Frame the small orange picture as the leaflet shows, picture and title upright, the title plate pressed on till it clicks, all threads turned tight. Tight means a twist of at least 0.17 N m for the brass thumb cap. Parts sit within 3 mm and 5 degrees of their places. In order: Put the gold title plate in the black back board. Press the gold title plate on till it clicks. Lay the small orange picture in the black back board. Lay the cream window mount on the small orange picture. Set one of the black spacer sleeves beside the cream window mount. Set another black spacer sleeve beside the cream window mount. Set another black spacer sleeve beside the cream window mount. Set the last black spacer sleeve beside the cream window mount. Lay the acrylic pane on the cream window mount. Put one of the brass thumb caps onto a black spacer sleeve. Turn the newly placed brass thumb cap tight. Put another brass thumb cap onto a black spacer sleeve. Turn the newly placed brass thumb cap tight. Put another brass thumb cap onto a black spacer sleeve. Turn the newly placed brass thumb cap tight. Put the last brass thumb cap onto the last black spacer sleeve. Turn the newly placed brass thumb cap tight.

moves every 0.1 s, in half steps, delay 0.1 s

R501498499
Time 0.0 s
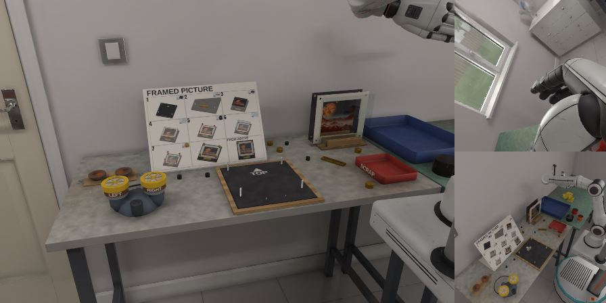C523 R678505530595515529526520406136t521485675i530648677m506649678r482650673l460647646e631482444

Ri499500500m500498500
Ri497500500m500473498r500485502l500497502
Ri494500500m501437479r501441491l502469509
Ri493500499m502424446r502417458l509424494
Rm503446440r503431425l510415454
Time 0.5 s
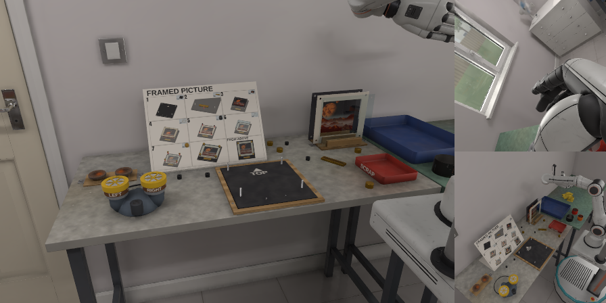C523 R678505530595515529526520406103t521484675i523645677m507572639r484572645l466586649e631482444

Rm502479458r502470436l506447436
Rl501487453
Rm500499491r501500492l500501479
Ri500501500m500500494r501500497l501501493
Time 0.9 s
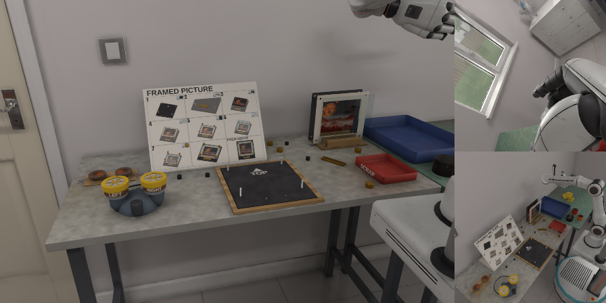C523 R678505530595515529526520406097t521484675i522643678m509562610r486557596l469555589e630482444

R497502497496496501500t500506501i500496500l501501495
R493504495491492502500t500511501i500490500
R485508495484486504500t500513501i500488500
R479512495477482505500t500513500i500489500
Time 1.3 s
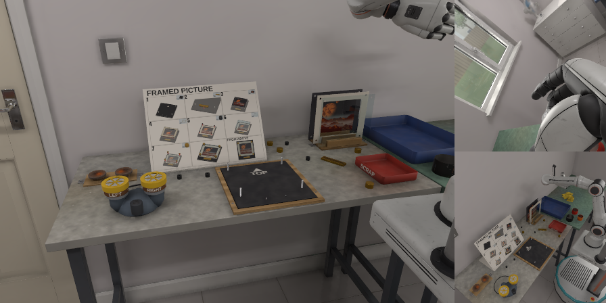C523 R676506530592519534531514406081t522495677i522633678m509562606r486557594l470556585e630481441

R473516495473478506500t500512500i500488500
R473520495470476506500t500512500i500488500
R475522496473476506500t500513500i500489500
R475526496473476506500t499512500i499488494
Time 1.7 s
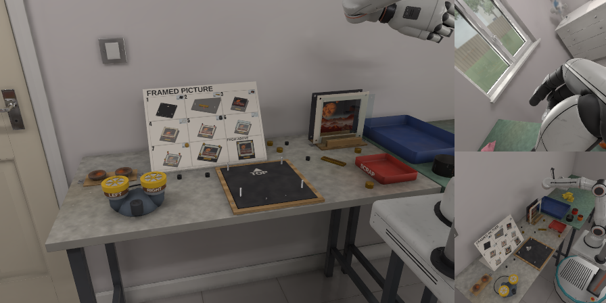C523 R670511530585530544547497412058t522511677i522618678m509562606r486557594l470556585e630479434

R473530498471474507500t500510499i500488488
R473534498471474507500t500509494i501488481
R472536496473474506500t501510486i502490485
R472538496474474507500t501508483i502490491
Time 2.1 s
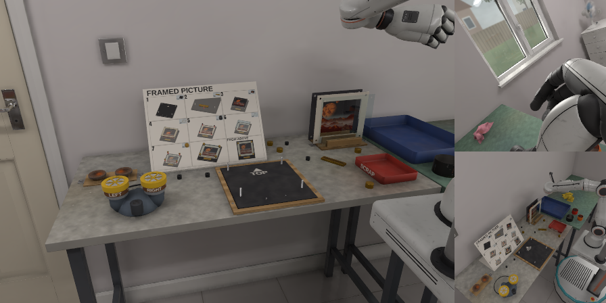C523 R663519531574544551563481425035t522525670i523601659m509562606r486557594l470556585e631478428

R470542495474474507500t500503491i501497497
R469546496474472507500t501505491i501497499
R469546496474472507500t501510495i500498500
R468550494474472507500t500503501i500496499m500500499r500500499
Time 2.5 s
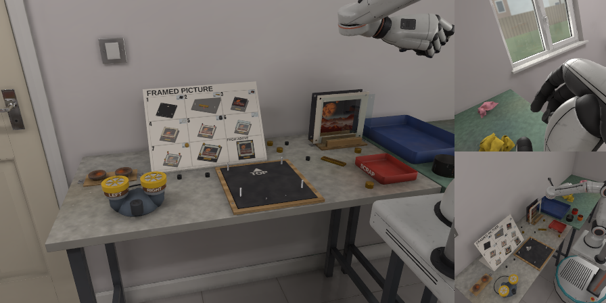C523 R655530530560557555578472444024t523534656i524596656m509562606r486557594l470556585e633477422

R468552494474472507500t500509500i501489496m500500496r500500496l501500497
R466554496474472507500t501500498i500499500m500499500r499500500l501500500
R468556497474474507500m500500502l500500501
R465558500474474507500t501499498r500500502
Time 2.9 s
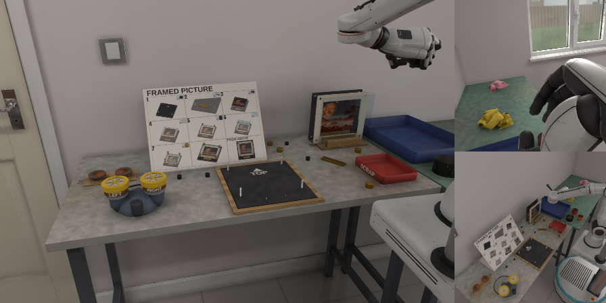C523 R647543530546570554588467467018t524537655i524592656m509561605r486557593l470556584e634476418

R462560503473472509500t500502500
R460562501471472507500t500502500
R457564501473472506500
R455564501474472505500
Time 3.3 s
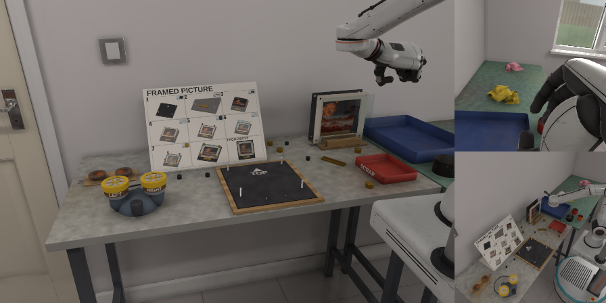C523 R635560530531583545594467496017t524539655i524594656m509562606r486557594l469556585e634476419

R455566501473472506500
R455564498474472507500
R452564495474472507500
R451568494474470507500
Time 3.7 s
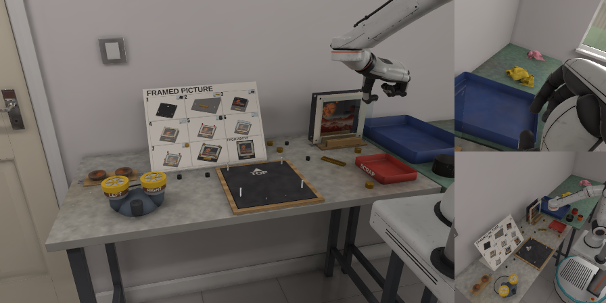C523 R626573530521591535594471518017t524539655i524594656m509562606r486557594l469556585e632477421

R451568494476470506500
R448568491477470508500
R447566487476472509500
R447566484476472509500
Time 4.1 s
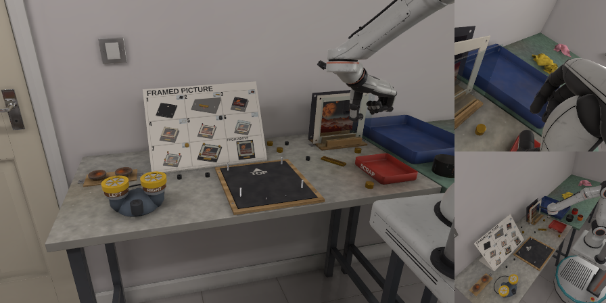C523 R612591527510598519587482545017t524539655i524594656m509562606r486557594l469556585e629477425

R446566482477470508500
R444566481477470508500
R446568479478470509500
R453568478481474509500
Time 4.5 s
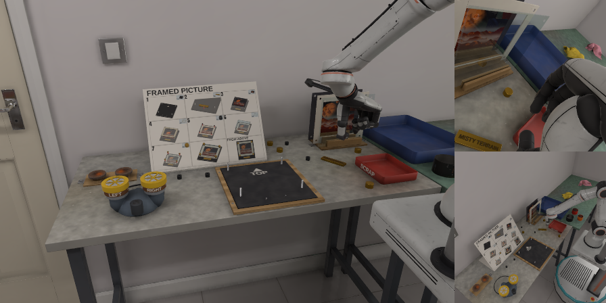C523 R600604523504600506577493563017t524539655i524594656m509562606r486557594l470556585e624479429

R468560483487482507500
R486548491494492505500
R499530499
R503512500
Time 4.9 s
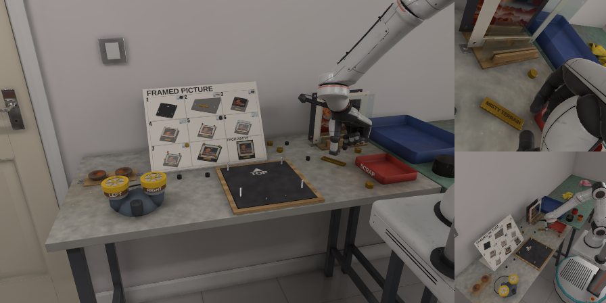C523 R595616520500600500572500570017t524539655i524594656m509562606r486557594l470556585e620481434

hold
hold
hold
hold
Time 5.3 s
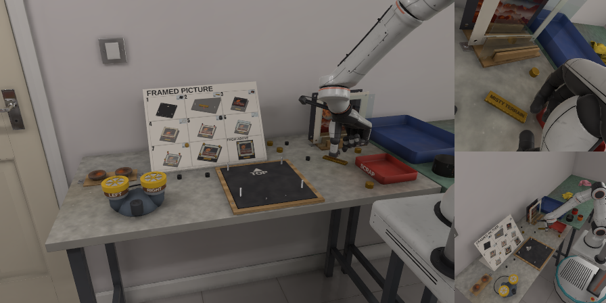C523 R595616520500600500572500570017t524539655i524594656m509562606r486557594l470556585e620481434

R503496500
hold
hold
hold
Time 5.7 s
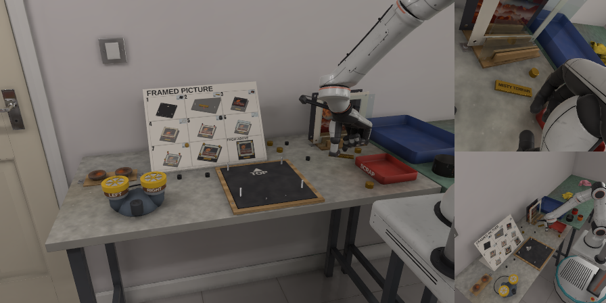C523 R596615520500600500572500570017t524539655i524594656m509562606r486557594l470556585e621480434

R504496504503506500500t499496500i499505500
R507494510504514502500t498490504i498510504
R505490517507524502500t495487513i497514515
R506490521510532502500t497486519i498512520
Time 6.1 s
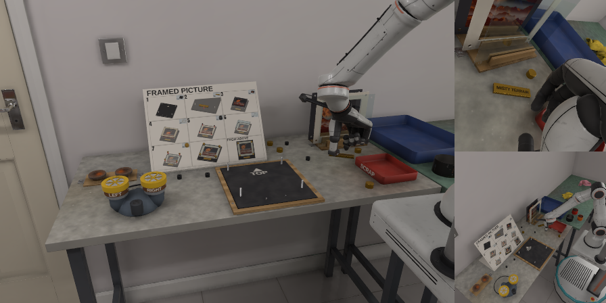C523 R596614523499600503578499562032t522530660i522604663m509562606r486557594l470556585e620481436

R508490523510536502500t500486516i499516515
R509490522511536503500t502482509i501513506
R509490519513536502500t501484503i500515501
R509490516511536500500t502489500
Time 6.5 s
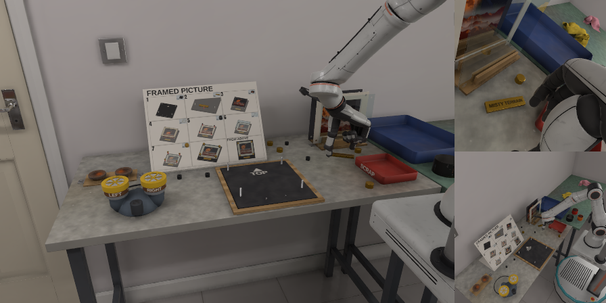C523 R598612528499599512592496538063t522509677i521623678m509562606r486557594l470556585e616483440

R508490514510536502500
R509492513510534502500t499498500
R508494512511534503500
R508494512513536502500
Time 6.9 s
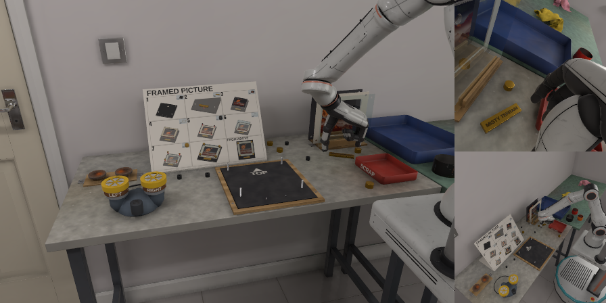C523 R600610532502598521600496508071t521503677i521629678m509562606r486557594l470556585e613486445

R507492510513536502500
R505492512513534502500
R505494512513534502500
R505496509513534502500
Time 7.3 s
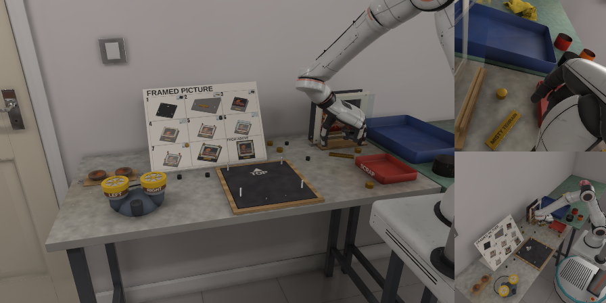C523 R601609535507596529598498481071t521503677i521629678m509562606r486557594l470556585e611489449

R504502507511532503500
R505510506510528502500
R506524503506516500500
R503530500
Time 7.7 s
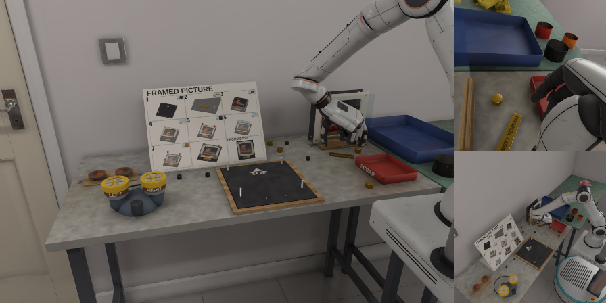C523 R601612537512594532594500465071t521503677i521629678m509562606r486557594l470556585e608493454

R501520499
R503506497
hold
hold
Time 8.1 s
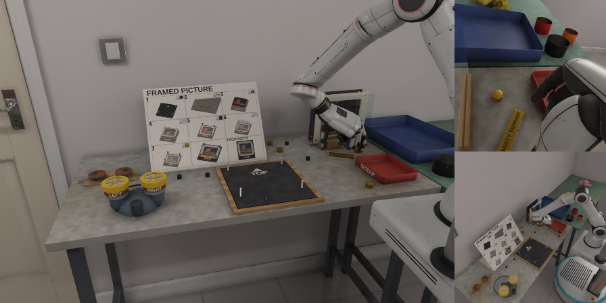C523 R602615537512594532594500465071t521503677i521629678m509562606r486557594l470556585e607494455

R503498500499492501500t500501500i500496500
R504498502497484500500t500507500i500491500
R507498502494476497500t500511500i500487500
R508498503492468497500t500510500i500487498
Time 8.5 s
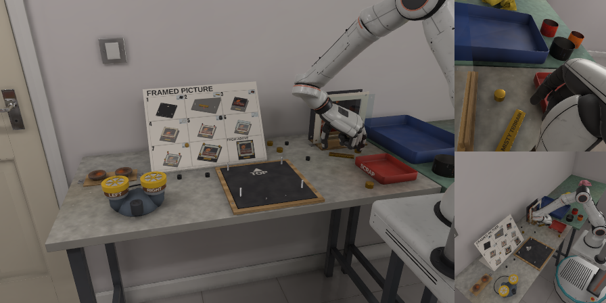C523 R602615537509595531597499476060t521510677i521620678m509562606r486557594l470556585e609492454

R508498503490464498500t500510500i500487490
R507496502492464497500t500509497i502487481
R506498500492464497500t500509491i502489482
R506498500492464497500t501510484i502491490
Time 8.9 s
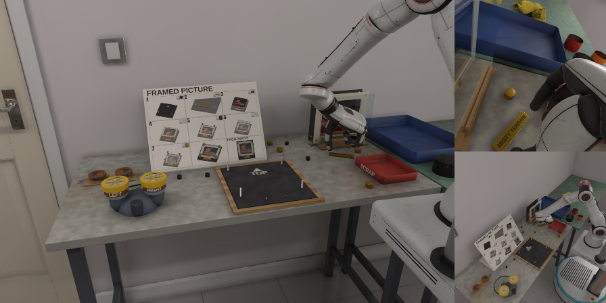C523 R603615538503597525600496507035t522524671i523600658m509562606r486557594l470556585e612489450

R507500499492464497500t501507486i502491497
R507500499492464497500t500504489i500496499
R506498500492464497500t501507493i500497500
R506498500493464495500t502511495
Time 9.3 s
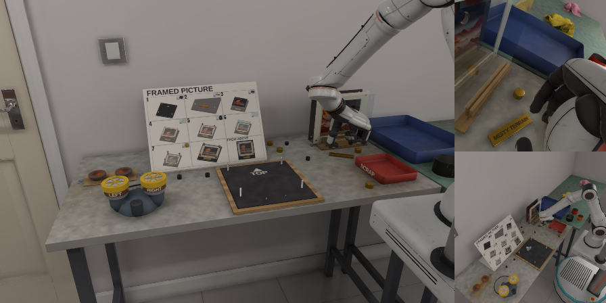C523 R604615538499598519594494535023t523533656i524594657m509562606r486557594l470556585e616486446

R508498500493464495500t500504501i501494498m500500498r500500499l501500499
R510498502493464495500t500497499i500499500m500500499r500501500l501500500
R510496505492464497500t500500499m500500501
R511498506492464497500t501504497i500498500m500500501
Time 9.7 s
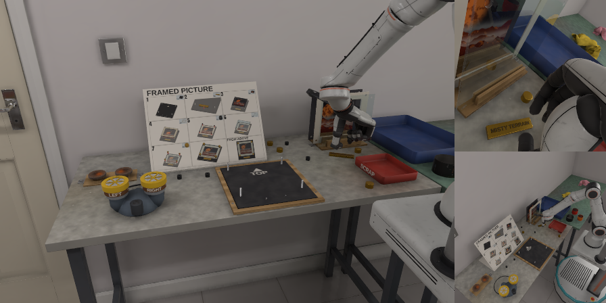C523 R605615538498599513582494557021t523535655i524592656m509562605r486557594l470556584e620483442

R513498505492466497500t502513496i502490496m500500497r500500497l500500497
R513500502492466497500t500501500i500500499m500501500r500499500l500499500
R511498503493464498500t500500501i499504501m500500501r500500501l500500501
R513500502493464498500
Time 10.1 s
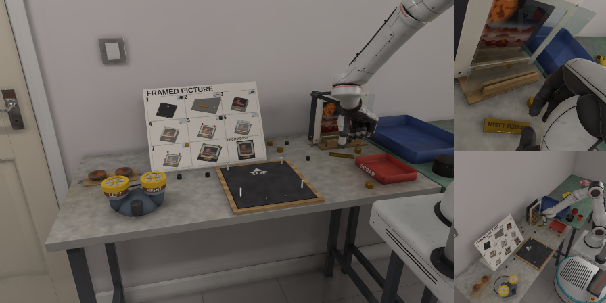C523 R608615539498600505561497579015t524541654i525591656m509562605r486557594l470555585e624481439

R511498500493466498500
R513500499493468498500
R510506499497476500500
R504510499500488500500
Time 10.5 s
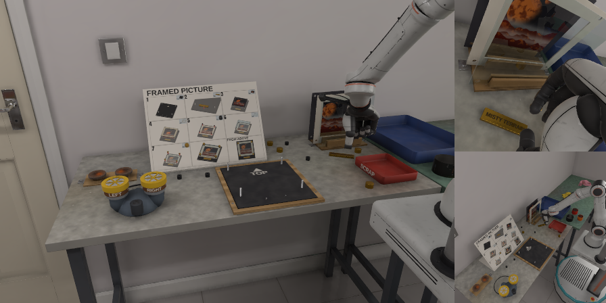C523 R610616539499600501544500590015t524541654i524592656m509562605r486557594l470556585e628480438

R501508499500496500500
hold
hold
R501498499
R501500499
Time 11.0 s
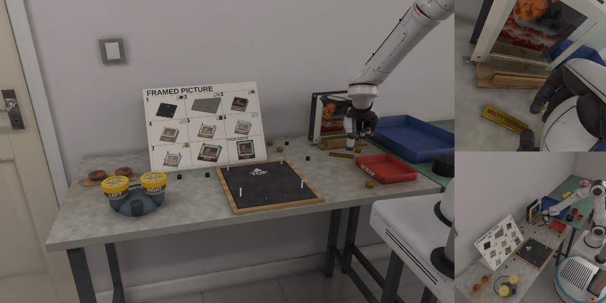C523 R610617539499600501542500591015t524541654i524592656m509562605r486557594l470556585e627481438

R499504501
R494512505
R485522511
R481532515
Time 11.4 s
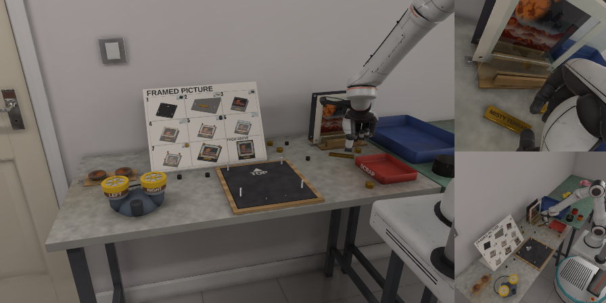C523 R607621541499600500542500591015t524541654i524592656m509562605r486557594l470556585e626482441

R484530512
R490526507
R494516503
R499508501
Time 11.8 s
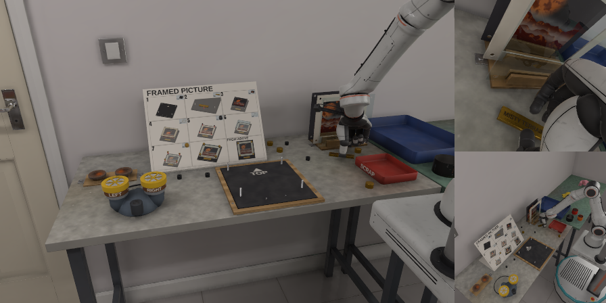C523 R605627542500600500542500591015t524541654i524592656m509562605r486557594l470556585e623485447

R501502499
hold
hold
hold
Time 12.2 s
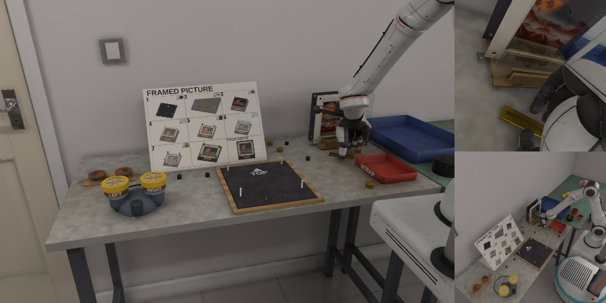C523 R605627542499600501542500591015t524541654i524592656m509562605r486557594l470556585e623485448

R501500499
R501502499500498500500
R501506499
R501506499
R501506499
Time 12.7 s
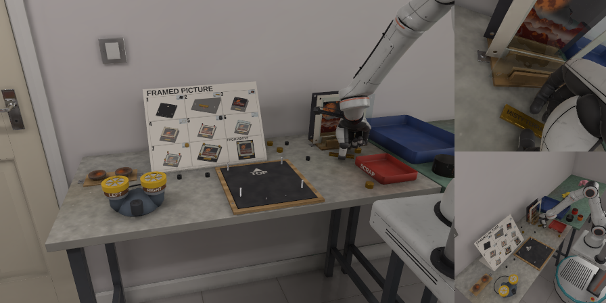C523 R605628542499600501542500591015t524541654i524592656m509562605r486557594l470556585e622485448

R501508499
R501498499
R500496497i500501502
hold
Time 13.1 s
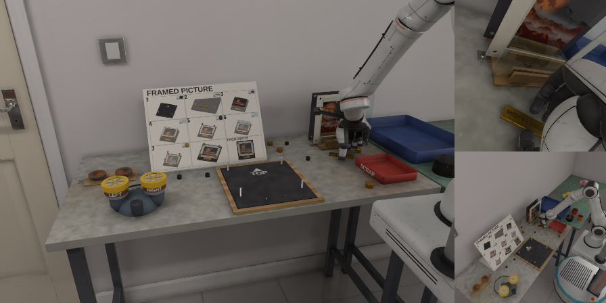C523 R605628542499600501542500591015t524541654i524592656m509562605r486557594l470556585e622485448

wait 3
Rt500504500i500496500
Rt500505500i500495500
Ri500495500
Ri500495500
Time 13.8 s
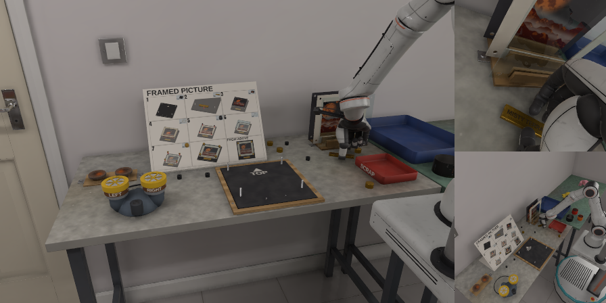C523 R605628542499600501542500591009t524545654i525588657m509562605r486557594l470556585e622485448

Rt500502500i501495500
Rt500502500i501495500
Rt500499500i500499500
Rt500501499i500497499m500500499r500500498l500500498
Rt500502498i500497498m500500496r500500496l500500496
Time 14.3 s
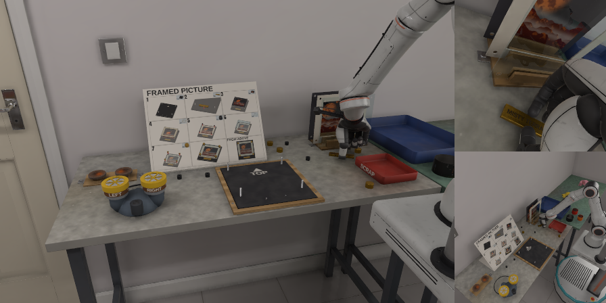C523 R605628542499600501542500591007t524545654i525585657m509561605r486557594l470556584e622485448

Rt501504499i501496499m500500495r500500496
Rm500500496r500500496l501501496
Rm500500496r499501497
Rt500504499r499501497
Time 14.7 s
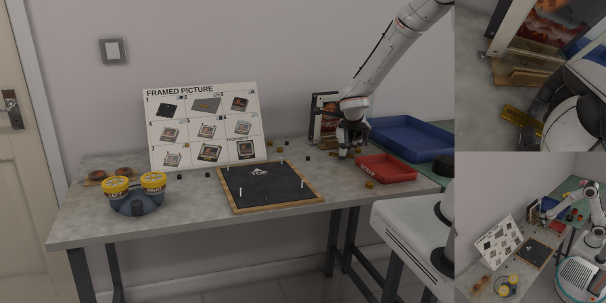C523 R605628542499600501542500591005t525546654i526584657m509562599r486558588l470557579e622485448

R501494499i500497498l500500499
R501478499
R492462491501498499500
R467456473502490496500t501505498i501495498m500501499r500501499l501500499
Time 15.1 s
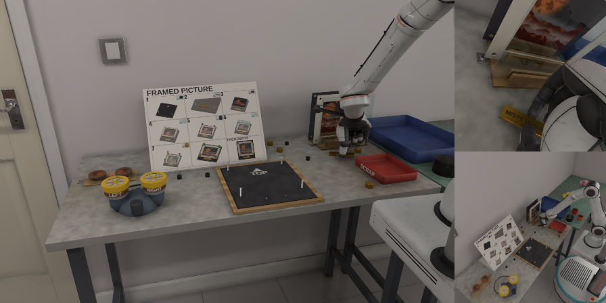C523 R605624542500600501541499591005t524546654i525584656m509562598r486558587l469557579e623484445

R442462452502482493500m500501498r500501498l501501498
R429472438502476490500t501506498i501494498m500501497r500501497l500501498
R423482432503472492500t501507498m500500496r500501497l500501497
R422486430503470494500
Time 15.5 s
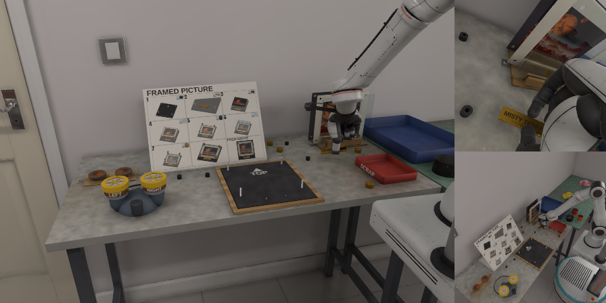C523 R588617528507600505523494597005t525546655i526584657m509563593r486559583l469558575e622480435

R423486432502468496500t501509497i501492497m500501497r500501497l501501498
R422486430502466496500
R422488430500466500500m500501497r500501497l500501498
R422490433498466504500
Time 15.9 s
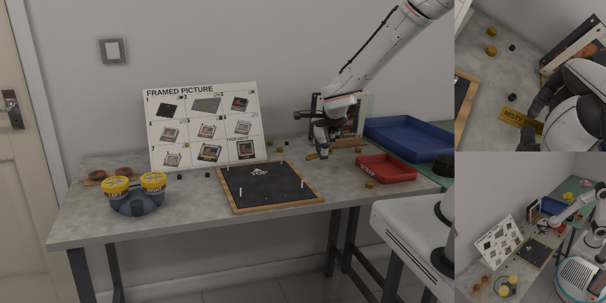C523 R573614516508599509501491600006t525547655i525583657m509564591r486560581l469559574e623478427

R425492436497466506500
R423494435497468506500
R426496432495472507500
R428498428494480508500
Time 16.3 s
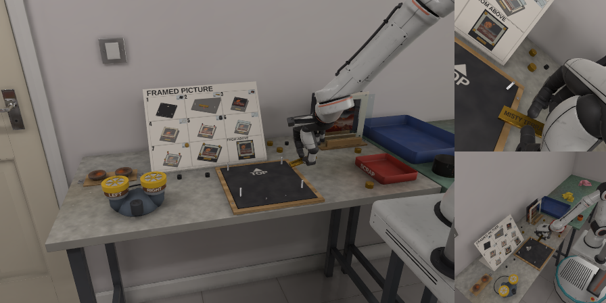C523 R554613500503600509477492597006t525547655i525583657m509564589r486560580l469559573e623478422

R431500425494488508500
R437504422493494507500
R442506420493498504500
R447508413491502502500
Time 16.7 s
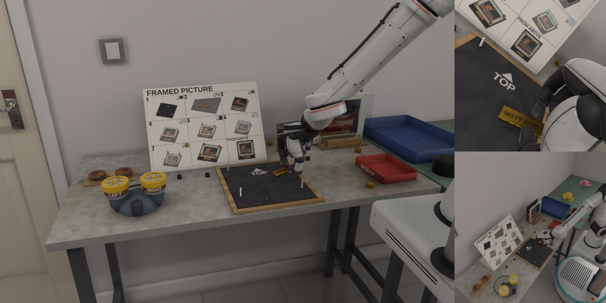C523 R539614482499600506474494596006t525547655i525583657m509564589r486560580l469559573e620478420

R457514412491506502500
R467520417490508501500
R477524434492508500500
R490532463
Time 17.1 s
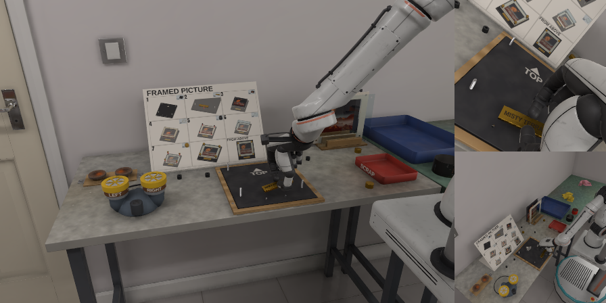C523 R532619466499600501479498598006t525547655i525583657m509564589r486560580l469559573e614479417

R499532487
R503518500
hold
hold
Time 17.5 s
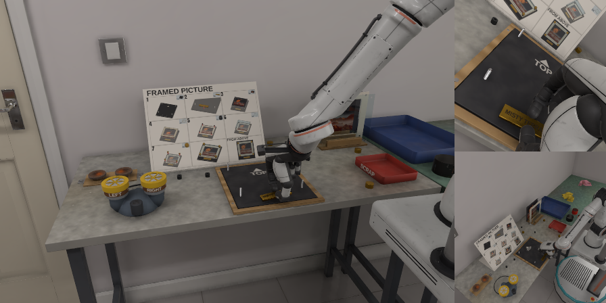C523 R532622466499600500479500598006t525547655i525584657m509564589r486560580l469559573e611480418

hold
R501500501498500504500
R503502503495502515500
R506504503492504524500
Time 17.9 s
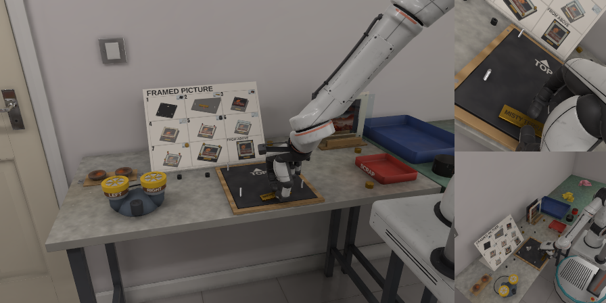C523 R532622466494600499480500598006t525547655i525584657m509564589r486560580l469559573e612480418

R507506502492502518500
R506506500497502508500
R503506500500500503500
R500498500
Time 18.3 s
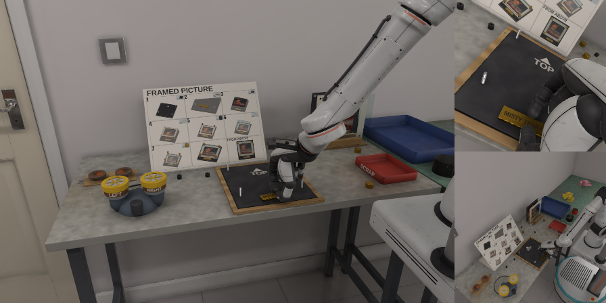C523 R532623466485599495480502598006t525547655i525583657m509564589r486560580l469559573e614479419

hold
R500498500
R503500500
hold
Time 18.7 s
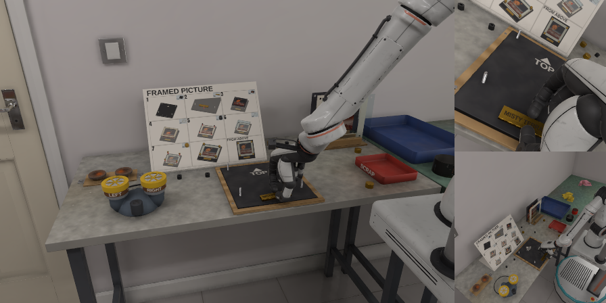C523 R532623466486599496481502598006t525547655i525583657m509564589r486560580l469559573e614479419

hold
R503496500
R503494500
R503494500
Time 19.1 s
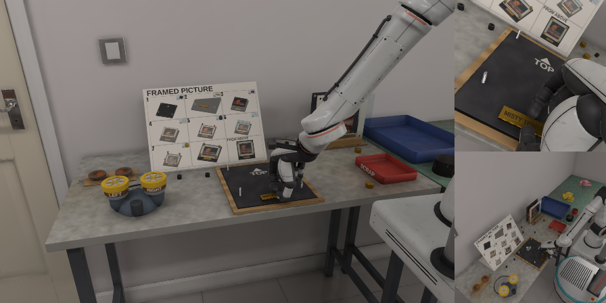C523 R532623466486599496481502598006t525547655i525583657m509564589r486560580l469559573e615479418

hold
hold
R501498501500502503500
R501498501498502510500
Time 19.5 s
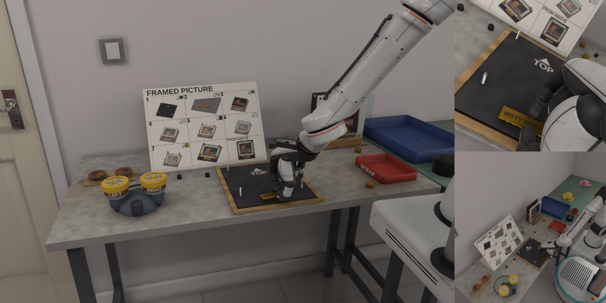C523 R532623466484599496481501598006t525547655i525583657m509564589r486560580l469559573e615479418

R504500502497504514500
R504504502497502511500
R503506500
R503498500500500500500
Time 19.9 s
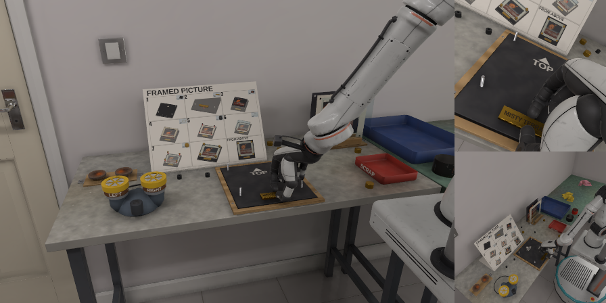C523 R532623466478597494482502598006t525547655i525583657m509564589r486560580l469559573e616479419

hold
R500496500
hold
hold
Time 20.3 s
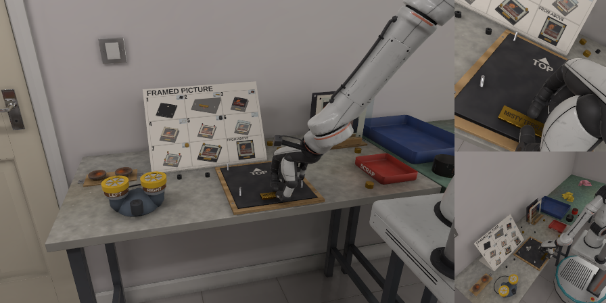C523 R532623466478597494482502598006t525547655i525583657m509564589r486560580l469559573e616479419

Rt500509496r499501499
hold
hold
hold
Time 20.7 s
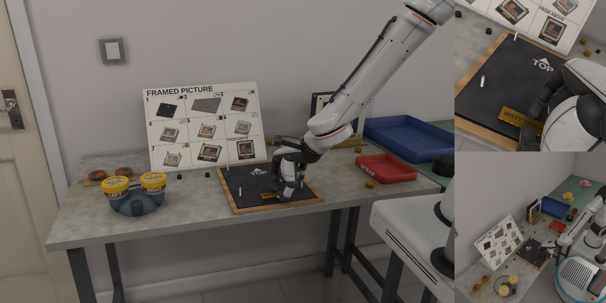C523 R532623466478597494482502598006t524547655i525583658m509564589r485561580l469559572e616479419

R503496500
hold
R501496499
hold
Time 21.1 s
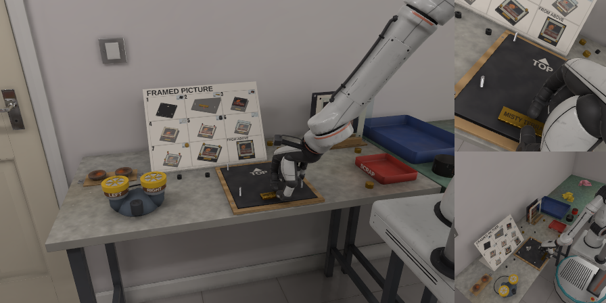C523 R532622466478597494482502598006t524547655i525583658m509564589r485561580l469559572e617479418

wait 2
R501500501
R501502501499502501500
R501504501497504503500
R501504501
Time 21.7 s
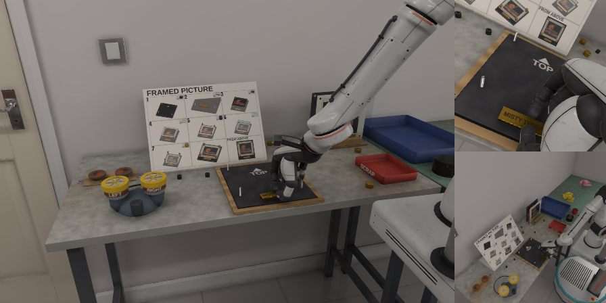C523 R532623466477597493484503599006t524547655i525583657m509564589r485561580l469559572e616479419

R503498500500500500500
hold
hold
hold
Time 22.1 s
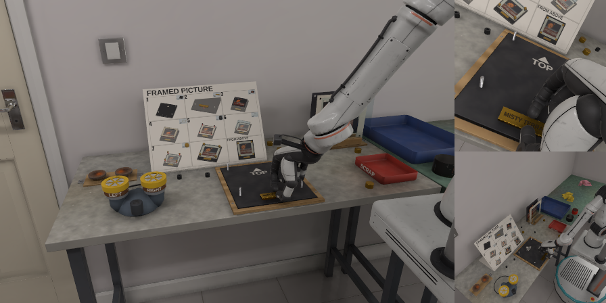C523 R532623466478597493484503599006t524547655i525583658m509564589r485561580l469559572e616479419

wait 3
R501500501500500503500
hold
hold
R501502501
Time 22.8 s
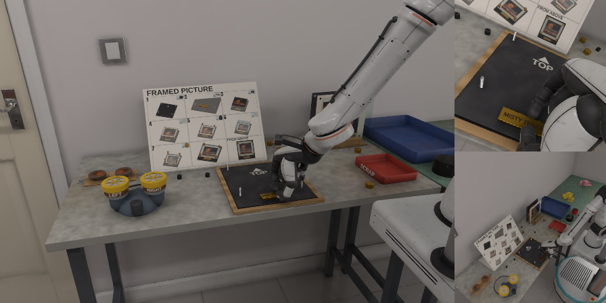C523 R532623466476597493483503599006t524546655i525583657m509564589r485561580l469559572e616479419

R501502499
hold
R503502500
hold
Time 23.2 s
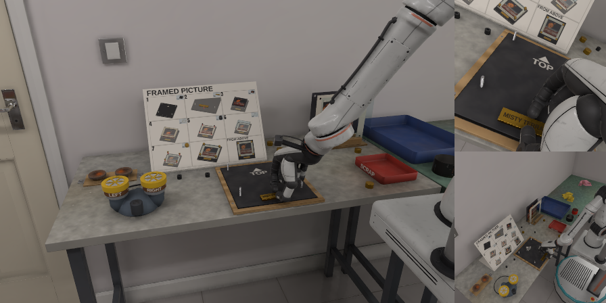C523 R532623466477597493484503599006t524546655i525583658m509564589r485561580l469559572e616479419

hold
R501502501
hold
R500502500499502499500
hold
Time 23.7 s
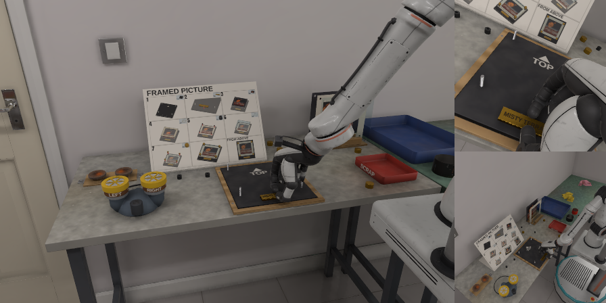C523 R532624466477597493484503599006t524547655i525583658m509564589r485561580l469559572e615479419

hold
R503500500
R503500500499500501500
hold
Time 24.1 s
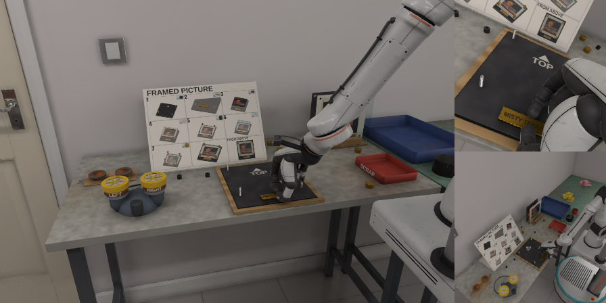C523 R532624466477597493484504599006t524547655i525584658m509564589r485561580l469559572e616479419

R503496500
hold
hold
R499496499
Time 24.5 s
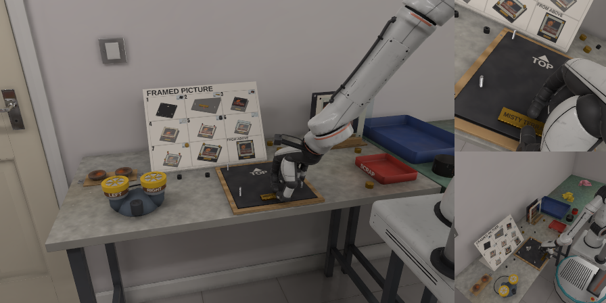C523 R532624466477597492485504599006t524547655i525583658m509564589r485561580l469559572e616479419

R499494499
hold
R500498500
R500502500
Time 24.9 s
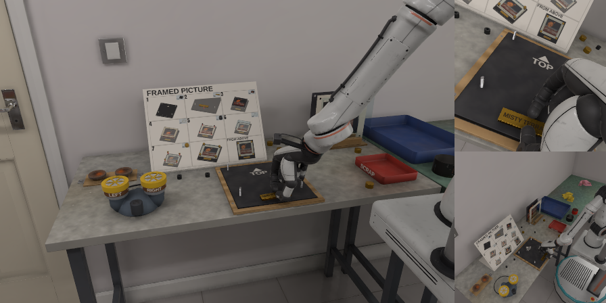C523 R532623466477597492485504599006t524547655i525583658m509564589r485561580l469559572e616479419

hold
hold
R503500500
R503502500
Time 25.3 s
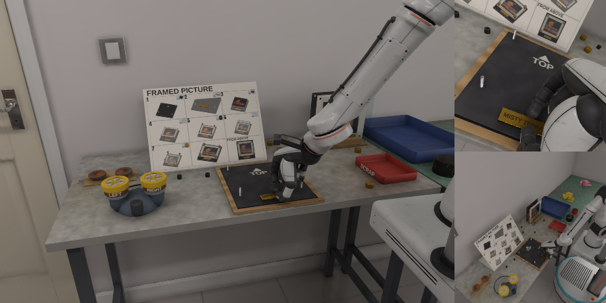C523 R532624466477597492484504599006t524547655i525583658m509564589r485561580l469559572e616479419

hold
R501502501
hold
hold
R503498503
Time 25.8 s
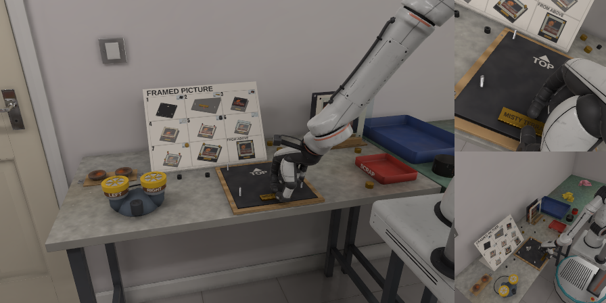C523 R532624466477597492484504599006t524547655i525583658m509564589r485561580l469559572e615479419

hold
R503500500
hold
R503502500
hold
R503500503
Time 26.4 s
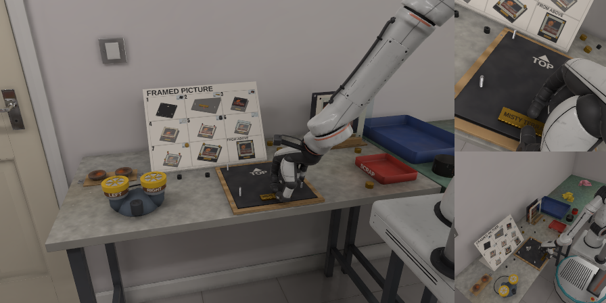C523 R532624466477597492484504599006t524547655i525583658m509564589r485561580l469559572e615479419

R506498503
R503498500
R501500499
hold
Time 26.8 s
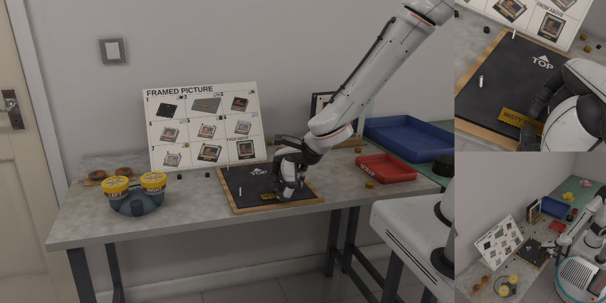C523 R532624466477597492484504599006t524546655i525583658m509564589r485561580l469559572e616479419

R500502500
hold
R503502500
R504500502
R501500499
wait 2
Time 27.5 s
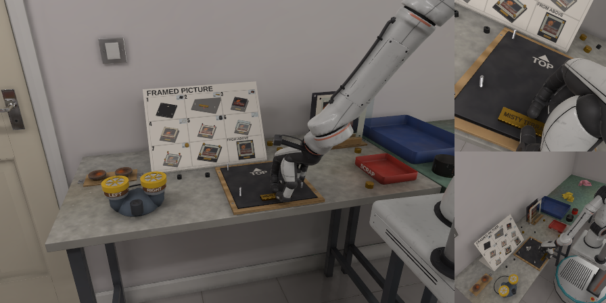C523 R532624466477597492484504599006t524546655i525583658m509564589r485561580l469559572e616479419

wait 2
R503498500
R504496499
R503496497
R503496497
R500494500
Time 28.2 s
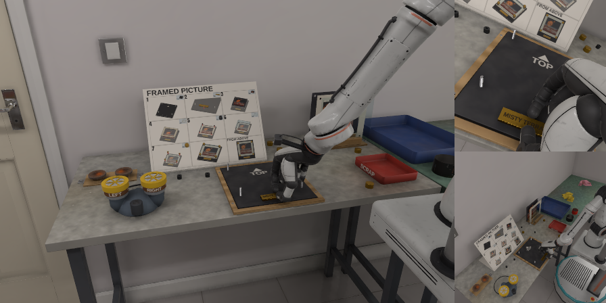C523 R532623466477597492485504599006t524547655i525584658m509564589r485561580l469559572e616479419

R500496500
R500500500
hold
hold
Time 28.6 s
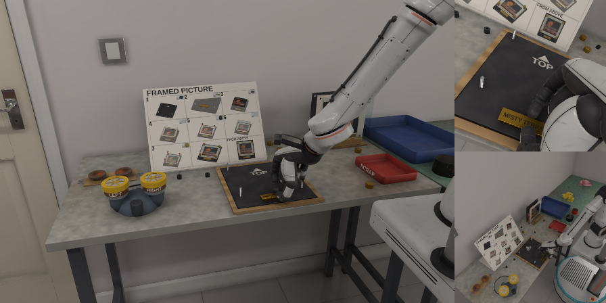C523 R532623466477597492485504599006t524547655i525583658m509564589r485561580l469559572e616479419

R501500501
R501502501
hold
R501500499
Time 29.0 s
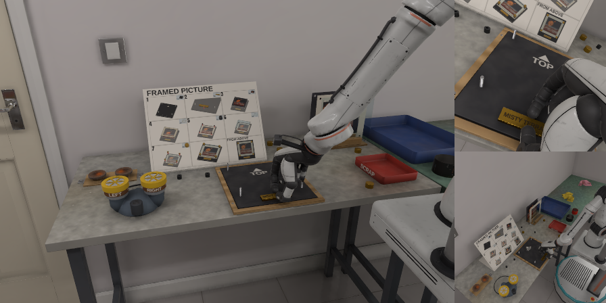C523 R532624466477597492484504599006t524547655i525583658m509564589r485561580l469559572e616479419

R501502501
hold
hold
R503502500
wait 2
R503500500
R500496500
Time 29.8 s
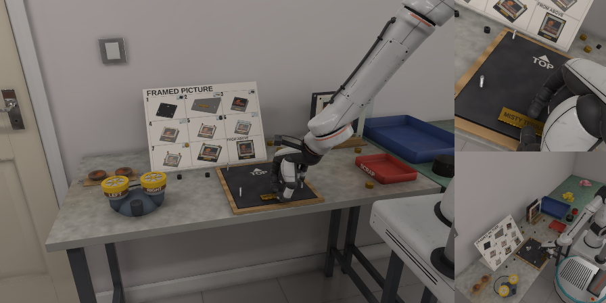C523 R532624466477597492484504599006t524546655i525583658m509564589r485561580l469559572e616479419

R499496499
hold
R497496503
R501496501
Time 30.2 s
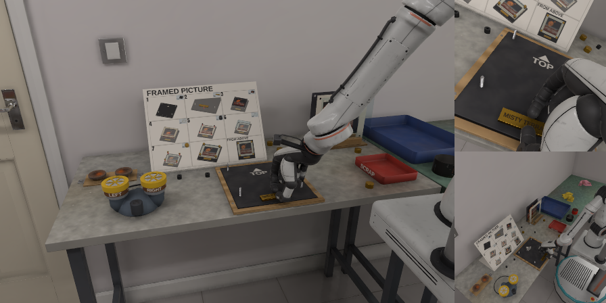C523 R532623466477597492485504599006t524546655i525583658m509564589r485561580l469559572e616479419

hold
R503500500
hold
R503502500
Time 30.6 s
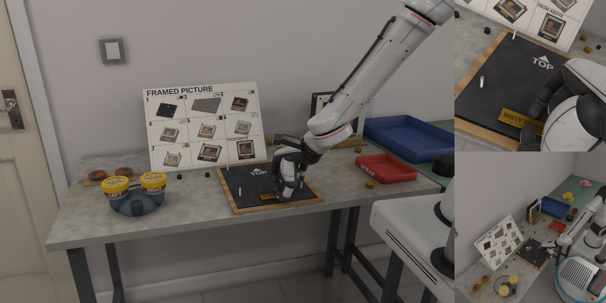C523 R532623466477597492484504599006t524547655i525583658m509564589r485561580l469559572e616479419

hold
R501502499t503509496
hold
hold
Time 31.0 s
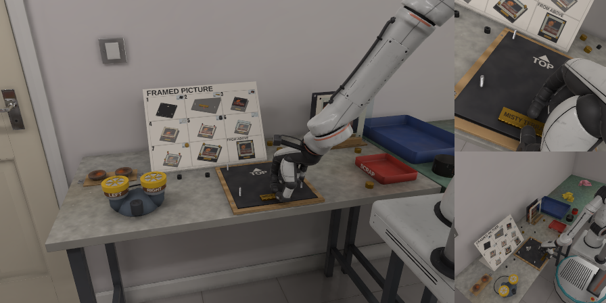C523 R532624466477597492484504599006t524546655i525583657m509564589r485561580l469559572e615479419

R501502501
R500498503
R501498501
hold
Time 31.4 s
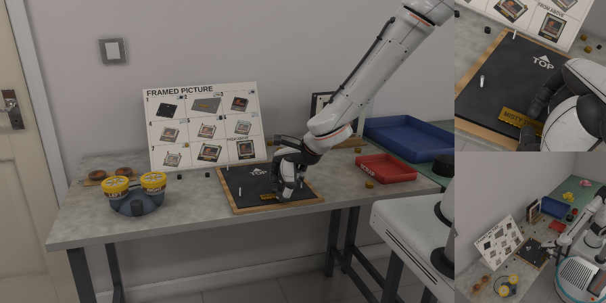C523 R532624466477597492484504599006t524546655i525583657m509564589r485561580l469559572e615479419

hold
R501500499
R501502499
hold
R501502501
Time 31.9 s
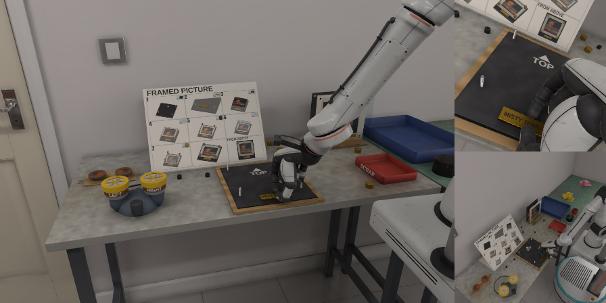C523 R532624466477597492484504599006t524546655i525583657m509564589r485561580l469559572e615479419

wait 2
R501500501
R503500500
hold
R503496503
R503496506
hold
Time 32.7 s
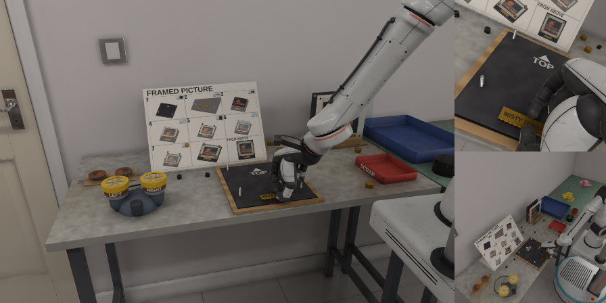C523 R532624466477597492484504599006t525546655i525583657m509564589r485561580l469559572e616479419

R503496506
R501496501
hold
R500500500
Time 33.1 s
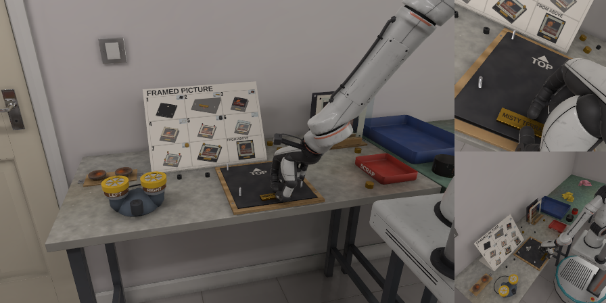C523 R532623466477597492484504599006t525545656i525582657m509564589r485561580l469559572e616479419

hold
R500500500
R501500501
R501502501
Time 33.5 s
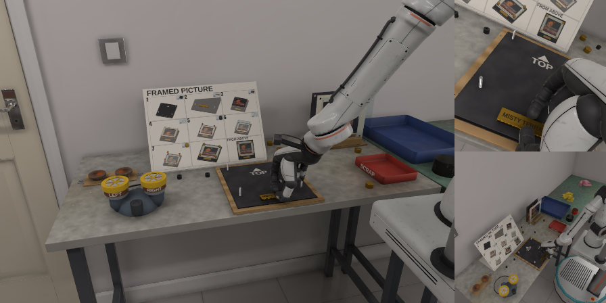C523 R532624466477597492484504599006t525545656i525582657m509564589r485561580l469559572e616479419

hold
R501500504
hold
R504496502
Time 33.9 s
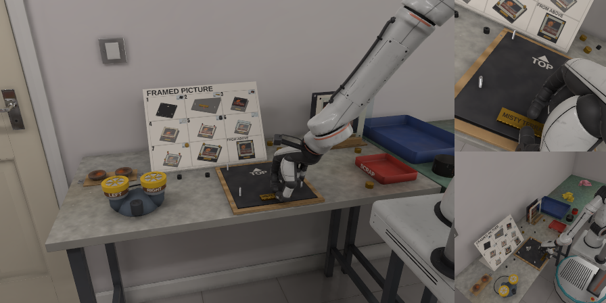C523 R532624467477597492484504599007t525545656i526582657m509564589r485561580l469559572e616479419

R503496500
R503500500
hold
R501502501
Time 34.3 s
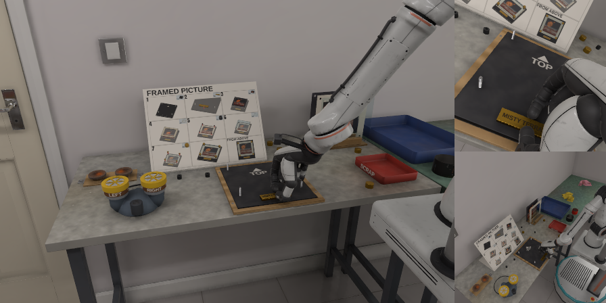C523 R532624467477597492484504599006t525545656i526582657m509564589r485561580l469559572e616479419

R503502500
R503502500
hold
R501502499
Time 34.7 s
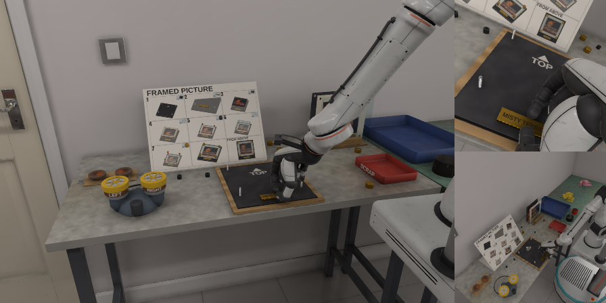C523 R532624467477597492484504599006t525545656i526582657m509564589r485561580l469559572e616479419

R501500499
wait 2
R504498499
R506496497
R503496497t500511495i501494497
R503496497
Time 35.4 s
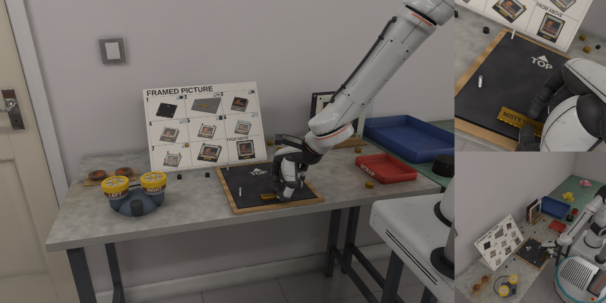C523 R533623466477597492484504599006t525546655i525583657m509564589r485561580l469559572e616479419

hold
R503498500
R501500501
R501502501
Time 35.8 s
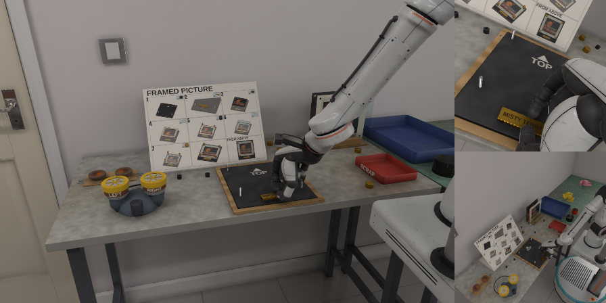C523 R533623466477597492484504599006t525547655i525583657m509564589r485561580l469559572e617479419

R503502500
R503502500
hold
R501498499
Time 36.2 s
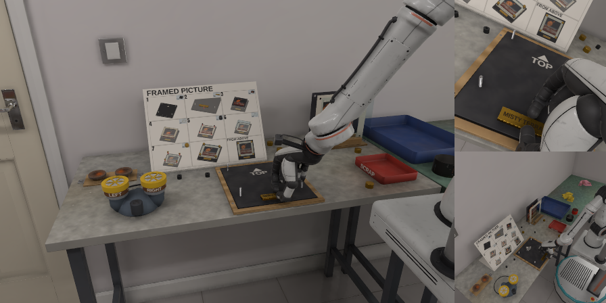C523 R533624466477597492484504599006t525546655i525583657m509564589r485561580l469559572e616479419

R501496499
hold
hold
R503500500
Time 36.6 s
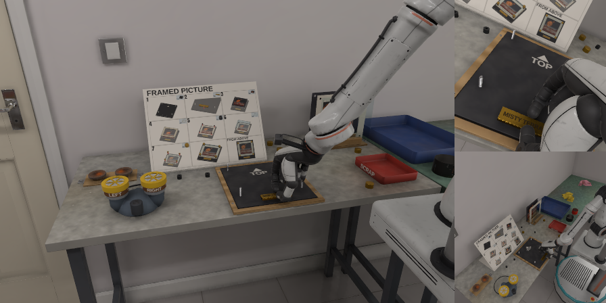C523 R533623466477597492485504599006t525547655i525584657m509564589r485561580l469559572e617479419

R503502500
hold
R501502499
hold
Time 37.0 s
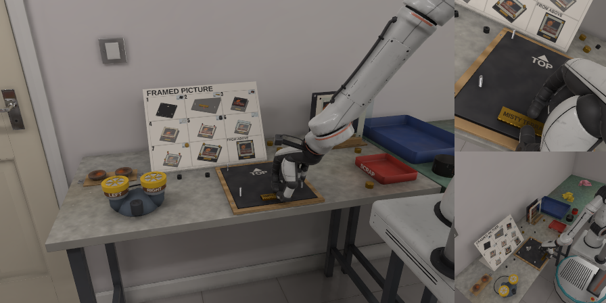C523 R533624466477597493484504599006t525547655i525584657m509564589r485561580l469559572e616479419

R501502499
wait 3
R503500500
hold
hold
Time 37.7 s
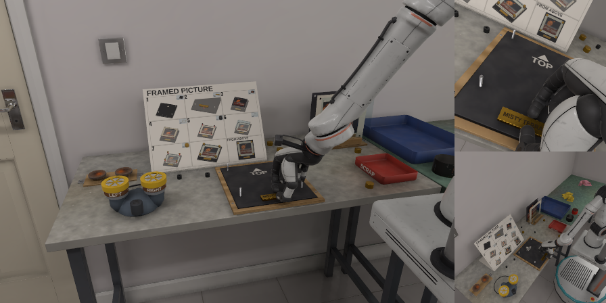C523 R533624466477597493484504599006t525546655i525583657m509564589r485561580l469559572e616479419

hold
R500498497
R500496497
R501496499
R503500500
hold
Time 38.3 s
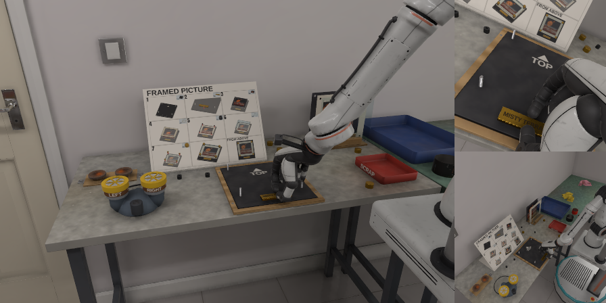C523 R533623466477597492485504599006t525547655i525584657m509564589r485561580l469559572e616479419

R503502500
R501502499
R499500499
R500498497
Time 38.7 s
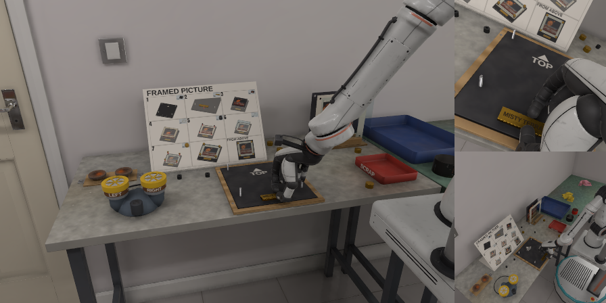C523 R532624466477597493485504599006t525547655i525584657m509564589r485561580l469559572e616479419

hold
R501498499
hold
hold
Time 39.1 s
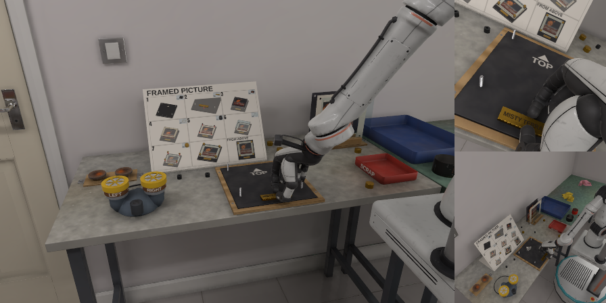C523 R532623465477597492485504599006t525547655i525584657m509564589r485561580l469559572e616479419

R503496500
R503494500
R501494499
R500494500
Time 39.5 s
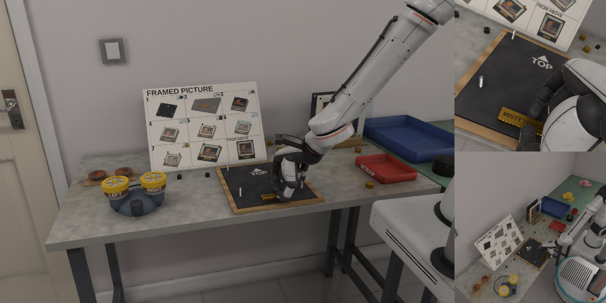C523 R533623465477597492484504599005t525547655i525584658m509564589r485561580l469559572e617479418

hold
hold
hold
R504500502501500501500
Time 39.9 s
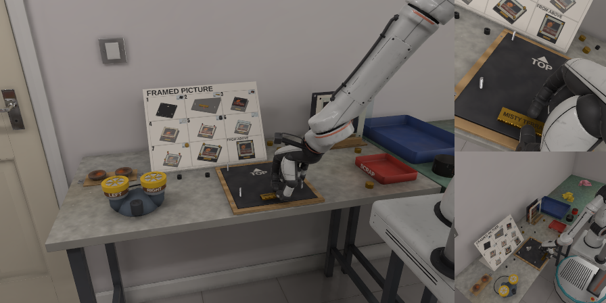C523 R532622465477597492484504599005t525547655i525584658m509564589r485561580l469559572e617479418

R504502502503500506500
R504506502501500507500
R503506500
R503498500500500500500
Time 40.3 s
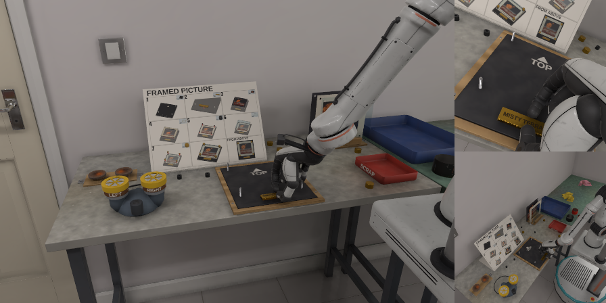C523 R532623466473596493484503599006t525547655i525584657m509564589r485561580l469559572e617479419

hold
hold
hold
hold
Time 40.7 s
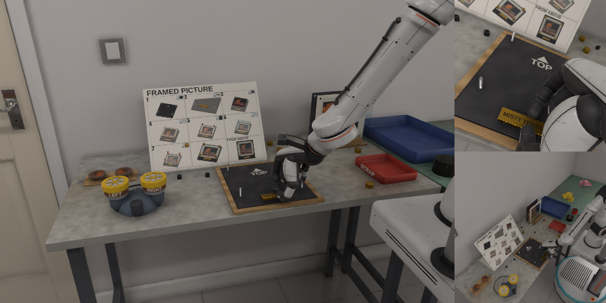C523 R533623466474596493484503599006t525547655i525584658m509564589r485561580l469559572e617479418

hold
R501498501500500503500
R501496501
R501494499
R501494499
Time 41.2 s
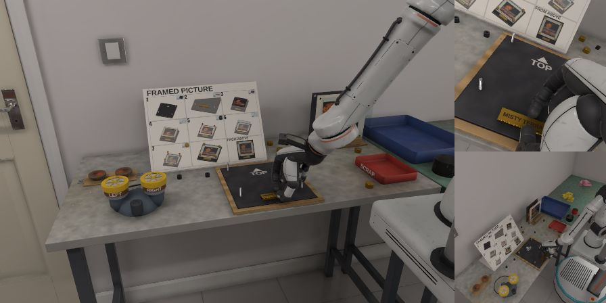C523 R532622466473596493484503599006t525547655i525584658m509564589r485561580l469559572e618478418

hold
hold
hold
R503500500506500500500
R504500496514502503500t500509496i502491496
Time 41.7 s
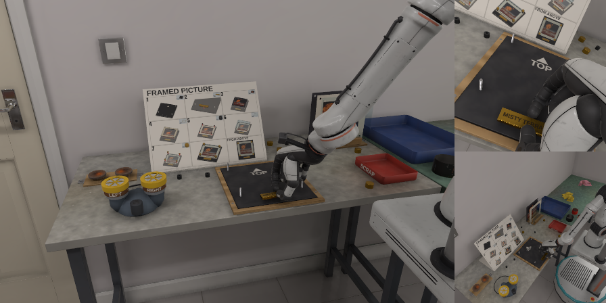C523 R532622466473596494484502599006t525547655i525584658m509564589r485561580l469559572e618478418

R503502492515504505500
R500504494
R500506500
R501504501
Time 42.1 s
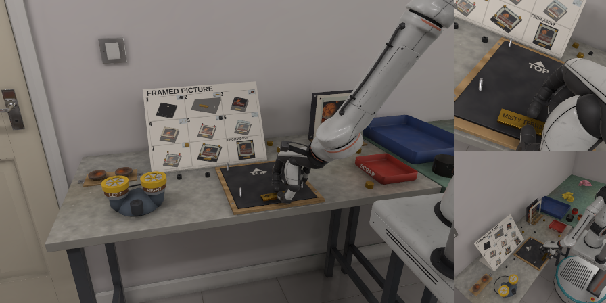C523 R532623465471596502486494599005t524547655i526584658m509564589r485561580l469559572e615479417

R503504500
hold
R503498500
hold
hold
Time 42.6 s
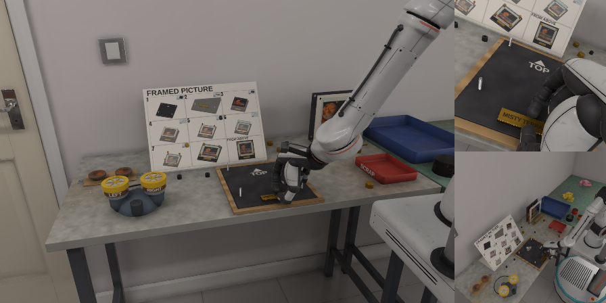C523 R533624465471596502486494599005t524547655i526584658m509564589r485561580l469559572e615479418

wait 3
Rt500507497i501493496
Rt500503499i500497499
Rt500499500i500501500
hold
Rt500497500i500502500
Rt500495500i499507500m500499505r500498503l501498503
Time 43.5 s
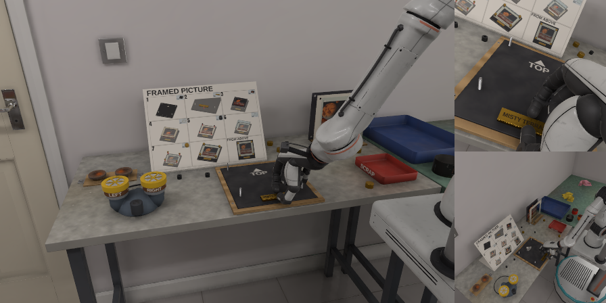C523 R533624465471596502486494599007t524546655i526585658m509564589r485561580l469559572e615479418

Rt500494500i499508499m500499508r500499505l501497504
Rt500496500m500500508r501496507l501497508
Ri499502499m500500508r500498508
Rm500499507r500499506l501499505
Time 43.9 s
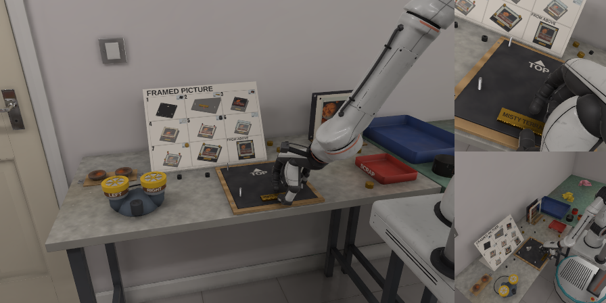C523 R533624465471596502486494599016t524540655i524593657m509563600r486557589l469556581e615479418

Rm500499506r500501505
R500496500502500496500r500500503l501500503
R499492501502498490500r500500503
R494490503501496480500
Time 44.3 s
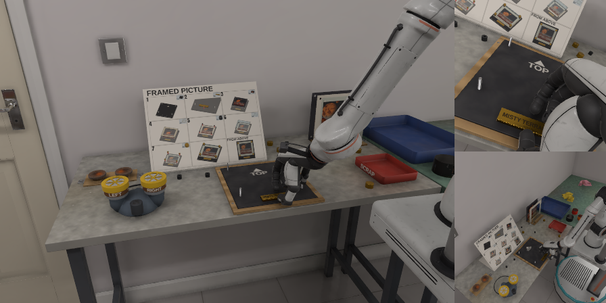C523 R533623465474597502485494599016t524540655i524593657m509562605r486557593l470555584e615479417

R493490501498494472500l500500501
R490492498498492469500
R490494498498492472500
R494496500498496480500
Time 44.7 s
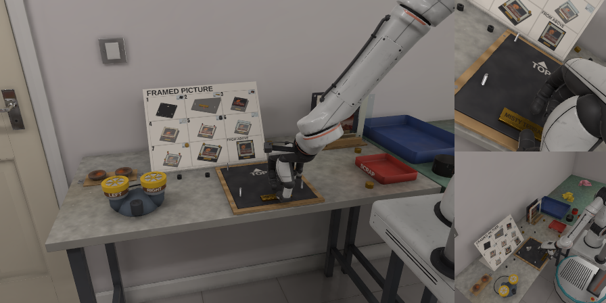C523 R531622465495600501480498598016t524540655i524593657m509562605r486557594l470555585e612480418

hold
hold
Rt500502500i500498500
Rt500505500i500495500
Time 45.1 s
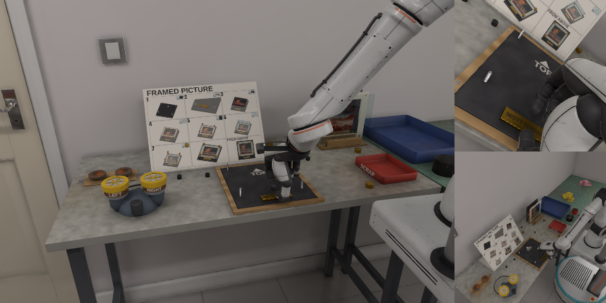C523 R531621465498600500480500598014t524541655i524592657m509562605r486557594l470555585e611480418

R503498500501498499500i501495500
Ri501495500
Rt500502500i501495500
R503500500t500502500i500495500
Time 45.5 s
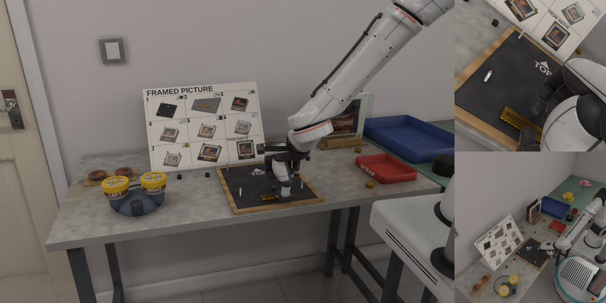C523 R532621465499600500479499598007t524546655i525586657m509562605r486557594l470555585e611480418

Rt500503500i500495500
Rt500503500i500494500
R501500499t500504500i501494500
R501502499t500504500i501494500
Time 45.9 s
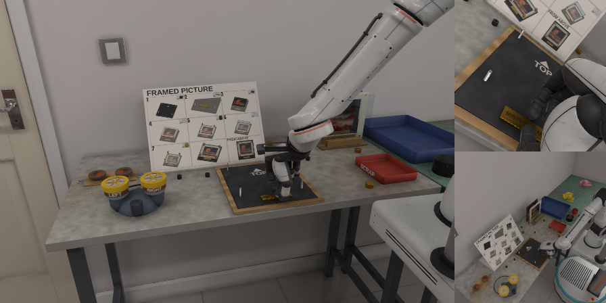C523 R532622465499600500479499598000t524550655i526579657m509562605r486557594l470555585e611480418

R500504500t500504500i501494500
R501506501t500504500
R503508500t500504499
R503508500t500505500i500499500
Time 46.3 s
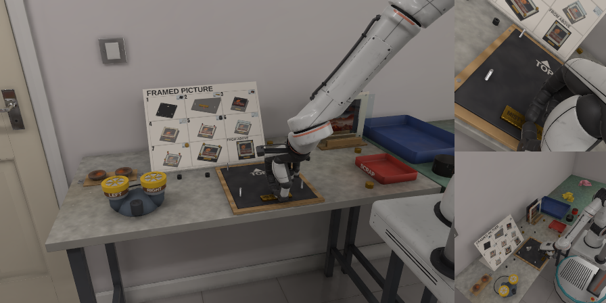C523 R532623465499600501479499598000t524554655i527574657m509562605r486557594l470555585e610481418

R503512497t500505500
R503514497t500505500
R504518499t501506496i501494497m500500499r500500499l501500499
R504522499t503515492i503485492m500500496r500500496l501501496
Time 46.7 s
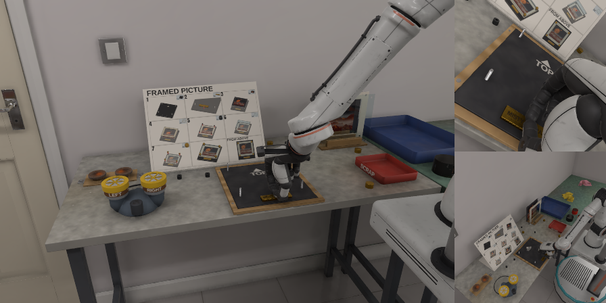C523 R531623466498600501479499598000t524557653i527574655m509562604r486557593l470555584e609481418

R504524499t504522487i505478486m500500495
R504524499t504522488m500500495r500500496l501501496
R506526497i504480488m500500496r500500496l501501496
R506528497m500500496r500500496
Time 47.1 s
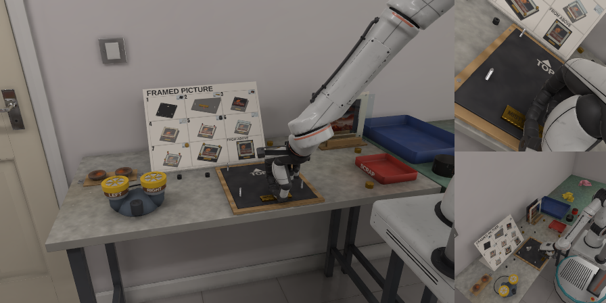C523 R531624466498600501479499598000t524558652i527572654m510562599r486557588l470557579e608481418

Rm500500496r500501496l500501497
R500500500500500500500m500500496r500501496l500501497
R501500499m500500496r499501496l500501497
Rm500500496r499501496l500501497
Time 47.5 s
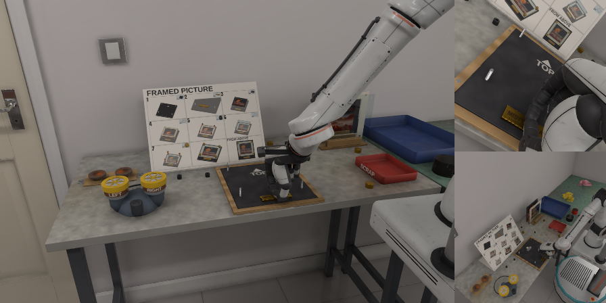C523 R531624466497600501479499598000t524558653i527572654m510562593r486558583l470558575e609481418

R504502499500500497500m500501496l500501497
Ri504480487r500502498
Rm500501498
Rr500502499
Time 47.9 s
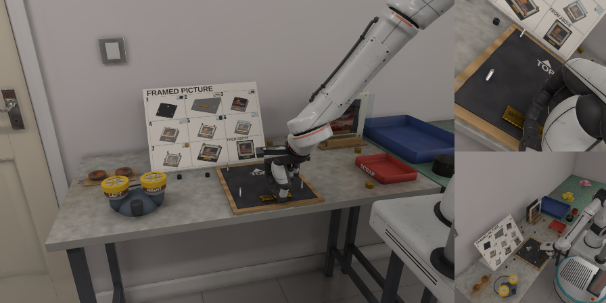C523 R531624465498600501479499598000t524558653i527572654m510563589r486560580l469559572e609481418

R506492497
R507478499
R504458499
R504442499
R503446497
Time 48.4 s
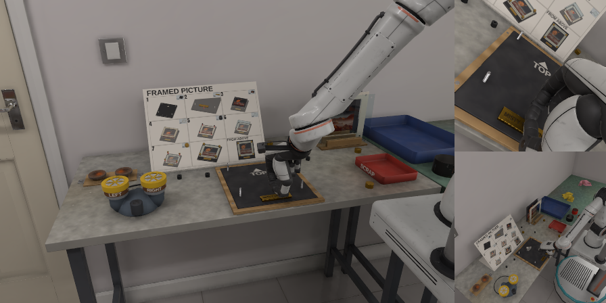C523 R532616465498600501479499598000t524558653i527572655m510564589r486561580l469559572e616479417

R501462499
R500482500
R501494501t504521487i504481487m500501500r499501499l500501500
Rt503516490i503485490m500501497r500501497l499501498
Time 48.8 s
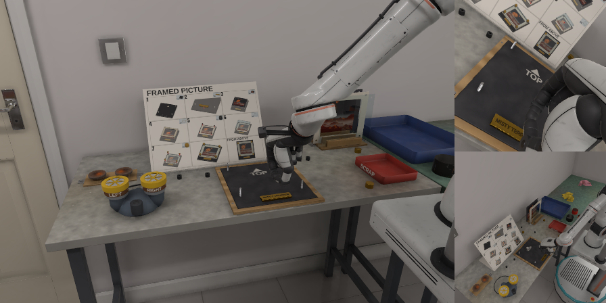C523 R532611465499600501479499598000t524558653i527572655m510564589r486561580l469559572e620478416

Rt502511493i502489493m500501496l499501497
Rt502507495i501496497l499501498
Rt501504498i500499502m500499500r500501498
Rt501489512i498519518m499493518r499500500
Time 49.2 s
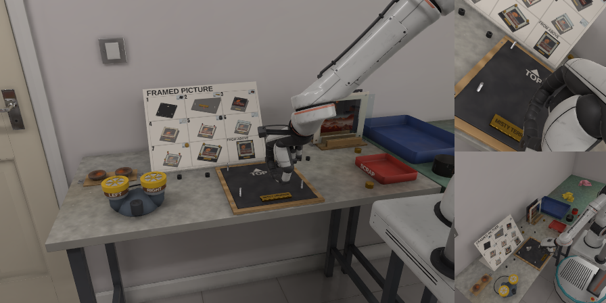C523 R532611465499600501479499598000t524557653i528573654m510565585r486562577l467561569e620478416

Rt497460525i500551527m497512566r500499502l502498502
Rt496440522i505569516m498552586r500497508l503495505
Rt496445509i507550502m500588566r500496514l502495512
Rt500464497m502571525r500498509l501498512
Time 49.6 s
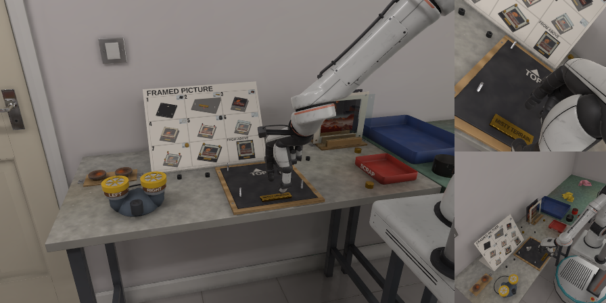C523 R532611465499600501479499598105t521500678i532641679m507611675r486558585l469556576e620478416

Rt501483496i502507498l500500508
Ri501505499m501512499r500500503
Rl501500502
Rr500500503
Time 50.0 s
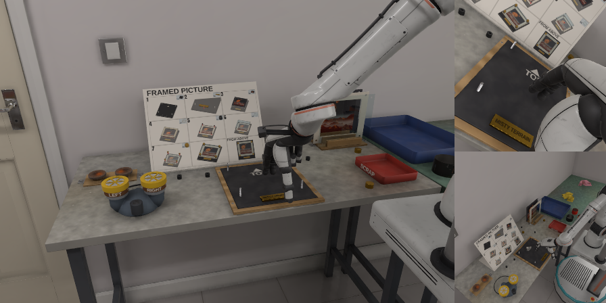C523 R532611465499600501479499598136t522483675i534650677m509648678r486557591l469556584e620478416

Rr500500503
Rt500501500i500499500
hold
hold
hold
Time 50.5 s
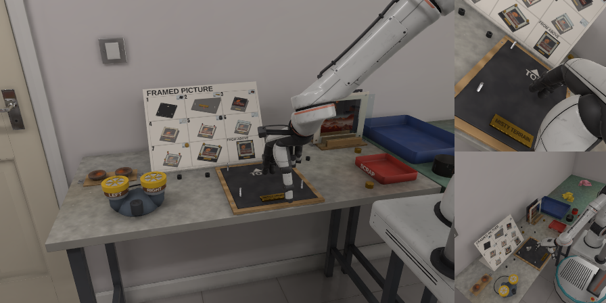C523 R532611465499600501479499598136t521484675i534649677m509649678r486557594l470556585e620478416

Rt500500501i500499501
hold
Ri500500501
hold
Rt500506501i500499500m500498500
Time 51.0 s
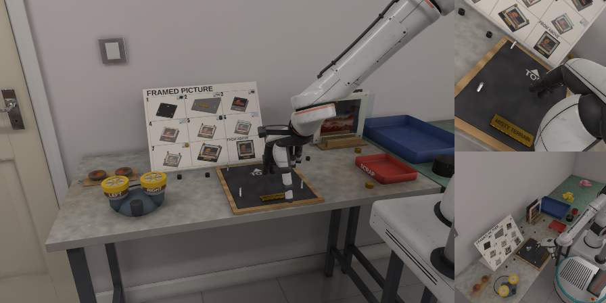C523 R532611465499600501479499598136t521484675i534647678m509649678r486557594l470556585e620478416

R507488513499504501500t500511501i500497500m500493500
R514474530499510501500t500513501i500493499m500488500
R525454551497518506500t500513500i500494499m500488500
R534440566495522507500t500512500i500495498m500488500
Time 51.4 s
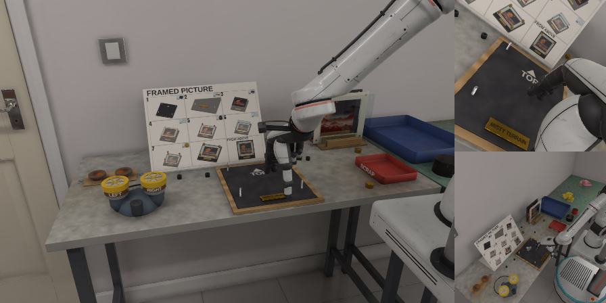C523 R534607469498600500484500599120t522497677i533637680m509639678r486557594l470556585e624477416

R545432575495526507500t500513500i500493499m500488500
R551430576495528507500t500514500i500489500m500488500
R555432569495526507500t500513500i500488500m500488500
R560432565494526508500t500510500i500488500m500488500
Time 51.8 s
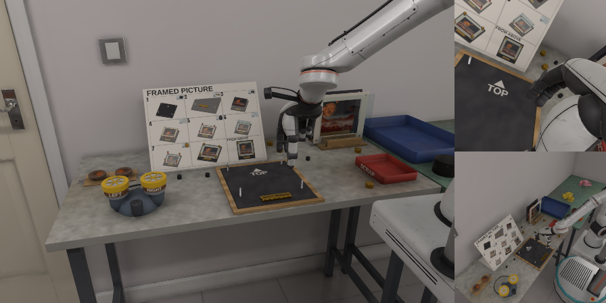C523 R544593485491600496503504600090t522514677i533626678m509624678r486557594l470556585e634476413

R563430562495526510500t500509500i500488500m500488500
R567430558495526510500t500509500i500488500m500488500
R570430552493524510500t500508500i500488500m500488500
R573428550493522510500t500508500i500488500m500488500
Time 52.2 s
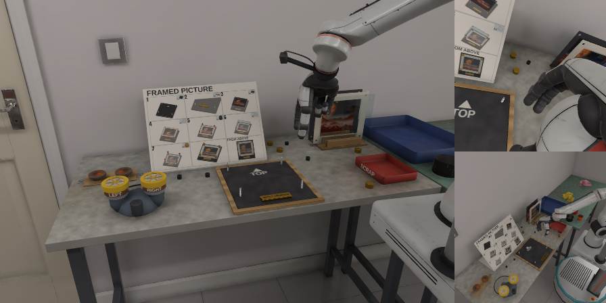C523 R559576499480598493523511597059t522527677i533609678m509606678r486557594l470556585e643476407

R577426546494522511500t500508500i500488500m500488500
R579426541492520512500t500509500i500488500m500488500
R578428534494518514500t500509500i500488500m500488500
R578426531492518515500t500510500i500488500m500495500
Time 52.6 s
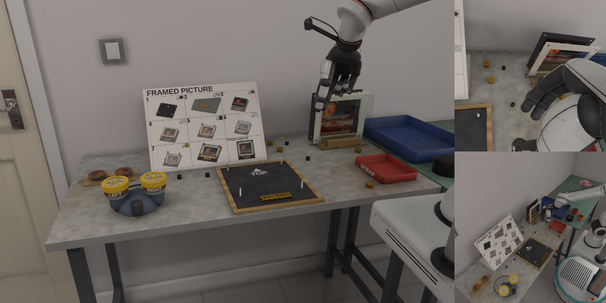C523 R575560508469595491535520591033t522538677i533593678m509590678r486557594l470556585e648477398

R581422529494516517500t500510500i500494500m500495500
R580422527494512517500t500504500i500496500
R577426527494508520500t500504500
R578428531494504520500t500503499i500497499m500498499r500500499l500500499
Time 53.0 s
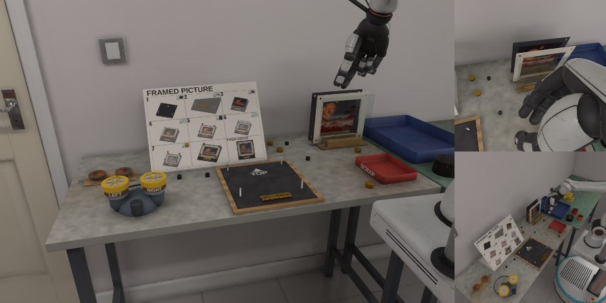C523 R589545513456589490540529587019t522546677i533586678m509586678r486557594l470556585e645478391

R575442543494500520500t499500500i500499500m500499500r500499500l500499500
R570456555492494521500t499501500
R559474573493488522500
R552486591496484525500t500501500r500501500
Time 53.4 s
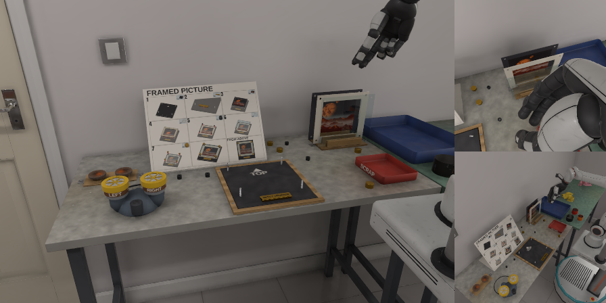C523 R606532524441579484531540586016t521547677i533585678m509585678r486556594l470555585e638476401

R547498601499482525500
R547508604503482524500
R547518604508484523500
R546528599509484524500
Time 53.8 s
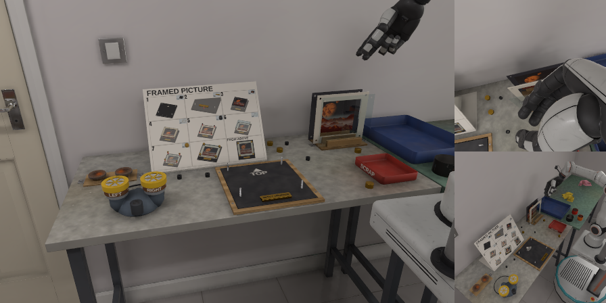C523 R614532543432570476513543589016t521548677i533585678m509585678r486557594l470555585e641478429

R546538594510486523500
R546544591512488522500
R547552587515490522500
R549560583516492520500
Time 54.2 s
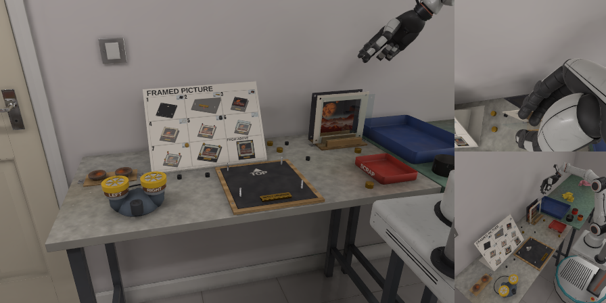C523 R625539564425560472495537593016t521548677i533585678m509585678r486557594l470555585e651487453

R548566576516494520500
R548572570518494519500
R548578564518496519500
R546584558518496519500
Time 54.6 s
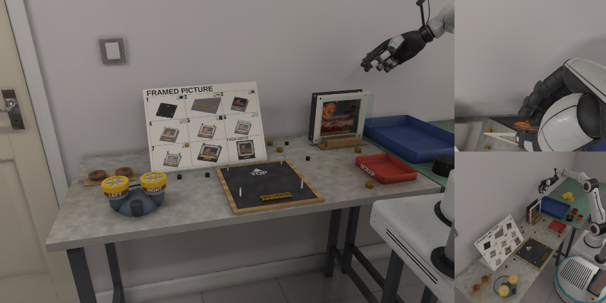C523 R636552580419553474484523596016t521548677i533585678m509585678r486557594l470555585e661503471

R545588551519498518500
R542592546519500515500
R531594537519500515500
R513592526515500513500
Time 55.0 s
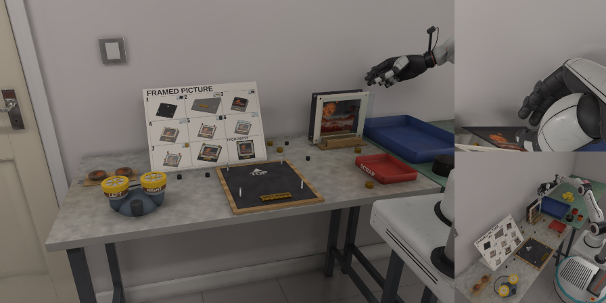C523 R647571592414546478479507598016t521548677i533585678m509585678r486557594l470555585e670523483

R491574511511502509500
R470544497
R468518492
hold
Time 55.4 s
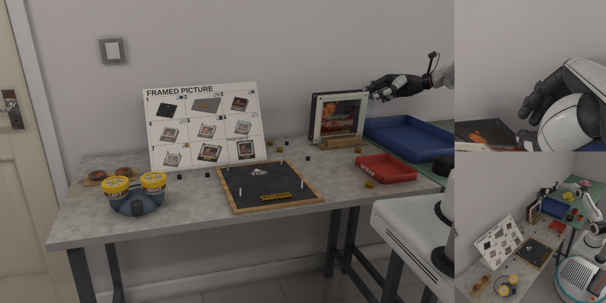C523 R644583594411543482479499598016t521548677i533585678m509585678r486557594l470555585e670527485

R496502498
hold
hold
hold
R497498497
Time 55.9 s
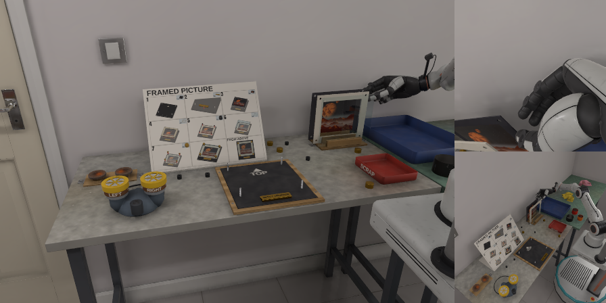C523 R644584594412543482479499598016t521548677i533585678m509585678r486557594l470555585e670527485

R494498497
R494498497
hold
hold
R493502493
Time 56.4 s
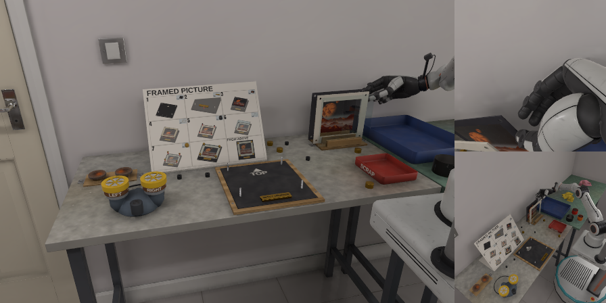C523 R643584594412543482479499598016t521548677i533585678m509585678r486557594l470555585e670526485

R485506489501500501500
R475510488
R469512487503500500500
R467512487
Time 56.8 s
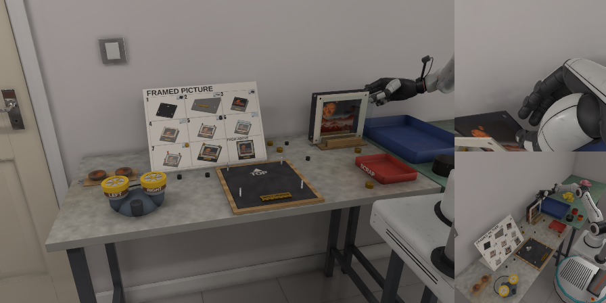C523 R639586592411543482479498598016t521548677i533585678m509585678r486557594l470555585e668523484

R469512490
R478508493
R486504497
R494500497
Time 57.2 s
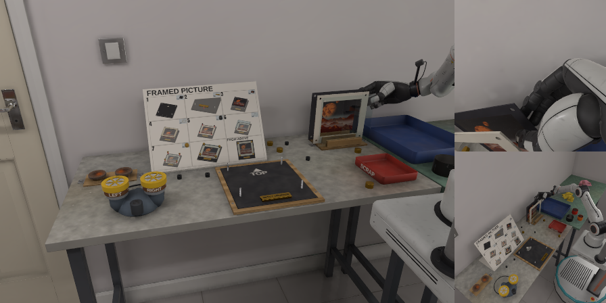C523 R634589591411543482479498598016t521548677i533585678m509585678r486557594l470555585e666522484

hold
R500498497
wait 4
R501498499
hold
hold
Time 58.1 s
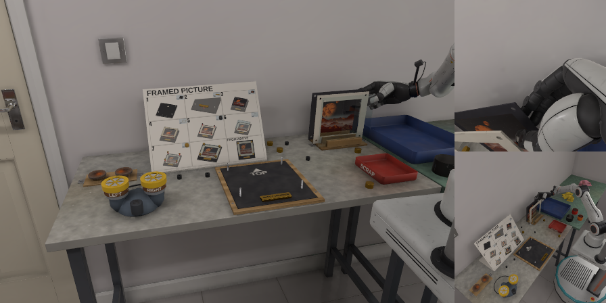C523 R634589591411543482479498598016t521548677i533585678m509585678r486557594l470555585e666522484

hold
Rt500505500i500494500m500495500
hold
Rt500505500i500494500m500495500
Rt500504500i500493500m500495500
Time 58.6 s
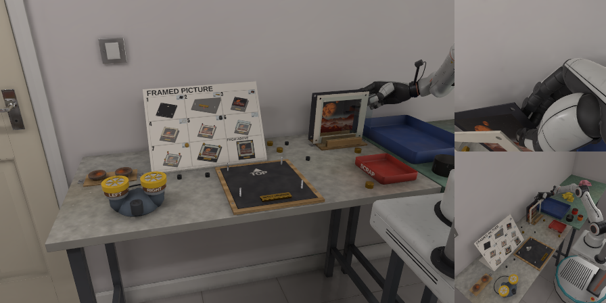C523 R634589591411543482479498598007t521552677i533580678m509580678r486557594l470555585e666522484

Rt500504500m500495500
Rt500504500i500496499m500495500
Rt500501500i500497499m500499500
Rt501514495i498491497m499494497r500500498l501501498
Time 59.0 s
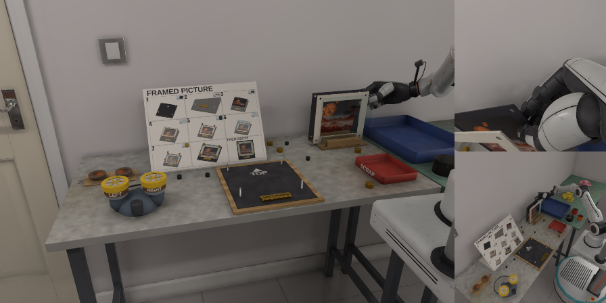C523 R634589591411543482479498598000t521555677i534575679m509576679r486557594l470555585e666522484

Rt503527489i496485494m499488493r500500496l501501496
Rt504536483i495480491m499483490r500500496
Rr500500496l501501496
R500490497t504535484r500500496l501501496
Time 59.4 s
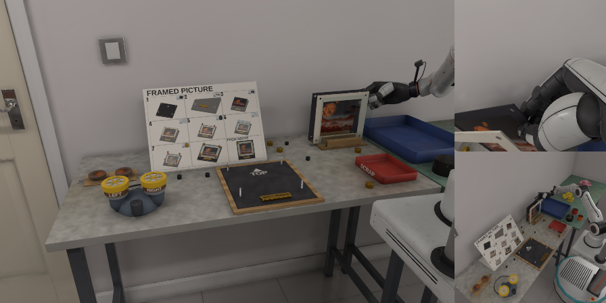C523 R634589591411543482480498598000t522557676i536573678m512574677r486557589l470556580e666522484

R500474497i493481492r500500496
R500452500r499501496l500501497
R504428502r499501496l500501497
R504416504
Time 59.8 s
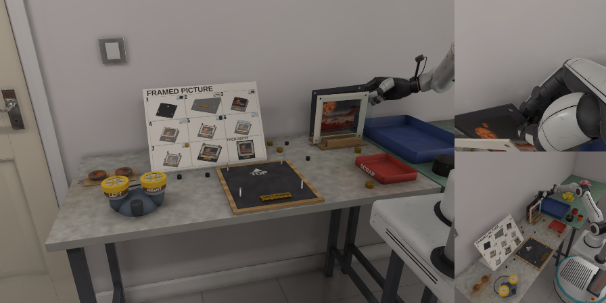C523 R634580591411543483480498598000t522557676i536573678m512574677r486558584l470558576e665518482

R503410506501498501500t504536484r500501496l500501497
R501406504
R500398503
R499394499r499502498l500501499
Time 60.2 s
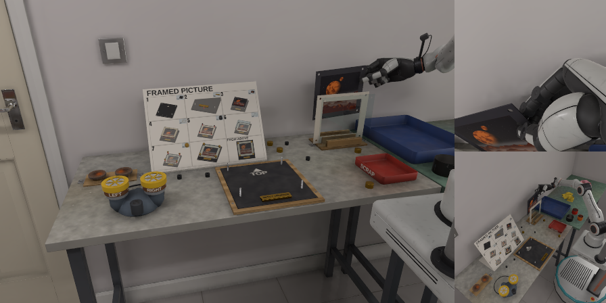C523 R634557593411543482479497598000t522557676i536573678m512574677r486559580l469559573e664513479

R497392494
R491396487496500501500
R477406478490500501500
R455428463482500501500
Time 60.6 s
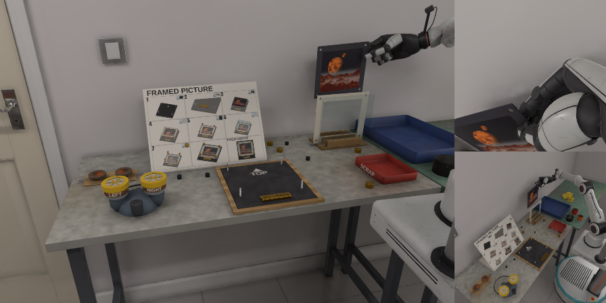C523 R632538590411542481479501598000t522557676i536573678m512574677r485560579l469560572e661506474

R434452446472500499500
R422472436466500499500
R419482430465502497500
R419488427463502496500
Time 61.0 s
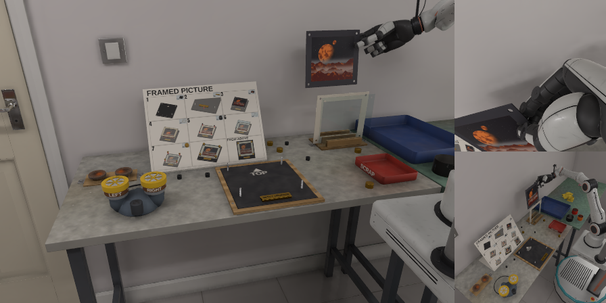C523 R616531577411537473481524595000t522557676i536573678m512574677r485560579l469560572e653494463

R421494423465502494500t505536484r500501500
R425504422466502493500
R427512421466502490500
R427520421466500490500
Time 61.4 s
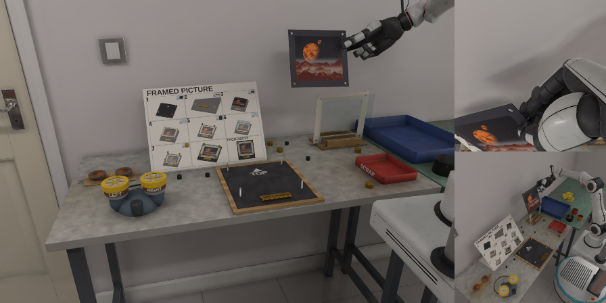C523 R597532558411532467487551585000t522557676i536573678m512574677r486561580l469560573e645485450

R429528424469500487500
R431542428469500487500
R430552434469498487500
R432562441468498489500
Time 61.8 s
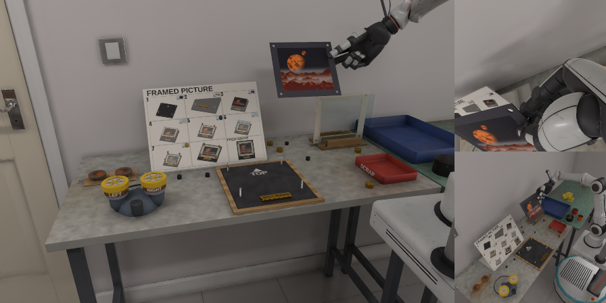C523 R584540545413531461492568573000t522557676i536573678m512574677r486561580l469560573e639481442

R436568448468498489500
R437574449465498489500t506536484
R437576452464500487500
R440576452467500487500
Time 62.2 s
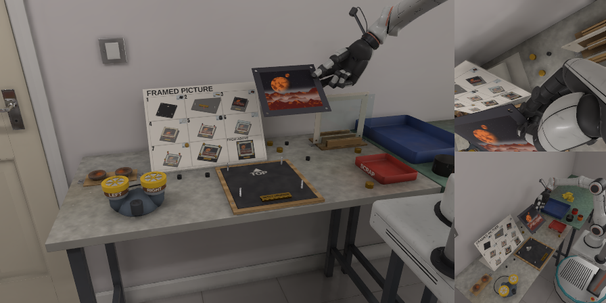C523 R569555534415526454498585552000t523557676i536573678m512574677r486561580l469560573e635482445

R444576451467500487500
R445578450465500486500
R448578450467500485500
R451580447468500483500
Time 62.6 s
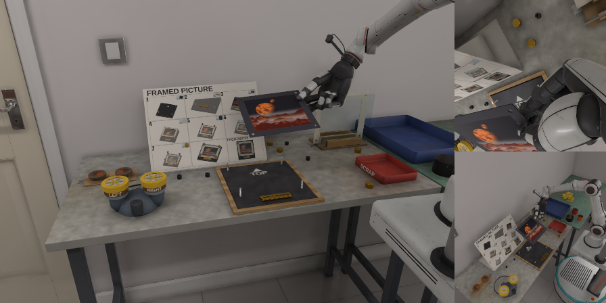C523 R555575522418521447509596526000t523557676i536573678m512574677r486561580l469560573e629486451

R454580444470500482500
R460580447471500483500
R469580458478500485500
R481572471486500491500
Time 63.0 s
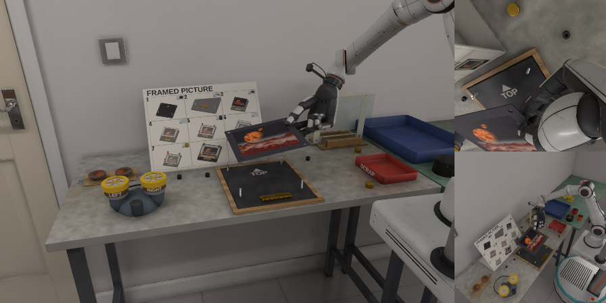C523 R547590513420520443519598508000t523557676i536573678m512574677r486561580l469560573e622491459

R494556484
R502532496499502499500
Rt507536483m495483491
hold
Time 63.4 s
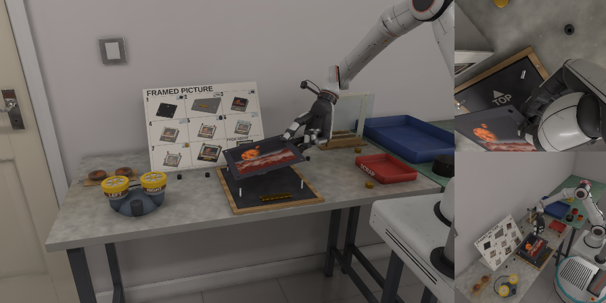C523 R546599512420520443521598504000t523557676i536573678m511575677r486561580l469560573e621494462

hold
R501498499m500485492
hold
hold
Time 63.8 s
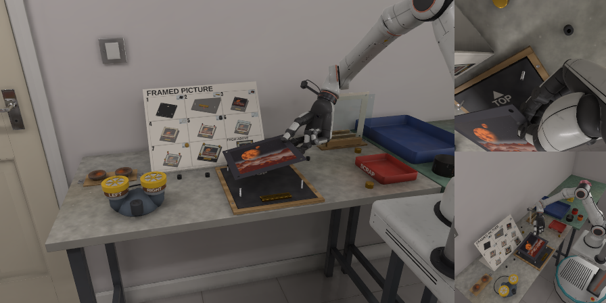C523 R546599512420520443521598505000t523557676i536573678m509575677r486561580l469560573e621494462

R504498499
hold
hold
hold
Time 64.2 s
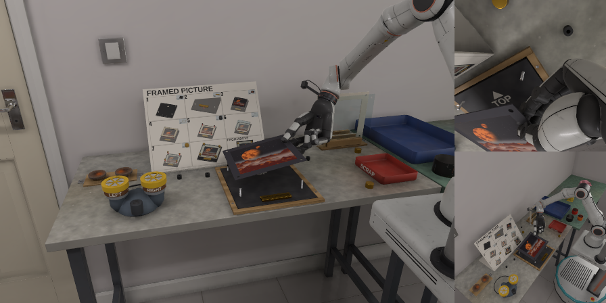C523 R547599512420520443521598505000t523557676i536573678m509575678r486561580l469560573e621494462

R504506499499498499500
R504514499496498498500
R504520499496498498500
R504522499496498498500
R504518499
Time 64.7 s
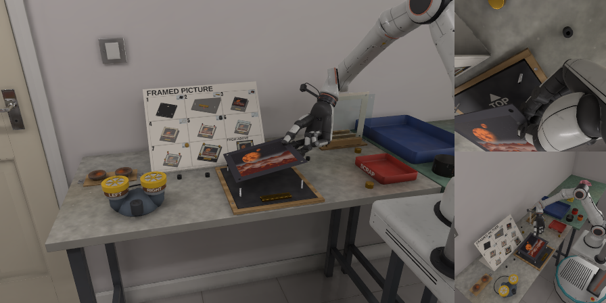C523 R547603512421520442523597503000t523557676i536573678m509575678r486561580l469560573e620497466

R503510500
R501500499500500500500
R501498499
hold
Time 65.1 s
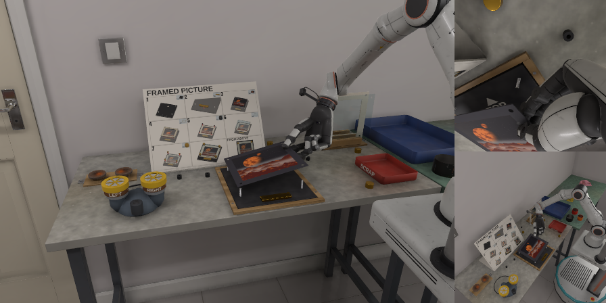C523 R547605512422520441523597502000t523557676i536573678m509575678r486561580l469560573e619497467

hold
R503504500
R503510500
R501514499
R501514499
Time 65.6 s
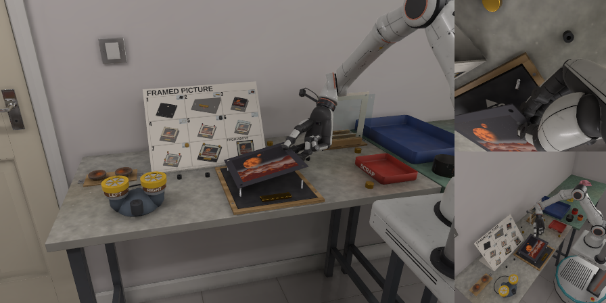C523 R548607512422520441523597502000t523557676i536573678m509575678r486561580l469560573e619498468

R500514497t506536484i493480491m498484492
R500514497
R501512499
R501508499
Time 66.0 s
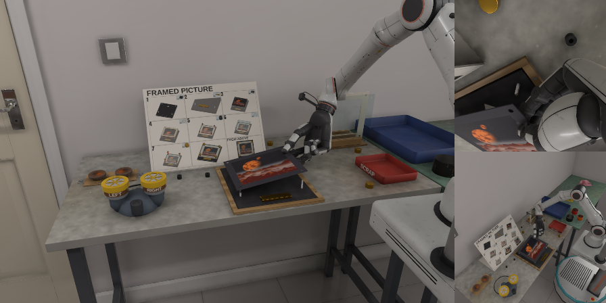C523 R547610512422520441523597502000t523557676i537572678m509575678r486561580l469560573e618500469

hold
R503500497
hold
hold
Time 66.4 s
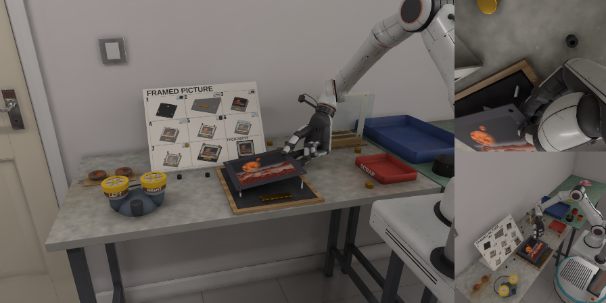C523 R547611512422520441523597502000t523557676i537572678m509575678r486561580l469560573e618500469

hold
hold
R504498499
R504500499
hold
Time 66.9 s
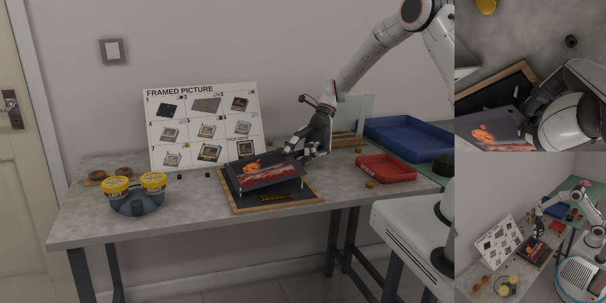C523 R548611512422520441523597502000t523557676i537572678m509575678r486561580l469560573e618500469

hold
hold
R501496499506500495500t503519493i495490496m499492496
R499494499513498491500t499500500i500499500m500499500
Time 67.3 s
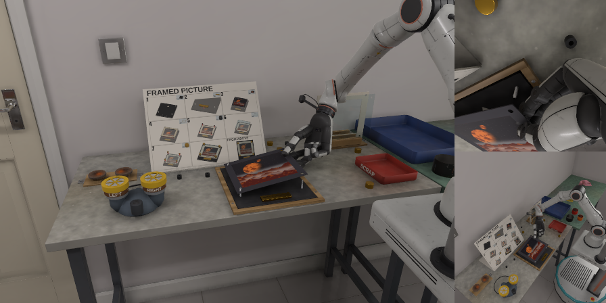C523 R548611512422524441526597505000t523556676i536573678m509575678r486561580l469560573e618500469

R494490497520498484500t500499500i500501500m500501500
R490490495525498480500t500499500i501501500m500502500
R492496494531496477500t501499500i500503500m500502500
R496508493531496477500t500498500m500503500
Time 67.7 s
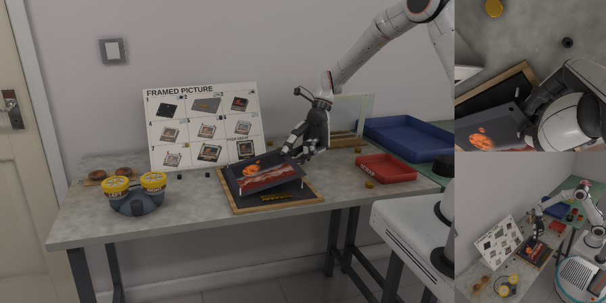C523 R546612512428542445537590521001t522554677i537575679m509577678r486561580l469560573e617493460

R499514493528496477500t500492500i500512500m500508500r500499502l501497503
R502514493526496478500t499493500i500515500r500497509l500498504
R500510494520496484500t499496500i498512499r500499507l501497508
R500506494512498489500t499500500i496502499m500502500r500499504l501499505
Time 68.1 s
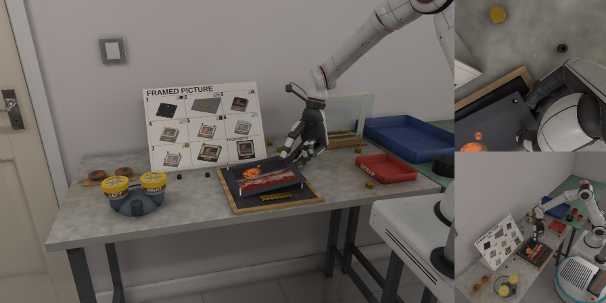C523 R546615511437562453549579538018t522547677i537589679m509583678r486558587l469557577e615489452

R502504496506498495500i497496499m500503500r500500503
Rl500500502
R501502499500500500500m501505502r500500503l500500502
Rm501506502r500500503l500500502
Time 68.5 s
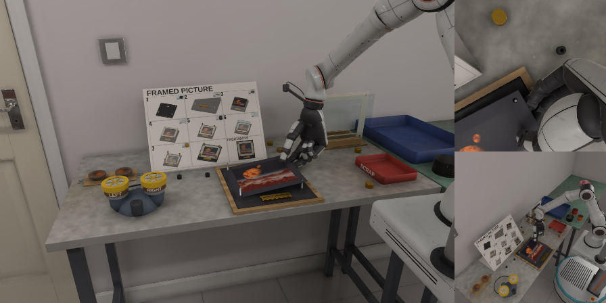C523 R546616511439565455551576540015t521548677i534586678m509582676r486558590l469556582e614489451

Rr500500503l501500502
R504500499m501507503l501500502
R510502499m501508503r500499502
R517502501l501499501
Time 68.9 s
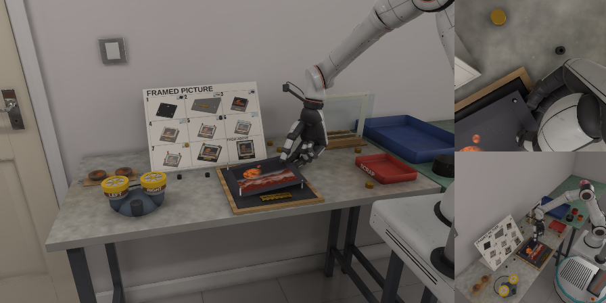C523 R547616511439565455551576540015t521548677i534586678m509583677r486558593l470556584e614489451

R524502502m500508503
R530502505
R532498506m500509503
R530482503
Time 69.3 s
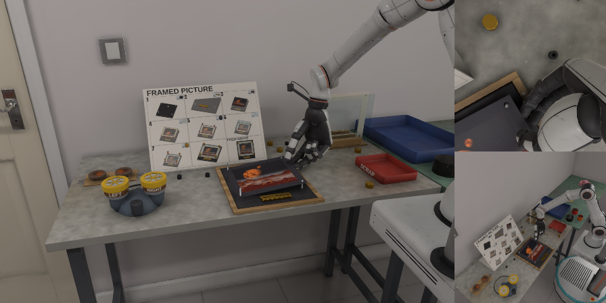C523 R552616512439565455551576540018t521548677i534586678m509589680r486557594l470555585e617488451

R524466502m500501500
R518464502m500495498
R511472500m500494498
R504482499
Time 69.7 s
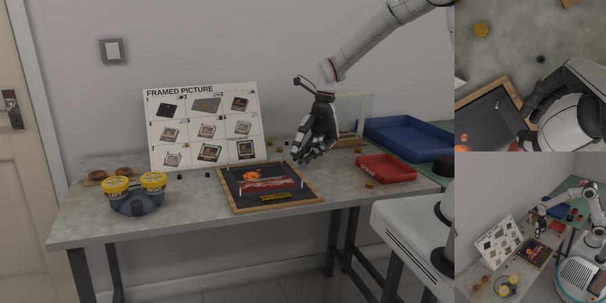C523 R556610513439565455551576540017t521548677i534586678m509587679r486557594l470555584e620486448

hold
R501500499
hold
hold
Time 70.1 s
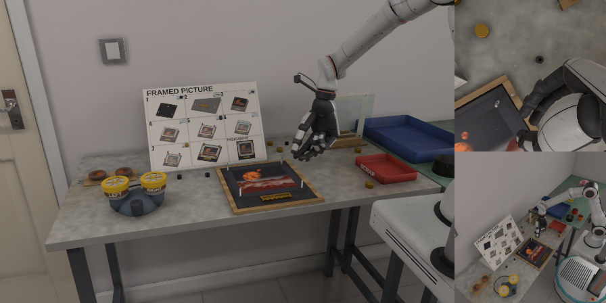C523 R556609513439565454551576540017t521548677i534586678m509586678r486557594l470555584e620486448

hold
R504480510504496504500
R508458523507492507500
R514430536512486510500
R520414542516482515500
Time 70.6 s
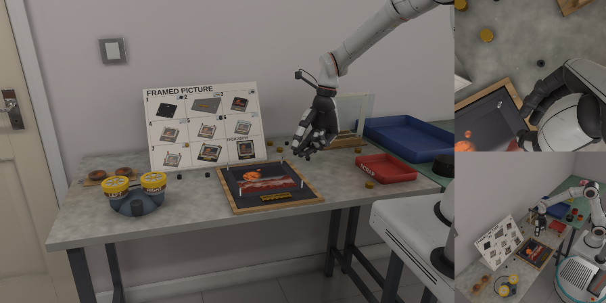C523 R557601518439564454545576547016t521548677i534586678m509586678r486557594l470555585e622484446

R524404546519482515500
R528408545519482515500
R534406542521482514500
R537406540521482514500
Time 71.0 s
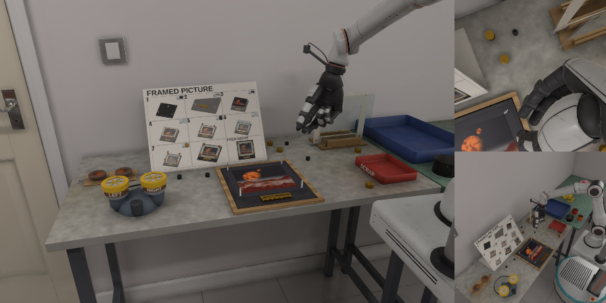C523 R562583526438565455531573561016t521548677i534586678m509586678r486557594l470555584e628481440

R542406537522482512500
R548410537522482509500
R552410536522482509500
R555414533522484509500
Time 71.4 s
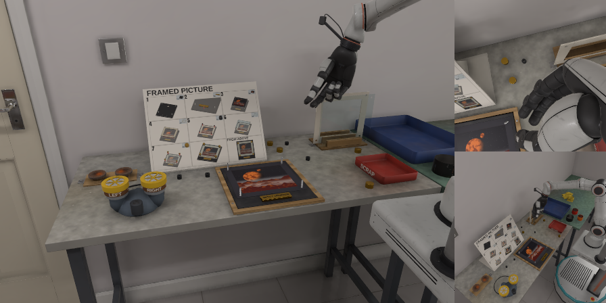C523 R572563535440568458517563576016t521548677i534586678m509586678r486557594l470555584e633479435

R561420534524486508500
R567422534525486507500
R575430534522488504500
R581438534521490505500
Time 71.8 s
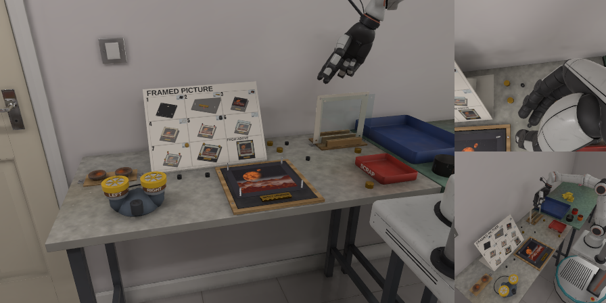C523 R586546543441572464505548588016t521548677i534586678m509585678r486557594l470555584e636478433

R586450537518492505500
R590466539515496505500
R596484542513500505500
R597500544508502506500
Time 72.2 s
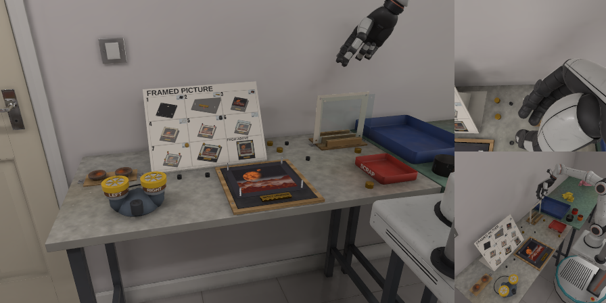C523 R605537551441575471500536593016t521548677i534586678m509585678r486557594l470555584e640479436

R596514545505500509500
R593528548505498512500
R589542549506496516500
R581554550508494520500
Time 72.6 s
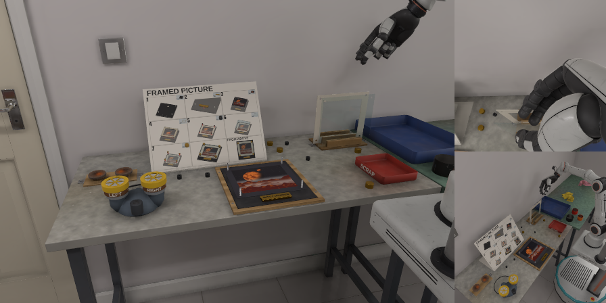C523 R628542563435571474495530595016t521548677i534586678m509585678r486557594l470555584e648484448

R572564548509492524500
R565574546510492526500
R558584545514494527500
R551588543516494529500
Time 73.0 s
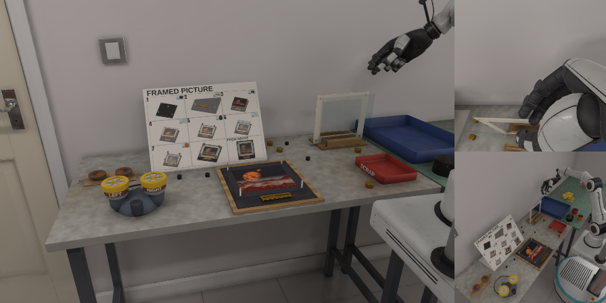C523 R642557574425561474483520597016t521548677i534586678m509586678r486557594l470555584e660496464

R547592539517496530500
R540592534517500530500
R523592525517502528500
R504584516516502523500
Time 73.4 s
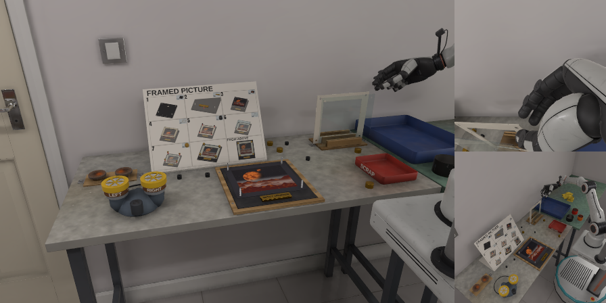C523 R650573581415549478478505597016t521548677i534586678m509586678r486557594l470555584e671514477

R481556503509502513500
R470530495
R475508493
R490502495
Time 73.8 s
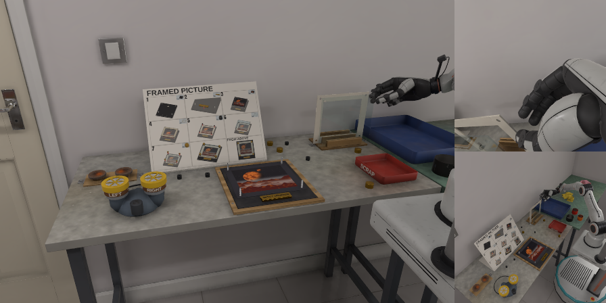C523 R647584583411542481478497598016t521548677i534586678m509585678r486557594l470555584e671518479

hold
hold
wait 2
R497498497
hold
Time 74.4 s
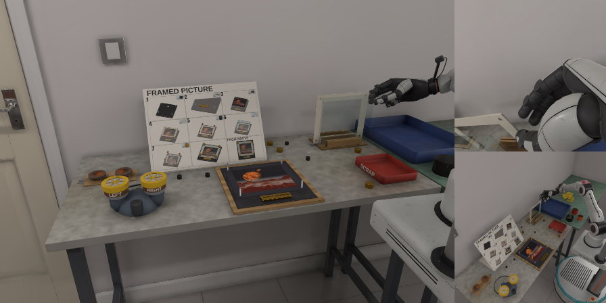C523 R646584582411543482479498598016t521548677i534586678m509585678r486557594l470555584e671517479

R497498497
hold
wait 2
R492502497
R483506494500502500500
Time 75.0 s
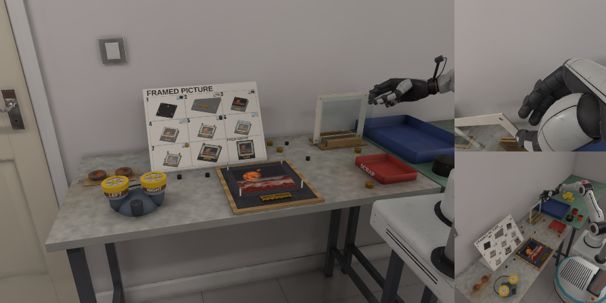C523 R646584582411543482479498598016t521548677i534586678m509585678r486557594l470555584e671517479

R473510492
R466510490
R465512492501500499500
R471512492
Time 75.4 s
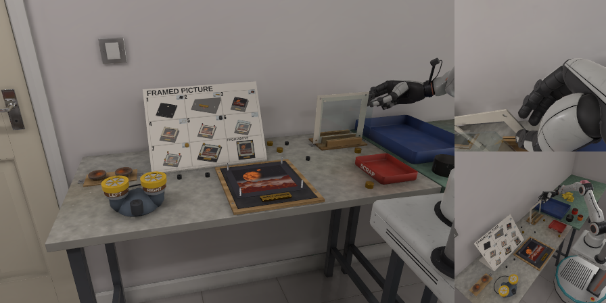C523 R640587581411543482479498598016t521548677i534586678m509585678r486557594l470555584e668514479

R479508492
R486504494
hold
R499498499
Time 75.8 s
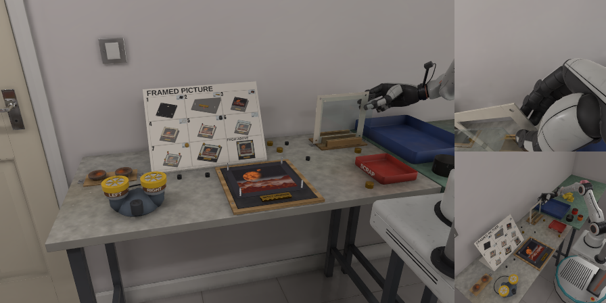C523 R636589580411543483480498598016t521548677i534586678m509585678r486557594l470555584e667514478

hold
R499498499
Rt500503500i500499501m500496500
Rt500505500i500497501m500494500
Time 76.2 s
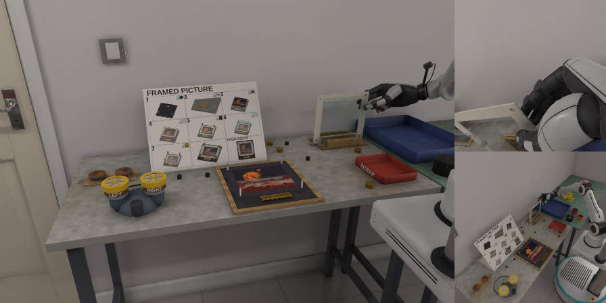C523 R636589580411543483480498598014t521549677i534585678m509583678r486557594l470555584e667514478

Rt500505500i500496500m500494500
Rt500505500i500493500m500494500
Rt500505500i500494500m500494500
Rt500505500i500494500m500495500
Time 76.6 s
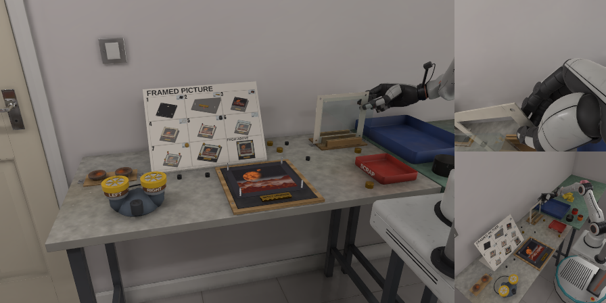C523 R636589580411543483480498598001t521555677i534578679m509577679r486557594l470555584e667514478

Rt500501499i500498499m500498499
Rt501514495i498494497m499493496r500500498l500501498
Rt503527489i497488495m498487492r500500496l501500496
Rt504536484i496484493m498482490r500500496l501501496
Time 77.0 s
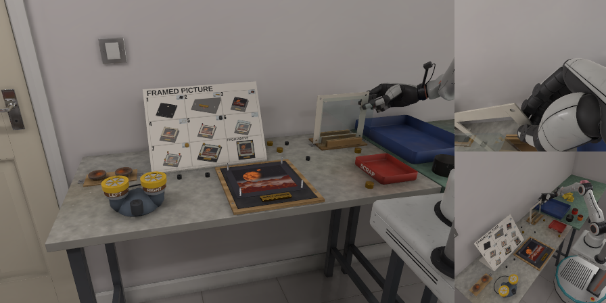C523 R636589580411543483480497598000t521557676i533575677m509575678r486557591l470556582e667514478

Rr500500496l501501496
R500496497r500500496l501501496
R500484497r500501496
R499468499r500501496l500501497
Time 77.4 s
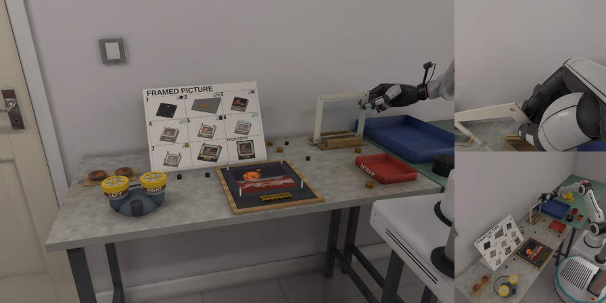C523 R636587580411543483480497598000t521557676i532575677m510575678r486557586l471557577e666513478

R500444500r500501496l500501497
R500426503
R503412506r499501496l500501497
R503406506
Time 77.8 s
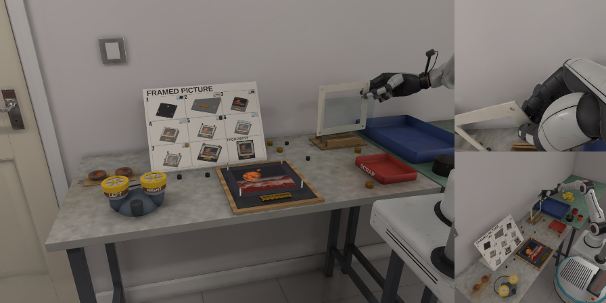C523 R636573581411543483480497598000t521557676i532575677m510575678r486558582l470558574e665508474

R503402503
R500398500r500502499l500501499
R499394496
R495392494
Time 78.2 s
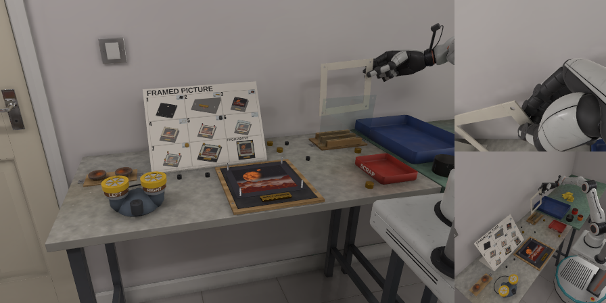C523 R636552582412543483480498598000t521557676i532575677m510575678r486560580l469559572e663502469

R481402488494498503500r499502499
R464420482486496502500
R436446475477496502500
R414470468469494502500
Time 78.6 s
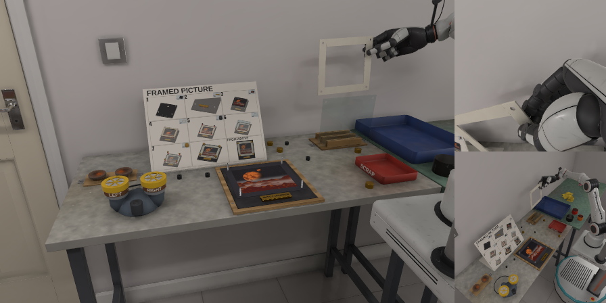C523 R626534577411540476478510597000t521557676i532575677m510575678r485561579l469560572e658496465

R404484464465494500500
R404488461463494499500
R403490456463494496500
R404496455463496493500
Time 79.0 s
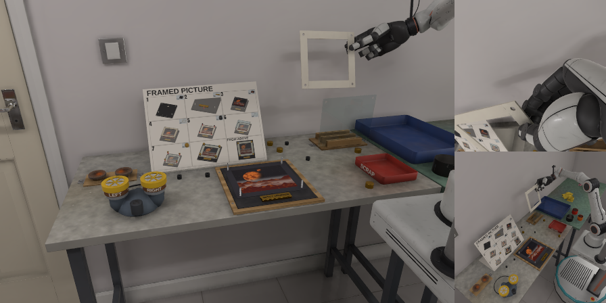C523 R605531568413532462475537589000t521557676i532575677m510575678r485561579l469560572e650492462

R406504451465496492500
R407510447466496490500
R410518444469496487500
R415526443471496486500
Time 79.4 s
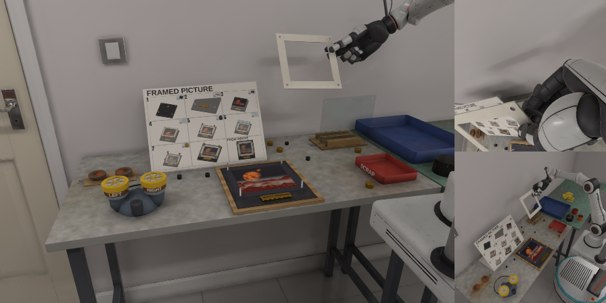C523 R587534558416528454476557579000t521557676i532575677m510575678r485561579l469560572e642488457

R417540440469498485500
R424552442469498485500
R432560443469500485500i498485494m497482490
R439568445469500485500
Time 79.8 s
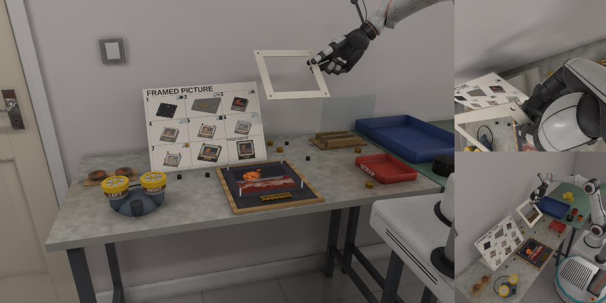C523 R568546544419525447484578560000t521557676i534576678m506575678r485561579l469560572e636487454

R444572445467502485500
R446578444465504483500
R453576443468504483500m503484492
R457578442470504482500
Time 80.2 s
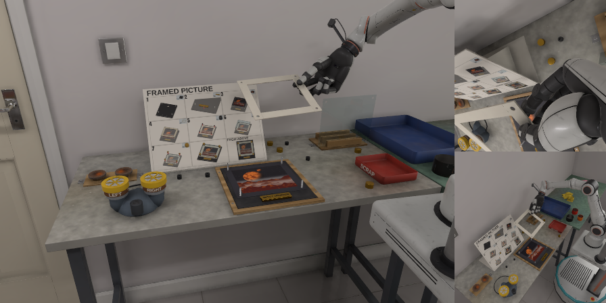C523 R558561534420520444494591541000t521557676i534576678m505574677r485561579l469560572e630488455

R461580440470506479500
R466580439470506479500t502534484m500483490
R470580435470506479500
R476580438473506479500
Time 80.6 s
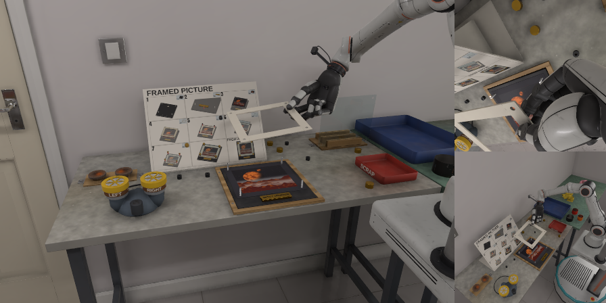C523 R549581519419519444512598516000t522557676i535576678m507575678r485561579l469560572e625490457

R481584444477504481500
R489578459484502485500
R497562476492502491500
R502544490
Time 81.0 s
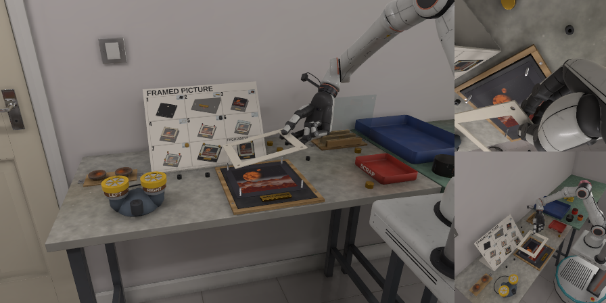C523 R546597512420519443521598504000t522557676i535576678m506575678r485561579l469560572e621493461

R503520497
hold
R501498499
hold
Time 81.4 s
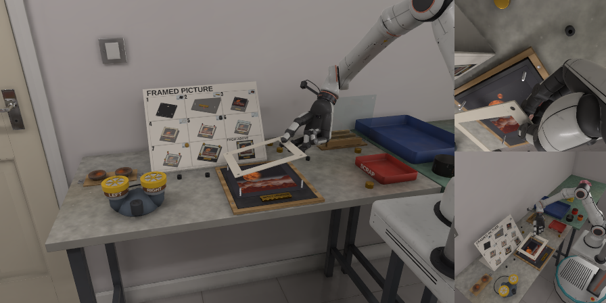C523 R546599512420520443521598505000t522557676i535576678m506575678r485561579l469560572e620494462

hold
hold
R504496499
R506496500t501534485i495484493
hold
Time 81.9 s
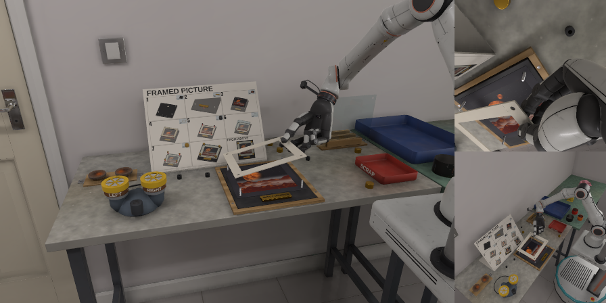C523 R546599512420520444521598505000t521557676i534576678m506575678r485561579l469560572e621494462

hold
hold
R502504496503498500500
R502510496507498502500
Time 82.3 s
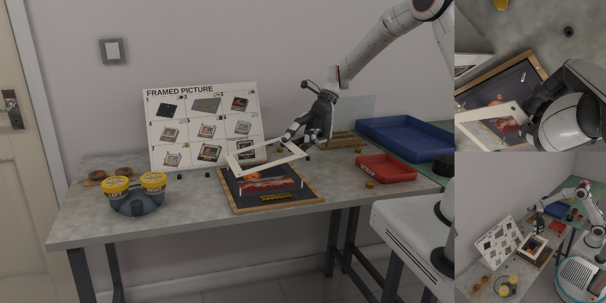C523 R546599512420521443521598506000t521557676i533576678m506575678r485561579l469560572e621494462

R503516494510498502500
R503518494508498500500
R503514497506498500500
R501508499
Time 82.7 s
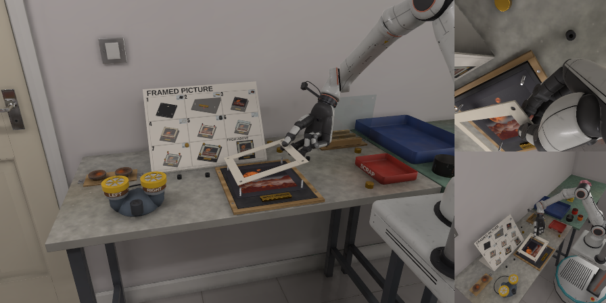C523 R547603512421523443520597512000t521557676i533576678m506575677r485561579l469560572e620494462

hold
hold
hold
R503502500
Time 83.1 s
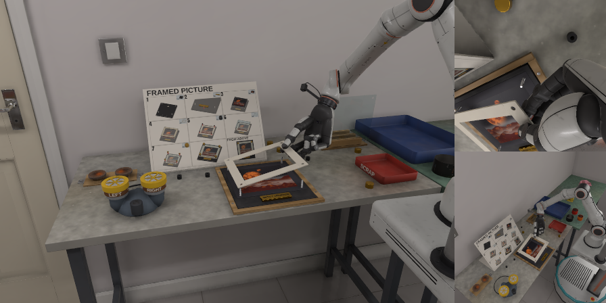C523 R547604512421524443520597512000t521557676i533576678m506574677r485561579l469560572e620494462

R501506501t500533485i496483493
R501510501
R500512500
R500514497
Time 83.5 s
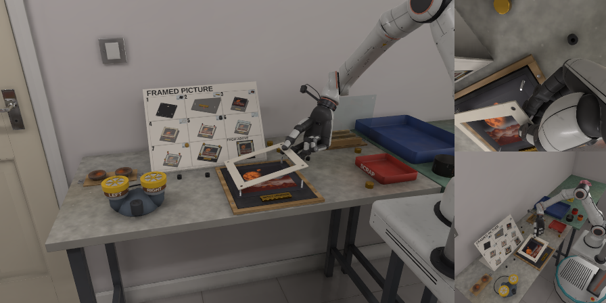C523 R546607512421524443520597512000t520557676i532576678m506574677r485561579l469560572e620495464

R500514497
R500512497
R501508499
hold
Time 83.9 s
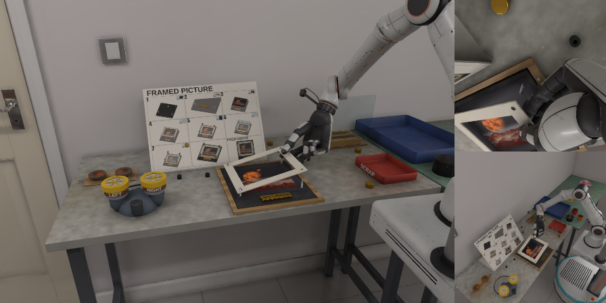C523 R546609512421523443520597512000t520557676i532576678m506574677r485561579l469560572e619496465

hold
R501498499
hold
Rt500525490i498487495m501486493
R502496496504500496500t500509497i500496498m501495498
R500494494507500490500t500499500i500501500m499500500
R499494493513498482500t500499500m499501500
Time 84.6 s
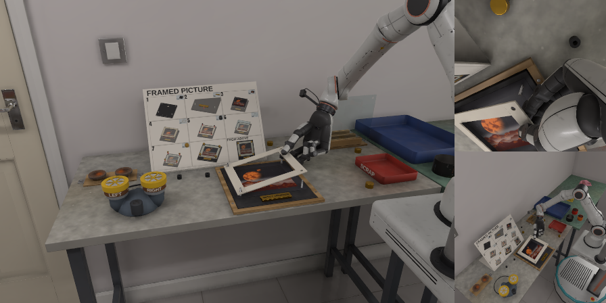C523 R546610512422526444522596514000t521556676i532576678m507575678r485561579l469560572e619495463

R499496493519498477500t499499499i499502500m499502499
R500502492522498474500t500499500i500502500m500502500
R500512492524498473500t500495500i500506500m500506500r500499502l500499502
R500518494522498474500t500493500i501507500m501507500
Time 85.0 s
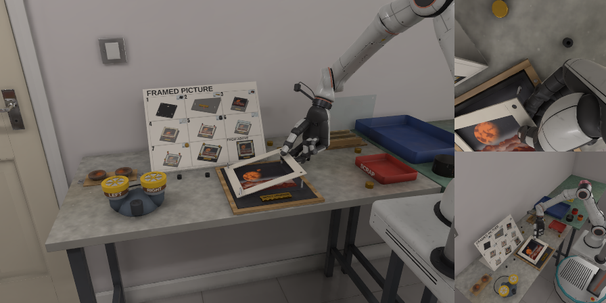C523 R546612511430550449540587529005t520553676i532580678m506579678r485561580l469559572e617490455

R499516496519500477500t501495500i501505500m502506500r500497508l501497507
R500512494515500484500i501502500m502503500r500498505l502496506
R500508497510500491500i501500500r501496506l501498507
R501504499506500495500r501498505l501499505
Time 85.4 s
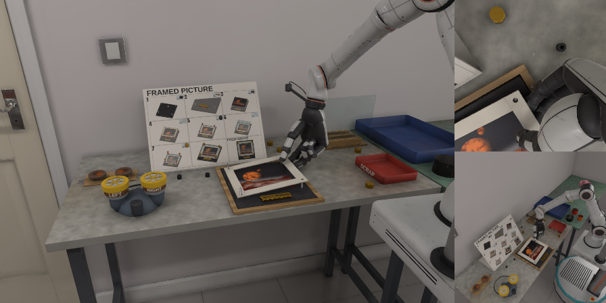C523 R546615510437563455550578538015t521548676i533585678m508583677r486558587l469555579e615488451

Rm501502501r500498504l500501504
Rm501503501r500500503l501500503
R501500499m501504501r500501502
Rr500501502
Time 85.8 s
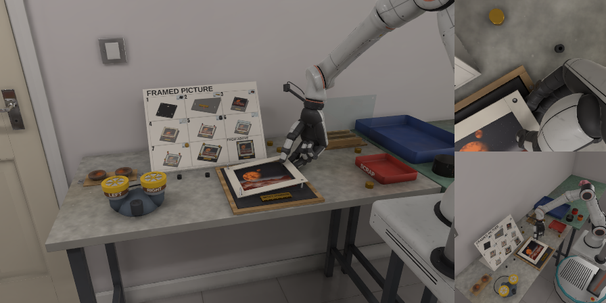C523 R546616511438565456552576539015t521548676i534585678m509583677r486556592l470555585e615488450

R504500499m501505501
R510500499m501505502
R518502502
R525502504
R528500504m500505502
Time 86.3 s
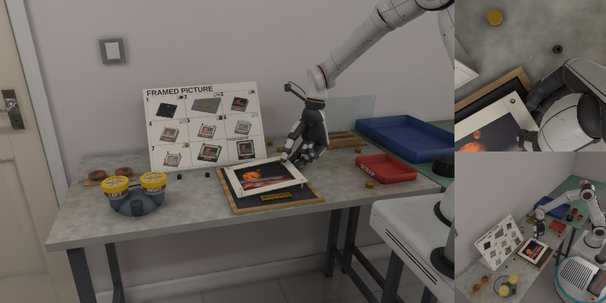C523 R549616511438565456552576539015t521548676i534585678m510584677r486557593l470555585e616488450

R531496504
R530482505
R525464504m499498499
R518462502
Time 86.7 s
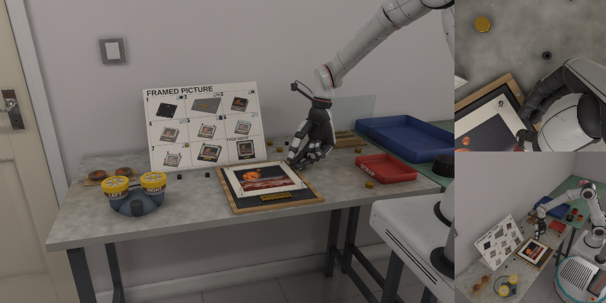C523 R554613512438565456552576539017t521548676i534585678m510589679r486557593l470555585e619486448

R511472500m500497499
R504486499
R501494499
hold
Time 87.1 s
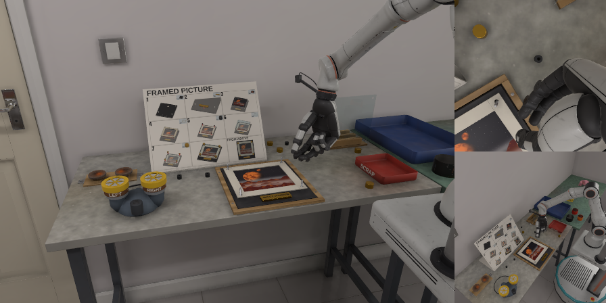C523 R556609513438565456552576539016t521548676i534585678m509585678r486557593l470555585e620485447

hold
R508488506
R516476515
R519472518
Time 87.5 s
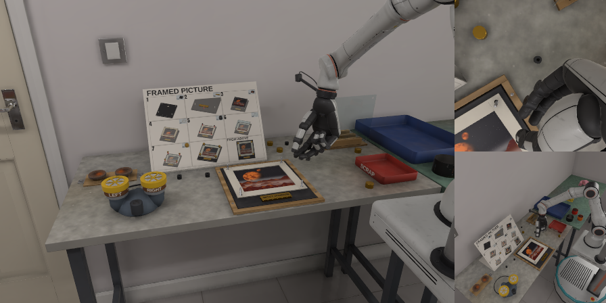C523 R558605515438565456552576539016t521548676i534585678m509585678r486557593l470555585e621485446

R515478513
R508488506
hold
hold
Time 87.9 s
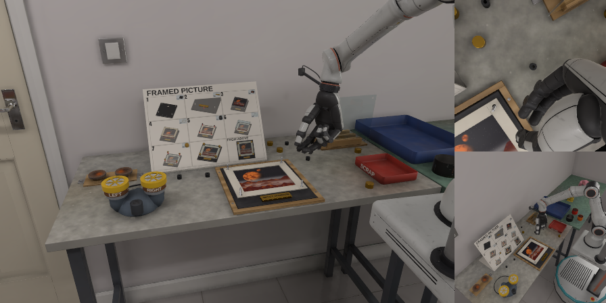C523 R559603516438565456552576539016t521548676i534585678m509585678r486557593l470555585e622484446

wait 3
Rt500493502i500509503m499496496
Rt499474505i498530505m498481479
Rt499454502i492549501m498475453
Rt501449497i493548496m500485443
Rt501462495i492532494m501498455
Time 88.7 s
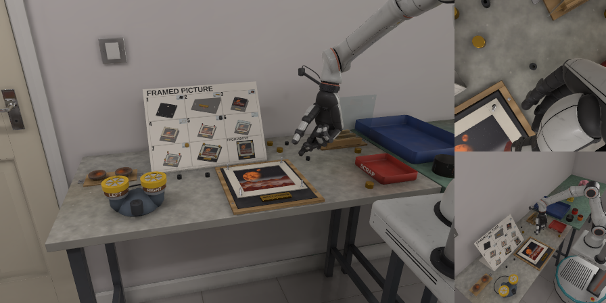C523 R559603516438565456552576539059t520513680i529626682m507561640r486557593l470555585e622485446

Ri494514496m502502476
hold
hold
R503500497503500494500t500502501i500498501
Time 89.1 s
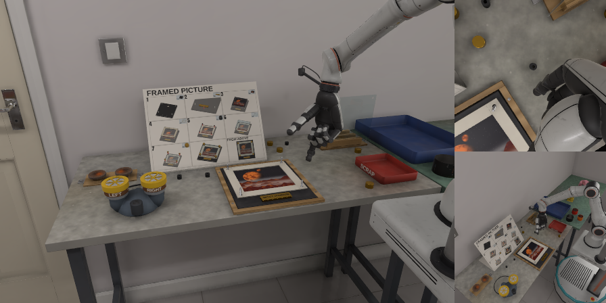C523 R559603516438565456552576539099t521485675i521648676m509562605r486557593l470555585e622485446

R503502497506502489500t500507501i500493502
R503502497512502481500t500512501i500489501
R506502497518504475500t500513501i500489500
R503498500525504474500i500491499
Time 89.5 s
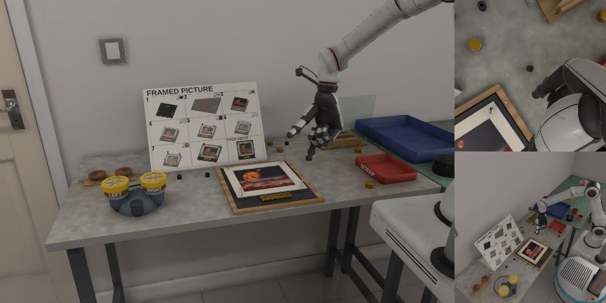C523 R560605516446576463562565544082t521495676i522635678m509562605r486557593l470555585e620483443

R503494503526504476500i500491499
R504492504528504477500i500488500
R507492505531504480500t500502498i500487500
R515500502532504481500t500508499i500486498
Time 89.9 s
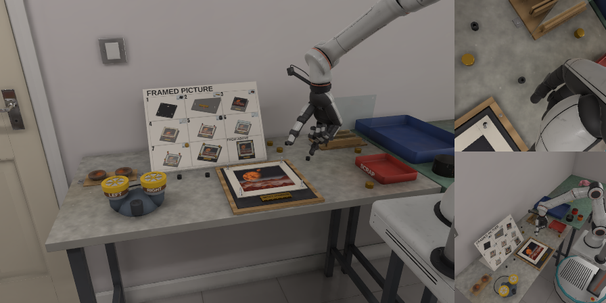C523 R561605518458588479572547552071t521500677i522623678m509562605r486557593l470555585e619481436

R525506501532504484500t500510500i500487492
R535512508532504484500t500511500i501488484
R539516516532504484500t500512500i502489482
R534518523532504487500t500510498i502490488
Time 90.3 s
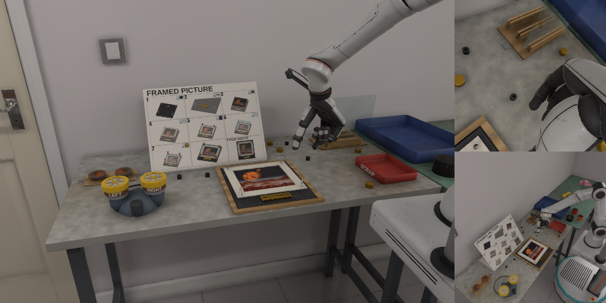C523 R568607521469595501578525558049t522513677i522604665m509562605r486557593l470555585e620480432

R530516524532502490500t500509493i501490495
R523516525530500494500t500510486
R516516523528498498500t501511480i500495499
R509522516524496500500t502511485
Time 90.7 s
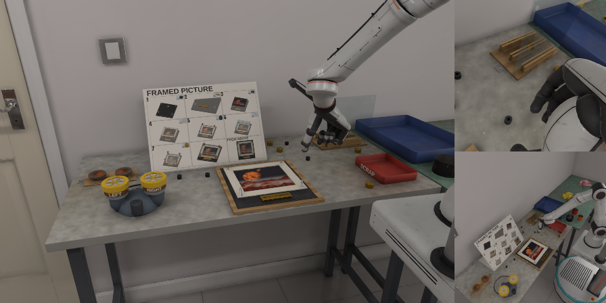C523 R574611528474593525579505561026t522530662i524593656m509562605r486557593l470555585e618481433

R504528510517496501500t502510492i500498500
R503536506510496502500t501508498
R503532500t501506500
R503520497t499497500i500498500
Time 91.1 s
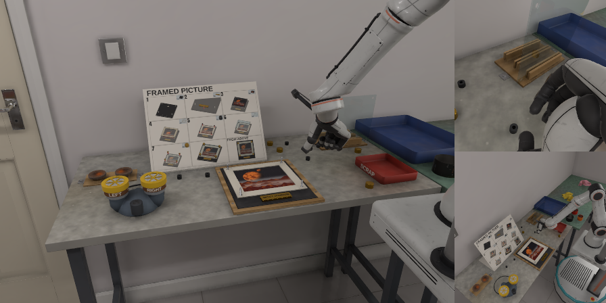C523 R574617530473591531577501564015t524540654i524591657m509562605r486557593l470555585e614483437

Rt500500499i501494498m500500497r500501498l500500497
Rt500502500i500500499m499500500r500501501l500500499
Rt501505499i501498499m500500499r500501500l500500499
Rt500502500i499503501m500500502r500500502l500500502
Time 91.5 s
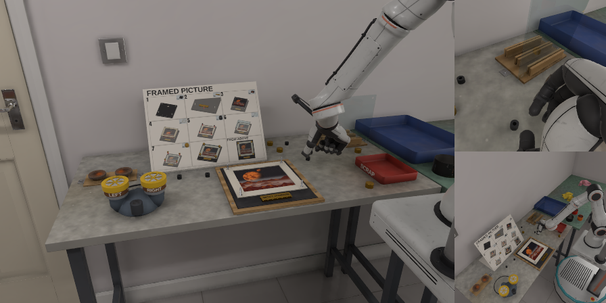C523 R574618530473591532577501564013t524541654i525589655m509562604r486557593l470555583e614483437

R500502506
R495508513501502499500t500500501i499502501
R491514522
R488520528
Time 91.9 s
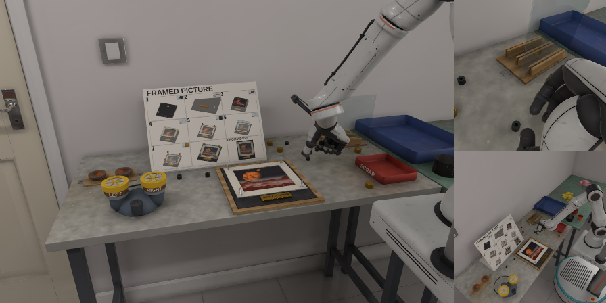C523 R572620533474591532578500563013t524542655i524591657m509562605r486557594l470555585e611485440

R491522522
R495522510
R500516503
R500508500
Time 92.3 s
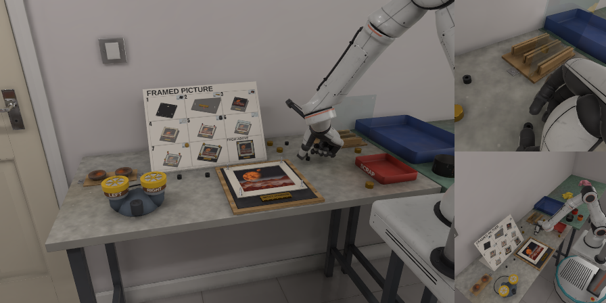C523 R571625536474591532578500563013t524542655i524591657m509562605r486557594l470555585e607488444

R501502499
hold
hold
hold
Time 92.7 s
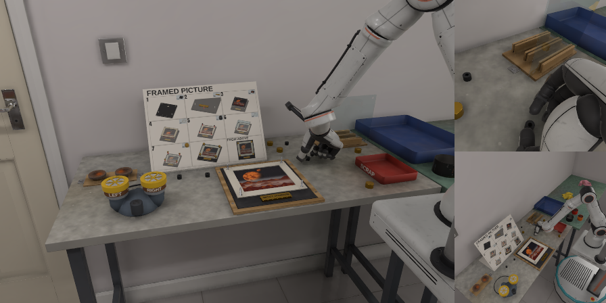C523 R571626536474591532578500563013t524542655i524591657m509562605r486557594l470555585e607488445

hold
R501502499
R501506499
R501506499
R501504499
R503506500
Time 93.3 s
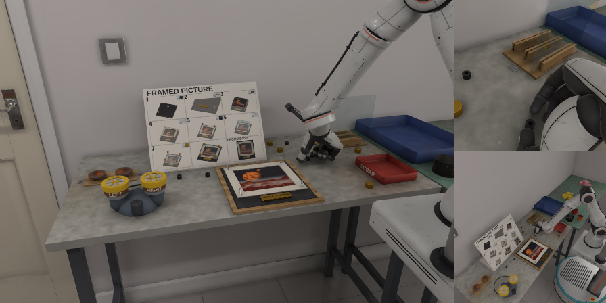C523 R571627536474591532578500563013t524542655i524591657m509562605r486557594l470555585e606489445

R503506500
R501506499
R501498499
hold
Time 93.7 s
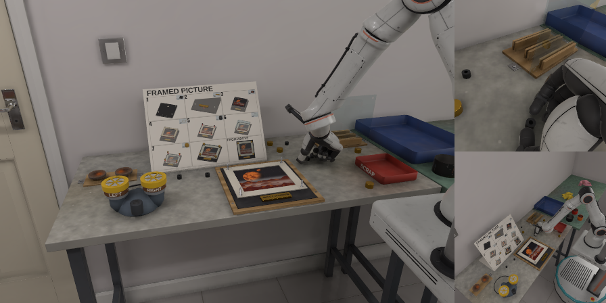C523 R571628536474591532578500563012t524543654i525591656m509562605r486557594l470555585e606489446

hold
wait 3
Rt500505500i501495500
hold
R501500499t500505500i501495500
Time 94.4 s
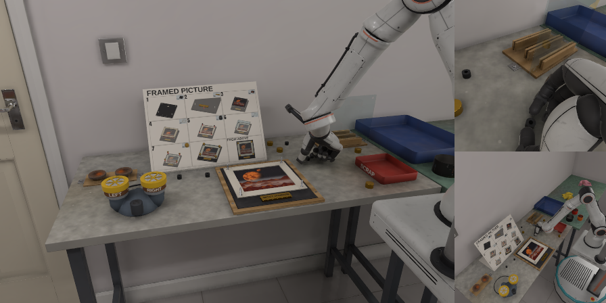C523 R571628537474591532578500563007t525546655i525587657m509561605r486557594l470555585e606489446

Ri500495500
Ri500495500
R503500500t499502500i500495500
Rt499499500i500498500
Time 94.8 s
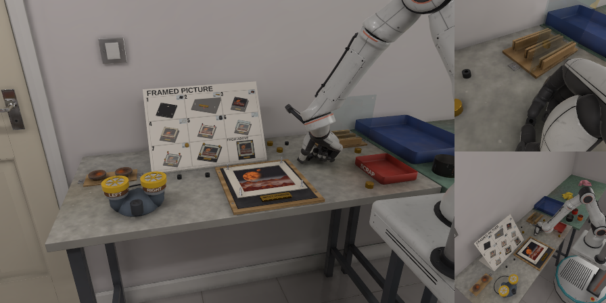C523 R571628537474591532578500563002t525548655i525583657m509561605r486557594l470555585e606489446

Rt500501499i501498499m500500499r500500499l501500499
Rt500504498i501496497m500500496r500500496l501500496
Rt501507497i501494496m500500495
Rt500505498i500495498m500500495r500500496l501501496
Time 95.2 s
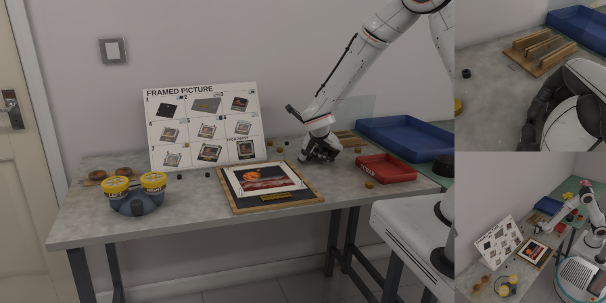C523 R571628537474591532578500563001t525549654i526581656m509562602r486557591l470555582e606489446

Rt500503499i500497499m500500495r499500496l501501496
Rt500502500i500498500m500500496r499500496
Rm500500496r500501496l500501497
Rm500500496r500501496l500501497
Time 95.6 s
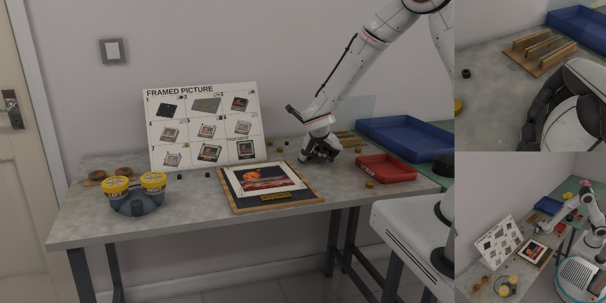C523 R571628537474591532578500563001t525549654i526582657m509562595r486557586l470557577e606489446

R501488499m500501497
R501468499r499502498l500501498
R483450488503496497500t500503499i501496499
R453444470505488493500
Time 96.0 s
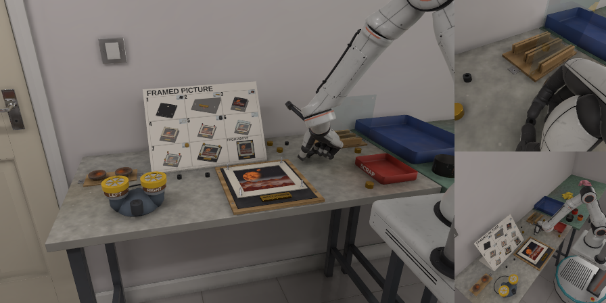C523 R568621535474591533576498565002t525549654i526581657m509563593r486559583l469558575e608487442

R428448455505482493500t500504499i501495498m500501499r500501499
R417456451502484496500t500505498m500501498r500501498l500500499
R415468456499486501500t501506498i501495497m500501497r500501497l500501498
R418482461495486507500t501507498i501494497r500501498
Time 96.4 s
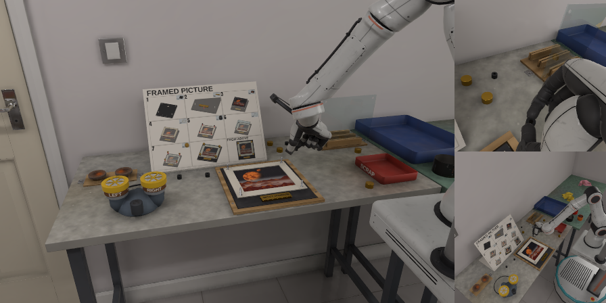C523 R552613526474591532569495572002t525549654i526581657m509564591r486560581l469559574e607485435

R442502472494488508500t501507497i501493496r500501498
R471522486m500500499
R494526497
R501514499t500506498i501494498
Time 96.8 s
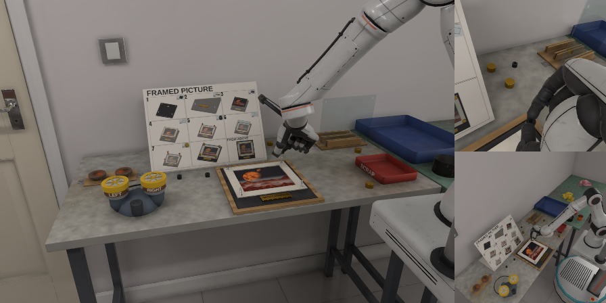C523 R543616522469591528566499575001t525550654i526581656m509564589r486561580l469559572e604486435

Rt500505498i501495498
R503498500499500501500t500503499i500497499
Rm500500501r500500501l501500501
Rm500500502l501499501
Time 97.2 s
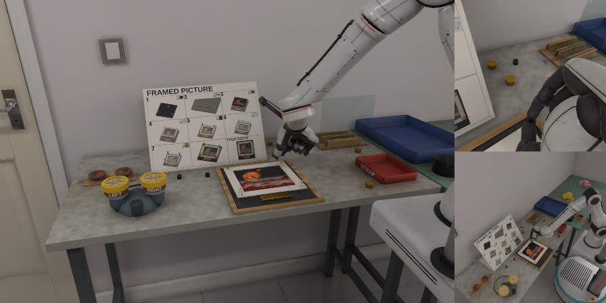C523 R544616522469591527566500575002t525549654i526581657m509564589r486561580l469559573e604486435

R501500499m500499503r500499502l501499502
R503504500
R501508501
R503510500
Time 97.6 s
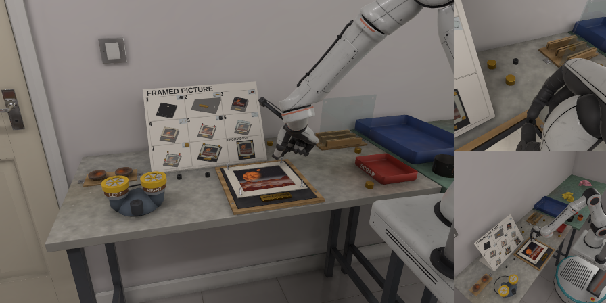C523 R543618523469591527566500576001t525549655i526581657m509563592r486560582l469558574e603487436

R501508499
R501510499
R501510499
R501508499
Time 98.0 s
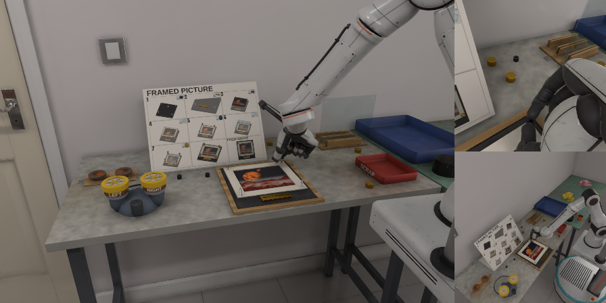C523 R543620523469591527566500576001t525549655i526581657m509563592r486560582l469558574e602487437

R501508499
R503510500
R503510500
R503508500
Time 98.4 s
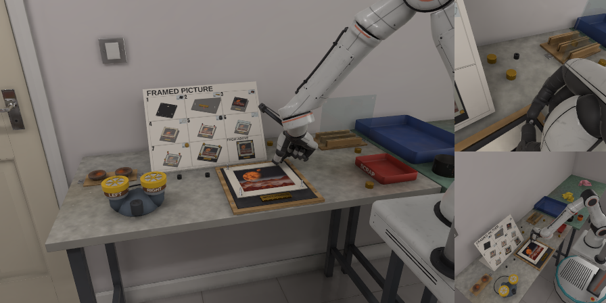C523 R543622522469591527565500576001t525549655i526581657m509563592r486560582l469558574e601488438

R503508500
R503508500
R501506499
Ri501496498
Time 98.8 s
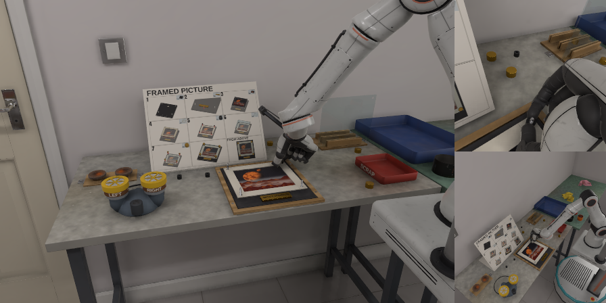C523 R543624522469591527566500576001t525549654i526581657m509563592r486560582l469558574e600489438

Rt501504499m500501499r500501499
R503498500t501505498i501494497m500501498r499501498l500501499
Rl500501498
Rm500500498
Ri501495498r500501499
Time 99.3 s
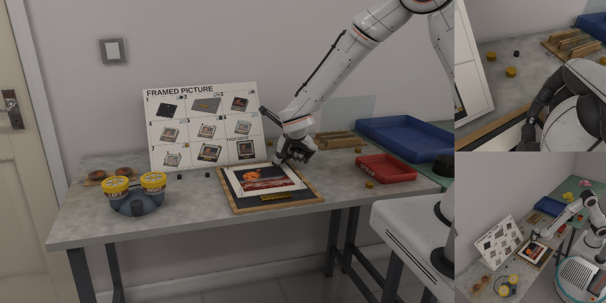C523 R544624523469591527566500576002t525549654i526580656m509564590r485561580l469559573e600489438

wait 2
Rt500503499i500497499
Rt500501500i500499500
Rt500499500i500501500r500499500
Rt500498500i500502500
Rt500498500i500502500
Rt500497500i500503500
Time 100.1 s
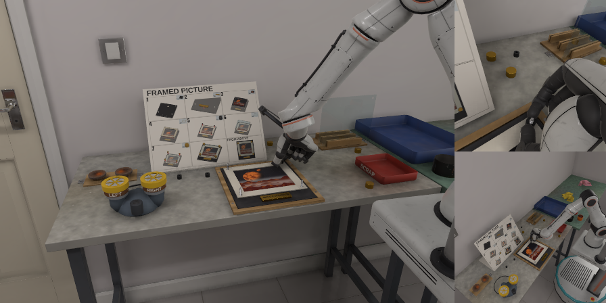C523 R544624523469591527566500575005t525547654i526582657m509564589r486560580l469559572e600489438

Rt500493500i499509499m500499505r500499502l500499502
Rt499492500i498510499m500499508r500496505l501497507
Rt499492501i499506500m500499508r500498509l501498505
Rt499495501m499500509r500499506l502497505
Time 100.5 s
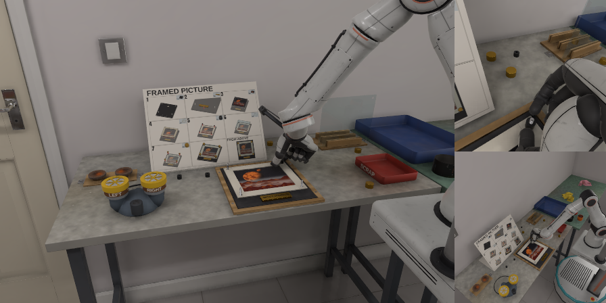C523 R544624523469591527566500575016t525540654i524592656m509562597r486557586l469557578e600489438

R501490499i500499501m499500508r500500504l501498504
R501472499i500499500r500500503l501498504
R487456495t500502500m500500503r500500503
R459456488501498499500t500505500r500500503l501500502
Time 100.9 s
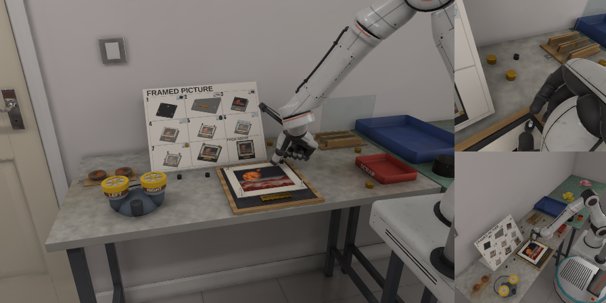C523 R542617522469591527565500576017t524538655i524592657m509562604r486557591l470554583e602487436

R429466482503496497500r500500503l500501502
R410482474503496497500t500503500
R402492468503496500500
R401496466504496502500
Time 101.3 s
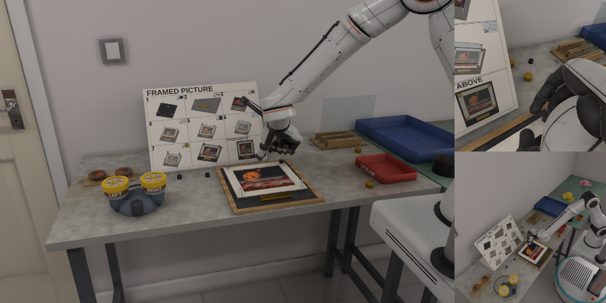C523 R524614517470591528564497577014t524542655i524592657m509562605r486557594l470555584e595490434

R402494468503496503500
R399492470501496504500
R403492475500494506500
R399494476501492507500
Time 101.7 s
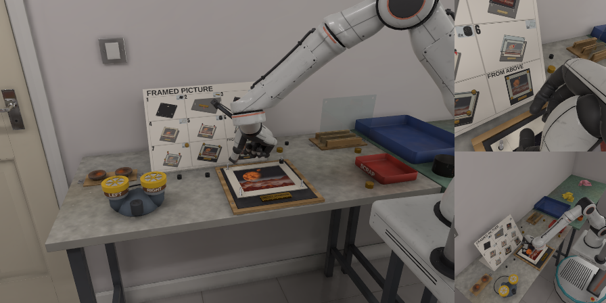C523 R499612511467590529561497579014t524542655i524592657m509562605r486557594l470555584e584497433

R399494476501492507500
R402496476501492507500
R399496473501490507500
R402498471501488507500
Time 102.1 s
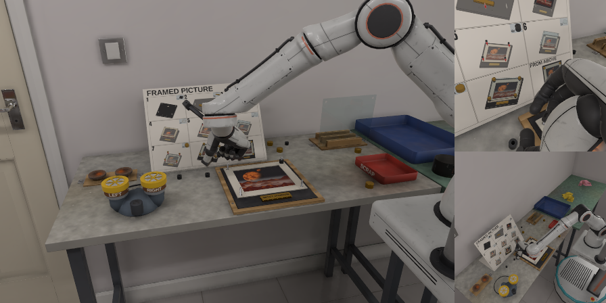C523 R480612506463589528557499582014t524542655i524592657m509562605r486557594l470555584e574507431

R409502469501488507500
R419512471500490506500
R440520476500492506500
R472528488
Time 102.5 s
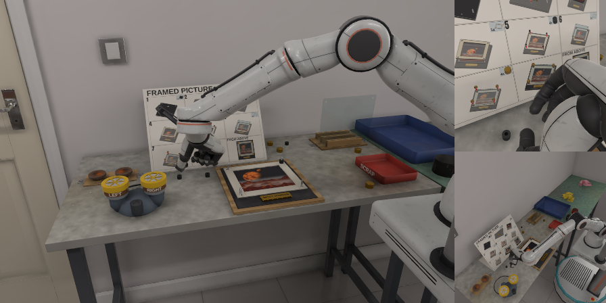C523 R462615500458587525552500586014t524542655i524592657m509562605r486557594l470555584e565517430

R496524498
R504514502
hold
hold
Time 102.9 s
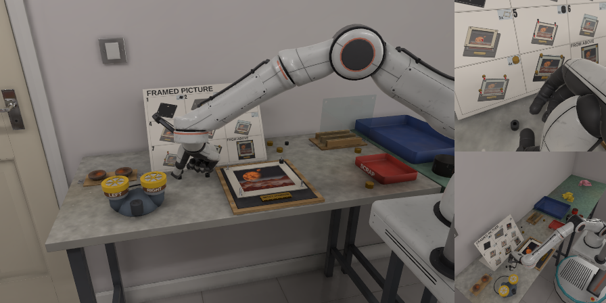C523 R461618499457587525551501586014t524542655i524592657m509562605r486557594l470555584e564518430

hold
R494502508
R485508516
R478520523
R475528523
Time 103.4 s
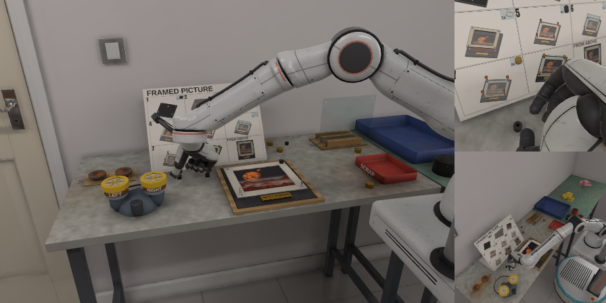C523 R458620502457587525551501586014t524542655i524592657m509562605r486557594l470555584e562523431

R484528515
R494522505
R501512501501500501500
R503506500
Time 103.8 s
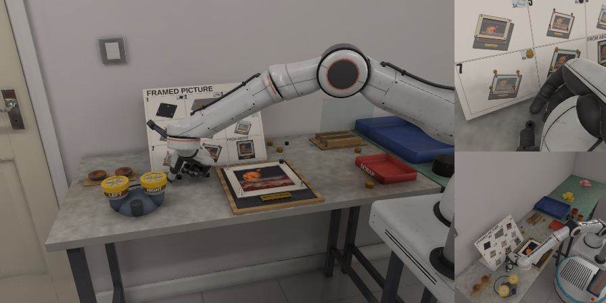C523 R455626505457587525551501586014t524542655i524592657m509562605r486557594l470555584e559529433

R501504499
hold
hold
hold
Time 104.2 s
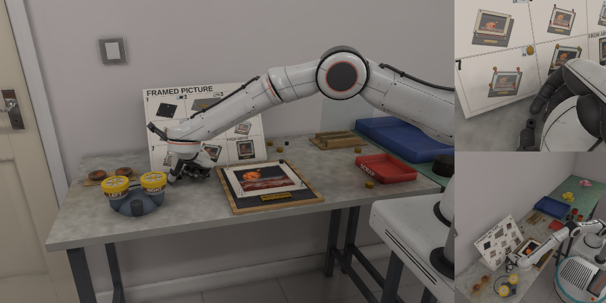C523 R455627505457587525551500586013t524542655i524592657m509562605r486557594l470555584e559529433

R503498500t500504500i500495500
hold
Ri501495500
Rt500503500i501495500
Ri501495500
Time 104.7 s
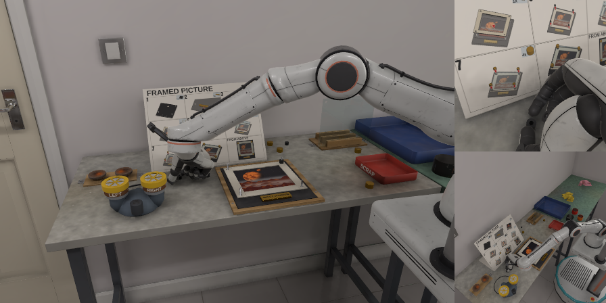C523 R455627505457587525551500586007t524546655i525586657m509562605r486557594l470555584e559529433

Rt500503500i500495500
Rt500503500i500494500
Rt500504499i500494499
Rt500501498i500498498r500500499
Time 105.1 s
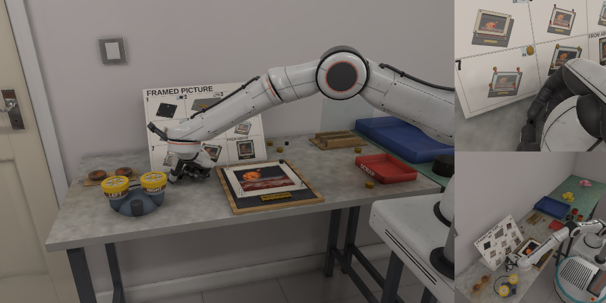C523 R455627505457587525551500586002t524548655i525581658m509562605r486557594l470555584e559529433

R501500499t501504497i501496497m500500497r500500497l501501497
Rt501507496i501494496m500500495r500500496l501501496
R501500499r500500496
Rt500507497i501493497m500500495r500500496l501501496
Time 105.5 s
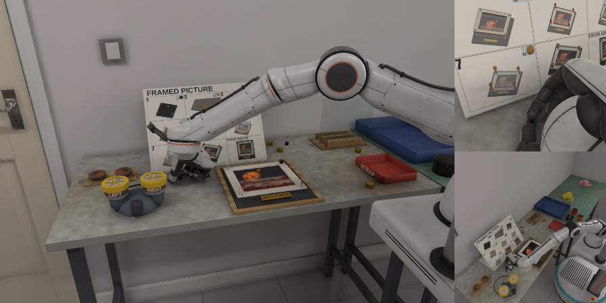C523 R455627505457587525551500586001t525549654i526581656m509562600r486557589l470556580e559530433

R503500500m500500496r500500496
Rm500500496r500501496l501501497
Rt501507498m500500496r500501496l500501497
Rm500500496r500501496l500501497
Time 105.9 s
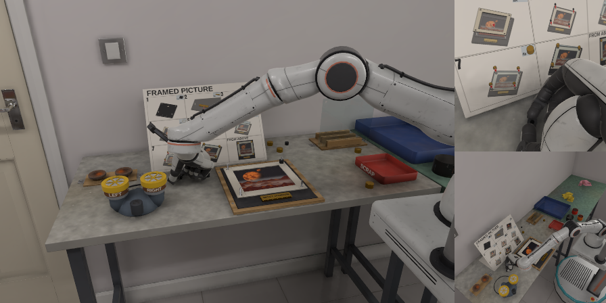C523 R455627505457587525551500586001t524549654i526580656m509562594r486558584l470558576e559530433

Rm500500496r499501496l500501497
Rm500501496r499501497l500501497
hold
R501502499m500502498r500502498
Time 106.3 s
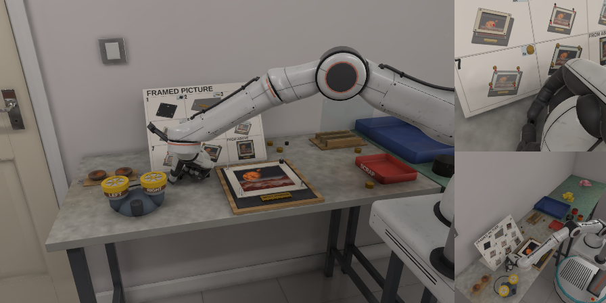C523 R455627505457587525551500586001t524549654i526580656m509563590r486559581l469559573e559530433

hold
hold
R503480500
R508460500501500499500
R535446506506504492500
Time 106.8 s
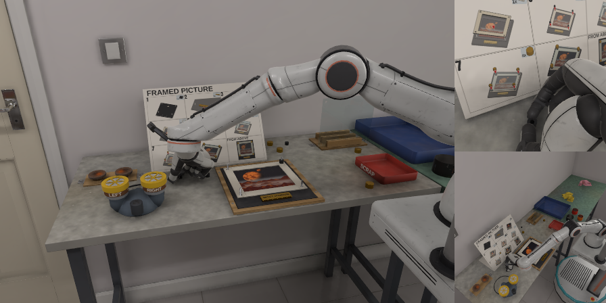C523 R455624505457587525551500586002t525549654i526581656m509564589r486560580l469559572e560527433

R566452510508508488500
R590460512506516492500
R603468511501524499500
R607472516498530504500
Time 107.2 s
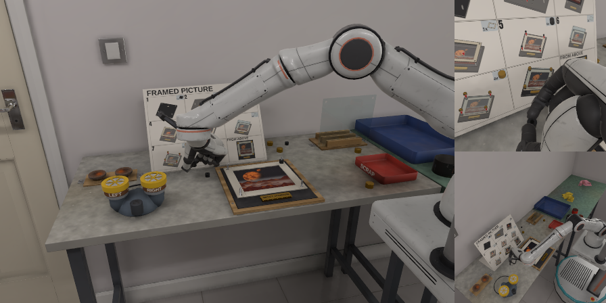C523 R473616508465588533560494580002t525549654i526581656m509564589r486560580l469559572e567515432

R604474518497532506500
R600482520495530507500
R587492518496528504500
R551512511497518503500
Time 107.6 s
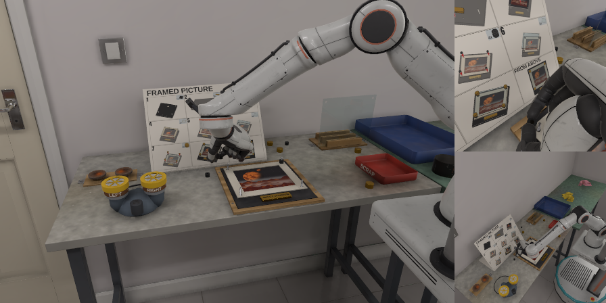C523 R496612512468587538577500564002t525549654i526581656m509564589r486560580l469559572e576505433

R517526504
R504522499
hold
hold
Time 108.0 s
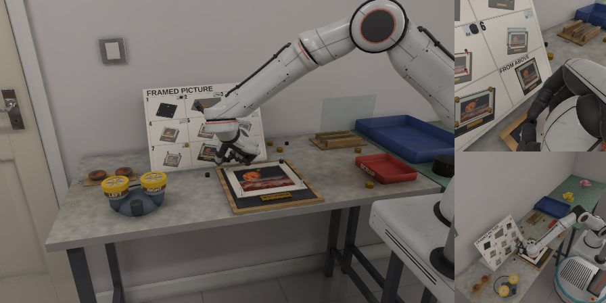C523 R496616512468587538578501563002t525549654i526581656m509564589r486560580l469559572e575506434

hold
hold
R500502500
R499506501
R500508500
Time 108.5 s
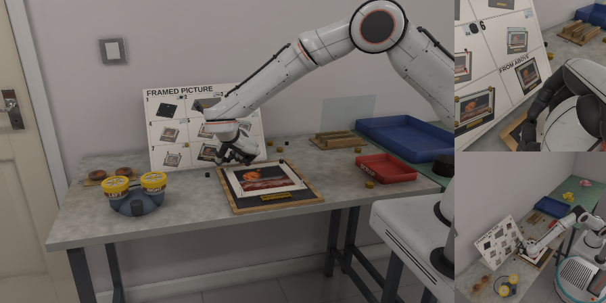C523 R496617512469587538578501563002t525549654i526581656m509564589r486560580l469559572e574507434

R501508499
R501508499
R503508500
R503508500
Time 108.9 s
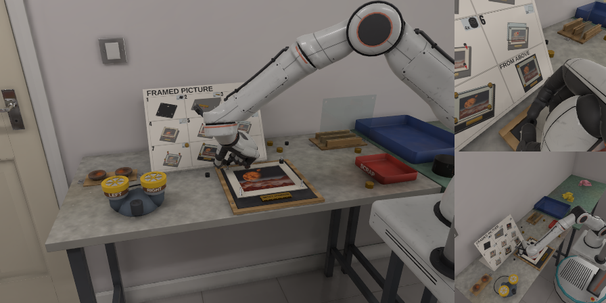C523 R496619512469587538578501563002t525549654i526581656m509564589r486560580l469559572e573508434

R503510500
R501510499
R501508499
R501508499
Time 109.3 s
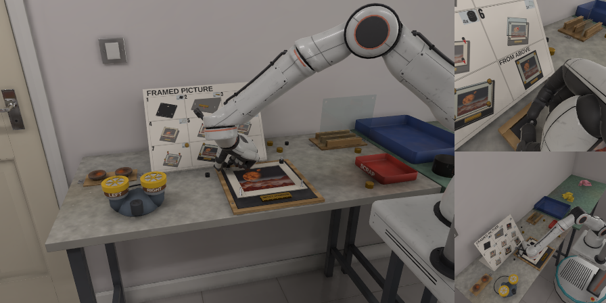C523 R496622512469587538578501563002t525549654i526581656m509564589r486560580l469559572e573509435

R503508500
R503506500
R501506499
hold
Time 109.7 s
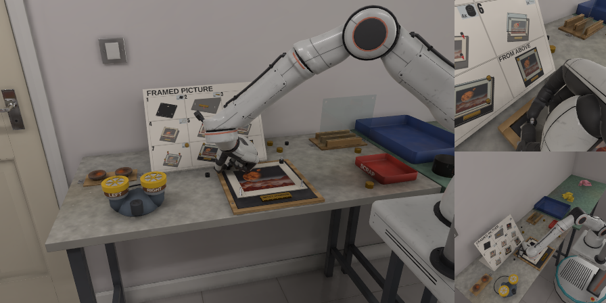C523 R496623512469587538578501563002t525549654i526581656m509564589r486560580l469559572e572510435

hold
Rt500505498i501494497r500501499
Rt500502499i500498499
Rt500499500i500501500r500499500
Rt500499500r500499500
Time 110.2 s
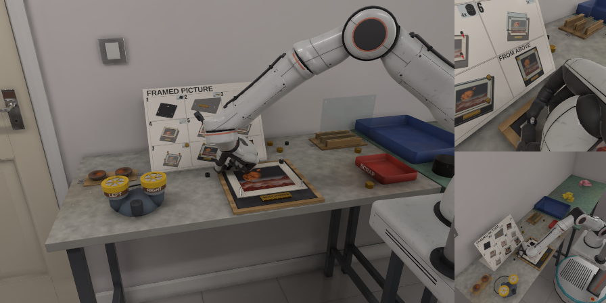C523 R496623512469587538578501563004t525548654i526582656m509564589r486560580l469559572e572510435

Rt500498500i500502500
Rt500497500i500502500
Rt500494501i499508500m500499502r500500502l500499502
R503500500t499491501i498510500m500499508r500499502l501496504
Rt499492501i498510500m500499508r500498508l501498507
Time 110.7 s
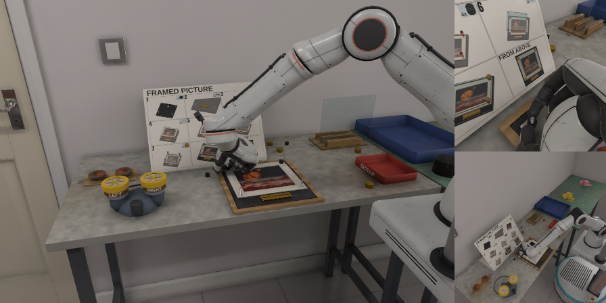C523 R496624512469587538578501563011t525544654i525588656m509563592r486559582l469557574e572510435

Rt499493501i499507501m500500509
R501496499t500500501m500499508l500500503
R501478499t500504500m500499507r499500503l500500502
R506460503r499500503l500500502
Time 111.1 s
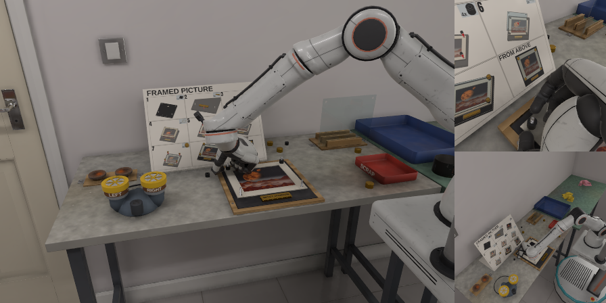C523 R496622512469587538578500563018t524540655i524595657m509562604r486558589l469556580e572509435

R527448521499498499500i500497500r500500503l501500502
R555452539i500496500r500500503l501500502
R576464553499500499500r500500503l501500502
R586476554499500496500i500498500l500500502
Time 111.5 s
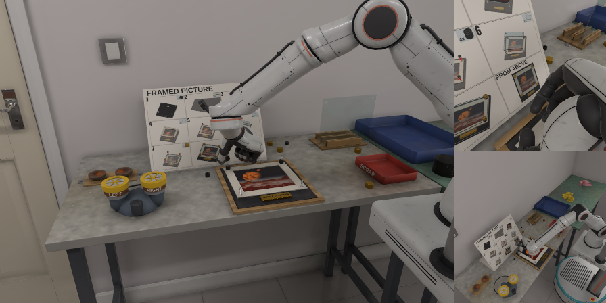C523 R506613519469588537577500564013t524542655i524592657m509562605r486557592l470556583e581501436

R594484555
R596486551500500497500
R597488546497500497500
R597488546
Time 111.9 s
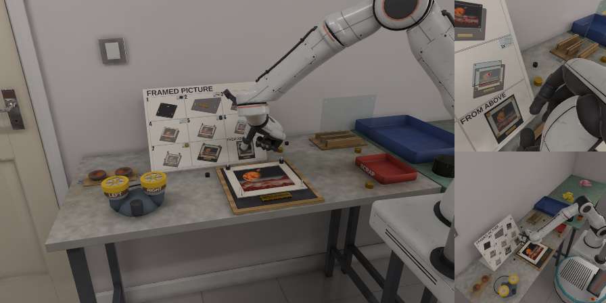C523 R524611529471589536576499565013t524542655i524591657m509562605r486558593l469556584e593494440

R596490548
R593492553500502497500
R581496567501506499500
R568500579503510500500
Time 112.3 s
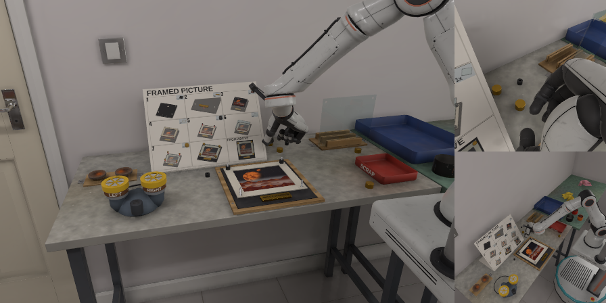C523 R544609541472589534576500564013t524542655i524591657m509562605r486558594l469556584e602490443

R559506587503516500500
R550510590504520502500
R542520584504522502500
R534530569503520503500
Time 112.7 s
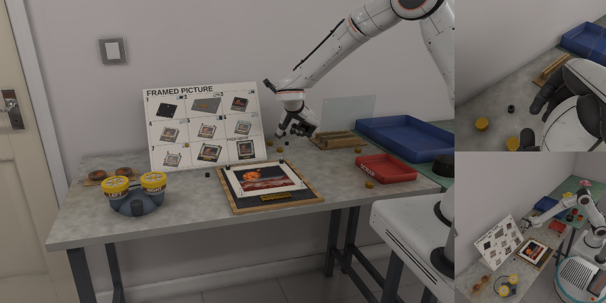C523 R556611560475589539583500555013t524542655i524591657m509562605r486558594l469556584e601495453

R520534539
R508532512503504500500
R500520497503502500500
hold
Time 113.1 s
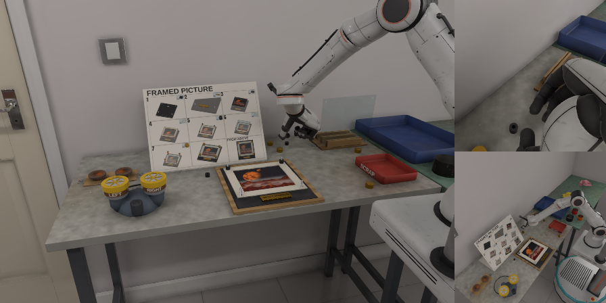C523 R560618567477588541587500549013t524542655i524591657m509562605r486558594l469556584e599500458

hold
hold
R498504510
R492510521
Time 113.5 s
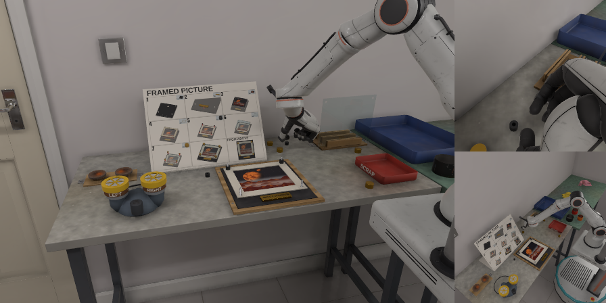C523 R560619569477588541587500549013t524542655i524591657m509562605r486558594l469556584e599501459

R489520529
R489526532501500501500
R495526521
R500522508
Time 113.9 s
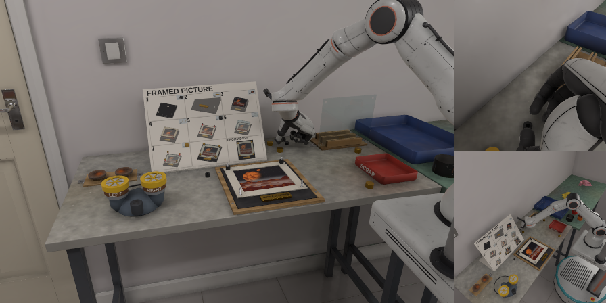C523 R557625575477588541587500549013t524542655i524591657m509562605r486558594l469556584e596507464

R500512500
R501506499
R503504497
hold
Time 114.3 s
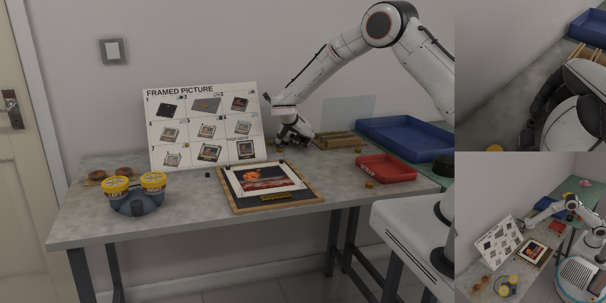C523 R557627575476588542587500549013t524542655i524591657m509562605r486558594l469556584e595508465

hold
R501498499
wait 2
Rt500504500i500495500
hold
Ri501495500
Rt500503500i501495500
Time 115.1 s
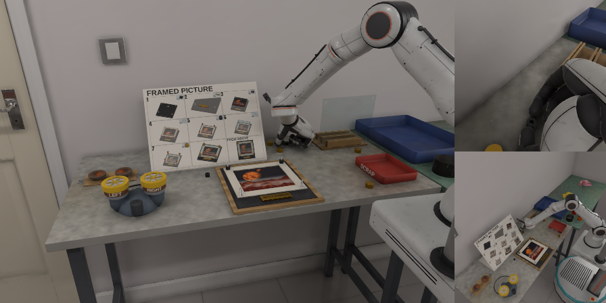C523 R557627575476588542587500549007t524546655i525587657m509562605r486558594l469556584e595508465

Ri501495500
Rt500503500i500495500
Rt500503500i500495500
Rt500499499i500499499
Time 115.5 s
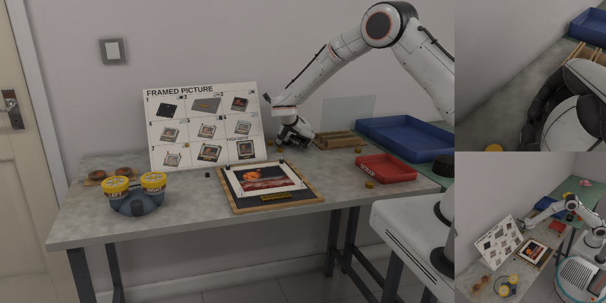C523 R557627575476588542587500549002t524548655i525582657m509562605r486558594l469556584e595508465

R501500499t501502499i501497498m500500499r500500499l501500499
Rt501505497i501495496m500500496r500500496l501501496
R501500499t501507497i501493497m500500495
Ri501494497m500500495r500500496l501501496
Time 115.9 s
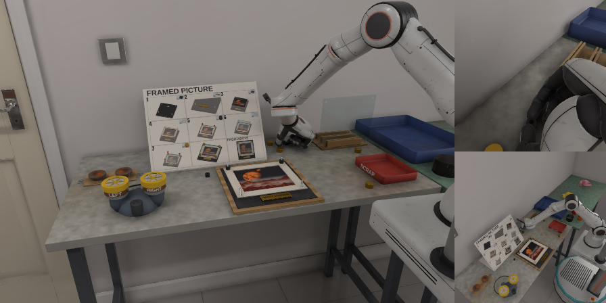C523 R557628575476588542587500549001t525548654i526580656m509562602r486558591l470557581e595508465

R503500500t500507498i501494498m500500495r500500496l501501497
Rm500500496r500501496l501501497
Rm500500496r500501496l500501497
R503502497i501493497m500500496r500501496l500501497
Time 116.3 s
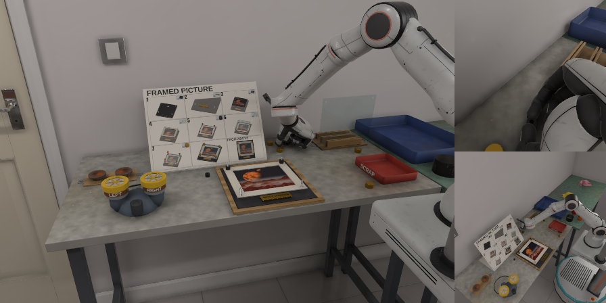C523 R557628575476588542587500549001t525549654i526580656m509562596r486558586l470558577e595508465

hold
Rm500500496r500501496l500501497
hold
Rm500501497r499501497
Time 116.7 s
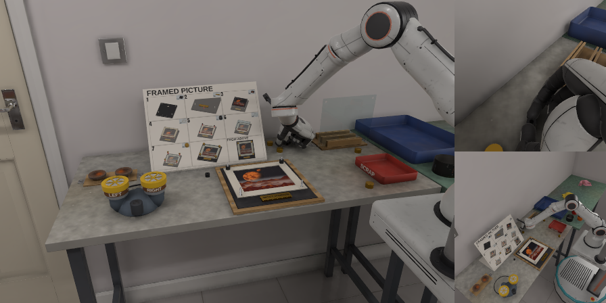C523 R557628575476588542587500549001t525549654i526580656m509562591r486559581l469559573e595508465

hold
R501490499m500502499r499502499l500500499
R501472499
R498452480501502501500
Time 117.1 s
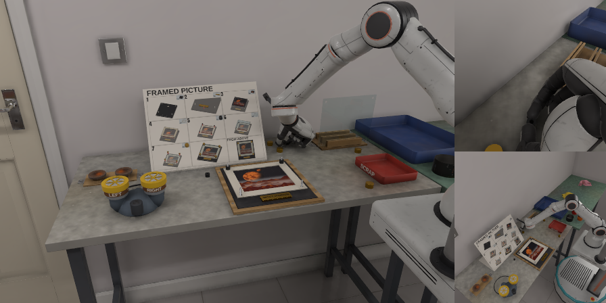C523 R557626575476588542587500549002t525549654i526580656m509564589r485561580l469560572e596507464

R494446446501506504500t500506498i501495497
R491450419501508504500t500505498i501495498
R490460406500508506500i501494497
R487468400500508506500t500506498
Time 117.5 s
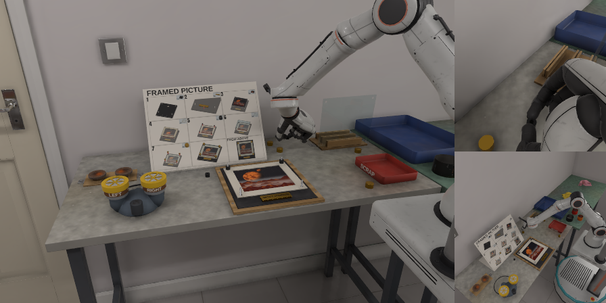C523 R555615560475586544590503544002t524549654i526580656m509564589r485561580l469560572e598497454

R489472396500506506500i501493497
R487476398498504504500
R486480396
R479486397499500501500t501507497
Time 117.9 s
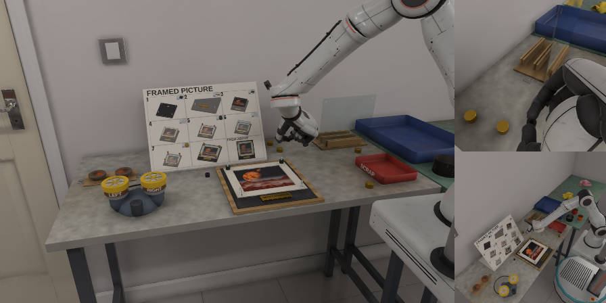C523 R551610535474585545591506541002t524549654i526580657m509564589r485561580l469560572e601490441

R470492400499496501500
R456498405497492500500
R446504411496488498500
R438506418494486497500
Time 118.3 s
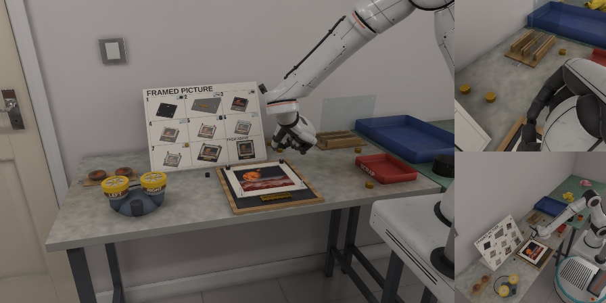C523 R542610517472586543589506546002t524549654i526580657m509564589r485561580l469560572e600487433

R434504419497486497500
R432502421497488497500
R430502418497488497500
R433500418497488497500
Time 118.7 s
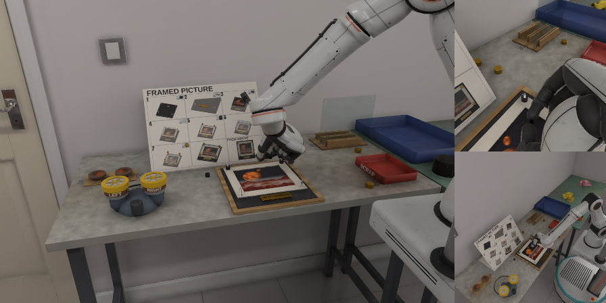C523 R525610498471587540584504554002t524549654i526580657m509564589r485561580l469560572e594489427

R434500417500488497500
R438502415500488497500
R440502414499488499500
R445504417499490499500
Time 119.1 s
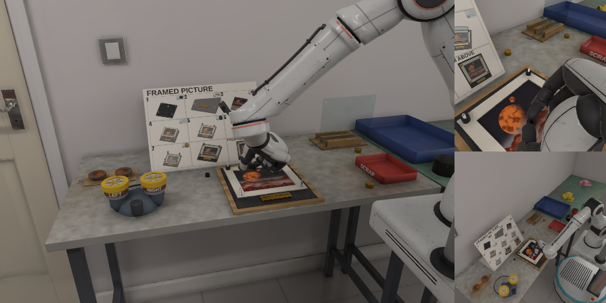C523 R513611482470588538580501560002t524549654i526580657m509564589r485561580l469560572e587492420

R454508423499492499500
R468520442499494499500
R486528473
R496526496
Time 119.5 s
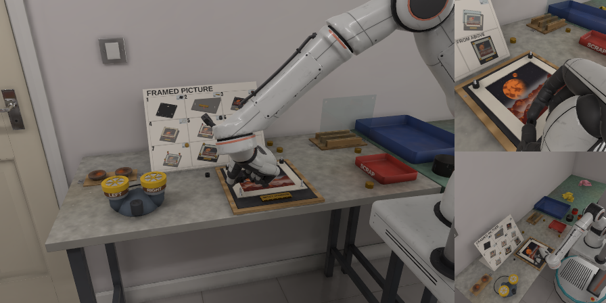C523 R505615469470588537578500562002t524549654i526580657m509564589r485561580l469559572e581496415

R501514501
Rt501504499i501496498
Rt500502499i500497498l501500501
Rm500499502r500500501l501499501
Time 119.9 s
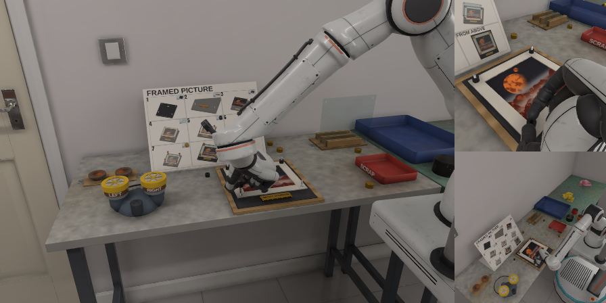C523 R505617469470588536578501563002t524549654i526580657m509564589r485561580l469560572e581497415

R501500501r500499502l501499502
R501504501m500499502
R501508501
R503508500
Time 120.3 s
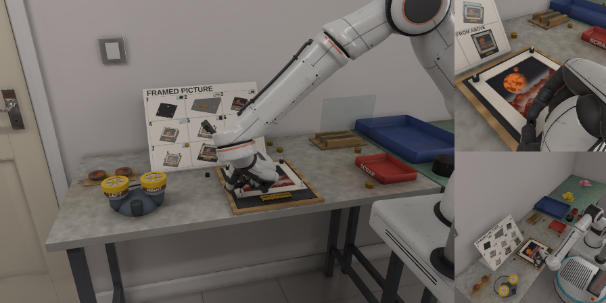C523 R505618470470588536578501563002t524548654i526580656m509563591r486560582l469559574e580497416

R503508500
R501508499
R500508500
R501508501
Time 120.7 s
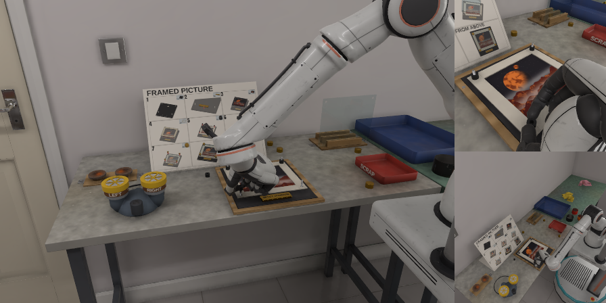C523 R505620470470588536578501563002t524548654i526580656m509563591r486560582l469559574e579498416

R503510500
R503510500
R503508500
R503508500
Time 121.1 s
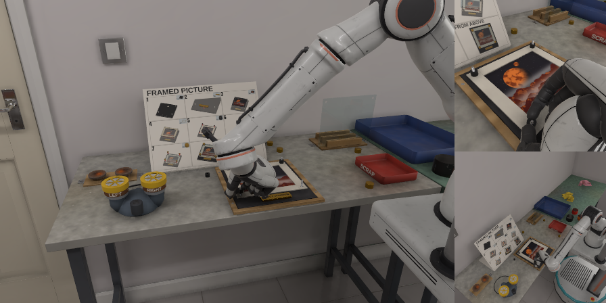C523 R505622470470588536578501563002t524548654i526580656m509563591r486560582l469559574e578499416

R501508499
R501506499
R501504501
hold
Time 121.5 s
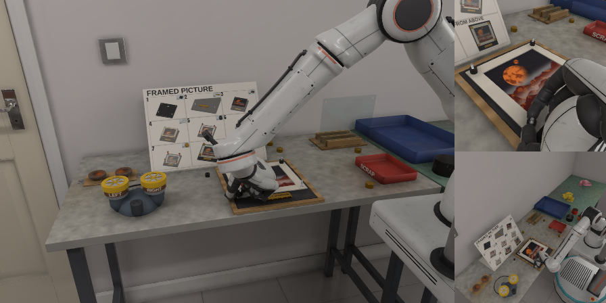C523 R505624470470588536578501563002t524548654i526580656m509563591r486560582l469559574e577500416

R503500500t501504499m500500501l501500501
Ri501496499m500501500l501500500
Rm500501499r500501499l500500499
Rt500502499i500498499m500500499l500500499
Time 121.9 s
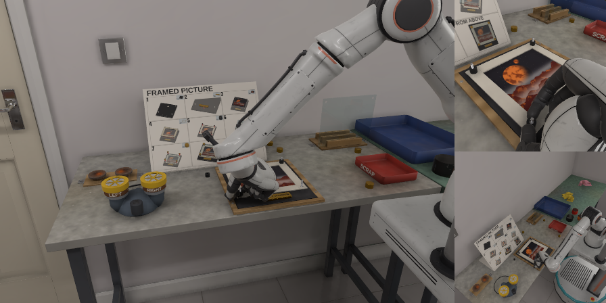C523 R505624469470588536578501563002t525548654i526580657m509564591r486560582l469558574e577500416

Rt499500500i500500499m500499500r500499500l500500501
Rt500499500i500501500r500499501l500500501
Rt500498500i500502500
Rt500497500i500502500
Rt499496500i499503500
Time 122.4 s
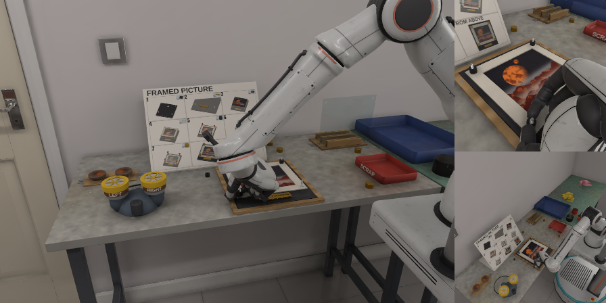C523 R505624470470588536578501563004t525547654i526582656m509563591r486559582l468558574e577500416

Rt499492501i498510500m500499506r500499503l501500502
Rt499492502i498511500m500500509r500498506
Rt500493501i499510500m499500509r500499506l502497505
Rt500499500m499500507r500500505l501498504
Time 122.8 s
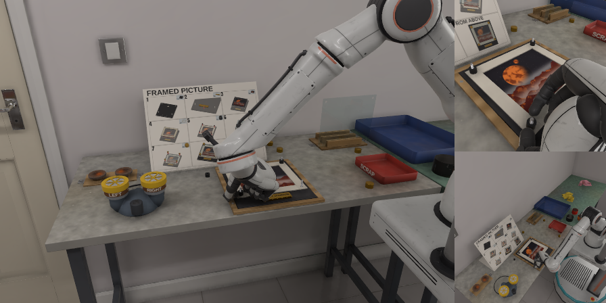C523 R505624470470588536578501563016t524539655i525591656m509562598r486558587l469558576e577500416

R501488501t500504500m500500505r500501504
R501468501i499502501m500500503r500500503l500500502
R492456512500494500500t500503500i500498501m500500502r500500503l500500502
R479456530497482497500i500496500r500499502l500500502
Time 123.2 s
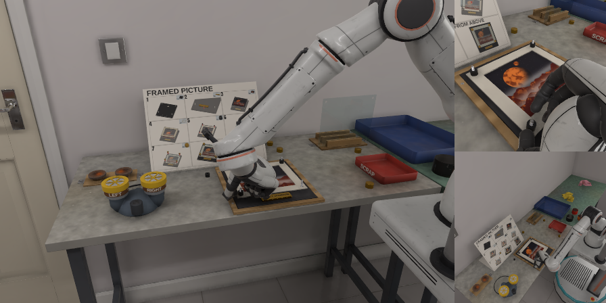C523 R505620470470588536577501563016t524542655i524595656m509562604r486558591l469556581e580497416

R468468551496472496500r500499502l501500503
R462482562496468496500
R466492564497466494500
R466492564499462493500i500499500
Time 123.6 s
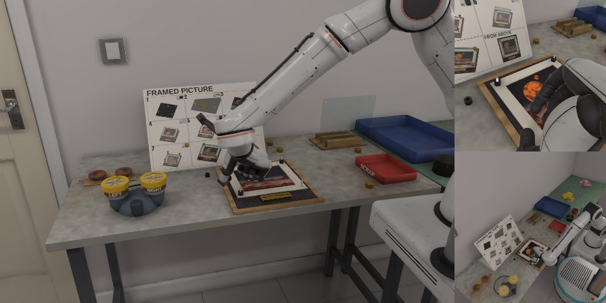C523 R498614481466590527563500578013t524542655i524592656m509562605r486557594l470556584e583496421

R469490561499462493500l500499501
R472490558500464494500
R477492554499464496500
R481492550499462496500
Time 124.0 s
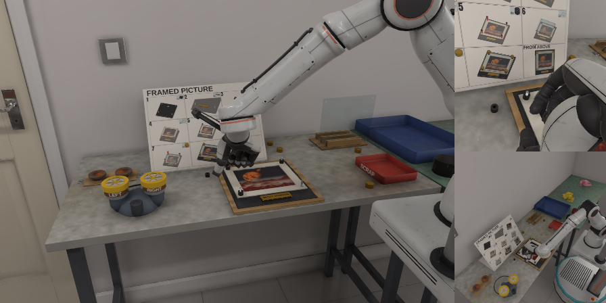C523 R490613495466593515535498594013t524542655i524592657m509562605r486557594l470555585e585495428

R483492543499464496500
R484496536496464496500
R486498529496464496500
R489496526497462497500
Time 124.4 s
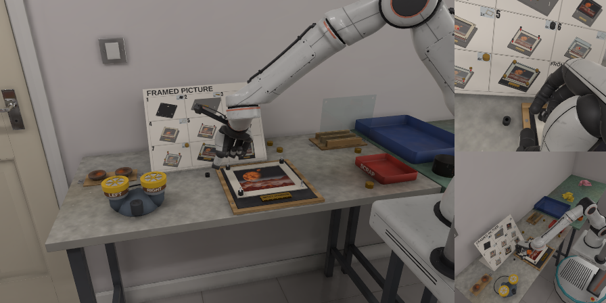C523 R487612502468595504512499599013t524542655i524592657m509562605r486557594l470555585e588495433

R489498524500464500500
R492506521501470501500
R495518513501478501500
R498528504499490501500
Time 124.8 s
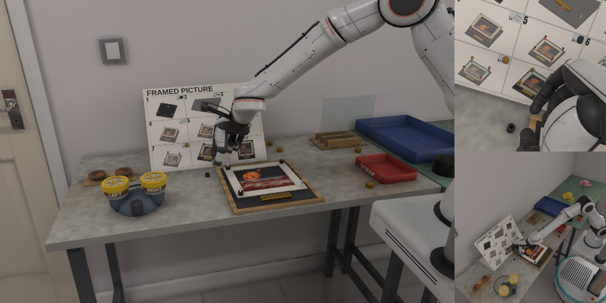C523 R485613507469595497487499599013t524542655i524592657m509562605r486557594l470555585e589495437

R501526499
R501512499501500501500
R501500499501500501500
hold
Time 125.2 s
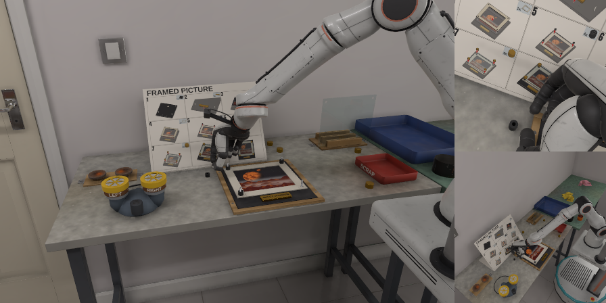C523 R485617507469595496484499599013t524542655i524592657m509562605r486557594l470555585e588497438

hold
R493506498
R483514499
R475526499
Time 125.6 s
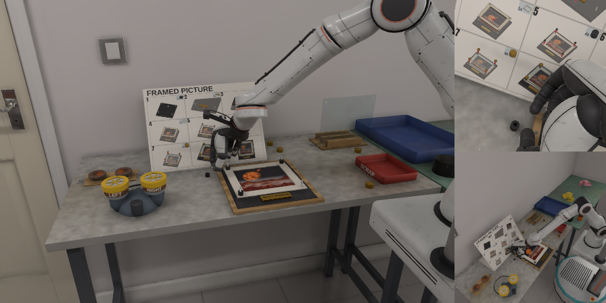C523 R482620507469595495484500599013t524542655i524592657m509562605r486557594l470555585e586498439

R475532499
R483530499
R494522500
R501512499
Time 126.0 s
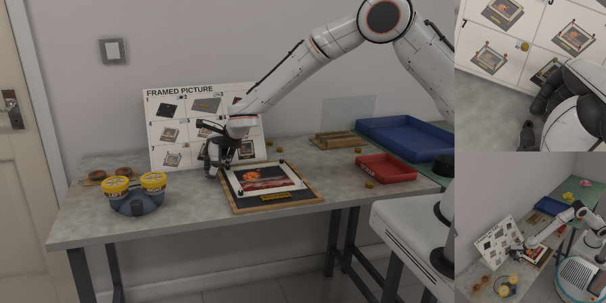C523 R479625507469595496484499599013t524542655i524592657m509562605r486557594l470555584e581503441

R502514496
R500514497l500501501
R500514497
Rl501501502
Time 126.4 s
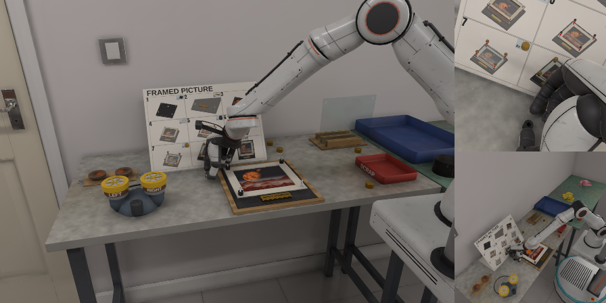C523 R479625508471596496484499599013t524542655i524592657m509562605r486557594l470556583e581503441

hold
hold
R500502497l500500503
R500490497
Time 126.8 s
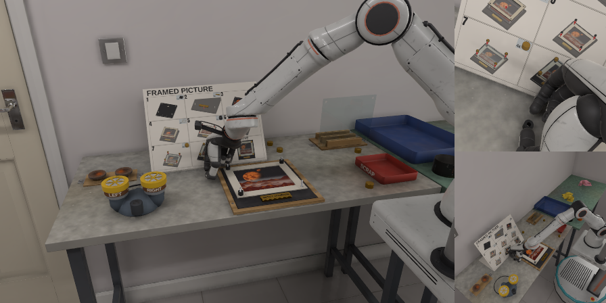C523 R479625507471596496484499599013t524542655i524592657m509562605r486557594l470556585e581503440

R501472499l500499503
R501458499l500499501
R503460500l500500499
R501474499
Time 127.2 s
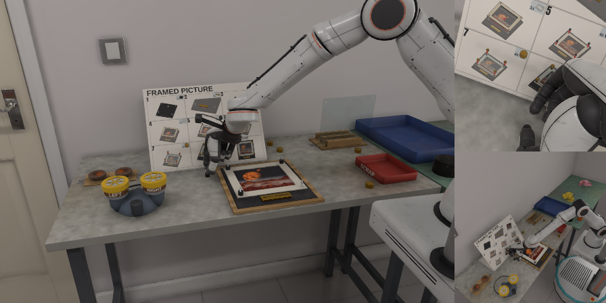C523 R479619507469595496484499599013t524542655i524592657m509562605r486557594l470555586e584500439

R501486499
hold
hold
hold
R501496499501496499500
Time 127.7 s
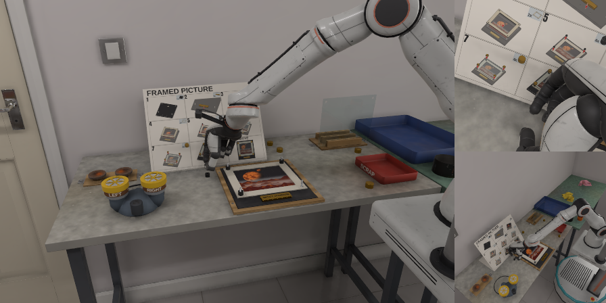C523 R479617507469595496484499599013t524542655i524592657m509562605r486557594l470556585e584499439

R501494499503492494500
R503490500506486486500
R504486499508482482500
R504484499508478479500
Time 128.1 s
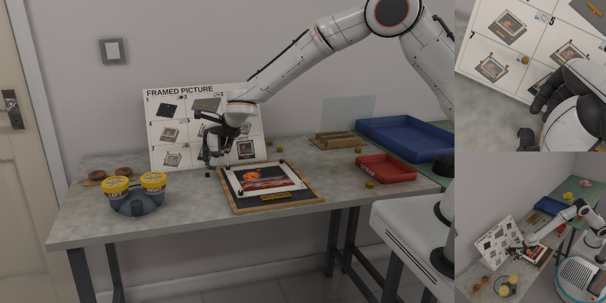C523 R479616507478597497475497597013t524542655i524592657m509562605r486557594l470556585e584499439

R504480502506478480500
R507480502506478480500
R508480500505476482500
R508490500505478485500
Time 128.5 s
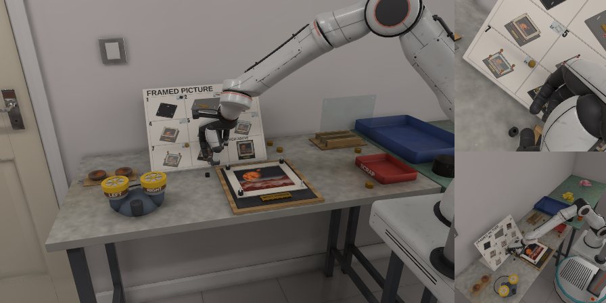C523 R481612508493600499458498591013t524542655i524592657m509562605r486557594l470556585e584499439

R508504500503484489500
R507520499502492493500
R504524499
R501516499
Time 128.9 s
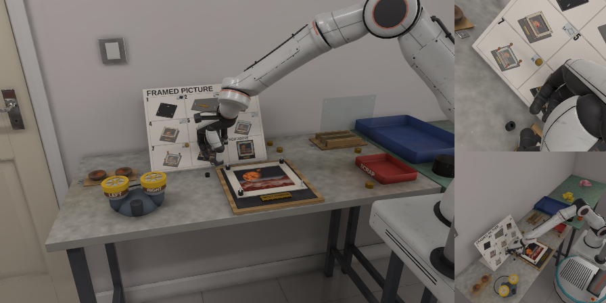C523 R482616508499600500451499587013t524542655i524592657m509562605r486557594l470556585e583501440

hold
hold
hold
R499508499
R493520498
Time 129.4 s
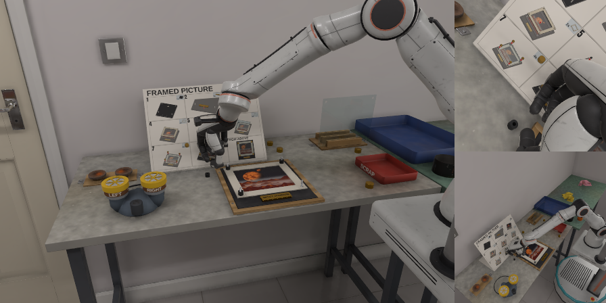C523 R482617508499600500451499587013t524542655i524592657m509562605r486557594l470556585e583501440

R489534497
R489538497
R494532497
R500522497
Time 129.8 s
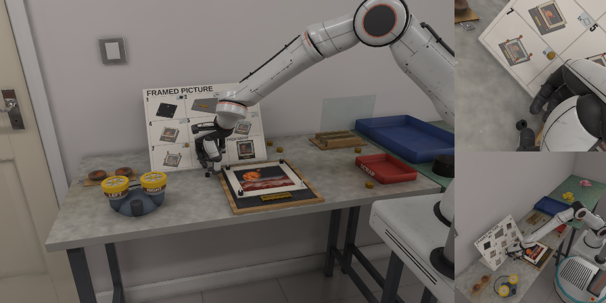C523 R480624508499600500451500587013t524542655i524592657m509562605r486557594l470556585e579506441

R501512499
R501508499
R501502499
R501500499
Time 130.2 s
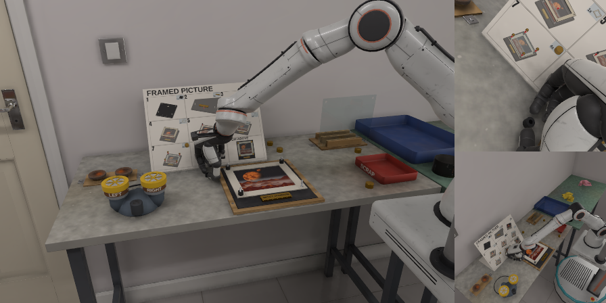C523 R479627507499600500451499587013t524542655i524592657m509562605r486557594l470556585e578507442

Ri500499500
hold
hold
Rt500504500i500495500
hold
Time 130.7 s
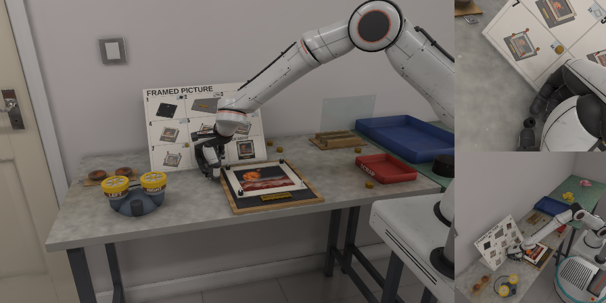C523 R479627507499600500451499587010t524544655i525589656m509562605r486557594l470556585e578507442

Rt500504500i500495500
Rt500503500i500495500
Ri500495500
Rt500503500i500495500
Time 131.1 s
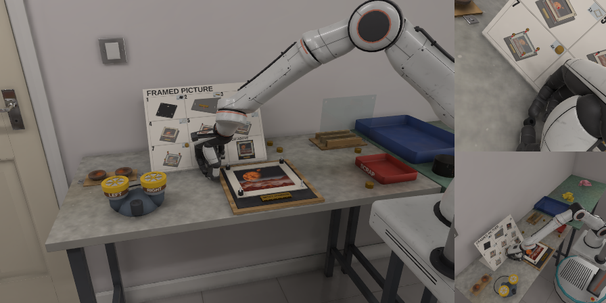C523 R479627507499600500451499587004t524548655i525584657m509562605r486557594l470556585e578507442

Rt500503500i500495500
Rt500499500i500499500
Rt501502498i501498498m500500499r500500498l500500498
Rt501505497i501495497m500500495r500500496l501500496
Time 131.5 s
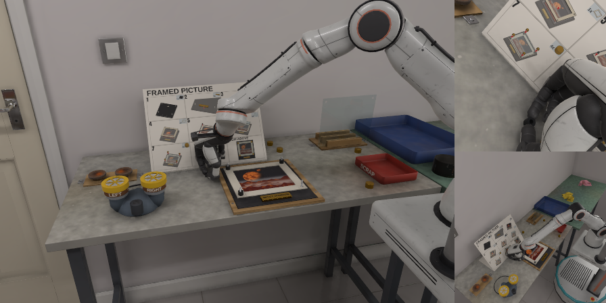C523 R479627507499600500451499587003t524548655i526583656m509562605r486557593l470556585e578507442

Rt501507497i501494497r500500496
R501498499m500500495r500500496l501501496
Rt501507498i501494498m500500496r500500496l501501496
R501500499m500500496r500500496
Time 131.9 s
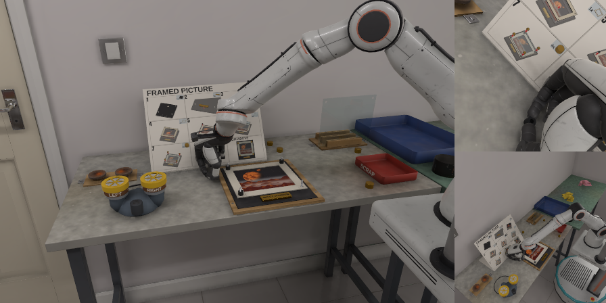C523 R479628507499600500451499587001t525550654i526581656m509562598r486557588l470557579e578507442

Ri501493498m500500496r500501496l500501497
R503502500m500500496r500501496l500501497
Rm500500496r500501496l500501497
Rt500507497m500500496r499501497l500501497
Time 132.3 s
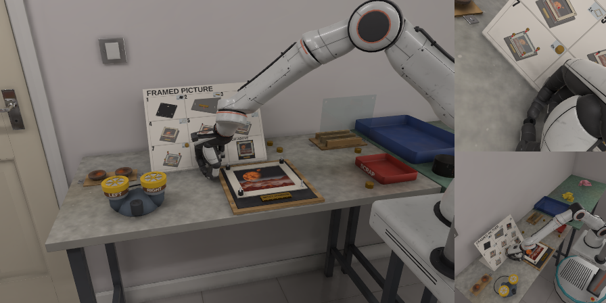C523 R479628508499600501451499587000t525550654i526581656m509562593r487558583l470558575e578507442

hold
Rm500501497r499502498l500501498
hold
hold
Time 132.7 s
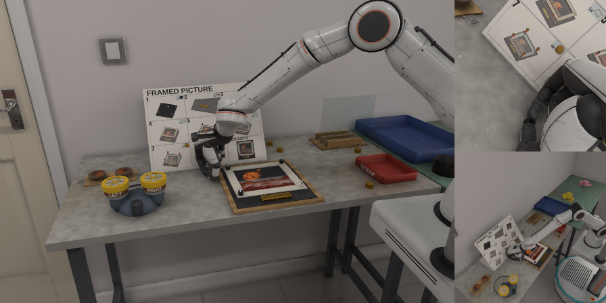C523 R479628508499600501451499587001t525550654i526581656m509563589r486559580l469559573e578507442

R503480497m500501500r500502499
R509458495501500499500
R533446480507498493500
R567454463512500486500
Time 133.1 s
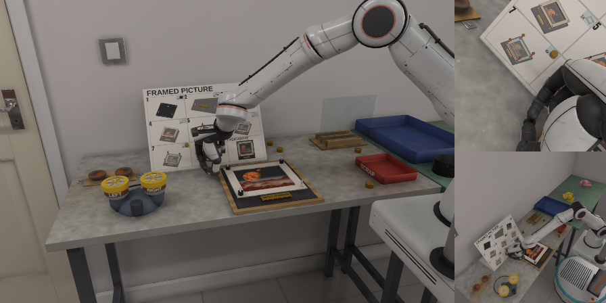C523 R484620505502600504451498587001t525550654i526581657m509564589r486561580l469559573e581502439

R587462455512504486500
R598470456509508489500
R603478462503512494500
R609482465499516496500
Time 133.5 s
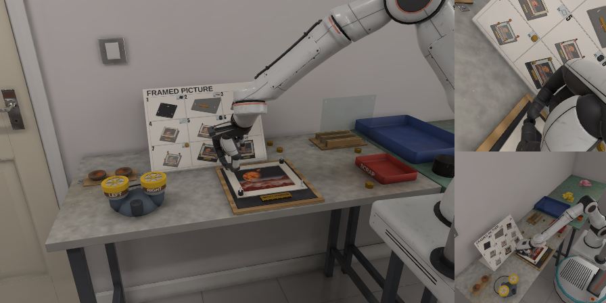C523 R505614496507599509457495590001t525550654i526581657m509564589r486561580l469559573e593490431

R609484468496518498500
R609486468496520501500
R612486468494520503500
R609488468493518504500
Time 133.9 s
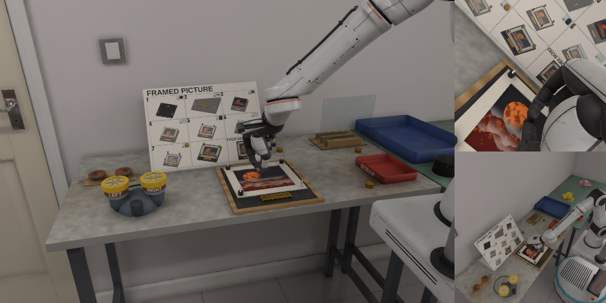C523 R526611489506600506468496595001t525550654i526581657m509564589r486561580l469559573e609481424

R610492466494518505500
R610498466494518505500
R600508467494516505500
R585518471496514504500
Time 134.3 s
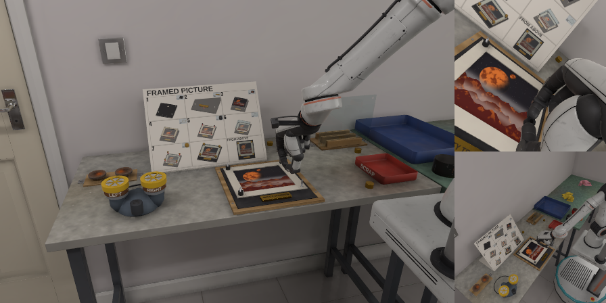C523 R548611482500600502480498598001t525550654i526581657m509564589r486561580l469559573e627477417

R552526482496508501500
R521530494
R503520500
Rt500506498i502493496
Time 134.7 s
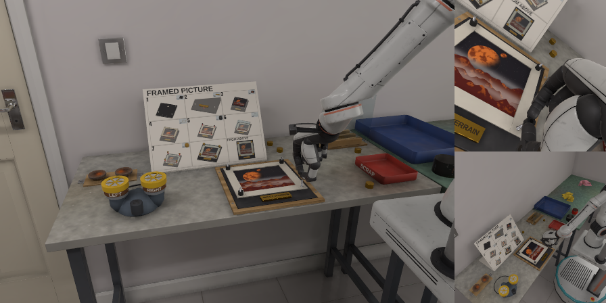C523 R554616479499600500484500599001t525550654i526581657m509564589r486561580l469559573e628477417

hold
R503500500
hold
hold
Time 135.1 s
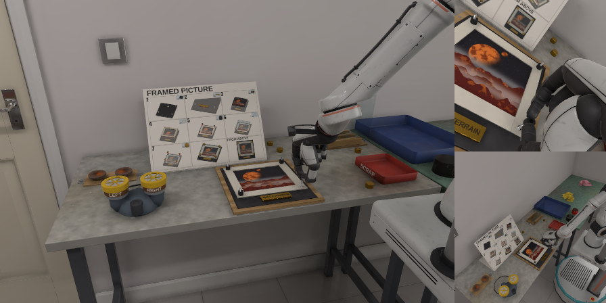C523 R554617479499600500484500599001t525550654i527581656m509564589r486561580l469559573e627477417

R503502500
R503506500
R503510500
R501510501
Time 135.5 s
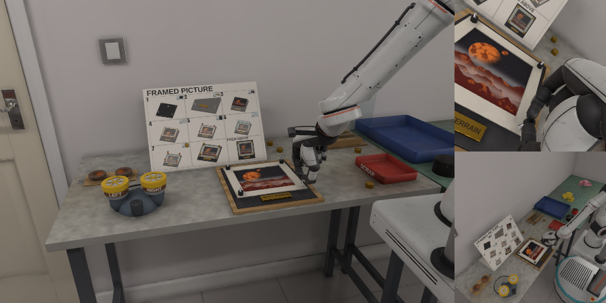C523 R554618479499600500484500599001t525550654i527581656m509564589r486561580l469559573e626477417

R501510501
R503508500
R503508500
R501510499
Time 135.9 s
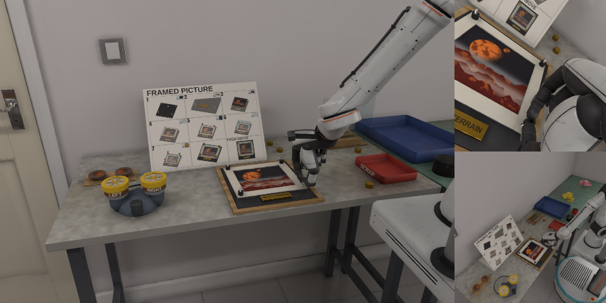C523 R554620480499600500484500599001t525550654i527581656m509564589r486561580l469559573e624477418

R501510499
R503510500
R503510500
R503508500
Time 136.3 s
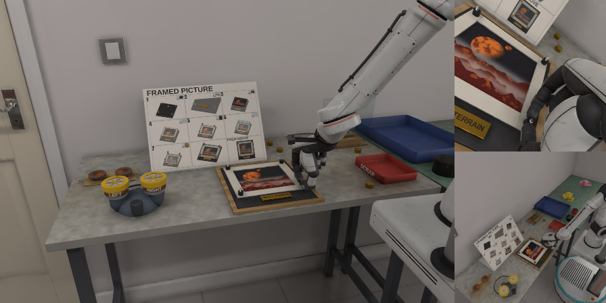C523 R554623480499600500484500599001t525550654i527581656m509564589r486561580l469559573e622478419

R501506499
R501506499
R503504500
R503502500
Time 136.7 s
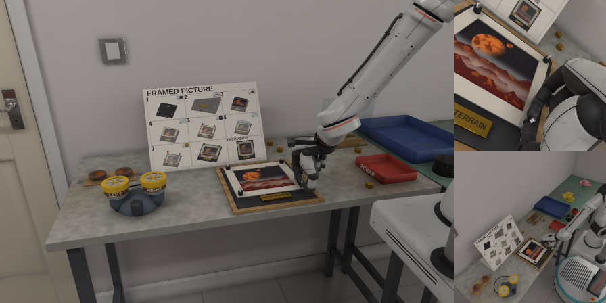C523 R554624479499600500484500599001t525550654i527581656m509564589r486561580l469559573e621478420

hold
hold
R503498500
hold
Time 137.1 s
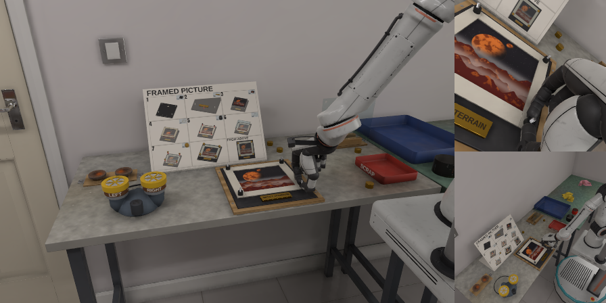C523 R554624479499600500484500599001t525550654i527581656m509564589r486561580l469559573e621478420

hold
hold
Rt500504499i500496498
Rt500501500i500499500
Rt500499500i500501500
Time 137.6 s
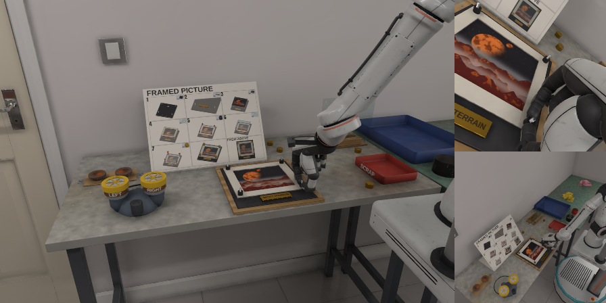C523 R554624479499600500484500599002t525549655i526581656m509564589r486561580l469559573e621478420

Rt500499500i500501500
Rt500498500i500502500
Rt500498500i500503500
Rt500493500i499508500m500499505r500499502l501498503
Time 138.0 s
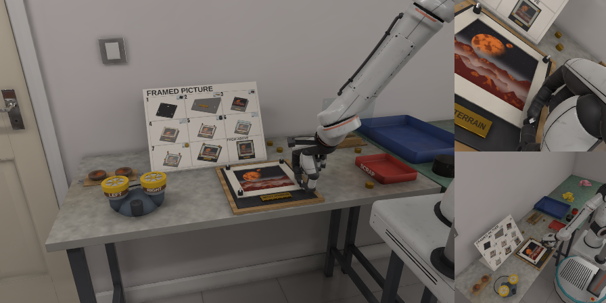C523 R554624479499600500484500599005t525547655i526583656m509564589r486561580l469559573e621478420

Ri498509500m500498510r500499505l501497504
Rt500497499i498508500m500498511r500498505l501497508
Ri498505501m500500509r500498509l500499505
R500496500t500501500m500500506
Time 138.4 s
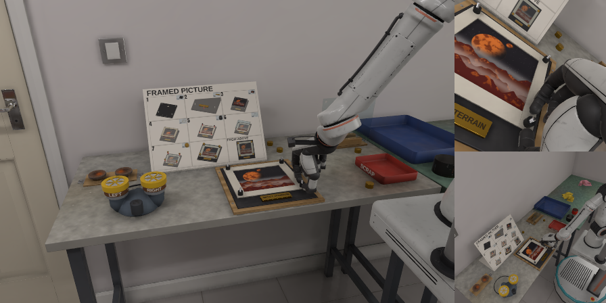C523 R554624479499600500484500599014t525542654i524593656m509561601r486558587l469556580e621478420

R500484500r500501505l501500502
R501470501i500500501m500500502r500500503l501499504
R503452500i501497500
R503446500r500499502
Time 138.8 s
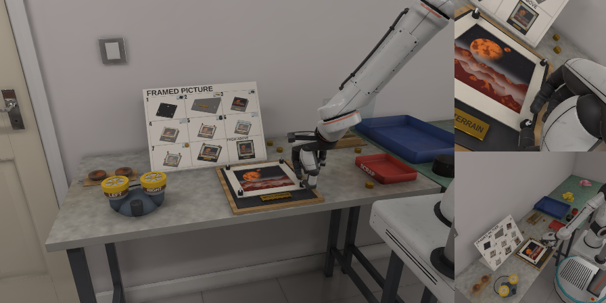C523 R554618480499600500484500599014t525542655i524593657m509562605r486558593l470555584e626477417

R501456499i500497499
R500476500
R500490500
hold
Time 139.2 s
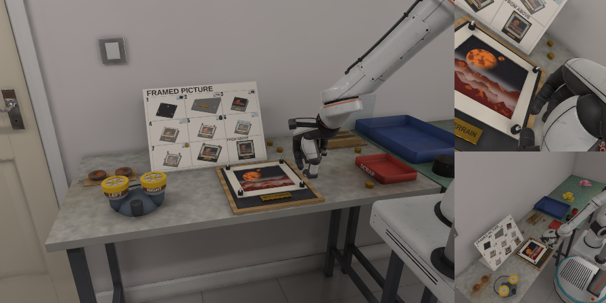C523 R554612479499600500484500599012t525543655i524591656m509562605r486557594l470555584e631476415

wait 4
R503500503
hold
hold
hold
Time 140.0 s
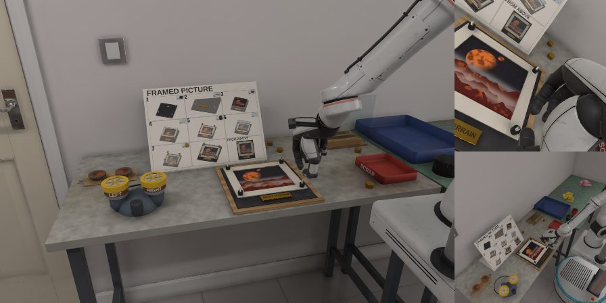C523 R554612480499600500484500599012t525543655i524591656m509562605r486557594l470555584e631476415

Rt500500501i500501502m500500501
Rt500494508i499510512m499501512
Rt499474520i500528521m498510538
Rt500457521i504545518m496543564
Rt499458512i506543507m499573556
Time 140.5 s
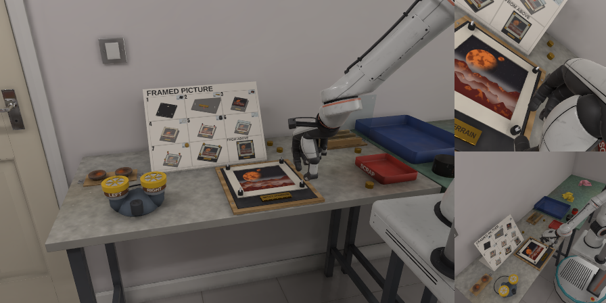C523 R554612480499600500484500599081t524507678i526632680m507587663r486557594l470555584e631476415

Rt497468500i504525499m502566530
Ri506509498m503540505
Rm502520500
hold
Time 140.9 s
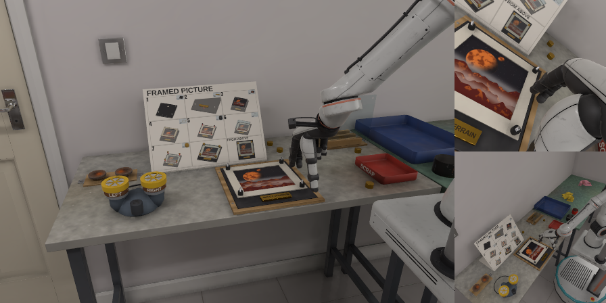C523 R554612480499600500484500599136t521485675i533649677m509646678r486557594l470555584e631476415

Rm500506500
R501494507500502500500t500504501i500493501m500493500
R503484524500506500500t500509501i500487501m500489500
R508470544500512500500t500514501i500487500m500488500
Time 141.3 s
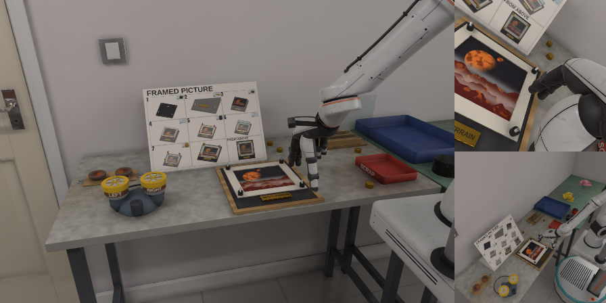C523 R554610483499600500487500599125t522492677i533638678m509639678r486557594l470555584e631476415

R514454566499518499500t500513500i501489500m500488500
R519442580496522498500t500511500i500488500m500488500
R526438582493524498500t500512500i500488500m500488500
R532434582492522500500t500513500i500489500m500488500
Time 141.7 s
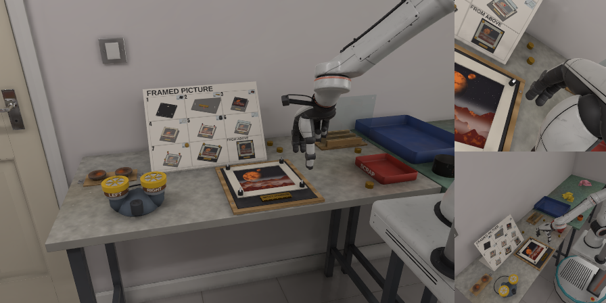C523 R558599498500600496501504600098t522506677i533624678m509626678r486557594l470555584e632476416

R536432578489522500500t500512500i500488500m500488500
R539432575486520502500t500510500i500488500m500488500
R542430572484518506500t500510500i500488500m500488500
R547426571484516509500t500510500i500488500m500488500
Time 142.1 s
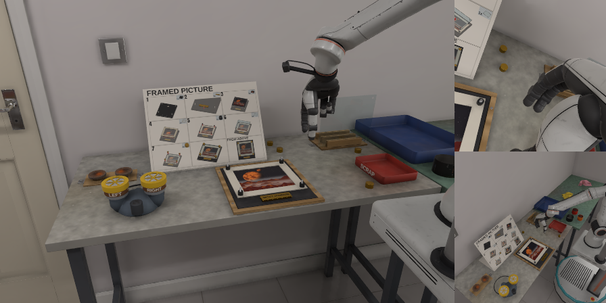C523 R566584514495599485515515598068t522520677i533609678m509610678r486557594l470555584e632476418

R545424567484512512500t500509500i500488500m500488500
R547424566482508516500t500509500i500488500m500488500
R548424564484504521500t500510500i500488500m500487500
R550426563486502524500t500510500i500488500m500487500
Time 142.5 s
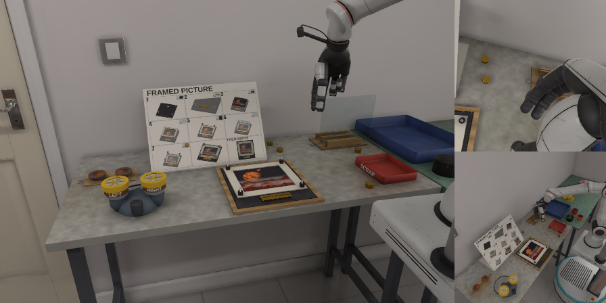C523 R577566529480594472518532593037t522534677i534591678m509592678r486557594l470555584e632477423

R553428563489500526500t500511500i500494500m500494500
R560434565490498531500t500511500i500496500m500495500
R567448566490496534500t500501499i500497499m500498499
R572466567492494535500t501511497i499492498m500492497r500500498l500501498
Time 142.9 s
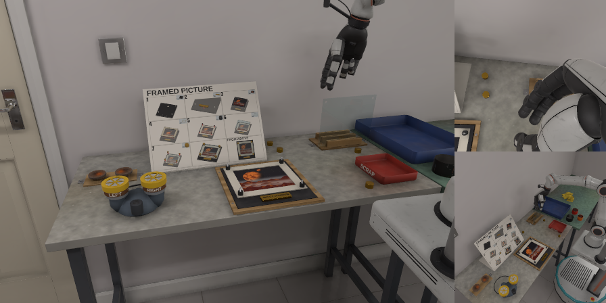C523 R587553541462586465509541591021t522544677i534585678m509586678r486557594l470555584e634478432

R577488565494492535500t500503500i500499500m500499500r499500500l500500501
R582506563499492537500i500502501m500501501r500500501
R585522557501490537500t499499501
R587532553504490534500
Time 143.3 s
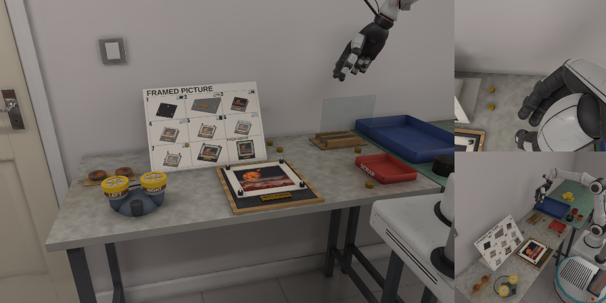C523 R604552555444572460491543590016t522547676i533585678m509585678r486557594l469555585e640483448

R589542549507494534500
R592548543510496534500
R591550536514498533500
R589550532517500530500
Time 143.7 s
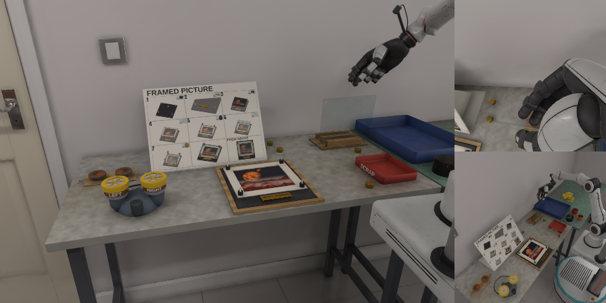C523 R623561565430560462477531592016t521547676i533585678m509585678r486557594l469555585e652493462

R591554528517502528500
R592558524519506526500
R591560519522508526500
R580558513520510525500
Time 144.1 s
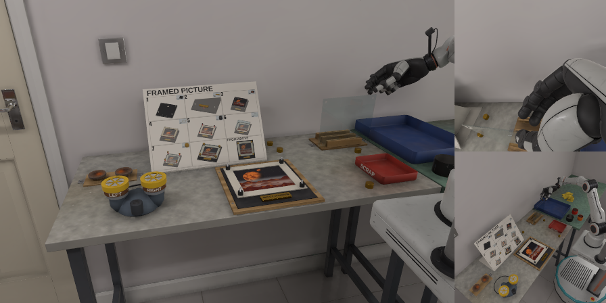C523 R642572571418550472474512596016t521547676i533585678m509585678r486557594l469555585e665504470

R566562507518510519500
R535554500515508513500
R498538491
R475520490501502501500
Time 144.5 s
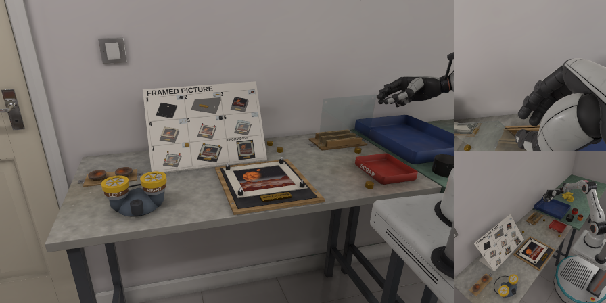C523 R650584572411543481479499598016t521547676i533585678m509585678r486557594l469555585e673511474

R479506492
hold
hold
R499498499
hold
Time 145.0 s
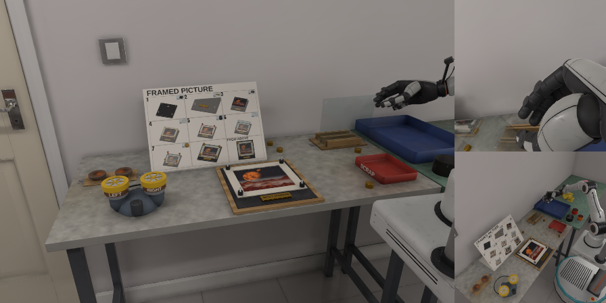C523 R649584572412543482479499598016t521547676i533585678m509585678r486557594l469555585e671510473

hold
R496498496
hold
hold
hold
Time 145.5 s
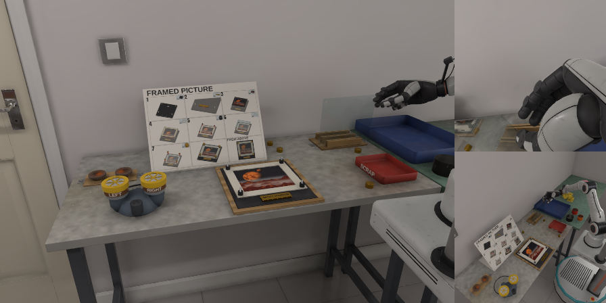C523 R648584572412543482479499598016t521547676i533585678m509585678r486557594l469555585e671510473

R493502493503500500500
R485506489504500502500
R475510488504500502500
R469512487
R468512489
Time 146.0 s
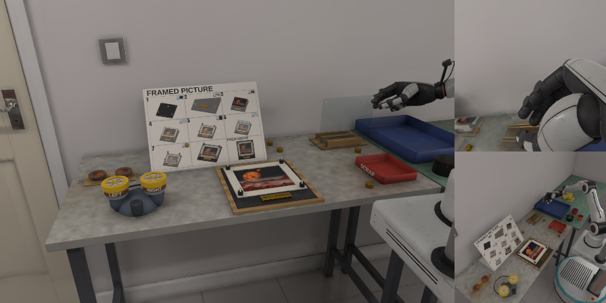C523 R644586570411543483479496598016t521547676i533585678m509585678r486557594l469555585e670508473

R471512492
R478510493
R486506494
hold
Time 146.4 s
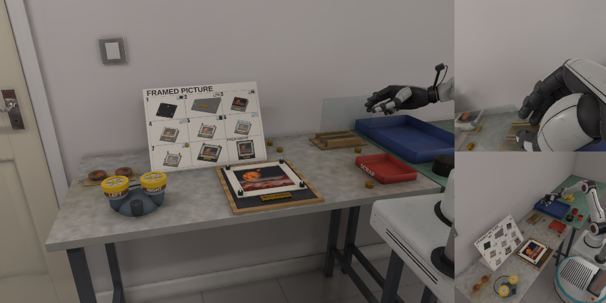C523 R639589569411543483479496598016t521547676i533585678m509585678r486557594l469555585e668508473

hold
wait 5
R500498497t500504501i500494500m500495500
hold
Rt500505500i500494500m500495500
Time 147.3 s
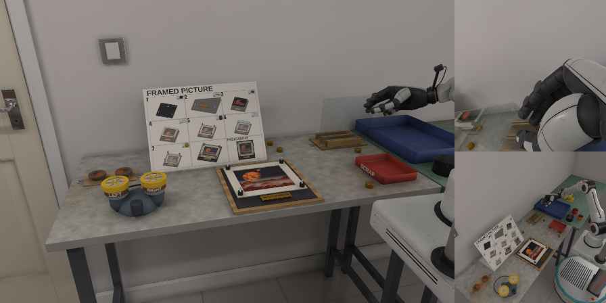C523 R639589569411543483479497598012t521549677i533582679m509582678r486557594l469555585e668508473

Rt500506500i500494500m500495500
Rt500506500i500494500m500495500
Rt500505500i500498500m500499500
Rt500501499i500496499m500498499
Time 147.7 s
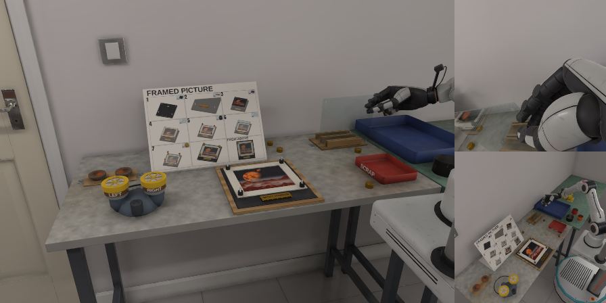C523 R639589569411543483479496598000t522555677i534577679m509578679r486557594l469555585e668508473

Rt501516494i498489496m499492496r500500497l501501498
Rt503530487i496482493m499484492r500500496l501501496
Rt505540481i494478490m498480489r500500496
Rr500500496l501501496
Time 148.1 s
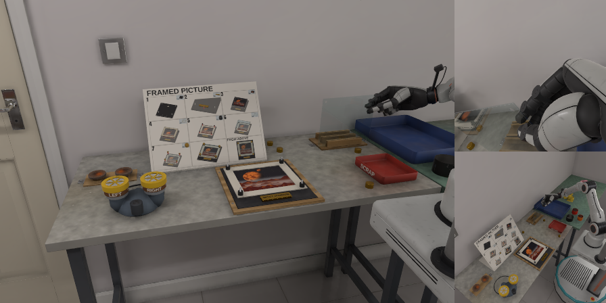C523 R639589569411543483479497598000t522557676i535575679m509576678r486557591l470556582e668507473

R494490497502500496500t505540481i494478490r500500496l501501496
R483476494503500489500r500500496
R465454489505500479500m506481490r499501496l500501497
R447436484507498466500r499501496l500501497
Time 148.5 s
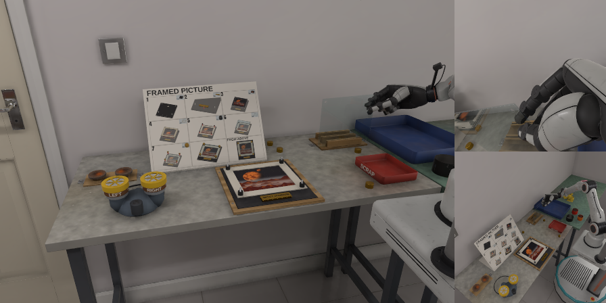C523 R635585568415550484480496598000t521556676i537573678m502574677r486558586l470557577e664501468

R436430480509498462500
R431430479509500462500i491479490r500501496l500501497
R429430479509500462500
R426432479509500462500
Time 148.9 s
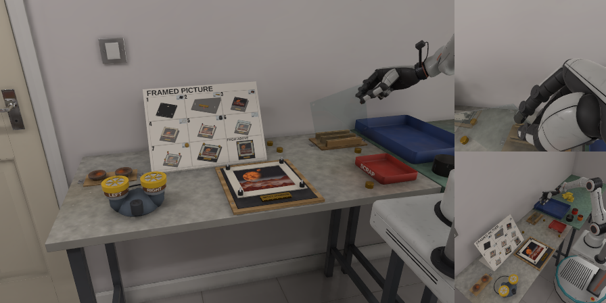C523 R622572565432573488479496598000t521556676i535574678m502574677r486559581l469559573e650486451

R424430480507500463500t505541480m505481489r500502498l500501499
R424420480508500465500
R436420478504502472500i493477489r499502499
R452426474495504486500t504540481m502482490
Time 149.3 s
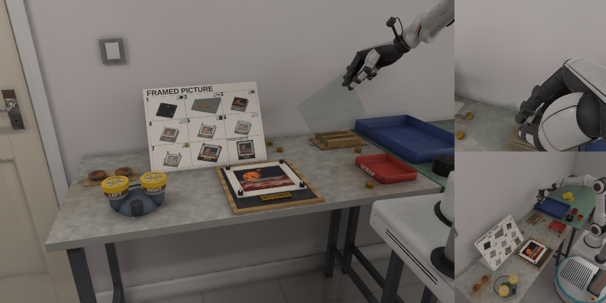C523 R607557561453588492479497598000t521557676i533575679m506574677r486560579l469560572e640479435

R463450466485508495500
R468480456473512500500i502476490m499486492
R465500450467516503500i502480491m496487493
R467510452466518504500
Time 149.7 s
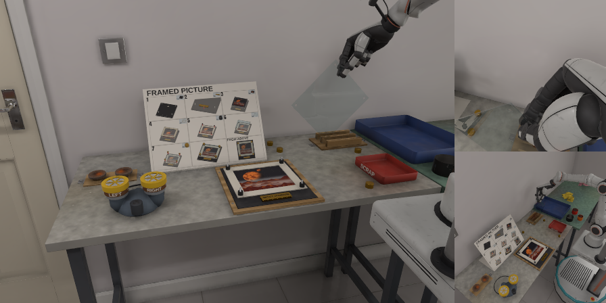C523 R599551552453587482489514598000t520557676i536572678m509576678r485561579l469560572e638477429

R467516452466518504500i492481491m498481490
R468520453464518506500
R465524453464518506500
R462530456464516506500
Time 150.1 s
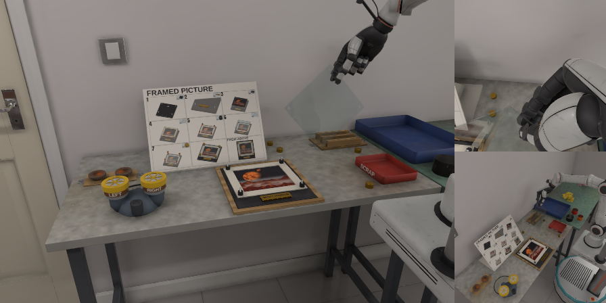C523 R591555541446578469502538593000t519557676i531573678m511576678r485561579l469560572e637477428

R459534459463514507500
R459536462464512508500
R458538466464512508500
R455540466464512508500t508540481
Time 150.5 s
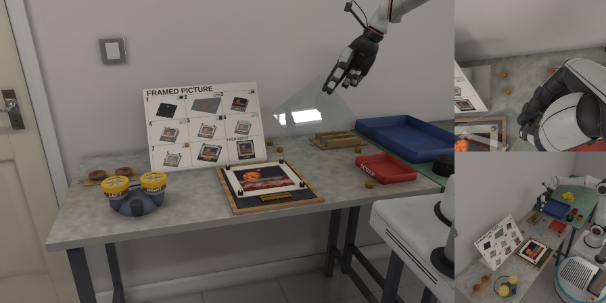C523 R581563532438565456508561579000t519557676i531573678m511576678r485561579l469560572e635478433

R453540467464512508500
R455538468464512508500
R454538471463510507500
R456538473463510507500
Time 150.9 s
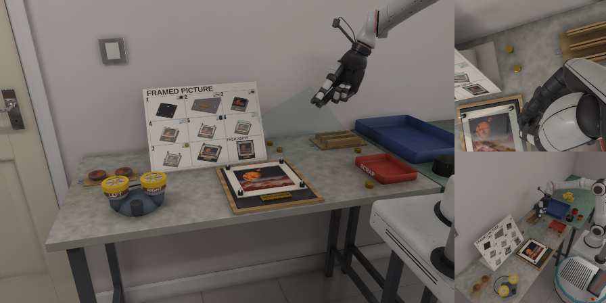C523 R571570526431550448510578562000t519557676i531573678m511576678r485561579l469560572e632481441

R456538473464510506500
R457536471464510506500
R456536470463510504500t509541481i498480491m496481490
R457536471463510504500
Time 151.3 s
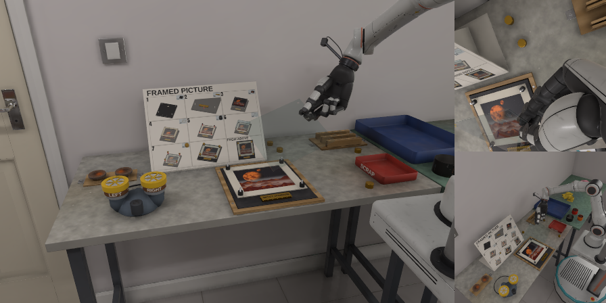C523 R559578519424529441510594534000t519557676i533573678m510576678r485561579l469560572e629486451

R459534473463510504500
R460536472462510503500t509542480i492483492
R461540473466510501500
R468550477472508502500
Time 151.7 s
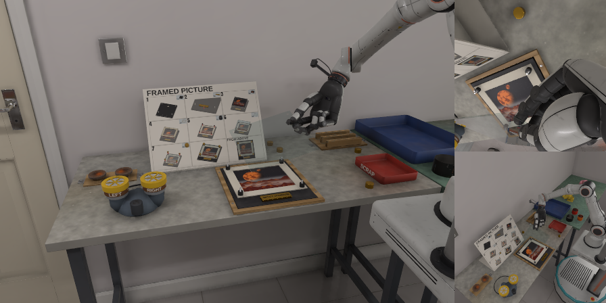C523 R549586514420512442510599507000t518556676i533572678m508576678r485561579l469560572e624491460

R481554482480506502500
R495548491
R502532496t512542480
R504512499500500500500
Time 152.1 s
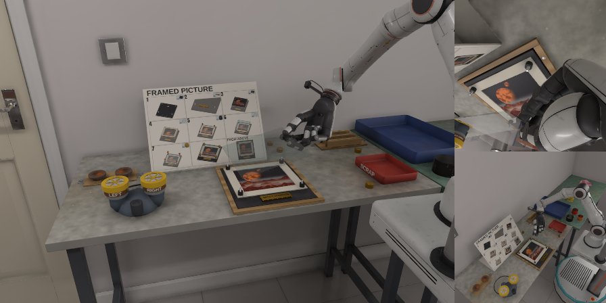C523 R546596512418506443509600498000t518556676i533573678m508576678r485561579l469560572e622496466

R501500499
hold
hold
R504506499497504497500
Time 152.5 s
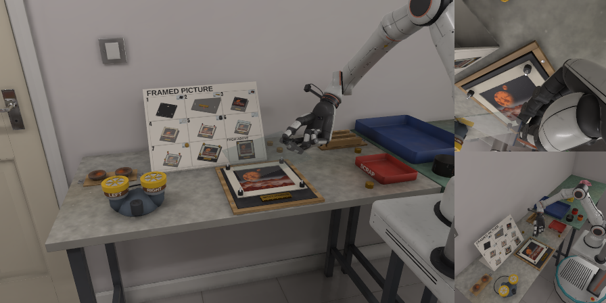C523 R546596512418507443510599497000t518556676i533573678m508576678r485561579l469560572e622497466

R507518499493508495500
R507528499489514494500
R507532502490516493500t513542479i496481491
R506522500493510495500
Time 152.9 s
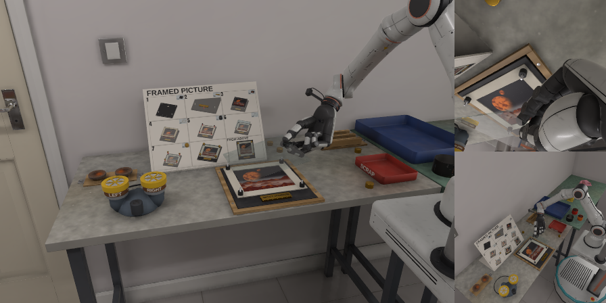C523 R547601513414507449514599491000t518556676i533573678m508576678r485561579l469560572e622498468

R504512499
hold
hold
R500498497
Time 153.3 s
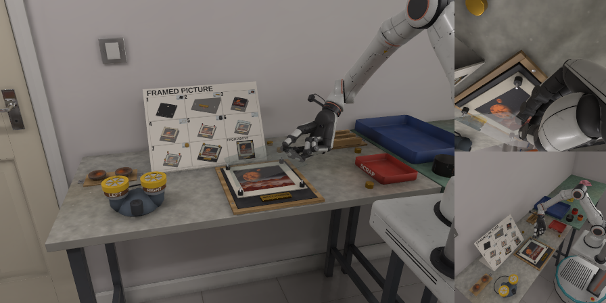C523 R547604513413508451515598489000t519556676i535572678m508576678r485561579l469560572e622498468

hold
hold
R501498499500498500500
R501500499500496500500t513542479
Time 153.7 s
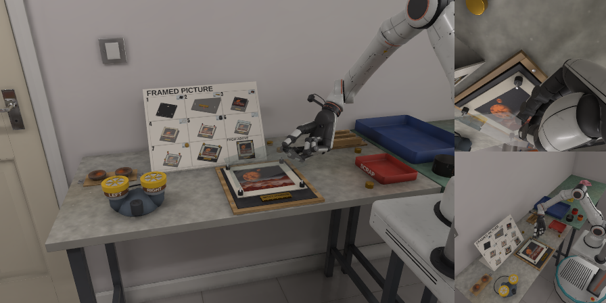C523 R547604513413508451515598489000t519556676i535572678m508576678r485561579l469560572e621498468

R501500499499496501500
hold
hold
hold
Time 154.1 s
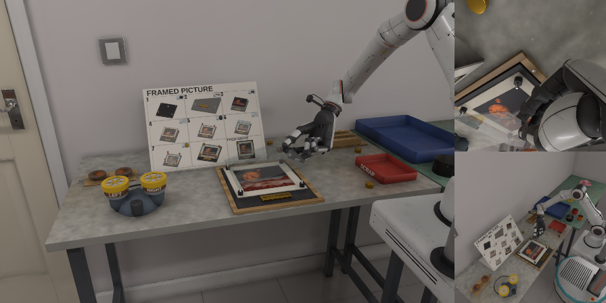C523 R547605513414508449515598489000t519556676i535573678m508576678r485561579l469560572e621499469

hold
hold
R503496497t514542479i493480491
hold
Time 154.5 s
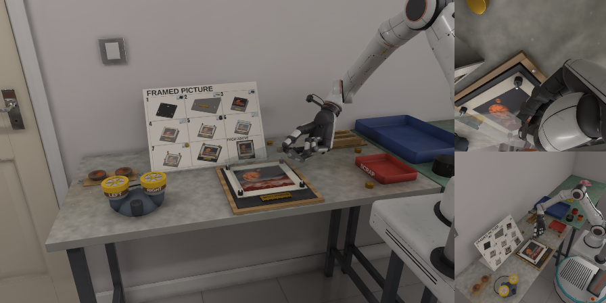C523 R547605513414508449515598489000t519556676i534573678m508576678r485561579l469560572e621499469

hold
hold
R501498499506502503500
R501498499511504503500
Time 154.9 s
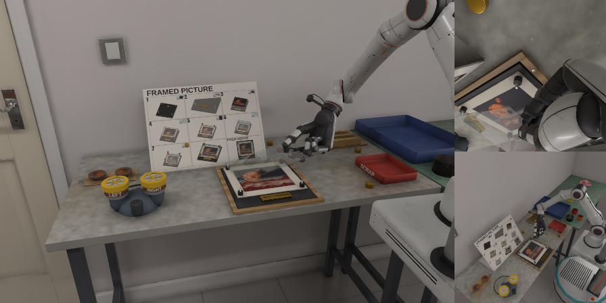C523 R547605513414508450515598491000t521557676i528575678m508574677r485561579l469560572e621499468

R503496497513504505500
R503496497510504505500
R503496497506502503500
Rt511542479m500484491
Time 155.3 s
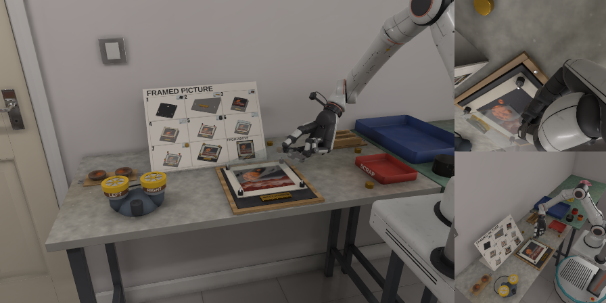C523 R547604513413509452512599498000t521557676i528575678m508574677r485561579l469560572e622496466

hold
R501498499500500500500
hold
R501496499503500503500t508542480m496483491
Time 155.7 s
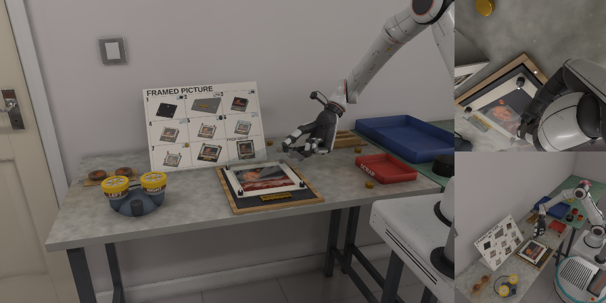C523 R547604513413510452512599498000t523557676i528575678m512574677r485561579l469560572e622496465

R502496496506502503500
R502498496510502505500
R502496496513502505500i500480491m495483490
R503498497510502505500
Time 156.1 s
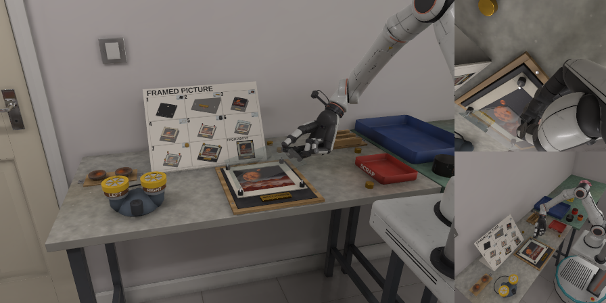C523 R547604512412511454510599504000t523556677i529574678m513574677r485561579l469560572e623494463

R503496497507502505500
Rt505543479i495482492m494482490
hold
hold
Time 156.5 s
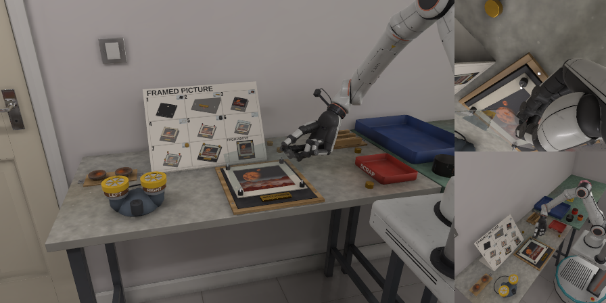C523 R547604512411511455508599508000t525556677i535574678m503573676r485561579l469560572e624493462

Rt504543479m504488494
R502498493t503543479m505491495
R508498476
R513496461t502543479m501486493
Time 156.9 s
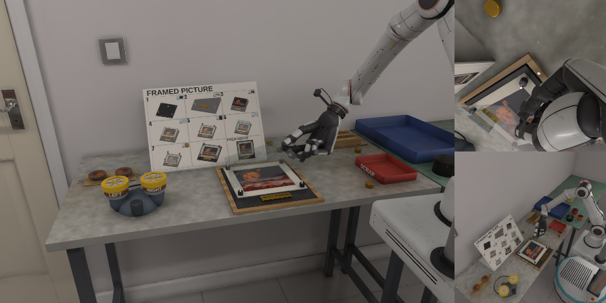C523 R547604511411511455508599508000t526556677i535575679m507574677r485561579l469560572e624492461

R511496471
R506498489
R501504499t501542479m498484491
R500508497
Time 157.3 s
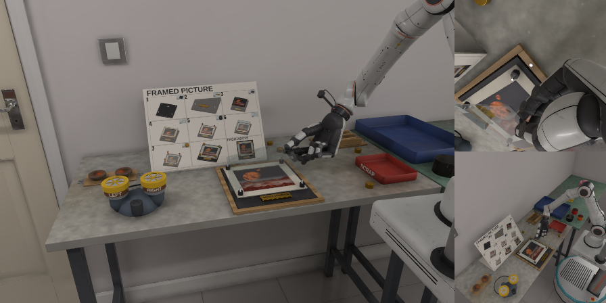C523 R549605507411511455508599508000t526556677i536574678m510574677r485561579l469560572e625491459

R500508497
R500506497
R501502499500498500500
Rt500542479m497485492
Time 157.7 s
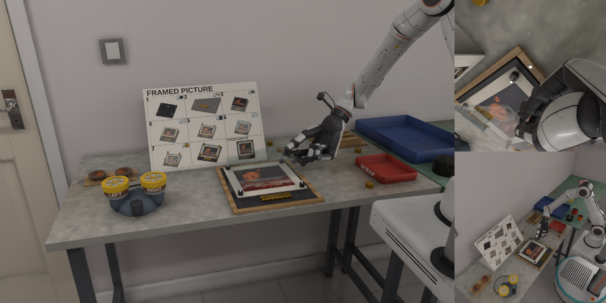C523 R549606507411511455508599508000t526556677i536574678m510574677r485561579l469560572e624492460

hold
R500498497
hold
hold
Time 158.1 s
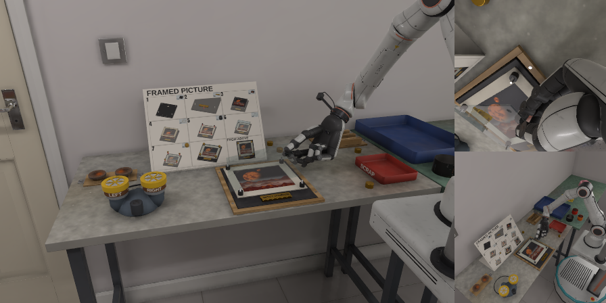C523 R549606507411511455509599508000t525556677i535574678m508574677r485561579l469560572e624492460

hold
R502498496t499542479
hold
hold
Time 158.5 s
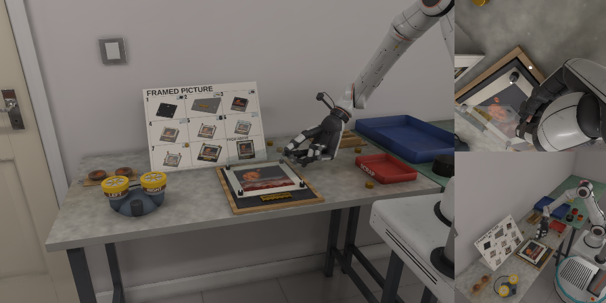C523 R549607507411511455509599508000t525556677i535574678m508574677r485561579l469560572e624491460

hold
R500492497
R500486500499498501500
R498484507496492501500
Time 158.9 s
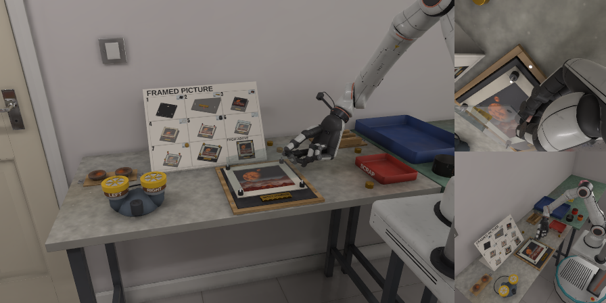C523 R548605507412511455509599508000t525556677i535574678m508574678r485561579l469560572e624491459

R496488517492484500500
R495492524489480500500t498542479m500485492
R495496524486480499500
R498498515489484500500
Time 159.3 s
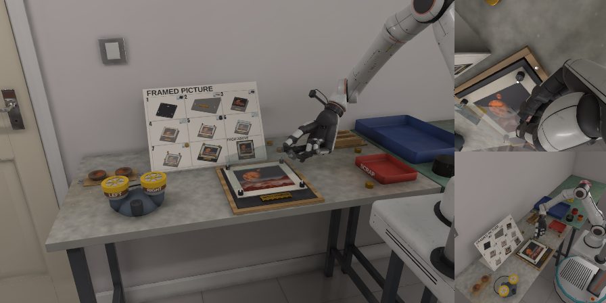C523 R548604511419509442510599500000t524556677i535574678m510575678r485561579l469560572e622497467

R498498510493490501500
hold
hold
hold
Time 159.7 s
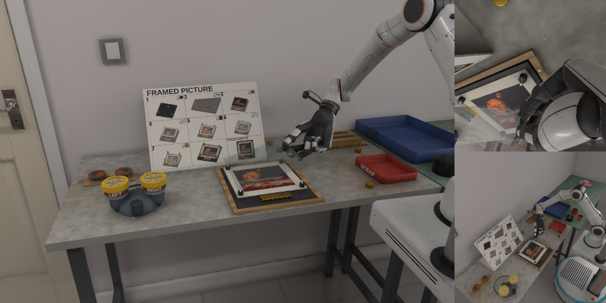C523 R547604512421507440510599499000t524556677i535574678m510574677r485561579l469560572e620500470

hold
hold
R503496500
hold
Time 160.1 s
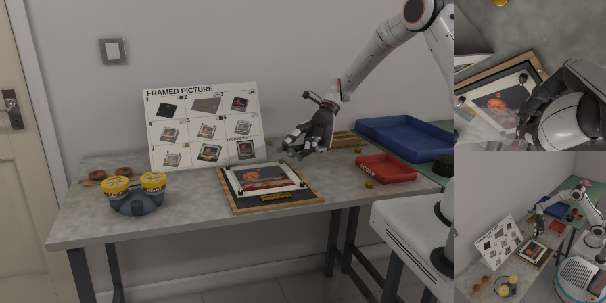C523 R547604512421507440510599499000t524556677i535574678m510575677r485561579l469560572e621500470

hold
R501498499
hold
hold
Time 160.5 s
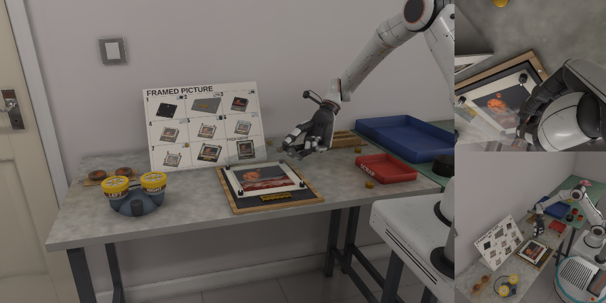C523 R547603512421507440510600499000t524556677i535574678m510575677r485561579l469560572e621500470

R503500497499500501500t497542479m497486493
R503502497496502501500
R503504497494504500500
R503502497494504500500
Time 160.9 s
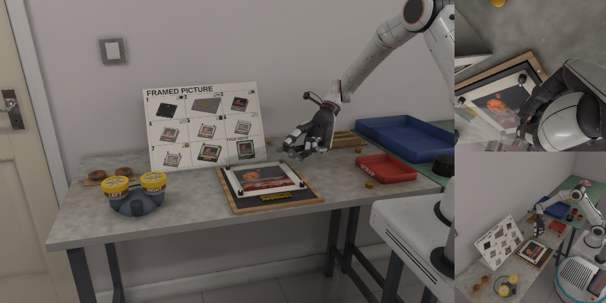C523 R548604512419506441510599496000t523556677i535574678m508575678r485561579l469560572e621501471

hold
hold
R502500496
R502504496
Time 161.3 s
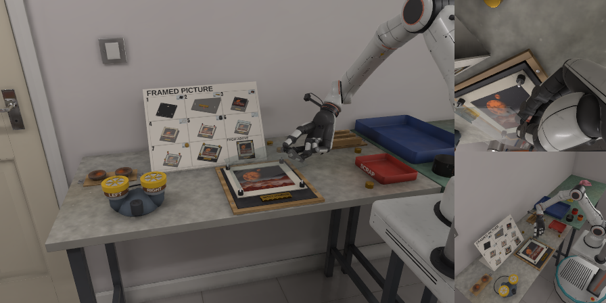C523 R548605512419506441510599495000t523556677i535574678m508575678r485561579l469560572e621501471

R502508496
R502510496
R500512497
R501512499
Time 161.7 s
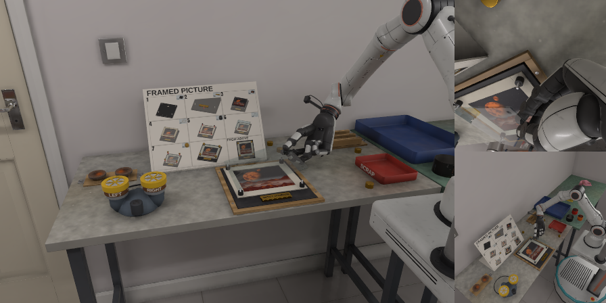C523 R548607511419506441510599495000t523556677i535574678m508575678r485561579l469560572e620502472

R501508499
R501504499
Rt497542479m500485492
hold
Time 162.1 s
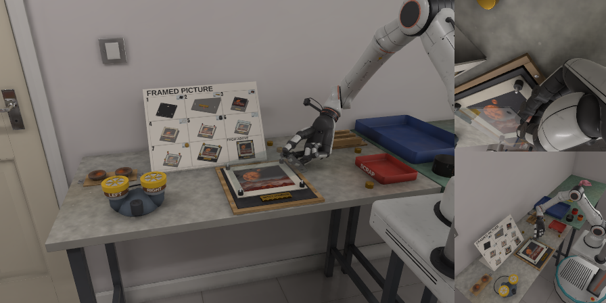C523 R548609511419505441510599495000t523556676i535574678m510575678r485561579l469560572e620503473

R501498499
hold
R501498499500500500500t497532486i495486495m498489495
R501496499504500496500t498511496i498495498m499496498
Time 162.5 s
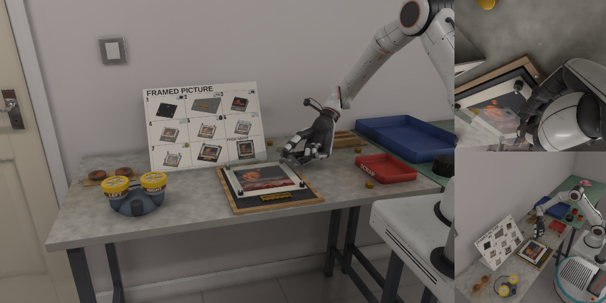C523 R548609512419506441511599496000t523556677i535574679m511575678r485561579l469560572e620503473

R500494497510500491500t500499500i500501500m500501500
R499490499518498484500t500499500i501501500
R499492499524498478500t500499500i501502500m500502500
R499494499528498474500t500499500i500502500m500502500
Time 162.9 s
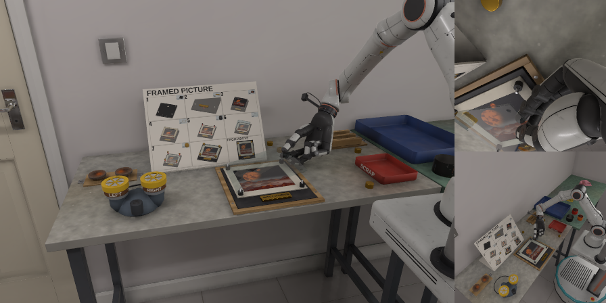C523 R547609512422525443524597510002t523554677i536577679m511577678r485561579l469560572e619497466

R499500496528498474500t499495499i501509500m500506499r500499502l500499502
R497506494528498474500t499493500i501513501m499508500r501496505l500500504
R499512493527496473500t499495500i500510499r500498508l501498505
R499514493525496474500t499498500i497502499m499503500r500499505l502497508
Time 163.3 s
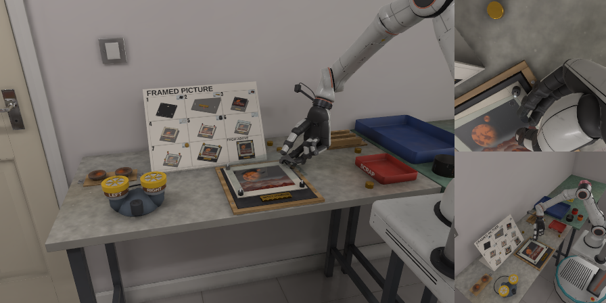C523 R547612511431551449542586529018t522548677i536588678m510586678r486558586l469558577e617491456

R499514493524496475500t499500500i497497499m499500500r500500503l501497506
R499510493519498482500r500500503l501498504
R499506496512498489500i500498500m499499500l500500503
R501502499506500495500i500498500r500500503
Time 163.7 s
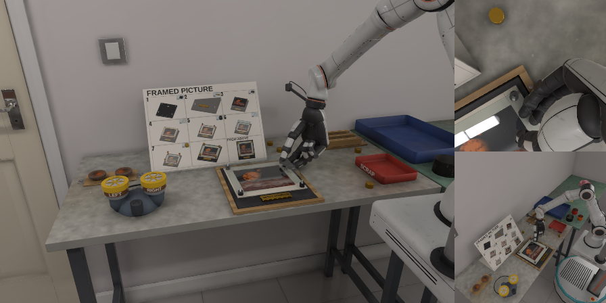C523 R547615511437563455550577539017t522548677i534586678m509585678r486558589l470556583e615488451

R501500499r500500503l501500502
Rr500500503
hold
Rr500500502
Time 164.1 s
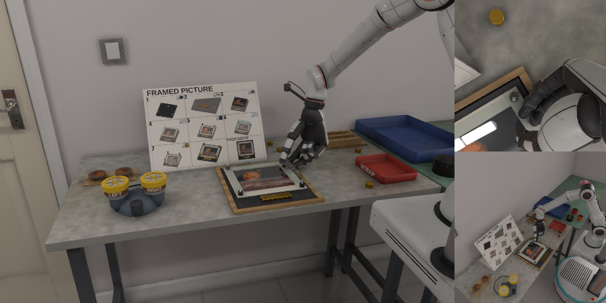C523 R547615511438564455551576539016t522548677i534585678m509585678r486558593l470556585e615488450

Ri500499499
hold
hold
hold
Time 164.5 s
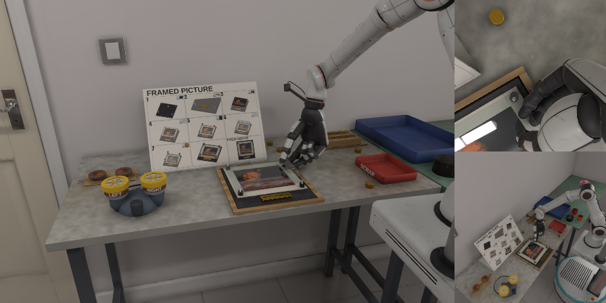C523 R547615511438564455551576539016t522548677i534585678m509584678r486557594l470556585e615488450

R506498497m501502500
R511498498
R518498502i500499500
R522498504m500502501
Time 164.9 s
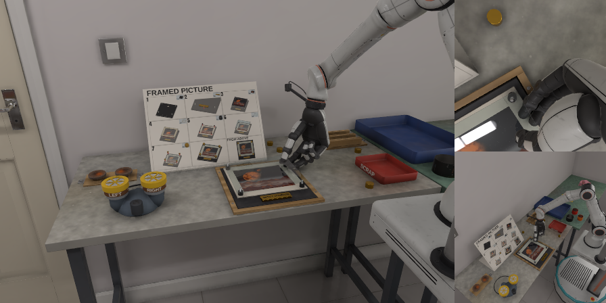C523 R549615511438564455551576539016t522548677i534585678m509584677r486557594l470556585e616488450

R528498504
R530494505
R528478507
R524464505i500500501m500499500
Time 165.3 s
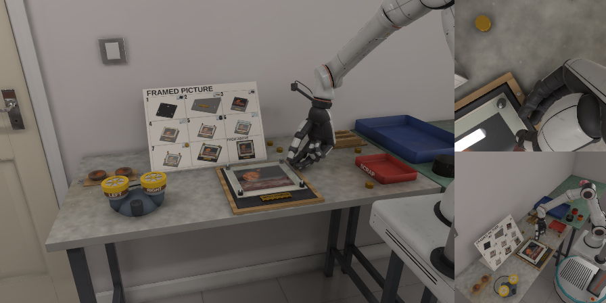C523 R555613512438564455551577539016t522548677i534584678m509586678r486557594l470556585e618487449

R517464501i500501500
R508472500
R504484499
hold
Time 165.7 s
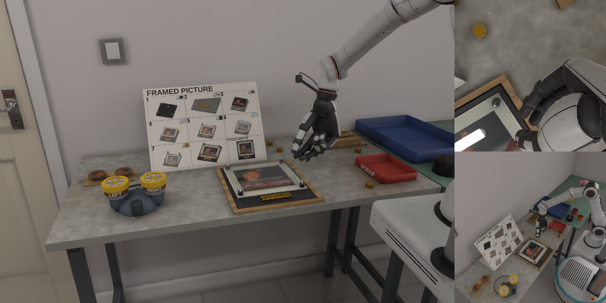C523 R557608512438564455551576539016t522548677i534585678m509585678r486557594l470556585e621485447

R501498499
hold
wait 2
B499504500
B497515500
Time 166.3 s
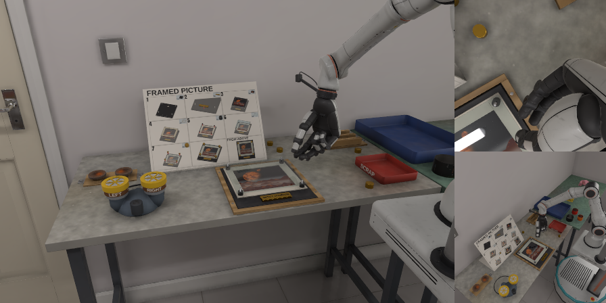C523 R556608512438564455551577539016t522548677i534585678m509585678r486557594l470556585e620485446

B495531500
B492544500
B491552500
B491553500
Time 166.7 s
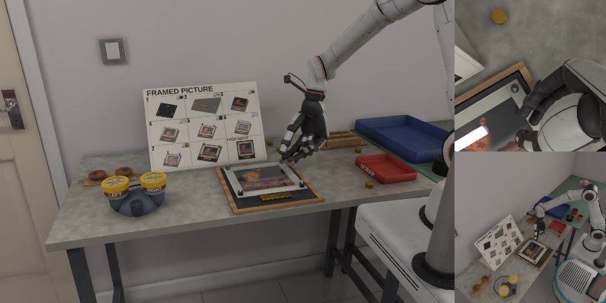C523 R537608505438564455551577539016t522548677i534585678m509585678r486557594l470556585e604485441

B492545500
B494533500
B496519500
hold
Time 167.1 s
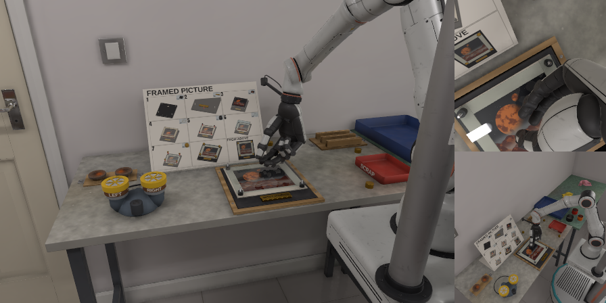C523 R524608501438565455552576539016t522548677i534585678m509585678r486557594l470556585e589485435

hold
hold
hold
hold
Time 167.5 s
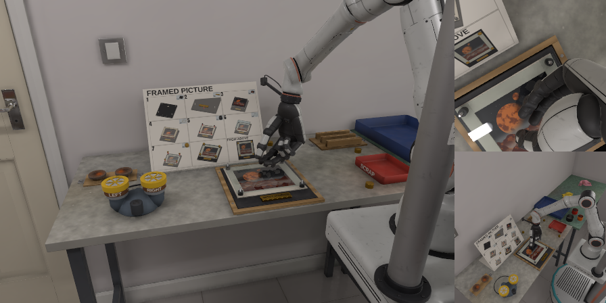C523 R525608501438564455551577539016t522548677i534585678m509585678r486557594l470556585e589485436

hold
hold
R507488507
R512476519
R516462532
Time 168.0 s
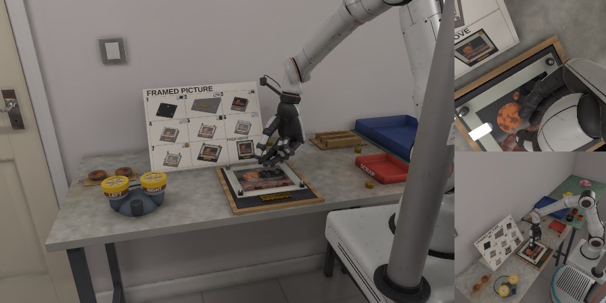C523 R526606503438564456551576539016t522548677i534585678m509585678r486557594l470556585e590485436

R520456536
R517464530
R512476522
R505488509
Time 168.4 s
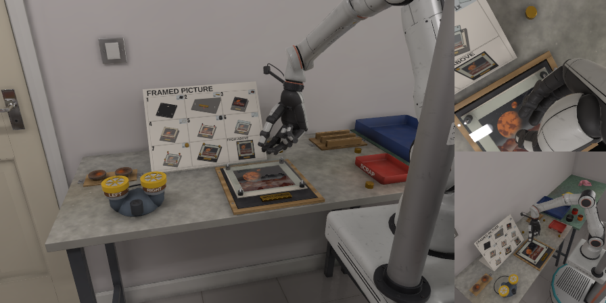C523 R529598510438565455551576539016t522548677i534585678m509585678r486557594l470556585e591485437

hold
hold
hold
Rt500494502i500509503m499495496
Rt499475504i498530505m498481479
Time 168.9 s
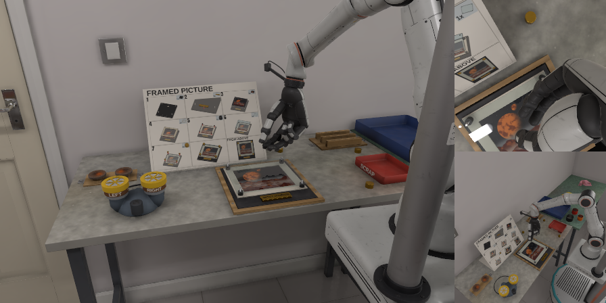C523 R529598510438564455551576539021t521544678i534591680m509582675r486557594l470556585e591485437

Rt500455502i495546502m498475453
Rt501451498i491548496m500486443
Rt501462495i491533494m501498455
Ri493516495m502502476
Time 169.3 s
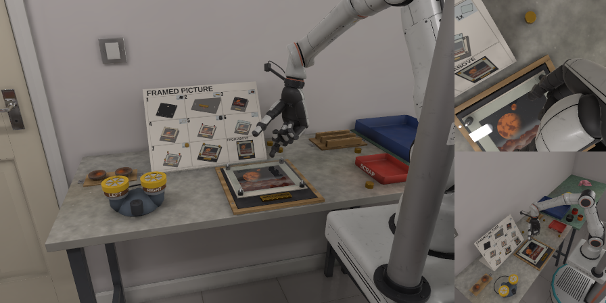C523 R529598510438564455551576539089t522493678i525644678m508562614r486557594l470556585e591485437

Rm501500491
hold
Rt499503501i499498501
R505496509507496499500t499509501i499493500
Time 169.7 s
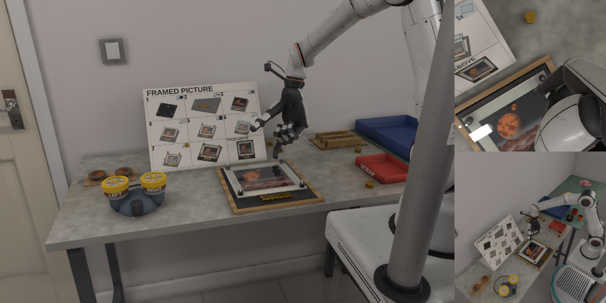C523 R530598511438565455551576539094t521487676i521643678m509562606r486557594l470556585e591485437

R511492520514492498500t500514501i500489500
R516486535523488492500i500489500
R518482543529484490500i500489500
R518480546532482490500i500488500
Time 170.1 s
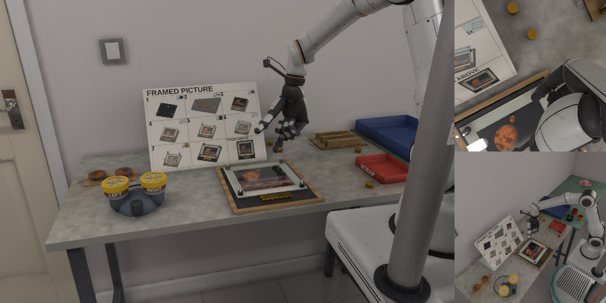C523 R533596518445574461551567555073t522501679i521629678m509562606r486557594l470556585e592484435

R521486543532482487500t499502498i500489500
R526498534532484484500t500508500i500489500
R529512525531484480500t500511500i500488493
R534528525526486476500t500511500i500488487
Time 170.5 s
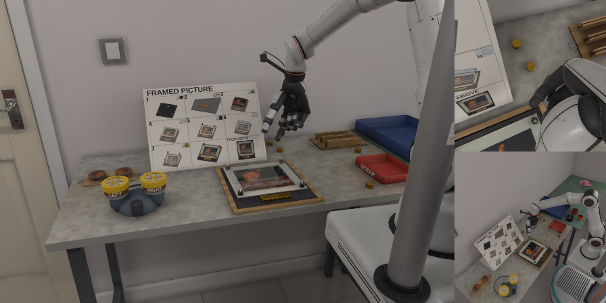C523 R540597527462589474549544576055t522509677i521609674m509562606r486557594l470556585e592483432

R538540533525486471500t500510500i502489480
R536540545522486471500t500510499i502490486
R530534559524486473500t500510494i502492493
R523528569525484474500t500511486i500497498
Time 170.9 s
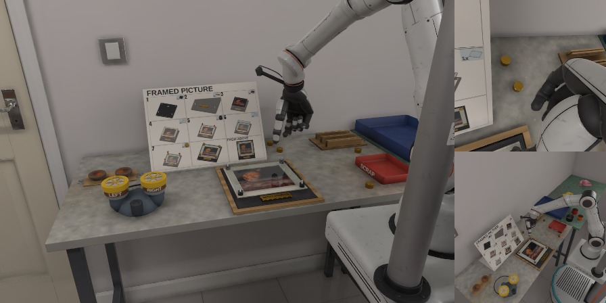C523 R547605537480597484547524585038t522521675i524598657m509562606r486557594l470556585e589485436

R518526570526482476500t501511479i500498499
R511526568525480480500t501510484
R505530558522482482500t500506496
R501536534515490489500t499503504i501493498m500500498r500500498l500500498
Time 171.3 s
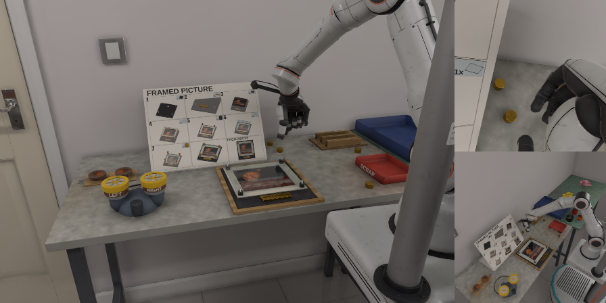C523 R551611553497600498537503593024t523534656i524596656m509562605r486557594l470556585e584490444

R500536511t500496502i500499500m499500500r500499500l500500499
R501520499504500499500t501500496m500500501
R503506497r500500501l500500501
Rt501503497
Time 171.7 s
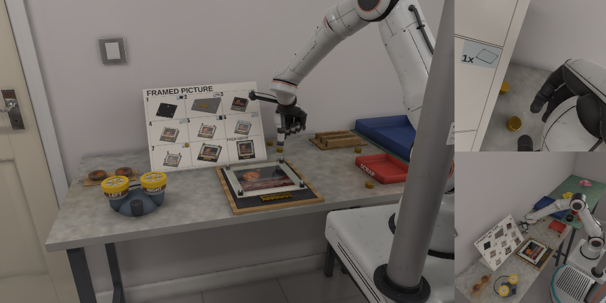C523 R550617554499600501535499594022t523535655i524595656m509562606r486557594l470556584e582492446

Rt501505498i500498499
Rt501503500i500500501
Ri500501500
R501504501i500501500
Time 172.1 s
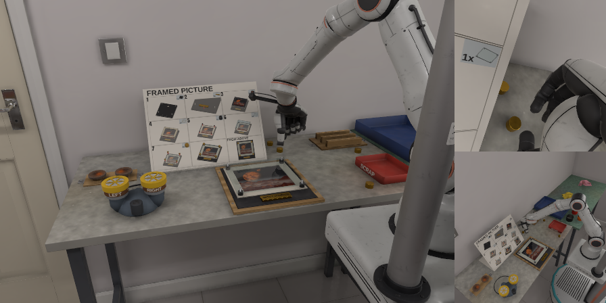C523 R551617554499600501535499593019t524538655i524596657m509562606r486557594l470556585e582492446

R497514506
R494526508
R493536510
R494536505500500500500
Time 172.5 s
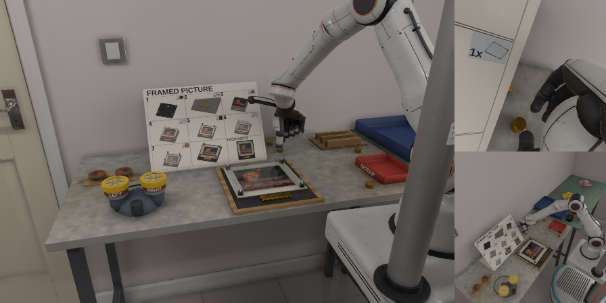C523 R549622556500600501536499593019t524538655i524596656m509562606r486557594l470556585e580496450

R499528501
R500516500
R501508499
R501506499
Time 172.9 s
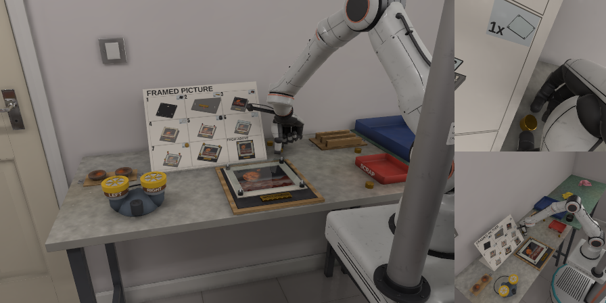C523 R549627557500600501535499593019t524538655i524596656m509562606r486557594l470556585e579498452

hold
hold
hold
R501500499t500505500i500496501
hold
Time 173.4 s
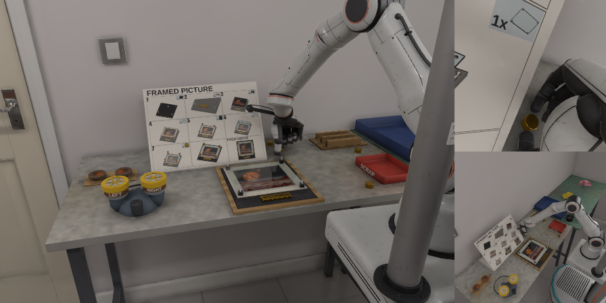C523 R549628557500600501535499593018t524539655i524595656m509562606r486557594l470556585e579498453

Ri500495500
Rt500502500i501495500
Ri501495500
Rt500502500i500495500
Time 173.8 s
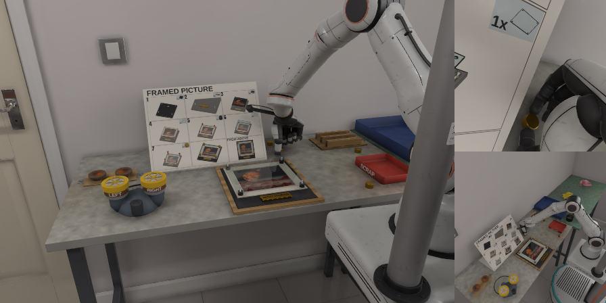C523 R549628557500600501535499593011t524543655i525589656m509562606r486557594l470556585e579498453

Rt500503500i500495500
Rt500499500i500499500
Rt500502498i500497498m500500498r500500498l501500498
Rt501505497i501495497m500499495r500500496l501500496
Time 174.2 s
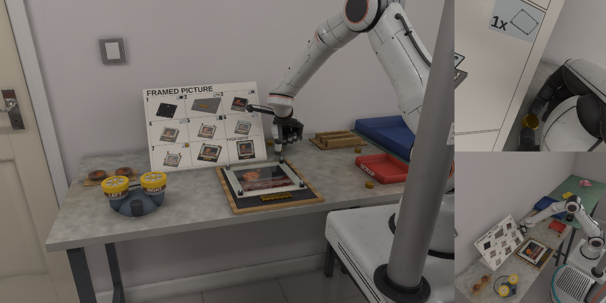C523 R549628557500600501535499593009t524544654i525587656m509562604r486557593l470556584e579498453

R501498499t501507497i501494497r500500496
Rt501507498i501494498m500500495r500500496l501501496
Rm500500495r500500496l501501496
Ri501494498r500500496
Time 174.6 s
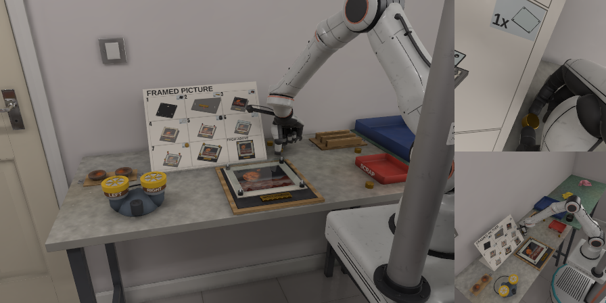C523 R549628557500600501535499593007t525545654i525586655m509561598r486557588l471557579e579498453

Ri501493498m500500496r500501496l500501497
R501488499m500500496r500501496l500501497
R501470499
R503454486499494501500t500507497m500501496r499501496l500501497
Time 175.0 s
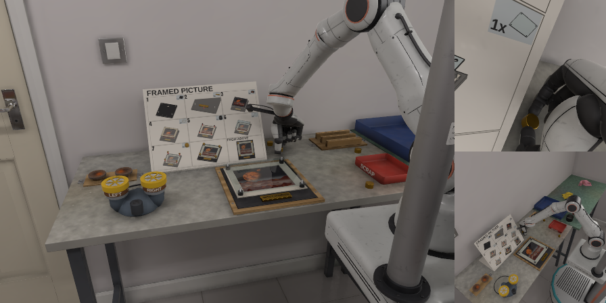C523 R548624556500600501535499594007t525545654i525586656m509561593r486558583l470558575e579497451

R504448463496484501500
R504452442496474501500
R501464428497468503500t501507498m500502498r500502499l500501499
R499474422497464503500
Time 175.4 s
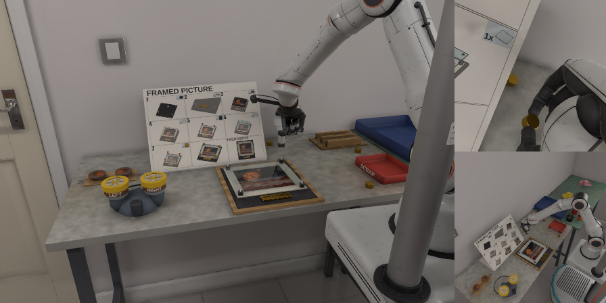C523 R548615543499600499515501599008t524545654i525586656m509563590r486559580l469559573e586488440

R493476416499464501500
R488480416501464501500r499502499
R486484415503464500500
R489496429500472500500
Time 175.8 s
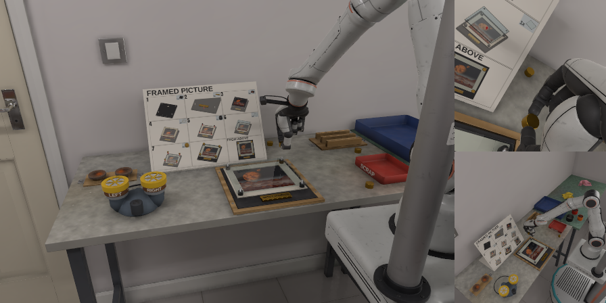C523 R546611528499600501492499600008t524545654i525586656m509564589r486561580l469560572e592481426

R493516454499484501500
R498528480499492501500
R500526492
R500516497
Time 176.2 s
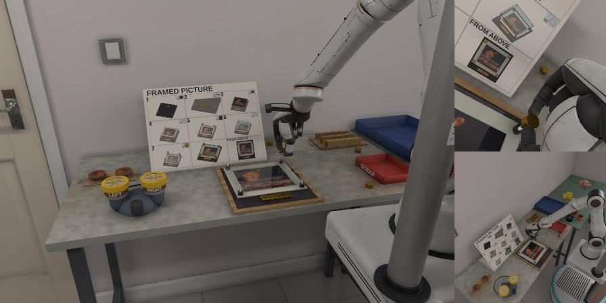C523 R545615522499600501484499599008t524545654i525586656m509564589r485561579l469560572e593480425

R501506499
hold
hold
hold
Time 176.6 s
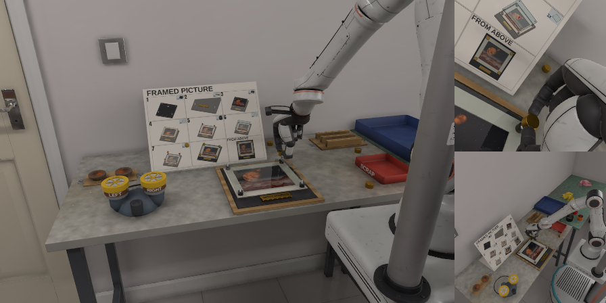C523 R545616522499600501484499599008t524545654i525586656m509564589r485561579l469560572e592481426

hold
hold
R503498500
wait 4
R500502497
R499506496
R500508497
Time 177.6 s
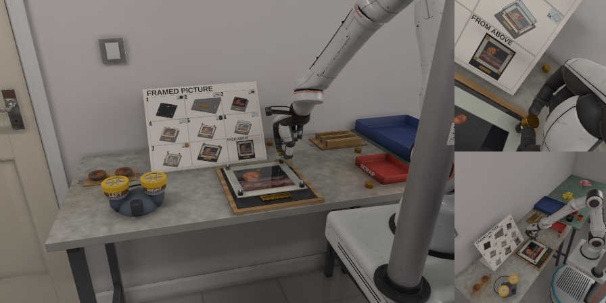C523 R545617522499600501484499599008t524545654i525586656m509564589r485561579l469560572e592481426

R501506499
R501506499
R501506499
R501506499
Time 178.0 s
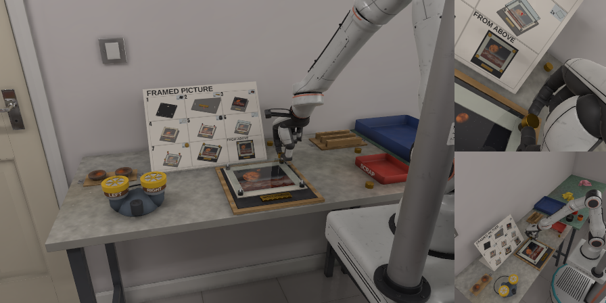C523 R544619522499600501484499599008t524545654i525586656m509564589r485561579l469560572e591481427

hold
R501500499
hold
hold
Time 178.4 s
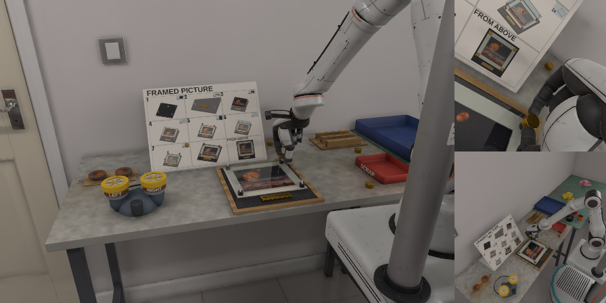C523 R545619522499600501484499599008t524545654i525586656m509564589r485561579l469560572e591481428

R501500499500504500500t502508497i501492496
R503500500499524499500t502512495i502488494
R503500500499550499500t502513495
R501498499501574499500t502514495i502488495
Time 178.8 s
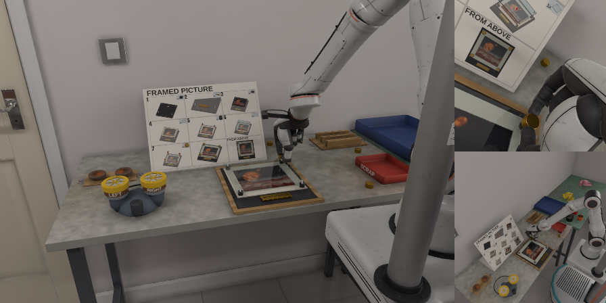C523 R545620522499600500503500600008t524545654i525585655m509564589r485561579l469560572e589482428

R503498497501590499500
R501498499499596499500
R500498497499596499500
R500498497499598499500
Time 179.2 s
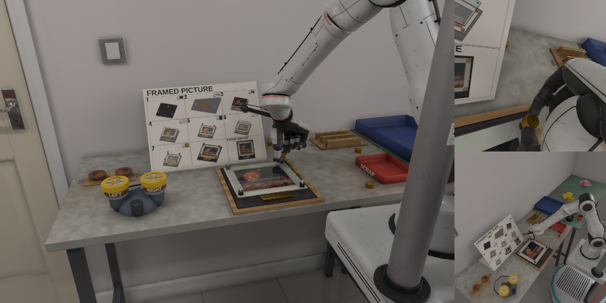C523 R545620522498600501573500569008t524545654i525585656m509564589r485561579l469560572e578487434

R500498497499600499500
R499498496499600499500
R500498497499598499500
R499500499497598500500
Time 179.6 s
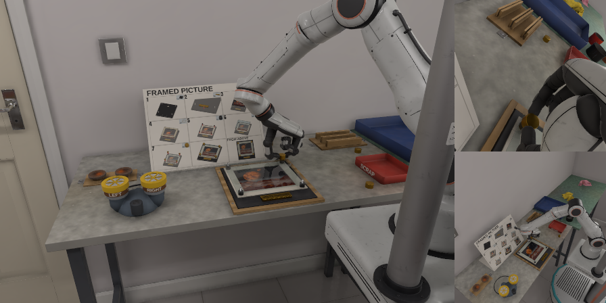C523 R544620521499600502600501501008t524546654i525585656m509564589r485561579l469560572e568499446

R499500499497596500500
R499498499499600501500
R499498499499598501500
R500498500499596501500
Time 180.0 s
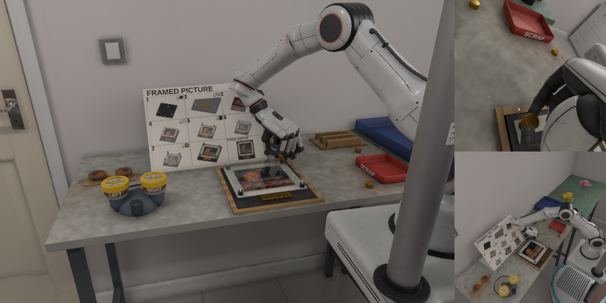C523 R544620521500600501580501440008t524546654i525585656m509564589r485561579l469560572e566511459

R500498500499596501500
R501498501500598503500
R501498501500596503500
R501498501500580503500
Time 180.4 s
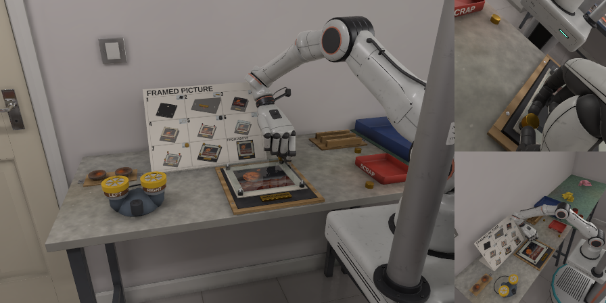C523 R543620521501600501519501402007t524546654i525585656m509564589r485561579l469560572e573516467

R501498501500560503500
R503496500501534504500
hold
R501498499501502501500
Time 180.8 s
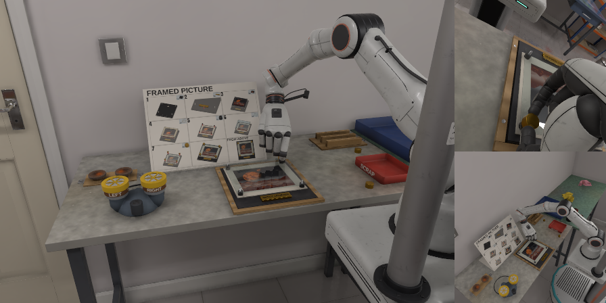C523 R543620522500600501490501400007t524546654i525585656m509564589r485561579l469560572e578514468

hold
hold
Rt502510497i502491496
R501498499500494500500t501503499i501497499
R501496499500474500500t500499500i500501500
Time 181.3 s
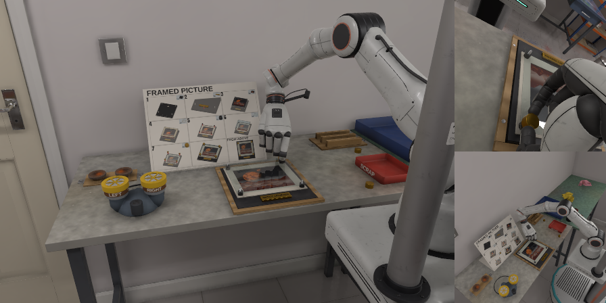C523 R543620522500600501494501400009t524545655i526586657m509564589r485561579l469560572e578514468

R503496497500450500500t500499500
R503496497500426500500t500498499i500501499
R503496497500410500500t500498499i500501499
R503496497500404497500t499496500i499503500
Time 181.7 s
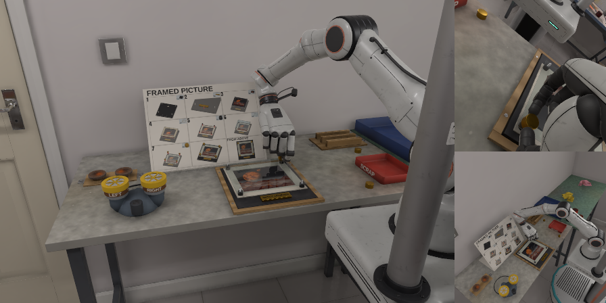C523 R543619521498600501549502413012t524542654i525588656m509564589r485561579l469560572e571515465

R506496497500402497500t499497500i499503500
R504496499500402497500t500499500m500500501r500500501l500500501
R504496499501402499500i500502500m500499507r500499502l500500504
R504496499501402499500m500497510r501497508l500497507
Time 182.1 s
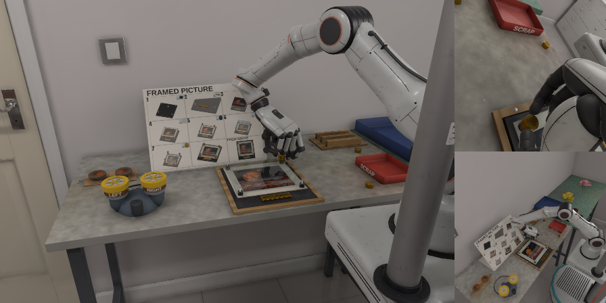C523 R544619521498600500595502469015t524541654i524592656m509563594r486560581l468559575e566507455

R504496499503402497500m500498511r501498505l501496508
R504498499503402497500m500500508r500496506l501498506
R504498499501400499500m500501506r500497505l501500502
R503496500501400499500l501500502
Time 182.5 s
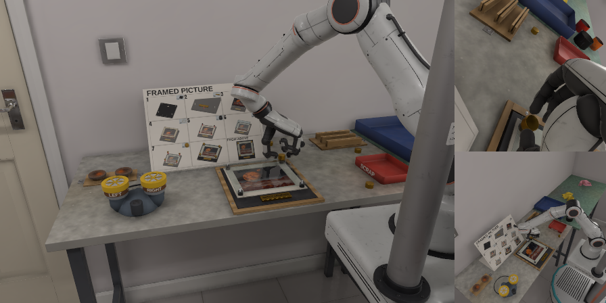C523 R545619521499600500591501541015t524541654i525592656m509562604r486555590l469556582e570495442

R503496500503404500500r500500503l501500502
R503498500501402501500r500501502
R503498500501402501500l500499502
R503498500501400501500r500501502
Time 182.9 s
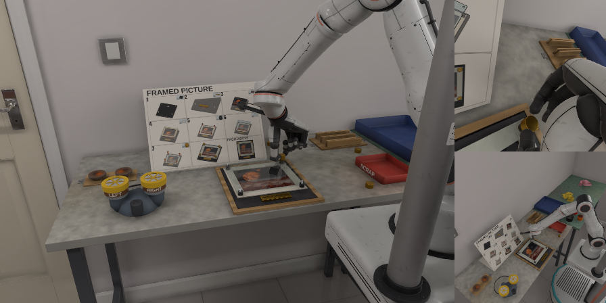C523 R545619522500600500548500588016t524540654i525592656m509562605r486556592l470556584e581485431

R501500499501406501500t500501501
R501502499501418501500
R500502497500436503500
R503500497501464504500t500501500
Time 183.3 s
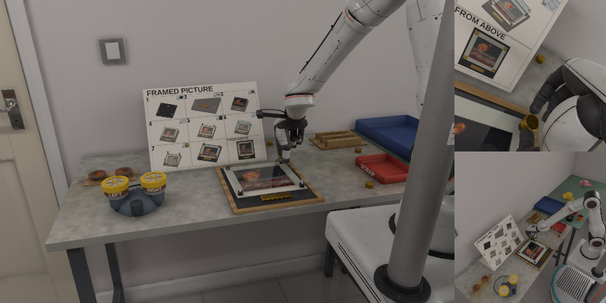C523 R545620522501600500489500599015t524541655i525592656m509562605r486557594l469555585e590482428

R503498497
hold
R500496500500500500500
R503498500
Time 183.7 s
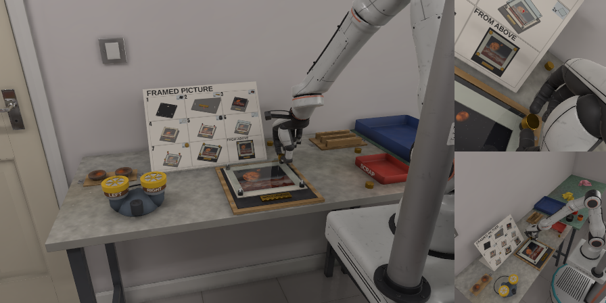C523 R545620522500600501484499599015t524541655i525592656m509562605r486557594l469555585e591482428

hold
Rt500502500i500497500
Rt500504499i500495500
R501498499501504501500
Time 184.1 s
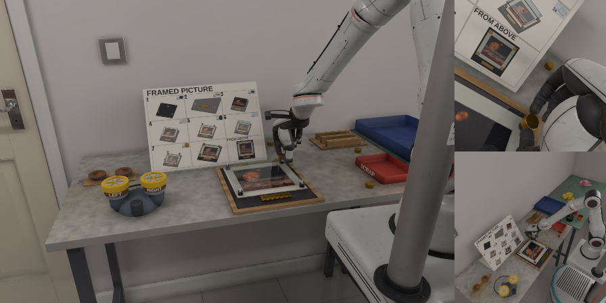C523 R545620522500600500484500599012t524543655i525590657m509562605r486557594l469555585e591482428

R501498499501510501500t500499500i501495500
R501498499500520500500t500499500i500499500
R501500499500538500500t500502498i500497498m500500499r500501499l501501499
R501500499500558500500t501509496i501493496m500500496r500500496l501501496
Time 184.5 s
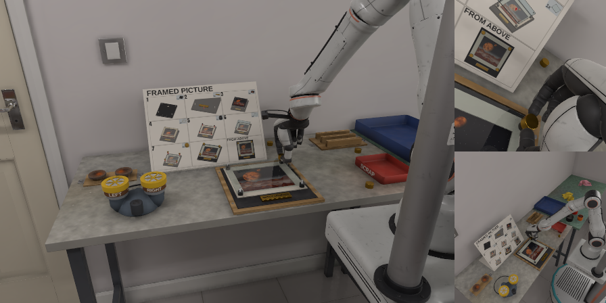C523 R545620522499600501500499600011t524542655i525586656m509562605r486557594l470555585e589482428

R501498499499578499500t501513495i502489495m500500495
R500498497499592499500m500500495r500500496l501501496
R499498496499600499500t502514495i502489495m500500496r499500496l501501496
R499498496499604499500m500500496r499500496
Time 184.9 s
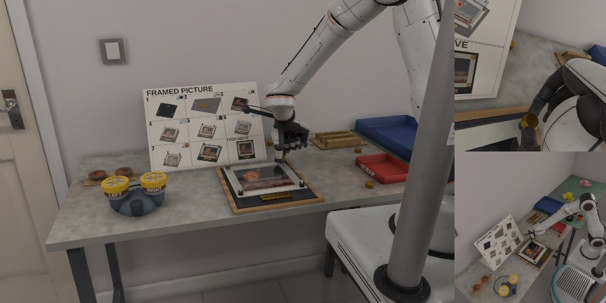C523 R545620522498600501569500572007t524545654i525584655m509562598r486557587l470557579e579487433

R499498496499606499500m500500496r500501496l500501497
R499498496499606499500m500500496r500501496l500501497
R499498496497608500500i502488495m500500496r500501496l500501497
R499498499497608500500m500500496r500501496l500501497
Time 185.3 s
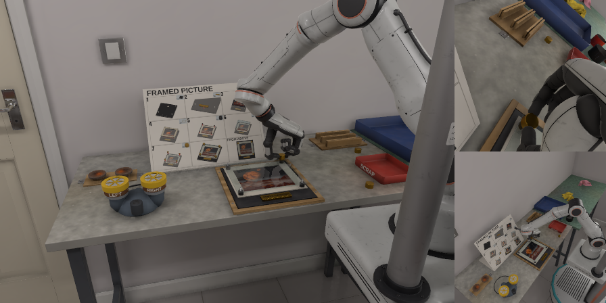C523 R544620521499600502599501511007t524545654i525585656m509562593r486558583l469558575e568499446

R499498499497608500500
R499498499497608500500m500501497r499502498l500501498
R499498499499608501500
R500498500499608501500
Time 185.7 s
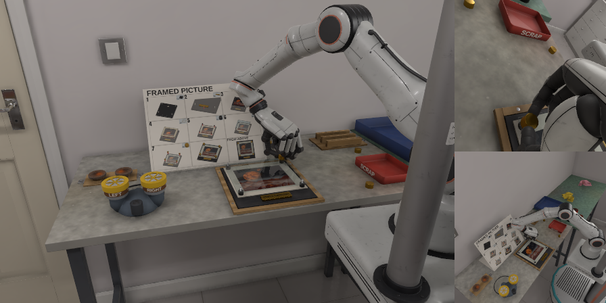C523 R544620521500600502569501427007t524545654i525584656m509563589r486559580l469560573e567512460

R500498500498606504500m500501500r500502499
R500498500498604504500
R501496501500594503500
R501496501500574503500
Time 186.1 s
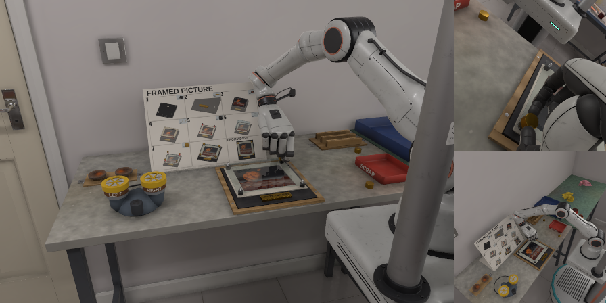C523 R543620522501600501510501401008t524545654i525584656m509564589r486561579l469560572e575516467

R503496500500546503500
hold
R501496499501502504500
hold
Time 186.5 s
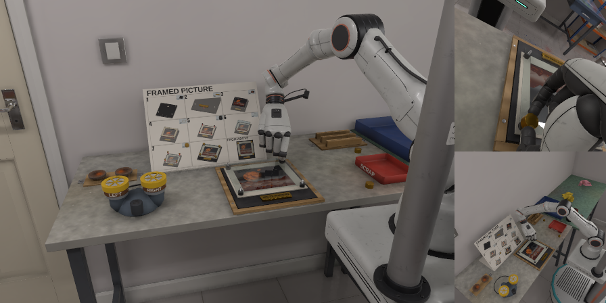C523 R543620522500600501490501400008t524545654i525584656m509564589r486561579l469560572e578514468

hold
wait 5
Rt501508497i501493496
R503496497500494500500t500501500i500499500
R503494497500474500500t500499500i500501500
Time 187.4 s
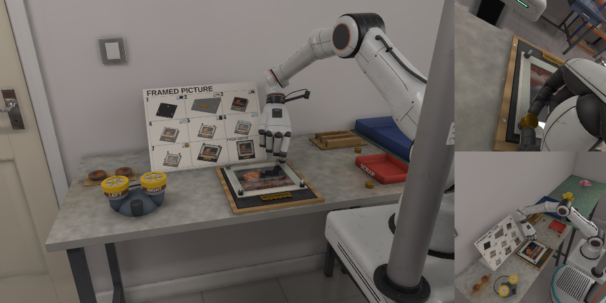C523 R543620522499600501492501400009t524544654i525585656m509564589r486561579l469560572e578514468

R502494496500450500500t500499500i500501500
R502496496501426499500t500498499i500501499
R503496497501410499500t500498499i500502499
R503494497500402497500t500496500i499505500m500499505r500498503l501498503
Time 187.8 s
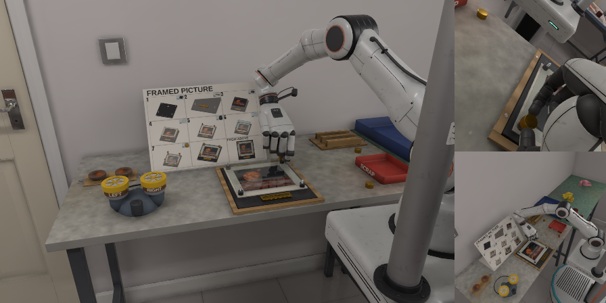C523 R543619521498600501541502409013t524542654i525588656m509564589r486561579l469560572e571515465

R504496499500402497500t500498500i499506500m500499508r500499505l501497504
R506496497500402497500t500500501i499504500m500500508r500496507l501497508
R506498497501402499500i500501500m499500508r500498508l500499505
R504498499501402499500m499499507r500499506l500499503
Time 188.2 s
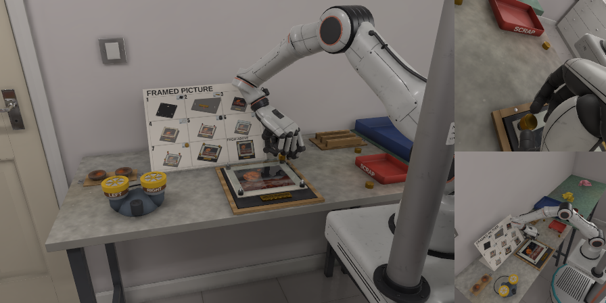C523 R544619521498600500592502460016t524540655i524593656m509563599r486557587l469556580e567507455

R504498499503400497500i500499500m500499506r500501505l501500502
R503496500503402497500m500500503r500500503l501500502
R503496500501404499500m500500502r500500503l501500502
R503498500501402499500l500500503
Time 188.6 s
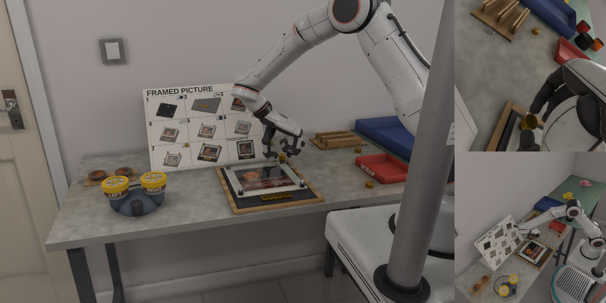C523 R544619522499600500595501532015t524541655i524593656m509562605r486557593l470556582e570495442

R504498499503400500500
R503496500501402501500
R503496500501404501500
R501500499501404501500
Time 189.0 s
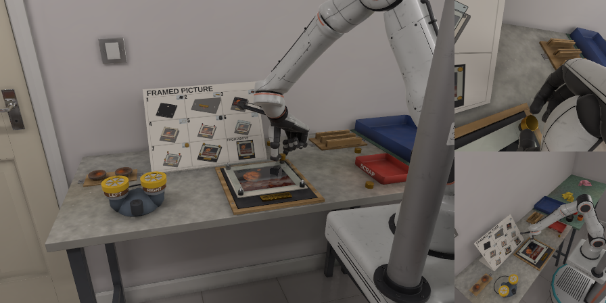C523 R545618522500600500548500588015t524541655i524593656m509562605r486557594l469556584e582485431

R500502497501406501500
R501502499503418503500
R503502497501436504500
R502500496500464503500
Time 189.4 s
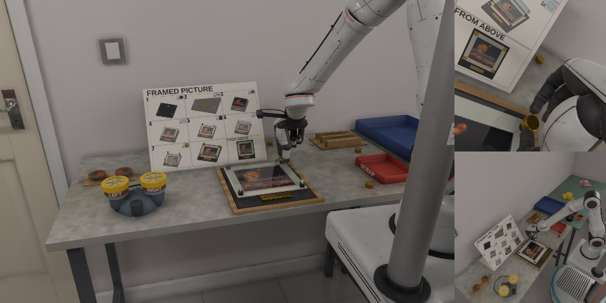C523 R545620522501600501486500599015t524541655i524593656m509562605r486557594l469556584e590482428

R501498499500488503500
hold
hold
hold
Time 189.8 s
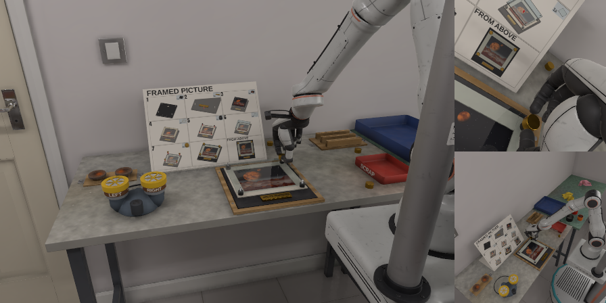C523 R545619522499600501484499599015t524541655i524593656m509562605r486557594l469556584e591482428

hold
R501500499
hold
hold
hold
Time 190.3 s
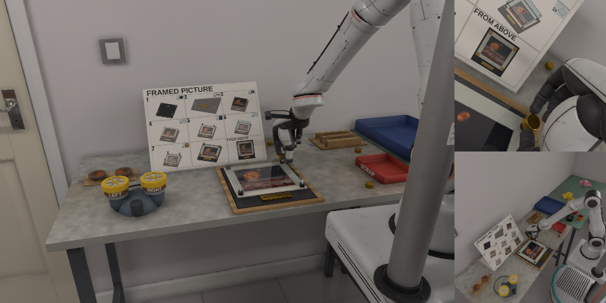C523 R545620522499600501484499599015t524541655i524593656m509562605r486557594l469556584e591482428

R503498500t501505499i501495500
R504498502
R506498500500506500500t500504500i500495500
R503498500500516500500t500498500i500495500
R501498499500530500500t500499499i500499499
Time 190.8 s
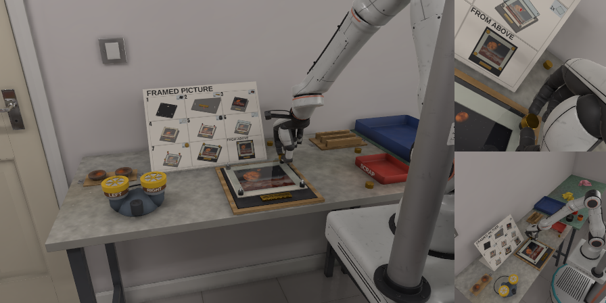C523 R545619523499600501489499599010t525543655i525587657m509562605r486557594l469556584e590482428

R501500499500548500500t500504498i501496498m500500498r500500498l501500498
R501500499500568500500t501510496i502492495m500500495r500500496l501501496
R501500499500584497500t501513495i502489495r500500496
R500498497500594497500m500500495r500500496l501501496
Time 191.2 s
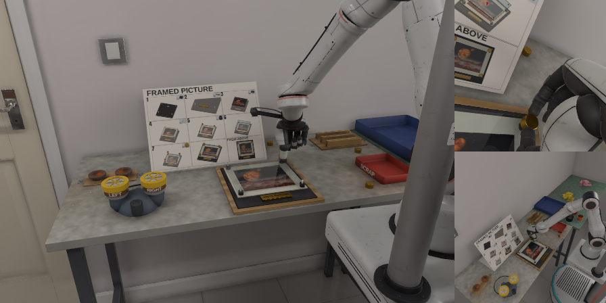C523 R545620523499600501545500589008t524544654i526584655m509562600r486557590l470557581e584484430

R500498494499602499500t502513495i502489495m500500496r500500496l501501497
R500498494499606499500m500500496r500500496l500501497
R499498496499606499500t502513495m500500496r499501496l500501497
R497498497499606499500m500500496r499501496l500501497
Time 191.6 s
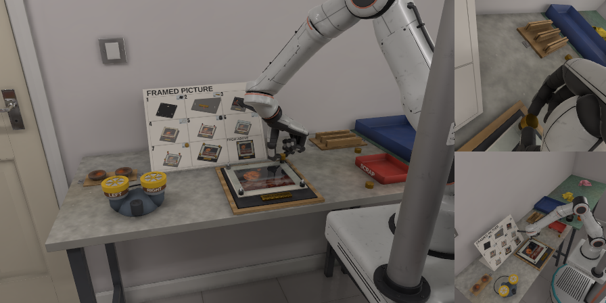C523 R545620522499600502592500540007t524545654i526585655m509562596r486558585l470558577e571493440

R497498497497608500500m500500496r500501496l500501497
R499498499497608500500i501488495m500500496r500501496l500501497
R499498499499608501500
R499498499499608501500m500502498r499502498
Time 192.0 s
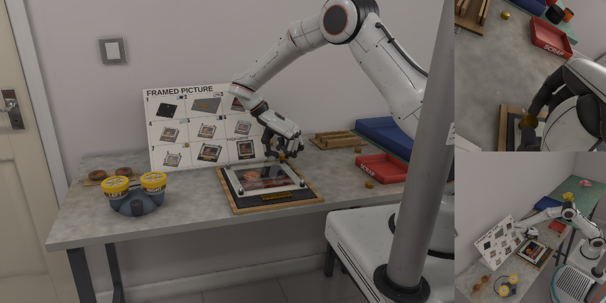C523 R544620521500600502592501461007t524545654i525585656m509562591r486559581l469559573e566507455

R500498500499606501500
R500498500497606503500
R501498501498610504500
R501498501500602503500
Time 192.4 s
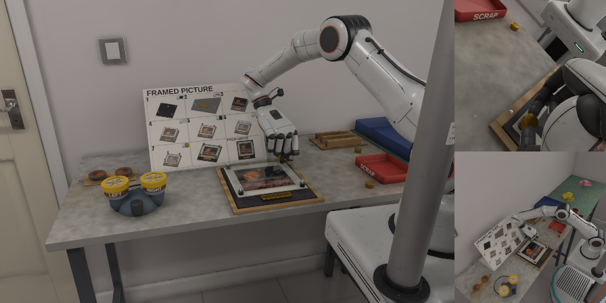C523 R544620522500600501536501407008t524545654i525584656m509564590r485560580l469560573e571516466

R501496501500584503500
R503496500500562503500
R503496500500530503500
R503496497501508504500
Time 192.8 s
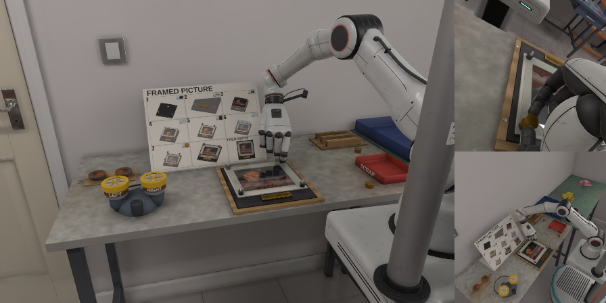C523 R544620522501600500490500400008t524545654i525584656m509564590r485560580l469560573e578515468

R501498499
hold
Rt501508498i501493497
Rt500501500i500499500
R503496497500490500500t500499500i500501500
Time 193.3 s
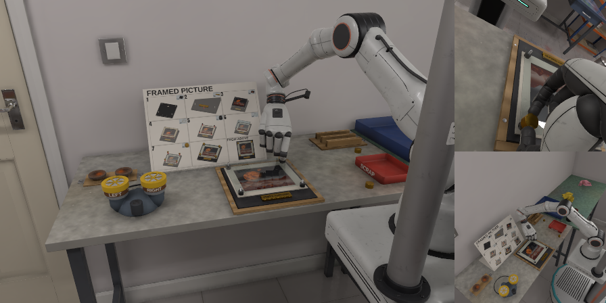C523 R544620522499600501490501400009t524544654i525585656m509564590r485560580l469560573e578514468

R503496497500466500500t500498500i500501500
R503496497500442500500t500498499i500501499
R503496497501420499500t500498499i500502499
R503496497500406497500t500496499i500503499
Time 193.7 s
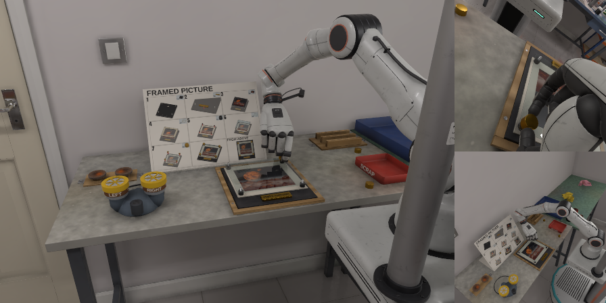C523 R544619522498600501521501402012t524542654i525587656m509564590r485560580l469560573e573515466

R503496497500402497500t500498500i500503500
R503496497500402497500t500500501i499503500m500499503r500499502l500499502
R506496497500400497500m500499508r500499505l501497504
R504498499502400496500m500499508r501499505l500497508
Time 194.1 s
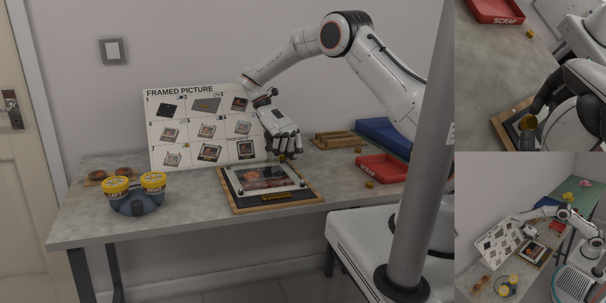C523 R544619521498600500586502449016t524540654i525591656m509563593r486559582l469558575e567509457

R504498499503402497500m500500509r501498509l500499505
R504496499501402499500m500499507r500499507l500500504
R503496500501402499500m500500503r499499507l501500502
R503496500501402499500m500500503r499500503l501500502
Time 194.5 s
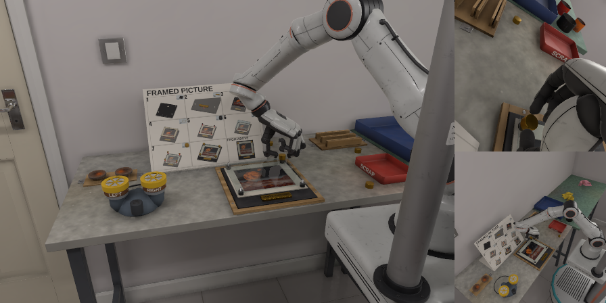C523 R545619522499600500599501511015t524541655i524592656m509562602r486557591l469557581e569497444

R503498500501402499500m500500503r500500502l501500502
R503498500503400500500
R503496500501400501500l500499502
R501496499501402501500
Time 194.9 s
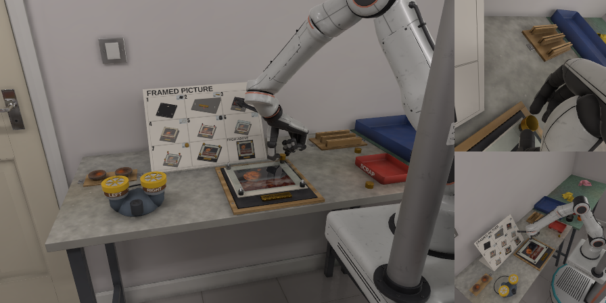C523 R545619522500600500559500581015t524541655i524592656m509562605r486557594l469556583e579487433

R501500499501402501500l501499501
R501502499501408501500
R501502499501422504500
R503502497501444504500
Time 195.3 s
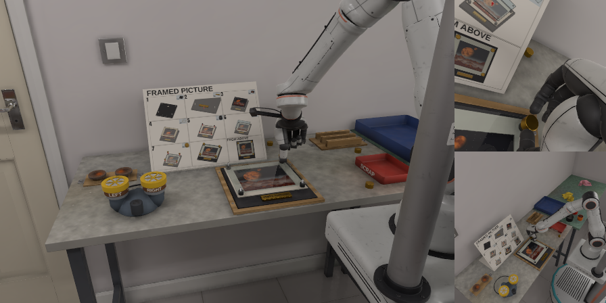C523 R545619523501600500502500600015t524541655i524592656m509562605r486557594l470555584e589482428

R502500496500474503500
hold
R500496500501500501500
hold
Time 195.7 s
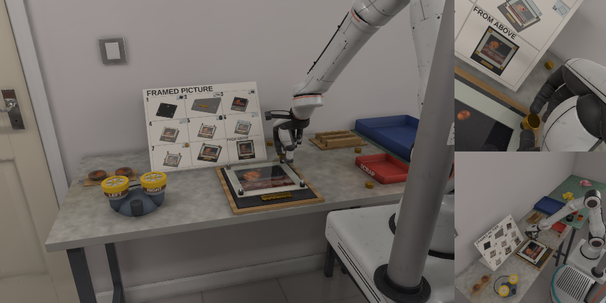C523 R545620522500600500484500599015t524541655i524592656m509562605r486557594l470555584e591482428

hold
hold
R503498500t500505500i500496500
hold
R503498500500504500500i501496500
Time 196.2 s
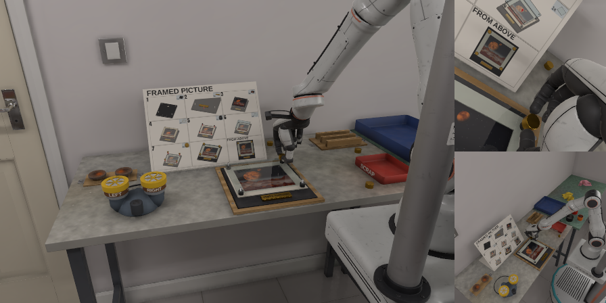C523 R545620523500600501484499599011t524543655i525589656m509562605r486557594l470555584e591482428

R503498500500514500500t500498500i500495501
R503498500500526500500
R501498499500544500500t501501499i500499499
R501500499500562500500t501507497i501496496m500500497r500500497l500501498
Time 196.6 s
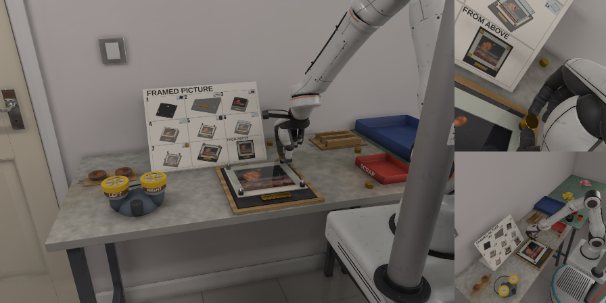C523 R546619523499600501499499600011t524542655i525586657m509562605r486557594l470555584e589482428

R501500499500580500500t502512496i502491495m500499495r500500496l500500496
R500498497499594499500t502514495i502490495r500500496l501501496
R499498496499602499500m500500495r500500496l501501496
R499498496499606499500t502514495i501489496m500500495r500500496l501501497
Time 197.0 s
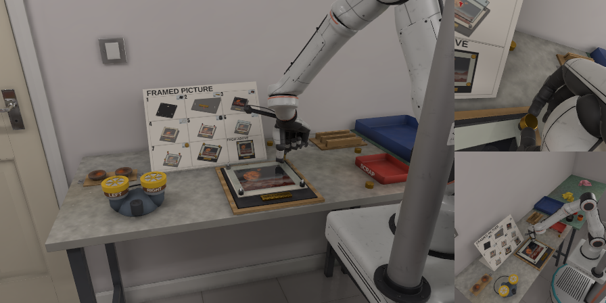C523 R546620522498600501558500581007t524544654i526584655m509561600r486557590l470556580e578487434

R499498499499606499500i502489496r500501496l500501497
R499500499497606497500m500500496r500501496l500501497
R499500499496608498500m500500496r500501496l500501497
R500500500497608500500
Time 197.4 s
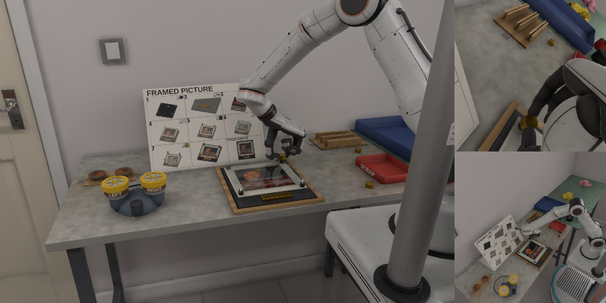C523 R545620521499600502599501515007t523545654i526584656m509561595r486558585l470558576e568500447

R500500500499608501500m500501496r499501497l500501497
R499500501499608501500
R500498503499606501500t504514495m500502498r499502498l500501498
R501498501497606503500
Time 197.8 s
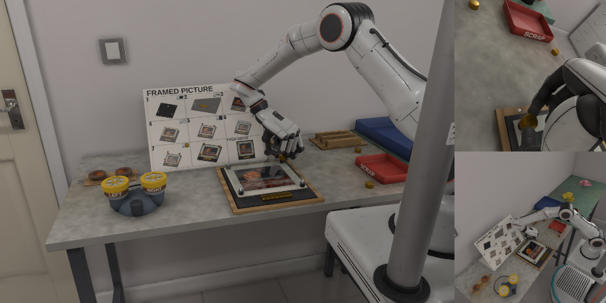C523 R544620521500600502578501438007t523545654i526585656m509562590r486559581l469559573e567513461

R503498503498606504500
R503498503500604503500m500501499r500502499
R504498502500588503500
R504498502498566504500
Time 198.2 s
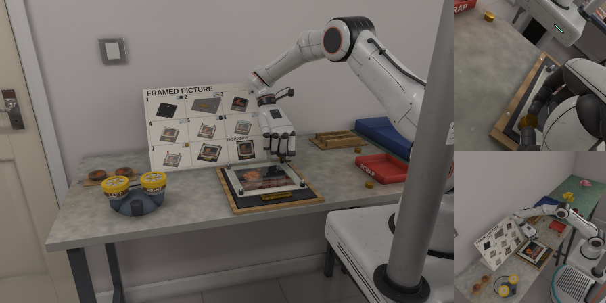C523 R544620522501600501513501401008t524545654i526584656m509564589r486561580l469559572e575516468

R506498500498536504500
R506498500500512503500
hold
R506498497
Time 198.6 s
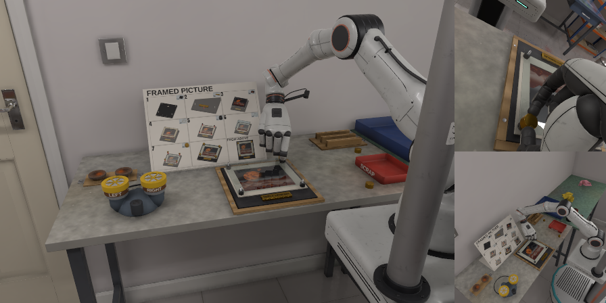C523 R543620522500600500490500401008t524545654i526585656m509564589r486561580l469559572e578515468

R506498497501500501500
hold
hold
R501498499
hold
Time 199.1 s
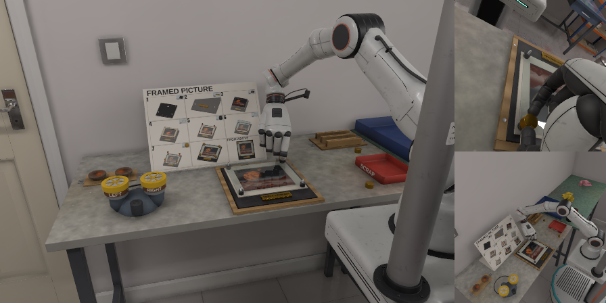C523 R543620522500600501490501401008t524545655i526585656m509564589r486561580l469559572e578514468

hold
hold
R506498497t503511496i501491496
R507498499500494500500t501504499i500497499
R507498499500474500500t500499500i500501500
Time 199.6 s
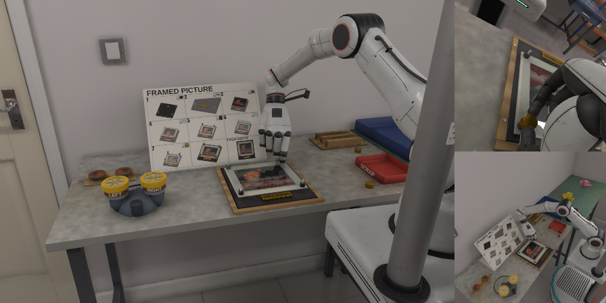C523 R544620522500600501492501400009t524544655i525585657m509564589r486561580l469559572e578514468

R506498497501450501500t500499500
R504496496501428501500t500498499i500501499
R504494496501412499500t500498499i500502499
R503494497500402497500t500496500i500505500m500499502r500499501l500499501
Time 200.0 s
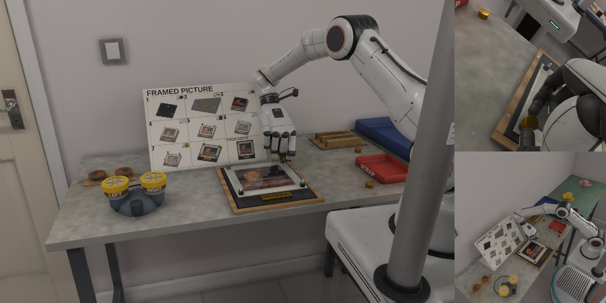C523 R544619522498600501541502409013t524542654i525587656m509564589r486561580l469559572e572515465

R503496497500400497500i499505500m500499508r501497504l500498505
R503496497500402497500t500499500m500497510r501499504l500498504
R504496499502402496500t500501500m500498510r500498509l501498507
R504496499503402497500m500500508l501499505
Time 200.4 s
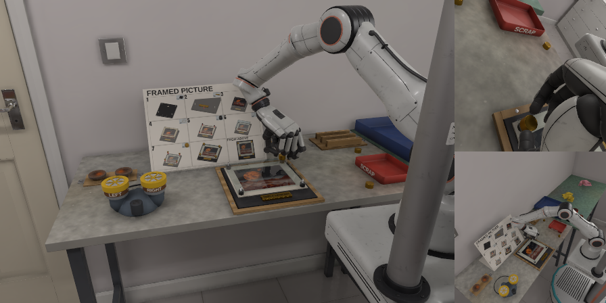C523 R545619522499600500595501469015t524540655i525592656m509561601r486558588l469556579e567507455

R503498500501400499500r499500505l501500504
R503496500501402499500m500501503r499500503l501500502
R503496500501402499500t500501500r500500503l500500502
R503496500503402500500l500500502
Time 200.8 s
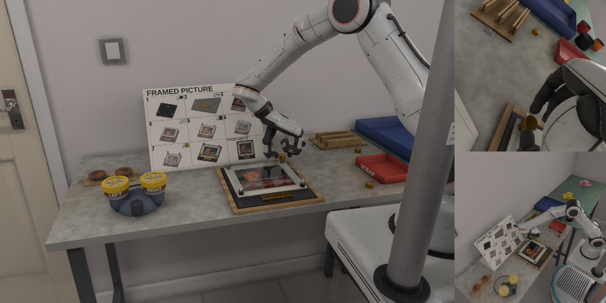C523 R545619522499600500594501533016t524540655i524592656m509562604r486558592l470556582e571495442

R503498500503402500500r500499502l500500502
R501498499501402501500m500500501
R501496499501404501500l501499501
R503498500501402501500
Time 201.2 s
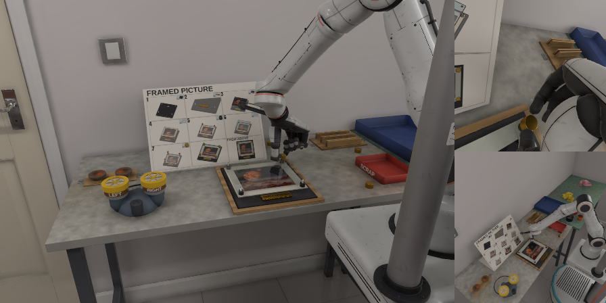C523 R545619523500600500548500588015t524541655i524592656m509562605r486557594l469556584e582485431

R501502499501406501500
R501502499503418503500
R500500497501438504500
R500498497500464503500
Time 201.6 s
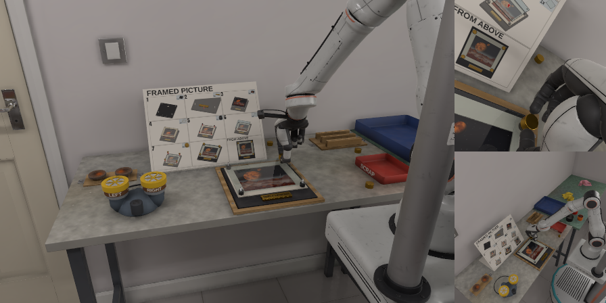C523 R545620523500600500486500599015t524541655i524592656m509562605r486557594l470555584e590482428

R501498499
hold
hold
Rt500505500i500495500
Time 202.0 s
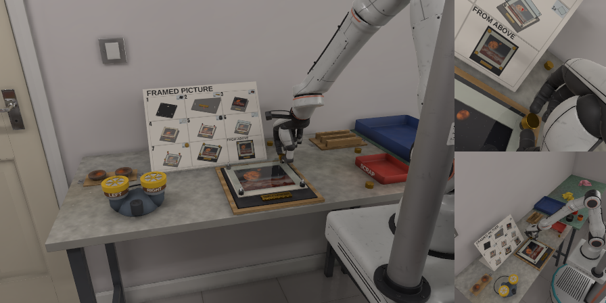C523 R545620523500600501484499599015t524541655i524592656m509562605r486557594l470555584e591482428

R501498501
R501498501501506501500i500495500
R501498501501514501500t500498500i500495500
R501498499500530500500t500500499i500499500
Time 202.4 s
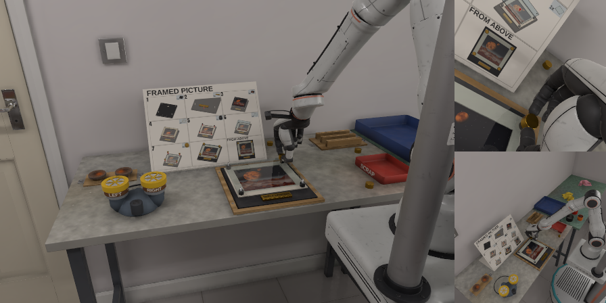C523 R545620523499600501492499600010t524543655i525586657m509562605r486557594l470555584e591482428

R501498499500548500500t501505497i501495497m500500497r500500497l500500498
R501498499500568500500t502511495i502492495m500499495r500500496l501500496
R501500499500584500500t502513495i502490495r500500496l501501496
R500498497499596499500m500500495r500500496l501501496
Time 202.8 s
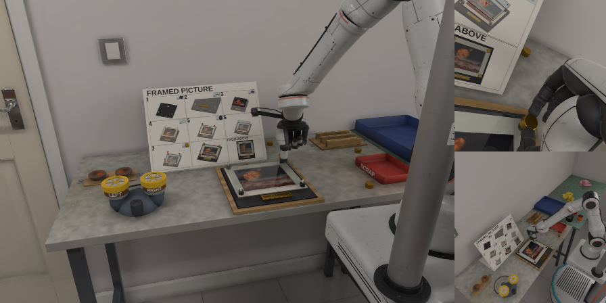C523 R546620523498600502545499590008t523543654i526584655m509561601r486557590l470556580e584484430

R499498499499604499500t502515495i501490496m500500495r500500496l501501496
R497498497497606500500r500501496
R499498499497608500500m500500496r500501496l500501497
R499500499496608498500t504515494m500500496r500501496l500501497
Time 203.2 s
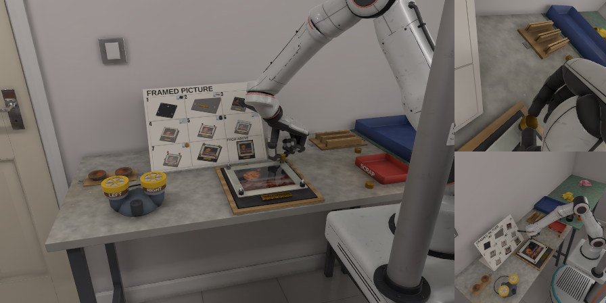C523 R545620522498600502592501539007t522544655i525584656m509561596r486557585l470557577e572493440

R499500499496606498500
R499500501497606500500m500501496r500501497l500501497
R499500501497608503500
R499498501497608503500t504514494m500502498r499502498l500501498
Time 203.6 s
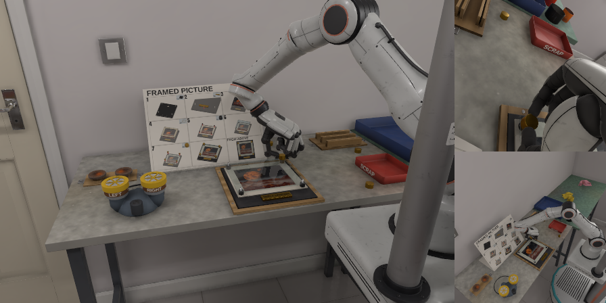C523 R545620522500600502592501462007t523545654i525585656m509562590r486558581l469559573e566507455

R500498503497608503500
R500500503497608503500
R503498503500610503500m500501499r500502499
R503498503500602503500
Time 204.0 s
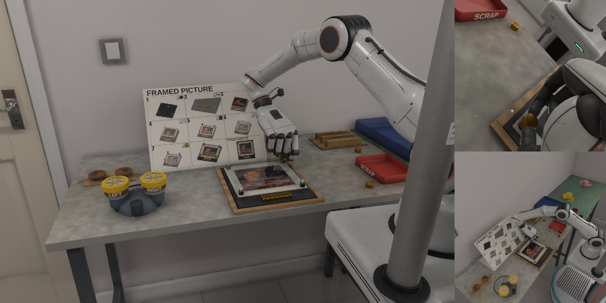C523 R544620522501600502535501406008t523545654i525585656m509564590r486560580l469559572e571516466

R503498503498584504500
R504496502498562504500
R504496502501530504500
R504498499501508504500
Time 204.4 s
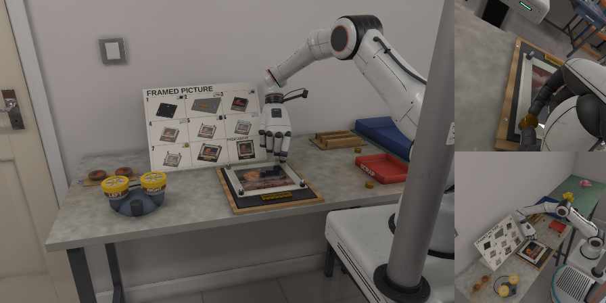C523 R544620522500600501490501401008t523545654i525585656m509564589r486561580l469559572e578515468

R504498499
hold
Rt502508497i501493497
Rt500501500i500499500
R504498499500490500500t500499500i500501500
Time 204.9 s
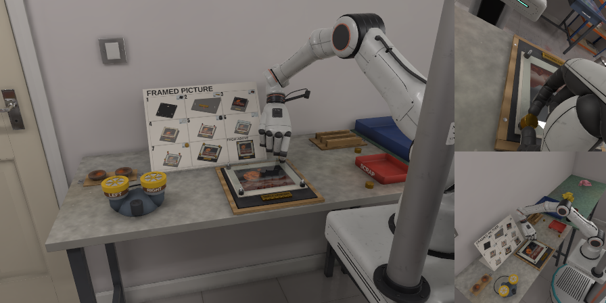C523 R544620523499600501490501401009t523545654i525586656m509564589r486561580l469559572e578514468

R504496499500468500500t500498500i500501500
R504496499501442501500t501498499i500501499
R503496497501420501500t501498499i500502499
R503496497500408500500t500498500i500503499
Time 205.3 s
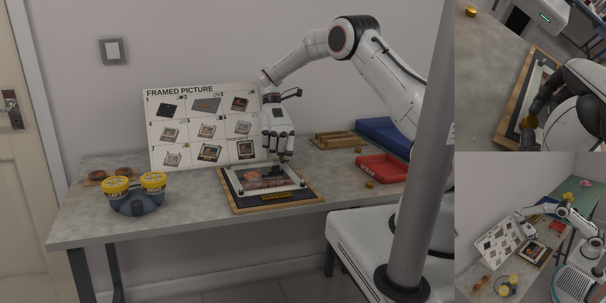C523 R544619522498600501537502407013t524542654i525589656m509564589r486561580l469559572e573515466

R502496496500402497500
R503496497502400496500i499503500m500498506r500497504l501498505
R503496497500400497500t501500500m500497510r500496505l500498504
R504496499500400497500m500497511r500498508l501498508
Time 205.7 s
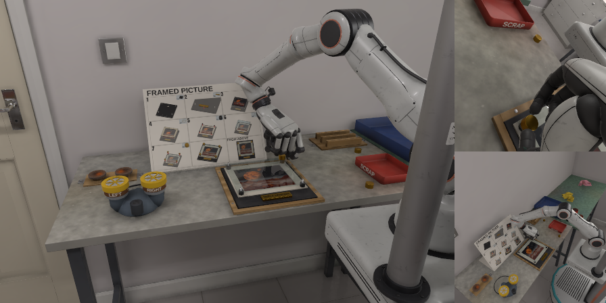C523 R545619522498600500586502448015t523541654i524592656m509562595r486558583l469557576e567509458

R504498499501400499500m499500509r500499505l500499505
R503498497501400499500m499501506r500500504
R503496497501400499500i500500501r500500503l500500502
R503496500503402500500m500500502r500500503l501500502
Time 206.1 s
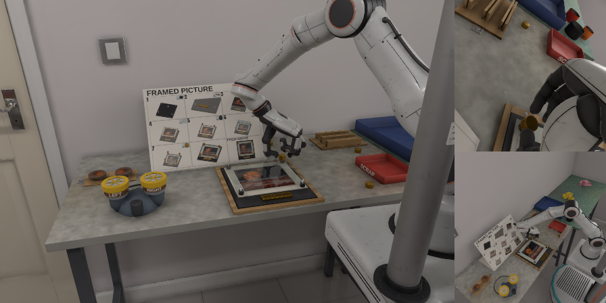C523 R545619522499600500596501529015t524541654i524593657m509562604r486557590l469556581e569497445

R503496500503402500500i500499500r500500503l501500502
R503498500503402500500r500500503l501500502
R501498499503400500500
R501498499501402501500l500499502
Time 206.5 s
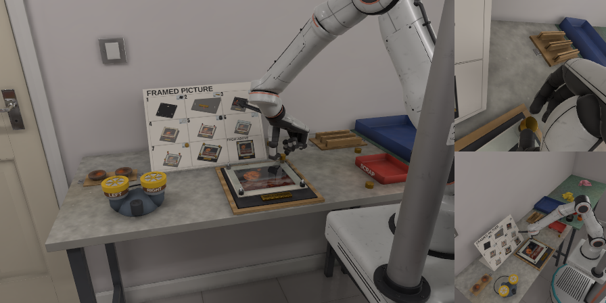C523 R545619523500600500551500586015t525541654i524593657m509561605r486557593l470556584e579487433

R501500499501402501500t500500501
R503502497501408501500
R503502497501424501500t499501500
R503502497501446504500
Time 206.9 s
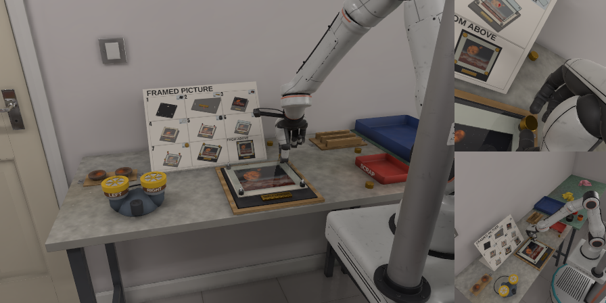C523 R545619524501600501491499600015t524541655i524593657m509561605r486557594l469555585e589482428

R500500497501472504500t500501500
R502498496500492503500
hold
hold
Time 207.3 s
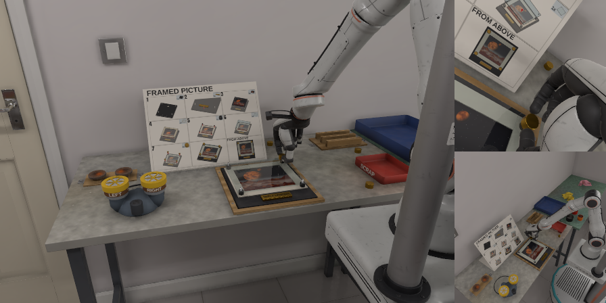C523 R545620523499600501484499599014t524541655i524593657m509561605r486557594l469555585e591482428

hold
Rt500504500i500496500
R500498500i501495500
R500498500500506500500i501495500
R501498501500514500500t500498499i501495500
R503498500500526500500t501499499i500499500
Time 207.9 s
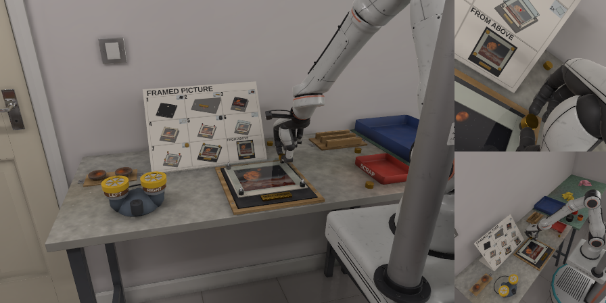C523 R545620523499600501489499599010t524543655i525587657m509561605r486557594l469555585e591482428

R501498499500544500500t501504498i500497498m500500499r500500498l501501498
R500500497500564500500t501510496i501493495m500500496r500500496l501501496
R501500499499580499500t502514494i502489494m500500495r500500496
R501498499499594499500t502513495m500500495r500500496l501501496
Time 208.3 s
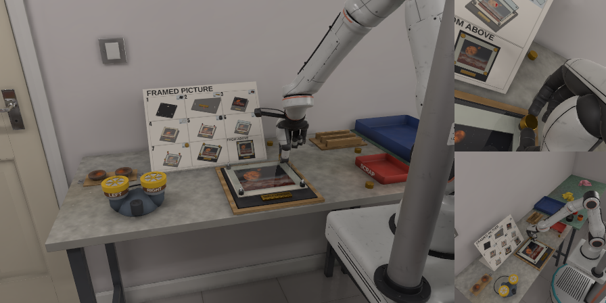C523 R546620523498600501525500597008t524543654i526585655m509562602r486557591l470556582e584484430

R500498497499602499500t502514495i501491497m500500495r500500496l501501496
R497498497499606499500m500500496r500500496
R499498499499608499500t503514495m500500496r500501496l500501497
R499500499497608500500m500500496r500501496l500501497
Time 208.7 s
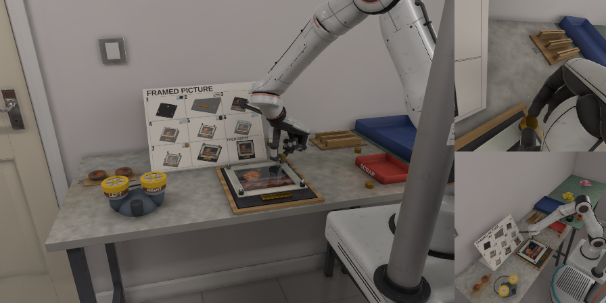C523 R545620522498600502590501544008t523544654i525584656m509562596r486558585l470557577e572493440

R499500499497608500500i502490495m500500496r499501496l500501497
R499500501497606500500m500501496r499501496l500501497
R499500501496606501500
R499500501497610503500m500502498r500502498l500501498
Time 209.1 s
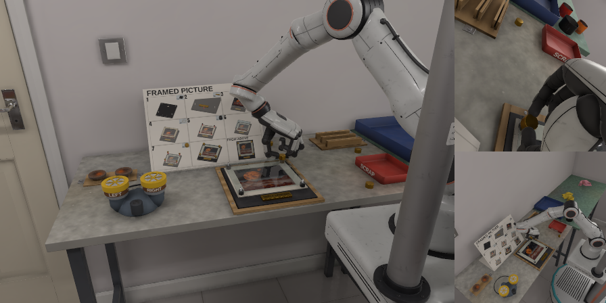C523 R545620522500600502597501475007t523545654i525585656m509562591r486559581l469559573e566507454

R499500501499608501500
R500500503499608501500
R500500503498608504500
R500498503498604504500
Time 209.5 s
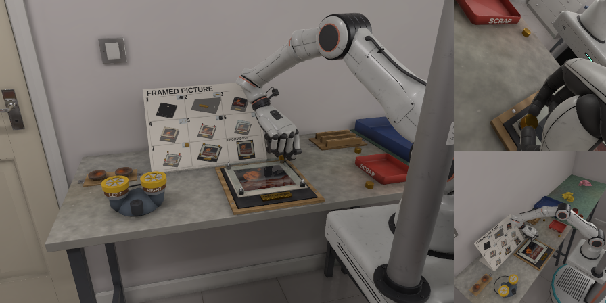C523 R544620522501600502548501412008t524545654i525585656m509564590r486560580l469560572e571516466

R503498503498588504500
R503498503500566503500
R503498500501536504500
R503498500501512504500
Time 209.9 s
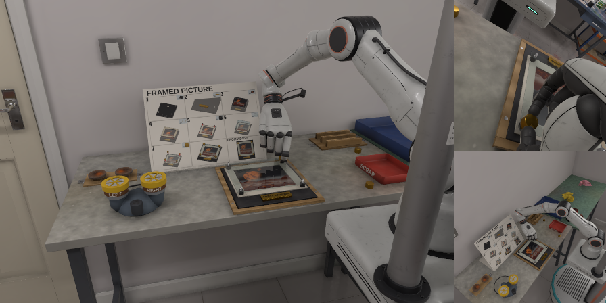C523 R544620522501600501491501400008t524545654i526585656m509564589r486560580l469560572e578515468

hold
hold
Rt502509497i501492497
R503498500500494500500t500503499i500497499
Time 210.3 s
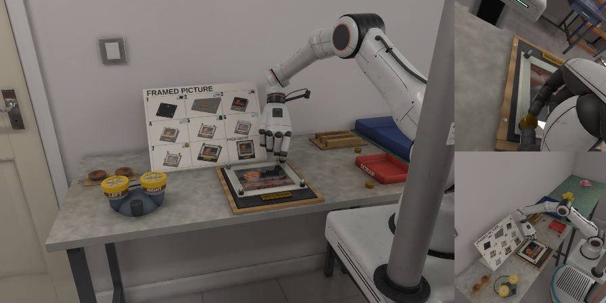C523 R544620522499600501490501401008t524545654i525585656m509564589r486560580l469560572e578514468

R503498500500472500500t500499500i500501500
R503498497501448501500t500498500
R503496497500420500500t500498500i500501500
R504494496501402499500t500497500i500501500
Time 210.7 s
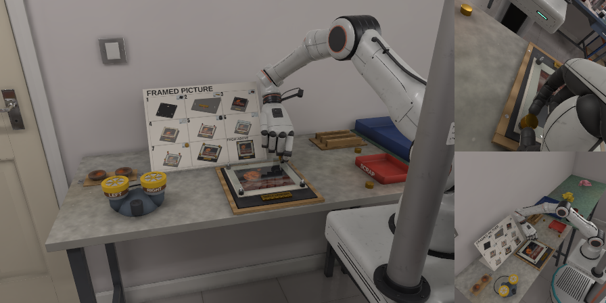C523 R544619522498600501527501404011t524543655i525588656m509564589r486560580l469560572e573516467

R503494497501396499500t500497499i500503499
R503494497500392497500t500498500
R504496499502394496500i500502500m500499502r500499502l500499502
R503498497502392496500i499502501m500499508r500496504
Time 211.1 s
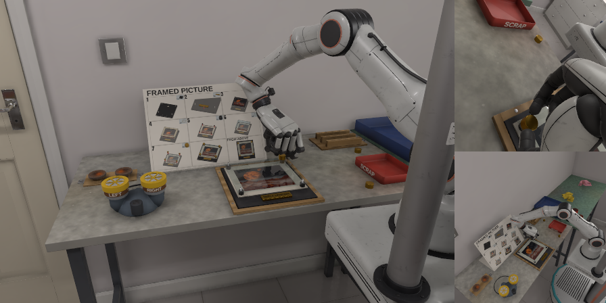C523 R545619522498600500587502450015t524540654i525591656m509564590r486560580l469559573e567509457

R504498499503394497500m500497510r500498508l501497507
R504500499501396499500t501501500m500499510l501498504
R503502497501412499500m500500507r500500504l501498507
R503502497501430499500m500501505r500500503l501499506
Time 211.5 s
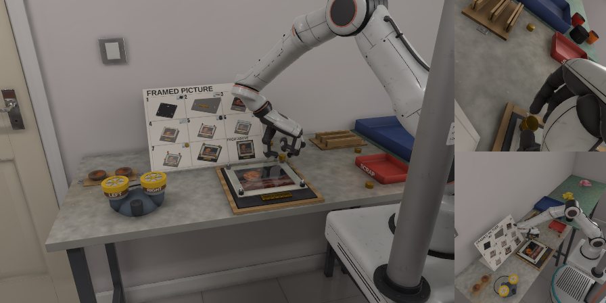C523 R545620522498600500597502523014t524541654i524592656m509561602r486557588l469556579e569497444

R501500499501462499500r500500503
Rr500500503
Rr500500503l500500501
R503498497m500500501r500500503
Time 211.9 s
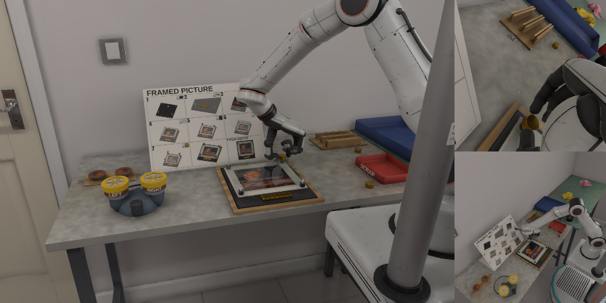C523 R545620522499600500592501539015t524541654i524592657m509562605r486557592l470555584e571494441

hold
hold
R501498499t500505500i501495500
hold
R500498497501504501500t500501500i501495500
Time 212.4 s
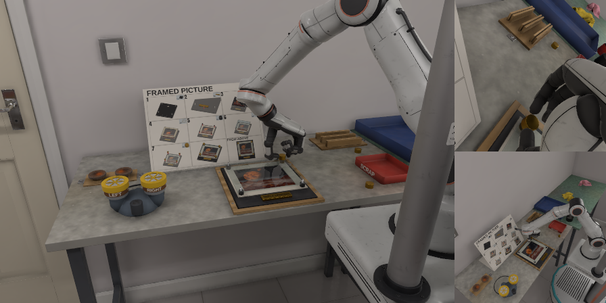C523 R545620522499600500592501539011t524543655i525590657m509562605r486557594l470555584e571494441

R503498497501508501500t500498500i500495500
R503498497500516500500t500498500i500499500
R501498499500528500500t501509497i501492496m500500498r500500498l501500498
R499498499500540500500t502519492i503484491m500499495r500500496l501501496
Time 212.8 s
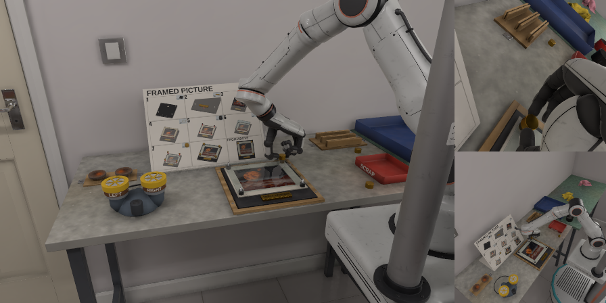C523 R545620522499600501595501530011t524542655i525587657m509562605r486557594l470555584e570496443

R500498497500552500500t503524489i505478487r500500496
R501498499500558500500m500500495r500500496l501501496
R500498500500558500500t503523489i500477487m500500495r500500496l501501497
R500496503499560501500t506523490i492481489r500500496l500501497
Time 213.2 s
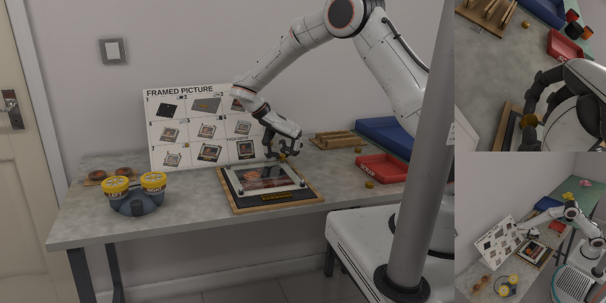C523 R544620521500600501600501491003t521547653i539581655m509561599r486557588l470557579e566504451

R503496500499560501500t509523489i493480488m500500496r499501496l500501497
R501498499500554503500t509523489i500477486m500500496r499501496l500501497
R500498497500544503500
R500498497500530503500t504522490i504479487m500501496r500501496l500501497
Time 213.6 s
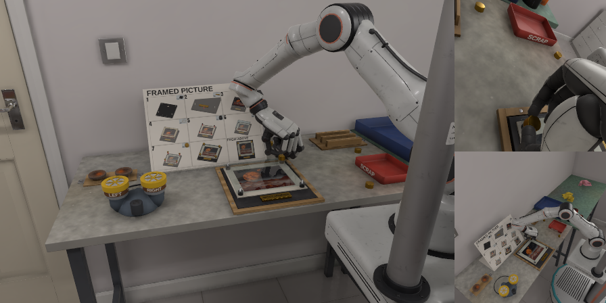C523 R544620522500600501587501451005t524547654i527585657m509561593r486558583l470558575e566510458

Rt504519491i502481488l500501497
R501500499500502503500t503515493i500485491m500501497r500501497
Rt504517492i501482490m500502498r500502498
Rt504520491i503480489
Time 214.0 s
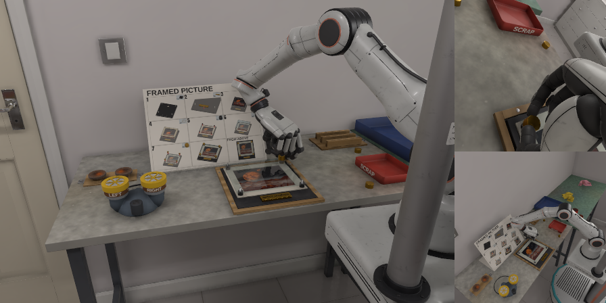C523 R544620522499600501582501443006t524546654i525585657m509562590r486559580l469559572e567511459

R500498497500508500500t505523489i505477487r499502499
R499498499500520500500
R499498499500534500500t504523489i505477486
R499498499501546501500r500501500
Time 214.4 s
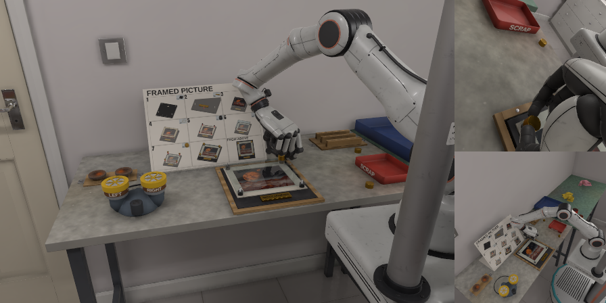C523 R544620522500600501576501435007t525547654i525585657m509564589r486560579l469559572e567513461

R499498499501554501500
R497498500500556503500
R497498500500552503500
R496498501501542501500
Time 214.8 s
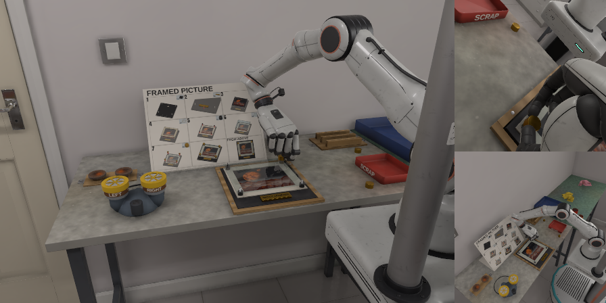C523 R545620522500600501541501409007t525547654i525585657m509564589r486561579l469559572e571516466

R496498501501528501500
R497498500500514503500
hold
hold
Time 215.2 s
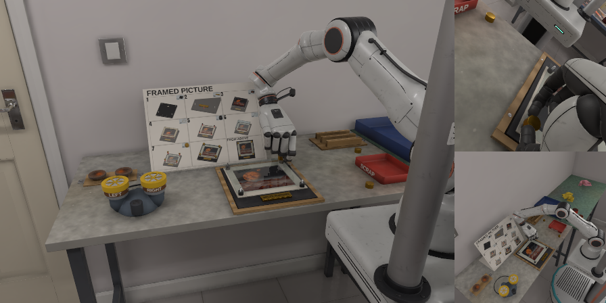C523 R545620522499600501529501404007t525547654i525585657m509564589r486561579l469559572e573516467

R496498498501506501500
R496498498500518500500
R496498501500530500500
R496498501501542501500
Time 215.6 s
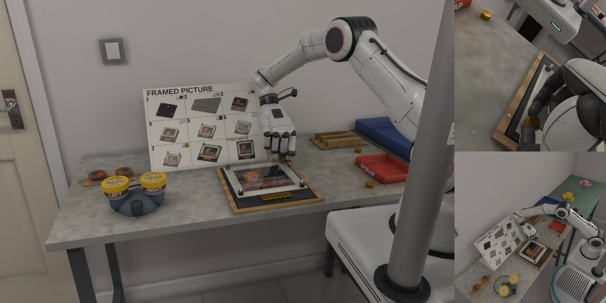C523 R544620522500600500517500402007t525547654i525585657m509564589r486561579l469559572e574516468

R497498500501544501500
R497498500501536501500
R496498501501524501500
hold
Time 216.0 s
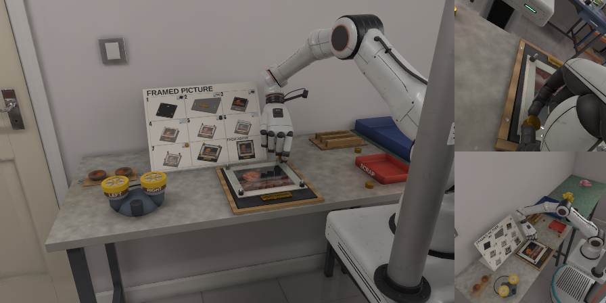C523 R544620522499600501493501400007t525547654i525585657m509564589r486561579l469559572e578514468

hold
R501498499500500500500
hold
hold
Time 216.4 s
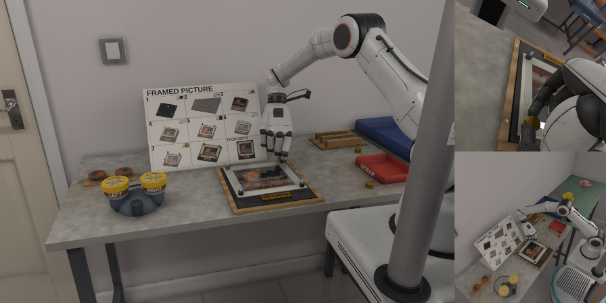C523 R544620522499600500491500400007t525546654i525585657m509564589r486561579l469559572e578514468

hold
R501498499500500500500
hold
hold
hold
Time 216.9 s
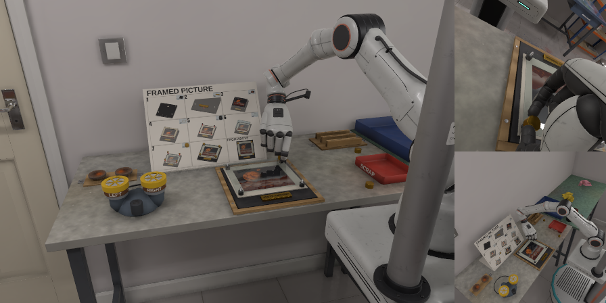C523 R545620522499600500491500400007t525546654i525585657m509564589r486561579l469559572e578515468

Rt504522490i505478486
R500498500t502511496i502489494
R497498500503502500500t500499500i500499500
R496498501i500501500
Rt500498500i500501500
Rt500498500i500501500r501500500l499500500
Rt500497500i500502500
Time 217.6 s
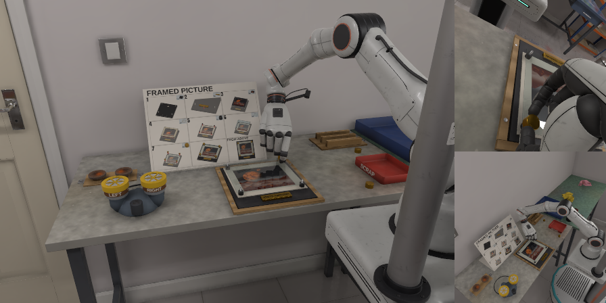C523 R544620523499600501490501400010t525544654i525588657m509564589r486561579l469559572e578514468

Rt499494500i499506499m500498507r500499502l500499502
Rt499497500i499507498m500499508r499497509l502497507
Rt500499500i500504499m500499508r499498507l501498505
Ri500501500m500500509l501498507
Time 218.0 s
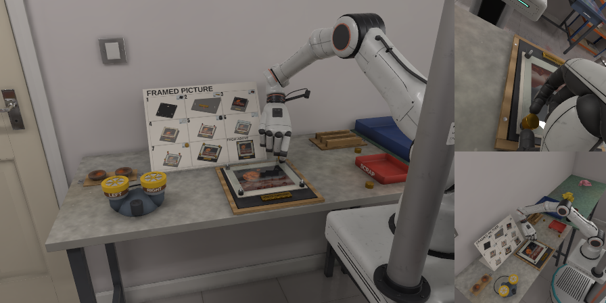C523 R544620523499600501490501400017t524540654i524594656m509563596r486558585l469557577e578514468

Ri500499500m500500508r500498505l501499506
Ri500499500m500500506l501499506
Rr500498504l501500503
Rr500500503
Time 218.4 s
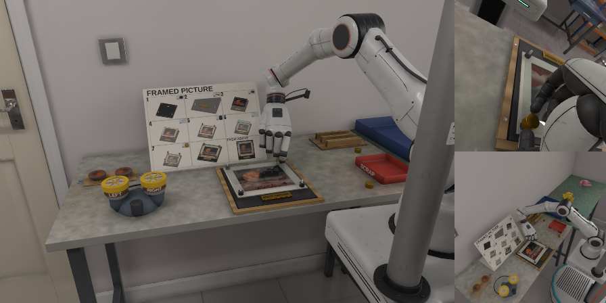C523 R544620523499600501490501400016t524540654i524594656m509562605r486556591l470555584e578514468

hold
Rr500501502
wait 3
R502498496
hold
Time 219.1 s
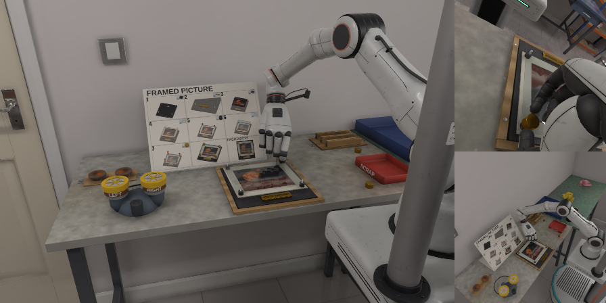C523 R544620522499600501490501400016t524541654i524594656m509562605r486557594l470556584e578514468

hold
R501496499t500498500i500501500
R501480499t500497500i500502500
R507462496
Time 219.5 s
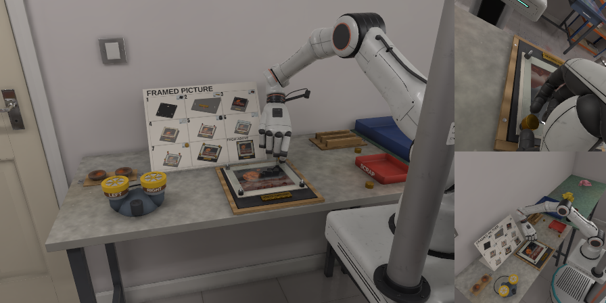C523 R544618522499600501490501400018t524539654i524595656m509562605r486557594l470556584e578514467

R530460483500490500500
R561474466499478499500
R578486452499470499500
R586494445499468499500
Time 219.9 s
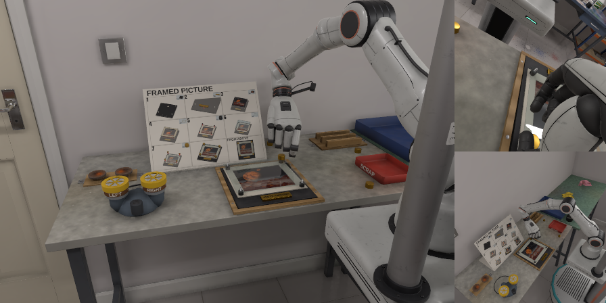C523 R554613516499600502504502400020t524538654i524596656m509562605r486557594l470556584e582504461

R586496443497466497500
R589496440496466496500
R589496440496466498500
R587494441496468498500
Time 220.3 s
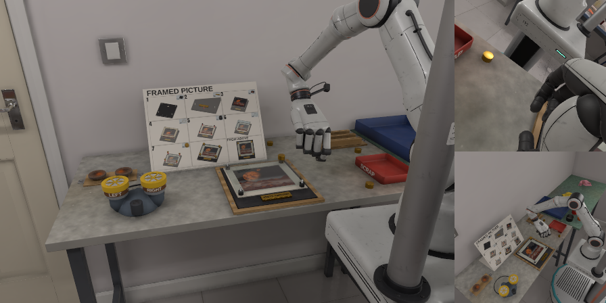C523 R575612502498600501532501405020t524538654i524596656m509562605r486557594l470556584e588494451

R589492443497468497500
R590494444497468497500
R591496443499470499500
R587498444500472497500
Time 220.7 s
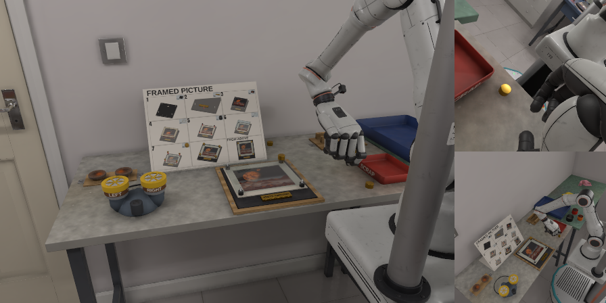C523 R591611491498600500550501414020t524538654i524596656m509562605r486557594l470556584e595485438

R577506448500474497500
R560518459500480497500
R536528475500488497500
R515530489
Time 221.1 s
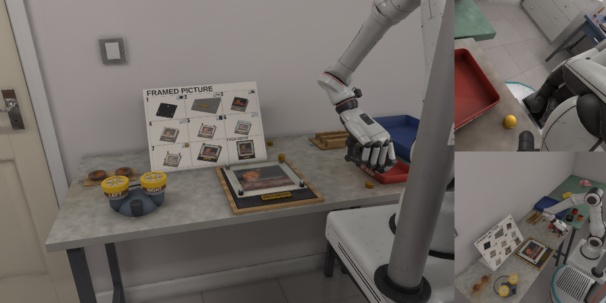C523 R604615482498600502563502422020t524538654i524596656m509562605r486557594l470556584e599481430

R503520497
hold
hold
R506510500
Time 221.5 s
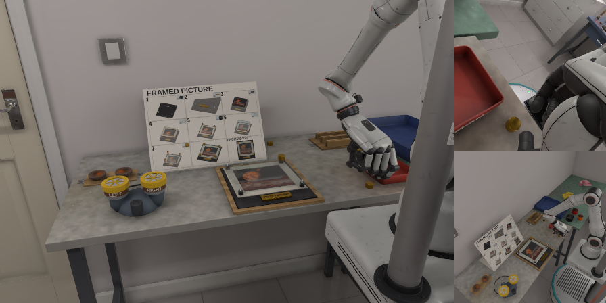C523 R604617482499600501563501422020t524538654i524596656m509562605r486557594l470556584e598482432

R511522500
R514534503
R511538503500498500500
R510534502
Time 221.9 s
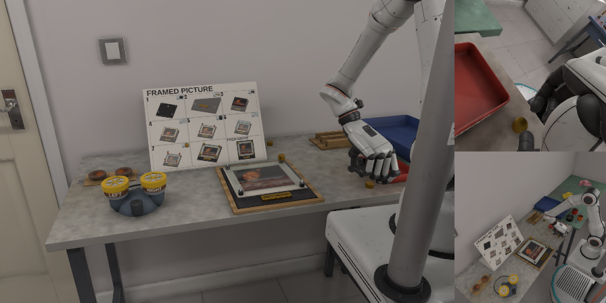C523 R606624483499600501563501423020t524538654i524596656m509562605r486557594l470556584e598484437

R506522500
R501512499
R501508499
R501504499
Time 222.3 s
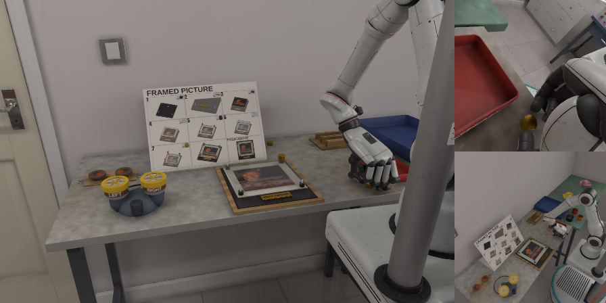C523 R607628483500600501564501423020t524538654i524596656m509562605r486557594l470556584e597486440

R501502499
hold
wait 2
Rt500507500i500495500
hold
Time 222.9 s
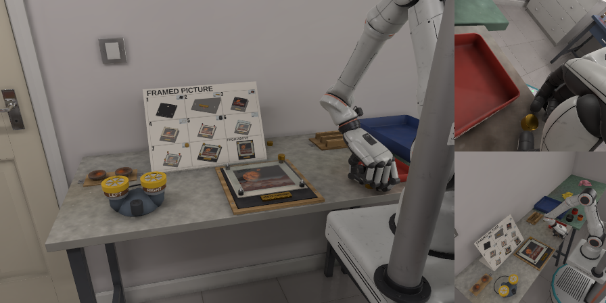C523 R607628483499600501564501423015t524541654i524593656m509562605r486557594l470556584e597486440

Ri500495500
Rt500501500i501495500
hold
Rt500501500i501495500
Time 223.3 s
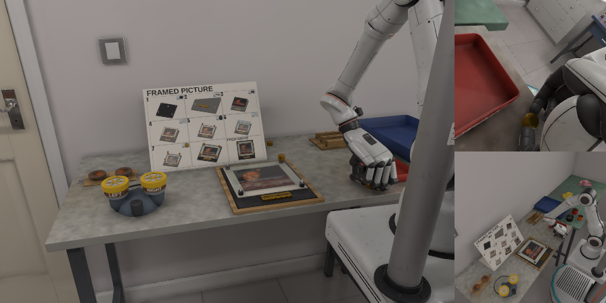C523 R607628483499600501564501423010t524544654i525588656m509562605r486557594l470556584e597486440

Rt500498500i499500500
R500500500t500501499i500498499m500500499r500500499l500500499
Rt501504498i501496498m500499495r500500496l500500496
R501502499t501507498i501493497l501501496
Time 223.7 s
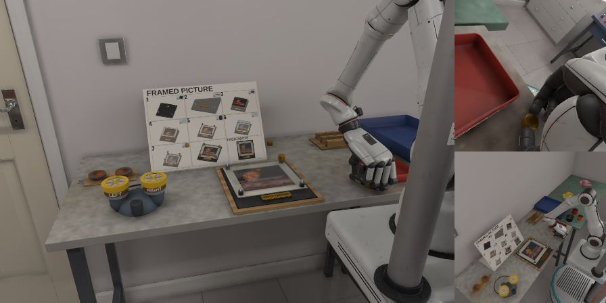C523 R607629483499600501564501423009t525544654i525586656m509562602r486557591l470556582e597486440

Rm500500495r500500496l501501496
Rt501507498i501493498m500500495r500500496l501501496
Rr500500496
Rm500500496r500501496l500501497
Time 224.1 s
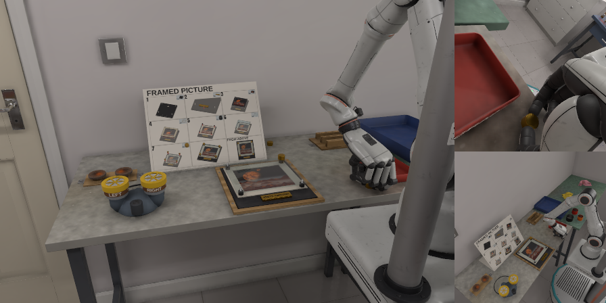C523 R607629483500600501564501423008t525545654i525585656m509561596r486557586l470557577e597486440

R500502500t500507498m500500496r500501496l500501497
hold
Rm500501496r499501496l500501497
hold
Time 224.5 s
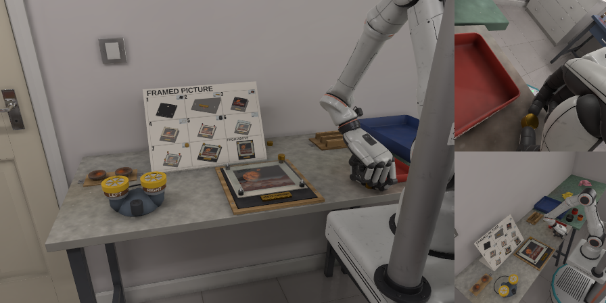C523 R607629483500600501564501423008t524545654i525585656m509562591r486558582l469559574e597486440

hold
R500478500m500502498r500502499l500501499
R497458500500496500500
R490458498501484499500
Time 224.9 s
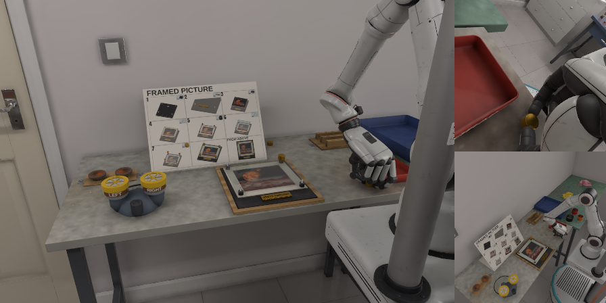C523 R607623483500600501565501424009t524545654i525586656m509564589r486560580l469560572e598484437

R482472495501472499500r499502499
R475482496501464499500
R473490498503462500500
R473492498503462500500
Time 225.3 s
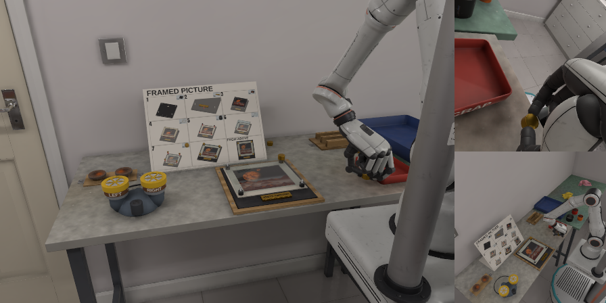C523 R601620483500600503583502445009t524545654i525586656m509565589r485561580l469560572e596481429

R475492496501462499500
R475492496501462499500
R473494498501462499500
R472494496503462500500
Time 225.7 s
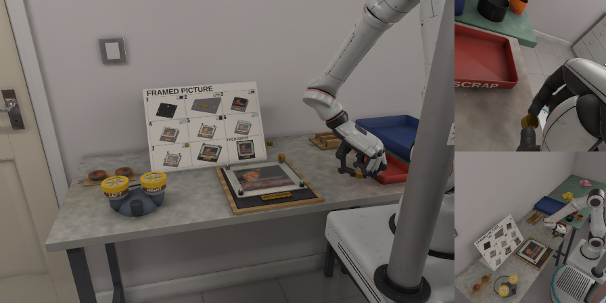C523 R595619482500600504596501471009t524545654i525586656m509565589r485561580l469560572e595480423

R470494495501464501500
R470492495500462500500
R470492495500462500500
R471494492500464500500
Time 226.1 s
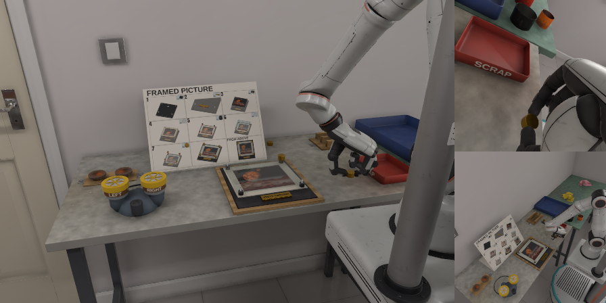C523 R589617481500600504600500496009t524545654i525586656m509565589r485561580l469560572e595478417

R469496493500464500500
R469496493499462501500
R468496494498462504500
R466494499498464504500
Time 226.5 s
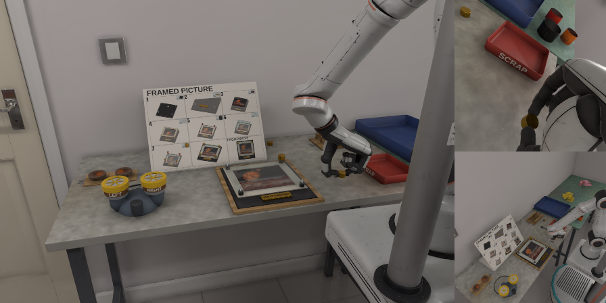C523 R582617480498600503597501524009t524545654i525586656m509565589r485561580l469560572e597477412

R464494506497464503500t502507497
R463494507497462503500
R463492507497462503500
R462490503500462503500
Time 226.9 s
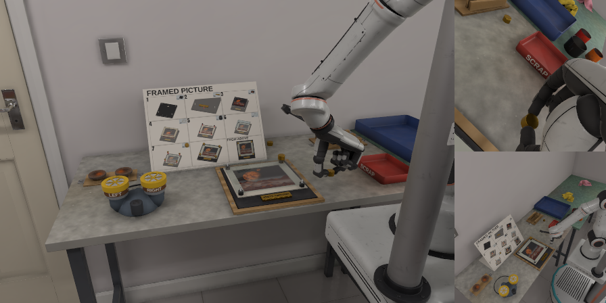C523 R573615481497600500586502551009t525545654i525586656m509565589r485561580l469560572e599476408

R460490501501462501500
R457490501500462500500
R459490500500464500500
R459490497500464500500
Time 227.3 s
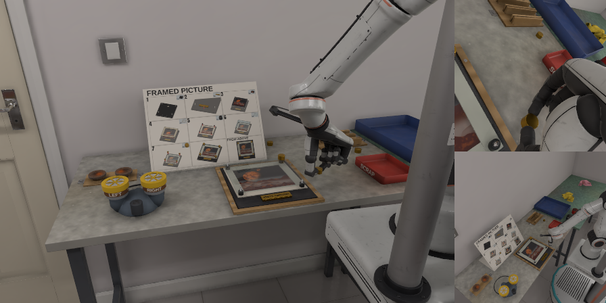C523 R563613481498600500566502575009t525545654i525586656m509565589r485561580l469560572e601476405

R459490494501462499500
R461492493503464500500
R465500492501470501500
R479516495500480500500
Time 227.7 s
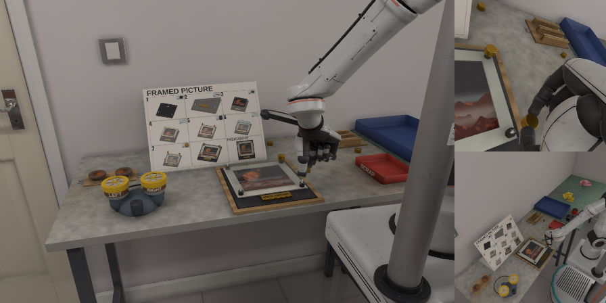C523 R555612480499600500547500588009t525545654i525586656m509565589r485561580l469560572e603476403

R493530498
R501522499
hold
R503498500
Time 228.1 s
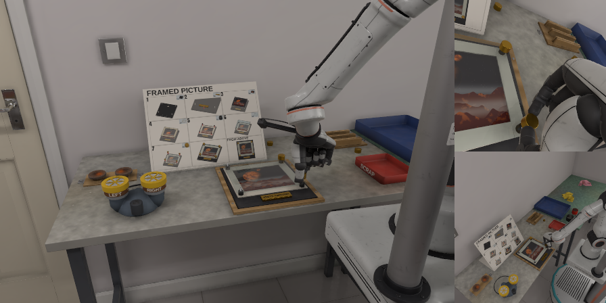C523 R554617480499600500544500590009t525545654i525586656m509565589r485561580l469560572e599476406

hold
hold
R503502500
R504504499
R504506499
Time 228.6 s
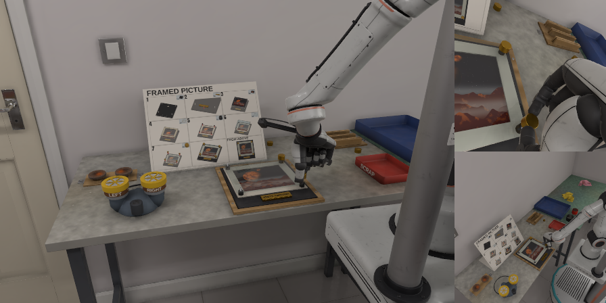C523 R554617480499600500544500590009t525545654i525586656m509565589r485561580l469560572e599476406

R503508500
R501508499
R501506499
R501508499
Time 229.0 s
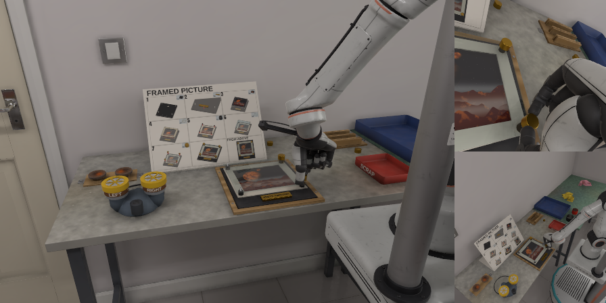C523 R554619480499600500544500590009t525545654i525586656m509565589r485561580l469560572e598476407

R501506501
R501502501
hold
hold
R500500500500514500500t501511496i501491496m500499501
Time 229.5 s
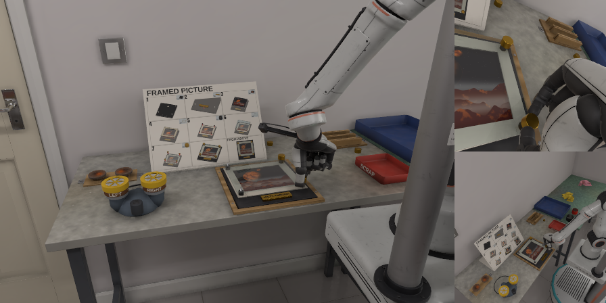C523 R554620480499600500544500590009t525544654i526585656m509565589r485561580l469560572e597477408

R499498501500540500500t501513496i502489495
R499498501500570500500t501514495i502488494
R499498499500592500500i502488495
R499500499499604501500t503515495m500500499
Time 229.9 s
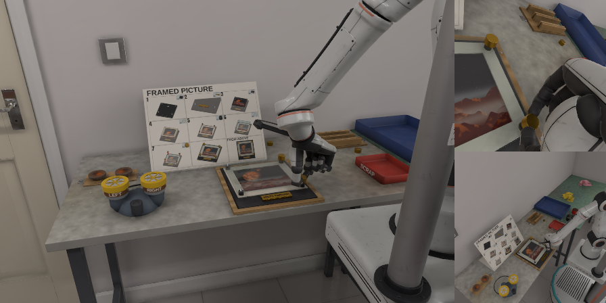C523 R554620479499600501580500560008t523545654i525584656m509564590r485561580l469560572e587479414

R499498499499608501500
R497498500497608500500
R499500501497608500500
R499500501499610501500
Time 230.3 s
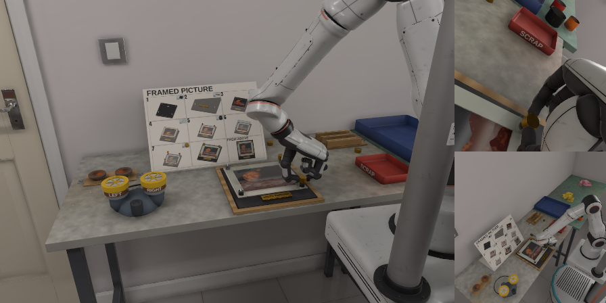C523 R553620479500600502598501483007t523545655i525585656m509564589r485561580l469560572e576486428

R499500501497608503500t503513495i502489495
R499498501497608503500
R499498501497608503500
R499498501500598503500
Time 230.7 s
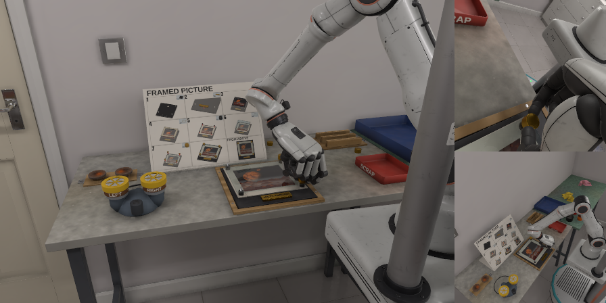C523 R553620479500600501563501422007t523546655i525585657m509564589r485561580l469560572e577490439

R500498503500580503500
R500498503500556503500
R501498501500524503500
R500498500500506503500
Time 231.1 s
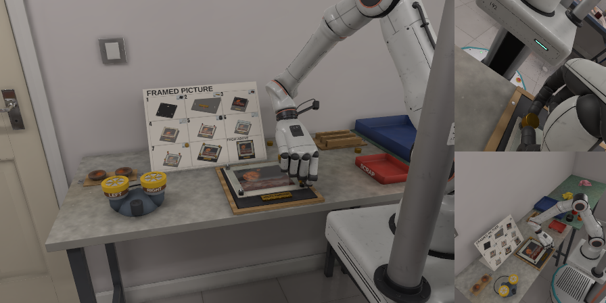C523 R553620480500600501516501401007t524546654i525585657m509564589r485561580l469560572e582490442

hold
hold
Rt501506498i501494498
R503498500500494500500t499500500i500499500
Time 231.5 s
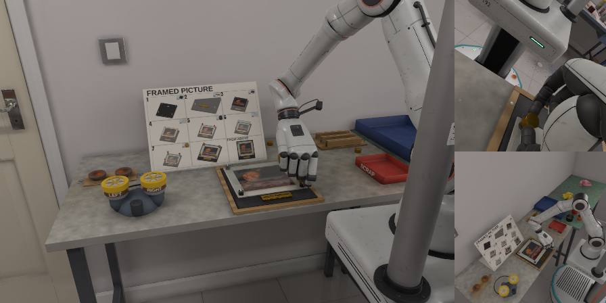C523 R553620480500600501516501401007t524546655i525585657m509564589r485561580l469560572e582490442

R503498500500472500500t500499500i500501500
R501498499500446500500t500498500i500501500
R503496497500418500500i500501499
R503496497500400500500t500497499i500502499
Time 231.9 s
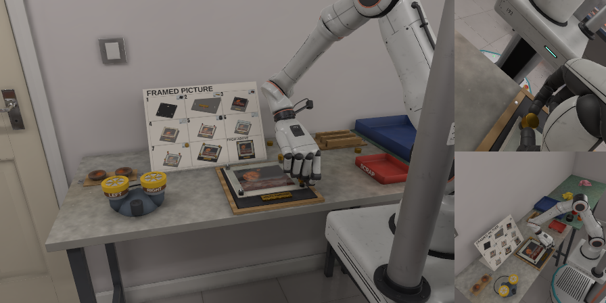C523 R553620480498600501560501420011t524543655i525588657m509564589r485561580l469560572e578490440

R504494499501392499500t500496500i499505499m500499506r500497504l501497503
R504496499501392499500t500498500i499505499m500499508r501496505l500498504
R504496499501392499500i500503500m499501510r500498509l501497508
R504498499501392499500t501501500i500500501m499500509r500499506l501499505
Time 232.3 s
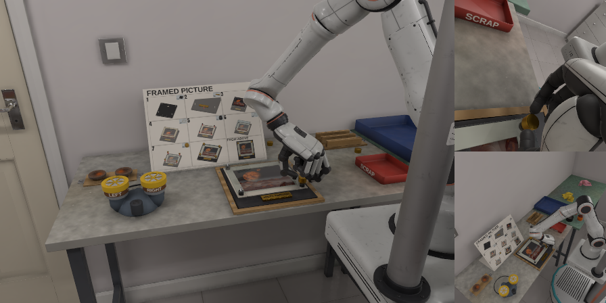C523 R553619480498600500599502489016t524541655i524593656m509563598r486558587l469556579e577486429

R504498499501392499500i500499500m500499507
R504498499501394499500i500499500m500499505r500500503l501500502
R504500502501392499500r500500503l500500502
R504502502503396500500m500500502r500500503l500500502
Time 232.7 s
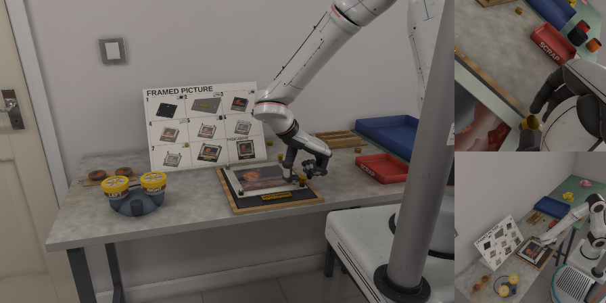C523 R554619480499600499583501556015t525541655i524593657m509562604r486557591l469556581e586479415

R503502500503410500500r500500503l500500502
R503502497503430500500l501500502
R503502497503462500500
Rl501499501
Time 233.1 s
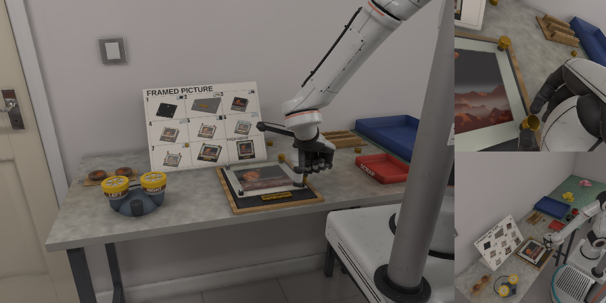C523 R554620480500600500543500590015t525541655i524593657m509562605r486557594l470556584e597477408

hold
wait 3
R501500501
hold
R501498501
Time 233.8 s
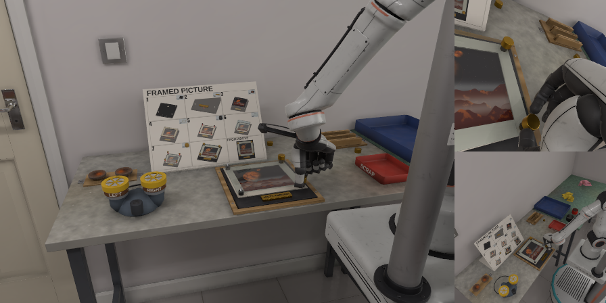C523 R554620480499600501544499590014t525541655i524592657m509562605r486557594l470555584e597477408

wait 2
Rt500502500i500497500
Rt500504500i501495500
R503500497499504501500t499500500i501495500
R503500497499510501500t500499500i501495500
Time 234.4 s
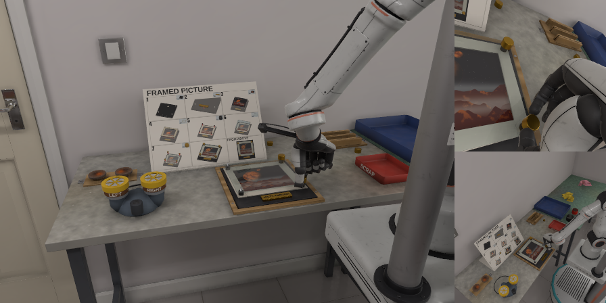C523 R554620480499600501545500589011t525543655i525588657m509562605r486557594l470555584e597477408

R501500499500520500500t500499500i500499500
R501500499500538500500t500505498i500497498m500500498r500500498l500500499
R501500499500556500500t501511497i501492496m500500496r500500496l500501497
R500498500499578499500t501515495i502487494m500500495r500500496l501501496
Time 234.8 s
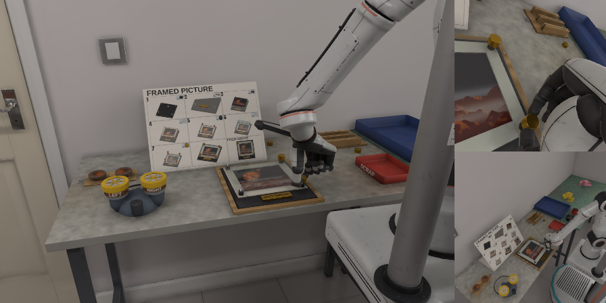C523 R554620479499600501573500569007t524544654i526584655m509562602r486557591l470556582e591478412

R499498499499594499500i502489495m500500495r500500496l501501496
R499498499499604501500t502514494i502489495m500500495r500500496l501501496
R499498499499604501500i502488495m500500496r500501496
R499500501497606500500m500500496r500501496l500501497
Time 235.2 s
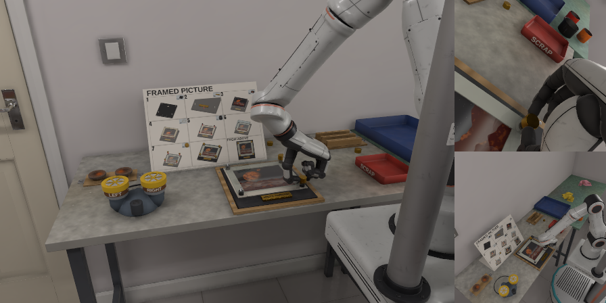C523 R554620479499600502600501508007t524545655i526585656m509562597r486557587l470557578e578484423

R499500501497604500500m500500496r500501496l500501497
R499498501499604501500m500500496r500501496l500501497
R499498501500606503500m500500496r500501496l500501497
R500498503500604503500
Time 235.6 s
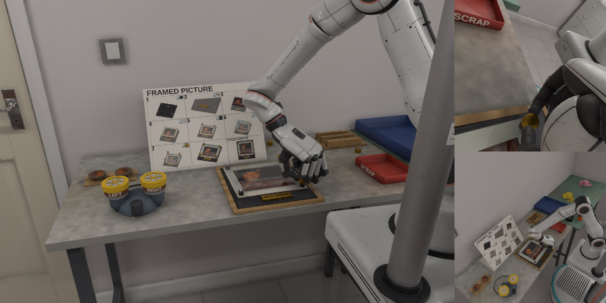C523 R553620479500600501576500435007t524545654i525585656m509562592r486559582l469558574e575490436

R500498503500602503500m500502498r499502498l500501498
R501498501500586503500
R501498501501566504500
R501498501501538504500
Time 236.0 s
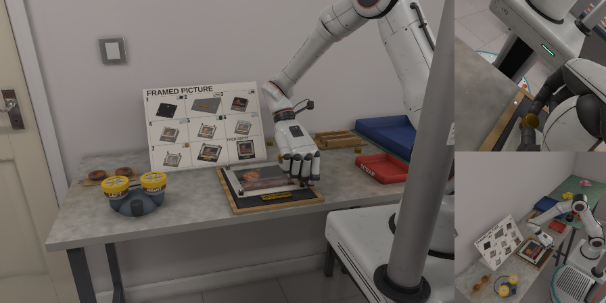C523 R553620480501600501521501402007t524546654i525585656m509564590r486560580l469559572e581491442

hold
hold
hold
hold
R501496499
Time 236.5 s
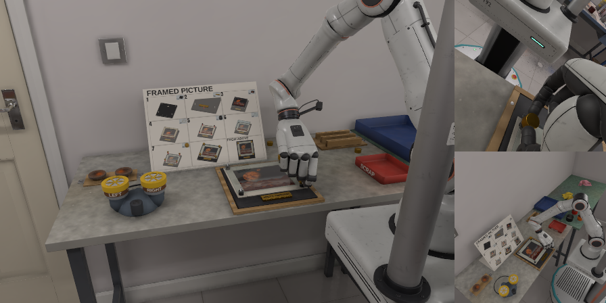C523 R553620480499600501516501401007t524546654i525585656m509564590r486560580l469559572e582490442

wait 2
Rt501506497i501494497
R501496499500494500500t500500499i500499500
R503494497500472500500t500499500i500501500
R503494497500446500500t500499500i500501500
R503494497500420500500t500499500i500502499
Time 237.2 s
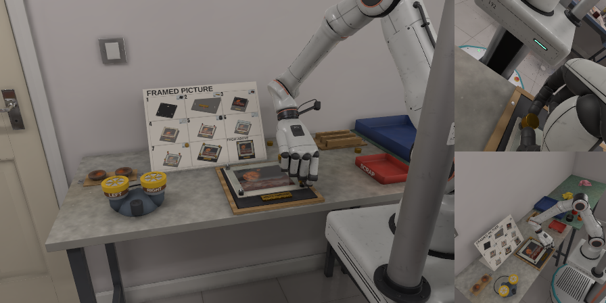C523 R553620480499600501530501405010t524544654i525587657m509564590r486560580l469559572e580490441

R504496499501400499500t500498499i500502499
R506496497501392499500t500496500i499505499m500499506r500499502l501498504
R504496499501390499500i499505500m500498510r500497509l500498504
R504496499501392499500t500499501i499503501m500498511r500498508l501497508
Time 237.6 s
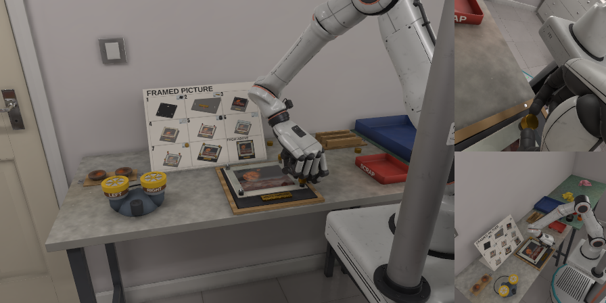C523 R553619479498600500587502450015t524541654i525591656m509563593r486559582l469558574e576487431

R504498499501394499500m500500508r500499504l500499505
R506498500501390499500i500499500m500500505r500500503l500500504
R506498500503390497500m500500503r500500503l501500502
R504500502503394500500l501500502
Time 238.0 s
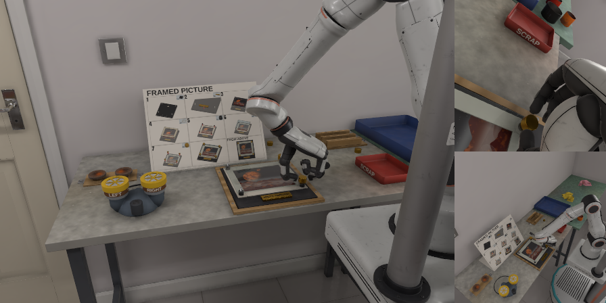C523 R554619479498600499596502529016t524540655i524593657m509562604r486557589l469557581e583481418

R503504500503396500500m500500501r500500503l501500502
R503504500503408500500r500500503l500500502
R503504497501430499500
R503502497500462500500l501499501
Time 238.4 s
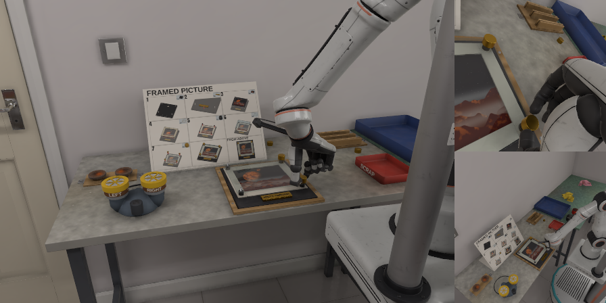C523 R554620480500600500548500588015t524540655i524592657m509561605r486557593l469556584e596477408

R503500497501488501500l501499501
hold
hold
hold
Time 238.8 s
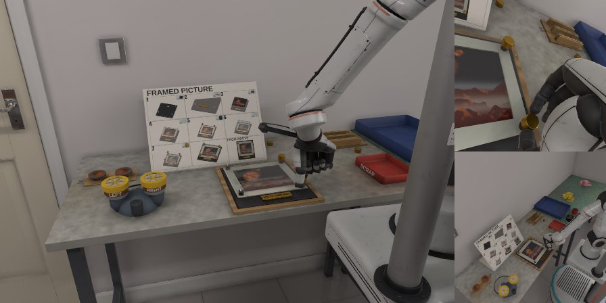C523 R554620480499600500543500590015t524540655i524592657m509561605r486557594l470555585e597477407

hold
R501500501
hold
R501500501
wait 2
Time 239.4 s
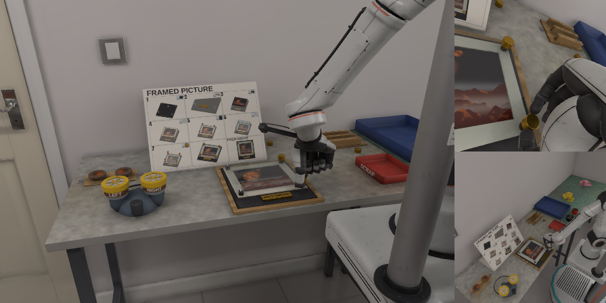C523 R554620480499600500544500590015t524540655i524592656m509561605r486557594l470555585e597477408

Rt500503500i500497500
Rt501505500i501495500
R501498499500502500500
R501498499500510500500t500499500i500495500
R501500499500520500500t500499499i500499500
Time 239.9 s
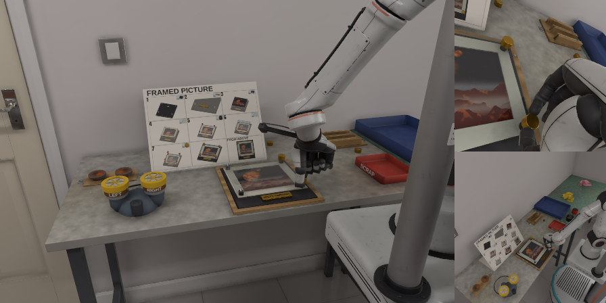C523 R554620480499600501548500588010t524543655i525587657m509561605r486557594l470555585e596477408

R501500499500538500500t500503498i500497498m500500499r500500499l500500499
R501500499500558500500t501509496i501493496m500500496r500500496l501500496
R500500500500578500500t501513495i502489494m500500495
R499500499499596501500t502512495m500500495r500500496l501501496
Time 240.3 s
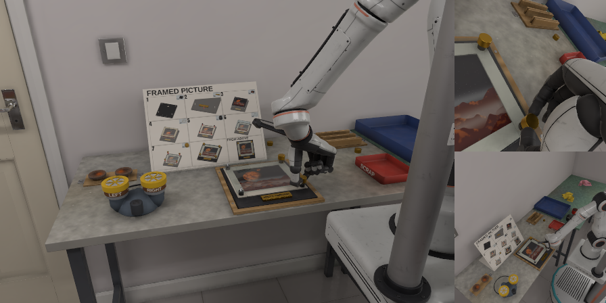C523 R554620479499600502584500555007t523544654i525585655m509561600r486557590l470556581e587479414

R499498499497604500500t502514495i502489495m500500495r500500496l501501496
R499498499497604500500i502489496m500500496r500500496
R500498500497604500500m500500496r500501496l500501497
R500500500499606501500m500500496r500501496l500501497
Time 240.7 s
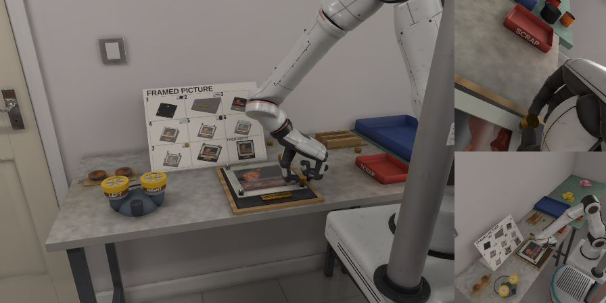C523 R553620479500600501598501479007t523545654i526585656m509561595r486558585l470557577e576485427

R499500501499604501500m500500496r500501496l500501497
R499500501499606501500t503513495m500501496r500501496l500501497
R499500501500606503500
R501498501500602503500m500502498r499502498l500501498
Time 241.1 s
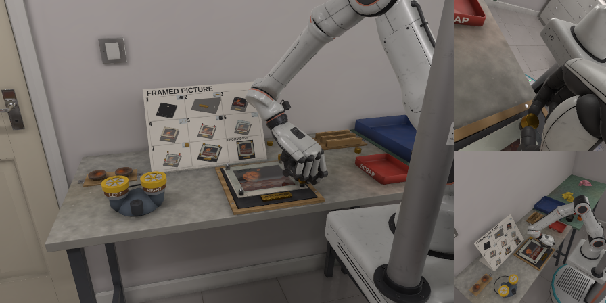C523 R553620479501600501562501422007t524545654i526585656m509562590r486558581l469558573e576490438

R501498501498588504500
R501498501498568504500
R503498500500538503500r500502499
hold
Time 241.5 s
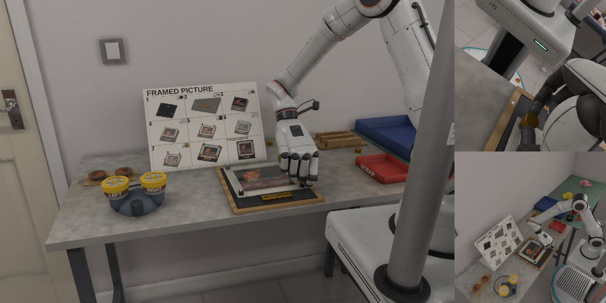C523 R553620480500600500516500401008t524545654i526585656m509564589r486561580l469559572e582491443

hold
Rt501510496i501491496
R504498499501494501500t500503499i500497499
R504498499501472501500t500499500i500501500r500499500
R503496497501446501500t500499500i500501500
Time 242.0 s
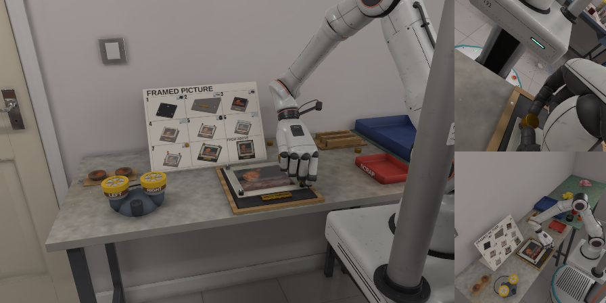C523 R553620480499600501520501402009t524545655i525585656m509564589r486561579l469559572e581490442

R503494497501420501500t500498500i500502500
R504494496501402499500t500498500
R503496497501394499500t500496500i500503500
R504496499501392499500i500503499
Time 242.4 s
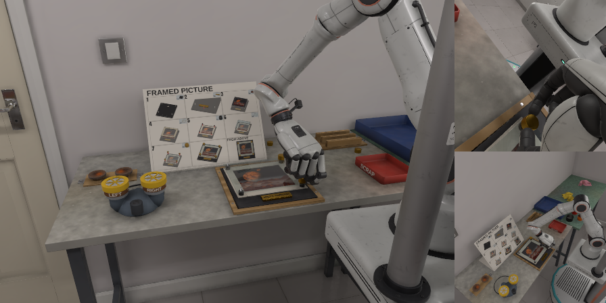C523 R553620479498600501574502433013t524542655i525588657m509564589r486560580l469559572e576488435

R506496500503390497500t500499500i499503500m500499504r500499502l500499502
R504498499503392497500t500501500m500499508r500496505l501497507
R503498500501392499500m500499508r500498508l501497507
R503498500501390499500i500501500m499500509l501497505
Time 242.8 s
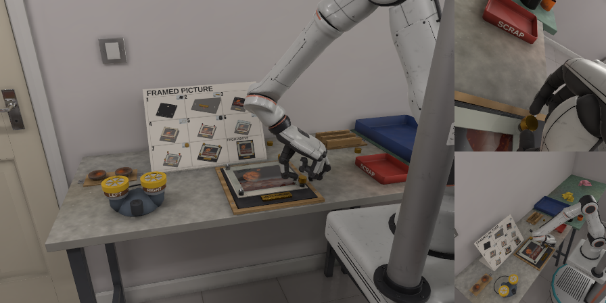C523 R554619479498600500600502508015t524540655i524591657m509563595r486557584l469556577e580483422

R503500500503390500500m499499508r500500503l501500505
R503502500503394500500m500500503r500500503l500501504
R503502500503410500500m500500503r500500503l500501504
R501502499503432500500r500500503
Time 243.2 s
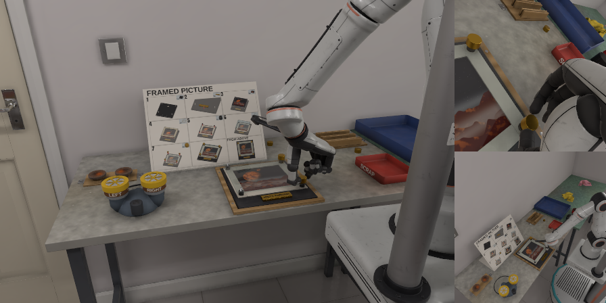C523 R554620480499600500563501577015t524541655i524592657m509562603r486557589l469556583e594477410

R501502499501462501500r500500503
R501500499r500500503
hold
hold
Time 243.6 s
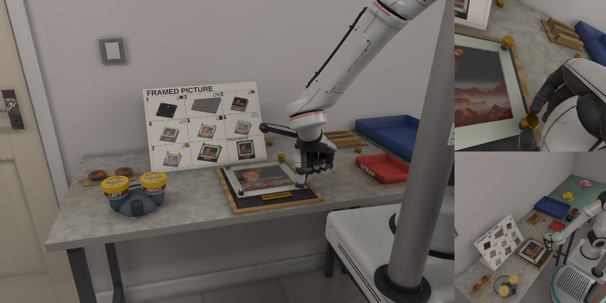C523 R554620479499600500543500590015t524541655i525592656m509562605r486557594l469556584e597477407

Rt500503500i500497500
R501498501t500505500i500495500
R501498501500502500500
R501500501500510500500t500498500i500495500
R501500501500520500500i501495500
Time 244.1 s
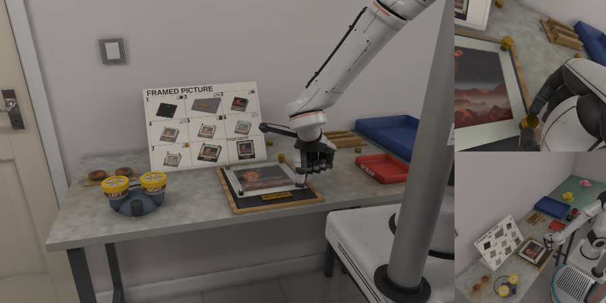C523 R554620480499600501546500589010t524543655i525588657m509562605r486557594l469556584e596477408

R500498500500538500500t501502498i501497498r500500499
R501500499500556500500t501510497i501493496m500500496r500500496l501500497
R500500497500578500500t502514495i502489494l501501496
R500500497500596500500t502514495i502488495m500500495r500500496
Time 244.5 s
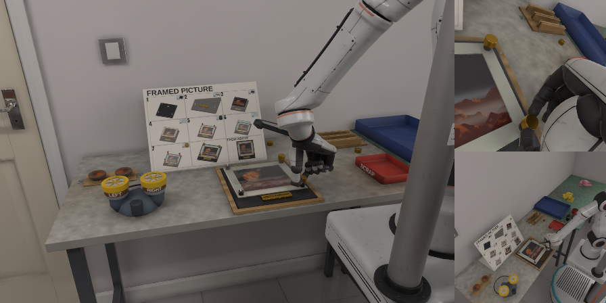C523 R554620480499600501572500569008t524544654i525585656m509562603r486557591l470556583e588479414

R499500499497604500500m500500495r499500496l501501496
R499498499497606500500r499500496
R500500500499606501500m500500496r500501496l500501497
R500500500499604501500i502488494m500500496r500501496l500501497
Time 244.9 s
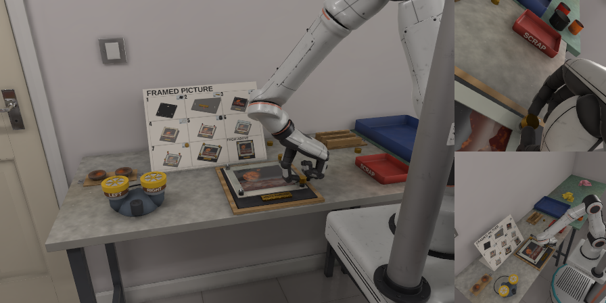C523 R554620479499600502599501489007t524545654i526585656m509562596r486557586l470557578e577485427

R500500500497604503500
R499500501497606503500m500500496r500501496l500501497
R499498501499604501500
R499498501500602503500m500501497l500501497
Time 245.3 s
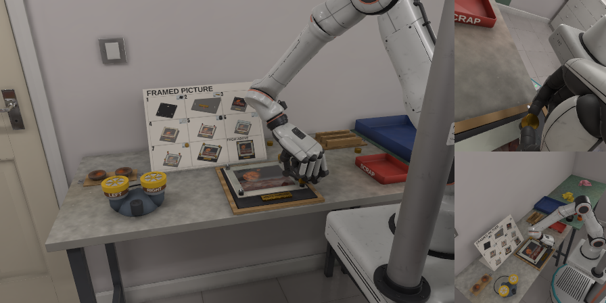C523 R553620479500600501563501422007t525545654i525585656m509562591r486559581l469559574e577490438

R501498501500588503500m500502498r499502498
R501498501500568503500
R501498501500538503500
hold
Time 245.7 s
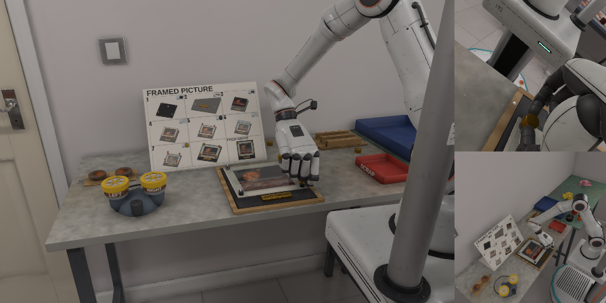C523 R553620480500600501518501402008t525545654i525585656m509564589r486560580l469560572e582490442

hold
Rt501509497i502491496
R501498499501494501500t500503499i500497499
R501498499500472500500t500499500i500501500
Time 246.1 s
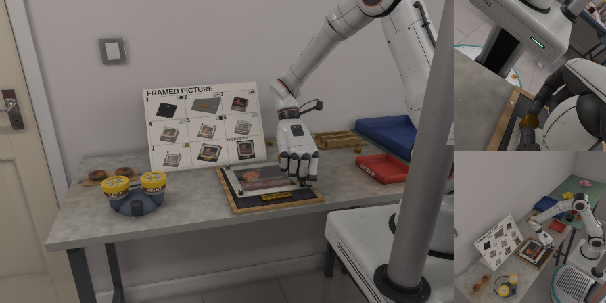C523 R553620480499600501520501402009t525545654i525586656m509564589r486560580l469560572e582490442

R503496497500446500500t500499500
R503496497500420500500t500498500i500501500
R504494496501400499500t500498499i500502499
R504496499501392499500t499496500i499503499
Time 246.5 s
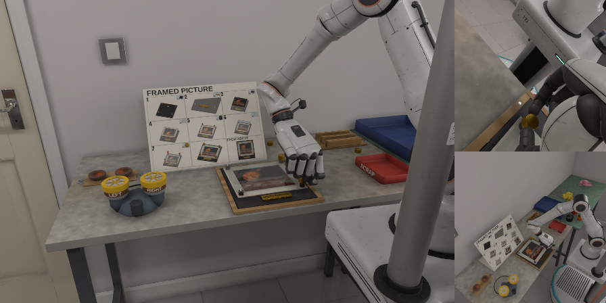C523 R553619479498600501574502433013t525542654i525588656m509564589r486560580l469560572e577489437

R504496499501392499500
R504496499503390497500t500499500i500503500m500499504r500499502l500499502
R504498499503390497500t500501500m500498509r501496505l501496504
R506498500501390499500m500498511r501498508l500498506
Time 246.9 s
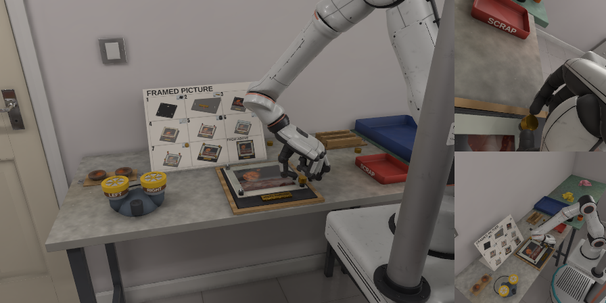C523 R554619479498600500600502498015t525540654i525592656m509563594r486558582l469558574e578484425

R506498500501392499500m500500509r500499506l501497505
R503500500503392497500m500500506r500500504l501499507
R503502500501394499500m500500504r499500503l501499506
R503502500503408500500r500500503
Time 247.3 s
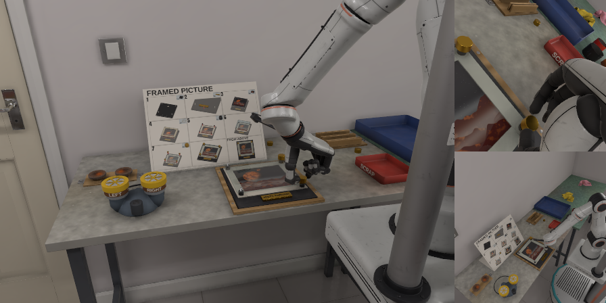C523 R554620480499600500571501571015t525541654i525592656m509562604r486557589l470555583e590478412

R503502500503430500500r500500503
R501502499501460501500r500500503
hold
Rm500500501r500500502
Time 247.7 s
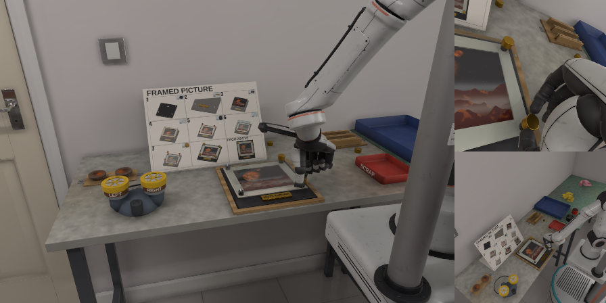C523 R554620480499600500543501590015t525541654i525592656m509562605r486557593l470555584e597477407

hold
Rt500503500i500498500
R501500499t500505500i500496500
R501498499501502499500
R501498499501510499500t500498500i500496500
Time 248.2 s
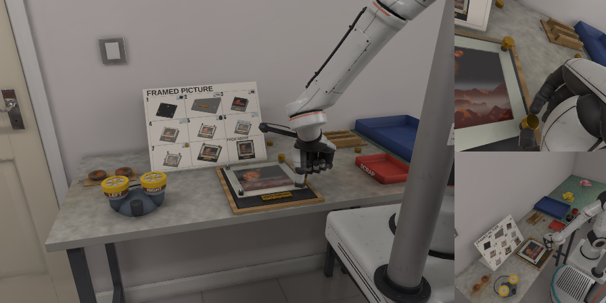C523 R554620480499600501544500590010t525544655i525590656m509561605r486557594l470555584e597477407

R503500500500520500500i500496501
R503500500499538501500i501496501
R501500499499558501500t500503499i500498499
R500500497500578500500t501509497i501494496m500500496r500501497l501501498
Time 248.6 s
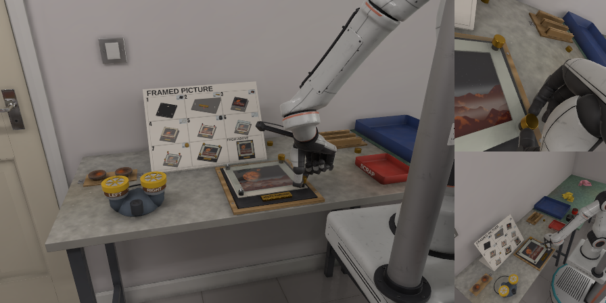C523 R554620480498600501562500578011t524541654i525586657m509561605r486557594l470555584e591478411

R500500497499594499500t501514496i502490494m500499495r500500496l501501496
R499500499499604499500t502514495i502489494r500500496
R499500499499604501500i502489495m500500495r500500496l501501496
R500500500499604501500i502488495m500500495r500500496l501501497
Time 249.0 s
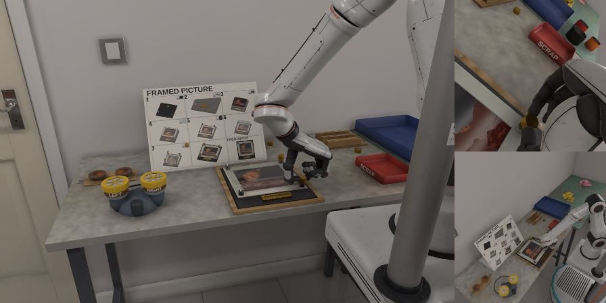C523 R554620479499600502600501509006t524545654i526585655m509561600r486557589l470557580e578483423

R500498500499606501500m500500496r500500496l500501497
R500498500497604503500t502513495m500500496r499501496l500501497
R500500500497604503500m500500496r499501496l500501497
R501500501499604501500m500500496r500501496l500501497
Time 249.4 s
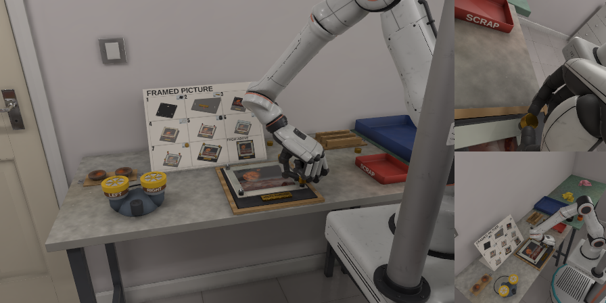C523 R553620479500600502576502435006t524545654i526585656m509561594r486558584l470558576e576489436

R501498501499602501500m500501497r500501496l500501497
R501498501498588504500
R501498501498568504500m500502498r499502498
R503498500500538503500
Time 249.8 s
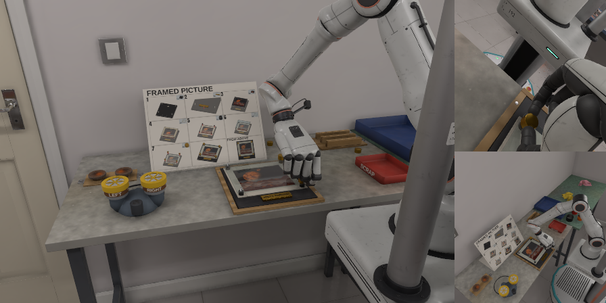C523 R553620480500600501526501404007t524545654i526585656m509562591r486559580l469559573e581490442

hold
hold
Rt502510496i501491496r500501499
R504498499500494500500t501503499i501497499
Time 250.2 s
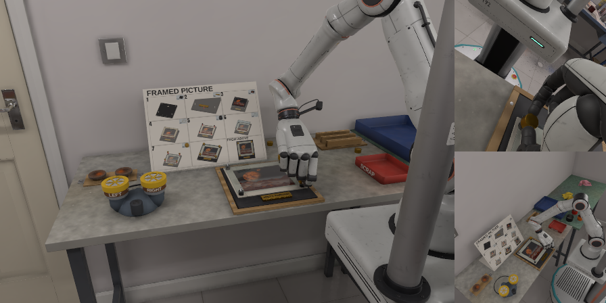C523 R553620480499600501516501401008t523545654i526585656m509563590r486560580l469559573e582490442

R504498499500472500500t500499500i500501500r500499500
R503498497501446501500t500499500i500501500r500499500
R504496496500418500500t500498500i500501500
R504494496501400499500t500498500i500502500
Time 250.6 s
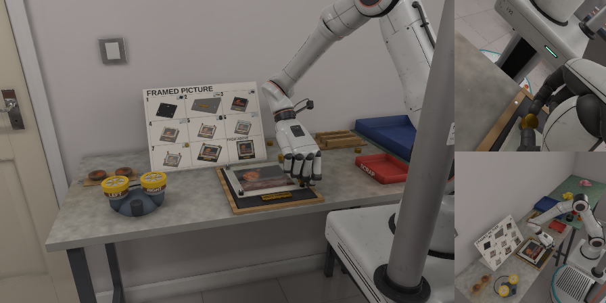C523 R553620479498600501552502414011t524543655i526587657m509563590r486559580l469559573e578490439

R503496497501394499500t500497500i500503500
R504496499501392499500t500497499
R504496502501390499500t500499500i499503500m500499506r500500504l501498504
R506496500501390499500m500499508r500499505l500498504
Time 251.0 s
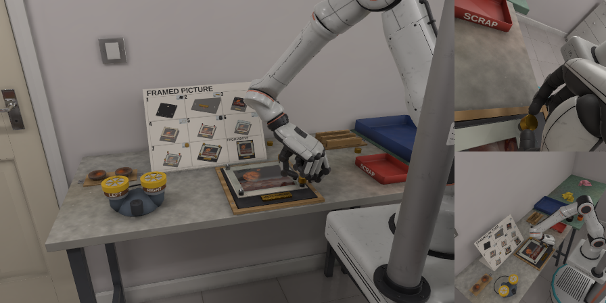C523 R554619479498600500599502488015t524540654i525591657m509562593r486559582l469558575e577486428

R504498499503392497500t501501501i499502500m500500509r500498510l501496505
R503498500503392497500m500500509l501498506
R501500501501392499500m500500507r500499506l501499505
R501502501503396500500r500500503l500501504
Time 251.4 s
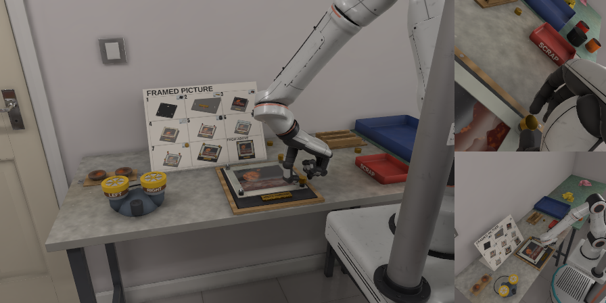C523 R554619480499600500583501556015t524541655i524592657m509562603r486557591l470555581e586479415

R503502500503412500500m500500502r500500503l500500503
R503502497501430501500
R501502499501460501500l501500502
hold
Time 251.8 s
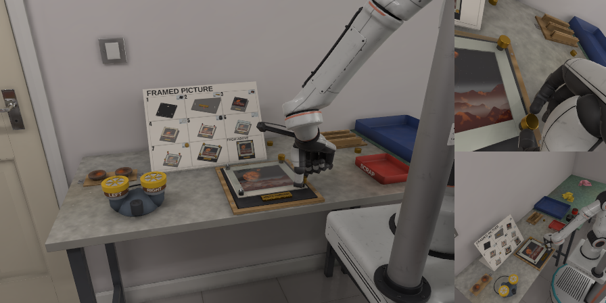C523 R554620479499600500543500590015t524541655i524592657m509562605r486557594l470555584e597477408

hold
hold
R503498500500500500500t500503500i500497500
Rt500505500i500495500
R503500500500504500500
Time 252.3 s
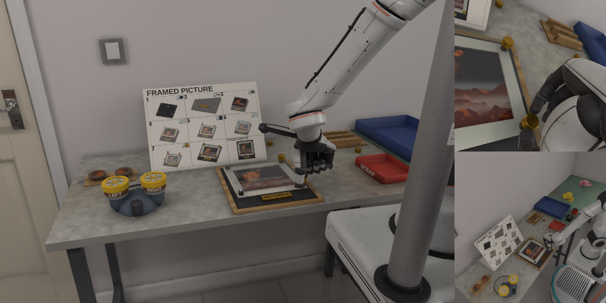C523 R554620480499600501543500590011t524543655i525590657m509562605r486557594l470556585e597477407

R500500500500510500500t500498500i501495500
R500498500500520500500t500498499i500499499
R501498499500538500500t501504498i501495498m500500499r500500498l500500498
R501500499500556500500t501510496i502491495m500500495r500500496l500500496
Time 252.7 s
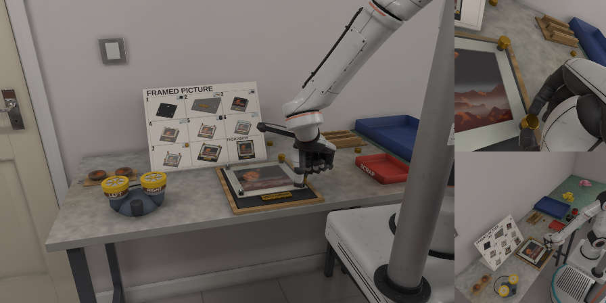C523 R554620479499600501558500582010t525543654i525587656m509562605r486557593l470556584e594477410

R501500499500578500500t501513495i502488494r500500496l501500496
R499500499499596501500m500500495r500500496l501501496
R499500499499604501500t502513495i502489495m500500496r500500496l501501496
R499500499497606500500m500500496r500500496
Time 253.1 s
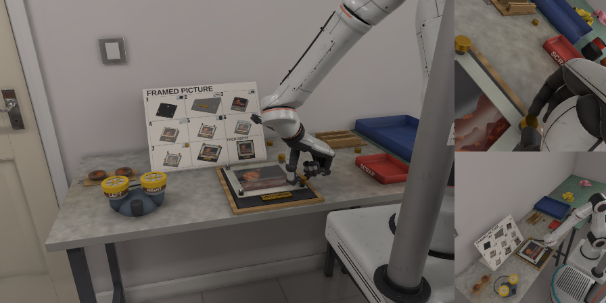C523 R554620479499600502596501528007t524545654i525585655m509562598r486557588l470557579e581482420

R499500499497606500500m500500496r500501496l500501497
R500500500499606501500i502488495m500500496r500501496l500501497
R500498500499604501500t502512496m500500496r500501496l500501497
R500498500499604501500m500500496r499501497l500501497
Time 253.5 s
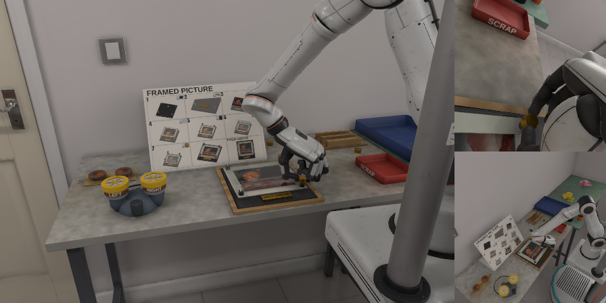C523 R553620479500600502588501452007t524545654i526585656m509562593r486558583l470558575e575488433

R501500501499606501500
R501500501498602504500m500502498r499502498l500501498
R501498501498588504500
R503498500500568503500
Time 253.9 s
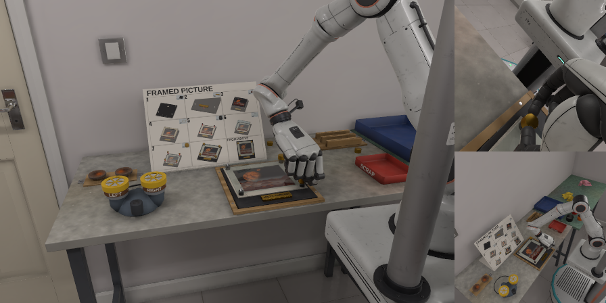C523 R553620479500600502539501408008t524545654i526585656m509563590r486559580l469559573e580490441

R503498500500538503500m500500499r500502499
hold
hold
hold
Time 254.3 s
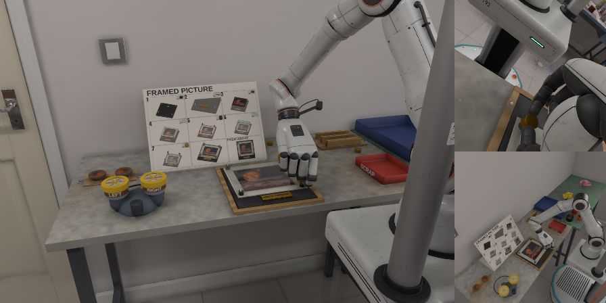C523 R553620480499600501516501401008t524545654i526585656m509564589r486561579l469559572e582490442

R501498499500500500500
Rt501506498i500494498
Rt500500499i500499500
R504498499500484500500t500499500i500501500
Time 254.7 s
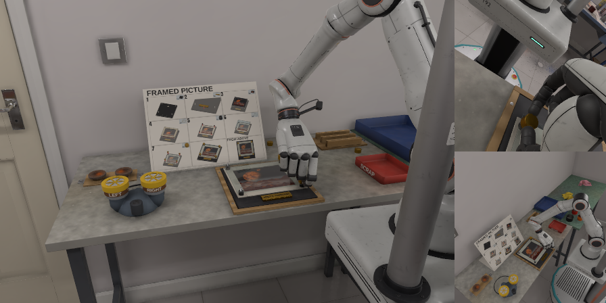C523 R553620480500600501517501401010t524544654i525586657m509564589r486561579l469559572e582490442

R503498497500458500500t500499500i500501500
R503498497500430500500t500498500i500502499
R503496497500410500500t500498500i500502499
R506494497501396499500t500496499i500503499
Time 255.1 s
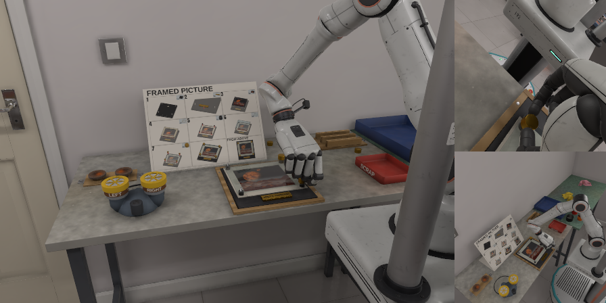C523 R553620479498600501567502426013t524542654i525588656m509564589r486561579l469559572e578490439

R504494499501390499500t500498500i500504500m500499503r500499502l500499502
R504496499501392499500t500500501i499503501m500499508r500498506l500498505
R504498499501392499500t500501501m500499508r500498504l501497508
R504498499503390497500m500500509r500498509l501499505
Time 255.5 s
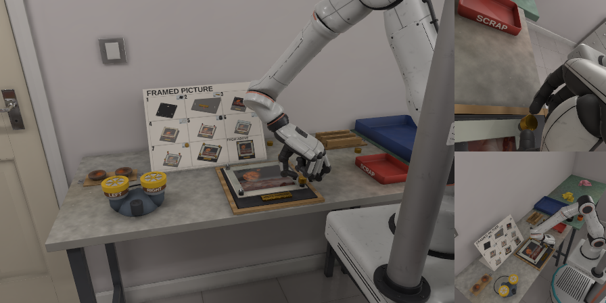C523 R554619479498600500600502499015t524541655i525592657m509562597r486559585l469556578e577485426

R504498502503394497500m499500508l501500504
R504498502501392499500m499500507r500499506l500500504
R504500502501392499500m500500503r500500503l500500502
R503502500503402500500m500500502r500500503l500500502
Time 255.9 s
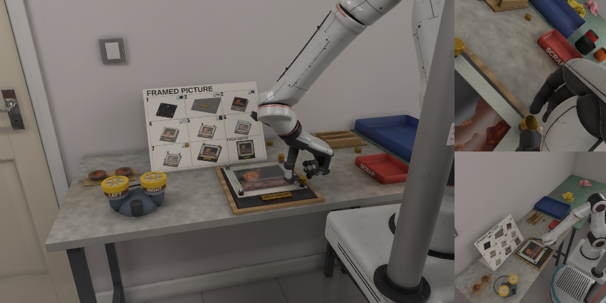C523 R554619480499600500577501564015t524541655i524592657m509562604r486557592l469556582e588479414

R501504499501420501500l501500502
R501502499501448501500
R501500499501476501500l501499501
hold
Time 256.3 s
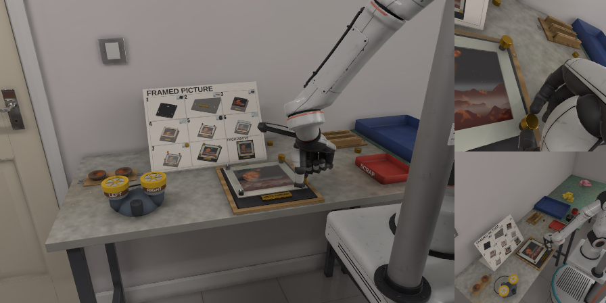C523 R554620480499600500543500590015t524541655i524592657m509562605r486557594l470556584e597477407

hold
Rt500503500i500497500
Rt500505500i500495500
R503498500501502499500i500495500
R503498500501510499500t500499500i501494500
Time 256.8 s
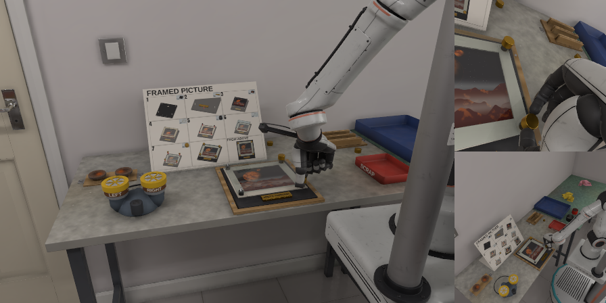C523 R554620479499600501544500590010t524544655i525589657m509562605r486557594l470555584e597477407

R500500500501520501500t500499499i500499499
R500500500499538501500t501504498i501496497m500500498r500500498l500500499
R501500499499558501500t501510496i501492495m500500495r500500496l501500496
R500500497500580500500t502513495i502488494r500500496
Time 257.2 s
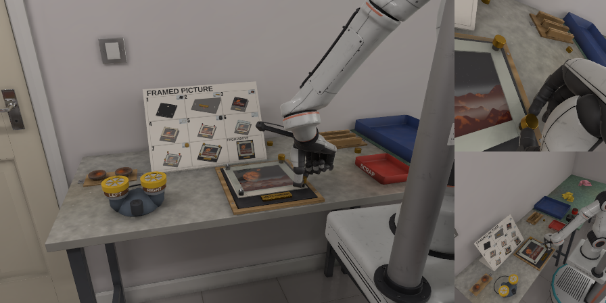C523 R554620479499600501562500578009t524544654i525586656m509562604r486557593l470555584e591478411

R499500499500596500500m500500495r500500496l501501496
R499500499497602500500t502513496i502489496m500500496r500500496l501501496
R499498499497606500500m500500496r500500496
R500498500499606501500t502513495m500500496r500501496l500501497
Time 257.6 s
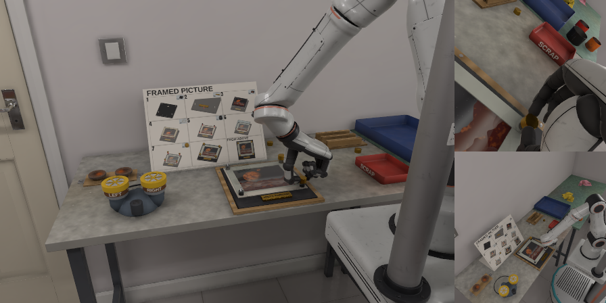C523 R554620479499600502600501509007t524545654i525585656m509562597r486557587l470557578e578483423

R500500500499606501500m500500496r499501496l500501497
R500500500497606503500m500500496r499501496l500501497
R500500500497604503500m500501496r499501496l500501497
R500500500499606501500
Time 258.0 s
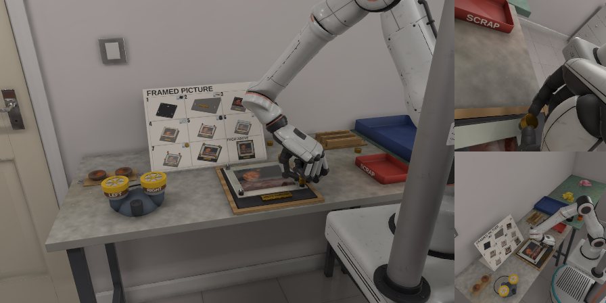C523 R553620479500600502582501443007t524545654i525585656m509562592r486558582l470558574e576489436

R500498500500602503500m500502498r500502498l500501498
R501498501498588504500
R503498500498568504500
R503498500500540503500r499502499
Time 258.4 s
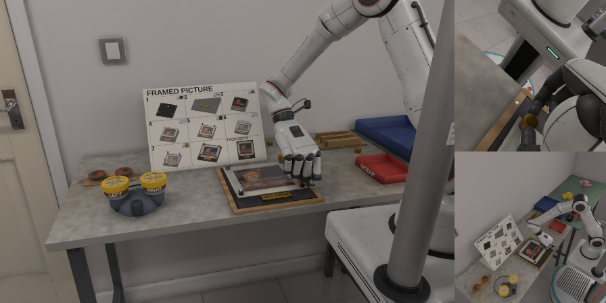C523 R553620480500600501527501404008t524545654i525585656m509564589r486560580l469559572e581490442

hold
hold
Rt502509496i501491496
R503498497500494500500t501503499i501497499
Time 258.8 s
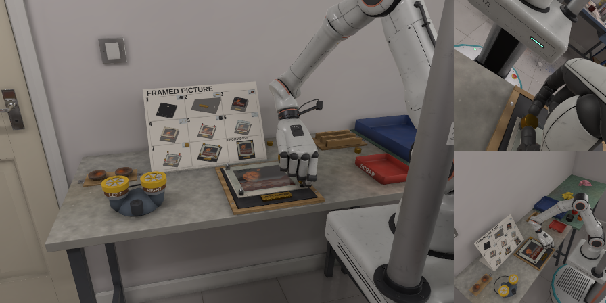C523 R553620480500600501516501401008t524545654i525585656m509564589r485561579l469559572e582490442

R503498497500472500500t500499500i500501500r500499500
R503498497500446500500t500499500
R504496499500420500500t500499500i500502500
R503494497500400500500t500498500i500502500
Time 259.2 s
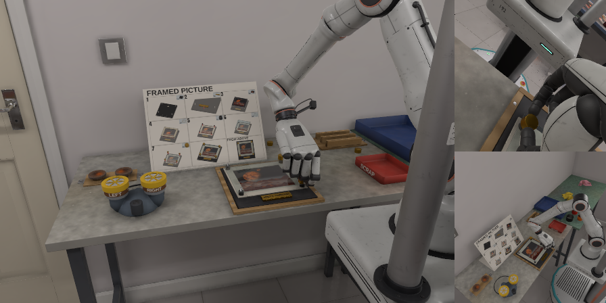C523 R553620479499600501543501410011t524543655i525587656m509564589r485560580l469559572e578490440

R503494497501392499500t500497500i500503500r500501500
R504496499501392499500t500497499
R506498500501390499500t500499500i499503500m500498506r500499502l500499502
R506498500501392499500m500497510r501497509l500497507
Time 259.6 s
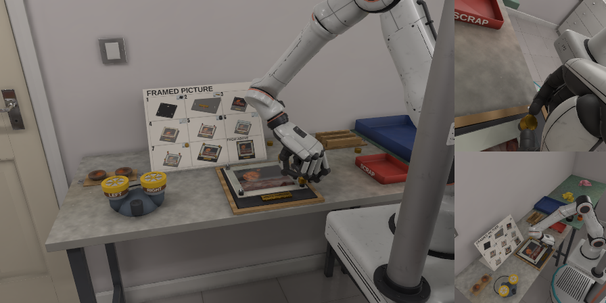C523 R553619479498600500595502468016t524540654i525590656m509564589r486561580l469559572e577486428

R504498499503392497500m500498511r501498506l500498505
R503498500503392497500m500500509r500499504l501498508
R501500501503392500500r499500503
R503500500501394501500m500500503l501499506
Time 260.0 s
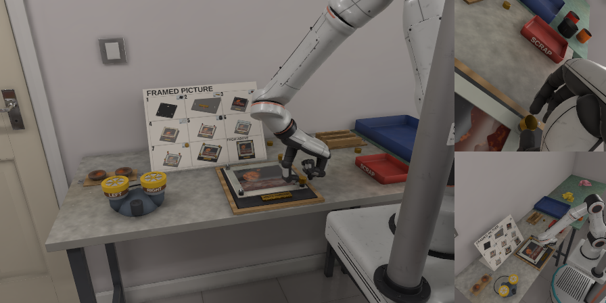C523 R554619479499600500588501547015t524540655i524592656m509562603r486558587l469556580e586479415

R503502500503410500500m500500502r500500503l501500503
R501502499503430500500r500500503
R501502499501460501500r500500503
hold
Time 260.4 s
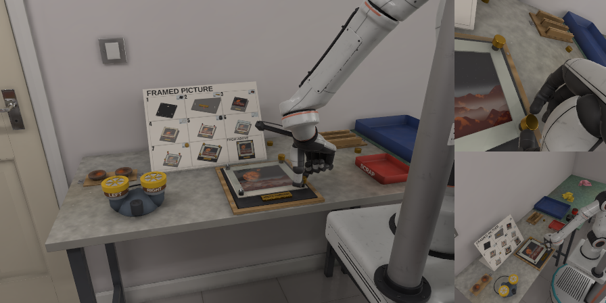C523 R554620480499600500544500590015t524540655i524592656m509561605r486558592l470555584e597477408

Rr500499502
hold
Rt500503500i500497500
Rt501505500i501495500
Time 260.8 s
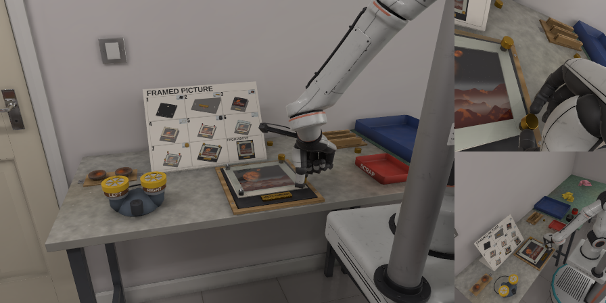C523 R554620480499600501544500590014t524541655i524592657m509561605r486557594l470555584e597477407

R500498500500502500500
R500498500500510500500t500499500i500495500
R501500499500520500500i500499500
R501500499500538500500t501504498i501496498m500500498r500501498l500500498
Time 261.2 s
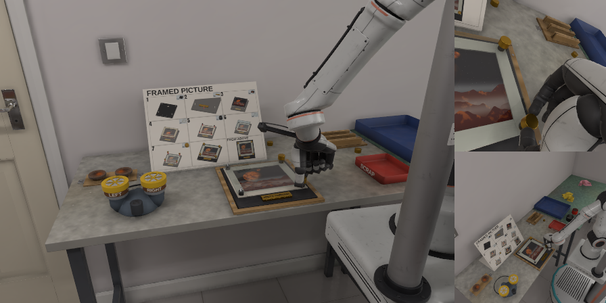C523 R554620479499600501554500584011t524542655i525587657m509561605r486557594l470555584e596477408

R501500499500556500500t501510496i502491495m500500495r500500496l501500496
R500500500500578500500t502513495i502488494r500500496
R499498499499596499500m500500495r500500496l501501496
R499498499497604500500t502513495i502488495m500500496r500500496l501501496
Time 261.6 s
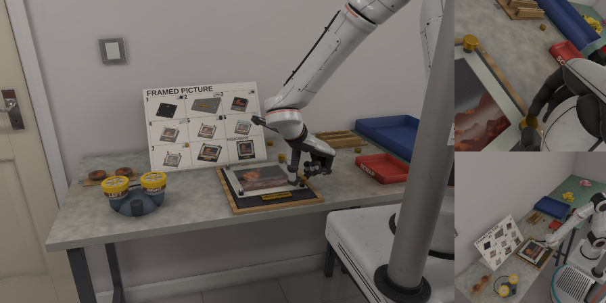C523 R554620479499600502589500546007t524545654i526585655m509562600r486557589l470556580e584480417

R499500499499606501500m500500496r500501496
R500498500499602501500m500500496r500501496l500501497
R500500500499604501500m500500496r500501496l500501497
R500500500497606503500m500500496r500501496l500501497
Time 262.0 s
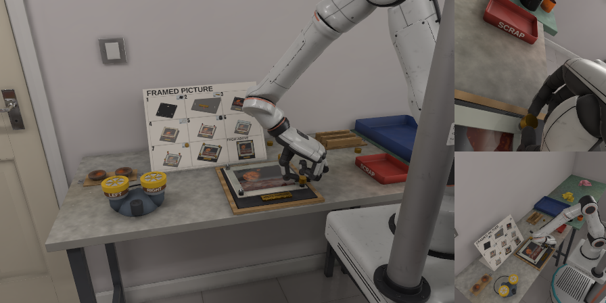C523 R553620479500600502592501461007t524545654i526585656m509562593r486558583l470557575e576487430

R499498501497606503500m500501496r499501497l500501497
R500498500499606501500
R501498501500602503500m500502498r499502498l500501498
R501498501500588503500
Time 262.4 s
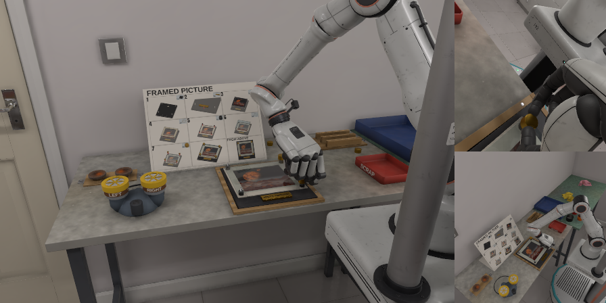C523 R553620479501600502538501408008t524545654i526585656m509563590r486559580l469559572e578490440

R501498501500566503500
R503498500500538503500t503513495m500500499r500502499
R503498500
hold
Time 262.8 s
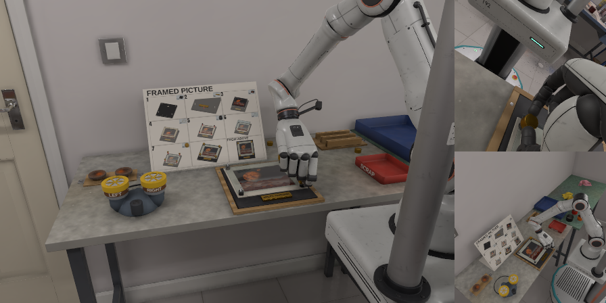C523 R553620479500600501515501401008t524545654i526585656m509564589r486561579l469559572e582490442

hold
Rt502510496i501491496
R503498500501496501500t500503499i500497499
R504498499501472501500t500499500i500501500
R503496497500446500500
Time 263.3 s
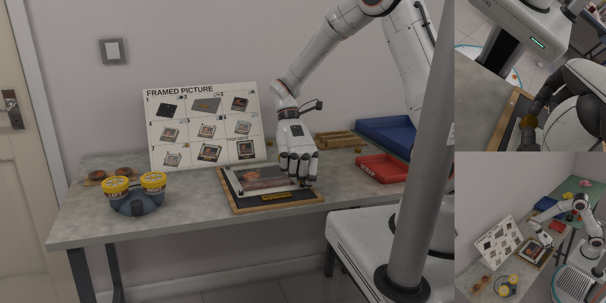C523 R553620480499600502524502403009t524544654i525586657m509564589r486561579l469559572e581490441

R503496497500420500500t500498500i500501500
R503496497500402500500t500498500i500502500
R503494497501394499500t500496500i500503499
R504496499502392496500i500503499
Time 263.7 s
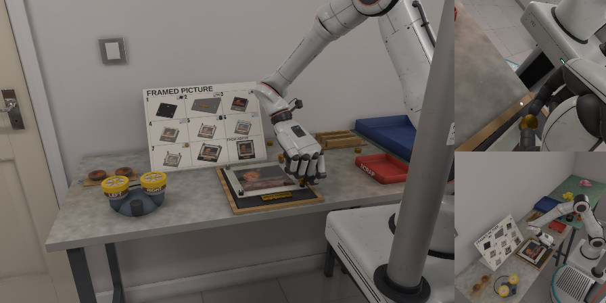C523 R553619479498600501574502433013t524542654i525588657m509564589r486561579l469559572e577488435

R506496500502394496500t500499500i500503500m500499504r500499502l500499502
R504498499501394499500t500501500m500498509r500500505l501497507
R504498499501394499500i499501500m500498512r500499506l500498505
R504498499501392499500m500499510r500495507l501497505
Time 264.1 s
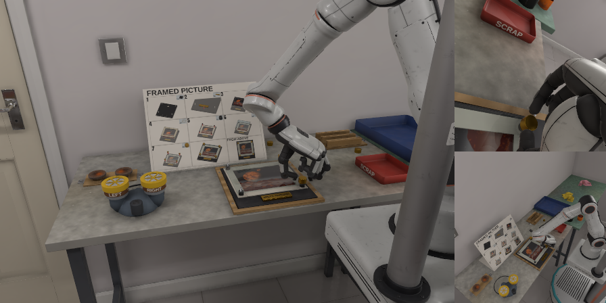C523 R554619479499600500599501516015t524541654i525592656m509561598r486561584l469556577e580483422

R504500502501394499500m500500507r500496506l501499506
R504502502503398500500r500499506
R503504500503412500500m500501502r500501505l500501504
R501502499503432500500r500500503l500500502
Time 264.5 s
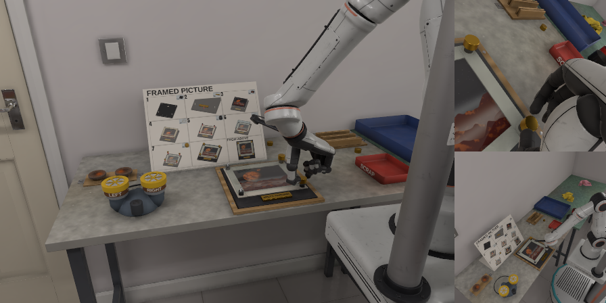C523 R554620480499600500566501575014t524541654i524592656m509561604r486557591l470555583e593477410

R501502499501462501500
R503500497501488501500l501500501
hold
hold
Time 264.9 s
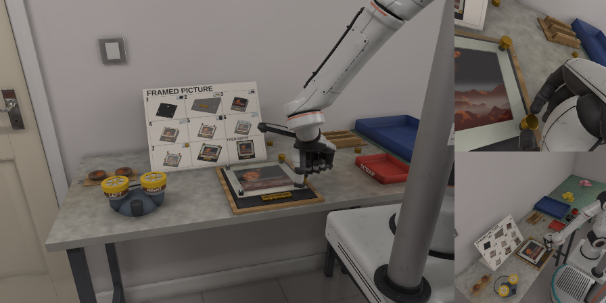C523 R554620479499600501546500589015t524541654i524592656m509562605r486557594l470555584e597477408

Rt500503500i500498500m500500501
R500498500t500505500i500496500
R500498500500502500500i500496500
R501500499500508500500t500498500i500495500
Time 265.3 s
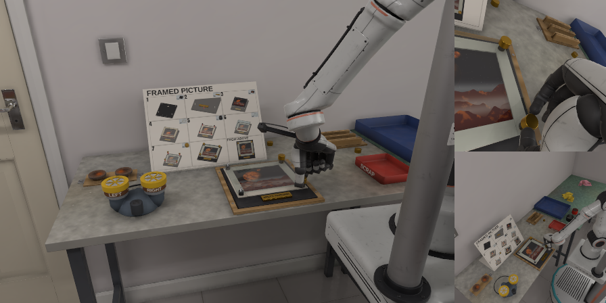C523 R554620479499600501548499588010t524544655i525589656m509562605r486557594l470555585e596477408

R501500499500516500500i501495500
R501500499500528500500t501499500i500501500
R501500499500542500500t501509497i501493496m500500498r500501498l500500498
R501500499499558501500t502519493i503484492m500499495r500500496l501500496
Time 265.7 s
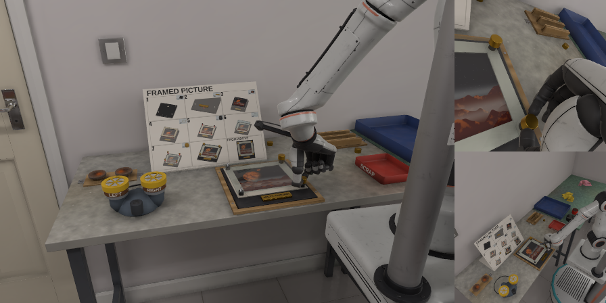C523 R554620479499600501564500577009t524544654i525587656m509562605r486557593l470555584e592478411

R500500500499572501500t503524489i505478488r500500496
R500498500499578499500i504479489m500500495r500500496l501501496
R499498499499576499500t504523490i501478488m500500495r500500496l501501496
R499498501499566501500i497480489r500500496
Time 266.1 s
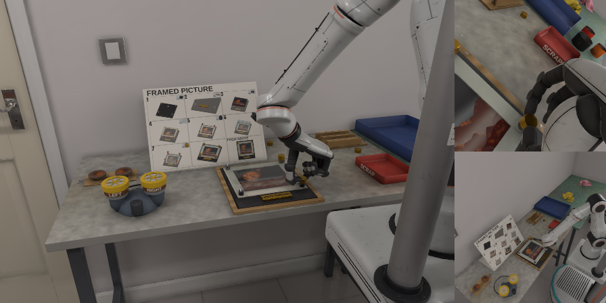C523 R554620479500600501597500525006t523546654i525585656m509561597r486557587l470556578e581482420

R501500499499550501500t505521491i504480489m500500496r500501496l500501497
R501500501499528501500t504519491i504482490m500500496r500501496l500501497
Rt503517492i502483491m500500496r499501496l500501497
Rt503517493i503484492m500501496r499501497l500501497
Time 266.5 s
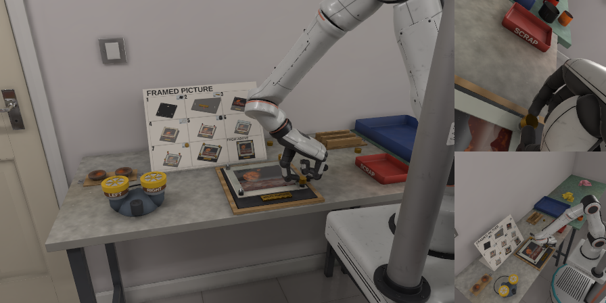C523 R554620479499600501600501507006t525546654i526585656m509561593r486558583l470558575e578484424

Rt502516493r499501497
R503500500500502500500t502519492i503482491m500502498r500502498l500501498
R501500499500516500500t503523489i504479488r500502499l500501499
R500500500500532500500i504478487m500501499r500502499
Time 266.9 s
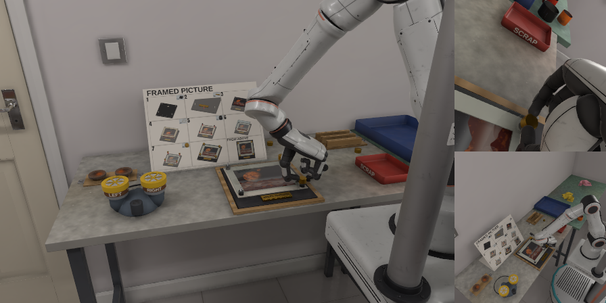C523 R553620479499600501600501502007t525546654i525585656m509563590r486559580l469559572e577484424

R500500500499548501500i505478487m500501499r499502499
R500500500499558501500
R501500501499560501500
R501500499501560501500
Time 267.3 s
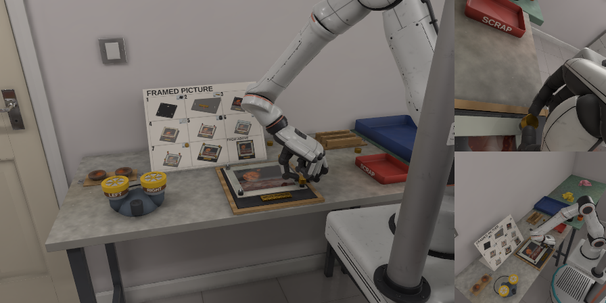C523 R553620479500600501593501463007t524546654i525585656m509564589r485561579l469559572e575488431

R503500500501562501500
R501500501499562501500
R501500501499552501500
R503500500500538503500
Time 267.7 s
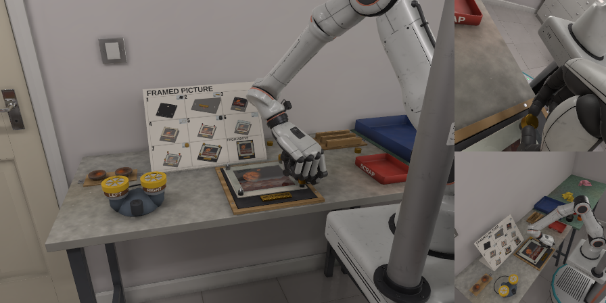C523 R553620479500600501566501425007t524546654i525585656m509564589r485561579l469559572e576490438

R501500499500522503500
hold
hold
Rt504518492i503483491
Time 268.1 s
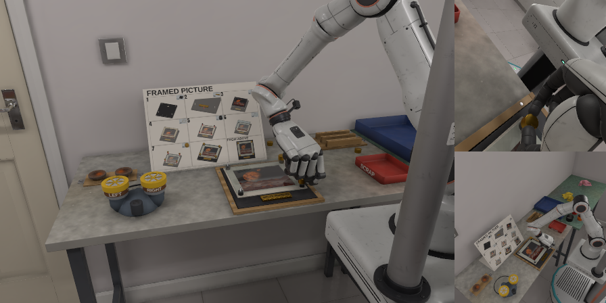C523 R553620479499600501561501421007t524546654i525585656m509564589r485561579l469559572e577490439

Rt501506498i501494498
R503498500t500499500i500501500
Rt500499500
R503496500t500498500i500501500
Rt500498500i500502500
R501494499500496500500t500496500i500503500
R501494499500488500500i500503499
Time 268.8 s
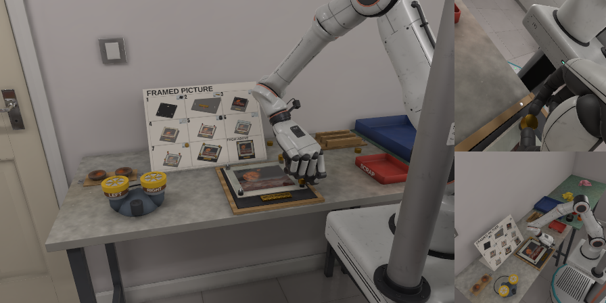C523 R553620479499600501561501421012t524543654i525589657m509564589r485561579l469559572e577490438

R503496497500468500500t500499500i499503500m500499505r500499502l500499502
R504500499500448500500m500499508r500497509l501497508
R504500499501426499500m500499508r501499507l500498505
R504498499501408499500m499500509r501499504l501497505
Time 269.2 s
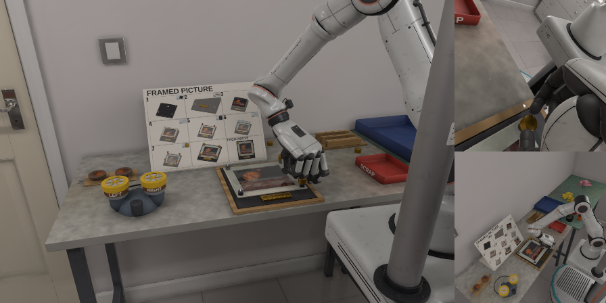C523 R553619479499600500581501442015t524541654i524592657m509563595r486558585l469557577e576488433

R504498499501400499500m499499508r500498505l502498504
R504502499501404499500m500499506
R504502499500416500500m500500503r500498504
R503502500500436500500m500500502r500500503l500500502
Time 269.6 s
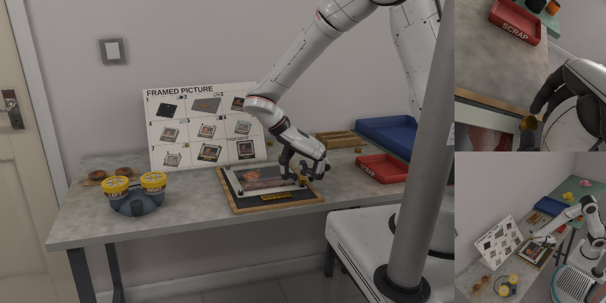C523 R554620479499600500598501518015t524541654i524593657m509562604r486556591l470555582e579483422

R503500500503466500500
R501500499503488500500l500501502
hold
hold
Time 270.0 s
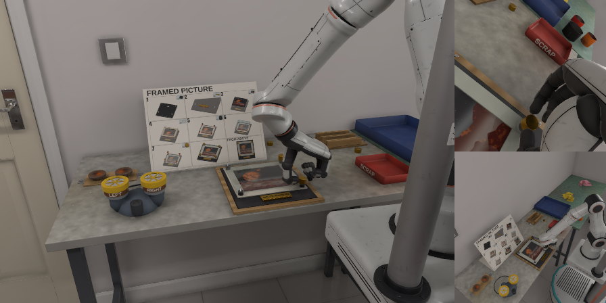C523 R554620479499600501594501533015t524541654i524593657m509561605r486557593l470555584e582481419

Rt501502501i501497500
Rt501505501i501495500
R501498499500502500500i501494500
R501498499500506500500t500499500i500494500
R501500499500510500500i500494500
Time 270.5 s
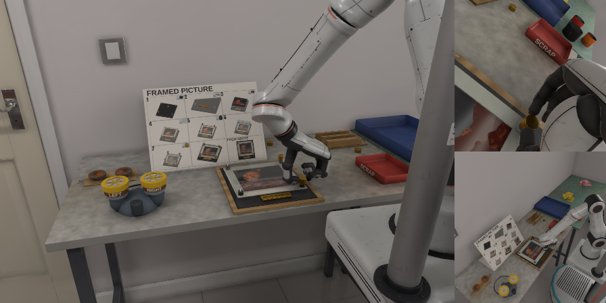C523 R553620479499600501595501532009t524544656i525588657m509562605r486557593l470555584e581482419

R501500499500520500500t500503498i500496498m500500499
R501500499500532500500t501514494i502488493m500500496r500501497l500501497
R501500499500544500500t502523490i504480488m500500495r500500496l501500496
R501498499500550500500t503524489i504479487m500500495r500500496l501501496
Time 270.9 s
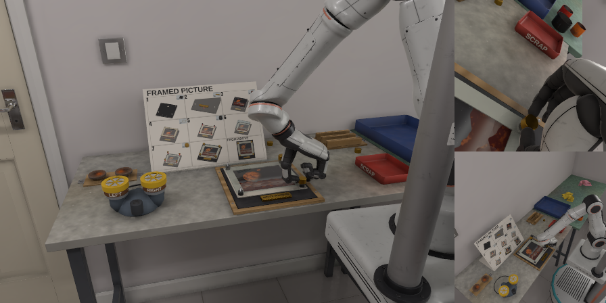C523 R554620479499600501599500514007t523544654i525585656m509562603r486557592l470556583e578484423

R501498499499556501500t504525489i504477487m500500495r500500496l501501496
R500498500499554501500i502477487m500500496r500500496
R500498500499546501500t505523489m500500496r500501496l500501497
R501498499499536501500m500500496r500501496l500501497
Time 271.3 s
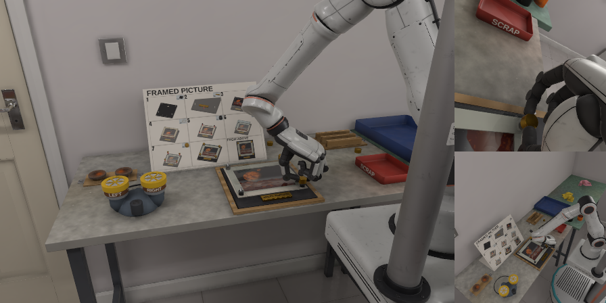C523 R553620479500600501597500474005t521546654i529585657m509562597r486557587l470557578e575487430

R500498497500520503500m500500496r500501496l500501497
Rm500500496r499501496l500501497
hold
Rm500502498r499502498l500501498
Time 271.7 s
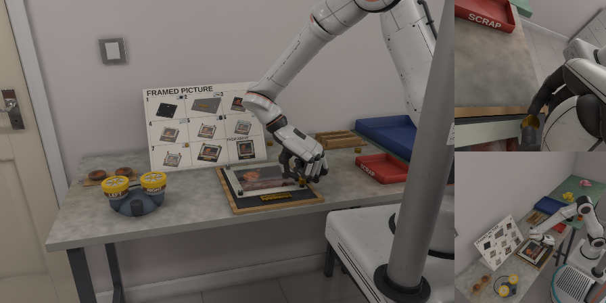C523 R553620479500600501592501462006t524546654i526585657m509562591r486558581l469559574e575488432

R503498497500504500500
R500498497500518500500
R500498497501536501500t505524489m500501499r500502499
R500498497500554503500
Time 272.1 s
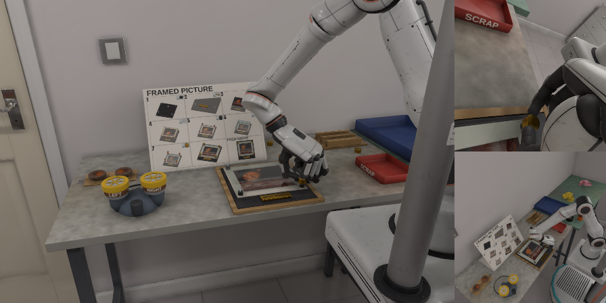C523 R553620479500600501589500454007t524546654i526585657m509564590r485560580l469559573e575489434

R500498497500564503500
R500498500500558503500
R499498499500546503500
R499498499500526503500
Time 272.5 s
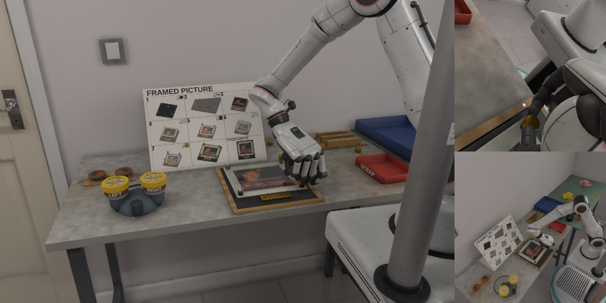C523 R553620479500600501562500421007t523546654i526585657m509564589r486561580l469559573e577490439

hold
hold
R501498499500500500500
hold
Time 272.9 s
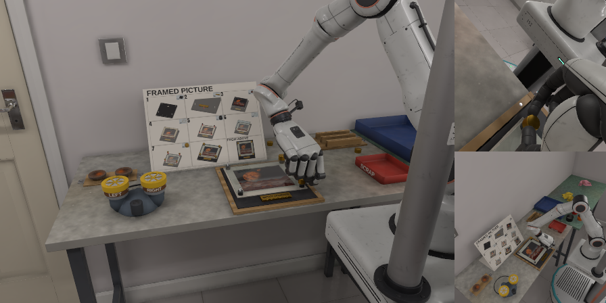C523 R553620479500600500556500417007t523546654i526585657m509564589r486561580l469559573e577491440

hold
hold
R501498499500500500500
hold
hold
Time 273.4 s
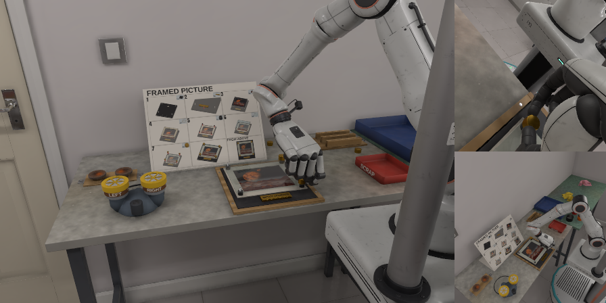C523 R553620479501600499556499417007t523546654i526585657m509564589r486561580l469559573e577491440

hold
Rt506522489i504478487
Rt503511496i501489495
R499498499503502503500t499500500i501500500
R497498497504502504500t500499500i501501500
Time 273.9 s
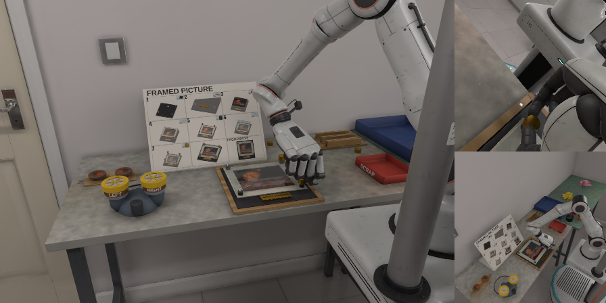C523 R553620479501600500556499417008t524546654i525585657m509564589r486561580l469559573e577491440

R500498497t500498500i501501500
Rt500498500i500501500r501500500l499500500
Rt499497500i499503500
Rt500494501i499507499m500498506r500500504l500500503
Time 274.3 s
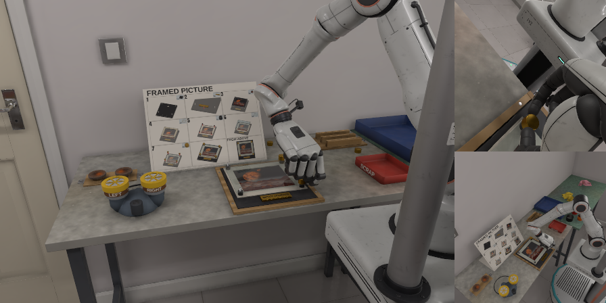C523 R553620479499600501556501417012t524543654i526588657m509564589r487561580l468559572e578490439

Rt500496500i498507499m500499508r499499506l502497507
Rt501499500i499503500m500500508r499498505l502495506
Rm500500509r500497508l501498506
Ri500499500m500499507l500501504
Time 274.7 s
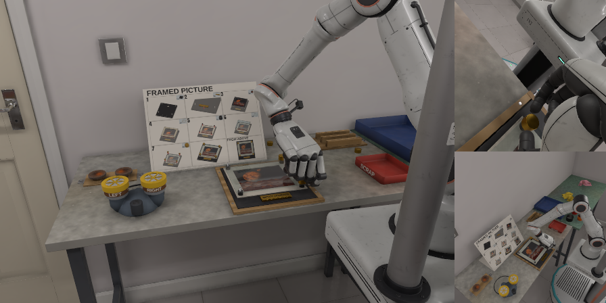C523 R553620479499600501556501417018t524539655i524594657m509563598r486559586l469555579e578490439

Rt500501500m500499506r500498505l500501504
Rr500500503
Rr500500502
Rl501499501
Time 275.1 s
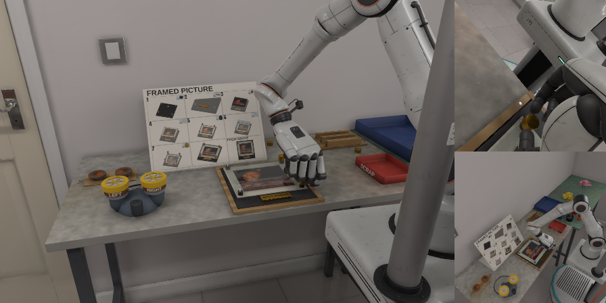C523 R553620479499600501556501417016t524540655i524594657m509562605r486557593l470555584e578490439

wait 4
R503498497
hold
hold
R501494499t500499500
R501478499t500498500i500502500
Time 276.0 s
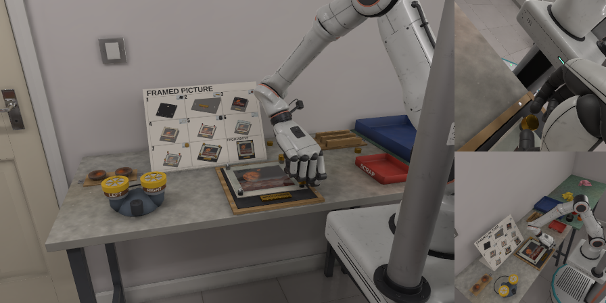C523 R553619479499600501556501417017t524540655i524594657m509562605r486557593l470555584e578490439

R506462503500498500500
R526468519503488500500
R549482539503476500500t500499500
R565496549503468500500
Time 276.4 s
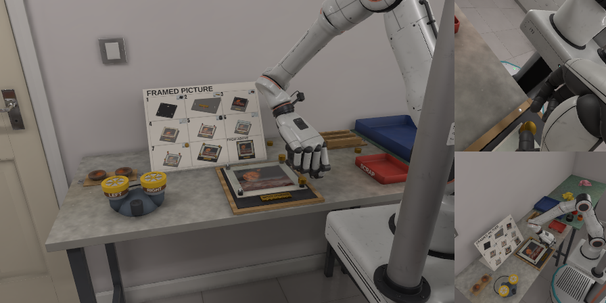C523 R560614484498600502565503424019t524538655i524596657m509562605r486557593l470555584e581487436

R569504554503464500500
R570506555504462499500
R569504554503464497500
R567500555502464496500
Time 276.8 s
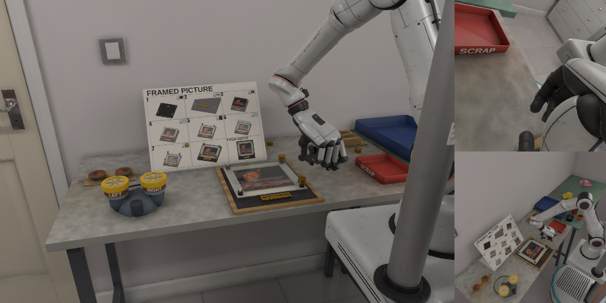C523 R573615495497600503581504442020t524538655i524596657m509562605r486557593l470555584e585487437

R566498556502464496500
R564496558502464496500
R565494562502464496500
R567492569501464499500
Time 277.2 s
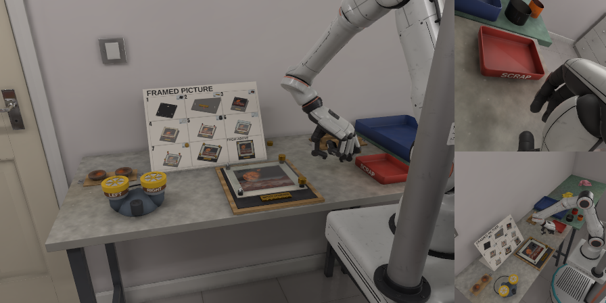C523 R589614510498600502595503469020t524538655i524596657m509562605r486557593l470555584e589486438

R568490576501462499500
R566490578503462497500
R565492579503464497500
R563494578501464499500
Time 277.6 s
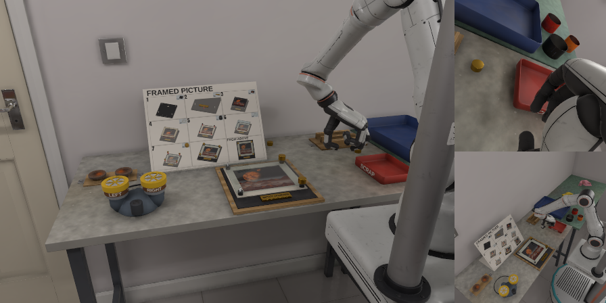C523 R603612526498600502600502496020t524538655i524596657m509562605r486557593l470555584e594487441

R565494579501464499500
R568494576501464499500
R568496571503464497500
R561502560503468497500
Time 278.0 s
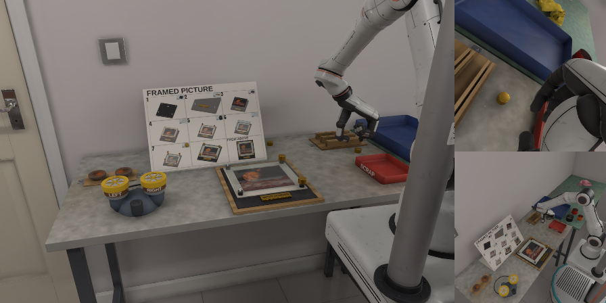C523 R616611541498600500598502520020t524538655i524596657m509562605r486557593l470555584e599488445

R552512547502472496500
R534524528
R514530509503494497500
R501522499
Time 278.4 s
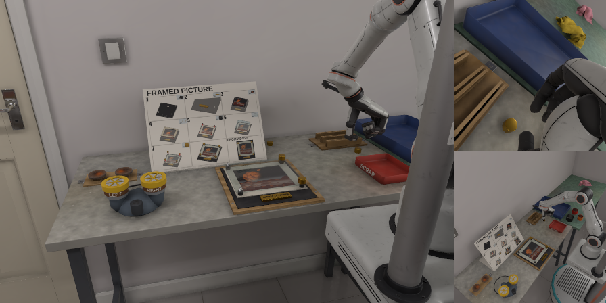C523 R623616548500600500594500533020t524538655i524596657m509562605r486557593l470555584e602490449

hold
hold
hold
hold
hold
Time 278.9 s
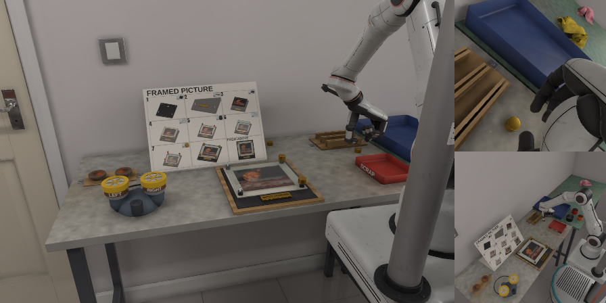C523 R623617547500600501594500533020t524538655i524596657m509562605r486557593l470555584e602491449

R499498499
hold
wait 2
R501510504
R504522510501500501500
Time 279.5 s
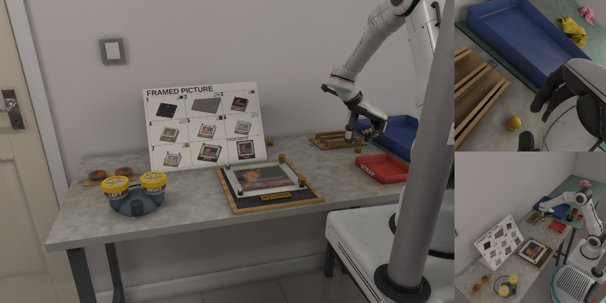C523 R623617548500600501594500533020t524538655i524596657m509562605r486557593l470555584e601491450

R502534511
R502536509
R500532506
R500522503
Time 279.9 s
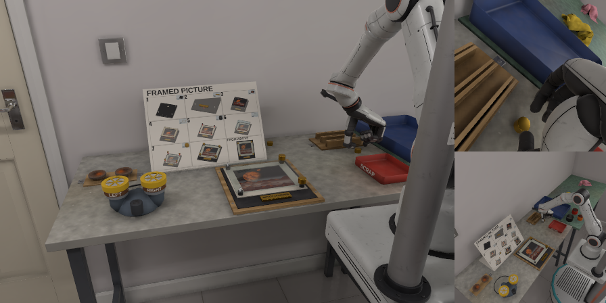C523 R623624550500600501594500533020t524538655i524596657m509562605r486557593l470555584e601495455

R500514500
R501508499
R500504497
R500502497
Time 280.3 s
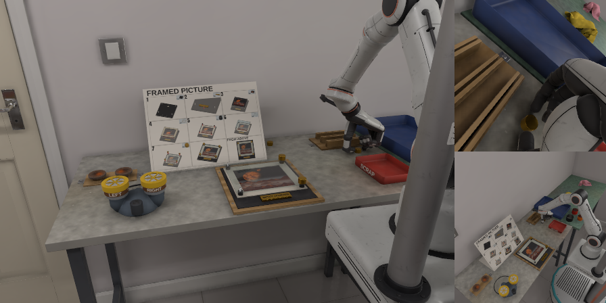C523 R623628551499600501594500533020t524538655i524596657m509562605r486557593l470555584e601496457

hold
hold
Rt500506500i500495500
hold
Ri500495500
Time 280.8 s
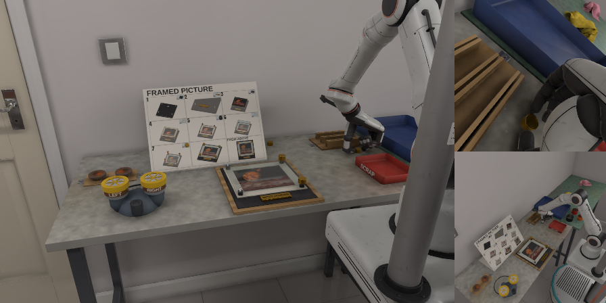C523 R623628551500600501594500533013t524543655i524592657m509562605r486557593l470555584e601496457

Ri501495500
Ri500495500
Rt500502500i500495500
Rt500503500i500499500
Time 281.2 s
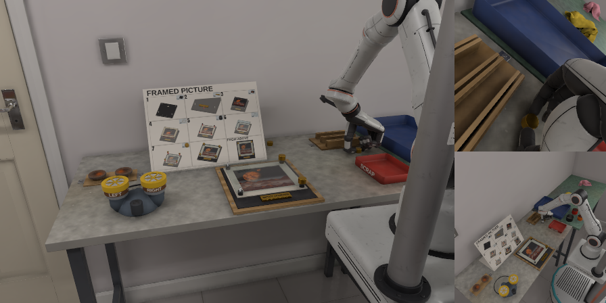C523 R623628551500600501594500533009t524544655i525587657m509562605r486557593l470555584e601496457

Rt500500499i500498499
Rt501503498i501496498m500500497r500500497l500501498
Rt501505497i501493497m500499495r500500496l501501496
R500500500t501506497r500500496
Rt501507498i501493498m500500495r500500496l501501496
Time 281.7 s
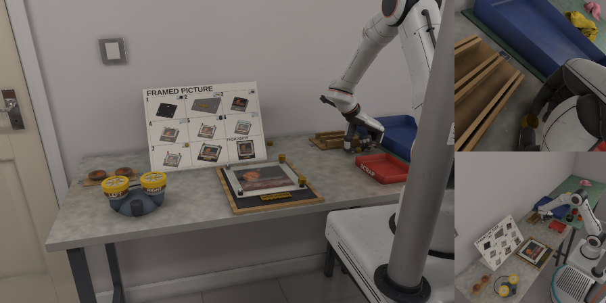C523 R623628551499600501594500533007t524545654i525586656m509561601r486557590l470556581e601496457

R501500499m500500495r500500496l501501497
Rr500501496l501501497
R500502497m500500496r500501496l500501497
Rm500500496r499501496l500500497
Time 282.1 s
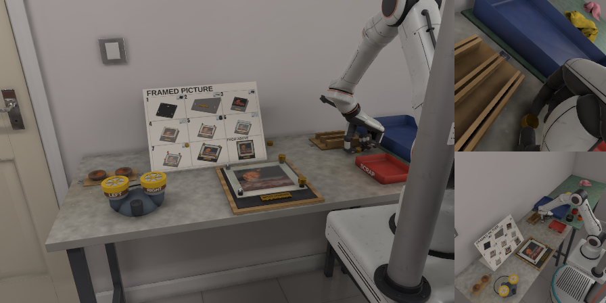C523 R623628551500600501594500533007t525545654i525585656m509561595r486558585l470558577e601496457

Rm500500496r499501496l500501497
Rm500501497r499501497l500501497
hold
Rm500502498r500502498l500501498
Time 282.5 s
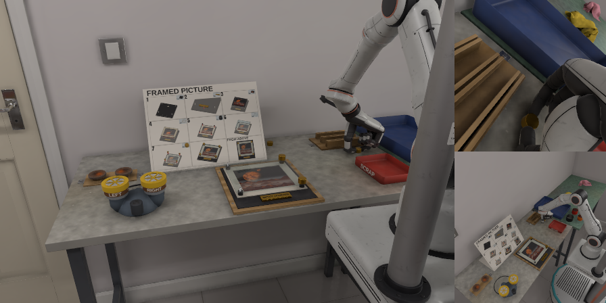C523 R623628551500600501594500533008t525545654i525585656m509563590r486560580l469559572e601496457

hold
R500490497
R499470499
R483456494499492501500
R457458486496480501500
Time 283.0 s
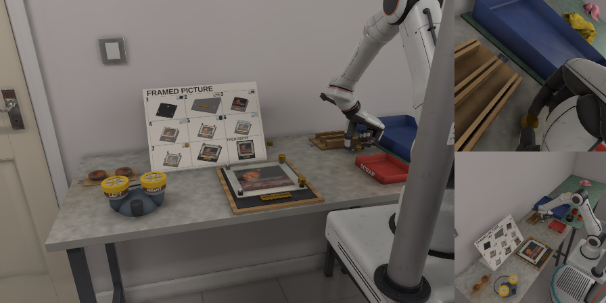C523 R621622550499600500593501537008t525545654i525585656m509564590r486560579l469560572e601494454

R434472476496470501500
R423482473494464503500
R419486471494464503500
R418486470494464503500
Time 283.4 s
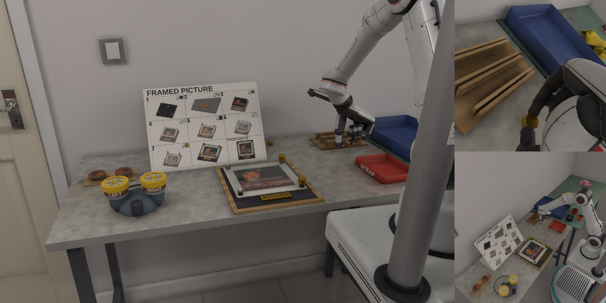C523 R604618544499600496580503560008t525545654i525585656m509564590r486560579l469560572e597489445

R415484467496464501500
R416482466497464503500
R414482465497462503500
R414482465497462503500
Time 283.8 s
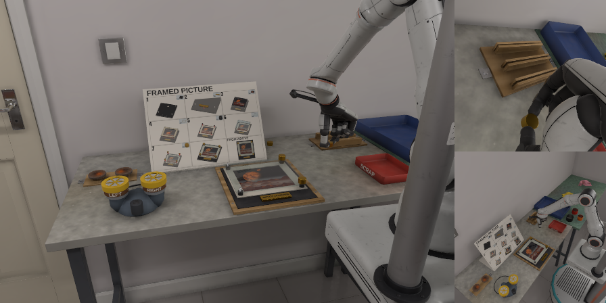C523 R587615538501600494564504577008t525545654i525585656m509564589r486560579l469560572e594485437

R408478462499462501500
R410476461500464503500
R409478464500464503500
R407482467500464503500
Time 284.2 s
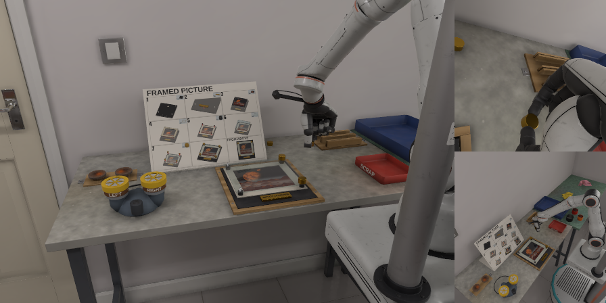C523 R567611531503600495540504592008t525545654i525585656m509564589r486560579l469560572e593482429

R404488469500464503500
R403490472498462504500
R406494472498462504500
R406496475498464504500
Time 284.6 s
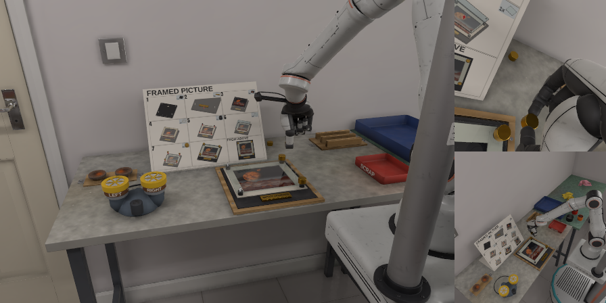C523 R543609524504600496509504600008t525545654i525585656m509564589r486560579l469560572e590481425

R405500474498464504500
R406500475500462506500
R405502474500462506500
R406502475501464507500
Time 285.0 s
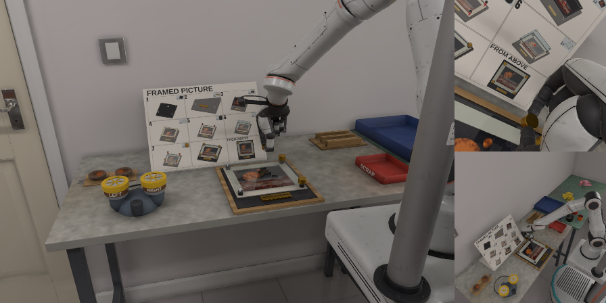C523 R525609519504600497485504599008t525545654i525585656m509564589r486560579l469560572e586482426

R403504472501464507500
R405502471501464507500
R410508474504466507500
R423518479504470507500
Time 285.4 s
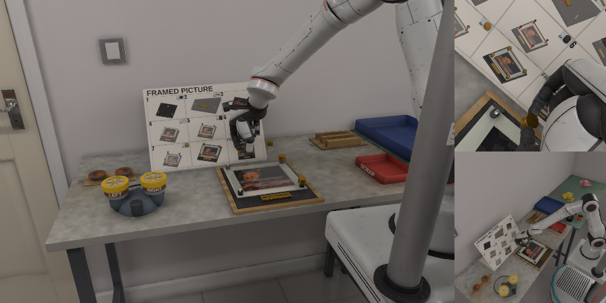C523 R502611513501600500457500590008t525545654i525585656m509564589r486560579l469560572e580484427

R447524484503480506500
R478526493501492504500
R497520500
R503508500
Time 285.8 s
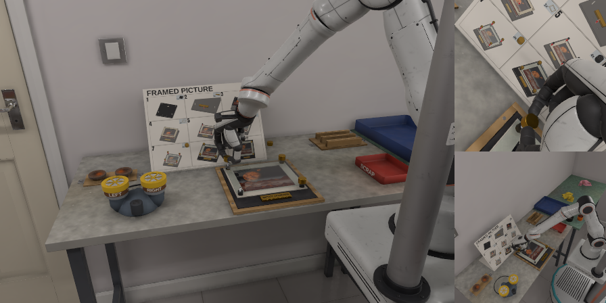C523 R497616512500600501451499587008t525545654i525585656m509564589r486560579l469560572e575487430

hold
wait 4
R503498500
hold
hold
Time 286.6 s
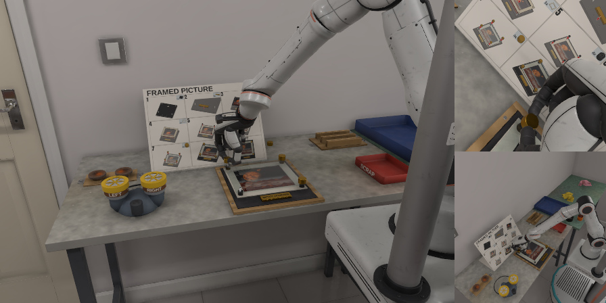C523 R497616512499600501451499587008t525545654i525585656m509564589r486560579l469560572e575487430

hold
R504498499
R504502502
R504506502
R503508500
R501506499
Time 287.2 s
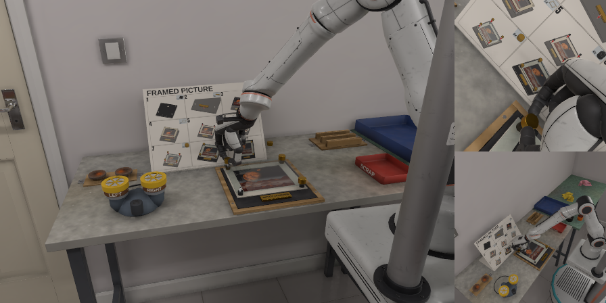C523 R497618512499600501451499587008t525545654i525585656m509564589r486560579l469560572e575487431

R501506499
R501504499
hold
hold
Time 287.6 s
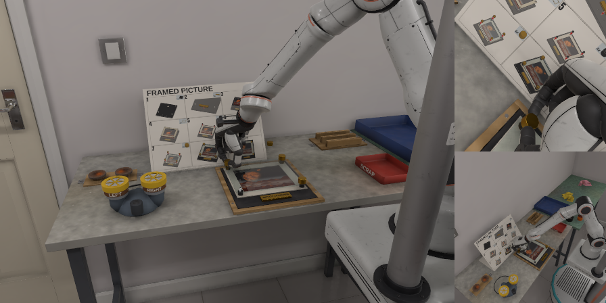C523 R497619512499600501451499587008t525545654i525585657m509564589r486560579l469560572e574488431

R503500497500504500500t500508497i502492496r499501500
R503500497500522500500t500512496i502488494l500500501
R501500499500544500500t501512495
R501498499500568500500t501513496i502486494l501500500
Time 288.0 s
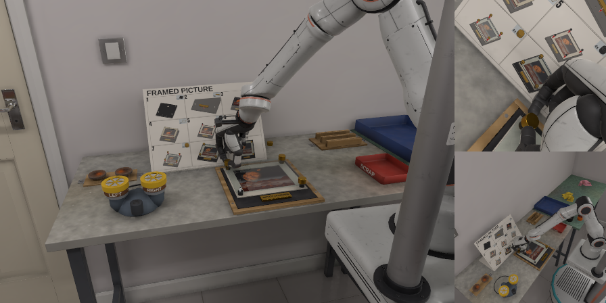C523 R497619512499600500461499592007t524546654i525585656m509564589r485561580l468560572e572488430

R503498497500586500500
R502498496501594499500
R502498496500598497500
R502500496499598499500
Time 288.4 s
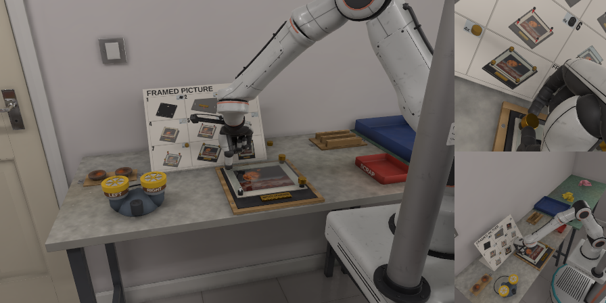C523 R498619512498600500534500594007t524545655i525585657m509564589r485561580l469560572e561495431

R502500496499598499500
R500500497500600497500t502512495i502488494
R499500496499598499500
R499500496499600499500
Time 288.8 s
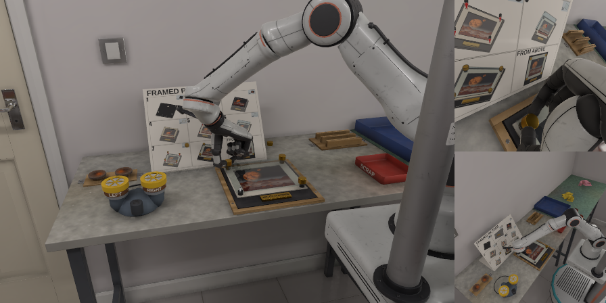C523 R497619511499600501584500554007t524545654i525585657m509564589r485561580l469560572e548510439

R500500497497602500500
R499500496497606500500
R500498497499606501500
R500500497499604501500
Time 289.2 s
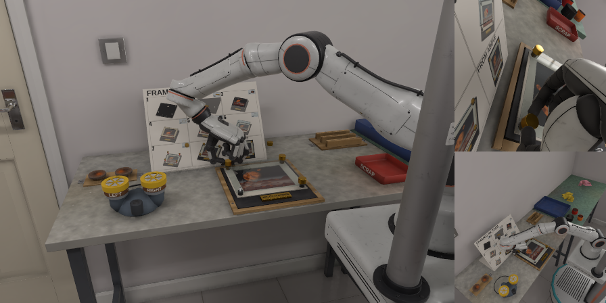C523 R497619511500600501596501471007t524545654i525585657m509564589r485561580l469560572e542530451

R499500499499604501500
R499498499497598503500
R499498499497586503500
R501498499497578503500
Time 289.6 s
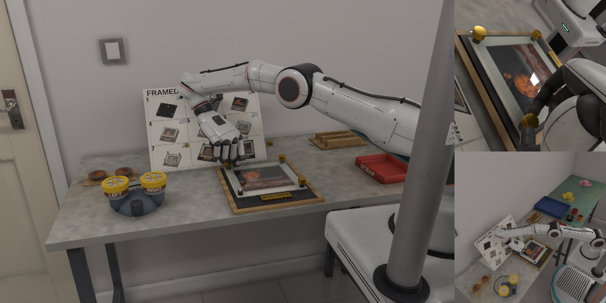C523 R496620511500600501553501415008t524545654i525584656m509564589r485561580l469560572e546544462

R501498499500570503500
R500496500500564503500
R500496500501548504500
R501496499t502514495
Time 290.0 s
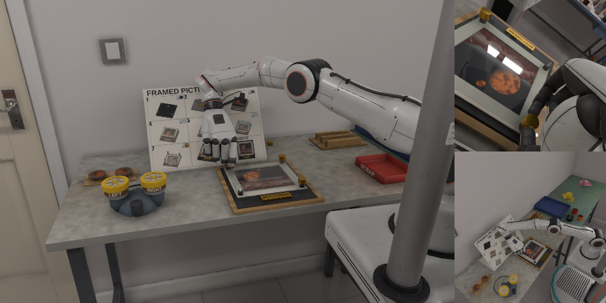C523 R496620511501600500513500401008t524545654i525584656m509564589r485561580l469560572e552537465

hold
R501496499500500503500
hold
Rt502513495
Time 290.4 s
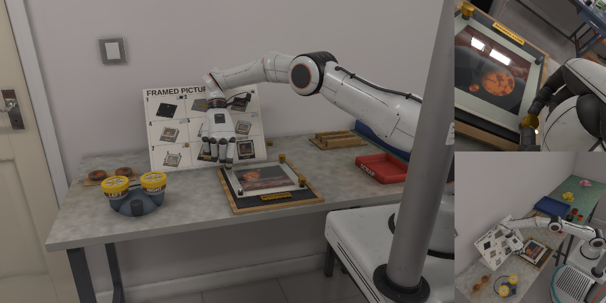C523 R496620511500600501508501400008t524545654i525584656m509564589r485561580l469560572e553536465

Rt501506498i501495497
R501498499500498500500t500499500i500499500l500500501
R503496497500482500500i500501500l500500501
R503496497501458501500t500498500i500501500l501500500
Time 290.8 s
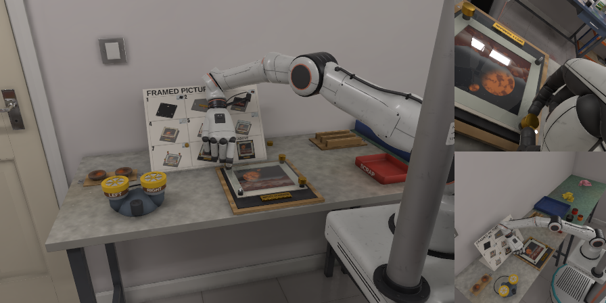C523 R496619511499600501518501402011t524543655i525586657m509564589r485561580l468560573e552537465

R503496497501440501500t500498500i500502500l501500500
R504496496500432500500t500497499i500503499
R504496496500428497500t500497500i499506499m500499506r500498505l500499502
R504498496500414497500t500499500i499506499m500499508r500499506l501496505
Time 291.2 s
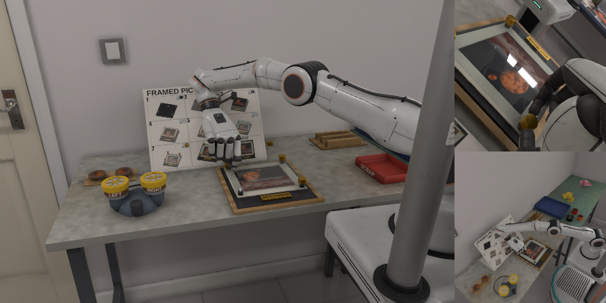C523 R496619511498600500558502419015t524540654i525590656m509563591r485560581l468560573e546542461

R506498495501404499500t500501500i499503500m500500508r501495507l502495506
R507496496503398497500m500500508r500498508l501498507
R507494496503396497500t501501500m500499507r500499507
R506496497503394497500i500499500m500499506l500501504
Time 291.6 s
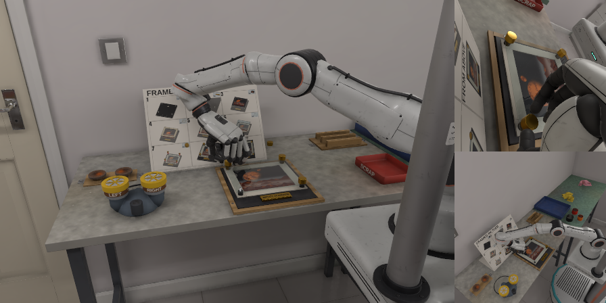C523 R497619511498600500598502480015t524541654i524593656m509562602r486557591l469556581e543528450

R506496500501396499500r500500502
R504496499501398499500r500500501l501500502
R503496500503400500500
R503496500503400500500
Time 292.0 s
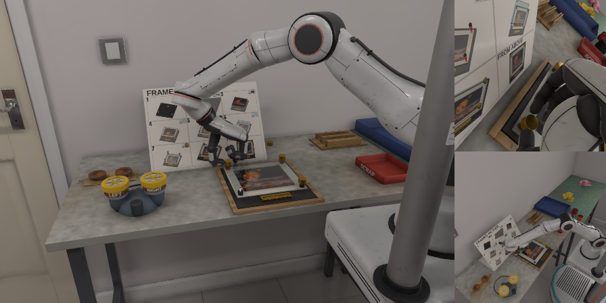C523 R497619511499600499584501553015t525541654i524592656m509561605r486557593l470556584e550508438

R503496500503400500500
R501496499501402501500
R501496499501400501500
R503498500501402501500
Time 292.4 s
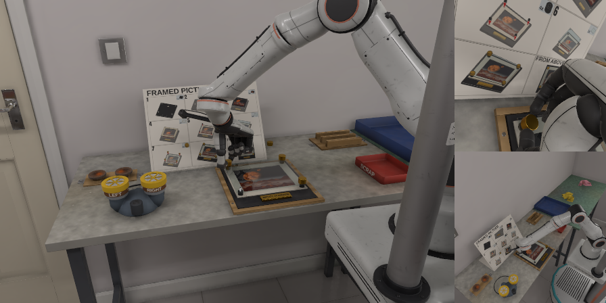C523 R497619512500600500526500597015t525541654i524592656m509561605r486557594l470556584e562494431

R501500499501402501500
R501500499500412503500
R501500499501430504500
R503500500501448504500
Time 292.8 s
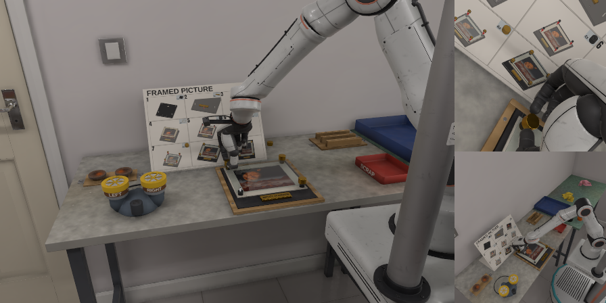C523 R497619512501600501462500593015t525541654i524592656m509561605r486557594l470556584e573488430

R501500499500472503500
R501498501500490503500
hold
hold
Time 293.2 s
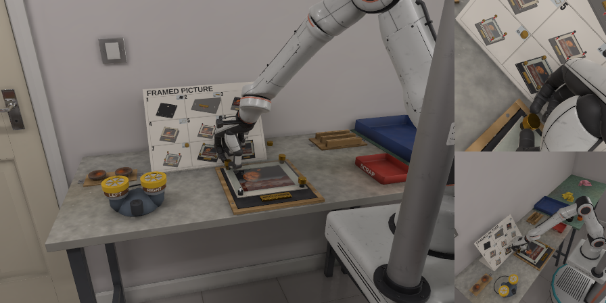C523 R497620512500600501450499587015t525541654i524592656m509561605r486557594l470556584e574488431

Rt500503500i500497500
Rt500504500i501495500
R503496500499502501500t500504500
R503498500499508501500t500499500i501495500
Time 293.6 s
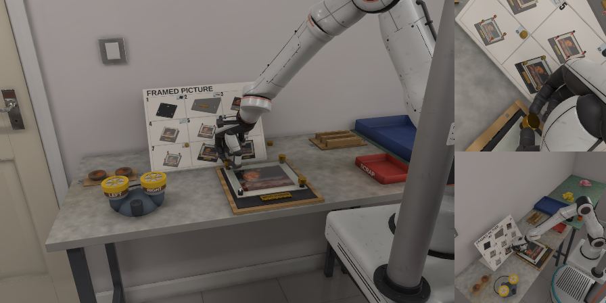C523 R497619512499600500452499588010t525544655i525588656m509561605r486557594l470556584e574488431

R503498500500516500500t500498500i500495500
R503498497501534499500t500502499i500498499m500500499
R503498497500556500500t501508497i501494497m500500496r500500496l500500497
R503498497500576500500t501513495i502489494m500499495l501500496
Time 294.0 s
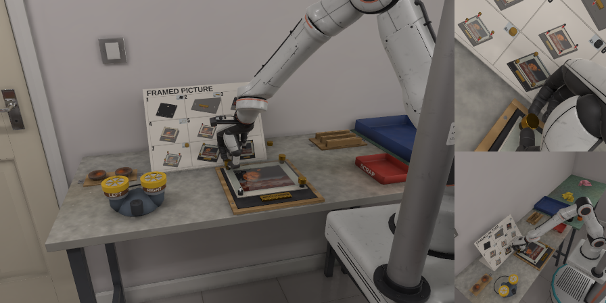C523 R497619512498600500475500597009t524544654i525586656m509562604r486557593l470556583e571489430

R503498497501590499500m500500495r500500496l501501496
R502496496500596497500t502514495i502488495m500500495r500500496l501501496
R500496494500598497500m500500496r500501496
R499496496500596497500m500500496r500501496l500501497
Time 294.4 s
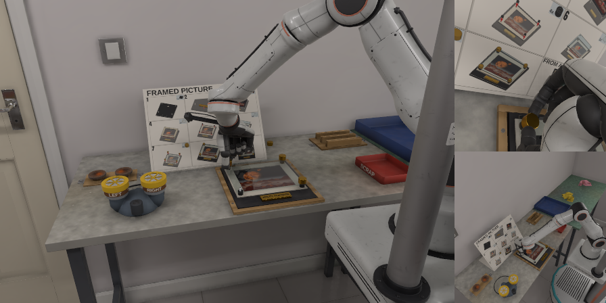C523 R498620512498600500543500590006t524545654i526584656m509561597r486557587l470557578e559496432

R499496496499598499500m500500496r500501496l500501497
R499496496499600499500m500500496r500501496l500501497
R500496497497600497500m500501496r500501496l500501497
R500498497497602500500
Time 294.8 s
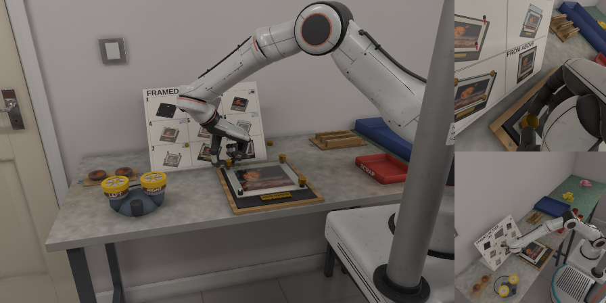C523 R497620511499600501593501537006t524545654i525585656m509562592r486558582l469558574e547512440

R500498497497602500500m500502498r499502498l500501498
R500496497497602500500
R500498497499604501500
R499496499499604501500m500501499r500502499
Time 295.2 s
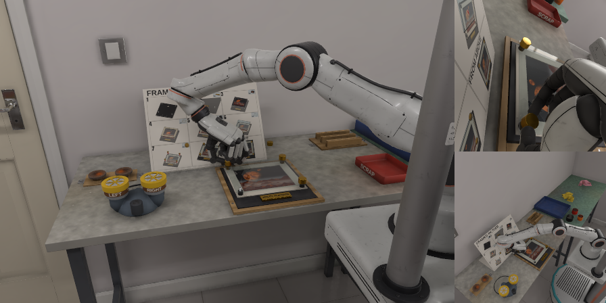C523 R497620511500600501592501462007t524545654i525584656m509564590r485560580l469560572e542533453

R499496499497602503500
R500498500498592504500
R501496499500580503500
R501496499499574501500
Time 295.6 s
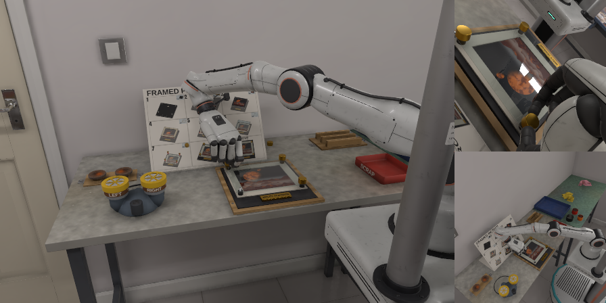C523 R497620511500600501547501412008t524545654i526584656m509564589r486561580l469560572e547543462

R500496500498568504500
R501494501500558506500
R501494501500536506500
hold
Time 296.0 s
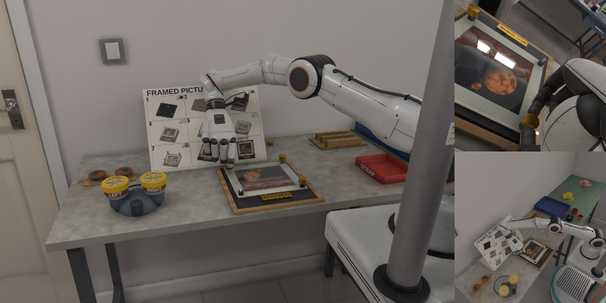C523 R496620511500600500508500400008t524545654i526584656m509564589r486561580l469560572e553537465

R501494499500502503500
hold
hold
hold
hold
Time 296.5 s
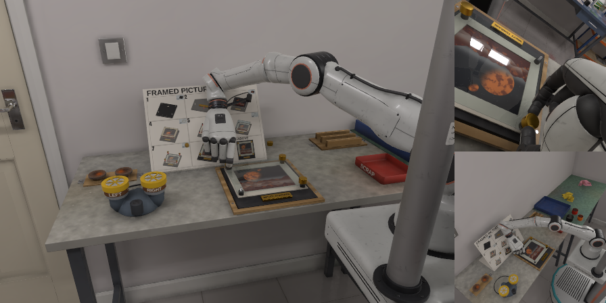C523 R496620511499600500507500400008t524545654i526584656m509564589r486561580l469560572e553536465

R501494499
R501492499
Rt503513495i502490495
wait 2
Rt501506497i501494497
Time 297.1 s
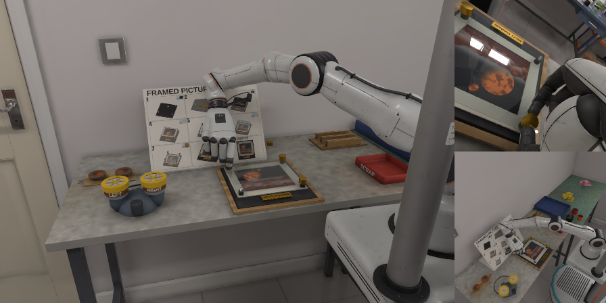C523 R496620511499600500507500400008t525545655i526585657m509564589r486561580l469560572e553536465

R503494497501494501500t499500500i500499500
R503494497501472501500t500499500i500501500
R503492497500450500500t500498500
R503496497500436497500i500501499
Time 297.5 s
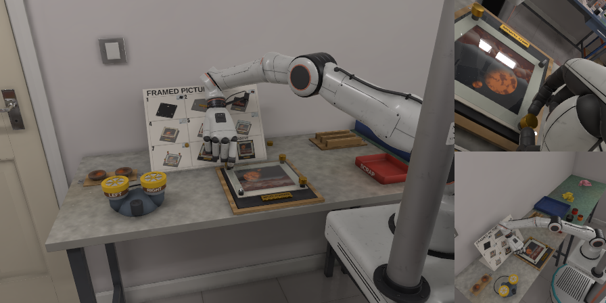C523 R496619511498600500527501404011t524543655i525587658m509564589r486561580l469560572e550539464

R504498496501428499500t500497500i500501499
R506500495501424499500t500497500i499505499m500498506r500497504l501498504
R507498496500412497500t500498500i499505499m500497510r500498504l500498504
R507498496502400496500i499504499m500497511r500497509l501497508
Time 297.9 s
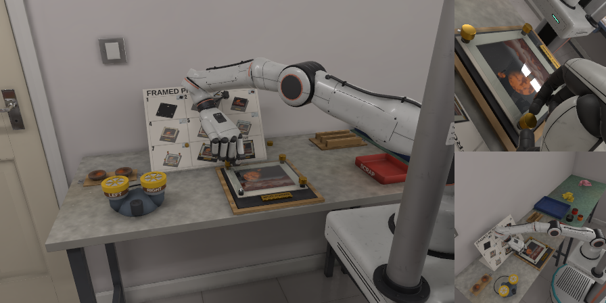C523 R496618511497600500581502442016t524540655i524593657m509562597r486559584l469557576e544540459

R507498496502394496500i500500499m500500509r500499506l500499505
R507496496503394497500t500501500i500499500m499501506l501500504
R507498499501396499500r500500503l501500502
R506498497501396499500m500500502r500500503l501500502
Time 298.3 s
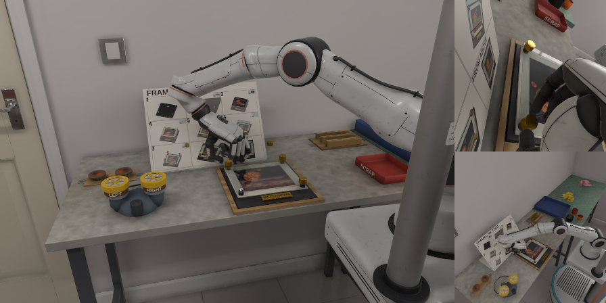C523 R497618511498600499599502516015t524541655i524593656m509562604r486558590l469556581e544520446

R506498500501398499500i500499500r500500503l500500502
R504496499503400500500m500500501r500500503l500500502
R504498499503400500500r500499502
R504498499503398500500l501499501
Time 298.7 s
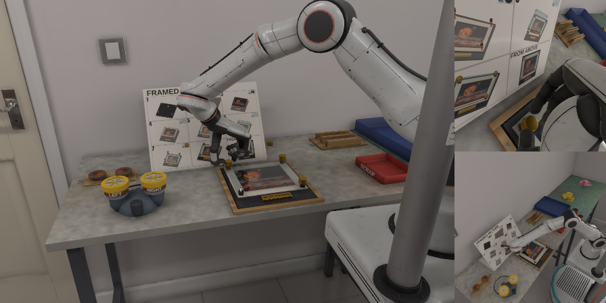C523 R497618512499600499561501580014t524541655i524593656m509562605r486557593l469556584e554502435

R503498500501398501500l501499501
R503498500501402501500
R501500499501404501500
R501502499500406503500
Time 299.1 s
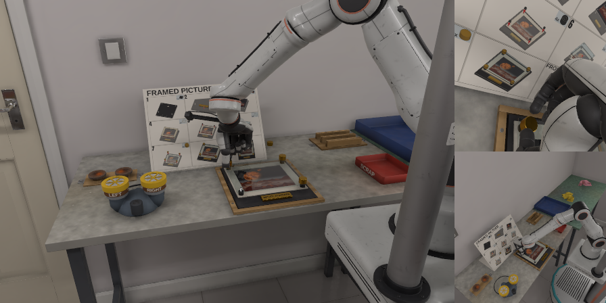C523 R497618512501600500491500600014t524541655i524593656m509562605r486557594l470555585e567491430

R503504497501418504500
R503504497501436504500
R503502497500456503500
R503500500
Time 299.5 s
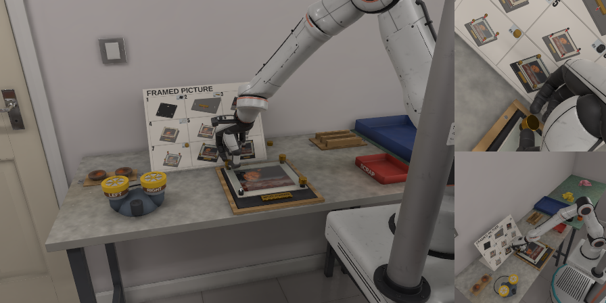C523 R497619512500600501453499588014t524541655i524593656m509562605r486557594l470555585e574488431

hold
hold
hold
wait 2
R503500500
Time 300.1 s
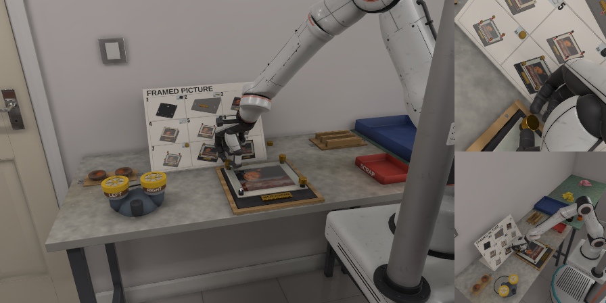C523 R497619512499600500451499587014t524541655i524593656m509562605r486557594l470555585e574488431

hold
hold
R503498497
hold
Rt500502500i500497500
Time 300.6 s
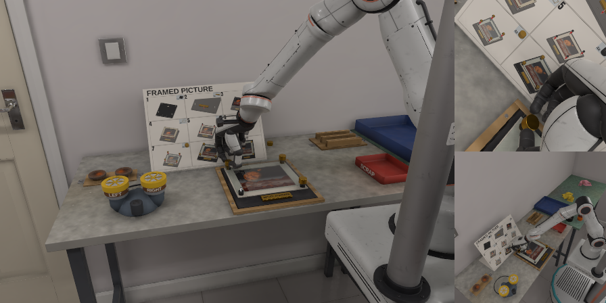C523 R497619512499600500451499587014t524541655i524593656m509562605r486557594l470555585e574488431

Rt500504500i500495500
R504500499500502500500t500504500
R504500499500508500500t500499500i501495500
R503498497500516500500i501495500
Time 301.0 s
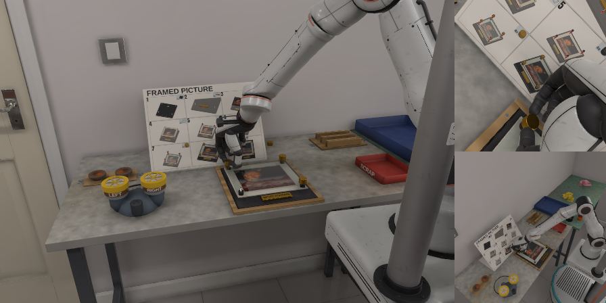C523 R498620512499600500453499588010t524544655i525589657m509562605r486557594l470555585e574488431

R501498499500534500500t500501499i500498499
R503498497500554500500t501507497i501494496m500500496r500501497l500501497
R503498497501574499500t501512495i502489494r500500496l501500496
R502498496501588499500t501512495m500500495r500500496l501501496
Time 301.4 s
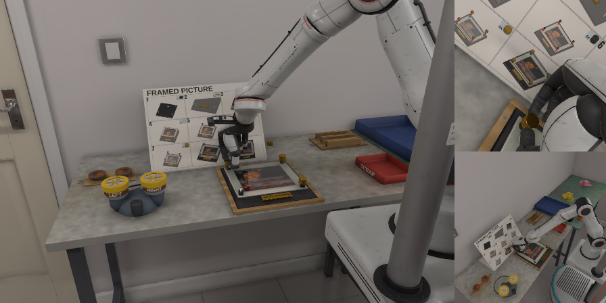C523 R498620512498600500482500598008t524544654i525586656m509562603r486558592l470556583e569490430

R500496497501596499500t502513495i502489495m500500495r500500496l501501496
R500496497500598497500r500500496
R502496496500598497500i502489495m500500496r500501496l500501497
R500496494499600499500m500500496r500501496l500501497
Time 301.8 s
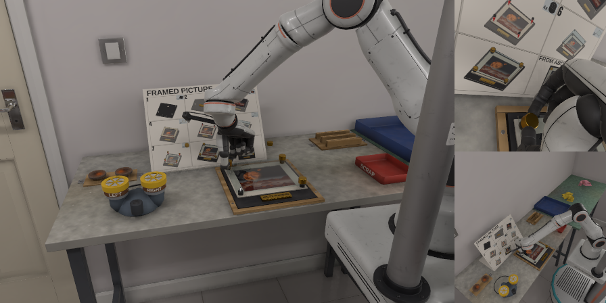C523 R498620512498600501551500586006t524545654i526585656m509562597r486557587l470557578e556499433

R500496494499600499500
R500496497499602499500m500500496r499501496l500501497
R500496497497602500500
R500496497497600500500t502513495m500501497r499501497l500501497
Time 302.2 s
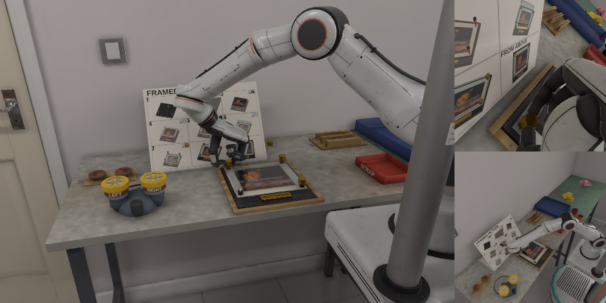C523 R498620511499600501596501527007t524545654i526585656m509562592r486559582l469558574e545517443

R501496499497602500500
R501498499499602501500i501489495m500502498r500502498
R500498500499604501500
R500496500497602503500
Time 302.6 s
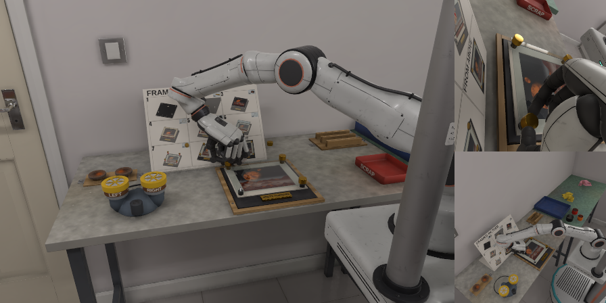C523 R497620511500600501583500445008t523545654i525585656m509564589r486560580l469559572e543538456

R501496501498592504500
R503496500498582504500
R503496500498574504500
R503496500498568504500
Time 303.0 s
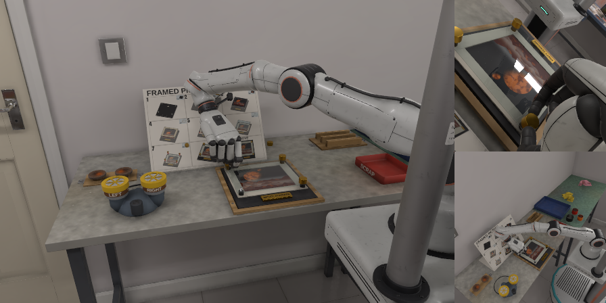C523 R497620511500600501540501409008t523545654i525584656m509564589r486560579l469559572e549541464

R501494501500558503500
R503494500500534503500
hold
hold
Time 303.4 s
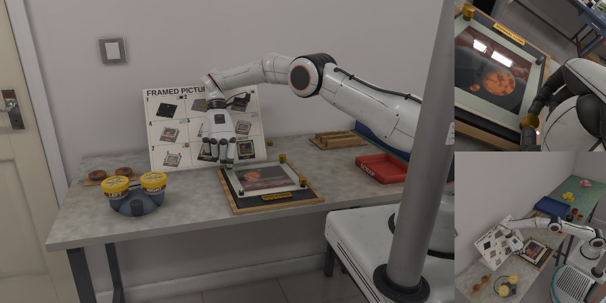C523 R497620511501600500508500400008t523545654i525584656m509564589r486560579l469559572e553536465

R501494499501500504500t504513495i502490496
R501494499501500504500t502506498i501495498
R503492500501494504500t499500500i500499500
R503492500501472504500t500499500i500501500
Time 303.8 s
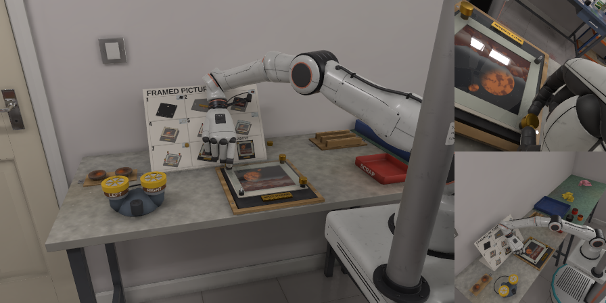C523 R497620511499600501509501400009t523544655i525585657m509564589r486560579l469559572e553535465

R503494497501450501500t500498499i500501499
R503494497503432500500t500498499i500501498
R503494497501424499500t500497500i500502499
R503496497501416499500i499505499m500498506r500497504l500499502
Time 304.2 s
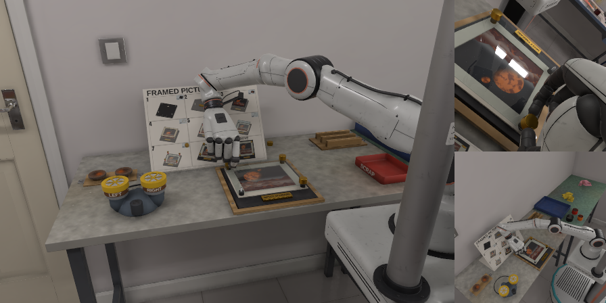C523 R497619511497600501546503411012t523542654i525588656m509564589r486560579l469559572e547539462

R504498496501404499500t501499501i499505500m500497510r500497509l501497508
R506496495503398497500t501500500m500498511r500497509l501498506
R507496496503394497500i500500501m500500509r500499504
R506496497503396497500m500501506r500500503l501498504
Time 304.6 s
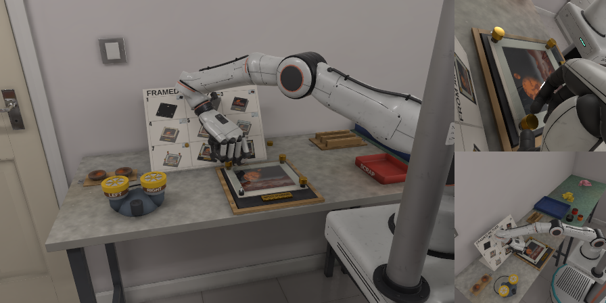C523 R497619511496600500596504473015t524541654i524593656m509561602r486557588l469557579e544528451

R504496499503396497500r500500503l501498504
R504496499503396497500
R504496499504396499500m500500501r500500503l500500502
R503496500503398500500l500501502
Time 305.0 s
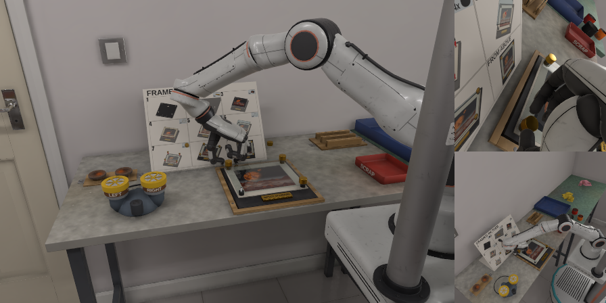C523 R498619511498600500588502548015t524541654i524593657m509562605r486557592l470555583e549508439

R501496499503398500500
R501496499503402500500
R501496499504400502500
R503498500503402503500
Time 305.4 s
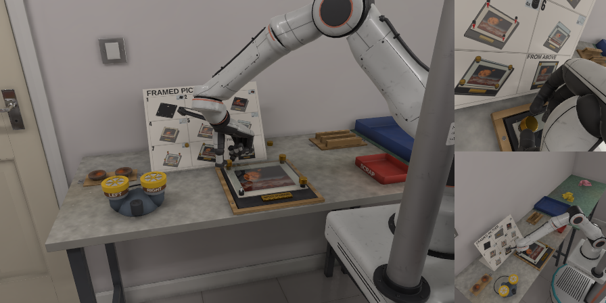C523 R498618512499600500540501592015t524541654i524593657m509562605r486557593l470555584e562494431

R501500499501404501500
R501500499501408501500
R501500499501422504500
R501500499501440504500
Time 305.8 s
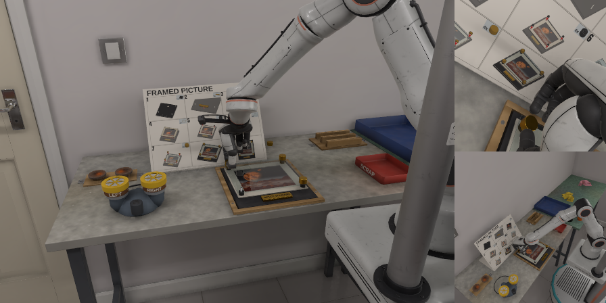C523 R498619512500600501470499595015t524541654i524593657m509562605r486557593l470555584e573488430

R501500499500466503500
hold
hold
hold
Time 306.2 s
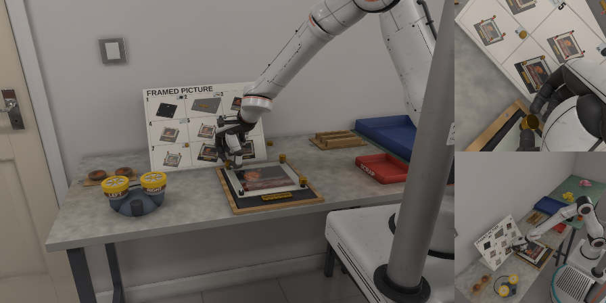C523 R497619512498600501451499587015t524541654i524593657m509562605r486557593l470555584e575488431

Rt500505500i500495500
hold
R503498497500504500500i501494500
R503498497500510500500t500498500i501494500
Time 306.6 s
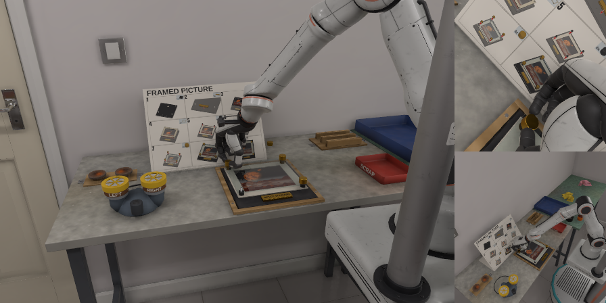C523 R498619512498600500452499588010t524544655i525588657m509562605r486557593l470555584e575488431

R501498499500522500500t501501499i501497498m500500499
R503498500500540500500t501506497i501494496m500500496r500501497l500501497
R503498497500562500500t502512495i502490494m500500495r500500496l501501496
R503498497501580499500t502512495m500500495r500500496
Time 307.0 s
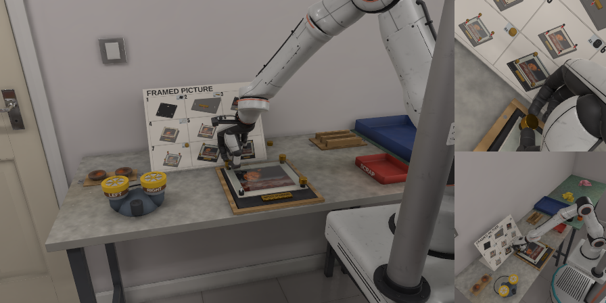C523 R498619512498600500473499596008t524544654i526586656m509562602r486557592l469556583e571489430

R503496497500592497500t502513495i502488495m500500495r500500496l501501496
R502496496499596499500m500500496r500500496
R502498496499590499500t501513495m500500496r500501496l500501497
R502498496499564499500m500500496r500501496l500501497
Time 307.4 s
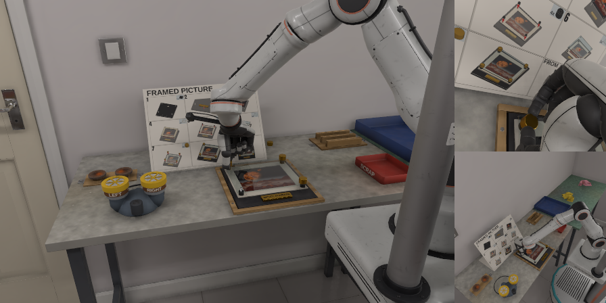C523 R498619511497600501547501588007t525545654i526585656m509562596r486557586l470557578e559496432

R500498497499542499500m500500496r500501496l500501497
R500498497499536499500m500500496r499501496l500501497
R501498499499534499500
R501498499499532499500m500502498r499502498l500501498
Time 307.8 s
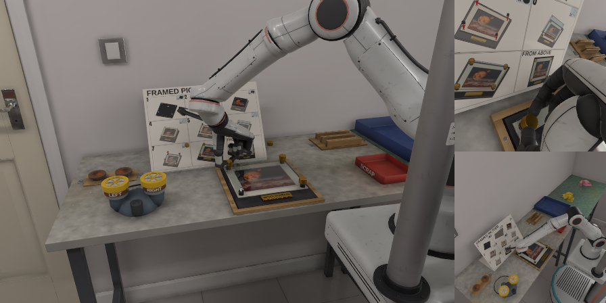C523 R498619511498600501569501573007t524545654i526585656m509562591r486558582l469559574e553502435

R501498499500538500500
R501498499499564501500
R500498497499590501500m500501499r500502499
R500498497497600500500
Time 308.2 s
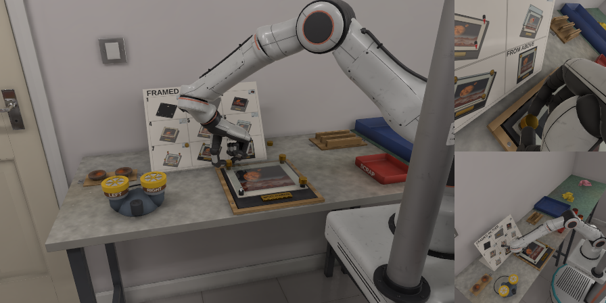C523 R498619511498600501592502540008t524545654i526585656m509564590r485560580l469560573e547513441

R500498497497602500500
R501498499497604500500
R500498500497602503500
R500498500497602503500
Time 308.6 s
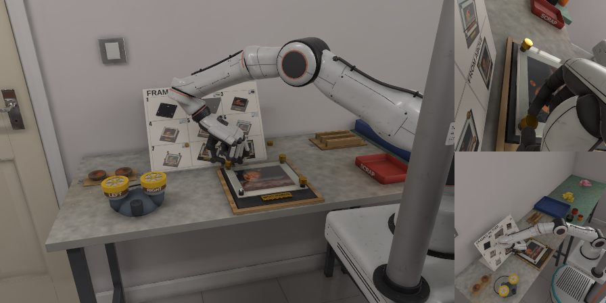C523 R497619511499600501590502457008t524545654i526585656m509564589r486561580l469560572e543533454

R500498500497600503500
R500498500499590501500
R501498501500582503500
R501498501498574504500
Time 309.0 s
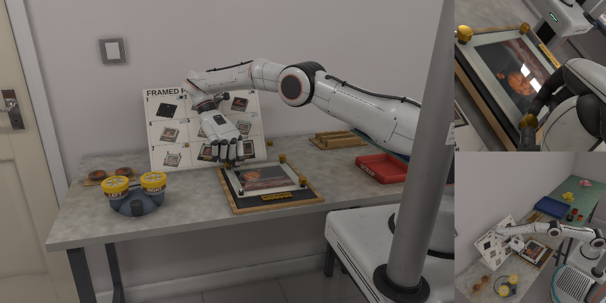C523 R497620511500600502542501409008t524545654i526585656m509564589r486561580l469560572e548541463

R503496500498566504500
R503496500498548504500
R501496499501524504500t503514495
hold
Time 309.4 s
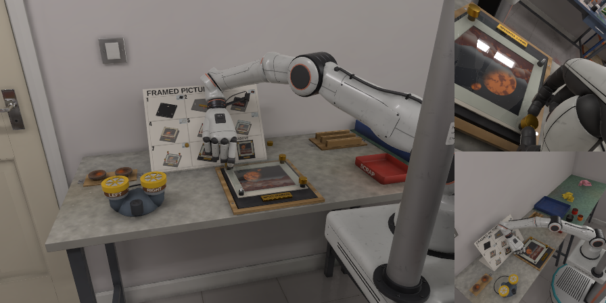C523 R497620511499600500508501400008t524545654i526585656m509564589r486561580l469560572e553534465

hold
Rt502512495i501490495
Rt501506498i500495498
Rt500499500i501500500
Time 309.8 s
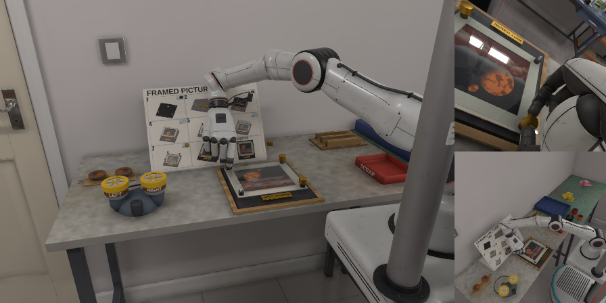C523 R496619511498600501507501400009t524545654i525585656m509564589r486561580l469560572e554533465

Rt500499500i501501500
R503498500t500498500i500501500
Rt500498500i499502500
Rt500496500i499503500
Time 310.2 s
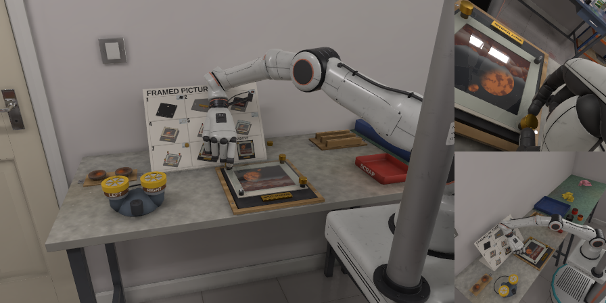C523 R496619511498600501507501400012t524542654i525587657m509564589r486561580l469560572e554533465

Rt500497500i500504499
R503498497t500499500m500500501r500500501l500500501
Rt500501500i500502500m500499507r500500504l500500504
R503498497500498500500m500499508r500499506l501497507
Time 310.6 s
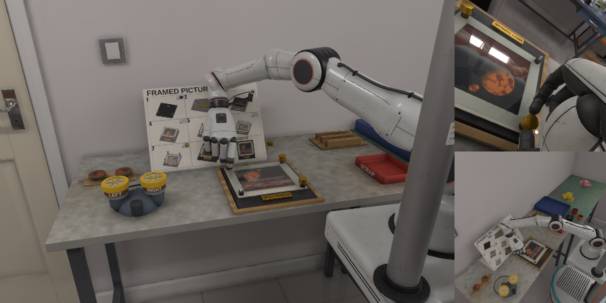C523 R497619511498600501507502400016t524540654i525591656m509564591r486561581l468560574e554533465

R501498499500480500500m500500508r500498505l501498504
R503496497500456500500i499501500m500499508r500495506l501497505
R502496496500438500500m500499507r500497506l501498505
R503496497501428499500m500499505r500499506l501499505
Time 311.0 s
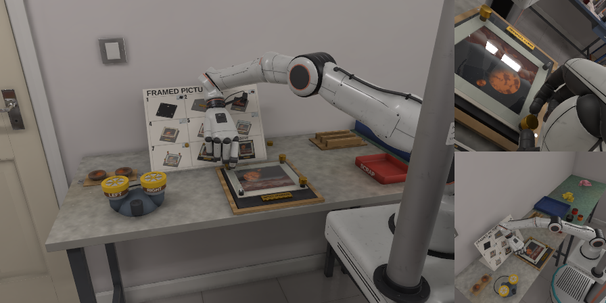C523 R497619511497600501535502406015t524541654i524592656m509562602r486556590l469556581e550538463

R503496494503422497500r500500503
R504496496503412497500m500500502r500500502l500500502
R507496496502400496500
R507496496502396496500
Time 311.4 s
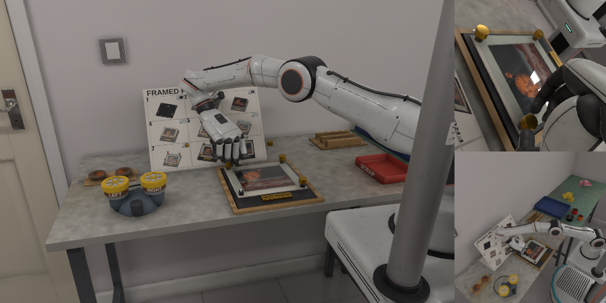C523 R497619511497600500585503447015t524541654i524593656m509562605r486557593l469555585e544535456

R506496497503394497500
R506496497503394497500l501500500
R504496499503396497500
R503496500504398499500
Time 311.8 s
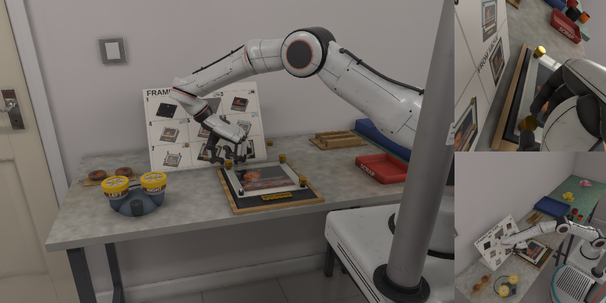C523 R498619511498600500597502523015t524541654i524593656m509562605r486557594l470555585e546515443

R503496500503398500500
R504496499503396500500
R503496500503400500500
R503496500503400500500
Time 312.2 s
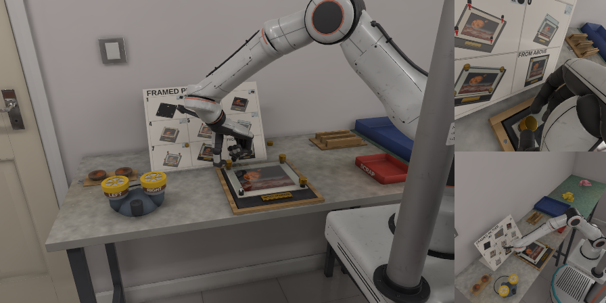C523 R498619512499600500546501589016t524541654i524593656m509562605r486557594l470555585e557498433

R503496500503402503500
R501498499503404503500
R501500499501404501500
R500502497501414501500
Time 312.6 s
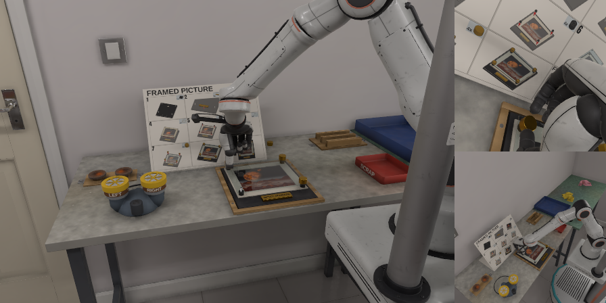C523 R498619512500600500485500599016t524541655i524593656m509562605r486557594l470555585e570489430

R501502499501430504500
R501498499501456504500
R503496500500482503500
hold
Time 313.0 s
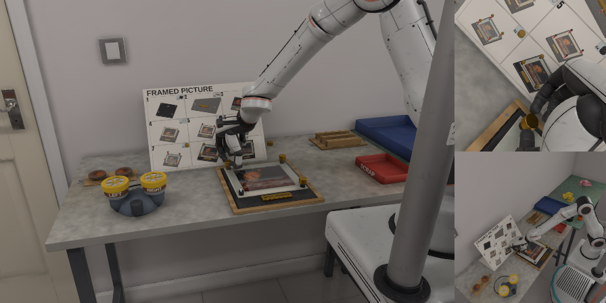C523 R498619512499600501451499587016t524541655i524593656m509562605r486557594l470555585e575488431

hold
hold
Rt500505500i500495500
hold
R501498499500504500500i500495500
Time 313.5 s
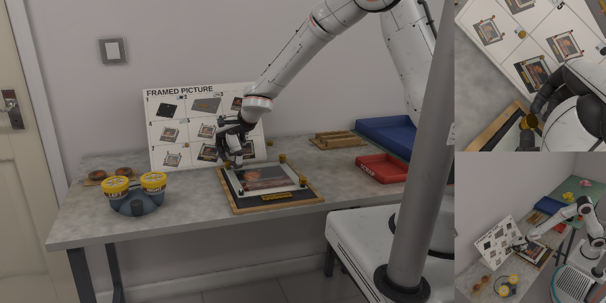C523 R498619512498600501451499587011t524544655i525589657m509562605r486557594l470555585e575487431

R501498499500512500500t500497500i500495500
R501498499500528500500t500498500i500499500
R501498499500544500500t501504498i501495497m500500497r500501498l500500498
R503498497500566500500t502510496i502491495m500499495r500500496l501500496
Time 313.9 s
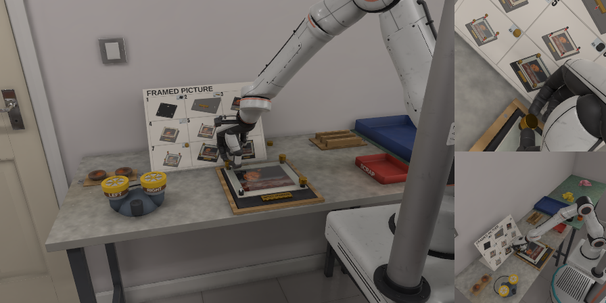C523 R498619512498600500465499593011t524542655i525587657m509562605r486557593l470555585e573488430

R503498497500584500500t501513495i502489494r500500496
R502498496500594497500m500500495r500500496l501501496
R502498496500598497500t502513495i502489495m500500495r500500496l501501496
R502498496499598499500r500501496
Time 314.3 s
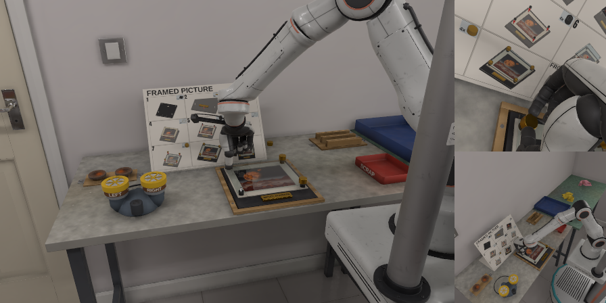C523 R498619512498600501527500596007t524545654i525585655m509562599r486557588l470556580e561494431

R500498497499600499500t502513495m500500496r500501496l500501497
R499498496499602499500m500500496r500501496l500501497
R500498494496600498500
R499498496497604500500m500501496r499501497l500501497
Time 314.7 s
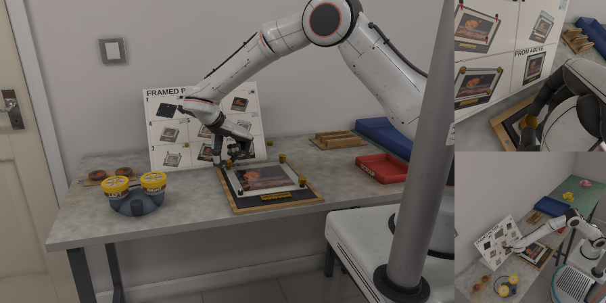C523 R498619511498600502585501552007t524545654i526585656m509562593r487558583l470557575e548510439

R500498497497602500500
R500498497496588501500r499502498l500501498
R500500497496564501500m500502498l500501499
R500498497499544501500
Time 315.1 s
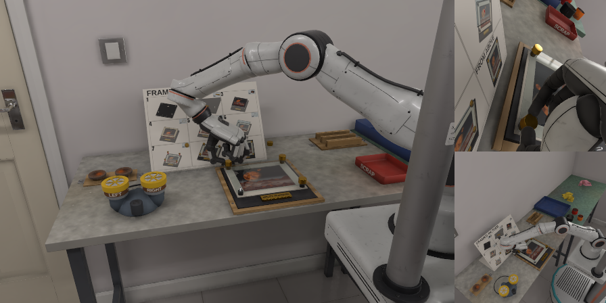C523 R497619511499600501599502486008t524545654i526585656m509563590r486559581l469559573e543527450

R503498497499534501500i502489495m500501499r500502499
R503498497499534501500
R501498499499534501500
R501498499499532501500
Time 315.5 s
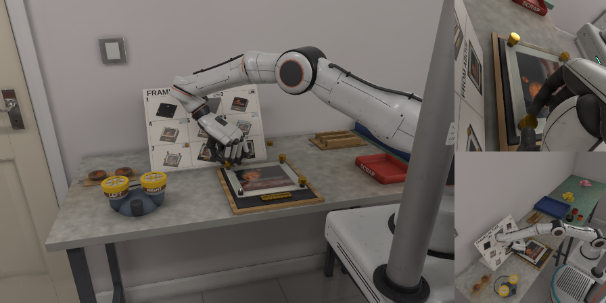C523 R497619511499600501590501457008t524545654i526585656m509564589r486561580l469559573e543534454

R501498499499532501500
R501498499499534501500
R501498499500534503500
R501498499500534503500
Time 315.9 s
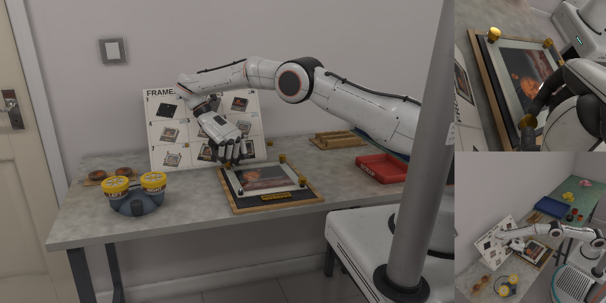C523 R497619511499600501577501436008t524545654i526585656m509564589r486561580l469559572e544539458

R504498499499534501500
R503498500499542501500
R501498499500560503500
R503498500500572503500
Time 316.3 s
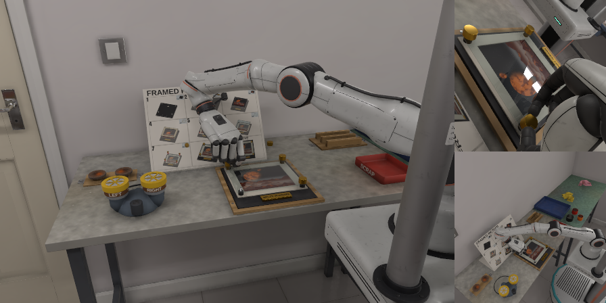C523 R497620511499600501556501417008t524545654i526585656m509564589r486561580l469559573e547541462

R503498500500572503500
R501498501500564503500
R503496500498542504500t503514495
R503496500498516504500
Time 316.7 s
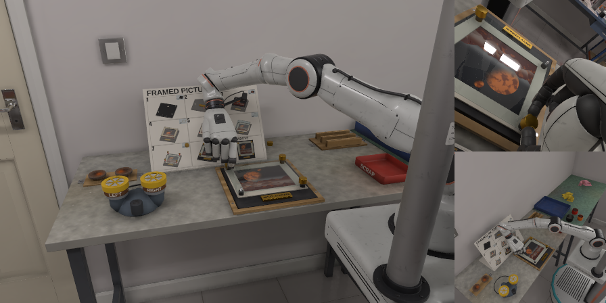C523 R496620511500600501511501401008t523545654i526585656m509564589r486561580l469559572e553535465

hold
hold
R503498497t503512495i501491496
R503498497501494501500t501505498i500496498
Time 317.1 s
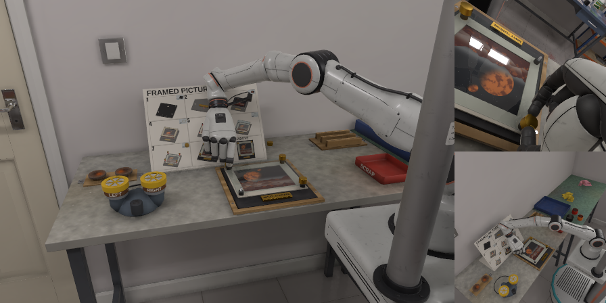C523 R496619511499600500507501400008t523545654i526585656m509564589r486561580l469559572e553535465

R503498497501474501500t500499500i501500500
R503496497501450501500t500499500i501501500
R503496497501434499500t500498500i500501500
R504496496501426499500t500498500i500502500
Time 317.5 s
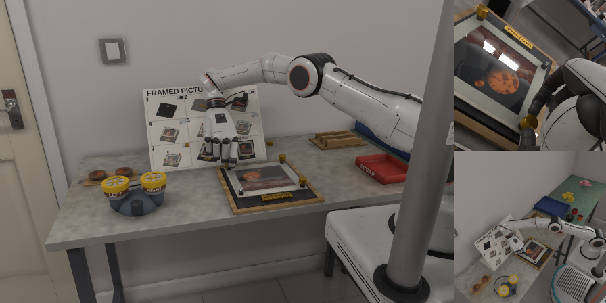C523 R497619511497600501539502408011t524543655i526587657m509564589r486561580l469559572e549539463

R504496496501420499500t499496500i499503499
R504496496501408499500t500498500i500503499
R506496495503400497500
R507496496503394497500i500502500m500498507r500497504l501497504
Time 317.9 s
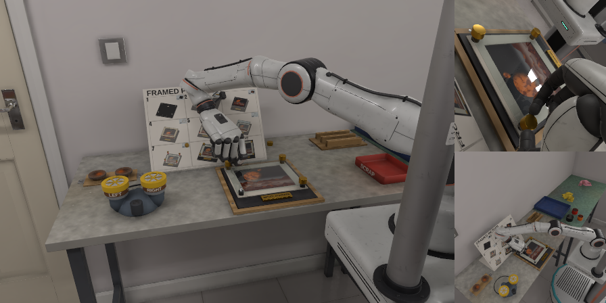C523 R497619511497600500588503452016t523540654i526590656m509564589r486561580l469559572e544534455

R506496497503396497500t501501500i499502501m500497510r500496506l501496505
R504496499503396497500m500498512r500498508l500499506
R504496499504396499500m499500509r500499505l501499504
R503496500504396499500m499501506l501500503
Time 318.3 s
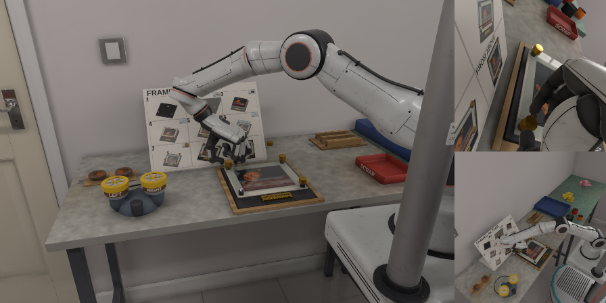C523 R498619511498600500598502519015t524541654i525592657m509561601r486558587l469556578e547514442

R503496500503398500500r500500503l501500502
R501496499503400500500r500500503l500500502
R501496499503402500500m500500501r500500503l500500503
R501496499503402500500r500500503
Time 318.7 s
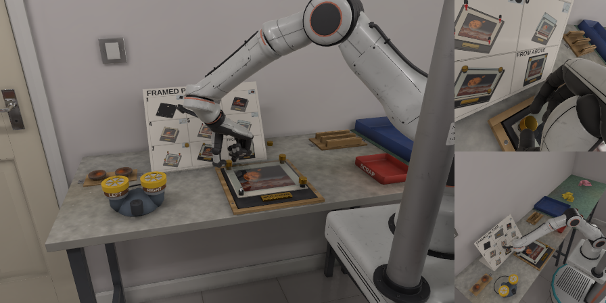C523 R498619512499600500549501587015t524541654i525593657m508562605r486557591l469556582e558497432

R503496500503402503500l501500502
R501498499501404504500
R500500497500408503500
R500502497500420503500l500500501
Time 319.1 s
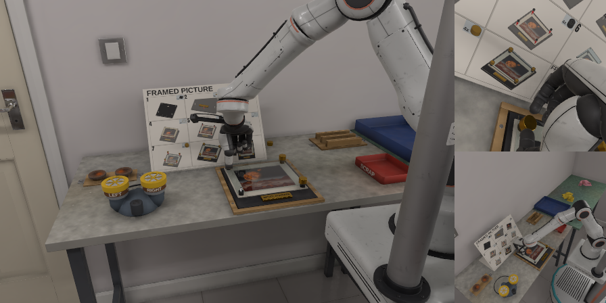C523 R498619512500600500480500598015t524541654i525593657m509562605r486557593l470556584e571489430

R501502499501436504500
R503498500501462504500
R501496501
hold
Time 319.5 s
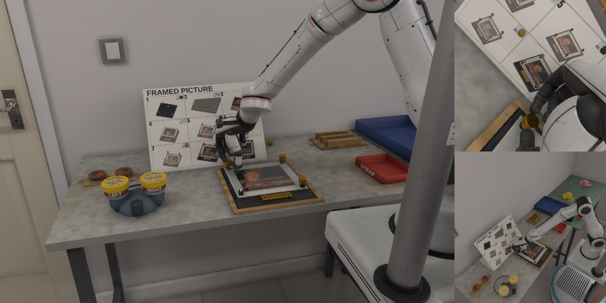C523 R498619512499600501451499587015t524541654i525593657m509562605r486557593l470556585e575488431

hold
Rt500502500i500497500
Rt500505500i500495500
R501498499500502500500i500495500
R503498497500506500500t500498500i501494500
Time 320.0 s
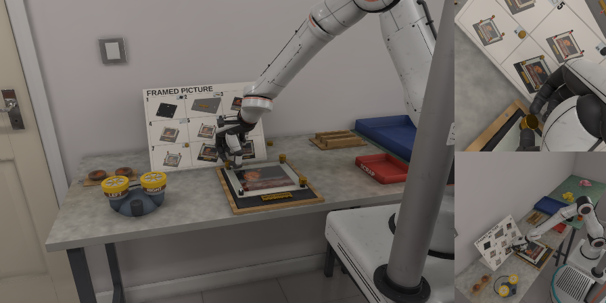C523 R498619512498600501451498587011t524544655i525590657m509562605r486557593l470556585e575488431

R501498499500514500500t500498500i500499499
R501498499500532500500t501502499i501497498m500500499r500500499l501500499
R503498497500552500500t501508497i501492496m500500496r500500496l501500496
R503498497500572500500t501514495i502487494m500500495
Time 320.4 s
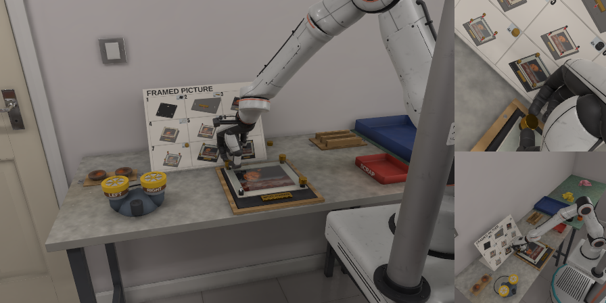C523 R498619512498600501474499596009t524544654i526586656m509562603r486557592l470556583e572488430

R503498497499588499500m500500495r500500496l501501496
R502496496499594499500t502513495i502488495m500500496r500500496l501501496
R502496496500596497500m500500496r500500496
R502498496500600497500m500500496r500501496l500501497
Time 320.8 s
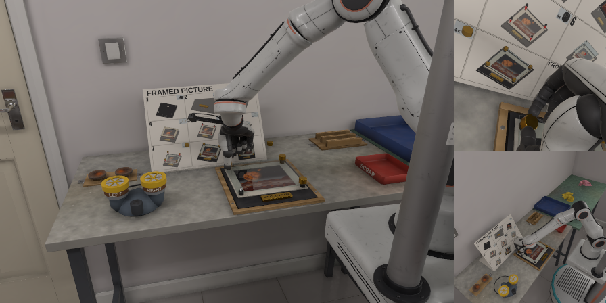C523 R498619512497600500532500595007t524545654i525585656m509562598r486557587l470557579e560495431

R502498496499600499500m500500496r499501496l500501497
R500498497499600499500m500500496r499501496l500501497
R500498497496602498500m500500496r499501496l500501497
R500498497497604500500
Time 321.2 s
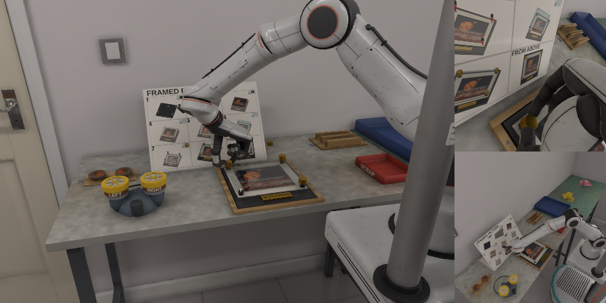C523 R498619511498600502593501538007t524545654i525585656m509562592r486558582l469558574e547511440

R500498497497600500500m500502498r500502498l500501498
R500498497496580501500
R500498497497554503500
R501498499499538501500m500501499r499502499
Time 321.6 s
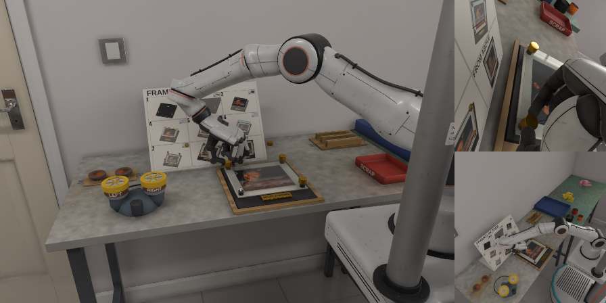C523 R497620511499600501598501483008t524545654i525585656m509564590r486560580l469559572e543527450

R501498499499534501500
R501498499499534501500
R501498499499532501500
R501498499499532501500
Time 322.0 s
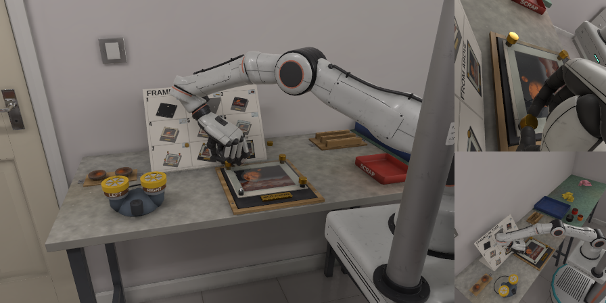C523 R497620511499600501591501458008t524545654i525585656m509564589r485561579l469559572e543534454

R501498499499534501500
R501498499499534501500
R501498499499534501500
R501496499501534501500
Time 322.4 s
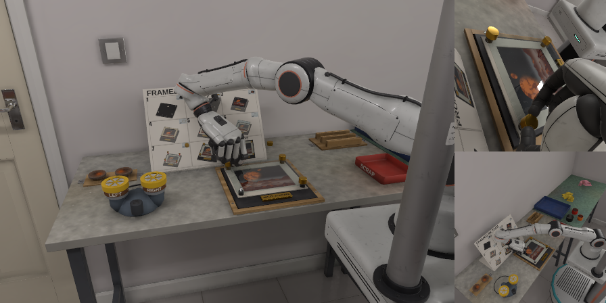C523 R497620511499600500577501437008t524545654i525585656m509564589r485561579l469559572e544540458

R501498499501534501500
R501498499499546501500
R500496500499564501500
R501496501500572503500
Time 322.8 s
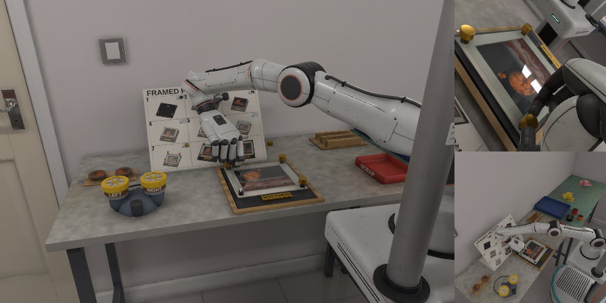C523 R497620511499600501553501415008t523545654i525585656m509564589r485561579l469559572e547542462

R503496500500570503500
R501496501500560503500
R500496500500534503500
hold
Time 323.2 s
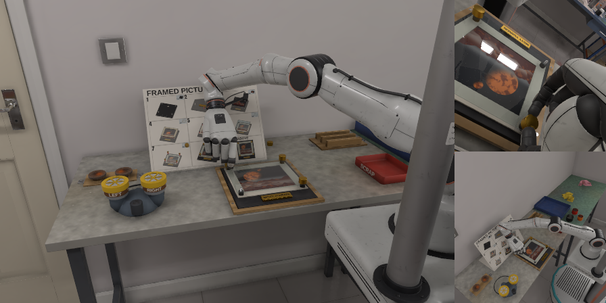C523 R497620511500600501509501400008t522545654i525585656m509564589r485561579l469559572e553535465

R501496499
hold
Rt503510496i502492496
Rt501503499i501497499
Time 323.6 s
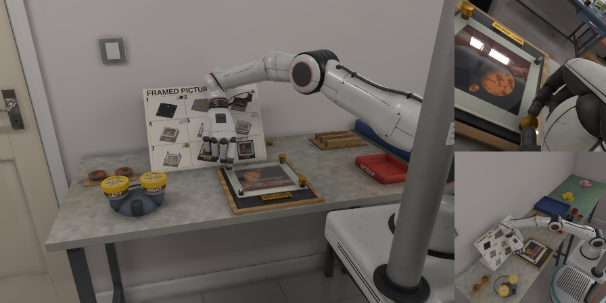C523 R497620511499600501508501400009t522544654i526585656m509564589r485561579l469559572e553535465

Rt500499500i500501500
R501496499500496500500t500498500i499501500
R503496497500486500500t500498500i499502500
R503496497501468501500t500498500
R503494497501450501500t500496500i500503499
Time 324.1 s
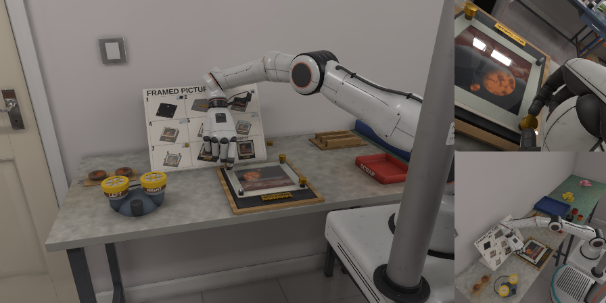C523 R497619511498600501520501402013t522542654i525587657m509564589r485561579l469559572e552536464

R503494497501434499500t500498500
R504496496500426497500i500503500m500500501r500500501l500500501
R503498494502420496500t501501500i499503500m500499507r500499502l500499502
R506500495503408497500m500499508r501497508l501497507
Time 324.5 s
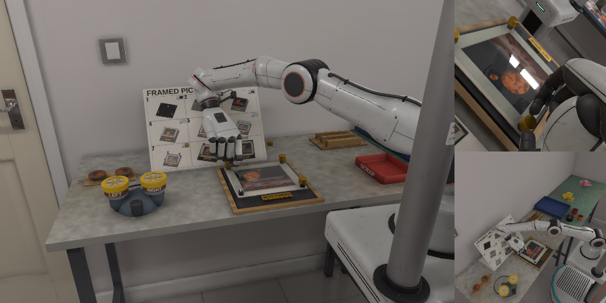C523 R497618511497600500561502421016t522540654i525590656m509564590r485561580l468559573e545540460

R506498495503402497500t502501500i500501500m500500508r501498505l500498505
R507496496503402497500m500499508r501496506l501498507
R507498499503404497500m500499507r500497505l501499506
R506500500503402497500m500500503l502498504
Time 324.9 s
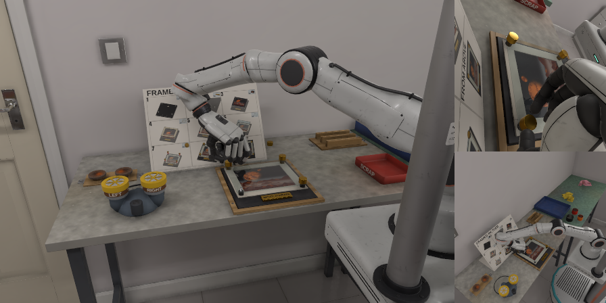C523 R497619511497600500599503490015t524541654i525592656m509562602r487556589l469556582e544524448

R504500499501414499500m500500503r500500503l501500502
R503500497501428499500r500501502l500500501
R501500499503454500500
R501498499503480500500r499501502l500500501
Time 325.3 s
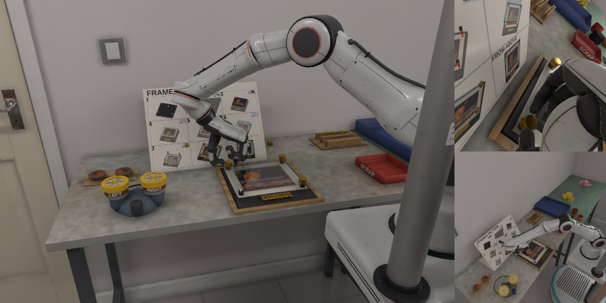C523 R498620511498600500591502541015t524541654i525592656m509562605r486556592l469555584e548511440

R501498499
hold
hold
Rt500505500i500496500
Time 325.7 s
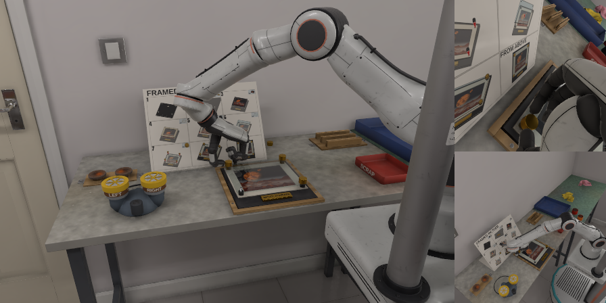C523 R498620511498600500590501543015t524541654i525592656m509562605r486557593l469555585e548510439

R501498499
Ri500495500
R501500499t500498500i500495500
R501500499500504500500t500497500
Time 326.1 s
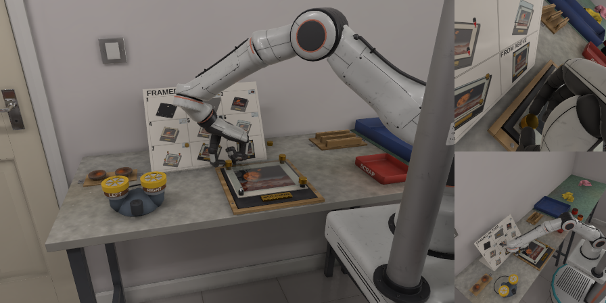C523 R497620511498600501590501543010t524544655i525588657m509562605r486557593l469555585e548510439

R501498499500506500500t501504498i501496498m500500499r500501500l501500499
R501498499500510500500t502514494i503488493m500500496r500501497l501501497
R501498499500518500500t503523490i504480489m500500495r500500496l501501496
R501496499500528500500t503522490i504479488m500500495r500500496l501501496
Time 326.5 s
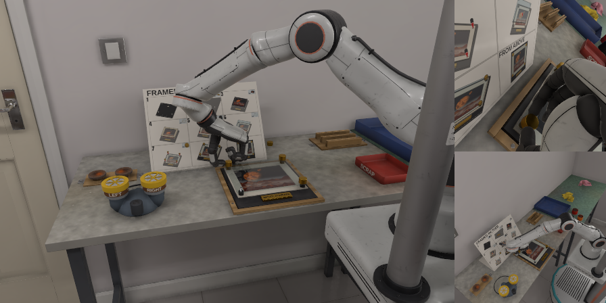C523 R497620511499600500593501537007t525545653i526586655m509562602r486557592l470556583e547513441

R501496499500534500500t503523490i504478489m500500496r500500496l501501496
R500496497500542500500t503519492i502482491m500500496r500501496
R500496497499554501500t503515494i501486493m500500496r500501496l500501497
R502498496499562501500t505516493i503484492m500500496r500501496l500501497
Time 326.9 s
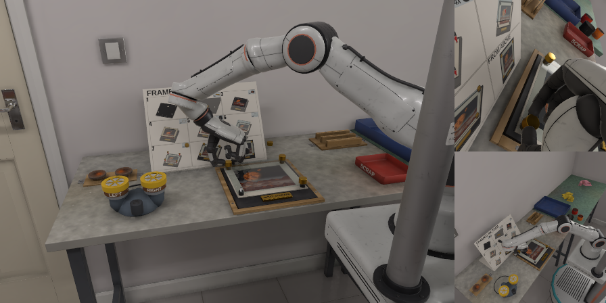C523 R497620511499600501600501504007t521546654i525585656m509562596r486558586l470558578e544522446

R500498494499564501500t506519492i504482491m500500496r500501496l500501497
R499498493499556501500t506522490i504480489m500500496r500501496l500501497
R500500494499546501500t507524489i504478487m500501496l500501497
R500500494499532501500r499502498
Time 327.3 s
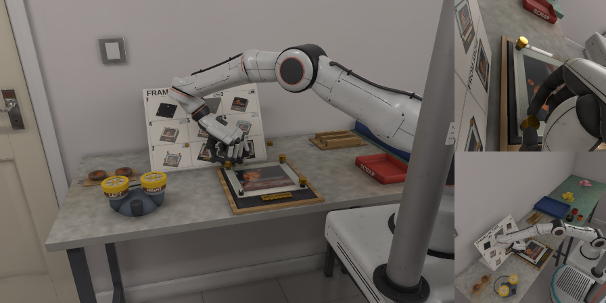C523 R497620511500600501595501467007t521546654i526585657m509562591r486559582l469559574e542533453

Rm500501498r499502498
R499500490500504503500m500501499l500500499
hold
hold
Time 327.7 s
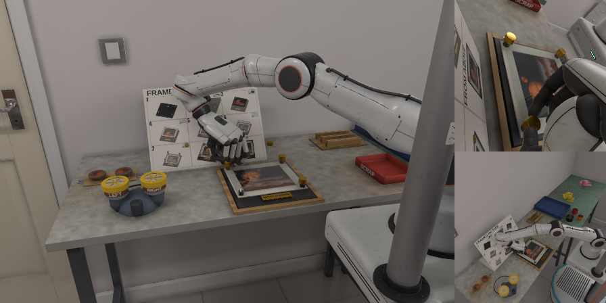C523 R497620512499600501591501459008t520546654i525585656m509564589r486560580l469559572e543534454

R503498497500500500500
hold
hold
Rt509524489i504478487r500501500
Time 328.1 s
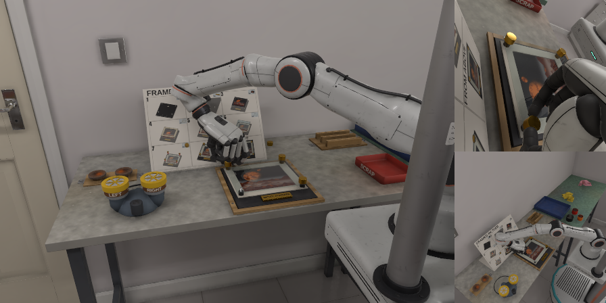C523 R497620512500600501591501459008t520546654i526585656m509564589r486560579l468559572e542534454

hold
R504498502500500500500
hold
Rt506523489i494480487
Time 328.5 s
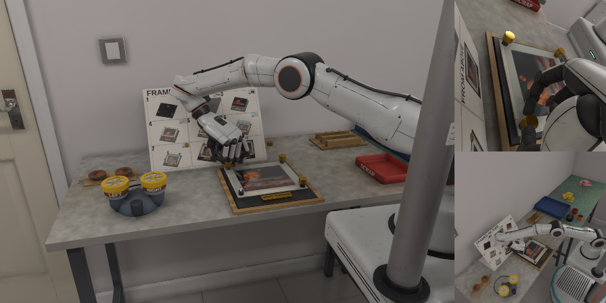C523 R497619511500600500591500459005t524547654i536582656m509564589r486561580l468559572e542535454

hold
R506498500t505515493i495482488
R502500496501500501500t502504498i499496498
R502500496500502503500t500499500i500501500
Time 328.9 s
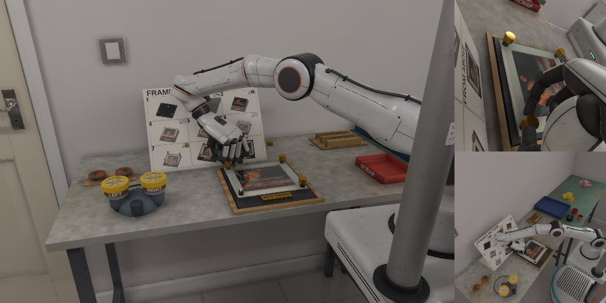C523 R497619511500600501591501459005t524546654i537581655m509564589r486561580l468559572e542535454

Rt500499500i499503501
Rt501498500i501502500
Rt501498500i501502500
Rt500494501i497508500m500498506r500497504l501498504
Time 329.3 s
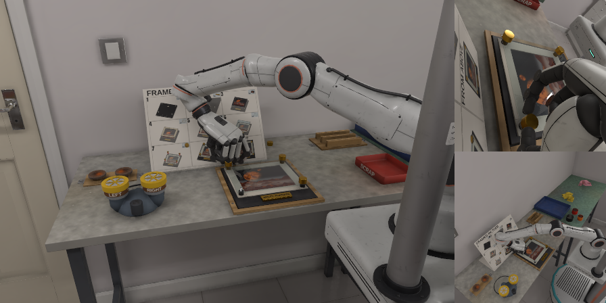C523 R497620511499600500591501458010t524543654i537585656m509564589r486561580l468559572e543535454

Rt500494501i493509501m500497510r500495505
Rt500497500i491506501m500497511r500498508l501497508
Rt500501499m500500509r500499505l500499505
Rt500502500i495500500m500501506r500500504l500500504
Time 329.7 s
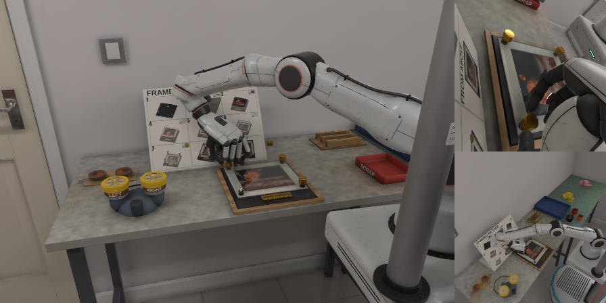C523 R497620511499600500591501458017t524538655i528593657m509561600r486557587l469556579e543534454

Rm500501504r500500503l501500502
Rr500500503l501500502
Rr500500503l501500502
Rr500500503l500500502
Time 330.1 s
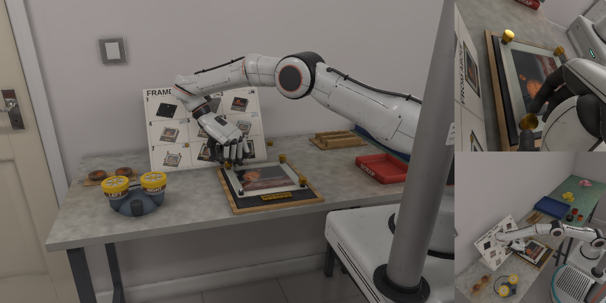C523 R497620511499600500591501458016t524540655i525593657m509562605r486557591l469556582e543534454

hold
Rl501499501
R503494497r500500501l501499501
R503482497
R504466496
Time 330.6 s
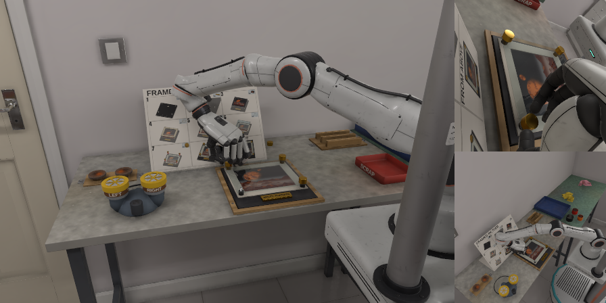C523 R497619511499600500591501458016t524540655i525593657m509562605r486557594l470555584e543534454

R507444493
R515434484
R527444470
R533462465
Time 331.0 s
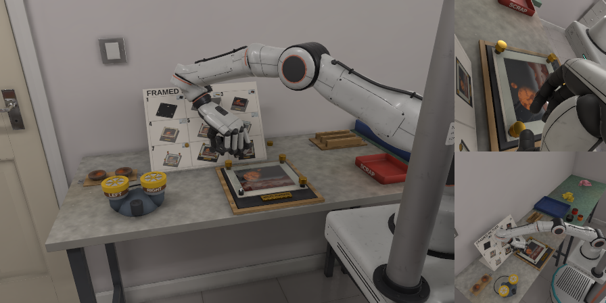C523 R500607508498600501591502458016t524540655i525593657m509562605r486557594l470555585e546523451

R530476470
R519486480
hold
hold
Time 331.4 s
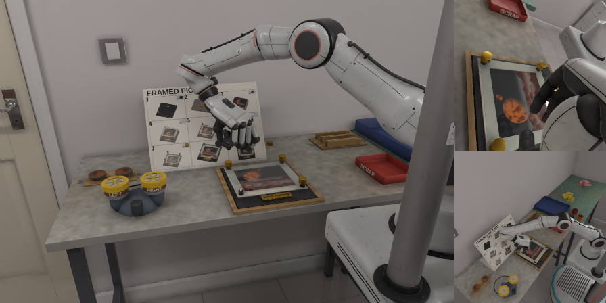C523 R504604503498600501591502458016t524540655i525593657m509562605r486557594l470555585e550515447

hold
hold
hold
Rt510505502i499505502m500500503
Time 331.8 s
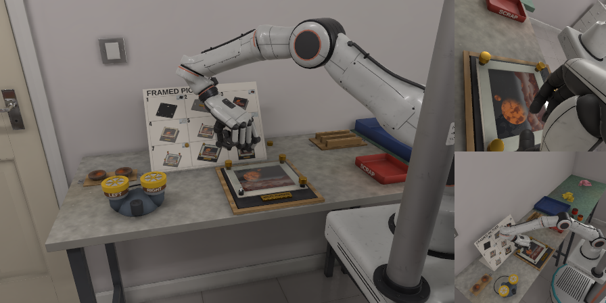C523 R504604503499600500591501458016t524540655i525593657m509562605r486557594l470555585e549516448

Rt542525501i497531512m498506531r500496511l500500503
Rt563550488i502579503m496555570r496522558l498503529
Rt556571468i510593483m497630551r490590574l487542560
Rt521577452i513564476m499639507r490637536l475603543
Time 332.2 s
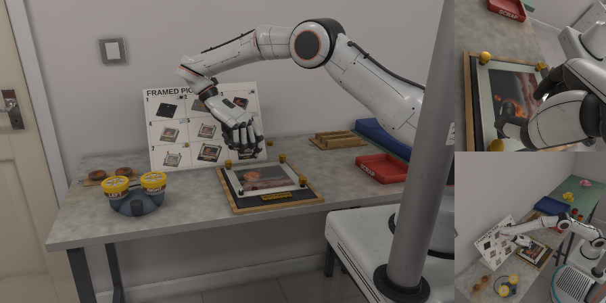C523 R504604503499600500591501458047t596602637i529684655m505657679r479612670l465578637e549516448

Rt492558460i511524484m501589474r494615490l476606507
R501496499t489528478i506511490m501524485l484566480
Rt491508496i503504497l496519486
Rt494492512i503490509m500451524r501480513l499498501
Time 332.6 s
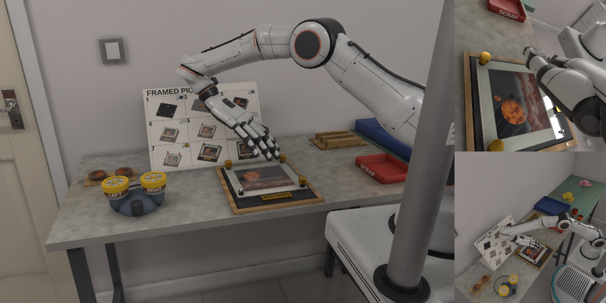C523 R504604503499600500591501458038t585643607i538700643m506705657r476696648l443667628e549516448

Rt485482522i503475521m501377507r505408521l505461519
Rt474474523i503469522m501359445r509363473l519403503
Rt469479514i502476515m501412416r509391423l524395455
Rt477486506i501486507m501475439r505454424l515434434
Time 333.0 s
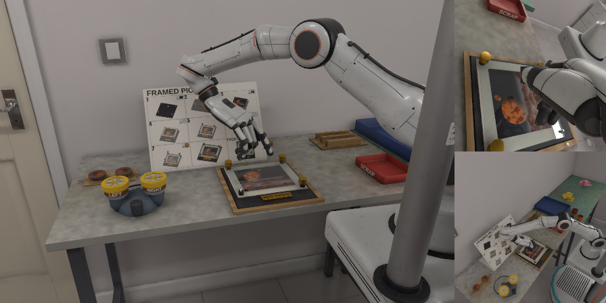C523 R503604503499600500591501458000t552617633i542665668m507557604r486552607l463554611e549516448

Rt489493503i500488506m500498482r501495464l508486452
Rt498497500i499492504m500500492r500500491l504501485
Rt500498500m500501494r500502493l501501493
R510498505500494500500l501501496
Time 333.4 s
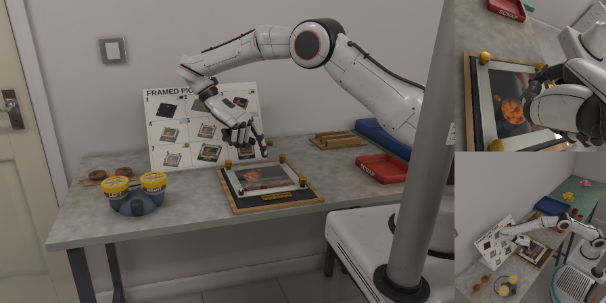C523 R504604503499600500591501458000t547612634i541656672m508557592r486553585l469552579e549516448

R521498516501488501500r500500497l500500497
R533498530501478501500r500500499l500500499
R545500540500470500500
R549500544500466500500l500501500
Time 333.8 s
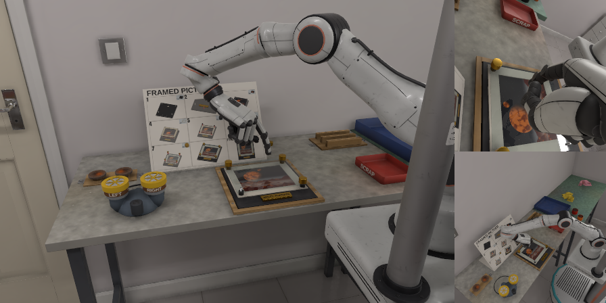C523 R511604511498600500597502476000t547611634i541656672m508557591r486553583l469553577e552512447

R551498546499464501500
R548498543500464500500
R549498542500464500500
R547498539500464500500
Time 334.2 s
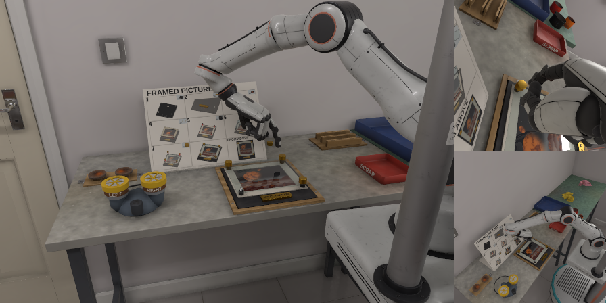C523 R521604520497600498600503503000t547611634i541656672m508557591r486553583l469553578e559506447

R545496537500464500500
R544496536500464500500
R541496536500464500500
R541496536501464499500
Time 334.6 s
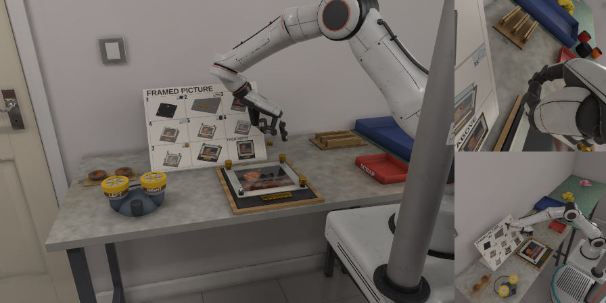C523 R529604527498600496596503527000t547611634i541656672m508557591r486553583l469553578e565500445

R541496536501464499500
R540496534501464501500
R537494534501464501500
R534494531504466502500
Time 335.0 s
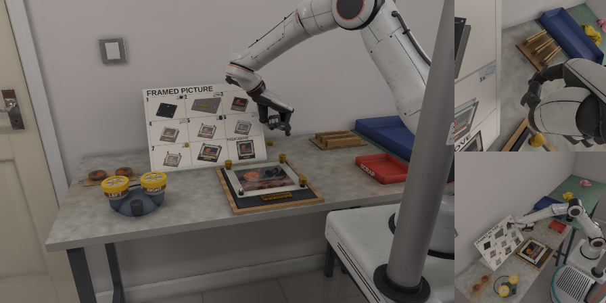C523 R539603536499600496583503555000t547611634i541656672m508557591r486553583l469553578e572495443

R531496531503466503500
R526498528501464501500
R519500526501464501500
R516502523503464503500
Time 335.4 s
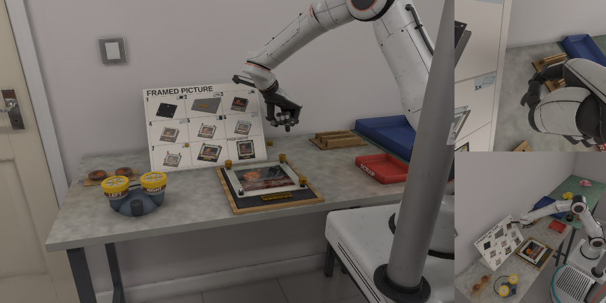C523 R543604542499600496568504573000t547611634i541656672m508557591r486553583l469553578e578491441

R513502520503466503500
R511504517501464501500
R506504516501464501500
R505504514504464502500
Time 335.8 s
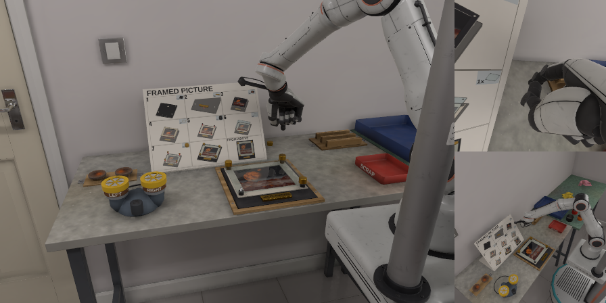C523 R545605547499600496542504591000t547611634i541656672m508557591r486553583l469553578e582489440

R502504514504464502500
R501504513504466502500
R498506513504466502500
R498510510506468503500
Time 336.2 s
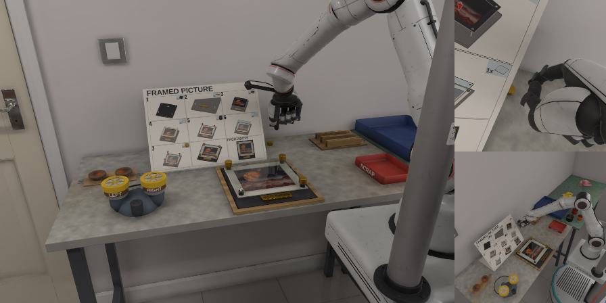C523 R545606550500600498520502598000t547611634i541656672m508557591r486553583l469553578e585488440

R500516508507470502500
R500524506504480502500
R501532501
R501526499
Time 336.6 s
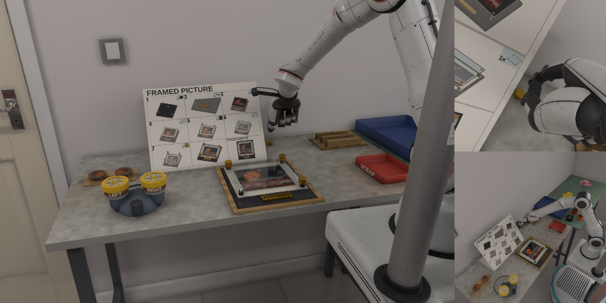C523 R544612551500600500504500600000t547611634i541656672m508557591r486553583l469553578e586489442

hold
R501498499503500500500
hold
hold
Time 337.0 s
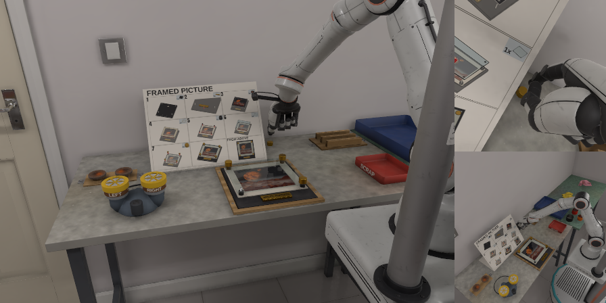C523 R544613552500600501505499600000t547611634i541656672m508557591r486553583l469553578e585489442

hold
hold
hold
R500498497
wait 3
R501504499
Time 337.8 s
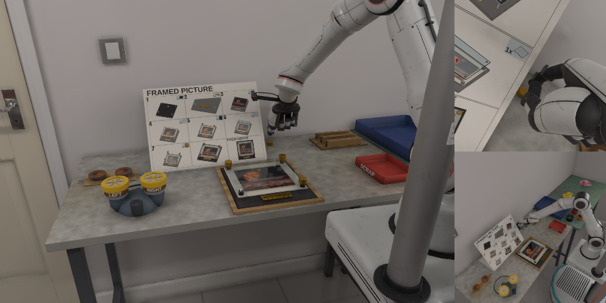C523 R544613551500600501505499600000t547611634i541656672m508557591r486553583l469553578e585489442

R501510499499500501500
R503518497
R504520499
R503516497
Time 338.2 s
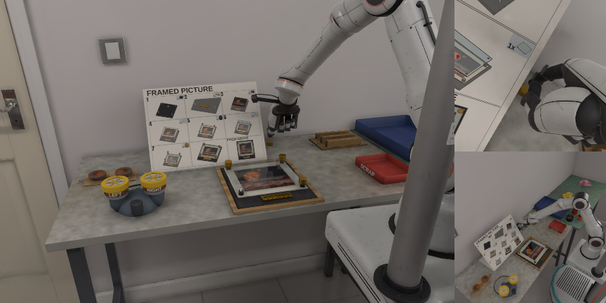C523 R544617551500600501505499600000t547611634i541656672m508557591r486553583l469553578e585491444

R501508499
R501502499
hold
hold
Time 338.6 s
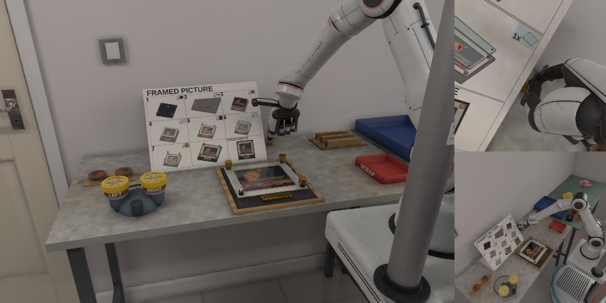C523 R544619551499600501505499600000t547611634i541656672m508557591r486553583l469553578e584491445

R501500499
R501504499
R501506499
R501506499
R503506497
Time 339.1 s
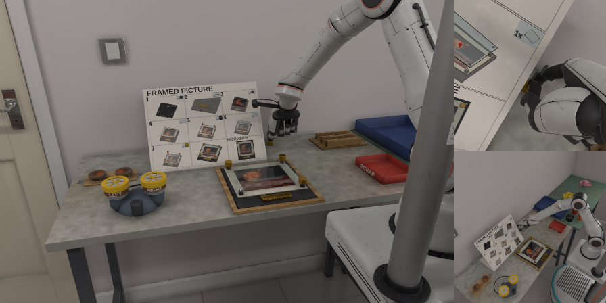C523 R544620551499600501505499600000t547611634i541656672m508557591r486553583l469553578e584492446

R503506497
hold
R501496499
hold
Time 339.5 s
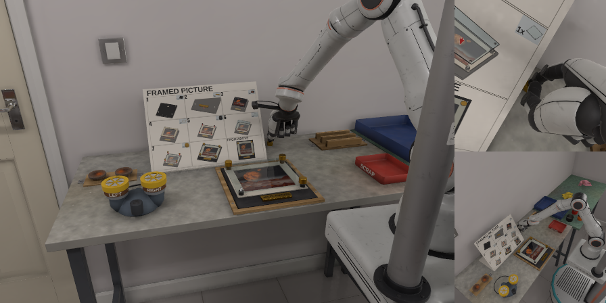C523 R544620551499600501505499600000t547611634i541656672m508557591r486553583l469553578e584492446

hold
hold
hold
hold
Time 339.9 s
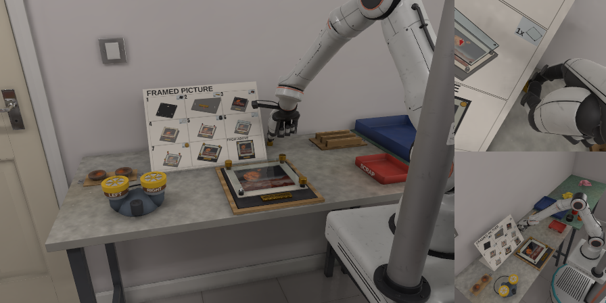C523 R544620551499600501505499600000t547611634i541656672m508557591r486553583l469553578e584492446

R502500496
hold
R503502492
R505502487
R505502482i500498501
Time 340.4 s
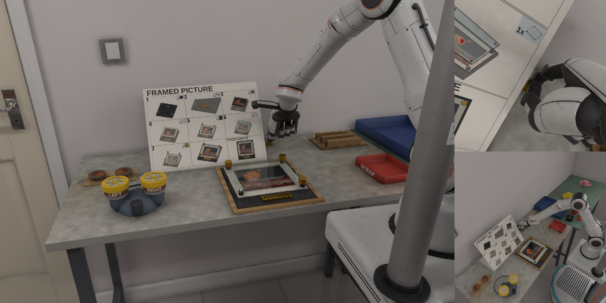C523 R544621551499600501505499600000t547611634i541658672m508557591r486553583l469553578e584491445

R505502479
R505502476i500497501
R505500476i500496501
R505502479i500496501
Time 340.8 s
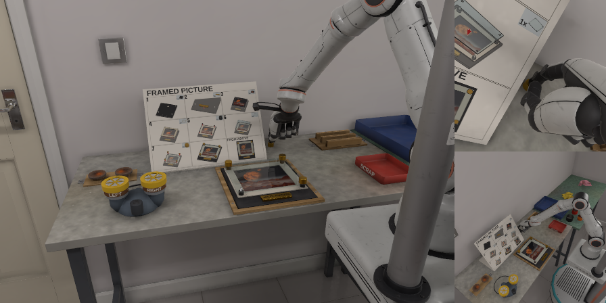C523 R545621547499600502505498600000t547611634i541658672m508557591r486553583l469553578e585489442

R505502485i500496501
hold
R503502494
hold
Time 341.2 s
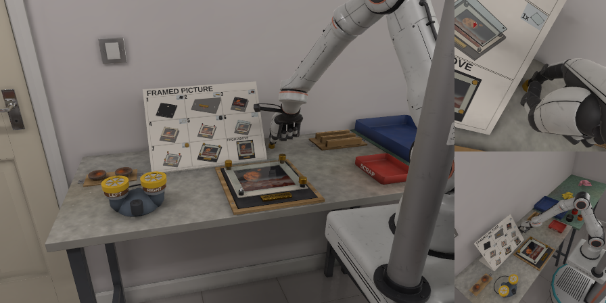C523 R545621544499600502505498600000t547611634i541657672m508557591r486553583l469553578e585489441

Ri499496502
hold
R503496497
R503482497
R505460493
R508436485i500501500
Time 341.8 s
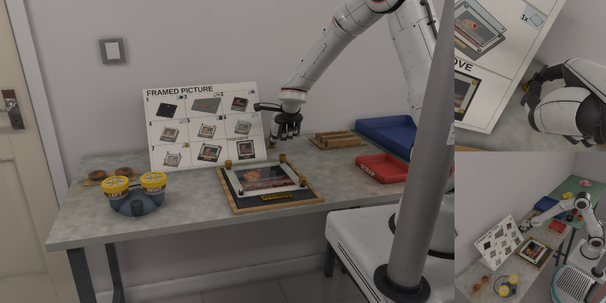C523 R545618544499600501505499600000t547611634i541653673m508557591r486553583l469553578e586487439

R515426469i500503499
R523432449
R530440432
R533444426
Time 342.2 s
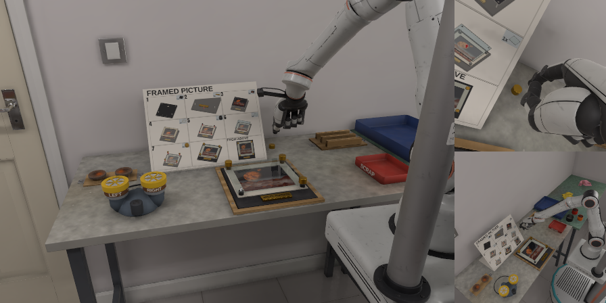C523 R549604535499600502505498600000t547611634i541656673m508557591r486553583l469553578e594480424

R531448428
R530452432
R524460443
R516472461
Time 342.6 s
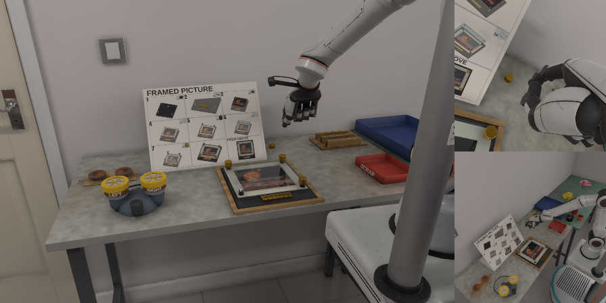C523 R555592519499600502505498600000t547611634i541656673m508557591r486553583l469553578e603476407

R511484476
hold
R501498499
hold
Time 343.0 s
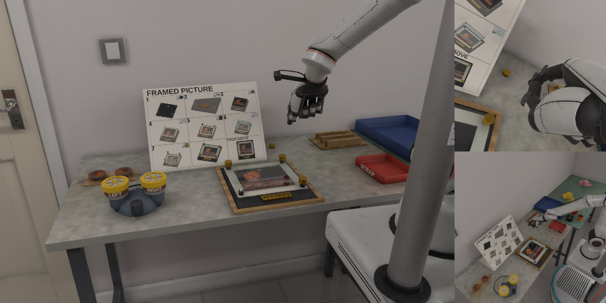C523 R557590516499600501505499600000t547611634i541656673m508557591r486553583l469553578e605476404

hold
R501498499
hold
Rt499494507i498500500
Rt496468530i492498502m500501503r500500501
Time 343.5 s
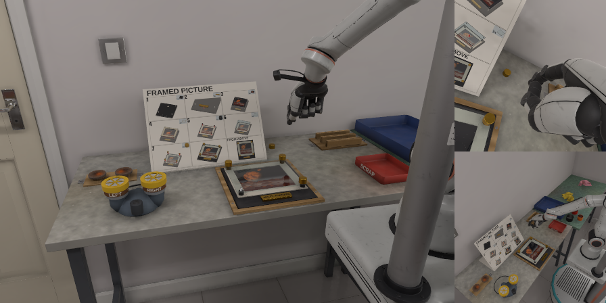C523 R556590516499600501505499600000t547611634i541656673m508557591r486553583l469553578e605476404

Rt489431543i488495503m501502507r500500502l501500502
Rt483399534i488493504m501502510r500502507l501501504
Rt481413513i490494502m501501508l501501504
Rt485442497i493497501m500503507r500501504l501500502
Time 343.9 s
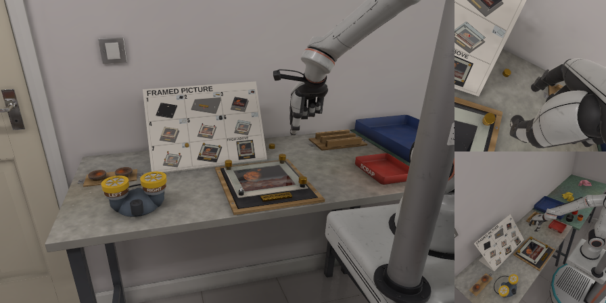C523 R556590516499600501505499600059t533525681i527650676m509559600r486554588l469554581e605476404

Rt492474494r500501502l501500502
Rm500502503r500501502
Rt499501500i500498500r499502503l500502503
R498504513499500499500t499509501i499493502l500501502
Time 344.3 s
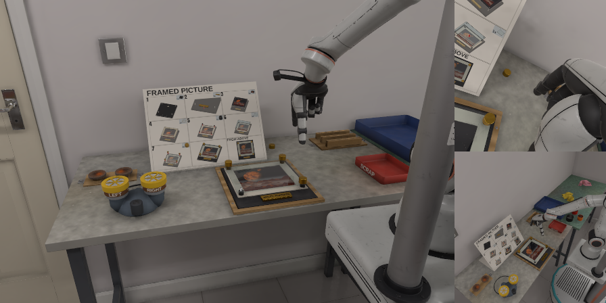C523 R556590516499600501505499600098t522485675i522648676m509562605r486556592l470554583e605476404

R493510531497498497500t500515501i500489501
R488522555497496494500t500513500i500485501
R481532574497494494500t500511500i500488500
R478538585497496494500t500512500i500488500
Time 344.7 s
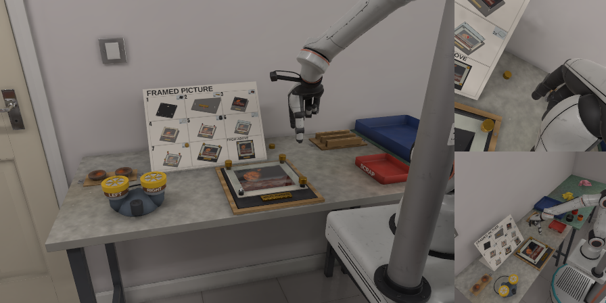C523 R554595527503600498502502600072t522503677i522631678m509562606r486557593l469555585e598478417

R478540588500498497500t500515500i500487500
R478538588501498501500t500513500i500488500
R478534591504500504500t500510497i500488496
R479530590505502506500t500508492i500488488
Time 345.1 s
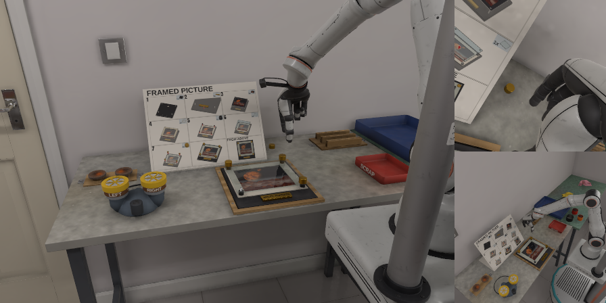C523 R549603547504600496501504600048t522519676i521615677m509562606r486557593l469555585e590485436

R482530590507502507500t500509485i501488482
R486536579i502489484
R489542562507500505500t500503492i502490491
R496540537t502507492i501497497
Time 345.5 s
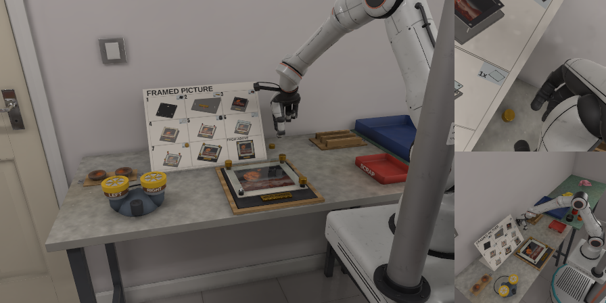C523 R546611562501600498501502600031t522528662i523600658m509562606r486557593l469555585e585494450

R499532514t501506493i500497499
R500516500
Rt500501499i500498500
Rt501501500
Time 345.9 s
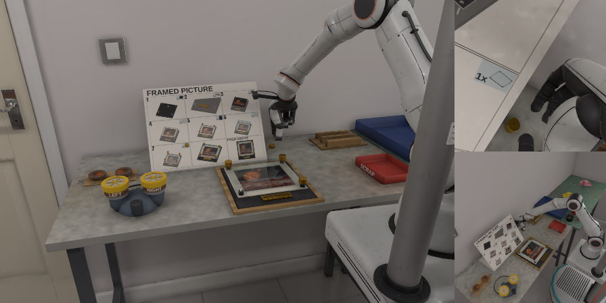C523 R545617566500600500501500600023t523534654i524596656m509562606r486557593l469555585e584497453

hold
Rt500502500i500499500
R497506500t500503500
R493518501501502501500
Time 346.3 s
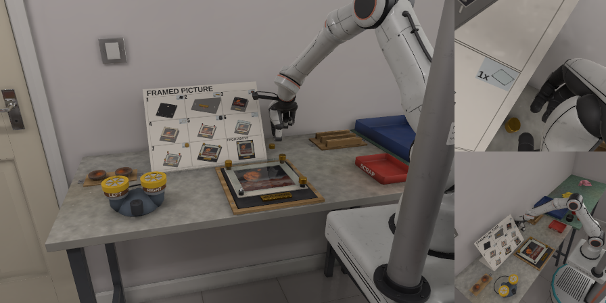C523 R544617566500600500501500600021t524536655i524595657m509562606r486557593l469555585e584497453

R490530501
R490536501501500501500
R494534500
R497526500
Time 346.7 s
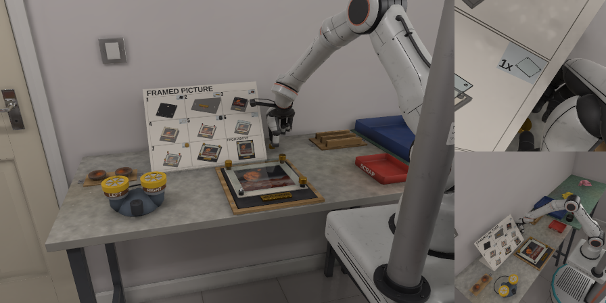C523 R542625566499600501501499600019t524538655i524595657m509562606r486557593l469555585e581500456

R501516499
R501508499
R503502500
R501502499
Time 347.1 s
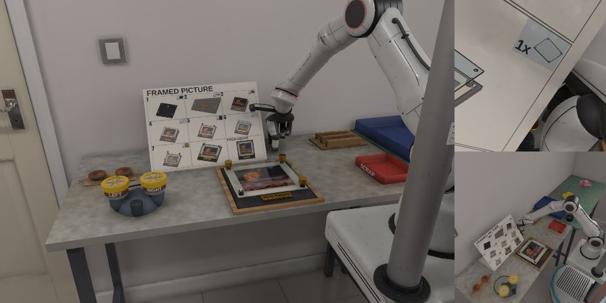C523 R542627567499600501501499600019t524538655i524595657m509562606r486557593l469555585e581502457

Ri500501500
Ri500501500
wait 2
Rt500504500i500496501
Rt500505500
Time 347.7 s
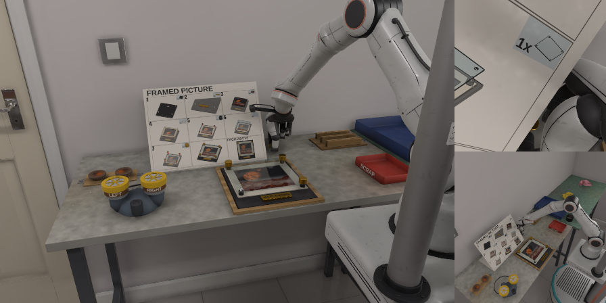C523 R542628567499600501502499600019t524538655i524595656m509562606r486557593l469555585e581502457

Rt501504500i501495501
Rt501502500i501495500
R503500497t500502500i500495500
Rt500502500i500495500
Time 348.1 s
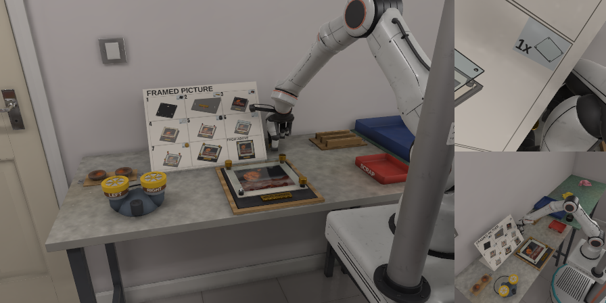C523 R542627567499600501502499600011t525543655i525589656m509562605r486557593l469555585e581502457

Rt500503500i500495500
Rt500499499i500499499
Rt500502498i500497498m500500497r500501498l501501498
Rt501505497i501495497m500499495r500500496l501501496
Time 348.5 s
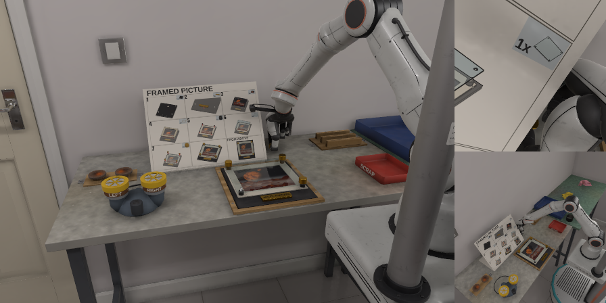C523 R542628567499600501501499600010t524543655i525587656m509561605r486557593l469555585e581502457

Rt501506498i501494498r500500496
Rt501507498i501493498m500500495r500500496l501501496
R501498499m500500495r500501496l501501496
R501500499t500507498r500501496
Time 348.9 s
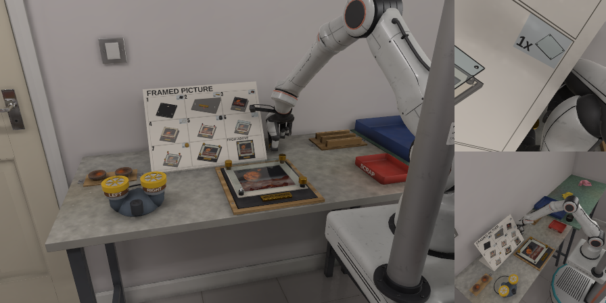C523 R542628567499600501502499600007t525544654i525585656m509561598r486557587l470557579e581502457

Rm500500496r500501496l500501497
R501502499m500500496r500501496l500501497
hold
R501500499m500501497r500501497l500501497
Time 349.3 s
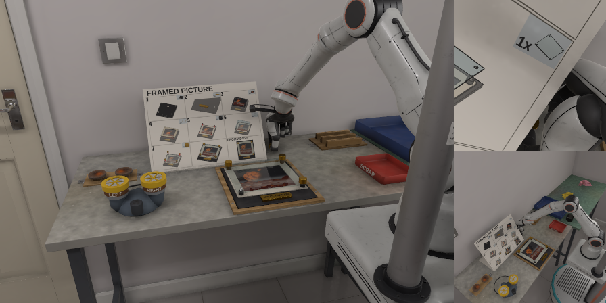C523 R542628567499600501502499600007t524545654i525585655m509561593r486558583l469558576e581502458

hold
Rm500502498r499502498l500501498
hold
Rm500502498r499502499
hold
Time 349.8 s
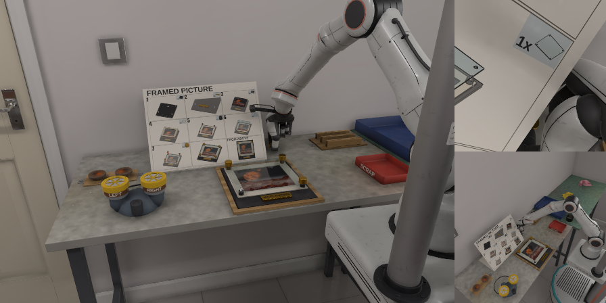C523 R542628567499600501502499600009t524544654i525585655m509564589r485561580l469560573e581502458

R501492499
R501474499
R506454486
R514444457500496497500
R524448429500494494500
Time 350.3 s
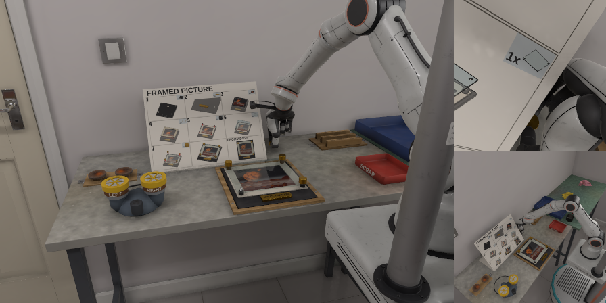C523 R543621564499600501501499600009t524545654i525585656m509564589r485561580l469560573e583496452

R528456412500492492500
R527466402500490492500
R521472396499488493500
R516476393498486491500
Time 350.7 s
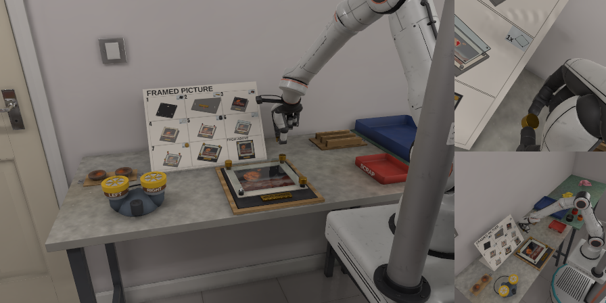C523 R548613545504600503495497600009t524545654i525585656m509564589r485561580l469560573e589485435

R507480393499482493500
R497484394497480494500
R486488393499476496500
R470490397500474497500
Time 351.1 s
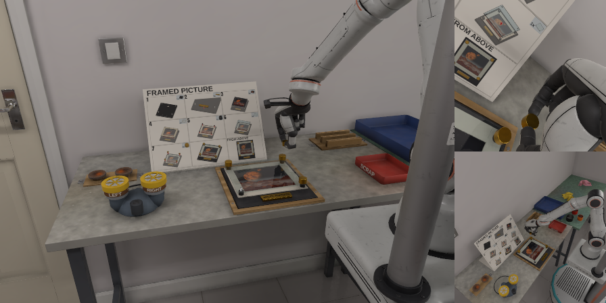C523 R548608523509600505481497598009t524545654i525585656m509564589r485561580l469560573e595478419

R456492402499472499500
R444496410497474500500
R437500417497476503500
R430504418496478504500
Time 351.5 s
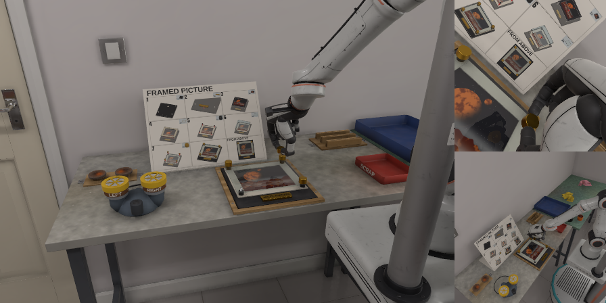C523 R536606501508599508461495592009t524545654i525585656m509564589r485561580l469560573e600476408

R430508421494482505500
R428510422493484507500
R428512422493484507500
R428512422491486508500
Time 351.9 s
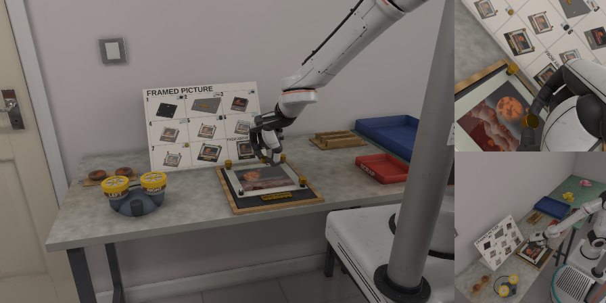C523 R522608487504600507451496587009t524545654i525585656m509564589r485561580l469560573e599476407

R431512422491488508500
R440516432490490507500t502507498
R462526453
R481532477
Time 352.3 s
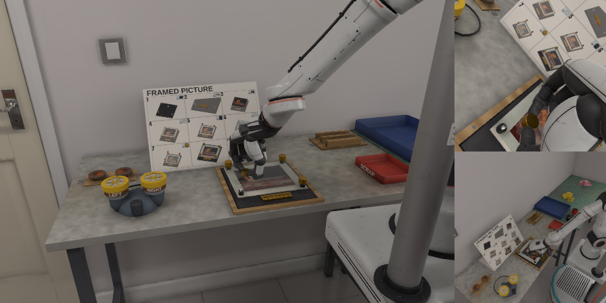C523 R508611472500600502444499583009t525545654i525585656m509564589r485561580l469560573e594477408

R495526491497498503500
R500516497
R501506499
hold
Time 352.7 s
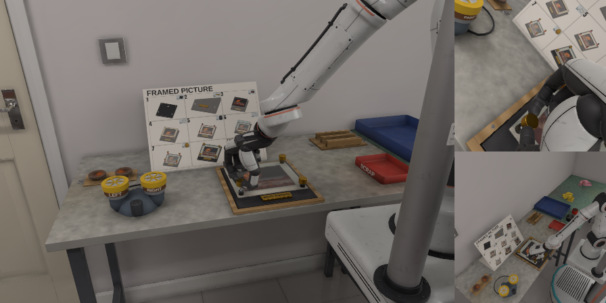C523 R506616470499600500444499583009t525545654i525585656m509564589r485561580l469560573e591478409

hold
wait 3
R503498503
hold
hold
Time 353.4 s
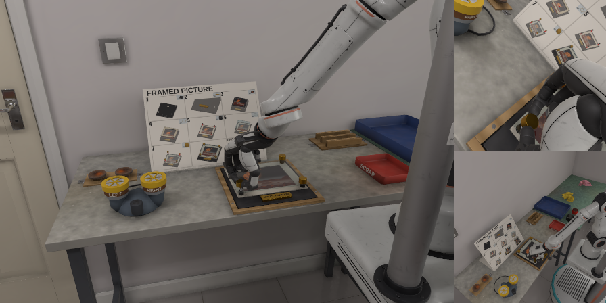C523 R506616470499600500444499583009t525545654i525585656m509564589r485561580l469560573e591478409

hold
R501500499
R503502497
R504504496
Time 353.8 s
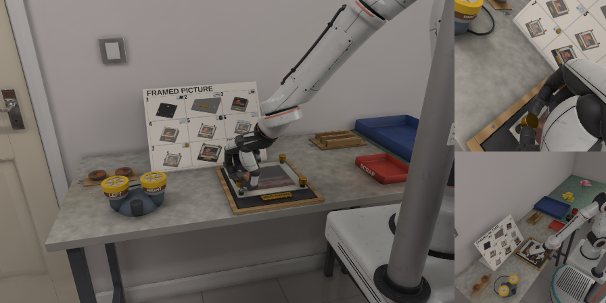C523 R506617470499600500444499583009t525545654i525585656m509564589r485561580l469560573e591478409

R503506497
R503508500
R503508500
R503508500
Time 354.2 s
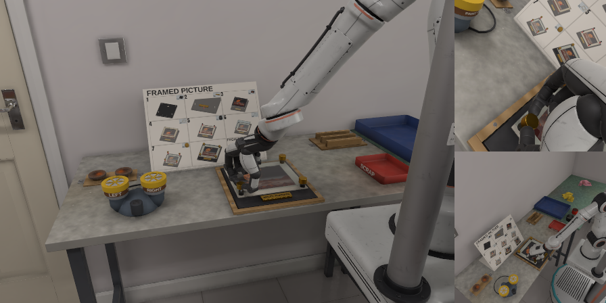C523 R507619470499600500444499583009t525545654i525585656m509564589r485561580l469560573e590478410

R501506499
R501504499
hold
hold
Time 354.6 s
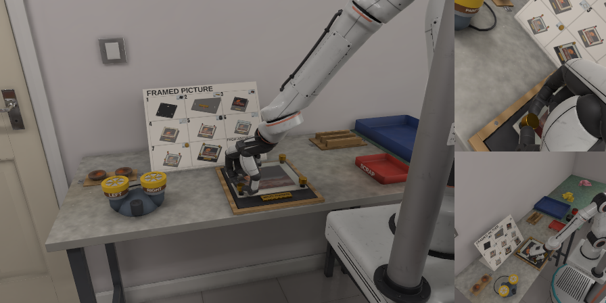C523 R507620470499600500444499583009t525545654i525586656m509564589r485561580l469560573e589478411

R501500499500502500500t500507497i501492497
R500500500500522500500t500512496i502489495
R500500500500548500500t501512495i502488494
R500498500500574500500t501514495i502488495
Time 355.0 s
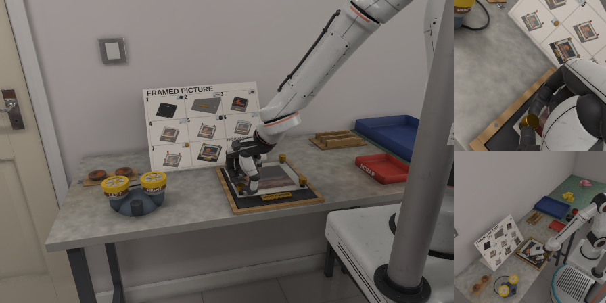C523 R506620470499600500459499591008t524545654i525585656m509564589r485561580l469560573e587479410

R503498500500592500500t502514495
R503500497501604499500
R503500497500606497500
R503500494497608497500
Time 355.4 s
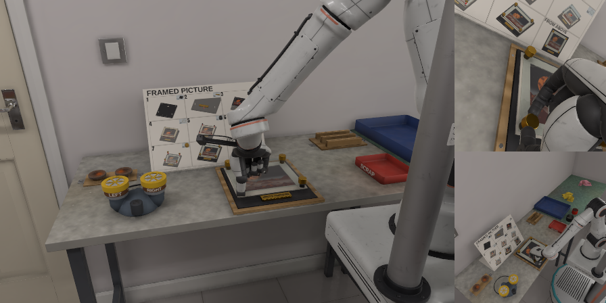C523 R506620469498600501530500595008t524545654i525585656m509564589r485561580l469560573e572483412

R502500496499610499500
R502500496499610499500
R502500496496608498500
R500500497496608498500
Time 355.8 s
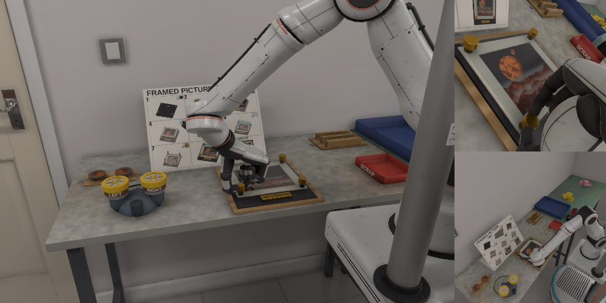C523 R506620468498600501590501543008t524545655i525585656m509564589r485561580l469560573e557493419

R500500497497608500500
R500500497499608501500
R500500500497608500500
R500500500496610501500
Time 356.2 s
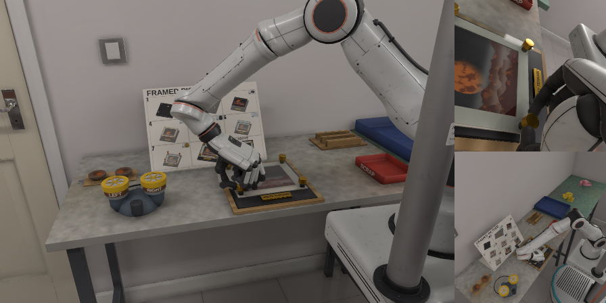C523 R506620468499600502594501465008t524545654i525585656m509564589r485561580l469560573e551503431

R500498500497608503500
R500498500497582503500
R501498499497548503500
R501498499500528503500
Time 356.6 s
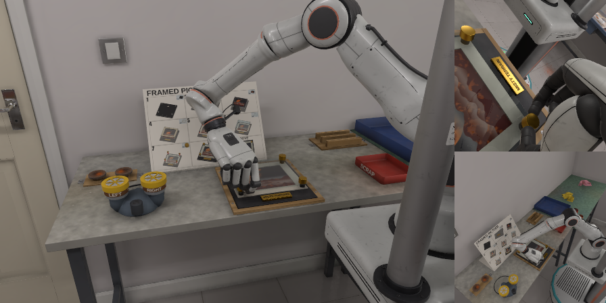C523 R505620469500600501557501418008t524545654i525585656m509564589r485561580l469560573e554504439

R501498499500520503500
R501498499499520501500
R501498499499522501500
R501498499501516501500
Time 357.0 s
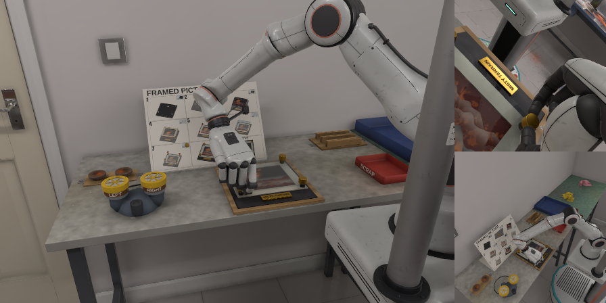C523 R505620469499600500543500410008t524545654i525585656m509564589r485561580l469560573e556504440

R501498499501506501500
hold
hold
Rt502509497i502492497
R503498497500494500500t500502499i500498499
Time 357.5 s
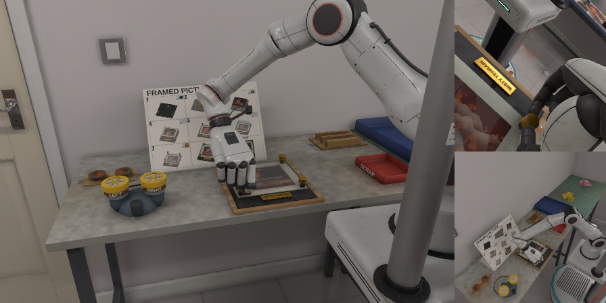C523 R505620469499600501541501409008t524545655i526585656m509564589r485561580l469560573e556503440

R504498499500472500500t500499500i500501500
R504498499500446500500t500499500
R503496497500420500500t500499500i500502500
R503494497501402499500t500498500i500502500
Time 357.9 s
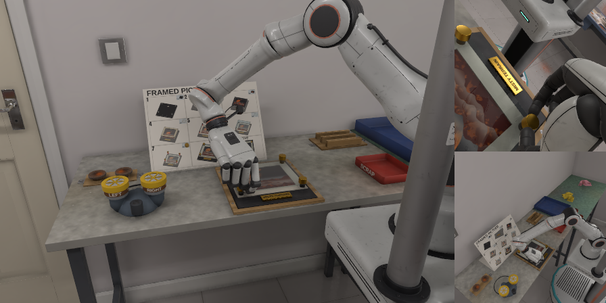C523 R506620468498600500571501430011t524543655i525587657m509564589r485561580l469560573e553504437

R503494497503394500500t499496500i499505499m500499504r500499502l500499502
R504496499503392500500t499496500m500499508r500500505l501497507
R506496500503392497500t500499500m500499508r500498505l501498504
R504496502503392497500m500500509r501496506l502497505
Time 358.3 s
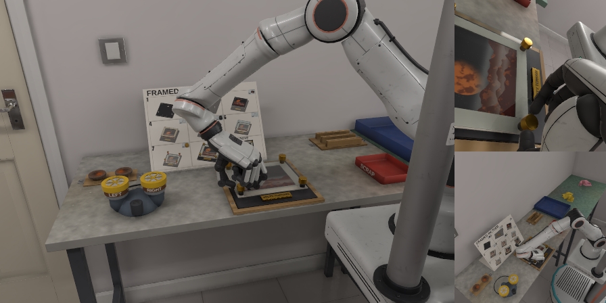C523 R506619468498600499599502512017t524540655i524592656m509563597r486559585l469557578e553498425

R503496500501392499500t501502500m500499507r501497506l501498504
R503496500503392500500m500499506r500498505l501498504
R501498501503392500500m500500503
R501498501503394500500m500500502r500500503l501500502
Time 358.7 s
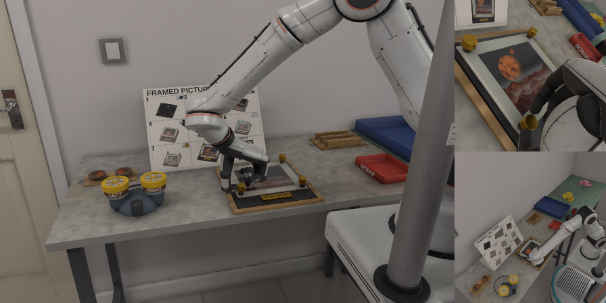C523 R507619469499600499567501574015t524541655i524592656m509562604r486556591l470554582e563488415

R501498501501392501500
R501496501503392503500r500501502l500501502
R501498501503394503500r500501501
R500502500501400501500
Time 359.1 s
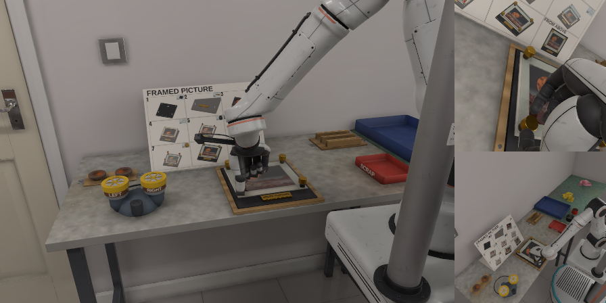C523 R506619470500600500493500600015t525541655i524592656m509562605r486557593l470555584e580480411

R501502499500412503500
R501502499500432503500
R503500497500460503500
R503498497500486503500
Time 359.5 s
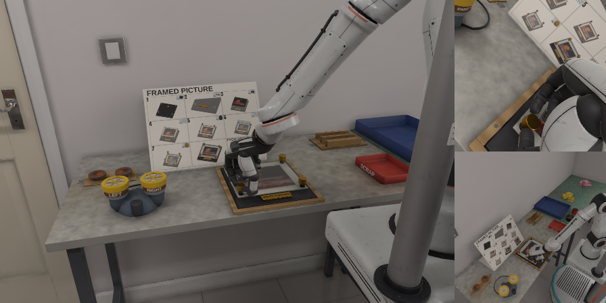C523 R506620470500600501444499583015t525541655i524592656m509562605r486557593l470555585e588478411

Ri500500501
hold
R501498501t500502499i500498500
R503498503t500505500i501495500
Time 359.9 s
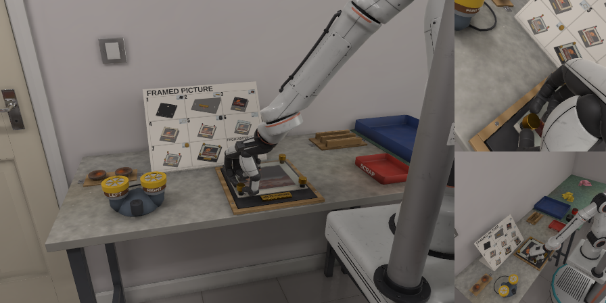C523 R506620470499600501444499583013t525542655i524592657m509562605r486557593l470555585e588478411

R501498504500502500500i501495500
R501498501500510500500t500499500i501495500
R501498501500518500500i500498500
R501498501500536500500t500502498i500498498l501500499
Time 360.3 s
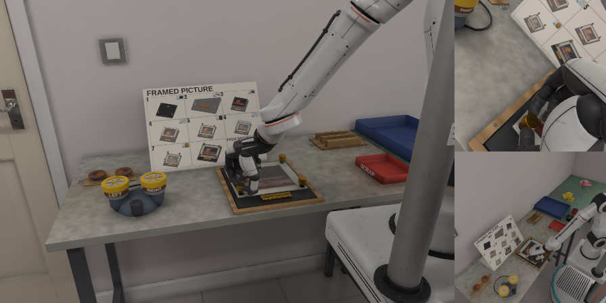C523 R506620470499600501453499588011t524542655i525587657m509562605r486557593l470555585e588478411

R501498499500554500500t501508497i501494497m500500496r499500496l501501497
R501498499500576500500t501513495i502489495m500500495l501501496
R501498499500594500500t502513495i502490495r500500496l501501496
R502498496499604499500t502514495i502489495m500500495r500500496l501501496
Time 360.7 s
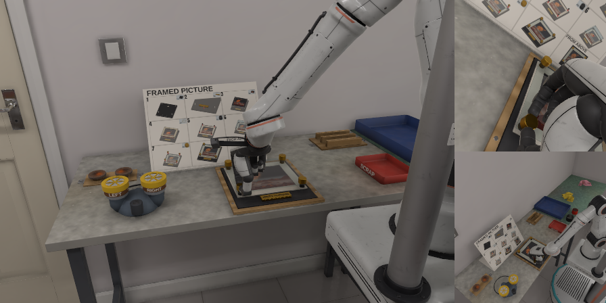C523 R507620470498600501502499600008t524544654i526584655m509562600r486557589l470556581e579481411

R502498496499606499500r500501496
R500498497499604499500t502514495m500500496r500501496l500501497
R500500497497604497500m500500496r500501496l500501497
R499500499497604497500
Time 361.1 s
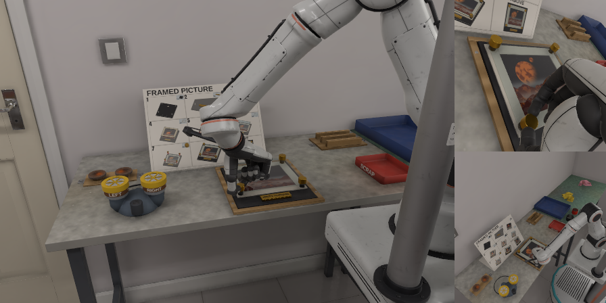C523 R507620469498600501573501568007t523544654i526584656m509562595r486558584l470558576e562489416

R500498500497604500500i501489495m500500496r500501496l500501497
R500498500499606501500
R500500500497604500500m500501497r499501497l500501498
R499500501497604500500
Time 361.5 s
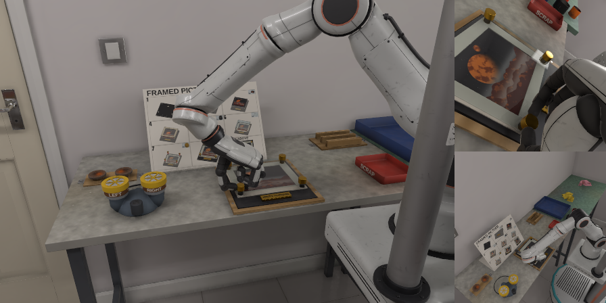C523 R506620468499600501600501498007t523544655i525584656m509562591r486559581l469559573e552499426

R499498501497604500500m500502498r499502499
R501498501499578501500
R503498503499550501500
R503498503499538501500
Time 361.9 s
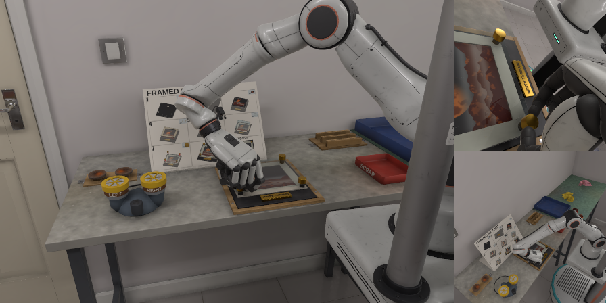C523 R505620468500600501582501442008t523545654i525584656m509564589r485560580l469559573e551504435

R503498503500536503500
R503498503500536503500
R504498502500536503500
R503498503499544501500
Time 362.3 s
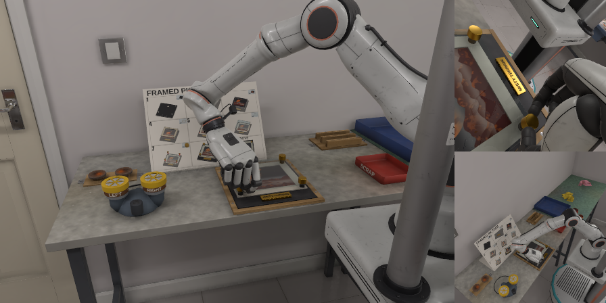C523 R505620469499600501560501420008t523545654i525584656m509564589r485561580l469559573e553504438

R503498503499552501500
R504498502500538503500
R504498502500516503500
hold
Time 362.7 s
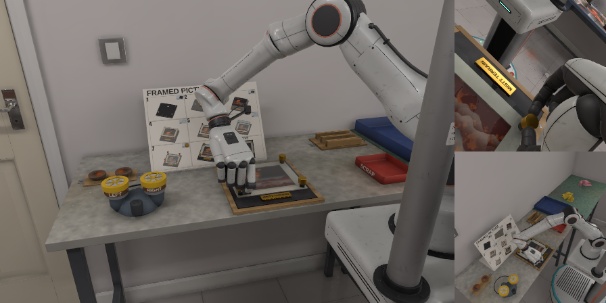C523 R505620469499600500541501409008t523545654i525584656m509564589r485561580l469559573e556503441

hold
Rt502507497i501493497
R504498502501494501500t500501500i500499500
R504496502501472501500t500499500i500501500
R504496499500446500500t500498500i500501500
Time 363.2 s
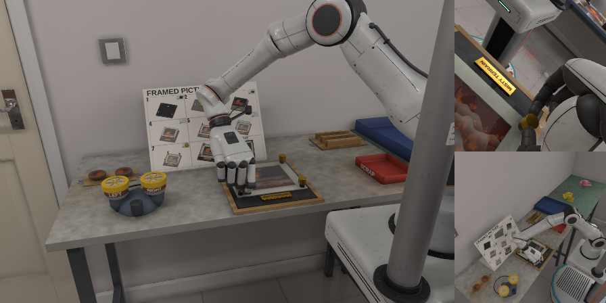C523 R505620469499600500545501411010t523544655i525586657m509564589r485561580l469559573e556503440

R504496499501420499500t500498499i500501499
R504496499501402499500t500498499i500502499
R504494499501396499500t500496500i500504499
R504496499501392499500t500498500
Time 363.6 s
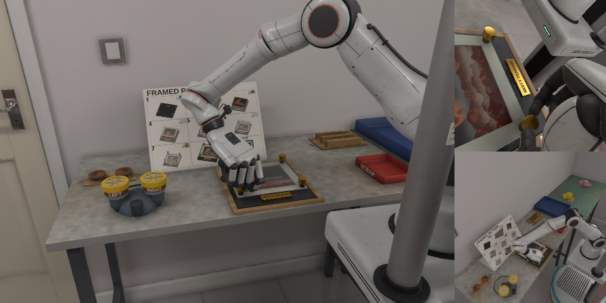C523 R506619469498600499589502454013t523541654i525588656m509564589r485561580l469559573e552502432

R504496499503392500500t501500500i500503500m500498506r500499502l501498503
R504498499503394500500i499502501m500497510r500497509l500498504
R503496500504392499500m500497511r501499507l500497508
R503498503504392499500t501501501m500500509r500499504l500499505
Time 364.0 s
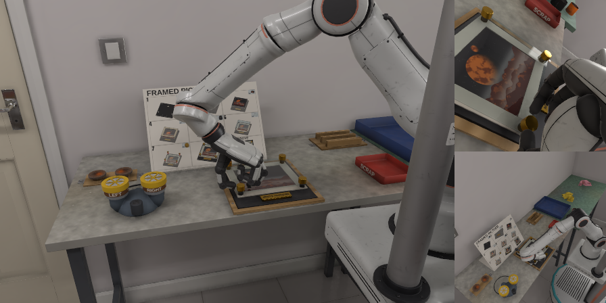C523 R506619469498600499594502533015t524540654i524592656m509561597r486558586l469557576e557493420

R501498501503394500500m500501506r500500503l501500504
R503498500503394500500l501500502
R503496500503392500500r500500503l501500502
R501496501501394501500r500500503l501500502
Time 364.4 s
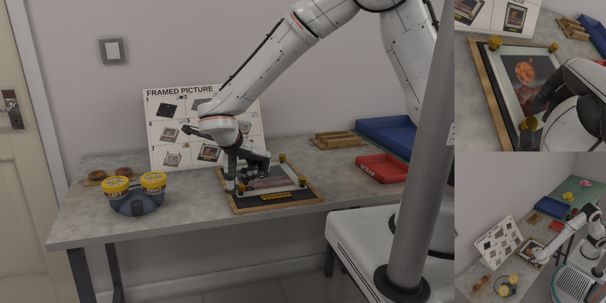C523 R506619469499600500541501591015t524541655i524592657m509562604r486558590l469556582e572484412

R501500501501396501500l501500502
R501502501500400503500r500499502l501499501
R501502499500414503500t500500499l500499501
R503502497500432503500
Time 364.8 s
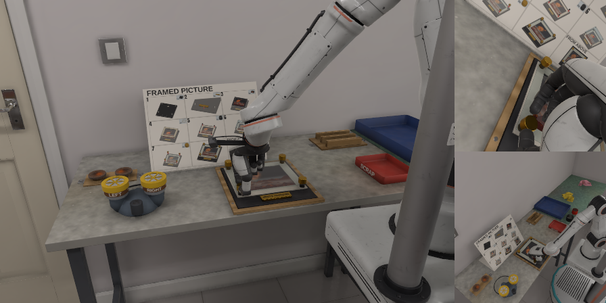C523 R506619470500600500466500594015t525541655i524592657m509562604r486557593l470556584e586479411

R503502497500460503500
hold
R501498499500498503500m500500501r500500501
R503498500
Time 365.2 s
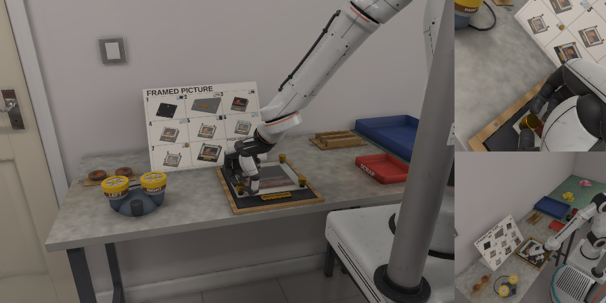C523 R506620470499600500444499583015t525541654i524592657m509562604r486557593l469555584e588478411

hold
Rt500502501i500498500
Rt500505501i501495500
R500498500500502500500i501495500
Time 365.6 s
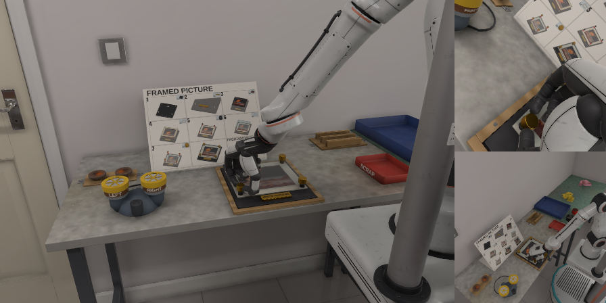C523 R506620470499600500444499583014t525542655i524592657m509562605r486557594l469555584e588478411

R501498499500510500500t500499500i501495500
R500498500500520500500i500499500
R501498501500536500500t500502498i500497498m500500499r500500499l501500499
R503498500500554500500t501509496i501493496m500500496r500500496l501501496
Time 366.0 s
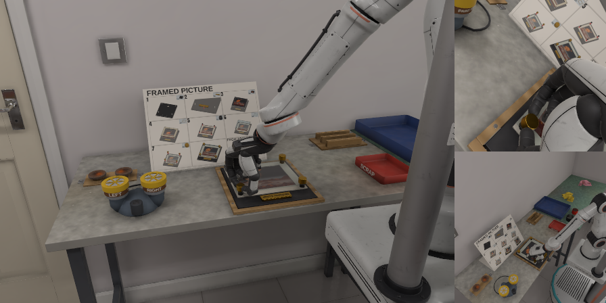C523 R506620470499600500458499591011t524542655i525587656m509562605r486557594l470555584e587479411

R503498500500576500500t501514494i502489494m500499495r500500496
R501498499499596499500t502513495m500500495r500500496l501501496
R502498496499604499500t502515495i502490496m500500495r500500496l501501497
R502498496500604497500m500500496r500500496l501501497
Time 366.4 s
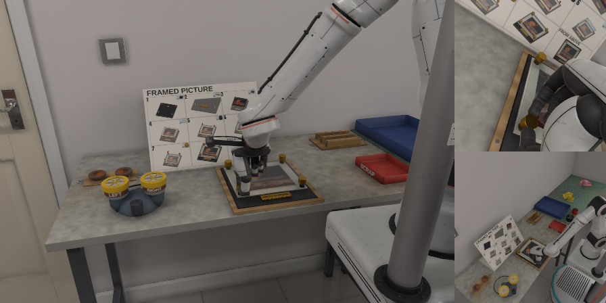C523 R507620470498600500513500599008t523544654i526584655m509562599r486557589l470557580e574483412

R500498497499602499500m500500496r500501496l500501497
R499500499499606499500m500500496r500501496l500501497
R500500500497604497500i501489495m500500496r500501496l500501497
R500500500496604498500m500501496r499501496l500501497
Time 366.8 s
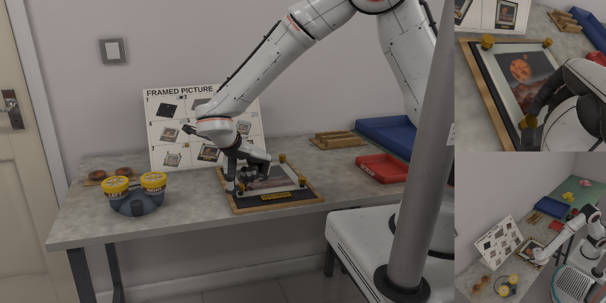C523 R506620469498600501579501561007t523545655i526585656m509562594r486558584l470558576e558492418

R499500501497604500500
R499500501497604500500t503513494i502489495m500502498r499502498l500501498
R499500501499606501500
R500500503499606501500
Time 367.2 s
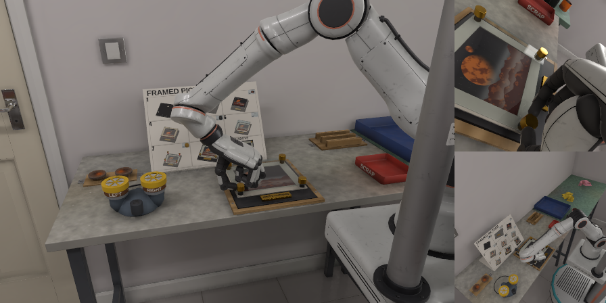C523 R506620468499600501599501487008t524545655i525585656m509563590r486559580l469559573e551502429

R500498503499604501500m500500499r500502499
R501498504497602503500
R501498504497590503500
R503498503499570501500
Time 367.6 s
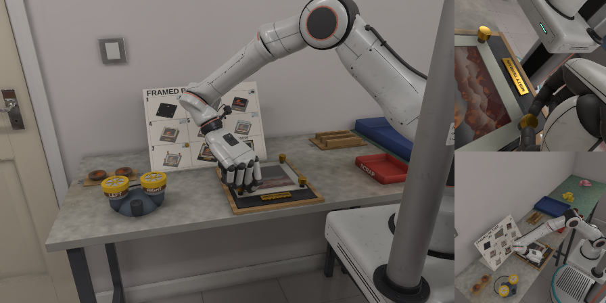C523 R505620469500600501556501417008t524545654i525585656m509564589r486561579l469560572e554504439

R504498502500540503500
hold
hold
R504498502t502510496i502491496
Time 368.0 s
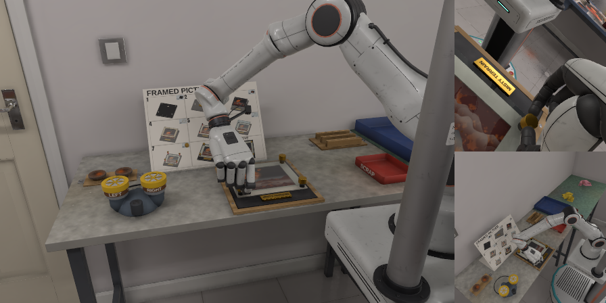C523 R505620469499600501541501409008t524545654i525585656m509564589r486561579l469560572e556503441

R504498502499496501500t501504499i501496499
R504496502500472500500t500499500i500501500
R506496500501446501500t500499500
R504496499501418501500t500498500i500501499
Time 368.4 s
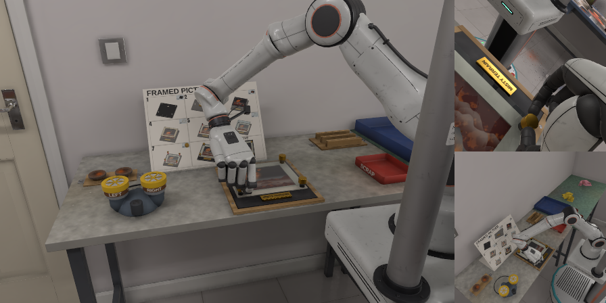C523 R505620469499600500554501416010t524544655i525587657m509564589r486561579l469560572e554504439

R506494500501402499500t500498499i500501499
R504494499501392499500t500496500i500503500
R504496499501394499500t500497500i499503500
R504496499503394497500t500499500i499504500m500499505r500499502l500499502
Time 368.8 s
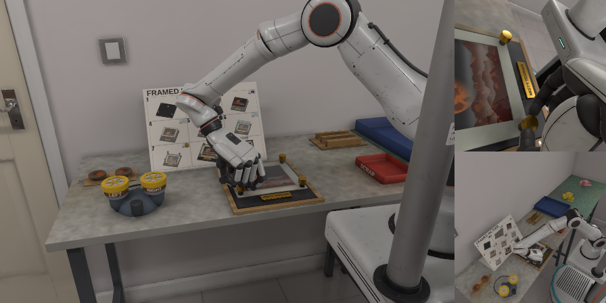C523 R506619469498600499599502483015t524540654i525590656m509564589r486561579l469560572e552501429

R504498502504394499500t500501500m500498510r500497509l501497507
R504498502503392500500m500497511r500498506l500498505
R504496502503392500500m499500509r500496506l501498508
R501496501503394500500m499501506r500498505l501499506
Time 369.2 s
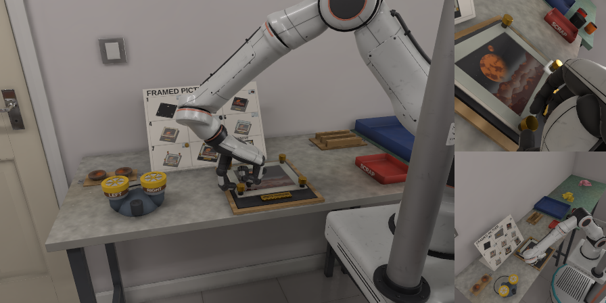C523 R506619469498600499586502551015t524541654i524592656m509561600r486558586l469557578e560491417

R501498501503394500500l501498504
R501498501503394500500l501500502
R501498501501392501500m500500501r500501502
R501500501501396501500r500501502
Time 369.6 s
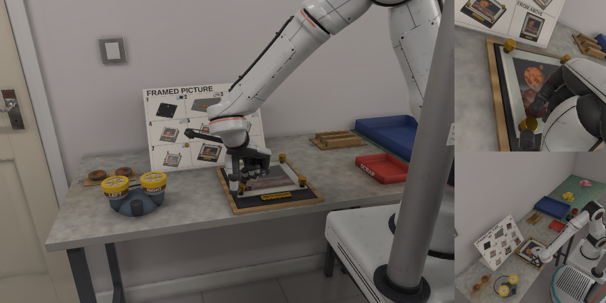C523 R506619470500600500513500599015t524541655i524593656m509562604r486557592l470556584e576482411

R501502501500398503500
R501502499500412503500
R504502499500430503500t500501500
R503500497500460503500
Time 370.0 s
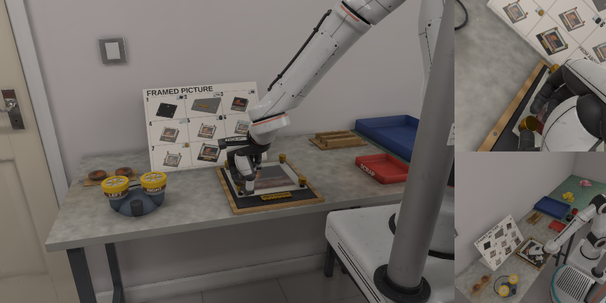C523 R506619470500600500454500589015t524540655i524593656m509562604r486557593l470556584e587479411

hold
R501498499500498503500
R503498500m500500501r500500501
hold
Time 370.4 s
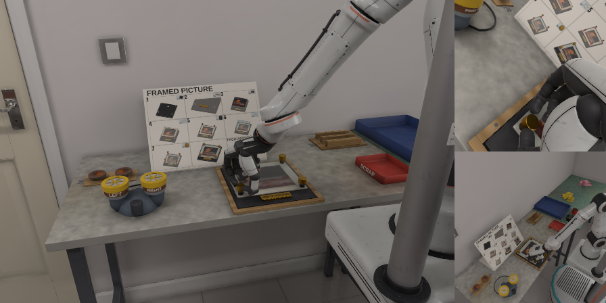C523 R506620470499600500444499583015t524541655i524593656m509561604r486557593l470556584e588478411

R503498500t500501500i500498500l500500501
Rt500504500i500495500
R503498500500502500500
R503498500500510500500t500499500i500495500
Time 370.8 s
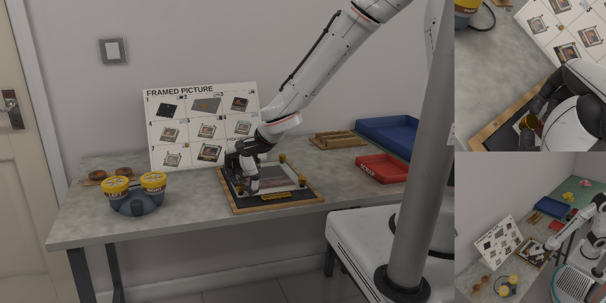C523 R506620470499600500444499583011t524543655i525589656m509561605r486557594l470556585e588478411

R501498499500520500500i500495500
R501500499500536500500i500498500
R503500500500554500500t501504498i501497498m500501500r500500499l501500499
R503500500500576500500t501510497i501492496m500500496r500500496l501500496
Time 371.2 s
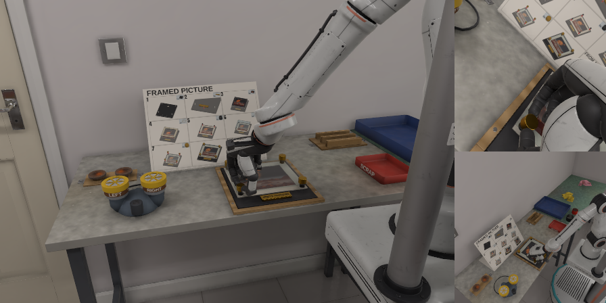C523 R506620470499600500468499595011t524542654i525586656m509561605r486557594l470556585e585479411

R503498497500594500500t502515495i502488494m500500495
R502498496499602499500m500500495r500500496l501500496
R500500497499604499500t503515495i502489496m500500495r500500496l501501496
R500500497499604499500m500500496r500500496
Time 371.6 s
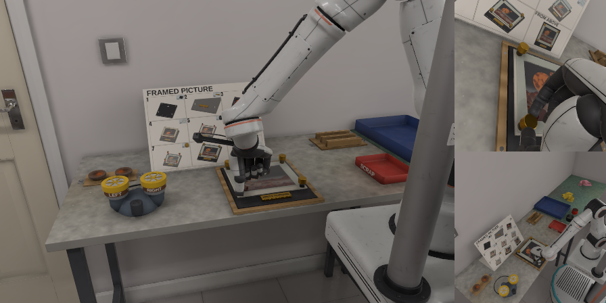C523 R507620469497600501550501587007t523544654i526584656m509562597r486557587l470557579e570484412

R499498499497604497500m500500496r500501496l500501497
R497500500497604497500m500500496r500501496l500501497
R499500501499606499500i502489494m500500496r499501496l500501497
R499500501497604500500m500501496r499501496l500501497
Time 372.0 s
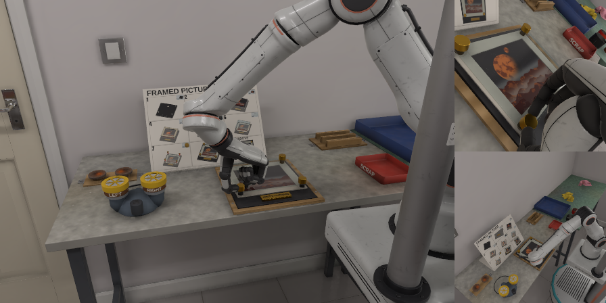C523 R506620468498600501594501535007t523545655i525584656m509562593r486558583l470558575e556495420

R500500503497604500500
R500500503497606500500m500502498r500502498l500501498
R498500504499604501500
R500500506499604501500
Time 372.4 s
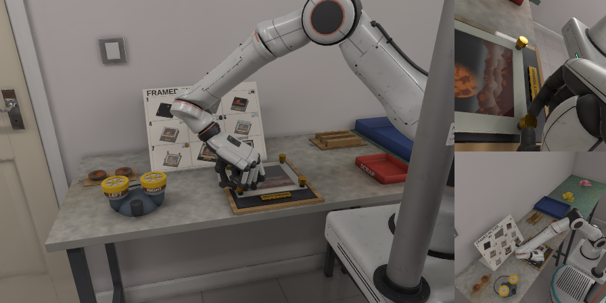C523 R505620468499600502587501450008t524545655i525584656m509564590r486559580l469559573e551503432

R501498504497604503500m500500499r499502499
R503498506497590503500
R504498504497570503500
R506498503500540503500
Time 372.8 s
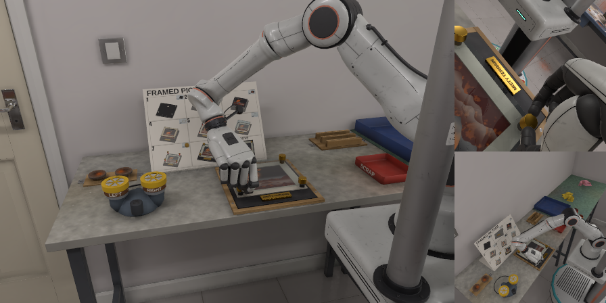C523 R505620469500600500543500410008t523545655i525585656m509564589r485561580l469559572e555504440

R506498503500514503500
hold
hold
Rt501507497i501493497
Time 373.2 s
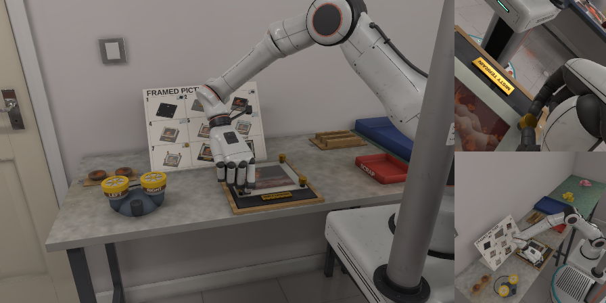C523 R505620469499600500541501409008t524545655i525585656m509564589r485561580l469559572e556503441

R504498502500494500500t500501500i500499500
R504498502500472500500t500499500i500501500
R504498502501446501500t500498500i500501500
R506496500501420501500t500498499i500501499
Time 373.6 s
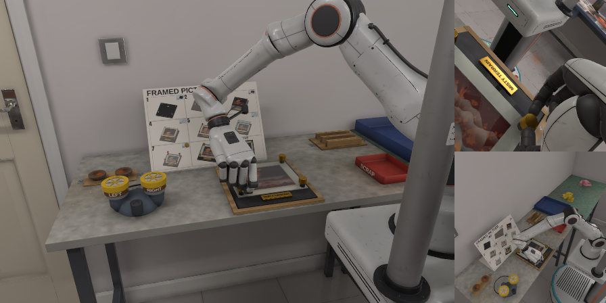C523 R505620469498600500558501419011t523543655i525587657m509564589r485561580l469559572e554504439

R504494499501402499500t500497500i500501499
R504496499501392499500i500503499
R504496499501392499500
R504496499503392497500m500500501r500500501l500500501
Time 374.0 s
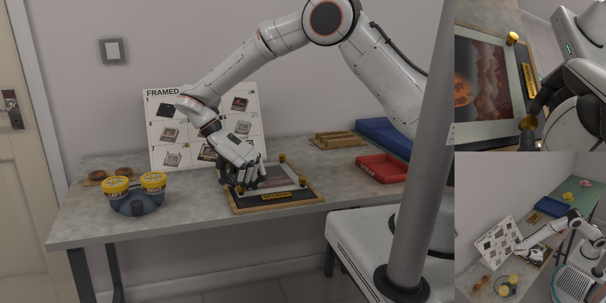C523 R506619469498600499599502483015t523541655i525590656m509564589r485561580l469559572e552500429

R503496500504394499500i500502501m500499507r500498506l500500504
R504498502503392500500t501501500m500497510r501498505l500497507
R504498502503394500500m500498511r501498509l501495506
R501498501503392500500m500500508r500499507l501498506
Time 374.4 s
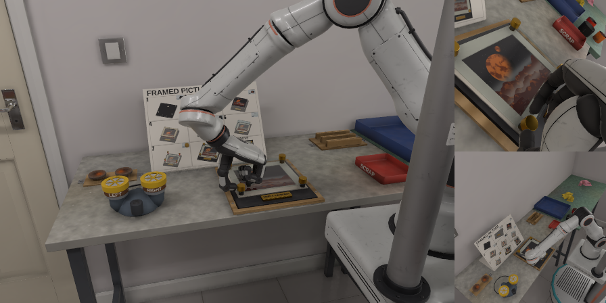C523 R507619469498600499581502559014t524541655i525592657m509561599r486558586l469556579e560491417

R501496501503392500500i499500500m500501506r500499507l502499504
R501496501503394500500r499500503
R501498501501394501500r500499502l501500502
R501500501501396501500
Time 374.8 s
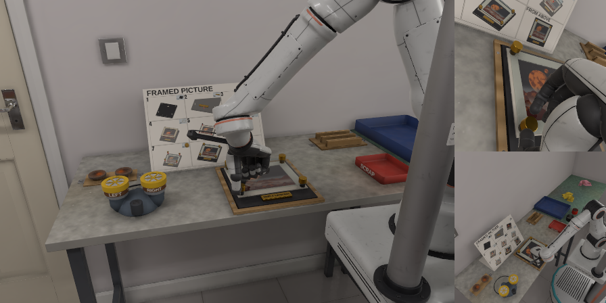C523 R506619470500600500503500600015t524541655i524592657m509562605r486557593l470555584e576482411

R501502501501398504500r500500501l500500501
R501502499500412503500
R503502497500430503500
R503500497500460503500
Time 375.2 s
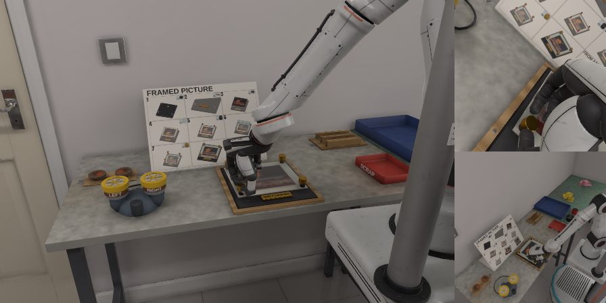C523 R506620470500600501450500586015t525541655i524592657m509562605r486557594l470555584e587479411

Rt499501499
R501498499500498503500
hold
hold
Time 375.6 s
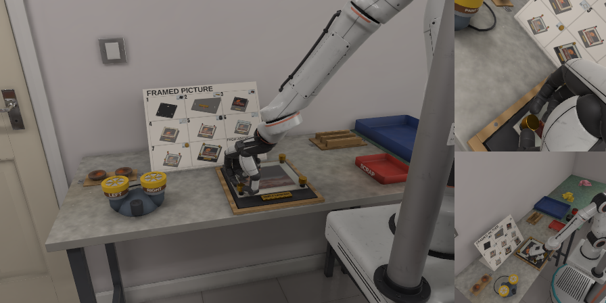C523 R506620470499600501444499583014t524541654i524592657m509562605r486557594l470555584e588478411

Rt500501501i500497500m500500501
R503498500t501504501i501495500
R504498502500502500500t501504500i501495500
R503498500500510500500t501499500i501495500
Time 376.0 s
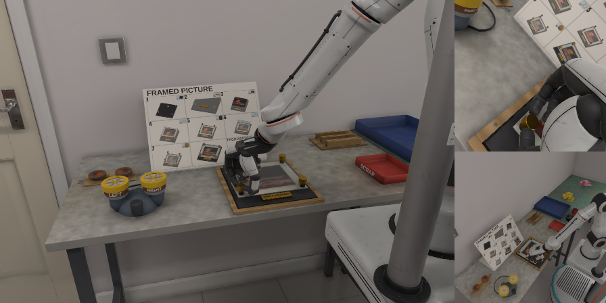C523 R507620470499600500445499584010t525543655i525588657m509562605r486557594l470555584e589478411

R503498500500520500500t500500499i500499499
R503498500500536500500t500505497i500495497m500500497r500500497l500501498
R503500500500554500500t501512495i501491495m500499495r500500496l501500496
R501500499500576500500t501513495i502489495r500500496l501501496
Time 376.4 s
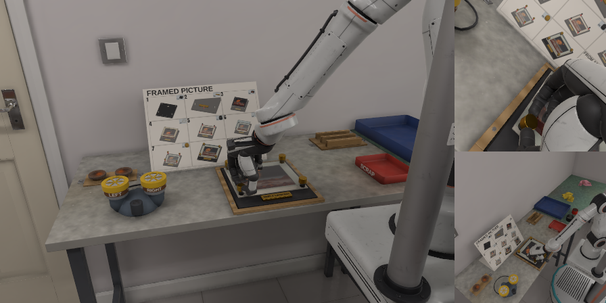C523 R507620470498600500475499597008t524544654i525585655m509561602r486557591l470556581e585479410

R501498499499594499500m500500495r500500496l501501496
R502498496499604499500t503514495i502490496m500500495r500500496l501501497
R502498496499606499500r500501496l501501497
R500500497499606499500t503514495m500500496r500501496l500501497
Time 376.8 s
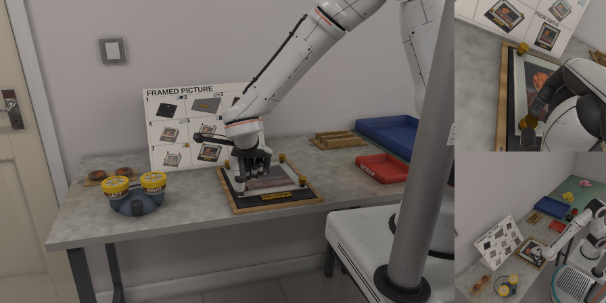C523 R507620469497600501550501587007t524544654i526584656m509561596r486558586l470557577e570484412

R499500499497604497500m500500496r500501496l500501497
R499500499497604497500
R500500500497606500500m500501496r499501497l500501497
R500500500497604500500
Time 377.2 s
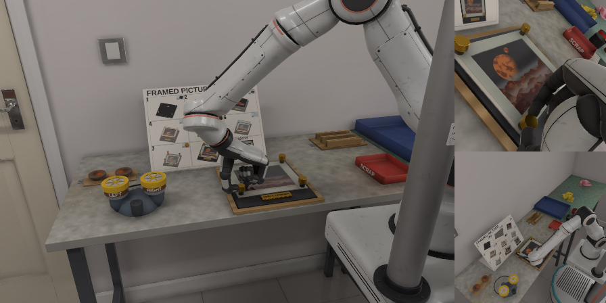C523 R507620468498600501594501535007t524545654i526585656m509561592r486558582l470558574e556494420

R499500501497604500500m500502498r499502498
R500500503497606500500
R500500503497604500500m500502499r500502498
R500500503499604501500
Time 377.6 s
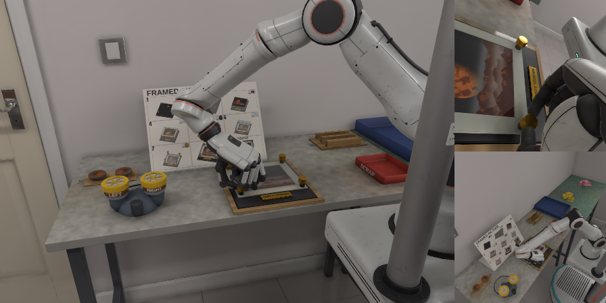C523 R506620468500600501587501451008t523545654i526585656m509564589r486560580l469559572e551503432

R501498504497602503500
R503498503497574503500
R503498503497542503500
R504498502500524503500
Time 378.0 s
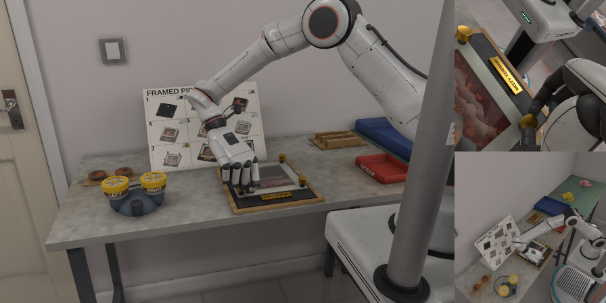C523 R505620469500600500556501417008t523545654i526585656m509564589r486561579l469559572e554504439

R504498502500520503500
R504498502499522501500
R504500502500520500500
R504500502501512501500
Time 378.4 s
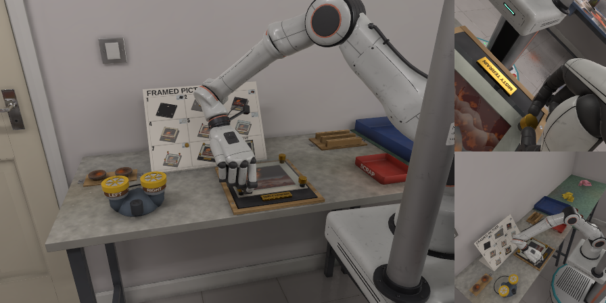C523 R505620469500600500542500409008t523545654i526585656m509564589r486561579l469559572e556504441

Rt504514494
hold
hold
Rt502508497i501494497
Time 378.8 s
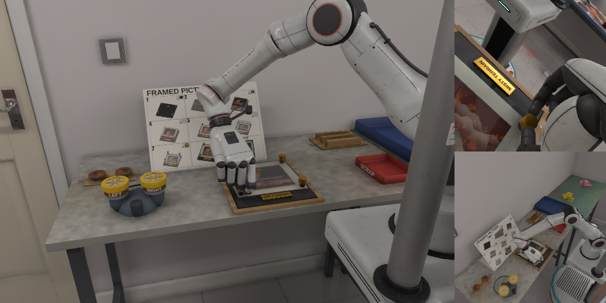C523 R505620469499600501541501409008t524545654i526585656m509564589r486561579l469559572e557503441

R506498500500494500500t500501500i500499500
R506498500500472500500t500499500i500501500
R506498500500446500500t500498500i500501500
R504496499501420501500i500501499
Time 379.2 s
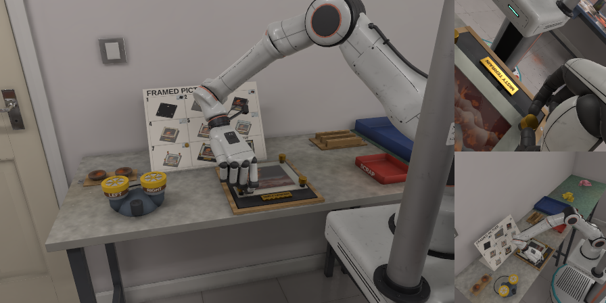C523 R506620469498600500565501424012t524543655i525587657m509564589r486561579l469559572e554504439

R504494499501402501500t500498500i500502500
R504494499501394499500t500496500i500504500
R504496502503392497500i500503500
R503496500504394499500t500499500i499503500m500498505r500498503l501498503
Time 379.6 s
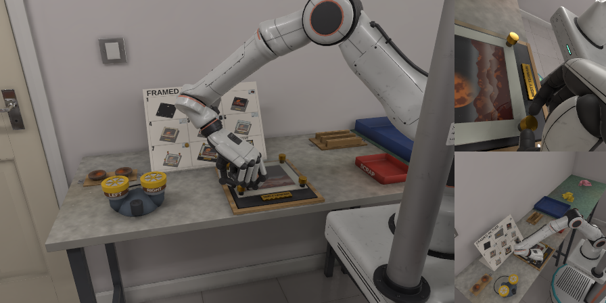C523 R506619469498600499599502483017t524539655i525590656m509564589r486561579l469559572e552500429

R503498500503394500500t500501500m500499508r500497509l501497508
R504498502503392500500m500499508r500499507l500499506
R504496502504394499500m500500509r500499504l500499503
R503496500503392500500m500499507r500500503l500500502
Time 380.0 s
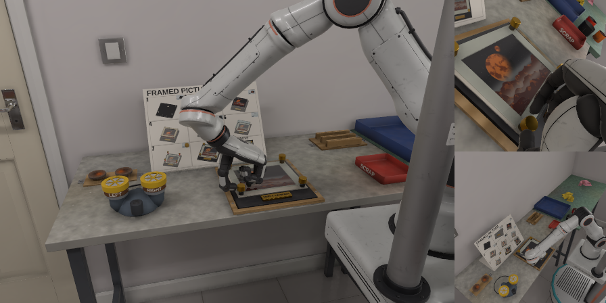C523 R507619469499600499574501567016t524540655i524592656m509563601r486558588l469556579e560491417

R501498501503394500500m499499506
R503498503503392500500r500500503l501500502
R500498503501392501500t501501500m500500502r500500503l501500502
R501498501500396503500r500500503l501500502
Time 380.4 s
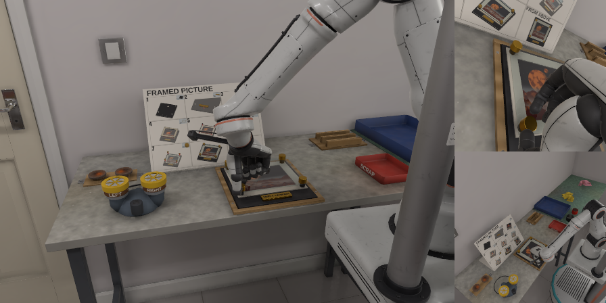C523 R507619470500600500513500599015t524540655i525592656m509562605r486558591l470556582e576482411

R500500500501398504500l500500502
R501502499501412504500t500501500r500499502l500500502
R503504497500432503500l500499502
R503502497500458503500
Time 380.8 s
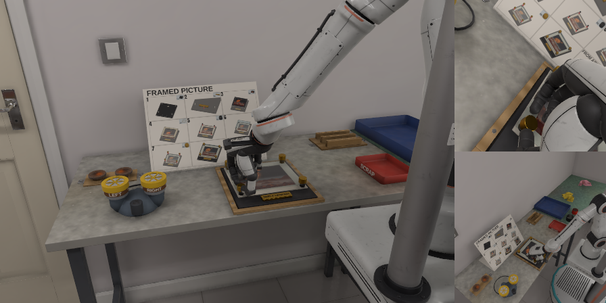C523 R506620470500600500446500584015t525541655i525592656m509562605r486557594l469555585e587479411

R503498497500486503500
hold
hold
Rt500502500i500498500
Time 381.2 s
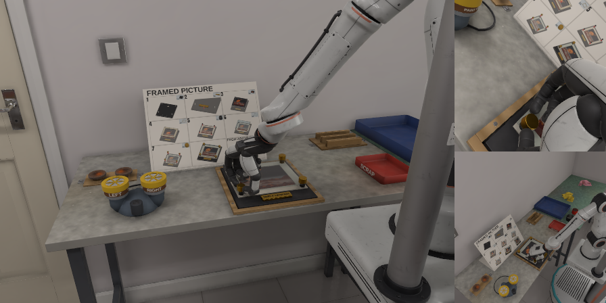C523 R506620470499600500444499583014t525541655i525592656m509562605r486557594l469555585e588478411

Rt500504500i501495500
R501498501500502500500t500504500
R503498500500510500500t499500500i501495500
R503498500500520500500t500498500i500495500
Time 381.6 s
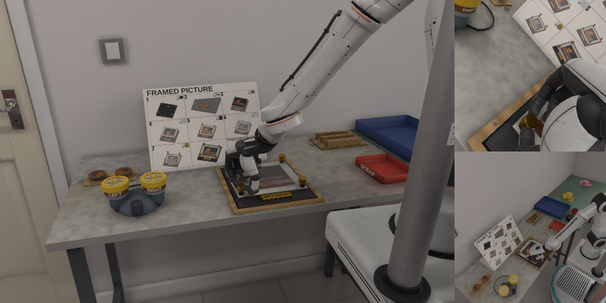C523 R507619470499600500449499586010t524543655i526587657m509562605r486557594l469555585e588478411

R500498500500536500500t500503498i500497498m500500499r500500499l501501499
R501500499500554500500t501509496i501493496m500500495r500500496l501501496
R504500499500576500500t502514494i502490494
R503498500500594500500m500500495r500500496l501501496
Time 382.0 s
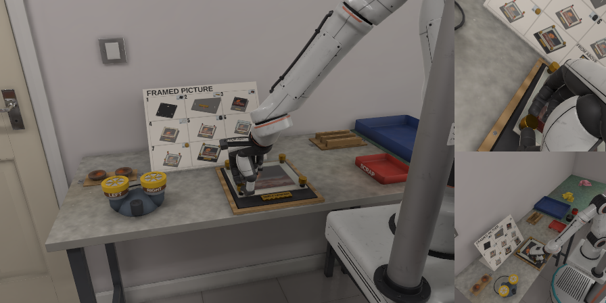C523 R507620470498600500484499599008t524544654i526584655m509562601r486557591l470556582e582480411

R503498497499604499500t502514495i502489496m500500496r500500496l501501496
R502498496497606497500m500500496r500500496
R500498497497606497500m500500496r500501496l500501497
R500500497499604499500m500500496r500501496l500501497
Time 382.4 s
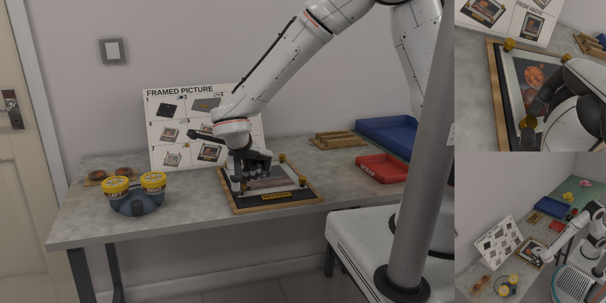C523 R507620469498600501558501581007t524544655i526584656m509562596r486557586l470557577e566487414

R500500497499604499500m500500496r499501496l500501497
R500500500496604498500m500500496r499501496l500501497
R500500500496606498500
R500500500497604500500m500501497r500502498l500501498
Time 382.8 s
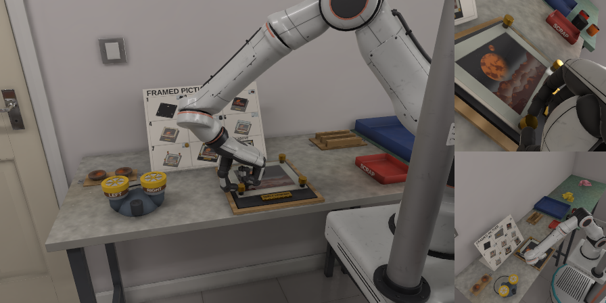C523 R506620468499600501600501506007t524545655i526584656m509562591r486558581l469559573e554497423

R500500500499606501500
R499498501499604501500
R500500503499606501500t503514494m500501499r499502499
R500500503497602503500
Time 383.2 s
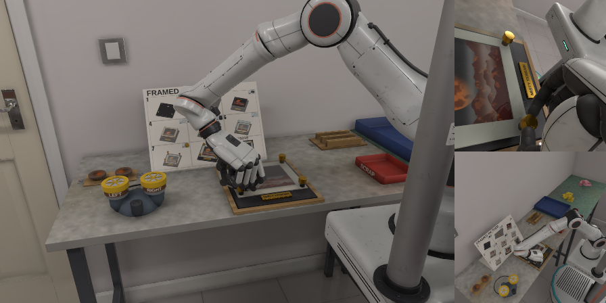C523 R506620469500600502575501434008t524545654i526584656m509563589r486560580l469560572e552504435

R501498501497572503500
R503498503497540503500
R504498502499524501500
R504498502500522503500
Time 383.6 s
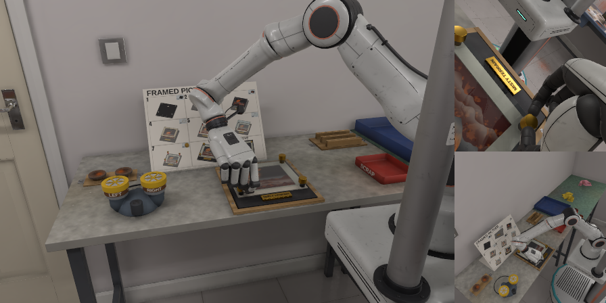C523 R505620469500600500551500414008t524545654i526584656m509564589r485561580l469560572e555504440

R504498502500522503500
R503498500501520501500
R503498500501512501500
hold
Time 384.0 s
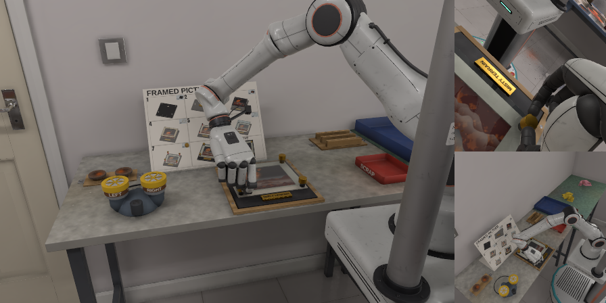C523 R505620469499600501541501409008t524545654i526585656m509564589r485561580l469560572e556503441

hold
Rt502508497i501494497
R503498500500496500500t500501500i500499500
R504498502500474500500t500499500i500501500
R504496499500448500500t500498500i500501500
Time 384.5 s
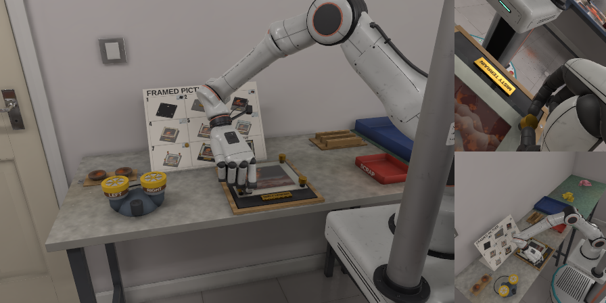C523 R506620469499600500548501412010t524544655i526586657m509564589r485561580l469560572e556504440

R504496499501424501500t500498499i500501499
R503496497501406501500t500498499i500502499
R503494497501400499500t500496500i500504500
R504494499503396497500t500497500i500503500
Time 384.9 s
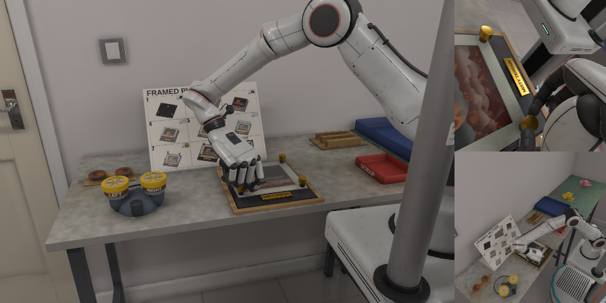C523 R506619469497600499587502451013t524541654i526588656m509564589r485561580l469560572e552502432

R504496499503398497500t501500500i499503500m500498507r500498506l500500503
R504498499501398499500m500497510r501498505l500497507
R503498500503398500500m500497511r501496506l500498504
R501498501503398500500m500500509r501498507l501498507
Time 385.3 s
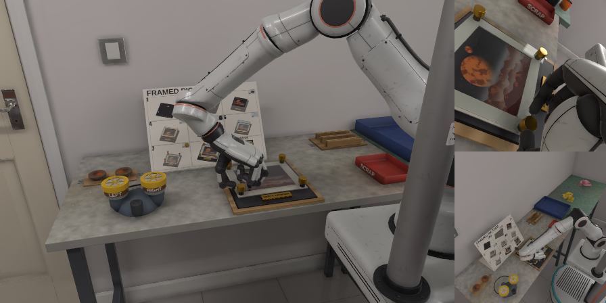C523 R507619469498600499594502534014t524540654i525592656m509561598r486558585l469557578e556494421

R501496501503398500500t500500501m500501506r500499506l501499505
R503498500503398500500r499501505l501499505
R503500500503398500500m500501502r499500503
R500502500501402501500l501499502
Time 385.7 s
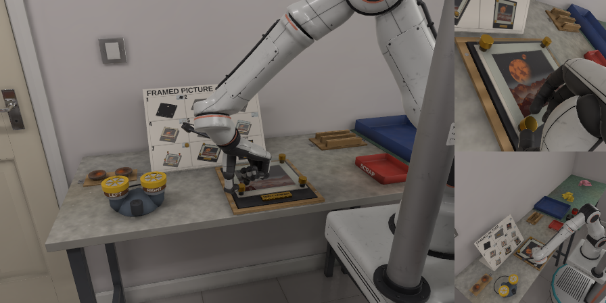C523 R507619470499600499544501590015t524540655i525592656m509562604r486557592l469556584e569485413

R500502500501414501500t500501500
R501502499503434503500r500500501
R503500497501462504500
R503498497500488503500
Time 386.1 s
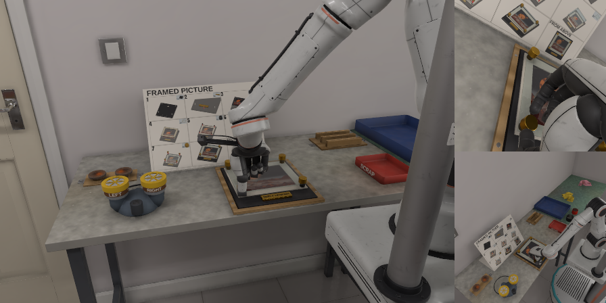C523 R507620470500600500497500600015t524541655i525592656m509562605r486557594l470555585e580481411

R501498499
hold
Rt500502500i500498500
Rt500505500i500496501
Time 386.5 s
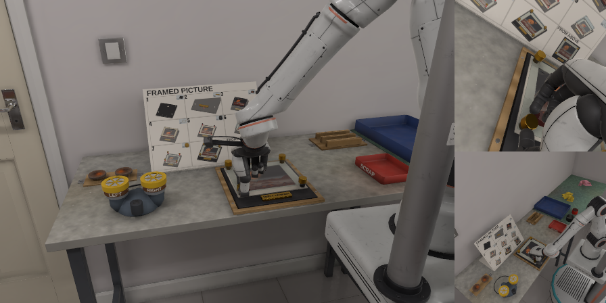C523 R507620470499600500495500600013t524542655i525591656m509562605r486557594l470555585e580480411

R500498500500502500500i500496501
R500498500500510500500t500499500i500495500
R501500501500520500500t500499499i500499499
R503500500500536500500t501508496i502491496m500500498r500501498l500501498
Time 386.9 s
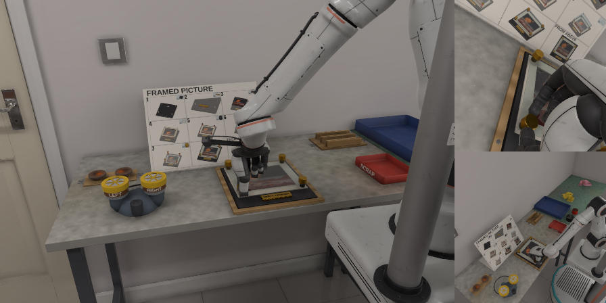C523 R507620470499600500506500600011t524543655i525587656m509562605r486557594l470555585e578481411

R501500499500554500500t502518492i503484491m500499495r500500496l501500496
R500498497500576500500t503525489i504479488r500500496l501501496
R500498497500592500500t504523490m500500495r500500496l501501496
R501498499499598499500t504523490i504480490m500500495r500500496l501501496
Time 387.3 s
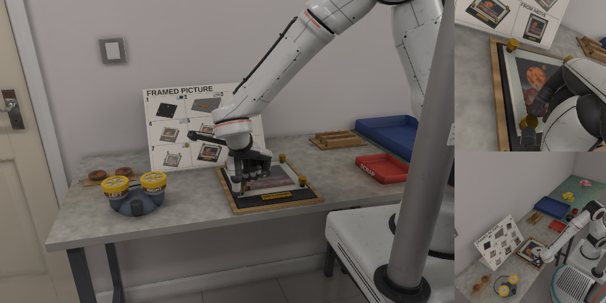C523 R507620469498600501561501579006t524546654i525585655m509562599r486557588l470557580e567486413

R501498499499598499500r500501496
R501498499499582499500t504521490i504481490m500500496r500501496l500501497
R500498500497562500500t504520491i503482491m500500496r500501496l500501497
R500498500497536500500t504519491i502483491m500500496r500501496l500501497
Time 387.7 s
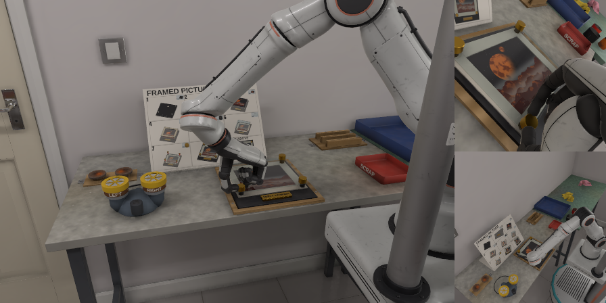C523 R507620469499600501593501538006t523546654i528585656m509562594r486558584l470558576e556494420

Rt504518492i501484492m500501496r500501497l500501497
Rt504517492i501485492r499501497
Rt504516493i502485493m500502498r499502498l500501498
R503498500499502501500t503517492i502484492
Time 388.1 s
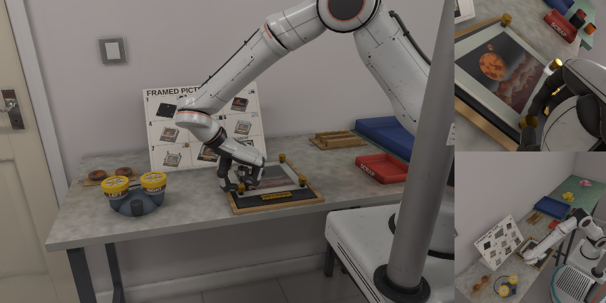C523 R506620469499600500594501533007t524546654i526585656m509563590r486559580l469559573e555495421

R501498501500514500500t504523489i504479489r500502499
R500498500500528500500t504524488i505479488r500502499
R500498500501544501500t504525488i504477488
R501498501500556503500
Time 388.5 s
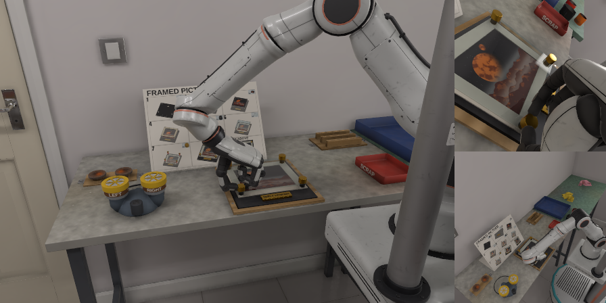C523 R506620469499600501599501514007t524546654i525585656m509564589r486561579l469559572e553498424

R500498500499562501500
R500498500499562501500
R501500501499562501500
R501498501499560501500
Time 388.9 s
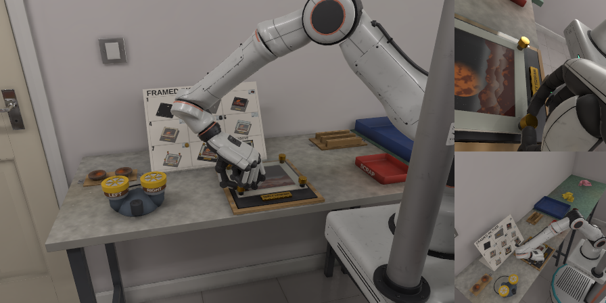C523 R506620469499600501595501468007t522546654i527584656m509564589r486561579l469559572e551502431

R500498500499554501500
R501498499499544501500
R503498500499526501500
Rt508525488
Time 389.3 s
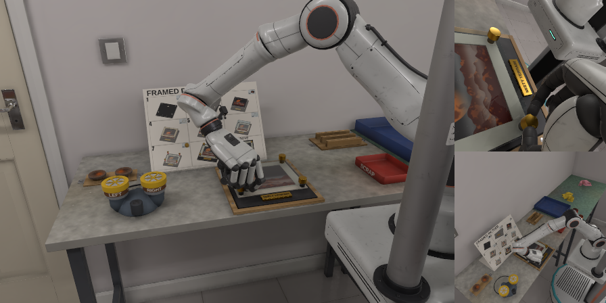C523 R506620469499600500580501440007t521546654i527584656m509564589r486561579l469559572e552504435

R501498499
hold
R501498499501502501500
R501498499501512501500
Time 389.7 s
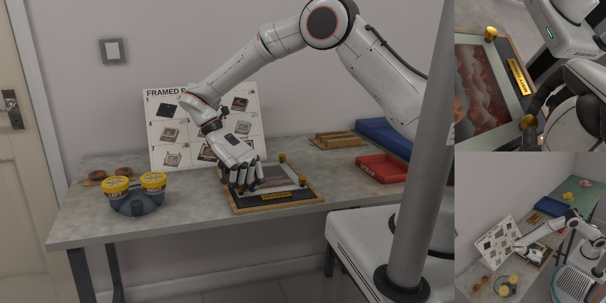C523 R506620469499600500580501440007t521546654i527584656m509564589r486561579l469559572e552504436

R501498499500524500500
R503498500499538501500
R503498500500548503500t509525488
R501498499501544501500
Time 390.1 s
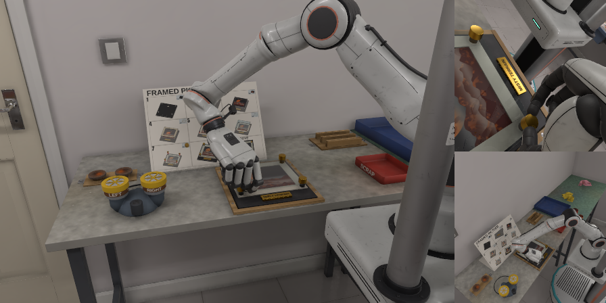C523 R506620469499600501563501422007t521546654i528584656m509564589r486561579l469559572e554504438

R501498499500538500500
R501498499499524501500
hold
hold
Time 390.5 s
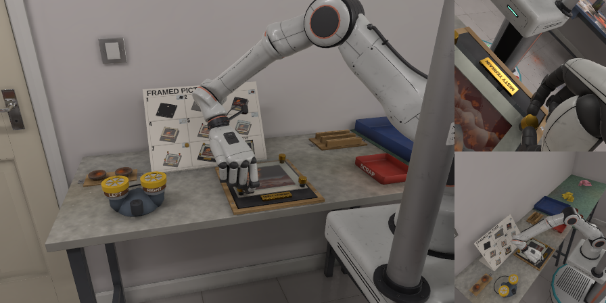C523 R506620469500600500548500412007t522546654i528585657m509564589r486561579l469559572e555504440

Rt508522490i502480489
Rt503509497i500491496
Rt499500500i499500500
Rt499499500i498501500
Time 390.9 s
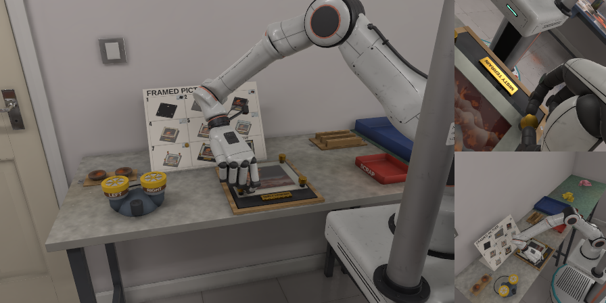C523 R506620469499600500548500412008t522545655i528585657m509564589r486561579l469559572e556504440

Rt500499500i500502500
Rt501498500i500502500
Rt500496500i499505500m500500501r500500501l500500501
Rt501494500i498507499m500499507r500499502l500499502
Rt501497500i497505500m500499508r500497509l501497507
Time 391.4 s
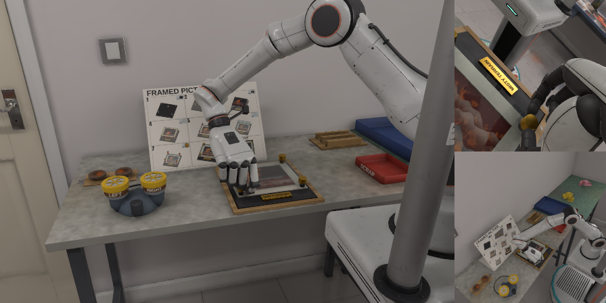C523 R505620469499600500548501412015t522541655i527590657m509564590r486561580l469559573e556504440

Rt502500500i498502500m499500509r500498506l501498505
Rm499500508r500496506l501498507
Rt501502500m500499507r500497505l501499506
hold
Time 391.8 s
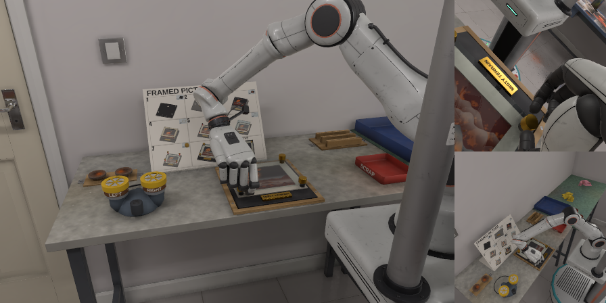C523 R505620469499600500548501412017t524539655i525593657m509563602r486556588l469556580e556504440

Ri499500500r500500503
Rm500500501r500501502l500500501
hold
Rr500501502
Rt500498500i500501500
R501492499t499492500i499507500
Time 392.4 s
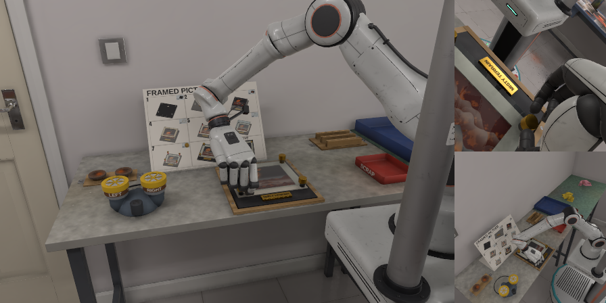C523 R505620469499600500548501412017t524540655i524594657m509562605r486557594l469556584e556504440

R501482499t496488508i498512508
R503458500t497489510i498511510
R503436500t497494508i498507508
R510422488t499497504
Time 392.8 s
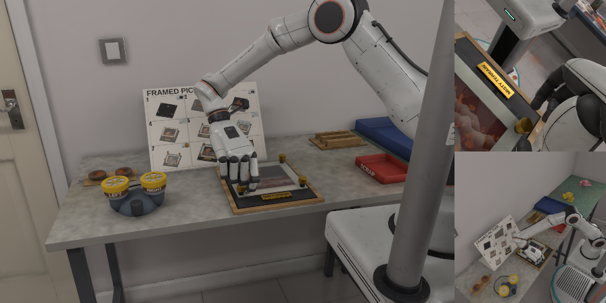C523 R506610469498600500548501412036t520527664i521607667m509562605r486557594l469556584e558501438

R524422473t500500501
R536428459t500499500
R543436452t501499500
R538452459
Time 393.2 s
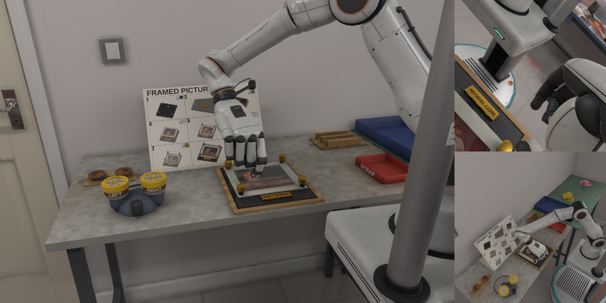C523 R512596461498600501548502412037t521526665i521608667m509562605r486557594l469556584e568490430

R528470471
R515486484
hold
hold
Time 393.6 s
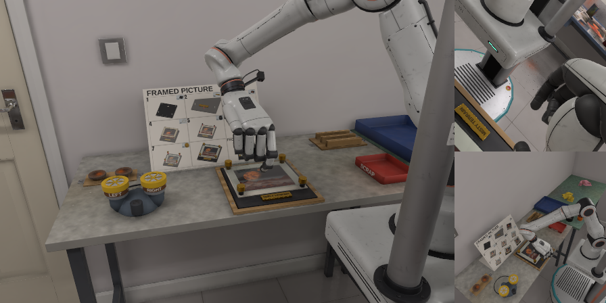C523 R515592457498600501548501412037t521526666i521608667m509562605r486557594l469556584e571487427

R503500500
hold
hold
hold
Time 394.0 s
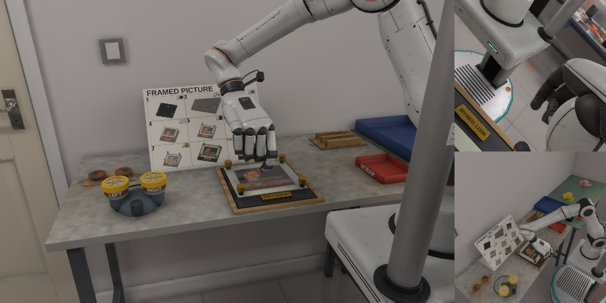C523 R515592457499600500548501412037t521526666i521608667m509562605r486557594l469556584e571488427

hold
hold
hold
hold
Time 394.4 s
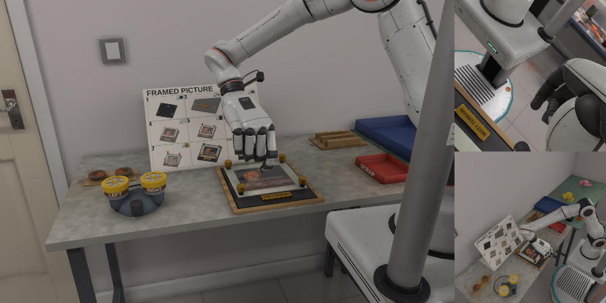C523 R515592457499600500548501412037t521526666i521608667m509562605r486557594l469556584e571488427

hold
hold
hold
hold
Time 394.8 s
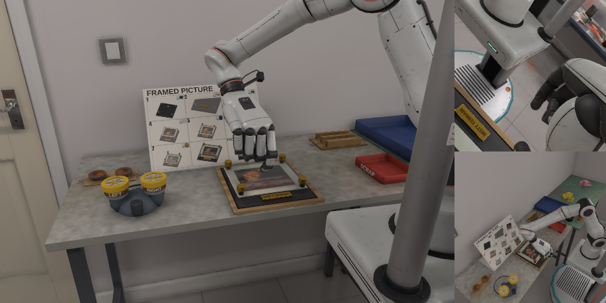C523 R515592457499600500548501412037t521526666i521608667m509562605r486557594l469556584e571488427

done
